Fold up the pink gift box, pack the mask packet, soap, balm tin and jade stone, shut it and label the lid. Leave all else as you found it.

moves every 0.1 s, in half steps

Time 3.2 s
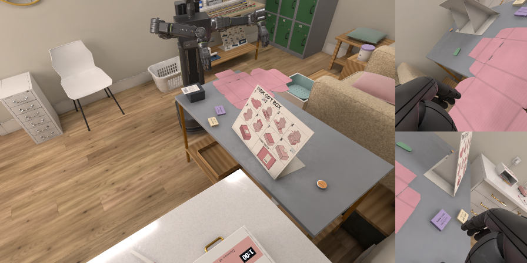C545 R509691595500600500523500403081t513490603i518589604m503590605r489590602l476588586e429638636 L609691666500600500477500597081t513510603i518411604m503410605r489410602l476412586e606680756

R496498502 L498498501
R498494501 L498494501
R498484501e502486499 L496484502e500484500
R498468501e502470499 L496468502e500468500
R496450502e502454499 L496450502e500452500
R496436502e501444502 L496436502e502444495
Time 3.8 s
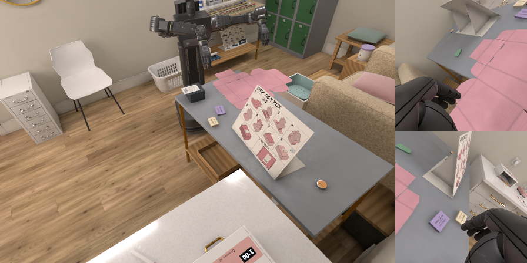C545 R509686595500600500523500403081t513490603i518589604m503590605r489590602l476588586e429634636 L609687666500600500477500597081t513510603i518411604m503410605r489410602l476412586e606676756

R496434502e501442502 L496432502e502442495
R498438501e503444501 L498436501e503442496
R499444503e502448499 L498442501e501444497
R499442503e502448499 L498442501e501444497
R496444502e502448499 L496444502e500446500
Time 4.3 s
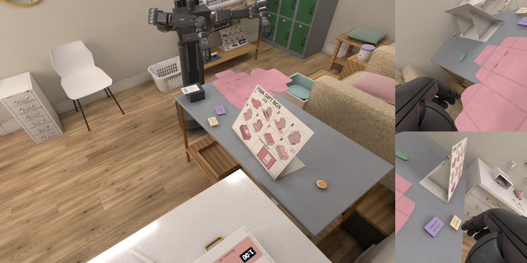C545 R509674595500600500523500403081t513490603i518589604m503590605r489590602l476588586e429622637 L609674666500600500477500597081t513510603i518411604m503410605r489410602l476412586e606664756

R496444502e502446499 L497444504e500446500
R496444502e502446499 L497444504e500446500
R496446502e502446499 L496444502e500444500
R496450502e502448499 L498450501e500446500
R496462502e503454496 L498460501e499452503
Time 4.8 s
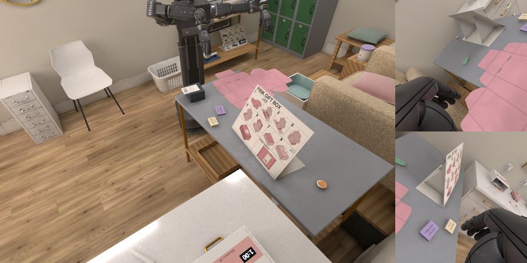C545 R509663595500600500523500403081t513490603i518589604m503590605r489590602l476588586e429611637 L609663666500600500477500597081t513510603i518411604m503410605r489410602l476412586e606653756

Le498468505
L496488502
hold
R498496501
hold
hold
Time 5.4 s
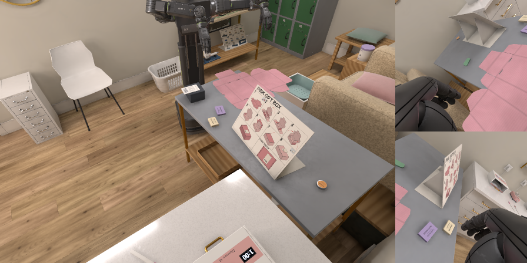C545 R509660595500600500523500403081t513490603i518589604m503590605r489590602l476588586e429607636 L609661666500600500477500597081t513510603i518411604m503410605r489410602l476412586e606649756

hold
B500499502
B500496507
B501492515
R495498503 B501488523
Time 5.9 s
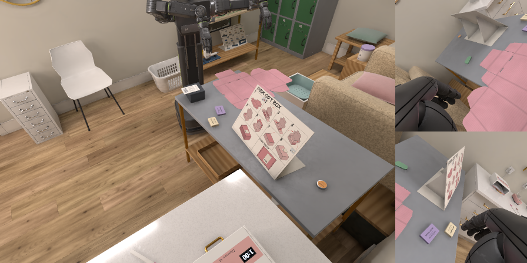C545 R511660595500600500526500403081t513490603i518589604m503590605r489590602l476588586e429607635 L609661670499600500474500596081t513510603i518411604m503410605r489410602l476412586e603649759

B502484531
B502480539
B503476546
B503472552
B504469558
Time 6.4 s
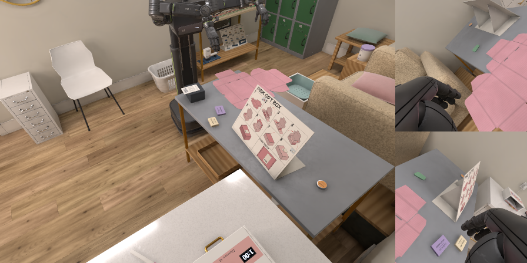C545 R522660598500600500542500409081t513490603i518589604m503590605r489590602l476588586e434607624 L606661688499600500458500591081t513510603i518411604m503410605r489410602l476412586e587649773

B504467564
B505464569
B505462573
B506460576
B506459579
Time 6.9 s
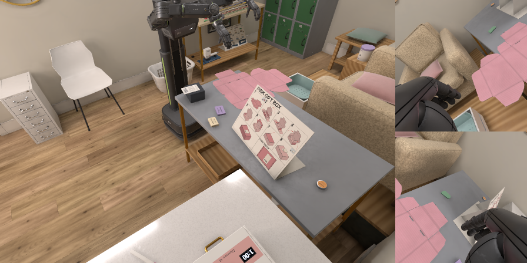C545 R538660606500600500565500424081t513490603i518589604m503590605r489590602l476588586e447607608 L595661715500600500435500576081t513510603i518411604m503410605r489410602l476412586e555649792

B506458581
B506457583
B507456583
B507457582
B506458581
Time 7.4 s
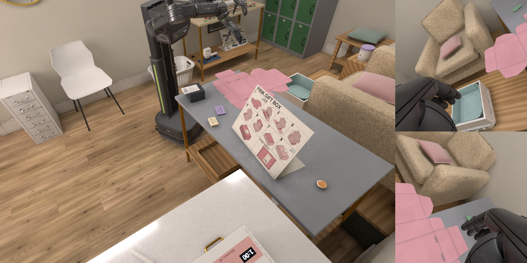C545 R554660620500600500585500448081t513490603i518589604m503590605r489590602l476588586e466607593 L574660741500600500415500552081t513510603i518411604m503410605r489410602l476412586e512649802

B506459579
B506460576
B505462573
B505465569
B505467563
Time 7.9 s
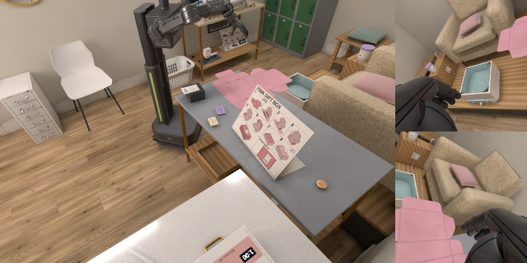C545 R563660636500600500596500473081t513490603i518589604m503590605r489590602l476588586e487607587 L549660758500600500404500527081t513510603i518411604m503410605r489410602l476412586e472649800

B504470557
B503473552
B503476545
B502480538
B501484531
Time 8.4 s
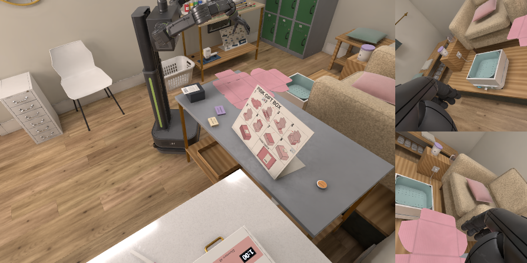C545 R567660647500600500600500490081t513490603i518589604m503590605r489590602l476588586e502607585 L532660765500600500400500509081t513510603i518411604m503410605r489410602l476412586e447649792

B501488523
B501492515
hold
hold
hold
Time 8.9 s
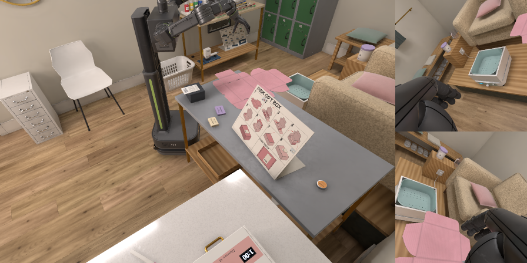C545 R568660650500600500600500494081t513490603i518589604m503590605r489590602l476588586e505607585 L528661766500600500400500506081t513510603i518411604m503410605r489410602l476412586e441649789

hold
hold
hold
hold
hold
hold
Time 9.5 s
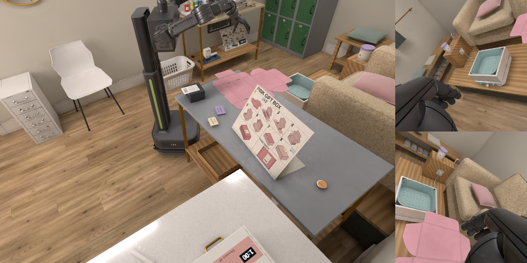C545 R568660650500600500600500494081t513490603i518589604m503590605r489590602l476588586e505607585 L528661766500600500400500506081t513510603i518411604m503410605r489410602l476412586e441649789

R497502499501498502500
R495510498504494503500
R491526500506488508500e509532482
R487544502512480514500e514554470
R482562500516470519500e517578458
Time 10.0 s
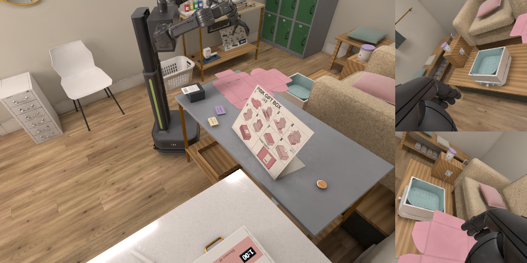C545 R566665650494600504600506502081t513490603i518589604m503590605r489590602l476588586e506611583 L528661766500600500400500506081t513510603i518411604m503410605r489410602l476412586e441649789

R479576497523464520500e514600444
R475588490530460519500e507620434
R471594479533458517500e493636423
R470600463537458511500e477648418
R471604443538460503500e454658413
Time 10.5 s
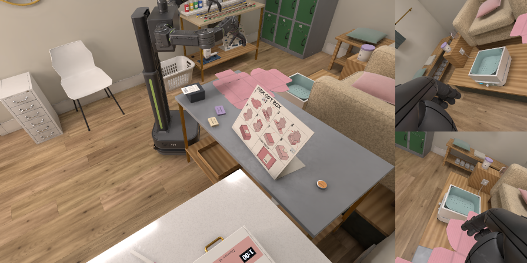C545 R561683648479596520594514533081t513490603i518589604m503590605r489590602l476588586e507635569 L528661766500600500400500506081t513510603i518411604m503410605r489410602l476412586e441649789

R470610423537466497500e434656414
R470612401530472489500e409646412
R466614383524478481500e391630416
R459614366514484475500e375610422
R453610353505488470500e367584426
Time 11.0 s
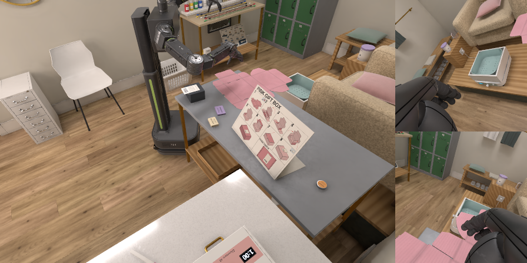C545 R555706627484593534586497550081t513490603i518589604m503590605r489590602l476588586e489663551 L528661766500600500400500506081t513510603i518411604m503410605r489410602l476412586e441649789

R446602348495492469500e364558434
R441592348485492470500e370534442
R439578356478492471500e382512452
R441564369473490473500e397496460
R445550387472490476500e412486468
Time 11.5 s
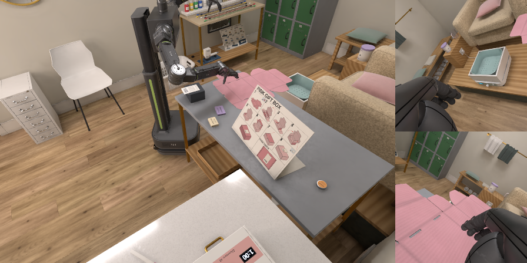C545 R545723597502597523581485557081t513490603i518589604m503590605r489590602l476588586e463671539 L528660766500600500400500506081t513510603i518411604m503410605r489410602l476412586e441649789

R452536405472490480500e431480474
R460524426475490486500e448480481
R472516445481492489500e464482487
R481510467e479488493
R489504483494498496500
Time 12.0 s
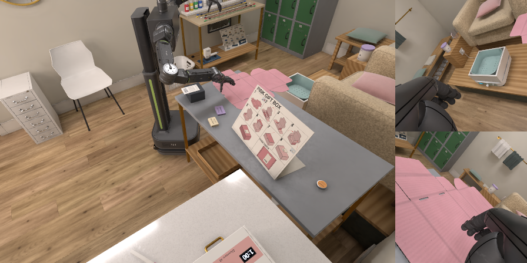C545 R538728584511599510576485563081t513490603i518589604m503590605r489590602l476588586e452667535 L528660766500600500400500506081t513510603i518411604m503410605r489410602l476412586e441649789

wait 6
R497498499
hold
hold
hold
L498500501
L498504505497498499500
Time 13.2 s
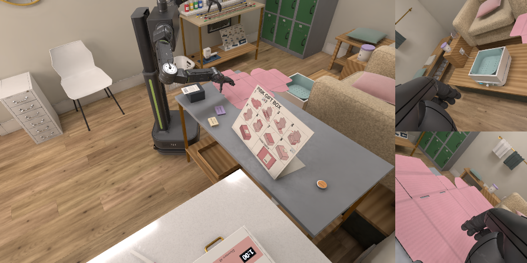C545 R538728583511599509576486563081t513490603i518589604m503590605r489590602l476588586e452666535 L528661766500600500400500506081t513510603i518411604m503410605r489410602l476412586e441649789

L497510513496494500500e493514499
L496520524491488500500e487522497
L497530533487484500500e487530496
R498498501 L497544542482480500500e483542493
L497558544478478500500e481554489
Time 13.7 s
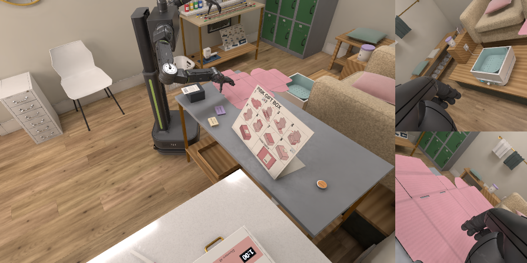C545 R538728584511599509576486563081t513490603i518589604m503590605r489590602l476588586e452666535 L528666772500600491400500496081t513510603i518411604m503410605r489410602l476412586e439653788

L499576543471476501500e483570484
L505594536468476503500e487580479
L512612523463476503500e497592472
L521628503459478503500e507602465
L534642474455482505500e522610455
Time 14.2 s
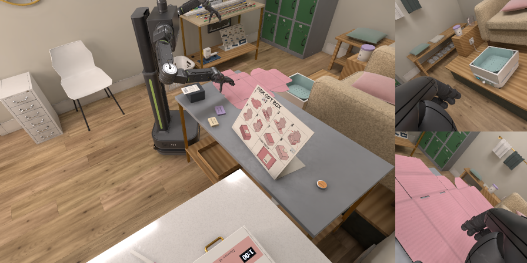C545 R538727584511599509576486563081t513490603i518589604m503590605r489590602l476588586e452666535 L530688776501594467402494480081t513510603i518411604m503410605r489410602l476412586e437669784

L550652439452488506500e539618444
L569652396452496506500e561618434
L587646349452504506500e582616423
L603628300455514505500e603606410
L613602257459524503500
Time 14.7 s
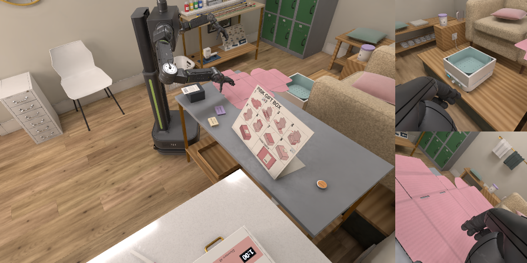C545 R538727584511599509576486563081t513490603i518589604m503590605r489590602l476588586e452666535 L547717750496578437403482485081t513510603i518411604m503410605r489410602l476412586e450693771

L614570219466534499500
L606536189475542495500e652548383
L589504173485550492500e658522378
L566478169496554488500e658496378
L540462180507556483500e653472376
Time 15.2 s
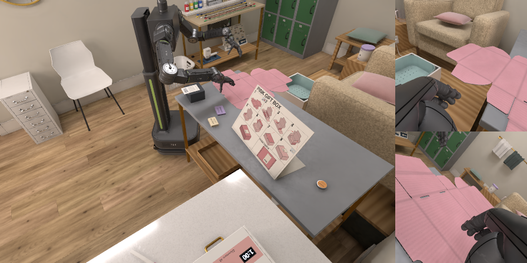C545 R538728583511599509576486563081t513490603i518589604m503590605r489590602l476588586e452666535 L566722686475569432403484520081t513510603i518411604m503410605r489410602l476412586e481702748

L515454201518556478500e643450379
L494454234527554473500e629432382
L481458270534550470500e614418389
L476464306538546465500e597410395
L476472342541540461500e582406405
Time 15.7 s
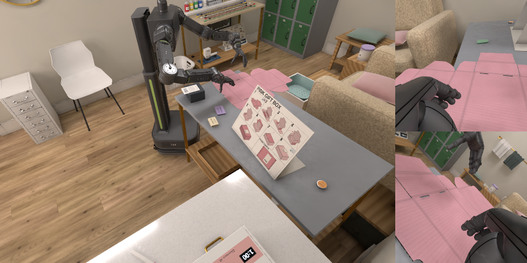C545 R538728583511599509576486563081t513490603i518589604m503590605r489590602l476588586e452666535 L565715636469586459415493552081t513510603i518411604m503410605r489410602l476412586e507689724

L482478375541536461500e568404412
L490482404540530460500e553410422
L498484429538524461500e539416431
L504484451533520463500e530426440
L508486467529516468500e520436452
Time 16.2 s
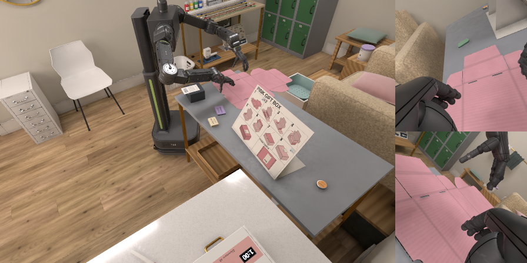C545 R538728583511599509576486563081t513490603i518589604m503590605r489590602l476588586e452666535 L565713620488599489425498566081t513510603i518411604m503410605r489410602l476412586e518671709

L509486478522512473500e514448462
L507490487519508479500e510460470
L505492493
L502494499505502493500
hold
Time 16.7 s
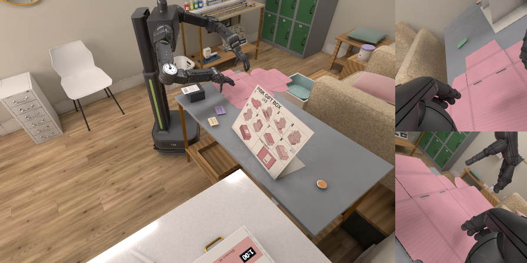C545 R538728583511599509576486563081t513490603i518589604m503590605r489590602l476588586e452666535 L567711617499600500428500570081t513510603i518411604m503410605r489410602l476412586e520664703

hold
hold
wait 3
L496498504
hold
hold
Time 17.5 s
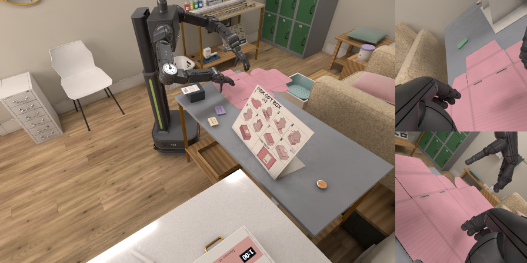C545 R538728583511599509576486563081t513490603i518589604m503590605r489590602l476588586e452666535 L566711618500600500428500570081t513510603i518411604m503410605r489410602l476412586e520664704

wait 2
Rm500499500 L498498501
Ri498500500m500487500r500493501l500499501
Ri497500500m500460488r500468497l501483506
Ri496500500m501454471r501447475l505457499
Rm502467461r502456458l506448476
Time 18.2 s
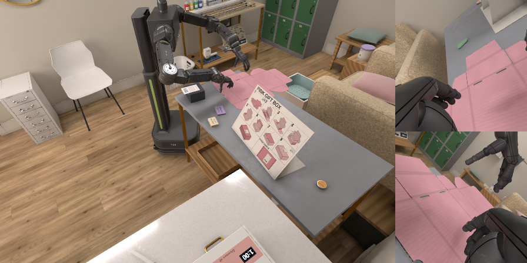C545 R538728583511599509576486563064t513490603i514589604m504544584r491543588l480554589e452666535 L566711617500600500428500570081t513510603i518411604m503410605r489410602l476412586e520664704

Ri498500500m502486471r501479463l504467460
Rm501496486r501497481l501490468
Rr500500495
Rr500500498
R498502501t500505501i500495501m500500499r500500496l500500498 L499506503500498500500t500495501i500505501m500506500r500506500l500504502
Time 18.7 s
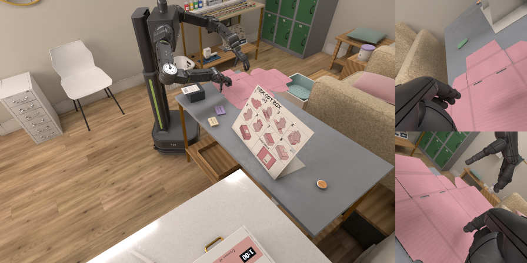C545 R538728583511599509576486563060t513490603i513588604m505536563r491533559l482533551e452666535 L566711617500600500428500570081t513510603i518411604m503411605r489410602l476412586e520664704

R498508501t500509500i500490498 L503520505500492500500t500489501i500511501m500511500r500511500l500508504
R496512502t500511495i500489494 L504532507500488500500t500489501i500513501m500512500r500512500l500508504
R496514502t500513489i500488488 L506540508500486500500t500488500i500511500m500512500r500512500l500506503
R496516502t500511487i500489489 L505544506500486500500t500495500i500501500m500501500r500506500l501505502
R499516503t500509492i500496495 L506544508499486498500t501482500i500507500m500504500r500505500l501507502
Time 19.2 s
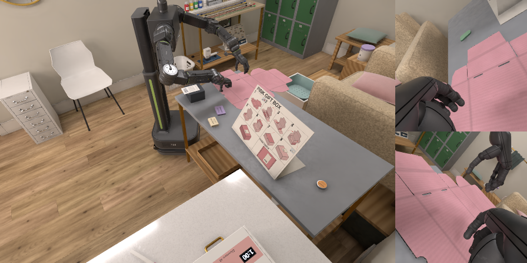C545 R538730583511599509576486563031t513509593i513568593m505537562r491533556l482533550e452667535 L568718618499600500423499564057t513495605i518425606m503424605r490427602l477423591e519667702

R499516503t500506499i501496499m500500499r500501499 L508544507501484497500t500497500i500503500m500504500l500503501
R498516501t500499499i500500499m499500500r500501500 L506544508499484498500t500491499i500505500l500503500
R498516501t500503499i500501500m500500501 L508544507500484500500t499505500i500500499l500501500
R498516501t501511496i501493498m500500499r500500499l501500499 L505544506500484500500
R498516501t500499499i500498499m501500500r500499500l501500500 L505546506500486500500t500505500i500499500
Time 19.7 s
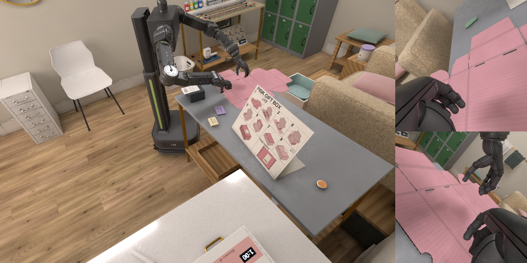C545 R538734583511599509576486563020t514517590i514564591m505537562r491534555l482533549e452669536 L570728619500600500416500555049t512491605i518430605m503429605r490429602l477427592e517671700

R498516501t500500499i500497499 L505546506499486498500
R496518502t499496500i499502500m500500501r500500501l500500501 L505552506499490498500e487518478
R496516502t500499500 L503564505502492499500e483520471
R496516502 L500562504
R498516501 L499542503
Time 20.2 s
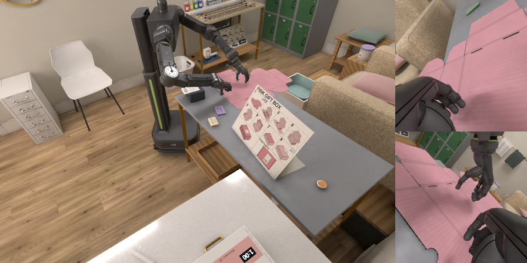C545 R538738583511599509576486563025t513514590i513565591m505537563r492534556l482533550e452671537 L571740620500600501413499550050t513492605i518430605m503429605r490429602l477427592e514676695

R498520501 L499518503499498498500
R499526503
R502534504
R504542504
R504540504
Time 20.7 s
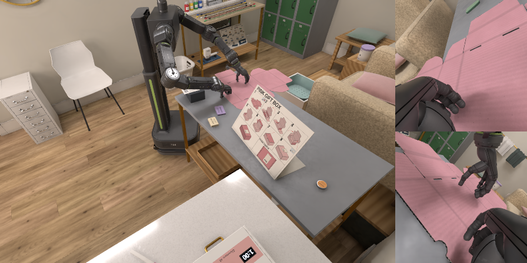C545 R538745583511599509576486563025t513513590i513565591m505537563r492534556l482533550e453675539 L571741620500600500413500549050t513492605i518430605m503429605r490429602l477427592e513677695

hold
hold
hold
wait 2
R499502503500500500500t501499501
L499500503
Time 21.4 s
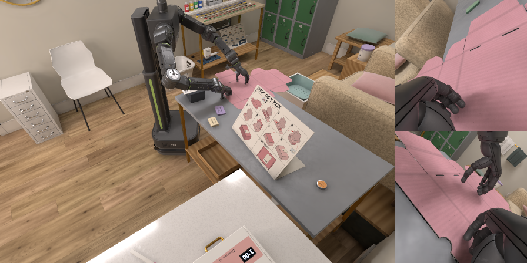C545 R539747583511599509576486563025t513514590i513565591m505537563r492534556l482533550e454677540 L571741620500600500413500549050t513492605i518430605m503429605r490429602l477427592e513677694

L499506503502500504500
Rt500499501 L498514501504500507500
R504502507 L500518500504500509500
R509500509502500499500 L500520500505500511500
R514502511t500499501 L501522502505500511500
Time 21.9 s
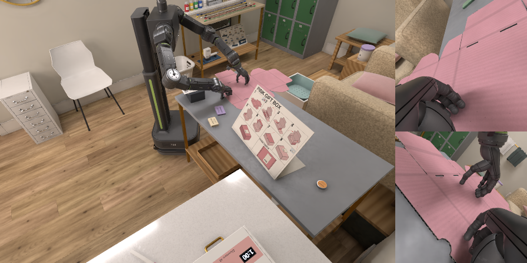C545 R539746584511599509576486563026t513513591i513565591m505537563r492534556l482533550e454677540 L571743620496600502413495549049t513492605i517430605m503430605r490429602l477427592e512677691

R519502511 L499528503507500510500
R521502510501500497500 L497530504506500508500
R521502510503500496500 Li501498501m500498501
Li501497501
R511500504504500496500 Lm501496501
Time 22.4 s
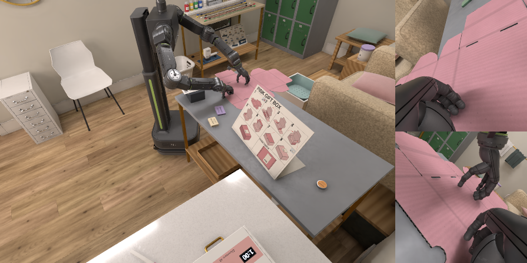C545 R542746585512599510576484563027t514511591i513565591m505537563r492534556l482533550e456680542 L571743619495600503413494549048t513492605i517432604m503432604r490429602l477427592e511676687

R511496504506500495500t499501500 Li501496502m501496502
R511490504507500492500t499502499 Li501495502m501495502
R513484504507500492500
R513480504507500492500t498504498 Li502494501m501494501
R514478506505500493500t498505498 Li502493501
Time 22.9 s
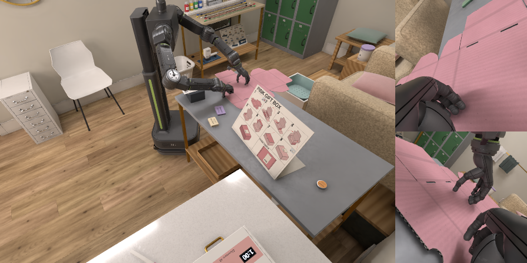C545 R543744585517598514575478562030t515509592i513565591m505537563r492534556l482533550e455680541 L571743619495600503413494549048t513492605i517432605m504431605r490429602l477427592e511676687

R518478509505500493500t498506497 Lm500494501
R521478510t497507497 L496530506504502509500i503492501
R523478511t497508496 Lm500494502
R526478512t497509495 Li503492501
R530476514t498510495 L496532504i504492500m500494501
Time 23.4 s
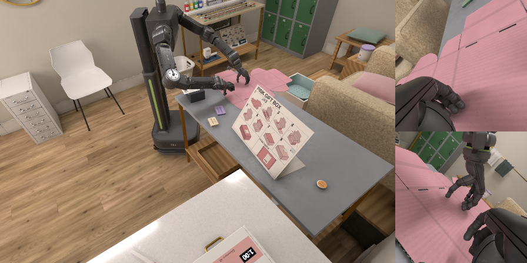C545 R545739587520597516574475562023t513515589i513565591m505537563r492534556l482533550e455679541 L572743620495600503413494549049t513492605i517431606m504430605r490429602l477427592e511676687

R529480512499500503500t499504497 Li504492500
R525476510496500506500t500497501 L494532505506500508500
R531472513492500511500t501496502 Li503491501m499493502
R539470516489500514500t501496502
R536478513490500512500 Li503490501
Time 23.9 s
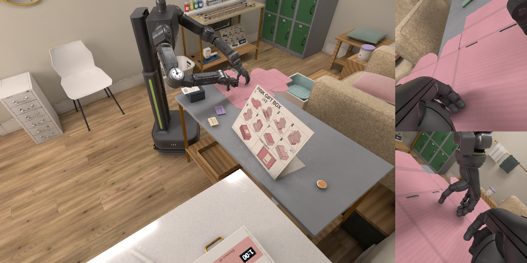C545 R551733590514598512576482563025t514513590i513565591m505537563r492534556l482533550e461679542 L572743620495600503413494549049t513492605i517431605m504430605r490429602l477427592e511676687

hold
Li504490500m499493502
hold
Li504489500
Lm498493502
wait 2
R508504498 Li504488500
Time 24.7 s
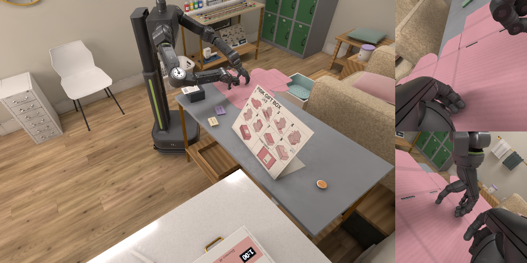C545 R552732590512599510576484563026t514513591i513565591m505537563r492534556l482533550e464679543 L572743620495600503413494549049t513492605i517431605m504430605r490429602l477427592e511676687

R510506497
R510506497
R508506498 Lm498493502
Li505488499
Li505487499
hold
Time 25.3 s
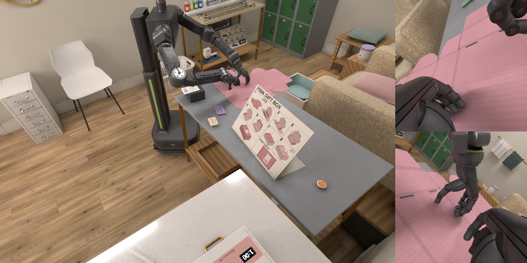C545 R553733590512599510576484563026t514513591i513565591m505537563r492534556l482533550e464679544 L572743620495600503413494549050t513492605i518430605m503430605r490429602l477427592e511676687

Lm498492502
R486514489
R453532472499500503500
R428548460
R426558459
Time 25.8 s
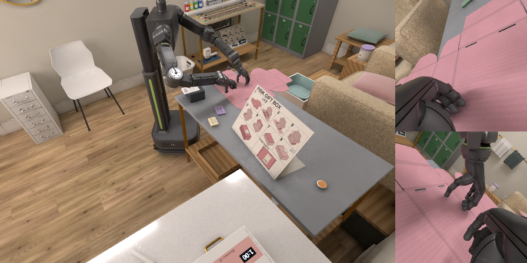C545 R545737586512599509576485563026t514513591i513565591m505537563r492534556l482533550e459677541 L571743620495600503413494549050t513492605i519428605m503429605r490429602l477427592e511676687

R444560468499500503500
R473562482 Li503490500
R497552495
R513534504 Li502491500
R521516507 Lm499492502
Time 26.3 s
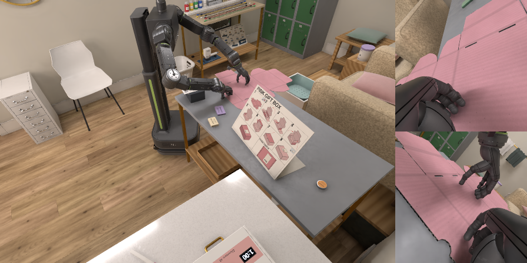C545 R540746584511599509576486563026t514513590i513565591m505537563r492534556l482533550e455679541 L571743619495600503413494549051t513492605i519428605m503429605r490429602l477427592e511676687

R524506508502498499500 Li502492500
R527506509t499500500
R527506509 Li501493501m500492503
R524506508502500499500
hold
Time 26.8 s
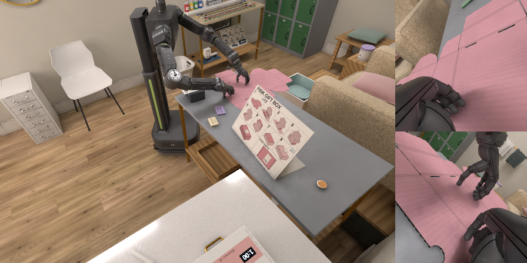C545 R543746585511599510576485563028t515510591i513565591m505537563r492534556l482533550e458681543 L571743620495600503413494549051t513492605i518427606m502428606r490429602l477427592e511676687

Rt498504499 Li501494500m501493502
Li501495499
Rt497505499
Rt496506499 Li501496499m502494502
R512510505t496507498
R503512501499500503500t495507498
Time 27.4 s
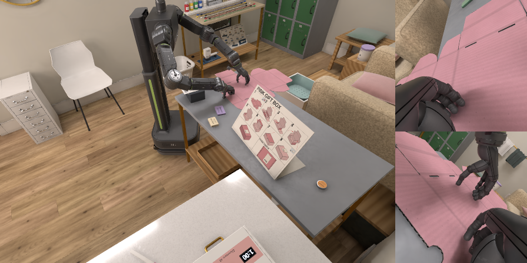C545 R543746585511599510576485563029t516510591i513565591m505537563r492534556l482533550e458681543 L571743619495600503413494549051t513492605i518427605m503429605r490429602l477427592e511676687

R495514498497500504500t495508498 Li500497500
R496518497497500504500
R502520499 Li500498501
R513520503t497504499 Lm502494503
R520518508504500498500 Li499498501
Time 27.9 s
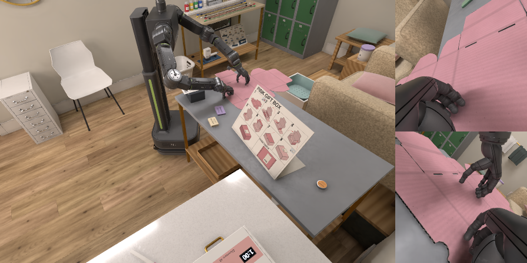C545 R542747584509599507576488563023t513515589i513565591m505537563r492534556l482533550e457680542 L571743620495600503413494549052t513492605i519427606m503428605r490429602l477427592e511676687

R528518511504500496500t498502500 Li499499500
R531518513506498495500 Li499500500m503495502
R529520512t497503500 Li499501500
Li499502500m503496502
Rt495506499 Li499503500m503497502
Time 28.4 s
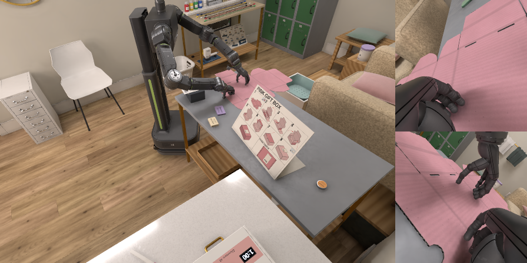C545 R544746585511599508576486563028t516510591i513565591m505537563r492534556l482533550e459681543 L571743620495600503413494549053t513492605i518426605m503427605r490429602l477427592e511676686

Rt494508498
Li499504500
Rt493509498 Li498505500m504498502
R519522511506500495500t493510498 Lm504498503
R518520509512500487500 Li498506501
R516520510516498483500t493511497 Lm504498503
R513518509519498479500t495510498 Li500507501
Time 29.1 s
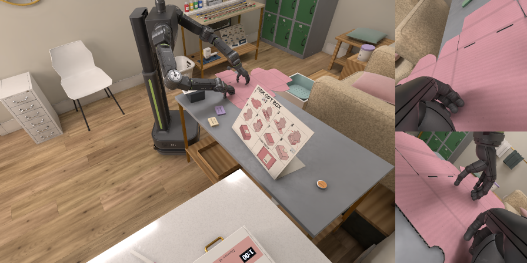C545 R544746585514598512576482563027t514511590i513565591m505537563r492534556l482533550e458682543 L571743620495600503413494549052t513492605i517427605m503428605r490429602l477427592e511676686

R515518508518498478500 Li500507500m503499502
R515516508520500477500t496510498 Li500508500
R516514510519500479500t497510498
R518510509517500480500 Li500509500
R518504509514498484500t498509498e483532520 Li501509500
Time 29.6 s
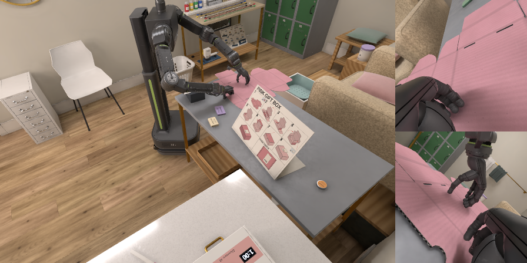C545 R544745585526594521573466560026t514513590i513565591m505537563r492534556l482533550e452685544 L572743620496600503413494549051t513492605i517427605m504429605r490429602l477427592e511676686

R516498510513498487500 Li501509500
R516496510510498488500t498509498 Li501510500
hold
Rt499509497
Rt499510497
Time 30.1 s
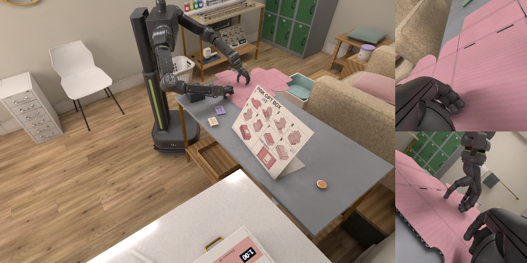C545 R544744585531591526570459559026t514512591i513565591m505537563r492534556l482533550e450687545 L572743619495600503413494548050t513492605i517429605m504430605r490429602l477427592e511676687

R516502510504500498500
Lm502496503
Li502509500
R514500511t500510497 Li502510500
R517496512506500495500 Lm501496502
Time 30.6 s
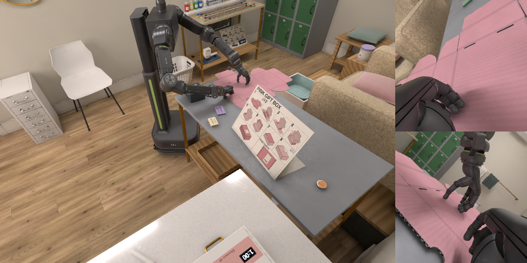C545 R544744585532591526570459558026t514512591i513565591m505537563r492534556l482533550e449687545 L572743619495600503413494548050t513492605i517429605m504430605r490429602l477427592e511676687

R518490513509500491500 Lm501495502
R519484515509500491500
R522480516507500492500
R524478517 Lm501494503
R527478518502500499500t500510497
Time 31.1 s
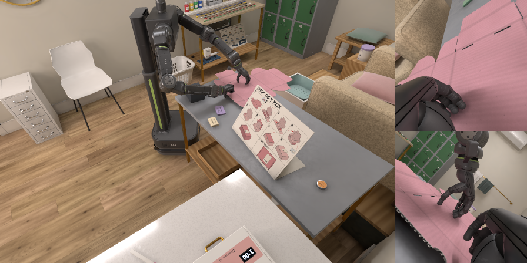C545 R546741586536588530568453557025t514514590i513565591m505537563r492534556l482533550e448689546 L572743620495600503413494548048t513492605i518432605m503429605r490429602l477427592e511676687

R527476518497498504500
R533474521493498508500 Li501505501
R539476525489500514500
R546478529484500522500 Li502504501m503495503
R549482531480500528500
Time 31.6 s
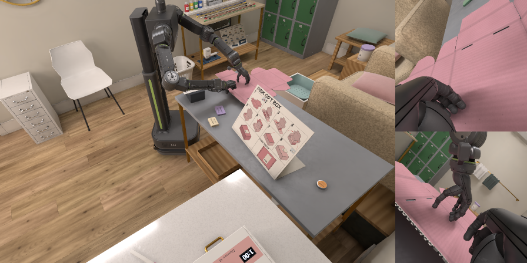C545 R549734587529593524571462560025t515514590i513565591m505537563r492534556l482533550e455681542 L572743620496600504412494548050t513492605i517431606m502428606r490429602l477427592e511676687

R551488530477500530500t499508498e579468505 Li502504500m504497502
R544500525482502522500
R530500512488502513500t500504500
R498502496502500499500t499503500 L502504499500500500500t500499500m503497502r500501500l500501500 B500500500
R490504494506498495500t499502501 Li500501500
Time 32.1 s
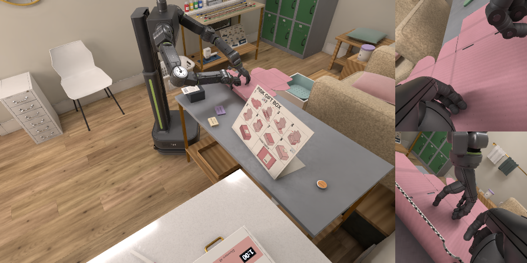C545 R555733591516598515574478563021t515518589i513565591m505537563r492534556l482533550e465677543 L573743620496600503412495548047t513492605i519434605m504431605r490429602l477428592e511676687

Rt499501501 Li500499500m502495502
Rt499500501
Li499496500
R500496504t499500500 L496504504
Rt499500500 Lm500495501
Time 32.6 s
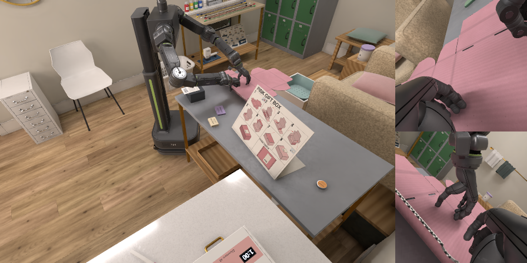C545 R554734590518597517574475563023t513515591i513565591m505537563r492534556l482533550e463677542 L573743620496600503412495548048t513491605i518431605m505430606r490430602l477428592e511676688

Rt499500500
hold
Rt499500499 Lm499496501
hold
L496514504m499496501
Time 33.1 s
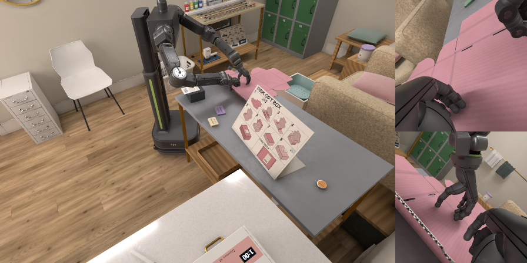C545 R554734590518597517573475563025t512513590i513565591m505537563r492534556l482533550e463677542 L573742619496600503413495548048t513491605i518431605m504429606r490430602l477428592e511676688

R501498502t500501499 L496524504m499496501
R515492508495500503500 L496526504m498496501
R536486513490498507500t501501499
R563486522486496512500t502500500 Li500499500m499496501
R581492527482496518500t503500500
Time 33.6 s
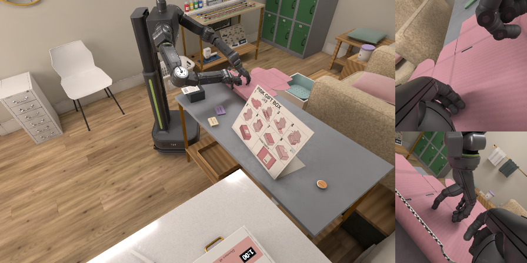C545 R558732592515598514573479565026t514513590i513565591m505537563r492534556l482533550e468678545 L573743619498600502413497548048t513491605i517431605m503430605r490430602l477428592e511676687

R587504530484496517500
R582516530487498513500 Li501498501
R569526526489498510500t498502499
R553534520492500506500t497502499 Lm500496502
R541538515494500505500t495502499
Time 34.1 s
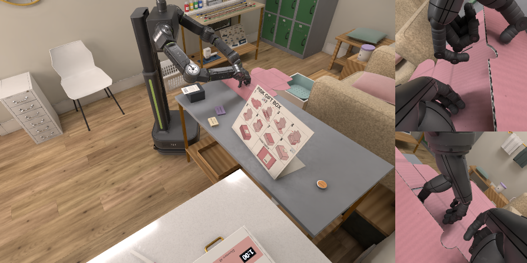C545 R572735597506600506574492567026t518512590i513565591m505537563r492534556l482533550e485681557 L573743619498600501413498548048t513491605i517431605m503430605r490430602l477428592e511676687

R536538513495500503500t495502499 Li501497501
R525528510496500502500
Lm500496502
Rt496503499 Lm500498502
Rt496504499 Li502500501m500499502
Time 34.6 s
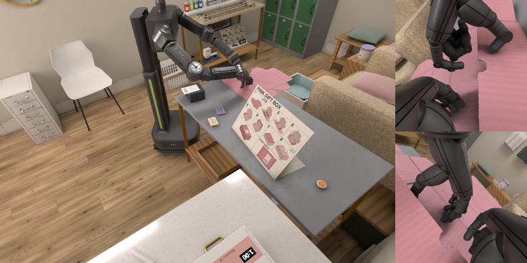C545 R575738598504600503574495567028t517511590i513565591m505537563r492534556l482533550e489681562 L573743619498600502412498548050t513491605i517429605m503427605r490430602l477428592e511676686

Lm500500502
R511520504t495505499
Li502500500m500500502
Lm501501502
Rt494506498 Li503501500
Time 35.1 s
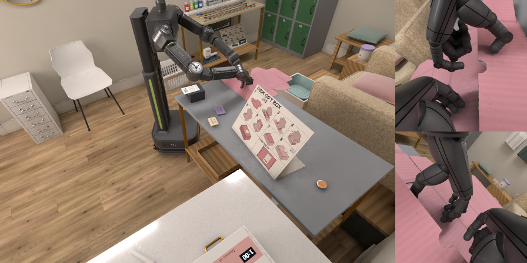C545 R575738598504600503574495567028t518511590i513565591m505537563r492534556l482533550e489681562 L573743619498600502412498548050t513491605i518429606m503428605r490430602l477428592e511676687

R509520504 Lm501502502
hold
Rt494506498 Li501501500m501502501
Rt494506498
Li500501500m501503501
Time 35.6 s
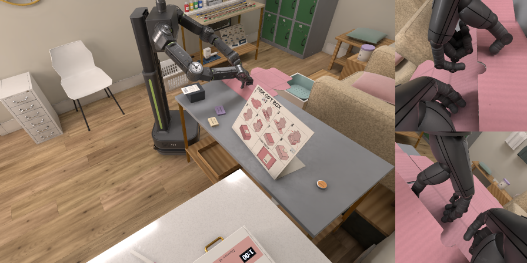C545 R576738598504600503574495567026t517513590i513565591m505537563r492534556l482533550e489681562 L573743619498600502412498548050t513491605i519429605m503428605r490430602l477428592e511676686

hold
Rt495505499
Li500502500
Li499502500m501504502
hold
Rt494505499
hold
Lm502505501
L498516510i499503500
Rt493505499 L502498517
L503490523501506506500m502506501
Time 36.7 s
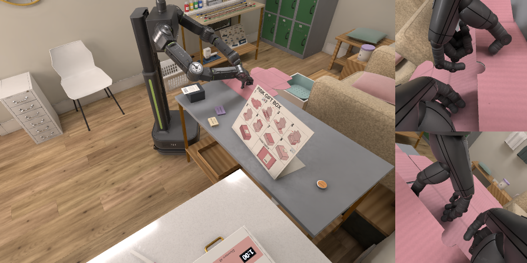C545 R576738598504600503574495567024t515514590i513565591m505537563r492534556l482533550e489682562 L573743620498600502412497548049t513491605i518431605m504428605r490430602l477428592e511676687

Rt495504499 L499488530499518503500i500501500
Rt497502500 L494490532497530499500i500499500
Rt498500500 L487494531496538497500i500498500m499498500
R494510501t499499501 L486502530499538498500m499496499
R496516502t500498501 L490514521502528504500
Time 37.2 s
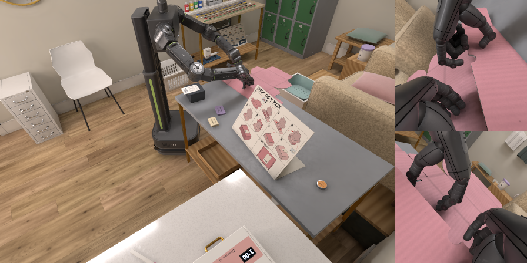C545 R577739599505600503574494567022t510517589i513565591m505537562r492534556l482533550e489682562 L573742625498600502423498564047t513491605i517431605m504432606r490430602l477428592e514677699

R496524502 L496522513506518508500
R496530502t501497501 L498528505507508510500
R496532502t502496502 L499530503509504509500
R498534501 L499530503506500508500
Rt504496502 Li501501501
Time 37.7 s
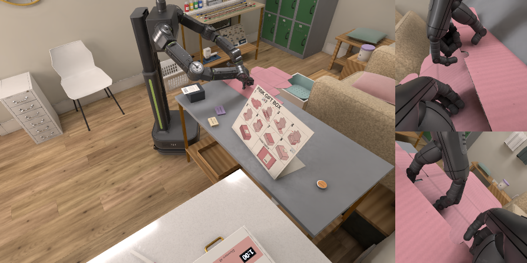C545 R577740599505600503574494567023t510516589i513565591m505537561r492534556l482533550e490682564 L572743627496600504428494570048t513491605i516430604m503431604r490430602l477428592e513677696

Rt504495502 L497530504i502500501m500499501
Rt505495502m499499502
Rt505496502
Rt505497501 Lm500499502
Rt505498501m500500503 Li502500502m500498502
Rt505498501 Li503500502
Rm500500504
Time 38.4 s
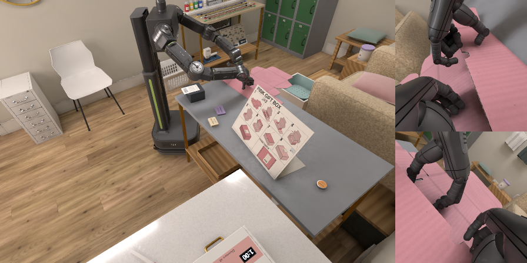C545 R577740599505600502574494567026t512512591i513565591m505536561r492534556l482533550e490682564 L572743627496600503428495569047t513491605i517431605m503431605r490430602l477428592e513677696

Rt505499501
Li503499501m500497501
Rm501500505
R497526499t505500501
R497520499 L496532504508502507500m500496501
R489518505502508504500 L493530513508512507500
R479518515502516504500m500499506 L489530523508524507500
R469520522501524502500t501501500 L486530534507534505500i503498500
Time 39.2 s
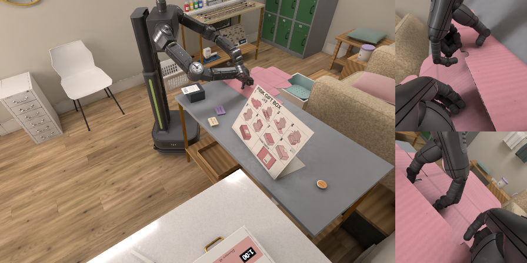C545 R577740599505600503576494565027t517511591i513565591m506536561r492534556l482533550e489682563 L573743627496600504432495573049t513491605i518429606m504430605r490430602l477428592e514677698

R462520526501526502500t498501499m499500506 L484532539507540505500m499497501
R460520527501526502500t497501499m499500506 L481530543509542504500i503504501
R459520530501526502500t497501499 L482530545510542506500i502508501m499503502
R459520530499526503500 L481530547510540506500i501512501m500508503e502504517
R463514528501528502500t499500500 L483530547510540506500i499514500m501514502
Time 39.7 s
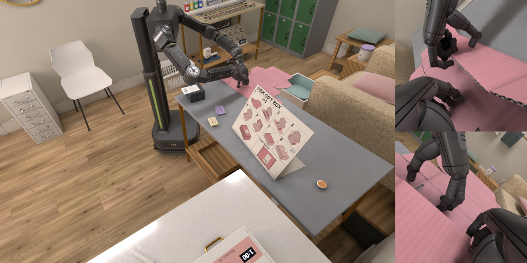C545 R570740604506600502587494550025t514513590i513565591m505536565r492534556l482533550e483684558 L571743633499600504455496589061t513491605i521422605m501413604r490430602l477428592e514678705

R461514529502528504500r500500499 L484530539511530508500i499515500m502519502
R507500496500494500500 L504500494500492500500t500506500i499508500m502517502r500494500l500496499
Lm503518502
Rm500499501 Lm502518501l500497500
R508502494m500500501 L501502497504492503500i498495500
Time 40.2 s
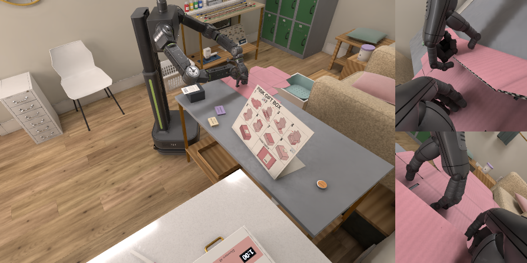C545 R569740605507600502587493548025t513513590i513565591m505535564r492534555l482533550e482684558 L571743634500600502457498590054t513496605i520431605m504429606r490424602l477424591e514678707

Li498494500m500506499
Rm500501501 Li498495500m500501500l500499500
Lm500498500
Rm500501500 Lm500496500
Rm500502500 Lm500494500
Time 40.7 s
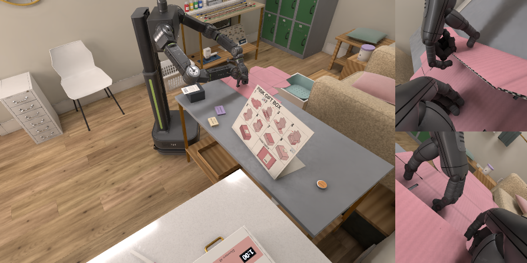C545 R570740605507600502587493549025t513513590i513565591m505535563r492534555l482533550e482684558 L571743634499600504456496590055t513497605i518425605m504433605r490424602l477424591e515678707

Lm499493500
Rm499502500 Li500499500m499494500
R496504497r500500501 Lm499494500
R493494490499492503500 L497508499m500495500
R491484482500484504500 L497514499m500496500
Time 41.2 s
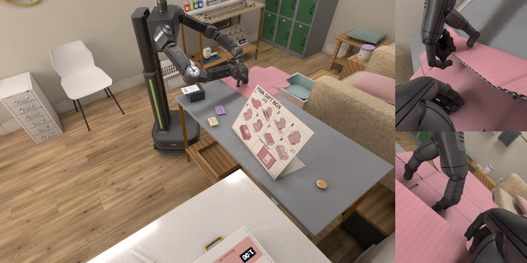C545 R570740605507600502587493549026t513513590i513565591m504538562r492534555l482533550e482684558 L571743634499600504456496590059t513497605i517424605m503425605r490424602l477424591e515678706

R488478472500478504500 Lm500497500
R487478466500476504500 L496514502m500497500
R486482460501478502500m500499500
R486486455501480502500
R487490453501482502500m501499500 Li501503500
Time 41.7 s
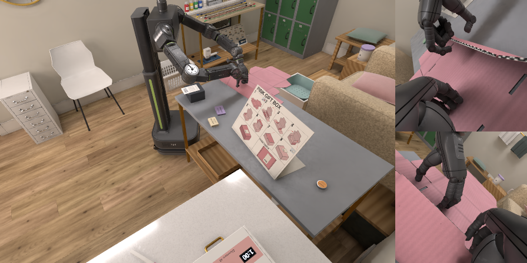C545 R567735599505600502578495562026t513513590i513565591m504537562r492534556l482533550e481679553 L571743633500600502456498590064t513497605i517421605m503420604r490424602l477424591e514678706

R486494454501484502500t500502500i500498500 Li501505500m500502501
R488498459501488502500t501507500i501493500 Lm500504502
R489502470t501511500i501488501 Li500506501m500506502
R491504478i501489501 Lm500508502
R494506483t501506500i501495500 Lm500509502
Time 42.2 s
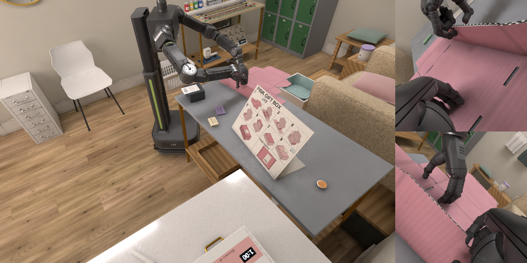C545 R565733593505600503573494569011t514522591i514556592m505537562r492534555l482533550e479677551 L571743633500600502456498590063t513497604i518424605m503418605r490424602l477424591e514678706

R494508483t500504500i500500499 Lm500511501
R494508483t499495499i501496498r501500500 Lm500511501
R492508484t499498498i501492496m500500499r500500498l500500498 Lm500511501
R494508483t500503497i502488494m500500497r500500498 Li500501500m500512501
R494508483t500507497i502488494r500500498l501500498
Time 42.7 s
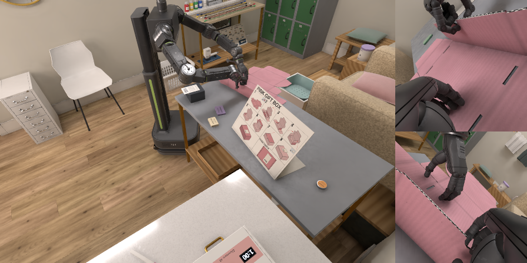C545 R563733591505600503573494568008t514524589i515552591m505536559r492534552l482533549e477677549 L571743633500600502456498590061t513497604i518426606m503422605r490424602l477424591e514678706

R495508485t501506499i502489496m500500497r500500498l501501498 Li499500500m500511501
R496504491t501505499i501493499m500500498
R496500496t501505499i501495500m500500497r500500498l500500498 Li499499500
Rr500500498l500500498 Li499498500m501505501
Rt500505498i500495498m500501498r500500498 Li500497500
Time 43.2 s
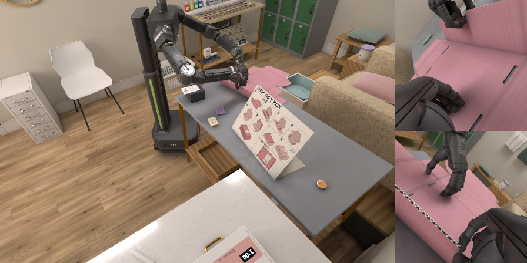C545 R563734588504600503573495568000t515529589i518543589m505536555r492534550l482533546e476677548 L571743633500600502456498590058t513497605i517426606m503427605r490424602l477424591e514678706

Rr500501498l500500498 L497514508m501504500
Rt500506497i500495497m500501499 Lm500503500
Rm500501499l500501498 Li500498499
Rt501510496i502491496r499501499 Li500498499
Lm500503501
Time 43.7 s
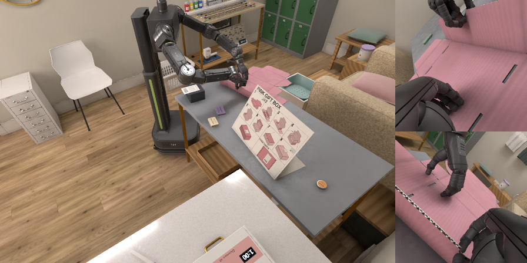C545 R563734588504600503573495568000t515529589i516542589m505538553r492535547l482534543e476677548 L571743633500600502456498590059t513497605i518425605m504426605r490424602l477424591e514678706

Li500498500
Ri502491495r500501499l500501500 L496502506
L496478506m500502502
R494502505498502501500 L492460511
R480502514498506501500 L482454518i500501500m500501500
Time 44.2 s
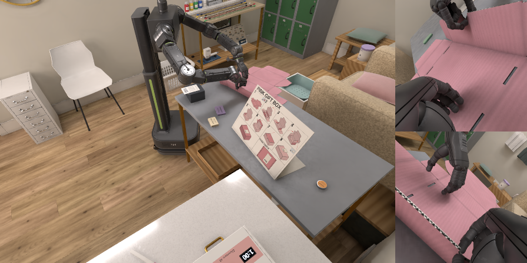C545 R563734589504600503573495568000t515528590i517541589m505538553r492536547l482535543e476677548 L571740634499600504456496590059t513497605i518423605m504427606r490424602l477424591e515677708

R467502523500510500500 L471462528m500498499
R456502529500512500500 L464476536m500497499
R454502530500512500500 L461484538
R454502530500512500500 L462488539
R454502530501512502500 L465490533
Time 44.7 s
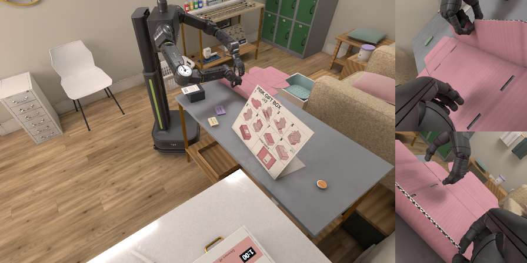C545 R555734594504600503579495562000t515528590i516541589m505538553r492536547l482535543e471676545 L564735640500600504456496590060t513497605i518424605m504424605r490424602l477424591e515676720

R455502531501514502500 L478494522
R455502531500514500500
R453502531500514500500
R459502525500510500500
R473502518
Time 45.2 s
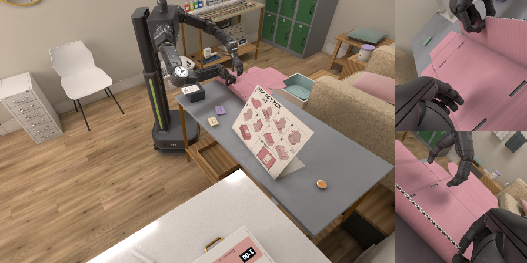C545 R547734599505600503584495554000t515528590i516541589m505538553r492536547l482535543e466676543 L562735642499600504456496590060t513497605i518424605m504424605r490424602l477424591e515676724

hold
hold
hold
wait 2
R489502514498504501500 L498504492497490499500
R484502526498508501500 L498510483497482499500
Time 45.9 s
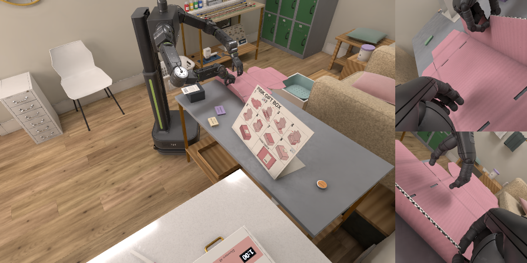C545 R545734600505600502585495553000t515528590i516541589m505538553r492536547l482535543e465676543 L562735641499600504454496589060t513497605i518424605m504424605r490424602l477424591e515676724

R480502537500512500500 L499514476497474499500
R480502539500512500500 L500516473497472499500
R480502541501512502500 L500516473496470497500
R481502539499510503500 L499516471496470497500
R486500530500508500500 L500516473496470497500
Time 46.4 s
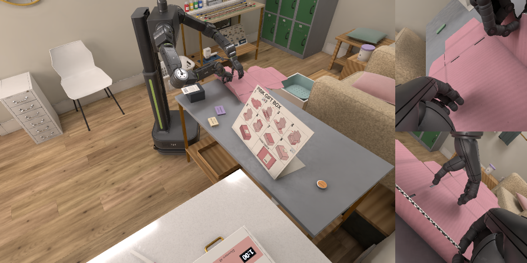C545 R542734607504600502589495546000t515528590i516541589m505538553r492536547l482535543e465680545 L562739636499600502437498578060t513497605i518424605m504424605r490424602l477424591e514680719

Rt500508496i502493496 L500516473496470497500
R495500507500502500500t500503499i501497499 L500518478499474498500
Rt500499500i500501500 L500518482501480502500
Rt500499500 L499520489504488504500
Rt500498500i499502500 L499522494505494506500
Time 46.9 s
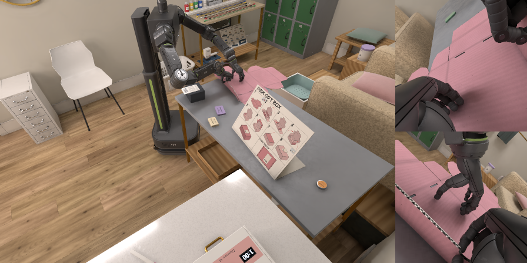C545 R541734609504600502589495545001t515527590i517542589m505538553r492536547l482535543e465682546 L563743631498600502426497567060t513497605i518424605m504424605r490424602l477424591e512683712

R499500503t500497500i499503500 L499522498506498508500
Rt500495500i499508500m500500501r500499501l500499501 L498524501506500508500
Rt499492500i498513501m500500502l500500502 L497526504i500500501
Rt499496501i498511502m500499506r500498505l500499503 Lm500498501
Rt500500501m500500505r500499504l501498505 L497526504507500505500m500498502
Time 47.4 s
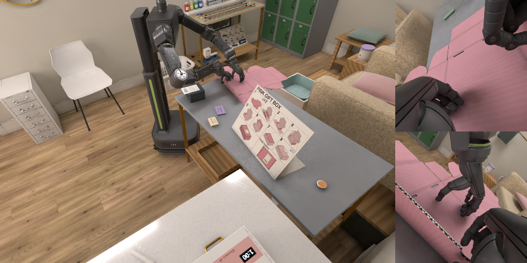C545 R541734609504600502589495545015t514519591i514556591m505537557r492534550l481534546e465682546 L563743631496600502426496567059t513497605i517425605m503426604r490424602l477424591e512682709

Rt500502500m500500505 Lm500497502
Ri500501500m500500504r500500502l500500501 Li501499501
Rl500500502 Lm500496502
Rr500500502 Lm500495502
Rm500500501 Lm501494501
Rr500500502 Li501498500
Li501497500m501493501
R500500500
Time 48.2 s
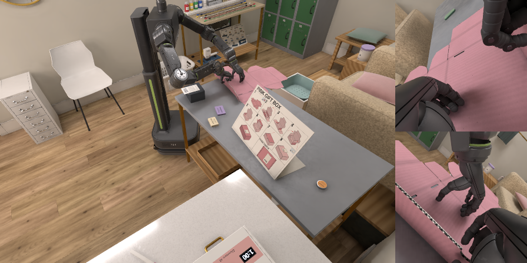C545 R541734609505600502589495545013t514521590i514557591m505537562r492534555l482533550e465682546 L563743631497600503426496567059t513497605i518425605m504426605r490424602l477424591e512683709

Rr500500501 Lm500493501
R500500500 Lm500492501
Li501497500
R502500499 Lm500492501
Lm500491501
hold
R498480492t499494500i499506500
R493440481t498490501i499511500 Li501497500m500490502
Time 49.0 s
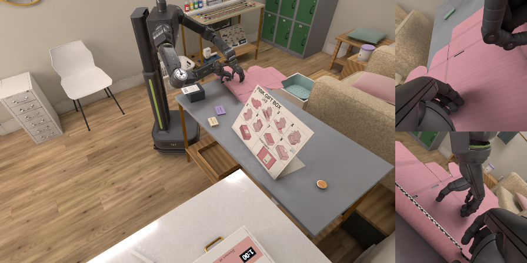C545 R540733609505600502589495545016t514520590i514559591m505537562r492534556l482533550e465681546 L563743631497600503426496567059t513497605i518425605m503426605r490424602l477424591e512683709

R490418458502498499500t499486505i499515505
R489422429504494498500t499486508i499512508
R494444407507490496500 Lm500489502
R495466393512486496500i500504503
R500490388517480494500t500498501
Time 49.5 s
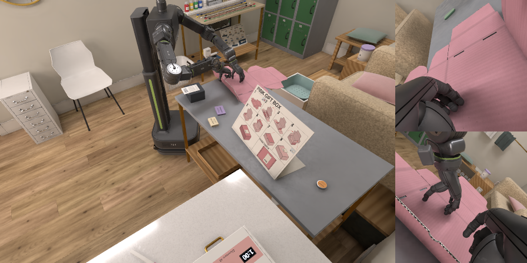C545 R538719595506600505587492549042t512502598i513576599m505537562r492534556l482533550e457667536 L563743631497600503426495567059t513497605i518425605m503426605r490424602l477424591e512683709

R502514387521476489500t500499501i500501501 Lm500488502
R507534385524474486500
R510548381527472482500
R512552382529470481500
R511554385529468478500 Li501497500m500487501
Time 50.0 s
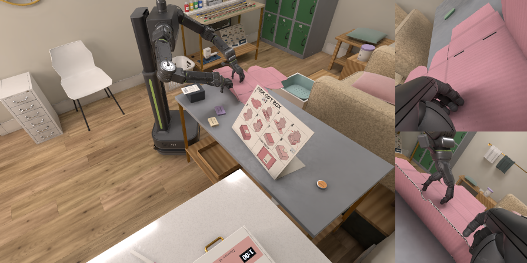C545 R539726573511597523575477562043t512501599i513577600m505537562r492534556l482533550e451663534 L563743631497600503425495567059t513497605i518424605m503426605r490424602l477424591e512683709

R508544409526472480500
R505528444
R504514476508492494500 Lm500486501
hold
hold
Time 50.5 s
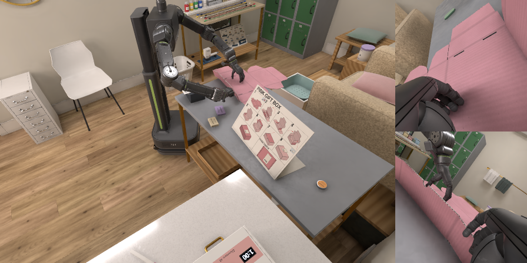C545 R539731561515592536564463567043t512501599i513577600m505537562r492534556l482533550e453672538 L563743631497600503425495566059t513497605i518424605m503425605r490424602l477424591e512683709

R503502501 Lm500485501
hold
Rt500499501i501502502m500500504r500500501
Rt501495503i502506503m499501517r500498510l501498505
Rt502492504i504509504m498518535r499507532l501500521
Rt501491503i504506503m498546537r497535544l498520538 Lm499484502
Rt501494501i503504501m499545523r498557532l493550531
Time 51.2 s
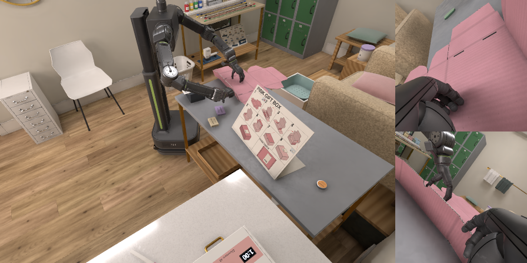C545 R539731561515592536564463567066t514493604i516587605m503556599r491542590l482534575e453672538 L563743631497600503425495566060t513497605i518424605m503425605r490424602l477424591e512683709

Rt499497499i501502499m500531506l494552512 Li502497501
Rm500515499r500520500l497530497
Rt499499500r500507499l500510496 Li502497500m500483501
Rl500505497 L497528504
Rm500501500l500503499
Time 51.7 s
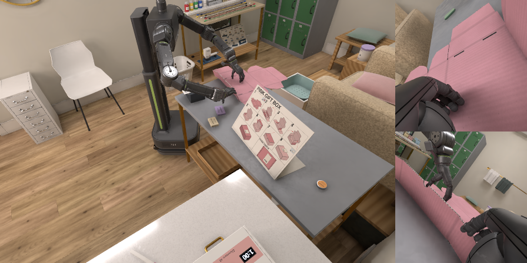C545 R539731561515592536564463567081t513489603i517586605m503590605r489589603l477586587e453672538 L563743631497600503425495566060t513497605i518424606m503425605r490424602l477424591e512682709

Rl500502499
hold
R504506500t500509501i500497500m500494500r500496500l500497502 Lm500483500
R504516500i500491500m500489500r500490500l500493504 Li500499499
R504524500t500508501m500489500r500489499l500492504
R506528499t500505500i501499499m500495500r500497499l500496502 Lm500483501
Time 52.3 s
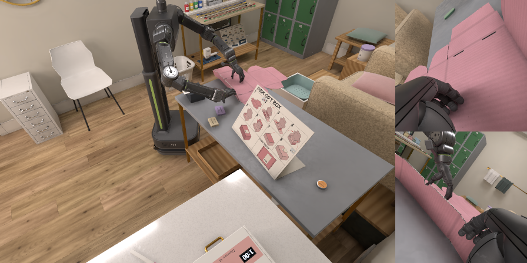C545 R540732561515592536564463567068t513498604i517577606m503580605r489580602l476581589e453673538 L563743631497600504425495566061t513497605i518423605m503425605r490424602l477424591e512683709

R518528500t500502500m500499500r500498500l500498501
R542528499t500506500i500499500m500498500 Li500500501
R564526502t500501500i500500499m500499500r500498500
R578520508t500504500i500499500m500499500e575528538 Li500501500
R581510518498500501500t500499500e577516537 Li500501500
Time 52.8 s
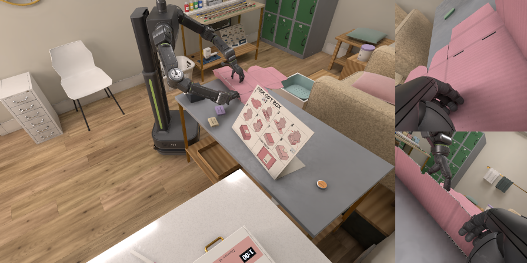C545 R547737562515592537564463567062t513503604i518578605m503577605r489578602l476579590e462680544 L563743631497600504425495566061t513497605i518423605m503425605r490424602l477424591e512683709

R580502529494500505500i500499500
R572496545488502511500t500498500 Li500502500
R560492562480504519500
R544490574474506524500t500501500i500499500m500499500r500499500l501498501
R525490581472506525500t500501500m500501500
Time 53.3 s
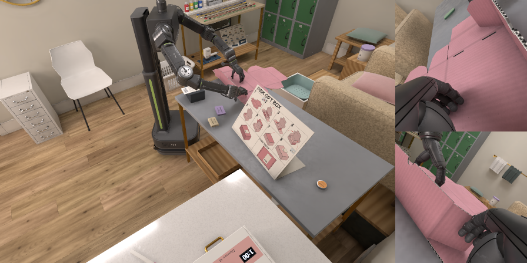C545 R560737571507596528568475569061t513502604i518575605m503576605r489577602l476579590e475679549 L563743631497600504425495566060t513497605i518423605m503425605r490424602l477424591e512682709

R506492578474506524500l500499500 Li499502501
R492492569480506519500
R482494558487506513500t500505500i500496500m500495500r500495500l500496501 Lm501482501
R480496548490504512500t500511500i500490500m500489500r500489500l500492501 Li499503500
R480498541493504508500t500504500i500499500m500499500r500494500l500495501
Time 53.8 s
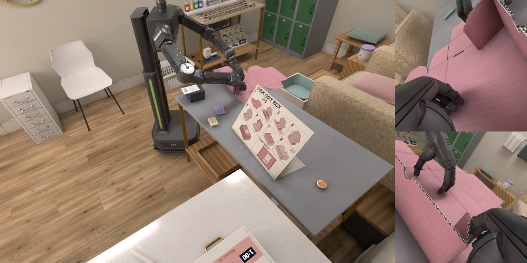C545 R559735584495599514573494568050t513508605i517570605m503571605r489571602l477573592e476674547 L563743631497600503426495567060t513497605i518423605m503425605r490424602l477424591e512682709

R485500532495502507500t500510500i501496500m500498500r500494500l500495500
R488500524496502506500t501517498i500492499m500496499l500497500 Lm501481500
R492500520t501518497i500489499m500493499
R493500517497500504500t501511498i500492499m500494500r500495500l500494500
R495500516t501510498i500493499m500496500r500495500l500495500e503490496 Li499504501
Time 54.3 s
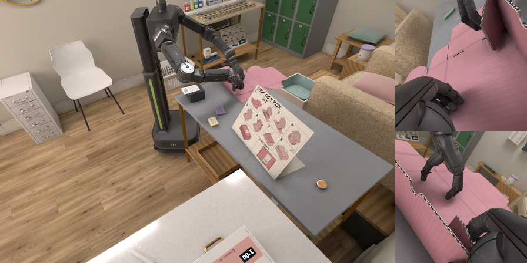C545 R555735589492599511574499567027t513523603i517560605m503565605r489565602l477566592e476673546 L563743631497600503426495567060t513497605i518423605m503425605r490424602l477424591e512682709

R494500514499500503500t500505499i500497500m500498500 Lm502481501
R495500512t500509498i500494499m500494499r500494500l500495500
R496502509t500509498i500494499r500494500l500494500
R497502508t500509498i500494499m500494500r500494500l500494500
R497502508t501509498i500495499m500496500r500496500l500496500 Li499504500
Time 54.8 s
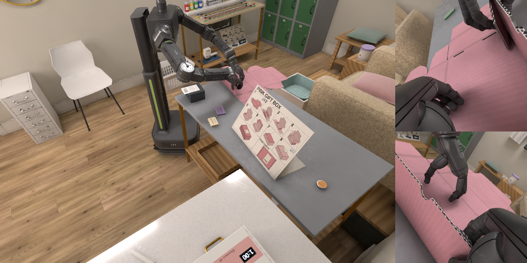C545 R554735591491599510574500567013t513530602i517553604m503557604r489556602l477557592e476672546 L563743631497600503425496567060t513497605i518424606m503424605r490424602l477424591e512683709

R497502508i501495499m500496500r500496500l500496500
R496502506t501508497i501495499m500497499r500497500 Li499505500
R495502507t501508497i500494499
R496502509t501510497i500493499m500497500r500498500l500497500
R494502510r500498500
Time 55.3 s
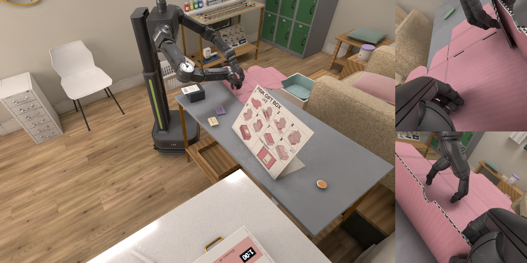C545 R553735592491599510574500567009t512531603i517552604m503553603r489551602l476553592e475671545 L563743631497600503425495566060t513497605i518424605m503425605r490424602l477424591e512683709

R494504510t502511496i500493498r500498500 Lm502481500
R496504509t502513496i500492498m500498500r500497500l501498500
Rm500498500
Rl500498500
hold
hold
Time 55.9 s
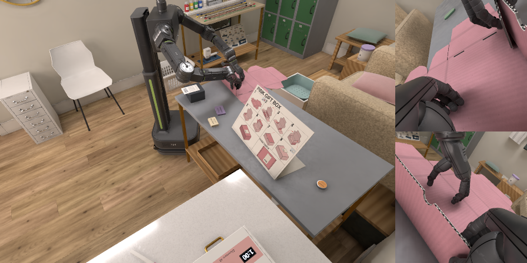C545 R552735593491599510574500567007t512531603i517551605m503549604r489547602l477549592e475671545 L563743631497600503425495566060t513497605i518425605m503425605r490424602l477424591e512683709

hold
L496500506m502480500
L492472506504500507500t500503500i500501500m502478499r500498500l500497499
Rt503515495i500490497m500498500r500498500l500499500 L471440510496498504500t500504500i500498500m501476498r500496500l500495498e512482541
L445410516487494500500i500494500m500493498
L421394522480490496500t500502500i500495500m499511501
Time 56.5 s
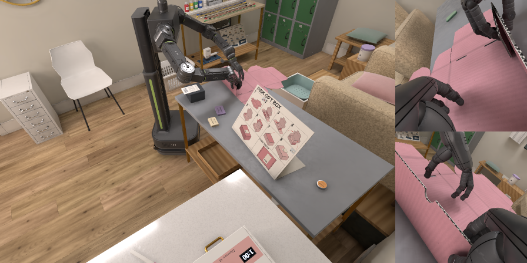C545 R553735593491599511574500567005t514532603i517552605m503548604r489546602l476548592e475671545 L560736632495600502425495565075t513500605i517423605m505402604r490420602l477419590e513681715

Rt500512495i500488496 L410392525477486494500m499516502
Rt500513495i500487495m500498499r500499500l500498500 L406394527477486494500m499513501
R498504501498500501500 L405398525475486495500
L398412529472484494500
L392434530470482493500e465526560
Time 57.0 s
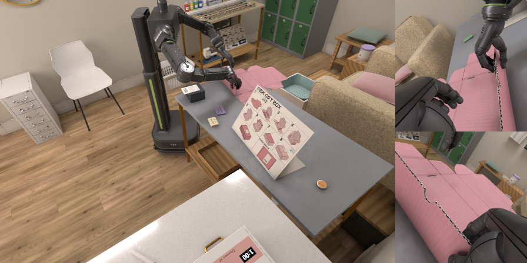C545 R553735593490599510574500567005t514532603i517552605m503547604r489545602l476546592e475671545 L542715636501599484418510557069t513501605i517421605m504419605r490420602l477419589e510682731

L386482531469482491500e446548556
L386528531469482491500e422566555
L387564530469484491500e401580552
L389582529470484493500e385582551
L388590527471484492500e374578548
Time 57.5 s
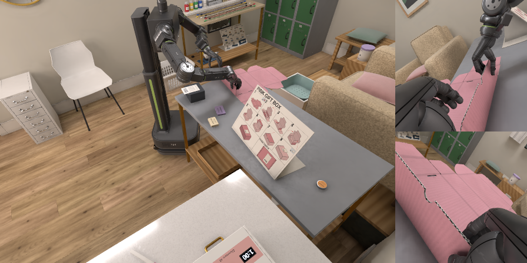C545 R553735593490599510574500567005t514532603i517552605m503547604r489545602l476546592e475671545 L520719641511593465413526542069t513501605i517421605m504420605r490420602l477419589e494695742

L395586526471484492500e374566543
L420562518
Rt499513495i500487496 L454534510
L479514504495498498500
hold
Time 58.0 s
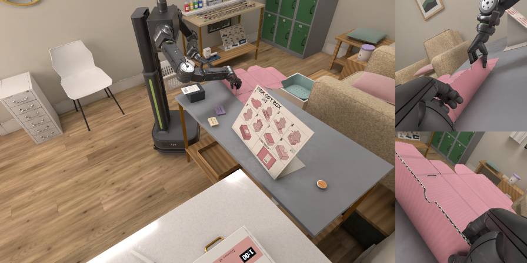C545 R553735593490599510574500567005t514532604i517552605m503547604r489545602l476546592e475671545 L506730644517587454412534532069t513501605i517421605m504420605r490420602l477419589e477704747

hold
hold
hold
L513522516500502500500
L526542529
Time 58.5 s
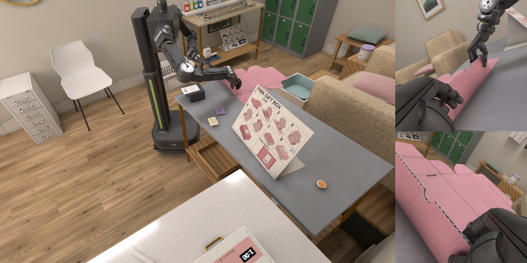C545 R553735593491599510574500567005t514532603i517552606m503547603r489545602l476546592e475671545 L507732645517587454412535532069t513501605i517421605m504420605r490420602l477419589e477704748

L542546544
L552534550
L562516547
Rt498513495 L567504540501500502500e529462526
L575496525504496509500l499500500e548464507
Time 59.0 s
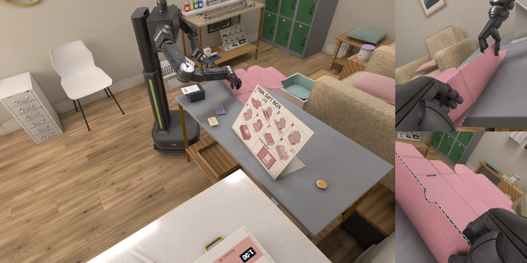C545 R553735593491599510574500567005t514532603i517552606m503547604r489545602l476546592e475671545 L518738653516587454412534533069t513501605i517421605m504420605r490420602l477419589e478698755

L580492507507490519500e563468486
L578490485509482527500e570480460
L571488467509476531500t500497500i500502500m500502500r500502500l500502501e570490438
L557488453508472529500t500496500m500501500e562502424
L542490445506472526500t500490501i500504501m500502500
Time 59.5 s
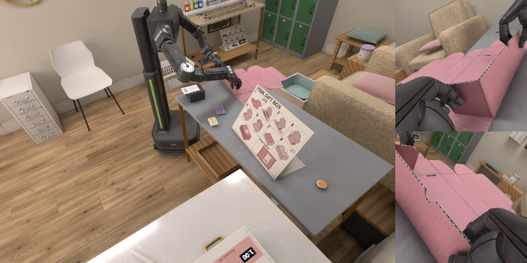C545 R553735593491599510574500567005t514532603i517552606m503547604r489545602l476546592e475671545 L533736649506591460403515521062t513498605i517424606m504422605r490422602l477421590e491695748

L528492441505474522500t501484500i500507500m500505500
L520492441504476516500t500499500i501500500m500502500r500502500l500502501
L513494446502480513500t500500499i501504499m500506500r500508500l500508501
L508494453502484508500t499498500r500512500l500511501
L506496463501488506500t500497500i501503500m499505500r500505500l500506500
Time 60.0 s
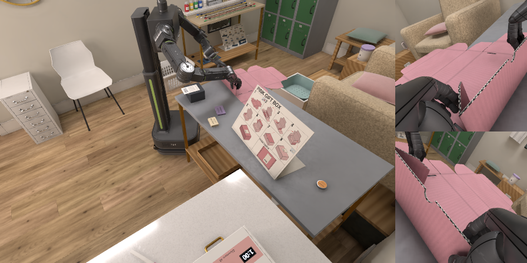C545 R553735593491599510574500567005t514532603i517552606m503547603r489545602l476546592e475671545 L537735638501593462400504506047t513489605i517431605m504429605r490431602l477431592e496698732

Rt497512495i500486495 L505496470500492504500t500496500i500504500m499505500r500505500l500503500
L504498478500492504500t500501500i500501500m500501500r500502500
L504498480500494504500t500496500i500503500m500501500r500505500l500504500
L503498483t501490498i500505499m500502499r500504500e509496478
Rm500500501 L503498483t501483497i500509499m500505499
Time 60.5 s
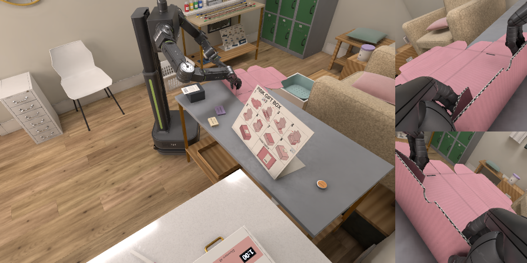C545 R553735593491599510574500567005t514531604i518551605m503546603r489545602l476546592e475671545 L538735633500593463400501501034t513481604i517437605m503433605r490437602l477435592e498699725

L503498487500498500500t501486497
L502498490t500489498i500507500m500506500r500503500l500503500
Rm500499499 L500498491t500497500i500504500m500504500r500506500l500506500
L499498494m500503500r500507500l500507500
L498500492t500498500i500503500m500503500r500506500l500506500
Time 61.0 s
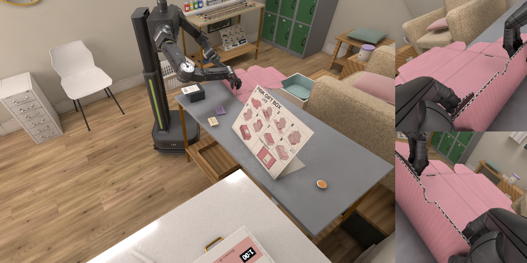C545 R553735593491599510574500567005t514531604i518551605m503546604r489545602l476546592e475671545 L538735631500593463400501501021t513475603i517443605m503440605r490444602l477442592e498698723

L498500492t500497500
L498500492t500496499i501503499m500502500r500502500l500502500
L498500492t500495499i501503499m500502500r500502500l500502500
L498500492m500502500r500502500l500502500
L499498494t500496499i500502500m500502500
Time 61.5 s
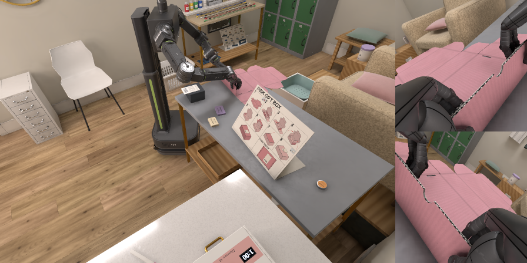C545 R553735593491599510574500567005t514531604i518551605m503546604r489545602l476546592e475671545 L538735629500593463400501501014t513472603i518447604m503443605r490447602l477446592e499699721

L500498496t501496499i500502500m500502500r500502500l500502500
Li500503500
Lt501496499m500502500
Lt501494499i500504500
Lt501492498i500504499
Lt501491497i500505498m500501499
Lt501489496i500506498m500502499
Lt501488496i500507498
Lt501487496i500508498m500502500r500502500l500502500
Lm500502500
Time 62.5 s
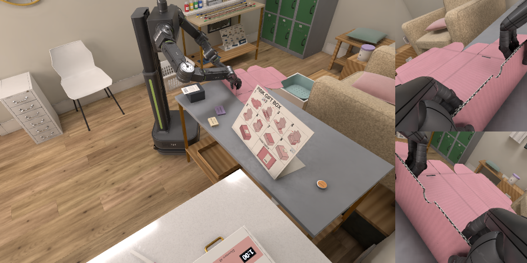C545 R553735593491599510574500567005t513531604i518551605m503546604r489545602l476546592e475671545 L538735629500593463400501500009t514470603i518448605m503448604r490450602l477448592e499699720

Li499509497m500502500r500502500l500502500
Lt501487495i499510497m500502500r500502500l500502500
R491504509500508500500 L504500509500508500500
R482504522500522500500 L517500525500524500500
R472504539498536501500 L530500541500538500500
R467504550500546500500 L538500553500548500500
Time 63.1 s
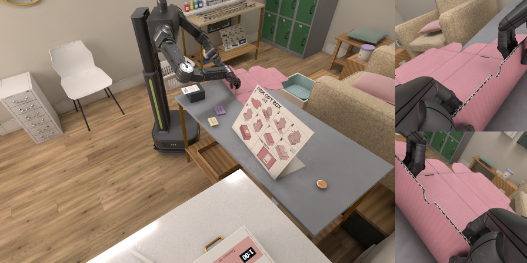C545 R551735595492599511581500559005t512531603i518551605m503547604r489545602l476546592e473671544 L540735631497593463401500510008t514470603i517449605m503451604r490452602l477451592e500696725

R464504554501550502500t499512496i499486495 L539500556500552500500t501485495m500501500e531444570
R463504556503550501500 L541500555498552501500
R465504556502550499500 L540500554498552501500
R465504556502550499500t501513496 L540500554498552501500
R472502547502542499500 L536498545500544500500
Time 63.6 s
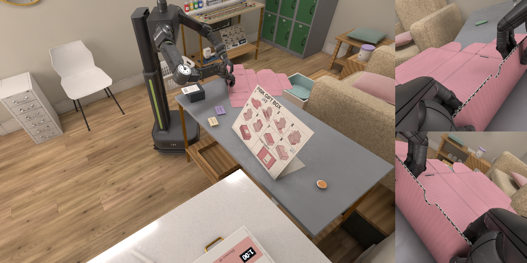C545 R545735605496599513596501527005t511531604i516551605m503547604r489545602l476546592e470674544 L547735642483593467411500545007t515471604i517450605m503452604r490453602l477451592e506685737

R480502532500528500500 L524498530
hold
Lt499485494
hold
hold
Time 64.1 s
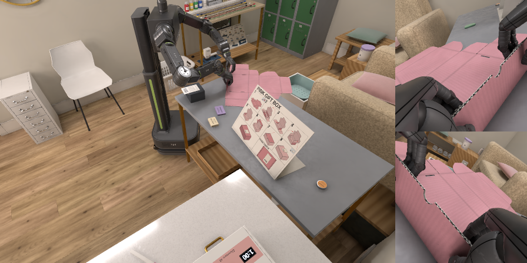C545 R543735609498599513599500515005t513531604i516551605m503547604r489545602l476546592e469677545 L550735646479593469417500555007t515470604i517449605m503452604r490453602l477451592e508680740

hold
B501500499
R496504504500498500500 L496500502 B502501497
R495504503 L493500504497500499500 B502503495
R493504504500496500500 L491500504497498499500 B503504494
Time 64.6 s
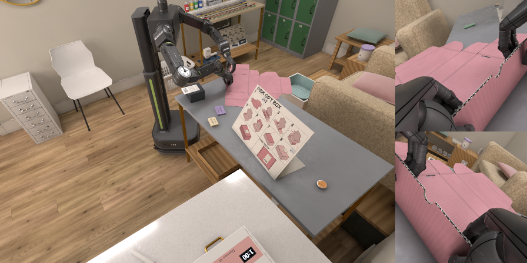C545 R543735609498599514599500514005t513531604i517551605m503547604r489545602l476546592e469677545 L550735646479593469417500556007t514470604i517449605m503452604r490453602l477451592e509680740

R491502504500496500500 L487500505500496500500t499486495 B505505493
R489504505500494500500 L485500505500496500500 B506506491
R490504507500494500500m501500500 L485500505500496500500 B507507489
R488504508500492500500 L482500509500494500500 B507507488
R488504508501492502500 L479500508500494500500 B508508487
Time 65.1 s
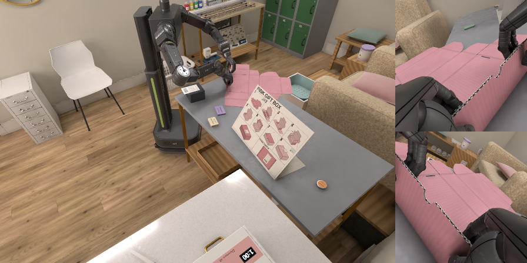C545 R543735609498599514599500514005t513531604i517551605m504547604r489545602l476546592e468677547 L550735646479593469417501556007t514470604i517449605m503452604r490453602l477451592e513682742

R486502507501492502500 L476500510500494500500 B509509486
R484504508498492501500 L476500510500492500500 B510510484
R485504510498492501500 L474500511500492500500 B510510483
R483504511500490500500 L471500510500492500500 B511511483
R482504509500490500500 L470500511500492500500 B511511482
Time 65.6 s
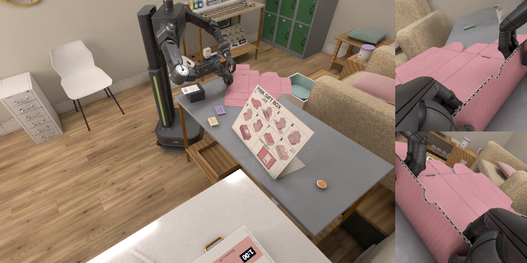C545 R543735608498599514599500513005t513531604i517551605m504547604r489545602l476546592e466677549 L550735646480593469417501556007t514470604i517449605m503452604r490453602l477451592e520684745

R482504509500490500500 L470500511500492500500 B511512482
R482502509500490500500 L470500511500490500500e488508513 B512512482
R481502512501490502500 L471500513500490500500e488508513 B512512481
R483504511501488502500 L471500513501490502500 B512512481
R483504511500488500500 L470500511501492502500 B512511481
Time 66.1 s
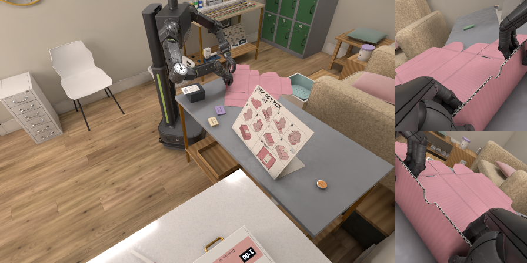C545 R543735608498599514599500513005t513531604i517551605m504547604r489545602l476546592e464676552 L550735646479593469417501556007t514470604i517448605m503452604r490453602l477451592e530687747

R483504511500490500500 L471500513500492500500 B511511482
R482504509498490501500 L471500510500492500500t498487495i501510497 B511511482
R482502509498490501500 L470500511500492500500 B511511483
R483504511498490501500 L471500510500492500500 B510510484
R485504510500492500500 L474500511500492500500 B509510485
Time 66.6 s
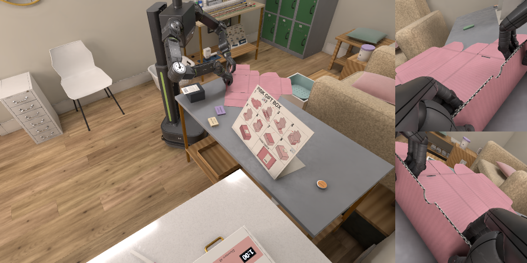C545 R543735608498599513599500513005t513531604i517551605m504547604r489545602l476546592e461675554 L550735645479593469418500557007t514470604i518448605m503452604r490453602l477451592e539689748

R484504508501492502500 L475500508500494500500 B509509486
R486504507501492502500 L478500509500494500500 B508508487
R488504508501492502500 L479500508500494500500 B507507488
R487502506500494500500 L481500507 B506507490
R489504505500494500500 L482500505500496500500 B505506492
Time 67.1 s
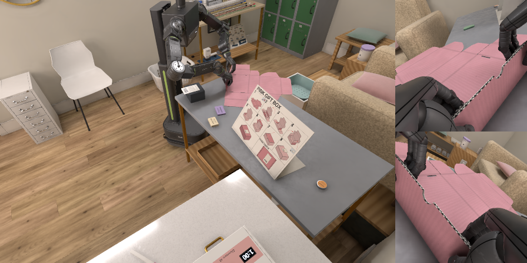C545 R542735608498599514599500513005t513531604i517551605m504547604r489545602l476546592e460674556 L550735646480593469417501556007t514470604i518448605m503452604r490453602l477451592e545692748

R489504505 L485500505 B504504493
L487500505501498502500 B504503494
R493504504 B503502496
R496504502500498500500
L496500500500500500500
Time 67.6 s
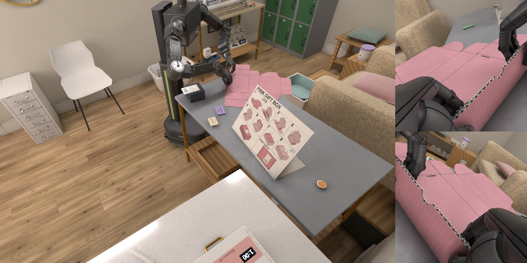C545 R542735608498599514599500513006t513530604i517550605m504547604r489545602l476546592e459674557 L550735646479593469417500556007t513470604i518448605m503452604r490453602l477451592e547693748

hold
hold
hold
R492500515500508500500 L504500512500508500500
R486500530500516500500 L509498522500516500500
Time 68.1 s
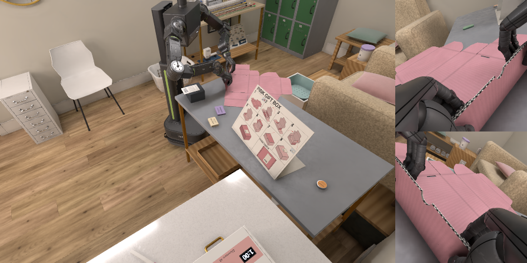C545 R541735609499599514599500512006t513531604i517550605m504547604r489545602l476546592e459674557 L550735646479593469418500557007t514470604i518448605m503452604r490453602l477451592e547692749

R481500543500524500500 L513498534500524500500
R480500546500524500500 L513498534500526500500t499490496i499508498
R484500535500518500500 L509500527500522500500t500496499i500503499
R490500521 L505500513500514500500t500501500i500499500m500499500r500499500l500499500
L504500503500510500500t500501500m500498500r500498500l500498500
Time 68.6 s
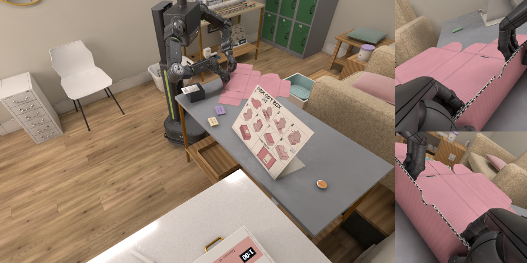C545 R539735615501599514600500499006t513530604i517550605m504547604r489545602l476546592e459680560 L551735651475593472427500568010t514472604i518448605m503451604r490452602l477450592e549687755

L504500498500508500500t499501500i500498500m500497500r500497500l500497500
L504498496500506500500t499501499i500497500m500497500r500497500l500497500
L504498496500506500500t499505500i500494500m500494501r500493500l500493500
L504500496500506500500t499512499i500487500m500488501r500490500l500490501
L504500494500506500500t499518499i500481499m500485501r500486500l499486501
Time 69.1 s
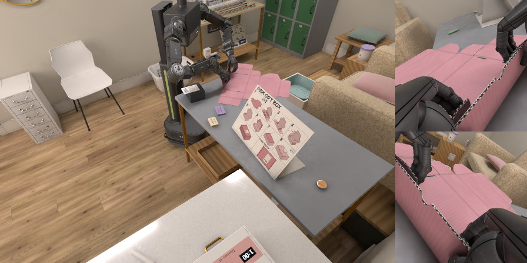C545 R539735616501599514600500499006t513530604i517550605m504547604r489545602l476546592e459680560 L553735650474593474430500572031t513482604i518437605m503440605r490442602l477440592e550685754

L504500494500506500500t499520499i500476498m500482501r500483500l499482499
L502498495500506500500t499513500i500488499m500487500l500486498
L503498496500506500500t500505501i500498501r500490500
L503498496500506500500i500504501m500497500
L504498494500506500500i500504501l500499500
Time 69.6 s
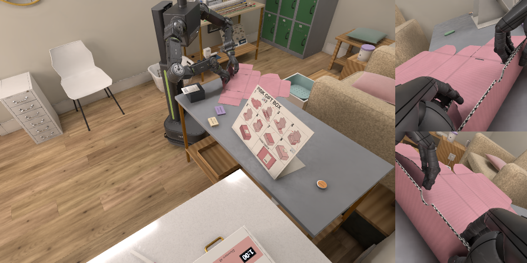C545 R539735616501599514600500499006t513530604i517550605m504547604r489545602l476546592e459680560 L553735649472593475433500575061t513498605i518423605m503424605r490424603l477423591e552684753

L504498494500506500500
L504500494500506500500
L504500494500506500500r500501500l500501501
L504500494500506500500t500493500i500503500m500502500r500506500l500505501
L504498494500508500500t500487500i500506500m500504500l500505501
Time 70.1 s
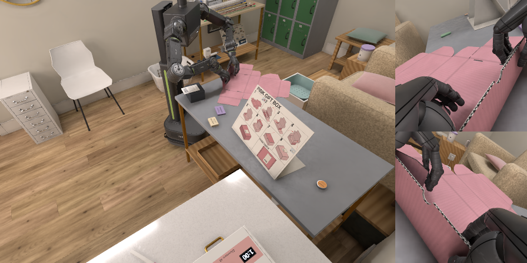C545 R539735616501599514600500499005t513531604i517551605m504547604r489545602l476546592e459680560 L554735648471593476437500577057t513496605i518426606m503425605r490426603l478428592e553683751

L504498494t500485500i500507500m500504500r500501500l500502500
L502498495500506500500t500493500i500503500m500501500r500501499
L500500496t500495499i500505499m500505499r500500499l499503499
Rt498513495m499499500 Lm500506500l499505499
Lt499499500i500503500r500501500l499505498
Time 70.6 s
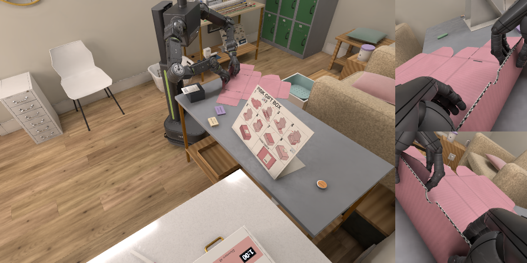C545 R539735616501599514600500499005t513531604i517551606m504546604r489545602l476546592e459680560 L555735647471593477439500579040t514486604i518435605m503432605r490426602l477435592e554682750

L500498500m500503500l499503499
Lt499500500
Lt499500500l500501500
Lt500501500i500499500
L496474502
L495430503e519466506
L504408498501506497500t500501500i500499500m500499500l500499500
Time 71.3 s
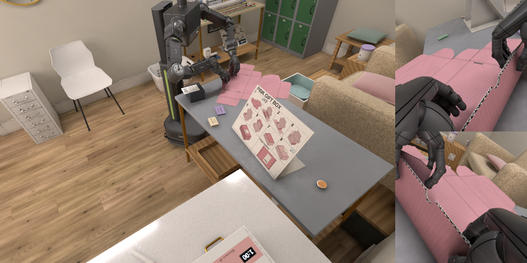C545 R539735616500599514600500499005t513531604i517551606m503546604r489545602l476546592e459680560 L555731647471593477439500579041t513488604i517434605m503434605r490427602l476437592e555681751

L519420488504516491500t500502500i500498500m500497500r500501500l500496500
L538454477507526483500t500503500i500496500m500496500l501495500
L554492469509534478500t500503500i500496500m500496500r500501500l501492500
L564518463510538475500r500501500
L569534463510540475500l500496500
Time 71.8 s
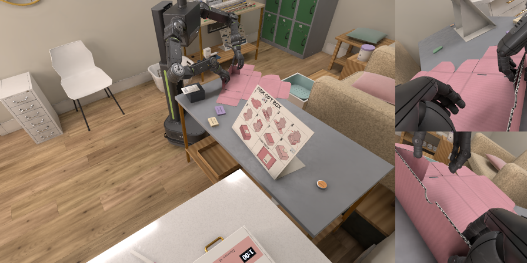C545 R539735616501599514600500499005t513531604i517551605m503546604r489545602l476546592e459680560 L563723642478596486454502589049t513491604i518430605m503430605r490428602l477428592e562672744

Rt498507498i500493498 L572538461511540472500
Rt501500500i500499500 L572538461511540472500
Rt500499500i500501500m500501500r500501500l500501500 L571540462511540472500
Rt500499500i500502500m500502500r500502500l500502500 L566548462509540473500
Rt499498500i500502500m500503500r500503500l500503500 L553556471507532479500
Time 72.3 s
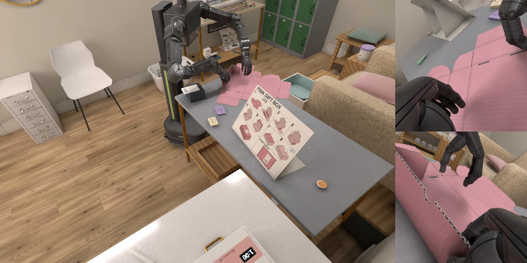C545 R539735616500599514600500499009t514529605i516553606m503547604r489546602l476547592e459680560 L578732635493600498482501598050t513492604i518430605m503429605r490429602l477427592e565670730

Rt499498500i500503500m500504500r500504500l500504500 L533564481505520484500
Rt499491500i500508500m500509501r500510500l499511500 L516562492506510490500e491520460
Rt499488499i501510499m500511501l500512500 L504550498507504496500
Rt499491499i501509499r500509500 L500536500511500499500
Rt500497500i501506499r500506500l501506500 L498530501512500501500
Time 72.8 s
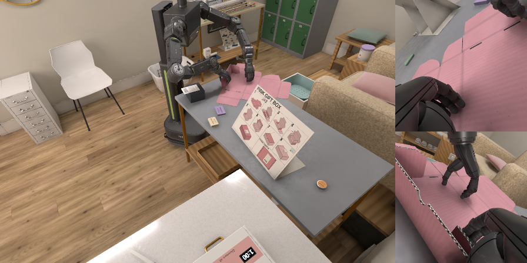C545 R539735616500599514600500499031t513517604i517564605m503559605r489557602l476560592e459680560 L583743632499600503491497600049t513492604i518430605m503430605r490429602l477427592e564673722

R498474501i501503499r500504500 L498524501511500499500
R500430500 Lm500499501
R506402490498496496500t500501500i500497500 Li500498501m500498501
R516404474495488489500i500496501
R526428453492480479500 Li500497501
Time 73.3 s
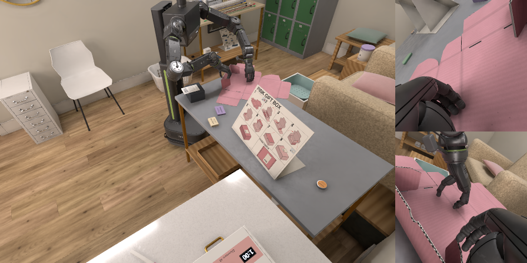C545 R539722614503599513600497501032t513517605i518564605m503560605r489561602l477563592e459675557 L583743632500600505491495599048t513492604i517432604m503432604r490429602l477427592e563673719

R533458436488474472500t500502500i500500501 Li500496502m500496502
R537478423488470468500t500509499i500497500m500498500
R540488419487468466500t499500500m500501500 Li500495501m500495502
R535492431489472470500t500497500 Li501494501
R522496455 Lm501494501
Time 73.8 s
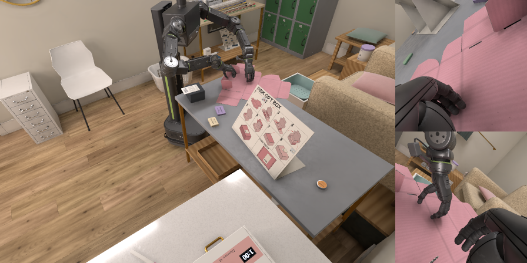C545 R547716600521597508595478522028t512520604i518561605m503560605r489561602l477563592e453665554 L583743632500600504491496599048t513492604i518432605m503431605r490429602l477427592e564673720

Rt500498500
R504500491498498496500 Li500493500
Lm500494501
Li500492500
hold
Rt500497501i499504501m500496499 Lm499494501
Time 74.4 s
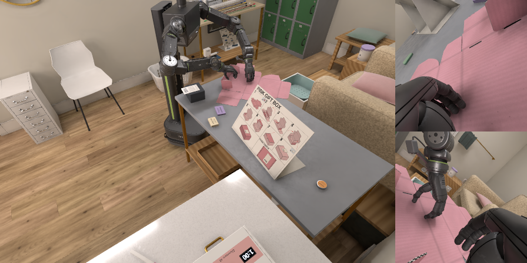C545 R548716597525597507593474526030t513518604i518560605m503561605r489561602l477563592e451664553 L583743632500600504491496599049t513492604i518431605m504430605r490429602l477427592e564673720

Rt500488502i498514502m501484489r501489494l501495499 Li500492500
Rt500482501i496520501m501478475r502475479l503481491
Rt500477498i496522497m502481467r502475463l506470474 Li500491500
Rt500483497m501492474r502487466l504478465
Rm500500486r501497479l502492471
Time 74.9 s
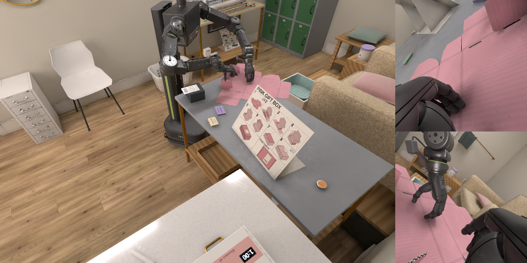C545 R548716597525597507593474526054t512494604i513584605m505536570r492533566l482533566e451664553 L583743632500600505491495599049t513492604i518431605m503430605r490429602l477427592e564673720

Rm500499494l500500485
Rm500500496r500500495l500500494 Li500491500
Li500490500m499494502
Ri500504499
hold
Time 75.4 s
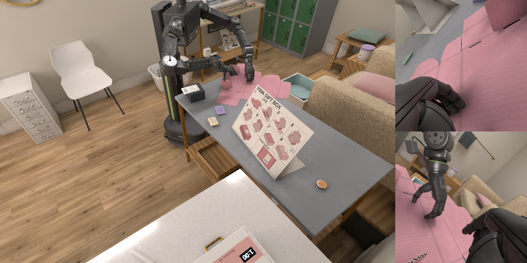C545 R548716597525597507593474526059t512490603i513586605m505537563r492533556l482532550e451664553 L583743632500600505491495599049t513492604i517430605m503429605r490429602l477427592e564673720

Rt500503501i499499500
R512512489499494503500t501509500i500492499
R526524476497486504500t500513495i500488492 Li500489500
R537536463498480505500t500513489i500489489
R543540456498478505500t500511487i500491488 Lm500494502
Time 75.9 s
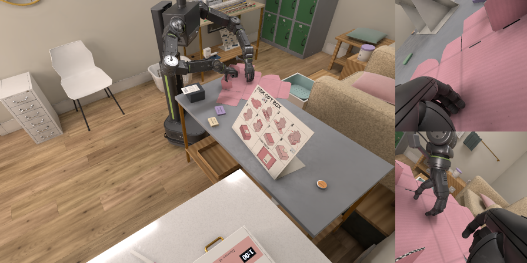C545 R551719595523597507592476531038t513504599i513573598m505537563r492533556l482532550e454664553 L583743632500600505491495599049t513492604i517430605m503429605r490429602l477427592e564673720

R545542452498476505500t500508492i500497495 Li501489500
R545542452496476504500t500503499i501497499m500500499r500501499l500500499
R545540452496476504500t500500499i500499499e552506505
R545540452496476504500t500503499i500500499e556514510 Li500488500
R545540452497476504500t500508497i500496499m500500499r500500499l500501499
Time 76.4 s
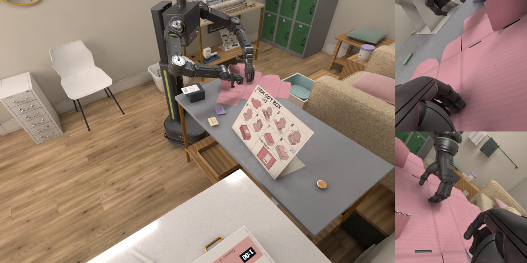C545 R559728585518598509586480547029t513511591i513568592m505537562r492534555l482532550e465666554 L583743632500600505491496599050t513492604i518430605m504429605r490429602l477427592e564673720

R545542452497476504500t500501499i500499499m500500501r500500501l500500501 Lm499494502
R544542453497476504500t500502500i500498499m500500501r500500501l500500501
R545542455496476504500t500498501
R545542455496476504500t500499500
R545544455496476506500
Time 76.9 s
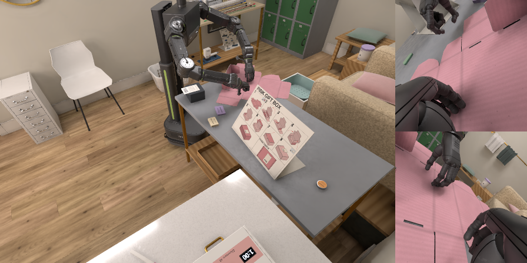C545 R568736576513599510577484561025t513514591i513566591m505537563r492534556l482533550e477673560 L583743632500600504491496599050t513492604i518430606m503429606r490429602l477427592e564673720

R534534465497480504500 Li500487499
Lm499494501
R509508491
hold
Li500487498
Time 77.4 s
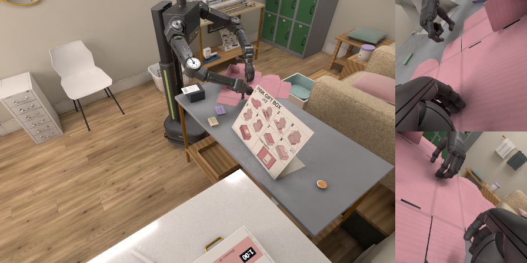C545 R572740572511599510572485568025t513513590i513566591m505537563r492534556l482533550e485676564 L583743632500600504491496599050t513492604i518430606m503429605r490429602l477427592e564673720

hold
R502506499 L499526503m499495501
R504518500 Li501487499
R507532501499500503500
R508540503 Lm499495502
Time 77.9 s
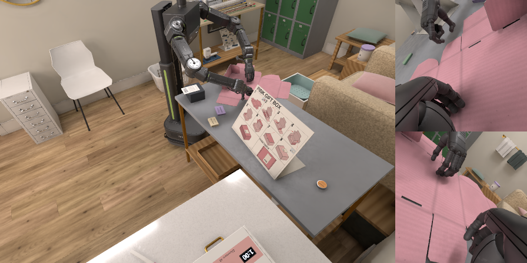C545 R573742572510599510572486568025t513513590i513566591m505537563r492534556l482533550e486677565 L583743632500600505491495599050t513492604i518430605m503429605r490429602l477427592e564673720

R510540506
R512532514
R513522522498500501500
R514514529 Li500487500m499496503
R513514529500498500500
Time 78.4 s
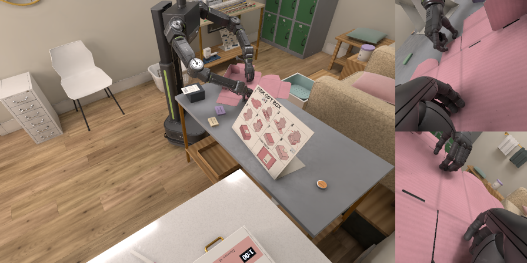C545 R575747575509599508572487568026t512513590i513566591m505537563r492534556l482533550e490679569 L583743632500600505491495599051t513492604i518429605m503428605r490429602l477427592e564673720

R509512522510498493500 Lm499496503
R506510517521498483500t503501500
R505508513526500476500t504502500 L499526503i501490499
R505506511529500472500t505503499 Li501491499
R504502509525500474500t506504499 Lm500494502
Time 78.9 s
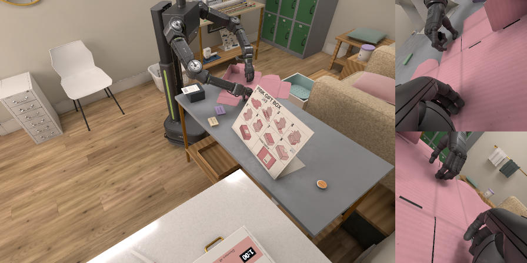C545 R575745576519596518570474567029t510510591i513566591m505537563r492534556l482533550e487682569 L582743632501600505491495599051t513492604i517427605m503430605r490429602l477427592e564673720

R504496509521500480500t506505499e490518507
R505490511517500485500t506506499 Li501493500
R506484513514500488500 Li501493500m500493502
R508478516511500490500t507507498 Li501494500
R507474519t507508497 Lm500492502
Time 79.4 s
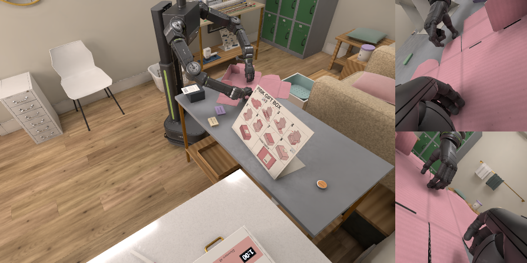C545 R575743576529592528566460564029t511509592i513566591m505537563r492534556l482533550e485684569 L583743632500600505491496599050t513492604i518427605m503431605r490429602l477427592e564673720

R510474524t508509497 Li501494500m500491502
R512474528501500502500 Li501495500
R515474535496500506500t509508497 Lm500490502
R517474538492500511500 Li501494500
R520476548487500518500t508507497 Lm500489501
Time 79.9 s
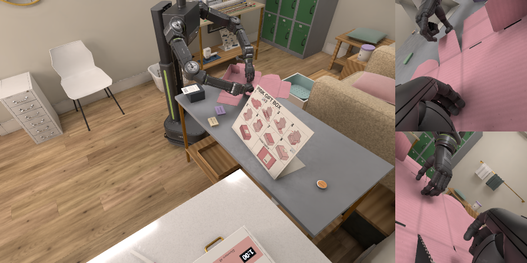C545 R576736578527593526567462564025t512514590i513566591m505537563r492534556l482533550e484681566 L583743632500600505490495599049t513492604i518429605m503432605r490429602l477427592e564673720

R525482559480500523500t508505498 Lm500488501
R530490572478500527500 Lm500487501
R534502581478500527500t506499501e550462506
R535520588481502521500t504496503 Lm501489501
R534538586487502513500t503492505 Li502497500
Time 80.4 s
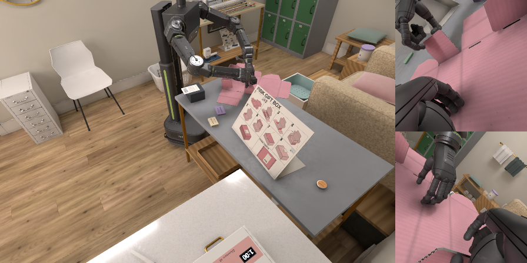C545 R581732591510599512571484569018t519521587i513566591m505537562r492534556l482533550e491673566 L583743633500600504490496599052t513492604i518426605m504428605r490429602l477427592e563673720

R534540577t501494503
R529552566496500502500t499496502 Li501499501m499492502
R523562555t498497502 Li500500501
R520560544500500500500t496498501m500499501
R512550528t497498500m500499500 Li500499501m499491502
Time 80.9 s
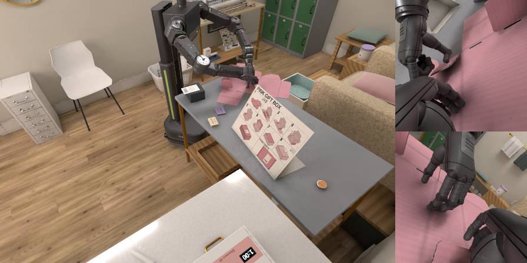C545 R586742604508599508571489569025t517513591i513566591m505537563r492534556l482533550e499677574 L583743632500600504490496599051t513492604i518428605m504429605r490429602l477427592e564673720

R507538514t496499500 Li500499500
hold
Li501500500
hold
Rt498499501
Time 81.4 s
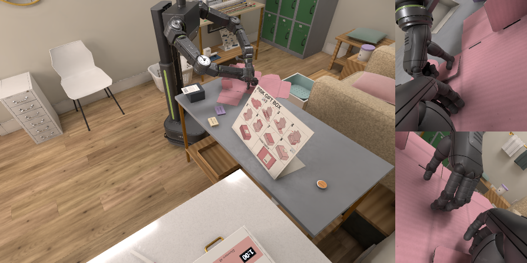C545 R587744605508599507572489569025t514513590i513566591m505536563r492534556l482533550e500679576 L583743632501600505490496599051t513492604i517428605m503429605r490429602l477427592e563673720

hold
Li502501501
L499508503
L499486503
Rt497499501 L512460514499502503500i502502500
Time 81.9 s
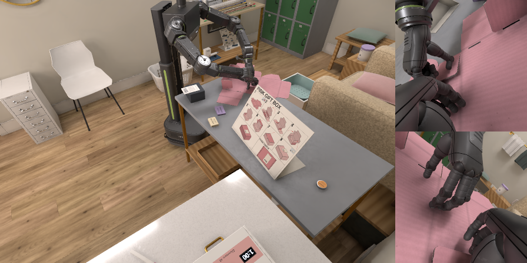C545 R587744605508599507572489569025t514513590i513566591m505536563r492534556l482533550e500678576 L582742632500600506491494599053t513492604i519428606m503423607r490429602l477427592e564673720

R501518502 L533438530487506500500i500502500m501494501
L555426551473508500500i499501499m500505499
L567426562466510499500m500508498
Rt496499501 L558444554470508499500
Rt496499501 L537466533m500503499
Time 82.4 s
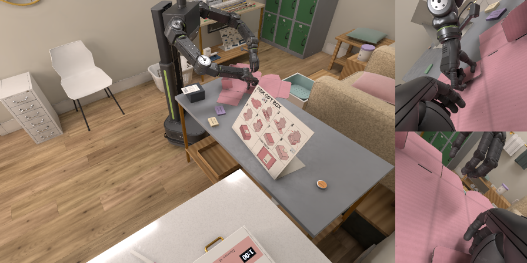C545 R587744605508599507572489569025t514513590i513566591m505536563r492534556l482533550e500678575 L593728641501599489496511599050t513492604i518430605m503428605r490429602l477427592e565670734

L516486514491502500500
Lm500501500
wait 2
Li500499500
Lt500503501i499496501m500507498r500503500l500501500
Rt496498501 Lt499509501i497489501m500519489r500515495l501509501
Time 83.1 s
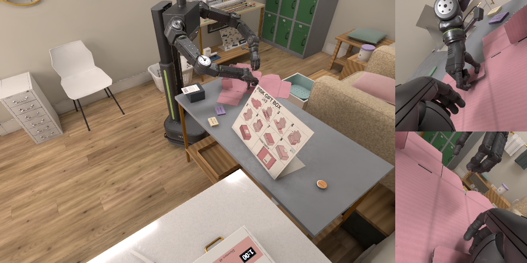C545 R587744605508599507572489569025t514513590i513566591m505536563r492534556l482533550e500678575 L594727642501599486496514599051t513493605i518428605m503431605r490429602l477427592e564670736

Lt500514499i496485499m501531471r501533478l504530493
L502502499t500514498i496487498m502525466r502532463l505539473
Lt500510498m501512475r502518463l504527461
Lm501503489r500505477l500508470
Rt497499501 Lm500501494r500500491l500499487
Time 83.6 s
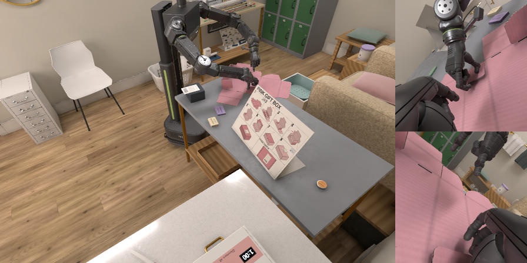C545 R587744605508599507572489569026t514513590i513566591m505536563r492534556l482533550e500678575 L594727642501599486496514599060t512510603i513412604m505463567r492466559l482468556e564670736

Lm500500495l501500497
L504504503t500496501i499504501m500500497r501500499l501500497
L510510511t500492501i499509498
L516514519t500489497i500512491r500500499
L521518523t500488491i501510488
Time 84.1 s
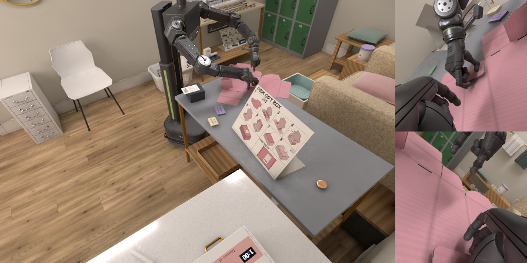C545 R587744605508599507572489569026t514513590i513566591m505536563r492534556l482533550e500678575 L595728644501599486496514599046t512502604i512424603m505463563r492466556l482467550e564671737

L524520526t500488487i501509489e497504508
Rt497499502 L524520526t500490490i500503494
L524522526t500496494i500503497
L525522528t500497498i500503499
L525522528t500497499i500501500
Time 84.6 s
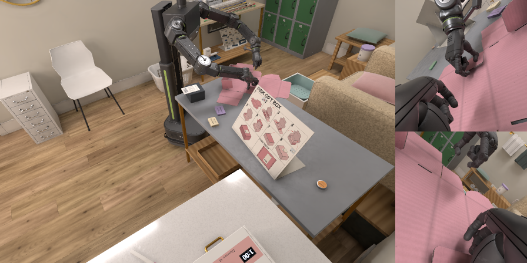C545 R587744605508599507572489569025t514513590i513566591m505536563r492534556l482533550e500678575 L599732649500599486496514599028t513489591i513433591m505463563r492466555l482467550e563672738

L525522528t500494499i500503499m500500498r500500499l500500499
L524520526t500499500i500501500m500500499r500500501
L524520526t500498500i500504500r500500499
L522522527t500502501i500500501m500500501r500500501l500500501
L524520526
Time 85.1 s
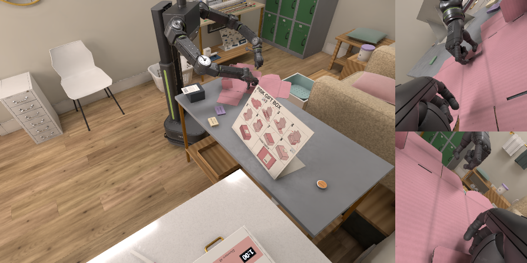C545 R587744605508599507572489569025t514513590i513566591m505536563r492534556l482533550e500678575 L604736655500599486496514599023t513485591i513436591m505463562r492466555l482467550e562675739

L524520526
Rt498499502 L524522526
L522520525
L515514517
hold
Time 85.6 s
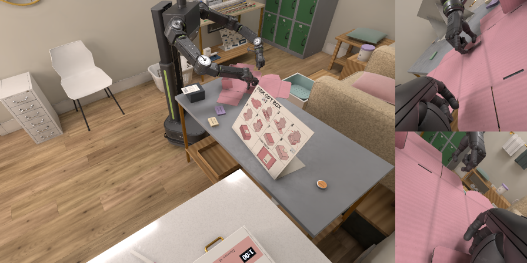C545 R587744605508599507572489569025t514513590i513566591m505536563r492534556l482533550e500678575 L608740660500599486496514599025t513487591i513435592m505463562r492466556l482467551e561677739

hold
hold
Rt497498502
hold
hold
L503504496
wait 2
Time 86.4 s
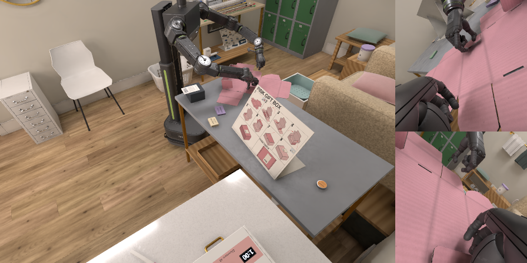C545 R587744605508599507572489569025t514513590i513566591m505536563r492534556l482533550e500678575 L609740660501599486496514599025t513487591i513435592m505463562r492466556l482467551e561677738

hold
hold
L501520497494500501500
L500540496488500499500
L499552494484500499500
L497550490481500498500
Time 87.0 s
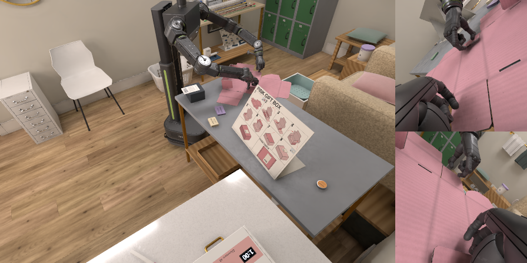C545 R587744605508599507572489569026t514513590i513566591m505536563r492534556l482533550e500678575 L608746659501598480497520598025t513487591i513435592m505463562r492466556l482467551e559681736

L495534482478500500500
L494516479477500498500
L492496479475500499500
L494482483475500499500
L494470487477500498500t501500499
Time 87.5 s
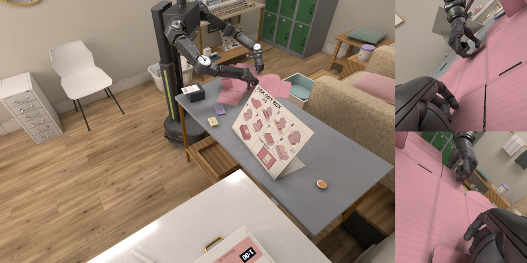C545 R587744605508599507572489569026t514513590i513566591m505536563r492534556l482533550e500678575 L607747655501593464497536593025t513487591i513435592m505463562r492466556l482467551e555688734

L497460490479500499500e496500522
L496458491
L495456487496500500500t501500500
L492458479505500502500t500499500
L491462473516500501500
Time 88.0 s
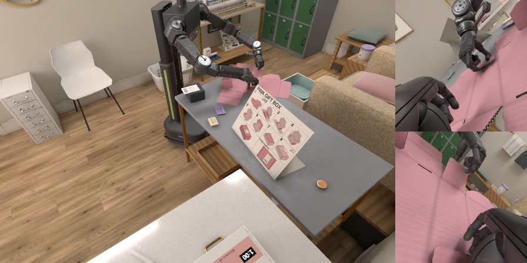C545 R587744605508599507572489569026t514513590i513566591m505536563r492534556l482533550e500678575 L606738652502591459497541591026t513487591i513435592m505463562r492466556l482467551e555686738

L488464463526500503500
L485468456535500503500
Rt496499502 L480474443538500501500
Rt496499503 L474484430538500501500
L470500419530500501500t501499499e524458423
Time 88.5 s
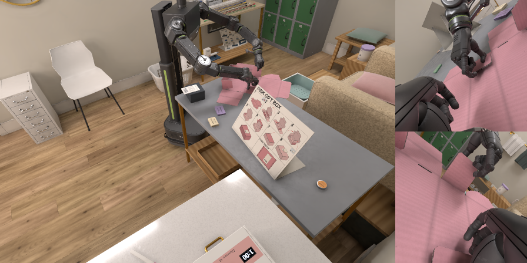C545 R587744605508599507572489569026t514513590i513566591m505536563r492534556l482533550e500678575 L602733642500598482497518598025t513487591i513435592m505463562r492466556l482467551e562676732

L468518413e511480416
L470536419509498500500e497502419
Rt497499503 L474546430
L481540454502500499500
Lt501500500
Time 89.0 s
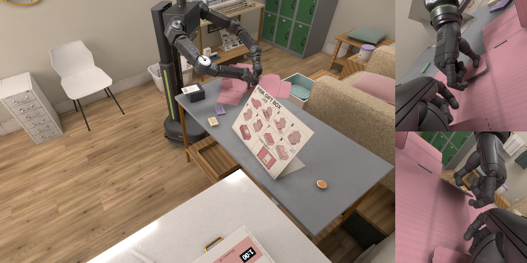C545 R587744605508599507572489569026t514513590i513566591m505536563r492534556l482533550e500678575 L596740628500599488496512599025t514486590i513435592m505463562r492466556l482467551e562675717

hold
hold
hold
R495480487
R492442471e482466464 L502502499
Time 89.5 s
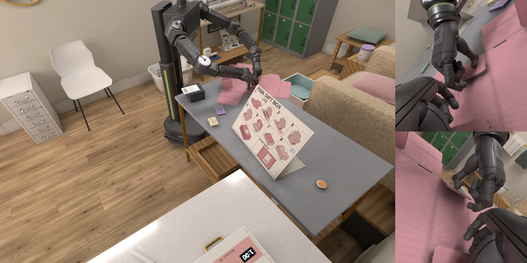C545 R587744604508599507572490569026t512513592i513566591m505536563r492534556l482533550e500678575 L596741627500599488497512599025t514487590i513435592m505463562r492466556l482467551e562676716

R483410448
R470398432 Lt501501501
R456412417t502501498
R447432408
R436452413504496498500t502501498 Lt501500500
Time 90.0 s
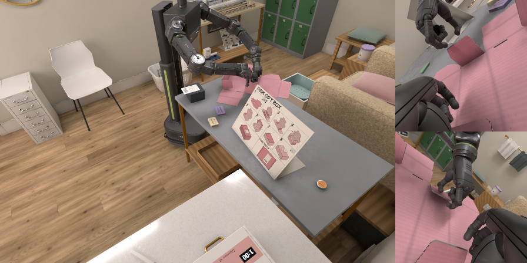C545 R581727589509599508572488569026t513513591i513566591m505536563r492534556l482533550e491669564 L596740627500599488497512599026t515487591i513435592m505463562r492466556l482467551e562675716

R426462437505490497500
R422462488508482494500e429484466
R422458541512476492500e439486472
R425454578514470488500 Lt499500500
R430454591515470490500
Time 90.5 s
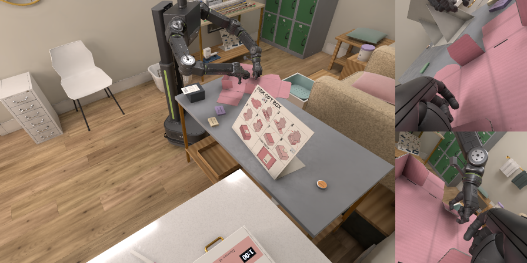C545 R566719591513598516561480577025t513513591i513566591m505536563r492534556l482533550e477666557 L596740627500599488497512599026t515487590i513435592m505463562r492466556l482467551e562675716

R450466570512478492500 Lt499500500
R471480541 Lt499500500
Lt499500500
hold
Lt499500500
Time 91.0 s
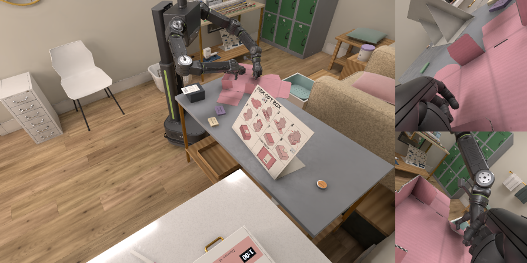C545 R561716598514597521554475580025t513513591i513566591m505536563r492534556l482533550e473666556 L596740627500599488497512599026t514487590i513435592m505463562r492466556l482467551e562676716

hold
R496498502500498500500
hold
Rt500499503i500503505m500500504r500499501
R499500503t501493510i501510512m499504518r500498510l501499503
Rt502485512i502520511m499523535r499506531l501500521
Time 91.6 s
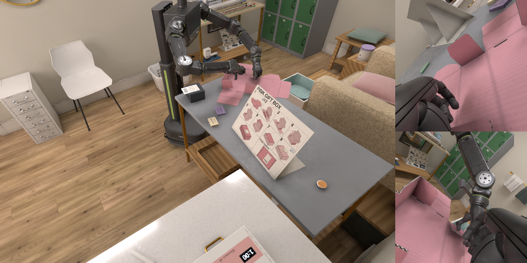C545 R561715598514597521554475581030t514511595i513571598m504536570r492533559l482532551e473666556 L596740627500599488497512599025t514487590i513435592m505463562r492466556l482467551e562675716

Rt498480508i503520506m499544536r497537544l498520538
Rt499485503i503510502m501543522r498552534l493549532
Ri502500501m499527506r499543513l494552512
Rt500497500i502499501m499514500l497531498
Rm499508500r500511498l500511496
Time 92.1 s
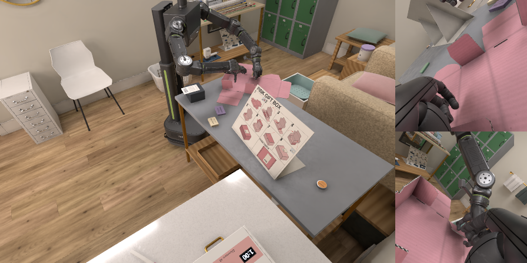C545 R561716598514597521554475581081t513490603i517586605m504585606r490583603l476583588e473666556 L596740627500599488497512599025t514487590i513435592m505463562r492466556l482467551e562676716

R499498507t499503501i501499500m500497500r500501499l500490504 L501494506t501500500
R499498530494500505500t500508501i500493500m500489499r500493499l500494503 L510468524
R499500556487500509500t500513501i500490500r500489500l500495502 L519438546
R500508576483500511500t500512500i500492499m500489500r500489500l501495501 L528420569
R502516580481502512500t500510499i500492499m500495500r500495500 L532420585t499500500
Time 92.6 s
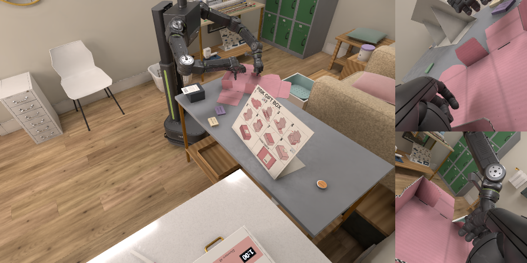C545 R561716604510598516554481582061t513503605i518576605m503576605r490576602l477576591e476665556 L599733633501599488496512599025t515487590i513435592m505463562r492466556l482467551e564672723

R501530573483500511500t500504500i500496500m500495500r500496500e548498516 L532438600e509466585
R498542564485500510500t500503500m500498500r500497500 L529458606t499498500i500503500
R499552556486500507500t500509500i500496500m500496500 L524464584504506500500t500495500i501505500
R497562553487500506500t500503500i500498500m500499500 L518462554507512501500i501505500
R498566550489500505500t500498500 L512466510512516501500t500497500i501505500
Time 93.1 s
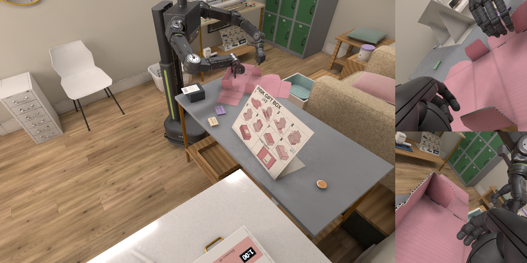C545 R561725617503600505556494583045t513512604i518570605m503570605r490571602l477573592e485667560 L605723650501599489499511599019t514483590i514439592m505463562r492466556l482467551e565666737

R499570543491500504500t500496500i500501500 L507482479513520500500t500498500i500504500
R498574532493500504500 L505510457515522499500
R498574519 L502534454515520499500t500497500
R497554508 L499536467511514499500t500498500
R497530504 L498522483506508499500i501504499m500500499r500500499l500500499
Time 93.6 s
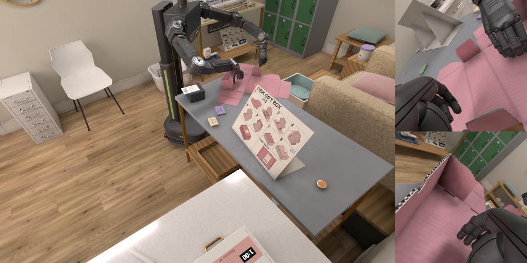C545 R561740623500600501556499583050t513508604i518570605m503571605r490571602l477573592e490673565 L607725644499600499512501599014t514480590i514443592m505463562r492466556l482467551e566666724

Lt500499500i500501500m501500500
Lt500498499i500502499m501500500
Lt500499500i499498500m500500501
hold
hold
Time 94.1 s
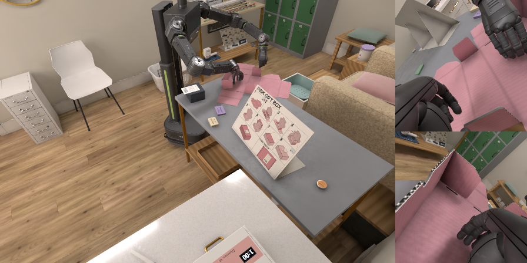C545 R561741623500600500556500583050t513508604i518570605m503571605r490571602l477573592e490674566 L607726644500600500514500599012t514478590i514444591m506463563r492466555l482467550e566666722

hold
R497496504 L496496502
R496494504 L495496503
hold
hold
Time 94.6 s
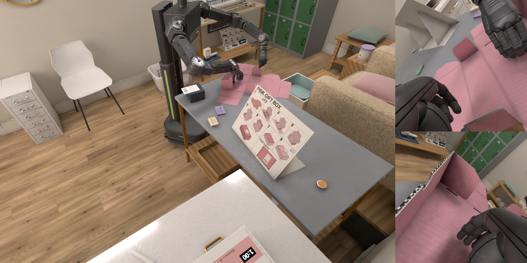C545 R561741624501600500556499583050t513508604i518570605m503571605r490571602l477573592e489674565 L606726644500600500514500599012t514478590i514443591m505463563r492466555l482467550e566666723

hold
R498506501497500504500 L497510499t500498500i500501500
R500512500496500504500 L496522497i500502500m500500499
R500516500494500505500 L496530497t501493498i501506498m500500498r500500499l501500499
R500518500493500504500 L496532500t500499499i500502499m500500499r500500501l501500500
R500518500493500504500 L496534502t501495498i501505498m500500499r500500499l500500499
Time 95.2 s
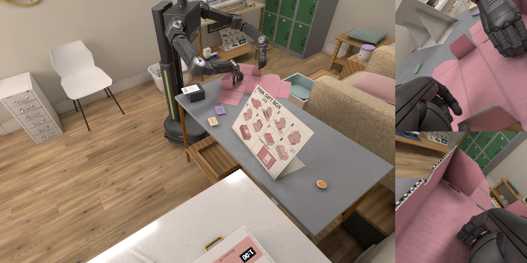C545 R561743623498600498556503583049t513508604i518570605m504570605r490571602l477573592e491674567 L606730643500600500514500599006t514474589i515447590m505464561r492466555l482467549e565669721

R499520498493500504500 L496532502t500502501i500498501m500500501r500500501l500500501
R499522498494500505500 L498524501
L500516500
Lt500499501i500502501
Ri500502501m500502501 Lt500496501i500504501
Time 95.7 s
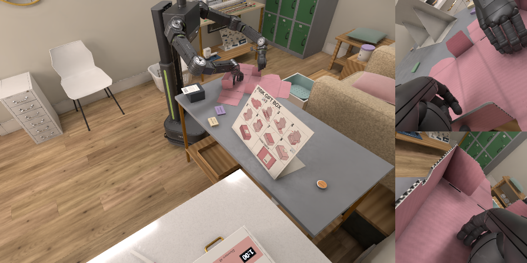C545 R561743624497600496556504583048t513508604i518569605m504569604r490571602l477573592e492675567 L606733643500600499514501599007t514475590i515446591m506464558r492466556l482467550e564670719

Lt500496500i500505500
Ri499503501m499503502 Lt500497500i500505500
Lt500503500i501505500
Ri499503501 Li501505500
Ri499504501m499504502 Li501505500
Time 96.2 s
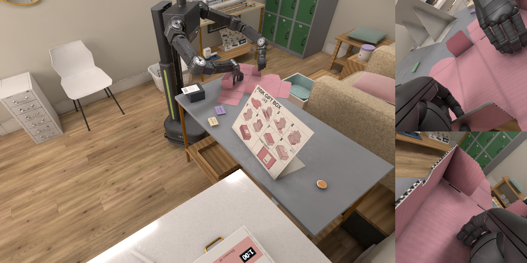C545 R561743624497600497555504583048t513508604i518569605m503569605r490571602l477573592e492675567 L606733643500600499514501599003t514474591i516454592m506464557r492466556l482467550e564671719

Lt500497499i500502499
Rm499505502 Lt501490496i501506496m500499503r500500498l500500499
Ri499505501 Lt502484492i502511491m500499501r500500497l500500498
Lt502482490i503514490m500499499l501500498
Rm499505502 Lm500500498r500500498l501500498
Rm499506501 L496506502m500500498r500500498l501500498
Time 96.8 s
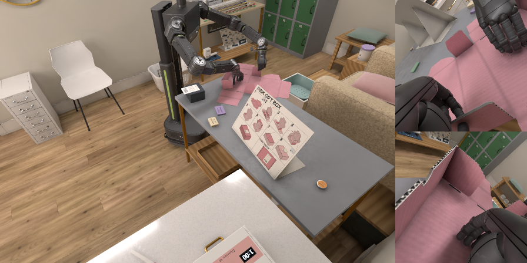C545 R561743624498600497555504583049t513508604i518569606m503570605r490571602l477573592e492675567 L606734643500600500514500599000t514470590i516458590m506462556r492466553l483467548e564671718

Ri499505500 L486500507t503483490m500500498r500500498
Ri499506500 L473490513i503514490r500500498l500500498e508486543
L462482517m500500499r500500498
Ri499506500 L452480520
Rm499506501 L444484522r500499498l500499498
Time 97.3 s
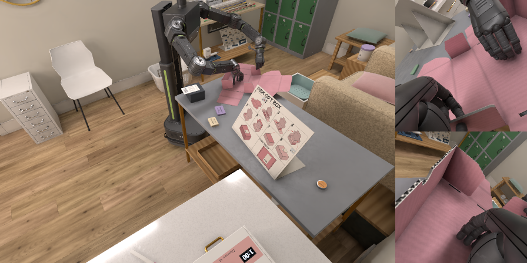C545 R561743623497600497555504583049t513508604i518570606m503570605r490571602l477573592e492675567 L601731645501600500514500599000t512469590i516457591m506462553r492467550l482467545e566668726

L437490523
L436498523
Ri499506500 L437508525
L439516526t506484490i503515489r499499499l500499499
L443524524
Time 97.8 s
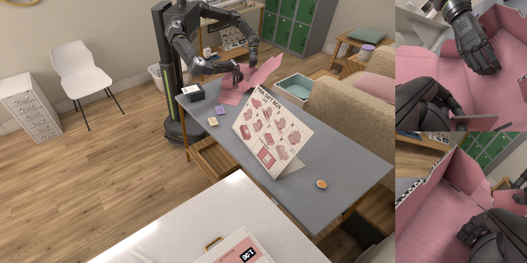C545 R561743623497600497555504583050t513508604i518570605m503571605r490571602l477573592e492675567 L589730649501600500514500599000t512469590i516457591m506462553r492465548l482466543e565667737

L452532520
L463538516e495508516
L471544514m500500501r500499499
Ri499506500 L479548513
Rm500505502 L488544511
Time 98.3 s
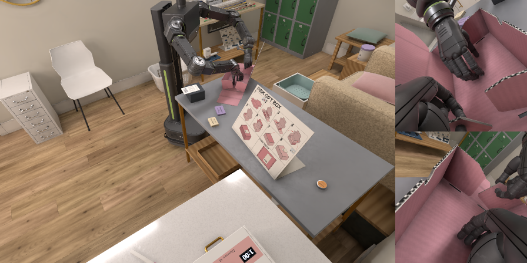C545 R561743623498600497556504583051t513508604i517571605m503572605r490571602l477573592e492675567 L581734651502600499514501599000t510471591i517460590m506462549r491464546l482465543e564668741

hold
Lt507481488i503511490
hold
Ri500504500
Rm501503502
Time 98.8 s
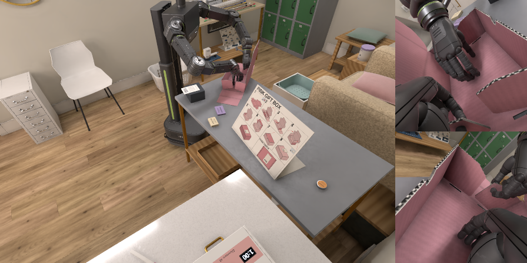C545 R560743623498600496556504583051t513508604i517572605m503572605r490571602l477573592e492675567 L580735652504600499515501599000t510471591i517461590m506462550r492464545l482465543e564668741

R498502496t500505500i501496500m501496501r500495500l500495500e503488496
R490466494496500504500i501489500m501489500r500490500l500490500e493470481
R486432480496498502500t500507500i500496500m501497500r500496500l500497500
R490406462496494497500t501519497i500492499m501494499
R495402442499490494500t500499500i500501500m500499500
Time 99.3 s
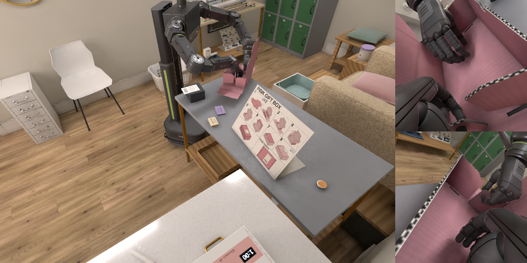C545 R559732620499600494554506584030t513522604i518563605m504566605r490566602l477567592e490669563 L581737652502600499514501599000t510472590i517461589m506462550r491464545l482465543e564669741

R496406426500488491500m500499500
R497424410501486488500
R499450395500484487500
R502474405500486487500
R502490436
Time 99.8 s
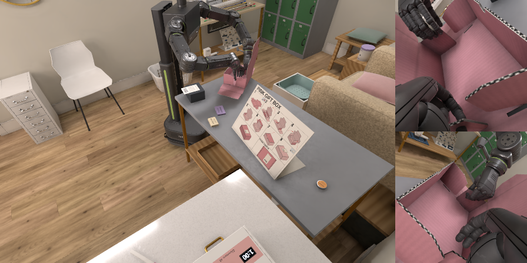C545 R559720601508600495546501589040t513513604i518566605m504566605r490566602l477568592e480662557 L581736652501600499514501599000t510472590i517461589m506462550r491464545l482465543e564669741

hold
hold
hold
L496516502502500504500
hold
hold
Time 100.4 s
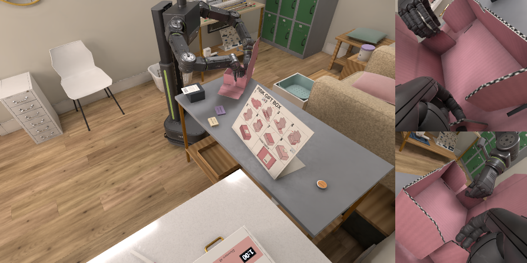C545 R559720599509599495546500589040t513513604i518566605m504566605r490566602l477568592e479662556 L581737652502600499514500599000t510472590i517461589m506462550r491464545l482465543e564669741

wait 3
R503502501
hold
hold
R500502500
hold
hold
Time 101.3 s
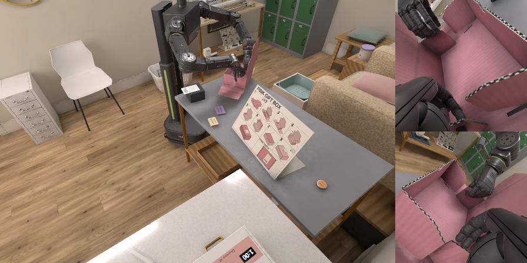C545 R559720599509599495546501589040t513513604i518566605m504566605r490566602l477568592e479662556 L581737652502600499514500599000t510472590i517461589m506462550r491464545l482465543e564668741

L493516499
L489516496
L487514496
L486514494
L484514495
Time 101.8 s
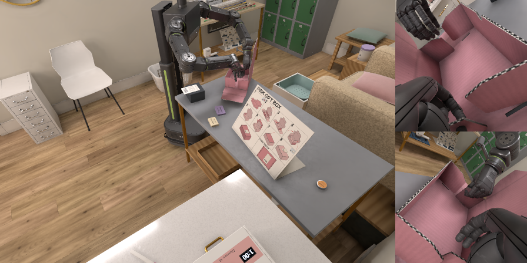C545 R559720599509599495546501589040t513513604i518566605m504566605r490566602l477568592e479662556 L580737651502600500514500599000t510472591i517461589m506461550r491464545l482465543e564668741

R500500500 L484512495
hold
hold
L492512502
hold
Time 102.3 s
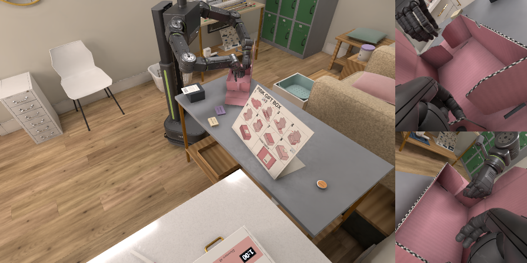C545 R559720599509599495546501589040t513513604i518566605m504566605r490566602l477568592e479662556 L579737650502600500514500599000t510472591i517461590m506461551r491464545l482465543e564668740

hold
R517500494500492500500
R534500487500484500500t500503500i500497500m500497500r500497500l500498500
R547506483500480500500t500509500i500491500m500492500r500491500l500493500
R547512483500480500500t500512500i500488500m500488500r500488500l500489500
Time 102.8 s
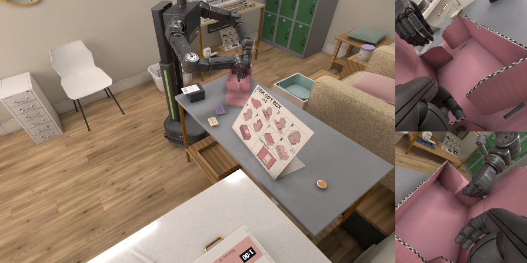C545 R565721597509600496538500592029t513519605i518560606m504560605r490560603l477563592e483663558 L579737650502600500514499599000t510472591i517461590m506461551r491464545l482465543e564668740

R533528486500484500500t500506500i500494500m500494500r500494500l500493500e540512522
R517542489t500507498i500496499m500498499r500494500l500493500
R505554493t499500500i500497500m500498500r500497500l500498500
R500558496t500502500i500497500m500496500l500497500
R498560496t500501501
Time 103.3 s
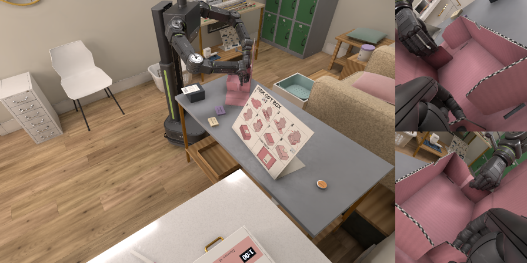C545 R568730595509600497533500594015t513525604i518553605m504553605r490553603l477555592e488667562 L579737650502600500514500599000t510472591i517461590m506461551r491464545l482465543e564668740

R498560496t501505499i500497499m500499500r500496500l500495500
R498560496t501514495i499492497m500498498
R498556496t502519492i499489496m500497498
R498540496t501513495i500492498
Ri500493498m500497500r500497499l500498500
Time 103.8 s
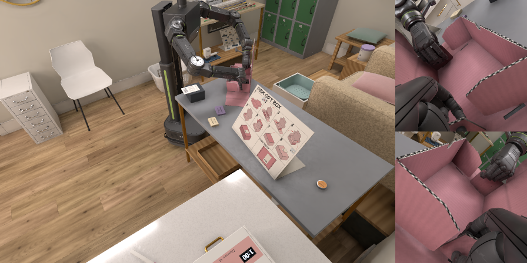C545 R568740594509600497533500594000t513537600i518548604m504550603r490549603l477550592e489673565 L579737650502600500514499599000t509472591i517461590m506461551r491464545l482465543e564668740

R498512501t501506498i500491497r500496498
Rt501509496i499490496m500497499r500495498l500498500
Rt502513495i499489496m500497499
Rt502514494i499488496m500496499r501497499l500498500
R497514499t502515494
R496522497498500501500t502516493i500487495m500495499l501498499
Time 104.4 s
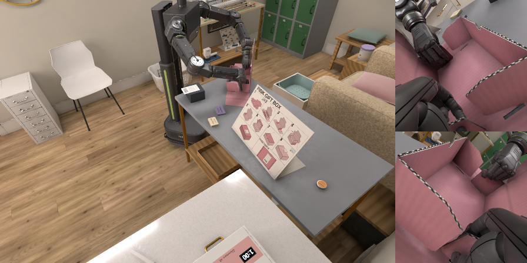C545 R568741594510599497533500594000t513537601i517547604m503548604r490548602l476548592e489673565 L579737650502600500514499599000t510472591i517461590m506461551r491464545l482465543e564668740

R496530497496500502500l501497499
R496534496t503516492l501498499
R496530496496502502500
hold
hold
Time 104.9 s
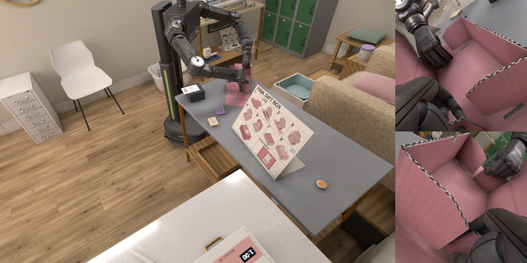C545 R568743594510599495533501594000t513536601i519546604m503547604r490548602l477547592e490674566 L579737650502600500514500599000t510472591i517461590m506461551r491464545l482465543e564668740

hold
Lt506484491i502508494r500500501
Lt502494497i500503498m500500501
Lt500501500i500499500r500500501
Lt500502500r500500501
Lt500502500i498498501r500500501
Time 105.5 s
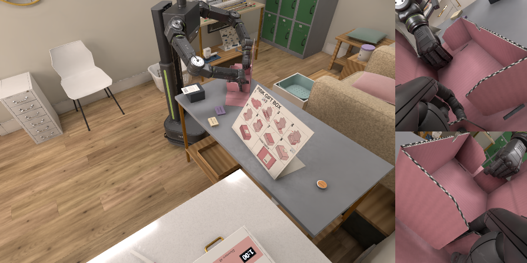C545 R568743594510599495533501594000t513536601i519546604m503547604r490548602l477547592e490674566 L579737650501600500514500599001t509474592i517460590m506461551r492464545l482465543e564669740

Lt500502500i499497501r500500501
Lt502504499i499492501m500500502r500501502l500500501
Lt503507500i498486501m499502506r500501504l501502502
Lt503504499m499502508r500501507l501501504
Lt503500499m499502512r500502511l500501503
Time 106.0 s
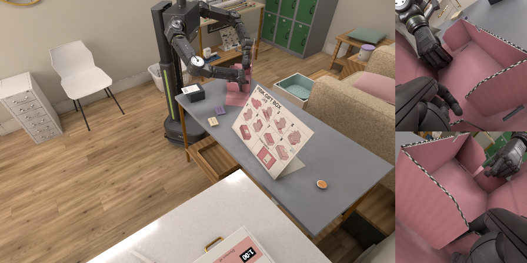C545 R568743594510599495533501594000t513536601i519546604m503547604r490548602l477547592e490674566 L578736650501600500514500599014t512481591i515446592m506462554r492465548l482467546e564669740

L500508504t503497500m499503511r500502511
L506472517i500499500m499500511r500501508l500500501
L505434529t500502500i499496500m500499503r500500509l501500501
L482412545497498504500t499508500i499491500r499500509l501500501
L456414560495496503500t499509500i499491500m500500498r500500501l500500501
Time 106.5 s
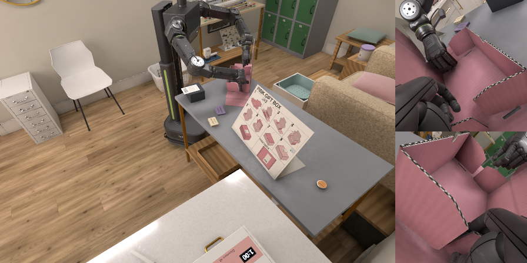C545 R568743594510599495533501594000t513536602i519546604m503547604r490547602l477547591e490674566 L577727656501600499513501599020t514483591i514438592m505463565r491466560l482467548e564665745

L464456581492496502500t499506500r500499498l500500501
L495502597490494503500m500500497l500500501e463488595
L530540604489494505500r500500498l500500501
L552562604488494504500l500500501
L565570602490494503500l500500501
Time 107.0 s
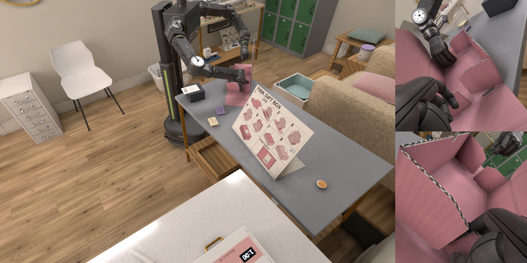C545 R568743594510599495534501594000t513536602i519546604m503547604r490547602l477547591e490674566 L579729675499600491509509599026t513487591i513434592m505463562r492466557l482467549e557663764

L567574598489494501500r500500499
L559572582489494501500
L545572562487496500500
L527568536487496500500
L512562514486498498500
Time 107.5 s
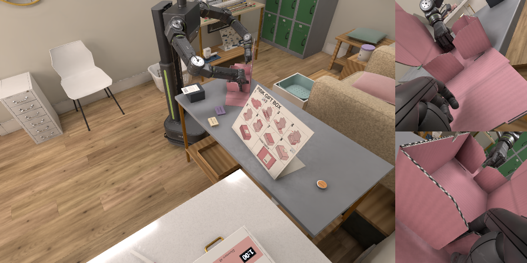C545 R568743594510599495534501594000t513536602i519546604m503547604r490547602l477547591e490674566 L589744689498598482506518598026t513487591i513434592m505463562r492466556l482467550e551671768

L502546495482498500500
L495530482479500499500
L494514474476500501500
L493502472476500501500
L494484479476500501500e489516501
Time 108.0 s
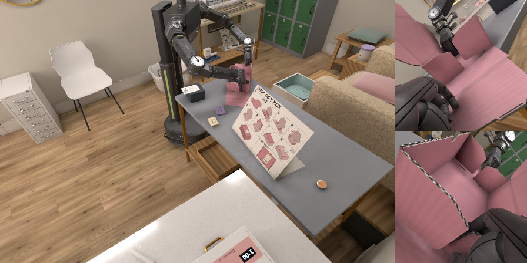C545 R568743594510599495534501594000t513536602i519546604m503547604r490547602l477547591e490674566 L588748685498594467506533594026t513487591i513434592m505463562r492466556l482467550e547679766

L495468487478500500500
L498456492482500500500
L498450492487500500500
L496452484496500500500
L495452476504500500500
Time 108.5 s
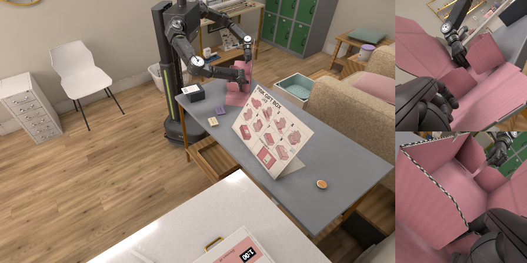C545 R568743594510599495534501594000t513536602i519546604m503547604r490547602l477547591e490674566 L588739683498591458506542591026t513487591i513434592m505463562r492466556l482467550e546678769

L493454468516500501500
L491456460525500501500
L487462448535500498500
L486468440541500497500t501499499e559436457
L485478429540500495500e562440440
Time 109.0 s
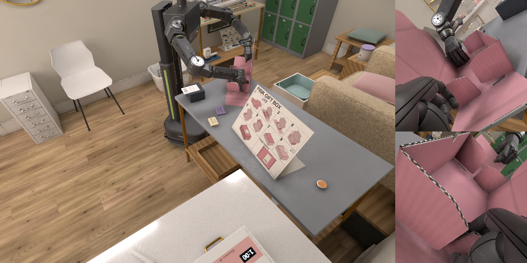C545 R568743594510599495534501594000t513536602i519546604m503547604r490547602l477547591e490674566 L586732675498597477506523597026t513488590i513434592m505463562r492466556l482467550e553669766

L483490421537500497500
L482500420530500498500t501499500
L483504426525500496500t499501500i500503500
L487504453517500498500t499501500i500505500
L493502477i501505500
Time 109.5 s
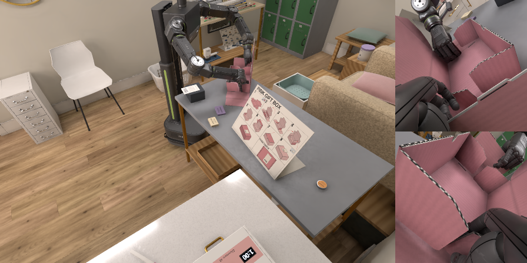C545 R568743594510599495534501594000t513536602i519545604m503547604r490547602l477547591e490674566 L583731663500600496507504600029t513492591i514438592m505463562r492466556l482466550e562662752

L496502497t500499500i501505500
L497500508i500501500
L497500513t500495499i500502499r500500499
L498498514t501491499i501505498m500500497r500500497l501500498
L500498513t501489498i501508497
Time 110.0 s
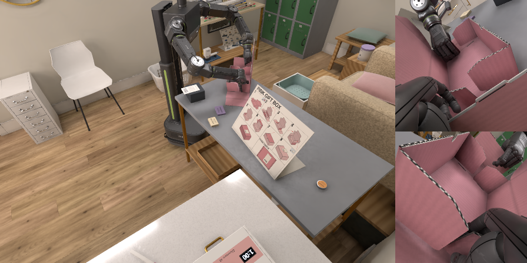C545 R568743594510599495534501594000t513536602i519545604m503547604r490547602l477547591e490674566 L583731666500600496506504600022t512488591i515444590m505463560r492466554l482466549e562662754

L501498511t501490498i501507497m500500497r500500498l501500498
L499500507t502489498i501508498m500500497r500500498l500500498
L501500506t502489497r500500498l500500498
L500500504t503488497i501506499m500500497r500500498l500500498
L500500504t502490497r500500498l500500498
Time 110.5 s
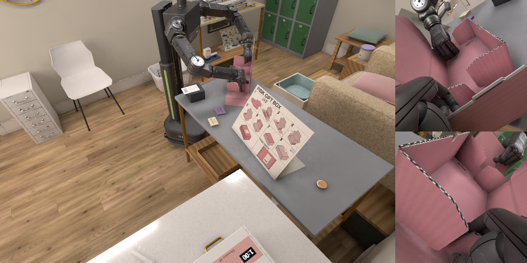C545 R568743594510599495534502594000t513536602i519545604m503547604r490547602l477547591e490674566 L583731668500600497507503600009t513480590i516454588m505463556r492466551l482465546e561661756

L501500502i500502500m500500498r500500498l500500498
L501500502m500500498r500500498l500500498
Lr500500498
Lm500499498r500500498l500500498
Lr500500498
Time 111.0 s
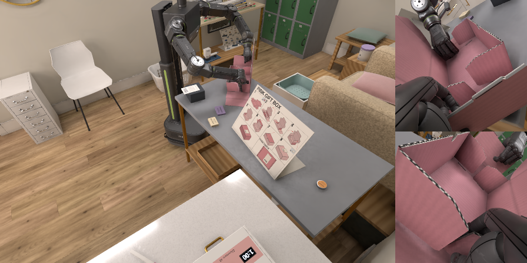C545 R568743594510599495534501594000t513536602i519545604m503547604r490547602l477547591e490674566 L583730670500600497507503600005t513477590i516455588m505462553r492465550l482465544e561661757

Lr500500498
Lr500500498
Lr500499498
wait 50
Le489530505
Re505502502 Le479552508
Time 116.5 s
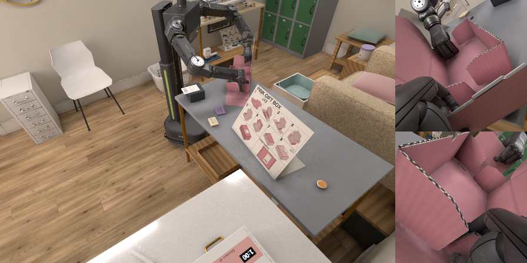C545 R568743594510599495534501594000t513536602i519545604m503547604r490547602l477547591e490674566 L583730669500600497507503600005t514477590i516455588m505462552r492463549l482465544e561662757

Le471570508
Le467574505
Le462578501
Le460580496
Le457582490
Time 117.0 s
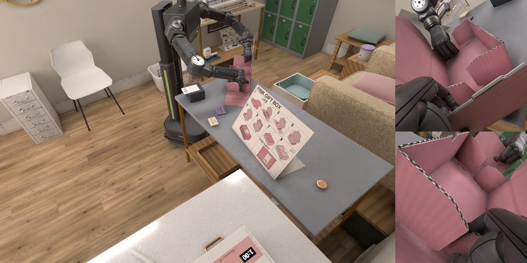C545 R568743594510599495534501594000t513535602i519545604m503547604r490547602l477547591e490673566 L583730669500600497507503600005t514476590i516455588m505462552r492463549l482465544e554676758

Le454582485
Le456576480
hold
hold
hold
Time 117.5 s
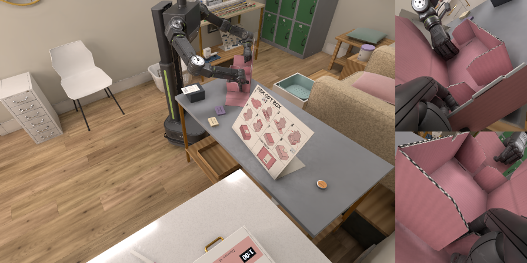C545 R568743594510599495534501594000t513535602i519545604m503547604r490547602l477547591e490673566 L583730669500600497507503600005t514476590i516455588m505462552r492463548l482465543e548688755

hold
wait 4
Lt501496499
L499500494i500499500m500500501r500501499
L499496494t500497499i499496502m500500502r500502502l500500501
L497492495t500499500i498492504m500502506r500504504l500501503
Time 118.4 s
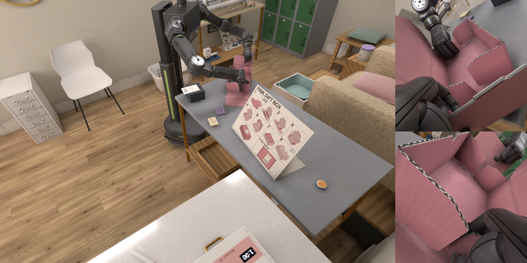C545 R568743594510599495534501594000t513535602i519545604m503547604r490547602l477547591e490673566 L584730669500600497507503600006t514476591i516453589m505462554r492464550l482465544e548688755

L497490495i499492503m500501505r500502504l500502506
Lt501498499
Lt501497498m500500505r500500503l500502504
Lt501496497r500500503l500502504
Li500503500r500501503l500501503
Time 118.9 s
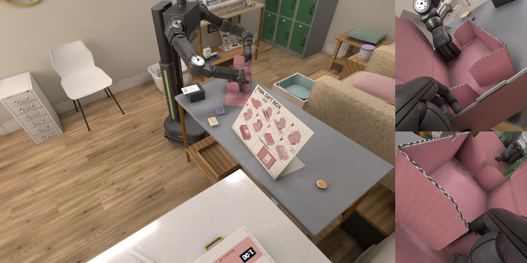C545 R568743594509599495534501594000t513535602i519545604m503547604r490547602l477547591e490673566 L583728669500600497506503600011t514478592i515446591m505464562r492466555l482467549e548688755

Lt500497498i500505500r500501501l500500502
Lt500497498l500500501
Lt500498498i500505500
Li501505500
Li501505500
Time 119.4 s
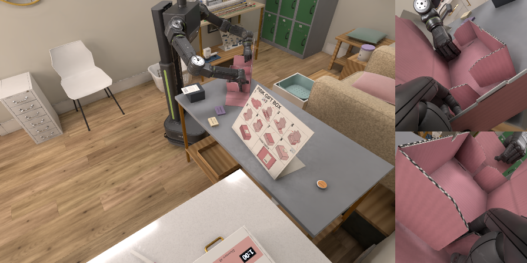C545 R568743594509599495534501594000t513535602i519545604m503547604r490547602l477547591e490673566 L583729669500600496506504600008t514479592i516453592m505464562r492466556l482467549e548688755

Li501505499
Lt501496498i500501499
Lt501492496i500502497m500500498r500500498l500500499
Lt501488494i501505496m500500497r500500497l500500498
Lt501487493i501506496l501500498
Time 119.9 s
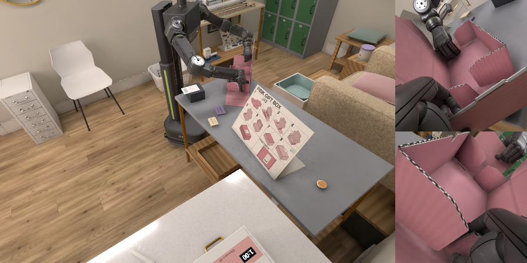C545 R568743594509599495534501594000t513535602i519545604m503546604r490547602l477547591e490673566 L583728670500600497507503600002t514476591i517459588m505464560r492465554l482467547e548688755

Li501504498m500500497r500500497l501499498
Lm500500497l501499498
L498502492t501490495r500500498l500500498
L497500490m500500497r500500498l500500498
L495486485
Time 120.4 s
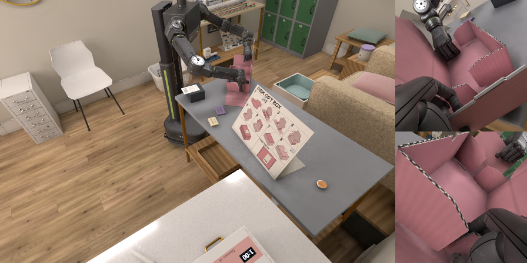C545 R568743594510599495534502594000t513535602i519545604m503546604r490547602l477547591e490673566 L583728669500600497507503600000t514475591i518462587m505464555r492464552l482465545e548688755

L492468475m500500498r500500498l500500498
L488456463m500499498l500500498
L486450455r500500498
L486452451t501492496
L487456448r500500498l500500499
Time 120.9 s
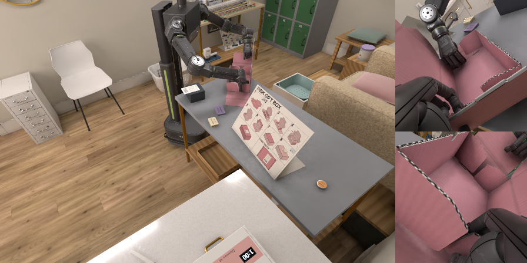C545 R568743594509599495534501594000t513535602i519545604m503546604r490547602l477547591e490673566 L581719662500600497507503600000t514473590i518461587m505463553r492463551l482465544e551686751

L486462445
L486468445r500500498
L488482454500498500500r500500498e514494470
L492492471
Lr500500498
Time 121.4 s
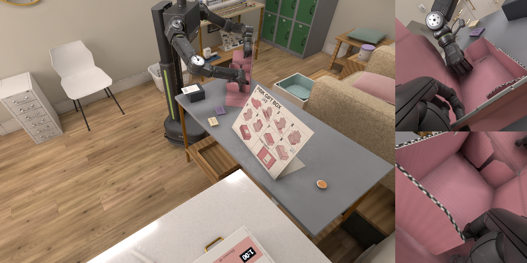C545 R568743594509599495534502594000t512533602i519543603m503545603r490545601l478546591e490673566 L580714656500600496506504600000t514474590i518461587m505463553r492464548l482465543e554685745

hold
hold
L496512484
L495520480
L495526478
Rt503522490i499494498m500499499 L494530479
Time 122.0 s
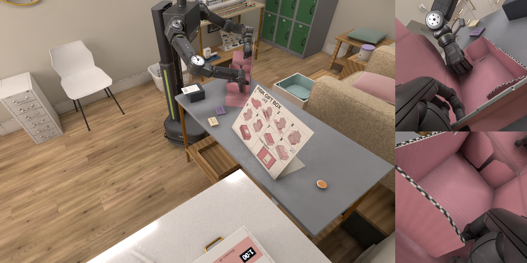C545 R568743593509599494534502594000t512531603i518541602m503543603r490545601l478546591e490673566 L580715655500600496505504600000t514474591i518462587m505463553r492464547l482465543e554685745

L495532476
L494532474
Rt504523490i499496498m500501500 L495526476
Rt505524490i499495498m500499500l499501500 L495520480
Rt505526490i499494498
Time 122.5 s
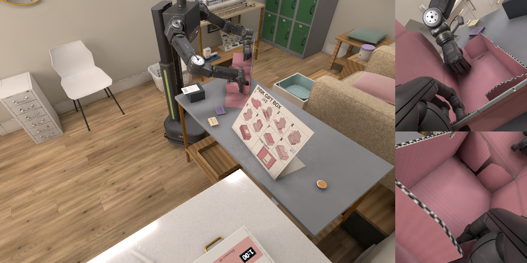C545 R568743593509599493534503594001t511528604i518540602m503543602r490545601l477546591e490673565 L580718653500600495506505600000t514474590i518461587m505463553r492464547l482465543e553687744

Rt504523492i499496499m500500501
Rt504518495i500499500m500502502r500501500
Rt504521493i500497499m500500501
Rt505523492i500496499 L496510484t501496498i500501500
Rt505524491i499495498m500498499 L496508484t500501500i500501499
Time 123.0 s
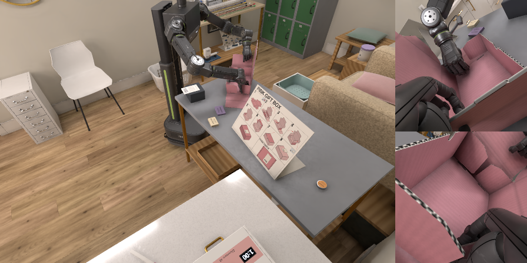C545 R567743593509599493534503594001t510528604i518541603m503543603r490546601l477547591e490673565 L579720651499600495506505600000t514473590i518461588m505463553r492463547l482465543e553688742

Rt505524491i499493497 L502496495i500499500
Rt505522492 L502494499t500502499i500497500
Rt504516495i500496499m500501501r500501501 L501494497t500502499i500497500
Rt504515495i500497499 Lt500502499i500496501r500501500
L504490509494500501500t499506499i499487503m500501504r500502503l500500502
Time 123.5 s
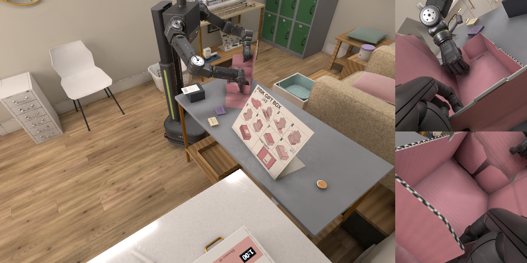C545 R567743593509599494534503594000t510529604i517540604m503542604r490547602l477547591e490673565 L579719650500600497506503600006t514479591i518458587m505463553r492464547l482465543e554687742

Rt504518494i500497499r500499500 L512482537485500501500t499511499i499481504m500501506l500502504
Rt504515496i500498499m500501500 L519474564476500501500t498512498i498481503m500501506r500502507l500501503
R498520505t503510497i499500500m500502500r499500500l500501501 L523472580470500502500t498512498i497488501m500500505r500501504l500501504
L524476593465500502500
L528486605459498503500t500501500i498498500r500500502l501501503
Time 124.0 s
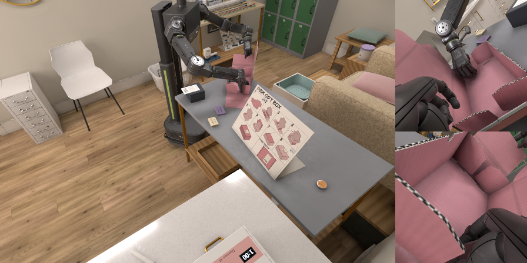C545 R568743593509599494534503594002t510528604i517541604m503544604r489547602l477548592e490673565 L582714661499598481506519598031t511493591i515435591m505464561r492466553l482467548e549686755

Rr500499500l500499500 L524498606459494503500t502503505i498493503l500500501
Rt504511498m500500501 L516512595464488500500t502506510i499487510m500500501l500500501
L507522577470482499500t503507511i500491509
L500532563475476499500t499504505i500494505
L498536555478474500500
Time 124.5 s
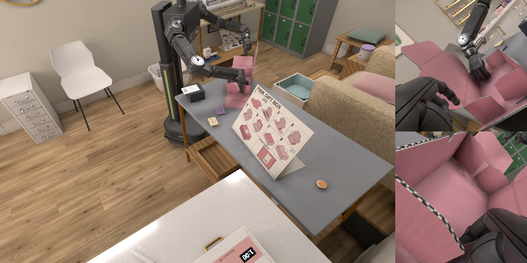C545 R568743593509599493534503594002t510528605i517541604m503545605r489546602l477547592e490673565 L585715679502590457498543590045t514500602i513423601m505464562r492466555l482467550e535687772

Rt504512497i501499500r500499500l500499500 L495538552479472499500
Rt504513496i501498499m500499499 L495538552479472499500t500500499
Rt504515496i500497499 L494538550480472496500
L497532542483476497500
Rt503511497i500499500l500499500 L497522526490484498500
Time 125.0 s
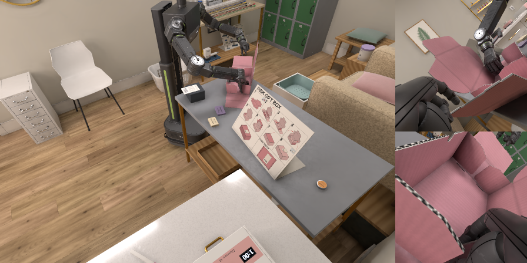C545 R568743593509599493534503594002t510528605i517541604m503544604r489545602l477546592e490673565 L584722689513583445482556581045t513500601i513421601m505464562r492466555l482467550e521690779

Rt503512497r500499500
Rt504514496i500498499
hold
Rt504516495i500497499m500499500r500499500l500499500
Rt504517495i500496499
Rt504518494i499495498r500499499
Rt504520493i499495498m500499499r500498499l501499499 L504502498
Rt504521492i499494497m500498499
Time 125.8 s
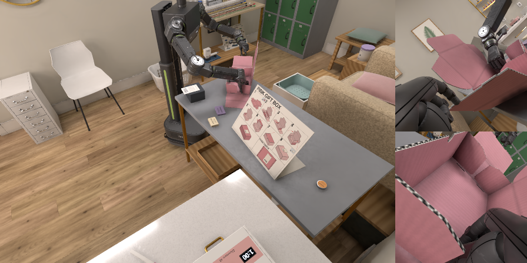C545 R567743593509599493534503594001t510528605i517541604m503542603r489542601l477544591e490673565 L584724690515582444479558579045t513500601i513421601m505464562r492466555l482467550e519691780

Rt505522492
Rt505523491i500493497
Rt505524491i500492497l499501500
Rt505525490m500499500
Rt505526489i500491496
Rt505528488i500490495m500498499r501499500
Rt505529487 Lt500501501i500499502m500500504r500500501
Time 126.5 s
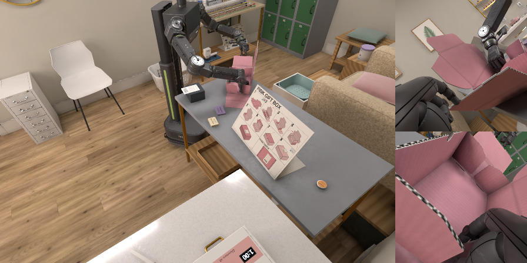C545 R568743593509599494534503594000t511529605i521540604m503540603r490541601l477544591e490673565 L584724690515582444479557579045t513500601i513421602m505464563r492466555l482467550e519691779

Lt500504502i502498503m499497517r499502511l501502505
Rt504530486 Lt500507502i504495503m498479535r498491533l501500522
Lt501508502i504492501m498459536r497461545l497479538
Lt500506500m499452522r498446533l494454532
Lm500472507r499455511l494452513
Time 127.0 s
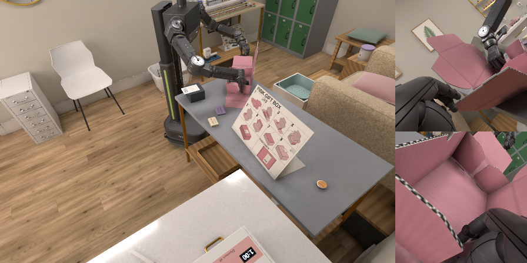C545 R568743593509599494534503594000t511529605i522540604m503540602r490541601l477544591e490673565 L584724690515582444479557579081t513510603i517412604m503420606r489424604l478436592e519691779

Li501499500m500484500r501481499l496467496
Lr500492498l500485495
Lr500496499
hold
Ll500499499
hold
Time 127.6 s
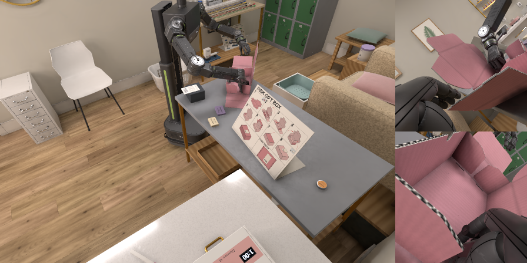C545 R568743593509599494534503594000t511529605i522540604m503540602r490541601l477544591e490673565 L584724690515582444479557579081t513510603i518411604m503410605r489410602l477413586e519691779

hold
hold
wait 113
R496524506 L501496493498506501500t500497501i500501500m500501500r500502500l500506503
R496526506 L502490486496514500500t500488502i500506501m500507500r500507500l500520506
R496528506 L502484481493518499500t500483501i500511501m500512500r500512500
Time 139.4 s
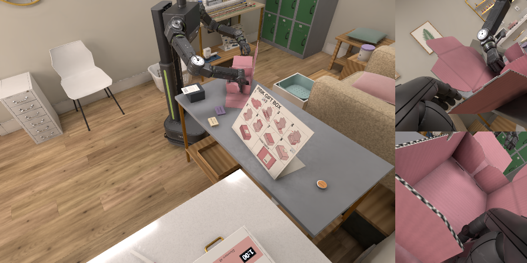C545 R568743593509599494534503594000t511529605i522540604m503540602r490541601l477544591e490673565 L584723689512581443483559579075t513503605i518416605m503415605r489415602l476426590e520692778

R496530504 L504482480493520499500i500514501m500512500r500512500l501513503
L504482480493522499500t500489500i500512500m500512500r500512500l500508501
L504482478493522499500t500489500i500511500m500512500r500512500
L504482478494522501500t500493500i500511500m500512500r500512500l500503500
L504482478494522501500t500496500i500507500m500510500r500505500
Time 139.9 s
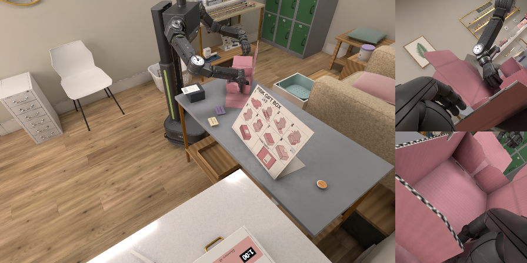C545 R568743593510599493534503594000t511529605i522539604m503540602r490541601l477544591e490673566 L584719685504578437495563578038t513486605i518435606m503435605r489435602l477437592e524694773

L504484478493520499500t500497500i500505500m500505500r500505500
L503488479493518499500t500494500i500506500m500506500r500506500l500503500
L501494479496514500500t500489500i500506500m500505500r500511500l500505500
L501500484t500493500i500506500m500505500r500505500l500505500
L501504484t500496500i500506500m500505500r500505500l500505500
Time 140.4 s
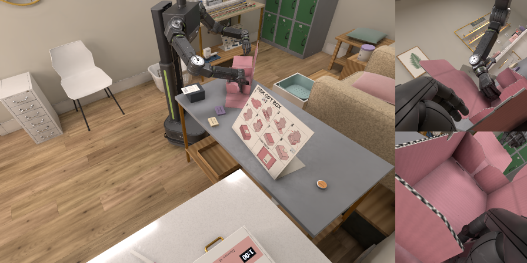C545 R568743593510599493534503594000t511529605i522540604m503540602r490541601l477544591e490673566 L584717681497576435503565576020t513476605i518444606m503443605r489444602l477442592e528696768

L500508487500502500500t500499499i500502499m500501499l500504500
L500512487t501490497i500506498m500503499
L501512488t500498500i500502500m500501500
L500512487t500491498i500506499m500503500e503502496
L500512487t501484494i499509497m500505498
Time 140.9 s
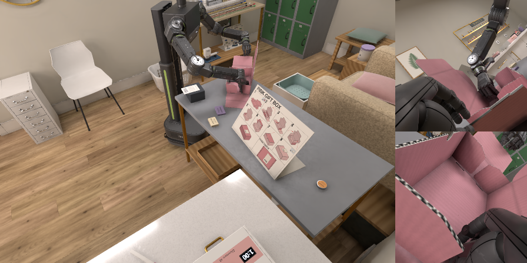C545 R568743593510599493534503594000t511529605i522540604m503540602r490541601l477544591e490673566 L583719679497576435504566575006t513468603i518451604m503447605r489447602l476445592e529697767

L500512487t500501500i500499500m500501500
L500512487t499510503i500494502m500499501
L499514485t499513504i501494502
L498514487t499507502i500497501
L500510491t500501500i500499500
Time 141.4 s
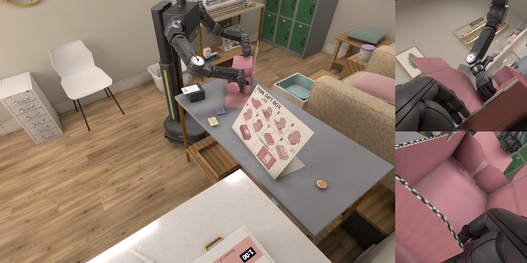C545 R568743593510599493534503594000t511529605i522540604m503540602r490541601l477544591e490673565 L583721676497576435504566575016t512475605i518447606m503447605r489447602l476445592e529698765

Li500501500
hold
Lt500497500i500503500m500503500r500503500l500503500
Lt500496500i500506500m500505500r500505500l500506500
Lt500496500i500506500m500505500r500505500
Lt500496500i500506500m500505500r500505500l501506500
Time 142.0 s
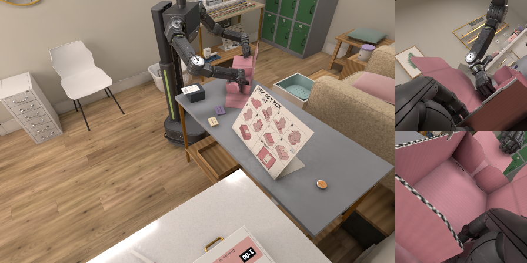C545 R568743593510599493534503594000t511529605i522540604m503540602r490541601l477544591e490673565 L583721676497576435504566575006t513471604i518452606m503452605r489451602l476450592e529698765

Lt500496500i500506500m500505500r500505500l501506500
Lt500496500m500505500r500505500
Lt500495498i500504498m500501499r500507500l500505500
Lt502484494i499507496m500502498r501503499l500501499
Lt503475488i499511495m501504497r501505498l501502499
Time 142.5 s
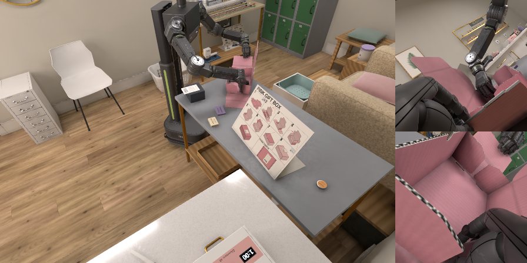C545 R568743593510599493534503594000t511529605i522540604m503540602r490541601l477544591e490673565 L583721676497576435504566575000t512470605i518459604m503456605r489456603l476456592e529698765

Lt504473487i499510495m501505497r501506497
Li498511495m501506497r501505498l501501500
Lr501506497
Lm500505498l500502499
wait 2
L500496487516498501500
L496492475531498500500
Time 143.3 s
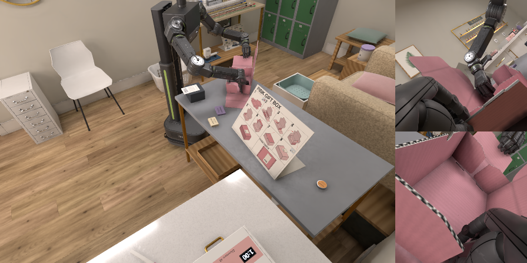C545 R568743593510599493534503594000t511529605i522539604m503540602r490541601l477544591e490673565 L583721676497578438504562578000t512469604i518459604m504457604r489456603l476456592e529698765

L496488466544498498500
L494488461547500499500
L494490456548500498500
L493492454549500500500i498508496m500503498r501504498l501501500
L492498453551498499500
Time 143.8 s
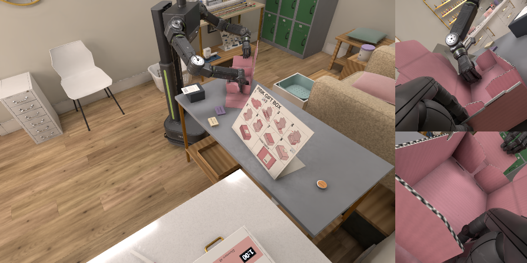C545 R568743593510599493534503594000t511529605i521539604m503540602r490541601l477544591e490673566 L581719669498594467506533594000t511470604i516460604m504458604r489456602l477454592e540689764

L494504452551498499500l501503499
L493508450550498497500t506473487
R496530504 L495512449548498498500
L494518447546498497500m500503499
L495524449544496498500l500505498e545484419
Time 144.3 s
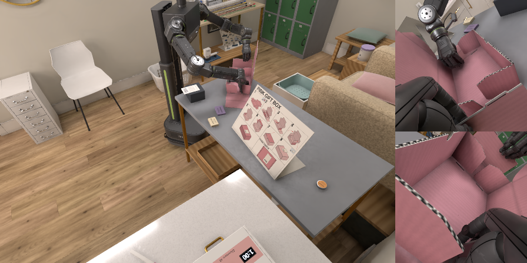C545 R568743593510599493534503594000t511529605i521539604m503540602r490541601l477544591e490673565 L579721661500600500506500600000t511470604i515460604m504457604r489456603l477453593e551686751

L494528452537496497500e542476427
L494528456530498498500i502508497l499505498e536472437
L496522470520498499500e523480457
L500514482t507472487i501507497
hold
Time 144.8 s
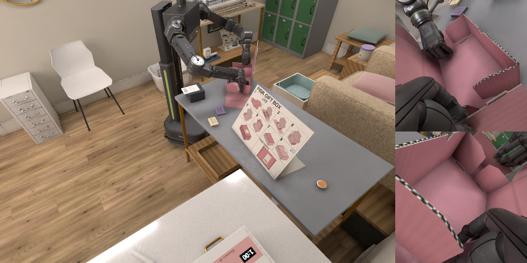C545 R568743593510599493534503594000t511529605i522540604m503540602r490541601l477544591e490673566 L578724655501598518506482598000t511470604i516460604m504457604r489456603l477451593e558682740

Li500506497l499507498
Li501507497
hold
Lt504485495i499503499m500501499r501503499l500503499
Lt499500500i498500500m500500501r500500501l500499500
Lt500501500i499499500m500499500r500499500
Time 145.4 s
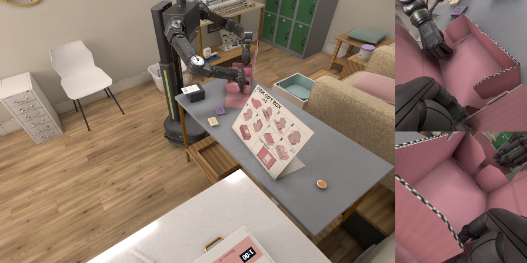C545 R568743593510599493534503594000t511529605i522540604m503540602r490541601l477544591e490673566 L578725655501598518506482598002t511472605i517459605m504457605r489455604l478449593e558681740

Lt500501500i500498500m500498500r500498499l499499500
Lt500501500i500497500m500497500r500497500l500498500
Lt500501500i499497500m500497500r500497500l499497500
Ll500498500
Lt501501499
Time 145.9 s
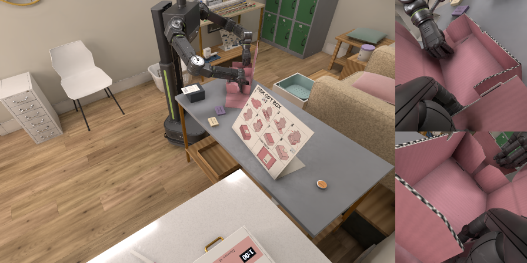C545 R568743593510599493534503594000t511529605i522540604m503540602r490541601l477544591e490673566 L578725655501599517505483598008t511475605i516456605m504454605r489451603l478446593e558682740

L499502498t501504499i500493500m500494500r500494500l500496499
L494502496496500500500t502509499i501486501m500488501r500493499l499491499
L489500496491500500500t502515499i501482501m500485501r500489499l500490499
L487500496489500501500t502519498i501481500m500484500r500487500l499485499
L485500496489500501500t502522498i501482500m500482500r500483501l500484499
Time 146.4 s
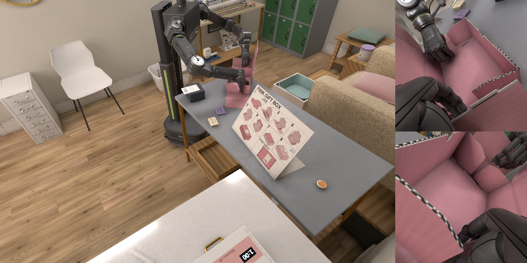C545 R568743593509599493534503594000t511529605i522540604m503540602r490541601l477544591e490673566 L576725654501599513505487599048t513495603i517434605m504435605r489437602l477431592e557682741

L485500496489500501500t502521498i501485500m500484500r501486501l500486498
L487498496487500502500t501511499r500487499
L487498496487500502500t499499502i500496500l500498499
L487500496489500501500t498493502
L485500496489500501500t499492502r500499500
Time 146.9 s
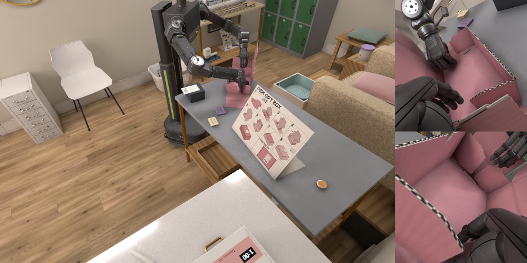C545 R568743593509599493534503594000t511529605i522540604m503540602r490541601l477544591e490673566 L573724653500600505505495600070t513504604i518422606m504422605r489421602l478422591e555684744

L485500496489500501500
L485500496489500501500t500498500
L487498496489500501500
L487498496489500501500
L487500496487500502500
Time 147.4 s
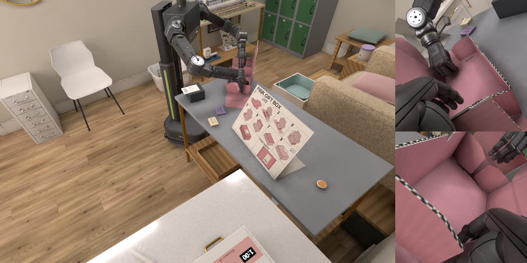C545 R568743593509599493534503594000t511529605i522540604m503540602r490541601l477544591e490673566 L570723653500600497505503600068t512502604i518422606m504422605r489421602l478423591e553686747

L487500496487500502500
L485500496487500502500
L485500496489500501500
L487502496
L488508495500498500500t501498501
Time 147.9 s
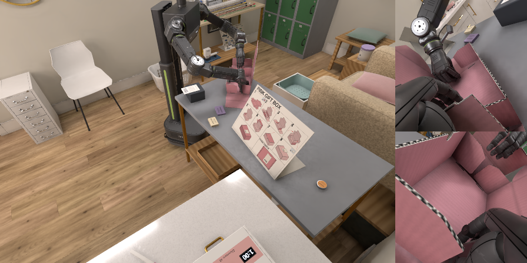C545 R568743593510599493534503594000t511529605i522540604m503540602r490541601l477544591e490673566 L567723652500599490505510599068t512502604i518422606m504422605r489421602l478423591e551687750

L490516494513500500500
L495524494527500500500
L501526502533500499500
L505522515527500500500
L509514527518500500500t501497501
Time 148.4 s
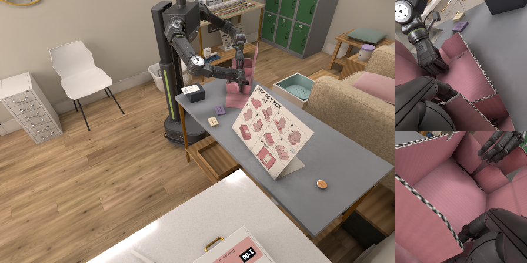C545 R568743593510599494534503594000t511529605i522540604m503540602r490541601l477544591e490673566 L566727653500600506505494600068t513502605i518422606m504422605r489421602l478423591e553687745

L512508537t501497500
L513488534497500499500
L515458526484500499500t500497500i500502500m500502500
L519436524471500501500t500487501i500508501m500504500
L524432535462500504500t500483500i500510500m500505499
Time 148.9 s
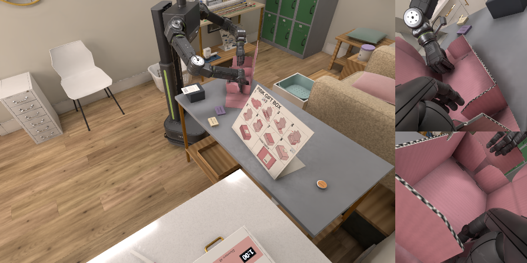C545 R568743593510599494534503594000t511529605i522540604m503540602r490541601l477544591e490673566 L568721659500600498505502600054t513492606i518427606m504424605r489421602l477422591e552684752

L530442554457500504500t499504499i500497499m500498500
L538458575454500503500
L544474596454500503500
L551490611456500502500
L549504607458494501500
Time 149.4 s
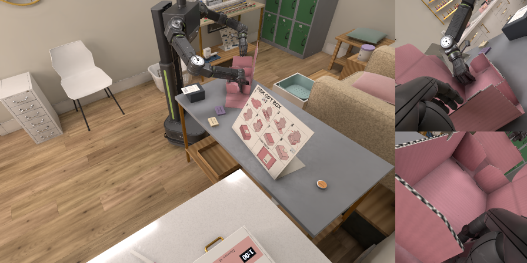C545 R568743593510599493534503594000t511529605i522540604m503540602r490541601l477544591e490673566 L576714676498595468505532594065t512499604i518422605m504421605r489421602l477422591e543679772

L542520588462486499500
L532534560466474499500
L522546531472466498500
L513552512477462498500
L508554498479460497500e454534507
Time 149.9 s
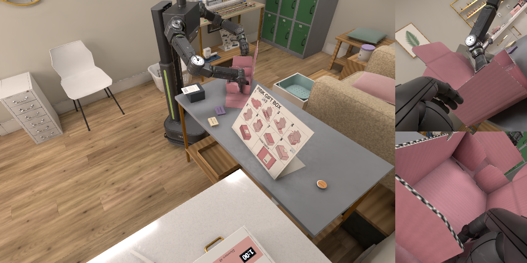C545 R568743593510599493534503594000t511529605i522540604m503540602r490541601l477544591e490673566 L581720684508585448488553584065t512499604i518422605m504421605r489421602l477422591e530681781

L505546497484466499500e462530504
L504530498491476500500e477518503
L502514499497488499500
hold
hold
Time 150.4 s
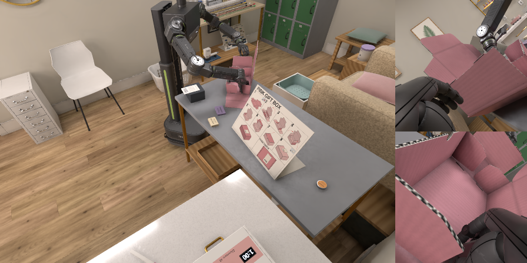C545 R568743593510599493534503594000t511529605i522540604m503540602r490541601l477544591e490673565 L581725684516582445478557579065t512499604i518422605m504421605r489421602l477422591e526684781

hold
L496504475
L491506451
L486506427
L484504414
L482502411
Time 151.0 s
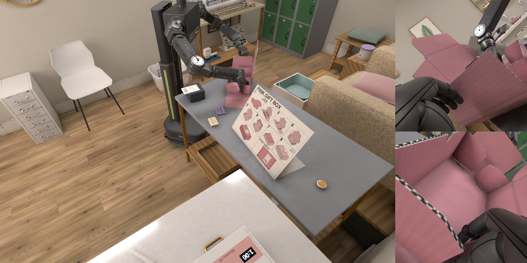C545 R568743593510599493534503594000t511529605i522540604m503540602r490541601l477544591e490673565 L579726675516582445478557579065t512499604i518422605m504421605r489421602l477422591e531685777

L484502414
L483502417500502500500
L482502420i500499501
L484498423500506500500
L487492430500508500500
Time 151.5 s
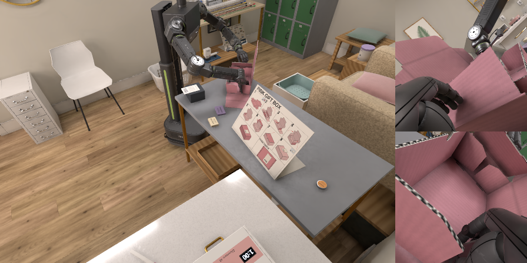C545 R568743593510599493534503594000t511529605i522540604m503540602r490541601l477544591e490673565 L575726658515582445479557579066t512500604i517420606m504421605r489421602l477422590e538689768

L493488437500512500500i501501500
L494486443500516500500
L495488446500520500500e535494458
L497490450503522501500t501497500i500501500m500503500r500503500l500503501e535494458
L499498462514522502500t501495500i500504500m500505500r500505500l500505501e536488460
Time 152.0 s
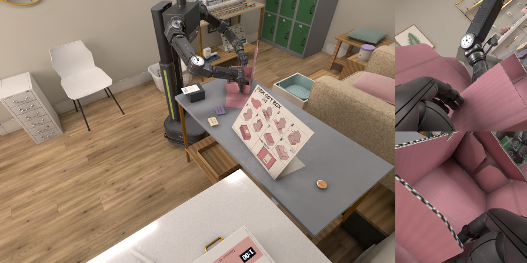C545 R568743593510599493534503594000t511529605i522540604m503540602r490541601l477544591e490673565 L574723646509582443488557581064t512499604i518422606m504422605r489422602l477423591e544690758

L503508479528522502500t500495500r500505500
L507512487538522501500t500500501i500504500m500504500r500504500l499500500
L508516494543522501500t500501500i500506500m500505500r500505500l499501499
L509516496541520502500i500504500r500505500l499500499
L507516496538520501500t500502500i500504500m500505500r500505500l499500499
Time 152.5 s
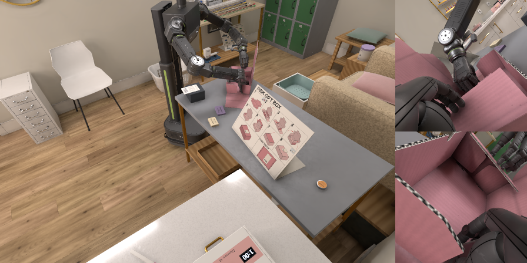C545 R568743593510599493534503594000t511529605i522540604m503540602r490541601l477544591e490673565 L574725644500593463502537593057t513498605i518429606m504428605r489430602l478431593e552686750

L508518498533518499500i500504500m500505500l499498498
L506518499530516498500t500501500i500504500
L505518497528516497500t500496500i500501500m500501500l499500498
L505518497528516497500t501488500i500503499m500502499
L505518497525516496500t501481499i500507499m500505499l500501500
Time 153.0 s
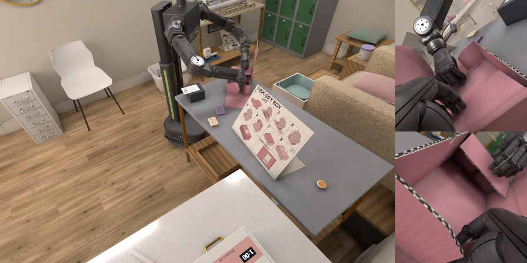C545 R568743593510599493534503594000t511529605i522540604m503540602r490541601l477544591e490673565 L575728644498599483514517598051t513495605i518432605m503430605r489433602l477431591e557682743

L505518497525514496500t501482499i500510499m500507500
Lt501484498i500512499m500509500r500507500l500508500
L504508498511506499500t500490498r500509500l500509500
L504506498504502500500i500508499m500507499r500510500l500510500
L502504499t498496499r500507500l500507500
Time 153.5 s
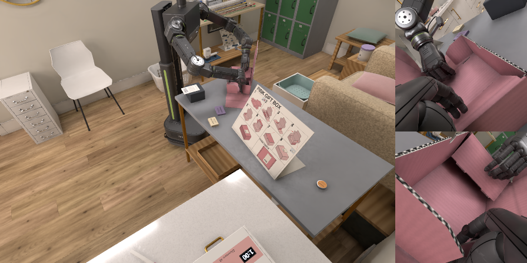C545 R568743593510599493534503594000t511529605i522540604m503540602r490541601l477544591e490673565 L575730644499600495520505598030t514482604i518441605m503439605r489442602l477440592e559681738

Lt498498500i500504500m500503500
Lt498500500i500501500m500501500r500501499
Lt499501500r500502499
L505508502t500496499i500502499
L510514506500504500500r501500500
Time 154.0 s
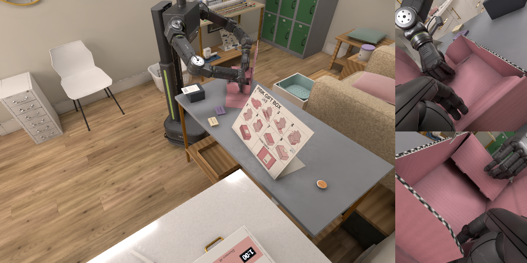C545 R568743593510599494534503594000t511529605i522540604m503540602r490541601l477544591e490673565 L575731645499600495520505598029t513483604i518442605m503441605r489444602l477444592e559681738

L513522512500506500500t500494500i500504500m500502501l500502500
L516528514500506500500m500502500
L516530514500506500500i499505500r499500500
L514528511500506500500m500502499
L510526506t500497499i499507499m500505500l500502500
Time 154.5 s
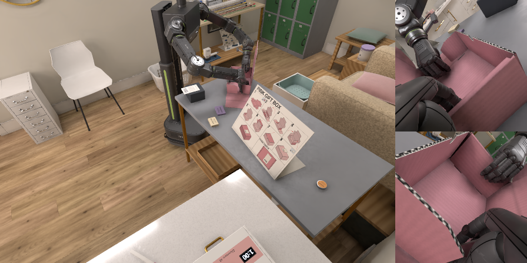C545 R568743593510599494534503594000t511529605i522540604m503540602r490541601l477544591e490673565 L577735646499600494525506597023t513478604i518443606m503442605r489443602l477446592e558682738

L506526504t500495499i500508499m500505500r500501500l500503500
L506528504t500495499i500509498
L504530504t500495499i500509498m500505499l500501500
L504528504t500494499i500510498r500501500
Lt500493498m500506498
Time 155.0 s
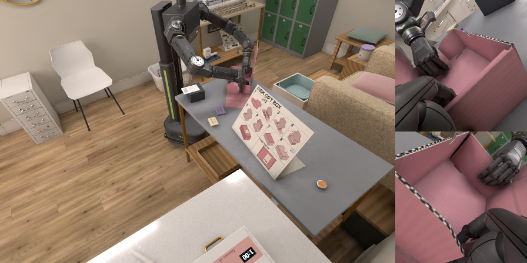C545 R568743593510599494534502594000t511529605i522540604m503540602r490541601l477544591e490673566 L577738646499600493525507597020t513476603i518443606m503443605r489444602l477448592e557683737

Lt501492497i499511497r500502500
Lt501490497
Lt501489497i499512497
Lr501503499
Lt501487496i500513496m501507498
Lt501486496i500514496
Lt501485495i499514496
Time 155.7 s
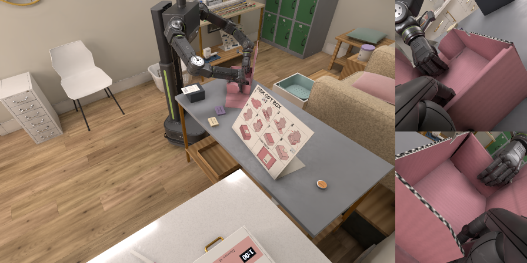C545 R568743593510599494534502594000t511529605i522540604m503540602r490541601l477544591e490673566 L577738646499600493525507596019t513475603i518444606m503444605r490445602l477448592e557684737

Lt501484495i499515496
Lt502483494m500508498
Lt502482494i500516495l500502500
Lt502481493i499517495
Lt502480493m500509498
Lt502479492i499518494r500503499l500502499
L504516507501500502500t502478491
L505512506496500502500
L506510508491498504500t502480493i499517495
L506506508489498505500t502482494i499516495m501508498l501501500
L506504508487498505500t501484494i500515495
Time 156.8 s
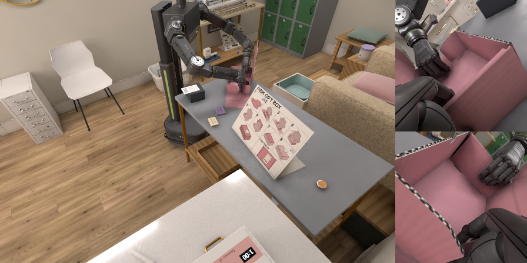C545 R568743593510599494534502594000t511529605i522540604m503540602r490541601l477544591e490673566 L577738646497599489525511596018t513474603i517444606m503444605r490445602l476448592e556685738

L506500508485498505500t501485495r500502500
L505500506487498505500
L505500506t501486495m500508497
Lt501487496i499514496r500503499
L504500504r500504499
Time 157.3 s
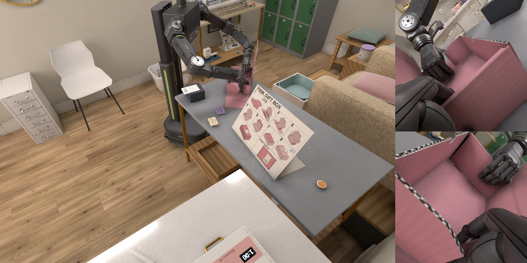C545 R568743593510599494534502594000t511529605i522540604m503540602r490541601l477544591e490673565 L578738646495598482525519595018t513474603i518444606m504444606r489444602l477447592e555686740

hold
hold
L504500503504500498500t501493498i499507498m500504499r500502500l500501500
L502502499508500498500t500500499i501500500m500500501r500499500l500499500
L501502497512500496500t500501500i500499500m500499500e512484492
L500502496513498495500t500502500i500499500m500499499r500498500l500498500
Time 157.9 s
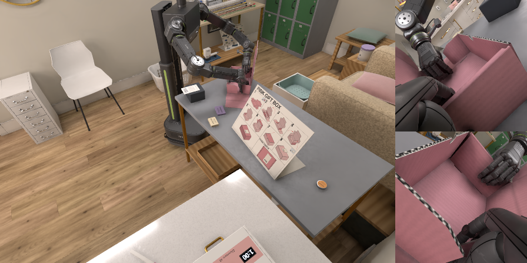C545 R568743593509599494534503594000t511529605i522540604m503540602r490541601l477544591e490673565 L578738646496599486525514596022t513476603i518442606m503442606r489443602l477446592e556685739

L497504495514498497500t500502500i500498499m500498499r500498500l500498500
L497504495514500497500t500502500i500498500m500497500r500497500l500497500
L497510495t500504500i500496500m500496500r500496500l500496500
L496516496
L496522496t500501500m500498500
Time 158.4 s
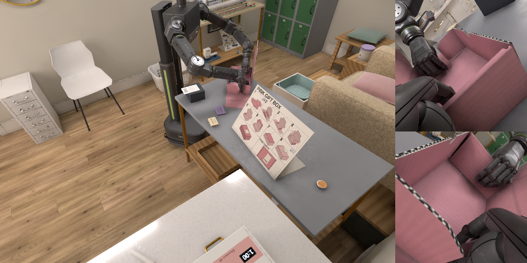C545 R568743593509599494534503594000t511529605i522540604m503540602r490541601l477544591e490673566 L577739645498600493525507597031t513480603i518436606m503437606r489438603l477441592e557683737

L495524498t499500501i499502499m500500499r500504500l500503500
Lt499498502r500506500l500505500
L499510503t500501501r500502500l500500499
L502506504t501487497i500508498m500504499r501503499l500498500
L503504505t503474490i500515496m500508498r501505498
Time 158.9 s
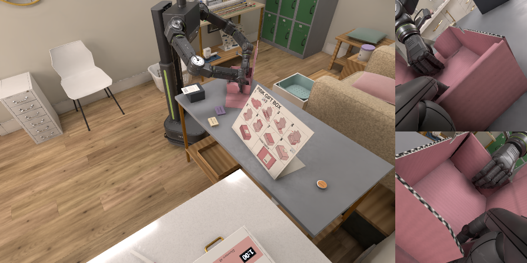C545 R568743593509599494534503594000t511529605i522540604m503540602r490541601l477544591e490673566 L576741646498600493525507596025t513477604i518440605m503439604r490441602l477442592e557685736

L503502505t504466484i500520494m500511497r501506498
L503502505t504469486l500501500
L504502507496500502500t504470486i499520494m500509498l500502500
L504500507492500502500t504470486i499520494m500509498r500505499l500504500
L504498509487500502500m501508498l500504500
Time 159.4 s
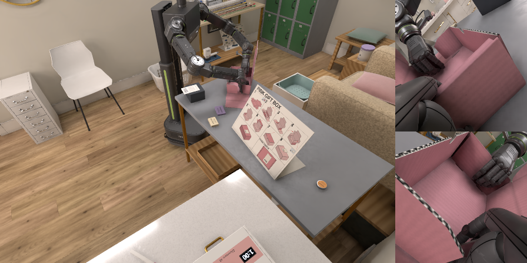C545 R568743593509599494534503594000t511529605i522540604m503540602r490541601l477544591e490673565 L576742647497600491525510596010t513470602i518447604m503447603r490446601l477444592e556685738

L504498509486500503500t504472486i499518494m501508498r500504499l500504500
L504498509487500505500t504472485i498518493m500508498r500502500l500504500
L504498512487500505500t504471485i498518493r500502500
Li499519492m500509497l500503499
Lt504472484i500519492m501508497r500502500
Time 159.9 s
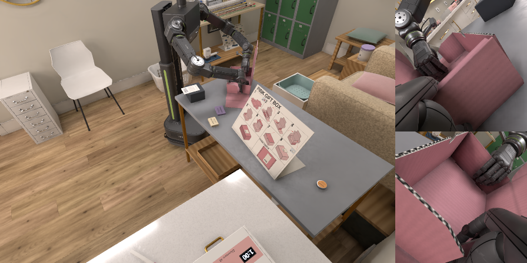C545 R568743593510599494534502594000t511529605i522540604m503540603r490541601l477544591e490673565 L576741648496599484526517595003t513467602i518451604m503451604r490449601l477449592e554687741

Lt504471484r500502500
hold
Lm500508497r500502499
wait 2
Rt502516495i496494498 L504500503500496500500t503475487i499516494m500507497r500501500
R496524504t500501500i500499500m500499500 L502500499506496499500t502479490i499514495m500506498l501501500
R494488505t500499500i501501500m500501500r500501500l500501500 L500502496511496499500t502481492i499513495m500505498l501500500
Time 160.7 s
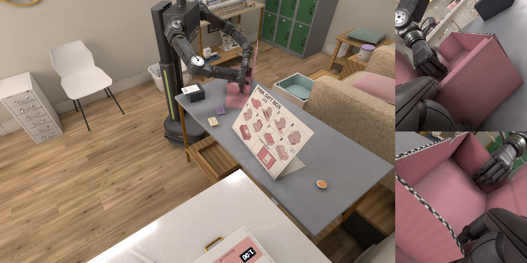C545 R568743593509599494534502594000t511529605i521540604m503540603r490541601l477544591e490673566 L576741648496599485526515595004t513467603i518450605m504450604r490450601l477449591e555686740

R493446504t501499500i502502500m500502500r500502500l500502500 L499502494513496498500t501483493i499512495m500505498
R490402503t501499500i501503500m500503500r500503500l500503500 L498502496510496497500t501485494i500511496
R488374508t501499499i501504499m500505500r500504500l500504500 Lt501485494i500510496m500504498r500501500l499499500
R485384532501498502500t501494499i500512501m500511502r500508500l499508500e490446476 Lt501485494
R485408564500498504500t501490499i498517501m500513502r499516501l499511501 Lt501486494
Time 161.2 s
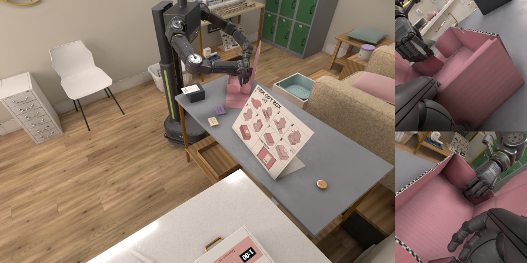C545 R566727595509599494534502594010t512524604i523547604m503546603r490546601l477550591e487666561 L577741648497600491524509597004t513468604i518451605m503451604r490450601l477448591e556685740

R483438596501498506500t501489500i497517501m500516502r500513501l500514501 Li499509497m500503499
R480462615502498508500t500494500m500512501r500510501l500511500 Lt501486495i499508497
R479476627502498508500i497505500r500507500l501507500
R477482632500498509500 Lt501487495
R478482634500500509500e552496528
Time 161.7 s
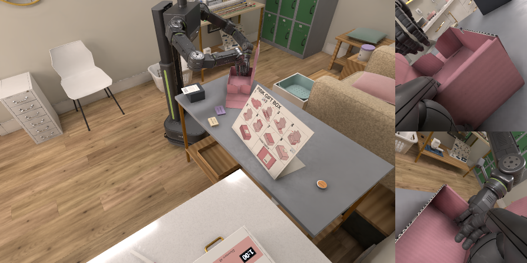C545 R563718617504600494532504595036t512515604i519563605m503563605r490563602l477565592e491663562 L576741648497600491524509597005t512468604i517451605m503451604r490450601l477448591e556685739

R478482634502500508500e557496534
R477484632502498508500
R480484624502498508500
R485488590
R489494550
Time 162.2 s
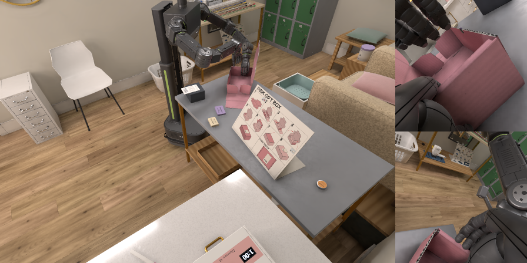C545 R559715642498600494531506595036t512515604i518564605m503563605r490564602l477566592e503662569 L576742648497600491524509597005t512468604i517451605m503451604r490450601l477448591e556685739

hold
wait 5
R497498499
hold
hold
hold
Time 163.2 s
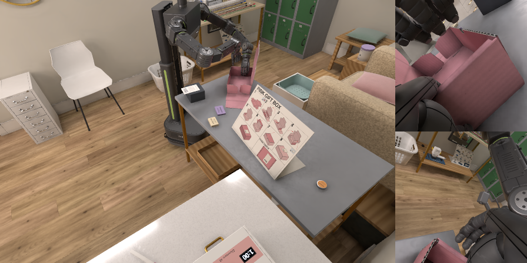C545 R558714645498600495531506595036t512515604i518564605m503563605r490564602l477566592e504662570 L576742648497600491524509597005t512468604i517451605m503451604r490450601l477448591e556685739

R500520500
R500538500 Lt500488495r500502499
R500548500498502501500
R501544497496502500500
R498536496494500501500
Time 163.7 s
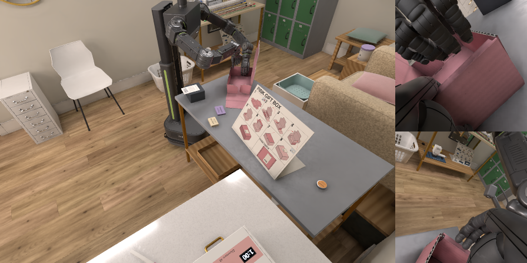C545 R558721644497600494532506595036t512515604i518564605m503563605r490564602l477566592e504665571 L576742648497600491524509597005t512468603i517451605m503451604r489451601l477448591e556685739

R498532496492500502500
R498528496490500503500
R498526496490500503500
R497524499m500502501
R497518499495500503500i499503501m500505502
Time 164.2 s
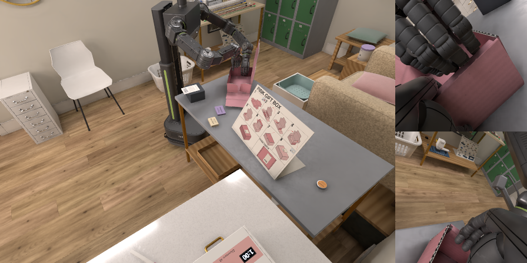C545 R558725644497599489532511594033t512515604i518561605m503559603r490564602l477566592e504666573 L576742648498600491524509597005t512468603i517451605m503451604r489451601l477448591e556685739

Ri499504501
Rm500507503
Ri500504501m500507503
Rm500508503
Ri500503500
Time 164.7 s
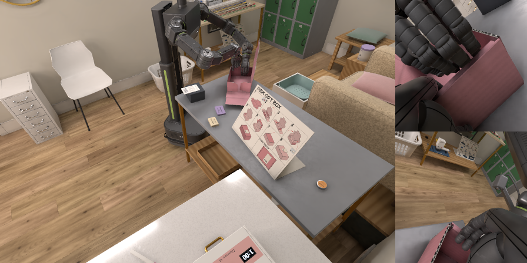C545 R558725644497599489532511594035t512515604i517564606m503562605r490564602l477566592e504667573 L576742648498600491524509597005t512469603i517451605m503451604r489451601l477448591e556685739

Rm500507503
Rm500507502
R497504499499500503500
R498488501504500500500i500498500
R499464503508500498500e497484490 Lt501493498i500504499m500501499r501500500
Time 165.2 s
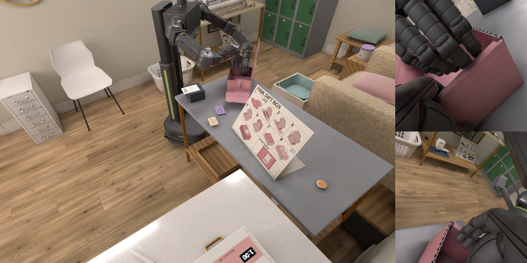C545 R558725644497600491532510594038t512515604i517566606m503566606r490564602l477566592e504667572 L576742648497600491524509597005t512469603i517451604m503451604r490451601l477448591e556685739

R498434505508500498500m500503501e501470488 Lt500499500i500499500m500499500r500499500
R497428504506500499500m500501501e501466488 Lt500501500l500499500
R497450504m500497499 Lt500502500i500499500m500499500r499499500l500498500
Rm500495498 Lt500502500i500498500m500498500r500498500l500497500
R498492501 Lt500503500i500497500m500497500r500497500l500497500
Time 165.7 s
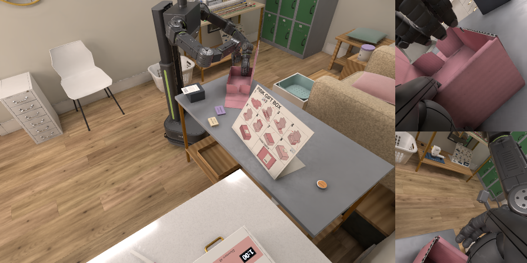C545 R558715644498600495532506595037t512515604i517564606m503565606r490564602l477566592e504662570 L577742648498600491524509597009t512471604i517449605m503449604r489449601l477446591e556685739

Lt500505500i500495500m500496500r500496500l500496500
Lt501505500m500496500r500496501
Lt501504501m500497501r500497501l500498500
Li501499501r500498501l500499500
hold
Lt500501500r500499500
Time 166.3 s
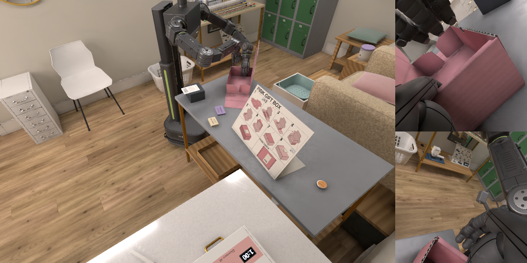C545 R558715644498600495532506595037t512515604i517564606m503564605r490564602l477566592e504662570 L577742648497600491524509597022t512478605i518444606m503444605r489443602l477442591e556685739

hold
hold
L496498502
hold
L495498503
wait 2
R498498501 L497498499
hold
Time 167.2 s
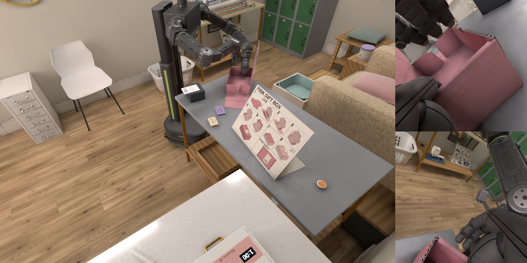C545 R558715644498600495532506595037t512515604i517564606m503564605r490564602l477566592e504662570 L576742648498600491524509597022t512478604i518444606m503444605r489443602l477442591e556685740

R496498497500502500500t500502500i500497499m500497500r500498500l500498500
R491502482502516499500t501503500m500499500r500497500l500497500
R483504466504530500500t501508499i500495499m500498499
R478506453504542500500t501500500i500501500m500499500
R476508447505546502500t500504500i500498500m500498500
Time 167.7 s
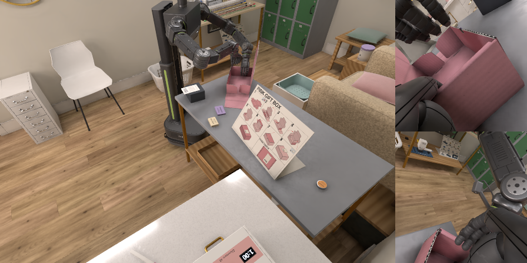C545 R556715639497600497547504588029t513519604i517561605m503561605r490561602l477563592e499662566 L576742648497600491524509597022t512478604i518444606m503444605r489443602l477442591e556685740

R475508446505548502500t500498501i500501501m500499501
R476508447505550502500t500503500i500499500
R475508446505550502500t500498500i500501500
R475508446505550502500
R477506445504548500500
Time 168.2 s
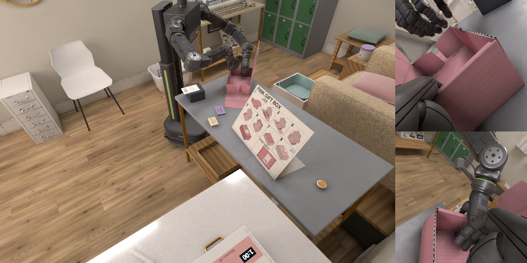C545 R551717628496600503575502566030t513519604i517561605m503561606r490561602l477563592e485663559 L576742648497600491524509597022t512478604i518444606m503444605r489443602l477442591e556685740

R478508446504548500500
R476508447505548502500
R475508446505550502500
R475508446505550502500
R475508446505550502500t500502500i500498500m500496499r500498500l500498500
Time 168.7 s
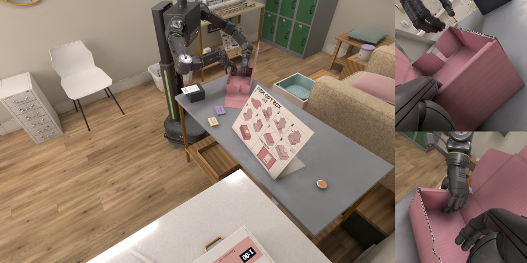C545 R547719616496600508593500537030t513518604i517561605m503560606r490561602l477563592e473663555 L576742648497600491524509597022t512478604i518444606m503444605r489443602l477442591e556685740

R477514449504546500500t500504500i500493500m500494499r500496500l500496500
R479522454503542501500t500504500i500491500m500495500r500496500l500496500
R485536470503528501500t500504500i500496500m500496500r500496500l500495500
R492546484t500504500i500497500m500496500r500496500l500495500e492512502
R497552495500506500500r500496500l500496500
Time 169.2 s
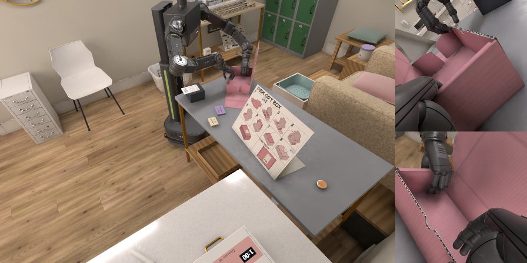C545 R544725609498599511599500515016t513524604i517553605m503552605r490554602l477555592e465665554 L576742648498600491524509597022t512478604i518444606m503444605r489443602l477442591e556685740

R498556501t500503500
R498558501t500503500i500498500
R496554502t500501500i500499500
R496540502t500503499i500498500m500499500
Rt499501500i501500500m500500501
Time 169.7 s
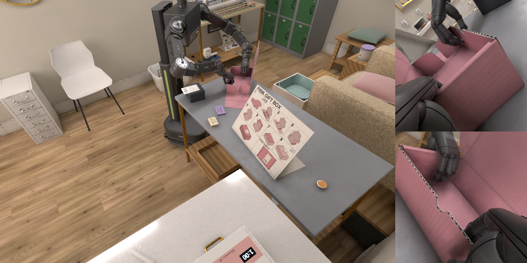C545 R544736609498599511599501515011t513528604i517551605m503551605r490552602l477554592e466669556 L576742648498600491524509597022t512478604i518444606m503444605r489443602l477442591e556685740

hold
Rt500500501i500498500m500498500r500498500l500496500 Lt500497500i500505500m500503500r500503500l500502500
Rt500504500i500495500m500494499r500496500l500494500 Lt500495500i500507500m500505500r500505500l500504500
Rt500505500l500494500 Lt500495500i500507499m500505500r500505500l500505500
Rt500505500i500501500m500495500r500496500l500494500 Lt500495500i500507499m500505500r500505500l500504500
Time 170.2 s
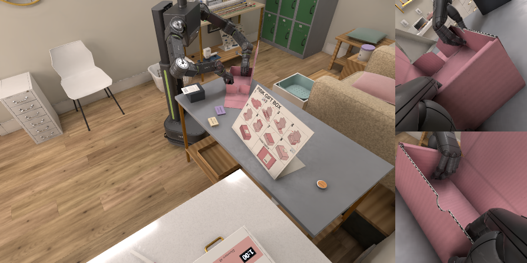C545 R544736609498599511599500515004t513531605i518548606m503546605r490549602l477548592e466670556 L576742648498600491524509597011t512473605i518450606m503449605r489448602l477446591e556685740

Ri500502500m500496500r500496500l500495500 Lt500495500i500502500m500506500r500505500l500504500
Rt500502499i500496499m500501500r500493500l500496500 Lt500495500m500506500r500505500l500504500
Rt501507497i499493498m500500499 Lt500500499m500506500r500505500l500504500
Rt501512495i499491497m500499498 Lt501495499i500504499m501501499r500507500l500507500
Rm500498499 Lt501489497i499507498m501502498r500502499
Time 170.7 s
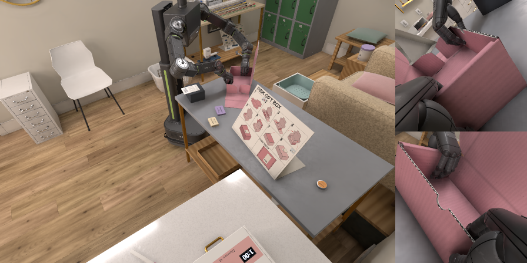C545 R544736609498599511599500515000t513534603i517548606m503544604r490542602l477543592e466670556 L576742648498600491524509597007t513472605i518453606m503453606r489454603l477454592e556685740

Ri500491497 Lt502483494i499509497m501503497r501503499
R497498504 L498500505500502500500t501483494i499507497r501503499l500501500
R492498515500504500500 L497500517500506500500t501483494i500508497m500504498r501503499
R488498529500508500500t500511495i499490496m500498499 L495498530500510500500
R482498540500510500500t500511496l500499500 L496498540500514500500r500504498l501502499
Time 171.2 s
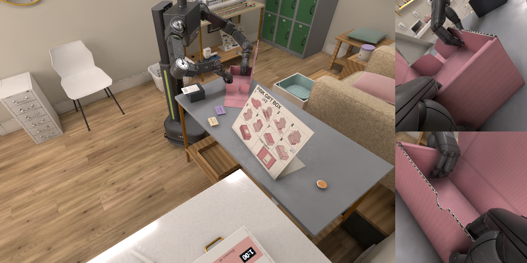C545 R543736612498599511599500512000t514535603i518548606m503544604r490541602l477543592e466671556 L576742650497600492528509596005t513470605i518453606m504453605r490454603l477454592e556685741

R480498544500512500500 L495500543500516500500r500503498
R478498545500512500500 L497500533
R480498541500512500500
R486498530
R491498518
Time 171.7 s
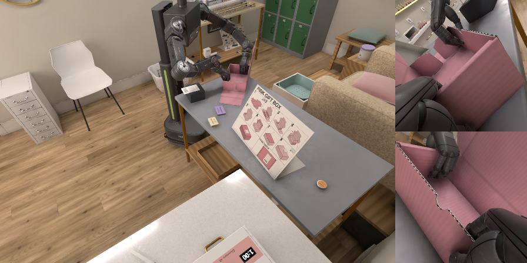C545 R540736619499599511600500504000t514535604i518548605m503544604r490541602l477542592e467676558 L575742655497600492534509594005t513470605i518453606m504453605r489454602l477454592e555685744

R495500507 L500498500500500500500
L500498500
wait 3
Rt499510496i499489496
R497498504 Lt500484494m500503499l501501500
hold
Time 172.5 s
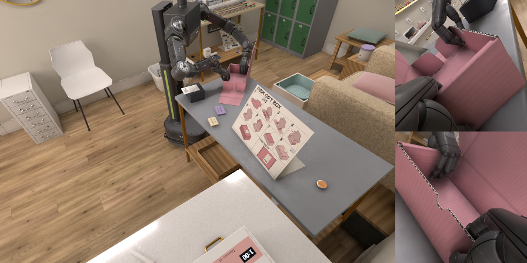C545 R539736620499599511600500504000t513535604i518548606m503544604r490541602l477542592e467676559 L575742655497600492534509594005t513471605i518453606m504453605r489454602l477454592e555684744

hold
hold
hold
Rt499505498i500495498 Lt500492498i499504499m500502500r500501499l500501500
Rt500501500i500499500m500500501 Lt500499500i500500501m500501500r500501500l501500500
Rt500499500i500501500m500501500r500501500l500501500 Lt500501500i500499500m500499500r500499500l500499500
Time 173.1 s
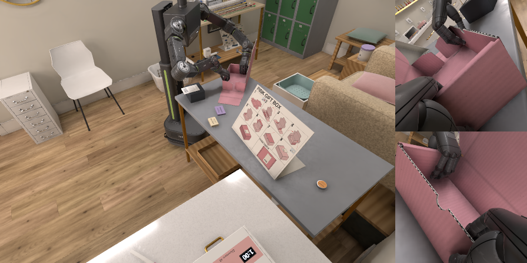C545 R539736620499599511600500504001t513533604i518549606m503544605r490541602l477542592e467676559 L575741655497600492534509594007t513472605i518453606m503453606r489453603l478453592e555684744

Rt500499500i500502500m500502500r500502500l500502500 Lt500501499i500498499m500498499r500498500l500498500
Rt500498500i500502500m500503500r500503500l500503500 Lt500502499i500498499m500497499r500497500l500498500
Rt500498500i500503500m500503500r500504500l500504500 Lt500502500i500497500m500497500r500497500l500497500
Rt500494500i500504500m500507500r500507500l500509500 Lt500507500i500492500m500492500r500492500l499491500
Rr500508500 Lt500504500r500492500l500492500
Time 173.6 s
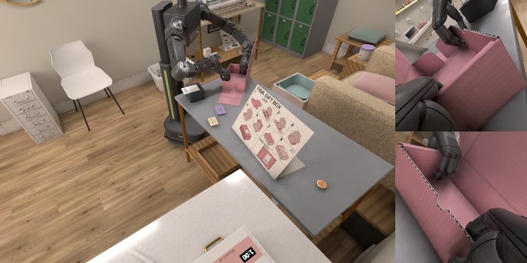C545 R539736620499599511600500504011t513528604i518553606m503550604r490548602l477550592e467676559 L575742655497600492534509594018t513477605i518446606m503446605r489446602l477446592e555684744

Rm500505501r500507500 Ll500493499
Rl500505500
R498474501t499499500 L498476501r501500500e509484504
R498432501 L498434501
R499408489499492498500 L497398499t500505500i500495500m500495500r500495500l499495500
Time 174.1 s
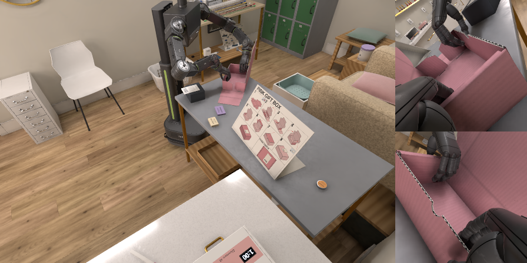C545 R539730620499599511600500505016t513526604i518554606m503553605r490553602l477556592e467675558 L575736655497600492534509594023t513478604i518443605m503443605r490443603l477441591e556682745

R502418468500478496500r500501500 L495378498502496499500t500511500i500489500m500489500r500490500l500492500
R503444447500466491500 L486392485504488500500t500513500i500487500m500487500r500489500l500487500
R505472430502458490500 L476428470510476497500r500491500
R506488423501456488500 L467470452510472497500m500496500
R507494420501454488500 L465504444510472497500
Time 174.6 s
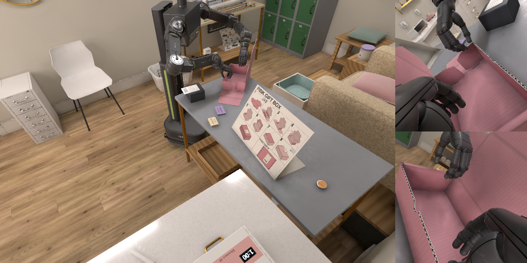C545 R540722608502599511595495530016t512526604i518554606m503553605r490554602l477556592e460663553 L572720650499600497522503597050t513492604i518429606m503429605r489429603l477427591e560675746

R510496421502454486500 L466524441506478499500
R510498421502454486500 L469538444504486500500
R510498421502454486500 L472546445502492499500e499522445
R509498419500454487500 L475552446502494499500
R510498421500452487500 L477556449
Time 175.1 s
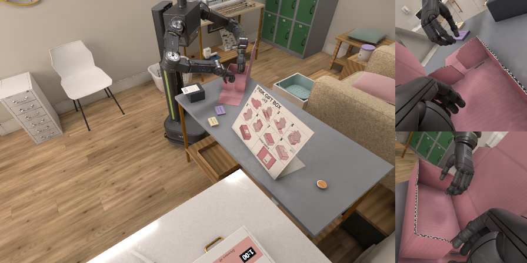C545 R542722592506599513580487559016t512526604i518554606m503553605r490554602l477556592e455656551 L566729638499600500513500599050t513492604i518429605m503429605r489429603l477427591e560679735

R509498424502452486500 L480562456
R510496426502452486500e521512503 L485564470501498497500
R510496426502452486500e533514503 L492564484
R507496438500460487500 L495554494504498498500
R503496462500474491500 L497544499506500499500
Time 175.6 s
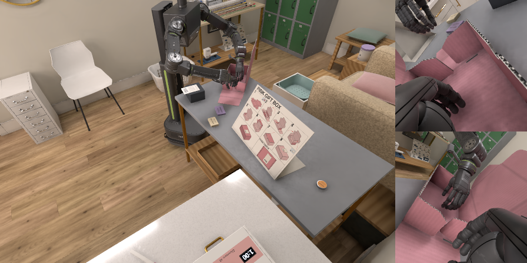C545 R545722577510598517556480580016t512526604i518554606m503553605r490554602l477556592e459659552 L564742633500600502512498599050t513492604i518429605m503429605r489429603l477427591e557685727

L498532501510500497500
L498524501510500497500
L499526503511500499500
L500526504
hold
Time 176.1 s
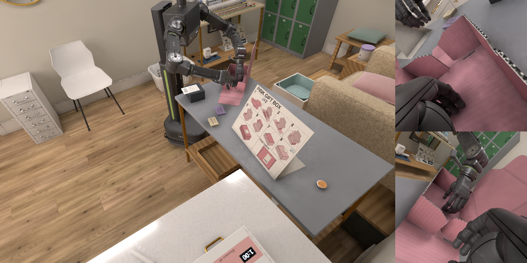C545 R544721576511598517553480582016t512526604i518554606m503553605r490554602l477556592e460659552 L564743632500600505512495599048t513492604i518431605m503431604r489429603l477427591e557685724

Li500498501m500497501
R503500501 L499526507508500498500
Li499497501
Li499496501m500496502
Lm500495502
hold
R504500498 Li500495502m501494502
hold
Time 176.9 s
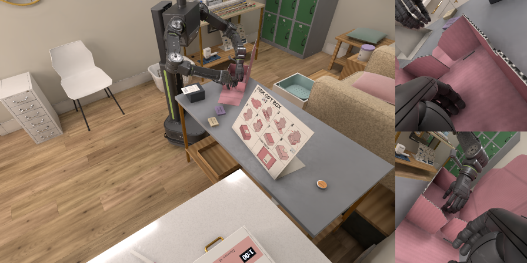C545 R544721576511598517554480582016t512526604i518554606m503553605r490554602l477556592e461659552 L564743632501600504512496599048t513492604i518431605m503431605r489429603l477427591e557685724

hold
Li500494500m500494501
Lm500494501
hold
Li499494501
Rt500499500 Li499493501m500494502
Rt500496501i499505501m500497498r500499500
Rt500485503i498516502m501488488r500490494l501495498 Lm500494501
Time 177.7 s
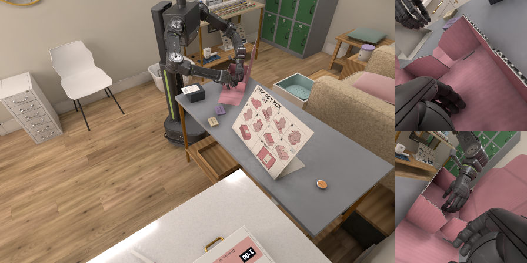C545 R545721576511598517554480582019t512523605i517558607m503551604r490553601l477556592e461660552 L564743632501600504512496599049t513492604i517431606m503430605r489429603l477427591e557685725

Rt500474501i496527500m501485474r501482480l504483489 Lm500494501
Rt500471498i496527497m502488466r502481464l506477474 Li500492500
Rt500479497i497518496m501496472r502490465l504485466
Rm501499487l501495474
Rm500500495r500501491l500500485 Lm500494501
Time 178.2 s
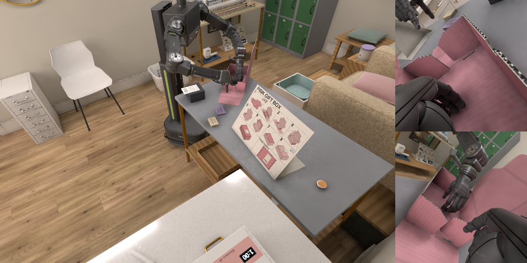C545 R545721576511598517554480582059t512491604i513589604m505536565r492533559l482533555e461659552 L564743632501600504512496599050t513492604i518430606m503429605r489429603l477427591e557685725

Rm500500498
R504502498t500506501i500497501r500501497l500500497
R503512492t501510498i500492501m500500499 Li500492499
R504520485498502501500t501513493i500489496
R503528479498504501500t500512487i500488490 L500526504
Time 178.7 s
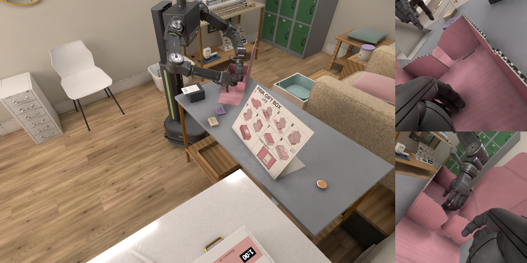C545 R545723574511598517554480582041t513503600i513577603m505536563r492534555l482533550e461660552 L564743632501600504512496599050t513492604i518430605m504429604r489429603l477427591e557685725

R504530476496506502500t500510489i500489487 Li500492500m500494502
R504532476t499504494i500491491
R504532476497506504500t500503498i500497496 Li500491501
R504532476
R504530476496506502500t500504499i500497499m500500499
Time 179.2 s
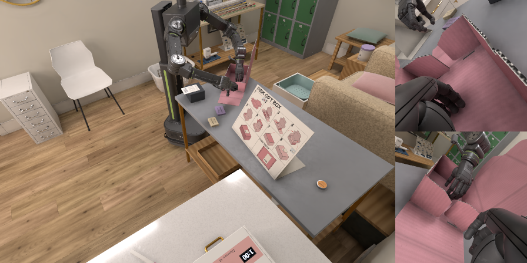C545 R545729569510598515557482580028t513511591i513568591m505536563r492534555l482533550e463663553 L564743632501600504512495599050t513492604i518430605m504429605r489429603l477427591e557685725

R503532474t500502499i500498500m500501500
R504532476496504502500t500505499i500496499m500500499l500500499 Lm499494502
R504532476496504502500t501500500i500500501m500500501l501500500
R504532473496506502500t500499500i500501500l500500501 Lm499495502
R503532474496506502500l500500501
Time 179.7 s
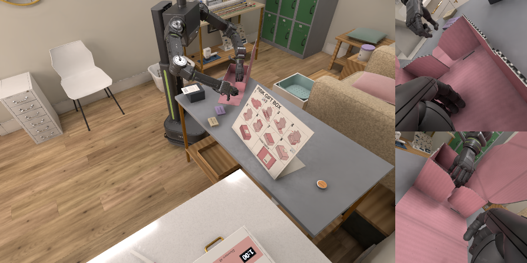C545 R546736564509599512560484578025t513513590i513566591m505537563r492534555l482533550e465665554 L564743632501600504512496599050t513492604i518430606m503429605r489429603l477427591e557685725

R504532476497506504500
R504536480
R504540487
R504546494498502501500
R504548503e516516510
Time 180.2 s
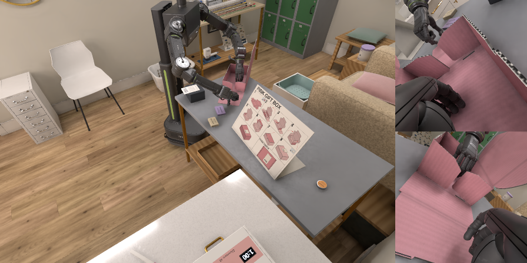C545 R546744561508599511562486577026t513513590i513566591m505537563r492534555l482533551e469669556 L564743632501600504512496599050t513492604i518430606m503429605r489429603l477427591e557685725

R506538513
R509526522496500502500
R512516528
R511514530t501500500
R510512524510500493500 Li500491499
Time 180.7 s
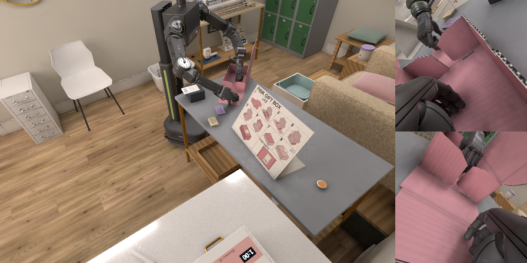C545 R547747564508599509563488577028t511511591i513566591m505537563r492534555l482533551e470670557 L564743632501600505512495599050t513492604i517430606m503429605r489429603l477427591e557685725

R507508519521500485500t503502500
R505508515529500478500
R505506513532500475500t505505499 Li501489500
R505500511530500476500
R505492511526498480500t506507499 Li501488500
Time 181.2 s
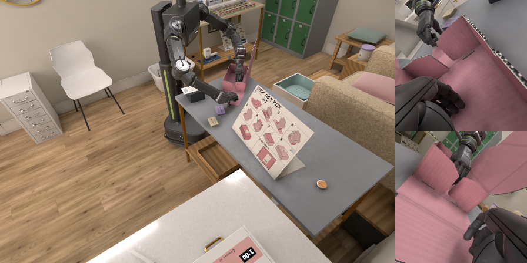C545 R548745565521595525560467573030t511509591i513566591m505537563r492534555l482533551e468674558 L564743632501600505512495599049t513492604i517431605m503430605r489429603l477427591e557685725

R505484511521498485500e493528513 Lm500493502
R506476513519500488500t507508498
R506468517t507510497
R509466522505500497500t507510496 Li501487500
R511466530499500503500t506511496 Lm500491503
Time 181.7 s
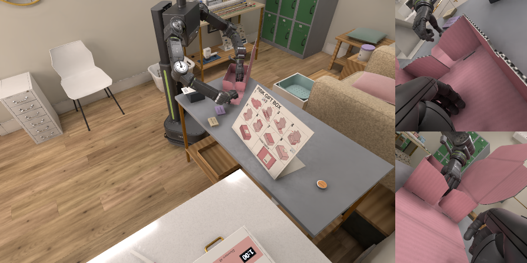C545 R549739567526591533557458571024t517515590i513566591m505537563r492534555l482533551e466676559 L564743632501600505512495599049t513492604i518430605m503431605r489429603l477427591e557685725

R513466529492500506500t502505498 Li501487500
R512464528486500512500t497497501 Lm500492502
R513464534479500517500t496495502
R515466544473496522500
R517468552470488524500
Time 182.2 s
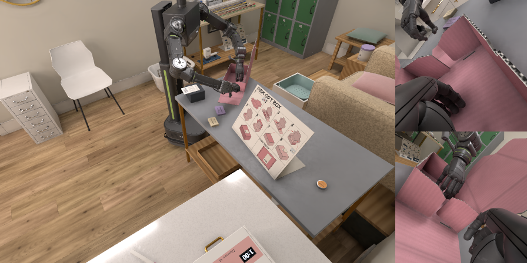C545 R551732574516597520560474576025t514514590i513566591m505537563r492534555l482533551e465670556 L564743633501600504512495599050t513492604i518429606m504429605r489429603l477427591e557685725

R517472556472478521500t499499500
R516478555477470516500 Lm499492502
R511486539485474510500 Li500489499
hold
hold
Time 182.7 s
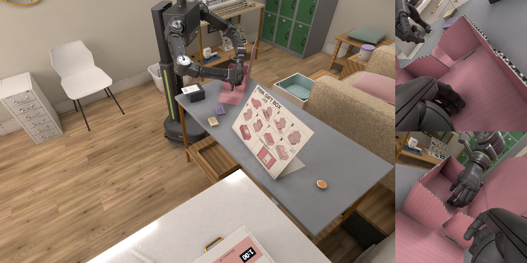C545 R553729582505600509549490587026t513513590i513566591m505537563r492534555l482533551e471666556 L564743632501600504512496599050t513492604i518429606m503430605r489429603l477427591e557685725

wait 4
R501502497
R501504497
Lm500491501
hold
hold
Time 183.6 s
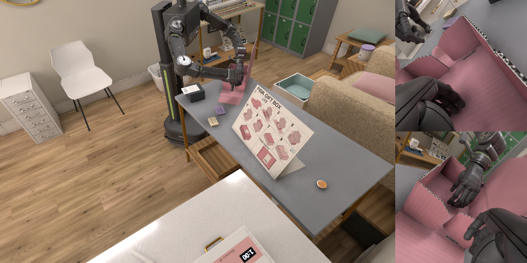C545 R553729582505600509548490587026t513513590i513566591m505537563r492534555l482533551e472667556 L564743633501600504512495599050t513492604i518429605m503430605r489429603l477427591e557685725

R491520464502508499500 Li501489499
R481538431504516498500
R472554404504522498500
R469558399504524498500
R475558414503520496500 Lm499491502
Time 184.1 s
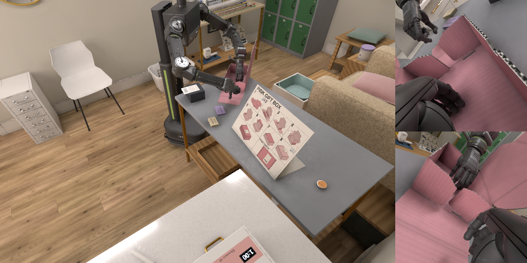C545 R549737568507599511558487581026t513513590i513566591m505537563r492534555l482533551e468669556 L564743632501600505512495599050t513492604i518429605m504429605r489429603l477427591e557685725

R481558436501516497500
R490556462
R497554486500506500500
R504540507498502501500 Lm499491503
R508526521
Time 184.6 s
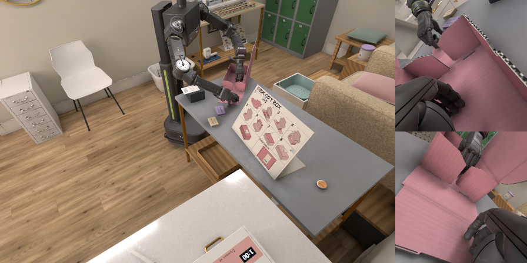C545 R547747563508599511562487577026t513513590i513566591m505537563r492534555l482533551e469674558 L564743632501600505512495599050t513492604i518429605m503430605r489429603l477427591e557685725

R512516528
R511516530e505500502 Li501490500m499490503
R508514525509500496500
R506510517519500488500t503501500
R505510513525500483500
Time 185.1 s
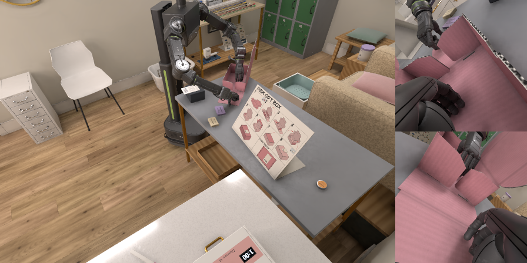C545 R548746566512598513562482576028t510511591i513566591m505537563r492534555l482533551e468674558 L564743632501600505512495599049t513492604i517429605m503431605r489429603l477427591e557685725

R506508513528498479500t505503500 Li501490500m500488502
R505508513528494479500 Lm501488502
R505506513527490482500t506505499 Lm501488502
R503502514522484487500t506506499 Lm501488502
R503500514520480490500t507506499 Lm501487502
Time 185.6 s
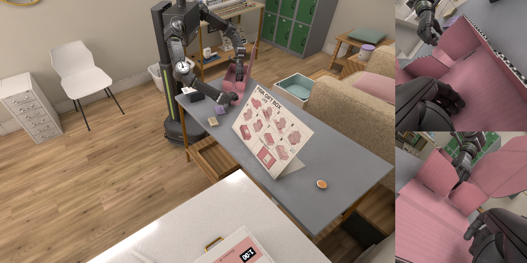C545 R548745566521594528555465576029t511510591i513566591m505537563r492534555l482533551e469678560 L564743632501600505512495599050t513492604i518429605m503431605r489429603l477427591e557685725

R502496517516476492500t507507498 Li501491500
R503492519514476493500t508507498
R503492519511482495500t508508498 Lm500486502
R505494518
Rt507509497 Li500490500m500485502
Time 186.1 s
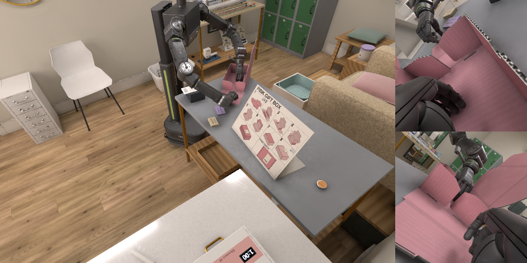C545 R547743566521591537544458579029t514510591i513566591m505537563r492534555l482533551e474680562 L564743632501600505512495599049t513492604i518431605m504431605r489429603l477427591e557685725

Rt506509497 Li500489500
Rt506510497 Li500488500
Rt504509497 Lm500485502
Li500487500
R505500520504500498500
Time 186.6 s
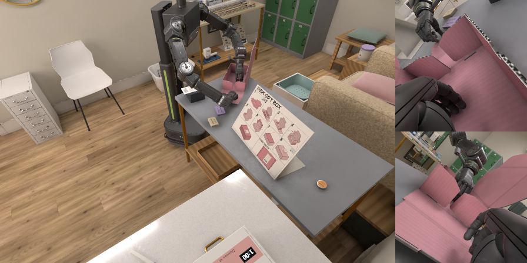C545 R547743566521591537544458579025t516514590i513566591m505537563r492534555l482533551e474680562 L564743632501600505512495599049t513492604i518432606m504430606r489429603l477427591e557685725

R505492522505502497500t503507498 Li500486499m500485501
R506484526507502496500 Lm500485501
R508480529 Li500484499
R511478535501500502500 Li500484499
R514478540496500504500t503506499
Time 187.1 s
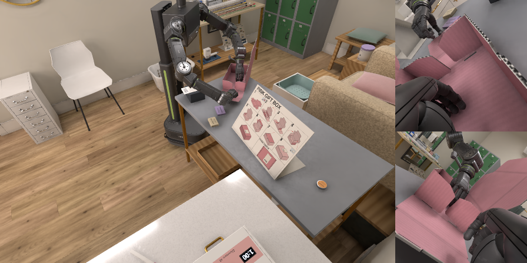C545 R547738567522590538544457579025t514514590i513566591m505537563r492534555l482533551e471679561 L564743632501600505512495599049t513492604i517432606m503429605r489429603l477427591e557685725

R516478546490500507500t504505499 Li500483498m500485501
R520478553483500511500
R522482561477500516500t504506499e494466483 Li501482498
R524486566470500520500
R525490572468500521500
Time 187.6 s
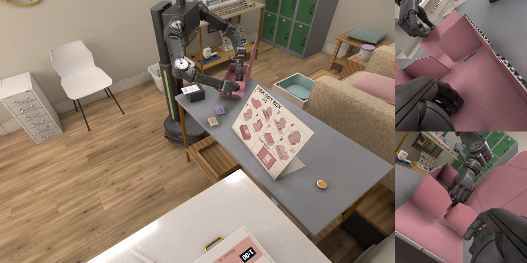C545 R550733576512597522547475585023t516515590i513566591m505537563r492534555l482533551e468671557 L564743632501600505512495599054t513492604i518422605m503429605r489429603l477427591e557685725

R527494576471500519500 Li501491499
R522482552477502512500 Li500495500m500487502
R513486529486500507500t500501500 Li500500501
Li500503501m499488503
R503498505498500501500t499501500l500500499 Li500505501m499488503
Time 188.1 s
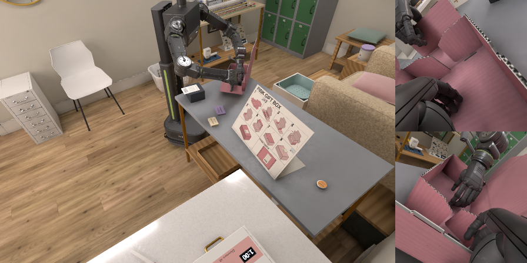C545 R553731584505600509549490587024t517515590i513566591m505537563r492534555l482533551e472668556 L564743632501600504512496599056t513492604i518419605m504429605r489429603l477427591e557685725

Rt498501500 Li500507500
Rt498501501 Li500508500m499487503
Rt498500501i500497500 Li500509500
R499496498t498500501i501492501 Li500511501
R497494495t498500500i501488500 Li500511501
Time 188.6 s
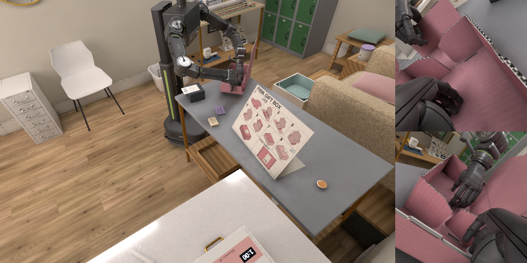C545 R552731583505600509549490587023t514513591i514561592m505537563r492534555l482533550e472668556 L564743632501600504512495599053t513492604i518422605m503431605r489429603l477427591e557685725

R494490492i501493500m500500499 Li500513501m499484503
R493490490t499505499i500500499 Li500514501
R493488490t500511497i500498497m500500497r500500498l500500498 Li500515500m499483503
R493488490t501515496i501492495l501500498 Li500516500
R493488490t502513496i502492496m500500497r500500497l501500498 Li500517500m499482502
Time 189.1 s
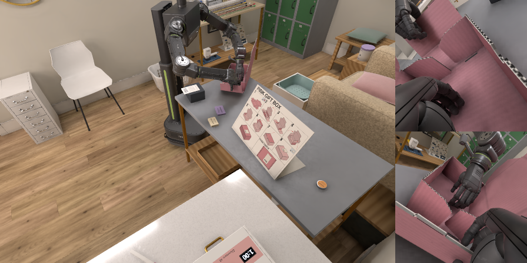C545 R551728581505599509549490587008t514524589i515551588m505537560r492534553l482533548e470666555 L564743632501600504512496599050t513492604i518427605m503431605r489429603l477427591e557685725

R493488490t502513496i502490497m500500497l501500498 Li500515500
R493490490t502512497r500500498l500500498 Lm499482502
R494490492t502511496i500494499m500500497r499500498l500500498 Li500515499m499481502
R495492494500502500500t502512496i500495500l500500498
Rt501497502i498509506m500500502r500498503l500500502 Li500515499m499480501
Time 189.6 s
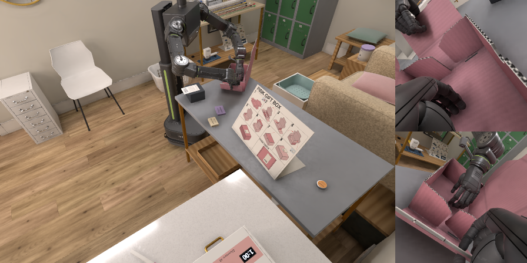C545 R550727580505600509549490587000t513530590i516544588m505537556r491535551l482533545e468665555 L564743632501600504512496599046t513492604i518437605m503430605r489429603l477427591e557685725

Ri498510506r500498504
Rt501502499i499503503m500500506r500499504l500500504 Li500502500m499482502
Rt502511496i502491497m500500502r500501500l500500501 Li500498500
Rt502516492i503485492m500500499r500500497l500501499 Li500496501m499483503
Rt503517491i503487492r500500498l501500498 Li500494501m499484503
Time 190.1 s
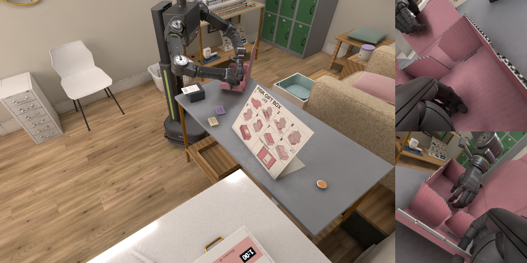C545 R549726579505600509549490587000t514530591i516544589m505537559r491534554l482533548e468665555 L564743632501600505512495599045t513492604i518440605m503428604r489429603l477427591e557685725

Rm500500497r500500498l501501498 Li500492501
Rt503516491i502491495r500500498l501500498 Li500490501m499485503
R502500504499500503500m500500497 Li500488501
R508500521492500506500r500500498l500500498 Li500487501
R515502539481500512500m500500498r500500498 Li500486501m499486503
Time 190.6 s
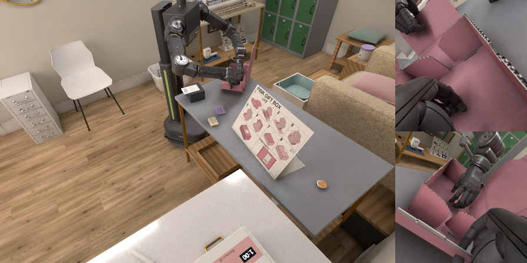C545 R550726581503600506549493587000t514529591i517542589m505537555r492535552l482534545e468665555 L564743632501600505512495599047t513492604i517437605m503428605r489429603l477427591e557685725

R520504553476502514500t503517490m500500498r500500498l500500498 Li500485500
R523510558474502515500i501495497r500500498l500501498 Li500484500m499487503
R523520560478502513500t504520489i500499500m500501498e550496511 Li501484500
R522522556483502511500i500500501r500500498 Li501485499
R519502546t504524487i500499500m500501499r500500498 Lm500486502
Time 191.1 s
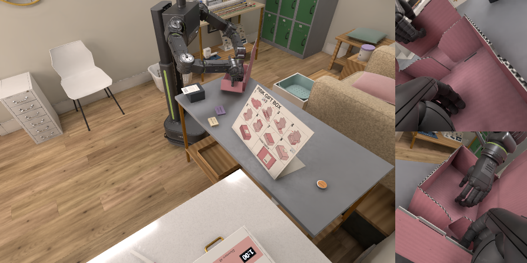C545 R552727589494599488548514587005t511519595i518536586m505537553r492536551l483536545e477663556 L564743632502600505512495599050t513492604i518428605m503430605r489429603l477427591e557685725

R514484536503502501500t505527485l499499499 Li501486499m500485502
R510484524507504496500r500500498
Rr500500498 Li500495500m501484503
Rr500500498l499499499 Li500496500
Li500498500
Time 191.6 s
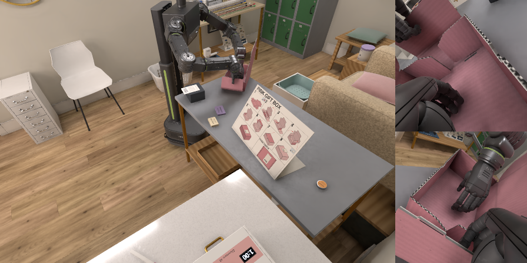C545 R553723591493599487548514587004t511520595i518535585m505538552r492537550l482537545e479662556 L564743632502600505512495599054t513492604i518423605m503429605r489429603l477427591e557685725

R504502500500500500500 L503502501500500500500i499500500
Li500501500
Li500504500
Li500506500m500487501
Rt504523487r500499499 Li500505500m500490500
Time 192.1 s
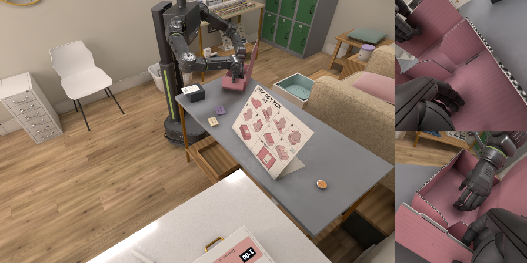C545 R554723590493599486547516587000t513524593i518535586m505538552r492538549l482537544e479661556 L565742632502600503512497599054t513492604i518427605m503425607r489429603l477427591e557685726

R501504506l500499499 Lm500492500
hold
Rt504522488i500499499r500499499 Lm501496499
Rt504521489 L499506503m501497499
Rl500499499 Lm501499499
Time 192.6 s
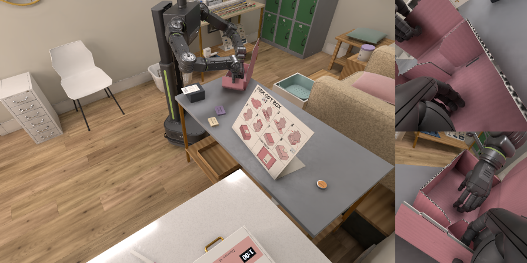C545 R554723591493599486547515587000t513526592i517537586m505538552r492537548l482536543e478662556 L565743632502600504512496599053t513492604i518429605m503423606r489429603l477427591e557685725

Rr500499499 Lm501500500
L505502511501504502500m501500501
L519500524499510503500m501500501
Rt503519490 L526502534500512504500m500501501
Ri501495497 L521512532504510503500
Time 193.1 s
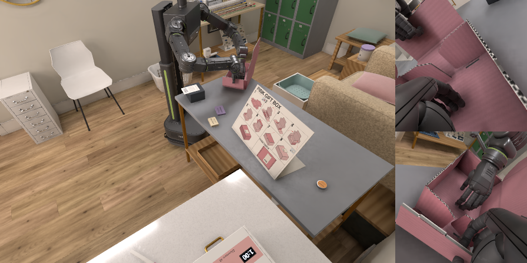C545 R554724591493599487547514587000t513529592i517540587m505538552r492537548l482535543e478662556 L567743635500600503516497599053t513492604i518429605m504425606r489429603l477427591e558685727

R503494510502502499500t503516490 L512520523507506501500m499503500
R507482523507506496500i501493496 L505528520513502498500m499505500
R515474539511510495500 L502532517513500498500m499507501
R519470551513512494500 L502532517m499509501
R522474556512510496500 Li500501501m499511502
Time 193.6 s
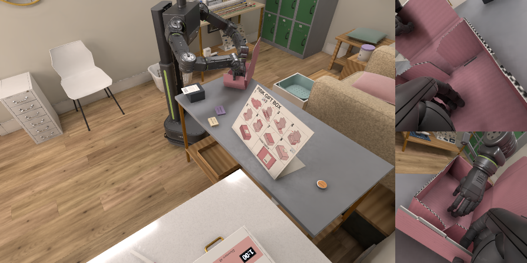C545 R556720596496600493552509585000t513528592i517539586m506538552r492537547l482535542e479662556 L568743636501600505518495598054t513492604i518428605m504422604r489429603l477427591e558684727

R523482558506508499500 Li500502501m499512502
R523490560 L503532514512498501500m499513502
R523498560498502501500 Lm499515501
R520502553496502502500 Lm499516501
Rt504517491 Li500502501m499517501
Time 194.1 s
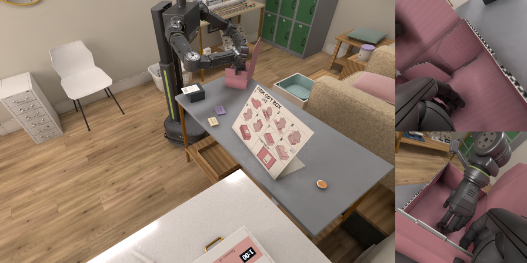C545 R560717607495600493554509584000t512527592i517538585m506538552r492537547l482535542e486662559 L568743636501600504518496598054t513492604i517429605m504423605r489429603l477427591e558684727

Lm499518501
Lm499519500
R500506509503500501500 Lm500518500
Lm500518499
hold
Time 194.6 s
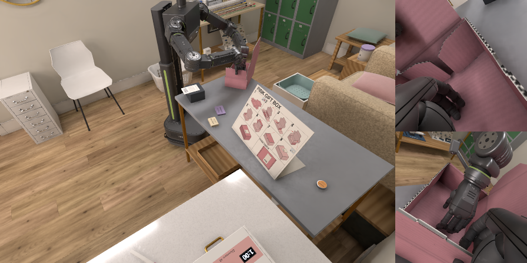C545 R561717608495600492554509584000t512526592i518537586m506538552r492537547l482536542e487662559 L568743636500600504518496598045t513492604i518427605m503442605r489429603l477427591e558684727

Lm500498500
Rt505519490 Lm500489501
Lm500488501
R501506506 Li500505501m500491500
R504502512501504502500 Lm500492500
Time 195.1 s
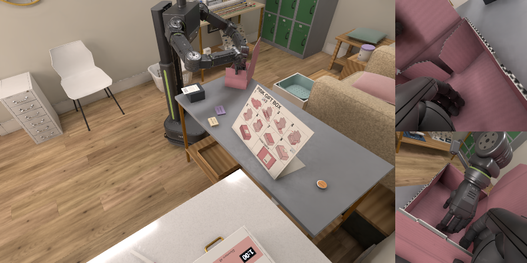C545 R561717608495600492554509584000t512526592i518537586m506538552r492537547l482536542e487662559 L568743636500600505517496598050t513492604i518427605m503432605r489429603l477427591e558684727

R507500514502506499500 Li499506501m500493501
R499504494509506496500 Li499506501
R487508466517504489500 Li499507501m500495501
R475514441522502487500t505520489i501498498
R469518426525502483500t504516493e420506475 Li499508501
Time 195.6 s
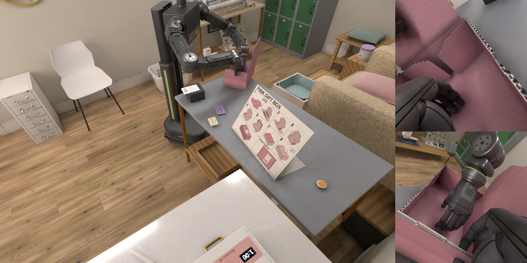C545 R559717603499600501555500583000t512528592i518539585m506538552r492537547l482535543e482663558 L568743637500600504517496598051t513492604i518426605m503429605r489429603l477427591e558684727

R470520428524502486500t501505498i500498500 Li499509501
R476518438521502487500t500498501i500499501r500501500 Lm501496501
R481512454515502490500t500497500 Li499510501
R487506466510500493500t500497499i500501500
R490504471508500494500t500497499i500502500 Lm500496501
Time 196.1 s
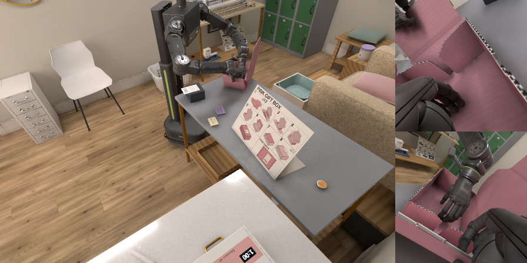C545 R554720593508599513555485582002t512524592i518539585m506538552r492537547l482535542e470664555 L568743636500600504517496598051t513492604i518427606m504429605r489429603l477427591e558684727

R490502476507500496500t500496499i499506501m500500501r500499501l500500501 Li499510500
R489492474509500496500t501493500i498514504m500499505r500498504l501498502 Li499511500
R489478470511500495500t502498499i498511504r500499503l500498504 Lm500496502
R486466460517500489500t501495499i497513503m500500505r500498505l501498504 Li499511500m500496502
R484458450521500485500t501497499i499508502m500500505r500499503l500499504 Li499511500
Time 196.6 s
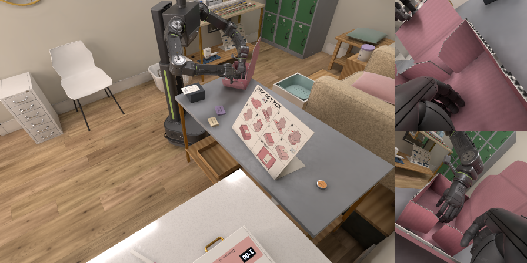C545 R552716586513597521554476580016t513517591i515555590m506537558r492535552l482533547e465664554 L568743636500600504518496598051t513492604i518428605m504430605r489429603l477427591e558684727

R483468448525504483500t500492500i499511502m500500504l500500503
R484486450527508482500t499489504i498513501m500500503r500500502l500500502 Li499512500
R486502462523510484500t499486509i498516506
R487510473516512487500t500486512i499512510l500500501
R487516482511514490500t502494509i500507508r500499501
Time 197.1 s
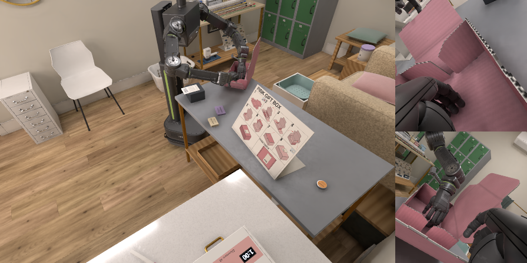C545 R549713578525591534555458572045t513499602i512576600m506537562r492535555l482533550e458665553 L568743636500600505518495598050t513492604i518428605m504430605r489429603l477427591e558684727

R487518487509516491500t500499502i500504504
R485518488509516491500t499502498 Li499512500m500495502
R485518488510516493500t499501497 Li499513500
R485518488510516493500
R485520488510518493500
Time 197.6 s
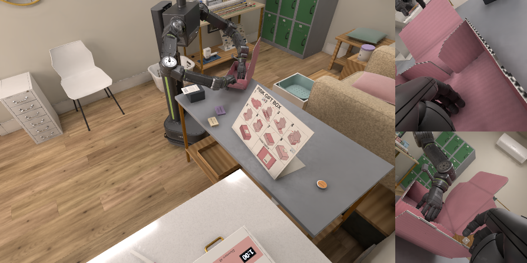C545 R545717575534586537560450562045t513501601i512579602m506537562r492534556l482533550e451665554 L568743636500600505518495598050t513492604i518428606m503430605r489429603l477427591e558684727

R486520489509518491500 Lm500494502
R485520488509518491500
R486518489509516491500
R486518489508516494500e472510507 Li500514499
R491514491506512495500
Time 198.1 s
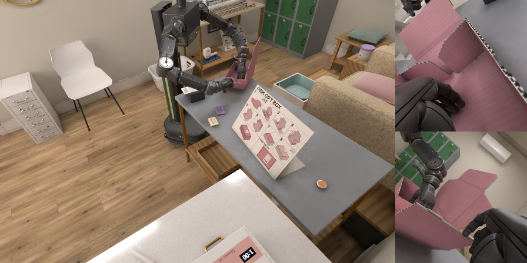C545 R542720573544582538563442551045t513500601i512579602m506537562r492534556l482533550e446666555 L568743636500600505517496598050t513492604i518429605m504430605r489429603l477427591e558684727

hold
hold
Li499514499m499493502
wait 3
Lm499492502
R504500503 Li500515499
hold
R504500503 Lm500492502
R504500503
Lm499491502
Lm499491502
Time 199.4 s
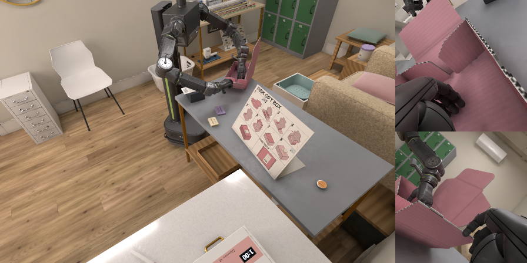C545 R542721573546581538564441550045t513500601i512579602m506537562r492534556l482533550e444667555 L568743636500600505517495598050t513492604i518429605m504430605r489429603l477427591e558684727

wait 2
Rt500497502i501503502m499500509r500500503
Rt500494503i503504503m498510528r499500518l502497509 Li499516499m499490502
Rt501492502i504506502m498535539r498519540l500507531
Rt501494501i504505501m499545530r497549542l495534539
Rt500495500m500539514r499550525l493552525
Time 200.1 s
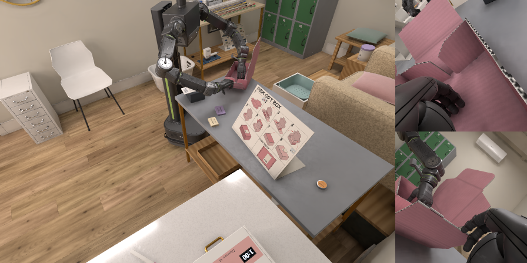C545 R542721573546581538564441550072t513492604i516586605m503567603r490553598l481541583e444667555 L568743636500600505517495598050t513492604i517429605m503430605r489429603l477427591e558684727

Ri501503500m500522502r500536505l495545504
Rm500510500r500516498l499520496
Rm500504499l500508496 Li500517498m499489502
Rl500505497
Rl500504498
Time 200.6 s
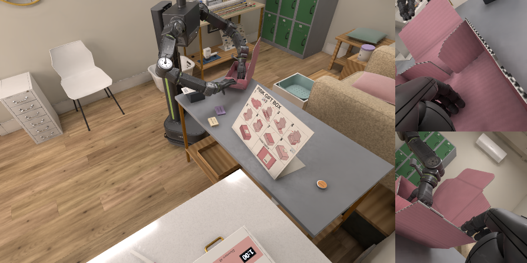C545 R542721573546581538564441550081t513489603i517588605m503589605r489590602l477586586e444667555 L568743636501600505517495598049t513492604i517432605m503430605r489429603l477427591e558684727

Rl500501500e493518508
Rl500501500e491532513 Li500505500m499491503
Re485540519 Li500498501
Re487546522 Li500494501
Re487552527 Li500491502m499493505
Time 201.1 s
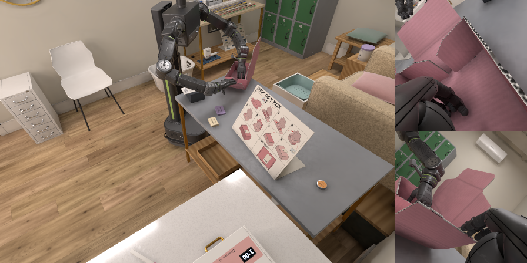C545 R542721573545581538563441550081t513489603i517588605m503589605r489590602l477587586e443673558 L568743637501600505518495598044t513492604i517444604m504427603r489429603l477427591e558684727

Re489544523 Li500488502
Rl500501500 Li500486502m499494505
Li501484501m499495505
Li501484501
Li501484500m499496505
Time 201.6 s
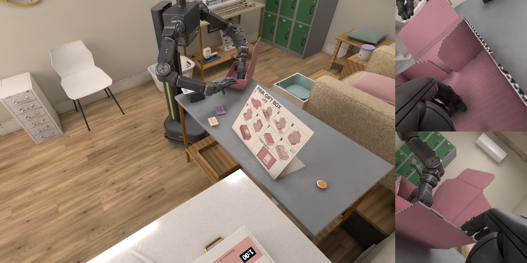C545 R542721573545581538564441550081t513489603i517588605m503589605r489590602l477588586e441678561 L568743637501600505518495598048t513492604i518435605m504427605r489429603l477427591e558684727

Li500485500
Lm498496504
Lm498496504
hold
Li500496500m499496504
Li500497500
R504506498t500509501i500496500m500495500r500495500l500497502 Li500498500m499497504
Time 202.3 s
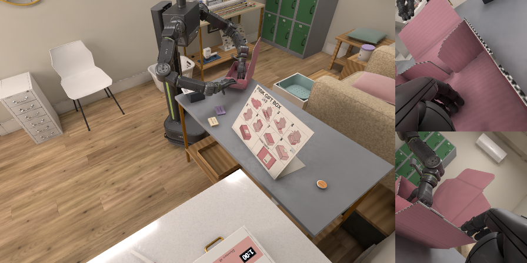C545 R542721573546581538564441550081t513490603i517588605m503589605r489590602l477588586e441678561 L568743637501600505518495598053t513492604i518425605m503428605r489429603l477427591e558684727

R504516494498500501500i500495500m500489500r500490500l500493504 L499534507i500499500
R504526491496500502500t500508501i500496500m500494500r500494500l500493504 L500534504i500500499
R505532493i500500499m500495500r500495500l500497502 L499536503i500501500
R510530506496502502500i501503498r500497500l500498501
R522522534i501503498 L499536507
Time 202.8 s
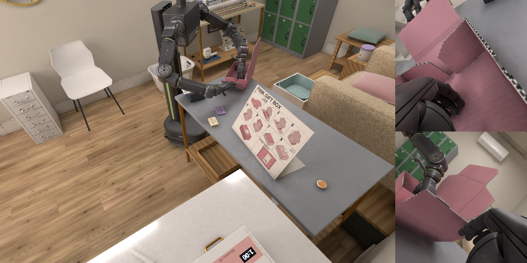C545 R542726572545582536564442550067t513499605i517579607m503579605r489580602l476580590e442681562 L568743636501600505518495598049t513492604i518428605m503432605r489429603l477427591e558684727

R533512562i500504498 Li500499500m499493504
R540504580 L500536509m499492504
R541498587t500504500i500506498m500499500 Li500499501m499491504
R541498587t500510500i500502499m500497500 Lm499490504
R540498585t500517500i500498500m500495500e528510502 Li501499501
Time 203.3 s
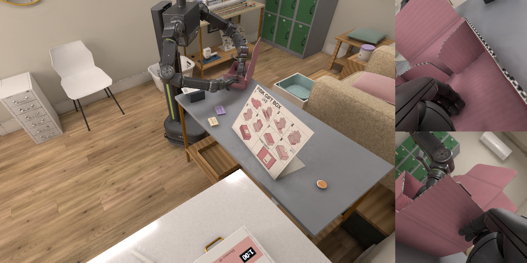C545 R549726588545582535565443551059t513506605i517578607m503577605r489579602l476580590e446685563 L568743635501600505517495598049t513492604i517429605m503432605r489429603l477427591e558684726

R539498581t500516500i500496501e530508501 Lm499489503
R537496578500498500500t499491500i501500498m500503500 Lm499488503
R536492571500494500500i501505497m500504500 Li501500500
R534488563500490500500i501506496 Lm499487503
R533486557501486502500t500495499i501506496
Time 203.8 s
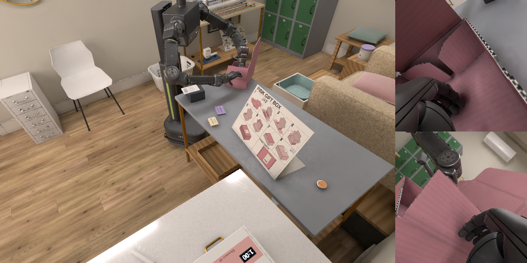C545 R556725603544582537563443553063t512501605i517576605m503578605r489579602l476580590e452686564 L568743636501600505517495598049t513492604i518428605m503432605r489429603l477427591e558684727

R531486554501482502500i501506497 Lm499486502
R530488550500478500500i501505499
R528494542496478504500t500503500i501494502m500495500r500496500l500496502 Li501501500m499485502
R522504525486478512500t500505500i500492502r500495500
R514512511475478522500t500505500i500493502m500495500r500495500l501496501 Li500502501m499485503
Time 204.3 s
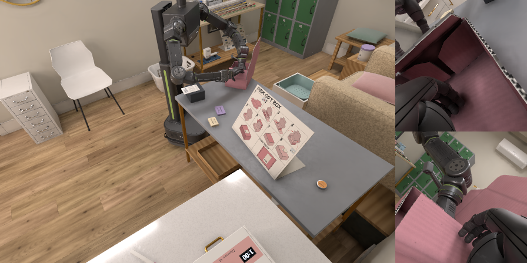C545 R561723612535585539556447564058t512504604i517574604m503574605r489575602l476576591e462687565 L568743636501600505517495598050t513492604i518427605m504431605r489429603l477427591e558684727

R511516499468476525500t500501500i500496501m500499500r500496500l501497501 Li500503501
R509518496467478528500t501506500i500493500m500498500r500493500l500493500 Lm499484503
R508518494468480525500t501512500i500491500m500496500r500494500 Li500504501
R508518494471482522500t501518499i500488500m500494500
R506518495473482518500t501517497i500488499m500492499 Li500505501m499483502
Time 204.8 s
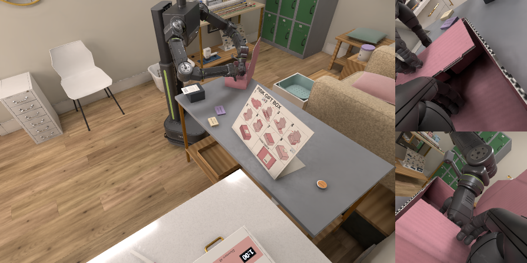C545 R561726611516596523552472581043t514514605i518568605m503571605r489568602l477569591e473682563 L568743636501600504517495598051t513492604i518427605m503430605r489429603l477427591e558684727

R506518495474484515500t500515497i500487498m500492499r500494500l500495500e541482502
R507522496476484514500m500492499r500493500l500494500e540484504 Li500506501
R507524496478484513500t499509499i500491499m500495500l500495500
R508526498478484513500t498505499i500494500m500497500 Li501507501
R505526497479486513500t498503500i500496500 Li501508501m499483502
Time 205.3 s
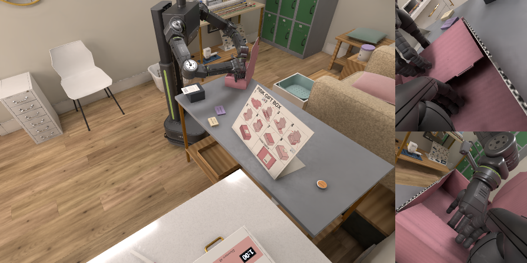C545 R561729610505599509544490589036t514516604i517562605m503565604r489561602l477563591e481679564 L568743636501600504517496598051t513492604i518427605m503430605r489429603l477427591e558684727

R505520497t499500500i500499500m500501500
Rt499498500 Li500509501
Rt500497500i500501500
Ri500504501m500500501r500505500l500505500 Li500509500m499483502
Rt500497501i500505501m500501501l500506500 Li500510500
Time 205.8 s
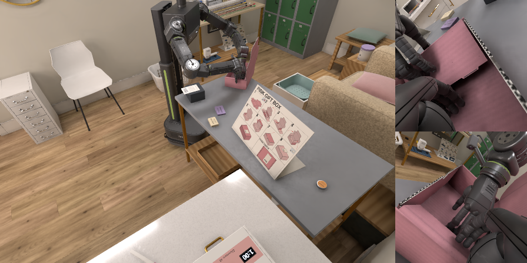C545 R562730610502600504542495591039t513514604i518565605m503566605r489564602l476565592e484678565 L568743636500600504517496598051t513492604i518428606m503430605r489429603l477427591e558684727

Rt500498500i500504500r500506500
Rt500502500i500501500r500499500l500497500 Li500510500
R501510497500498500500t500504500i500498500m500499500r500495500l500495500 Lm499482501
R500516496502496499500t500509499i500495500m500497500
R501522493503494501500 Li500511499
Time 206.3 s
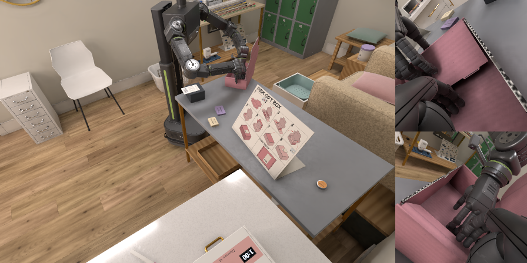C545 R562732609503600505541495591035t513519604i518565606m503566605r489563602l476563592e484679565 L568743636501600504517496598051t513492604i518428606m503430605r489429603l477427591e558684727

R500526491503492501500t500506499i500495499m500497499r500499500l501498500 Lm499481501
R501528493t500504499i500495499m500497499r500499500l501497500
R502530495502494499500t500503500 Li500512500
R502530499i500496500m500498500
R503532501t500502500r500499500l500499500
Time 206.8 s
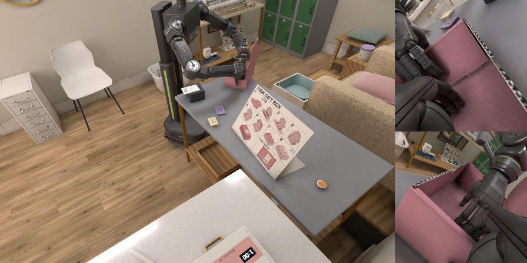C545 R562737609503600506537493593026t513524603i518562605m503563604r489562602l477560592e484681567 L568743636501600504517496598050t513492604i518428605m503430605r489429603l477427591e558684727

R504532503t500503500i500495500m500498501l500498500 Lm499480501
R504532503t500505499i500495499m500497500r500499500 Li500513500
R503524501t500507498i500494499m500497500r500499500l500498500
R502516499t501509497i500494499m500497499r500499500l500498500 Lm500480501
R501510497t501510497r500498500 Li500513500
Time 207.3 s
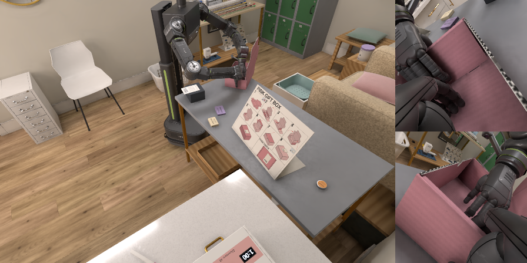C545 R562741609503600506537493593024t513524603i518560605m503560604r489560602l477557592e485683568 L568743636501600504517496598051t513492604i518428605m503429605r489429603l477427591e558684727

R500508496t501511497i500494499 Li500514500
R499508494t501512497i500493499m501497500
R499508494t501513497i500492499r500498499
R498508492503500501500 Lm499483502
R496508488506500499500t501514496i499489498m500495499r500497499 Lm499484502
R495508487510500497500 Li499515500m499485502
R496506484512502496500t501515495i499487497m500493498 Li499515499
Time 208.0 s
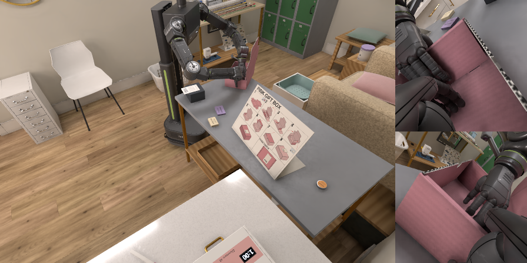C545 R561741608504599509536490593023t513527603i517562605m503562605r489561602l477558592e484683568 L568743636501600504517496598052t513492604i518428606m503427605r489429603l477427591e558685727

R495506482513502495500
R495506482513502495500t502515494i500485496m500491497l500498500 Li500516499m500486502
R495504482 Lm500487502
R498504487505500497500t502513495i500484496m500491497r501495499l501496500
Rt502514495i500483496m501490498r501495499 Li499516498
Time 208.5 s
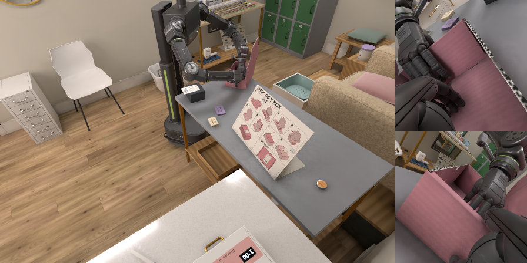C545 R561741607507598517536482592016t513532601i518560605m503560605r489560602l477559592e482685568 L568743636501600504517496598052t513492604i518428606m504427605r489429603l477427591e558685727

Rt502515494i499482495m501490497 Lm499488502
Rt502516493i499482495m500490497r500495499l500496499
Rt502518493i499482495m500490497l500496499
Rt503519492i500482494r500496499 Li500501500m499490504
Rt503520491i500482494m501490497r500496499l500497500 Li501497501m499492505
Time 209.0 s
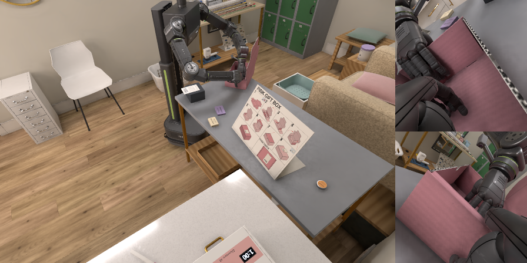C545 R561741607507598517535482592010t513533602i517556605m503556605r490556601l477556591e482685568 L568743636501600504517496598045t513492604i517443604m503425604r489429603l477427591e558685727

Rt503522489i499481493r500496499l500497500 Li501494501m499493505
Li501491501m499494505
Rt504524487i499481493m500490496r500496499l501496500 Li500489501
Rt504525487i501481493 Li500489501m499495505
Li500489501m499496505
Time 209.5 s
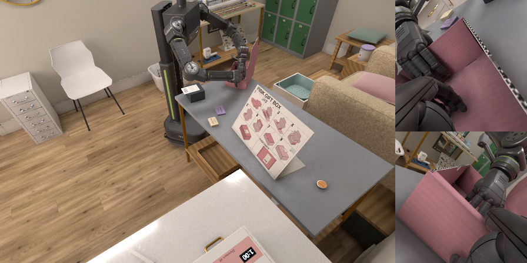C545 R561741607507599516535483592006t513534602i517552604m504552604r489553601l477554592e482685568 L568743636501600504517496598048t513492604i518437605m503426604r489429603l477427591e558684727

Rt504526486m500492497l501496499 Li500488501m499497505
Li500489501m499497505
R498504492504504500500 Li500489500m499498504
Rt504527485i497483493m500493498r500499500 Li500489500m499498504
Rt503525487i497484494m500494498 Lm499499504
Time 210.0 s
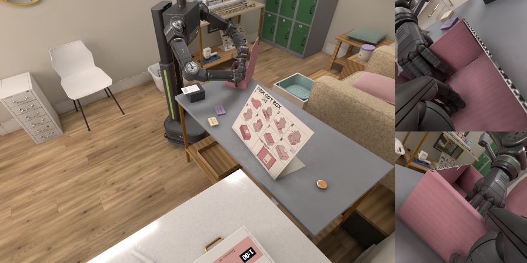C545 R561741607507599515535483592004t513534602i521550604m503551604r489552601l478552591e482685568 L568743636501600504518496598052t513492604i518429606m503427605r489429603l477427591e558684727

R500504496501504502500t501512495i498493498m500497499l500499500
R501504502494504505500t500499500i499500500m500500499r500501500l499500500 Lm499500504
R504506507486502507500t500499500i500501500m500501500l500501500
R507506510482502509500t500498500i500502500m500502500r500502500l500502500 L499536507i500495499m500500504
R508506512481502507500t500498500m500502500r500503500l500503500 Lm500500504
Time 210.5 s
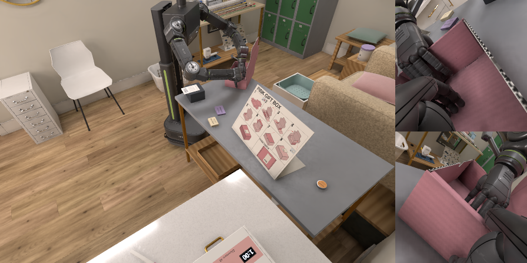C545 R561741607503600508536491593008t513531603i521553605m503552604r489553601l477553591e484683568 L568743635501600504518496598052t513492604i517427606m503429605r489429603l477427591e558684727

R508504512481502507500t500497500i500503500m500504500r500504500l500504500e522484500 Li501497499
R507504510479500508500t500498500m500502500r500502500
R506504508479500508500t500499499i500501499r500499500l500502500 Li500503500
R503504505485500505500 Li500505501
Rr500499500 Lm500497504
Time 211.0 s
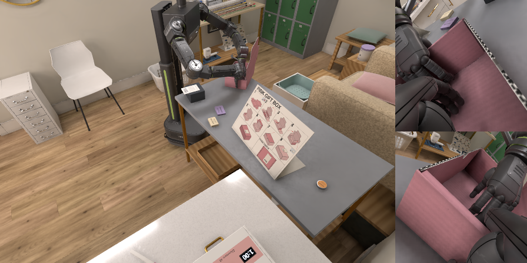C545 R562742608498600495537506593016t513526603i520555604m503555604r489555601l477557591e488681568 L568743635501600504518496598052t513492604i518426605m503430605r489429603l477427591e558684726

R502502504496500502500 Li500504501
Rt500498501i499501501m501501501r500502501 Li500505500
R503500501t500495502i497499501m501497501r500498501l499496501 Li499505500
Ri498498501 Li499506500m500496504
Ri499496500m500495500r500496501l500495500 Li499507500
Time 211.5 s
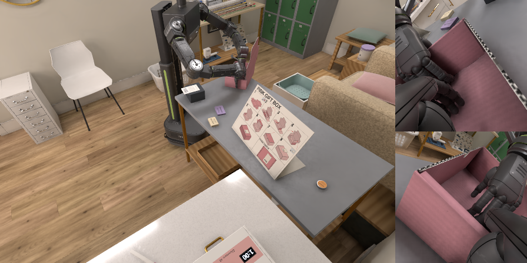C545 R561742609497600493537507593019t513522604i518554605m504553605r489553602l477555592e488681569 L568743635501600504517496598051t513492604i518426605m503430605r489429603l477427591e558684726

Rt500499500i500495500m500495500r500496500l500494500
Ri500495500m500495500r500495500l500494500 Li500507500
Ri500495500m500495500r500495500l500495500
Ri500495500m500495500r500495500l500494500 Li500506500m499495503
Ri500495500m500495500r500495500 Li500506500
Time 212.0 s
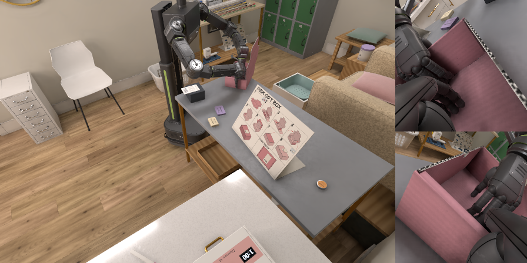C545 R562742609498600493537507593013t513521604i518547606m504546606r489547602l477546592e488680569 L568743635501600504517496598050t513492604i517429605m503430605r489429603l477427591e558684726

R502502499t500502500m500499499r500495500
Rt501514497i499494497m500497498r500495500l500498500
Rt503527490i498488493m500494496r501496498
Rt504534483i498482489m501490494r502493497 Li501507501
Rt504531484r502492496
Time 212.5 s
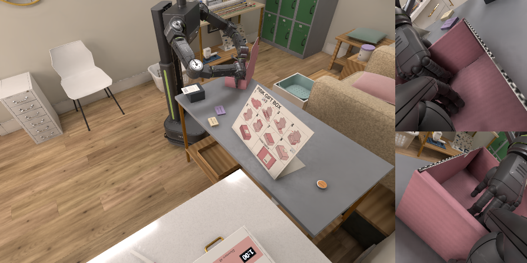C545 R562742609498600493537507593004t513528603i516544604m504544605r490543603l476543592e488681569 L568743635501600504517496598051t513492604i517428605m503429605r489429603l477427591e558684726

Rt504531484i500481490m500489494r501493496l501497499 Li501508500
Ri499482491m498489495
R499500498
R498500496502502499500r501494497
R499498494504502498500
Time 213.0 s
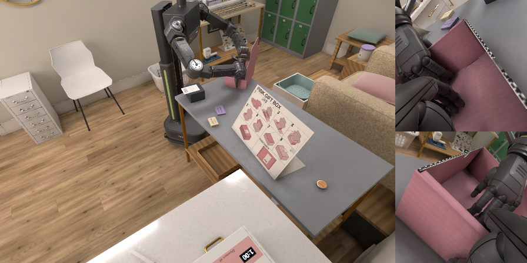C545 R562742609498600494536507593004t513528603i517544605m505544605r489543602l476542592e488681569 L568743635501600504517496598051t513492604i517428605m503429605r489429603l477427591e558684726

R498496492506502499500 Li501509500
R497496490508502498500
R497494490508502498500i499481490m499488493l502497499
R496492488507502496500
R495492487509502496500
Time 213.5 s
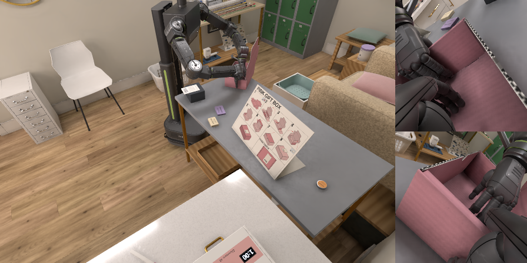C545 R561742608500600499536501593003t513529603i518545605m505545606r489544603l476543593e487681568 L568743635501600504517496598051t513492604i518428605m504429605r489429603l477427591e558684726

R495490487509502496500 Li500510500
R495490487t504531483m499489494r501494497l501496499
hold
Li500511500
Li500512500
hold
Lm498498504
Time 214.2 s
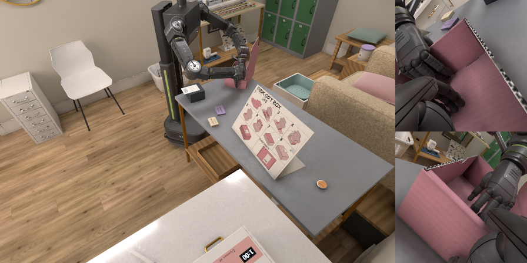C545 R561742608501600503536497593003t513529603i518545606m502545606r489545603l476544593e485682568 L568743635501600504518496598052t513492604i518427605m504427605r489429603l477427591e558684726

Li500513500m498499504
hold
R501492493t503527486i498482491m502490494l502496498 L497522513t500496500i500507499m499503501r500504500l500505500
R498498492502504499500t503523489i499484492m502491495r501495498 L488484513t500495500m500505500r500505500l500506500
R498502492504506498500t502520491i498486493 L470446511513502498500t500495500i500505500l500505500
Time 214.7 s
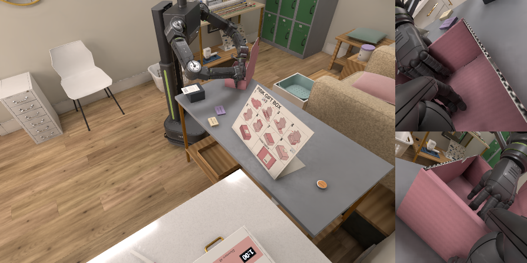C545 R561742607501600503537497593004t513528603i516545605m503544605r489544603l476543592e485682568 L567742636501600507518493598044t513489604i518436605m503428605r489433603l477432592e558684727

R497502495t502518493i499488495m501493497l501497499 L436418510509504500500t500496500m501510500r500504499l499503500
Rt501517493m501495497r500498499 L412404499504508500500
Rt500516494m501496498r500499500 L409406474500512500500t500497500i500502500m500501500r500502500l500501500e517470476
Rt499515494i500488495 L421410441498518501500t501491499i500505499m500502500
Ri500489495m500496498 L436410413496520502500t501500500i500499500
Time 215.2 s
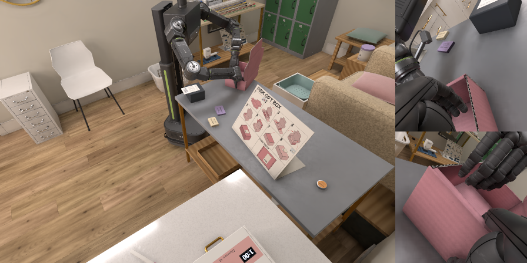C545 R561742607502600504538495592004t514528603i516545605m504544605r489542602l477541592e483682567 L552724631502600508525492596031t513481604i518440605m503435605r489436602l477434592e561679725

Rt499515495i500490496r501497499 L450420409497518504500t500502500
L468444436498512501500
hold
Rm500497499
Rl501499500
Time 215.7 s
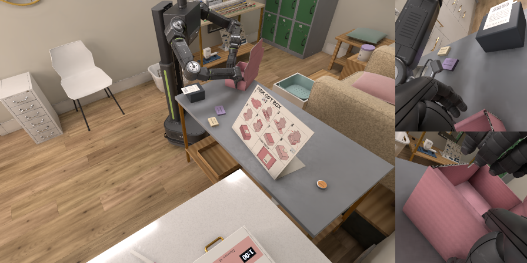C545 R561742606502600504538495592004t514528604i517546605m503544605r490542602l477541592e483682567 L547715621502600507531493595036t512485604i518436606m503436605r489436602l477434592e562675713

Rt499515495 L498498501
Rr500497498 L498500501
L501514502498510501500
L506532504496520502500
L509542504498524501500
L508542503500520500500
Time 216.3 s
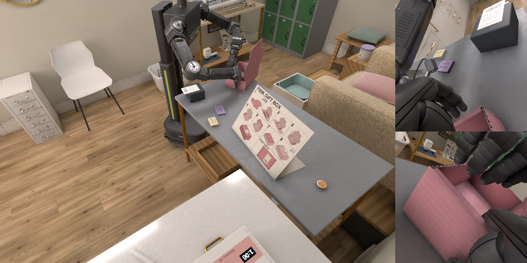C545 R561742606502600504538495592004t514528604i517546605m503544606r489542602l478540592e483682567 L548719621502600506539494592036t512485604i518436606m503436605r489436602l477434592e561676713

L506534504503512496500
L504530504506506495500
L503526505509502496500
L501526506509500496500
L501530506509500496500
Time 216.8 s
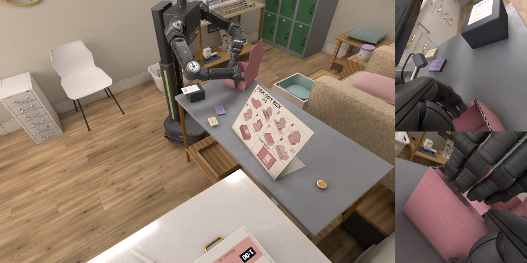C545 R561742607502600504538495592004t514528604i517546606m503544606r489542602l477541592e484682567 L549723621504600508544491589035t512485604i518437605m503437605r489436602l477434592e560677711

hold
Rt498514494i500491496m500498499r501496498
Lm500498501
Li500498502
Li500497502m500497501
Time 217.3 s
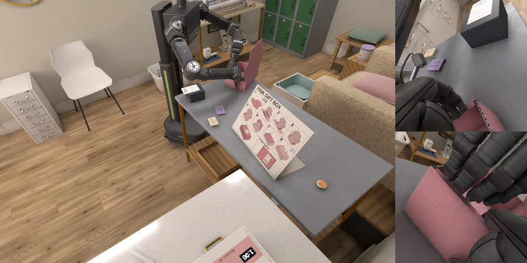C545 R561742606502600504538495592004t513528603i518546605m503545606r489542602l477541592e484682567 L549723620504600509544490589034t512485604i518438604m503438605r489436602l477434592e560677710

hold
Li500496502m500496501
Rt499513496i499491497 L502522508504500498500
L501506506498500501500m500496501
Rt498512496m501498499 L500484504495498503500t500497500i500501502m500501501r500503500l500503500
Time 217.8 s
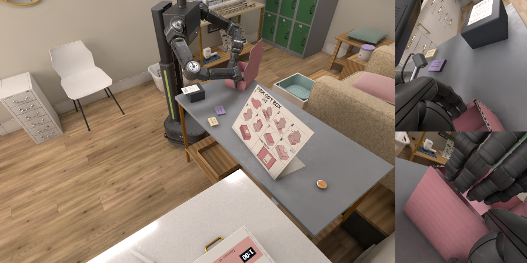C545 R561742607502600504538495592005t513528603i518546606m503545606r489542602l477541592e484682567 L549723621503600507544492589035t512485604i518437605m503436605r489436602l477435592e560677711

Ri499492497 L501456506493496504500t500496500i500501501m500501500
Rt498512496 L502438513495490503500t501490499i500505499m500504499
L510448529495476503500t500499500i500502499m500502499
L516472541496464502500t500502500m500501500e513488556
L522494552497456504500
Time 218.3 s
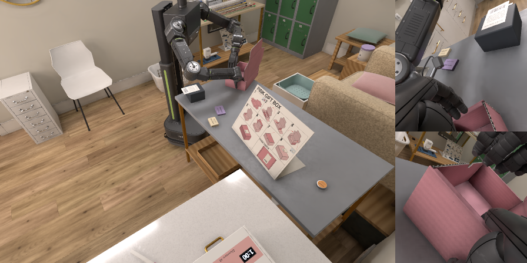C545 R561742606502600504538495592005t513528603i518546606m503545606r489542602l477541592e484682567 L551715625500600504531497595029t513481604i518440605m503439605r490439602l477437592e562676717

L523502555497454504500
L522506556496454506500
L523508555496452506500
L522508556498452505500
L523508555498452505500
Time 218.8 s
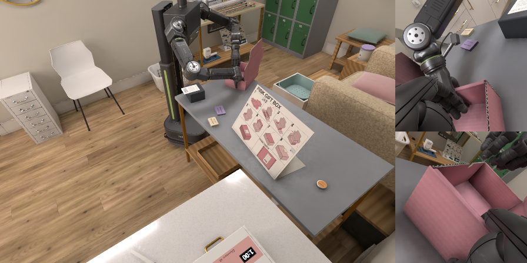C545 R561742606502600504538495592005t513528603i518546606m503545606r489542602l477541592e483682567 L555717636496600501498499600030t513482604i518440605m503439605r490439602l477437592e562677732

L523508555497452504500
L523508555497452504500
L524508557497452504500
L522508556498452505500
L522508556497454504500
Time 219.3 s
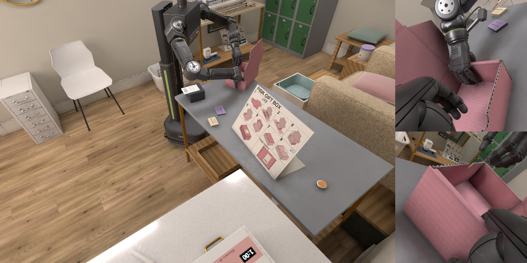C545 R561742606502600504538495592005t513528603i518546606m503545606r489542602l477541592e483682567 L560718647493600497464500593030t513482604i518440605m503439605r490439602l477437592e558680744

L521510555497454504500t500497500i500503500m500504500r500504500l500504500
L521518550497458504500t500496500i500504500m500505500r500505500l500505500
L517528543497464504500i500504500m500505500r500505500l500505500
L512540528499476503500t500496500i500504500m500505500r500505500l500505500
L505550513i500504500m500504500r500504500l500504500
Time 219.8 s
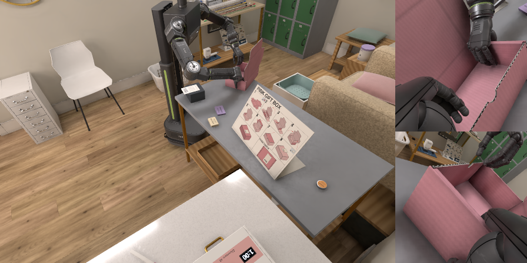C545 R561742607502600504538495592005t513528603i518546606m503545606r489542602l477540592e483682567 L564723655491599493442501581019t513477604i518445605m503446605r490446602l477444592e553683753

L500554504t500497500i500504500m500503500l500503500
L498556501t500497500
L498556501
L496552502t500501500
L499534503t500499500i500501500
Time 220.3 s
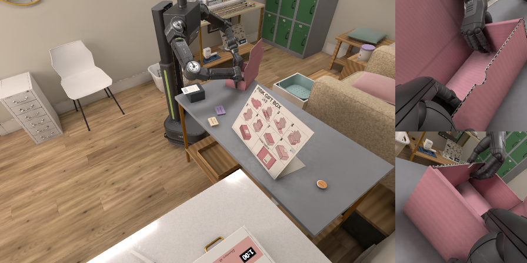C545 R561742607502600504538495592005t513528603i518546606m503545606r489542602l477540592e484682567 L564735655491599493441500581014t513475604i518448605m503448605r490448602l477446592e550687753

Lt500493498i500504499m500502499
L498506501t500500501i500500501m500501500
Rt499512496r501495498l502499499 Lt500497500i500503500m500504500r500504500l500504500
Lt500498501i500504501m500504501r500505500l500505500
Lt500496500i500506500m500505500r500506500l500505500
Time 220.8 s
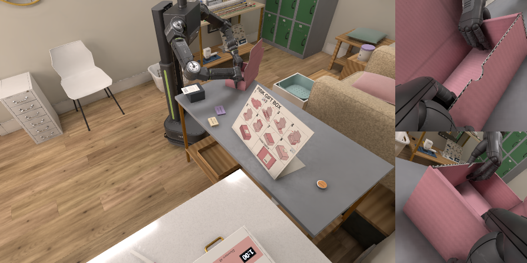C545 R561742607502600504538495592005t514528603i518546606m503545606r489541602l478540592e484682567 L564736656491599493441500581005t513470604i518452606m503452606r489452602l477450592e549688753

Lt500496500i500501499m500505500r500506500l500505500
Rl500500499 Lt500495500i500500499m500505500r500505500l500505500
Lt500497499i500506499m500500499r500506500l500507500
Lt500493497i499509498m500500499
Rl500501500 Lt500494497
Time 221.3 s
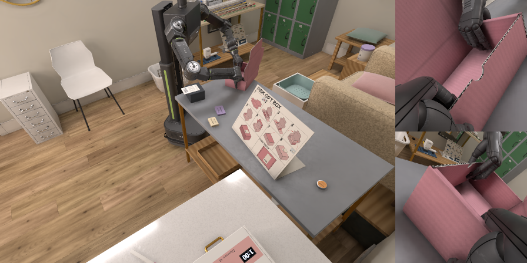C545 R561742607502600504538495592005t514528603i518546606m503545606r489542602l478541591e484682567 L564736656491599493441500581000t513468604i517453606m503456605r489460603l477459592e549688753

R495500498 L495498498t500495498
R487500487500498500500l499502501 L484498490500498500500e503502487
R476500474500496500500 L471498479500496500500t500494498i500506498
R470500466500494500500 L463498471500494500500
R468500463500492500500 L461498468500494500500t500492498i500507498
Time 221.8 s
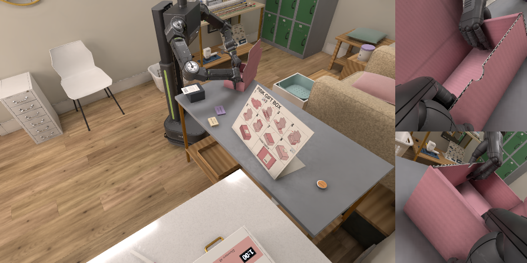C545 R557742603501600504536495593005t514528603i518546606m503545606r489542602l477543592e481681566 L560736652491599493439500579000t513468604i517453606m503456604r489460603l477459592e549690750

R467500461500492500500 L461498468500494500500t500491497i500508497
R467500461500492500500 L460500469500494500500t500491496i499510496m500501499
R467500461500492500500 L460500469500494500500t500490496i499511496
R467500461500492500500 L460498469499494498500t500489496i499513495m500502499
R467500461500494500500 L459498467499494498500
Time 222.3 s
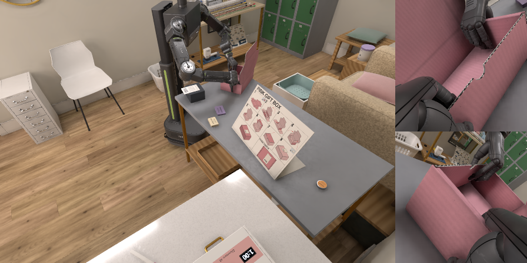C545 R551742595501600505531495595005t514529603i518547606m503545606r489542602l477543592e476680563 L552736645492599493436501577000t514466604i518453606m503457604r489460603l477459592e547695743

R469500460500494500500 L460498469500494500500
R469500460500492500500 L458500470500494500500t499490496
R468500458500492500500 L461498471500494500500
R468500458498492501500 L461498471500494500500e490518458
R469500462498494501500t498509497i499489496r502494497 L461498471500492500500e490516458
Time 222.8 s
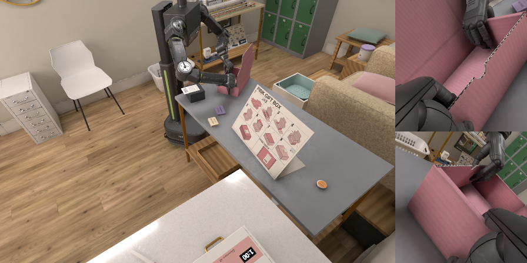C545 R545742587501600505525495597004t514530603i518548606m503546606r489542602l477543592e471678561 L544736638492599492432501574000t515465603i518452607m503457604r489460603l477459592e544700735

R480500474 L459500471
R488500486 L462500474500494500500t497491496
R495500494r500495497 L474500484
hold
L495498498
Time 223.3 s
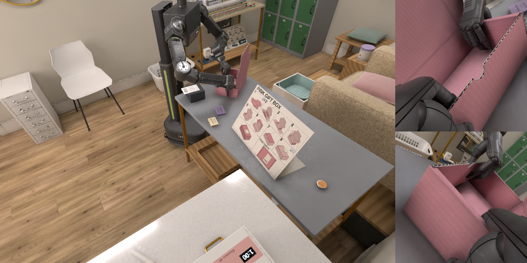C545 R543742584501600504524495597005t514528603i518546606m504545606r489542602l477543592e469677560 L539736634493599492430501571000t514467604i518454606m503458604r489460603l477459592e542702728

Rt498511496i499492497
hold
Rt498511497i499493497r501496498 Li499510496
Rt499505499i500497499m500499500r501498499 Lt499495498i500505498
Rt500499500i500501500m500501500r500501500 Lt500501500i500499500m500499500
Rl500501500 Lt500501500i500499500r500499500l500499500
Rt500498500i500502500m500502500r500502500l500502500 Lt500501500i500498500m500498500r500498500l500498500
Rt500498500i500502500m500503500r500502500l500503500 Lt500502500i500498500m500497500r500497500l500497500
Rt500496500i500504500m500504500r500504500l500505500 Lt500504500i500496500m500495500r500495500l499496500
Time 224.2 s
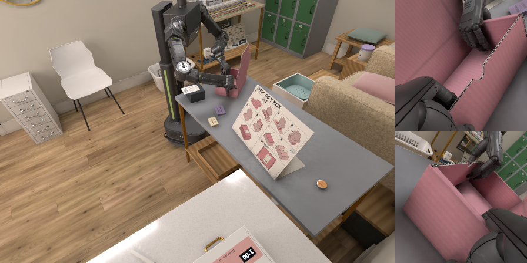C545 R543742584501600504524496597010t514525604i518549606m503547606r489544602l477545592e469677560 L539736633493599492430501571004t514470604i518451606m503456604r489459602l477457592e542702728

Rt499494500i500509499m500510499r500512500l500511500 Lt499506500i500494499m500492501r500492500l500489500
Rt499496501i500507500l500509500 Lt499504500m500493501r500489500l500490500
Rt499499501i499505500m500506500r500508500l500507500 Lm500495501r500493500
R499496503t499502500i499501500l500505500 Li500499500r500495500l500496500
R499470503t500502500 L499474503i500501500l500497500e516486492
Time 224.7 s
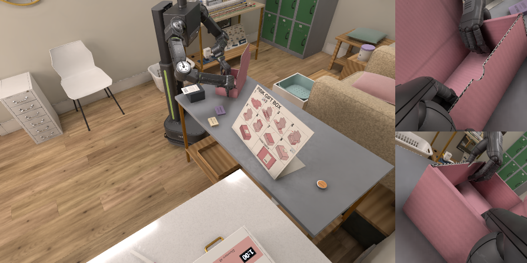C545 R543742584501600504524495597023t513521604i518557606m503557605r489556602l477557592e469677560 L539736633493599492430501571016t513475604i518446605m503447605r489447602l477446592e542702728

R499430503t500501500e494466483 L497436499e576426477
R497396499t500495500i500505500m500505500r500506500l500506500 L507412510499504498500t500506500i500495500m500494500r500494500l500493500e613376479
R496380496500502500500t500489500i500511500m500510500r500511500l500510500 L526410525499510494500t500512500i500488500m500488500r500488500l500489500e608368506
R491396487500504500500t500485500i500515500m500515500r500515500l500515500 L549426545498520492500t500516500i500484500m500485500r500488500l500487500e576392549
R487428475500508500500t500483500i500517500m500517500r500517500l500516498 L568444560495528489500m500489500r500489500l501491500e546414587
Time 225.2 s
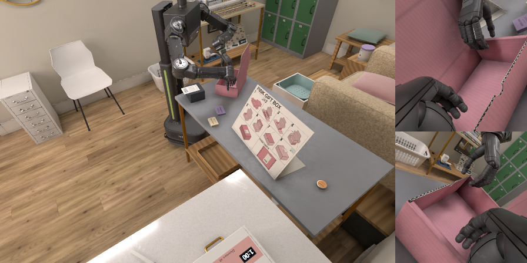C545 R543725583501600504525496597042t513512604i518567606m503567606r489567602l477570592e466669556 L542722636495599491434504575038t513486604i518435605m503435605r489436602l477434592e558684728

R481462462501512502500t500484500i500515500m500515500r500515500l500513496 L582460569493534486500l501496500
R479486454501514502500 L589470574492536484500l500497500
R477498449501518502500 L591474575491538482500
R476502447498522501500 L591476575491538482500
R476504447498528501500 L576478562492532484500
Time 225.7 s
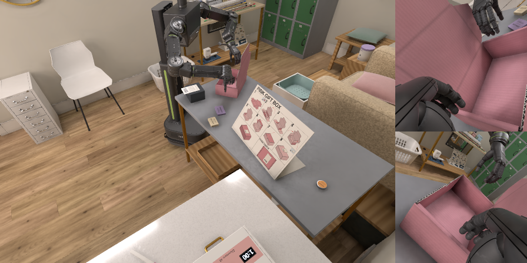C545 R539720574501600504536496593073t513496604i518582606m503582606r489582602l477580590e460665554 L560716650503599486456514589050t513492604i518429605m503430605r489429602l477427592e560670752

R475506450498534501500 L549486540
R473508451498538501500 L523492520
R472510454498544501500
R474510457498546501500
R476510461498548501500
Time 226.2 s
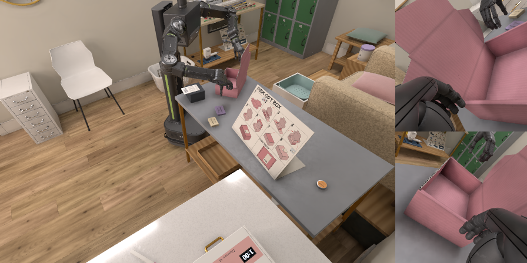C545 R534722564501600503560497580073t513496604i518582606m503582606r489582602l478580590e451661552 L567714655507598483464518592050t513492604i518429605m503430605r489429602l477427592e559665758

R480508470498540501500
R487504482
hold
R496500497500504500500 L499500503
hold
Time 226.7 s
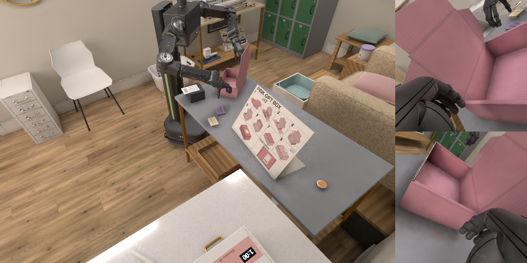C545 R531723560501600502573498569073t513496604i518582606m503582606r489582602l478580590e446658552 L567714655507598483464518592050t513492604i518429605m503430605r489429602l477427592e559665758

hold
R499498503
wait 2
Re497514504
R499498503e495528507
Re493544513
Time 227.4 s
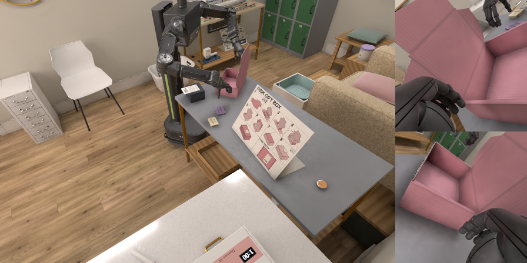C545 R532723560501600502573497569073t513496604i518582606m503582606r489582602l478580590e446660553 L567714655507598484464518592050t513492604i518429605m503430605r489429602l477427592e559665758

Re493556517
Re495562521
Re495570525
Re500578531
Re504586538
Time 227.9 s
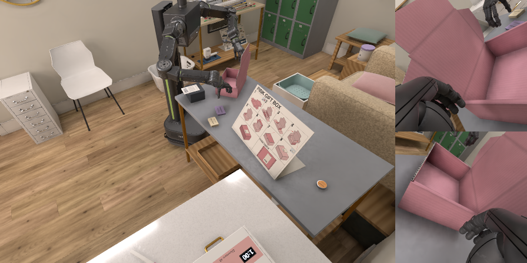C545 R532723560501600503573497569073t513496604i518582606m503582606r489582602l478580590e444672557 L567714655507598484464518592050t513492604i518429605m503430605r489429602l477427592e559665758

Re512590546
Re512570537
hold
R498498501498500501500
hold
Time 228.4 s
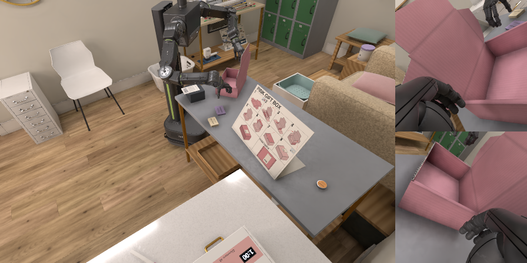C545 R531724560501600502573497568073t513496604i518582606m503582606r489582602l478580590e446684563 L567714655507598484464518592050t513492604i518429605m503430605r489429602l477427592e559665758

hold
R493502490498516501500e485488496
R486506480498532501500e469474491
R478510471498542501500e456472493
R477510467498546501500e455476496
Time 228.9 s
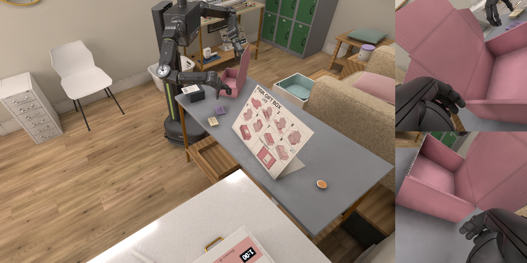C545 R530724557501600501581499558073t513496604i518582606m503582606r489582602l478580590e441681562 L567714655506598483464518592050t513492604i518429605m503430605r489429602l477427592e559665758

R477512467498548501500
R478512466498548501500
R478512466498548501500
R478510469498546501500
R484506477498534501500
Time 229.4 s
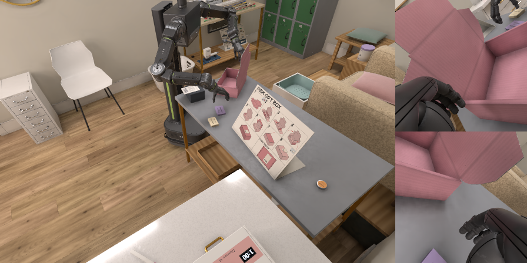C545 R526727549500600501596500528073t513496604i518582606m503582606r489582602l478580590e433678563 L567714655506598483464518592050t513492604i518429605m503430605r489429602l477427592e559665758

hold
R496500497
hold
hold
hold
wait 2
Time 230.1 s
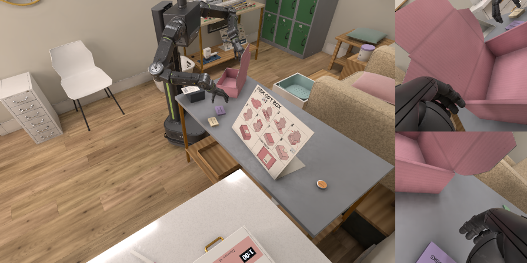C545 R524728548500600500598500520073t513496604i518582606m503582606r489582602l478580590e432678563 L567714655507598484464518592050t513492604i518429605m503430605r489429602l477427592e559665758

R495498503
hold
R495496503
hold
R496498502
hold
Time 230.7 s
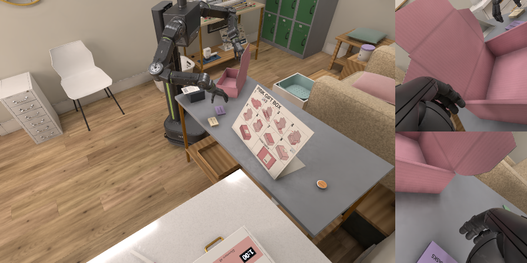C545 R524728548500600500598500520073t513496604i518582606m503582606r489582602l478580590e431678563 L567714655507598484464518592050t513492604i518429605m503430605r489429602l477427592e559665758

hold
R500524500500502500500
R503552496500504500500
R504568496500506500500
R504570496
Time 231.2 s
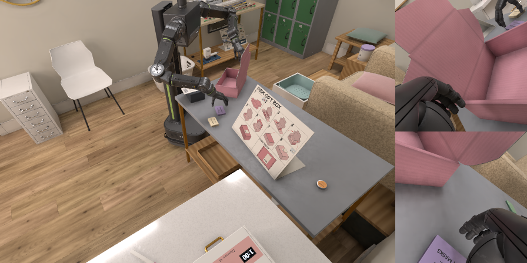C545 R524736547499600501598500518073t513496604i518582606m503582606r489582602l478580590e433681564 L567714655507598484464518592050t513492604i518429605m503430605r489429602l477427592e559665758

R502562499498504501500
R500552500
R499532503
R499516503
hold
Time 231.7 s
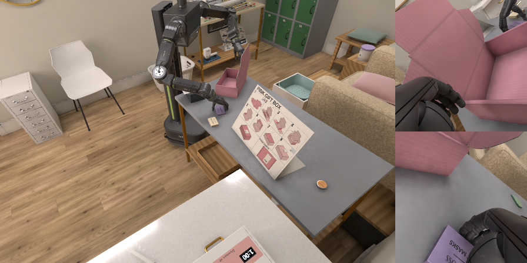C545 R525744547499600500599501516073t513496604i518582606m503581605r489582602l478580590e435686567 L567714655507598483464518592050t513492604i518429605m503430605r489429602l477427592e559665758

Rt500503500i500498500m500498500r500497500l499496502
Rt500505500i500496500m500495500r500495500l499494502
Rt500505500r500495500
Rt500505500i500497500m500495500r500495500l500495500
Rt500505500i500497500m500494500r500495500l500495500
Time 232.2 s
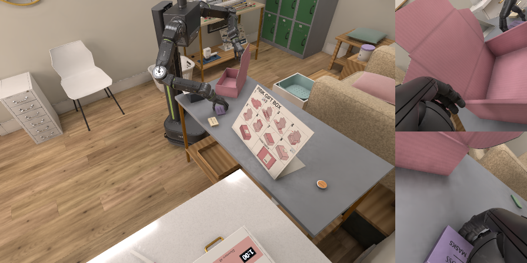C545 R525744547500600500599500516063t513503604i517577606m503579605r489575602l477572592e435686567 L567714655507598483464518592050t513492604i518429605m503430605r489429602l477427592e559665758

Rt500505500i500497500r500495500l500495500
Rt500505500i500496500m500495501r500495500l500495500
Rt500505500m500495501r500495500l500495500
Rt500499500i500496500m500495500r501500500l500495500
Ri500496500l500495500
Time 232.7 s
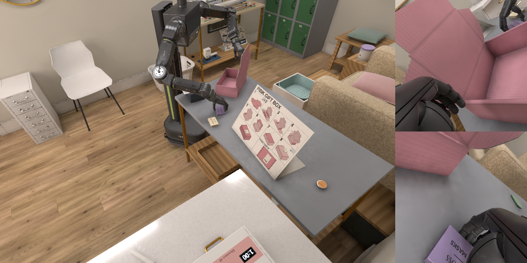C545 R525744547500600500599500516055t513506605i517573606m503574605r490572602l477563592e435686567 L567714655507598483464518592050t513492604i518429605m503430605r489429602l477427592e559665758

Ri500496500m500495500r500501500l500495500
Rm500495500l500495500
Ri500496500m500495500l500495500
Ri500496500m500495500l500495500
Rt500501500i500496500m500501500l500495500
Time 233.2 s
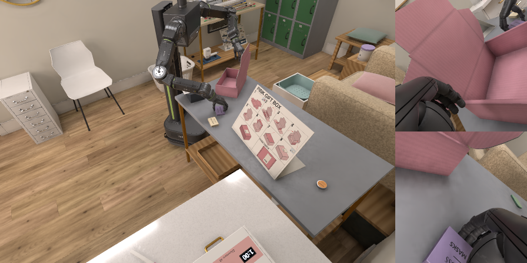C545 R525744547500600500599500516054t513504604i517571605m503570605r489572602l477555592e435686567 L567714655507598483464518592050t513492604i518429605m503430605r489429602l477427592e559665758

Ri500495500m500501500l500495500
Rl500495500
Rl500495500
Rt500505500i500498500m500499500r500499500l500514500
Rt500511500i500496500m500497500l501517500
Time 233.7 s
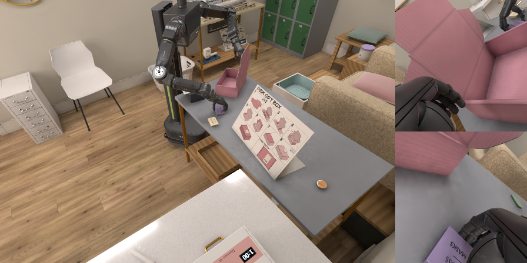C545 R525744547500600500599500516053t513505604i517571605m503570605r489572602l476558592e435686567 L567714655507598483464518592050t513492604i518429605m503430605r489429602l477427592e559665758

Rt500515499i500493499m500496499r500498500
Ri500492499
R496500502t500514499i500490499m500494499r500498500l500500499
R496486502l500499500
R496468500
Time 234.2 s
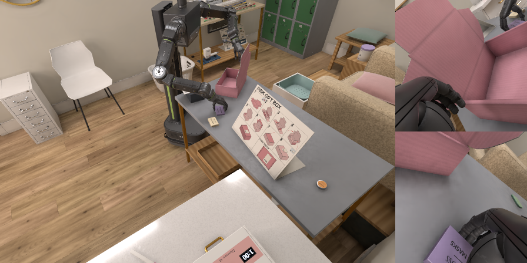C545 R525743547499600500599501516050t513507604i518570605m503570605r489570602l477566592e434686567 L567714655506598484464518592050t513492604i518429605m503430605r489429602l477427592e559665758

R498430501
R498402501
R499416503
hold
hold
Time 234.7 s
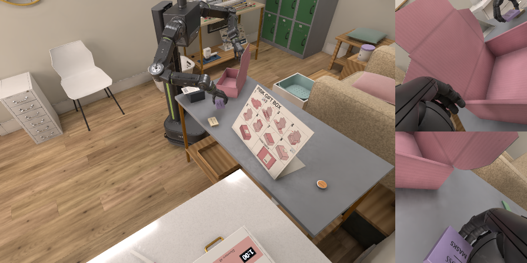C545 R525730547499600500599501516050t513507605i518570605m503570605r489570602l477565592e432679563 L567714655507598483464518592050t513492604i518429605m503430605r489429602l477427592e559665758

hold
hold
hold
R508486543501490497500
R519476582502482495500
R529468615504474494500
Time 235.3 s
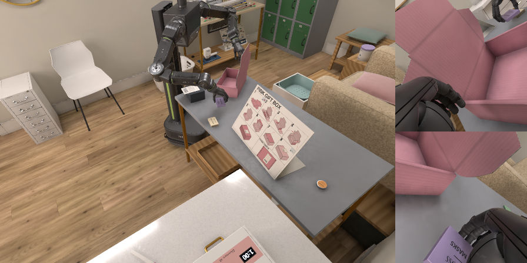C545 R526728552500600500598500520050t513507605i518570605m503570605r489570602l477565592e432678563 L567714655507598484464518592050t513492604i518429605m503430605r489429602l477427592e559665758

R531466628504472494500
R532466630504470494500
R530466631504470494500
R533466631503470492500
R531466632504470491500
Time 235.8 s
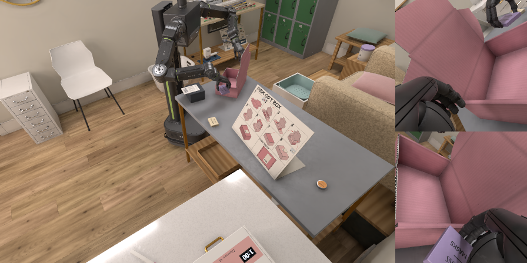C545 R533721577504600502592495539050t513507605i518570605m503570605r489570602l477565592e436681563 L567714655507598484464518592050t513492604i518429605m503430605r489429602l477427592e559665758

R533466631504470491500
R530474626504470494500
R525504599502470499500
R520538566497470504500
R514566536495472507500
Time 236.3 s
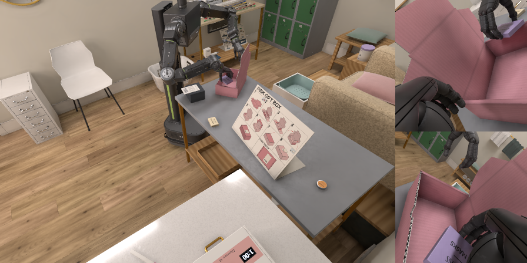C545 R539720599506600504582493557050t513507605i518570605m503570605r489570602l477565592e447689566 L567714655507598484464518592050t513492604i518429605m503430605r489429602l477427592e559665758

R510578515493476508500t501514499m500495500r500498500
R505582506493478508500
R503580501495482507500
R501568502496486504500
R498554501
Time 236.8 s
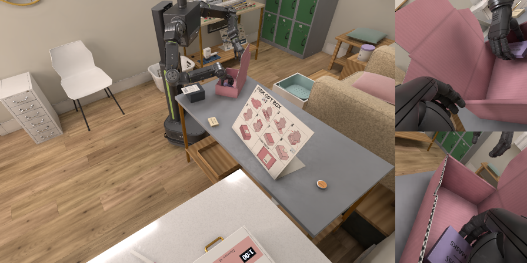C545 R540736601500600501572500569050t513507605i518570605m503570605r489570602l477565592e452694570 L567714655507598483464518592050t513492604i518429605m503430605r489429602l477427592e559665758

R498544501
R498536501t500511500i500493500m500496500
R498524501t500504500i500498500m500499500r500499500
Rt500499500i500501500m500501500r500501500l500501500
R498504501t500499500i500502500m500502500r500502500l500502500
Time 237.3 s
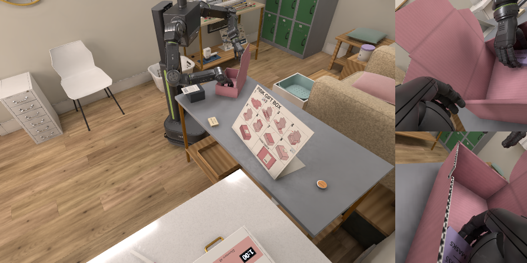C545 R540743601500600500571500570052t513505605i518571605m503570605r489570602l477566592e452696572 L567714655507598483464518592050t513492604i518429605m503430605r489429602l477427592e559665758

Rt500499500i500502500m500502500r500503500l500503500
Rt500498500i500503500m500503500r500503500l500503500
Rt500496500i500504500m500506500r500504500l500503500
Rt500497500m500506500l500503500
Rt500499500m500506501
Rm500505501
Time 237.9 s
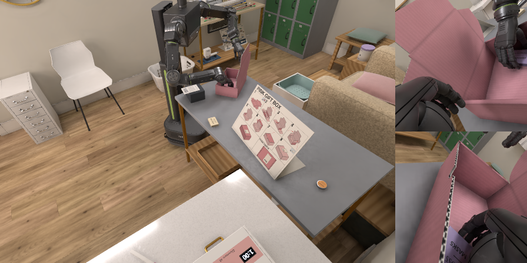C545 R540743601500600500571500570061t513502605i518576605m503575605r489575602l477571592e452696572 L567714655507598483464518592050t513492604i518429605m503430605r489429602l477427592e559665758

hold
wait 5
R499482503
R499462503
R498436501501506497500m500501500r500501500l500502500e497488490
R496416500504512496500m500498500l500504500
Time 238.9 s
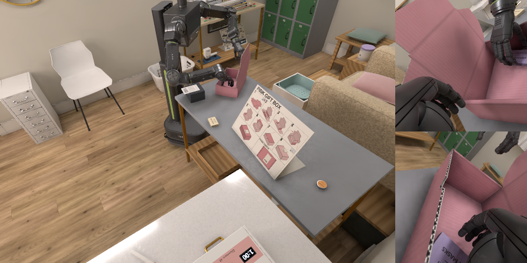C545 R540736601500600500572500569063t513502605i518576605m503578606r489576602l477573592e452695571 L567714655506598483464518592050t513492604i518429605m503430605r489429602l477427592e559665758

R492396502507520492500
R489384496510526488500t499497500i500504500m500502500r500504500l500506498
R479400468508528489500l500505498
R469430435506528495500l500504498
R463466404504524498500
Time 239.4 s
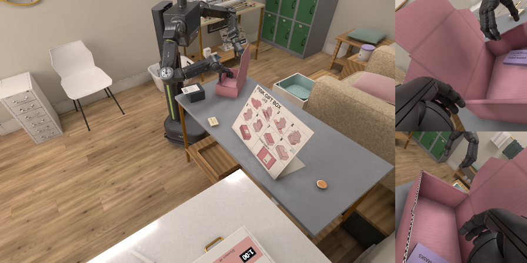C545 R537718595507600504583492555068t513499605i518579605m503580606r489580602l477580590e445687566 L567714655506598483464518592050t513492604i518429605m503430605r489429602l477427592e559665758

R459494387501520502500e438446480
R458510376499518503500l500499501e444452486
R456516372497518504500e453458490
R455518370496518504500l500500501
R455518370496516506500l500501500
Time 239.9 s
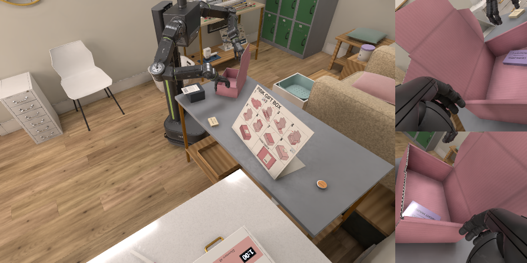C545 R528720570506600504590493544069t512499605i518580605m503580606r489580602l477579590e433678562 L567714655506598483464518592050t513492604i518429605m503430605r489429602l477427592e559665758

R455518370496516506500
R455518370496516506500
R455520370496518504500
R455520370496518504500
R454520373496518504500
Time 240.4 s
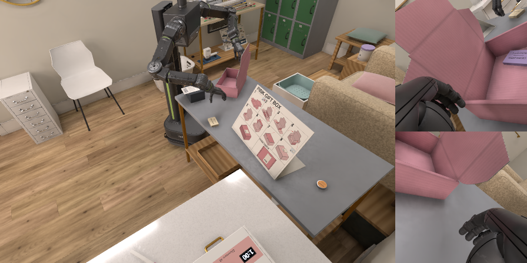C545 R520724543503600502594497533069t512499605i518580605m503580606r489580602l477581590e430675562 L567714655507598483464518592050t513492604i518429605m503430605r489429602l477427592e559665758

R454518373496516506500
R454518373496516506500
R457518378496516506500
R469514412497512504500
hold
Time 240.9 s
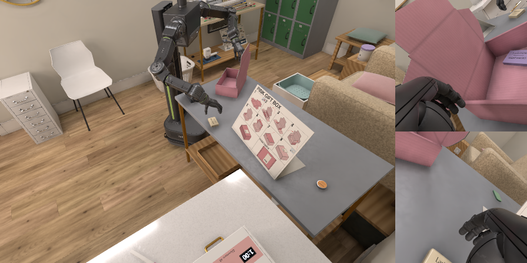C545 R512727520500600501597500523069t512499605i518580605m503580606r489580602l477581590e435675560 L567714655507598484464518592050t513492604i518429605m503430605r489429602l477427592e559665758

R492502484
hold
hold
hold
R501526502500496500500
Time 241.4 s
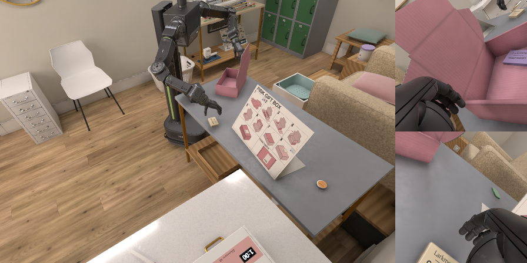C545 R512728518499600500597501523069t512499605i518580605m503580606r489580602l477581590e436675560 L567714655507598484464518592050t513492604i518429605m503430605r489429602l477427592e559665758

R502552499500490500500
R502570499500488500500
R502570499498488501500
R501562502
R500550504
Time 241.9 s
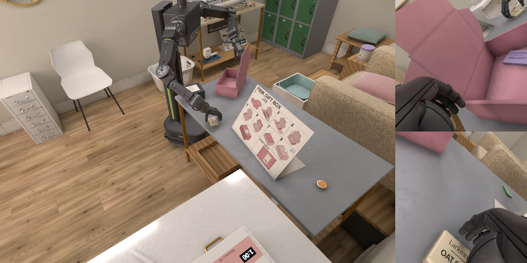C545 R512741518499600500596501529069t512499605i518580605m503580606r489580602l477581590e442681562 L567714655507598484464518592050t513492604i518429605m503430605r489429602l477427592e559665758

R500532504
hold
R499504503
R499502503500500500500t500502500i500497500m500497500r500498500l500499500
Rt500504500i500494500m500495500r500495500l500497501
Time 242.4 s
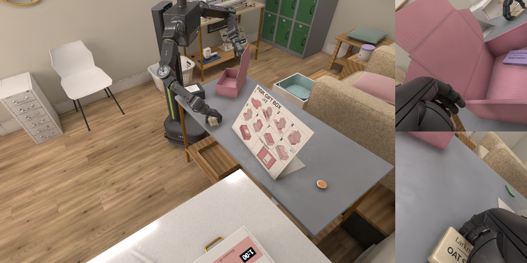C545 R512744518500600500595500530066t512500605i518578605m503579605r489579602l477580590e444683563 L567714655507598483464518592050t513492604i518429605m503430605r489429602l477427592e559665758

Rt500504500l500497501
R496502502t500504500i500494500m500495500r500495500l500493502
Rt500504500i500494500m500495500r500495500l500491501
Rt500504500i500495500m500495500r500495500
Rt500504500i500495500m500495501r500495500l500495500
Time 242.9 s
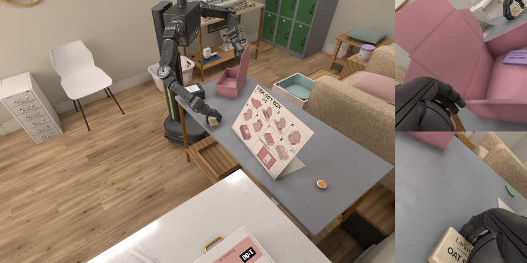C545 R512744518500600500595500530055t513506605i518571605m503574605r489570602l477569591e444683563 L567714655507598483464518592050t513492604i518429605m503430605r489429602l477427592e559665758

Rt500504500i500495500m500495501r500495500l500494500
Rt500504500i500495500m500495500r500495500l500494500
Rt500499500i500500501r500495500l500494500
Ri500501500m500495500r501500500l500499500
Rm500495500
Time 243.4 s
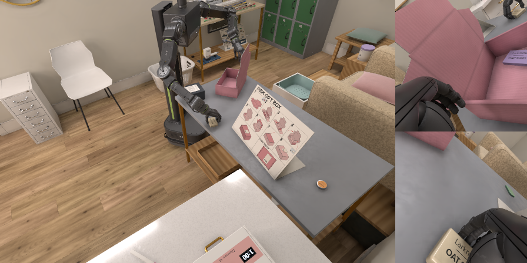C545 R512744518500600500595500530050t513506605i518568605m503569605r490566602l477563592e444683563 L567714655507598483464518592050t513492604i518429605m503430605r489429602l477427592e559665758

Rm500495500r500501500
Rm500495500
Rm500495500
Rt500502500i500499500m501500500
Rt500508500i500496500m500499500r500499500
Rt500514499i500494500m500498500r500498500
R498500501t500514499i500492500m500497500
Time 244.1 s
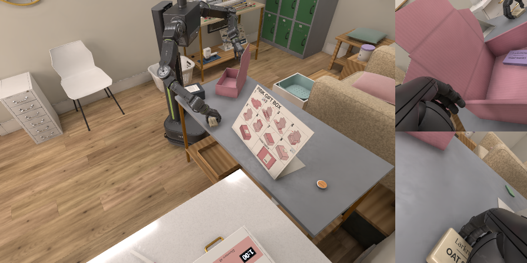C545 R512744518500600500595500530047t513508605i518568605m503566605r489566602l477564592e444683563 L567714655507598483464518592050t513492604i518429605m503430605r489429602l477427592e559665758

R498488501t500514498i500491499m500495499r500498499l500499500
R498468501i500490499m500493499r500497499
R498430501
R497402504t500515499i500492499r500498500l500499500
R498414505
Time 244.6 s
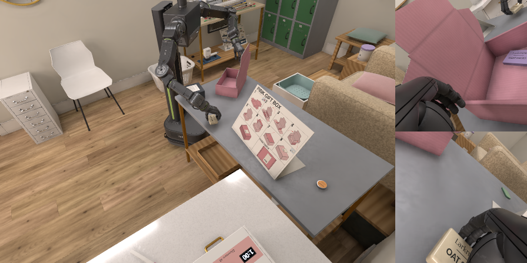C545 R512735518499600500595501530045t513508604i518566605m503565605r489565602l477563592e441679561 L567714655507598484464518592050t513492604i518429605m503430605r489429602l477427592e559665758

R498448505
hold
hold
hold
hold
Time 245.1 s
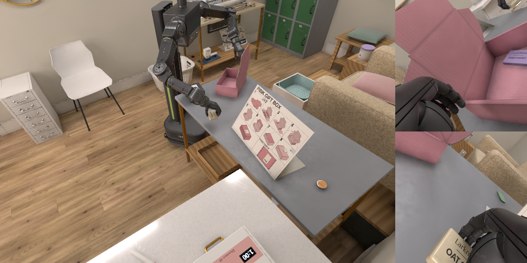C545 R512729518499600500595501530045t513508605i518566605m503565605r489565602l476562592e439676560 L567714655507598484464518592050t513492604i518429605m503430605r489429602l477427592e559665758

R499496503
hold
L497500504
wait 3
R516492546501492497500e487494502
R535484588501486497500 L499500503
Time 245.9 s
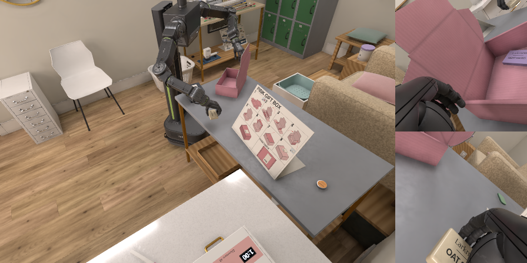C545 R514729521500600500595500532045t513508605i518566605m503565605r489565602l476562592e438676560 L567714655507598484464518592050t513492604i518429605m503430605r489429602l477427592e559665758

R548480622503480496500
R554478634503478496500
R557478639503476496500
R557478639504476496500t499516498m501495499l500499500
R555478640504476496500
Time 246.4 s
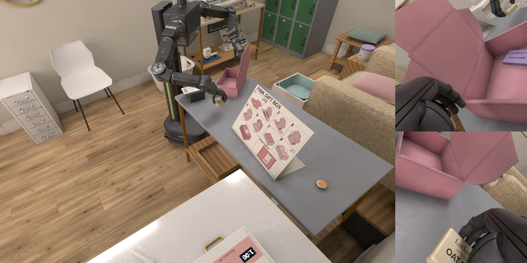C545 R525725547501600501589498546045t513508605i518566605m503565605r489565602l476562592e436677561 L567714655507598484464518592050t513492604i518429605m503430605r489429602l477427592e559665758

R557476639504476494500
R557476639504476494500
R557476639504476494500
R557476639504476496500
R557476639504476496500
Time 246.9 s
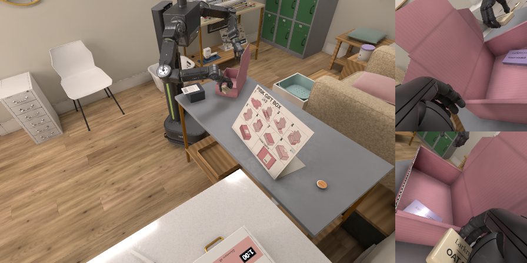C545 R536721575504600504580495560045t513508605i518566605m504565605r489565602l476562592e443682562 L567714655507598484464518592050t513492604i518429605m503430605r489429602l477427592e559665758

R557476639504476496500
R558476641504476494500e580536516
R558476641504476494500e589528516
R557480635502476495500e593526520
R552500617501474497500e590516519
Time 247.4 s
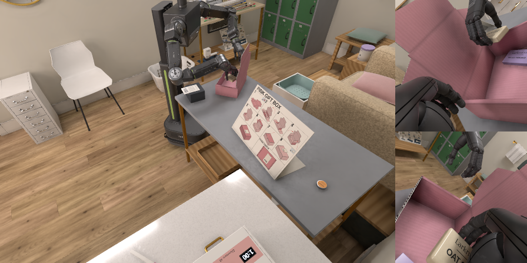C545 R548717603505600506569492572045t513508605i518566605m504565605r489565602l476562592e459689566 L567714655507598484464518592050t513492604i518429605m503430605r489429602l477427592e559665758

R547526593498470501500e585514522
R537554555495470503500
R527576527491470504500
R521586507489470505500
R515590499489472505500e543502514
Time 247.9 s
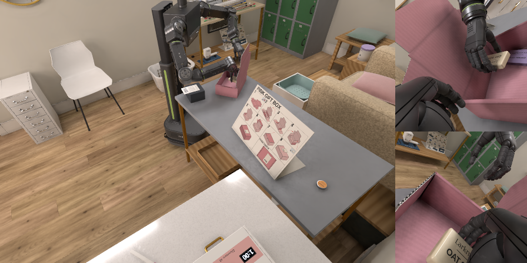C545 R555730612501600502552497585045t513508605i518566605m504565605r489565602l476562592e472692571 L567714655507598483464518592050t513492604i518429605m503430605r489429602l477427592e559665758

R510576497493480504500e533498508
R505560497495488503500
R502548499
R498540501t500512499i499495499m500496499r501499500
R498528501t500504500i500498500m500499500
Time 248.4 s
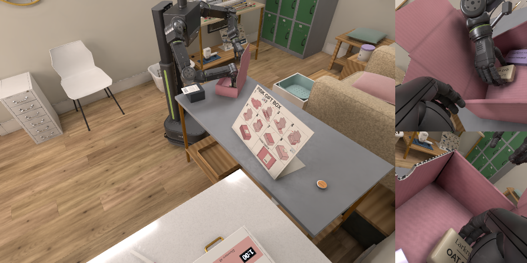C545 R556742611499600500546501589046t513508605i518566605m504566605r490565602l476562592e476693573 L567714655507598483464518592050t513492604i518429605m503430605r489429602l477427592e559665759

Rt500499500i500501500m500501500r500501500l500501500
Rt500499500i500501500m500501500r499501500l500502500
Rt500499500i500502500m500502500r499502500l500503500
Rt500498500i500503500m500503500r500503500l500503500
Rt500496500i500507500m500508500r500507500l500506500
Rt500497500i500507500m500509500r500507500l500511500
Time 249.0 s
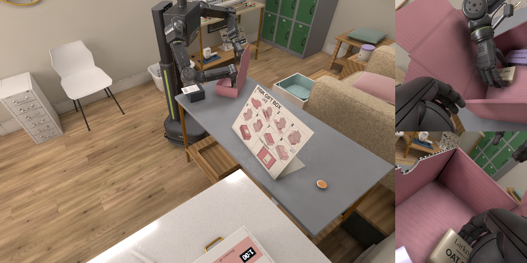C545 R556743611500600500546501589053t513504605i518570605m504569605r489570602l476567592e476694573 L567714655507598483464518592050t513492604i518429605m503430605r489429602l477427592e559665758

Rt500501500i500507500m500508500l501507500
Rm500505500
Ri500501500l500501500
R498500501i500498500
Rm500502501
Ri500498500m500501501
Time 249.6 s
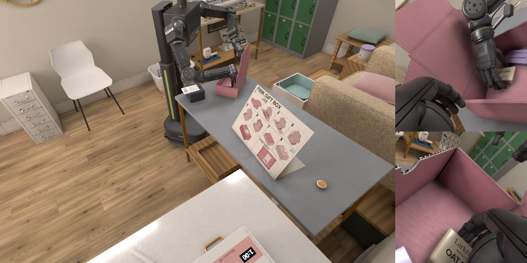C545 R556743611500600500546501589058t513505605i518574605m503576605r489574602l477575592e476694573 L567714655507598483464518592050t513492604i518429605m503430605r489429602l477427592e559665758

hold
Rm500500501
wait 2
R498484501m500499500 L502472526498494501500
R496464502500502500500 L505446551497488499500
R495436503501508497500 L506424571497484499500e475448566
R488416504504514496500m500499500 L507416577497482499500
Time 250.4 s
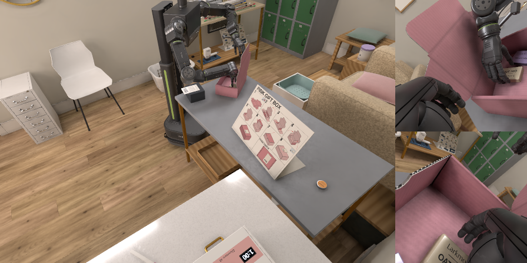C545 R556737611500600500548500588057t513505605i518574605m503574606r489574602l477575592e476692572 L568706663508598483458519589050t513492604i518429605m503430605r489429602l477427592e557661765

R481394507510524493500 L508416579497482499500
R476382505513532491500 L508416579499480498500
R471380505513540491500 L508414579499480498500
R472388503512544492500 L508420574499482498500
R473400500510546493500 L505442554499488498500
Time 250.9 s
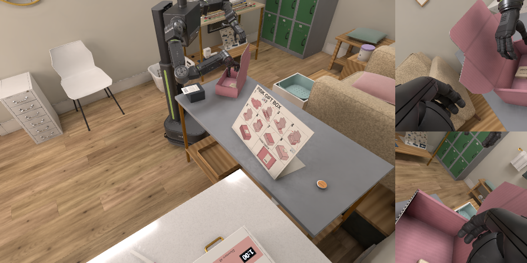C545 R552714612507600506568491573057t513505605i518574605m503574606r489574602l477575592e467687565 L570689678511598482447521582050t513492604i518429605m503430605r489429602l477427592e547651780

R474412497507546492500 L502466530
R473420496507546492500
R475424495507546492500 L499494503500498500500
R475424495505546493500
R475424495505548493500
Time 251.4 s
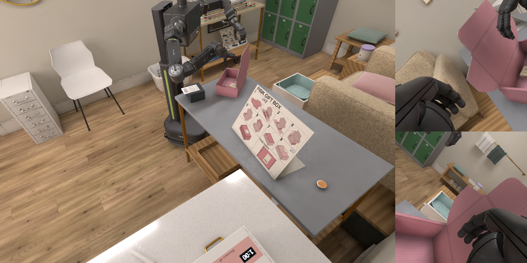C545 R547697611515599507587484547057t513505605i518574605m503574606r489574602l477575592e460682561 L570686681512598482446521581050t513492604i518429605m503430605r489429602l477427592e544648783

R473424496505548493500 L498500501
R475428495505544493500e495466482
R480448496504532496500e501466484
R489470496
hold
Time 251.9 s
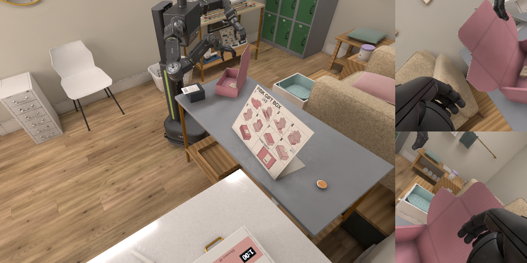C545 R544686610520598505595480524057t513505605i518574605m503574606r489574602l477575592e459676558 L570686681512598482445521581050t513492604i518429605m503430605r489429602l477427592e545649783

R498496501500502500500
hold
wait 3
R497500499
L499498498
hold
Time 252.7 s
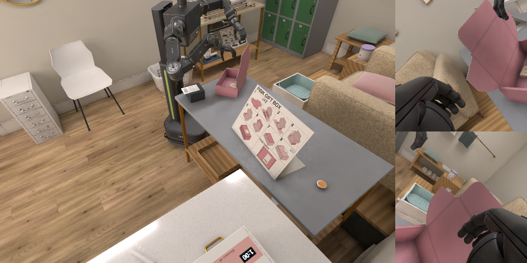C545 R544686610520598505595480523057t513505605i518574605m503574606r489574602l477575592e459676558 L570686681512598482445521581050t513492604i518429605m503430605r489429602l477427592e545649782

hold
hold
hold
B499499501
B495494504
B489488508
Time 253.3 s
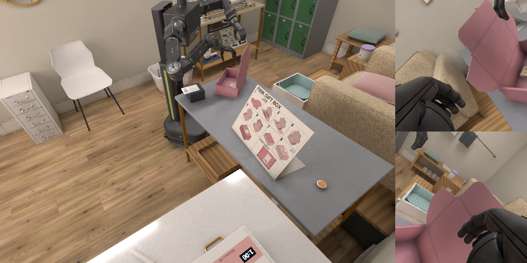C545 R543686610519598505595480524057t513505605i518574605m503574606r489574602l477575592e458676557 L570687681512598482445521581050t513492604i518429605m503430605r489429602l477427592e543649782

B483481512
B477475516
B473469519
B469464522
B464459526
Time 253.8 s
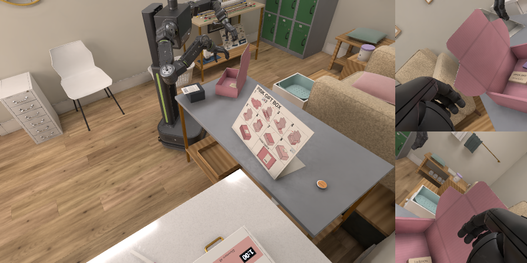C545 R530686606519598506593480530057t513505605i518574605m503574606r489574602l477575592e449676548 L552686678513598483440521577050t513492604i518429605m503430605r489429602l477427592e520649778

B461455529
B459452530
B456450532
B455448533
B454447533
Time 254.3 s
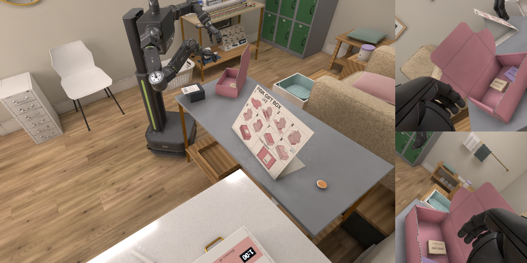C545 R508686598518598509589480541057t513505605i518574605m503574606r489574602l477575592e435676530 L521686672515598485431521570050t513492604i518429605m503430605r489429602l477427592e478649767

B454447533
B455447533
B457449532
B459452530
R500500500 B461456528
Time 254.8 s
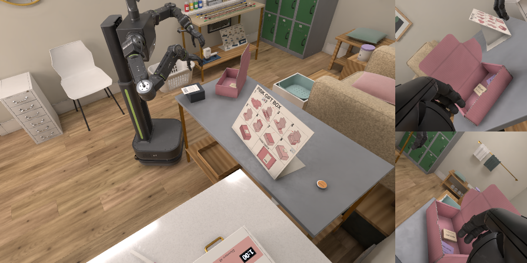C545 R486686585517598511584480551057t513505605i518574605m503574606r489574602l477575592e422676510 L490686660517598487423521561050t513492604i518429605m503430605r489429602l477427592e436649750

B465460526
B469465523
B474470519
B478475515
B484481512
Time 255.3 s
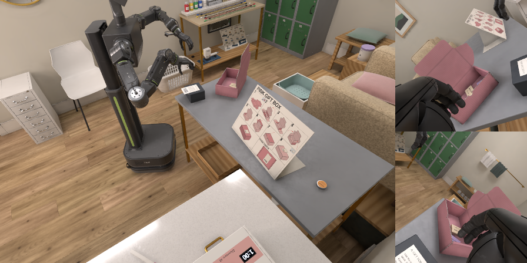C545 R473686576516598512579480558057t513505605i518574605m503574606r489574602l477575592e414676496 L471686651518598488419521554050t513492604i518429605m503430605r489429602l477427592e409649736

B489488508
hold
B500497501
B503493502
B504486505
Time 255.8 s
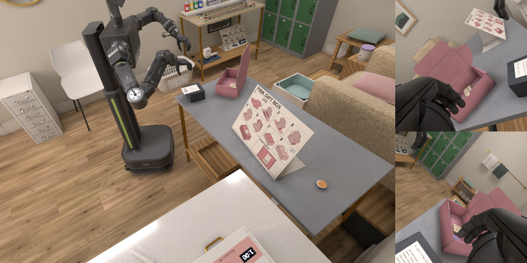C545 R472686574516598512578480559057t513505605i518574605m503574606r489574602l477575592e414676492 L468687650518598488418521553050t513492604i518429605m503430605r489429602l477427592e405649732

B506480507
B508473509
B510467511
B511462513
B513457515
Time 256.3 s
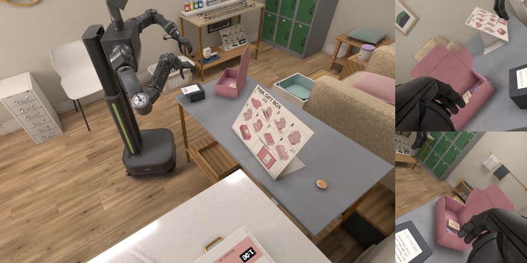C545 R478686563515598513576480562057t513505605i518574605m503574606r489574602l477575592e424676479 L472686637518598489416521550050t513492604i518429605m503430605r489429602l477427592e405649718

B515452516
B516448518
B517444519
B519440521
B520437522
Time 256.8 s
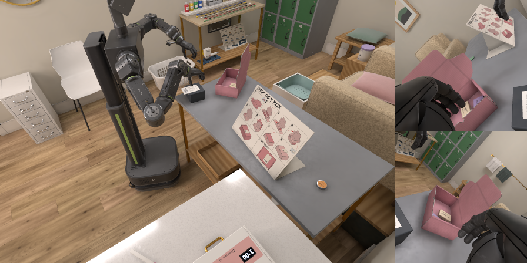C545 R491686542515598514571480567057t513505605i518574605m503574606r489574602l477575592e443676455 L480686616519598490413521544050t513492604i518429605m503430605r489429602l477427592e408649693

B520435522
B521433523
B522432523
B522431524
B522431524
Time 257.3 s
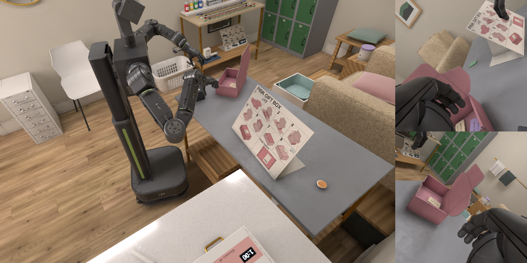C545 R511686517513598515565480573057t513505605i518574605m503574606r489574602l477575592e470676426 L493686591520598492409521536050t513492604i518429605m503430605r489429602l477427592e414649660

B521431524
B521432523
B521434522
B520436522
B519439521
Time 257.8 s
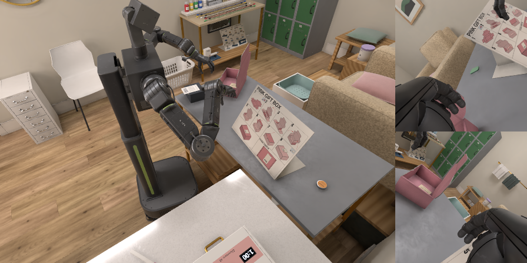C545 R532686495512598516559480579057t513505605i518574605m503574606r489574602l477575592e500676401 L508686566520598494406521528050t513492604i518429605m503430605r489429602l477427592e423649629

B518442520
B517446519
B515450517
B514454515
B513459514
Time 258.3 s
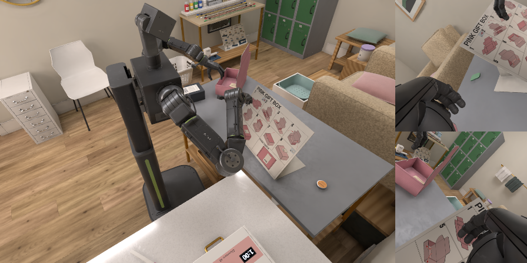C545 R550686478511598517553480582057t513505605i518574605m503574606r489574602l477575592e524676382 L521686548521598495405521521050t513492604i518429605m503430605r489429602l477427592e432649604

B511465512
B509471510
B507477508
B505483506
B503489504
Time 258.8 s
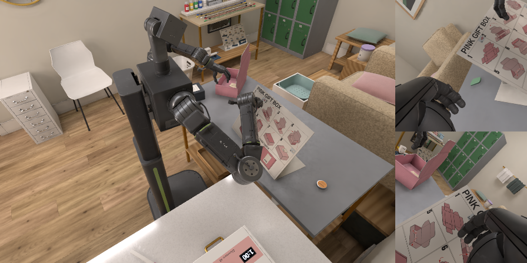C545 R560687470510598518550480584057t513505605i518574605m503574606r489574602l477575592e538676373 L529686539521598496404521518050t513492604i518429605m503430605r489429602l477427592e438649592

hold
hold
hold
R498502501 L498504501
R499516498e501518502 L499516498e502516499
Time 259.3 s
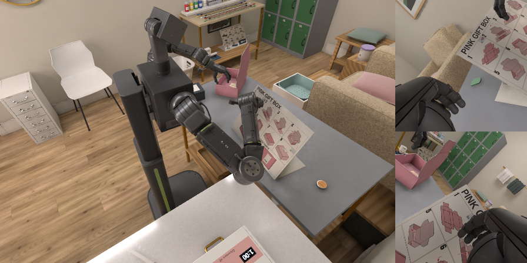C545 R560686470510598517550480584057t513505605i518574605m503574606r489574602l477575592e538676373 L529686539521598496404521518050t513492604i518429605m503430605r489429602l477427592e438649591

R499532498e501534502 L499532498e502534499
R499546498e501548502 L499544498e500548500
R497546499e501550502 L497546499e500550500
R497538499e501542502 L497538499e502540499
hold
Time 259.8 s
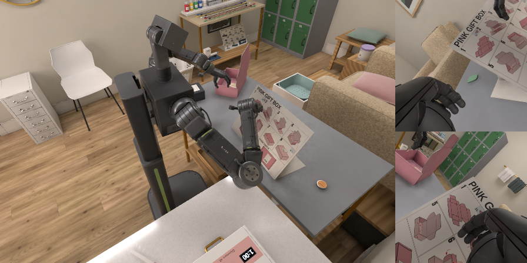C545 R560694470510598517550480584057t513505605i518574605m503574606r489574602l477575592e538684373 L529694538521598496404521518050t513492604i518429605m503430605r489429602l477427592e438657591

hold
hold
hold
R523496461498506501500t500496500i500504500m500504500r501504500l500504499
R548492422497512504500
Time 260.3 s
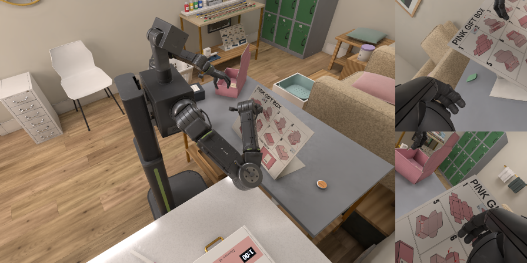C545 R561696469510598517550480584058t513504605i518575605m503575606r489575602l477576591e538684372 L529696538521598496404521518050t513492604i518429605m503430605r489429602l477427592e438658591

R568488390496516504500t500497500
R567488384494518505500r500501500
R549488415
R526492453
R510496484
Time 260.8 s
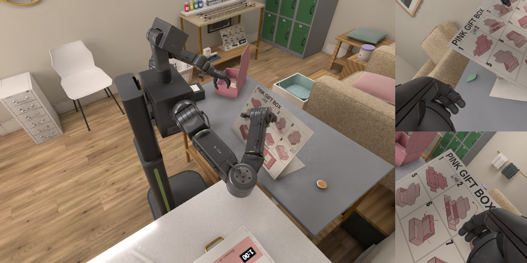C545 R573694450508599514559484579064t513501605i518578605m503578606r490578602l477578591e529665357 L529696538521598496404521518050t513492604i518429605m503430605r489429602l477427592e438658591

hold
hold
hold
Re502512504
Re500538509
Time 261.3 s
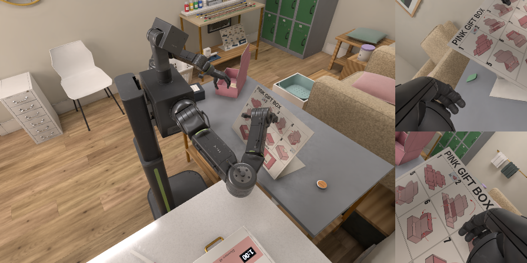C545 R573694450508599513559485579064t513501605i518578605m503578606r490578602l477578591e529665356 L529696538521598496404521518050t513492604i518429605m503430605r489429602l477427592e438658591

Re498570519
Re496592529
Re495604538
Re497590538
hold
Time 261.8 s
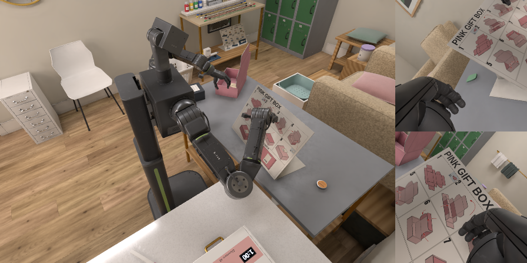C545 R573694450508599514559484579064t513501605i518578605m503578606r490578602l477578591e528681361 L529696538521598496404521518050t513492604i518429605m503430605r489429602l477427592e438658591

hold
hold
hold
R522494460498506501500e485460470
R547490420497512504500e470444454
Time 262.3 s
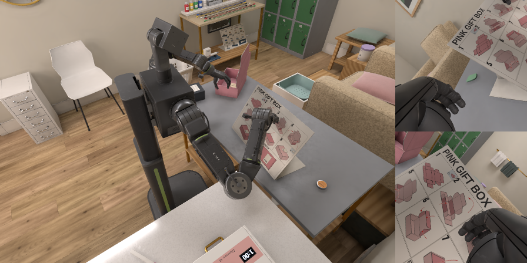C545 R575693447508599513560485579064t513501605i518578605m503578606r490578602l477578591e528683362 L529696538521598496404521518050t513492604i518429605m503430605r489429602l477427592e438658591

R566488391496518504500
R572486381494518505500
R575486377494520505500e476468474
R575486377492520506500e483470479
R574486375491520504500e493484490
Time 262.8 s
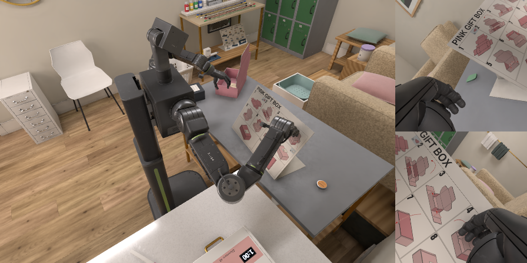C545 R590691423505600508570490570064t513501605i518578605m503578606r490578602l477578591e521675355 L529696538521598496404521518050t513492604i518429605m503430605r489429602l477427592e438658591

R574484375491520504500
R577486376493520504500
R578492380493520504500
R584518404494518505500
R589548433493516504500
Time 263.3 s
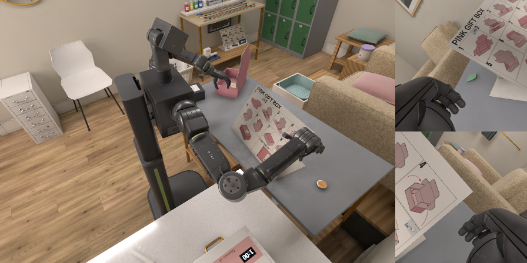C545 R607691401502600504579496561064t513501605i518578605m503578606r490578602l477578591e523671354 L529696538521598496404521518050t513492604i518429605m503430605r489429602l477427592e438658591

R591578463495514503500e547478523
R589596486494512501500
R587608508
R585614522496506500500
R584614529496506500500
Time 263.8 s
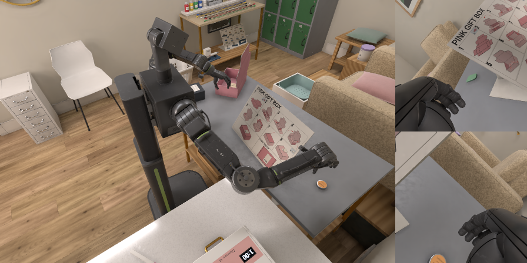C545 R625712398500600502583499556064t513501605i518578605m503578606r490578602l477578591e534676363 L529696538521598496404521518050t513492604i518429605m503430605r489429602l477427592e438658591

R580608529
R557578525
R531542518496502497500
hold
R500502504
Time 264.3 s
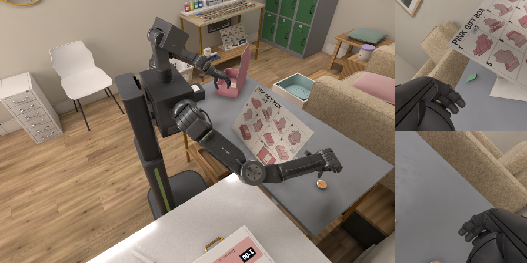C545 R634724402500600500584500554064t513501605i518578605m503578606r490578602l477578591e542683376 L529696538521598496404521518050t513492604i518429605m503430605r489429602l477427592e438658591

hold
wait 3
R498498501
hold
hold
R503536487
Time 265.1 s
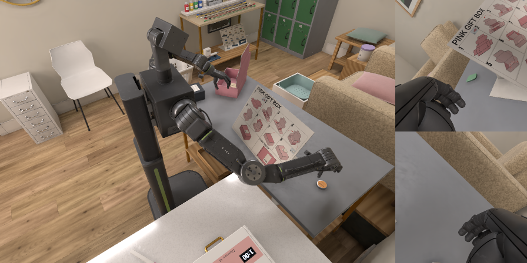C545 R634724402500600500584500554064t513501605i518578605m503578606r490578602l477578591e542683376 L529696538521598496404521518050t513492604i518429605m503430605r489429602l477427592e438658591

R504572476
R504592476
R501588484
R499572494
R496556497
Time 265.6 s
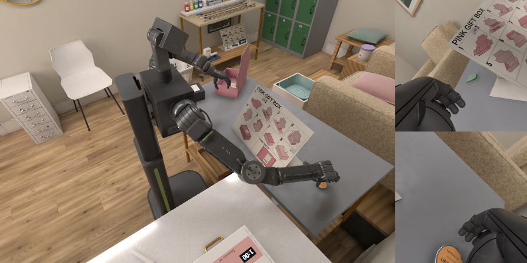C545 R635739399500600500584500554064t513501605i518578605m503578606r490578602l477578591e543688381 L529696538521598496404521518050t513492604i518429605m503430605r489429602l477427592e438658591

R496536500
hold
hold
Rt500502500i500497500m500497500r500498500l500497501
Rt500505500i500495500m500495500r500496500l500495501
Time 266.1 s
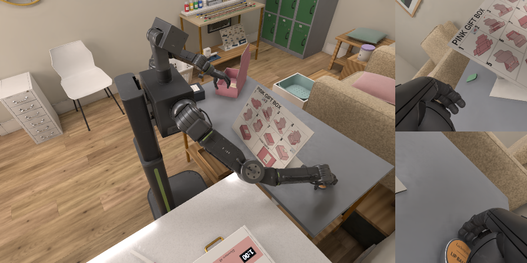C545 R635744399501600500584499554064t513501605i518577605m503578605r490578602l477577591e543689383 L529696538521598496404521518050t513492604i518429605m503430605r489429602l477427592e438658591

Ri500495500r500496500l500495501
Rt500505500i500495500m500495500r500495500l500497500
Rt500505500i500495500m500495500r500495500l499500499
Rt500505500i500495500m500495500r500495500l499502498
Rt500505500i500495500m500495500r500495500
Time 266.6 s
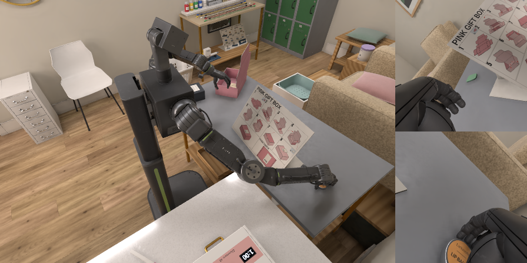C545 R635744399500600500584500554053t513506604i518569605m503573605r490570602l478569593e543689383 L529696538521598496404521518050t513492604i518429605m503430605r489429602l477427592e438658591

Rt500505500i500495500m500495500r500495500
Rt500505500i500495500m500495500r500495500l500497500
Rt500505500i500495500m500495500r500495500l500494500
Rt500505500i500495500m500495500r500495500
Rt500505500i500495500m500495500r500495500l500496500
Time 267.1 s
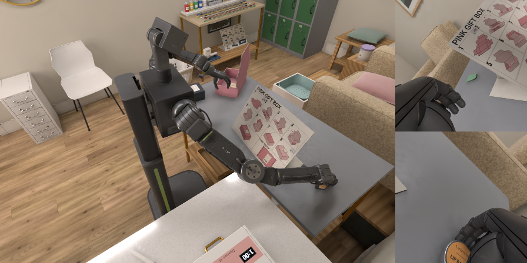C545 R635744399500600500584500554043t513509604i518563606m503566605r490562602l477565592e543689383 L529696538521598496404521518050t513492604i518429605m503430605r489429602l477427592e438658591

Rt500501500i500499500m500496500r500495500l500495500
R497502499m500496500r500495500l500495500
Rt500506500i500496499m501500500r500499500
Rt501512499i500494499m500499500
R497500499t501517498i500491498m500498499
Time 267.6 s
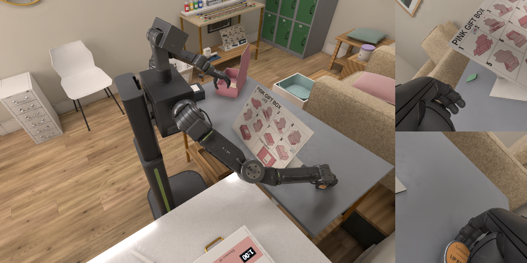C545 R635744399500600500584500554040t513511605i518562605m504564605r490558602l477559592e543689383 L529696538521598496404521518050t513492604i518429605m503430605r489429602l477427592e438658591

R497488499t501515498
R497468499t501515498i499490499m500495499r500499500l500499500
R498430501t500512498i499492499r500498500
R498402501t500510499i499493499m500496499
R497416499r500498499
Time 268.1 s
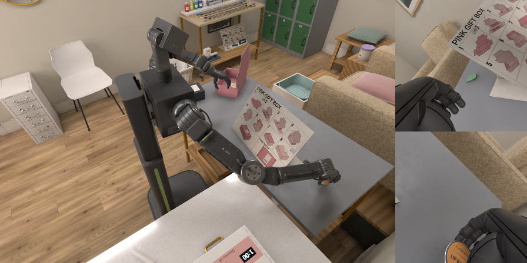C545 R635733399500600500584500554039t513511604i518562606m503564605r490557603l477559592e543687379 L529696538521598496404521518050t513492604i518429605m503430605r489429602l477427592e438658591

R496448500t500512499i500492499
Rt500511499i500493499
hold
Rr500500501
hold
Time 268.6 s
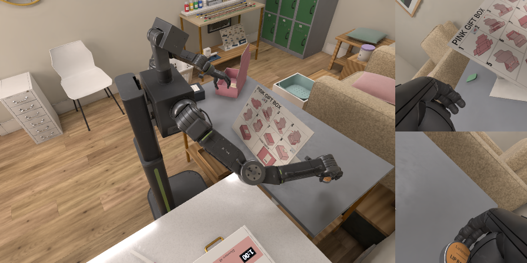C545 R635729399500600500584500554039t513511605i518562606m503563605r490557603l477559592e543685378 L529696538521598496404521518050t513492604i518429605m503430605r489429602l477427592e438658591

hold
hold
Le500516500
Le499532498
Le501550493
Le500558491
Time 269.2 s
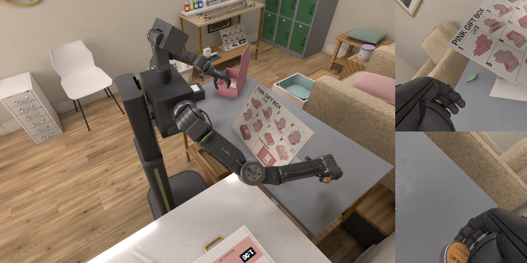C545 R635729399500600500584500554039t512511605i518562606m503563605r490557603l477559592e543685378 L529695538521598496404521518050t513492604i518429605m503430605r489429602l477427592e438662591

Le501562488
L498500501e504564487
Le504572482
Le508582476
Le511592468
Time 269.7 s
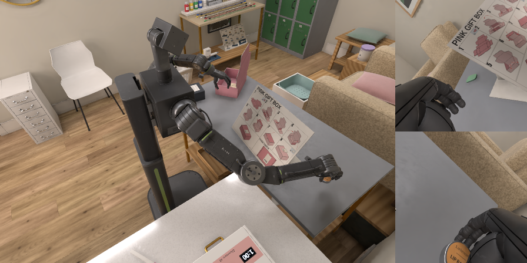C545 R635729399500600500584500554039t512511605i518562606m503563605r490557603l477559592e543685378 L529695538521598496404521518050t513492604i518429605m503430605r489429602l477427592e438675588

Le515600459
L496500502e512582462
Le510552475
Rr500499499
hold
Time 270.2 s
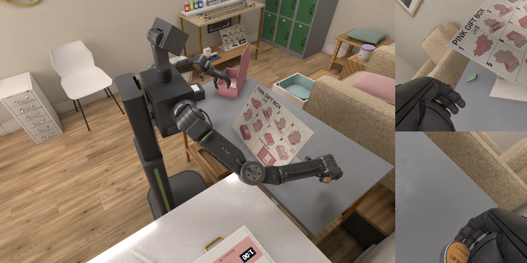C545 R635729399500600500584500554039t512511605i518562606m503563605r490557603l477559592e543685378 L529696538521598496404521518050t513492604i518429605m503430605r489429602l477427592e440689582

hold
R495492498 L504498500
R477462494504500494500 L543496501t500505500i500495500m500494500r500495500l500495499e546494502
R456428488506500490500 L586494502e587482503
R438402484509500487500e435456407 L620492502m500496500e613472502
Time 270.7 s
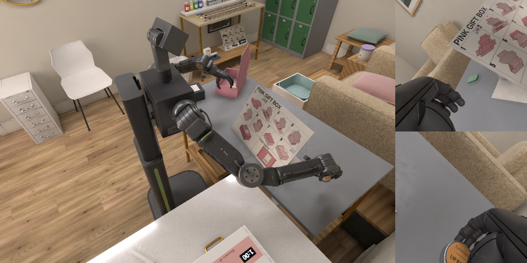C545 R632725398503600501584497554039t512511605i518562606m503563605r489557602l477559592e539684373 L535695538521598496404521518057t513495604i518426605m503425605r489426603l477423591e446688582

R429392484509500487500t500514498i499492498r500498500 L635490501e624478489
R420392489511500486500t500515498 L640492506502502499500
R412396499510500488500t501516498e420438421 L640496508502504499500
R401406512511500490500e417486446 L639502513502506499500
R391414519509502491500e418538470 L640506517501508497500
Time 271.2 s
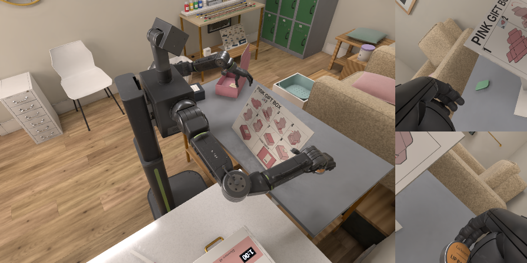C545 R617704396513599507584485552039t512511605i518562605m503564605r489557603l477559592e523673355 L563695540519598496404520520060t513497604i518425605m503424605r489424602l477422591e471686578

R386424517506504490500m501496500e418558483 L640508519501510497500
R381428513504506491500e419558489 L632508518501510497500
R381432513504508491500e422554497 L594506513501508497500
R379434514505508493500e423540494
R378434516505508493500e422516488
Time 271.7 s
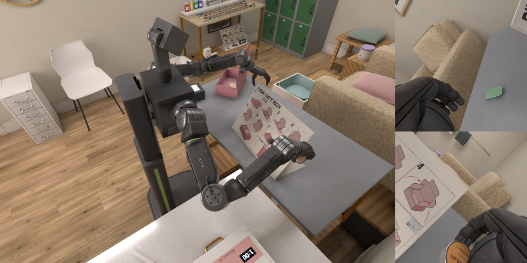C545 R595690399521597511584477548039t513511605i518562605m504564606r489557603l477559592e506685352 L586696543519598494405519526060t513497604i518425605m503424605r489424602l477422591e488682569

R384438518505508493500e423494481 L502498504
R415454514e445486483
Re472488489
hold
Rt499513499m500496499r501499499
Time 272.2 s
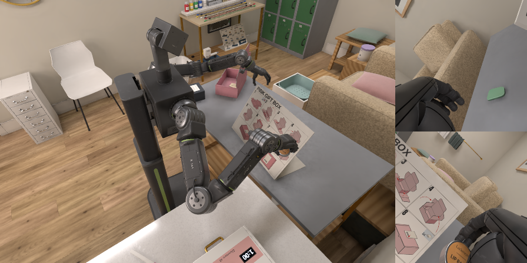C545 R580682402524596513585473544039t513511605i518562605m504564606r489557603l477559592e496684350 L587696543520598495406520526060t513497604i518425605m503424605r489424602l477422591e488682569

Rt499510499i499493499
hold
Rm500497499
Rt500511498i500494499r500499500
R496498502 L497498504
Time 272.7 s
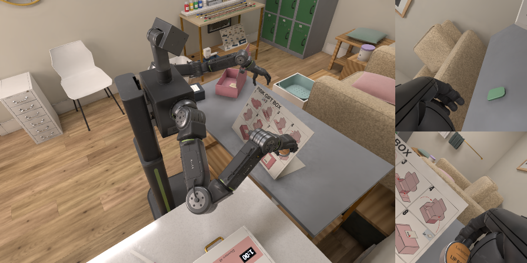C545 R580682402524596513585473544039t512511605i517562605m503564605r490557602l477559592e496684350 L587696543520598495406520526060t513497604i518425605m503424605r489424602l477422591e488682569

hold
hold
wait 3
L496500502
L496500504 B500499499
L494498505500498500500 B500499498
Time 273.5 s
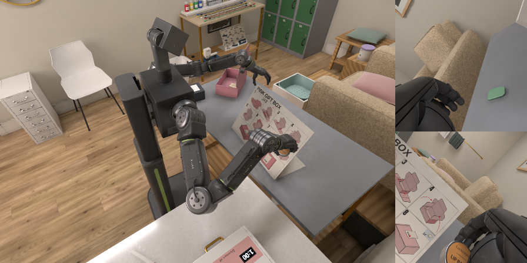C545 R580681402524596513585473544039t512511604i518562606m503564605r490557602l477559592e496684350 L587696543520598495406520526060t513497604i518425605m503424605r489424602l477422591e488682569

L493498508 B500500497
L492498511 B500500495
R496496502 L489500514499498498500 B500500494
L488498515499496498500 B500500494
L487498518 B500500493
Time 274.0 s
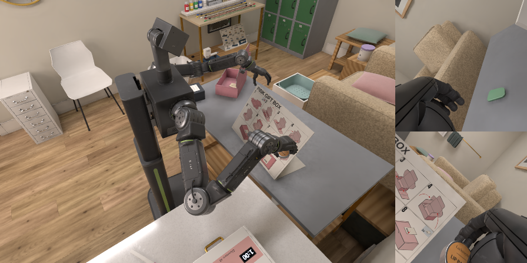C545 R579681399524596512586473543039t512511604i518562606m503564605r490557602l477559592e494684349 L587696543520598495406521526060t513497604i518425605m503424605r489424602l477422591e488682570

L486500521500496500500 B500500492
Rt501511499 L484500522500496500500 B500500491
L483500524500494500500 B500500491
L482498527500494500500 B500500490
L481498530500494500500 B500500488
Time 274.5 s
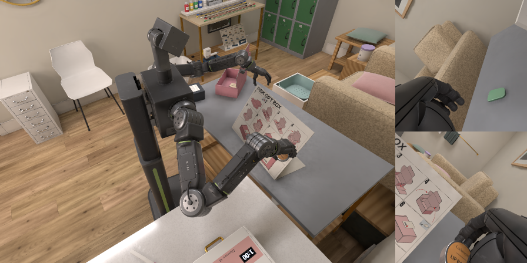C545 R576681395525596511588473540039t512511604i518562606m503564605r490557602l477559592e490684347 L587696542520598495406521526060t513497604i518425605m503424605r489424602l477422591e489683571

L478498531500494500500 B500500487
L477498534500494500500 B500500487
L475500535500494500500 B500500486
L474500538500492500500 B500500485
L475500539500492500500 B500500485
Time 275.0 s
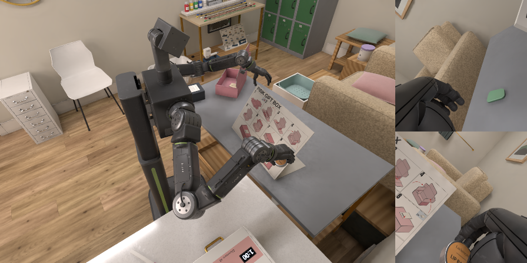C545 R573681388525596510590473535039t513511604i518562606m503564605r490557602l477559592e484684345 L587696542520598494406521527060t513497604i518425605m503424605r489424602l477422591e490683572

L474498542500492500500 B500500484
L472498543500492500500 B500500483
L471498544500490500500 B500499482
L470498547500490500500 B500499482
L468498547500490500500 B500500481
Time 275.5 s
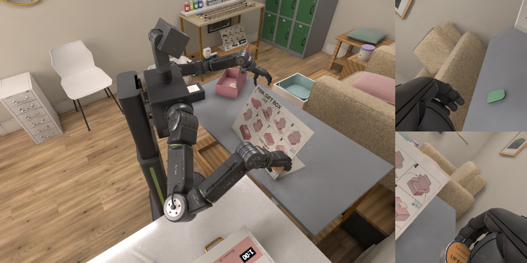C545 R568681380526596508592473529039t513511604i518562606m503564605r490557602l477559592e477684343 L588696541521598494406521527060t513497604i518425605m503424605r489424602l477422591e491683574

L467500550500490500500 B499500480
R496498502499500498500 L466500553500490500500 B499500480
L466500553500488500500 B500500480
L466498553501488502500 B500500479
L466500557499488503500 B500500478
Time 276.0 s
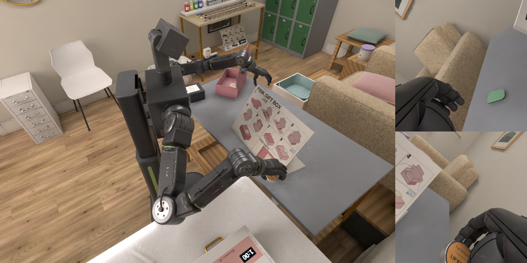C545 R561681371527596506593472522039t513511604i518562606m503564605r490557602l477559592e467684341 L588696541521598494406521527060t513497604i518425605m503424605r489424602l477422591e491682576

L463498556500488500500 B500500478
L463498559500488500500 B500500477
L463500559500488500500 B500500477
L463498559500488500500 B500500477
L461500560500488500500 B500499476
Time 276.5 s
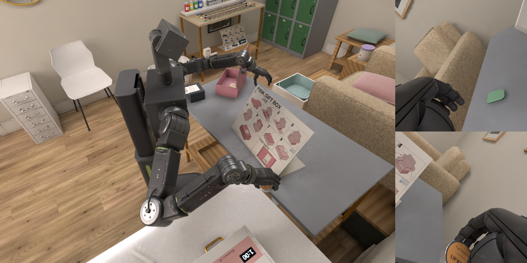C545 R553681362527596504595472514039t513511604i518562606m503564605r490557602l477559592e457684340 L588696541520598494406521527060t513497604i518425605m503424605r489424602l477422591e491680578

L459500561500488500500 B500499475
L459498561501488502500 B500500476
L460498563500488500500e445466532 B500500476
L461500564500488500500e445460532 B500500475
L460500563500486500500 B500500475
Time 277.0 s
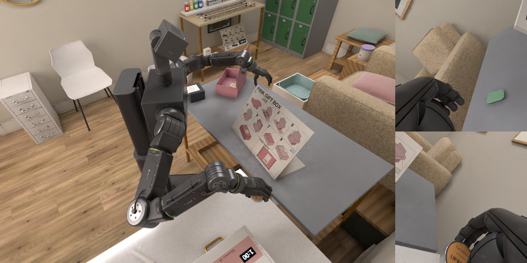C545 R544681352528596501596472505039t513511604i518562606m503564605r490557602l477559592e446684340 L588697541520598494406521528060t513497604i518425605m503424605r489424602l477422591e491674581

L460498563500486500500 B499500475
L458498564501486502500 B499500475
L458498564501488502500 B500500475
L459498565500488500500 B500499475
L461500564500488500500 B500499475
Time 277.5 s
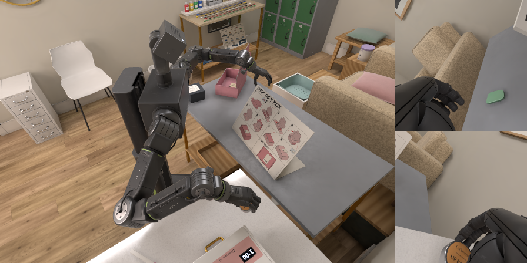C545 R533681344528596498596472496039t513511604i518562606m503564605r490557602l477559592e434684340 L588697541520598494406521528060t513497604i518425605m503424605r489424602l477422591e491663583

L460498563500486500500 B500500475
L458498564500486500500 B500500475
L458498564501488502500 B500500475
L459498561501488502500 B500500475
L461498560501488502500e463410494 B500500475
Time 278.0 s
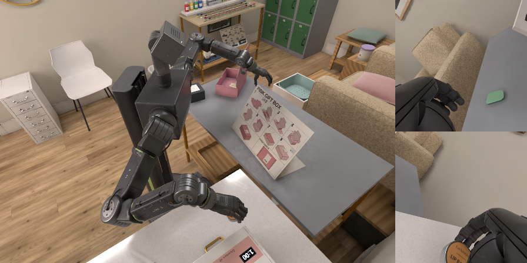C545 R521681336527596496595472487039t513511604i518562606m503564605r490557602l477559592e423684342 L588696541520598494406521528060t513497604i518425605m503424605r489424602l477422591e492643582

Rm500496499 L461498560498486501500e463412489 B500500476
L462498562500488500500 B500500476
L462498562500488500500 B500499476
L462498562500488500500 B500499476
L463498559500486500500 B500500477
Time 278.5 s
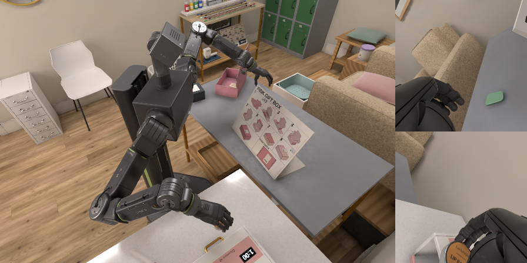C545 R510681330527596493594472478039t513511604i518562606m503563605r490557602l477559592e413684345 L589696540520598494406521528060t513497604i518425605m503424605r489424602l477422591e496627576

L463498559500486500500 B499500478
L463500559501488502500 B499500478
L463500556501488502500 B500500478
L465500556500488500500 B500500479
L468500552500490500500 B500500480
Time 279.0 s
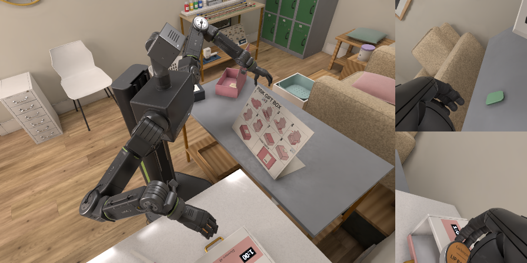C545 R498681325526596491591472470039t513511604i518562606m503563605r490557602l477559592e403684348 L588696540520598494406521528060t513497604i518425605m503424605r489424602l477422591e498620570

L468500552500490500500 B500500480
L467500550501490502500 B500500480
L469500549501490502500 B500500481
L471498548500490500500 B500500482
L471498546500490500500 B500499483
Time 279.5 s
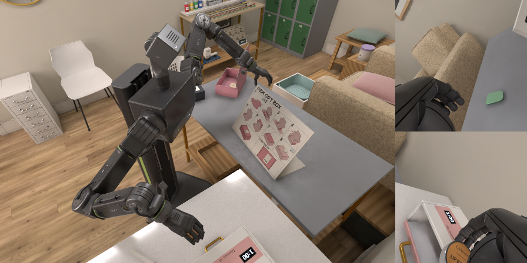C545 R488681322525596489589472464039t513511604i518562606m503563605r490557602l477559592e395684352 L588696540520598494406521528060t513497604i518425605m503424605r489424602l477422591e500614565

L472498543500490500500 B500499483
L474498542500490500500 B500500484
L475500539500492500500 B500500485
L478500540500492500500 B500500485
L479500538501492502500 B500500486
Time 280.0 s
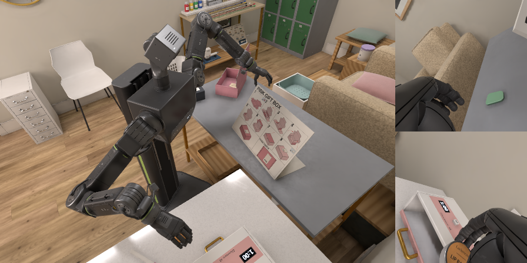C545 R480681319525596488587472458039t513511604i518562606m503563605r490557602l477559592e389684355 L588696540520598494406521528060t513497604i518425605m503424605r489424602l477422591e502611560

L480500535 B500500487
L480500532500494500500 B500500488
L481500530500494500500 B500500489
L482500527500494500500 B500500490
L484500526500494500500 B500500490
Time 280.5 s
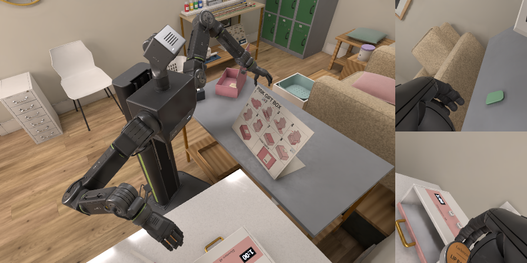C545 R474681318524596487585472455039t513511604i518562606m503563605r490557602l477559592e384684358 L588696541520598494406521528060t513497604i518425605m503424605r489424602l477422591e505608556

L485498523 B500500491
L487498522500496500500 B500500492
L488498520500496500500 B500500493
L490500516 B500500494
L491500513500496500500 B500500495
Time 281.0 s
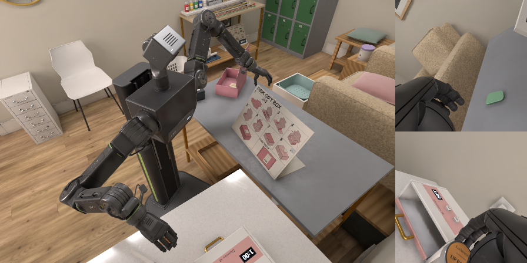C545 R469681317524596486583472452039t513511604i518562606m503563605r490557602l477559592e381684360 L588696541520598494406521528060t513497604i518425605m503424605r489424602l477422591e506606554

L493500513 B500500496
Rt499511499 B500500497
L496498506
hold
L497500504
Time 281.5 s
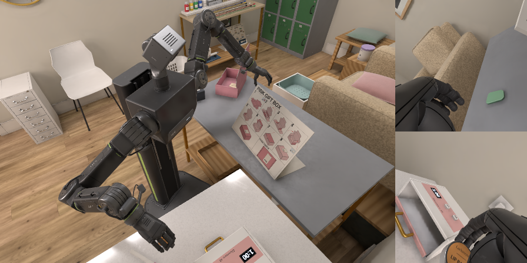C545 R468681317524596486583472451039t512511604i518562606m503563605r490557602l477559592e380684360 L588696541520598494406521527060t513497604i518425605m503424605r489424602l477422591e506606553

hold
L498500501
hold
hold
L525474510
L551448517500498500500
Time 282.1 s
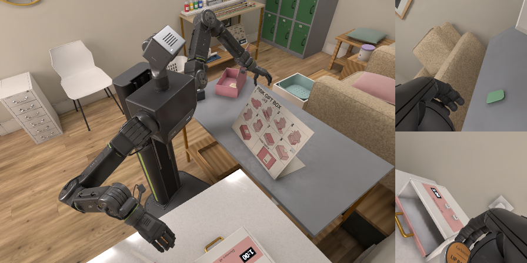C545 R468681317524596486583472451039t512511604i518562606m503563605r490557602l477559592e380684360 L589695542520598494406521527060t513497604i518425605m503424605r489424602l477422591e507605552

L571428520
L579420519
L581418519
Rt501511499 L577422519e554480442
L555444515e532492466
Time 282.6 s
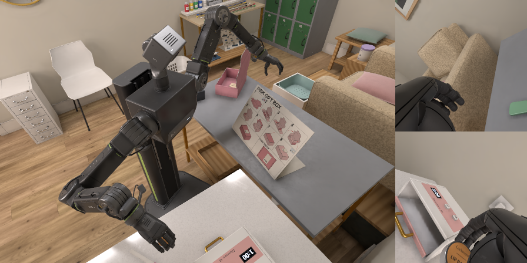C545 R468681317524596486583472451039t512511604i518562606m503563605r490557602l477559592e380684360 L604680546520598494406521526060t513497604i518425605m503424605r489424602l477422591e522595535

L529468508502498499500e512498487
hold
hold
hold
L498500501
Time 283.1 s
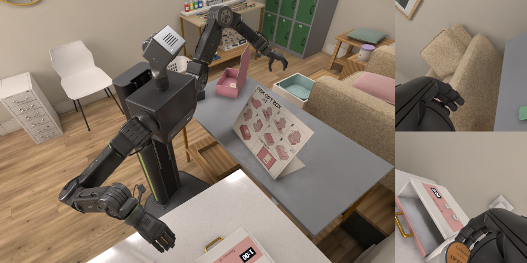C545 R468681317524596486583472451039t512511604i518562606m503563605r490557602l477559592e380684360 L608676547520598495406520526060t513497604i518425605m503424605r489424602l477422591e524595533

L502502499
L512510492501502497500
L531522478504506494500
L557536458508508489500
L582546436512510485500
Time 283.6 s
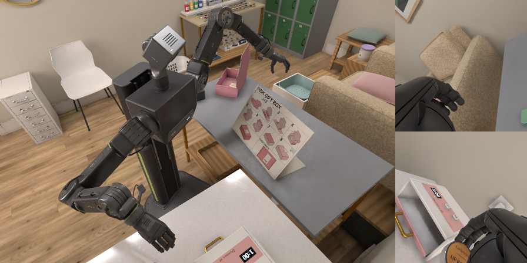C545 R468681317524596486583472451039t512511604i518562606m503563605r490557602l477559592e380684360 L612679544522597496407522529060t513497604i518425605m503424605r489424602l477422591e526598536

L600548414517508480500
L610540398518504478500
L609524392515498477500e541634573
L596502398511492481500e539648568
L578484416506486490500e534662559
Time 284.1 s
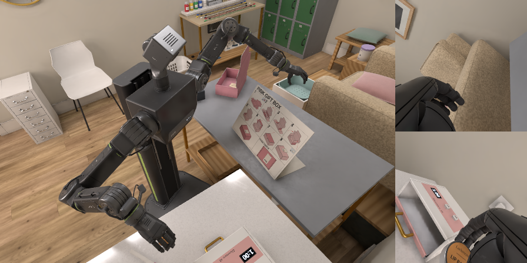C545 R468681317524596486583472451039t512511604i518562606m503563605r490557602l477559592e380684360 L634687525535594506411531533060t513497604i518425605m503424605r489424602l477422591e535618547

L554474442502482499500e530670546
L528474470496482511500e524672530
L501482497491484522500e519664515
L481494516486488530500e512650501
L468506525483494533500e507630492
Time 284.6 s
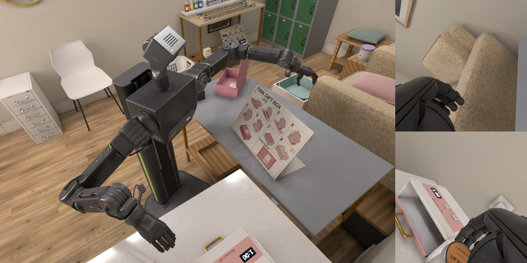C545 R468681317524596486583472451039t512511604i518562606m503563605r490557602l477559592e380684360 L640683519526596508405523522060t513497604i518425605m503424605r489424602l477422591e539651553

L460514527484500530500e503610487
L461516524486502525500e501578488
L469514518489502519500e499554489
hold
hold
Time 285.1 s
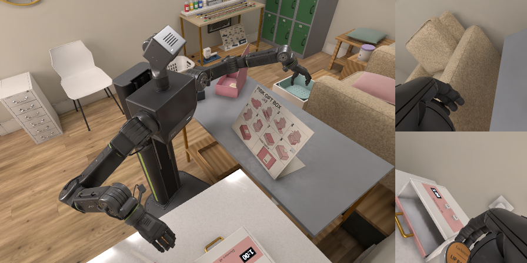C545 R468681317524596486583472451039t512511604i518562606m503563605r490557602l477559592e380684360 L633686522509600498403509521060t513497604i518425605m503424605r489424602l477422591e540668551

hold
hold
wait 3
L496498497
hold
hold
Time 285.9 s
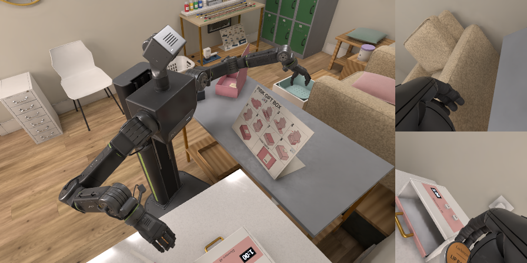C545 R468681317524596486583472451039t512511604i518562606m503563605r490557602l477559592e380684360 L633686522509600498403509521060t513497604i518425605m503424605r489424602l477422591e540668551

hold
hold
L496530496501516502500
L496564491502532504500
L496590488503544505500
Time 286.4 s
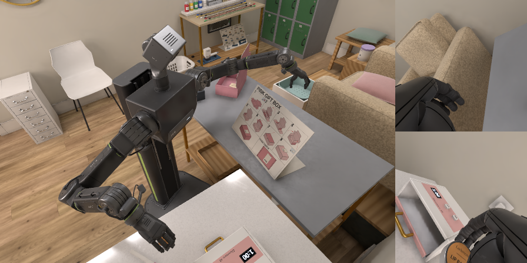C545 R468681317524596486583472451039t512511604i518562606m503563605r490557602l477559592e380684360 L633692521507600498405507531060t513497604i518425605m503424605r489424602l477422591e539670551

L495598487504548504500
L495602485504550504500
L495602485504550504500
L496602484503550505500
L497602486502550504500
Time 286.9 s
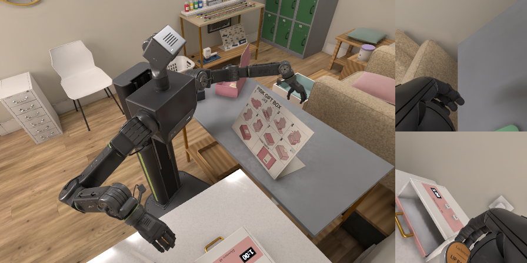C545 R468681317524596486583472451039t512511604i518562606m503563605r490557602l477559592e380684360 L632713518502600499421502562060t513497604i518425605m503424605r489424602l477422591e541678546

L496602484502550504500
L495596485502546504500
L495568487504534503500
L496536493
hold
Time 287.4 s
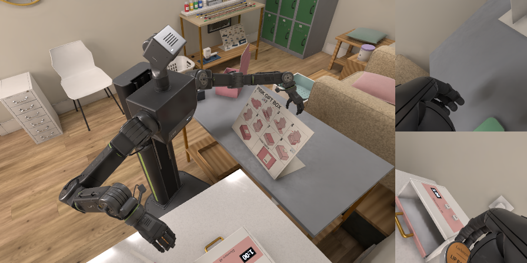C545 R468681317524596486583472451039t512511604i518562606m503563605r490557602l477559592e380684360 L632729516500600500439500579060t513497604i518425605m503424605r489424602l477422591e546684537

hold
hold
hold
L500526500500494500500
L501550502500490500500
L499566503500490500500
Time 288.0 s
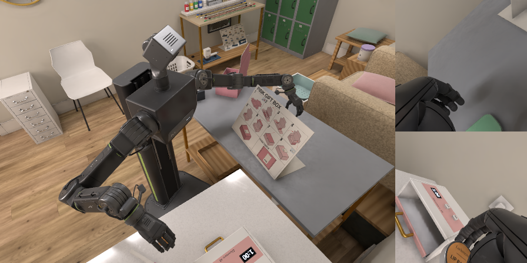C545 R468681317524596486583472451039t512511604i518562606m503563605r490557602l477559592e380684360 L632734516500600500437500578060t513497604i518425605m503424605r489424602l477422591e546686536

L498564501
L498556501
L497546499
L498530501
hold
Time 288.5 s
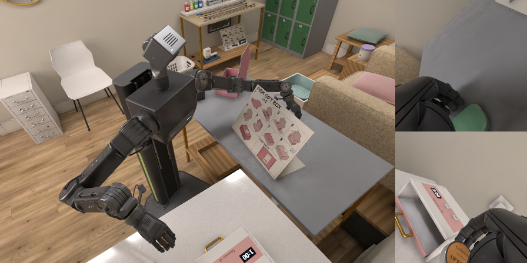C545 R468681317524596486583472451039t512511604i518562606m503563605r490557602l477559592e380684360 L632744516500600500436500577060t513497604i518425605m503424605r489424602l477422591e546689533

hold
Lt500495500i500503500m500503500r500502500l500502501
Lt500493500i500506500m500505500r500504500l500505501
Lt500493500m500505500r500504500
Lt500494500i500505500m500505500r500505500l500505500
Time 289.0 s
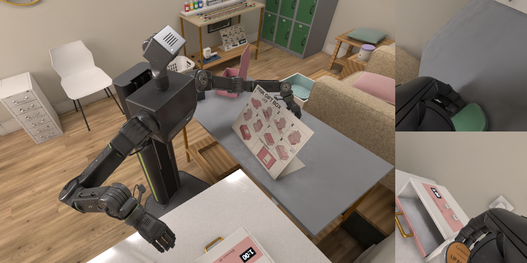C545 R468681317524596486583472451039t512511604i518562606m503563605r490557602l477559592e380684360 L632744516500600500436500577048t513490604i518430605m503429605r489428602l477428592e546690532

Lt499495500i500505500m500505500r500505500l500504500
Li500505500m500505500r500505500l500504500
Lt500501500i500505500m500505500r500505500l500504500
Lt500501500i499500500m500499500r500506500l500505500
Lt500494500i500501500m500499500r500501500
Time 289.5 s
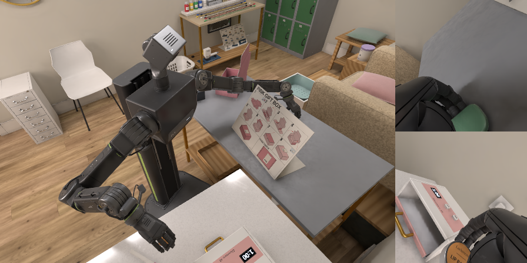C545 R468681317524596486583472451039t512511604i518562606m503563605r490557602l477559592e380684360 L632744516500600500436500577044t513490604i518434605m503433605r489435603l477435592e546690532

Lt500488499i500504500m500501500r500502499
L498498501t501485498i500506499m500503499r500503499
L498490501i500507499r500503499
L498478501t500487498i500509499m500504500l500502500
L498456501m500504500
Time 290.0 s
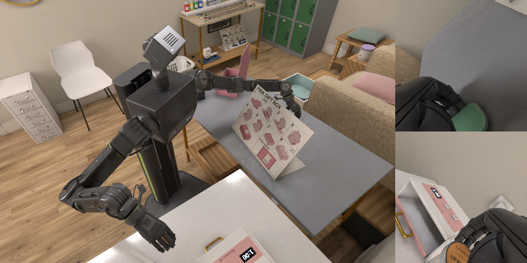C545 R469681317524596486583472451039t512511604i518562606m503563605r490557602l477559592e380684360 L632742516500600500436500577040t514487604i518434605m503434605r489434602l477437592e546689533

L497434499
L497416499t499486498
L498410501
L497432499
L497460499
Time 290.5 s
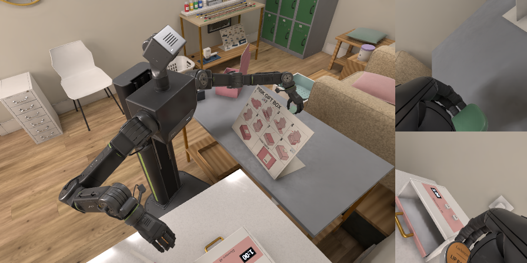C545 R468681317524596486583472451039t512511604i518562606m503563605r490557602l477559592e380684360 L632728516500600501436499576040t513487604i518435605m503434605r489434602l477438592e545685538

hold
hold
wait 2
R498494501 L498494501
R498482501e500484500 L498482501e501480502
R498464501e500466500 L498462501e501462502
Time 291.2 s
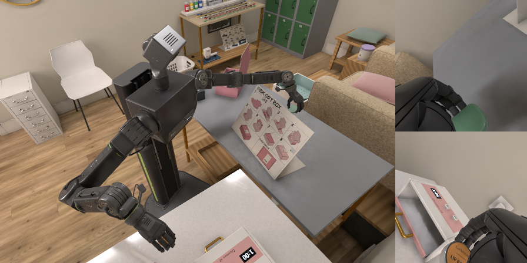C545 R469680317524596486583472451039t512511604i518562606m503563605r490557602l477559592e380683360 L632726516500600500436500577040t513487604i518435605m503434605r489434602l477438592e545683538

R497448499e500450500 L498444501e501446502
R496436500e502440495 L498432501e501440502
R496436500e502440495 L498434501e501440502
R498438501e502442495 L498438501e501444502
R498444501e501446497 L498444501e500446500
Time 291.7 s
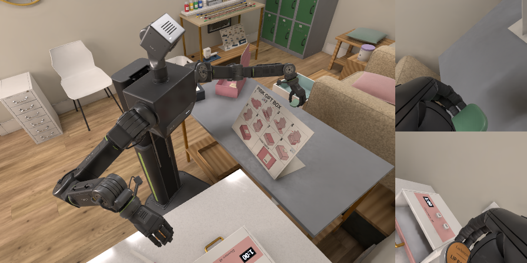C545 R468669317524596486583472451039t512511604i518562606m503563605r490557602l477559592e380672359 L632714516500600500436500577040t513487604i518435605m503434605r489434602l477438592e545672539

R498450501e501448502 L498450501e499448498
R498462501e497454508 L497460499e500454496
hold
hold
hold
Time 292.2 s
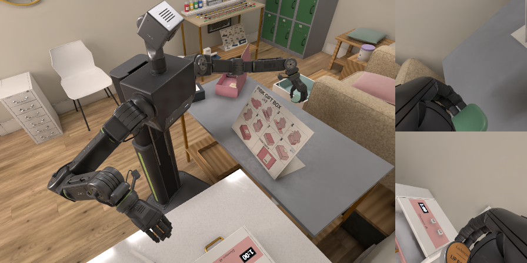C545 R468662317524596486583472451039t512511604i518562606m503563605r490557602l477559592e380665360 L632707516500600500436500576040t513487604i518435605m503434605r489434602l477438592e545664538

R497498499
hold
hold
L500454496495496494500
L501410488489492488500
L501374484486488485500
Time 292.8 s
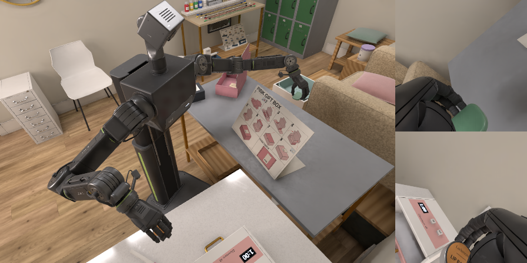C545 R469662317524596486583472451039t512511604i518562606m503563605r490557602l477559592e380665360 L633699515504600497434505575040t513487604i518435605m503434605r489434602l477438592e544663540

L499362480483486484500
L499358480483486484500
L501358479483488484500
L501358479482488482500
L501358479482488482500
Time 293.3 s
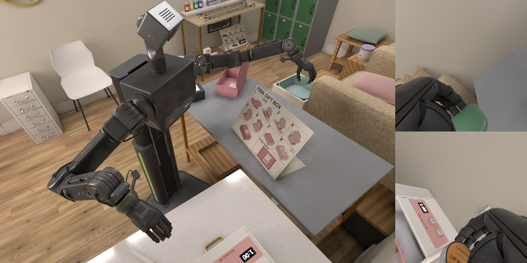C545 R469662317524596486583472451039t512511604i518562606m503563605r490557602l477559592e380664360 L634671510516598487428521567040t513487604i518435605m503434605r489434602l477438592e542656546

L497360477482488482500
L495362471483490484500e506462508
L487374453484494486500e509462504
L481388431486500485500e512464501
L471416407487508488500e514478493
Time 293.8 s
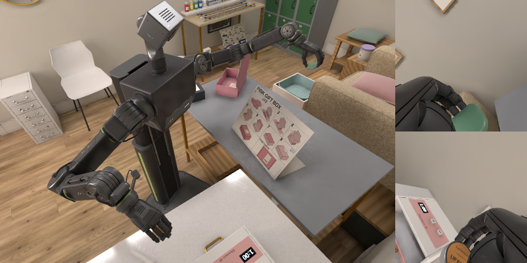C545 R468662317524596486583472451039t512511604i518562606m503563605r490557602l477559592e380665360 L633645501527594478428535560040t513487605i518435605m503434605r489434602l477438592e544649547

L460442390491516491500e519492484
L454464378493522495500i499507499r501502500
L451478372494524496500
L450484369495526498500
L449488367496526497500
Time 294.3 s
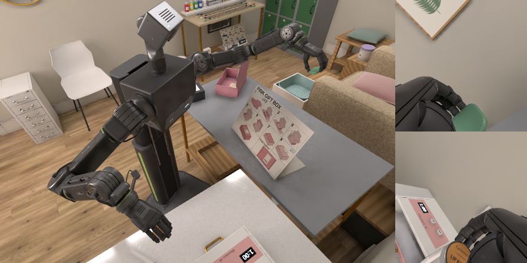C545 R468662317524596486583472451039t512511604i518562606m503563605r490557602l477559592e380665360 L624638476526592470439540568040t513487604i517435605m503434605r490434602l477438592e549649542

L445492369496526497500
L440496371499526498500
L430508379500524500500
L421522388503522501500
L411536399504520503500
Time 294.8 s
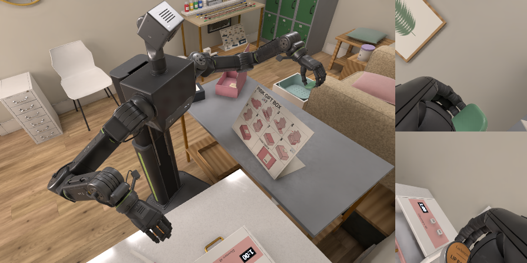C545 R468662317524596486583472451039t512511604i518562606m503563605r490557602l477559592e380665360 L611640450522592467451540578040t513487604i517435605m503434605r490434602l477438592e555653531

L406548411505518502500
L401554418506518504500e501520484
L398560422507516505500e503512487
L397562424509516504500e505514479
L398562426510516506500
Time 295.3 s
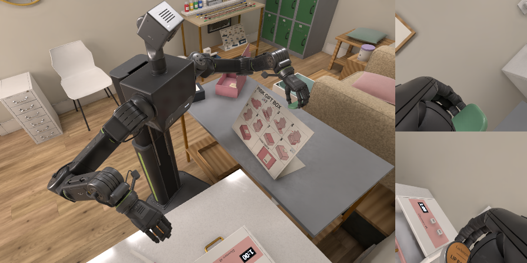C545 R468662317524596486583472451039t512511604i518562606m503563605r490557602l477559592e380665360 L591652433516594470459534585040t513487604i517435605m503434605r490434602l477438592e556657527

L398562426510516506500
L399560423510516506500e512520458
L397560424509516504500e512518449
L403556428507514505500e512514449
L428540451506510504500e510510462
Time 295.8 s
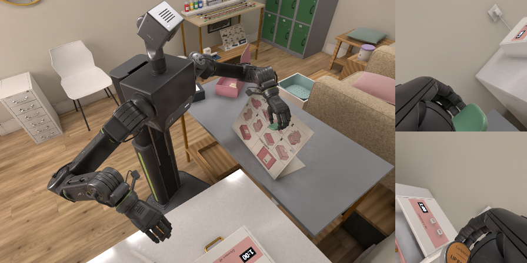C545 R468662317524596486583472451039t512511604i518562606m503563605r490557602l477559592e380665360 L571664417510596475467527591040t513487604i517435605m503434605r490434602l477438592e558662518

hold
hold
L496500500
L499500503498502501500
hold
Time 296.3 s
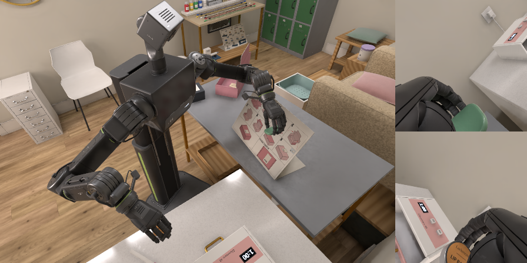C545 R468662317524596486583472451039t512511604i518562606m503563605r490557602l477559592e380665360 L568666415508597475469526591040t513487604i517435605m503434605r490434602l477438592e559662515

hold
hold
B499501500
B495502500
L497498504t501486498m501504499r499502500 B489504499
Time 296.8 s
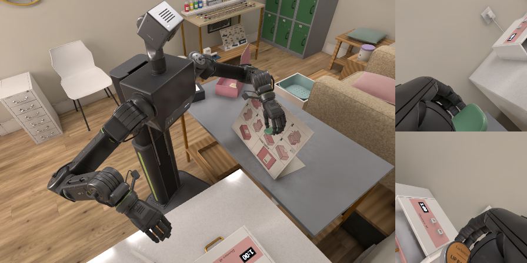C545 R468662318523596486583473451039t512511604i518562606m503563605r490557602l477559592e380665361 L567666416508597475469526592040t513487604i517435605m503434605r490434602l477438592e558663516

B483507498
B477510498
B471512498
B466513498
B462515497
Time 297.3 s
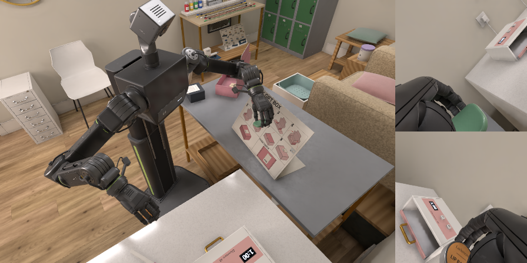C545 R457662331524596486583472451039t512511604i518562606m503563605r490557602l477559592e371665374 L557666429508597475470526592040t513487605i517435605m504434605r489434602l477438592e551662527

B457518496
B452520496
B448521496
B445523496
B441524496
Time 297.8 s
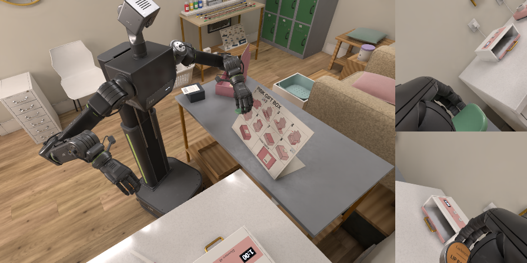C545 R438662356523596485582472449039t512511604i518562606m503563605r490557602l477559592e353665399 L540666452507597475471526592040t513487605i517435605m504434605r489434602l477438592e535662549

B438525495
B437526495
B435527495
B433527495
B432528495
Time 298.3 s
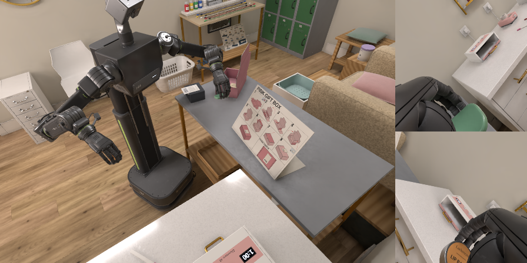C545 R415662388523596485581472448039t512511604i518562606m503563605r490557602l477559592e331665432 L518666482507597475473526593040t513487605i517435605m504434605r489434602l477438592e516663579

B433528495
B433528495
B434527495
B435527495
B436526495
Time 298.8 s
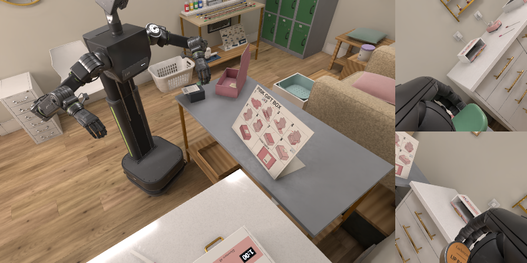C545 R391662421523596484580472446039t512511604i518562606m503563605r490557602l477559592e308665466 L497666513506597475475526593040t513487605i517435605m504434605r489434602l477438592e496663610

B439525495
B442524495
B445523495
B448521496
B453519497
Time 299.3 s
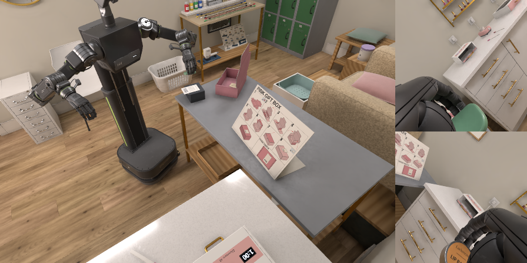C545 R372662449522596484579472445039t512511604i518562606m503563605r490557602l477559592e289665497 L479666539506596474476526594040t513487605i517435605m504434605r489434602l477438592e479663637

B457517497
B462516497
B467514497
B472511498
B478509498
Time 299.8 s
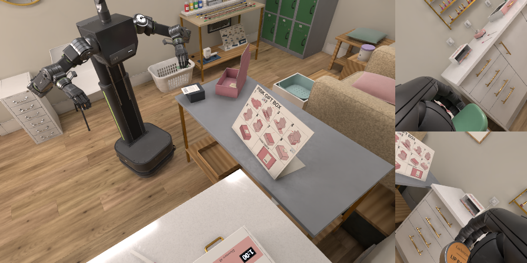C545 R360662467522596483578472444039t512511604i518562606m503563605r490557602l477559592e277665516 L468666556506596474477526594040t513487605i517435605m504434605r489434602l477438592e469663654

Lt499486498i501507499m499504499r501502500 B484507499
B489504499
hold
B500504500
B502510499
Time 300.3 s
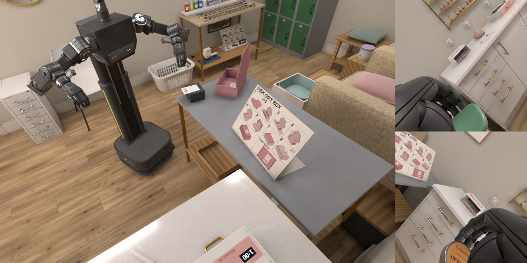C545 R358662470522596484578472444039t512511604i518562606m503563605r490557602l477559592e275665521 L466666559506597475478526594040t512487605i518435605m503434605r490434603l477438592e467663659

B502519498
B503527497
B505535496
B506542495
B507549494
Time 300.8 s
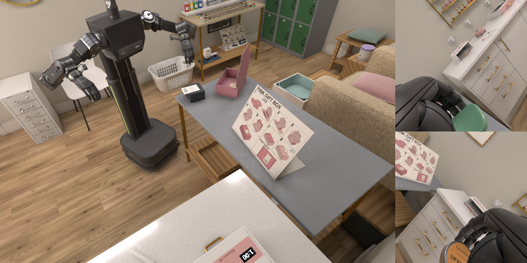C545 R370662483522596483577472443039t512511604i518562606m503563605r490557602l477559592e285665533 L479666570505597474479526594040t512487605i518435605m503434605r490434603l477438592e479662669

Lt501485498 B507554494
B508559493
B509564493
B509567493
B509569492
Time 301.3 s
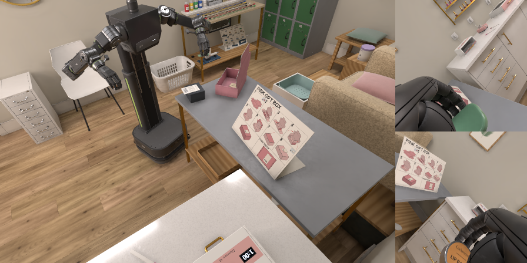C545 R391662506522596483576472441039t512511604i518562606m503563605r490557602l477559592e307665558 L503666591505597474481526595040t513487605i518435605m503434605r490434603l477438592e505663689

B510569492
B510569492
B509568492
B509566492
B509563493
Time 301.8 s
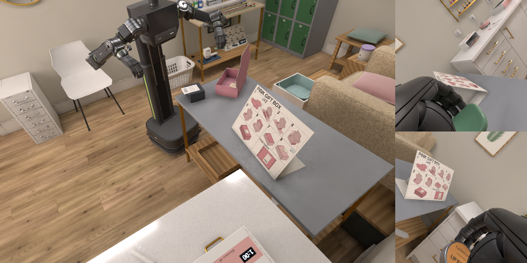C545 R415662531521596482574472439039t512511604i518562606m503563605r490557602l477559592e333665585 L530666612504596474484526595040t513487605i518435605m503434605r490434603l477438592e534663710

B508559494
B507553494
B506547494
B505541495
B505534496
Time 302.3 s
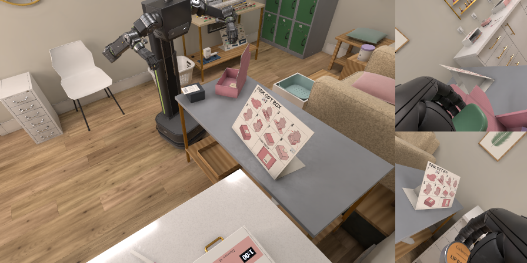C545 R433662548520596481573472437039t512511604i518562606m503563605r490557602l477559592e353665605 L549666627503596474486526596040t513487605i518435605m503434605r490434603l477438592e557663725

B504525497
B502517498
B501509499
hold
hold
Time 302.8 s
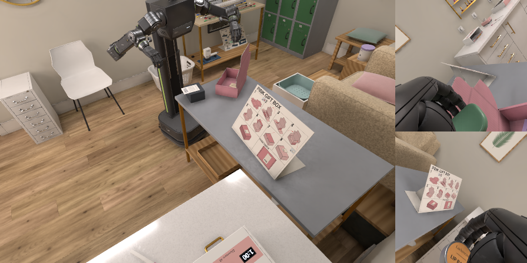C545 R437662552520596481572472437039t512511604i518562606m503563605r490557602l477559592e359665611 L553666630503596474487526596040t513487605i518435605m503434605r490434603l477438592e564663729

hold
hold
Rt502511499
hold
hold
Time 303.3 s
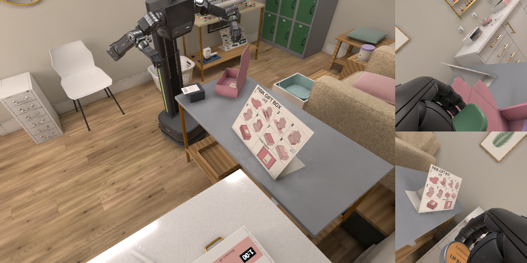C545 R437662552520596481572472437039t514511604i518562606m503563605r490557602l477559592e359665611 L553666630503597474487526596040t513487605i518435605m503434605r490434603l477438592e563663729

hold
R501500506490494489500
R503504510481490476500t499511499
R505506513475486468500
R505506513472484463500
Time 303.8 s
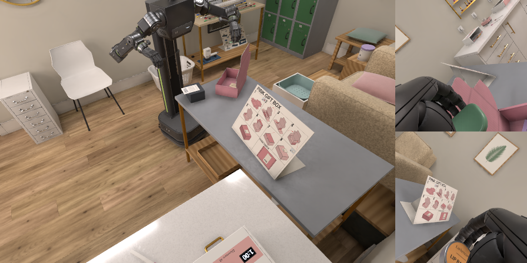C545 R438662553533591474571458444039t513511604i518562606m503563605r490557602l477559592e359671617 L553666629503597474487526596040t513487605i518435605m503434605r490434603l477438592e563663729

R510510515470482463500t500514499i499493499m501495499
R519514520473480464500t500515498i499492498m501495498
R541524533476476470500t500516498
R562534547481472476500m500495498
R584544561488470486500t500513498i500493499
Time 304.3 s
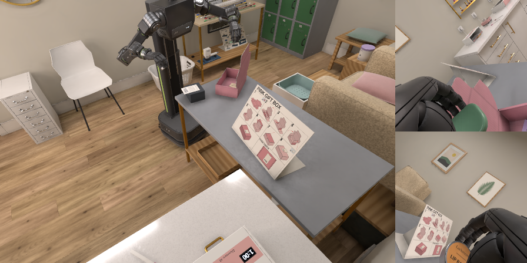C545 R446667558556576467567435465039t513511605i517561605m504563604r490557602l477559592e364684629 L553666629503597474487526596040t513487605i518435605m503434605r490434603l477438592e563663729

R597548568495470494500t500515498i500492499
R606552572500468500500
R607552574501468502500 Lt502486497i499508499m501504499
R608554576500466504500
R608552576500468504500
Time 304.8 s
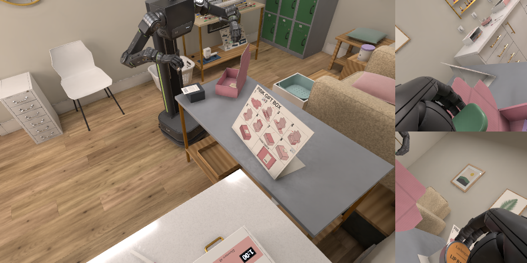C545 R468678573562575479573434481039t513511605i518561606m503563604r490557602l477559592e369688628 L553666629503597474487526596040t514487604i517435605m504434605r490434603l477438592e563663729

R608554578501468506500
R608554576501468506500
R609554575501466506500 Lt499486498
R609554575500466504500
R608554576500466504500e580536464
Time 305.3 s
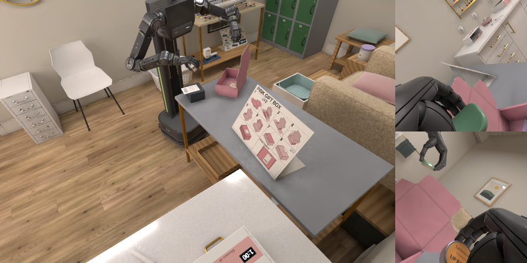C545 R491689588563577494577437498039t513511605i518561606m503563604r490557602l477559592e380693619 L553666629503597474487526596040t514487604i517435605m504434605r490434603l477438592e563663729

R608554576501468506500
R608554576503468505500
R609554575501468506500
R609554575500468504500
R609554575500468504500e608524488
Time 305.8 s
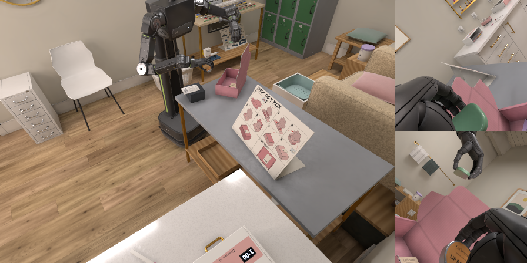C545 R513700604560579508578439515039t513511605i518561606m503563604r490557602l477559592e399700614 L553666630503597474487526596040t514487604i517435605m504434605r490434603l477438592e563663729

R608554573500468504500t499515498e611520493
R608554573501468506500e616514495
R606552572498468510500e617506493
R599548569495468516500e620496489
R581538553490470525500
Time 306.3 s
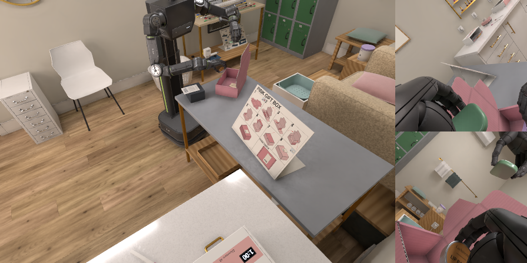C545 R535711619552583520576444533039t512511605i518561606m503563604r490557602l477559592e422703613 L553666630503597474487526596040t514487604i517435605m504434605r490434603l477438592e563663729

R558526540486474534500
R538516526481480539500
R524508517479482542500
R517506512477484543500
R515510508477484543500e574448456
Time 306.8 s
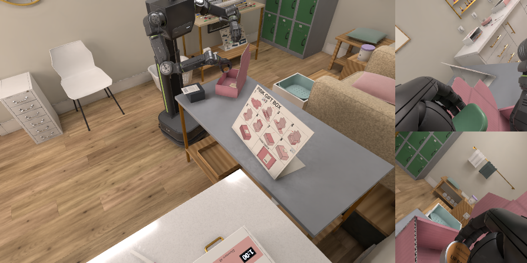C545 R542715624525596514581472551039t512511605i518561606m503563604r490557602l477559592e440697608 L553666630503596474487526596040t514487604i517435605m504434605r490434603l477438592e563663729

R514526506479482538500e566444453 Lt499486498
R511546504479480533500e560444459
R507566501483478524500e549452469
R504574498487480518500e538466483
R501556497493486508500
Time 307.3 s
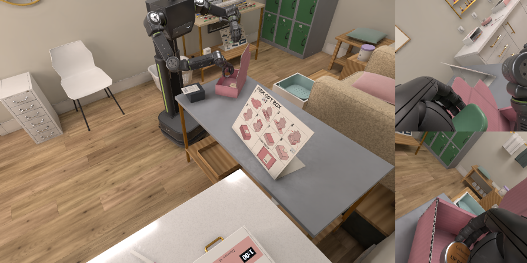C545 R544726624504600503577495564039t512511605i518561606m503563604r490557602l477559592e451687600 L553666630503596474487526596040t513487604i517435605m504434605r490434603l477438592e563662730

hold
R497510499
Rt500511499i499494499m500496499
hold
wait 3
R496500500
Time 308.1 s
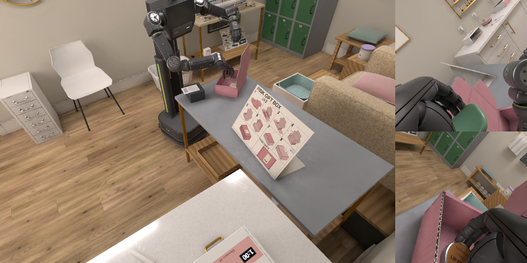C545 R544729624504600502575496566039t512511605i517561606m503563604r490557602l477559592e452687600 L553666630503596474487526596040t513487604i517435605m504434605r490434603l477438592e563662730

R495500498
hold
hold
hold
R500528500497492504500
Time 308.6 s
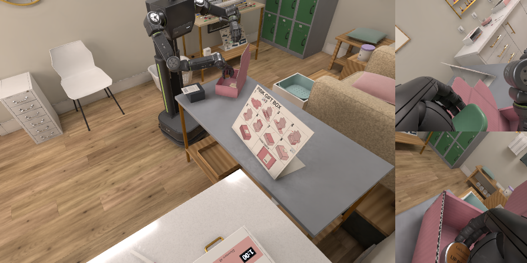C545 R543729623504600502575496566039t512511605i517561606m503563604r490557602l477559592e452687600 L553666630503596474487526596040t513487604i517435605m504434605r490434603l477438592e563662730

R502554499495486507500
R502564499
R501554502t501513499i500493499
R498544501t501514498
R496538502t501511499i500494499m500497500
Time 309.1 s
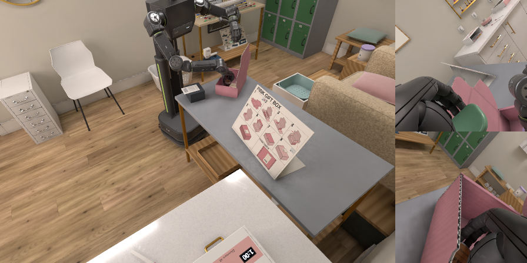C545 R544741623500600501571500570039t512511605i518562606m503563605r490557602l477559592e456687604 L554666630503596474487526596040t513487604i517435605m504434605r490434603l477438592e563662729

R496526500t500504500i500498500m500499500r500499500
R496514500t500499500i500501500m500500499r500501500l500501500
Rt499498500m500501500r500502500l500502500
Rt500498500i499502500m500502500r500503500l500503500
Rt500498500i500503500m500503500r500503500l500503500
Rt500495500i500509500m500506500r500507500l500507500
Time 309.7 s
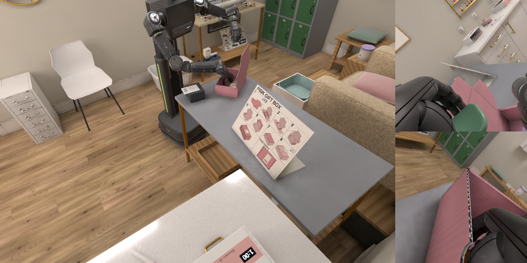C545 R544743623500600500571499570044t512508605i517562605m503566605r490560602l477561592e456688605 L553666630503596474487526596040t513487604i517435605m504434605r490434603l477438592e563662730

Ri500512499r500511500l500510500
Ri500512499r500510500
Rt501497499m500502500
Ri500499500l500502500
Rm500501501l500502500 Li501507499m499503499r499502500
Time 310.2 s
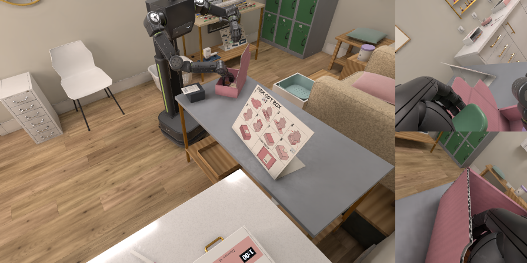C545 R544743623500600500571500570056t513505604i518575605m503571605r490572602l477572592e456688605 L554666630503596474487526596040t513487604i517435605m504434605r490434603l477438592e563663729

Rt500501500l500502500
Rt500507501i500497501m500499501
R498498501t500503500i500499500m500500501
R498482501t500501500
R497462499 L497506499
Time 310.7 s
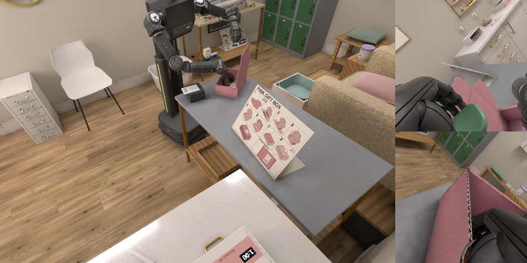C545 R544743623500600500571500570052t513507604i517571605m503571606r490572602l477574592e456688605 L553666630503596474487526596040t513487604i518435605m503434605r489434603l477438592e563663729

R496436500501504497500m500500499 L501544497504500500500
R493414499504512496500 L503586496509500500500
R492392502509520491500 L504620496512498501500
R487380496510526488500 L506634495512498501500
R474394471510526488500 L506640495513498500500
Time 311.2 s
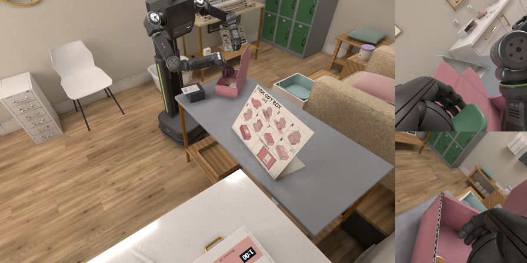C545 R543725623505600503577494563052t513507604i517572605m503571605r490572602l477574592e451687599 L555683629502598479486521597040t513487604i518435605m503434605r489434603l477438592e560668731

R458416438508524489500 L507642496514498502500
R444448407507518492500 L506642495514498502500
R437470388506514495500 L506640495513498500500
R433482379504510496500 L506628495513500500500
R434488377504510496500 L509616496513500500500
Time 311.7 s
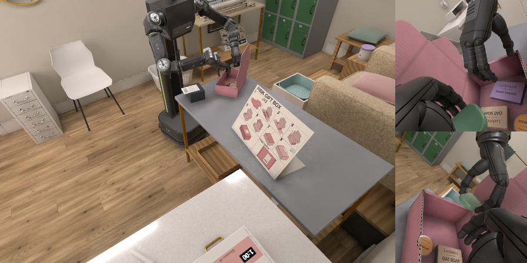C545 R534714606511599507584487552052t513507604i517572605m503571605r490572602l477574592e437685591 L557712628501599489485511598040t513487604i518435605m503434605r489434603l477438592e555677731

R433490375503510496500 L509602496512500501500
R433490375503510496500 L509596496513500500500
R434488377503510496500 L508590494512500501500
R435490385502510495500 L509586496512498501500
R453492416 L505572497
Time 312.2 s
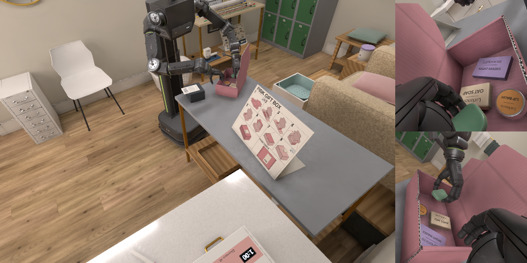C545 R521712581515599508587483546052t513507604i517572605m503571605r490572602l477574592e424681585 L559732627500600498485502599040t513487604i518435605m503434605r489434603l477438592e551683726

L502558499504500500500
L501546502502500499500
R496498497 L501540502t500489498i499506499r501502500
L499526503t500496500i500502500m500501500r500501500
Lt500501500i500499500m500499500r500499500l500499500
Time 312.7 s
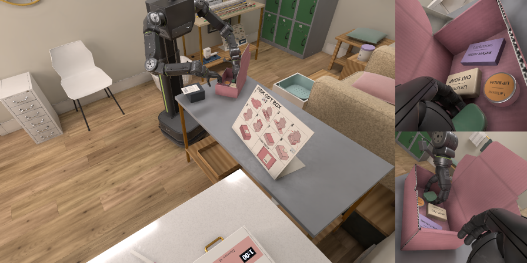C545 R518711575516598508588482544052t513507604i517572605m503571605r490572602l477574592e422680584 L559743627500600500485500599041t513488604i518435605m503434605r489434603l477438592e549685723

L498504501t500501500m500498500r500498500l500498500
L498500501t500501500i500498500m500498500r500498500l500497500
Lt500502500i500497500m500497500r500497500l500497500
Lt500503500i500496500m500498500r500497500l500497500
Lm500499500
hold
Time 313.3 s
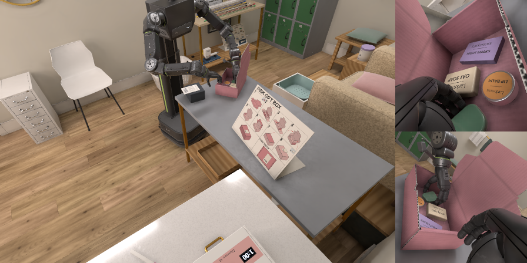C545 R518711575516598508588482544052t513507604i517572605m503571605r490572602l477574592e422680584 L559743627500600500485500599049t513492604i518430605m503431605r489430603l477433592e549686723

Li501498500
hold
hold
hold
Li500501500
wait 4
R499498503 Li499501500
hold
hold
R510506533501514506500t500506500i500493500m500495500r500495500l500494500 L498482501
R519514564504526512500t500511500i500489500m500489500r500489500l500489500 L498462501
R527522589505536515500t500505500i500498500m500499500r500494500l500495500 L497438504497500499500l500497500
R530522599505540515500t499500500i500500501m500499500r500499500 L495420507495500498500l500496500
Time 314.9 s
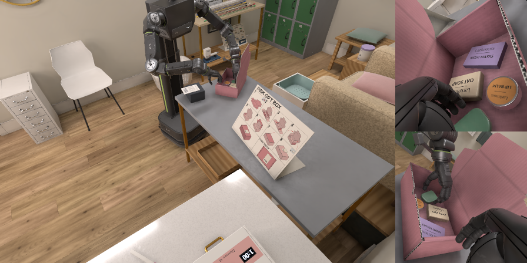C545 R520714582512599508593487534037t513515604i517564605m503564605r490564602l477565592e422682585 L559738627500600500485500599049t513492604i518430605m503431605r489430603l477432592e550684724

R531522601506542517500t500503500i500497500m500496500r500497500l500498500 L490400507488500499500t500499500r500500499l500496500e524470526
R531522601506542517500i500497500m500498500 L484388508486498498500t500497500i500503500m501503500r501503499l500502500
R532522600506542517500t500501500m500499500r500498500l500499500 L472398512487488502500t500495500i500505500m501505500r501505500l500504500
R530520595505540515500t500501500i500499500m501500500r500499500l500499500 L462422514491476504500t500495500i500505500r500505500
R521514568503530510500t500506499i500496500m500498500 L457456517495466507500t500495500i500505500m500505500r500505500l500504500
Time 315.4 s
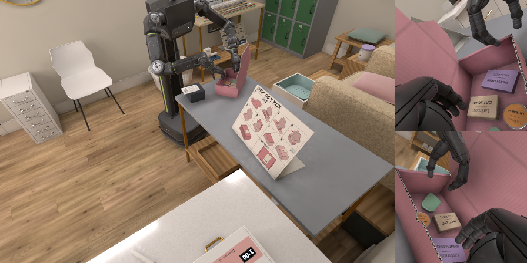C545 R526719602501599510600498505034t513516604i517563605m503563605r490561602l477564592e429689592 L556719628501600492479508597040t513488605i518435605m504435605r490434602l477433592e553680730

R510506538t500501500i501500500m500500501 L454482516500460509500t500496500i500505500m500504500r500505500l500504500
Rt500505499i500497500m500498500 L454500514503456510500t500496500i500503500m500503500
Rt500499500i500500501 L453508513503454510500m500501500
Ri499500500 L453510513503454510500t500493499i500504499m500502500
R498498501i500501500 L454508514503454510500t500499500i500501500m500500501
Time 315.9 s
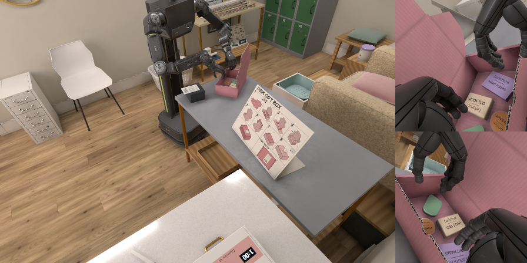C545 R527720607500599510600500498029t513519604i517560606m503561605r490561602l477563592e431691595 L546718631496600492451505587029t513482604i518440605m504439605r490439602l477437592e547687730

L451508514503456510500i500499500e474526479
L453508513503458510500e525478474
L468508512503470505500e543458478
Lm500501499e538462486
L496502506
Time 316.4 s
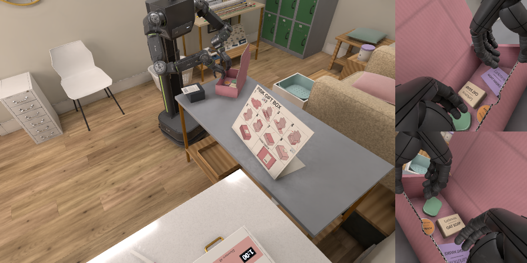C545 R528720607500599510600500498030t513519604i518561606m504561605r490561602l477563592e431690595 L539720633493599492430501572030t513482604i518439605m504439606r490439602l477437592e549685726

L497500504501498502500
hold
L498498501
R498508501t500504501i500494500m500495501r500494500l500496500 L500506500t500495500i500505500m500504500r500505500l500505500
R498522501m500495501 L500522500i500509500l500510500
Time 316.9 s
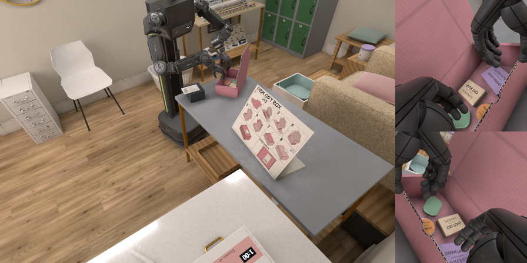C545 R527720607500599510600500498025t513520605i518558606m504558606r490558603l477561592e431691595 L539720634493599492429500571025t513480605i518442605m504442605r490442602l477440592e550684726

R498536501t500504500i500494500m500495500r500494500l500496500 L498536501t500495500i500504500m500504500r500505500l500504500
R496544502t500505500i500495500m500494500r500496500l500495500 L496544502t500496500i500505500m500504500r500505500l500504500
R497548504t500503499i500498499m500498499l500495500 L498548501t500496500m500504500
R497550504t501509498i500495499m500497499 L498548501t500499500i500501500m500499500
R498548501t500501500i500499500 L498548501t500492498i500504499m500502500
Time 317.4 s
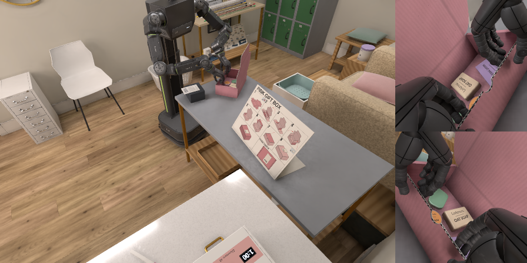C545 R527730607500599511600500498011t513528604i518551605m504552605r490553603l477555592e430693598 L539729634493599493430500571015t513474604i518448605m504446605r490448602l477446592e547687727

R498548501500500500500t500505498i500496499m500497499 L496548502t500498499i500501500m499500500
R498540501t499498501i500501500m500500501 L496540502t500493498i499504499m500502500
R496526502t500502500i500499500m499500500 L499526503t500502501i500499500
Rt501507498i500496499m500499499r500494500l500494500 Lt500499500i500501500
Rt500498500i500501500m500501500r500499500l500499500 Lt501494498i500504499m500502499r500505500l500505500
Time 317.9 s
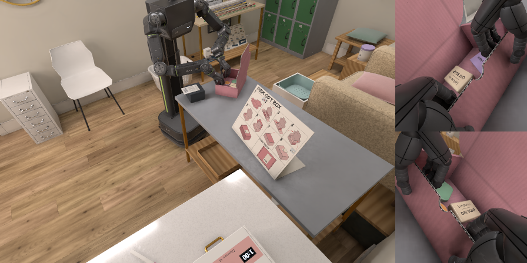C545 R527736607500599511600500498005t514532603i518549605m503551604r490550603l477551592e429694599 L539736634492599493430500571008t513470604i518450605m504448605r490448602l477446592e545689728

Rt499501501m500496500r500495499l500496500 Lt501490496i500506498m500503499r500506500l500506500
Rt499495502i500502501m500497501r500494500l500495500 L498498501t501488496i500507498m500504499
Ri500502501m500496501 Lt501489496i499507497
Rt500497500i500501500m500495500r500495500l500495500 Li499508497r500501500l500501500
Rm500494500 Lt500490496m500502499r500501500l500502500
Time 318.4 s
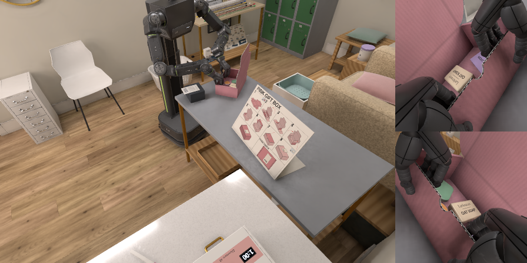C545 R527736607500599511600500498009t512527605i518552605m503545605r489543603l477545592e429694599 L539736634493599492429500571001t514465602i517452604m504452604r490454602l477452592e545689728

Rt500505499i500497499m500499499r500500499l500499500 Li500509497m500501500
Rt501512497i500494499m500499499r500501500 Lm500501500r500501500
Rt502518494i499491497m501498497 Lt501489496r500501500
Rt502515494i499492497 Lm500501500r500501500l500501500
Rt501510496m500497499r500499500l500499500 Li499510497r500501500
R504498507500502500500 L503498505500504500500t500489496m500501500r500501500
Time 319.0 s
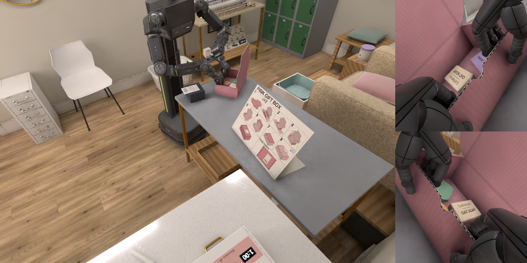C545 R527736607500599511600500498000t513535603i517549604m504544604r489543602l477545592e429694599 L539736634493599492429500571000t514465603i517452605m504454604r490455602l477454592e545689728

R510498520500508500500 L513498512500506500500r500501500
R518498531500512500500t501511496i500492498 L521500519500510500500t500488496i500511496m500501500r500501500l500501500
R522498540500516500500 L525500523500512500500
R524498544500516500500t501513494i500492497 L527500527500512500500
R524498548500516500500t502515494i500492497m501497498r500499500l500499500 L527500527500512500500t501487495i500512496m500502500r500501500l500501500e523470529
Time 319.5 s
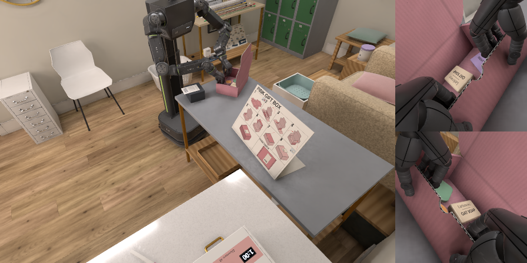C545 R530736612500599511599501490000t512534603i517547605m503543604r489542602l477544592e432696604 L543736637492599493434500575000t513465603i517452605m504455604r490457602l477455592e547686732

R521498541500514500500 L526500525500514500500
Rm500497499 L525500523500514500500
L521500519500512500500
L513500512
hold
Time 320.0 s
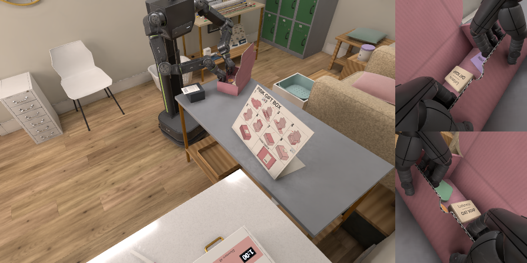C545 R533736617501599510599501483000t513535603i517548605m503543605r489541602l477543592e435698608 L548736642492599494440500580000t514465604i518453606m504456604r490457602l477456592e551680737

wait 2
Rt500510496i500493498m500497499 Lt500490496i499509497
Rt500503499i500498500m500499500 Lt500496499i500503499
Rt500499500i500501500m500501500r500501500l500501500 Lt500501500i500499500m500499500r500499500l500499500
Rt500499500m500501500r500502500l500502500 Lt500501500i500499500m500498500r500498500l500498500
Rt500499500i500502500m500502500r500503500l500503500 Lt500502500i500498500m500497500r500497500l500497500
Rt500498500i500502500m500503500r500503500l500503500 Lt499502500i500498500m500497500r500497500l500497500
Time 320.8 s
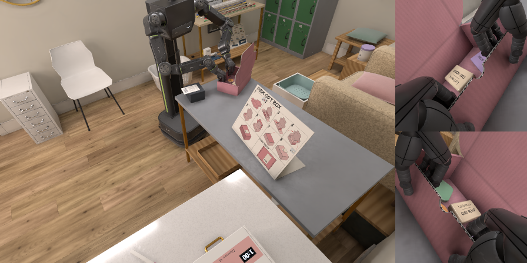C545 R533736617501599511599501484003t513532604i517550605m503545605r489544602l477545592e435698608 L548736642492599494440500580003t515468604i518450606m503454604r490455602l477454592e551680738

Rt500494500i500506500m500508500r500507500l499507500 Lt499506500i500495500m500494501r500493500l500494500
Rt500492500m500510500r500509500l501508500 Lt499508500i500494499m500492501r500493499l500490500
Rt499493501i500503500l500509500 Lr500492500
Rr500507500l500506500 Li500498500r500494500l500494500
R498492501t500497500i500501500m501502500r500505500l499505500 L498490501t499503500i500499500m500497500r500495500l500497500
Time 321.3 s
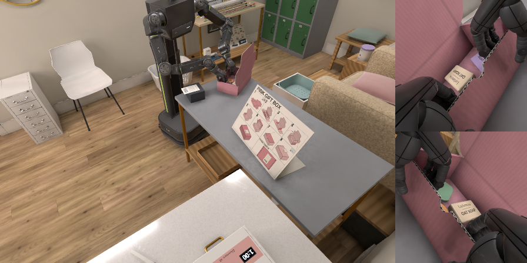C545 R533736617501599511599501484019t513524605i517555605m503556605r489555602l477556592e435698608 L548736642492599494440500580018t513476604i518444605m503445605r490445602l477443592e551680738

R498454501t500494500i500505500m501505500r500508500l500507500 L498454501t499506500i500495500m500494500r500493500l500494500
R499414498502500499500m500505500e512482474 L502414504498498501500
R498394483509504496500 L521394512494496505500
R499400462518510491500r500501500 L548400525486490512500i500499500r500499500
R501422439527516487500 L580420538478484518500
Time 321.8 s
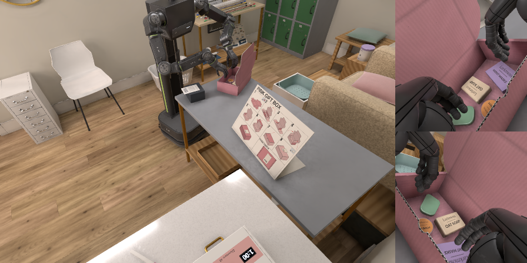C545 R534720614504599516598499480030t513518604i518560605m503561605r489561602l477563592e436696603 L553720644489599489438502578029t512481604i518439605m503440605r490439602l477437592e555674741

R502442428532520484500 L600438548472480521500
R502454419536524482500 L613448555470478524500
R502460416538524481500 L618454557468476525500
R502462416538524481500 L616456553466476526500
R502464414538524481500 L612458549465476524500
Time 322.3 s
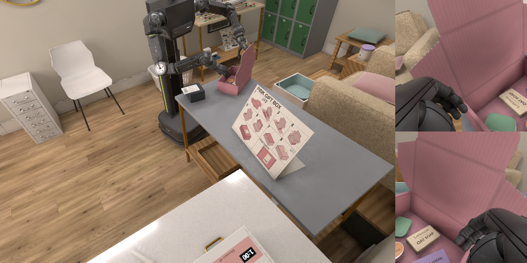C545 R535711598520590539593494464030t513518604i518560605m503561605r489561602l477563592e433693599 L575710654475590465426505567029t512481604i518439605m503440605r490439602l477437592e556658757

R502466414539524480500 L598462536465476524500
R501466417539526480500 L588466523465474524500
R502466416539526480500 L574470510465474524500
R504466415538526481500 L565474501465474524500
R511468411538524481500 L558476495466474526500
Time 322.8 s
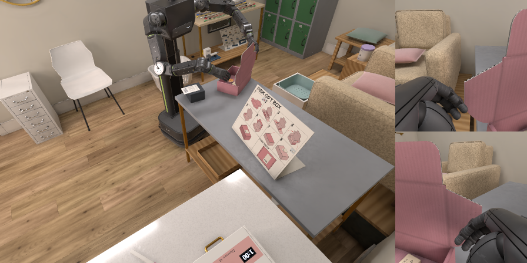C545 R537703582539573556585495447030t513518604i518560605m503561605r489561602l477563592e432692597 L592703657469574440414505551029t512481604i518439605m503440605r490439602l477437592e555652761

R521470409538524481500 L554478491466476526500
R541478403536524482500 L553478489466476526500e504516485
R556484402532522484500 L548480489467476523500
R547490429523516488500 L535486494477482516500
R527494460 L519492497
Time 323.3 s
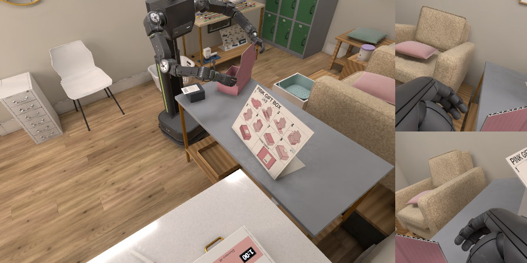C545 R546699564554554565576500436030t513518604i518560605m503561605r489561602l477563592e443686594 L602699654469554422407500537029t512481604i518439605m503440605r490439602l477437592e556655759

hold
hold
hold
hold
Re495492489
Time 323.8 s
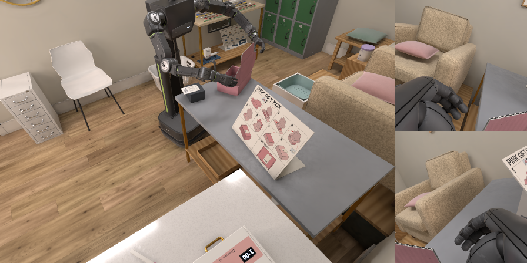C545 R547699563556553564576500434030t513518604i518560605m503561605r489561602l477563592e445685594 L602699654469553421407500536029t512481604i518439605m503440605r490439602l477437592e556656758

R498498501e481480471
R498498501e471468456
Re468458449
Re469452448
Re474448453
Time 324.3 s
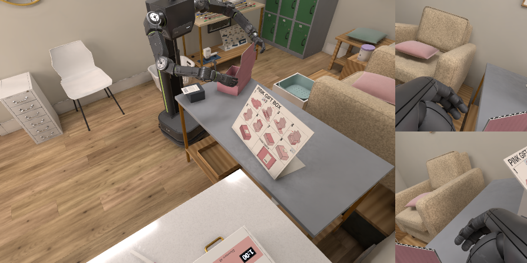C545 R548698563556553564576500435030t513518604i518560605m503561605r489561602l477563592e440679586 L602699654469553421407500536029t512481604i518439605m503440605r490439602l477437592e556656759

Re479444454
Re486444460
Re490448467
hold
R495500498
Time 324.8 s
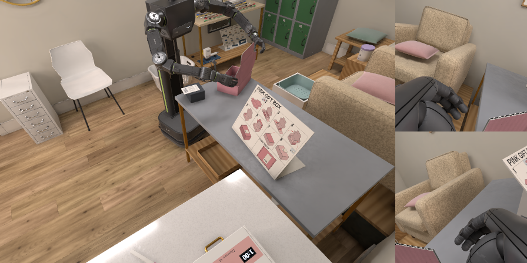C545 R547699563556553564575500434030t513518604i518560605m503561605r489561602l477563592e436669579 L602699654469553421407500536029t512481604i518439605m503440605r490439602l477437592e556656759

hold
hold
hold
R505498513t500503500i500497500m500497500r500497500l500499500 L490498489t500498500i500503500m500502500r500502500l500501500
R513498527t500505500i500495500m500495500r500495500l500493500 L483498475t500496500i500505500m500504500r500505500l500507500
R521498537t500505500i500495500m500495500r500495500l500491500 L478498464i500505500l500509500
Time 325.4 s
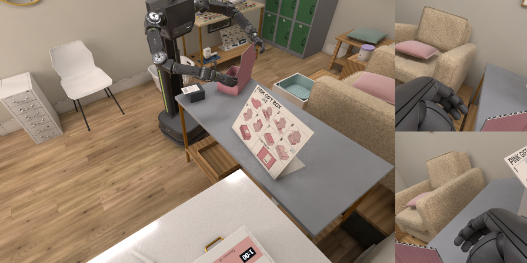C545 R548699564556553564575500434025t513521604i517558605m503558605r489559602l477560592e436668578 L601699653469553421407500536025t512480604i518442605m503441605r490441602l477440592e556656758

R523498538t500504500i500495500m500495500r500495500l500496500 L476496461t500497500i500505500m500504500r500505500l500504500
R524498539t500504500i500496500m500495500r500495500l500497500e518492500 L476498461t500497501i500505500m500504501r500505500l500503500
R524498539t500499500i500499500m501500500 L476498461m500504501
R524498539t500505498i500497499m500499499 L476498461t500496500m500503500
R523496538t500502500i500499500m500499500 L477498462t500495499i500503499
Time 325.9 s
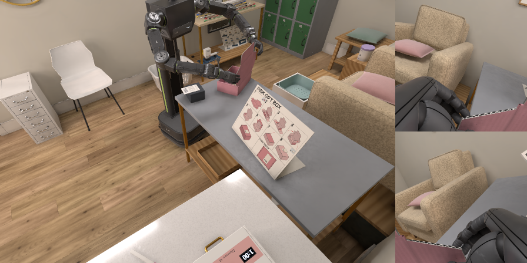C545 R554699572556553564575500434015t513525604i517552605m504554605r489552602l477554592e439667578 L597699645469553421407500537015t513475605i518448605m503447606r490448602l477446592e557659754

R514498529t500504500i500498500 L482498473t500498500i500501500
Rt501509498i500495499m500497500 L488498486i500499500
Rt500500501i501500500m500499500
Rt500499501i500499500m500498500r500497500l500496500 Lt500497500i500502500m500503500r500502500l500504500
Rt499496501i500497501m500496500r500495500l500494500 Lt500494500i500504500m500505500r500505500l500506500
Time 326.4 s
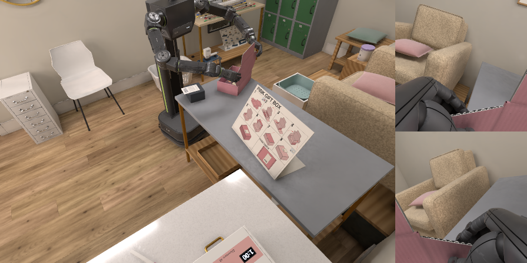C545 R556699576556553564575500434009t513529604i518550605m503551605r489551602l477553592e441667579 L595699641469553421407500536011t513472605i518449605m504449605r490448602l477447592e557662752

Rt500498500m500495500r500495500l500494500 Lt500494500i500505500m500505500l500506500
Ri500495500m500495500r500495500l500494499 Lt500494500i500505500m500505500r500505500l500506499
Ri500494499m500495500r500495500 Lt500500499i500505500m500505500r500505500l500502499
Rt500502500i500498500m500500499r500496500l500497500 Lt500498499i500504500m500503500r500505500
Rt501509498i500496498m500499499l500499500 Lt501490497i500502499m500501499r500505500l501501500
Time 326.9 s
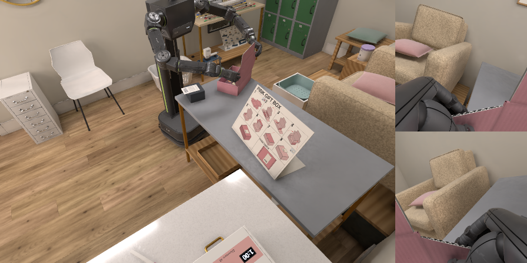C545 R556699576556553564575500434003t513528604i518543605m503544605r489544603l477545592e441667579 L595699641469553421407500536001t512470605i518456606m503456606r489455602l477453591e557662752

Rt501515495i499494497m500498498 Lt502482494i499504497m500501498r500502499
R498498501500504500500t502518493i499492496m500496498r501497498l500499499 L496498500500498500500t502478491i499507496m500503497r501504498
R493498504500514500500t501516494r501496498 L489500501500488500500t502480492r501505498
R488498508500526500500i499491496l501499500e479484486 L484498504500476500500t502482493m500504498r501505498l500502499
R483498515500534500500m501497499r500497499e469514500 L480498505500464500500
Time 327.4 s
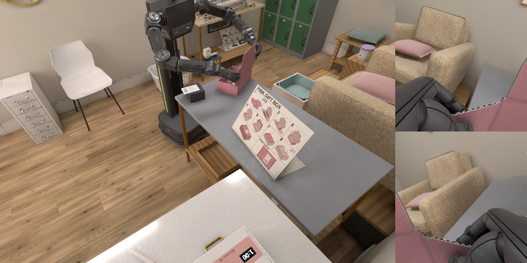C545 R556699576559553560571500430000t513532604i517542605m503543604r490543602l477545592e439665577 L595699641473553420405500532000t513466604i517456605m503455604r489456603l477454592e555666752

R480498519500540500500e468560525 L479498508500456500500i500509496
R480498519502546499500e471590546 L479498508498450501500
R481498516501552497500e481600561 L479500508498446501500e432596476
R484498517501554497500e490596570 L477500507497446499500
R484500522501556497500e501586573 L473500505497446499500i499507497l500501500
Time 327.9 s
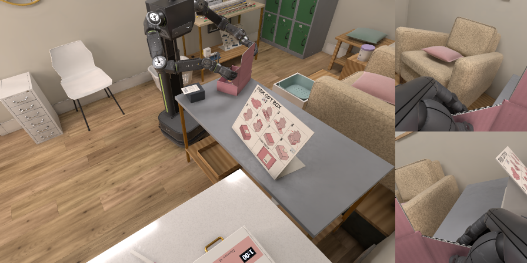C545 R552699579574554540547500412000t512532604i516542605m504544604r489544603l477545592e433679585 L591699643499554416400500501000t513467605i518456604m503455604r489456603l477454592e542683751

R482500527501554497500 L468500503498446501500
R483500533501554497500r501495498l499498499 L462500499498446501500
R488500542502552499500 L455500491498448501500
R495500552502550499500 L450500480498452501500e436562413
R505498558501542497500 L449500470497460499500e438552408
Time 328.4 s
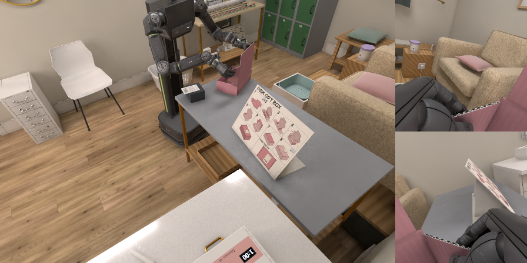C545 R550699584584553511513500401000t512532604i516543605m504543604r489542602l476543591e436693600 L585699642529553420406500466000t513466605i518455605m503455604r490456602l477455592e529698738

R514500560501532493500 L452500459495468498500e434546408
R510506555501520488500 L455506464488480495500t500484493i499511496e428538433
R493516548502510481500t501513495i501489496r500499500l501500500 L454514485483490493500i499510496r500501499e431528479
R475526544502502477500t500511496m500493497 L450526503477496489500e435520517
R467534541500498473500t500513494m500493497 L449534514476500488500t500484493
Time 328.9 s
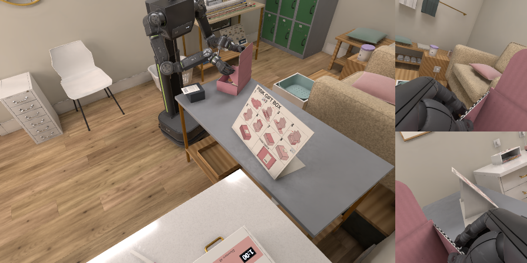C545 R549700592589545496496499400002t516534603i519550607m504548606r489541602l477543591e438699611 L578700639545545423413501450001t515463604i518449606m502451606r490457602l477455592e515706729

R464540536500498473500 L451540518477500489500
R465544533501498475500e445524532 L456546520478498491500
R465550529501500479500 L461550520480492492500
R467552523502500481500 L464552522482488491500
R467556519501502484500 L469554522483486493500
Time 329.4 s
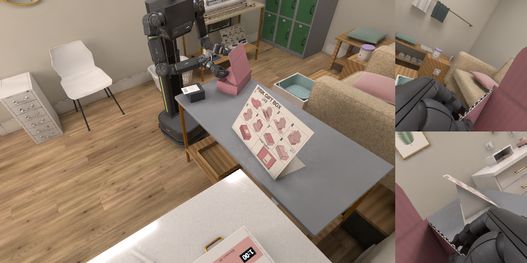C545 R541707597596528493493499400002t515534603i521548607m504547606r489543603l477543591e427704618 L570707644553529421417502445000t515463603i518450606m503451606r489455602l477455592e502708735

R468556516502504486500 L471554523486484494500e457502508
R475548513501504488500t501514495i496488495m500495498r501494497 L477546521488486495500e477500507
R484532508 L484530513i499510496m501506497
L492516506496496500500
Rt502515494i499491497m500497499 Li499508497m501504498
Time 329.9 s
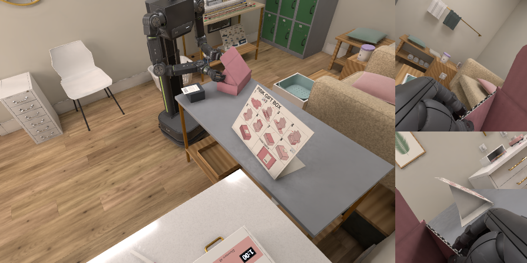C545 R536714599598520490490499400001t514532604i517545606m503545605r489542603l477543591e422707623 L566714648561521424422501438000t515465604i518453605m503453605r489455603l477455592e497708736

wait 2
Rt501512496i500494498m500498499r501497499
Rt500504499i500498499m500499500r500499500
Rt500499500i500501500m500501500r500501500
Rt500499500l500502500 Lt500482492i500507498
Rt500499500i499502500m500502500r500502500l500503500
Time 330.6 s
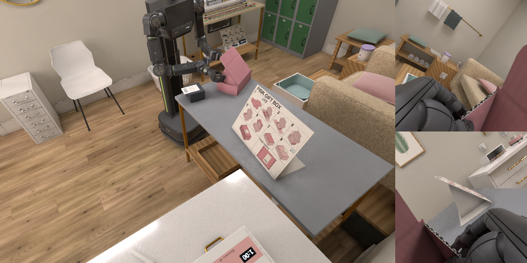C545 R536714599597521491491500400005t515529604i518547606m503546605r489543603l477544591e422707623 L566714648561521424422500437000t515465604i517453605m504453605r489455603l477455592e496708736

Rt500499500i499503500m500503500r500503500l500503500
R498500501t499495500i500507500m500508500r500507500l499507500
Rt498491500i500509500m500509500r500514500l499511501
Rt498491500i500507499r501511499
Rt499496500l500507500
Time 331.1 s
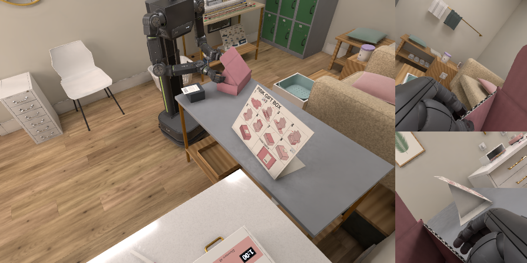C545 R536714599597521491491500400024t513520604i517556605m503556605r489557602l476556592e421707623 L566714648561521424422500437000t515465604i518453606m504453605r489455603l477455592e496708736

Rt500501500
hold
R496500504t500502500
R478498513 Lm500503499r501506497
R457496522
R439492526501496502500r500499500e440496497
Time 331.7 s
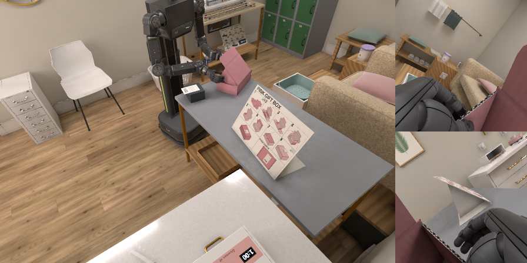C545 R533714600597521491491500400022t513522604i517557605m503556605r490558602l477559591e419707624 L566714648561521424422500437000t515465604i518453606m504453606r489455602l477455592e496708736

R432488521501492506500e430490481
R434480506499482516500e426476455
R440472492498474523500e427460427
R445464483498466528500e432444404
R450458485495464530500t500498500i500501500m500502500r500502500l500502500e440434394
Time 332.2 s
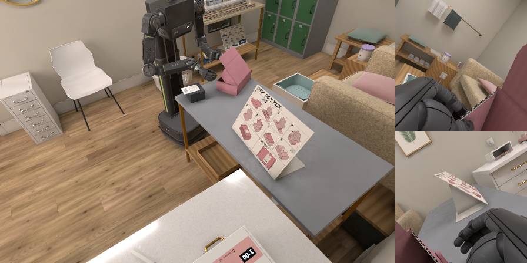C545 R520711601595532503503499400022t513522604i517557605m503556605r490557602l477559591e404701614 L566714648561521424422501437000t515465604i518453606m504453606r489455602l477455592e496708736

R462454505488462526500
R477448530480462519500
R495444556474462511500 Lt500481491i500506498
R507442572469464505500
R515442584464466500500
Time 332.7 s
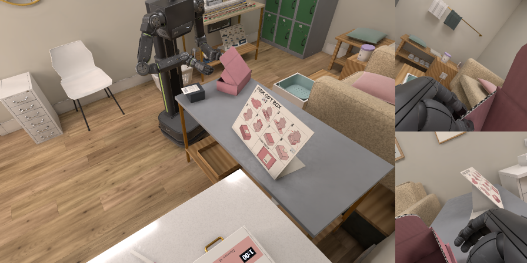C545 R516701608587545521529488405026t513520604i517558605m503558605r490559602l477561591e399692600 L566714648561521424422501437000t515464604i518453606m504452606r489455602l477455592e496708736

R519442587463466498500e529496483
R519442587462466497500e538496481
R521444586465466497500e543494478
R527448580465466497500e552494478
R535452574465466497500e562492476
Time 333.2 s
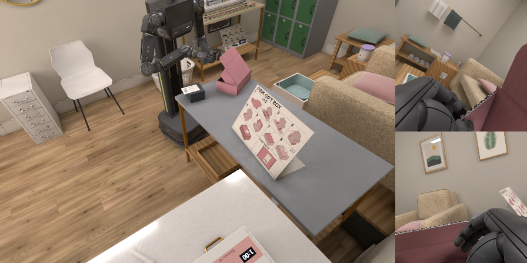C545 R520690625581551528549465420026t513520604i517558605m503558605r490559602l477561591e407692597 L566714648561521424422501437000t515464604i518453606m504452606r489455602l477455592e496708736

R546460564463466498500
R555466555462466497500
R562472547463466498500
R565474544465466497500
R567474540465466497500e588458465
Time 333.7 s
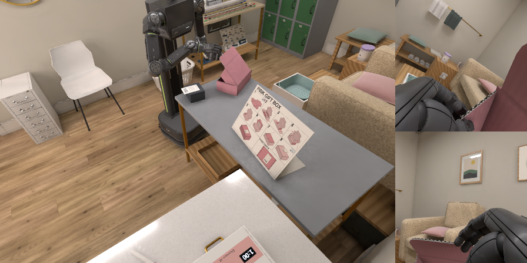C545 R531683636575557533565446446026t513520604i517558605m503558605r490559602l477561591e423689592 L566714648561521424422501437000t515464604i518453606m504452606r489455602l477455592e496708736

R567476540465466497500e589450464
R569476539463466498500
R566476538465468497500
R547482528475476499500
hold
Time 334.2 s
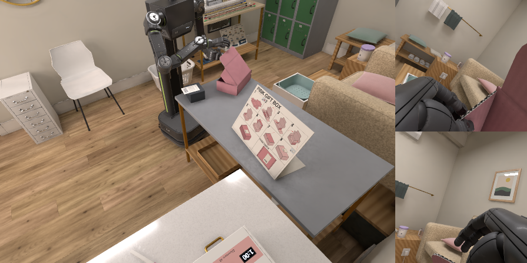C545 R544679644569564534572436475026t513520604i517558605m503558605r490559602l477561591e440679587 L566714648561521424422500437000t515464604i518453606m504452606r489455602l477455592e496708736

hold
hold
hold
hold
R509510496t500505500i500496500m500495500r500496500l500495500
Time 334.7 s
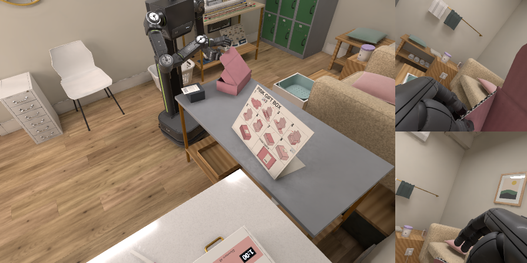C545 R545679645568565535573435479025t513520604i517558605m503558605r490559602l477561591e442678586 L566714648561521424422500437000t515464604i518453606m504452606r489455602l477455592e496708736

R516522492
R521530487t500501500i501500500m500499500r500496500 Lm499503499r501507496
R522534487t500509498i500496499m500498499
R522534487t500501500i500498500m500499500
R523534488t500504499i500497499m500497499
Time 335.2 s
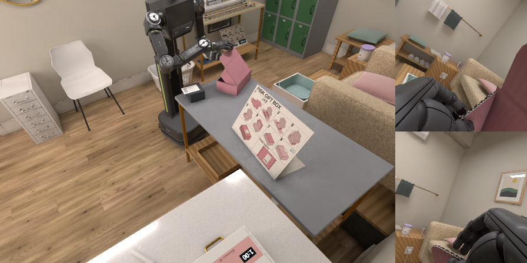C545 R549685642568565535573435478013t513527604i517553605m503554605r490554602l477556591e442680588 L566714648561521424422501437000t515464604i518453606m502452606r489455602l477455592e496708736

R516524492500502500500t501512496i500494498m500496498
Rt500498501i500501501m500501500
Rm500502501
Rt499492502i500502501m500500501r500498500l500497500
Ri500495500m500496501r500496500l500495500
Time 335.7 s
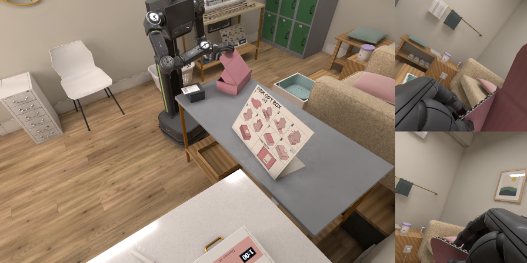C545 R551687641568565534573435478014t513526604i517552605m503552605r490553602l477554592e442681589 L566714648561521424422501437000t515464604i518453606m502452606r489455602l477455592e496708736

Rr500496500l500495500
Ri500495500m500495500r500496500l500495500
Ri500495500m500494499r500496500l500495500
Ri500494500m500494500r500496500l500495500
Ri500499499m500497500r500495500l500495500
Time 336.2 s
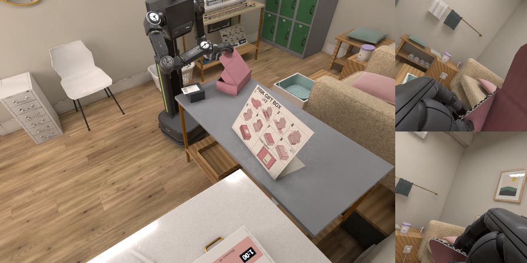C545 R551687641568565534573435478007t512525604i518545606m503544606r490546602l477546592e442681589 L566714648561521424422501437000t515464604i518453606m502452606r489455602l477455592e496708736

Rt501509498i500495498m500499499r500494500l500496500
Rt502522493i499490495m500497497
Rt504531484i499483491m501493495
Rt504529484i499482490
Rt504529484i499480490m501491496r501495498l500498500
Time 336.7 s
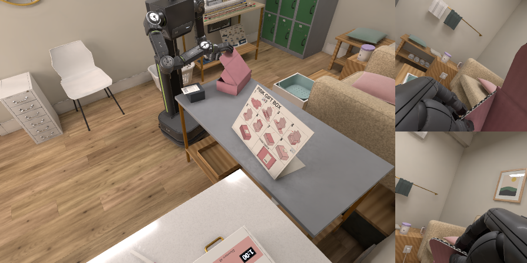C545 R551687641568565534573435478000t513533602i517544605m504543604r489542602l477543592e442681589 L566714648561521424422500437000t515464604i518453606m502452606r489455602l477455592e496708737

Ri499479489l500497500
hold
Rt503529483m498491495
Lt500480490i499505498m501502499r502506497
hold
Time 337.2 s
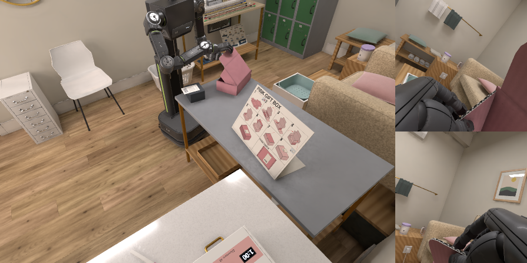C545 R551687641568565534573435478000t514533603i518543605m502541604r490540602l477540592e442681589 L566714648561521424422500437000t515464604i518452606m503452606r490455602l477455592e496708737

hold
Lt499490496i500503499m500502500r500503499
Lt500501500i500501500m499500500r499500500
Lt500501500i500499500r499500500l500499500
Lt500501500m500498500r500499500l500498500
Lt500501500i500498500m500497500r500498500l500497500
Lt500502500i500497500m500497500r500497500l500496500
Lt499510500i500492500m500493499r500492500l500492500
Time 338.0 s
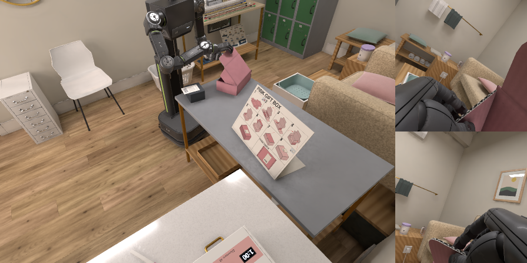C545 R551687641568565534573435478000t514533603i518543605m502541604r490540602l477540592e442681589 L566715648561521424422500438007t515468604i518449606m502448606r489451602l477451592e496708737

Lt498510500m501494499r500492500
Lt498508500i500496499r500493500l500493500
Li500499500l500495500
Lt499502500
hold
hold
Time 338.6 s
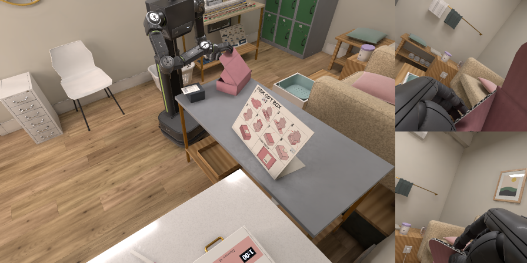C545 R551687641568565534573435478000t514533603i518543605m502541604r490540602l477540592e442681589 L566715648561521424422500438022t513478604i518443606m503443605r489443602l477441592e496708737

Rt502529483
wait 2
L481498516500508500500
L463496534500516500500
L452494551502522499500
R498500501 L453490557504526500500e506462600
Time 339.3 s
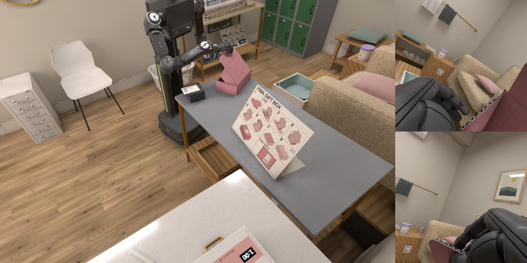C545 R551687641568565534573435478000t513533603i518543605m502541604r490540602l477540592e442681589 L560714653554522419417500444022t513478604i518443606m503443605r489443602l477441592e495706744

L465480560512530505500e527452607
L481472561521534510500
L492466560525538510500
L500464554529540508500t500503500i500498499m500498500r500498500l500497500
L507472537528542502500t500508500i500492499m500492500r500492500l500492500
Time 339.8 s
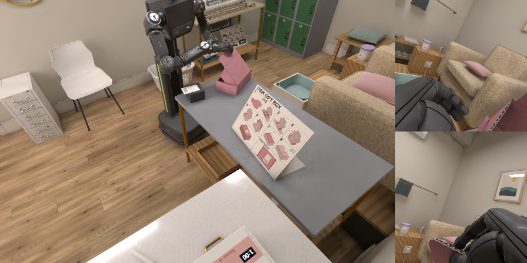C545 R551687641568565534573435478000t513533603i518543605m502541604r490540602l477540592e442681589 L557709665531537413406502467025t513479604i518442605m503442605r489441602l477440592e505693767

L515482521526542494500t500513500i500487500m500487500r500487500l500487500e599412560
L524496504521542485500t500517500i500484500m500484500r500485500l500485499
R495504503499500498500t501529483m503491495 L532506488517540480500t500515500i500486500m500486500r500486500l500487498
R478530513491500487500 L537514479515540477500
R462554526484500477500e441574556 L536516478514538475500
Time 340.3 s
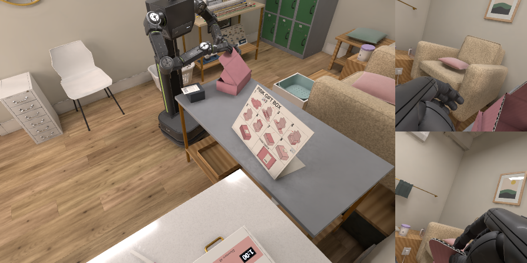C545 R550689642570563533570432480000t513533603i518543605m502541604r490540602l477540592e441683590 L562710664511547413401515496065t513499604i518422605m503422605r489422602l477420590e522680774

R462554523485500479500e444570557 L526512485511528481500
R477538516e463544539
Re485520519
hold
hold
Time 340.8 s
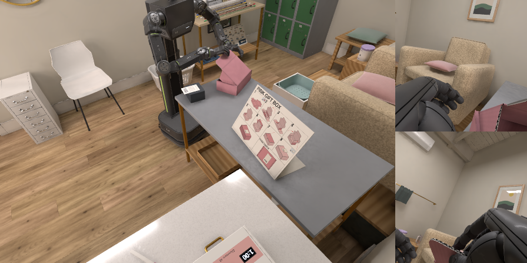C545 R546695645575559529565426484000t513532603i518543605m502541604r490540602l477540592e433692597 L565711663505550414403521506066t513500604i518422605m503421605r489421602l477420590e526677773

hold
Le479516499
L499498498e442540496
Le411562489
Le398568480
Le397564473
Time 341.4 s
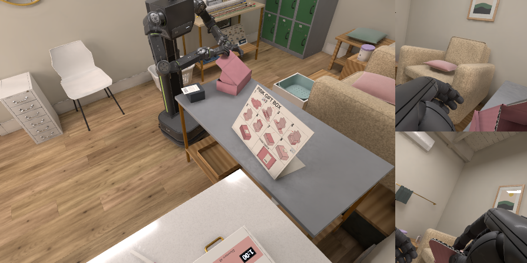C545 R546695645575559529565426484000t513532603i518543605m502541604r490540602l477540592e433692598 L565711663505550414402521506066t513500604i518422605m503421605r489421602l477420590e516685772

L498498501e405558467
Le411552462
Le419546458
Le423542454
Le425540448
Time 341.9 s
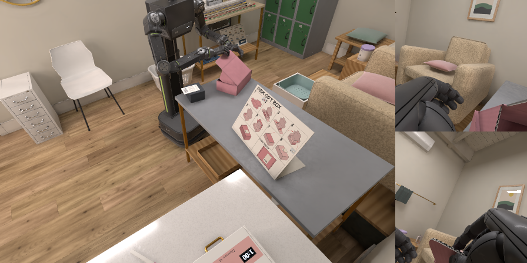C545 R546695645575559529565426484000t513532603i518543605m502541604r490540602l477540592e433692598 L565711663505550413402521506066t513500604i518422605m503421605r489421602l477420590e498695764

L498500501e426538441
Le424536433
Le422534421
Le426530414
hold
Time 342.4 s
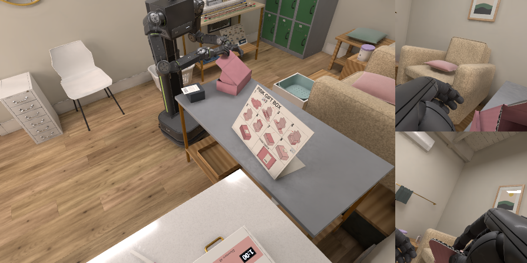C545 R546695645575559529565426484000t513532603i518543605m502541604r490540602l477540592e433692598 L565711663506550413402521506066t513500604i518422605m503421605r489421602l477420590e483703750

hold
hold
Rt500530483i498480489m503490494
hold
hold
Re504494494
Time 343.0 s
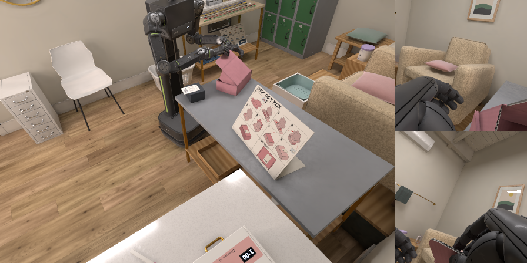C545 R546695645575559529565426484000t513532603i517543605m502541604r490540602l477540592e433692598 L565711663506550413403521506066t513500604i518422605m503421605r489421602l477420590e480704746

Re513478478
Re524458459
Re535442449
Re542432445
Re544428449
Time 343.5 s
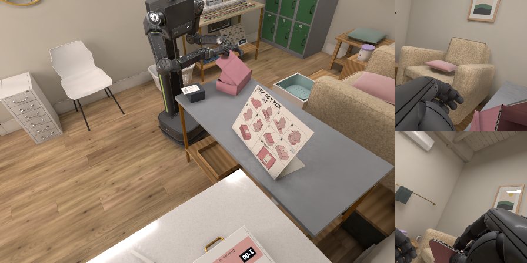C545 R546695645575559529565425483000t513532603i517543605m502541604r490540602l477540592e438685591 L565711663506550413403522506066t513500604i518422605m503421605r489421602l477420590e480704746

Re535442462
hold
hold
hold
hold
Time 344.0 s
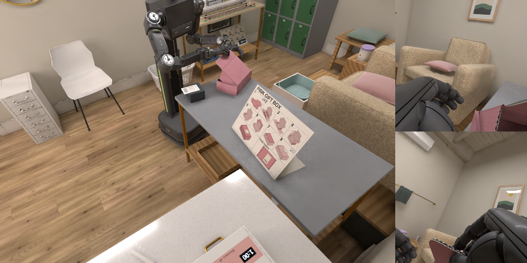C545 R546695645575559529565426483000t513532603i517543605m502541604r490540602l477540592e442677586 L565711663506550413403521506066t513500604i518422605m503421605r489421602l477420590e480704746

R483534511492502488500e479536522 L511504490503512492500e553494534
R466566522483502475500e459566543 L524510481507526483500e607482565
R460588527480502470500e453576553 L535516476510536475500
R462594526480500470500e463564552 L538518474512540474500
R467594523481500471500e480548546 L540518473513540473500
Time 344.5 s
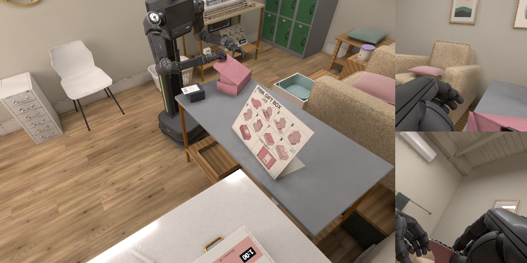C545 R541706648584550523553416490000t512532603i517542605m502542604r490540602l477540592e436687593 L569714659497553415408532523066t513500604i518422605m503421605r489421602l477420590e499700757

R472588521483500475500 L539518471513540473500
R479564515488498481500 L538518469512540471500
L539518471512540471500
R492514506 L544520480515538472500
L548520489517538471500
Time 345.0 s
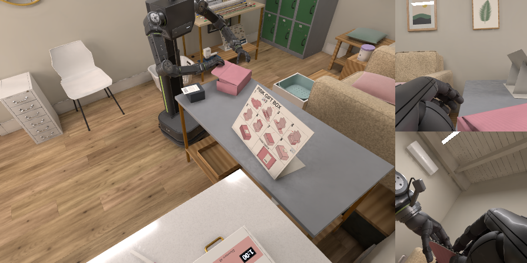C545 R538717650589540520542409498000t512532603i517542605m502542604r490541602l477540592e436692598 L575718651484562423427545551066t513500604i518422605m503421605r489421602l477420590e540678762

L550518493517538471500
L546516490515538472500
L543516483515540472500
L538516478515542472500
L538516474515542472500
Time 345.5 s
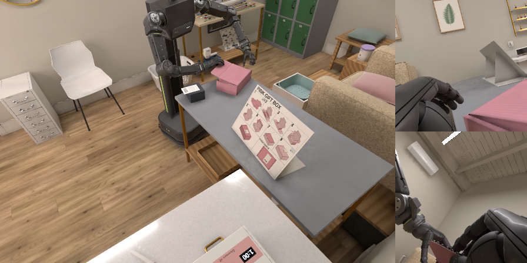C545 R538717650589540520542409498000t512532603i517542605m502542604r490541602l477540592e435692598 L585722648478572434453551572066t513500604i518421605m503421605r489421602l477420590e559662748

L536516473515542472500
L537516470515540472500
L534516470515540472500
L534516470515540472500
L534516470514540470500
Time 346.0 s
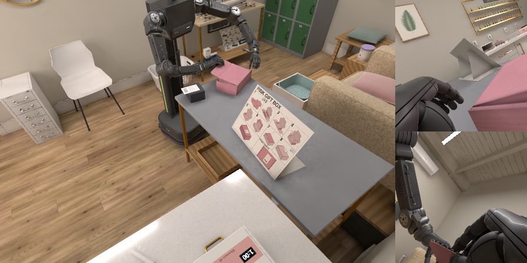C545 R538717650589540520542409498000t512532603i517542605m502542604r490541602l477540592e435692598 L593727643476582449486550586066t513500604i518421605m503421605r489421602l477420590e565659731

L536516469514540470500
L533516472513538473500
L523510479511526481500
L510504488505514488500
L503500496
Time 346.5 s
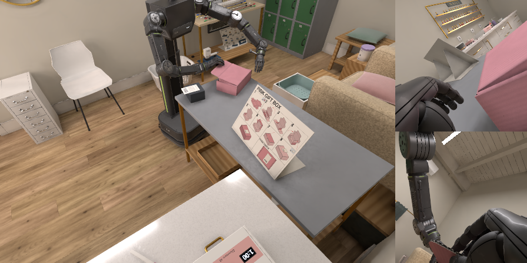C545 R538717650589540520542409498000t512532603i517542605m502542604r490541602l477540592e435692598 L599730638479589460513543589066t513500604i518421605m503421605r489421602l477420590e564661713

hold
hold
hold
R508470494493500490500 L479508488
R517442489485502479500 L460518478500502500500
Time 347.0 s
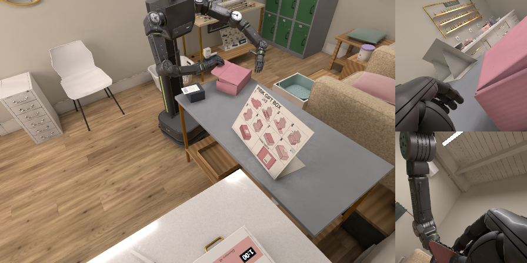C545 R538715650590538519539408500000t512532603i517542605m502541604r490540602l477540592e436692598 L598731637480590461514543589066t513500604i518421605m503421605r489421602l477420590e564661713

R527428482479502468500 L445524472
R530432480476502465500 L444522472
R533444477475502463500t502530482m502492495r500499499 L451512482
R535454476475502463500 L461500493
R537464475475500463500t500528483i498477487m501494497r500499499 L471494501500502500500
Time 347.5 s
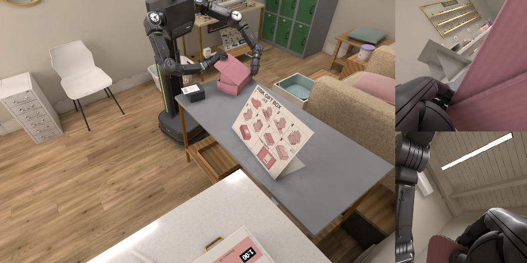C545 R545702646598518513516402515000t515535602i517546606m505541604r490538600l477540592e441688596 L590734633480590461514542589067t513500604i514421605m503421605r489421602l477420590e564662715

R540474473475500463500t498526485i498475486m499497499 Li502501501
R546480470475500463500t496523487i498473485 Li506501501
R546484470476500465500t500517491i499481492m500494496 Li507503501
R538490477483500475500t499505498i500492498m501497498 Li508504501
Rt499496501i501499500m501499499r500499500l500501500 Li509505501
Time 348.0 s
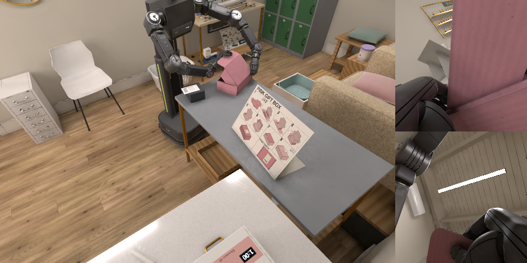C545 R552697641599497513493405529000t519541599i517551607m504544605r490539601l477540592e451685598 L589733633479590461514542590068t513500604i513418604m503421605r489421602l477420590e564661716

Rt498495502i502499499m500499499r500500499l500502500 Li509506502
Rt497495501i500499499m500500499r500501499l500503500
Rt499496500i500500499m500501499r500503500l500503500 Li508508502
Rt499492502i500505499m501507500r500508501l499507500
Rt497491503i500505498m500510500r500509501l500511500 Li507508501
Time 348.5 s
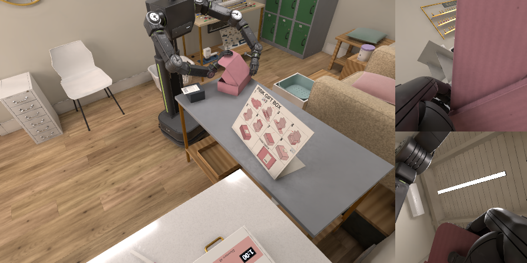C545 R552697640599496511492405531008t517532601i517555606m504549605r489544601l475546591e452685598 L588733633479589460514543589067t513500604i518420605m503421605r489421602l477420590e564661716

Rm500509500r500509501l501511500
Rt497495502m499504500r500509501
Ri501500500m499500501l501505500
Rt499498501i501499500 Li503505501
hold
Ri500498500 Li503504501
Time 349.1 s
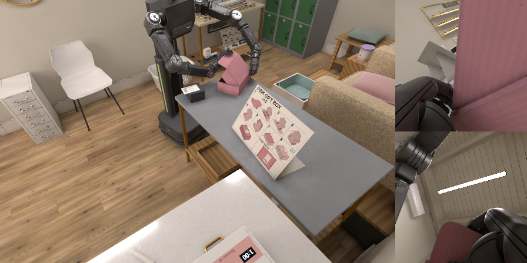C545 R552697640599496512492405531018t513524604i518556605m503554606r489555602l476557592e452685598 L588733633479589460514543589066t513500604i519422605m503421605r489421602l477420590e564661716

Ri500498500l501500500 Li502504500
Ri500497500
hold
R498510501504500504500t500493500i500504500m500506500r500506500l500506500
R494520501511502512500t500489500i500510500m500511500r500510500l501510500
R490532503515506521500i499511500r500510500 Li502503501
R488536504520506526500i499509500
R490538503523508529500i500502500l500503500
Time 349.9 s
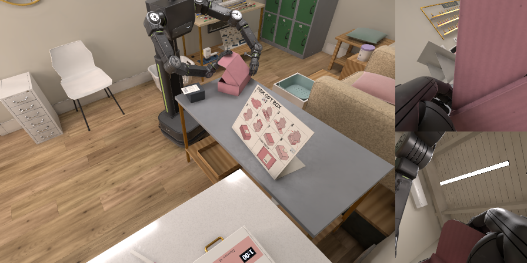C545 R551700641600505508502403525040t513514604i517568605m503565606r489566602l477566592e449687598 L588733633479589460514543589066t513500604i518421605m503421605r489421602l477420590e564661716

R490536503524508530500i500498500
R495532503525508532500l500502500
R499528503525508537500i500495500
R504526504525508541500
R508524503527510545500i500492500m500495499l501500500
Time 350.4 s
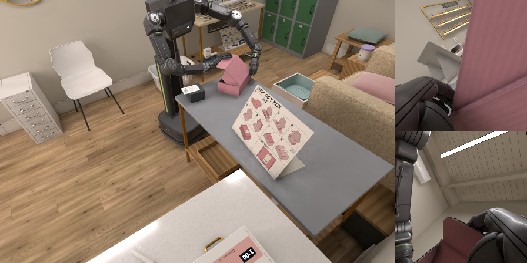C545 R550707641596526503526404509042t513513604i518568605m503568606r489567602l476569592e443691600 L588733633479589460514543589066t513500604i517422605m503421605r489421602l477420590e564661716

R506520504527510545500i500494500l501499500
R506518504527510545500i500494499m500496499l500499500e486512512
R508516503526508543500i500495499e496504506
R509510504523508542500i500499500m500499500e509496500 L494502501i503503500
R509510504521506537500t499500500i500499500m501500500
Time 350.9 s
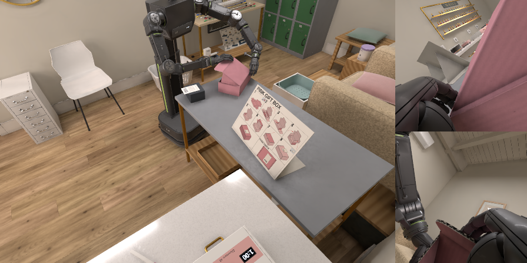C545 R551711642584553502553416489040t513513604i518565605m503566605r489567602l476568592e440694602 L588733633479589460514543589066t513500604i517422605m503421605r489421602l477420590e564661716

R510508502513504525500i500499500
hold
Rt500502500i499498500m500499500r500498500l501498500
Rt500507500i499496500m499498500r500495500l501496500
Rt501511499i499494500m499497500 Li505503501
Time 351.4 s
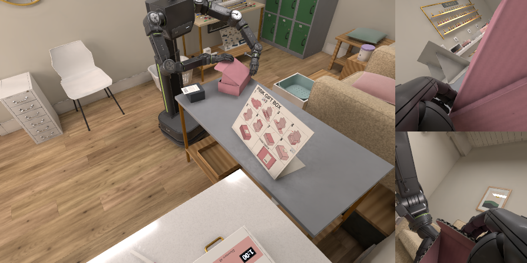C545 R551711642579562503561422484042t513513604i518568605m504568605r489566602l476565592e441693601 L588733633479589460514543589066t513500604i517422605m503421605r489421602l477420590e564661716

Rt500511499i500492500m500496500r500499500
Rm500495499r500498500
Rt499503499i500495499m500497499
Rt499499500i500496499m500499499r500499500 Li506503501
R506508499t499497501i500498500m500499500
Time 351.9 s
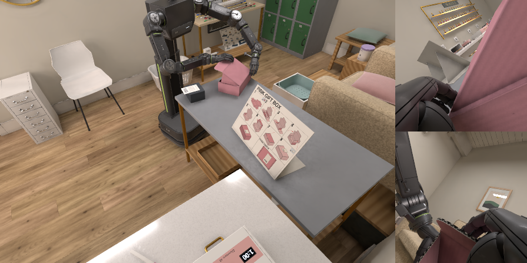C545 R551711642579562503561423485035t513519603i518566605m503567605r489565602l476564592e441693601 L588733633479589460514543589067t513500604i517421605m503421605r489421602l477420590e564661716

Rt499497501m500499500
R506506499504498500500t499501500i500496500m500498500
R500494496503488492500t501514497i499488498m500494499r501497499
R494482492503476483500t501518496i499487498m500493499r501496499 Li506504500
R489472488503468474500i500488498m500493499r500496499
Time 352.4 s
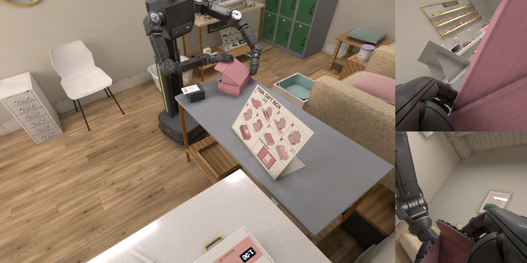C545 R551710642581559506559420487025t514525602i517562605m503563605r490563602l476564592e440693600 L589733633479589460514543589067t513500604i518421605m503421605r489421602l477420590e564661716

R485468488504464471500t500512497i500487497m500491498r500498500l500497500
R479466493504464478500t500510498i500488497m500494499r500498500l500494500
R475462499506470486500t500509498i500491498m500495500l501494500 Li503504501
R471458505510480497500t500507499i500494499m500496500r500498500l501494500
R471456513513488507500t500509497i500495499m500496499l501495500
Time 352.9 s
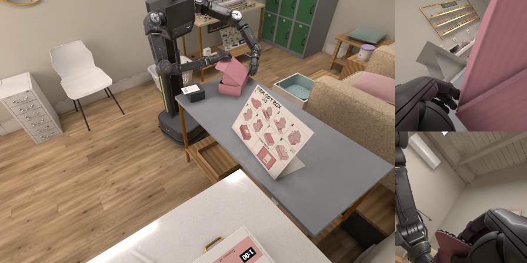C545 R547702641584548524550413497004t513534601i517547602m503554603r490560601l476557592e434690595 L588734633479590461515543589065t513500604i523425606m503421605r489421602l477420590e564661716

R475466513511494508500t502513495i500495499m500496499r500498500l500496500 Li496498500
Rt502515494i500495499m500496500r500498500l500496500 Li495497499
R489490505t501508498i500498500m500499501r500499500 Li496497499
R495494503t501505499i500498500m500499501l501497500
R496496502t501503499i500499500
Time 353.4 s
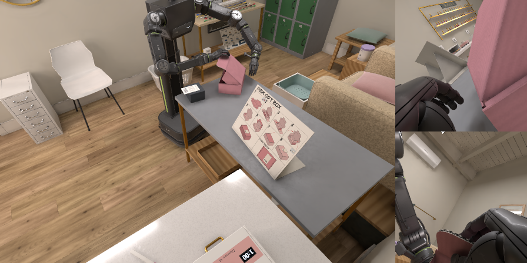C545 R544698643582550528554416494001t512535602i518547603m503550604r490557601l476551592e432689593 L588733633479590461516543589066t513500604i518422605m503421605r489421602l477420590e564661716

Rt501501500l500497500
Rt501500501i500500501m500501501r500501501l500498500
Rt501506498i499497499m500499500r500500501
Rt503516493i499492497m500496499r500498500
Rt503521489i499488495m500495498r500496499
hold
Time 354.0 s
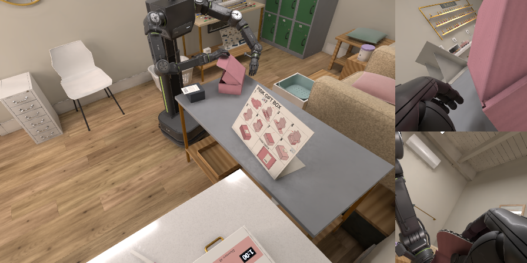C545 R544698643582550529553416494000t512535602i517546604m503548604r490556602l477548592e432689593 L588733633479590461516543589066t513500604i518422605m503421605r489421602l477420590e564661716

R505498502501506497500t503520490i500488495m501495498r500497500l500499500
R516496505501516497500i500487495r500498500
R528498506502526499500r500498500l500498500e535514525
R534498510502534499500t503521490m500495498r500498500
R537500511500536500500
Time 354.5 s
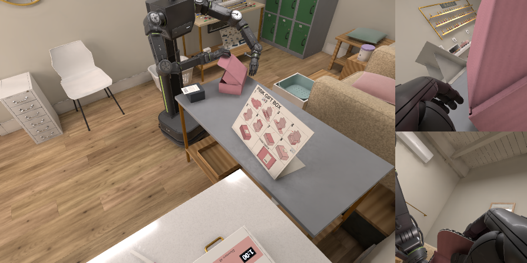C545 R548698643585549519551415488000t512536602i517546604m504547604r490552601l476546592e436691597 L588733633479590461516542589066t513500604i518422605m503421605r489421602l477420590e564661716

R537500511500536500500i500486494m500493498r500498500l501498499
R529502508501530502500t503518492i500487495m500494498
R518502504501520502500t503519491i500487494m500493497r500498500
Rt504521489i499487494
Rr500498499 Lt505500501
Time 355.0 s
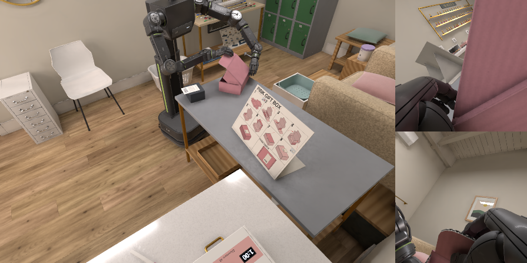C545 R553698644587549504549415478000t512536603i518545604m503547605r490550601l477546592e442695604 L588733633479590461516543589066t508500604i518422605m503421605r489421602l477420590e564661716

Lt507500501
hold
R501504497498502501500t503516493i501490496m501495497l500499500 Lt508500500
Rt501506498i501497499m500498499 Lt509501500
Rt500499500i499500500m500501500r500501500l500501500 Lt509501500
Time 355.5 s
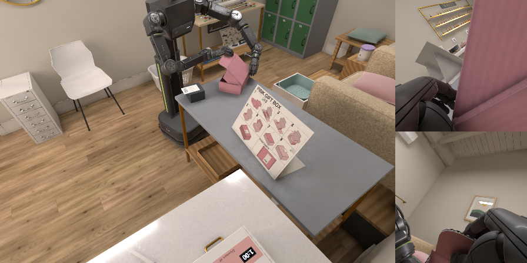C545 R554698644587549502549415478000t512535603i517546604m503547604r490548601l476547592e442695605 L588733633479590461516543589066t509500604i518422605m503421605r489421602l477420590e564661716

Rt500499500i499501500r500502500l500501500 Lt510501500
Rt500499500i499502500m500502500r500503500l500502500
Rt500499500i500503500m500503500r500503500l500503500 Lt507500500
R496498502t500494500i500506500m500506500r500506501l500507500
Rt500485501i500512501m500511501r500511501l500512500
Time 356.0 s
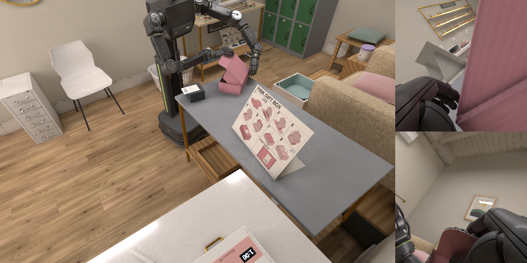C545 R554698644587550502549416478010t512529603i516551604m503553605r490555601l476553592e442695605 L588733633479590461516543589067t515501604i518422605m503421605r489421602l477420590e564661716

Rt501484501i501513501m500512501r500511501l499513500 Lt505499500
Rr500508501l500510500 Lt504499500
Rr500503500l501506500 Lt503499500
Rt500498500i501502500m500502500r500501500
Lt502499501
hold
R497498499500496500500 L496498500500498500500t502498501
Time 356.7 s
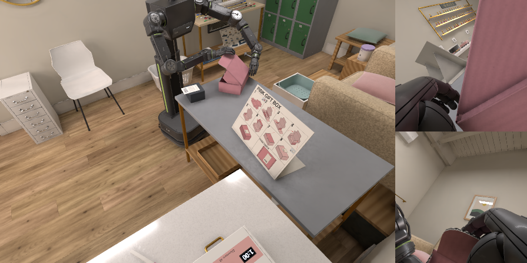C545 R554698644587550502549416478036t513515604i518564605m503564605r490564602l477566592e442695605 L588733633479590461516543589067t514501605i518422605m503421605r489421602l477420590e564661716

R489492496498484496500 L491498504500490500500t502498500
R479486493497470495500e481474454 L488498511500482500500t502498500
R472480489496460493500e473466442 L483498515500476500500
R468478489496456493500e469464442 L481498516500474500500t501499500
R467476488496454493500e467468452 L486496512500480500500
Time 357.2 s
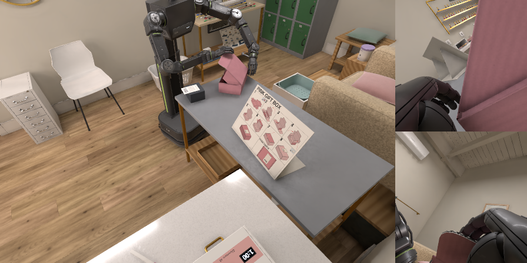C545 R550696643587547517549414489036t513515604i518564605m503564605r490564602l477566592e438690597 L586734635484590459506542590065t514499605i518422605m503421605r489421602l477420590e565660724

R468478489495456494500e470470459
R476486492496466496500e479480472 L496498504t500501500
Re490488485
Lt500502500
Lt499502499
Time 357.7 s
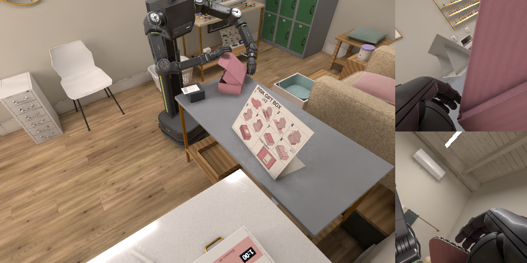C545 R546693642583545534547412501036t513515604i518564605m503564605r490564602l477566592e434687592 L585733636486590458501542591065t514499605i518422605m503421605r489421602l477420590e565660727

hold
hold
R491504500 L497498499
R485508501t500503500i500497500m500497500r500498500l500499500
R479508502t500507499i500496499m500498499r500497500l500497500 Lt500499501
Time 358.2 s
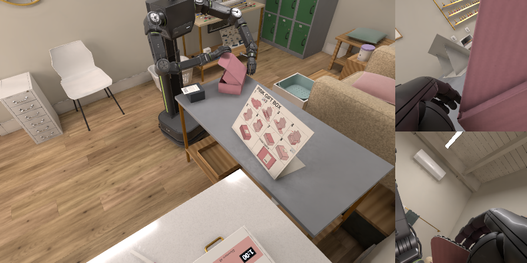C545 R545694643582545534547412502033t513517604i518562605m503562605r490563602l477565592e434687591 L585734636486590458501542591067t513501604i518422605m503421605r489421602l477420590e565660726

R476502501t500502500i500498500m500498500r500498500l500499500
R475498499t500506499i500497499m500498499r500499500l500498500
R475494499t501513497i500493499m500496499
Rt500498500i500501500m500499500
R488496499i500503501m500501501
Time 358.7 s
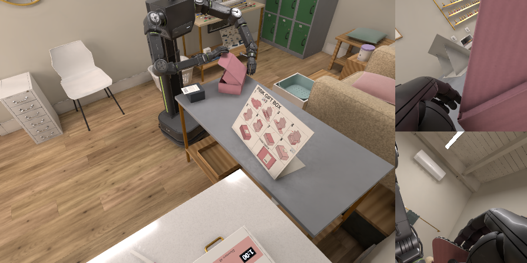C545 R541694642583545534547412501022t513524603i518558605m503559605r490561602l477563592e430687591 L585733636486590458501542591066t513500605i518422605m503421605r489421602l477420590e565660726

hold
hold
Rt500499501
hold
hold
hold
R496498500
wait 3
Rt500504500i500497500m500497500r500498500l500498500
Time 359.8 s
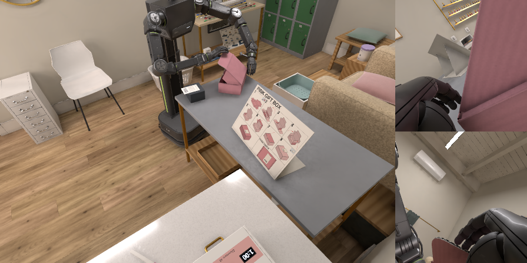C545 R541694642583545534547412501029t513518605i518560605m503560605r490561602l477563592e429687590 L585733636486590458501542591066t513500605i518422605m503421605r489421602l477420590e565660726

Rt500506500i500495500m500495500r500496500l500496500
Rt500506500i500495500m500495500r500496500l500496500
Rt500505500i500495500m500495500r500496500l500495500
Rt500505500i500495500m500495500r500496500l500495500
Rt500505500i500495500m500495500r500496500l500494500
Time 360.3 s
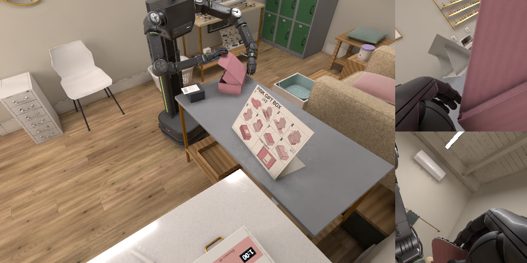C545 R541694642583545534547412501013t513527605i518552605m503552605r490555602l476555592e429687590 L585733636486590458501542591066t513500605i518422605m503421605r489421602l477420590e565660726

Rt500505500i500494500m500494500r500496500l500494500
Rt500505500i500494500m500494500r500496500l501494500
Rt500506500i500494500m500494500r500496500l501494500
Rt500506500i500494500m500494500r500495500l500494500
R501498502t500507497i499495498m500498499r500493500l500494499
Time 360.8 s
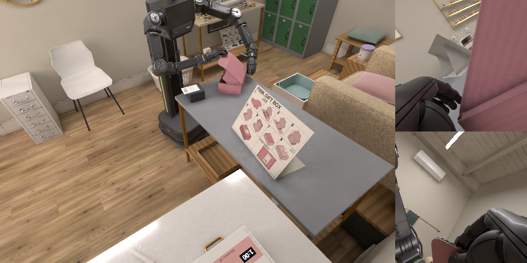C545 R541693642583545534547412501000t513533606i518546607m503544606r490548602l477546592e429687590 L585733636486590458501542591066t513500605i518422605m503421605r489421602l477420590e565660726

R512500505t502521490i499488494m501496497r500491500
R525500510498502496500t504532480i498482490m501492494
R530502510495502489500t505534478i498480489l500499500
R529506508490504480500t504533479i497479489m500490495r501494497l500499500
R524510504485502470500t503532480i497478489
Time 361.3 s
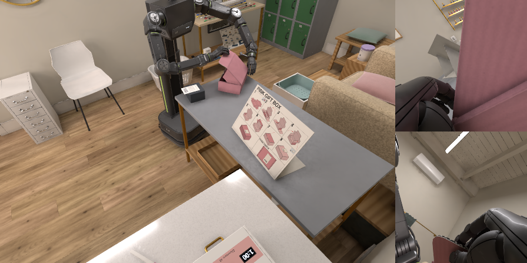C545 R545693643586540531541409504000t514536604i519546606m502544604r490542602l477542591e433687592 L585733636486590458501542591066t508500605i518422605m503421605r489421602l477420590e565660726

R518514500481500462500r501494497 Lt505501500
R515516499479500459500 Lt507501500
R513516498478498457500 Lt508501500
R513520498478500457500 Lt509500500
R515522495478500457500t503530481i498476487 Lt510500500
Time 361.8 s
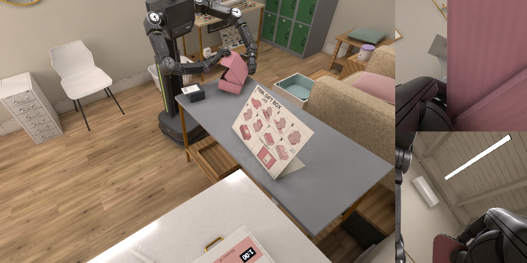C545 R548695643595517527513402517000t514537603i518547606m501544605r490541602l477542591e442685593 L586733636486590458501542591067t508501604i517421605m503421605r489421602l477420590e565660726

R519528493478500457500 Lt511499500
R522528491479500459500 Lt512498501
R519524493484500472500 Li502501501
R512514496490500485500t501529482 Li502502501
Lt505495501i503503501
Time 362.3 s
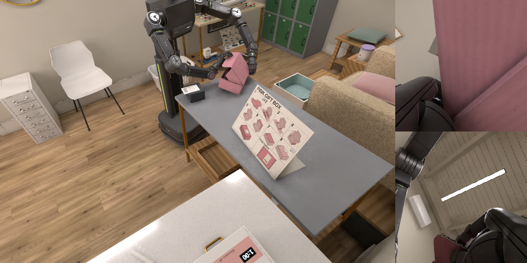C545 R551699642596498527491404527000t514537603i518547606m501544605r489542602l477542591e451686599 L586733636486590459501542591071t515504604i515419605m503421605r489421602l477420590e565660726

Lt504494501i503504501
Lt504493501
Lt501494501i503502501r500502500l500501501
Rm503490494r501494497 Lt499490501i502504501m500502500r500505500l500504502
Re511494499 Lt499486501i502506501m500503500
Re522478491 Lt499482501i502509501m500504500
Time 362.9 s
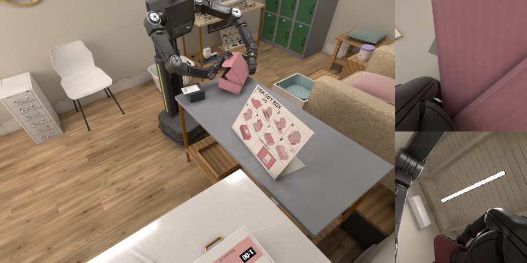C545 R551698642596498527490404528000t514537603i518547606m501544604r489541602l477542591e452686599 L586733636486590459501542591068t513502604i515420605m503423605r489426602l477424591e565660726

Re535462485 Lt500483501i502508501m500502500
R501504497501500502500e545452482 Lt500487501i502506501
Rt500530482e551448486 Lt501492501i502504501m500499500
Re553446489 Lt501494501i502503501m500498500
Lt501495501i502503501
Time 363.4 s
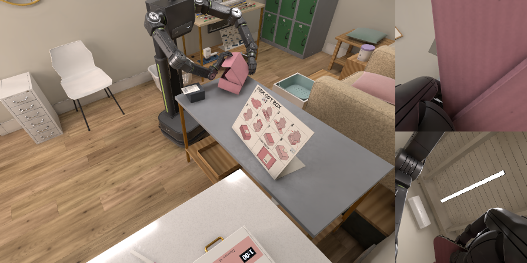C545 R551699642596498527490404527000t513536604i518547606m501544604r489541602l477542591e459677596 L586733636486590459501542591067t512501604i515419605m503423605r489426602l477425592e565660726

Lt501496501m500498500
R502502495 Lt501491501i502505501m501500500
Lm500501500
Lm500501500
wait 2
R497508499t498525487i499481491m503491496 L493498499
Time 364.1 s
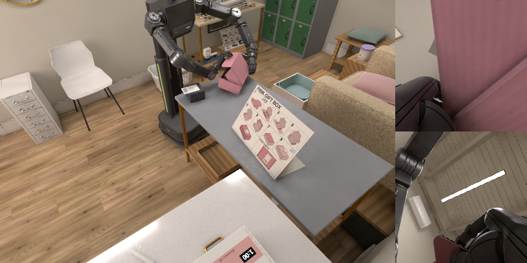C545 R551699642596498527490404527000t513536604i518547606m501544604r489541602l477542591e462674595 L586733636486590459500542591067t512501605i515419605m503423605r489426602l477425592e565660726

R494516501502498504500t497521489i499483492m503492496 L493496499
R488524504503496505500t496518491i499484493m503493497r501495497 L495492498
R487530505503496505500t496516492i501486494m501494497e492518511 L495490498
R488532504503496505500t496515493m500496498r502495498e488524513 L495490498
R490534503i498489495m500497499e488526517 L493490499
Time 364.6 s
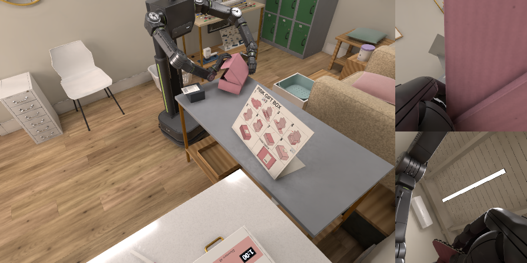C545 R549703643596499529491404526000t512533604i519544605m503545605r489543602l477542591e461677596 L586732636486590459501542591065t510500605i515420606m503423605r489426602l477425592e565659727

R495536503500496504500t497515494i498490496r501495498e492526520
R498538501i498491496r501494497e496526524
R504532498t498514494e500522522 L495496498
Rt499514495m500494498r501493496
R506514499t504516494i500492497r501495498 L493496499
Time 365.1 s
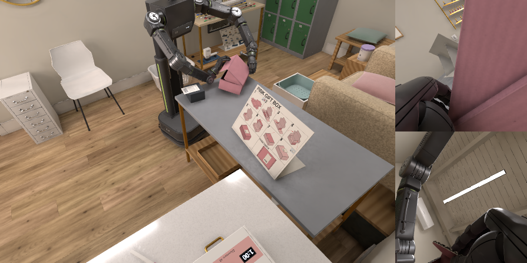C545 R548708643595499530491404526001t510533604i517545605m504548606r489547603l476543592e459682600 L586732636486590459500542591065t510499605i513420605m503423605r489426602l477425592e565659727

hold
Rm500493497r501496498
R506506499
R506506499501502506500t502511496i499494498m500495498r500497499l500499500
R505508497504506509500t500503499i500498499m500498499r500499500l500499500
R504510494505512511500t500499500i500501500m501500500r500500501l500500499e483514502
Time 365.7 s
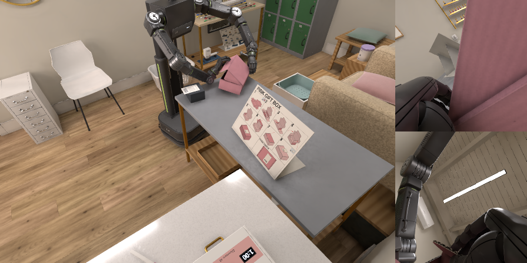C545 R548709643596500529492404527003t511532604i518546606m503549606r489549603l477545592e459682600 L586732636486590459500542591065t510499605i513420605m503423605r489426602l477425592e565659727

R501512493506514513500t500499500m500501500r500501500l500501499e477520503
R501510493506516513500m500499500r500499499e474520502
R499508494509514518500t500501500i500500499m500499500r500498499
R502506495512512523500t501498499i500505499m500502499r500502499l500502500
R503506496514510529500t502492499i500512499m500508498r501506498l500515499
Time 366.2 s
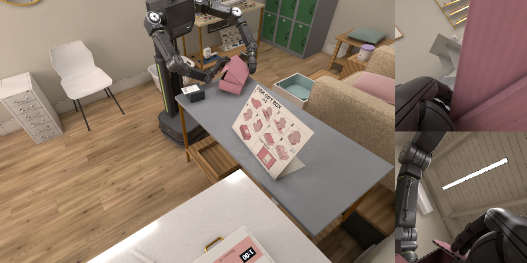C545 R548711642598507520503403522013t511527605i518549605m504555607r489555604l477549592e453685599 L586732636486590459500542591064t510498605i514420605m503423605r489426602l477425592e565659727

R503506496515508530500t502485499i499518500m499513498r501512498l499519499
R504504498516508532500t502485499m499513497r501508498l500514500
R504504500514508533500t500492500i500506500m499509498r500507498l500508500
R504506500514508533500t500498500i500501500l500502500
R504506500513508534500m500499500r499499500
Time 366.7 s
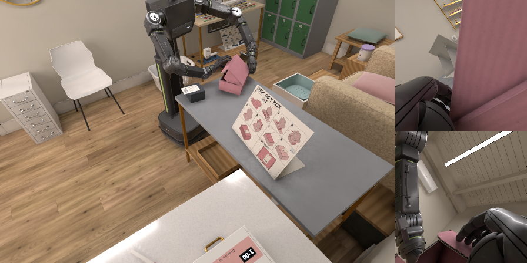C545 R549712642595526515524404512044t513512604i518566605m503572603r491573600l477568592e448685596 L586732636486590458501542591064t510498605i515420606m503423605r489426602l477425592e565659727

R504508500513506534500m500497501r499499500
R506506499513508534500t500501500m500496501r499497501
R511506499514508538500m500496501r499496501
R513504498514510538500r498494502
R511504499511506530500r498492502
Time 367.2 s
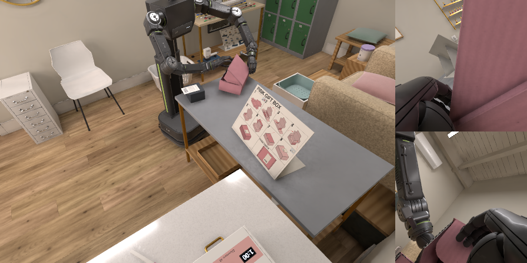C545 R550714642588546513547412501041t513513604i518566605m503567605r491573600l477568592e445686595 L586732636486590458501542591064t510498605i515420606m503423605r489426602l477425592e565659727

Rm500499500r498492502
Rr499492501
Rr499495501
hold
Rr500501501
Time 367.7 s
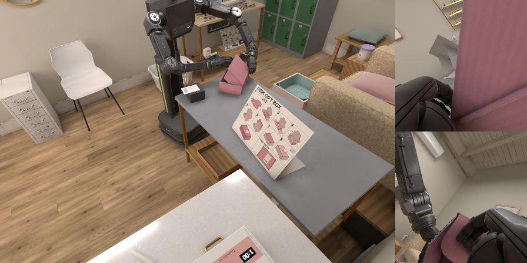C545 R551714642584553513553415498040t513513604i518566605m503566605r489561602l477568592e444686595 L586732636486590458501542591063t510497605i516421606m503423605r489426602l477425592e565659727

hold
Rr500503500
Rr500504500
Rr501505500
Rr501505500 Li501504500
Rr500505501
Lt502495500i501503500m500501500r500501500l499500500
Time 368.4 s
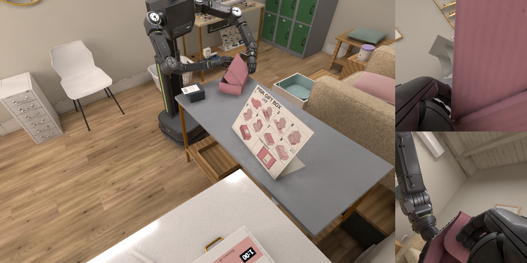C545 R551714642584553513553415498040t513513604i518566605m503566605r490564602l477568592e444686595 L586732636486590458501542591061t511496605i516423606m503423605r489426602l477425592e565659727

Rr500505501 Lt502496500
Lt502498500i501501500
Rr500504500 Lt502499500m500499500
Rr499503500 Lt502500500i501500500
R498498501 Lt502500500
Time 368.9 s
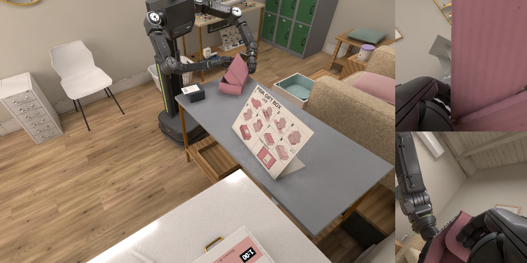C545 R551714642584553513553415498040t513513604i518566605m503566605r490567602l477568592e444686595 L586732636486590458501542591061t511497605i516422605m503423605r489427602l477427592e565659727

Lt502501500
R496494500502498504500t500496500i500503500m500503500r499505500l500504500 Li501500500
R478480500508494512500t500491500i500509500m500509500r500512500l500509499
R462462499517488521500t500486500i500514500m500514500r500517500l500512498 Lr500501500l500500499
R447444502523486529500r500517499e472446440
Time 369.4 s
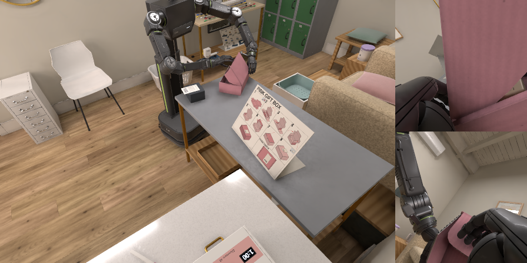C545 R548712642581557517558419497058t513505604i518575605m503575605r490578602l476577591e442684592 L586732636486590458501542591063t512498605i517422605m503423605r489427602l477427592e565659727

R445434503523486533500m500506500r499512498
R455430505522488538500l500501499
R471434505518490540500r500499500
R496446504511496544500r500493501
R516462501503498546500r500492502l501499501
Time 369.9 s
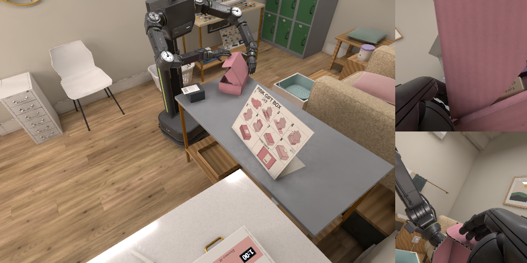C545 R541700643563572531577437491070t513498604i518580605m503581605r489587601l476581589e443667580 L585732636486590458501542591063t513498605i517422605m503423605r489427602l478429593e565659727

R531476500497500547500
R540482495492502547500l500499501e595366502
R544484494492502547500l500501500e596364517 Lt500501500m500498500r500493500l499491497
R546486493490502547500r500499500e594356531 Lt500499500m500501500r500501500l499494498
R546488493492504547500 Lt500501500m500499500r500495500l499492497
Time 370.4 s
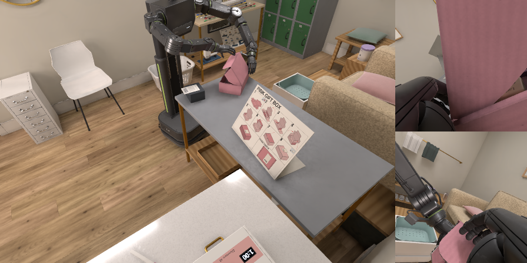C545 R548697642537589528593464492070t513498604i518580605m503581605r490580602l477580590e461642580 L585732636486590458501542591064t513499605i517422605m503422605r489424603l477425592e565659727

R546486493492504542500
R533490495495504530500 Ll499498499
Rr499506500 Ll499497499
R506498499499500507500r499508499l499502499 Li502500500
R499502498r499509499
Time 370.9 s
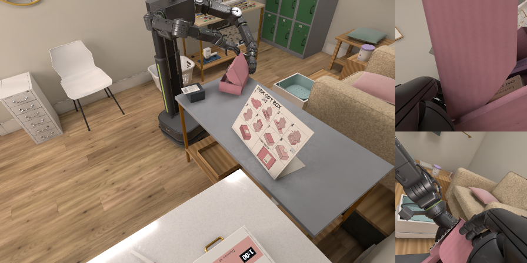C545 R554695641520595524598482491070t513498604i518580605m503581605r490576602l478580590e471625587 L586732636486590458501542591066t513500605i516421605m503422605r489421603l477422591e565659727

Rr499510499 Ll500498499
Rr498510499 Li503501501
R498504501
Rr498509500
Li504501500
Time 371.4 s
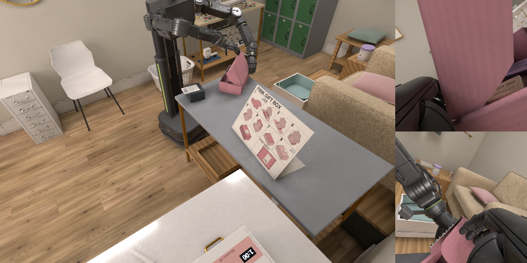C545 R554695641520595523598482491070t513498604i518580605m503581605r490581602l477580590e471625588 L586732636486590458500542591066t513500605i516421606m503422605r489421603l477422591e565659727

hold
Li504501500
hold
Li502501500
Rr499502499
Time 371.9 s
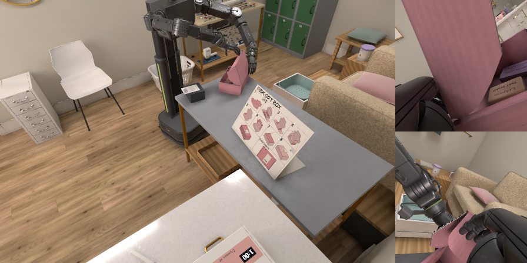C545 R554695641519595523598482491070t513498604i518580605m503581605r489585602l477580590e471625588 L586732636486590458501542591065t513500605i519422605m503422605r489421603l477422591e565659727

Rr499501500 Lt500502500i501499500m500498500r500499500l500497499
R480494505r499500500 L504488509t500505500i501495500m500495500r500495500l499495498
R454484512r499499500 L514474520500500500500i501494500
R433474514r499498500 L506446526500488500500
R421468513503502501500t500503500i500498500m500499500r500499500l500498501e458478470 L485420528500474500500i499499500l500499499
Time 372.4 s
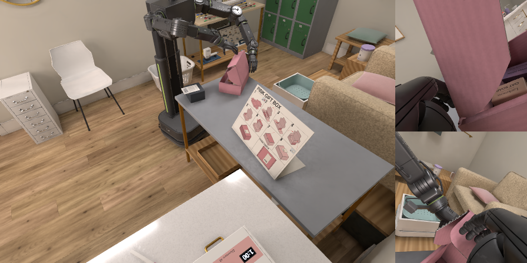C545 R549693642519595523598482491070t513498604i518580605m503581605r488585601l477580590e469624585 L587728638486590458499542591075t513505605i520416605m503417605r489416603l476417589e566656730

R426468495508512498500t500509500i500492500m500493500r501493501l500493502e452492466 L463398528502462499500i498501500
R437472473515524495500t500514500i500487500m500488500r501487501l500488502e437512455 L449388528503456501500
R449478452521534492500t500514500i500487500m500488500r501487500l500489501e433528455 L446386527501454502500
R459486440524540490500t500511500i500488500m500488500r500489500l500490500 L445388523501454502500
R465488435524542490500t500503500i500495500m500495500r500488500l500496500 L455414518501464502500
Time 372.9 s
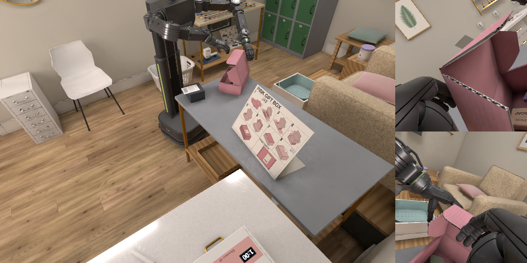C545 R538688637527592529594481473038t513514604i518564605m503566605r490570602l477566592e456626577 L580707643499590457472541587075t513505605i518417605m503417605r489416603l477420590e564643748

R469490435524544490500t500502500i500496500m500495500r500495500l500497500 L471448513
R469488435524544490500t500499500i500499500m500499500r500495500
R469490435522542491500t501510498i500494499m500497499
R469490435522542491500t500502500i500499500m500498500e436528479
R469490435524542490500t500508499i500496499m500497500e437522482
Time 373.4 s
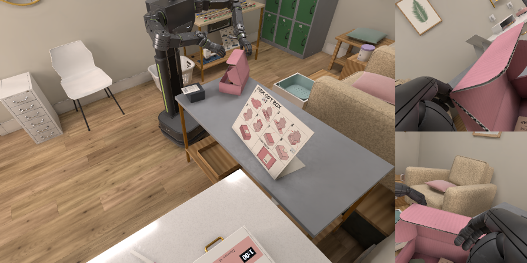C545 R532685623542585533580482443027t513521603i518558605m503561605r489562602l477563592e442634571 L576700645502590457464541584075t513505605i518417605m503417605r489416603l477420590e563640752

R469488435524544490500t499497501i500502500m500500501
R469490437524544490500
R470494437522544491500i500503501
R474502435522542491500
R485526434522540491500e466532499
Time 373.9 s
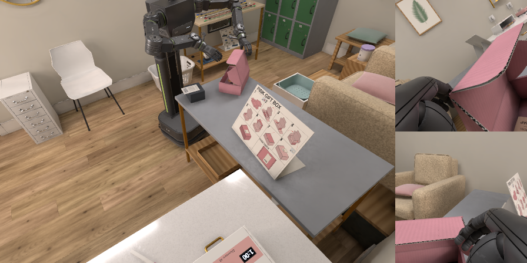C545 R527684610557576531558490419030t512518604i518561605m503561606r489561602l477563592e431639569 L576700645502590457464541584075t513505605i518417605m503417605r489416603l477420590e563640752

R496556435521538492500e479548504
R510588439517532494500e497558508
R520610445513526494500e512570514
R527624451511522495500e521574519
R529630456509520496500e524584526
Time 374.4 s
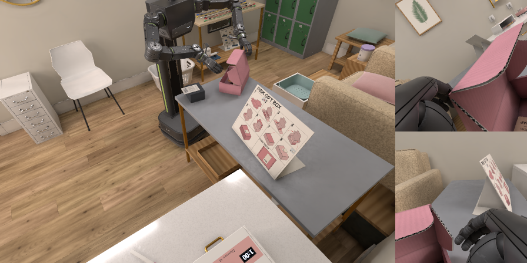C545 R530700597567569527539498408031t512518604i518561605m503561606r489561602l477563592e430650570 L576700645502590457464541584075t513505605i518417605m503417605r489416603l477420590e563641752

R523604466507514496500e519570524
Re511546517
R503526492
R500506500500502500500
hold
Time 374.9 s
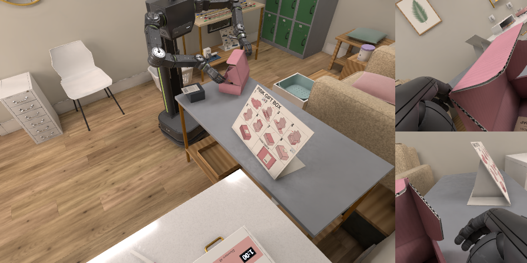C545 R533713593570567525533500406031t512518604i518561605m503561606r489561602l477563592e431659573 L576700645502590457464541584075t513505605i518417605m503417605r489416603l477420590e563641752

R498500501
R505494497t500504500i500496500m500495500r500496500l499497500 L497498499
R528474488499496503500t500505500i500494500m500494500r500495500l499496500 L497494495500498500500
R549458482499494503500t500505500i500494500m500494500r500494500l500496500 L500490491500496500500
R554458482499494498500t500504500l500496500 L501488488
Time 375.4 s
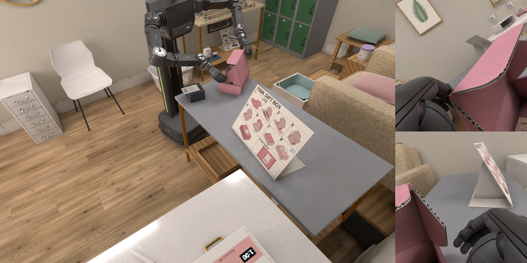C545 R537711591569568525534500406021t512522604i518556606m503556606r489556602l477559592e434657573 L576700644503590458464540584075t513505605i518417605m503417605r489416603l477420590e563640751

R546470488501496493500t501504499i500497499m500498499l500497500 L501490488499496498500
R538480495504498489500t500499500i500499500l500499500e523502506 L498492492
R530486496504500487500t501500500i500499500l500499500e519504506
R520490499t500505499i500497499m500498500 L497496499500498500500
Rt501511497i500494498m500497499
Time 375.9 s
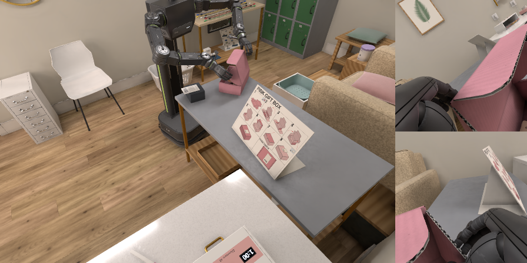C545 R545706590572563528536500407015t513525604i518552605m503553605r489554602l477556592e439657574 L577699643504590457462541583075t513505605i518417605m503417605r489416603l477420590e564640750

R502496499501500497500t500499500i500502500m500501500
Rt499498501i500500501m500498500r500496500l500495500
Rt499498502i500503501m500497501r500495500l500494500
Ri500502501r500494500l500494500
Rt500503500i500502500m500496500r500494500l500494500
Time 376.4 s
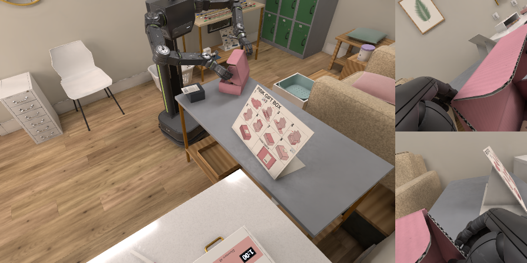C545 R546706590573563528536500407011t512528604i518553605m503549605r489550602l477550592e439657574 L577699643504590457462541583075t513505605i518417605m503417605r489416603l477420590e564640750

Rt500505500m500495500r500494500l500494500
Rm500495500r500494500l500495500
R498500501t500504500m500499500
Rt500503499i500499500m500499499r500501500l500501500
R498500501t501507497i500496499m500497498
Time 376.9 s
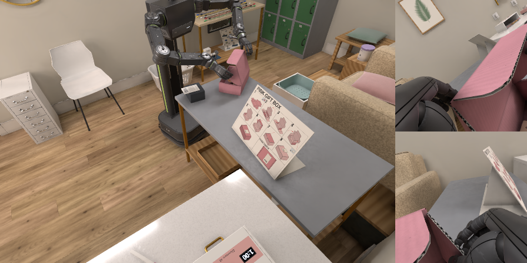C545 R546706590573563528535500407006t513532605i518553605m503547606r489543603l477544592e439657574 L577699643504590457462541583075t513505605i518417605m503417605r489416603l477420590e564640750

Rt501511495i500493498m500495497r500501499
R500498500 L498496496
R507492501500504504500m501494497r500499499 L499492489
R514486502497506508500t501508497 L502488481
R519482506497508508500 L502488477
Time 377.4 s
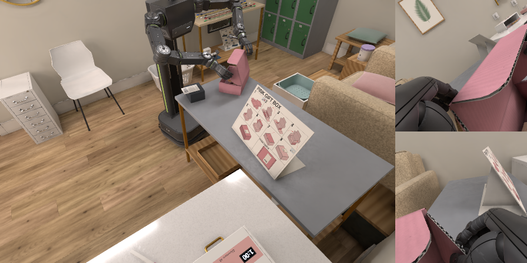C545 R547705590572564526534500406001t513535603i518549604m503547605r489544602l477546592e441656574 L577698641504590458462541583076t512506604i518417605m503417605r489416603l477420590e564640749

R517484512498508505500 L499490476t501498500
R514488520499510503500 L495492478
R512492523501512497500 L491494478
R509494527500512496500 L487496479t502496501
R505498527502512495500e517528516 L487498482
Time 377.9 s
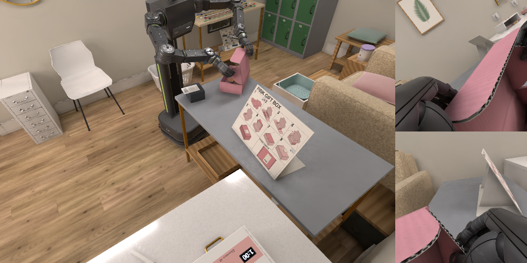C545 R550704592573566520526500404001t514535603i518550604m504547605r489544601l477546592e446656576 L577697637504590458462541583077t511507604i518417605m503417605r489416603l477420590e566640745

R496504524503510492500e504538516 L481504489t503495501
R488512521504508489500t499507498e489544514 L478510496t504495502
R479516517503504487500e477546512 L472516503t504494502
R474520515504502485500t498506498i500493498m500492497e471548513 L470522506
R472526512504500485500e462556514 L470526511
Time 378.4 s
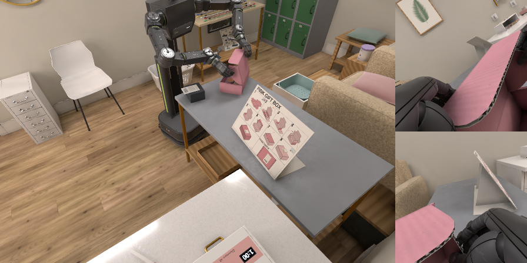C545 R549706595578561516520500402003t514535603i518553605m503549606r489544601l477546592e444664579 L573699636504590457462541583075t512505605i518417605m503417605r489416603l477419589e565642745

R471532510504500485500e458560519 L472530512t504495501
R472538507504500487500e454562523 L475534513
R471540505504500487500e453560526 L476536514
R472542503504500489500e454558528 L477538516
R472542503504500489500e453558531 L479538517
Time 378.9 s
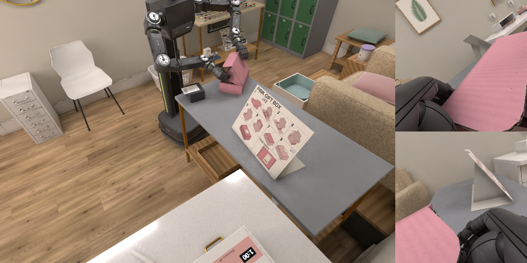C545 R543712596584553516519500402003t512534603i518551604m503548606r489544601l477546592e435676583 L568706639504590457462541583074t514503605i518417605m503417605r489416603l477419589e564647746

R471542501504500489500e453556535 L479536517t501498500
R473538500504500489500e456548533 L481532516t500498500
R479528499 L485522510
Rt500508497i499497499m501492496 Lt499498500
Lt499499500
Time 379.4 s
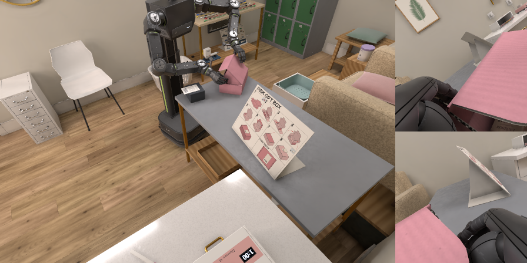C545 R540719596587547516518500402002t513534603i518549604m503547606r489544601l477546592e428685588 L565711642504590457462541583074t514503605i518417605m503417605r489416603l477419589e563650747

hold
R496500500
hold
Rt499507498 Lt500498501
R495498498t500503499i500499499m500497498
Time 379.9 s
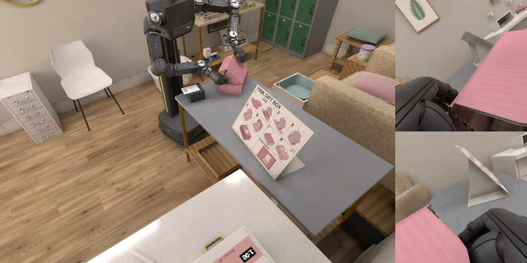C545 R540719596587547516518500402002t513534603i517549604m504547606r489544601l477546592e428685589 L565712642504590458462541583075t513504604i518417605m503417605r489416603l477419589e563650747

R494498496t500499500i500501500m500501500e491506504 Lt500498501
R491498496r500501500l500501500e487508506
R490500494t500498500i500502500m500502500r500502500l500502500e485510510
R476500496t500498500i500502500m500503500r500503500l500503500e474514511 Lt500499500
R459500503499500498500t500497500i500504500m500504500r500504500l500504500e455516514
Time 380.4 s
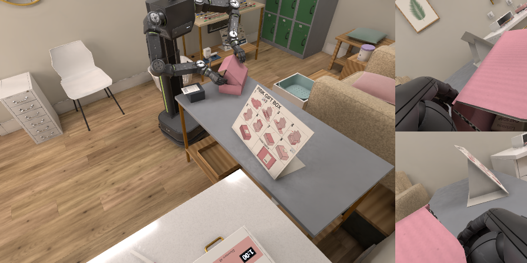C545 R538719595587547517519501402008t513530604i517552604m503550606r489545601l477548592e425687590 L565712642504590457462541583074t513503605i518417605m503417605r489416603l477418589e563650747

R442500505i500501500e443512511 Lt500501500
R431496506t500498499i500499500r500502500l500502500 L498498501
R415482500i500497500 L510494511
R399464495500498500500t500498501i500499501m500503500r500506500l500505500 L525490523t500501500i500501500m500501500l500502501
R411448500495492503500t500492501i500507501m500508500r500509500l500509500 L550500524499508498500t500497500i500505500m500504500r500504500
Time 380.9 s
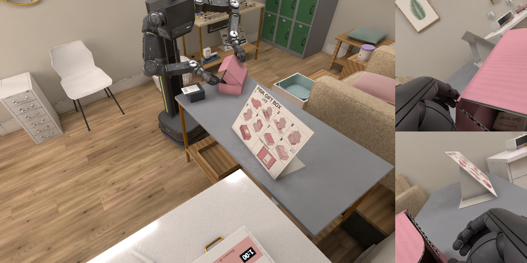C545 R524717595587547516518500402013t513527603i517552604m503553606r489550601l477552592e411686590 L567711643504590458462541583075t513505605i518417605m503417605r489416603l477419589e562649749

R443440515489482505500t500486501i500514501m500513500r500513501l500514500 L572520513499520498500i500504500
R486438530482472509500t500482501i500518501m500514500r500515501l500517500e486454464 L591544499499534498500
R518440540479464511500t500481500i500518500m500516499r500519501l499518498e520460463 L601560487497542499500t500498499r500502500
R535440547475462513500t500481500i500518500m500517500r500515501l500516496e539462462 L592572483498542501500t500498500i500503500m500501500
R539440550476460514500m500513500r500515499 L571576480498538501500t500502500i500501500r500499500
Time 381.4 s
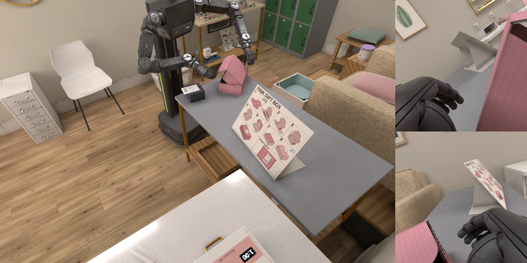C545 R520705601580555525536491407062t513502605i517577606m503576605r489575603l476578591e407677583 L584720642495590457481542589066t513500605i518422605m503421605r489421603l477420590e563654744

R539438552476460514500r500509499l500506498 L531572482500526500500t500500499i500499500r500500499
R539438552476460514500l500502499 L494562483499514498500t500499500
R540440554475458513500 L470542490i500499500r500501500
R540442554475458513500 L465524497
R543450554475458513500 L473510500
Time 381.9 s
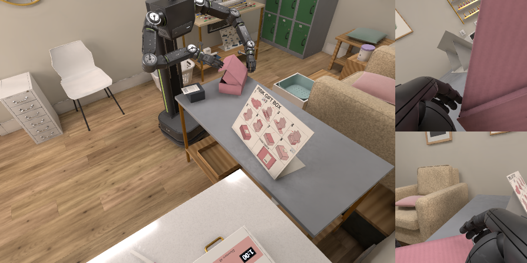C545 R528694612565567535562481424075t513495605i517583606m503583606r489583602l477582589e419669577 L585731639490590457492542590066t513500605i518421605m503422605r489421602l477420590e562663736

R543460554474460515500e578446477
R542474553474460515500e581446484
R542486553474460515500e581446488
R542496553476460514500
R543504554476460514500
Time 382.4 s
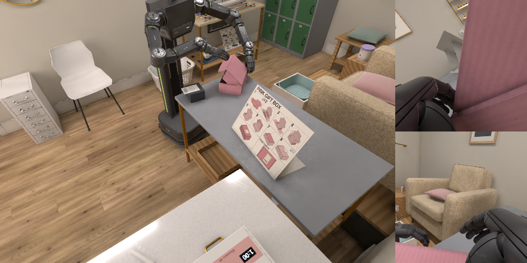C545 R537689623547580538582476448075t513495605i517583606m503583606r489583602l477582589e435659574 L583732640490590457492542590066t513500605i518421605m503422605r489421602l477420590e562664736

R543508554474460515500
R543512554473460513500
R543512554473460513500
R541512555475460513500e586444524
R541512555476460514500
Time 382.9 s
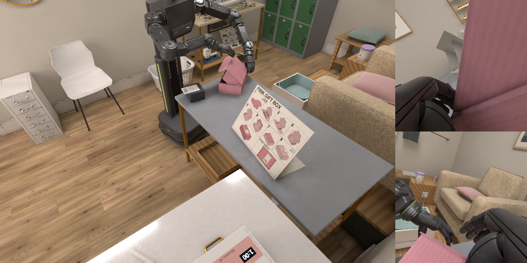C545 R545692634528590533595479478075t513495605i517583606m503583606r489583602l477582589e452650577 L583732640490590457492542590066t513500605i518421605m503422605r489421602l477420590e562663737

R540512554476460514500
R532508542480470510500
R517502525487482506500
R505500511 L496498500
hold
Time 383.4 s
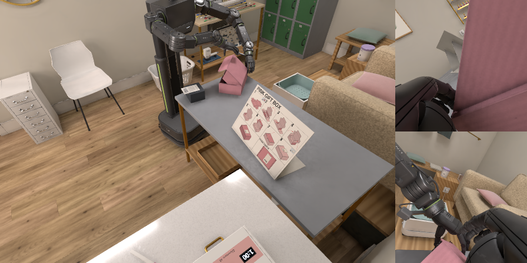C545 R551695642516595526599484499075t513495605i517583606m503583606r489583602l477582589e464642582 L583732640490590457492542590066t513500605i518421605m503422605r489421602l477420590e562663737

hold
hold
R500512500t500503500i500498500m500498500r500498500l500499500
R503526501500502500500t500509502i500496501
R506536499t500501500i500499500
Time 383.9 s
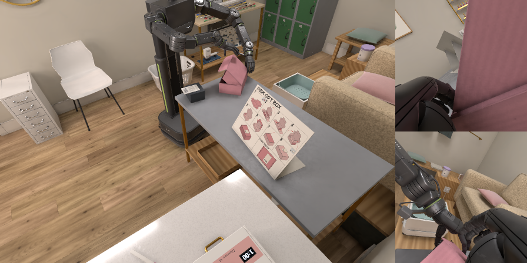C545 R552696642515595526599484499070t513499605i517581606m503582606r489582602l478579590e465643583 L583732640490590457492542590066t513500605i518421605m503422605r489421602l477420590e562663737

R508538498501504502500t500505500i500498500m500499500r500495500l499499500
R511538495504504507500t500516500i500492501m500496500l499500500
R513536494504502512500t500500499i500499499r500496500l499498501e522504518
R513534494502502504500t499499499i500495499m500495500r500495500l500497501e516508514
R510530493497500490500t499500499i500493499m500493500r500495500l500495500
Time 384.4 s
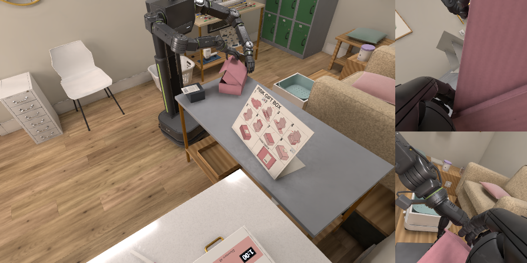C545 R554704641512596527599489497060t514504605i517576606m503577606r489576602l477575592e467646585 L583732640490590457492542590066t513500605i518421605m503422605r489421602l477420590e562663737

R504526494490500476500t499501500i500501500m500499500l500498500
R498520496487500466500t499507500i500501500m500500499l499501499
R495520498486500458500
R492520497485500456500t498509500i500496500m500498500r500497500l500499500
R491520500484500454500m500497500r500496500l500497500
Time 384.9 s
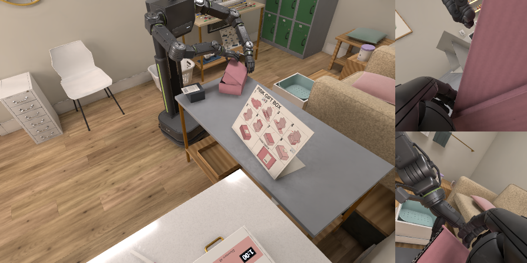C545 R555709640532593520595468499054t515507605i517573605m503574605r489572602l477573591e461659585 L583732640490590457491542590066t513500605i517421605m503422605r489421602l477420590e562663736

R492520497485502456500t498507500i500496500m500497500r500496500
R495514498488502468500t498507500i500497500m500497500r500497500l500497500
Rt499507499i500497500m500497500r500497500l500497500
R497504499i500496500m500496500r500497500l500497500
Rt498505499i500495499r500497500l500497500
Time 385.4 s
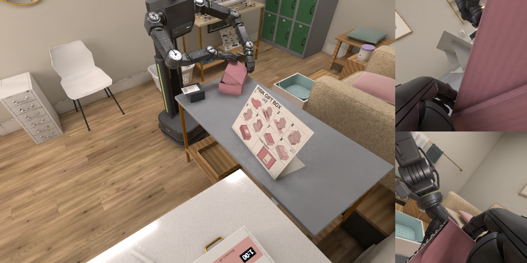C545 R555711640549586513587450502044t515513604i517569606m504569605r489566602l477568591e454672588 L583732640490590457491542590066t513500605i517421605m503422605r489421602l477420590e562663736

Rt498505500i500494500m500497500r500497500l500497500 Li501501500
Rt499506500m500497500r500497500
Ri500494500l500498500
Rt499507499r500498500
hold
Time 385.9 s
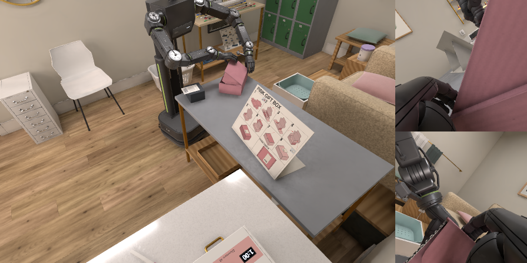C545 R555711640550586513586450501041t514514605i518568606m504566605r489563602l477564591e454673588 L583732640490590457491542590066t513500605i518421605m503422605r489421602l477420590e562663736

R496506500498500492500
R489516501494500483500i500494499m500498500e474540515
R484528504491500473500t500503500i500497500m500499500e458564528 Li500501500
R482536505489500470500t500499500i500501500m500501500r500501500
R480540505488500468500t500500501m500501500r500501500
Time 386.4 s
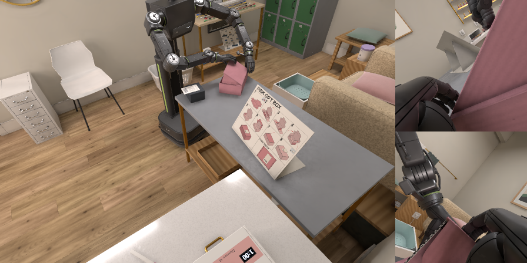C545 R554714640559580510580440504041t515513605i518568606m504566605r489562602l477564591e448681591 L583732640490590457491542590066t513500605i517421605m503422605r489421602l477420590e562664737

R482542505488500468500t500501500r500499500
R485534505493500481500t499500500i500501500m500501500r500501500l500502500
R488520504502500504500m500501500r500502500
R494506501510500524500m500501500
R495496498514500536500
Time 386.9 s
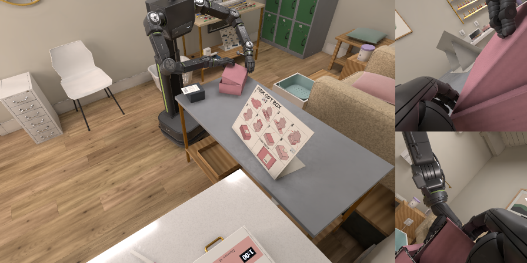C545 R551720641565575508575434505047t515510605i518571605m503569605r489565602l477566591e442688596 L583732640490590457491542590066t513500605i517421605m503422605r489421602l477420590e562664736

R495494498514500542500
R495494498515500544500t497505499i500498500
R495494498515500544500t498510499i500496500m500497500
R495494498516500546500 Li501501501
R495496498514500546500t500504500i500499500m500498500r500499500e561408474
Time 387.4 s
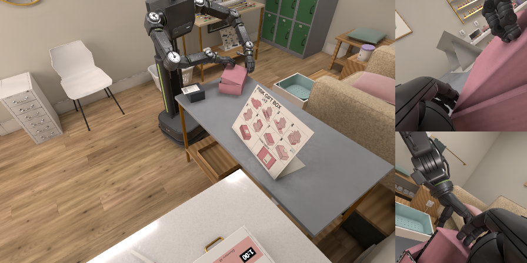C545 R550719641541590517591458499045t514512605i518569605m504570605r489566602l477566591e452674588 L583732640490590457491542590066t513500605i518421605m503422605r489421602l477420590e562664737

R492500497514500546500t501497500i500502500m500500499r500499500 Li501501500
R488508499516500546500t500496500i500504500m500501500r500501500l500501500
R484518499516500546500t500496500i500504500m500502500r500501500l500502500
R482524500514500538500t500496500i500504500m500503500r500501500l500503500
R485524501510500529500t500496500i500503500m500503500r500501500l500503500
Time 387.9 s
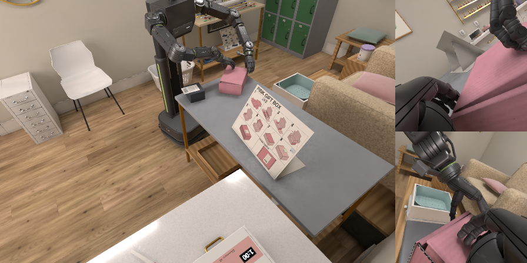C545 R547722641512595527599488497053t515507605i518573606m504572605r490570602l477568591e462659586 L583732640490590457491542590065t513500605i518422605m503422605r489421602l477420590e562664737

R489524501507500519500t499495500i500503500m500504500r500507500l500508500
R494522501504500512500r500507500e518488509
R496518502t499498500i500501500r500506500 Li499500500
R496518502r499506500l500502499
Rt499500500r499506501
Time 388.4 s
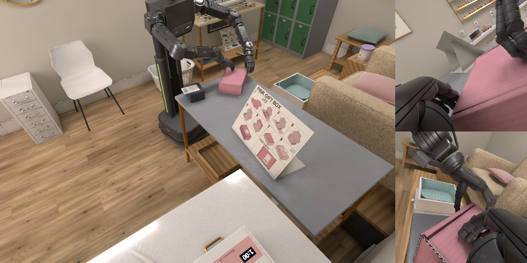C545 R546724641506595529600495496061t514503605i518576606m504576605r490574601l477576591e464657586 L583732640490590457492542590065t513500605i517422605m503422605r489421602l477420590e562663736

Li501499500
Rr498506501
Rm499500501r498506502
R496510502r497507502 L503496501t500499500i501503500m500503500r500502500l500502501
R493488504 L516488510501498497500t500494500i500508500m500508500r500508500l500508502
R487464500502498504500t500502500i500498500m499497501r498499501l500494501 L528476520500494496500t500490500i500512500m500512500r500512500l500511502
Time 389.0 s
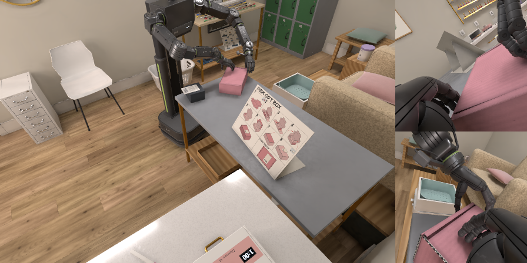C545 R546724641506596529600495496061t513503605i518576606m503576605r490575602l477577591e464657586 L584731640490590457491542590060t513498605i518425605m503425605r489424602l477424591e562663736

R463450480500496496500t500508500i500493500m500491500r499490500l500488501 L521458523499482489500t500490500i500512500m500511500r500512500l500507501
R433444455496496484500t500511500i500489500m500488500r501490499l500486501 L500442522499470485500t500491500i500505500m500505500r500505500l500504500
R405454431494494474500t500511500i500489500m500488500r501489500l500495500e381488432 L480430519500462482500t500501500r500503500l500504500
R391464416492494471500t500510500i500490500m500494500r500495500l500495500e356496436 L473426518501458479500t500496499i500504499m500503499
R390472410493494468500t500503500i500494500m500495500r500495500 L475428517501458479500t500497500i500502500m500502500e495466543
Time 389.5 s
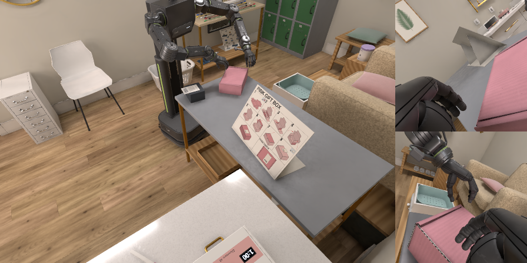C545 R534715632515595526599484499034t513516605i518562606m503562606r489564602l477564592e447654576 L585721644508590457478544587040t513488605i517436605m503435605r489435602l477434592e561656747

R389474408492494466500t500503500r500496500 L477430516501458479500t500496499i500502500e497470533
R389476408490492467500t500503499i500497499m500498499r500496500 L476428514501458479500t500492499i500504500m500502500
R387476409490492467500t500511498i500494499m500496499 L470426511504460482500t499500500i500499500m500499500
R386476407490492467500t500502500i500499500m500499500 L462434501516470487500t500502500m500499500
R386476407491494464500i500502500 L457450490526486498500m500499500
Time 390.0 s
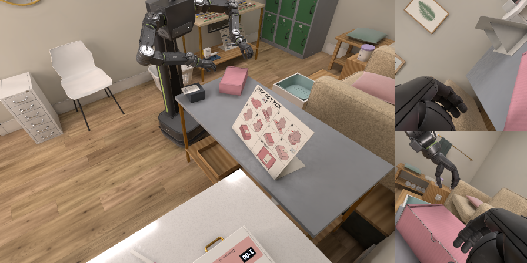C545 R513710613536591522592462505020t513524604i518556605m503557605r489559602l477561592e412654571 L581706647531588465460545580034t513484604i517437605m503436605r489436602l477434592e561651751

R386480407490494467500 L457476481533504508500
R384486408490492467500m500501500 L463500476535518516500
R380498413488490472500 L470514472532526520500
R376514419488488477500 L475520472530530523500
R375530429489488483500 L477522471526532525500
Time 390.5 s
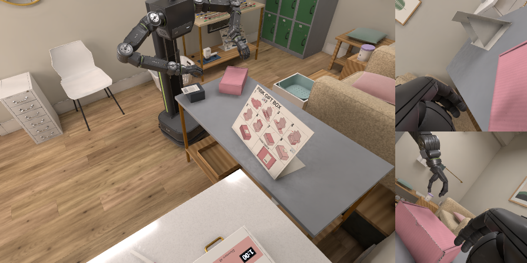C545 R490707594554582519582444513025t513521605i518559605m503559605r489559602l477561592e382652581 L574706642520597484465522591036t513485604i517436605m503436605r489436602l477434592e565648743

R376544437492486488500 L477522471526532525500
R379554442494486492500 L478524471526532525500e519474435
R379560447495484494500 L478522471522530522500e517472436
R378564449493484495500 L486514480517522516500e512478452
R385562453494486496500 L490506489e506488472
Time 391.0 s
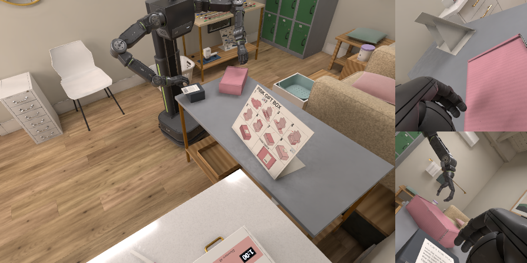C545 R466718582558579521576439523025t513521605i518559605m503559605r489559602l477561592e374648585 L569711637502600498484502599036t513485604i517436605m503436605r489436602l477434592e568643732

R415544469495490498500 Le502498490
R450524485
hold
hold
hold
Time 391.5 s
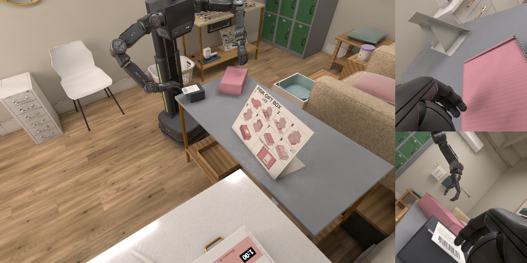C545 R456723578557579522574439528025t513521605i518559605m503559605r489559602l477561592e373648585 L568711636500600500486500599036t513485604i517436605m503436605r489436602l477434592e569643730

hold
hold
hold
R502500504 L500500504
hold
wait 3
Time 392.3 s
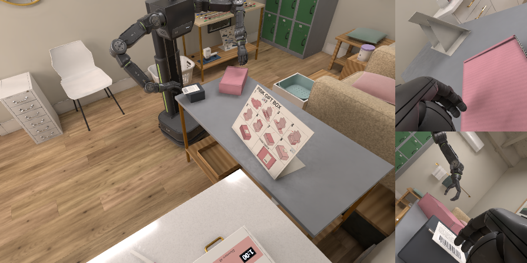C545 R456724578557579522574439528025t513521605i518559605m503559605r489559602l477561592e373648585 L568711637500600500486500599036t513485604i517436605m503436605r489436602l477434592e569643731

R513508507
R524516512
R534518514
R534516514
R533510512
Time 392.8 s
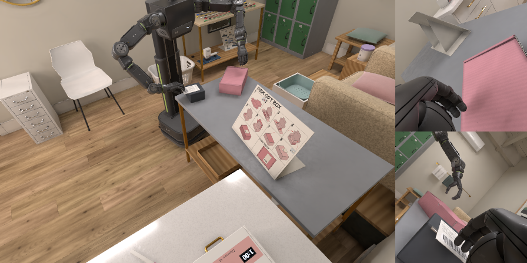C545 R461727580557579522574439528025t513521605i518559605m503559605r489559602l477561592e375652585 L568711637500600500486500599036t513485604i517436605m503436605r489436602l477434592e569643731

R531504513
R529500512
R527498513
hold
R510498506
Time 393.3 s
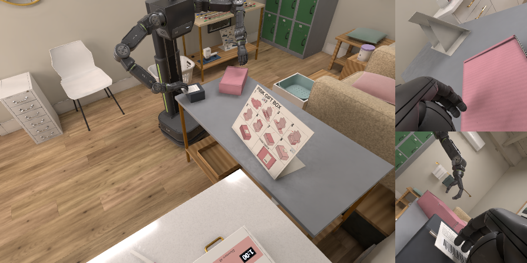C545 R466727582557579522574439528025t513521605i518559605m503559605r489559602l477561592e377655585 L568711637500600500486500599036t513485604i517436605m503436605r489436602l477434592e569643731

hold
Rt500503500i500499501m500497500r500497500l500497500
Rt500505500i500496501m500495500r500495500l500495500
Rt500505500i500495500m500495500r500495500l500495500
Rt500504500i500493500m500495500r500495500l500495500
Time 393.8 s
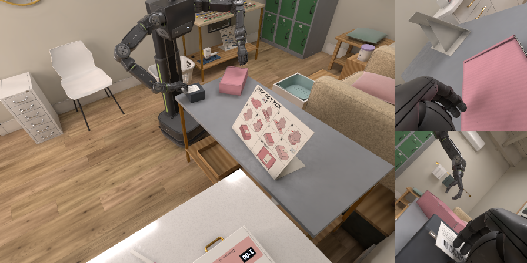C545 R467727582557579522574439528016t513525605i518554606m503554605r489554602l477556592e377655585 L568711637500600500486500599036t513485604i517436605m503436605r489436602l477434592e569643731

Rt500504500i500493500m500495500r500495500l500495500
Rt500504500i500494500m500495500r500495500l500495500
Rt500505500m500499500r500494500l500495500
Rt500502499m500497499r500494500l500494500
Rt500507498i499494498m500496498r500495500l500495500
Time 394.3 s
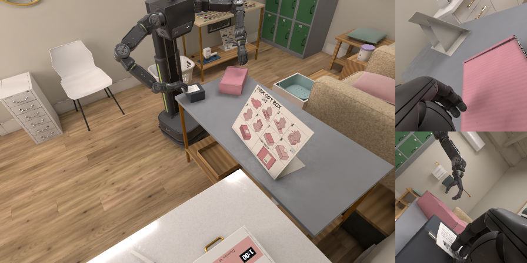C545 R467727582558579522574439528011t513527605i518550606m503551606r489547603l477547592e377655585 L568711637500600500486500599036t513485604i517436605m503436605r489436602l477434592e569643731

Rt500509497r501498499
R498502501r501497499
R498494501t501507498
R496484502t501505499i500495498m501497499r500497499
R496476500i500494498r500496498l500499500
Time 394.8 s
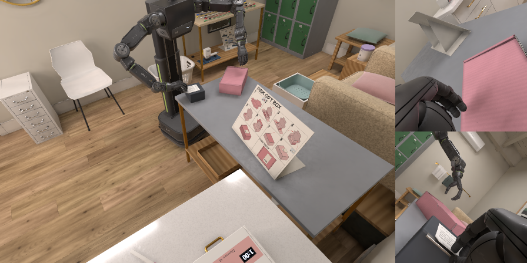C545 R467725582557579522574439528002t513533603i517546605m503548605r489545602l477545592e377654585 L569711637500600500486500599036t513485604i517436605m503436605r489436602l477434592e569643731

R494470501t500504499i500494498
R493466499m500499500r500499500l500499500
R493464499t500504499l500499500
R496460500m500499500
R496454500r500499500
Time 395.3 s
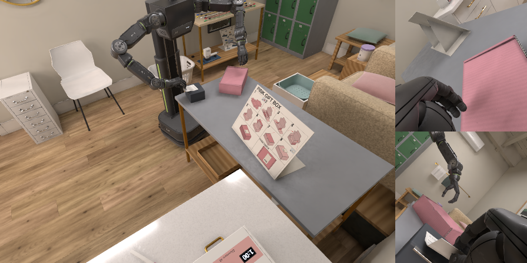C545 R466718581557579521574439528000t513534603i517544604m504547604r489544602l477544592e375649584 L568711637500600500486500599036t513485604i517436605m503436605r489436602l477434592e569643731

R496446502i500497499m500499500l500499500
R496440502
R496436502t500504499r500499500
R496440502i500496499
R496456502m500498499
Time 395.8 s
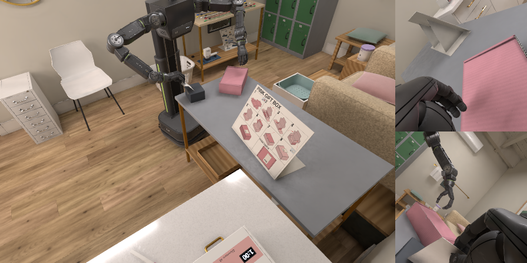C545 R465707581557579521574439528000t513534603i518544605m504546605r489543602l477543592e372640585 L568711637500600500486500599036t513485604i517436605m503436605r489436602l477434592e569643731

Rr500499499l500499500
hold
hold
Rt500505498
hold
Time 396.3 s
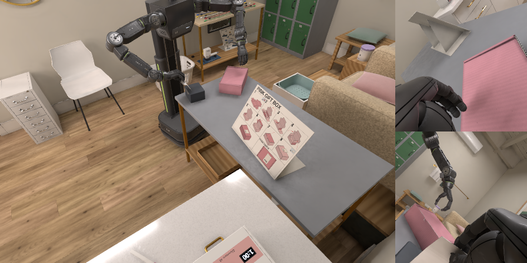C545 R465705581557579522574439528000t513534603i518543605m504546604r489542601l477542592e371638585 L568711637500600500486500599036t513485604i517436605m503436605r489436602l477434592e569643731

R505484502502500499500
R516460501504498498500
R546446502509498500500
R584450502518498500500
R616462504524498499500
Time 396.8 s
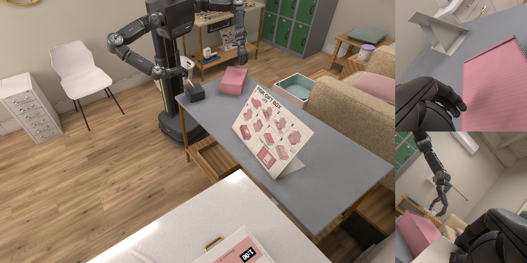C545 R473697582557578527574437524000t513534603i518543605m504546604r489542601l477542592e372639585 L568711637500600500486500599036t513485604i517436605m503436605r489436602l477434592e569643731

R635470501529498499500
R641472501529498499500
R645472503529498499500
R646474505529498499500
R646474505529500499500 L499498503
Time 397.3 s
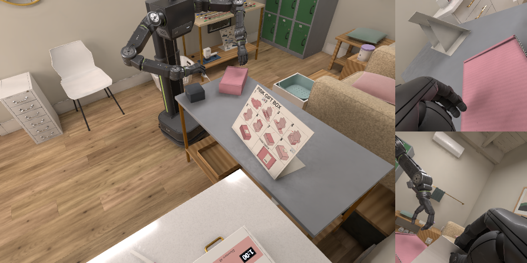C545 R502692582556570544573433513000t513534603i518543605m504546604r489542601l477542592e390657578 L568711637500600500486500599036t513485604i517436605m503436605r489436602l477434592e569643731

R643478513524504499500
R638484525519514497500
R626494542509524496500
R607506556499534494500
R586512564491542491500
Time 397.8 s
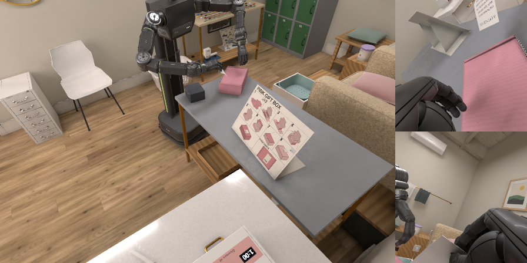C545 R529690589563564543572431497000t513534603i518543605m504546604r489542601l477542592e411666576 L569711637500600500486500599036t513485604i517436605m503436605r489436602l477434592e569643731

R566518570487546491500
R554520571483546493500
R547522571481548494500
R545524571479548495500
R545526571479548493500
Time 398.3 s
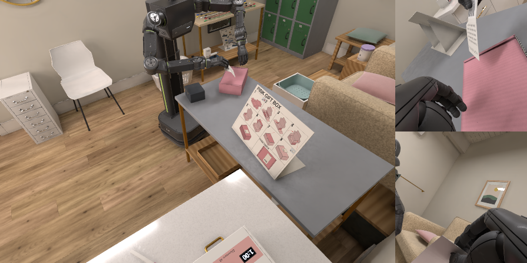C545 R541695601576564513565426483000t513534603i518543605m504546604r489542601l477542592e419677582 L569711637500600500486500599036t513485604i517436605m503436605r489436602l477434592e569643731

R543526572479548493500
R543526572479548495500
R543524572479548495500t500504499m500497499e574578597
R545524571479548495500e578570606
R537520560482540496500
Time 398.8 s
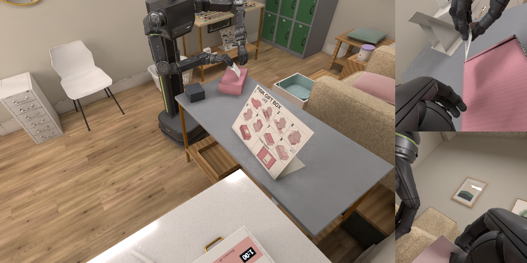C545 R551699614577560478555420474000t513534604i518543605m504545604r489542601l477542592e432694599 L569711637500600500486500599036t513485604i517436605m503436605r489436602l477434592e569643731

R521514541
hold
R499502507
hold
hold
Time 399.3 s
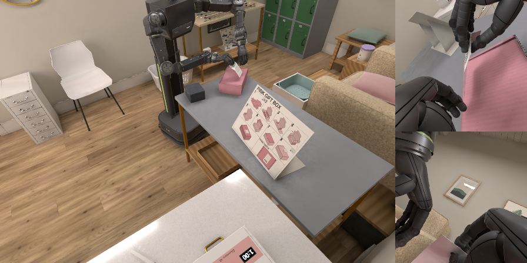C545 R553701618575559470552419473000t513534604i518543605m504545604r489542601l477542592e437698607 L569711637500600500486500599036t513485604i517436605m503436605r489436602l477434592e569643731

hold
hold
R496498500
R495498498
hold
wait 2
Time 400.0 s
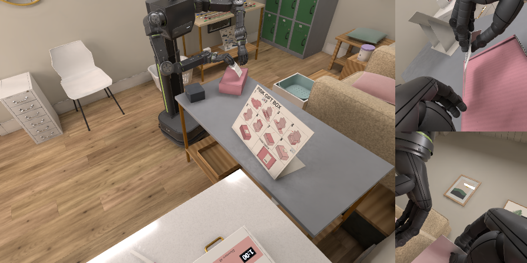C545 R552701617575559470552419473000t513534604i518543605m504545604r489542601l477542592e437698607 L569711637500600500486500599036t513485604i517436605m503436605r489436602l477434592e569643731

R496520497495496487500
R496542497492492479500 L496500496
R491556500490490480500 L485502465
R487554505 L474506430
R482546505496496491500 L464508402
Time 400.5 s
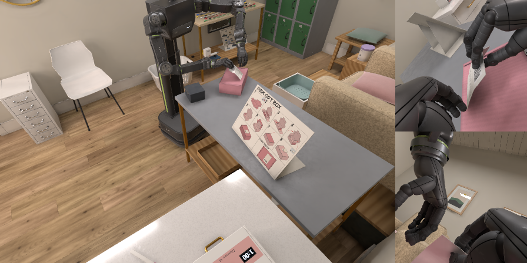C545 R552709618582549471545413479000t513534604i518543605m504545604r489542601l477542592e434700609 L567712630500600500486500599036t513485604i517436605m503436605r489436602l477434592e569644726

R479542506497498490500 L462512394
R477538507497500490500 L464524406
R476534510497500490500 L472536427e486526420
R481524507 L481548454e486530445
L487554475e487528462
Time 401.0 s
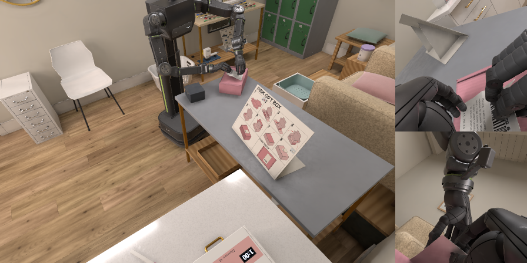C545 R548716619585544471540410481000t513534604i518543605m504545604r489542601l477542592e432701611 L561719614500600501486499599036t513485604i517436605m503436605r489436602l477434592e567649708

R496504502499500498500 L492548488
L496538496
R498498501
hold
L497510504t503501501
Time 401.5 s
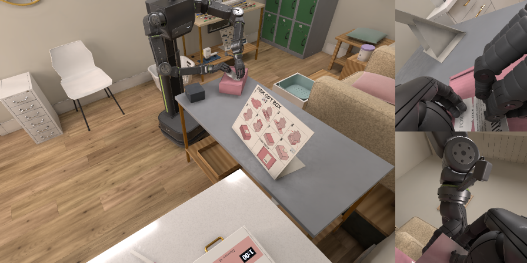C545 R548716619585543471539410481000t512534604i518544605m504545604r489542601l477542592e432701611 L561724613500600500486500599035t510484604i517436605m504436605r489436602l477434592e566652705

hold
L497508504t504501501
Lt505502501
Rt501503499i499498499m500499499 Lt506502501
Rt501500500i500501500m500501500 Lt507503501
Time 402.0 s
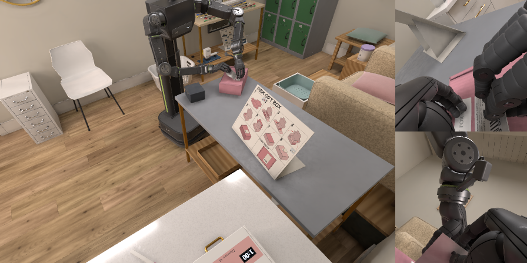C545 R548716619585543471539410481000t512534604i518544605m504545604r489542601l477542592e432701611 L561724613500600500486500599034t510483604i517436605m504437605r489436602l477434592e566652705

Rt500499500r500501500l500501500
Rt500498500i501502500m500502500r500502500l500502500 Lt508504501
Rt500497500i500502500m500502500r500503500l500503500
Rt500497500i500503500m500503500r500503500l500504500 Lt508504501m499499501
Rt501494500i500507500m500506500r500508500l500510500 Lt508504501
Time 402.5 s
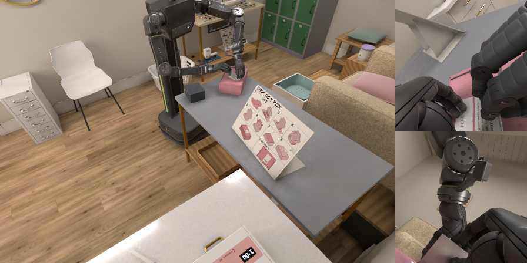C545 R548716619585543471539410481006t511529604i518547605m504548604r489546601l477546592e432701611 L561724613500600500486500599035t511484604i517436605m503437605r489436602l477434592e566652705

Rt501493500m500505500r500509501l500507500
Rt502494500m500504501l500506500
Rt502496500l500504500
R495500503 Lt508504500m500498501
R487502505
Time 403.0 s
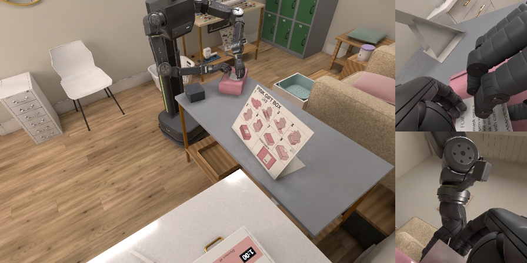C545 R547716619585543471539410481020t512521604i518553605m504553605r489554602l477555592e432701611 L561724613501600500486500599035t512485605i517436605m503437605r489436602l477434592e566652705

R479506508t502501500 Lt508504500
R473506509i499501500
R470506511t502503500 Lm500497501
R466506513t502504500
R462504514t501504500e475498495
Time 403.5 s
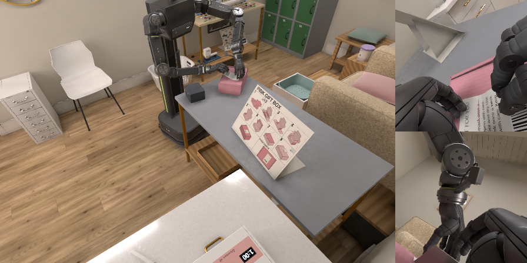C545 R542717621585543471539410481019t513522605i517554605m504553605r489554602l477555592e428702611 L561724613500600500486500599039t519488605i517436605m504437605r489436602l477434592e566652706

R458500514t501505500 Lt498500500m500498501
R462498514 Lt495493499i500502500m500501500
R475500508t500503500 Lt495487499i500504500m500502500
Lt497485498i500506500m500503500
Lt497503501i500498501m500498501
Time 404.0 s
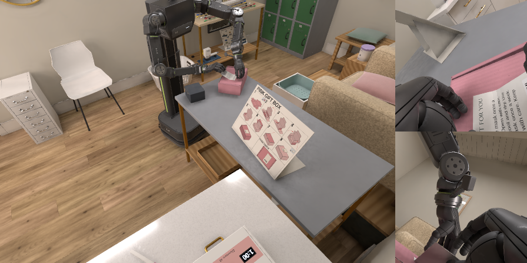C545 R537718622585543471539410481015t514526605i517554605m504553605r489554602l477555592e423701611 L561724613500600499486501599024t514476603i518439605m504439605r489436602l477434592e566653705

Rt499500499 Lt497509501i500497500
Lt498509501i500496500m500496501
Rt499499499 Lt499507500i500496500
Rt499500500 Li500497500
Rt499500500 L502496508t499506500m499496501
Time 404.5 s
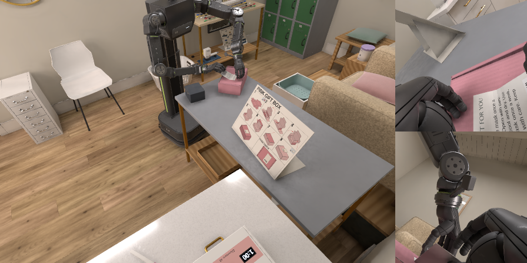C545 R537718623585543471539410481016t513525604i517554605m504553605r489554602l477555592e423701611 L561724613500600500486500599035t513485604i518436605m504437605r489436602l477434592e566652706

L505478518
Rt499500500 L513464538
L520454566t500498500i500501500m500500499
L527454589i500502500m500502499
Rt498500500 L532456603
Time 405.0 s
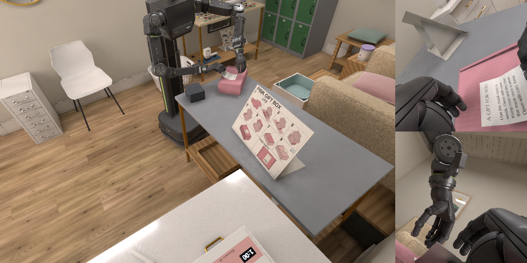C545 R537718623585543471539410481016t513525604i517554605m504553605r489554602l477555592e423701611 L565717624501600500486500599038t512486604i518436605m503435605r489436602l477434592e568649715

L527464589
L516478559501502502500
hold
Rt500499500
Rt500505500i500497500m500495500r500495500l499495500
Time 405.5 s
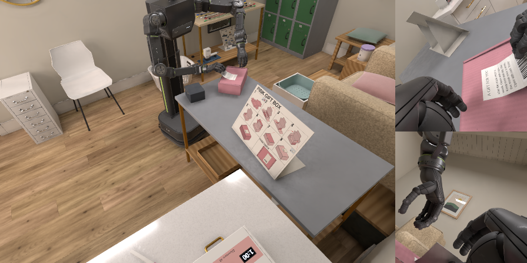C545 R537718623585543471539410481016t512524604i517554605m504553605r489554602l477555592e423701611 L568714633500600500487500599037t512486604i518436605m503436605r489436602l477434592e569645727

Rt500505500
Rt500505500i500496500m500495500r500494500l500494500
Rt500504500i500496500m500495500r500494500l500494500
Rt500504500i500496500m500495500r500494500l500494500
Rt500504500i500496500m500495500r500495500
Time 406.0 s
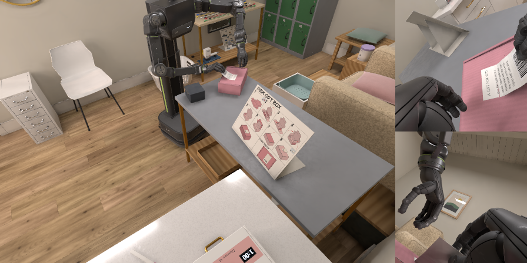C545 R537718623585543471539410481002t513532605i517548605m504545605r489544602l476545592e423701611 L568714634500600500487500599037t512486604i518436605m503436605r489436602l477434592e569645727

Rt500504500i500496500
Rt500505500i500496501m500499500
Rt500504499i500496500m500498499l500499500
Rt500505498i500499499m500497498r500497500l500496500
R504494498m500496498
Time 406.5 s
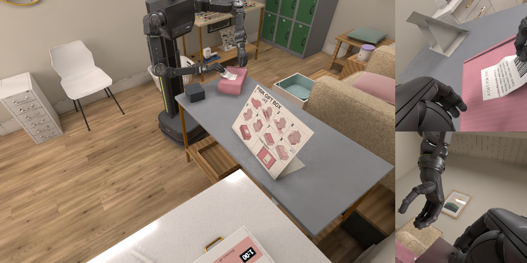C545 R537718623585543471539410481000t513533605i517544605m503544606r489541603l476542592e423701611 L568714634500600500487500599037t512486604i518436605m503436605r489436602l477434592e569645727

R511484495t500505498
R519474493
R522470491
R524468490
R522466491
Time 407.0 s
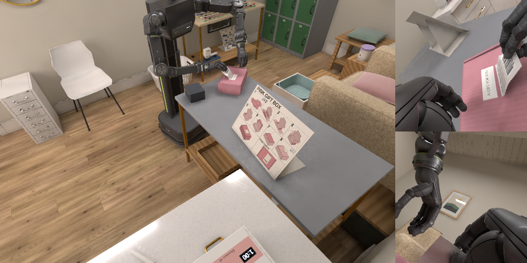C545 R541713621585543471539410481000t513534604i517545605m503544606r489540603l477540592e425701610 L568714633500600500487500599037t512486604i518436605m503436605r489436602l477434592e569645727

R521464492
R519462493
R517464494
R517462494
R517462494t500503499i500497499m500499499
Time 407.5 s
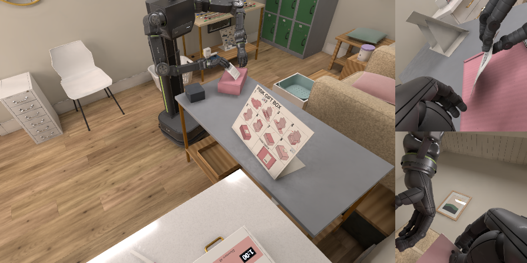C545 R545706619585543471539410481000t513535604i517546605m503543605r489539603l477540592e428700609 L568714634500600500487500599037t512486604i518436605m503436605r489436602l477434592e569645727

R519462493500500500500
R523470493502500504500
R529480490503502510500
R527490491504502512500
hold
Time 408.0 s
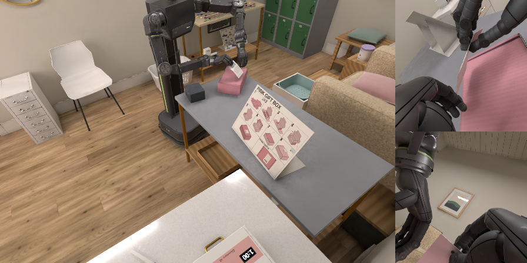C545 R551701618583548471543412479000t513534604i518545605m503543605r489539603l477540592e433699609 L568714634500600500487500599037t512486604i518436605m503436605r489436602l477434592e569645727

R505498497503500505500
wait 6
R497500499 L497498499
hold
hold
R497498499
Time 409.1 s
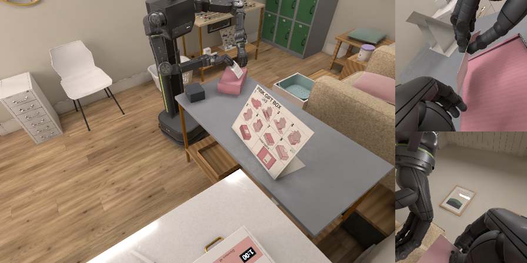C545 R551702617582550471545413478000t513534604i518545605m503543605r489539603l477540592e434699609 L568714633500600500487500599037t512486604i518436605m503436605r489436602l477434592e569645727

hold
hold
R494502501493488499500
R492508502486476498500e488482463
R490512503479468497500
R489512501479466497500
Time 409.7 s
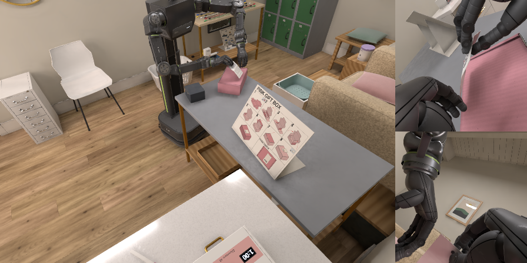C545 R551703618586546477546411491000t513534604i518545605m503543605r489539603l477540592e432697605 L568714633500600500487500599037t512486604i518436605m503436605r489436602l477434592e569645727

R491510500484474499500
R494506501
hold
hold
hold
L497500499
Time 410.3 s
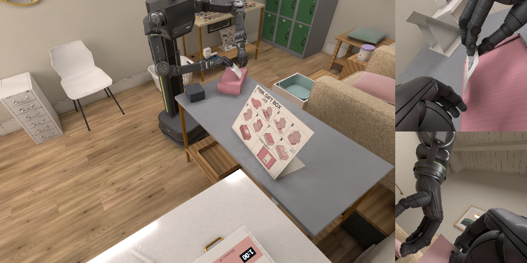C545 R550704618587545483546411500000t513534604i518545605m503543605r489539603l477540592e431695601 L568714633500600500487500599037t512486604i518436605m503436605r489436602l477434592e569645727

R496506502
R492518502
R488530504502500504500
R485534505504500507500
R485534505505500513500
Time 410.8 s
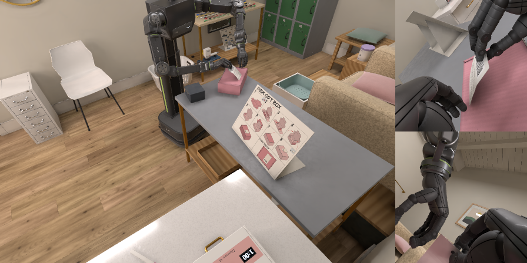C545 R549709619586548483548412499000t513534604i518545605m503543605r489539603l477540592e430696601 L568714633500600500487500599037t512486604i518436605m503436605r489436602l477434592e569645727

R483532506506500517500
R483532506507500519500 L492498484500508500500
R483532506509500522500 L484502454502522504500e503496447
R485532505510498524500 L475504428501536506500e502494419
R485532505511498526500 L470504410502542508500
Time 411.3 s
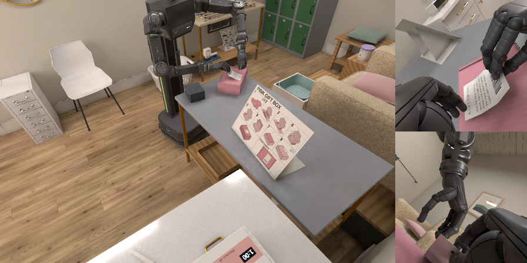C545 R546716620578561486560421494000t513534604i518545605m503543605r489539603l477540592e428696601 L565715626497600501499499600037t512486604i518436605m503436605r489436602l477434592e569645721

R486530503511500526500 L471510412500540509500
R487528505509500527500 L474522426499534507500
R489522505507500523500 L478536448500524504500
R493514504 L487544469
L490544485
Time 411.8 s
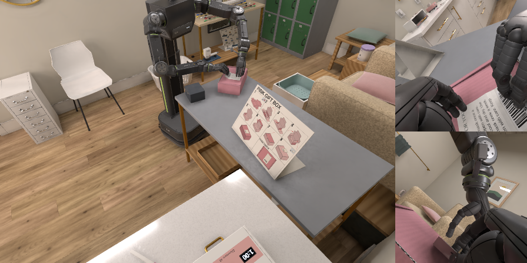C545 R544721620568572490572431490000t513534604i518545605m503543605r489540603l477540592e429693597 L561721613493600503519498598037t512486604i518436605m503436605r489436602l477434592e567650705

L495538494
Rt499504499m500499500r501499499 L494518501
L489492505498500501500
L476482510501500506500
L457482517504500512500m501500501
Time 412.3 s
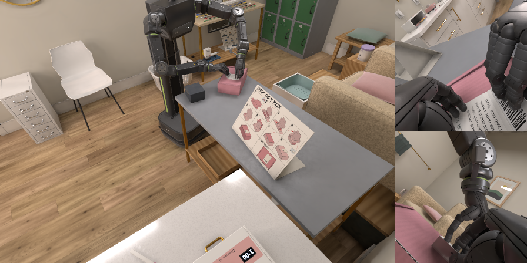C545 R544721621568573490572431490000t513534605i518545605m503543605r490540602l477540592e429693597 L559722614492600503519499598037t512486604i518436605m503436605r489436602l477434592e566652704

L452494520506500513500e504490507
L461506515e500500500
L478516509e497506495
L487522505
L493520504
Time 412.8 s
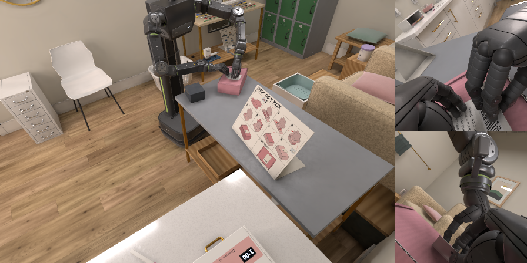C545 R544721621568573490572431490000t513534605i518545605m503543605r490540602l477540592e429693597 L553724616487599505519498598036t512485604i518436605m504437605r489436602l477434592e566652705

hold
hold
Lm499498501
Lm499498502
hold
Rt500504499i500499500 Lm500497502r501499501
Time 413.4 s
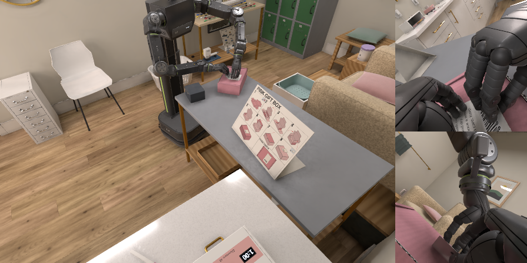C545 R543721621568573490572431490000t513534605i518545605m503543605r490540602l477540592e429693597 L553724615488599503519499598036t512485604i518436605m503438604r489436602l477434592e566652705

Rt500501500r500499500
Rt500499500i500501500m500501500r500501500l500501500 Lm500497503
Rt500498500m500502500r500502500l500502500 L496514504m500496503
Rt500498500i500502500m500503500r500503500l500503500
Rt500497500i500503500m500503500r500503500l500503500 L496514504
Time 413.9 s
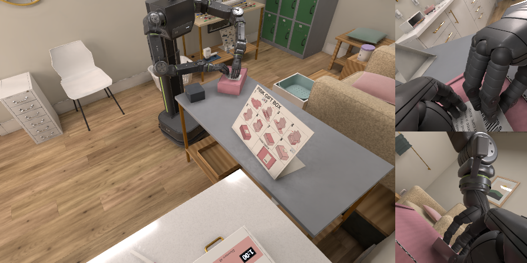C545 R543721621568573490572431490002t513531605i518546605m503545605r490542602l477543592e429693597 L553724615488599503519499598036t512485604i518436605m504438604r490436602l477434592e566652705

Rt500494500i500506500m500507500r500507500l500507500 Lm499495503
Rt500493499m500507500r500510500l500509500
Rr500507500l500507500
Rt499496499r500505500l500506500 Lm500494503r500498500
R496498500i500501500l500504500
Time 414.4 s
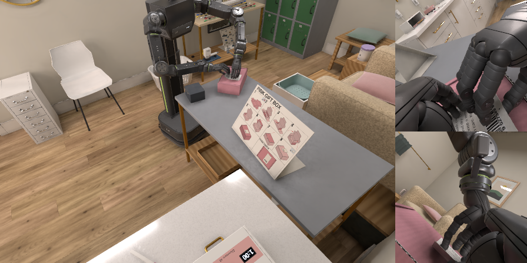C545 R544721621568573490572431490015t513524604i518552605m503553605r490552602l477553592e429693597 L553724615488599503519499598036t512485604i518436605m503438604r490436602l477434592e566652705

R492498502 Lm500494504
R486498503 Lm499493504
R484498504t499501500
R485500505t500502501 Lr500501500
R486500507 Lm500492504
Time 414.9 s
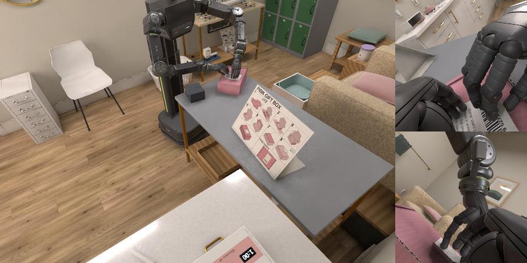C545 R541721621568573490572431490016t512525604i518553605m503553605r490553602l477555592e427693597 L553724615488599503519499598036t512485604i518436605m503438605r490435602l477434592e566652705

R485500505t500502500
R488500504
Lm500491504
R498500501
hold
Lm501490503
hold
Lm501489503
Lm500489504
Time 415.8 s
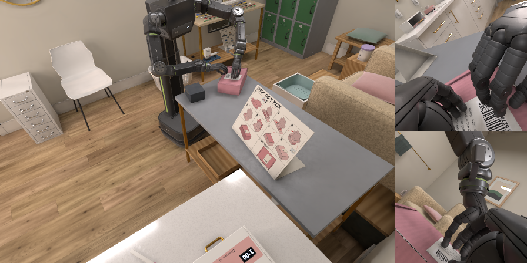C545 R540721622568573490572431490014t512526604i518553605m503553605r490553602l477555592e426693597 L553724616488599503519499598036t512485604i518436605m504437605r490436602l477434592e566652705

R500500500
hold
Lm500489504
hold
Lm500488504
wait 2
R481486507e488492490
R461472511t500496500i500503500m500503500r500504500l500503500e473486482 L495512503
R448458504t500491500i500509500m500509500r500509500l500509500e461480472 L489498505502500499500m500487504
R444452490t500488500i500512500m500512500r500512500l500511500e454474467 L484486508502500495500
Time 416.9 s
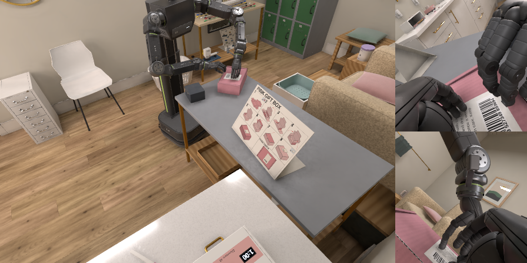C545 R535718623568573490572431490021t512522604i518556605m503556605r490557602l477559592e422691595 L553723616488599503519499598036t512485604i518436605m503436606r490436602l477434592e566652705

R446450473l500509500e452466462 L471490510500500491500m500488503
R447448462i500505500e449458461 L466500513499500489500m500491501
R448446455e448452459 L470510511m500503499
R449446452e447448462 L478514509m500508498
R451446451e445444463 L482502509499502498500m500510498
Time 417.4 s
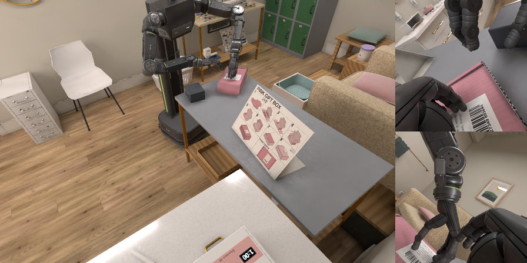C545 R525707616568573490572431490039t512514604i518565605m503565605r490566602l477567592e412683587 L548723617493600502518499598041t512485604i518436605m503427607r490436602l477434592e567649706

R452448448e445442467 L480490510m500510498
R452448448e444440470 L475490513499500498500m501510498
R453450452 L471496513m500504498
R466464468 L474510511499500498500m500500499
R480480483 L484514508m500498500
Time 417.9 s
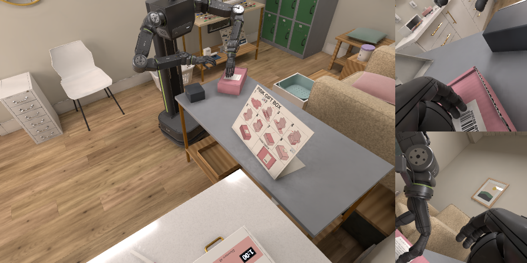C545 R515697606568573490572431490039t512513604i518566605m503565605r490566602l477567592e401672581 L544723619495600502519499598036t512485604i518436605m503438604r490436602l477434592e567649708

L491494504
L499464507t500503500i500497500m500496501r500497500l500496500
L511440526499496498500t500507500i500493500m500493500r500493500l500493500
L523430551499490498500m500494500
L540432579500484496500e514456589
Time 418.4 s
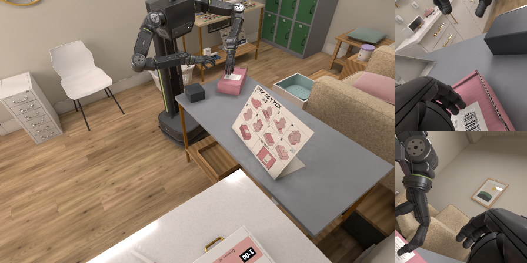C545 R515696605568573490572431490039t512513604i518566605m503565605r490566602l477567592e400670581 L544717623495600501517500599047t512491604i518431605m503431605r490430602l477428592e568646713

L553436601500480496500e507456613
L560438615500478496500e498460629
L563440621500478496500e487462634
L564440622500476496500
L558444616500478496500
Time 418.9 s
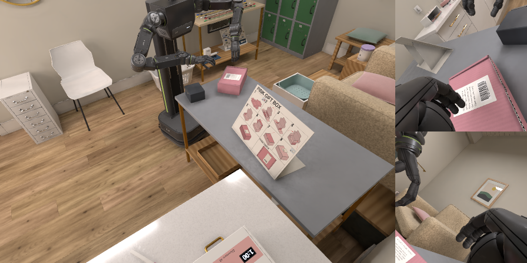C545 R515696605568573490572431490039t512513604i518566605m503565605r490566602l477567592e400670581 L556704645499600500502500600050t512492604i518429605m503430605r490429602l477427592e568638739

L542458584501484497500
L522476547
hold
hold
hold
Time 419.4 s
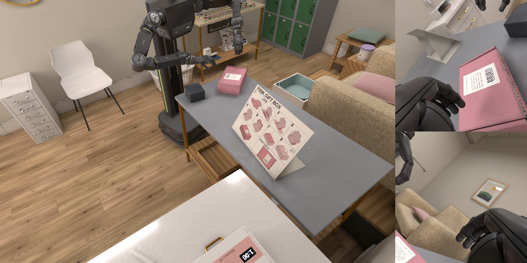C545 R515696605568573490572431490039t512513604i518566605m503565605r490566602l477567592e400671581 L562699655500600500495500600050t512492604i518429605m503430605r490429602l477427592e564636750

hold
hold
hold
R496498502 L499500503
hold
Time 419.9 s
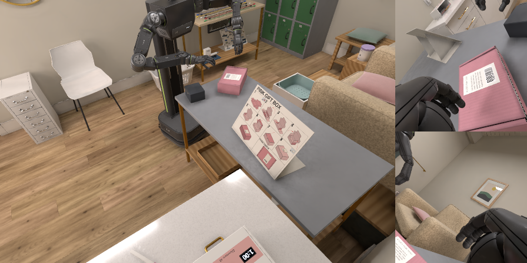C545 R515696605568573490572431490039t512513604i518566605m503565605r490566602l477567592e400670581 L562699655500600500495500600050t512492604i518429605m503430605r490429602l477427592e564636751

hold
hold
hold
hold
hold
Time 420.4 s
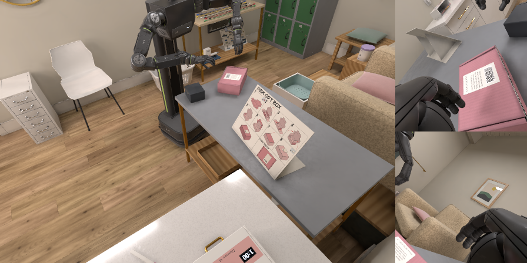C545 R515696605568573490572431490039t512513604i518566605m503565605r490566602l477567592e400670581 L562699655500600500495500600050t512492604i518429605m503430605r490429602l477427592e564636751

done
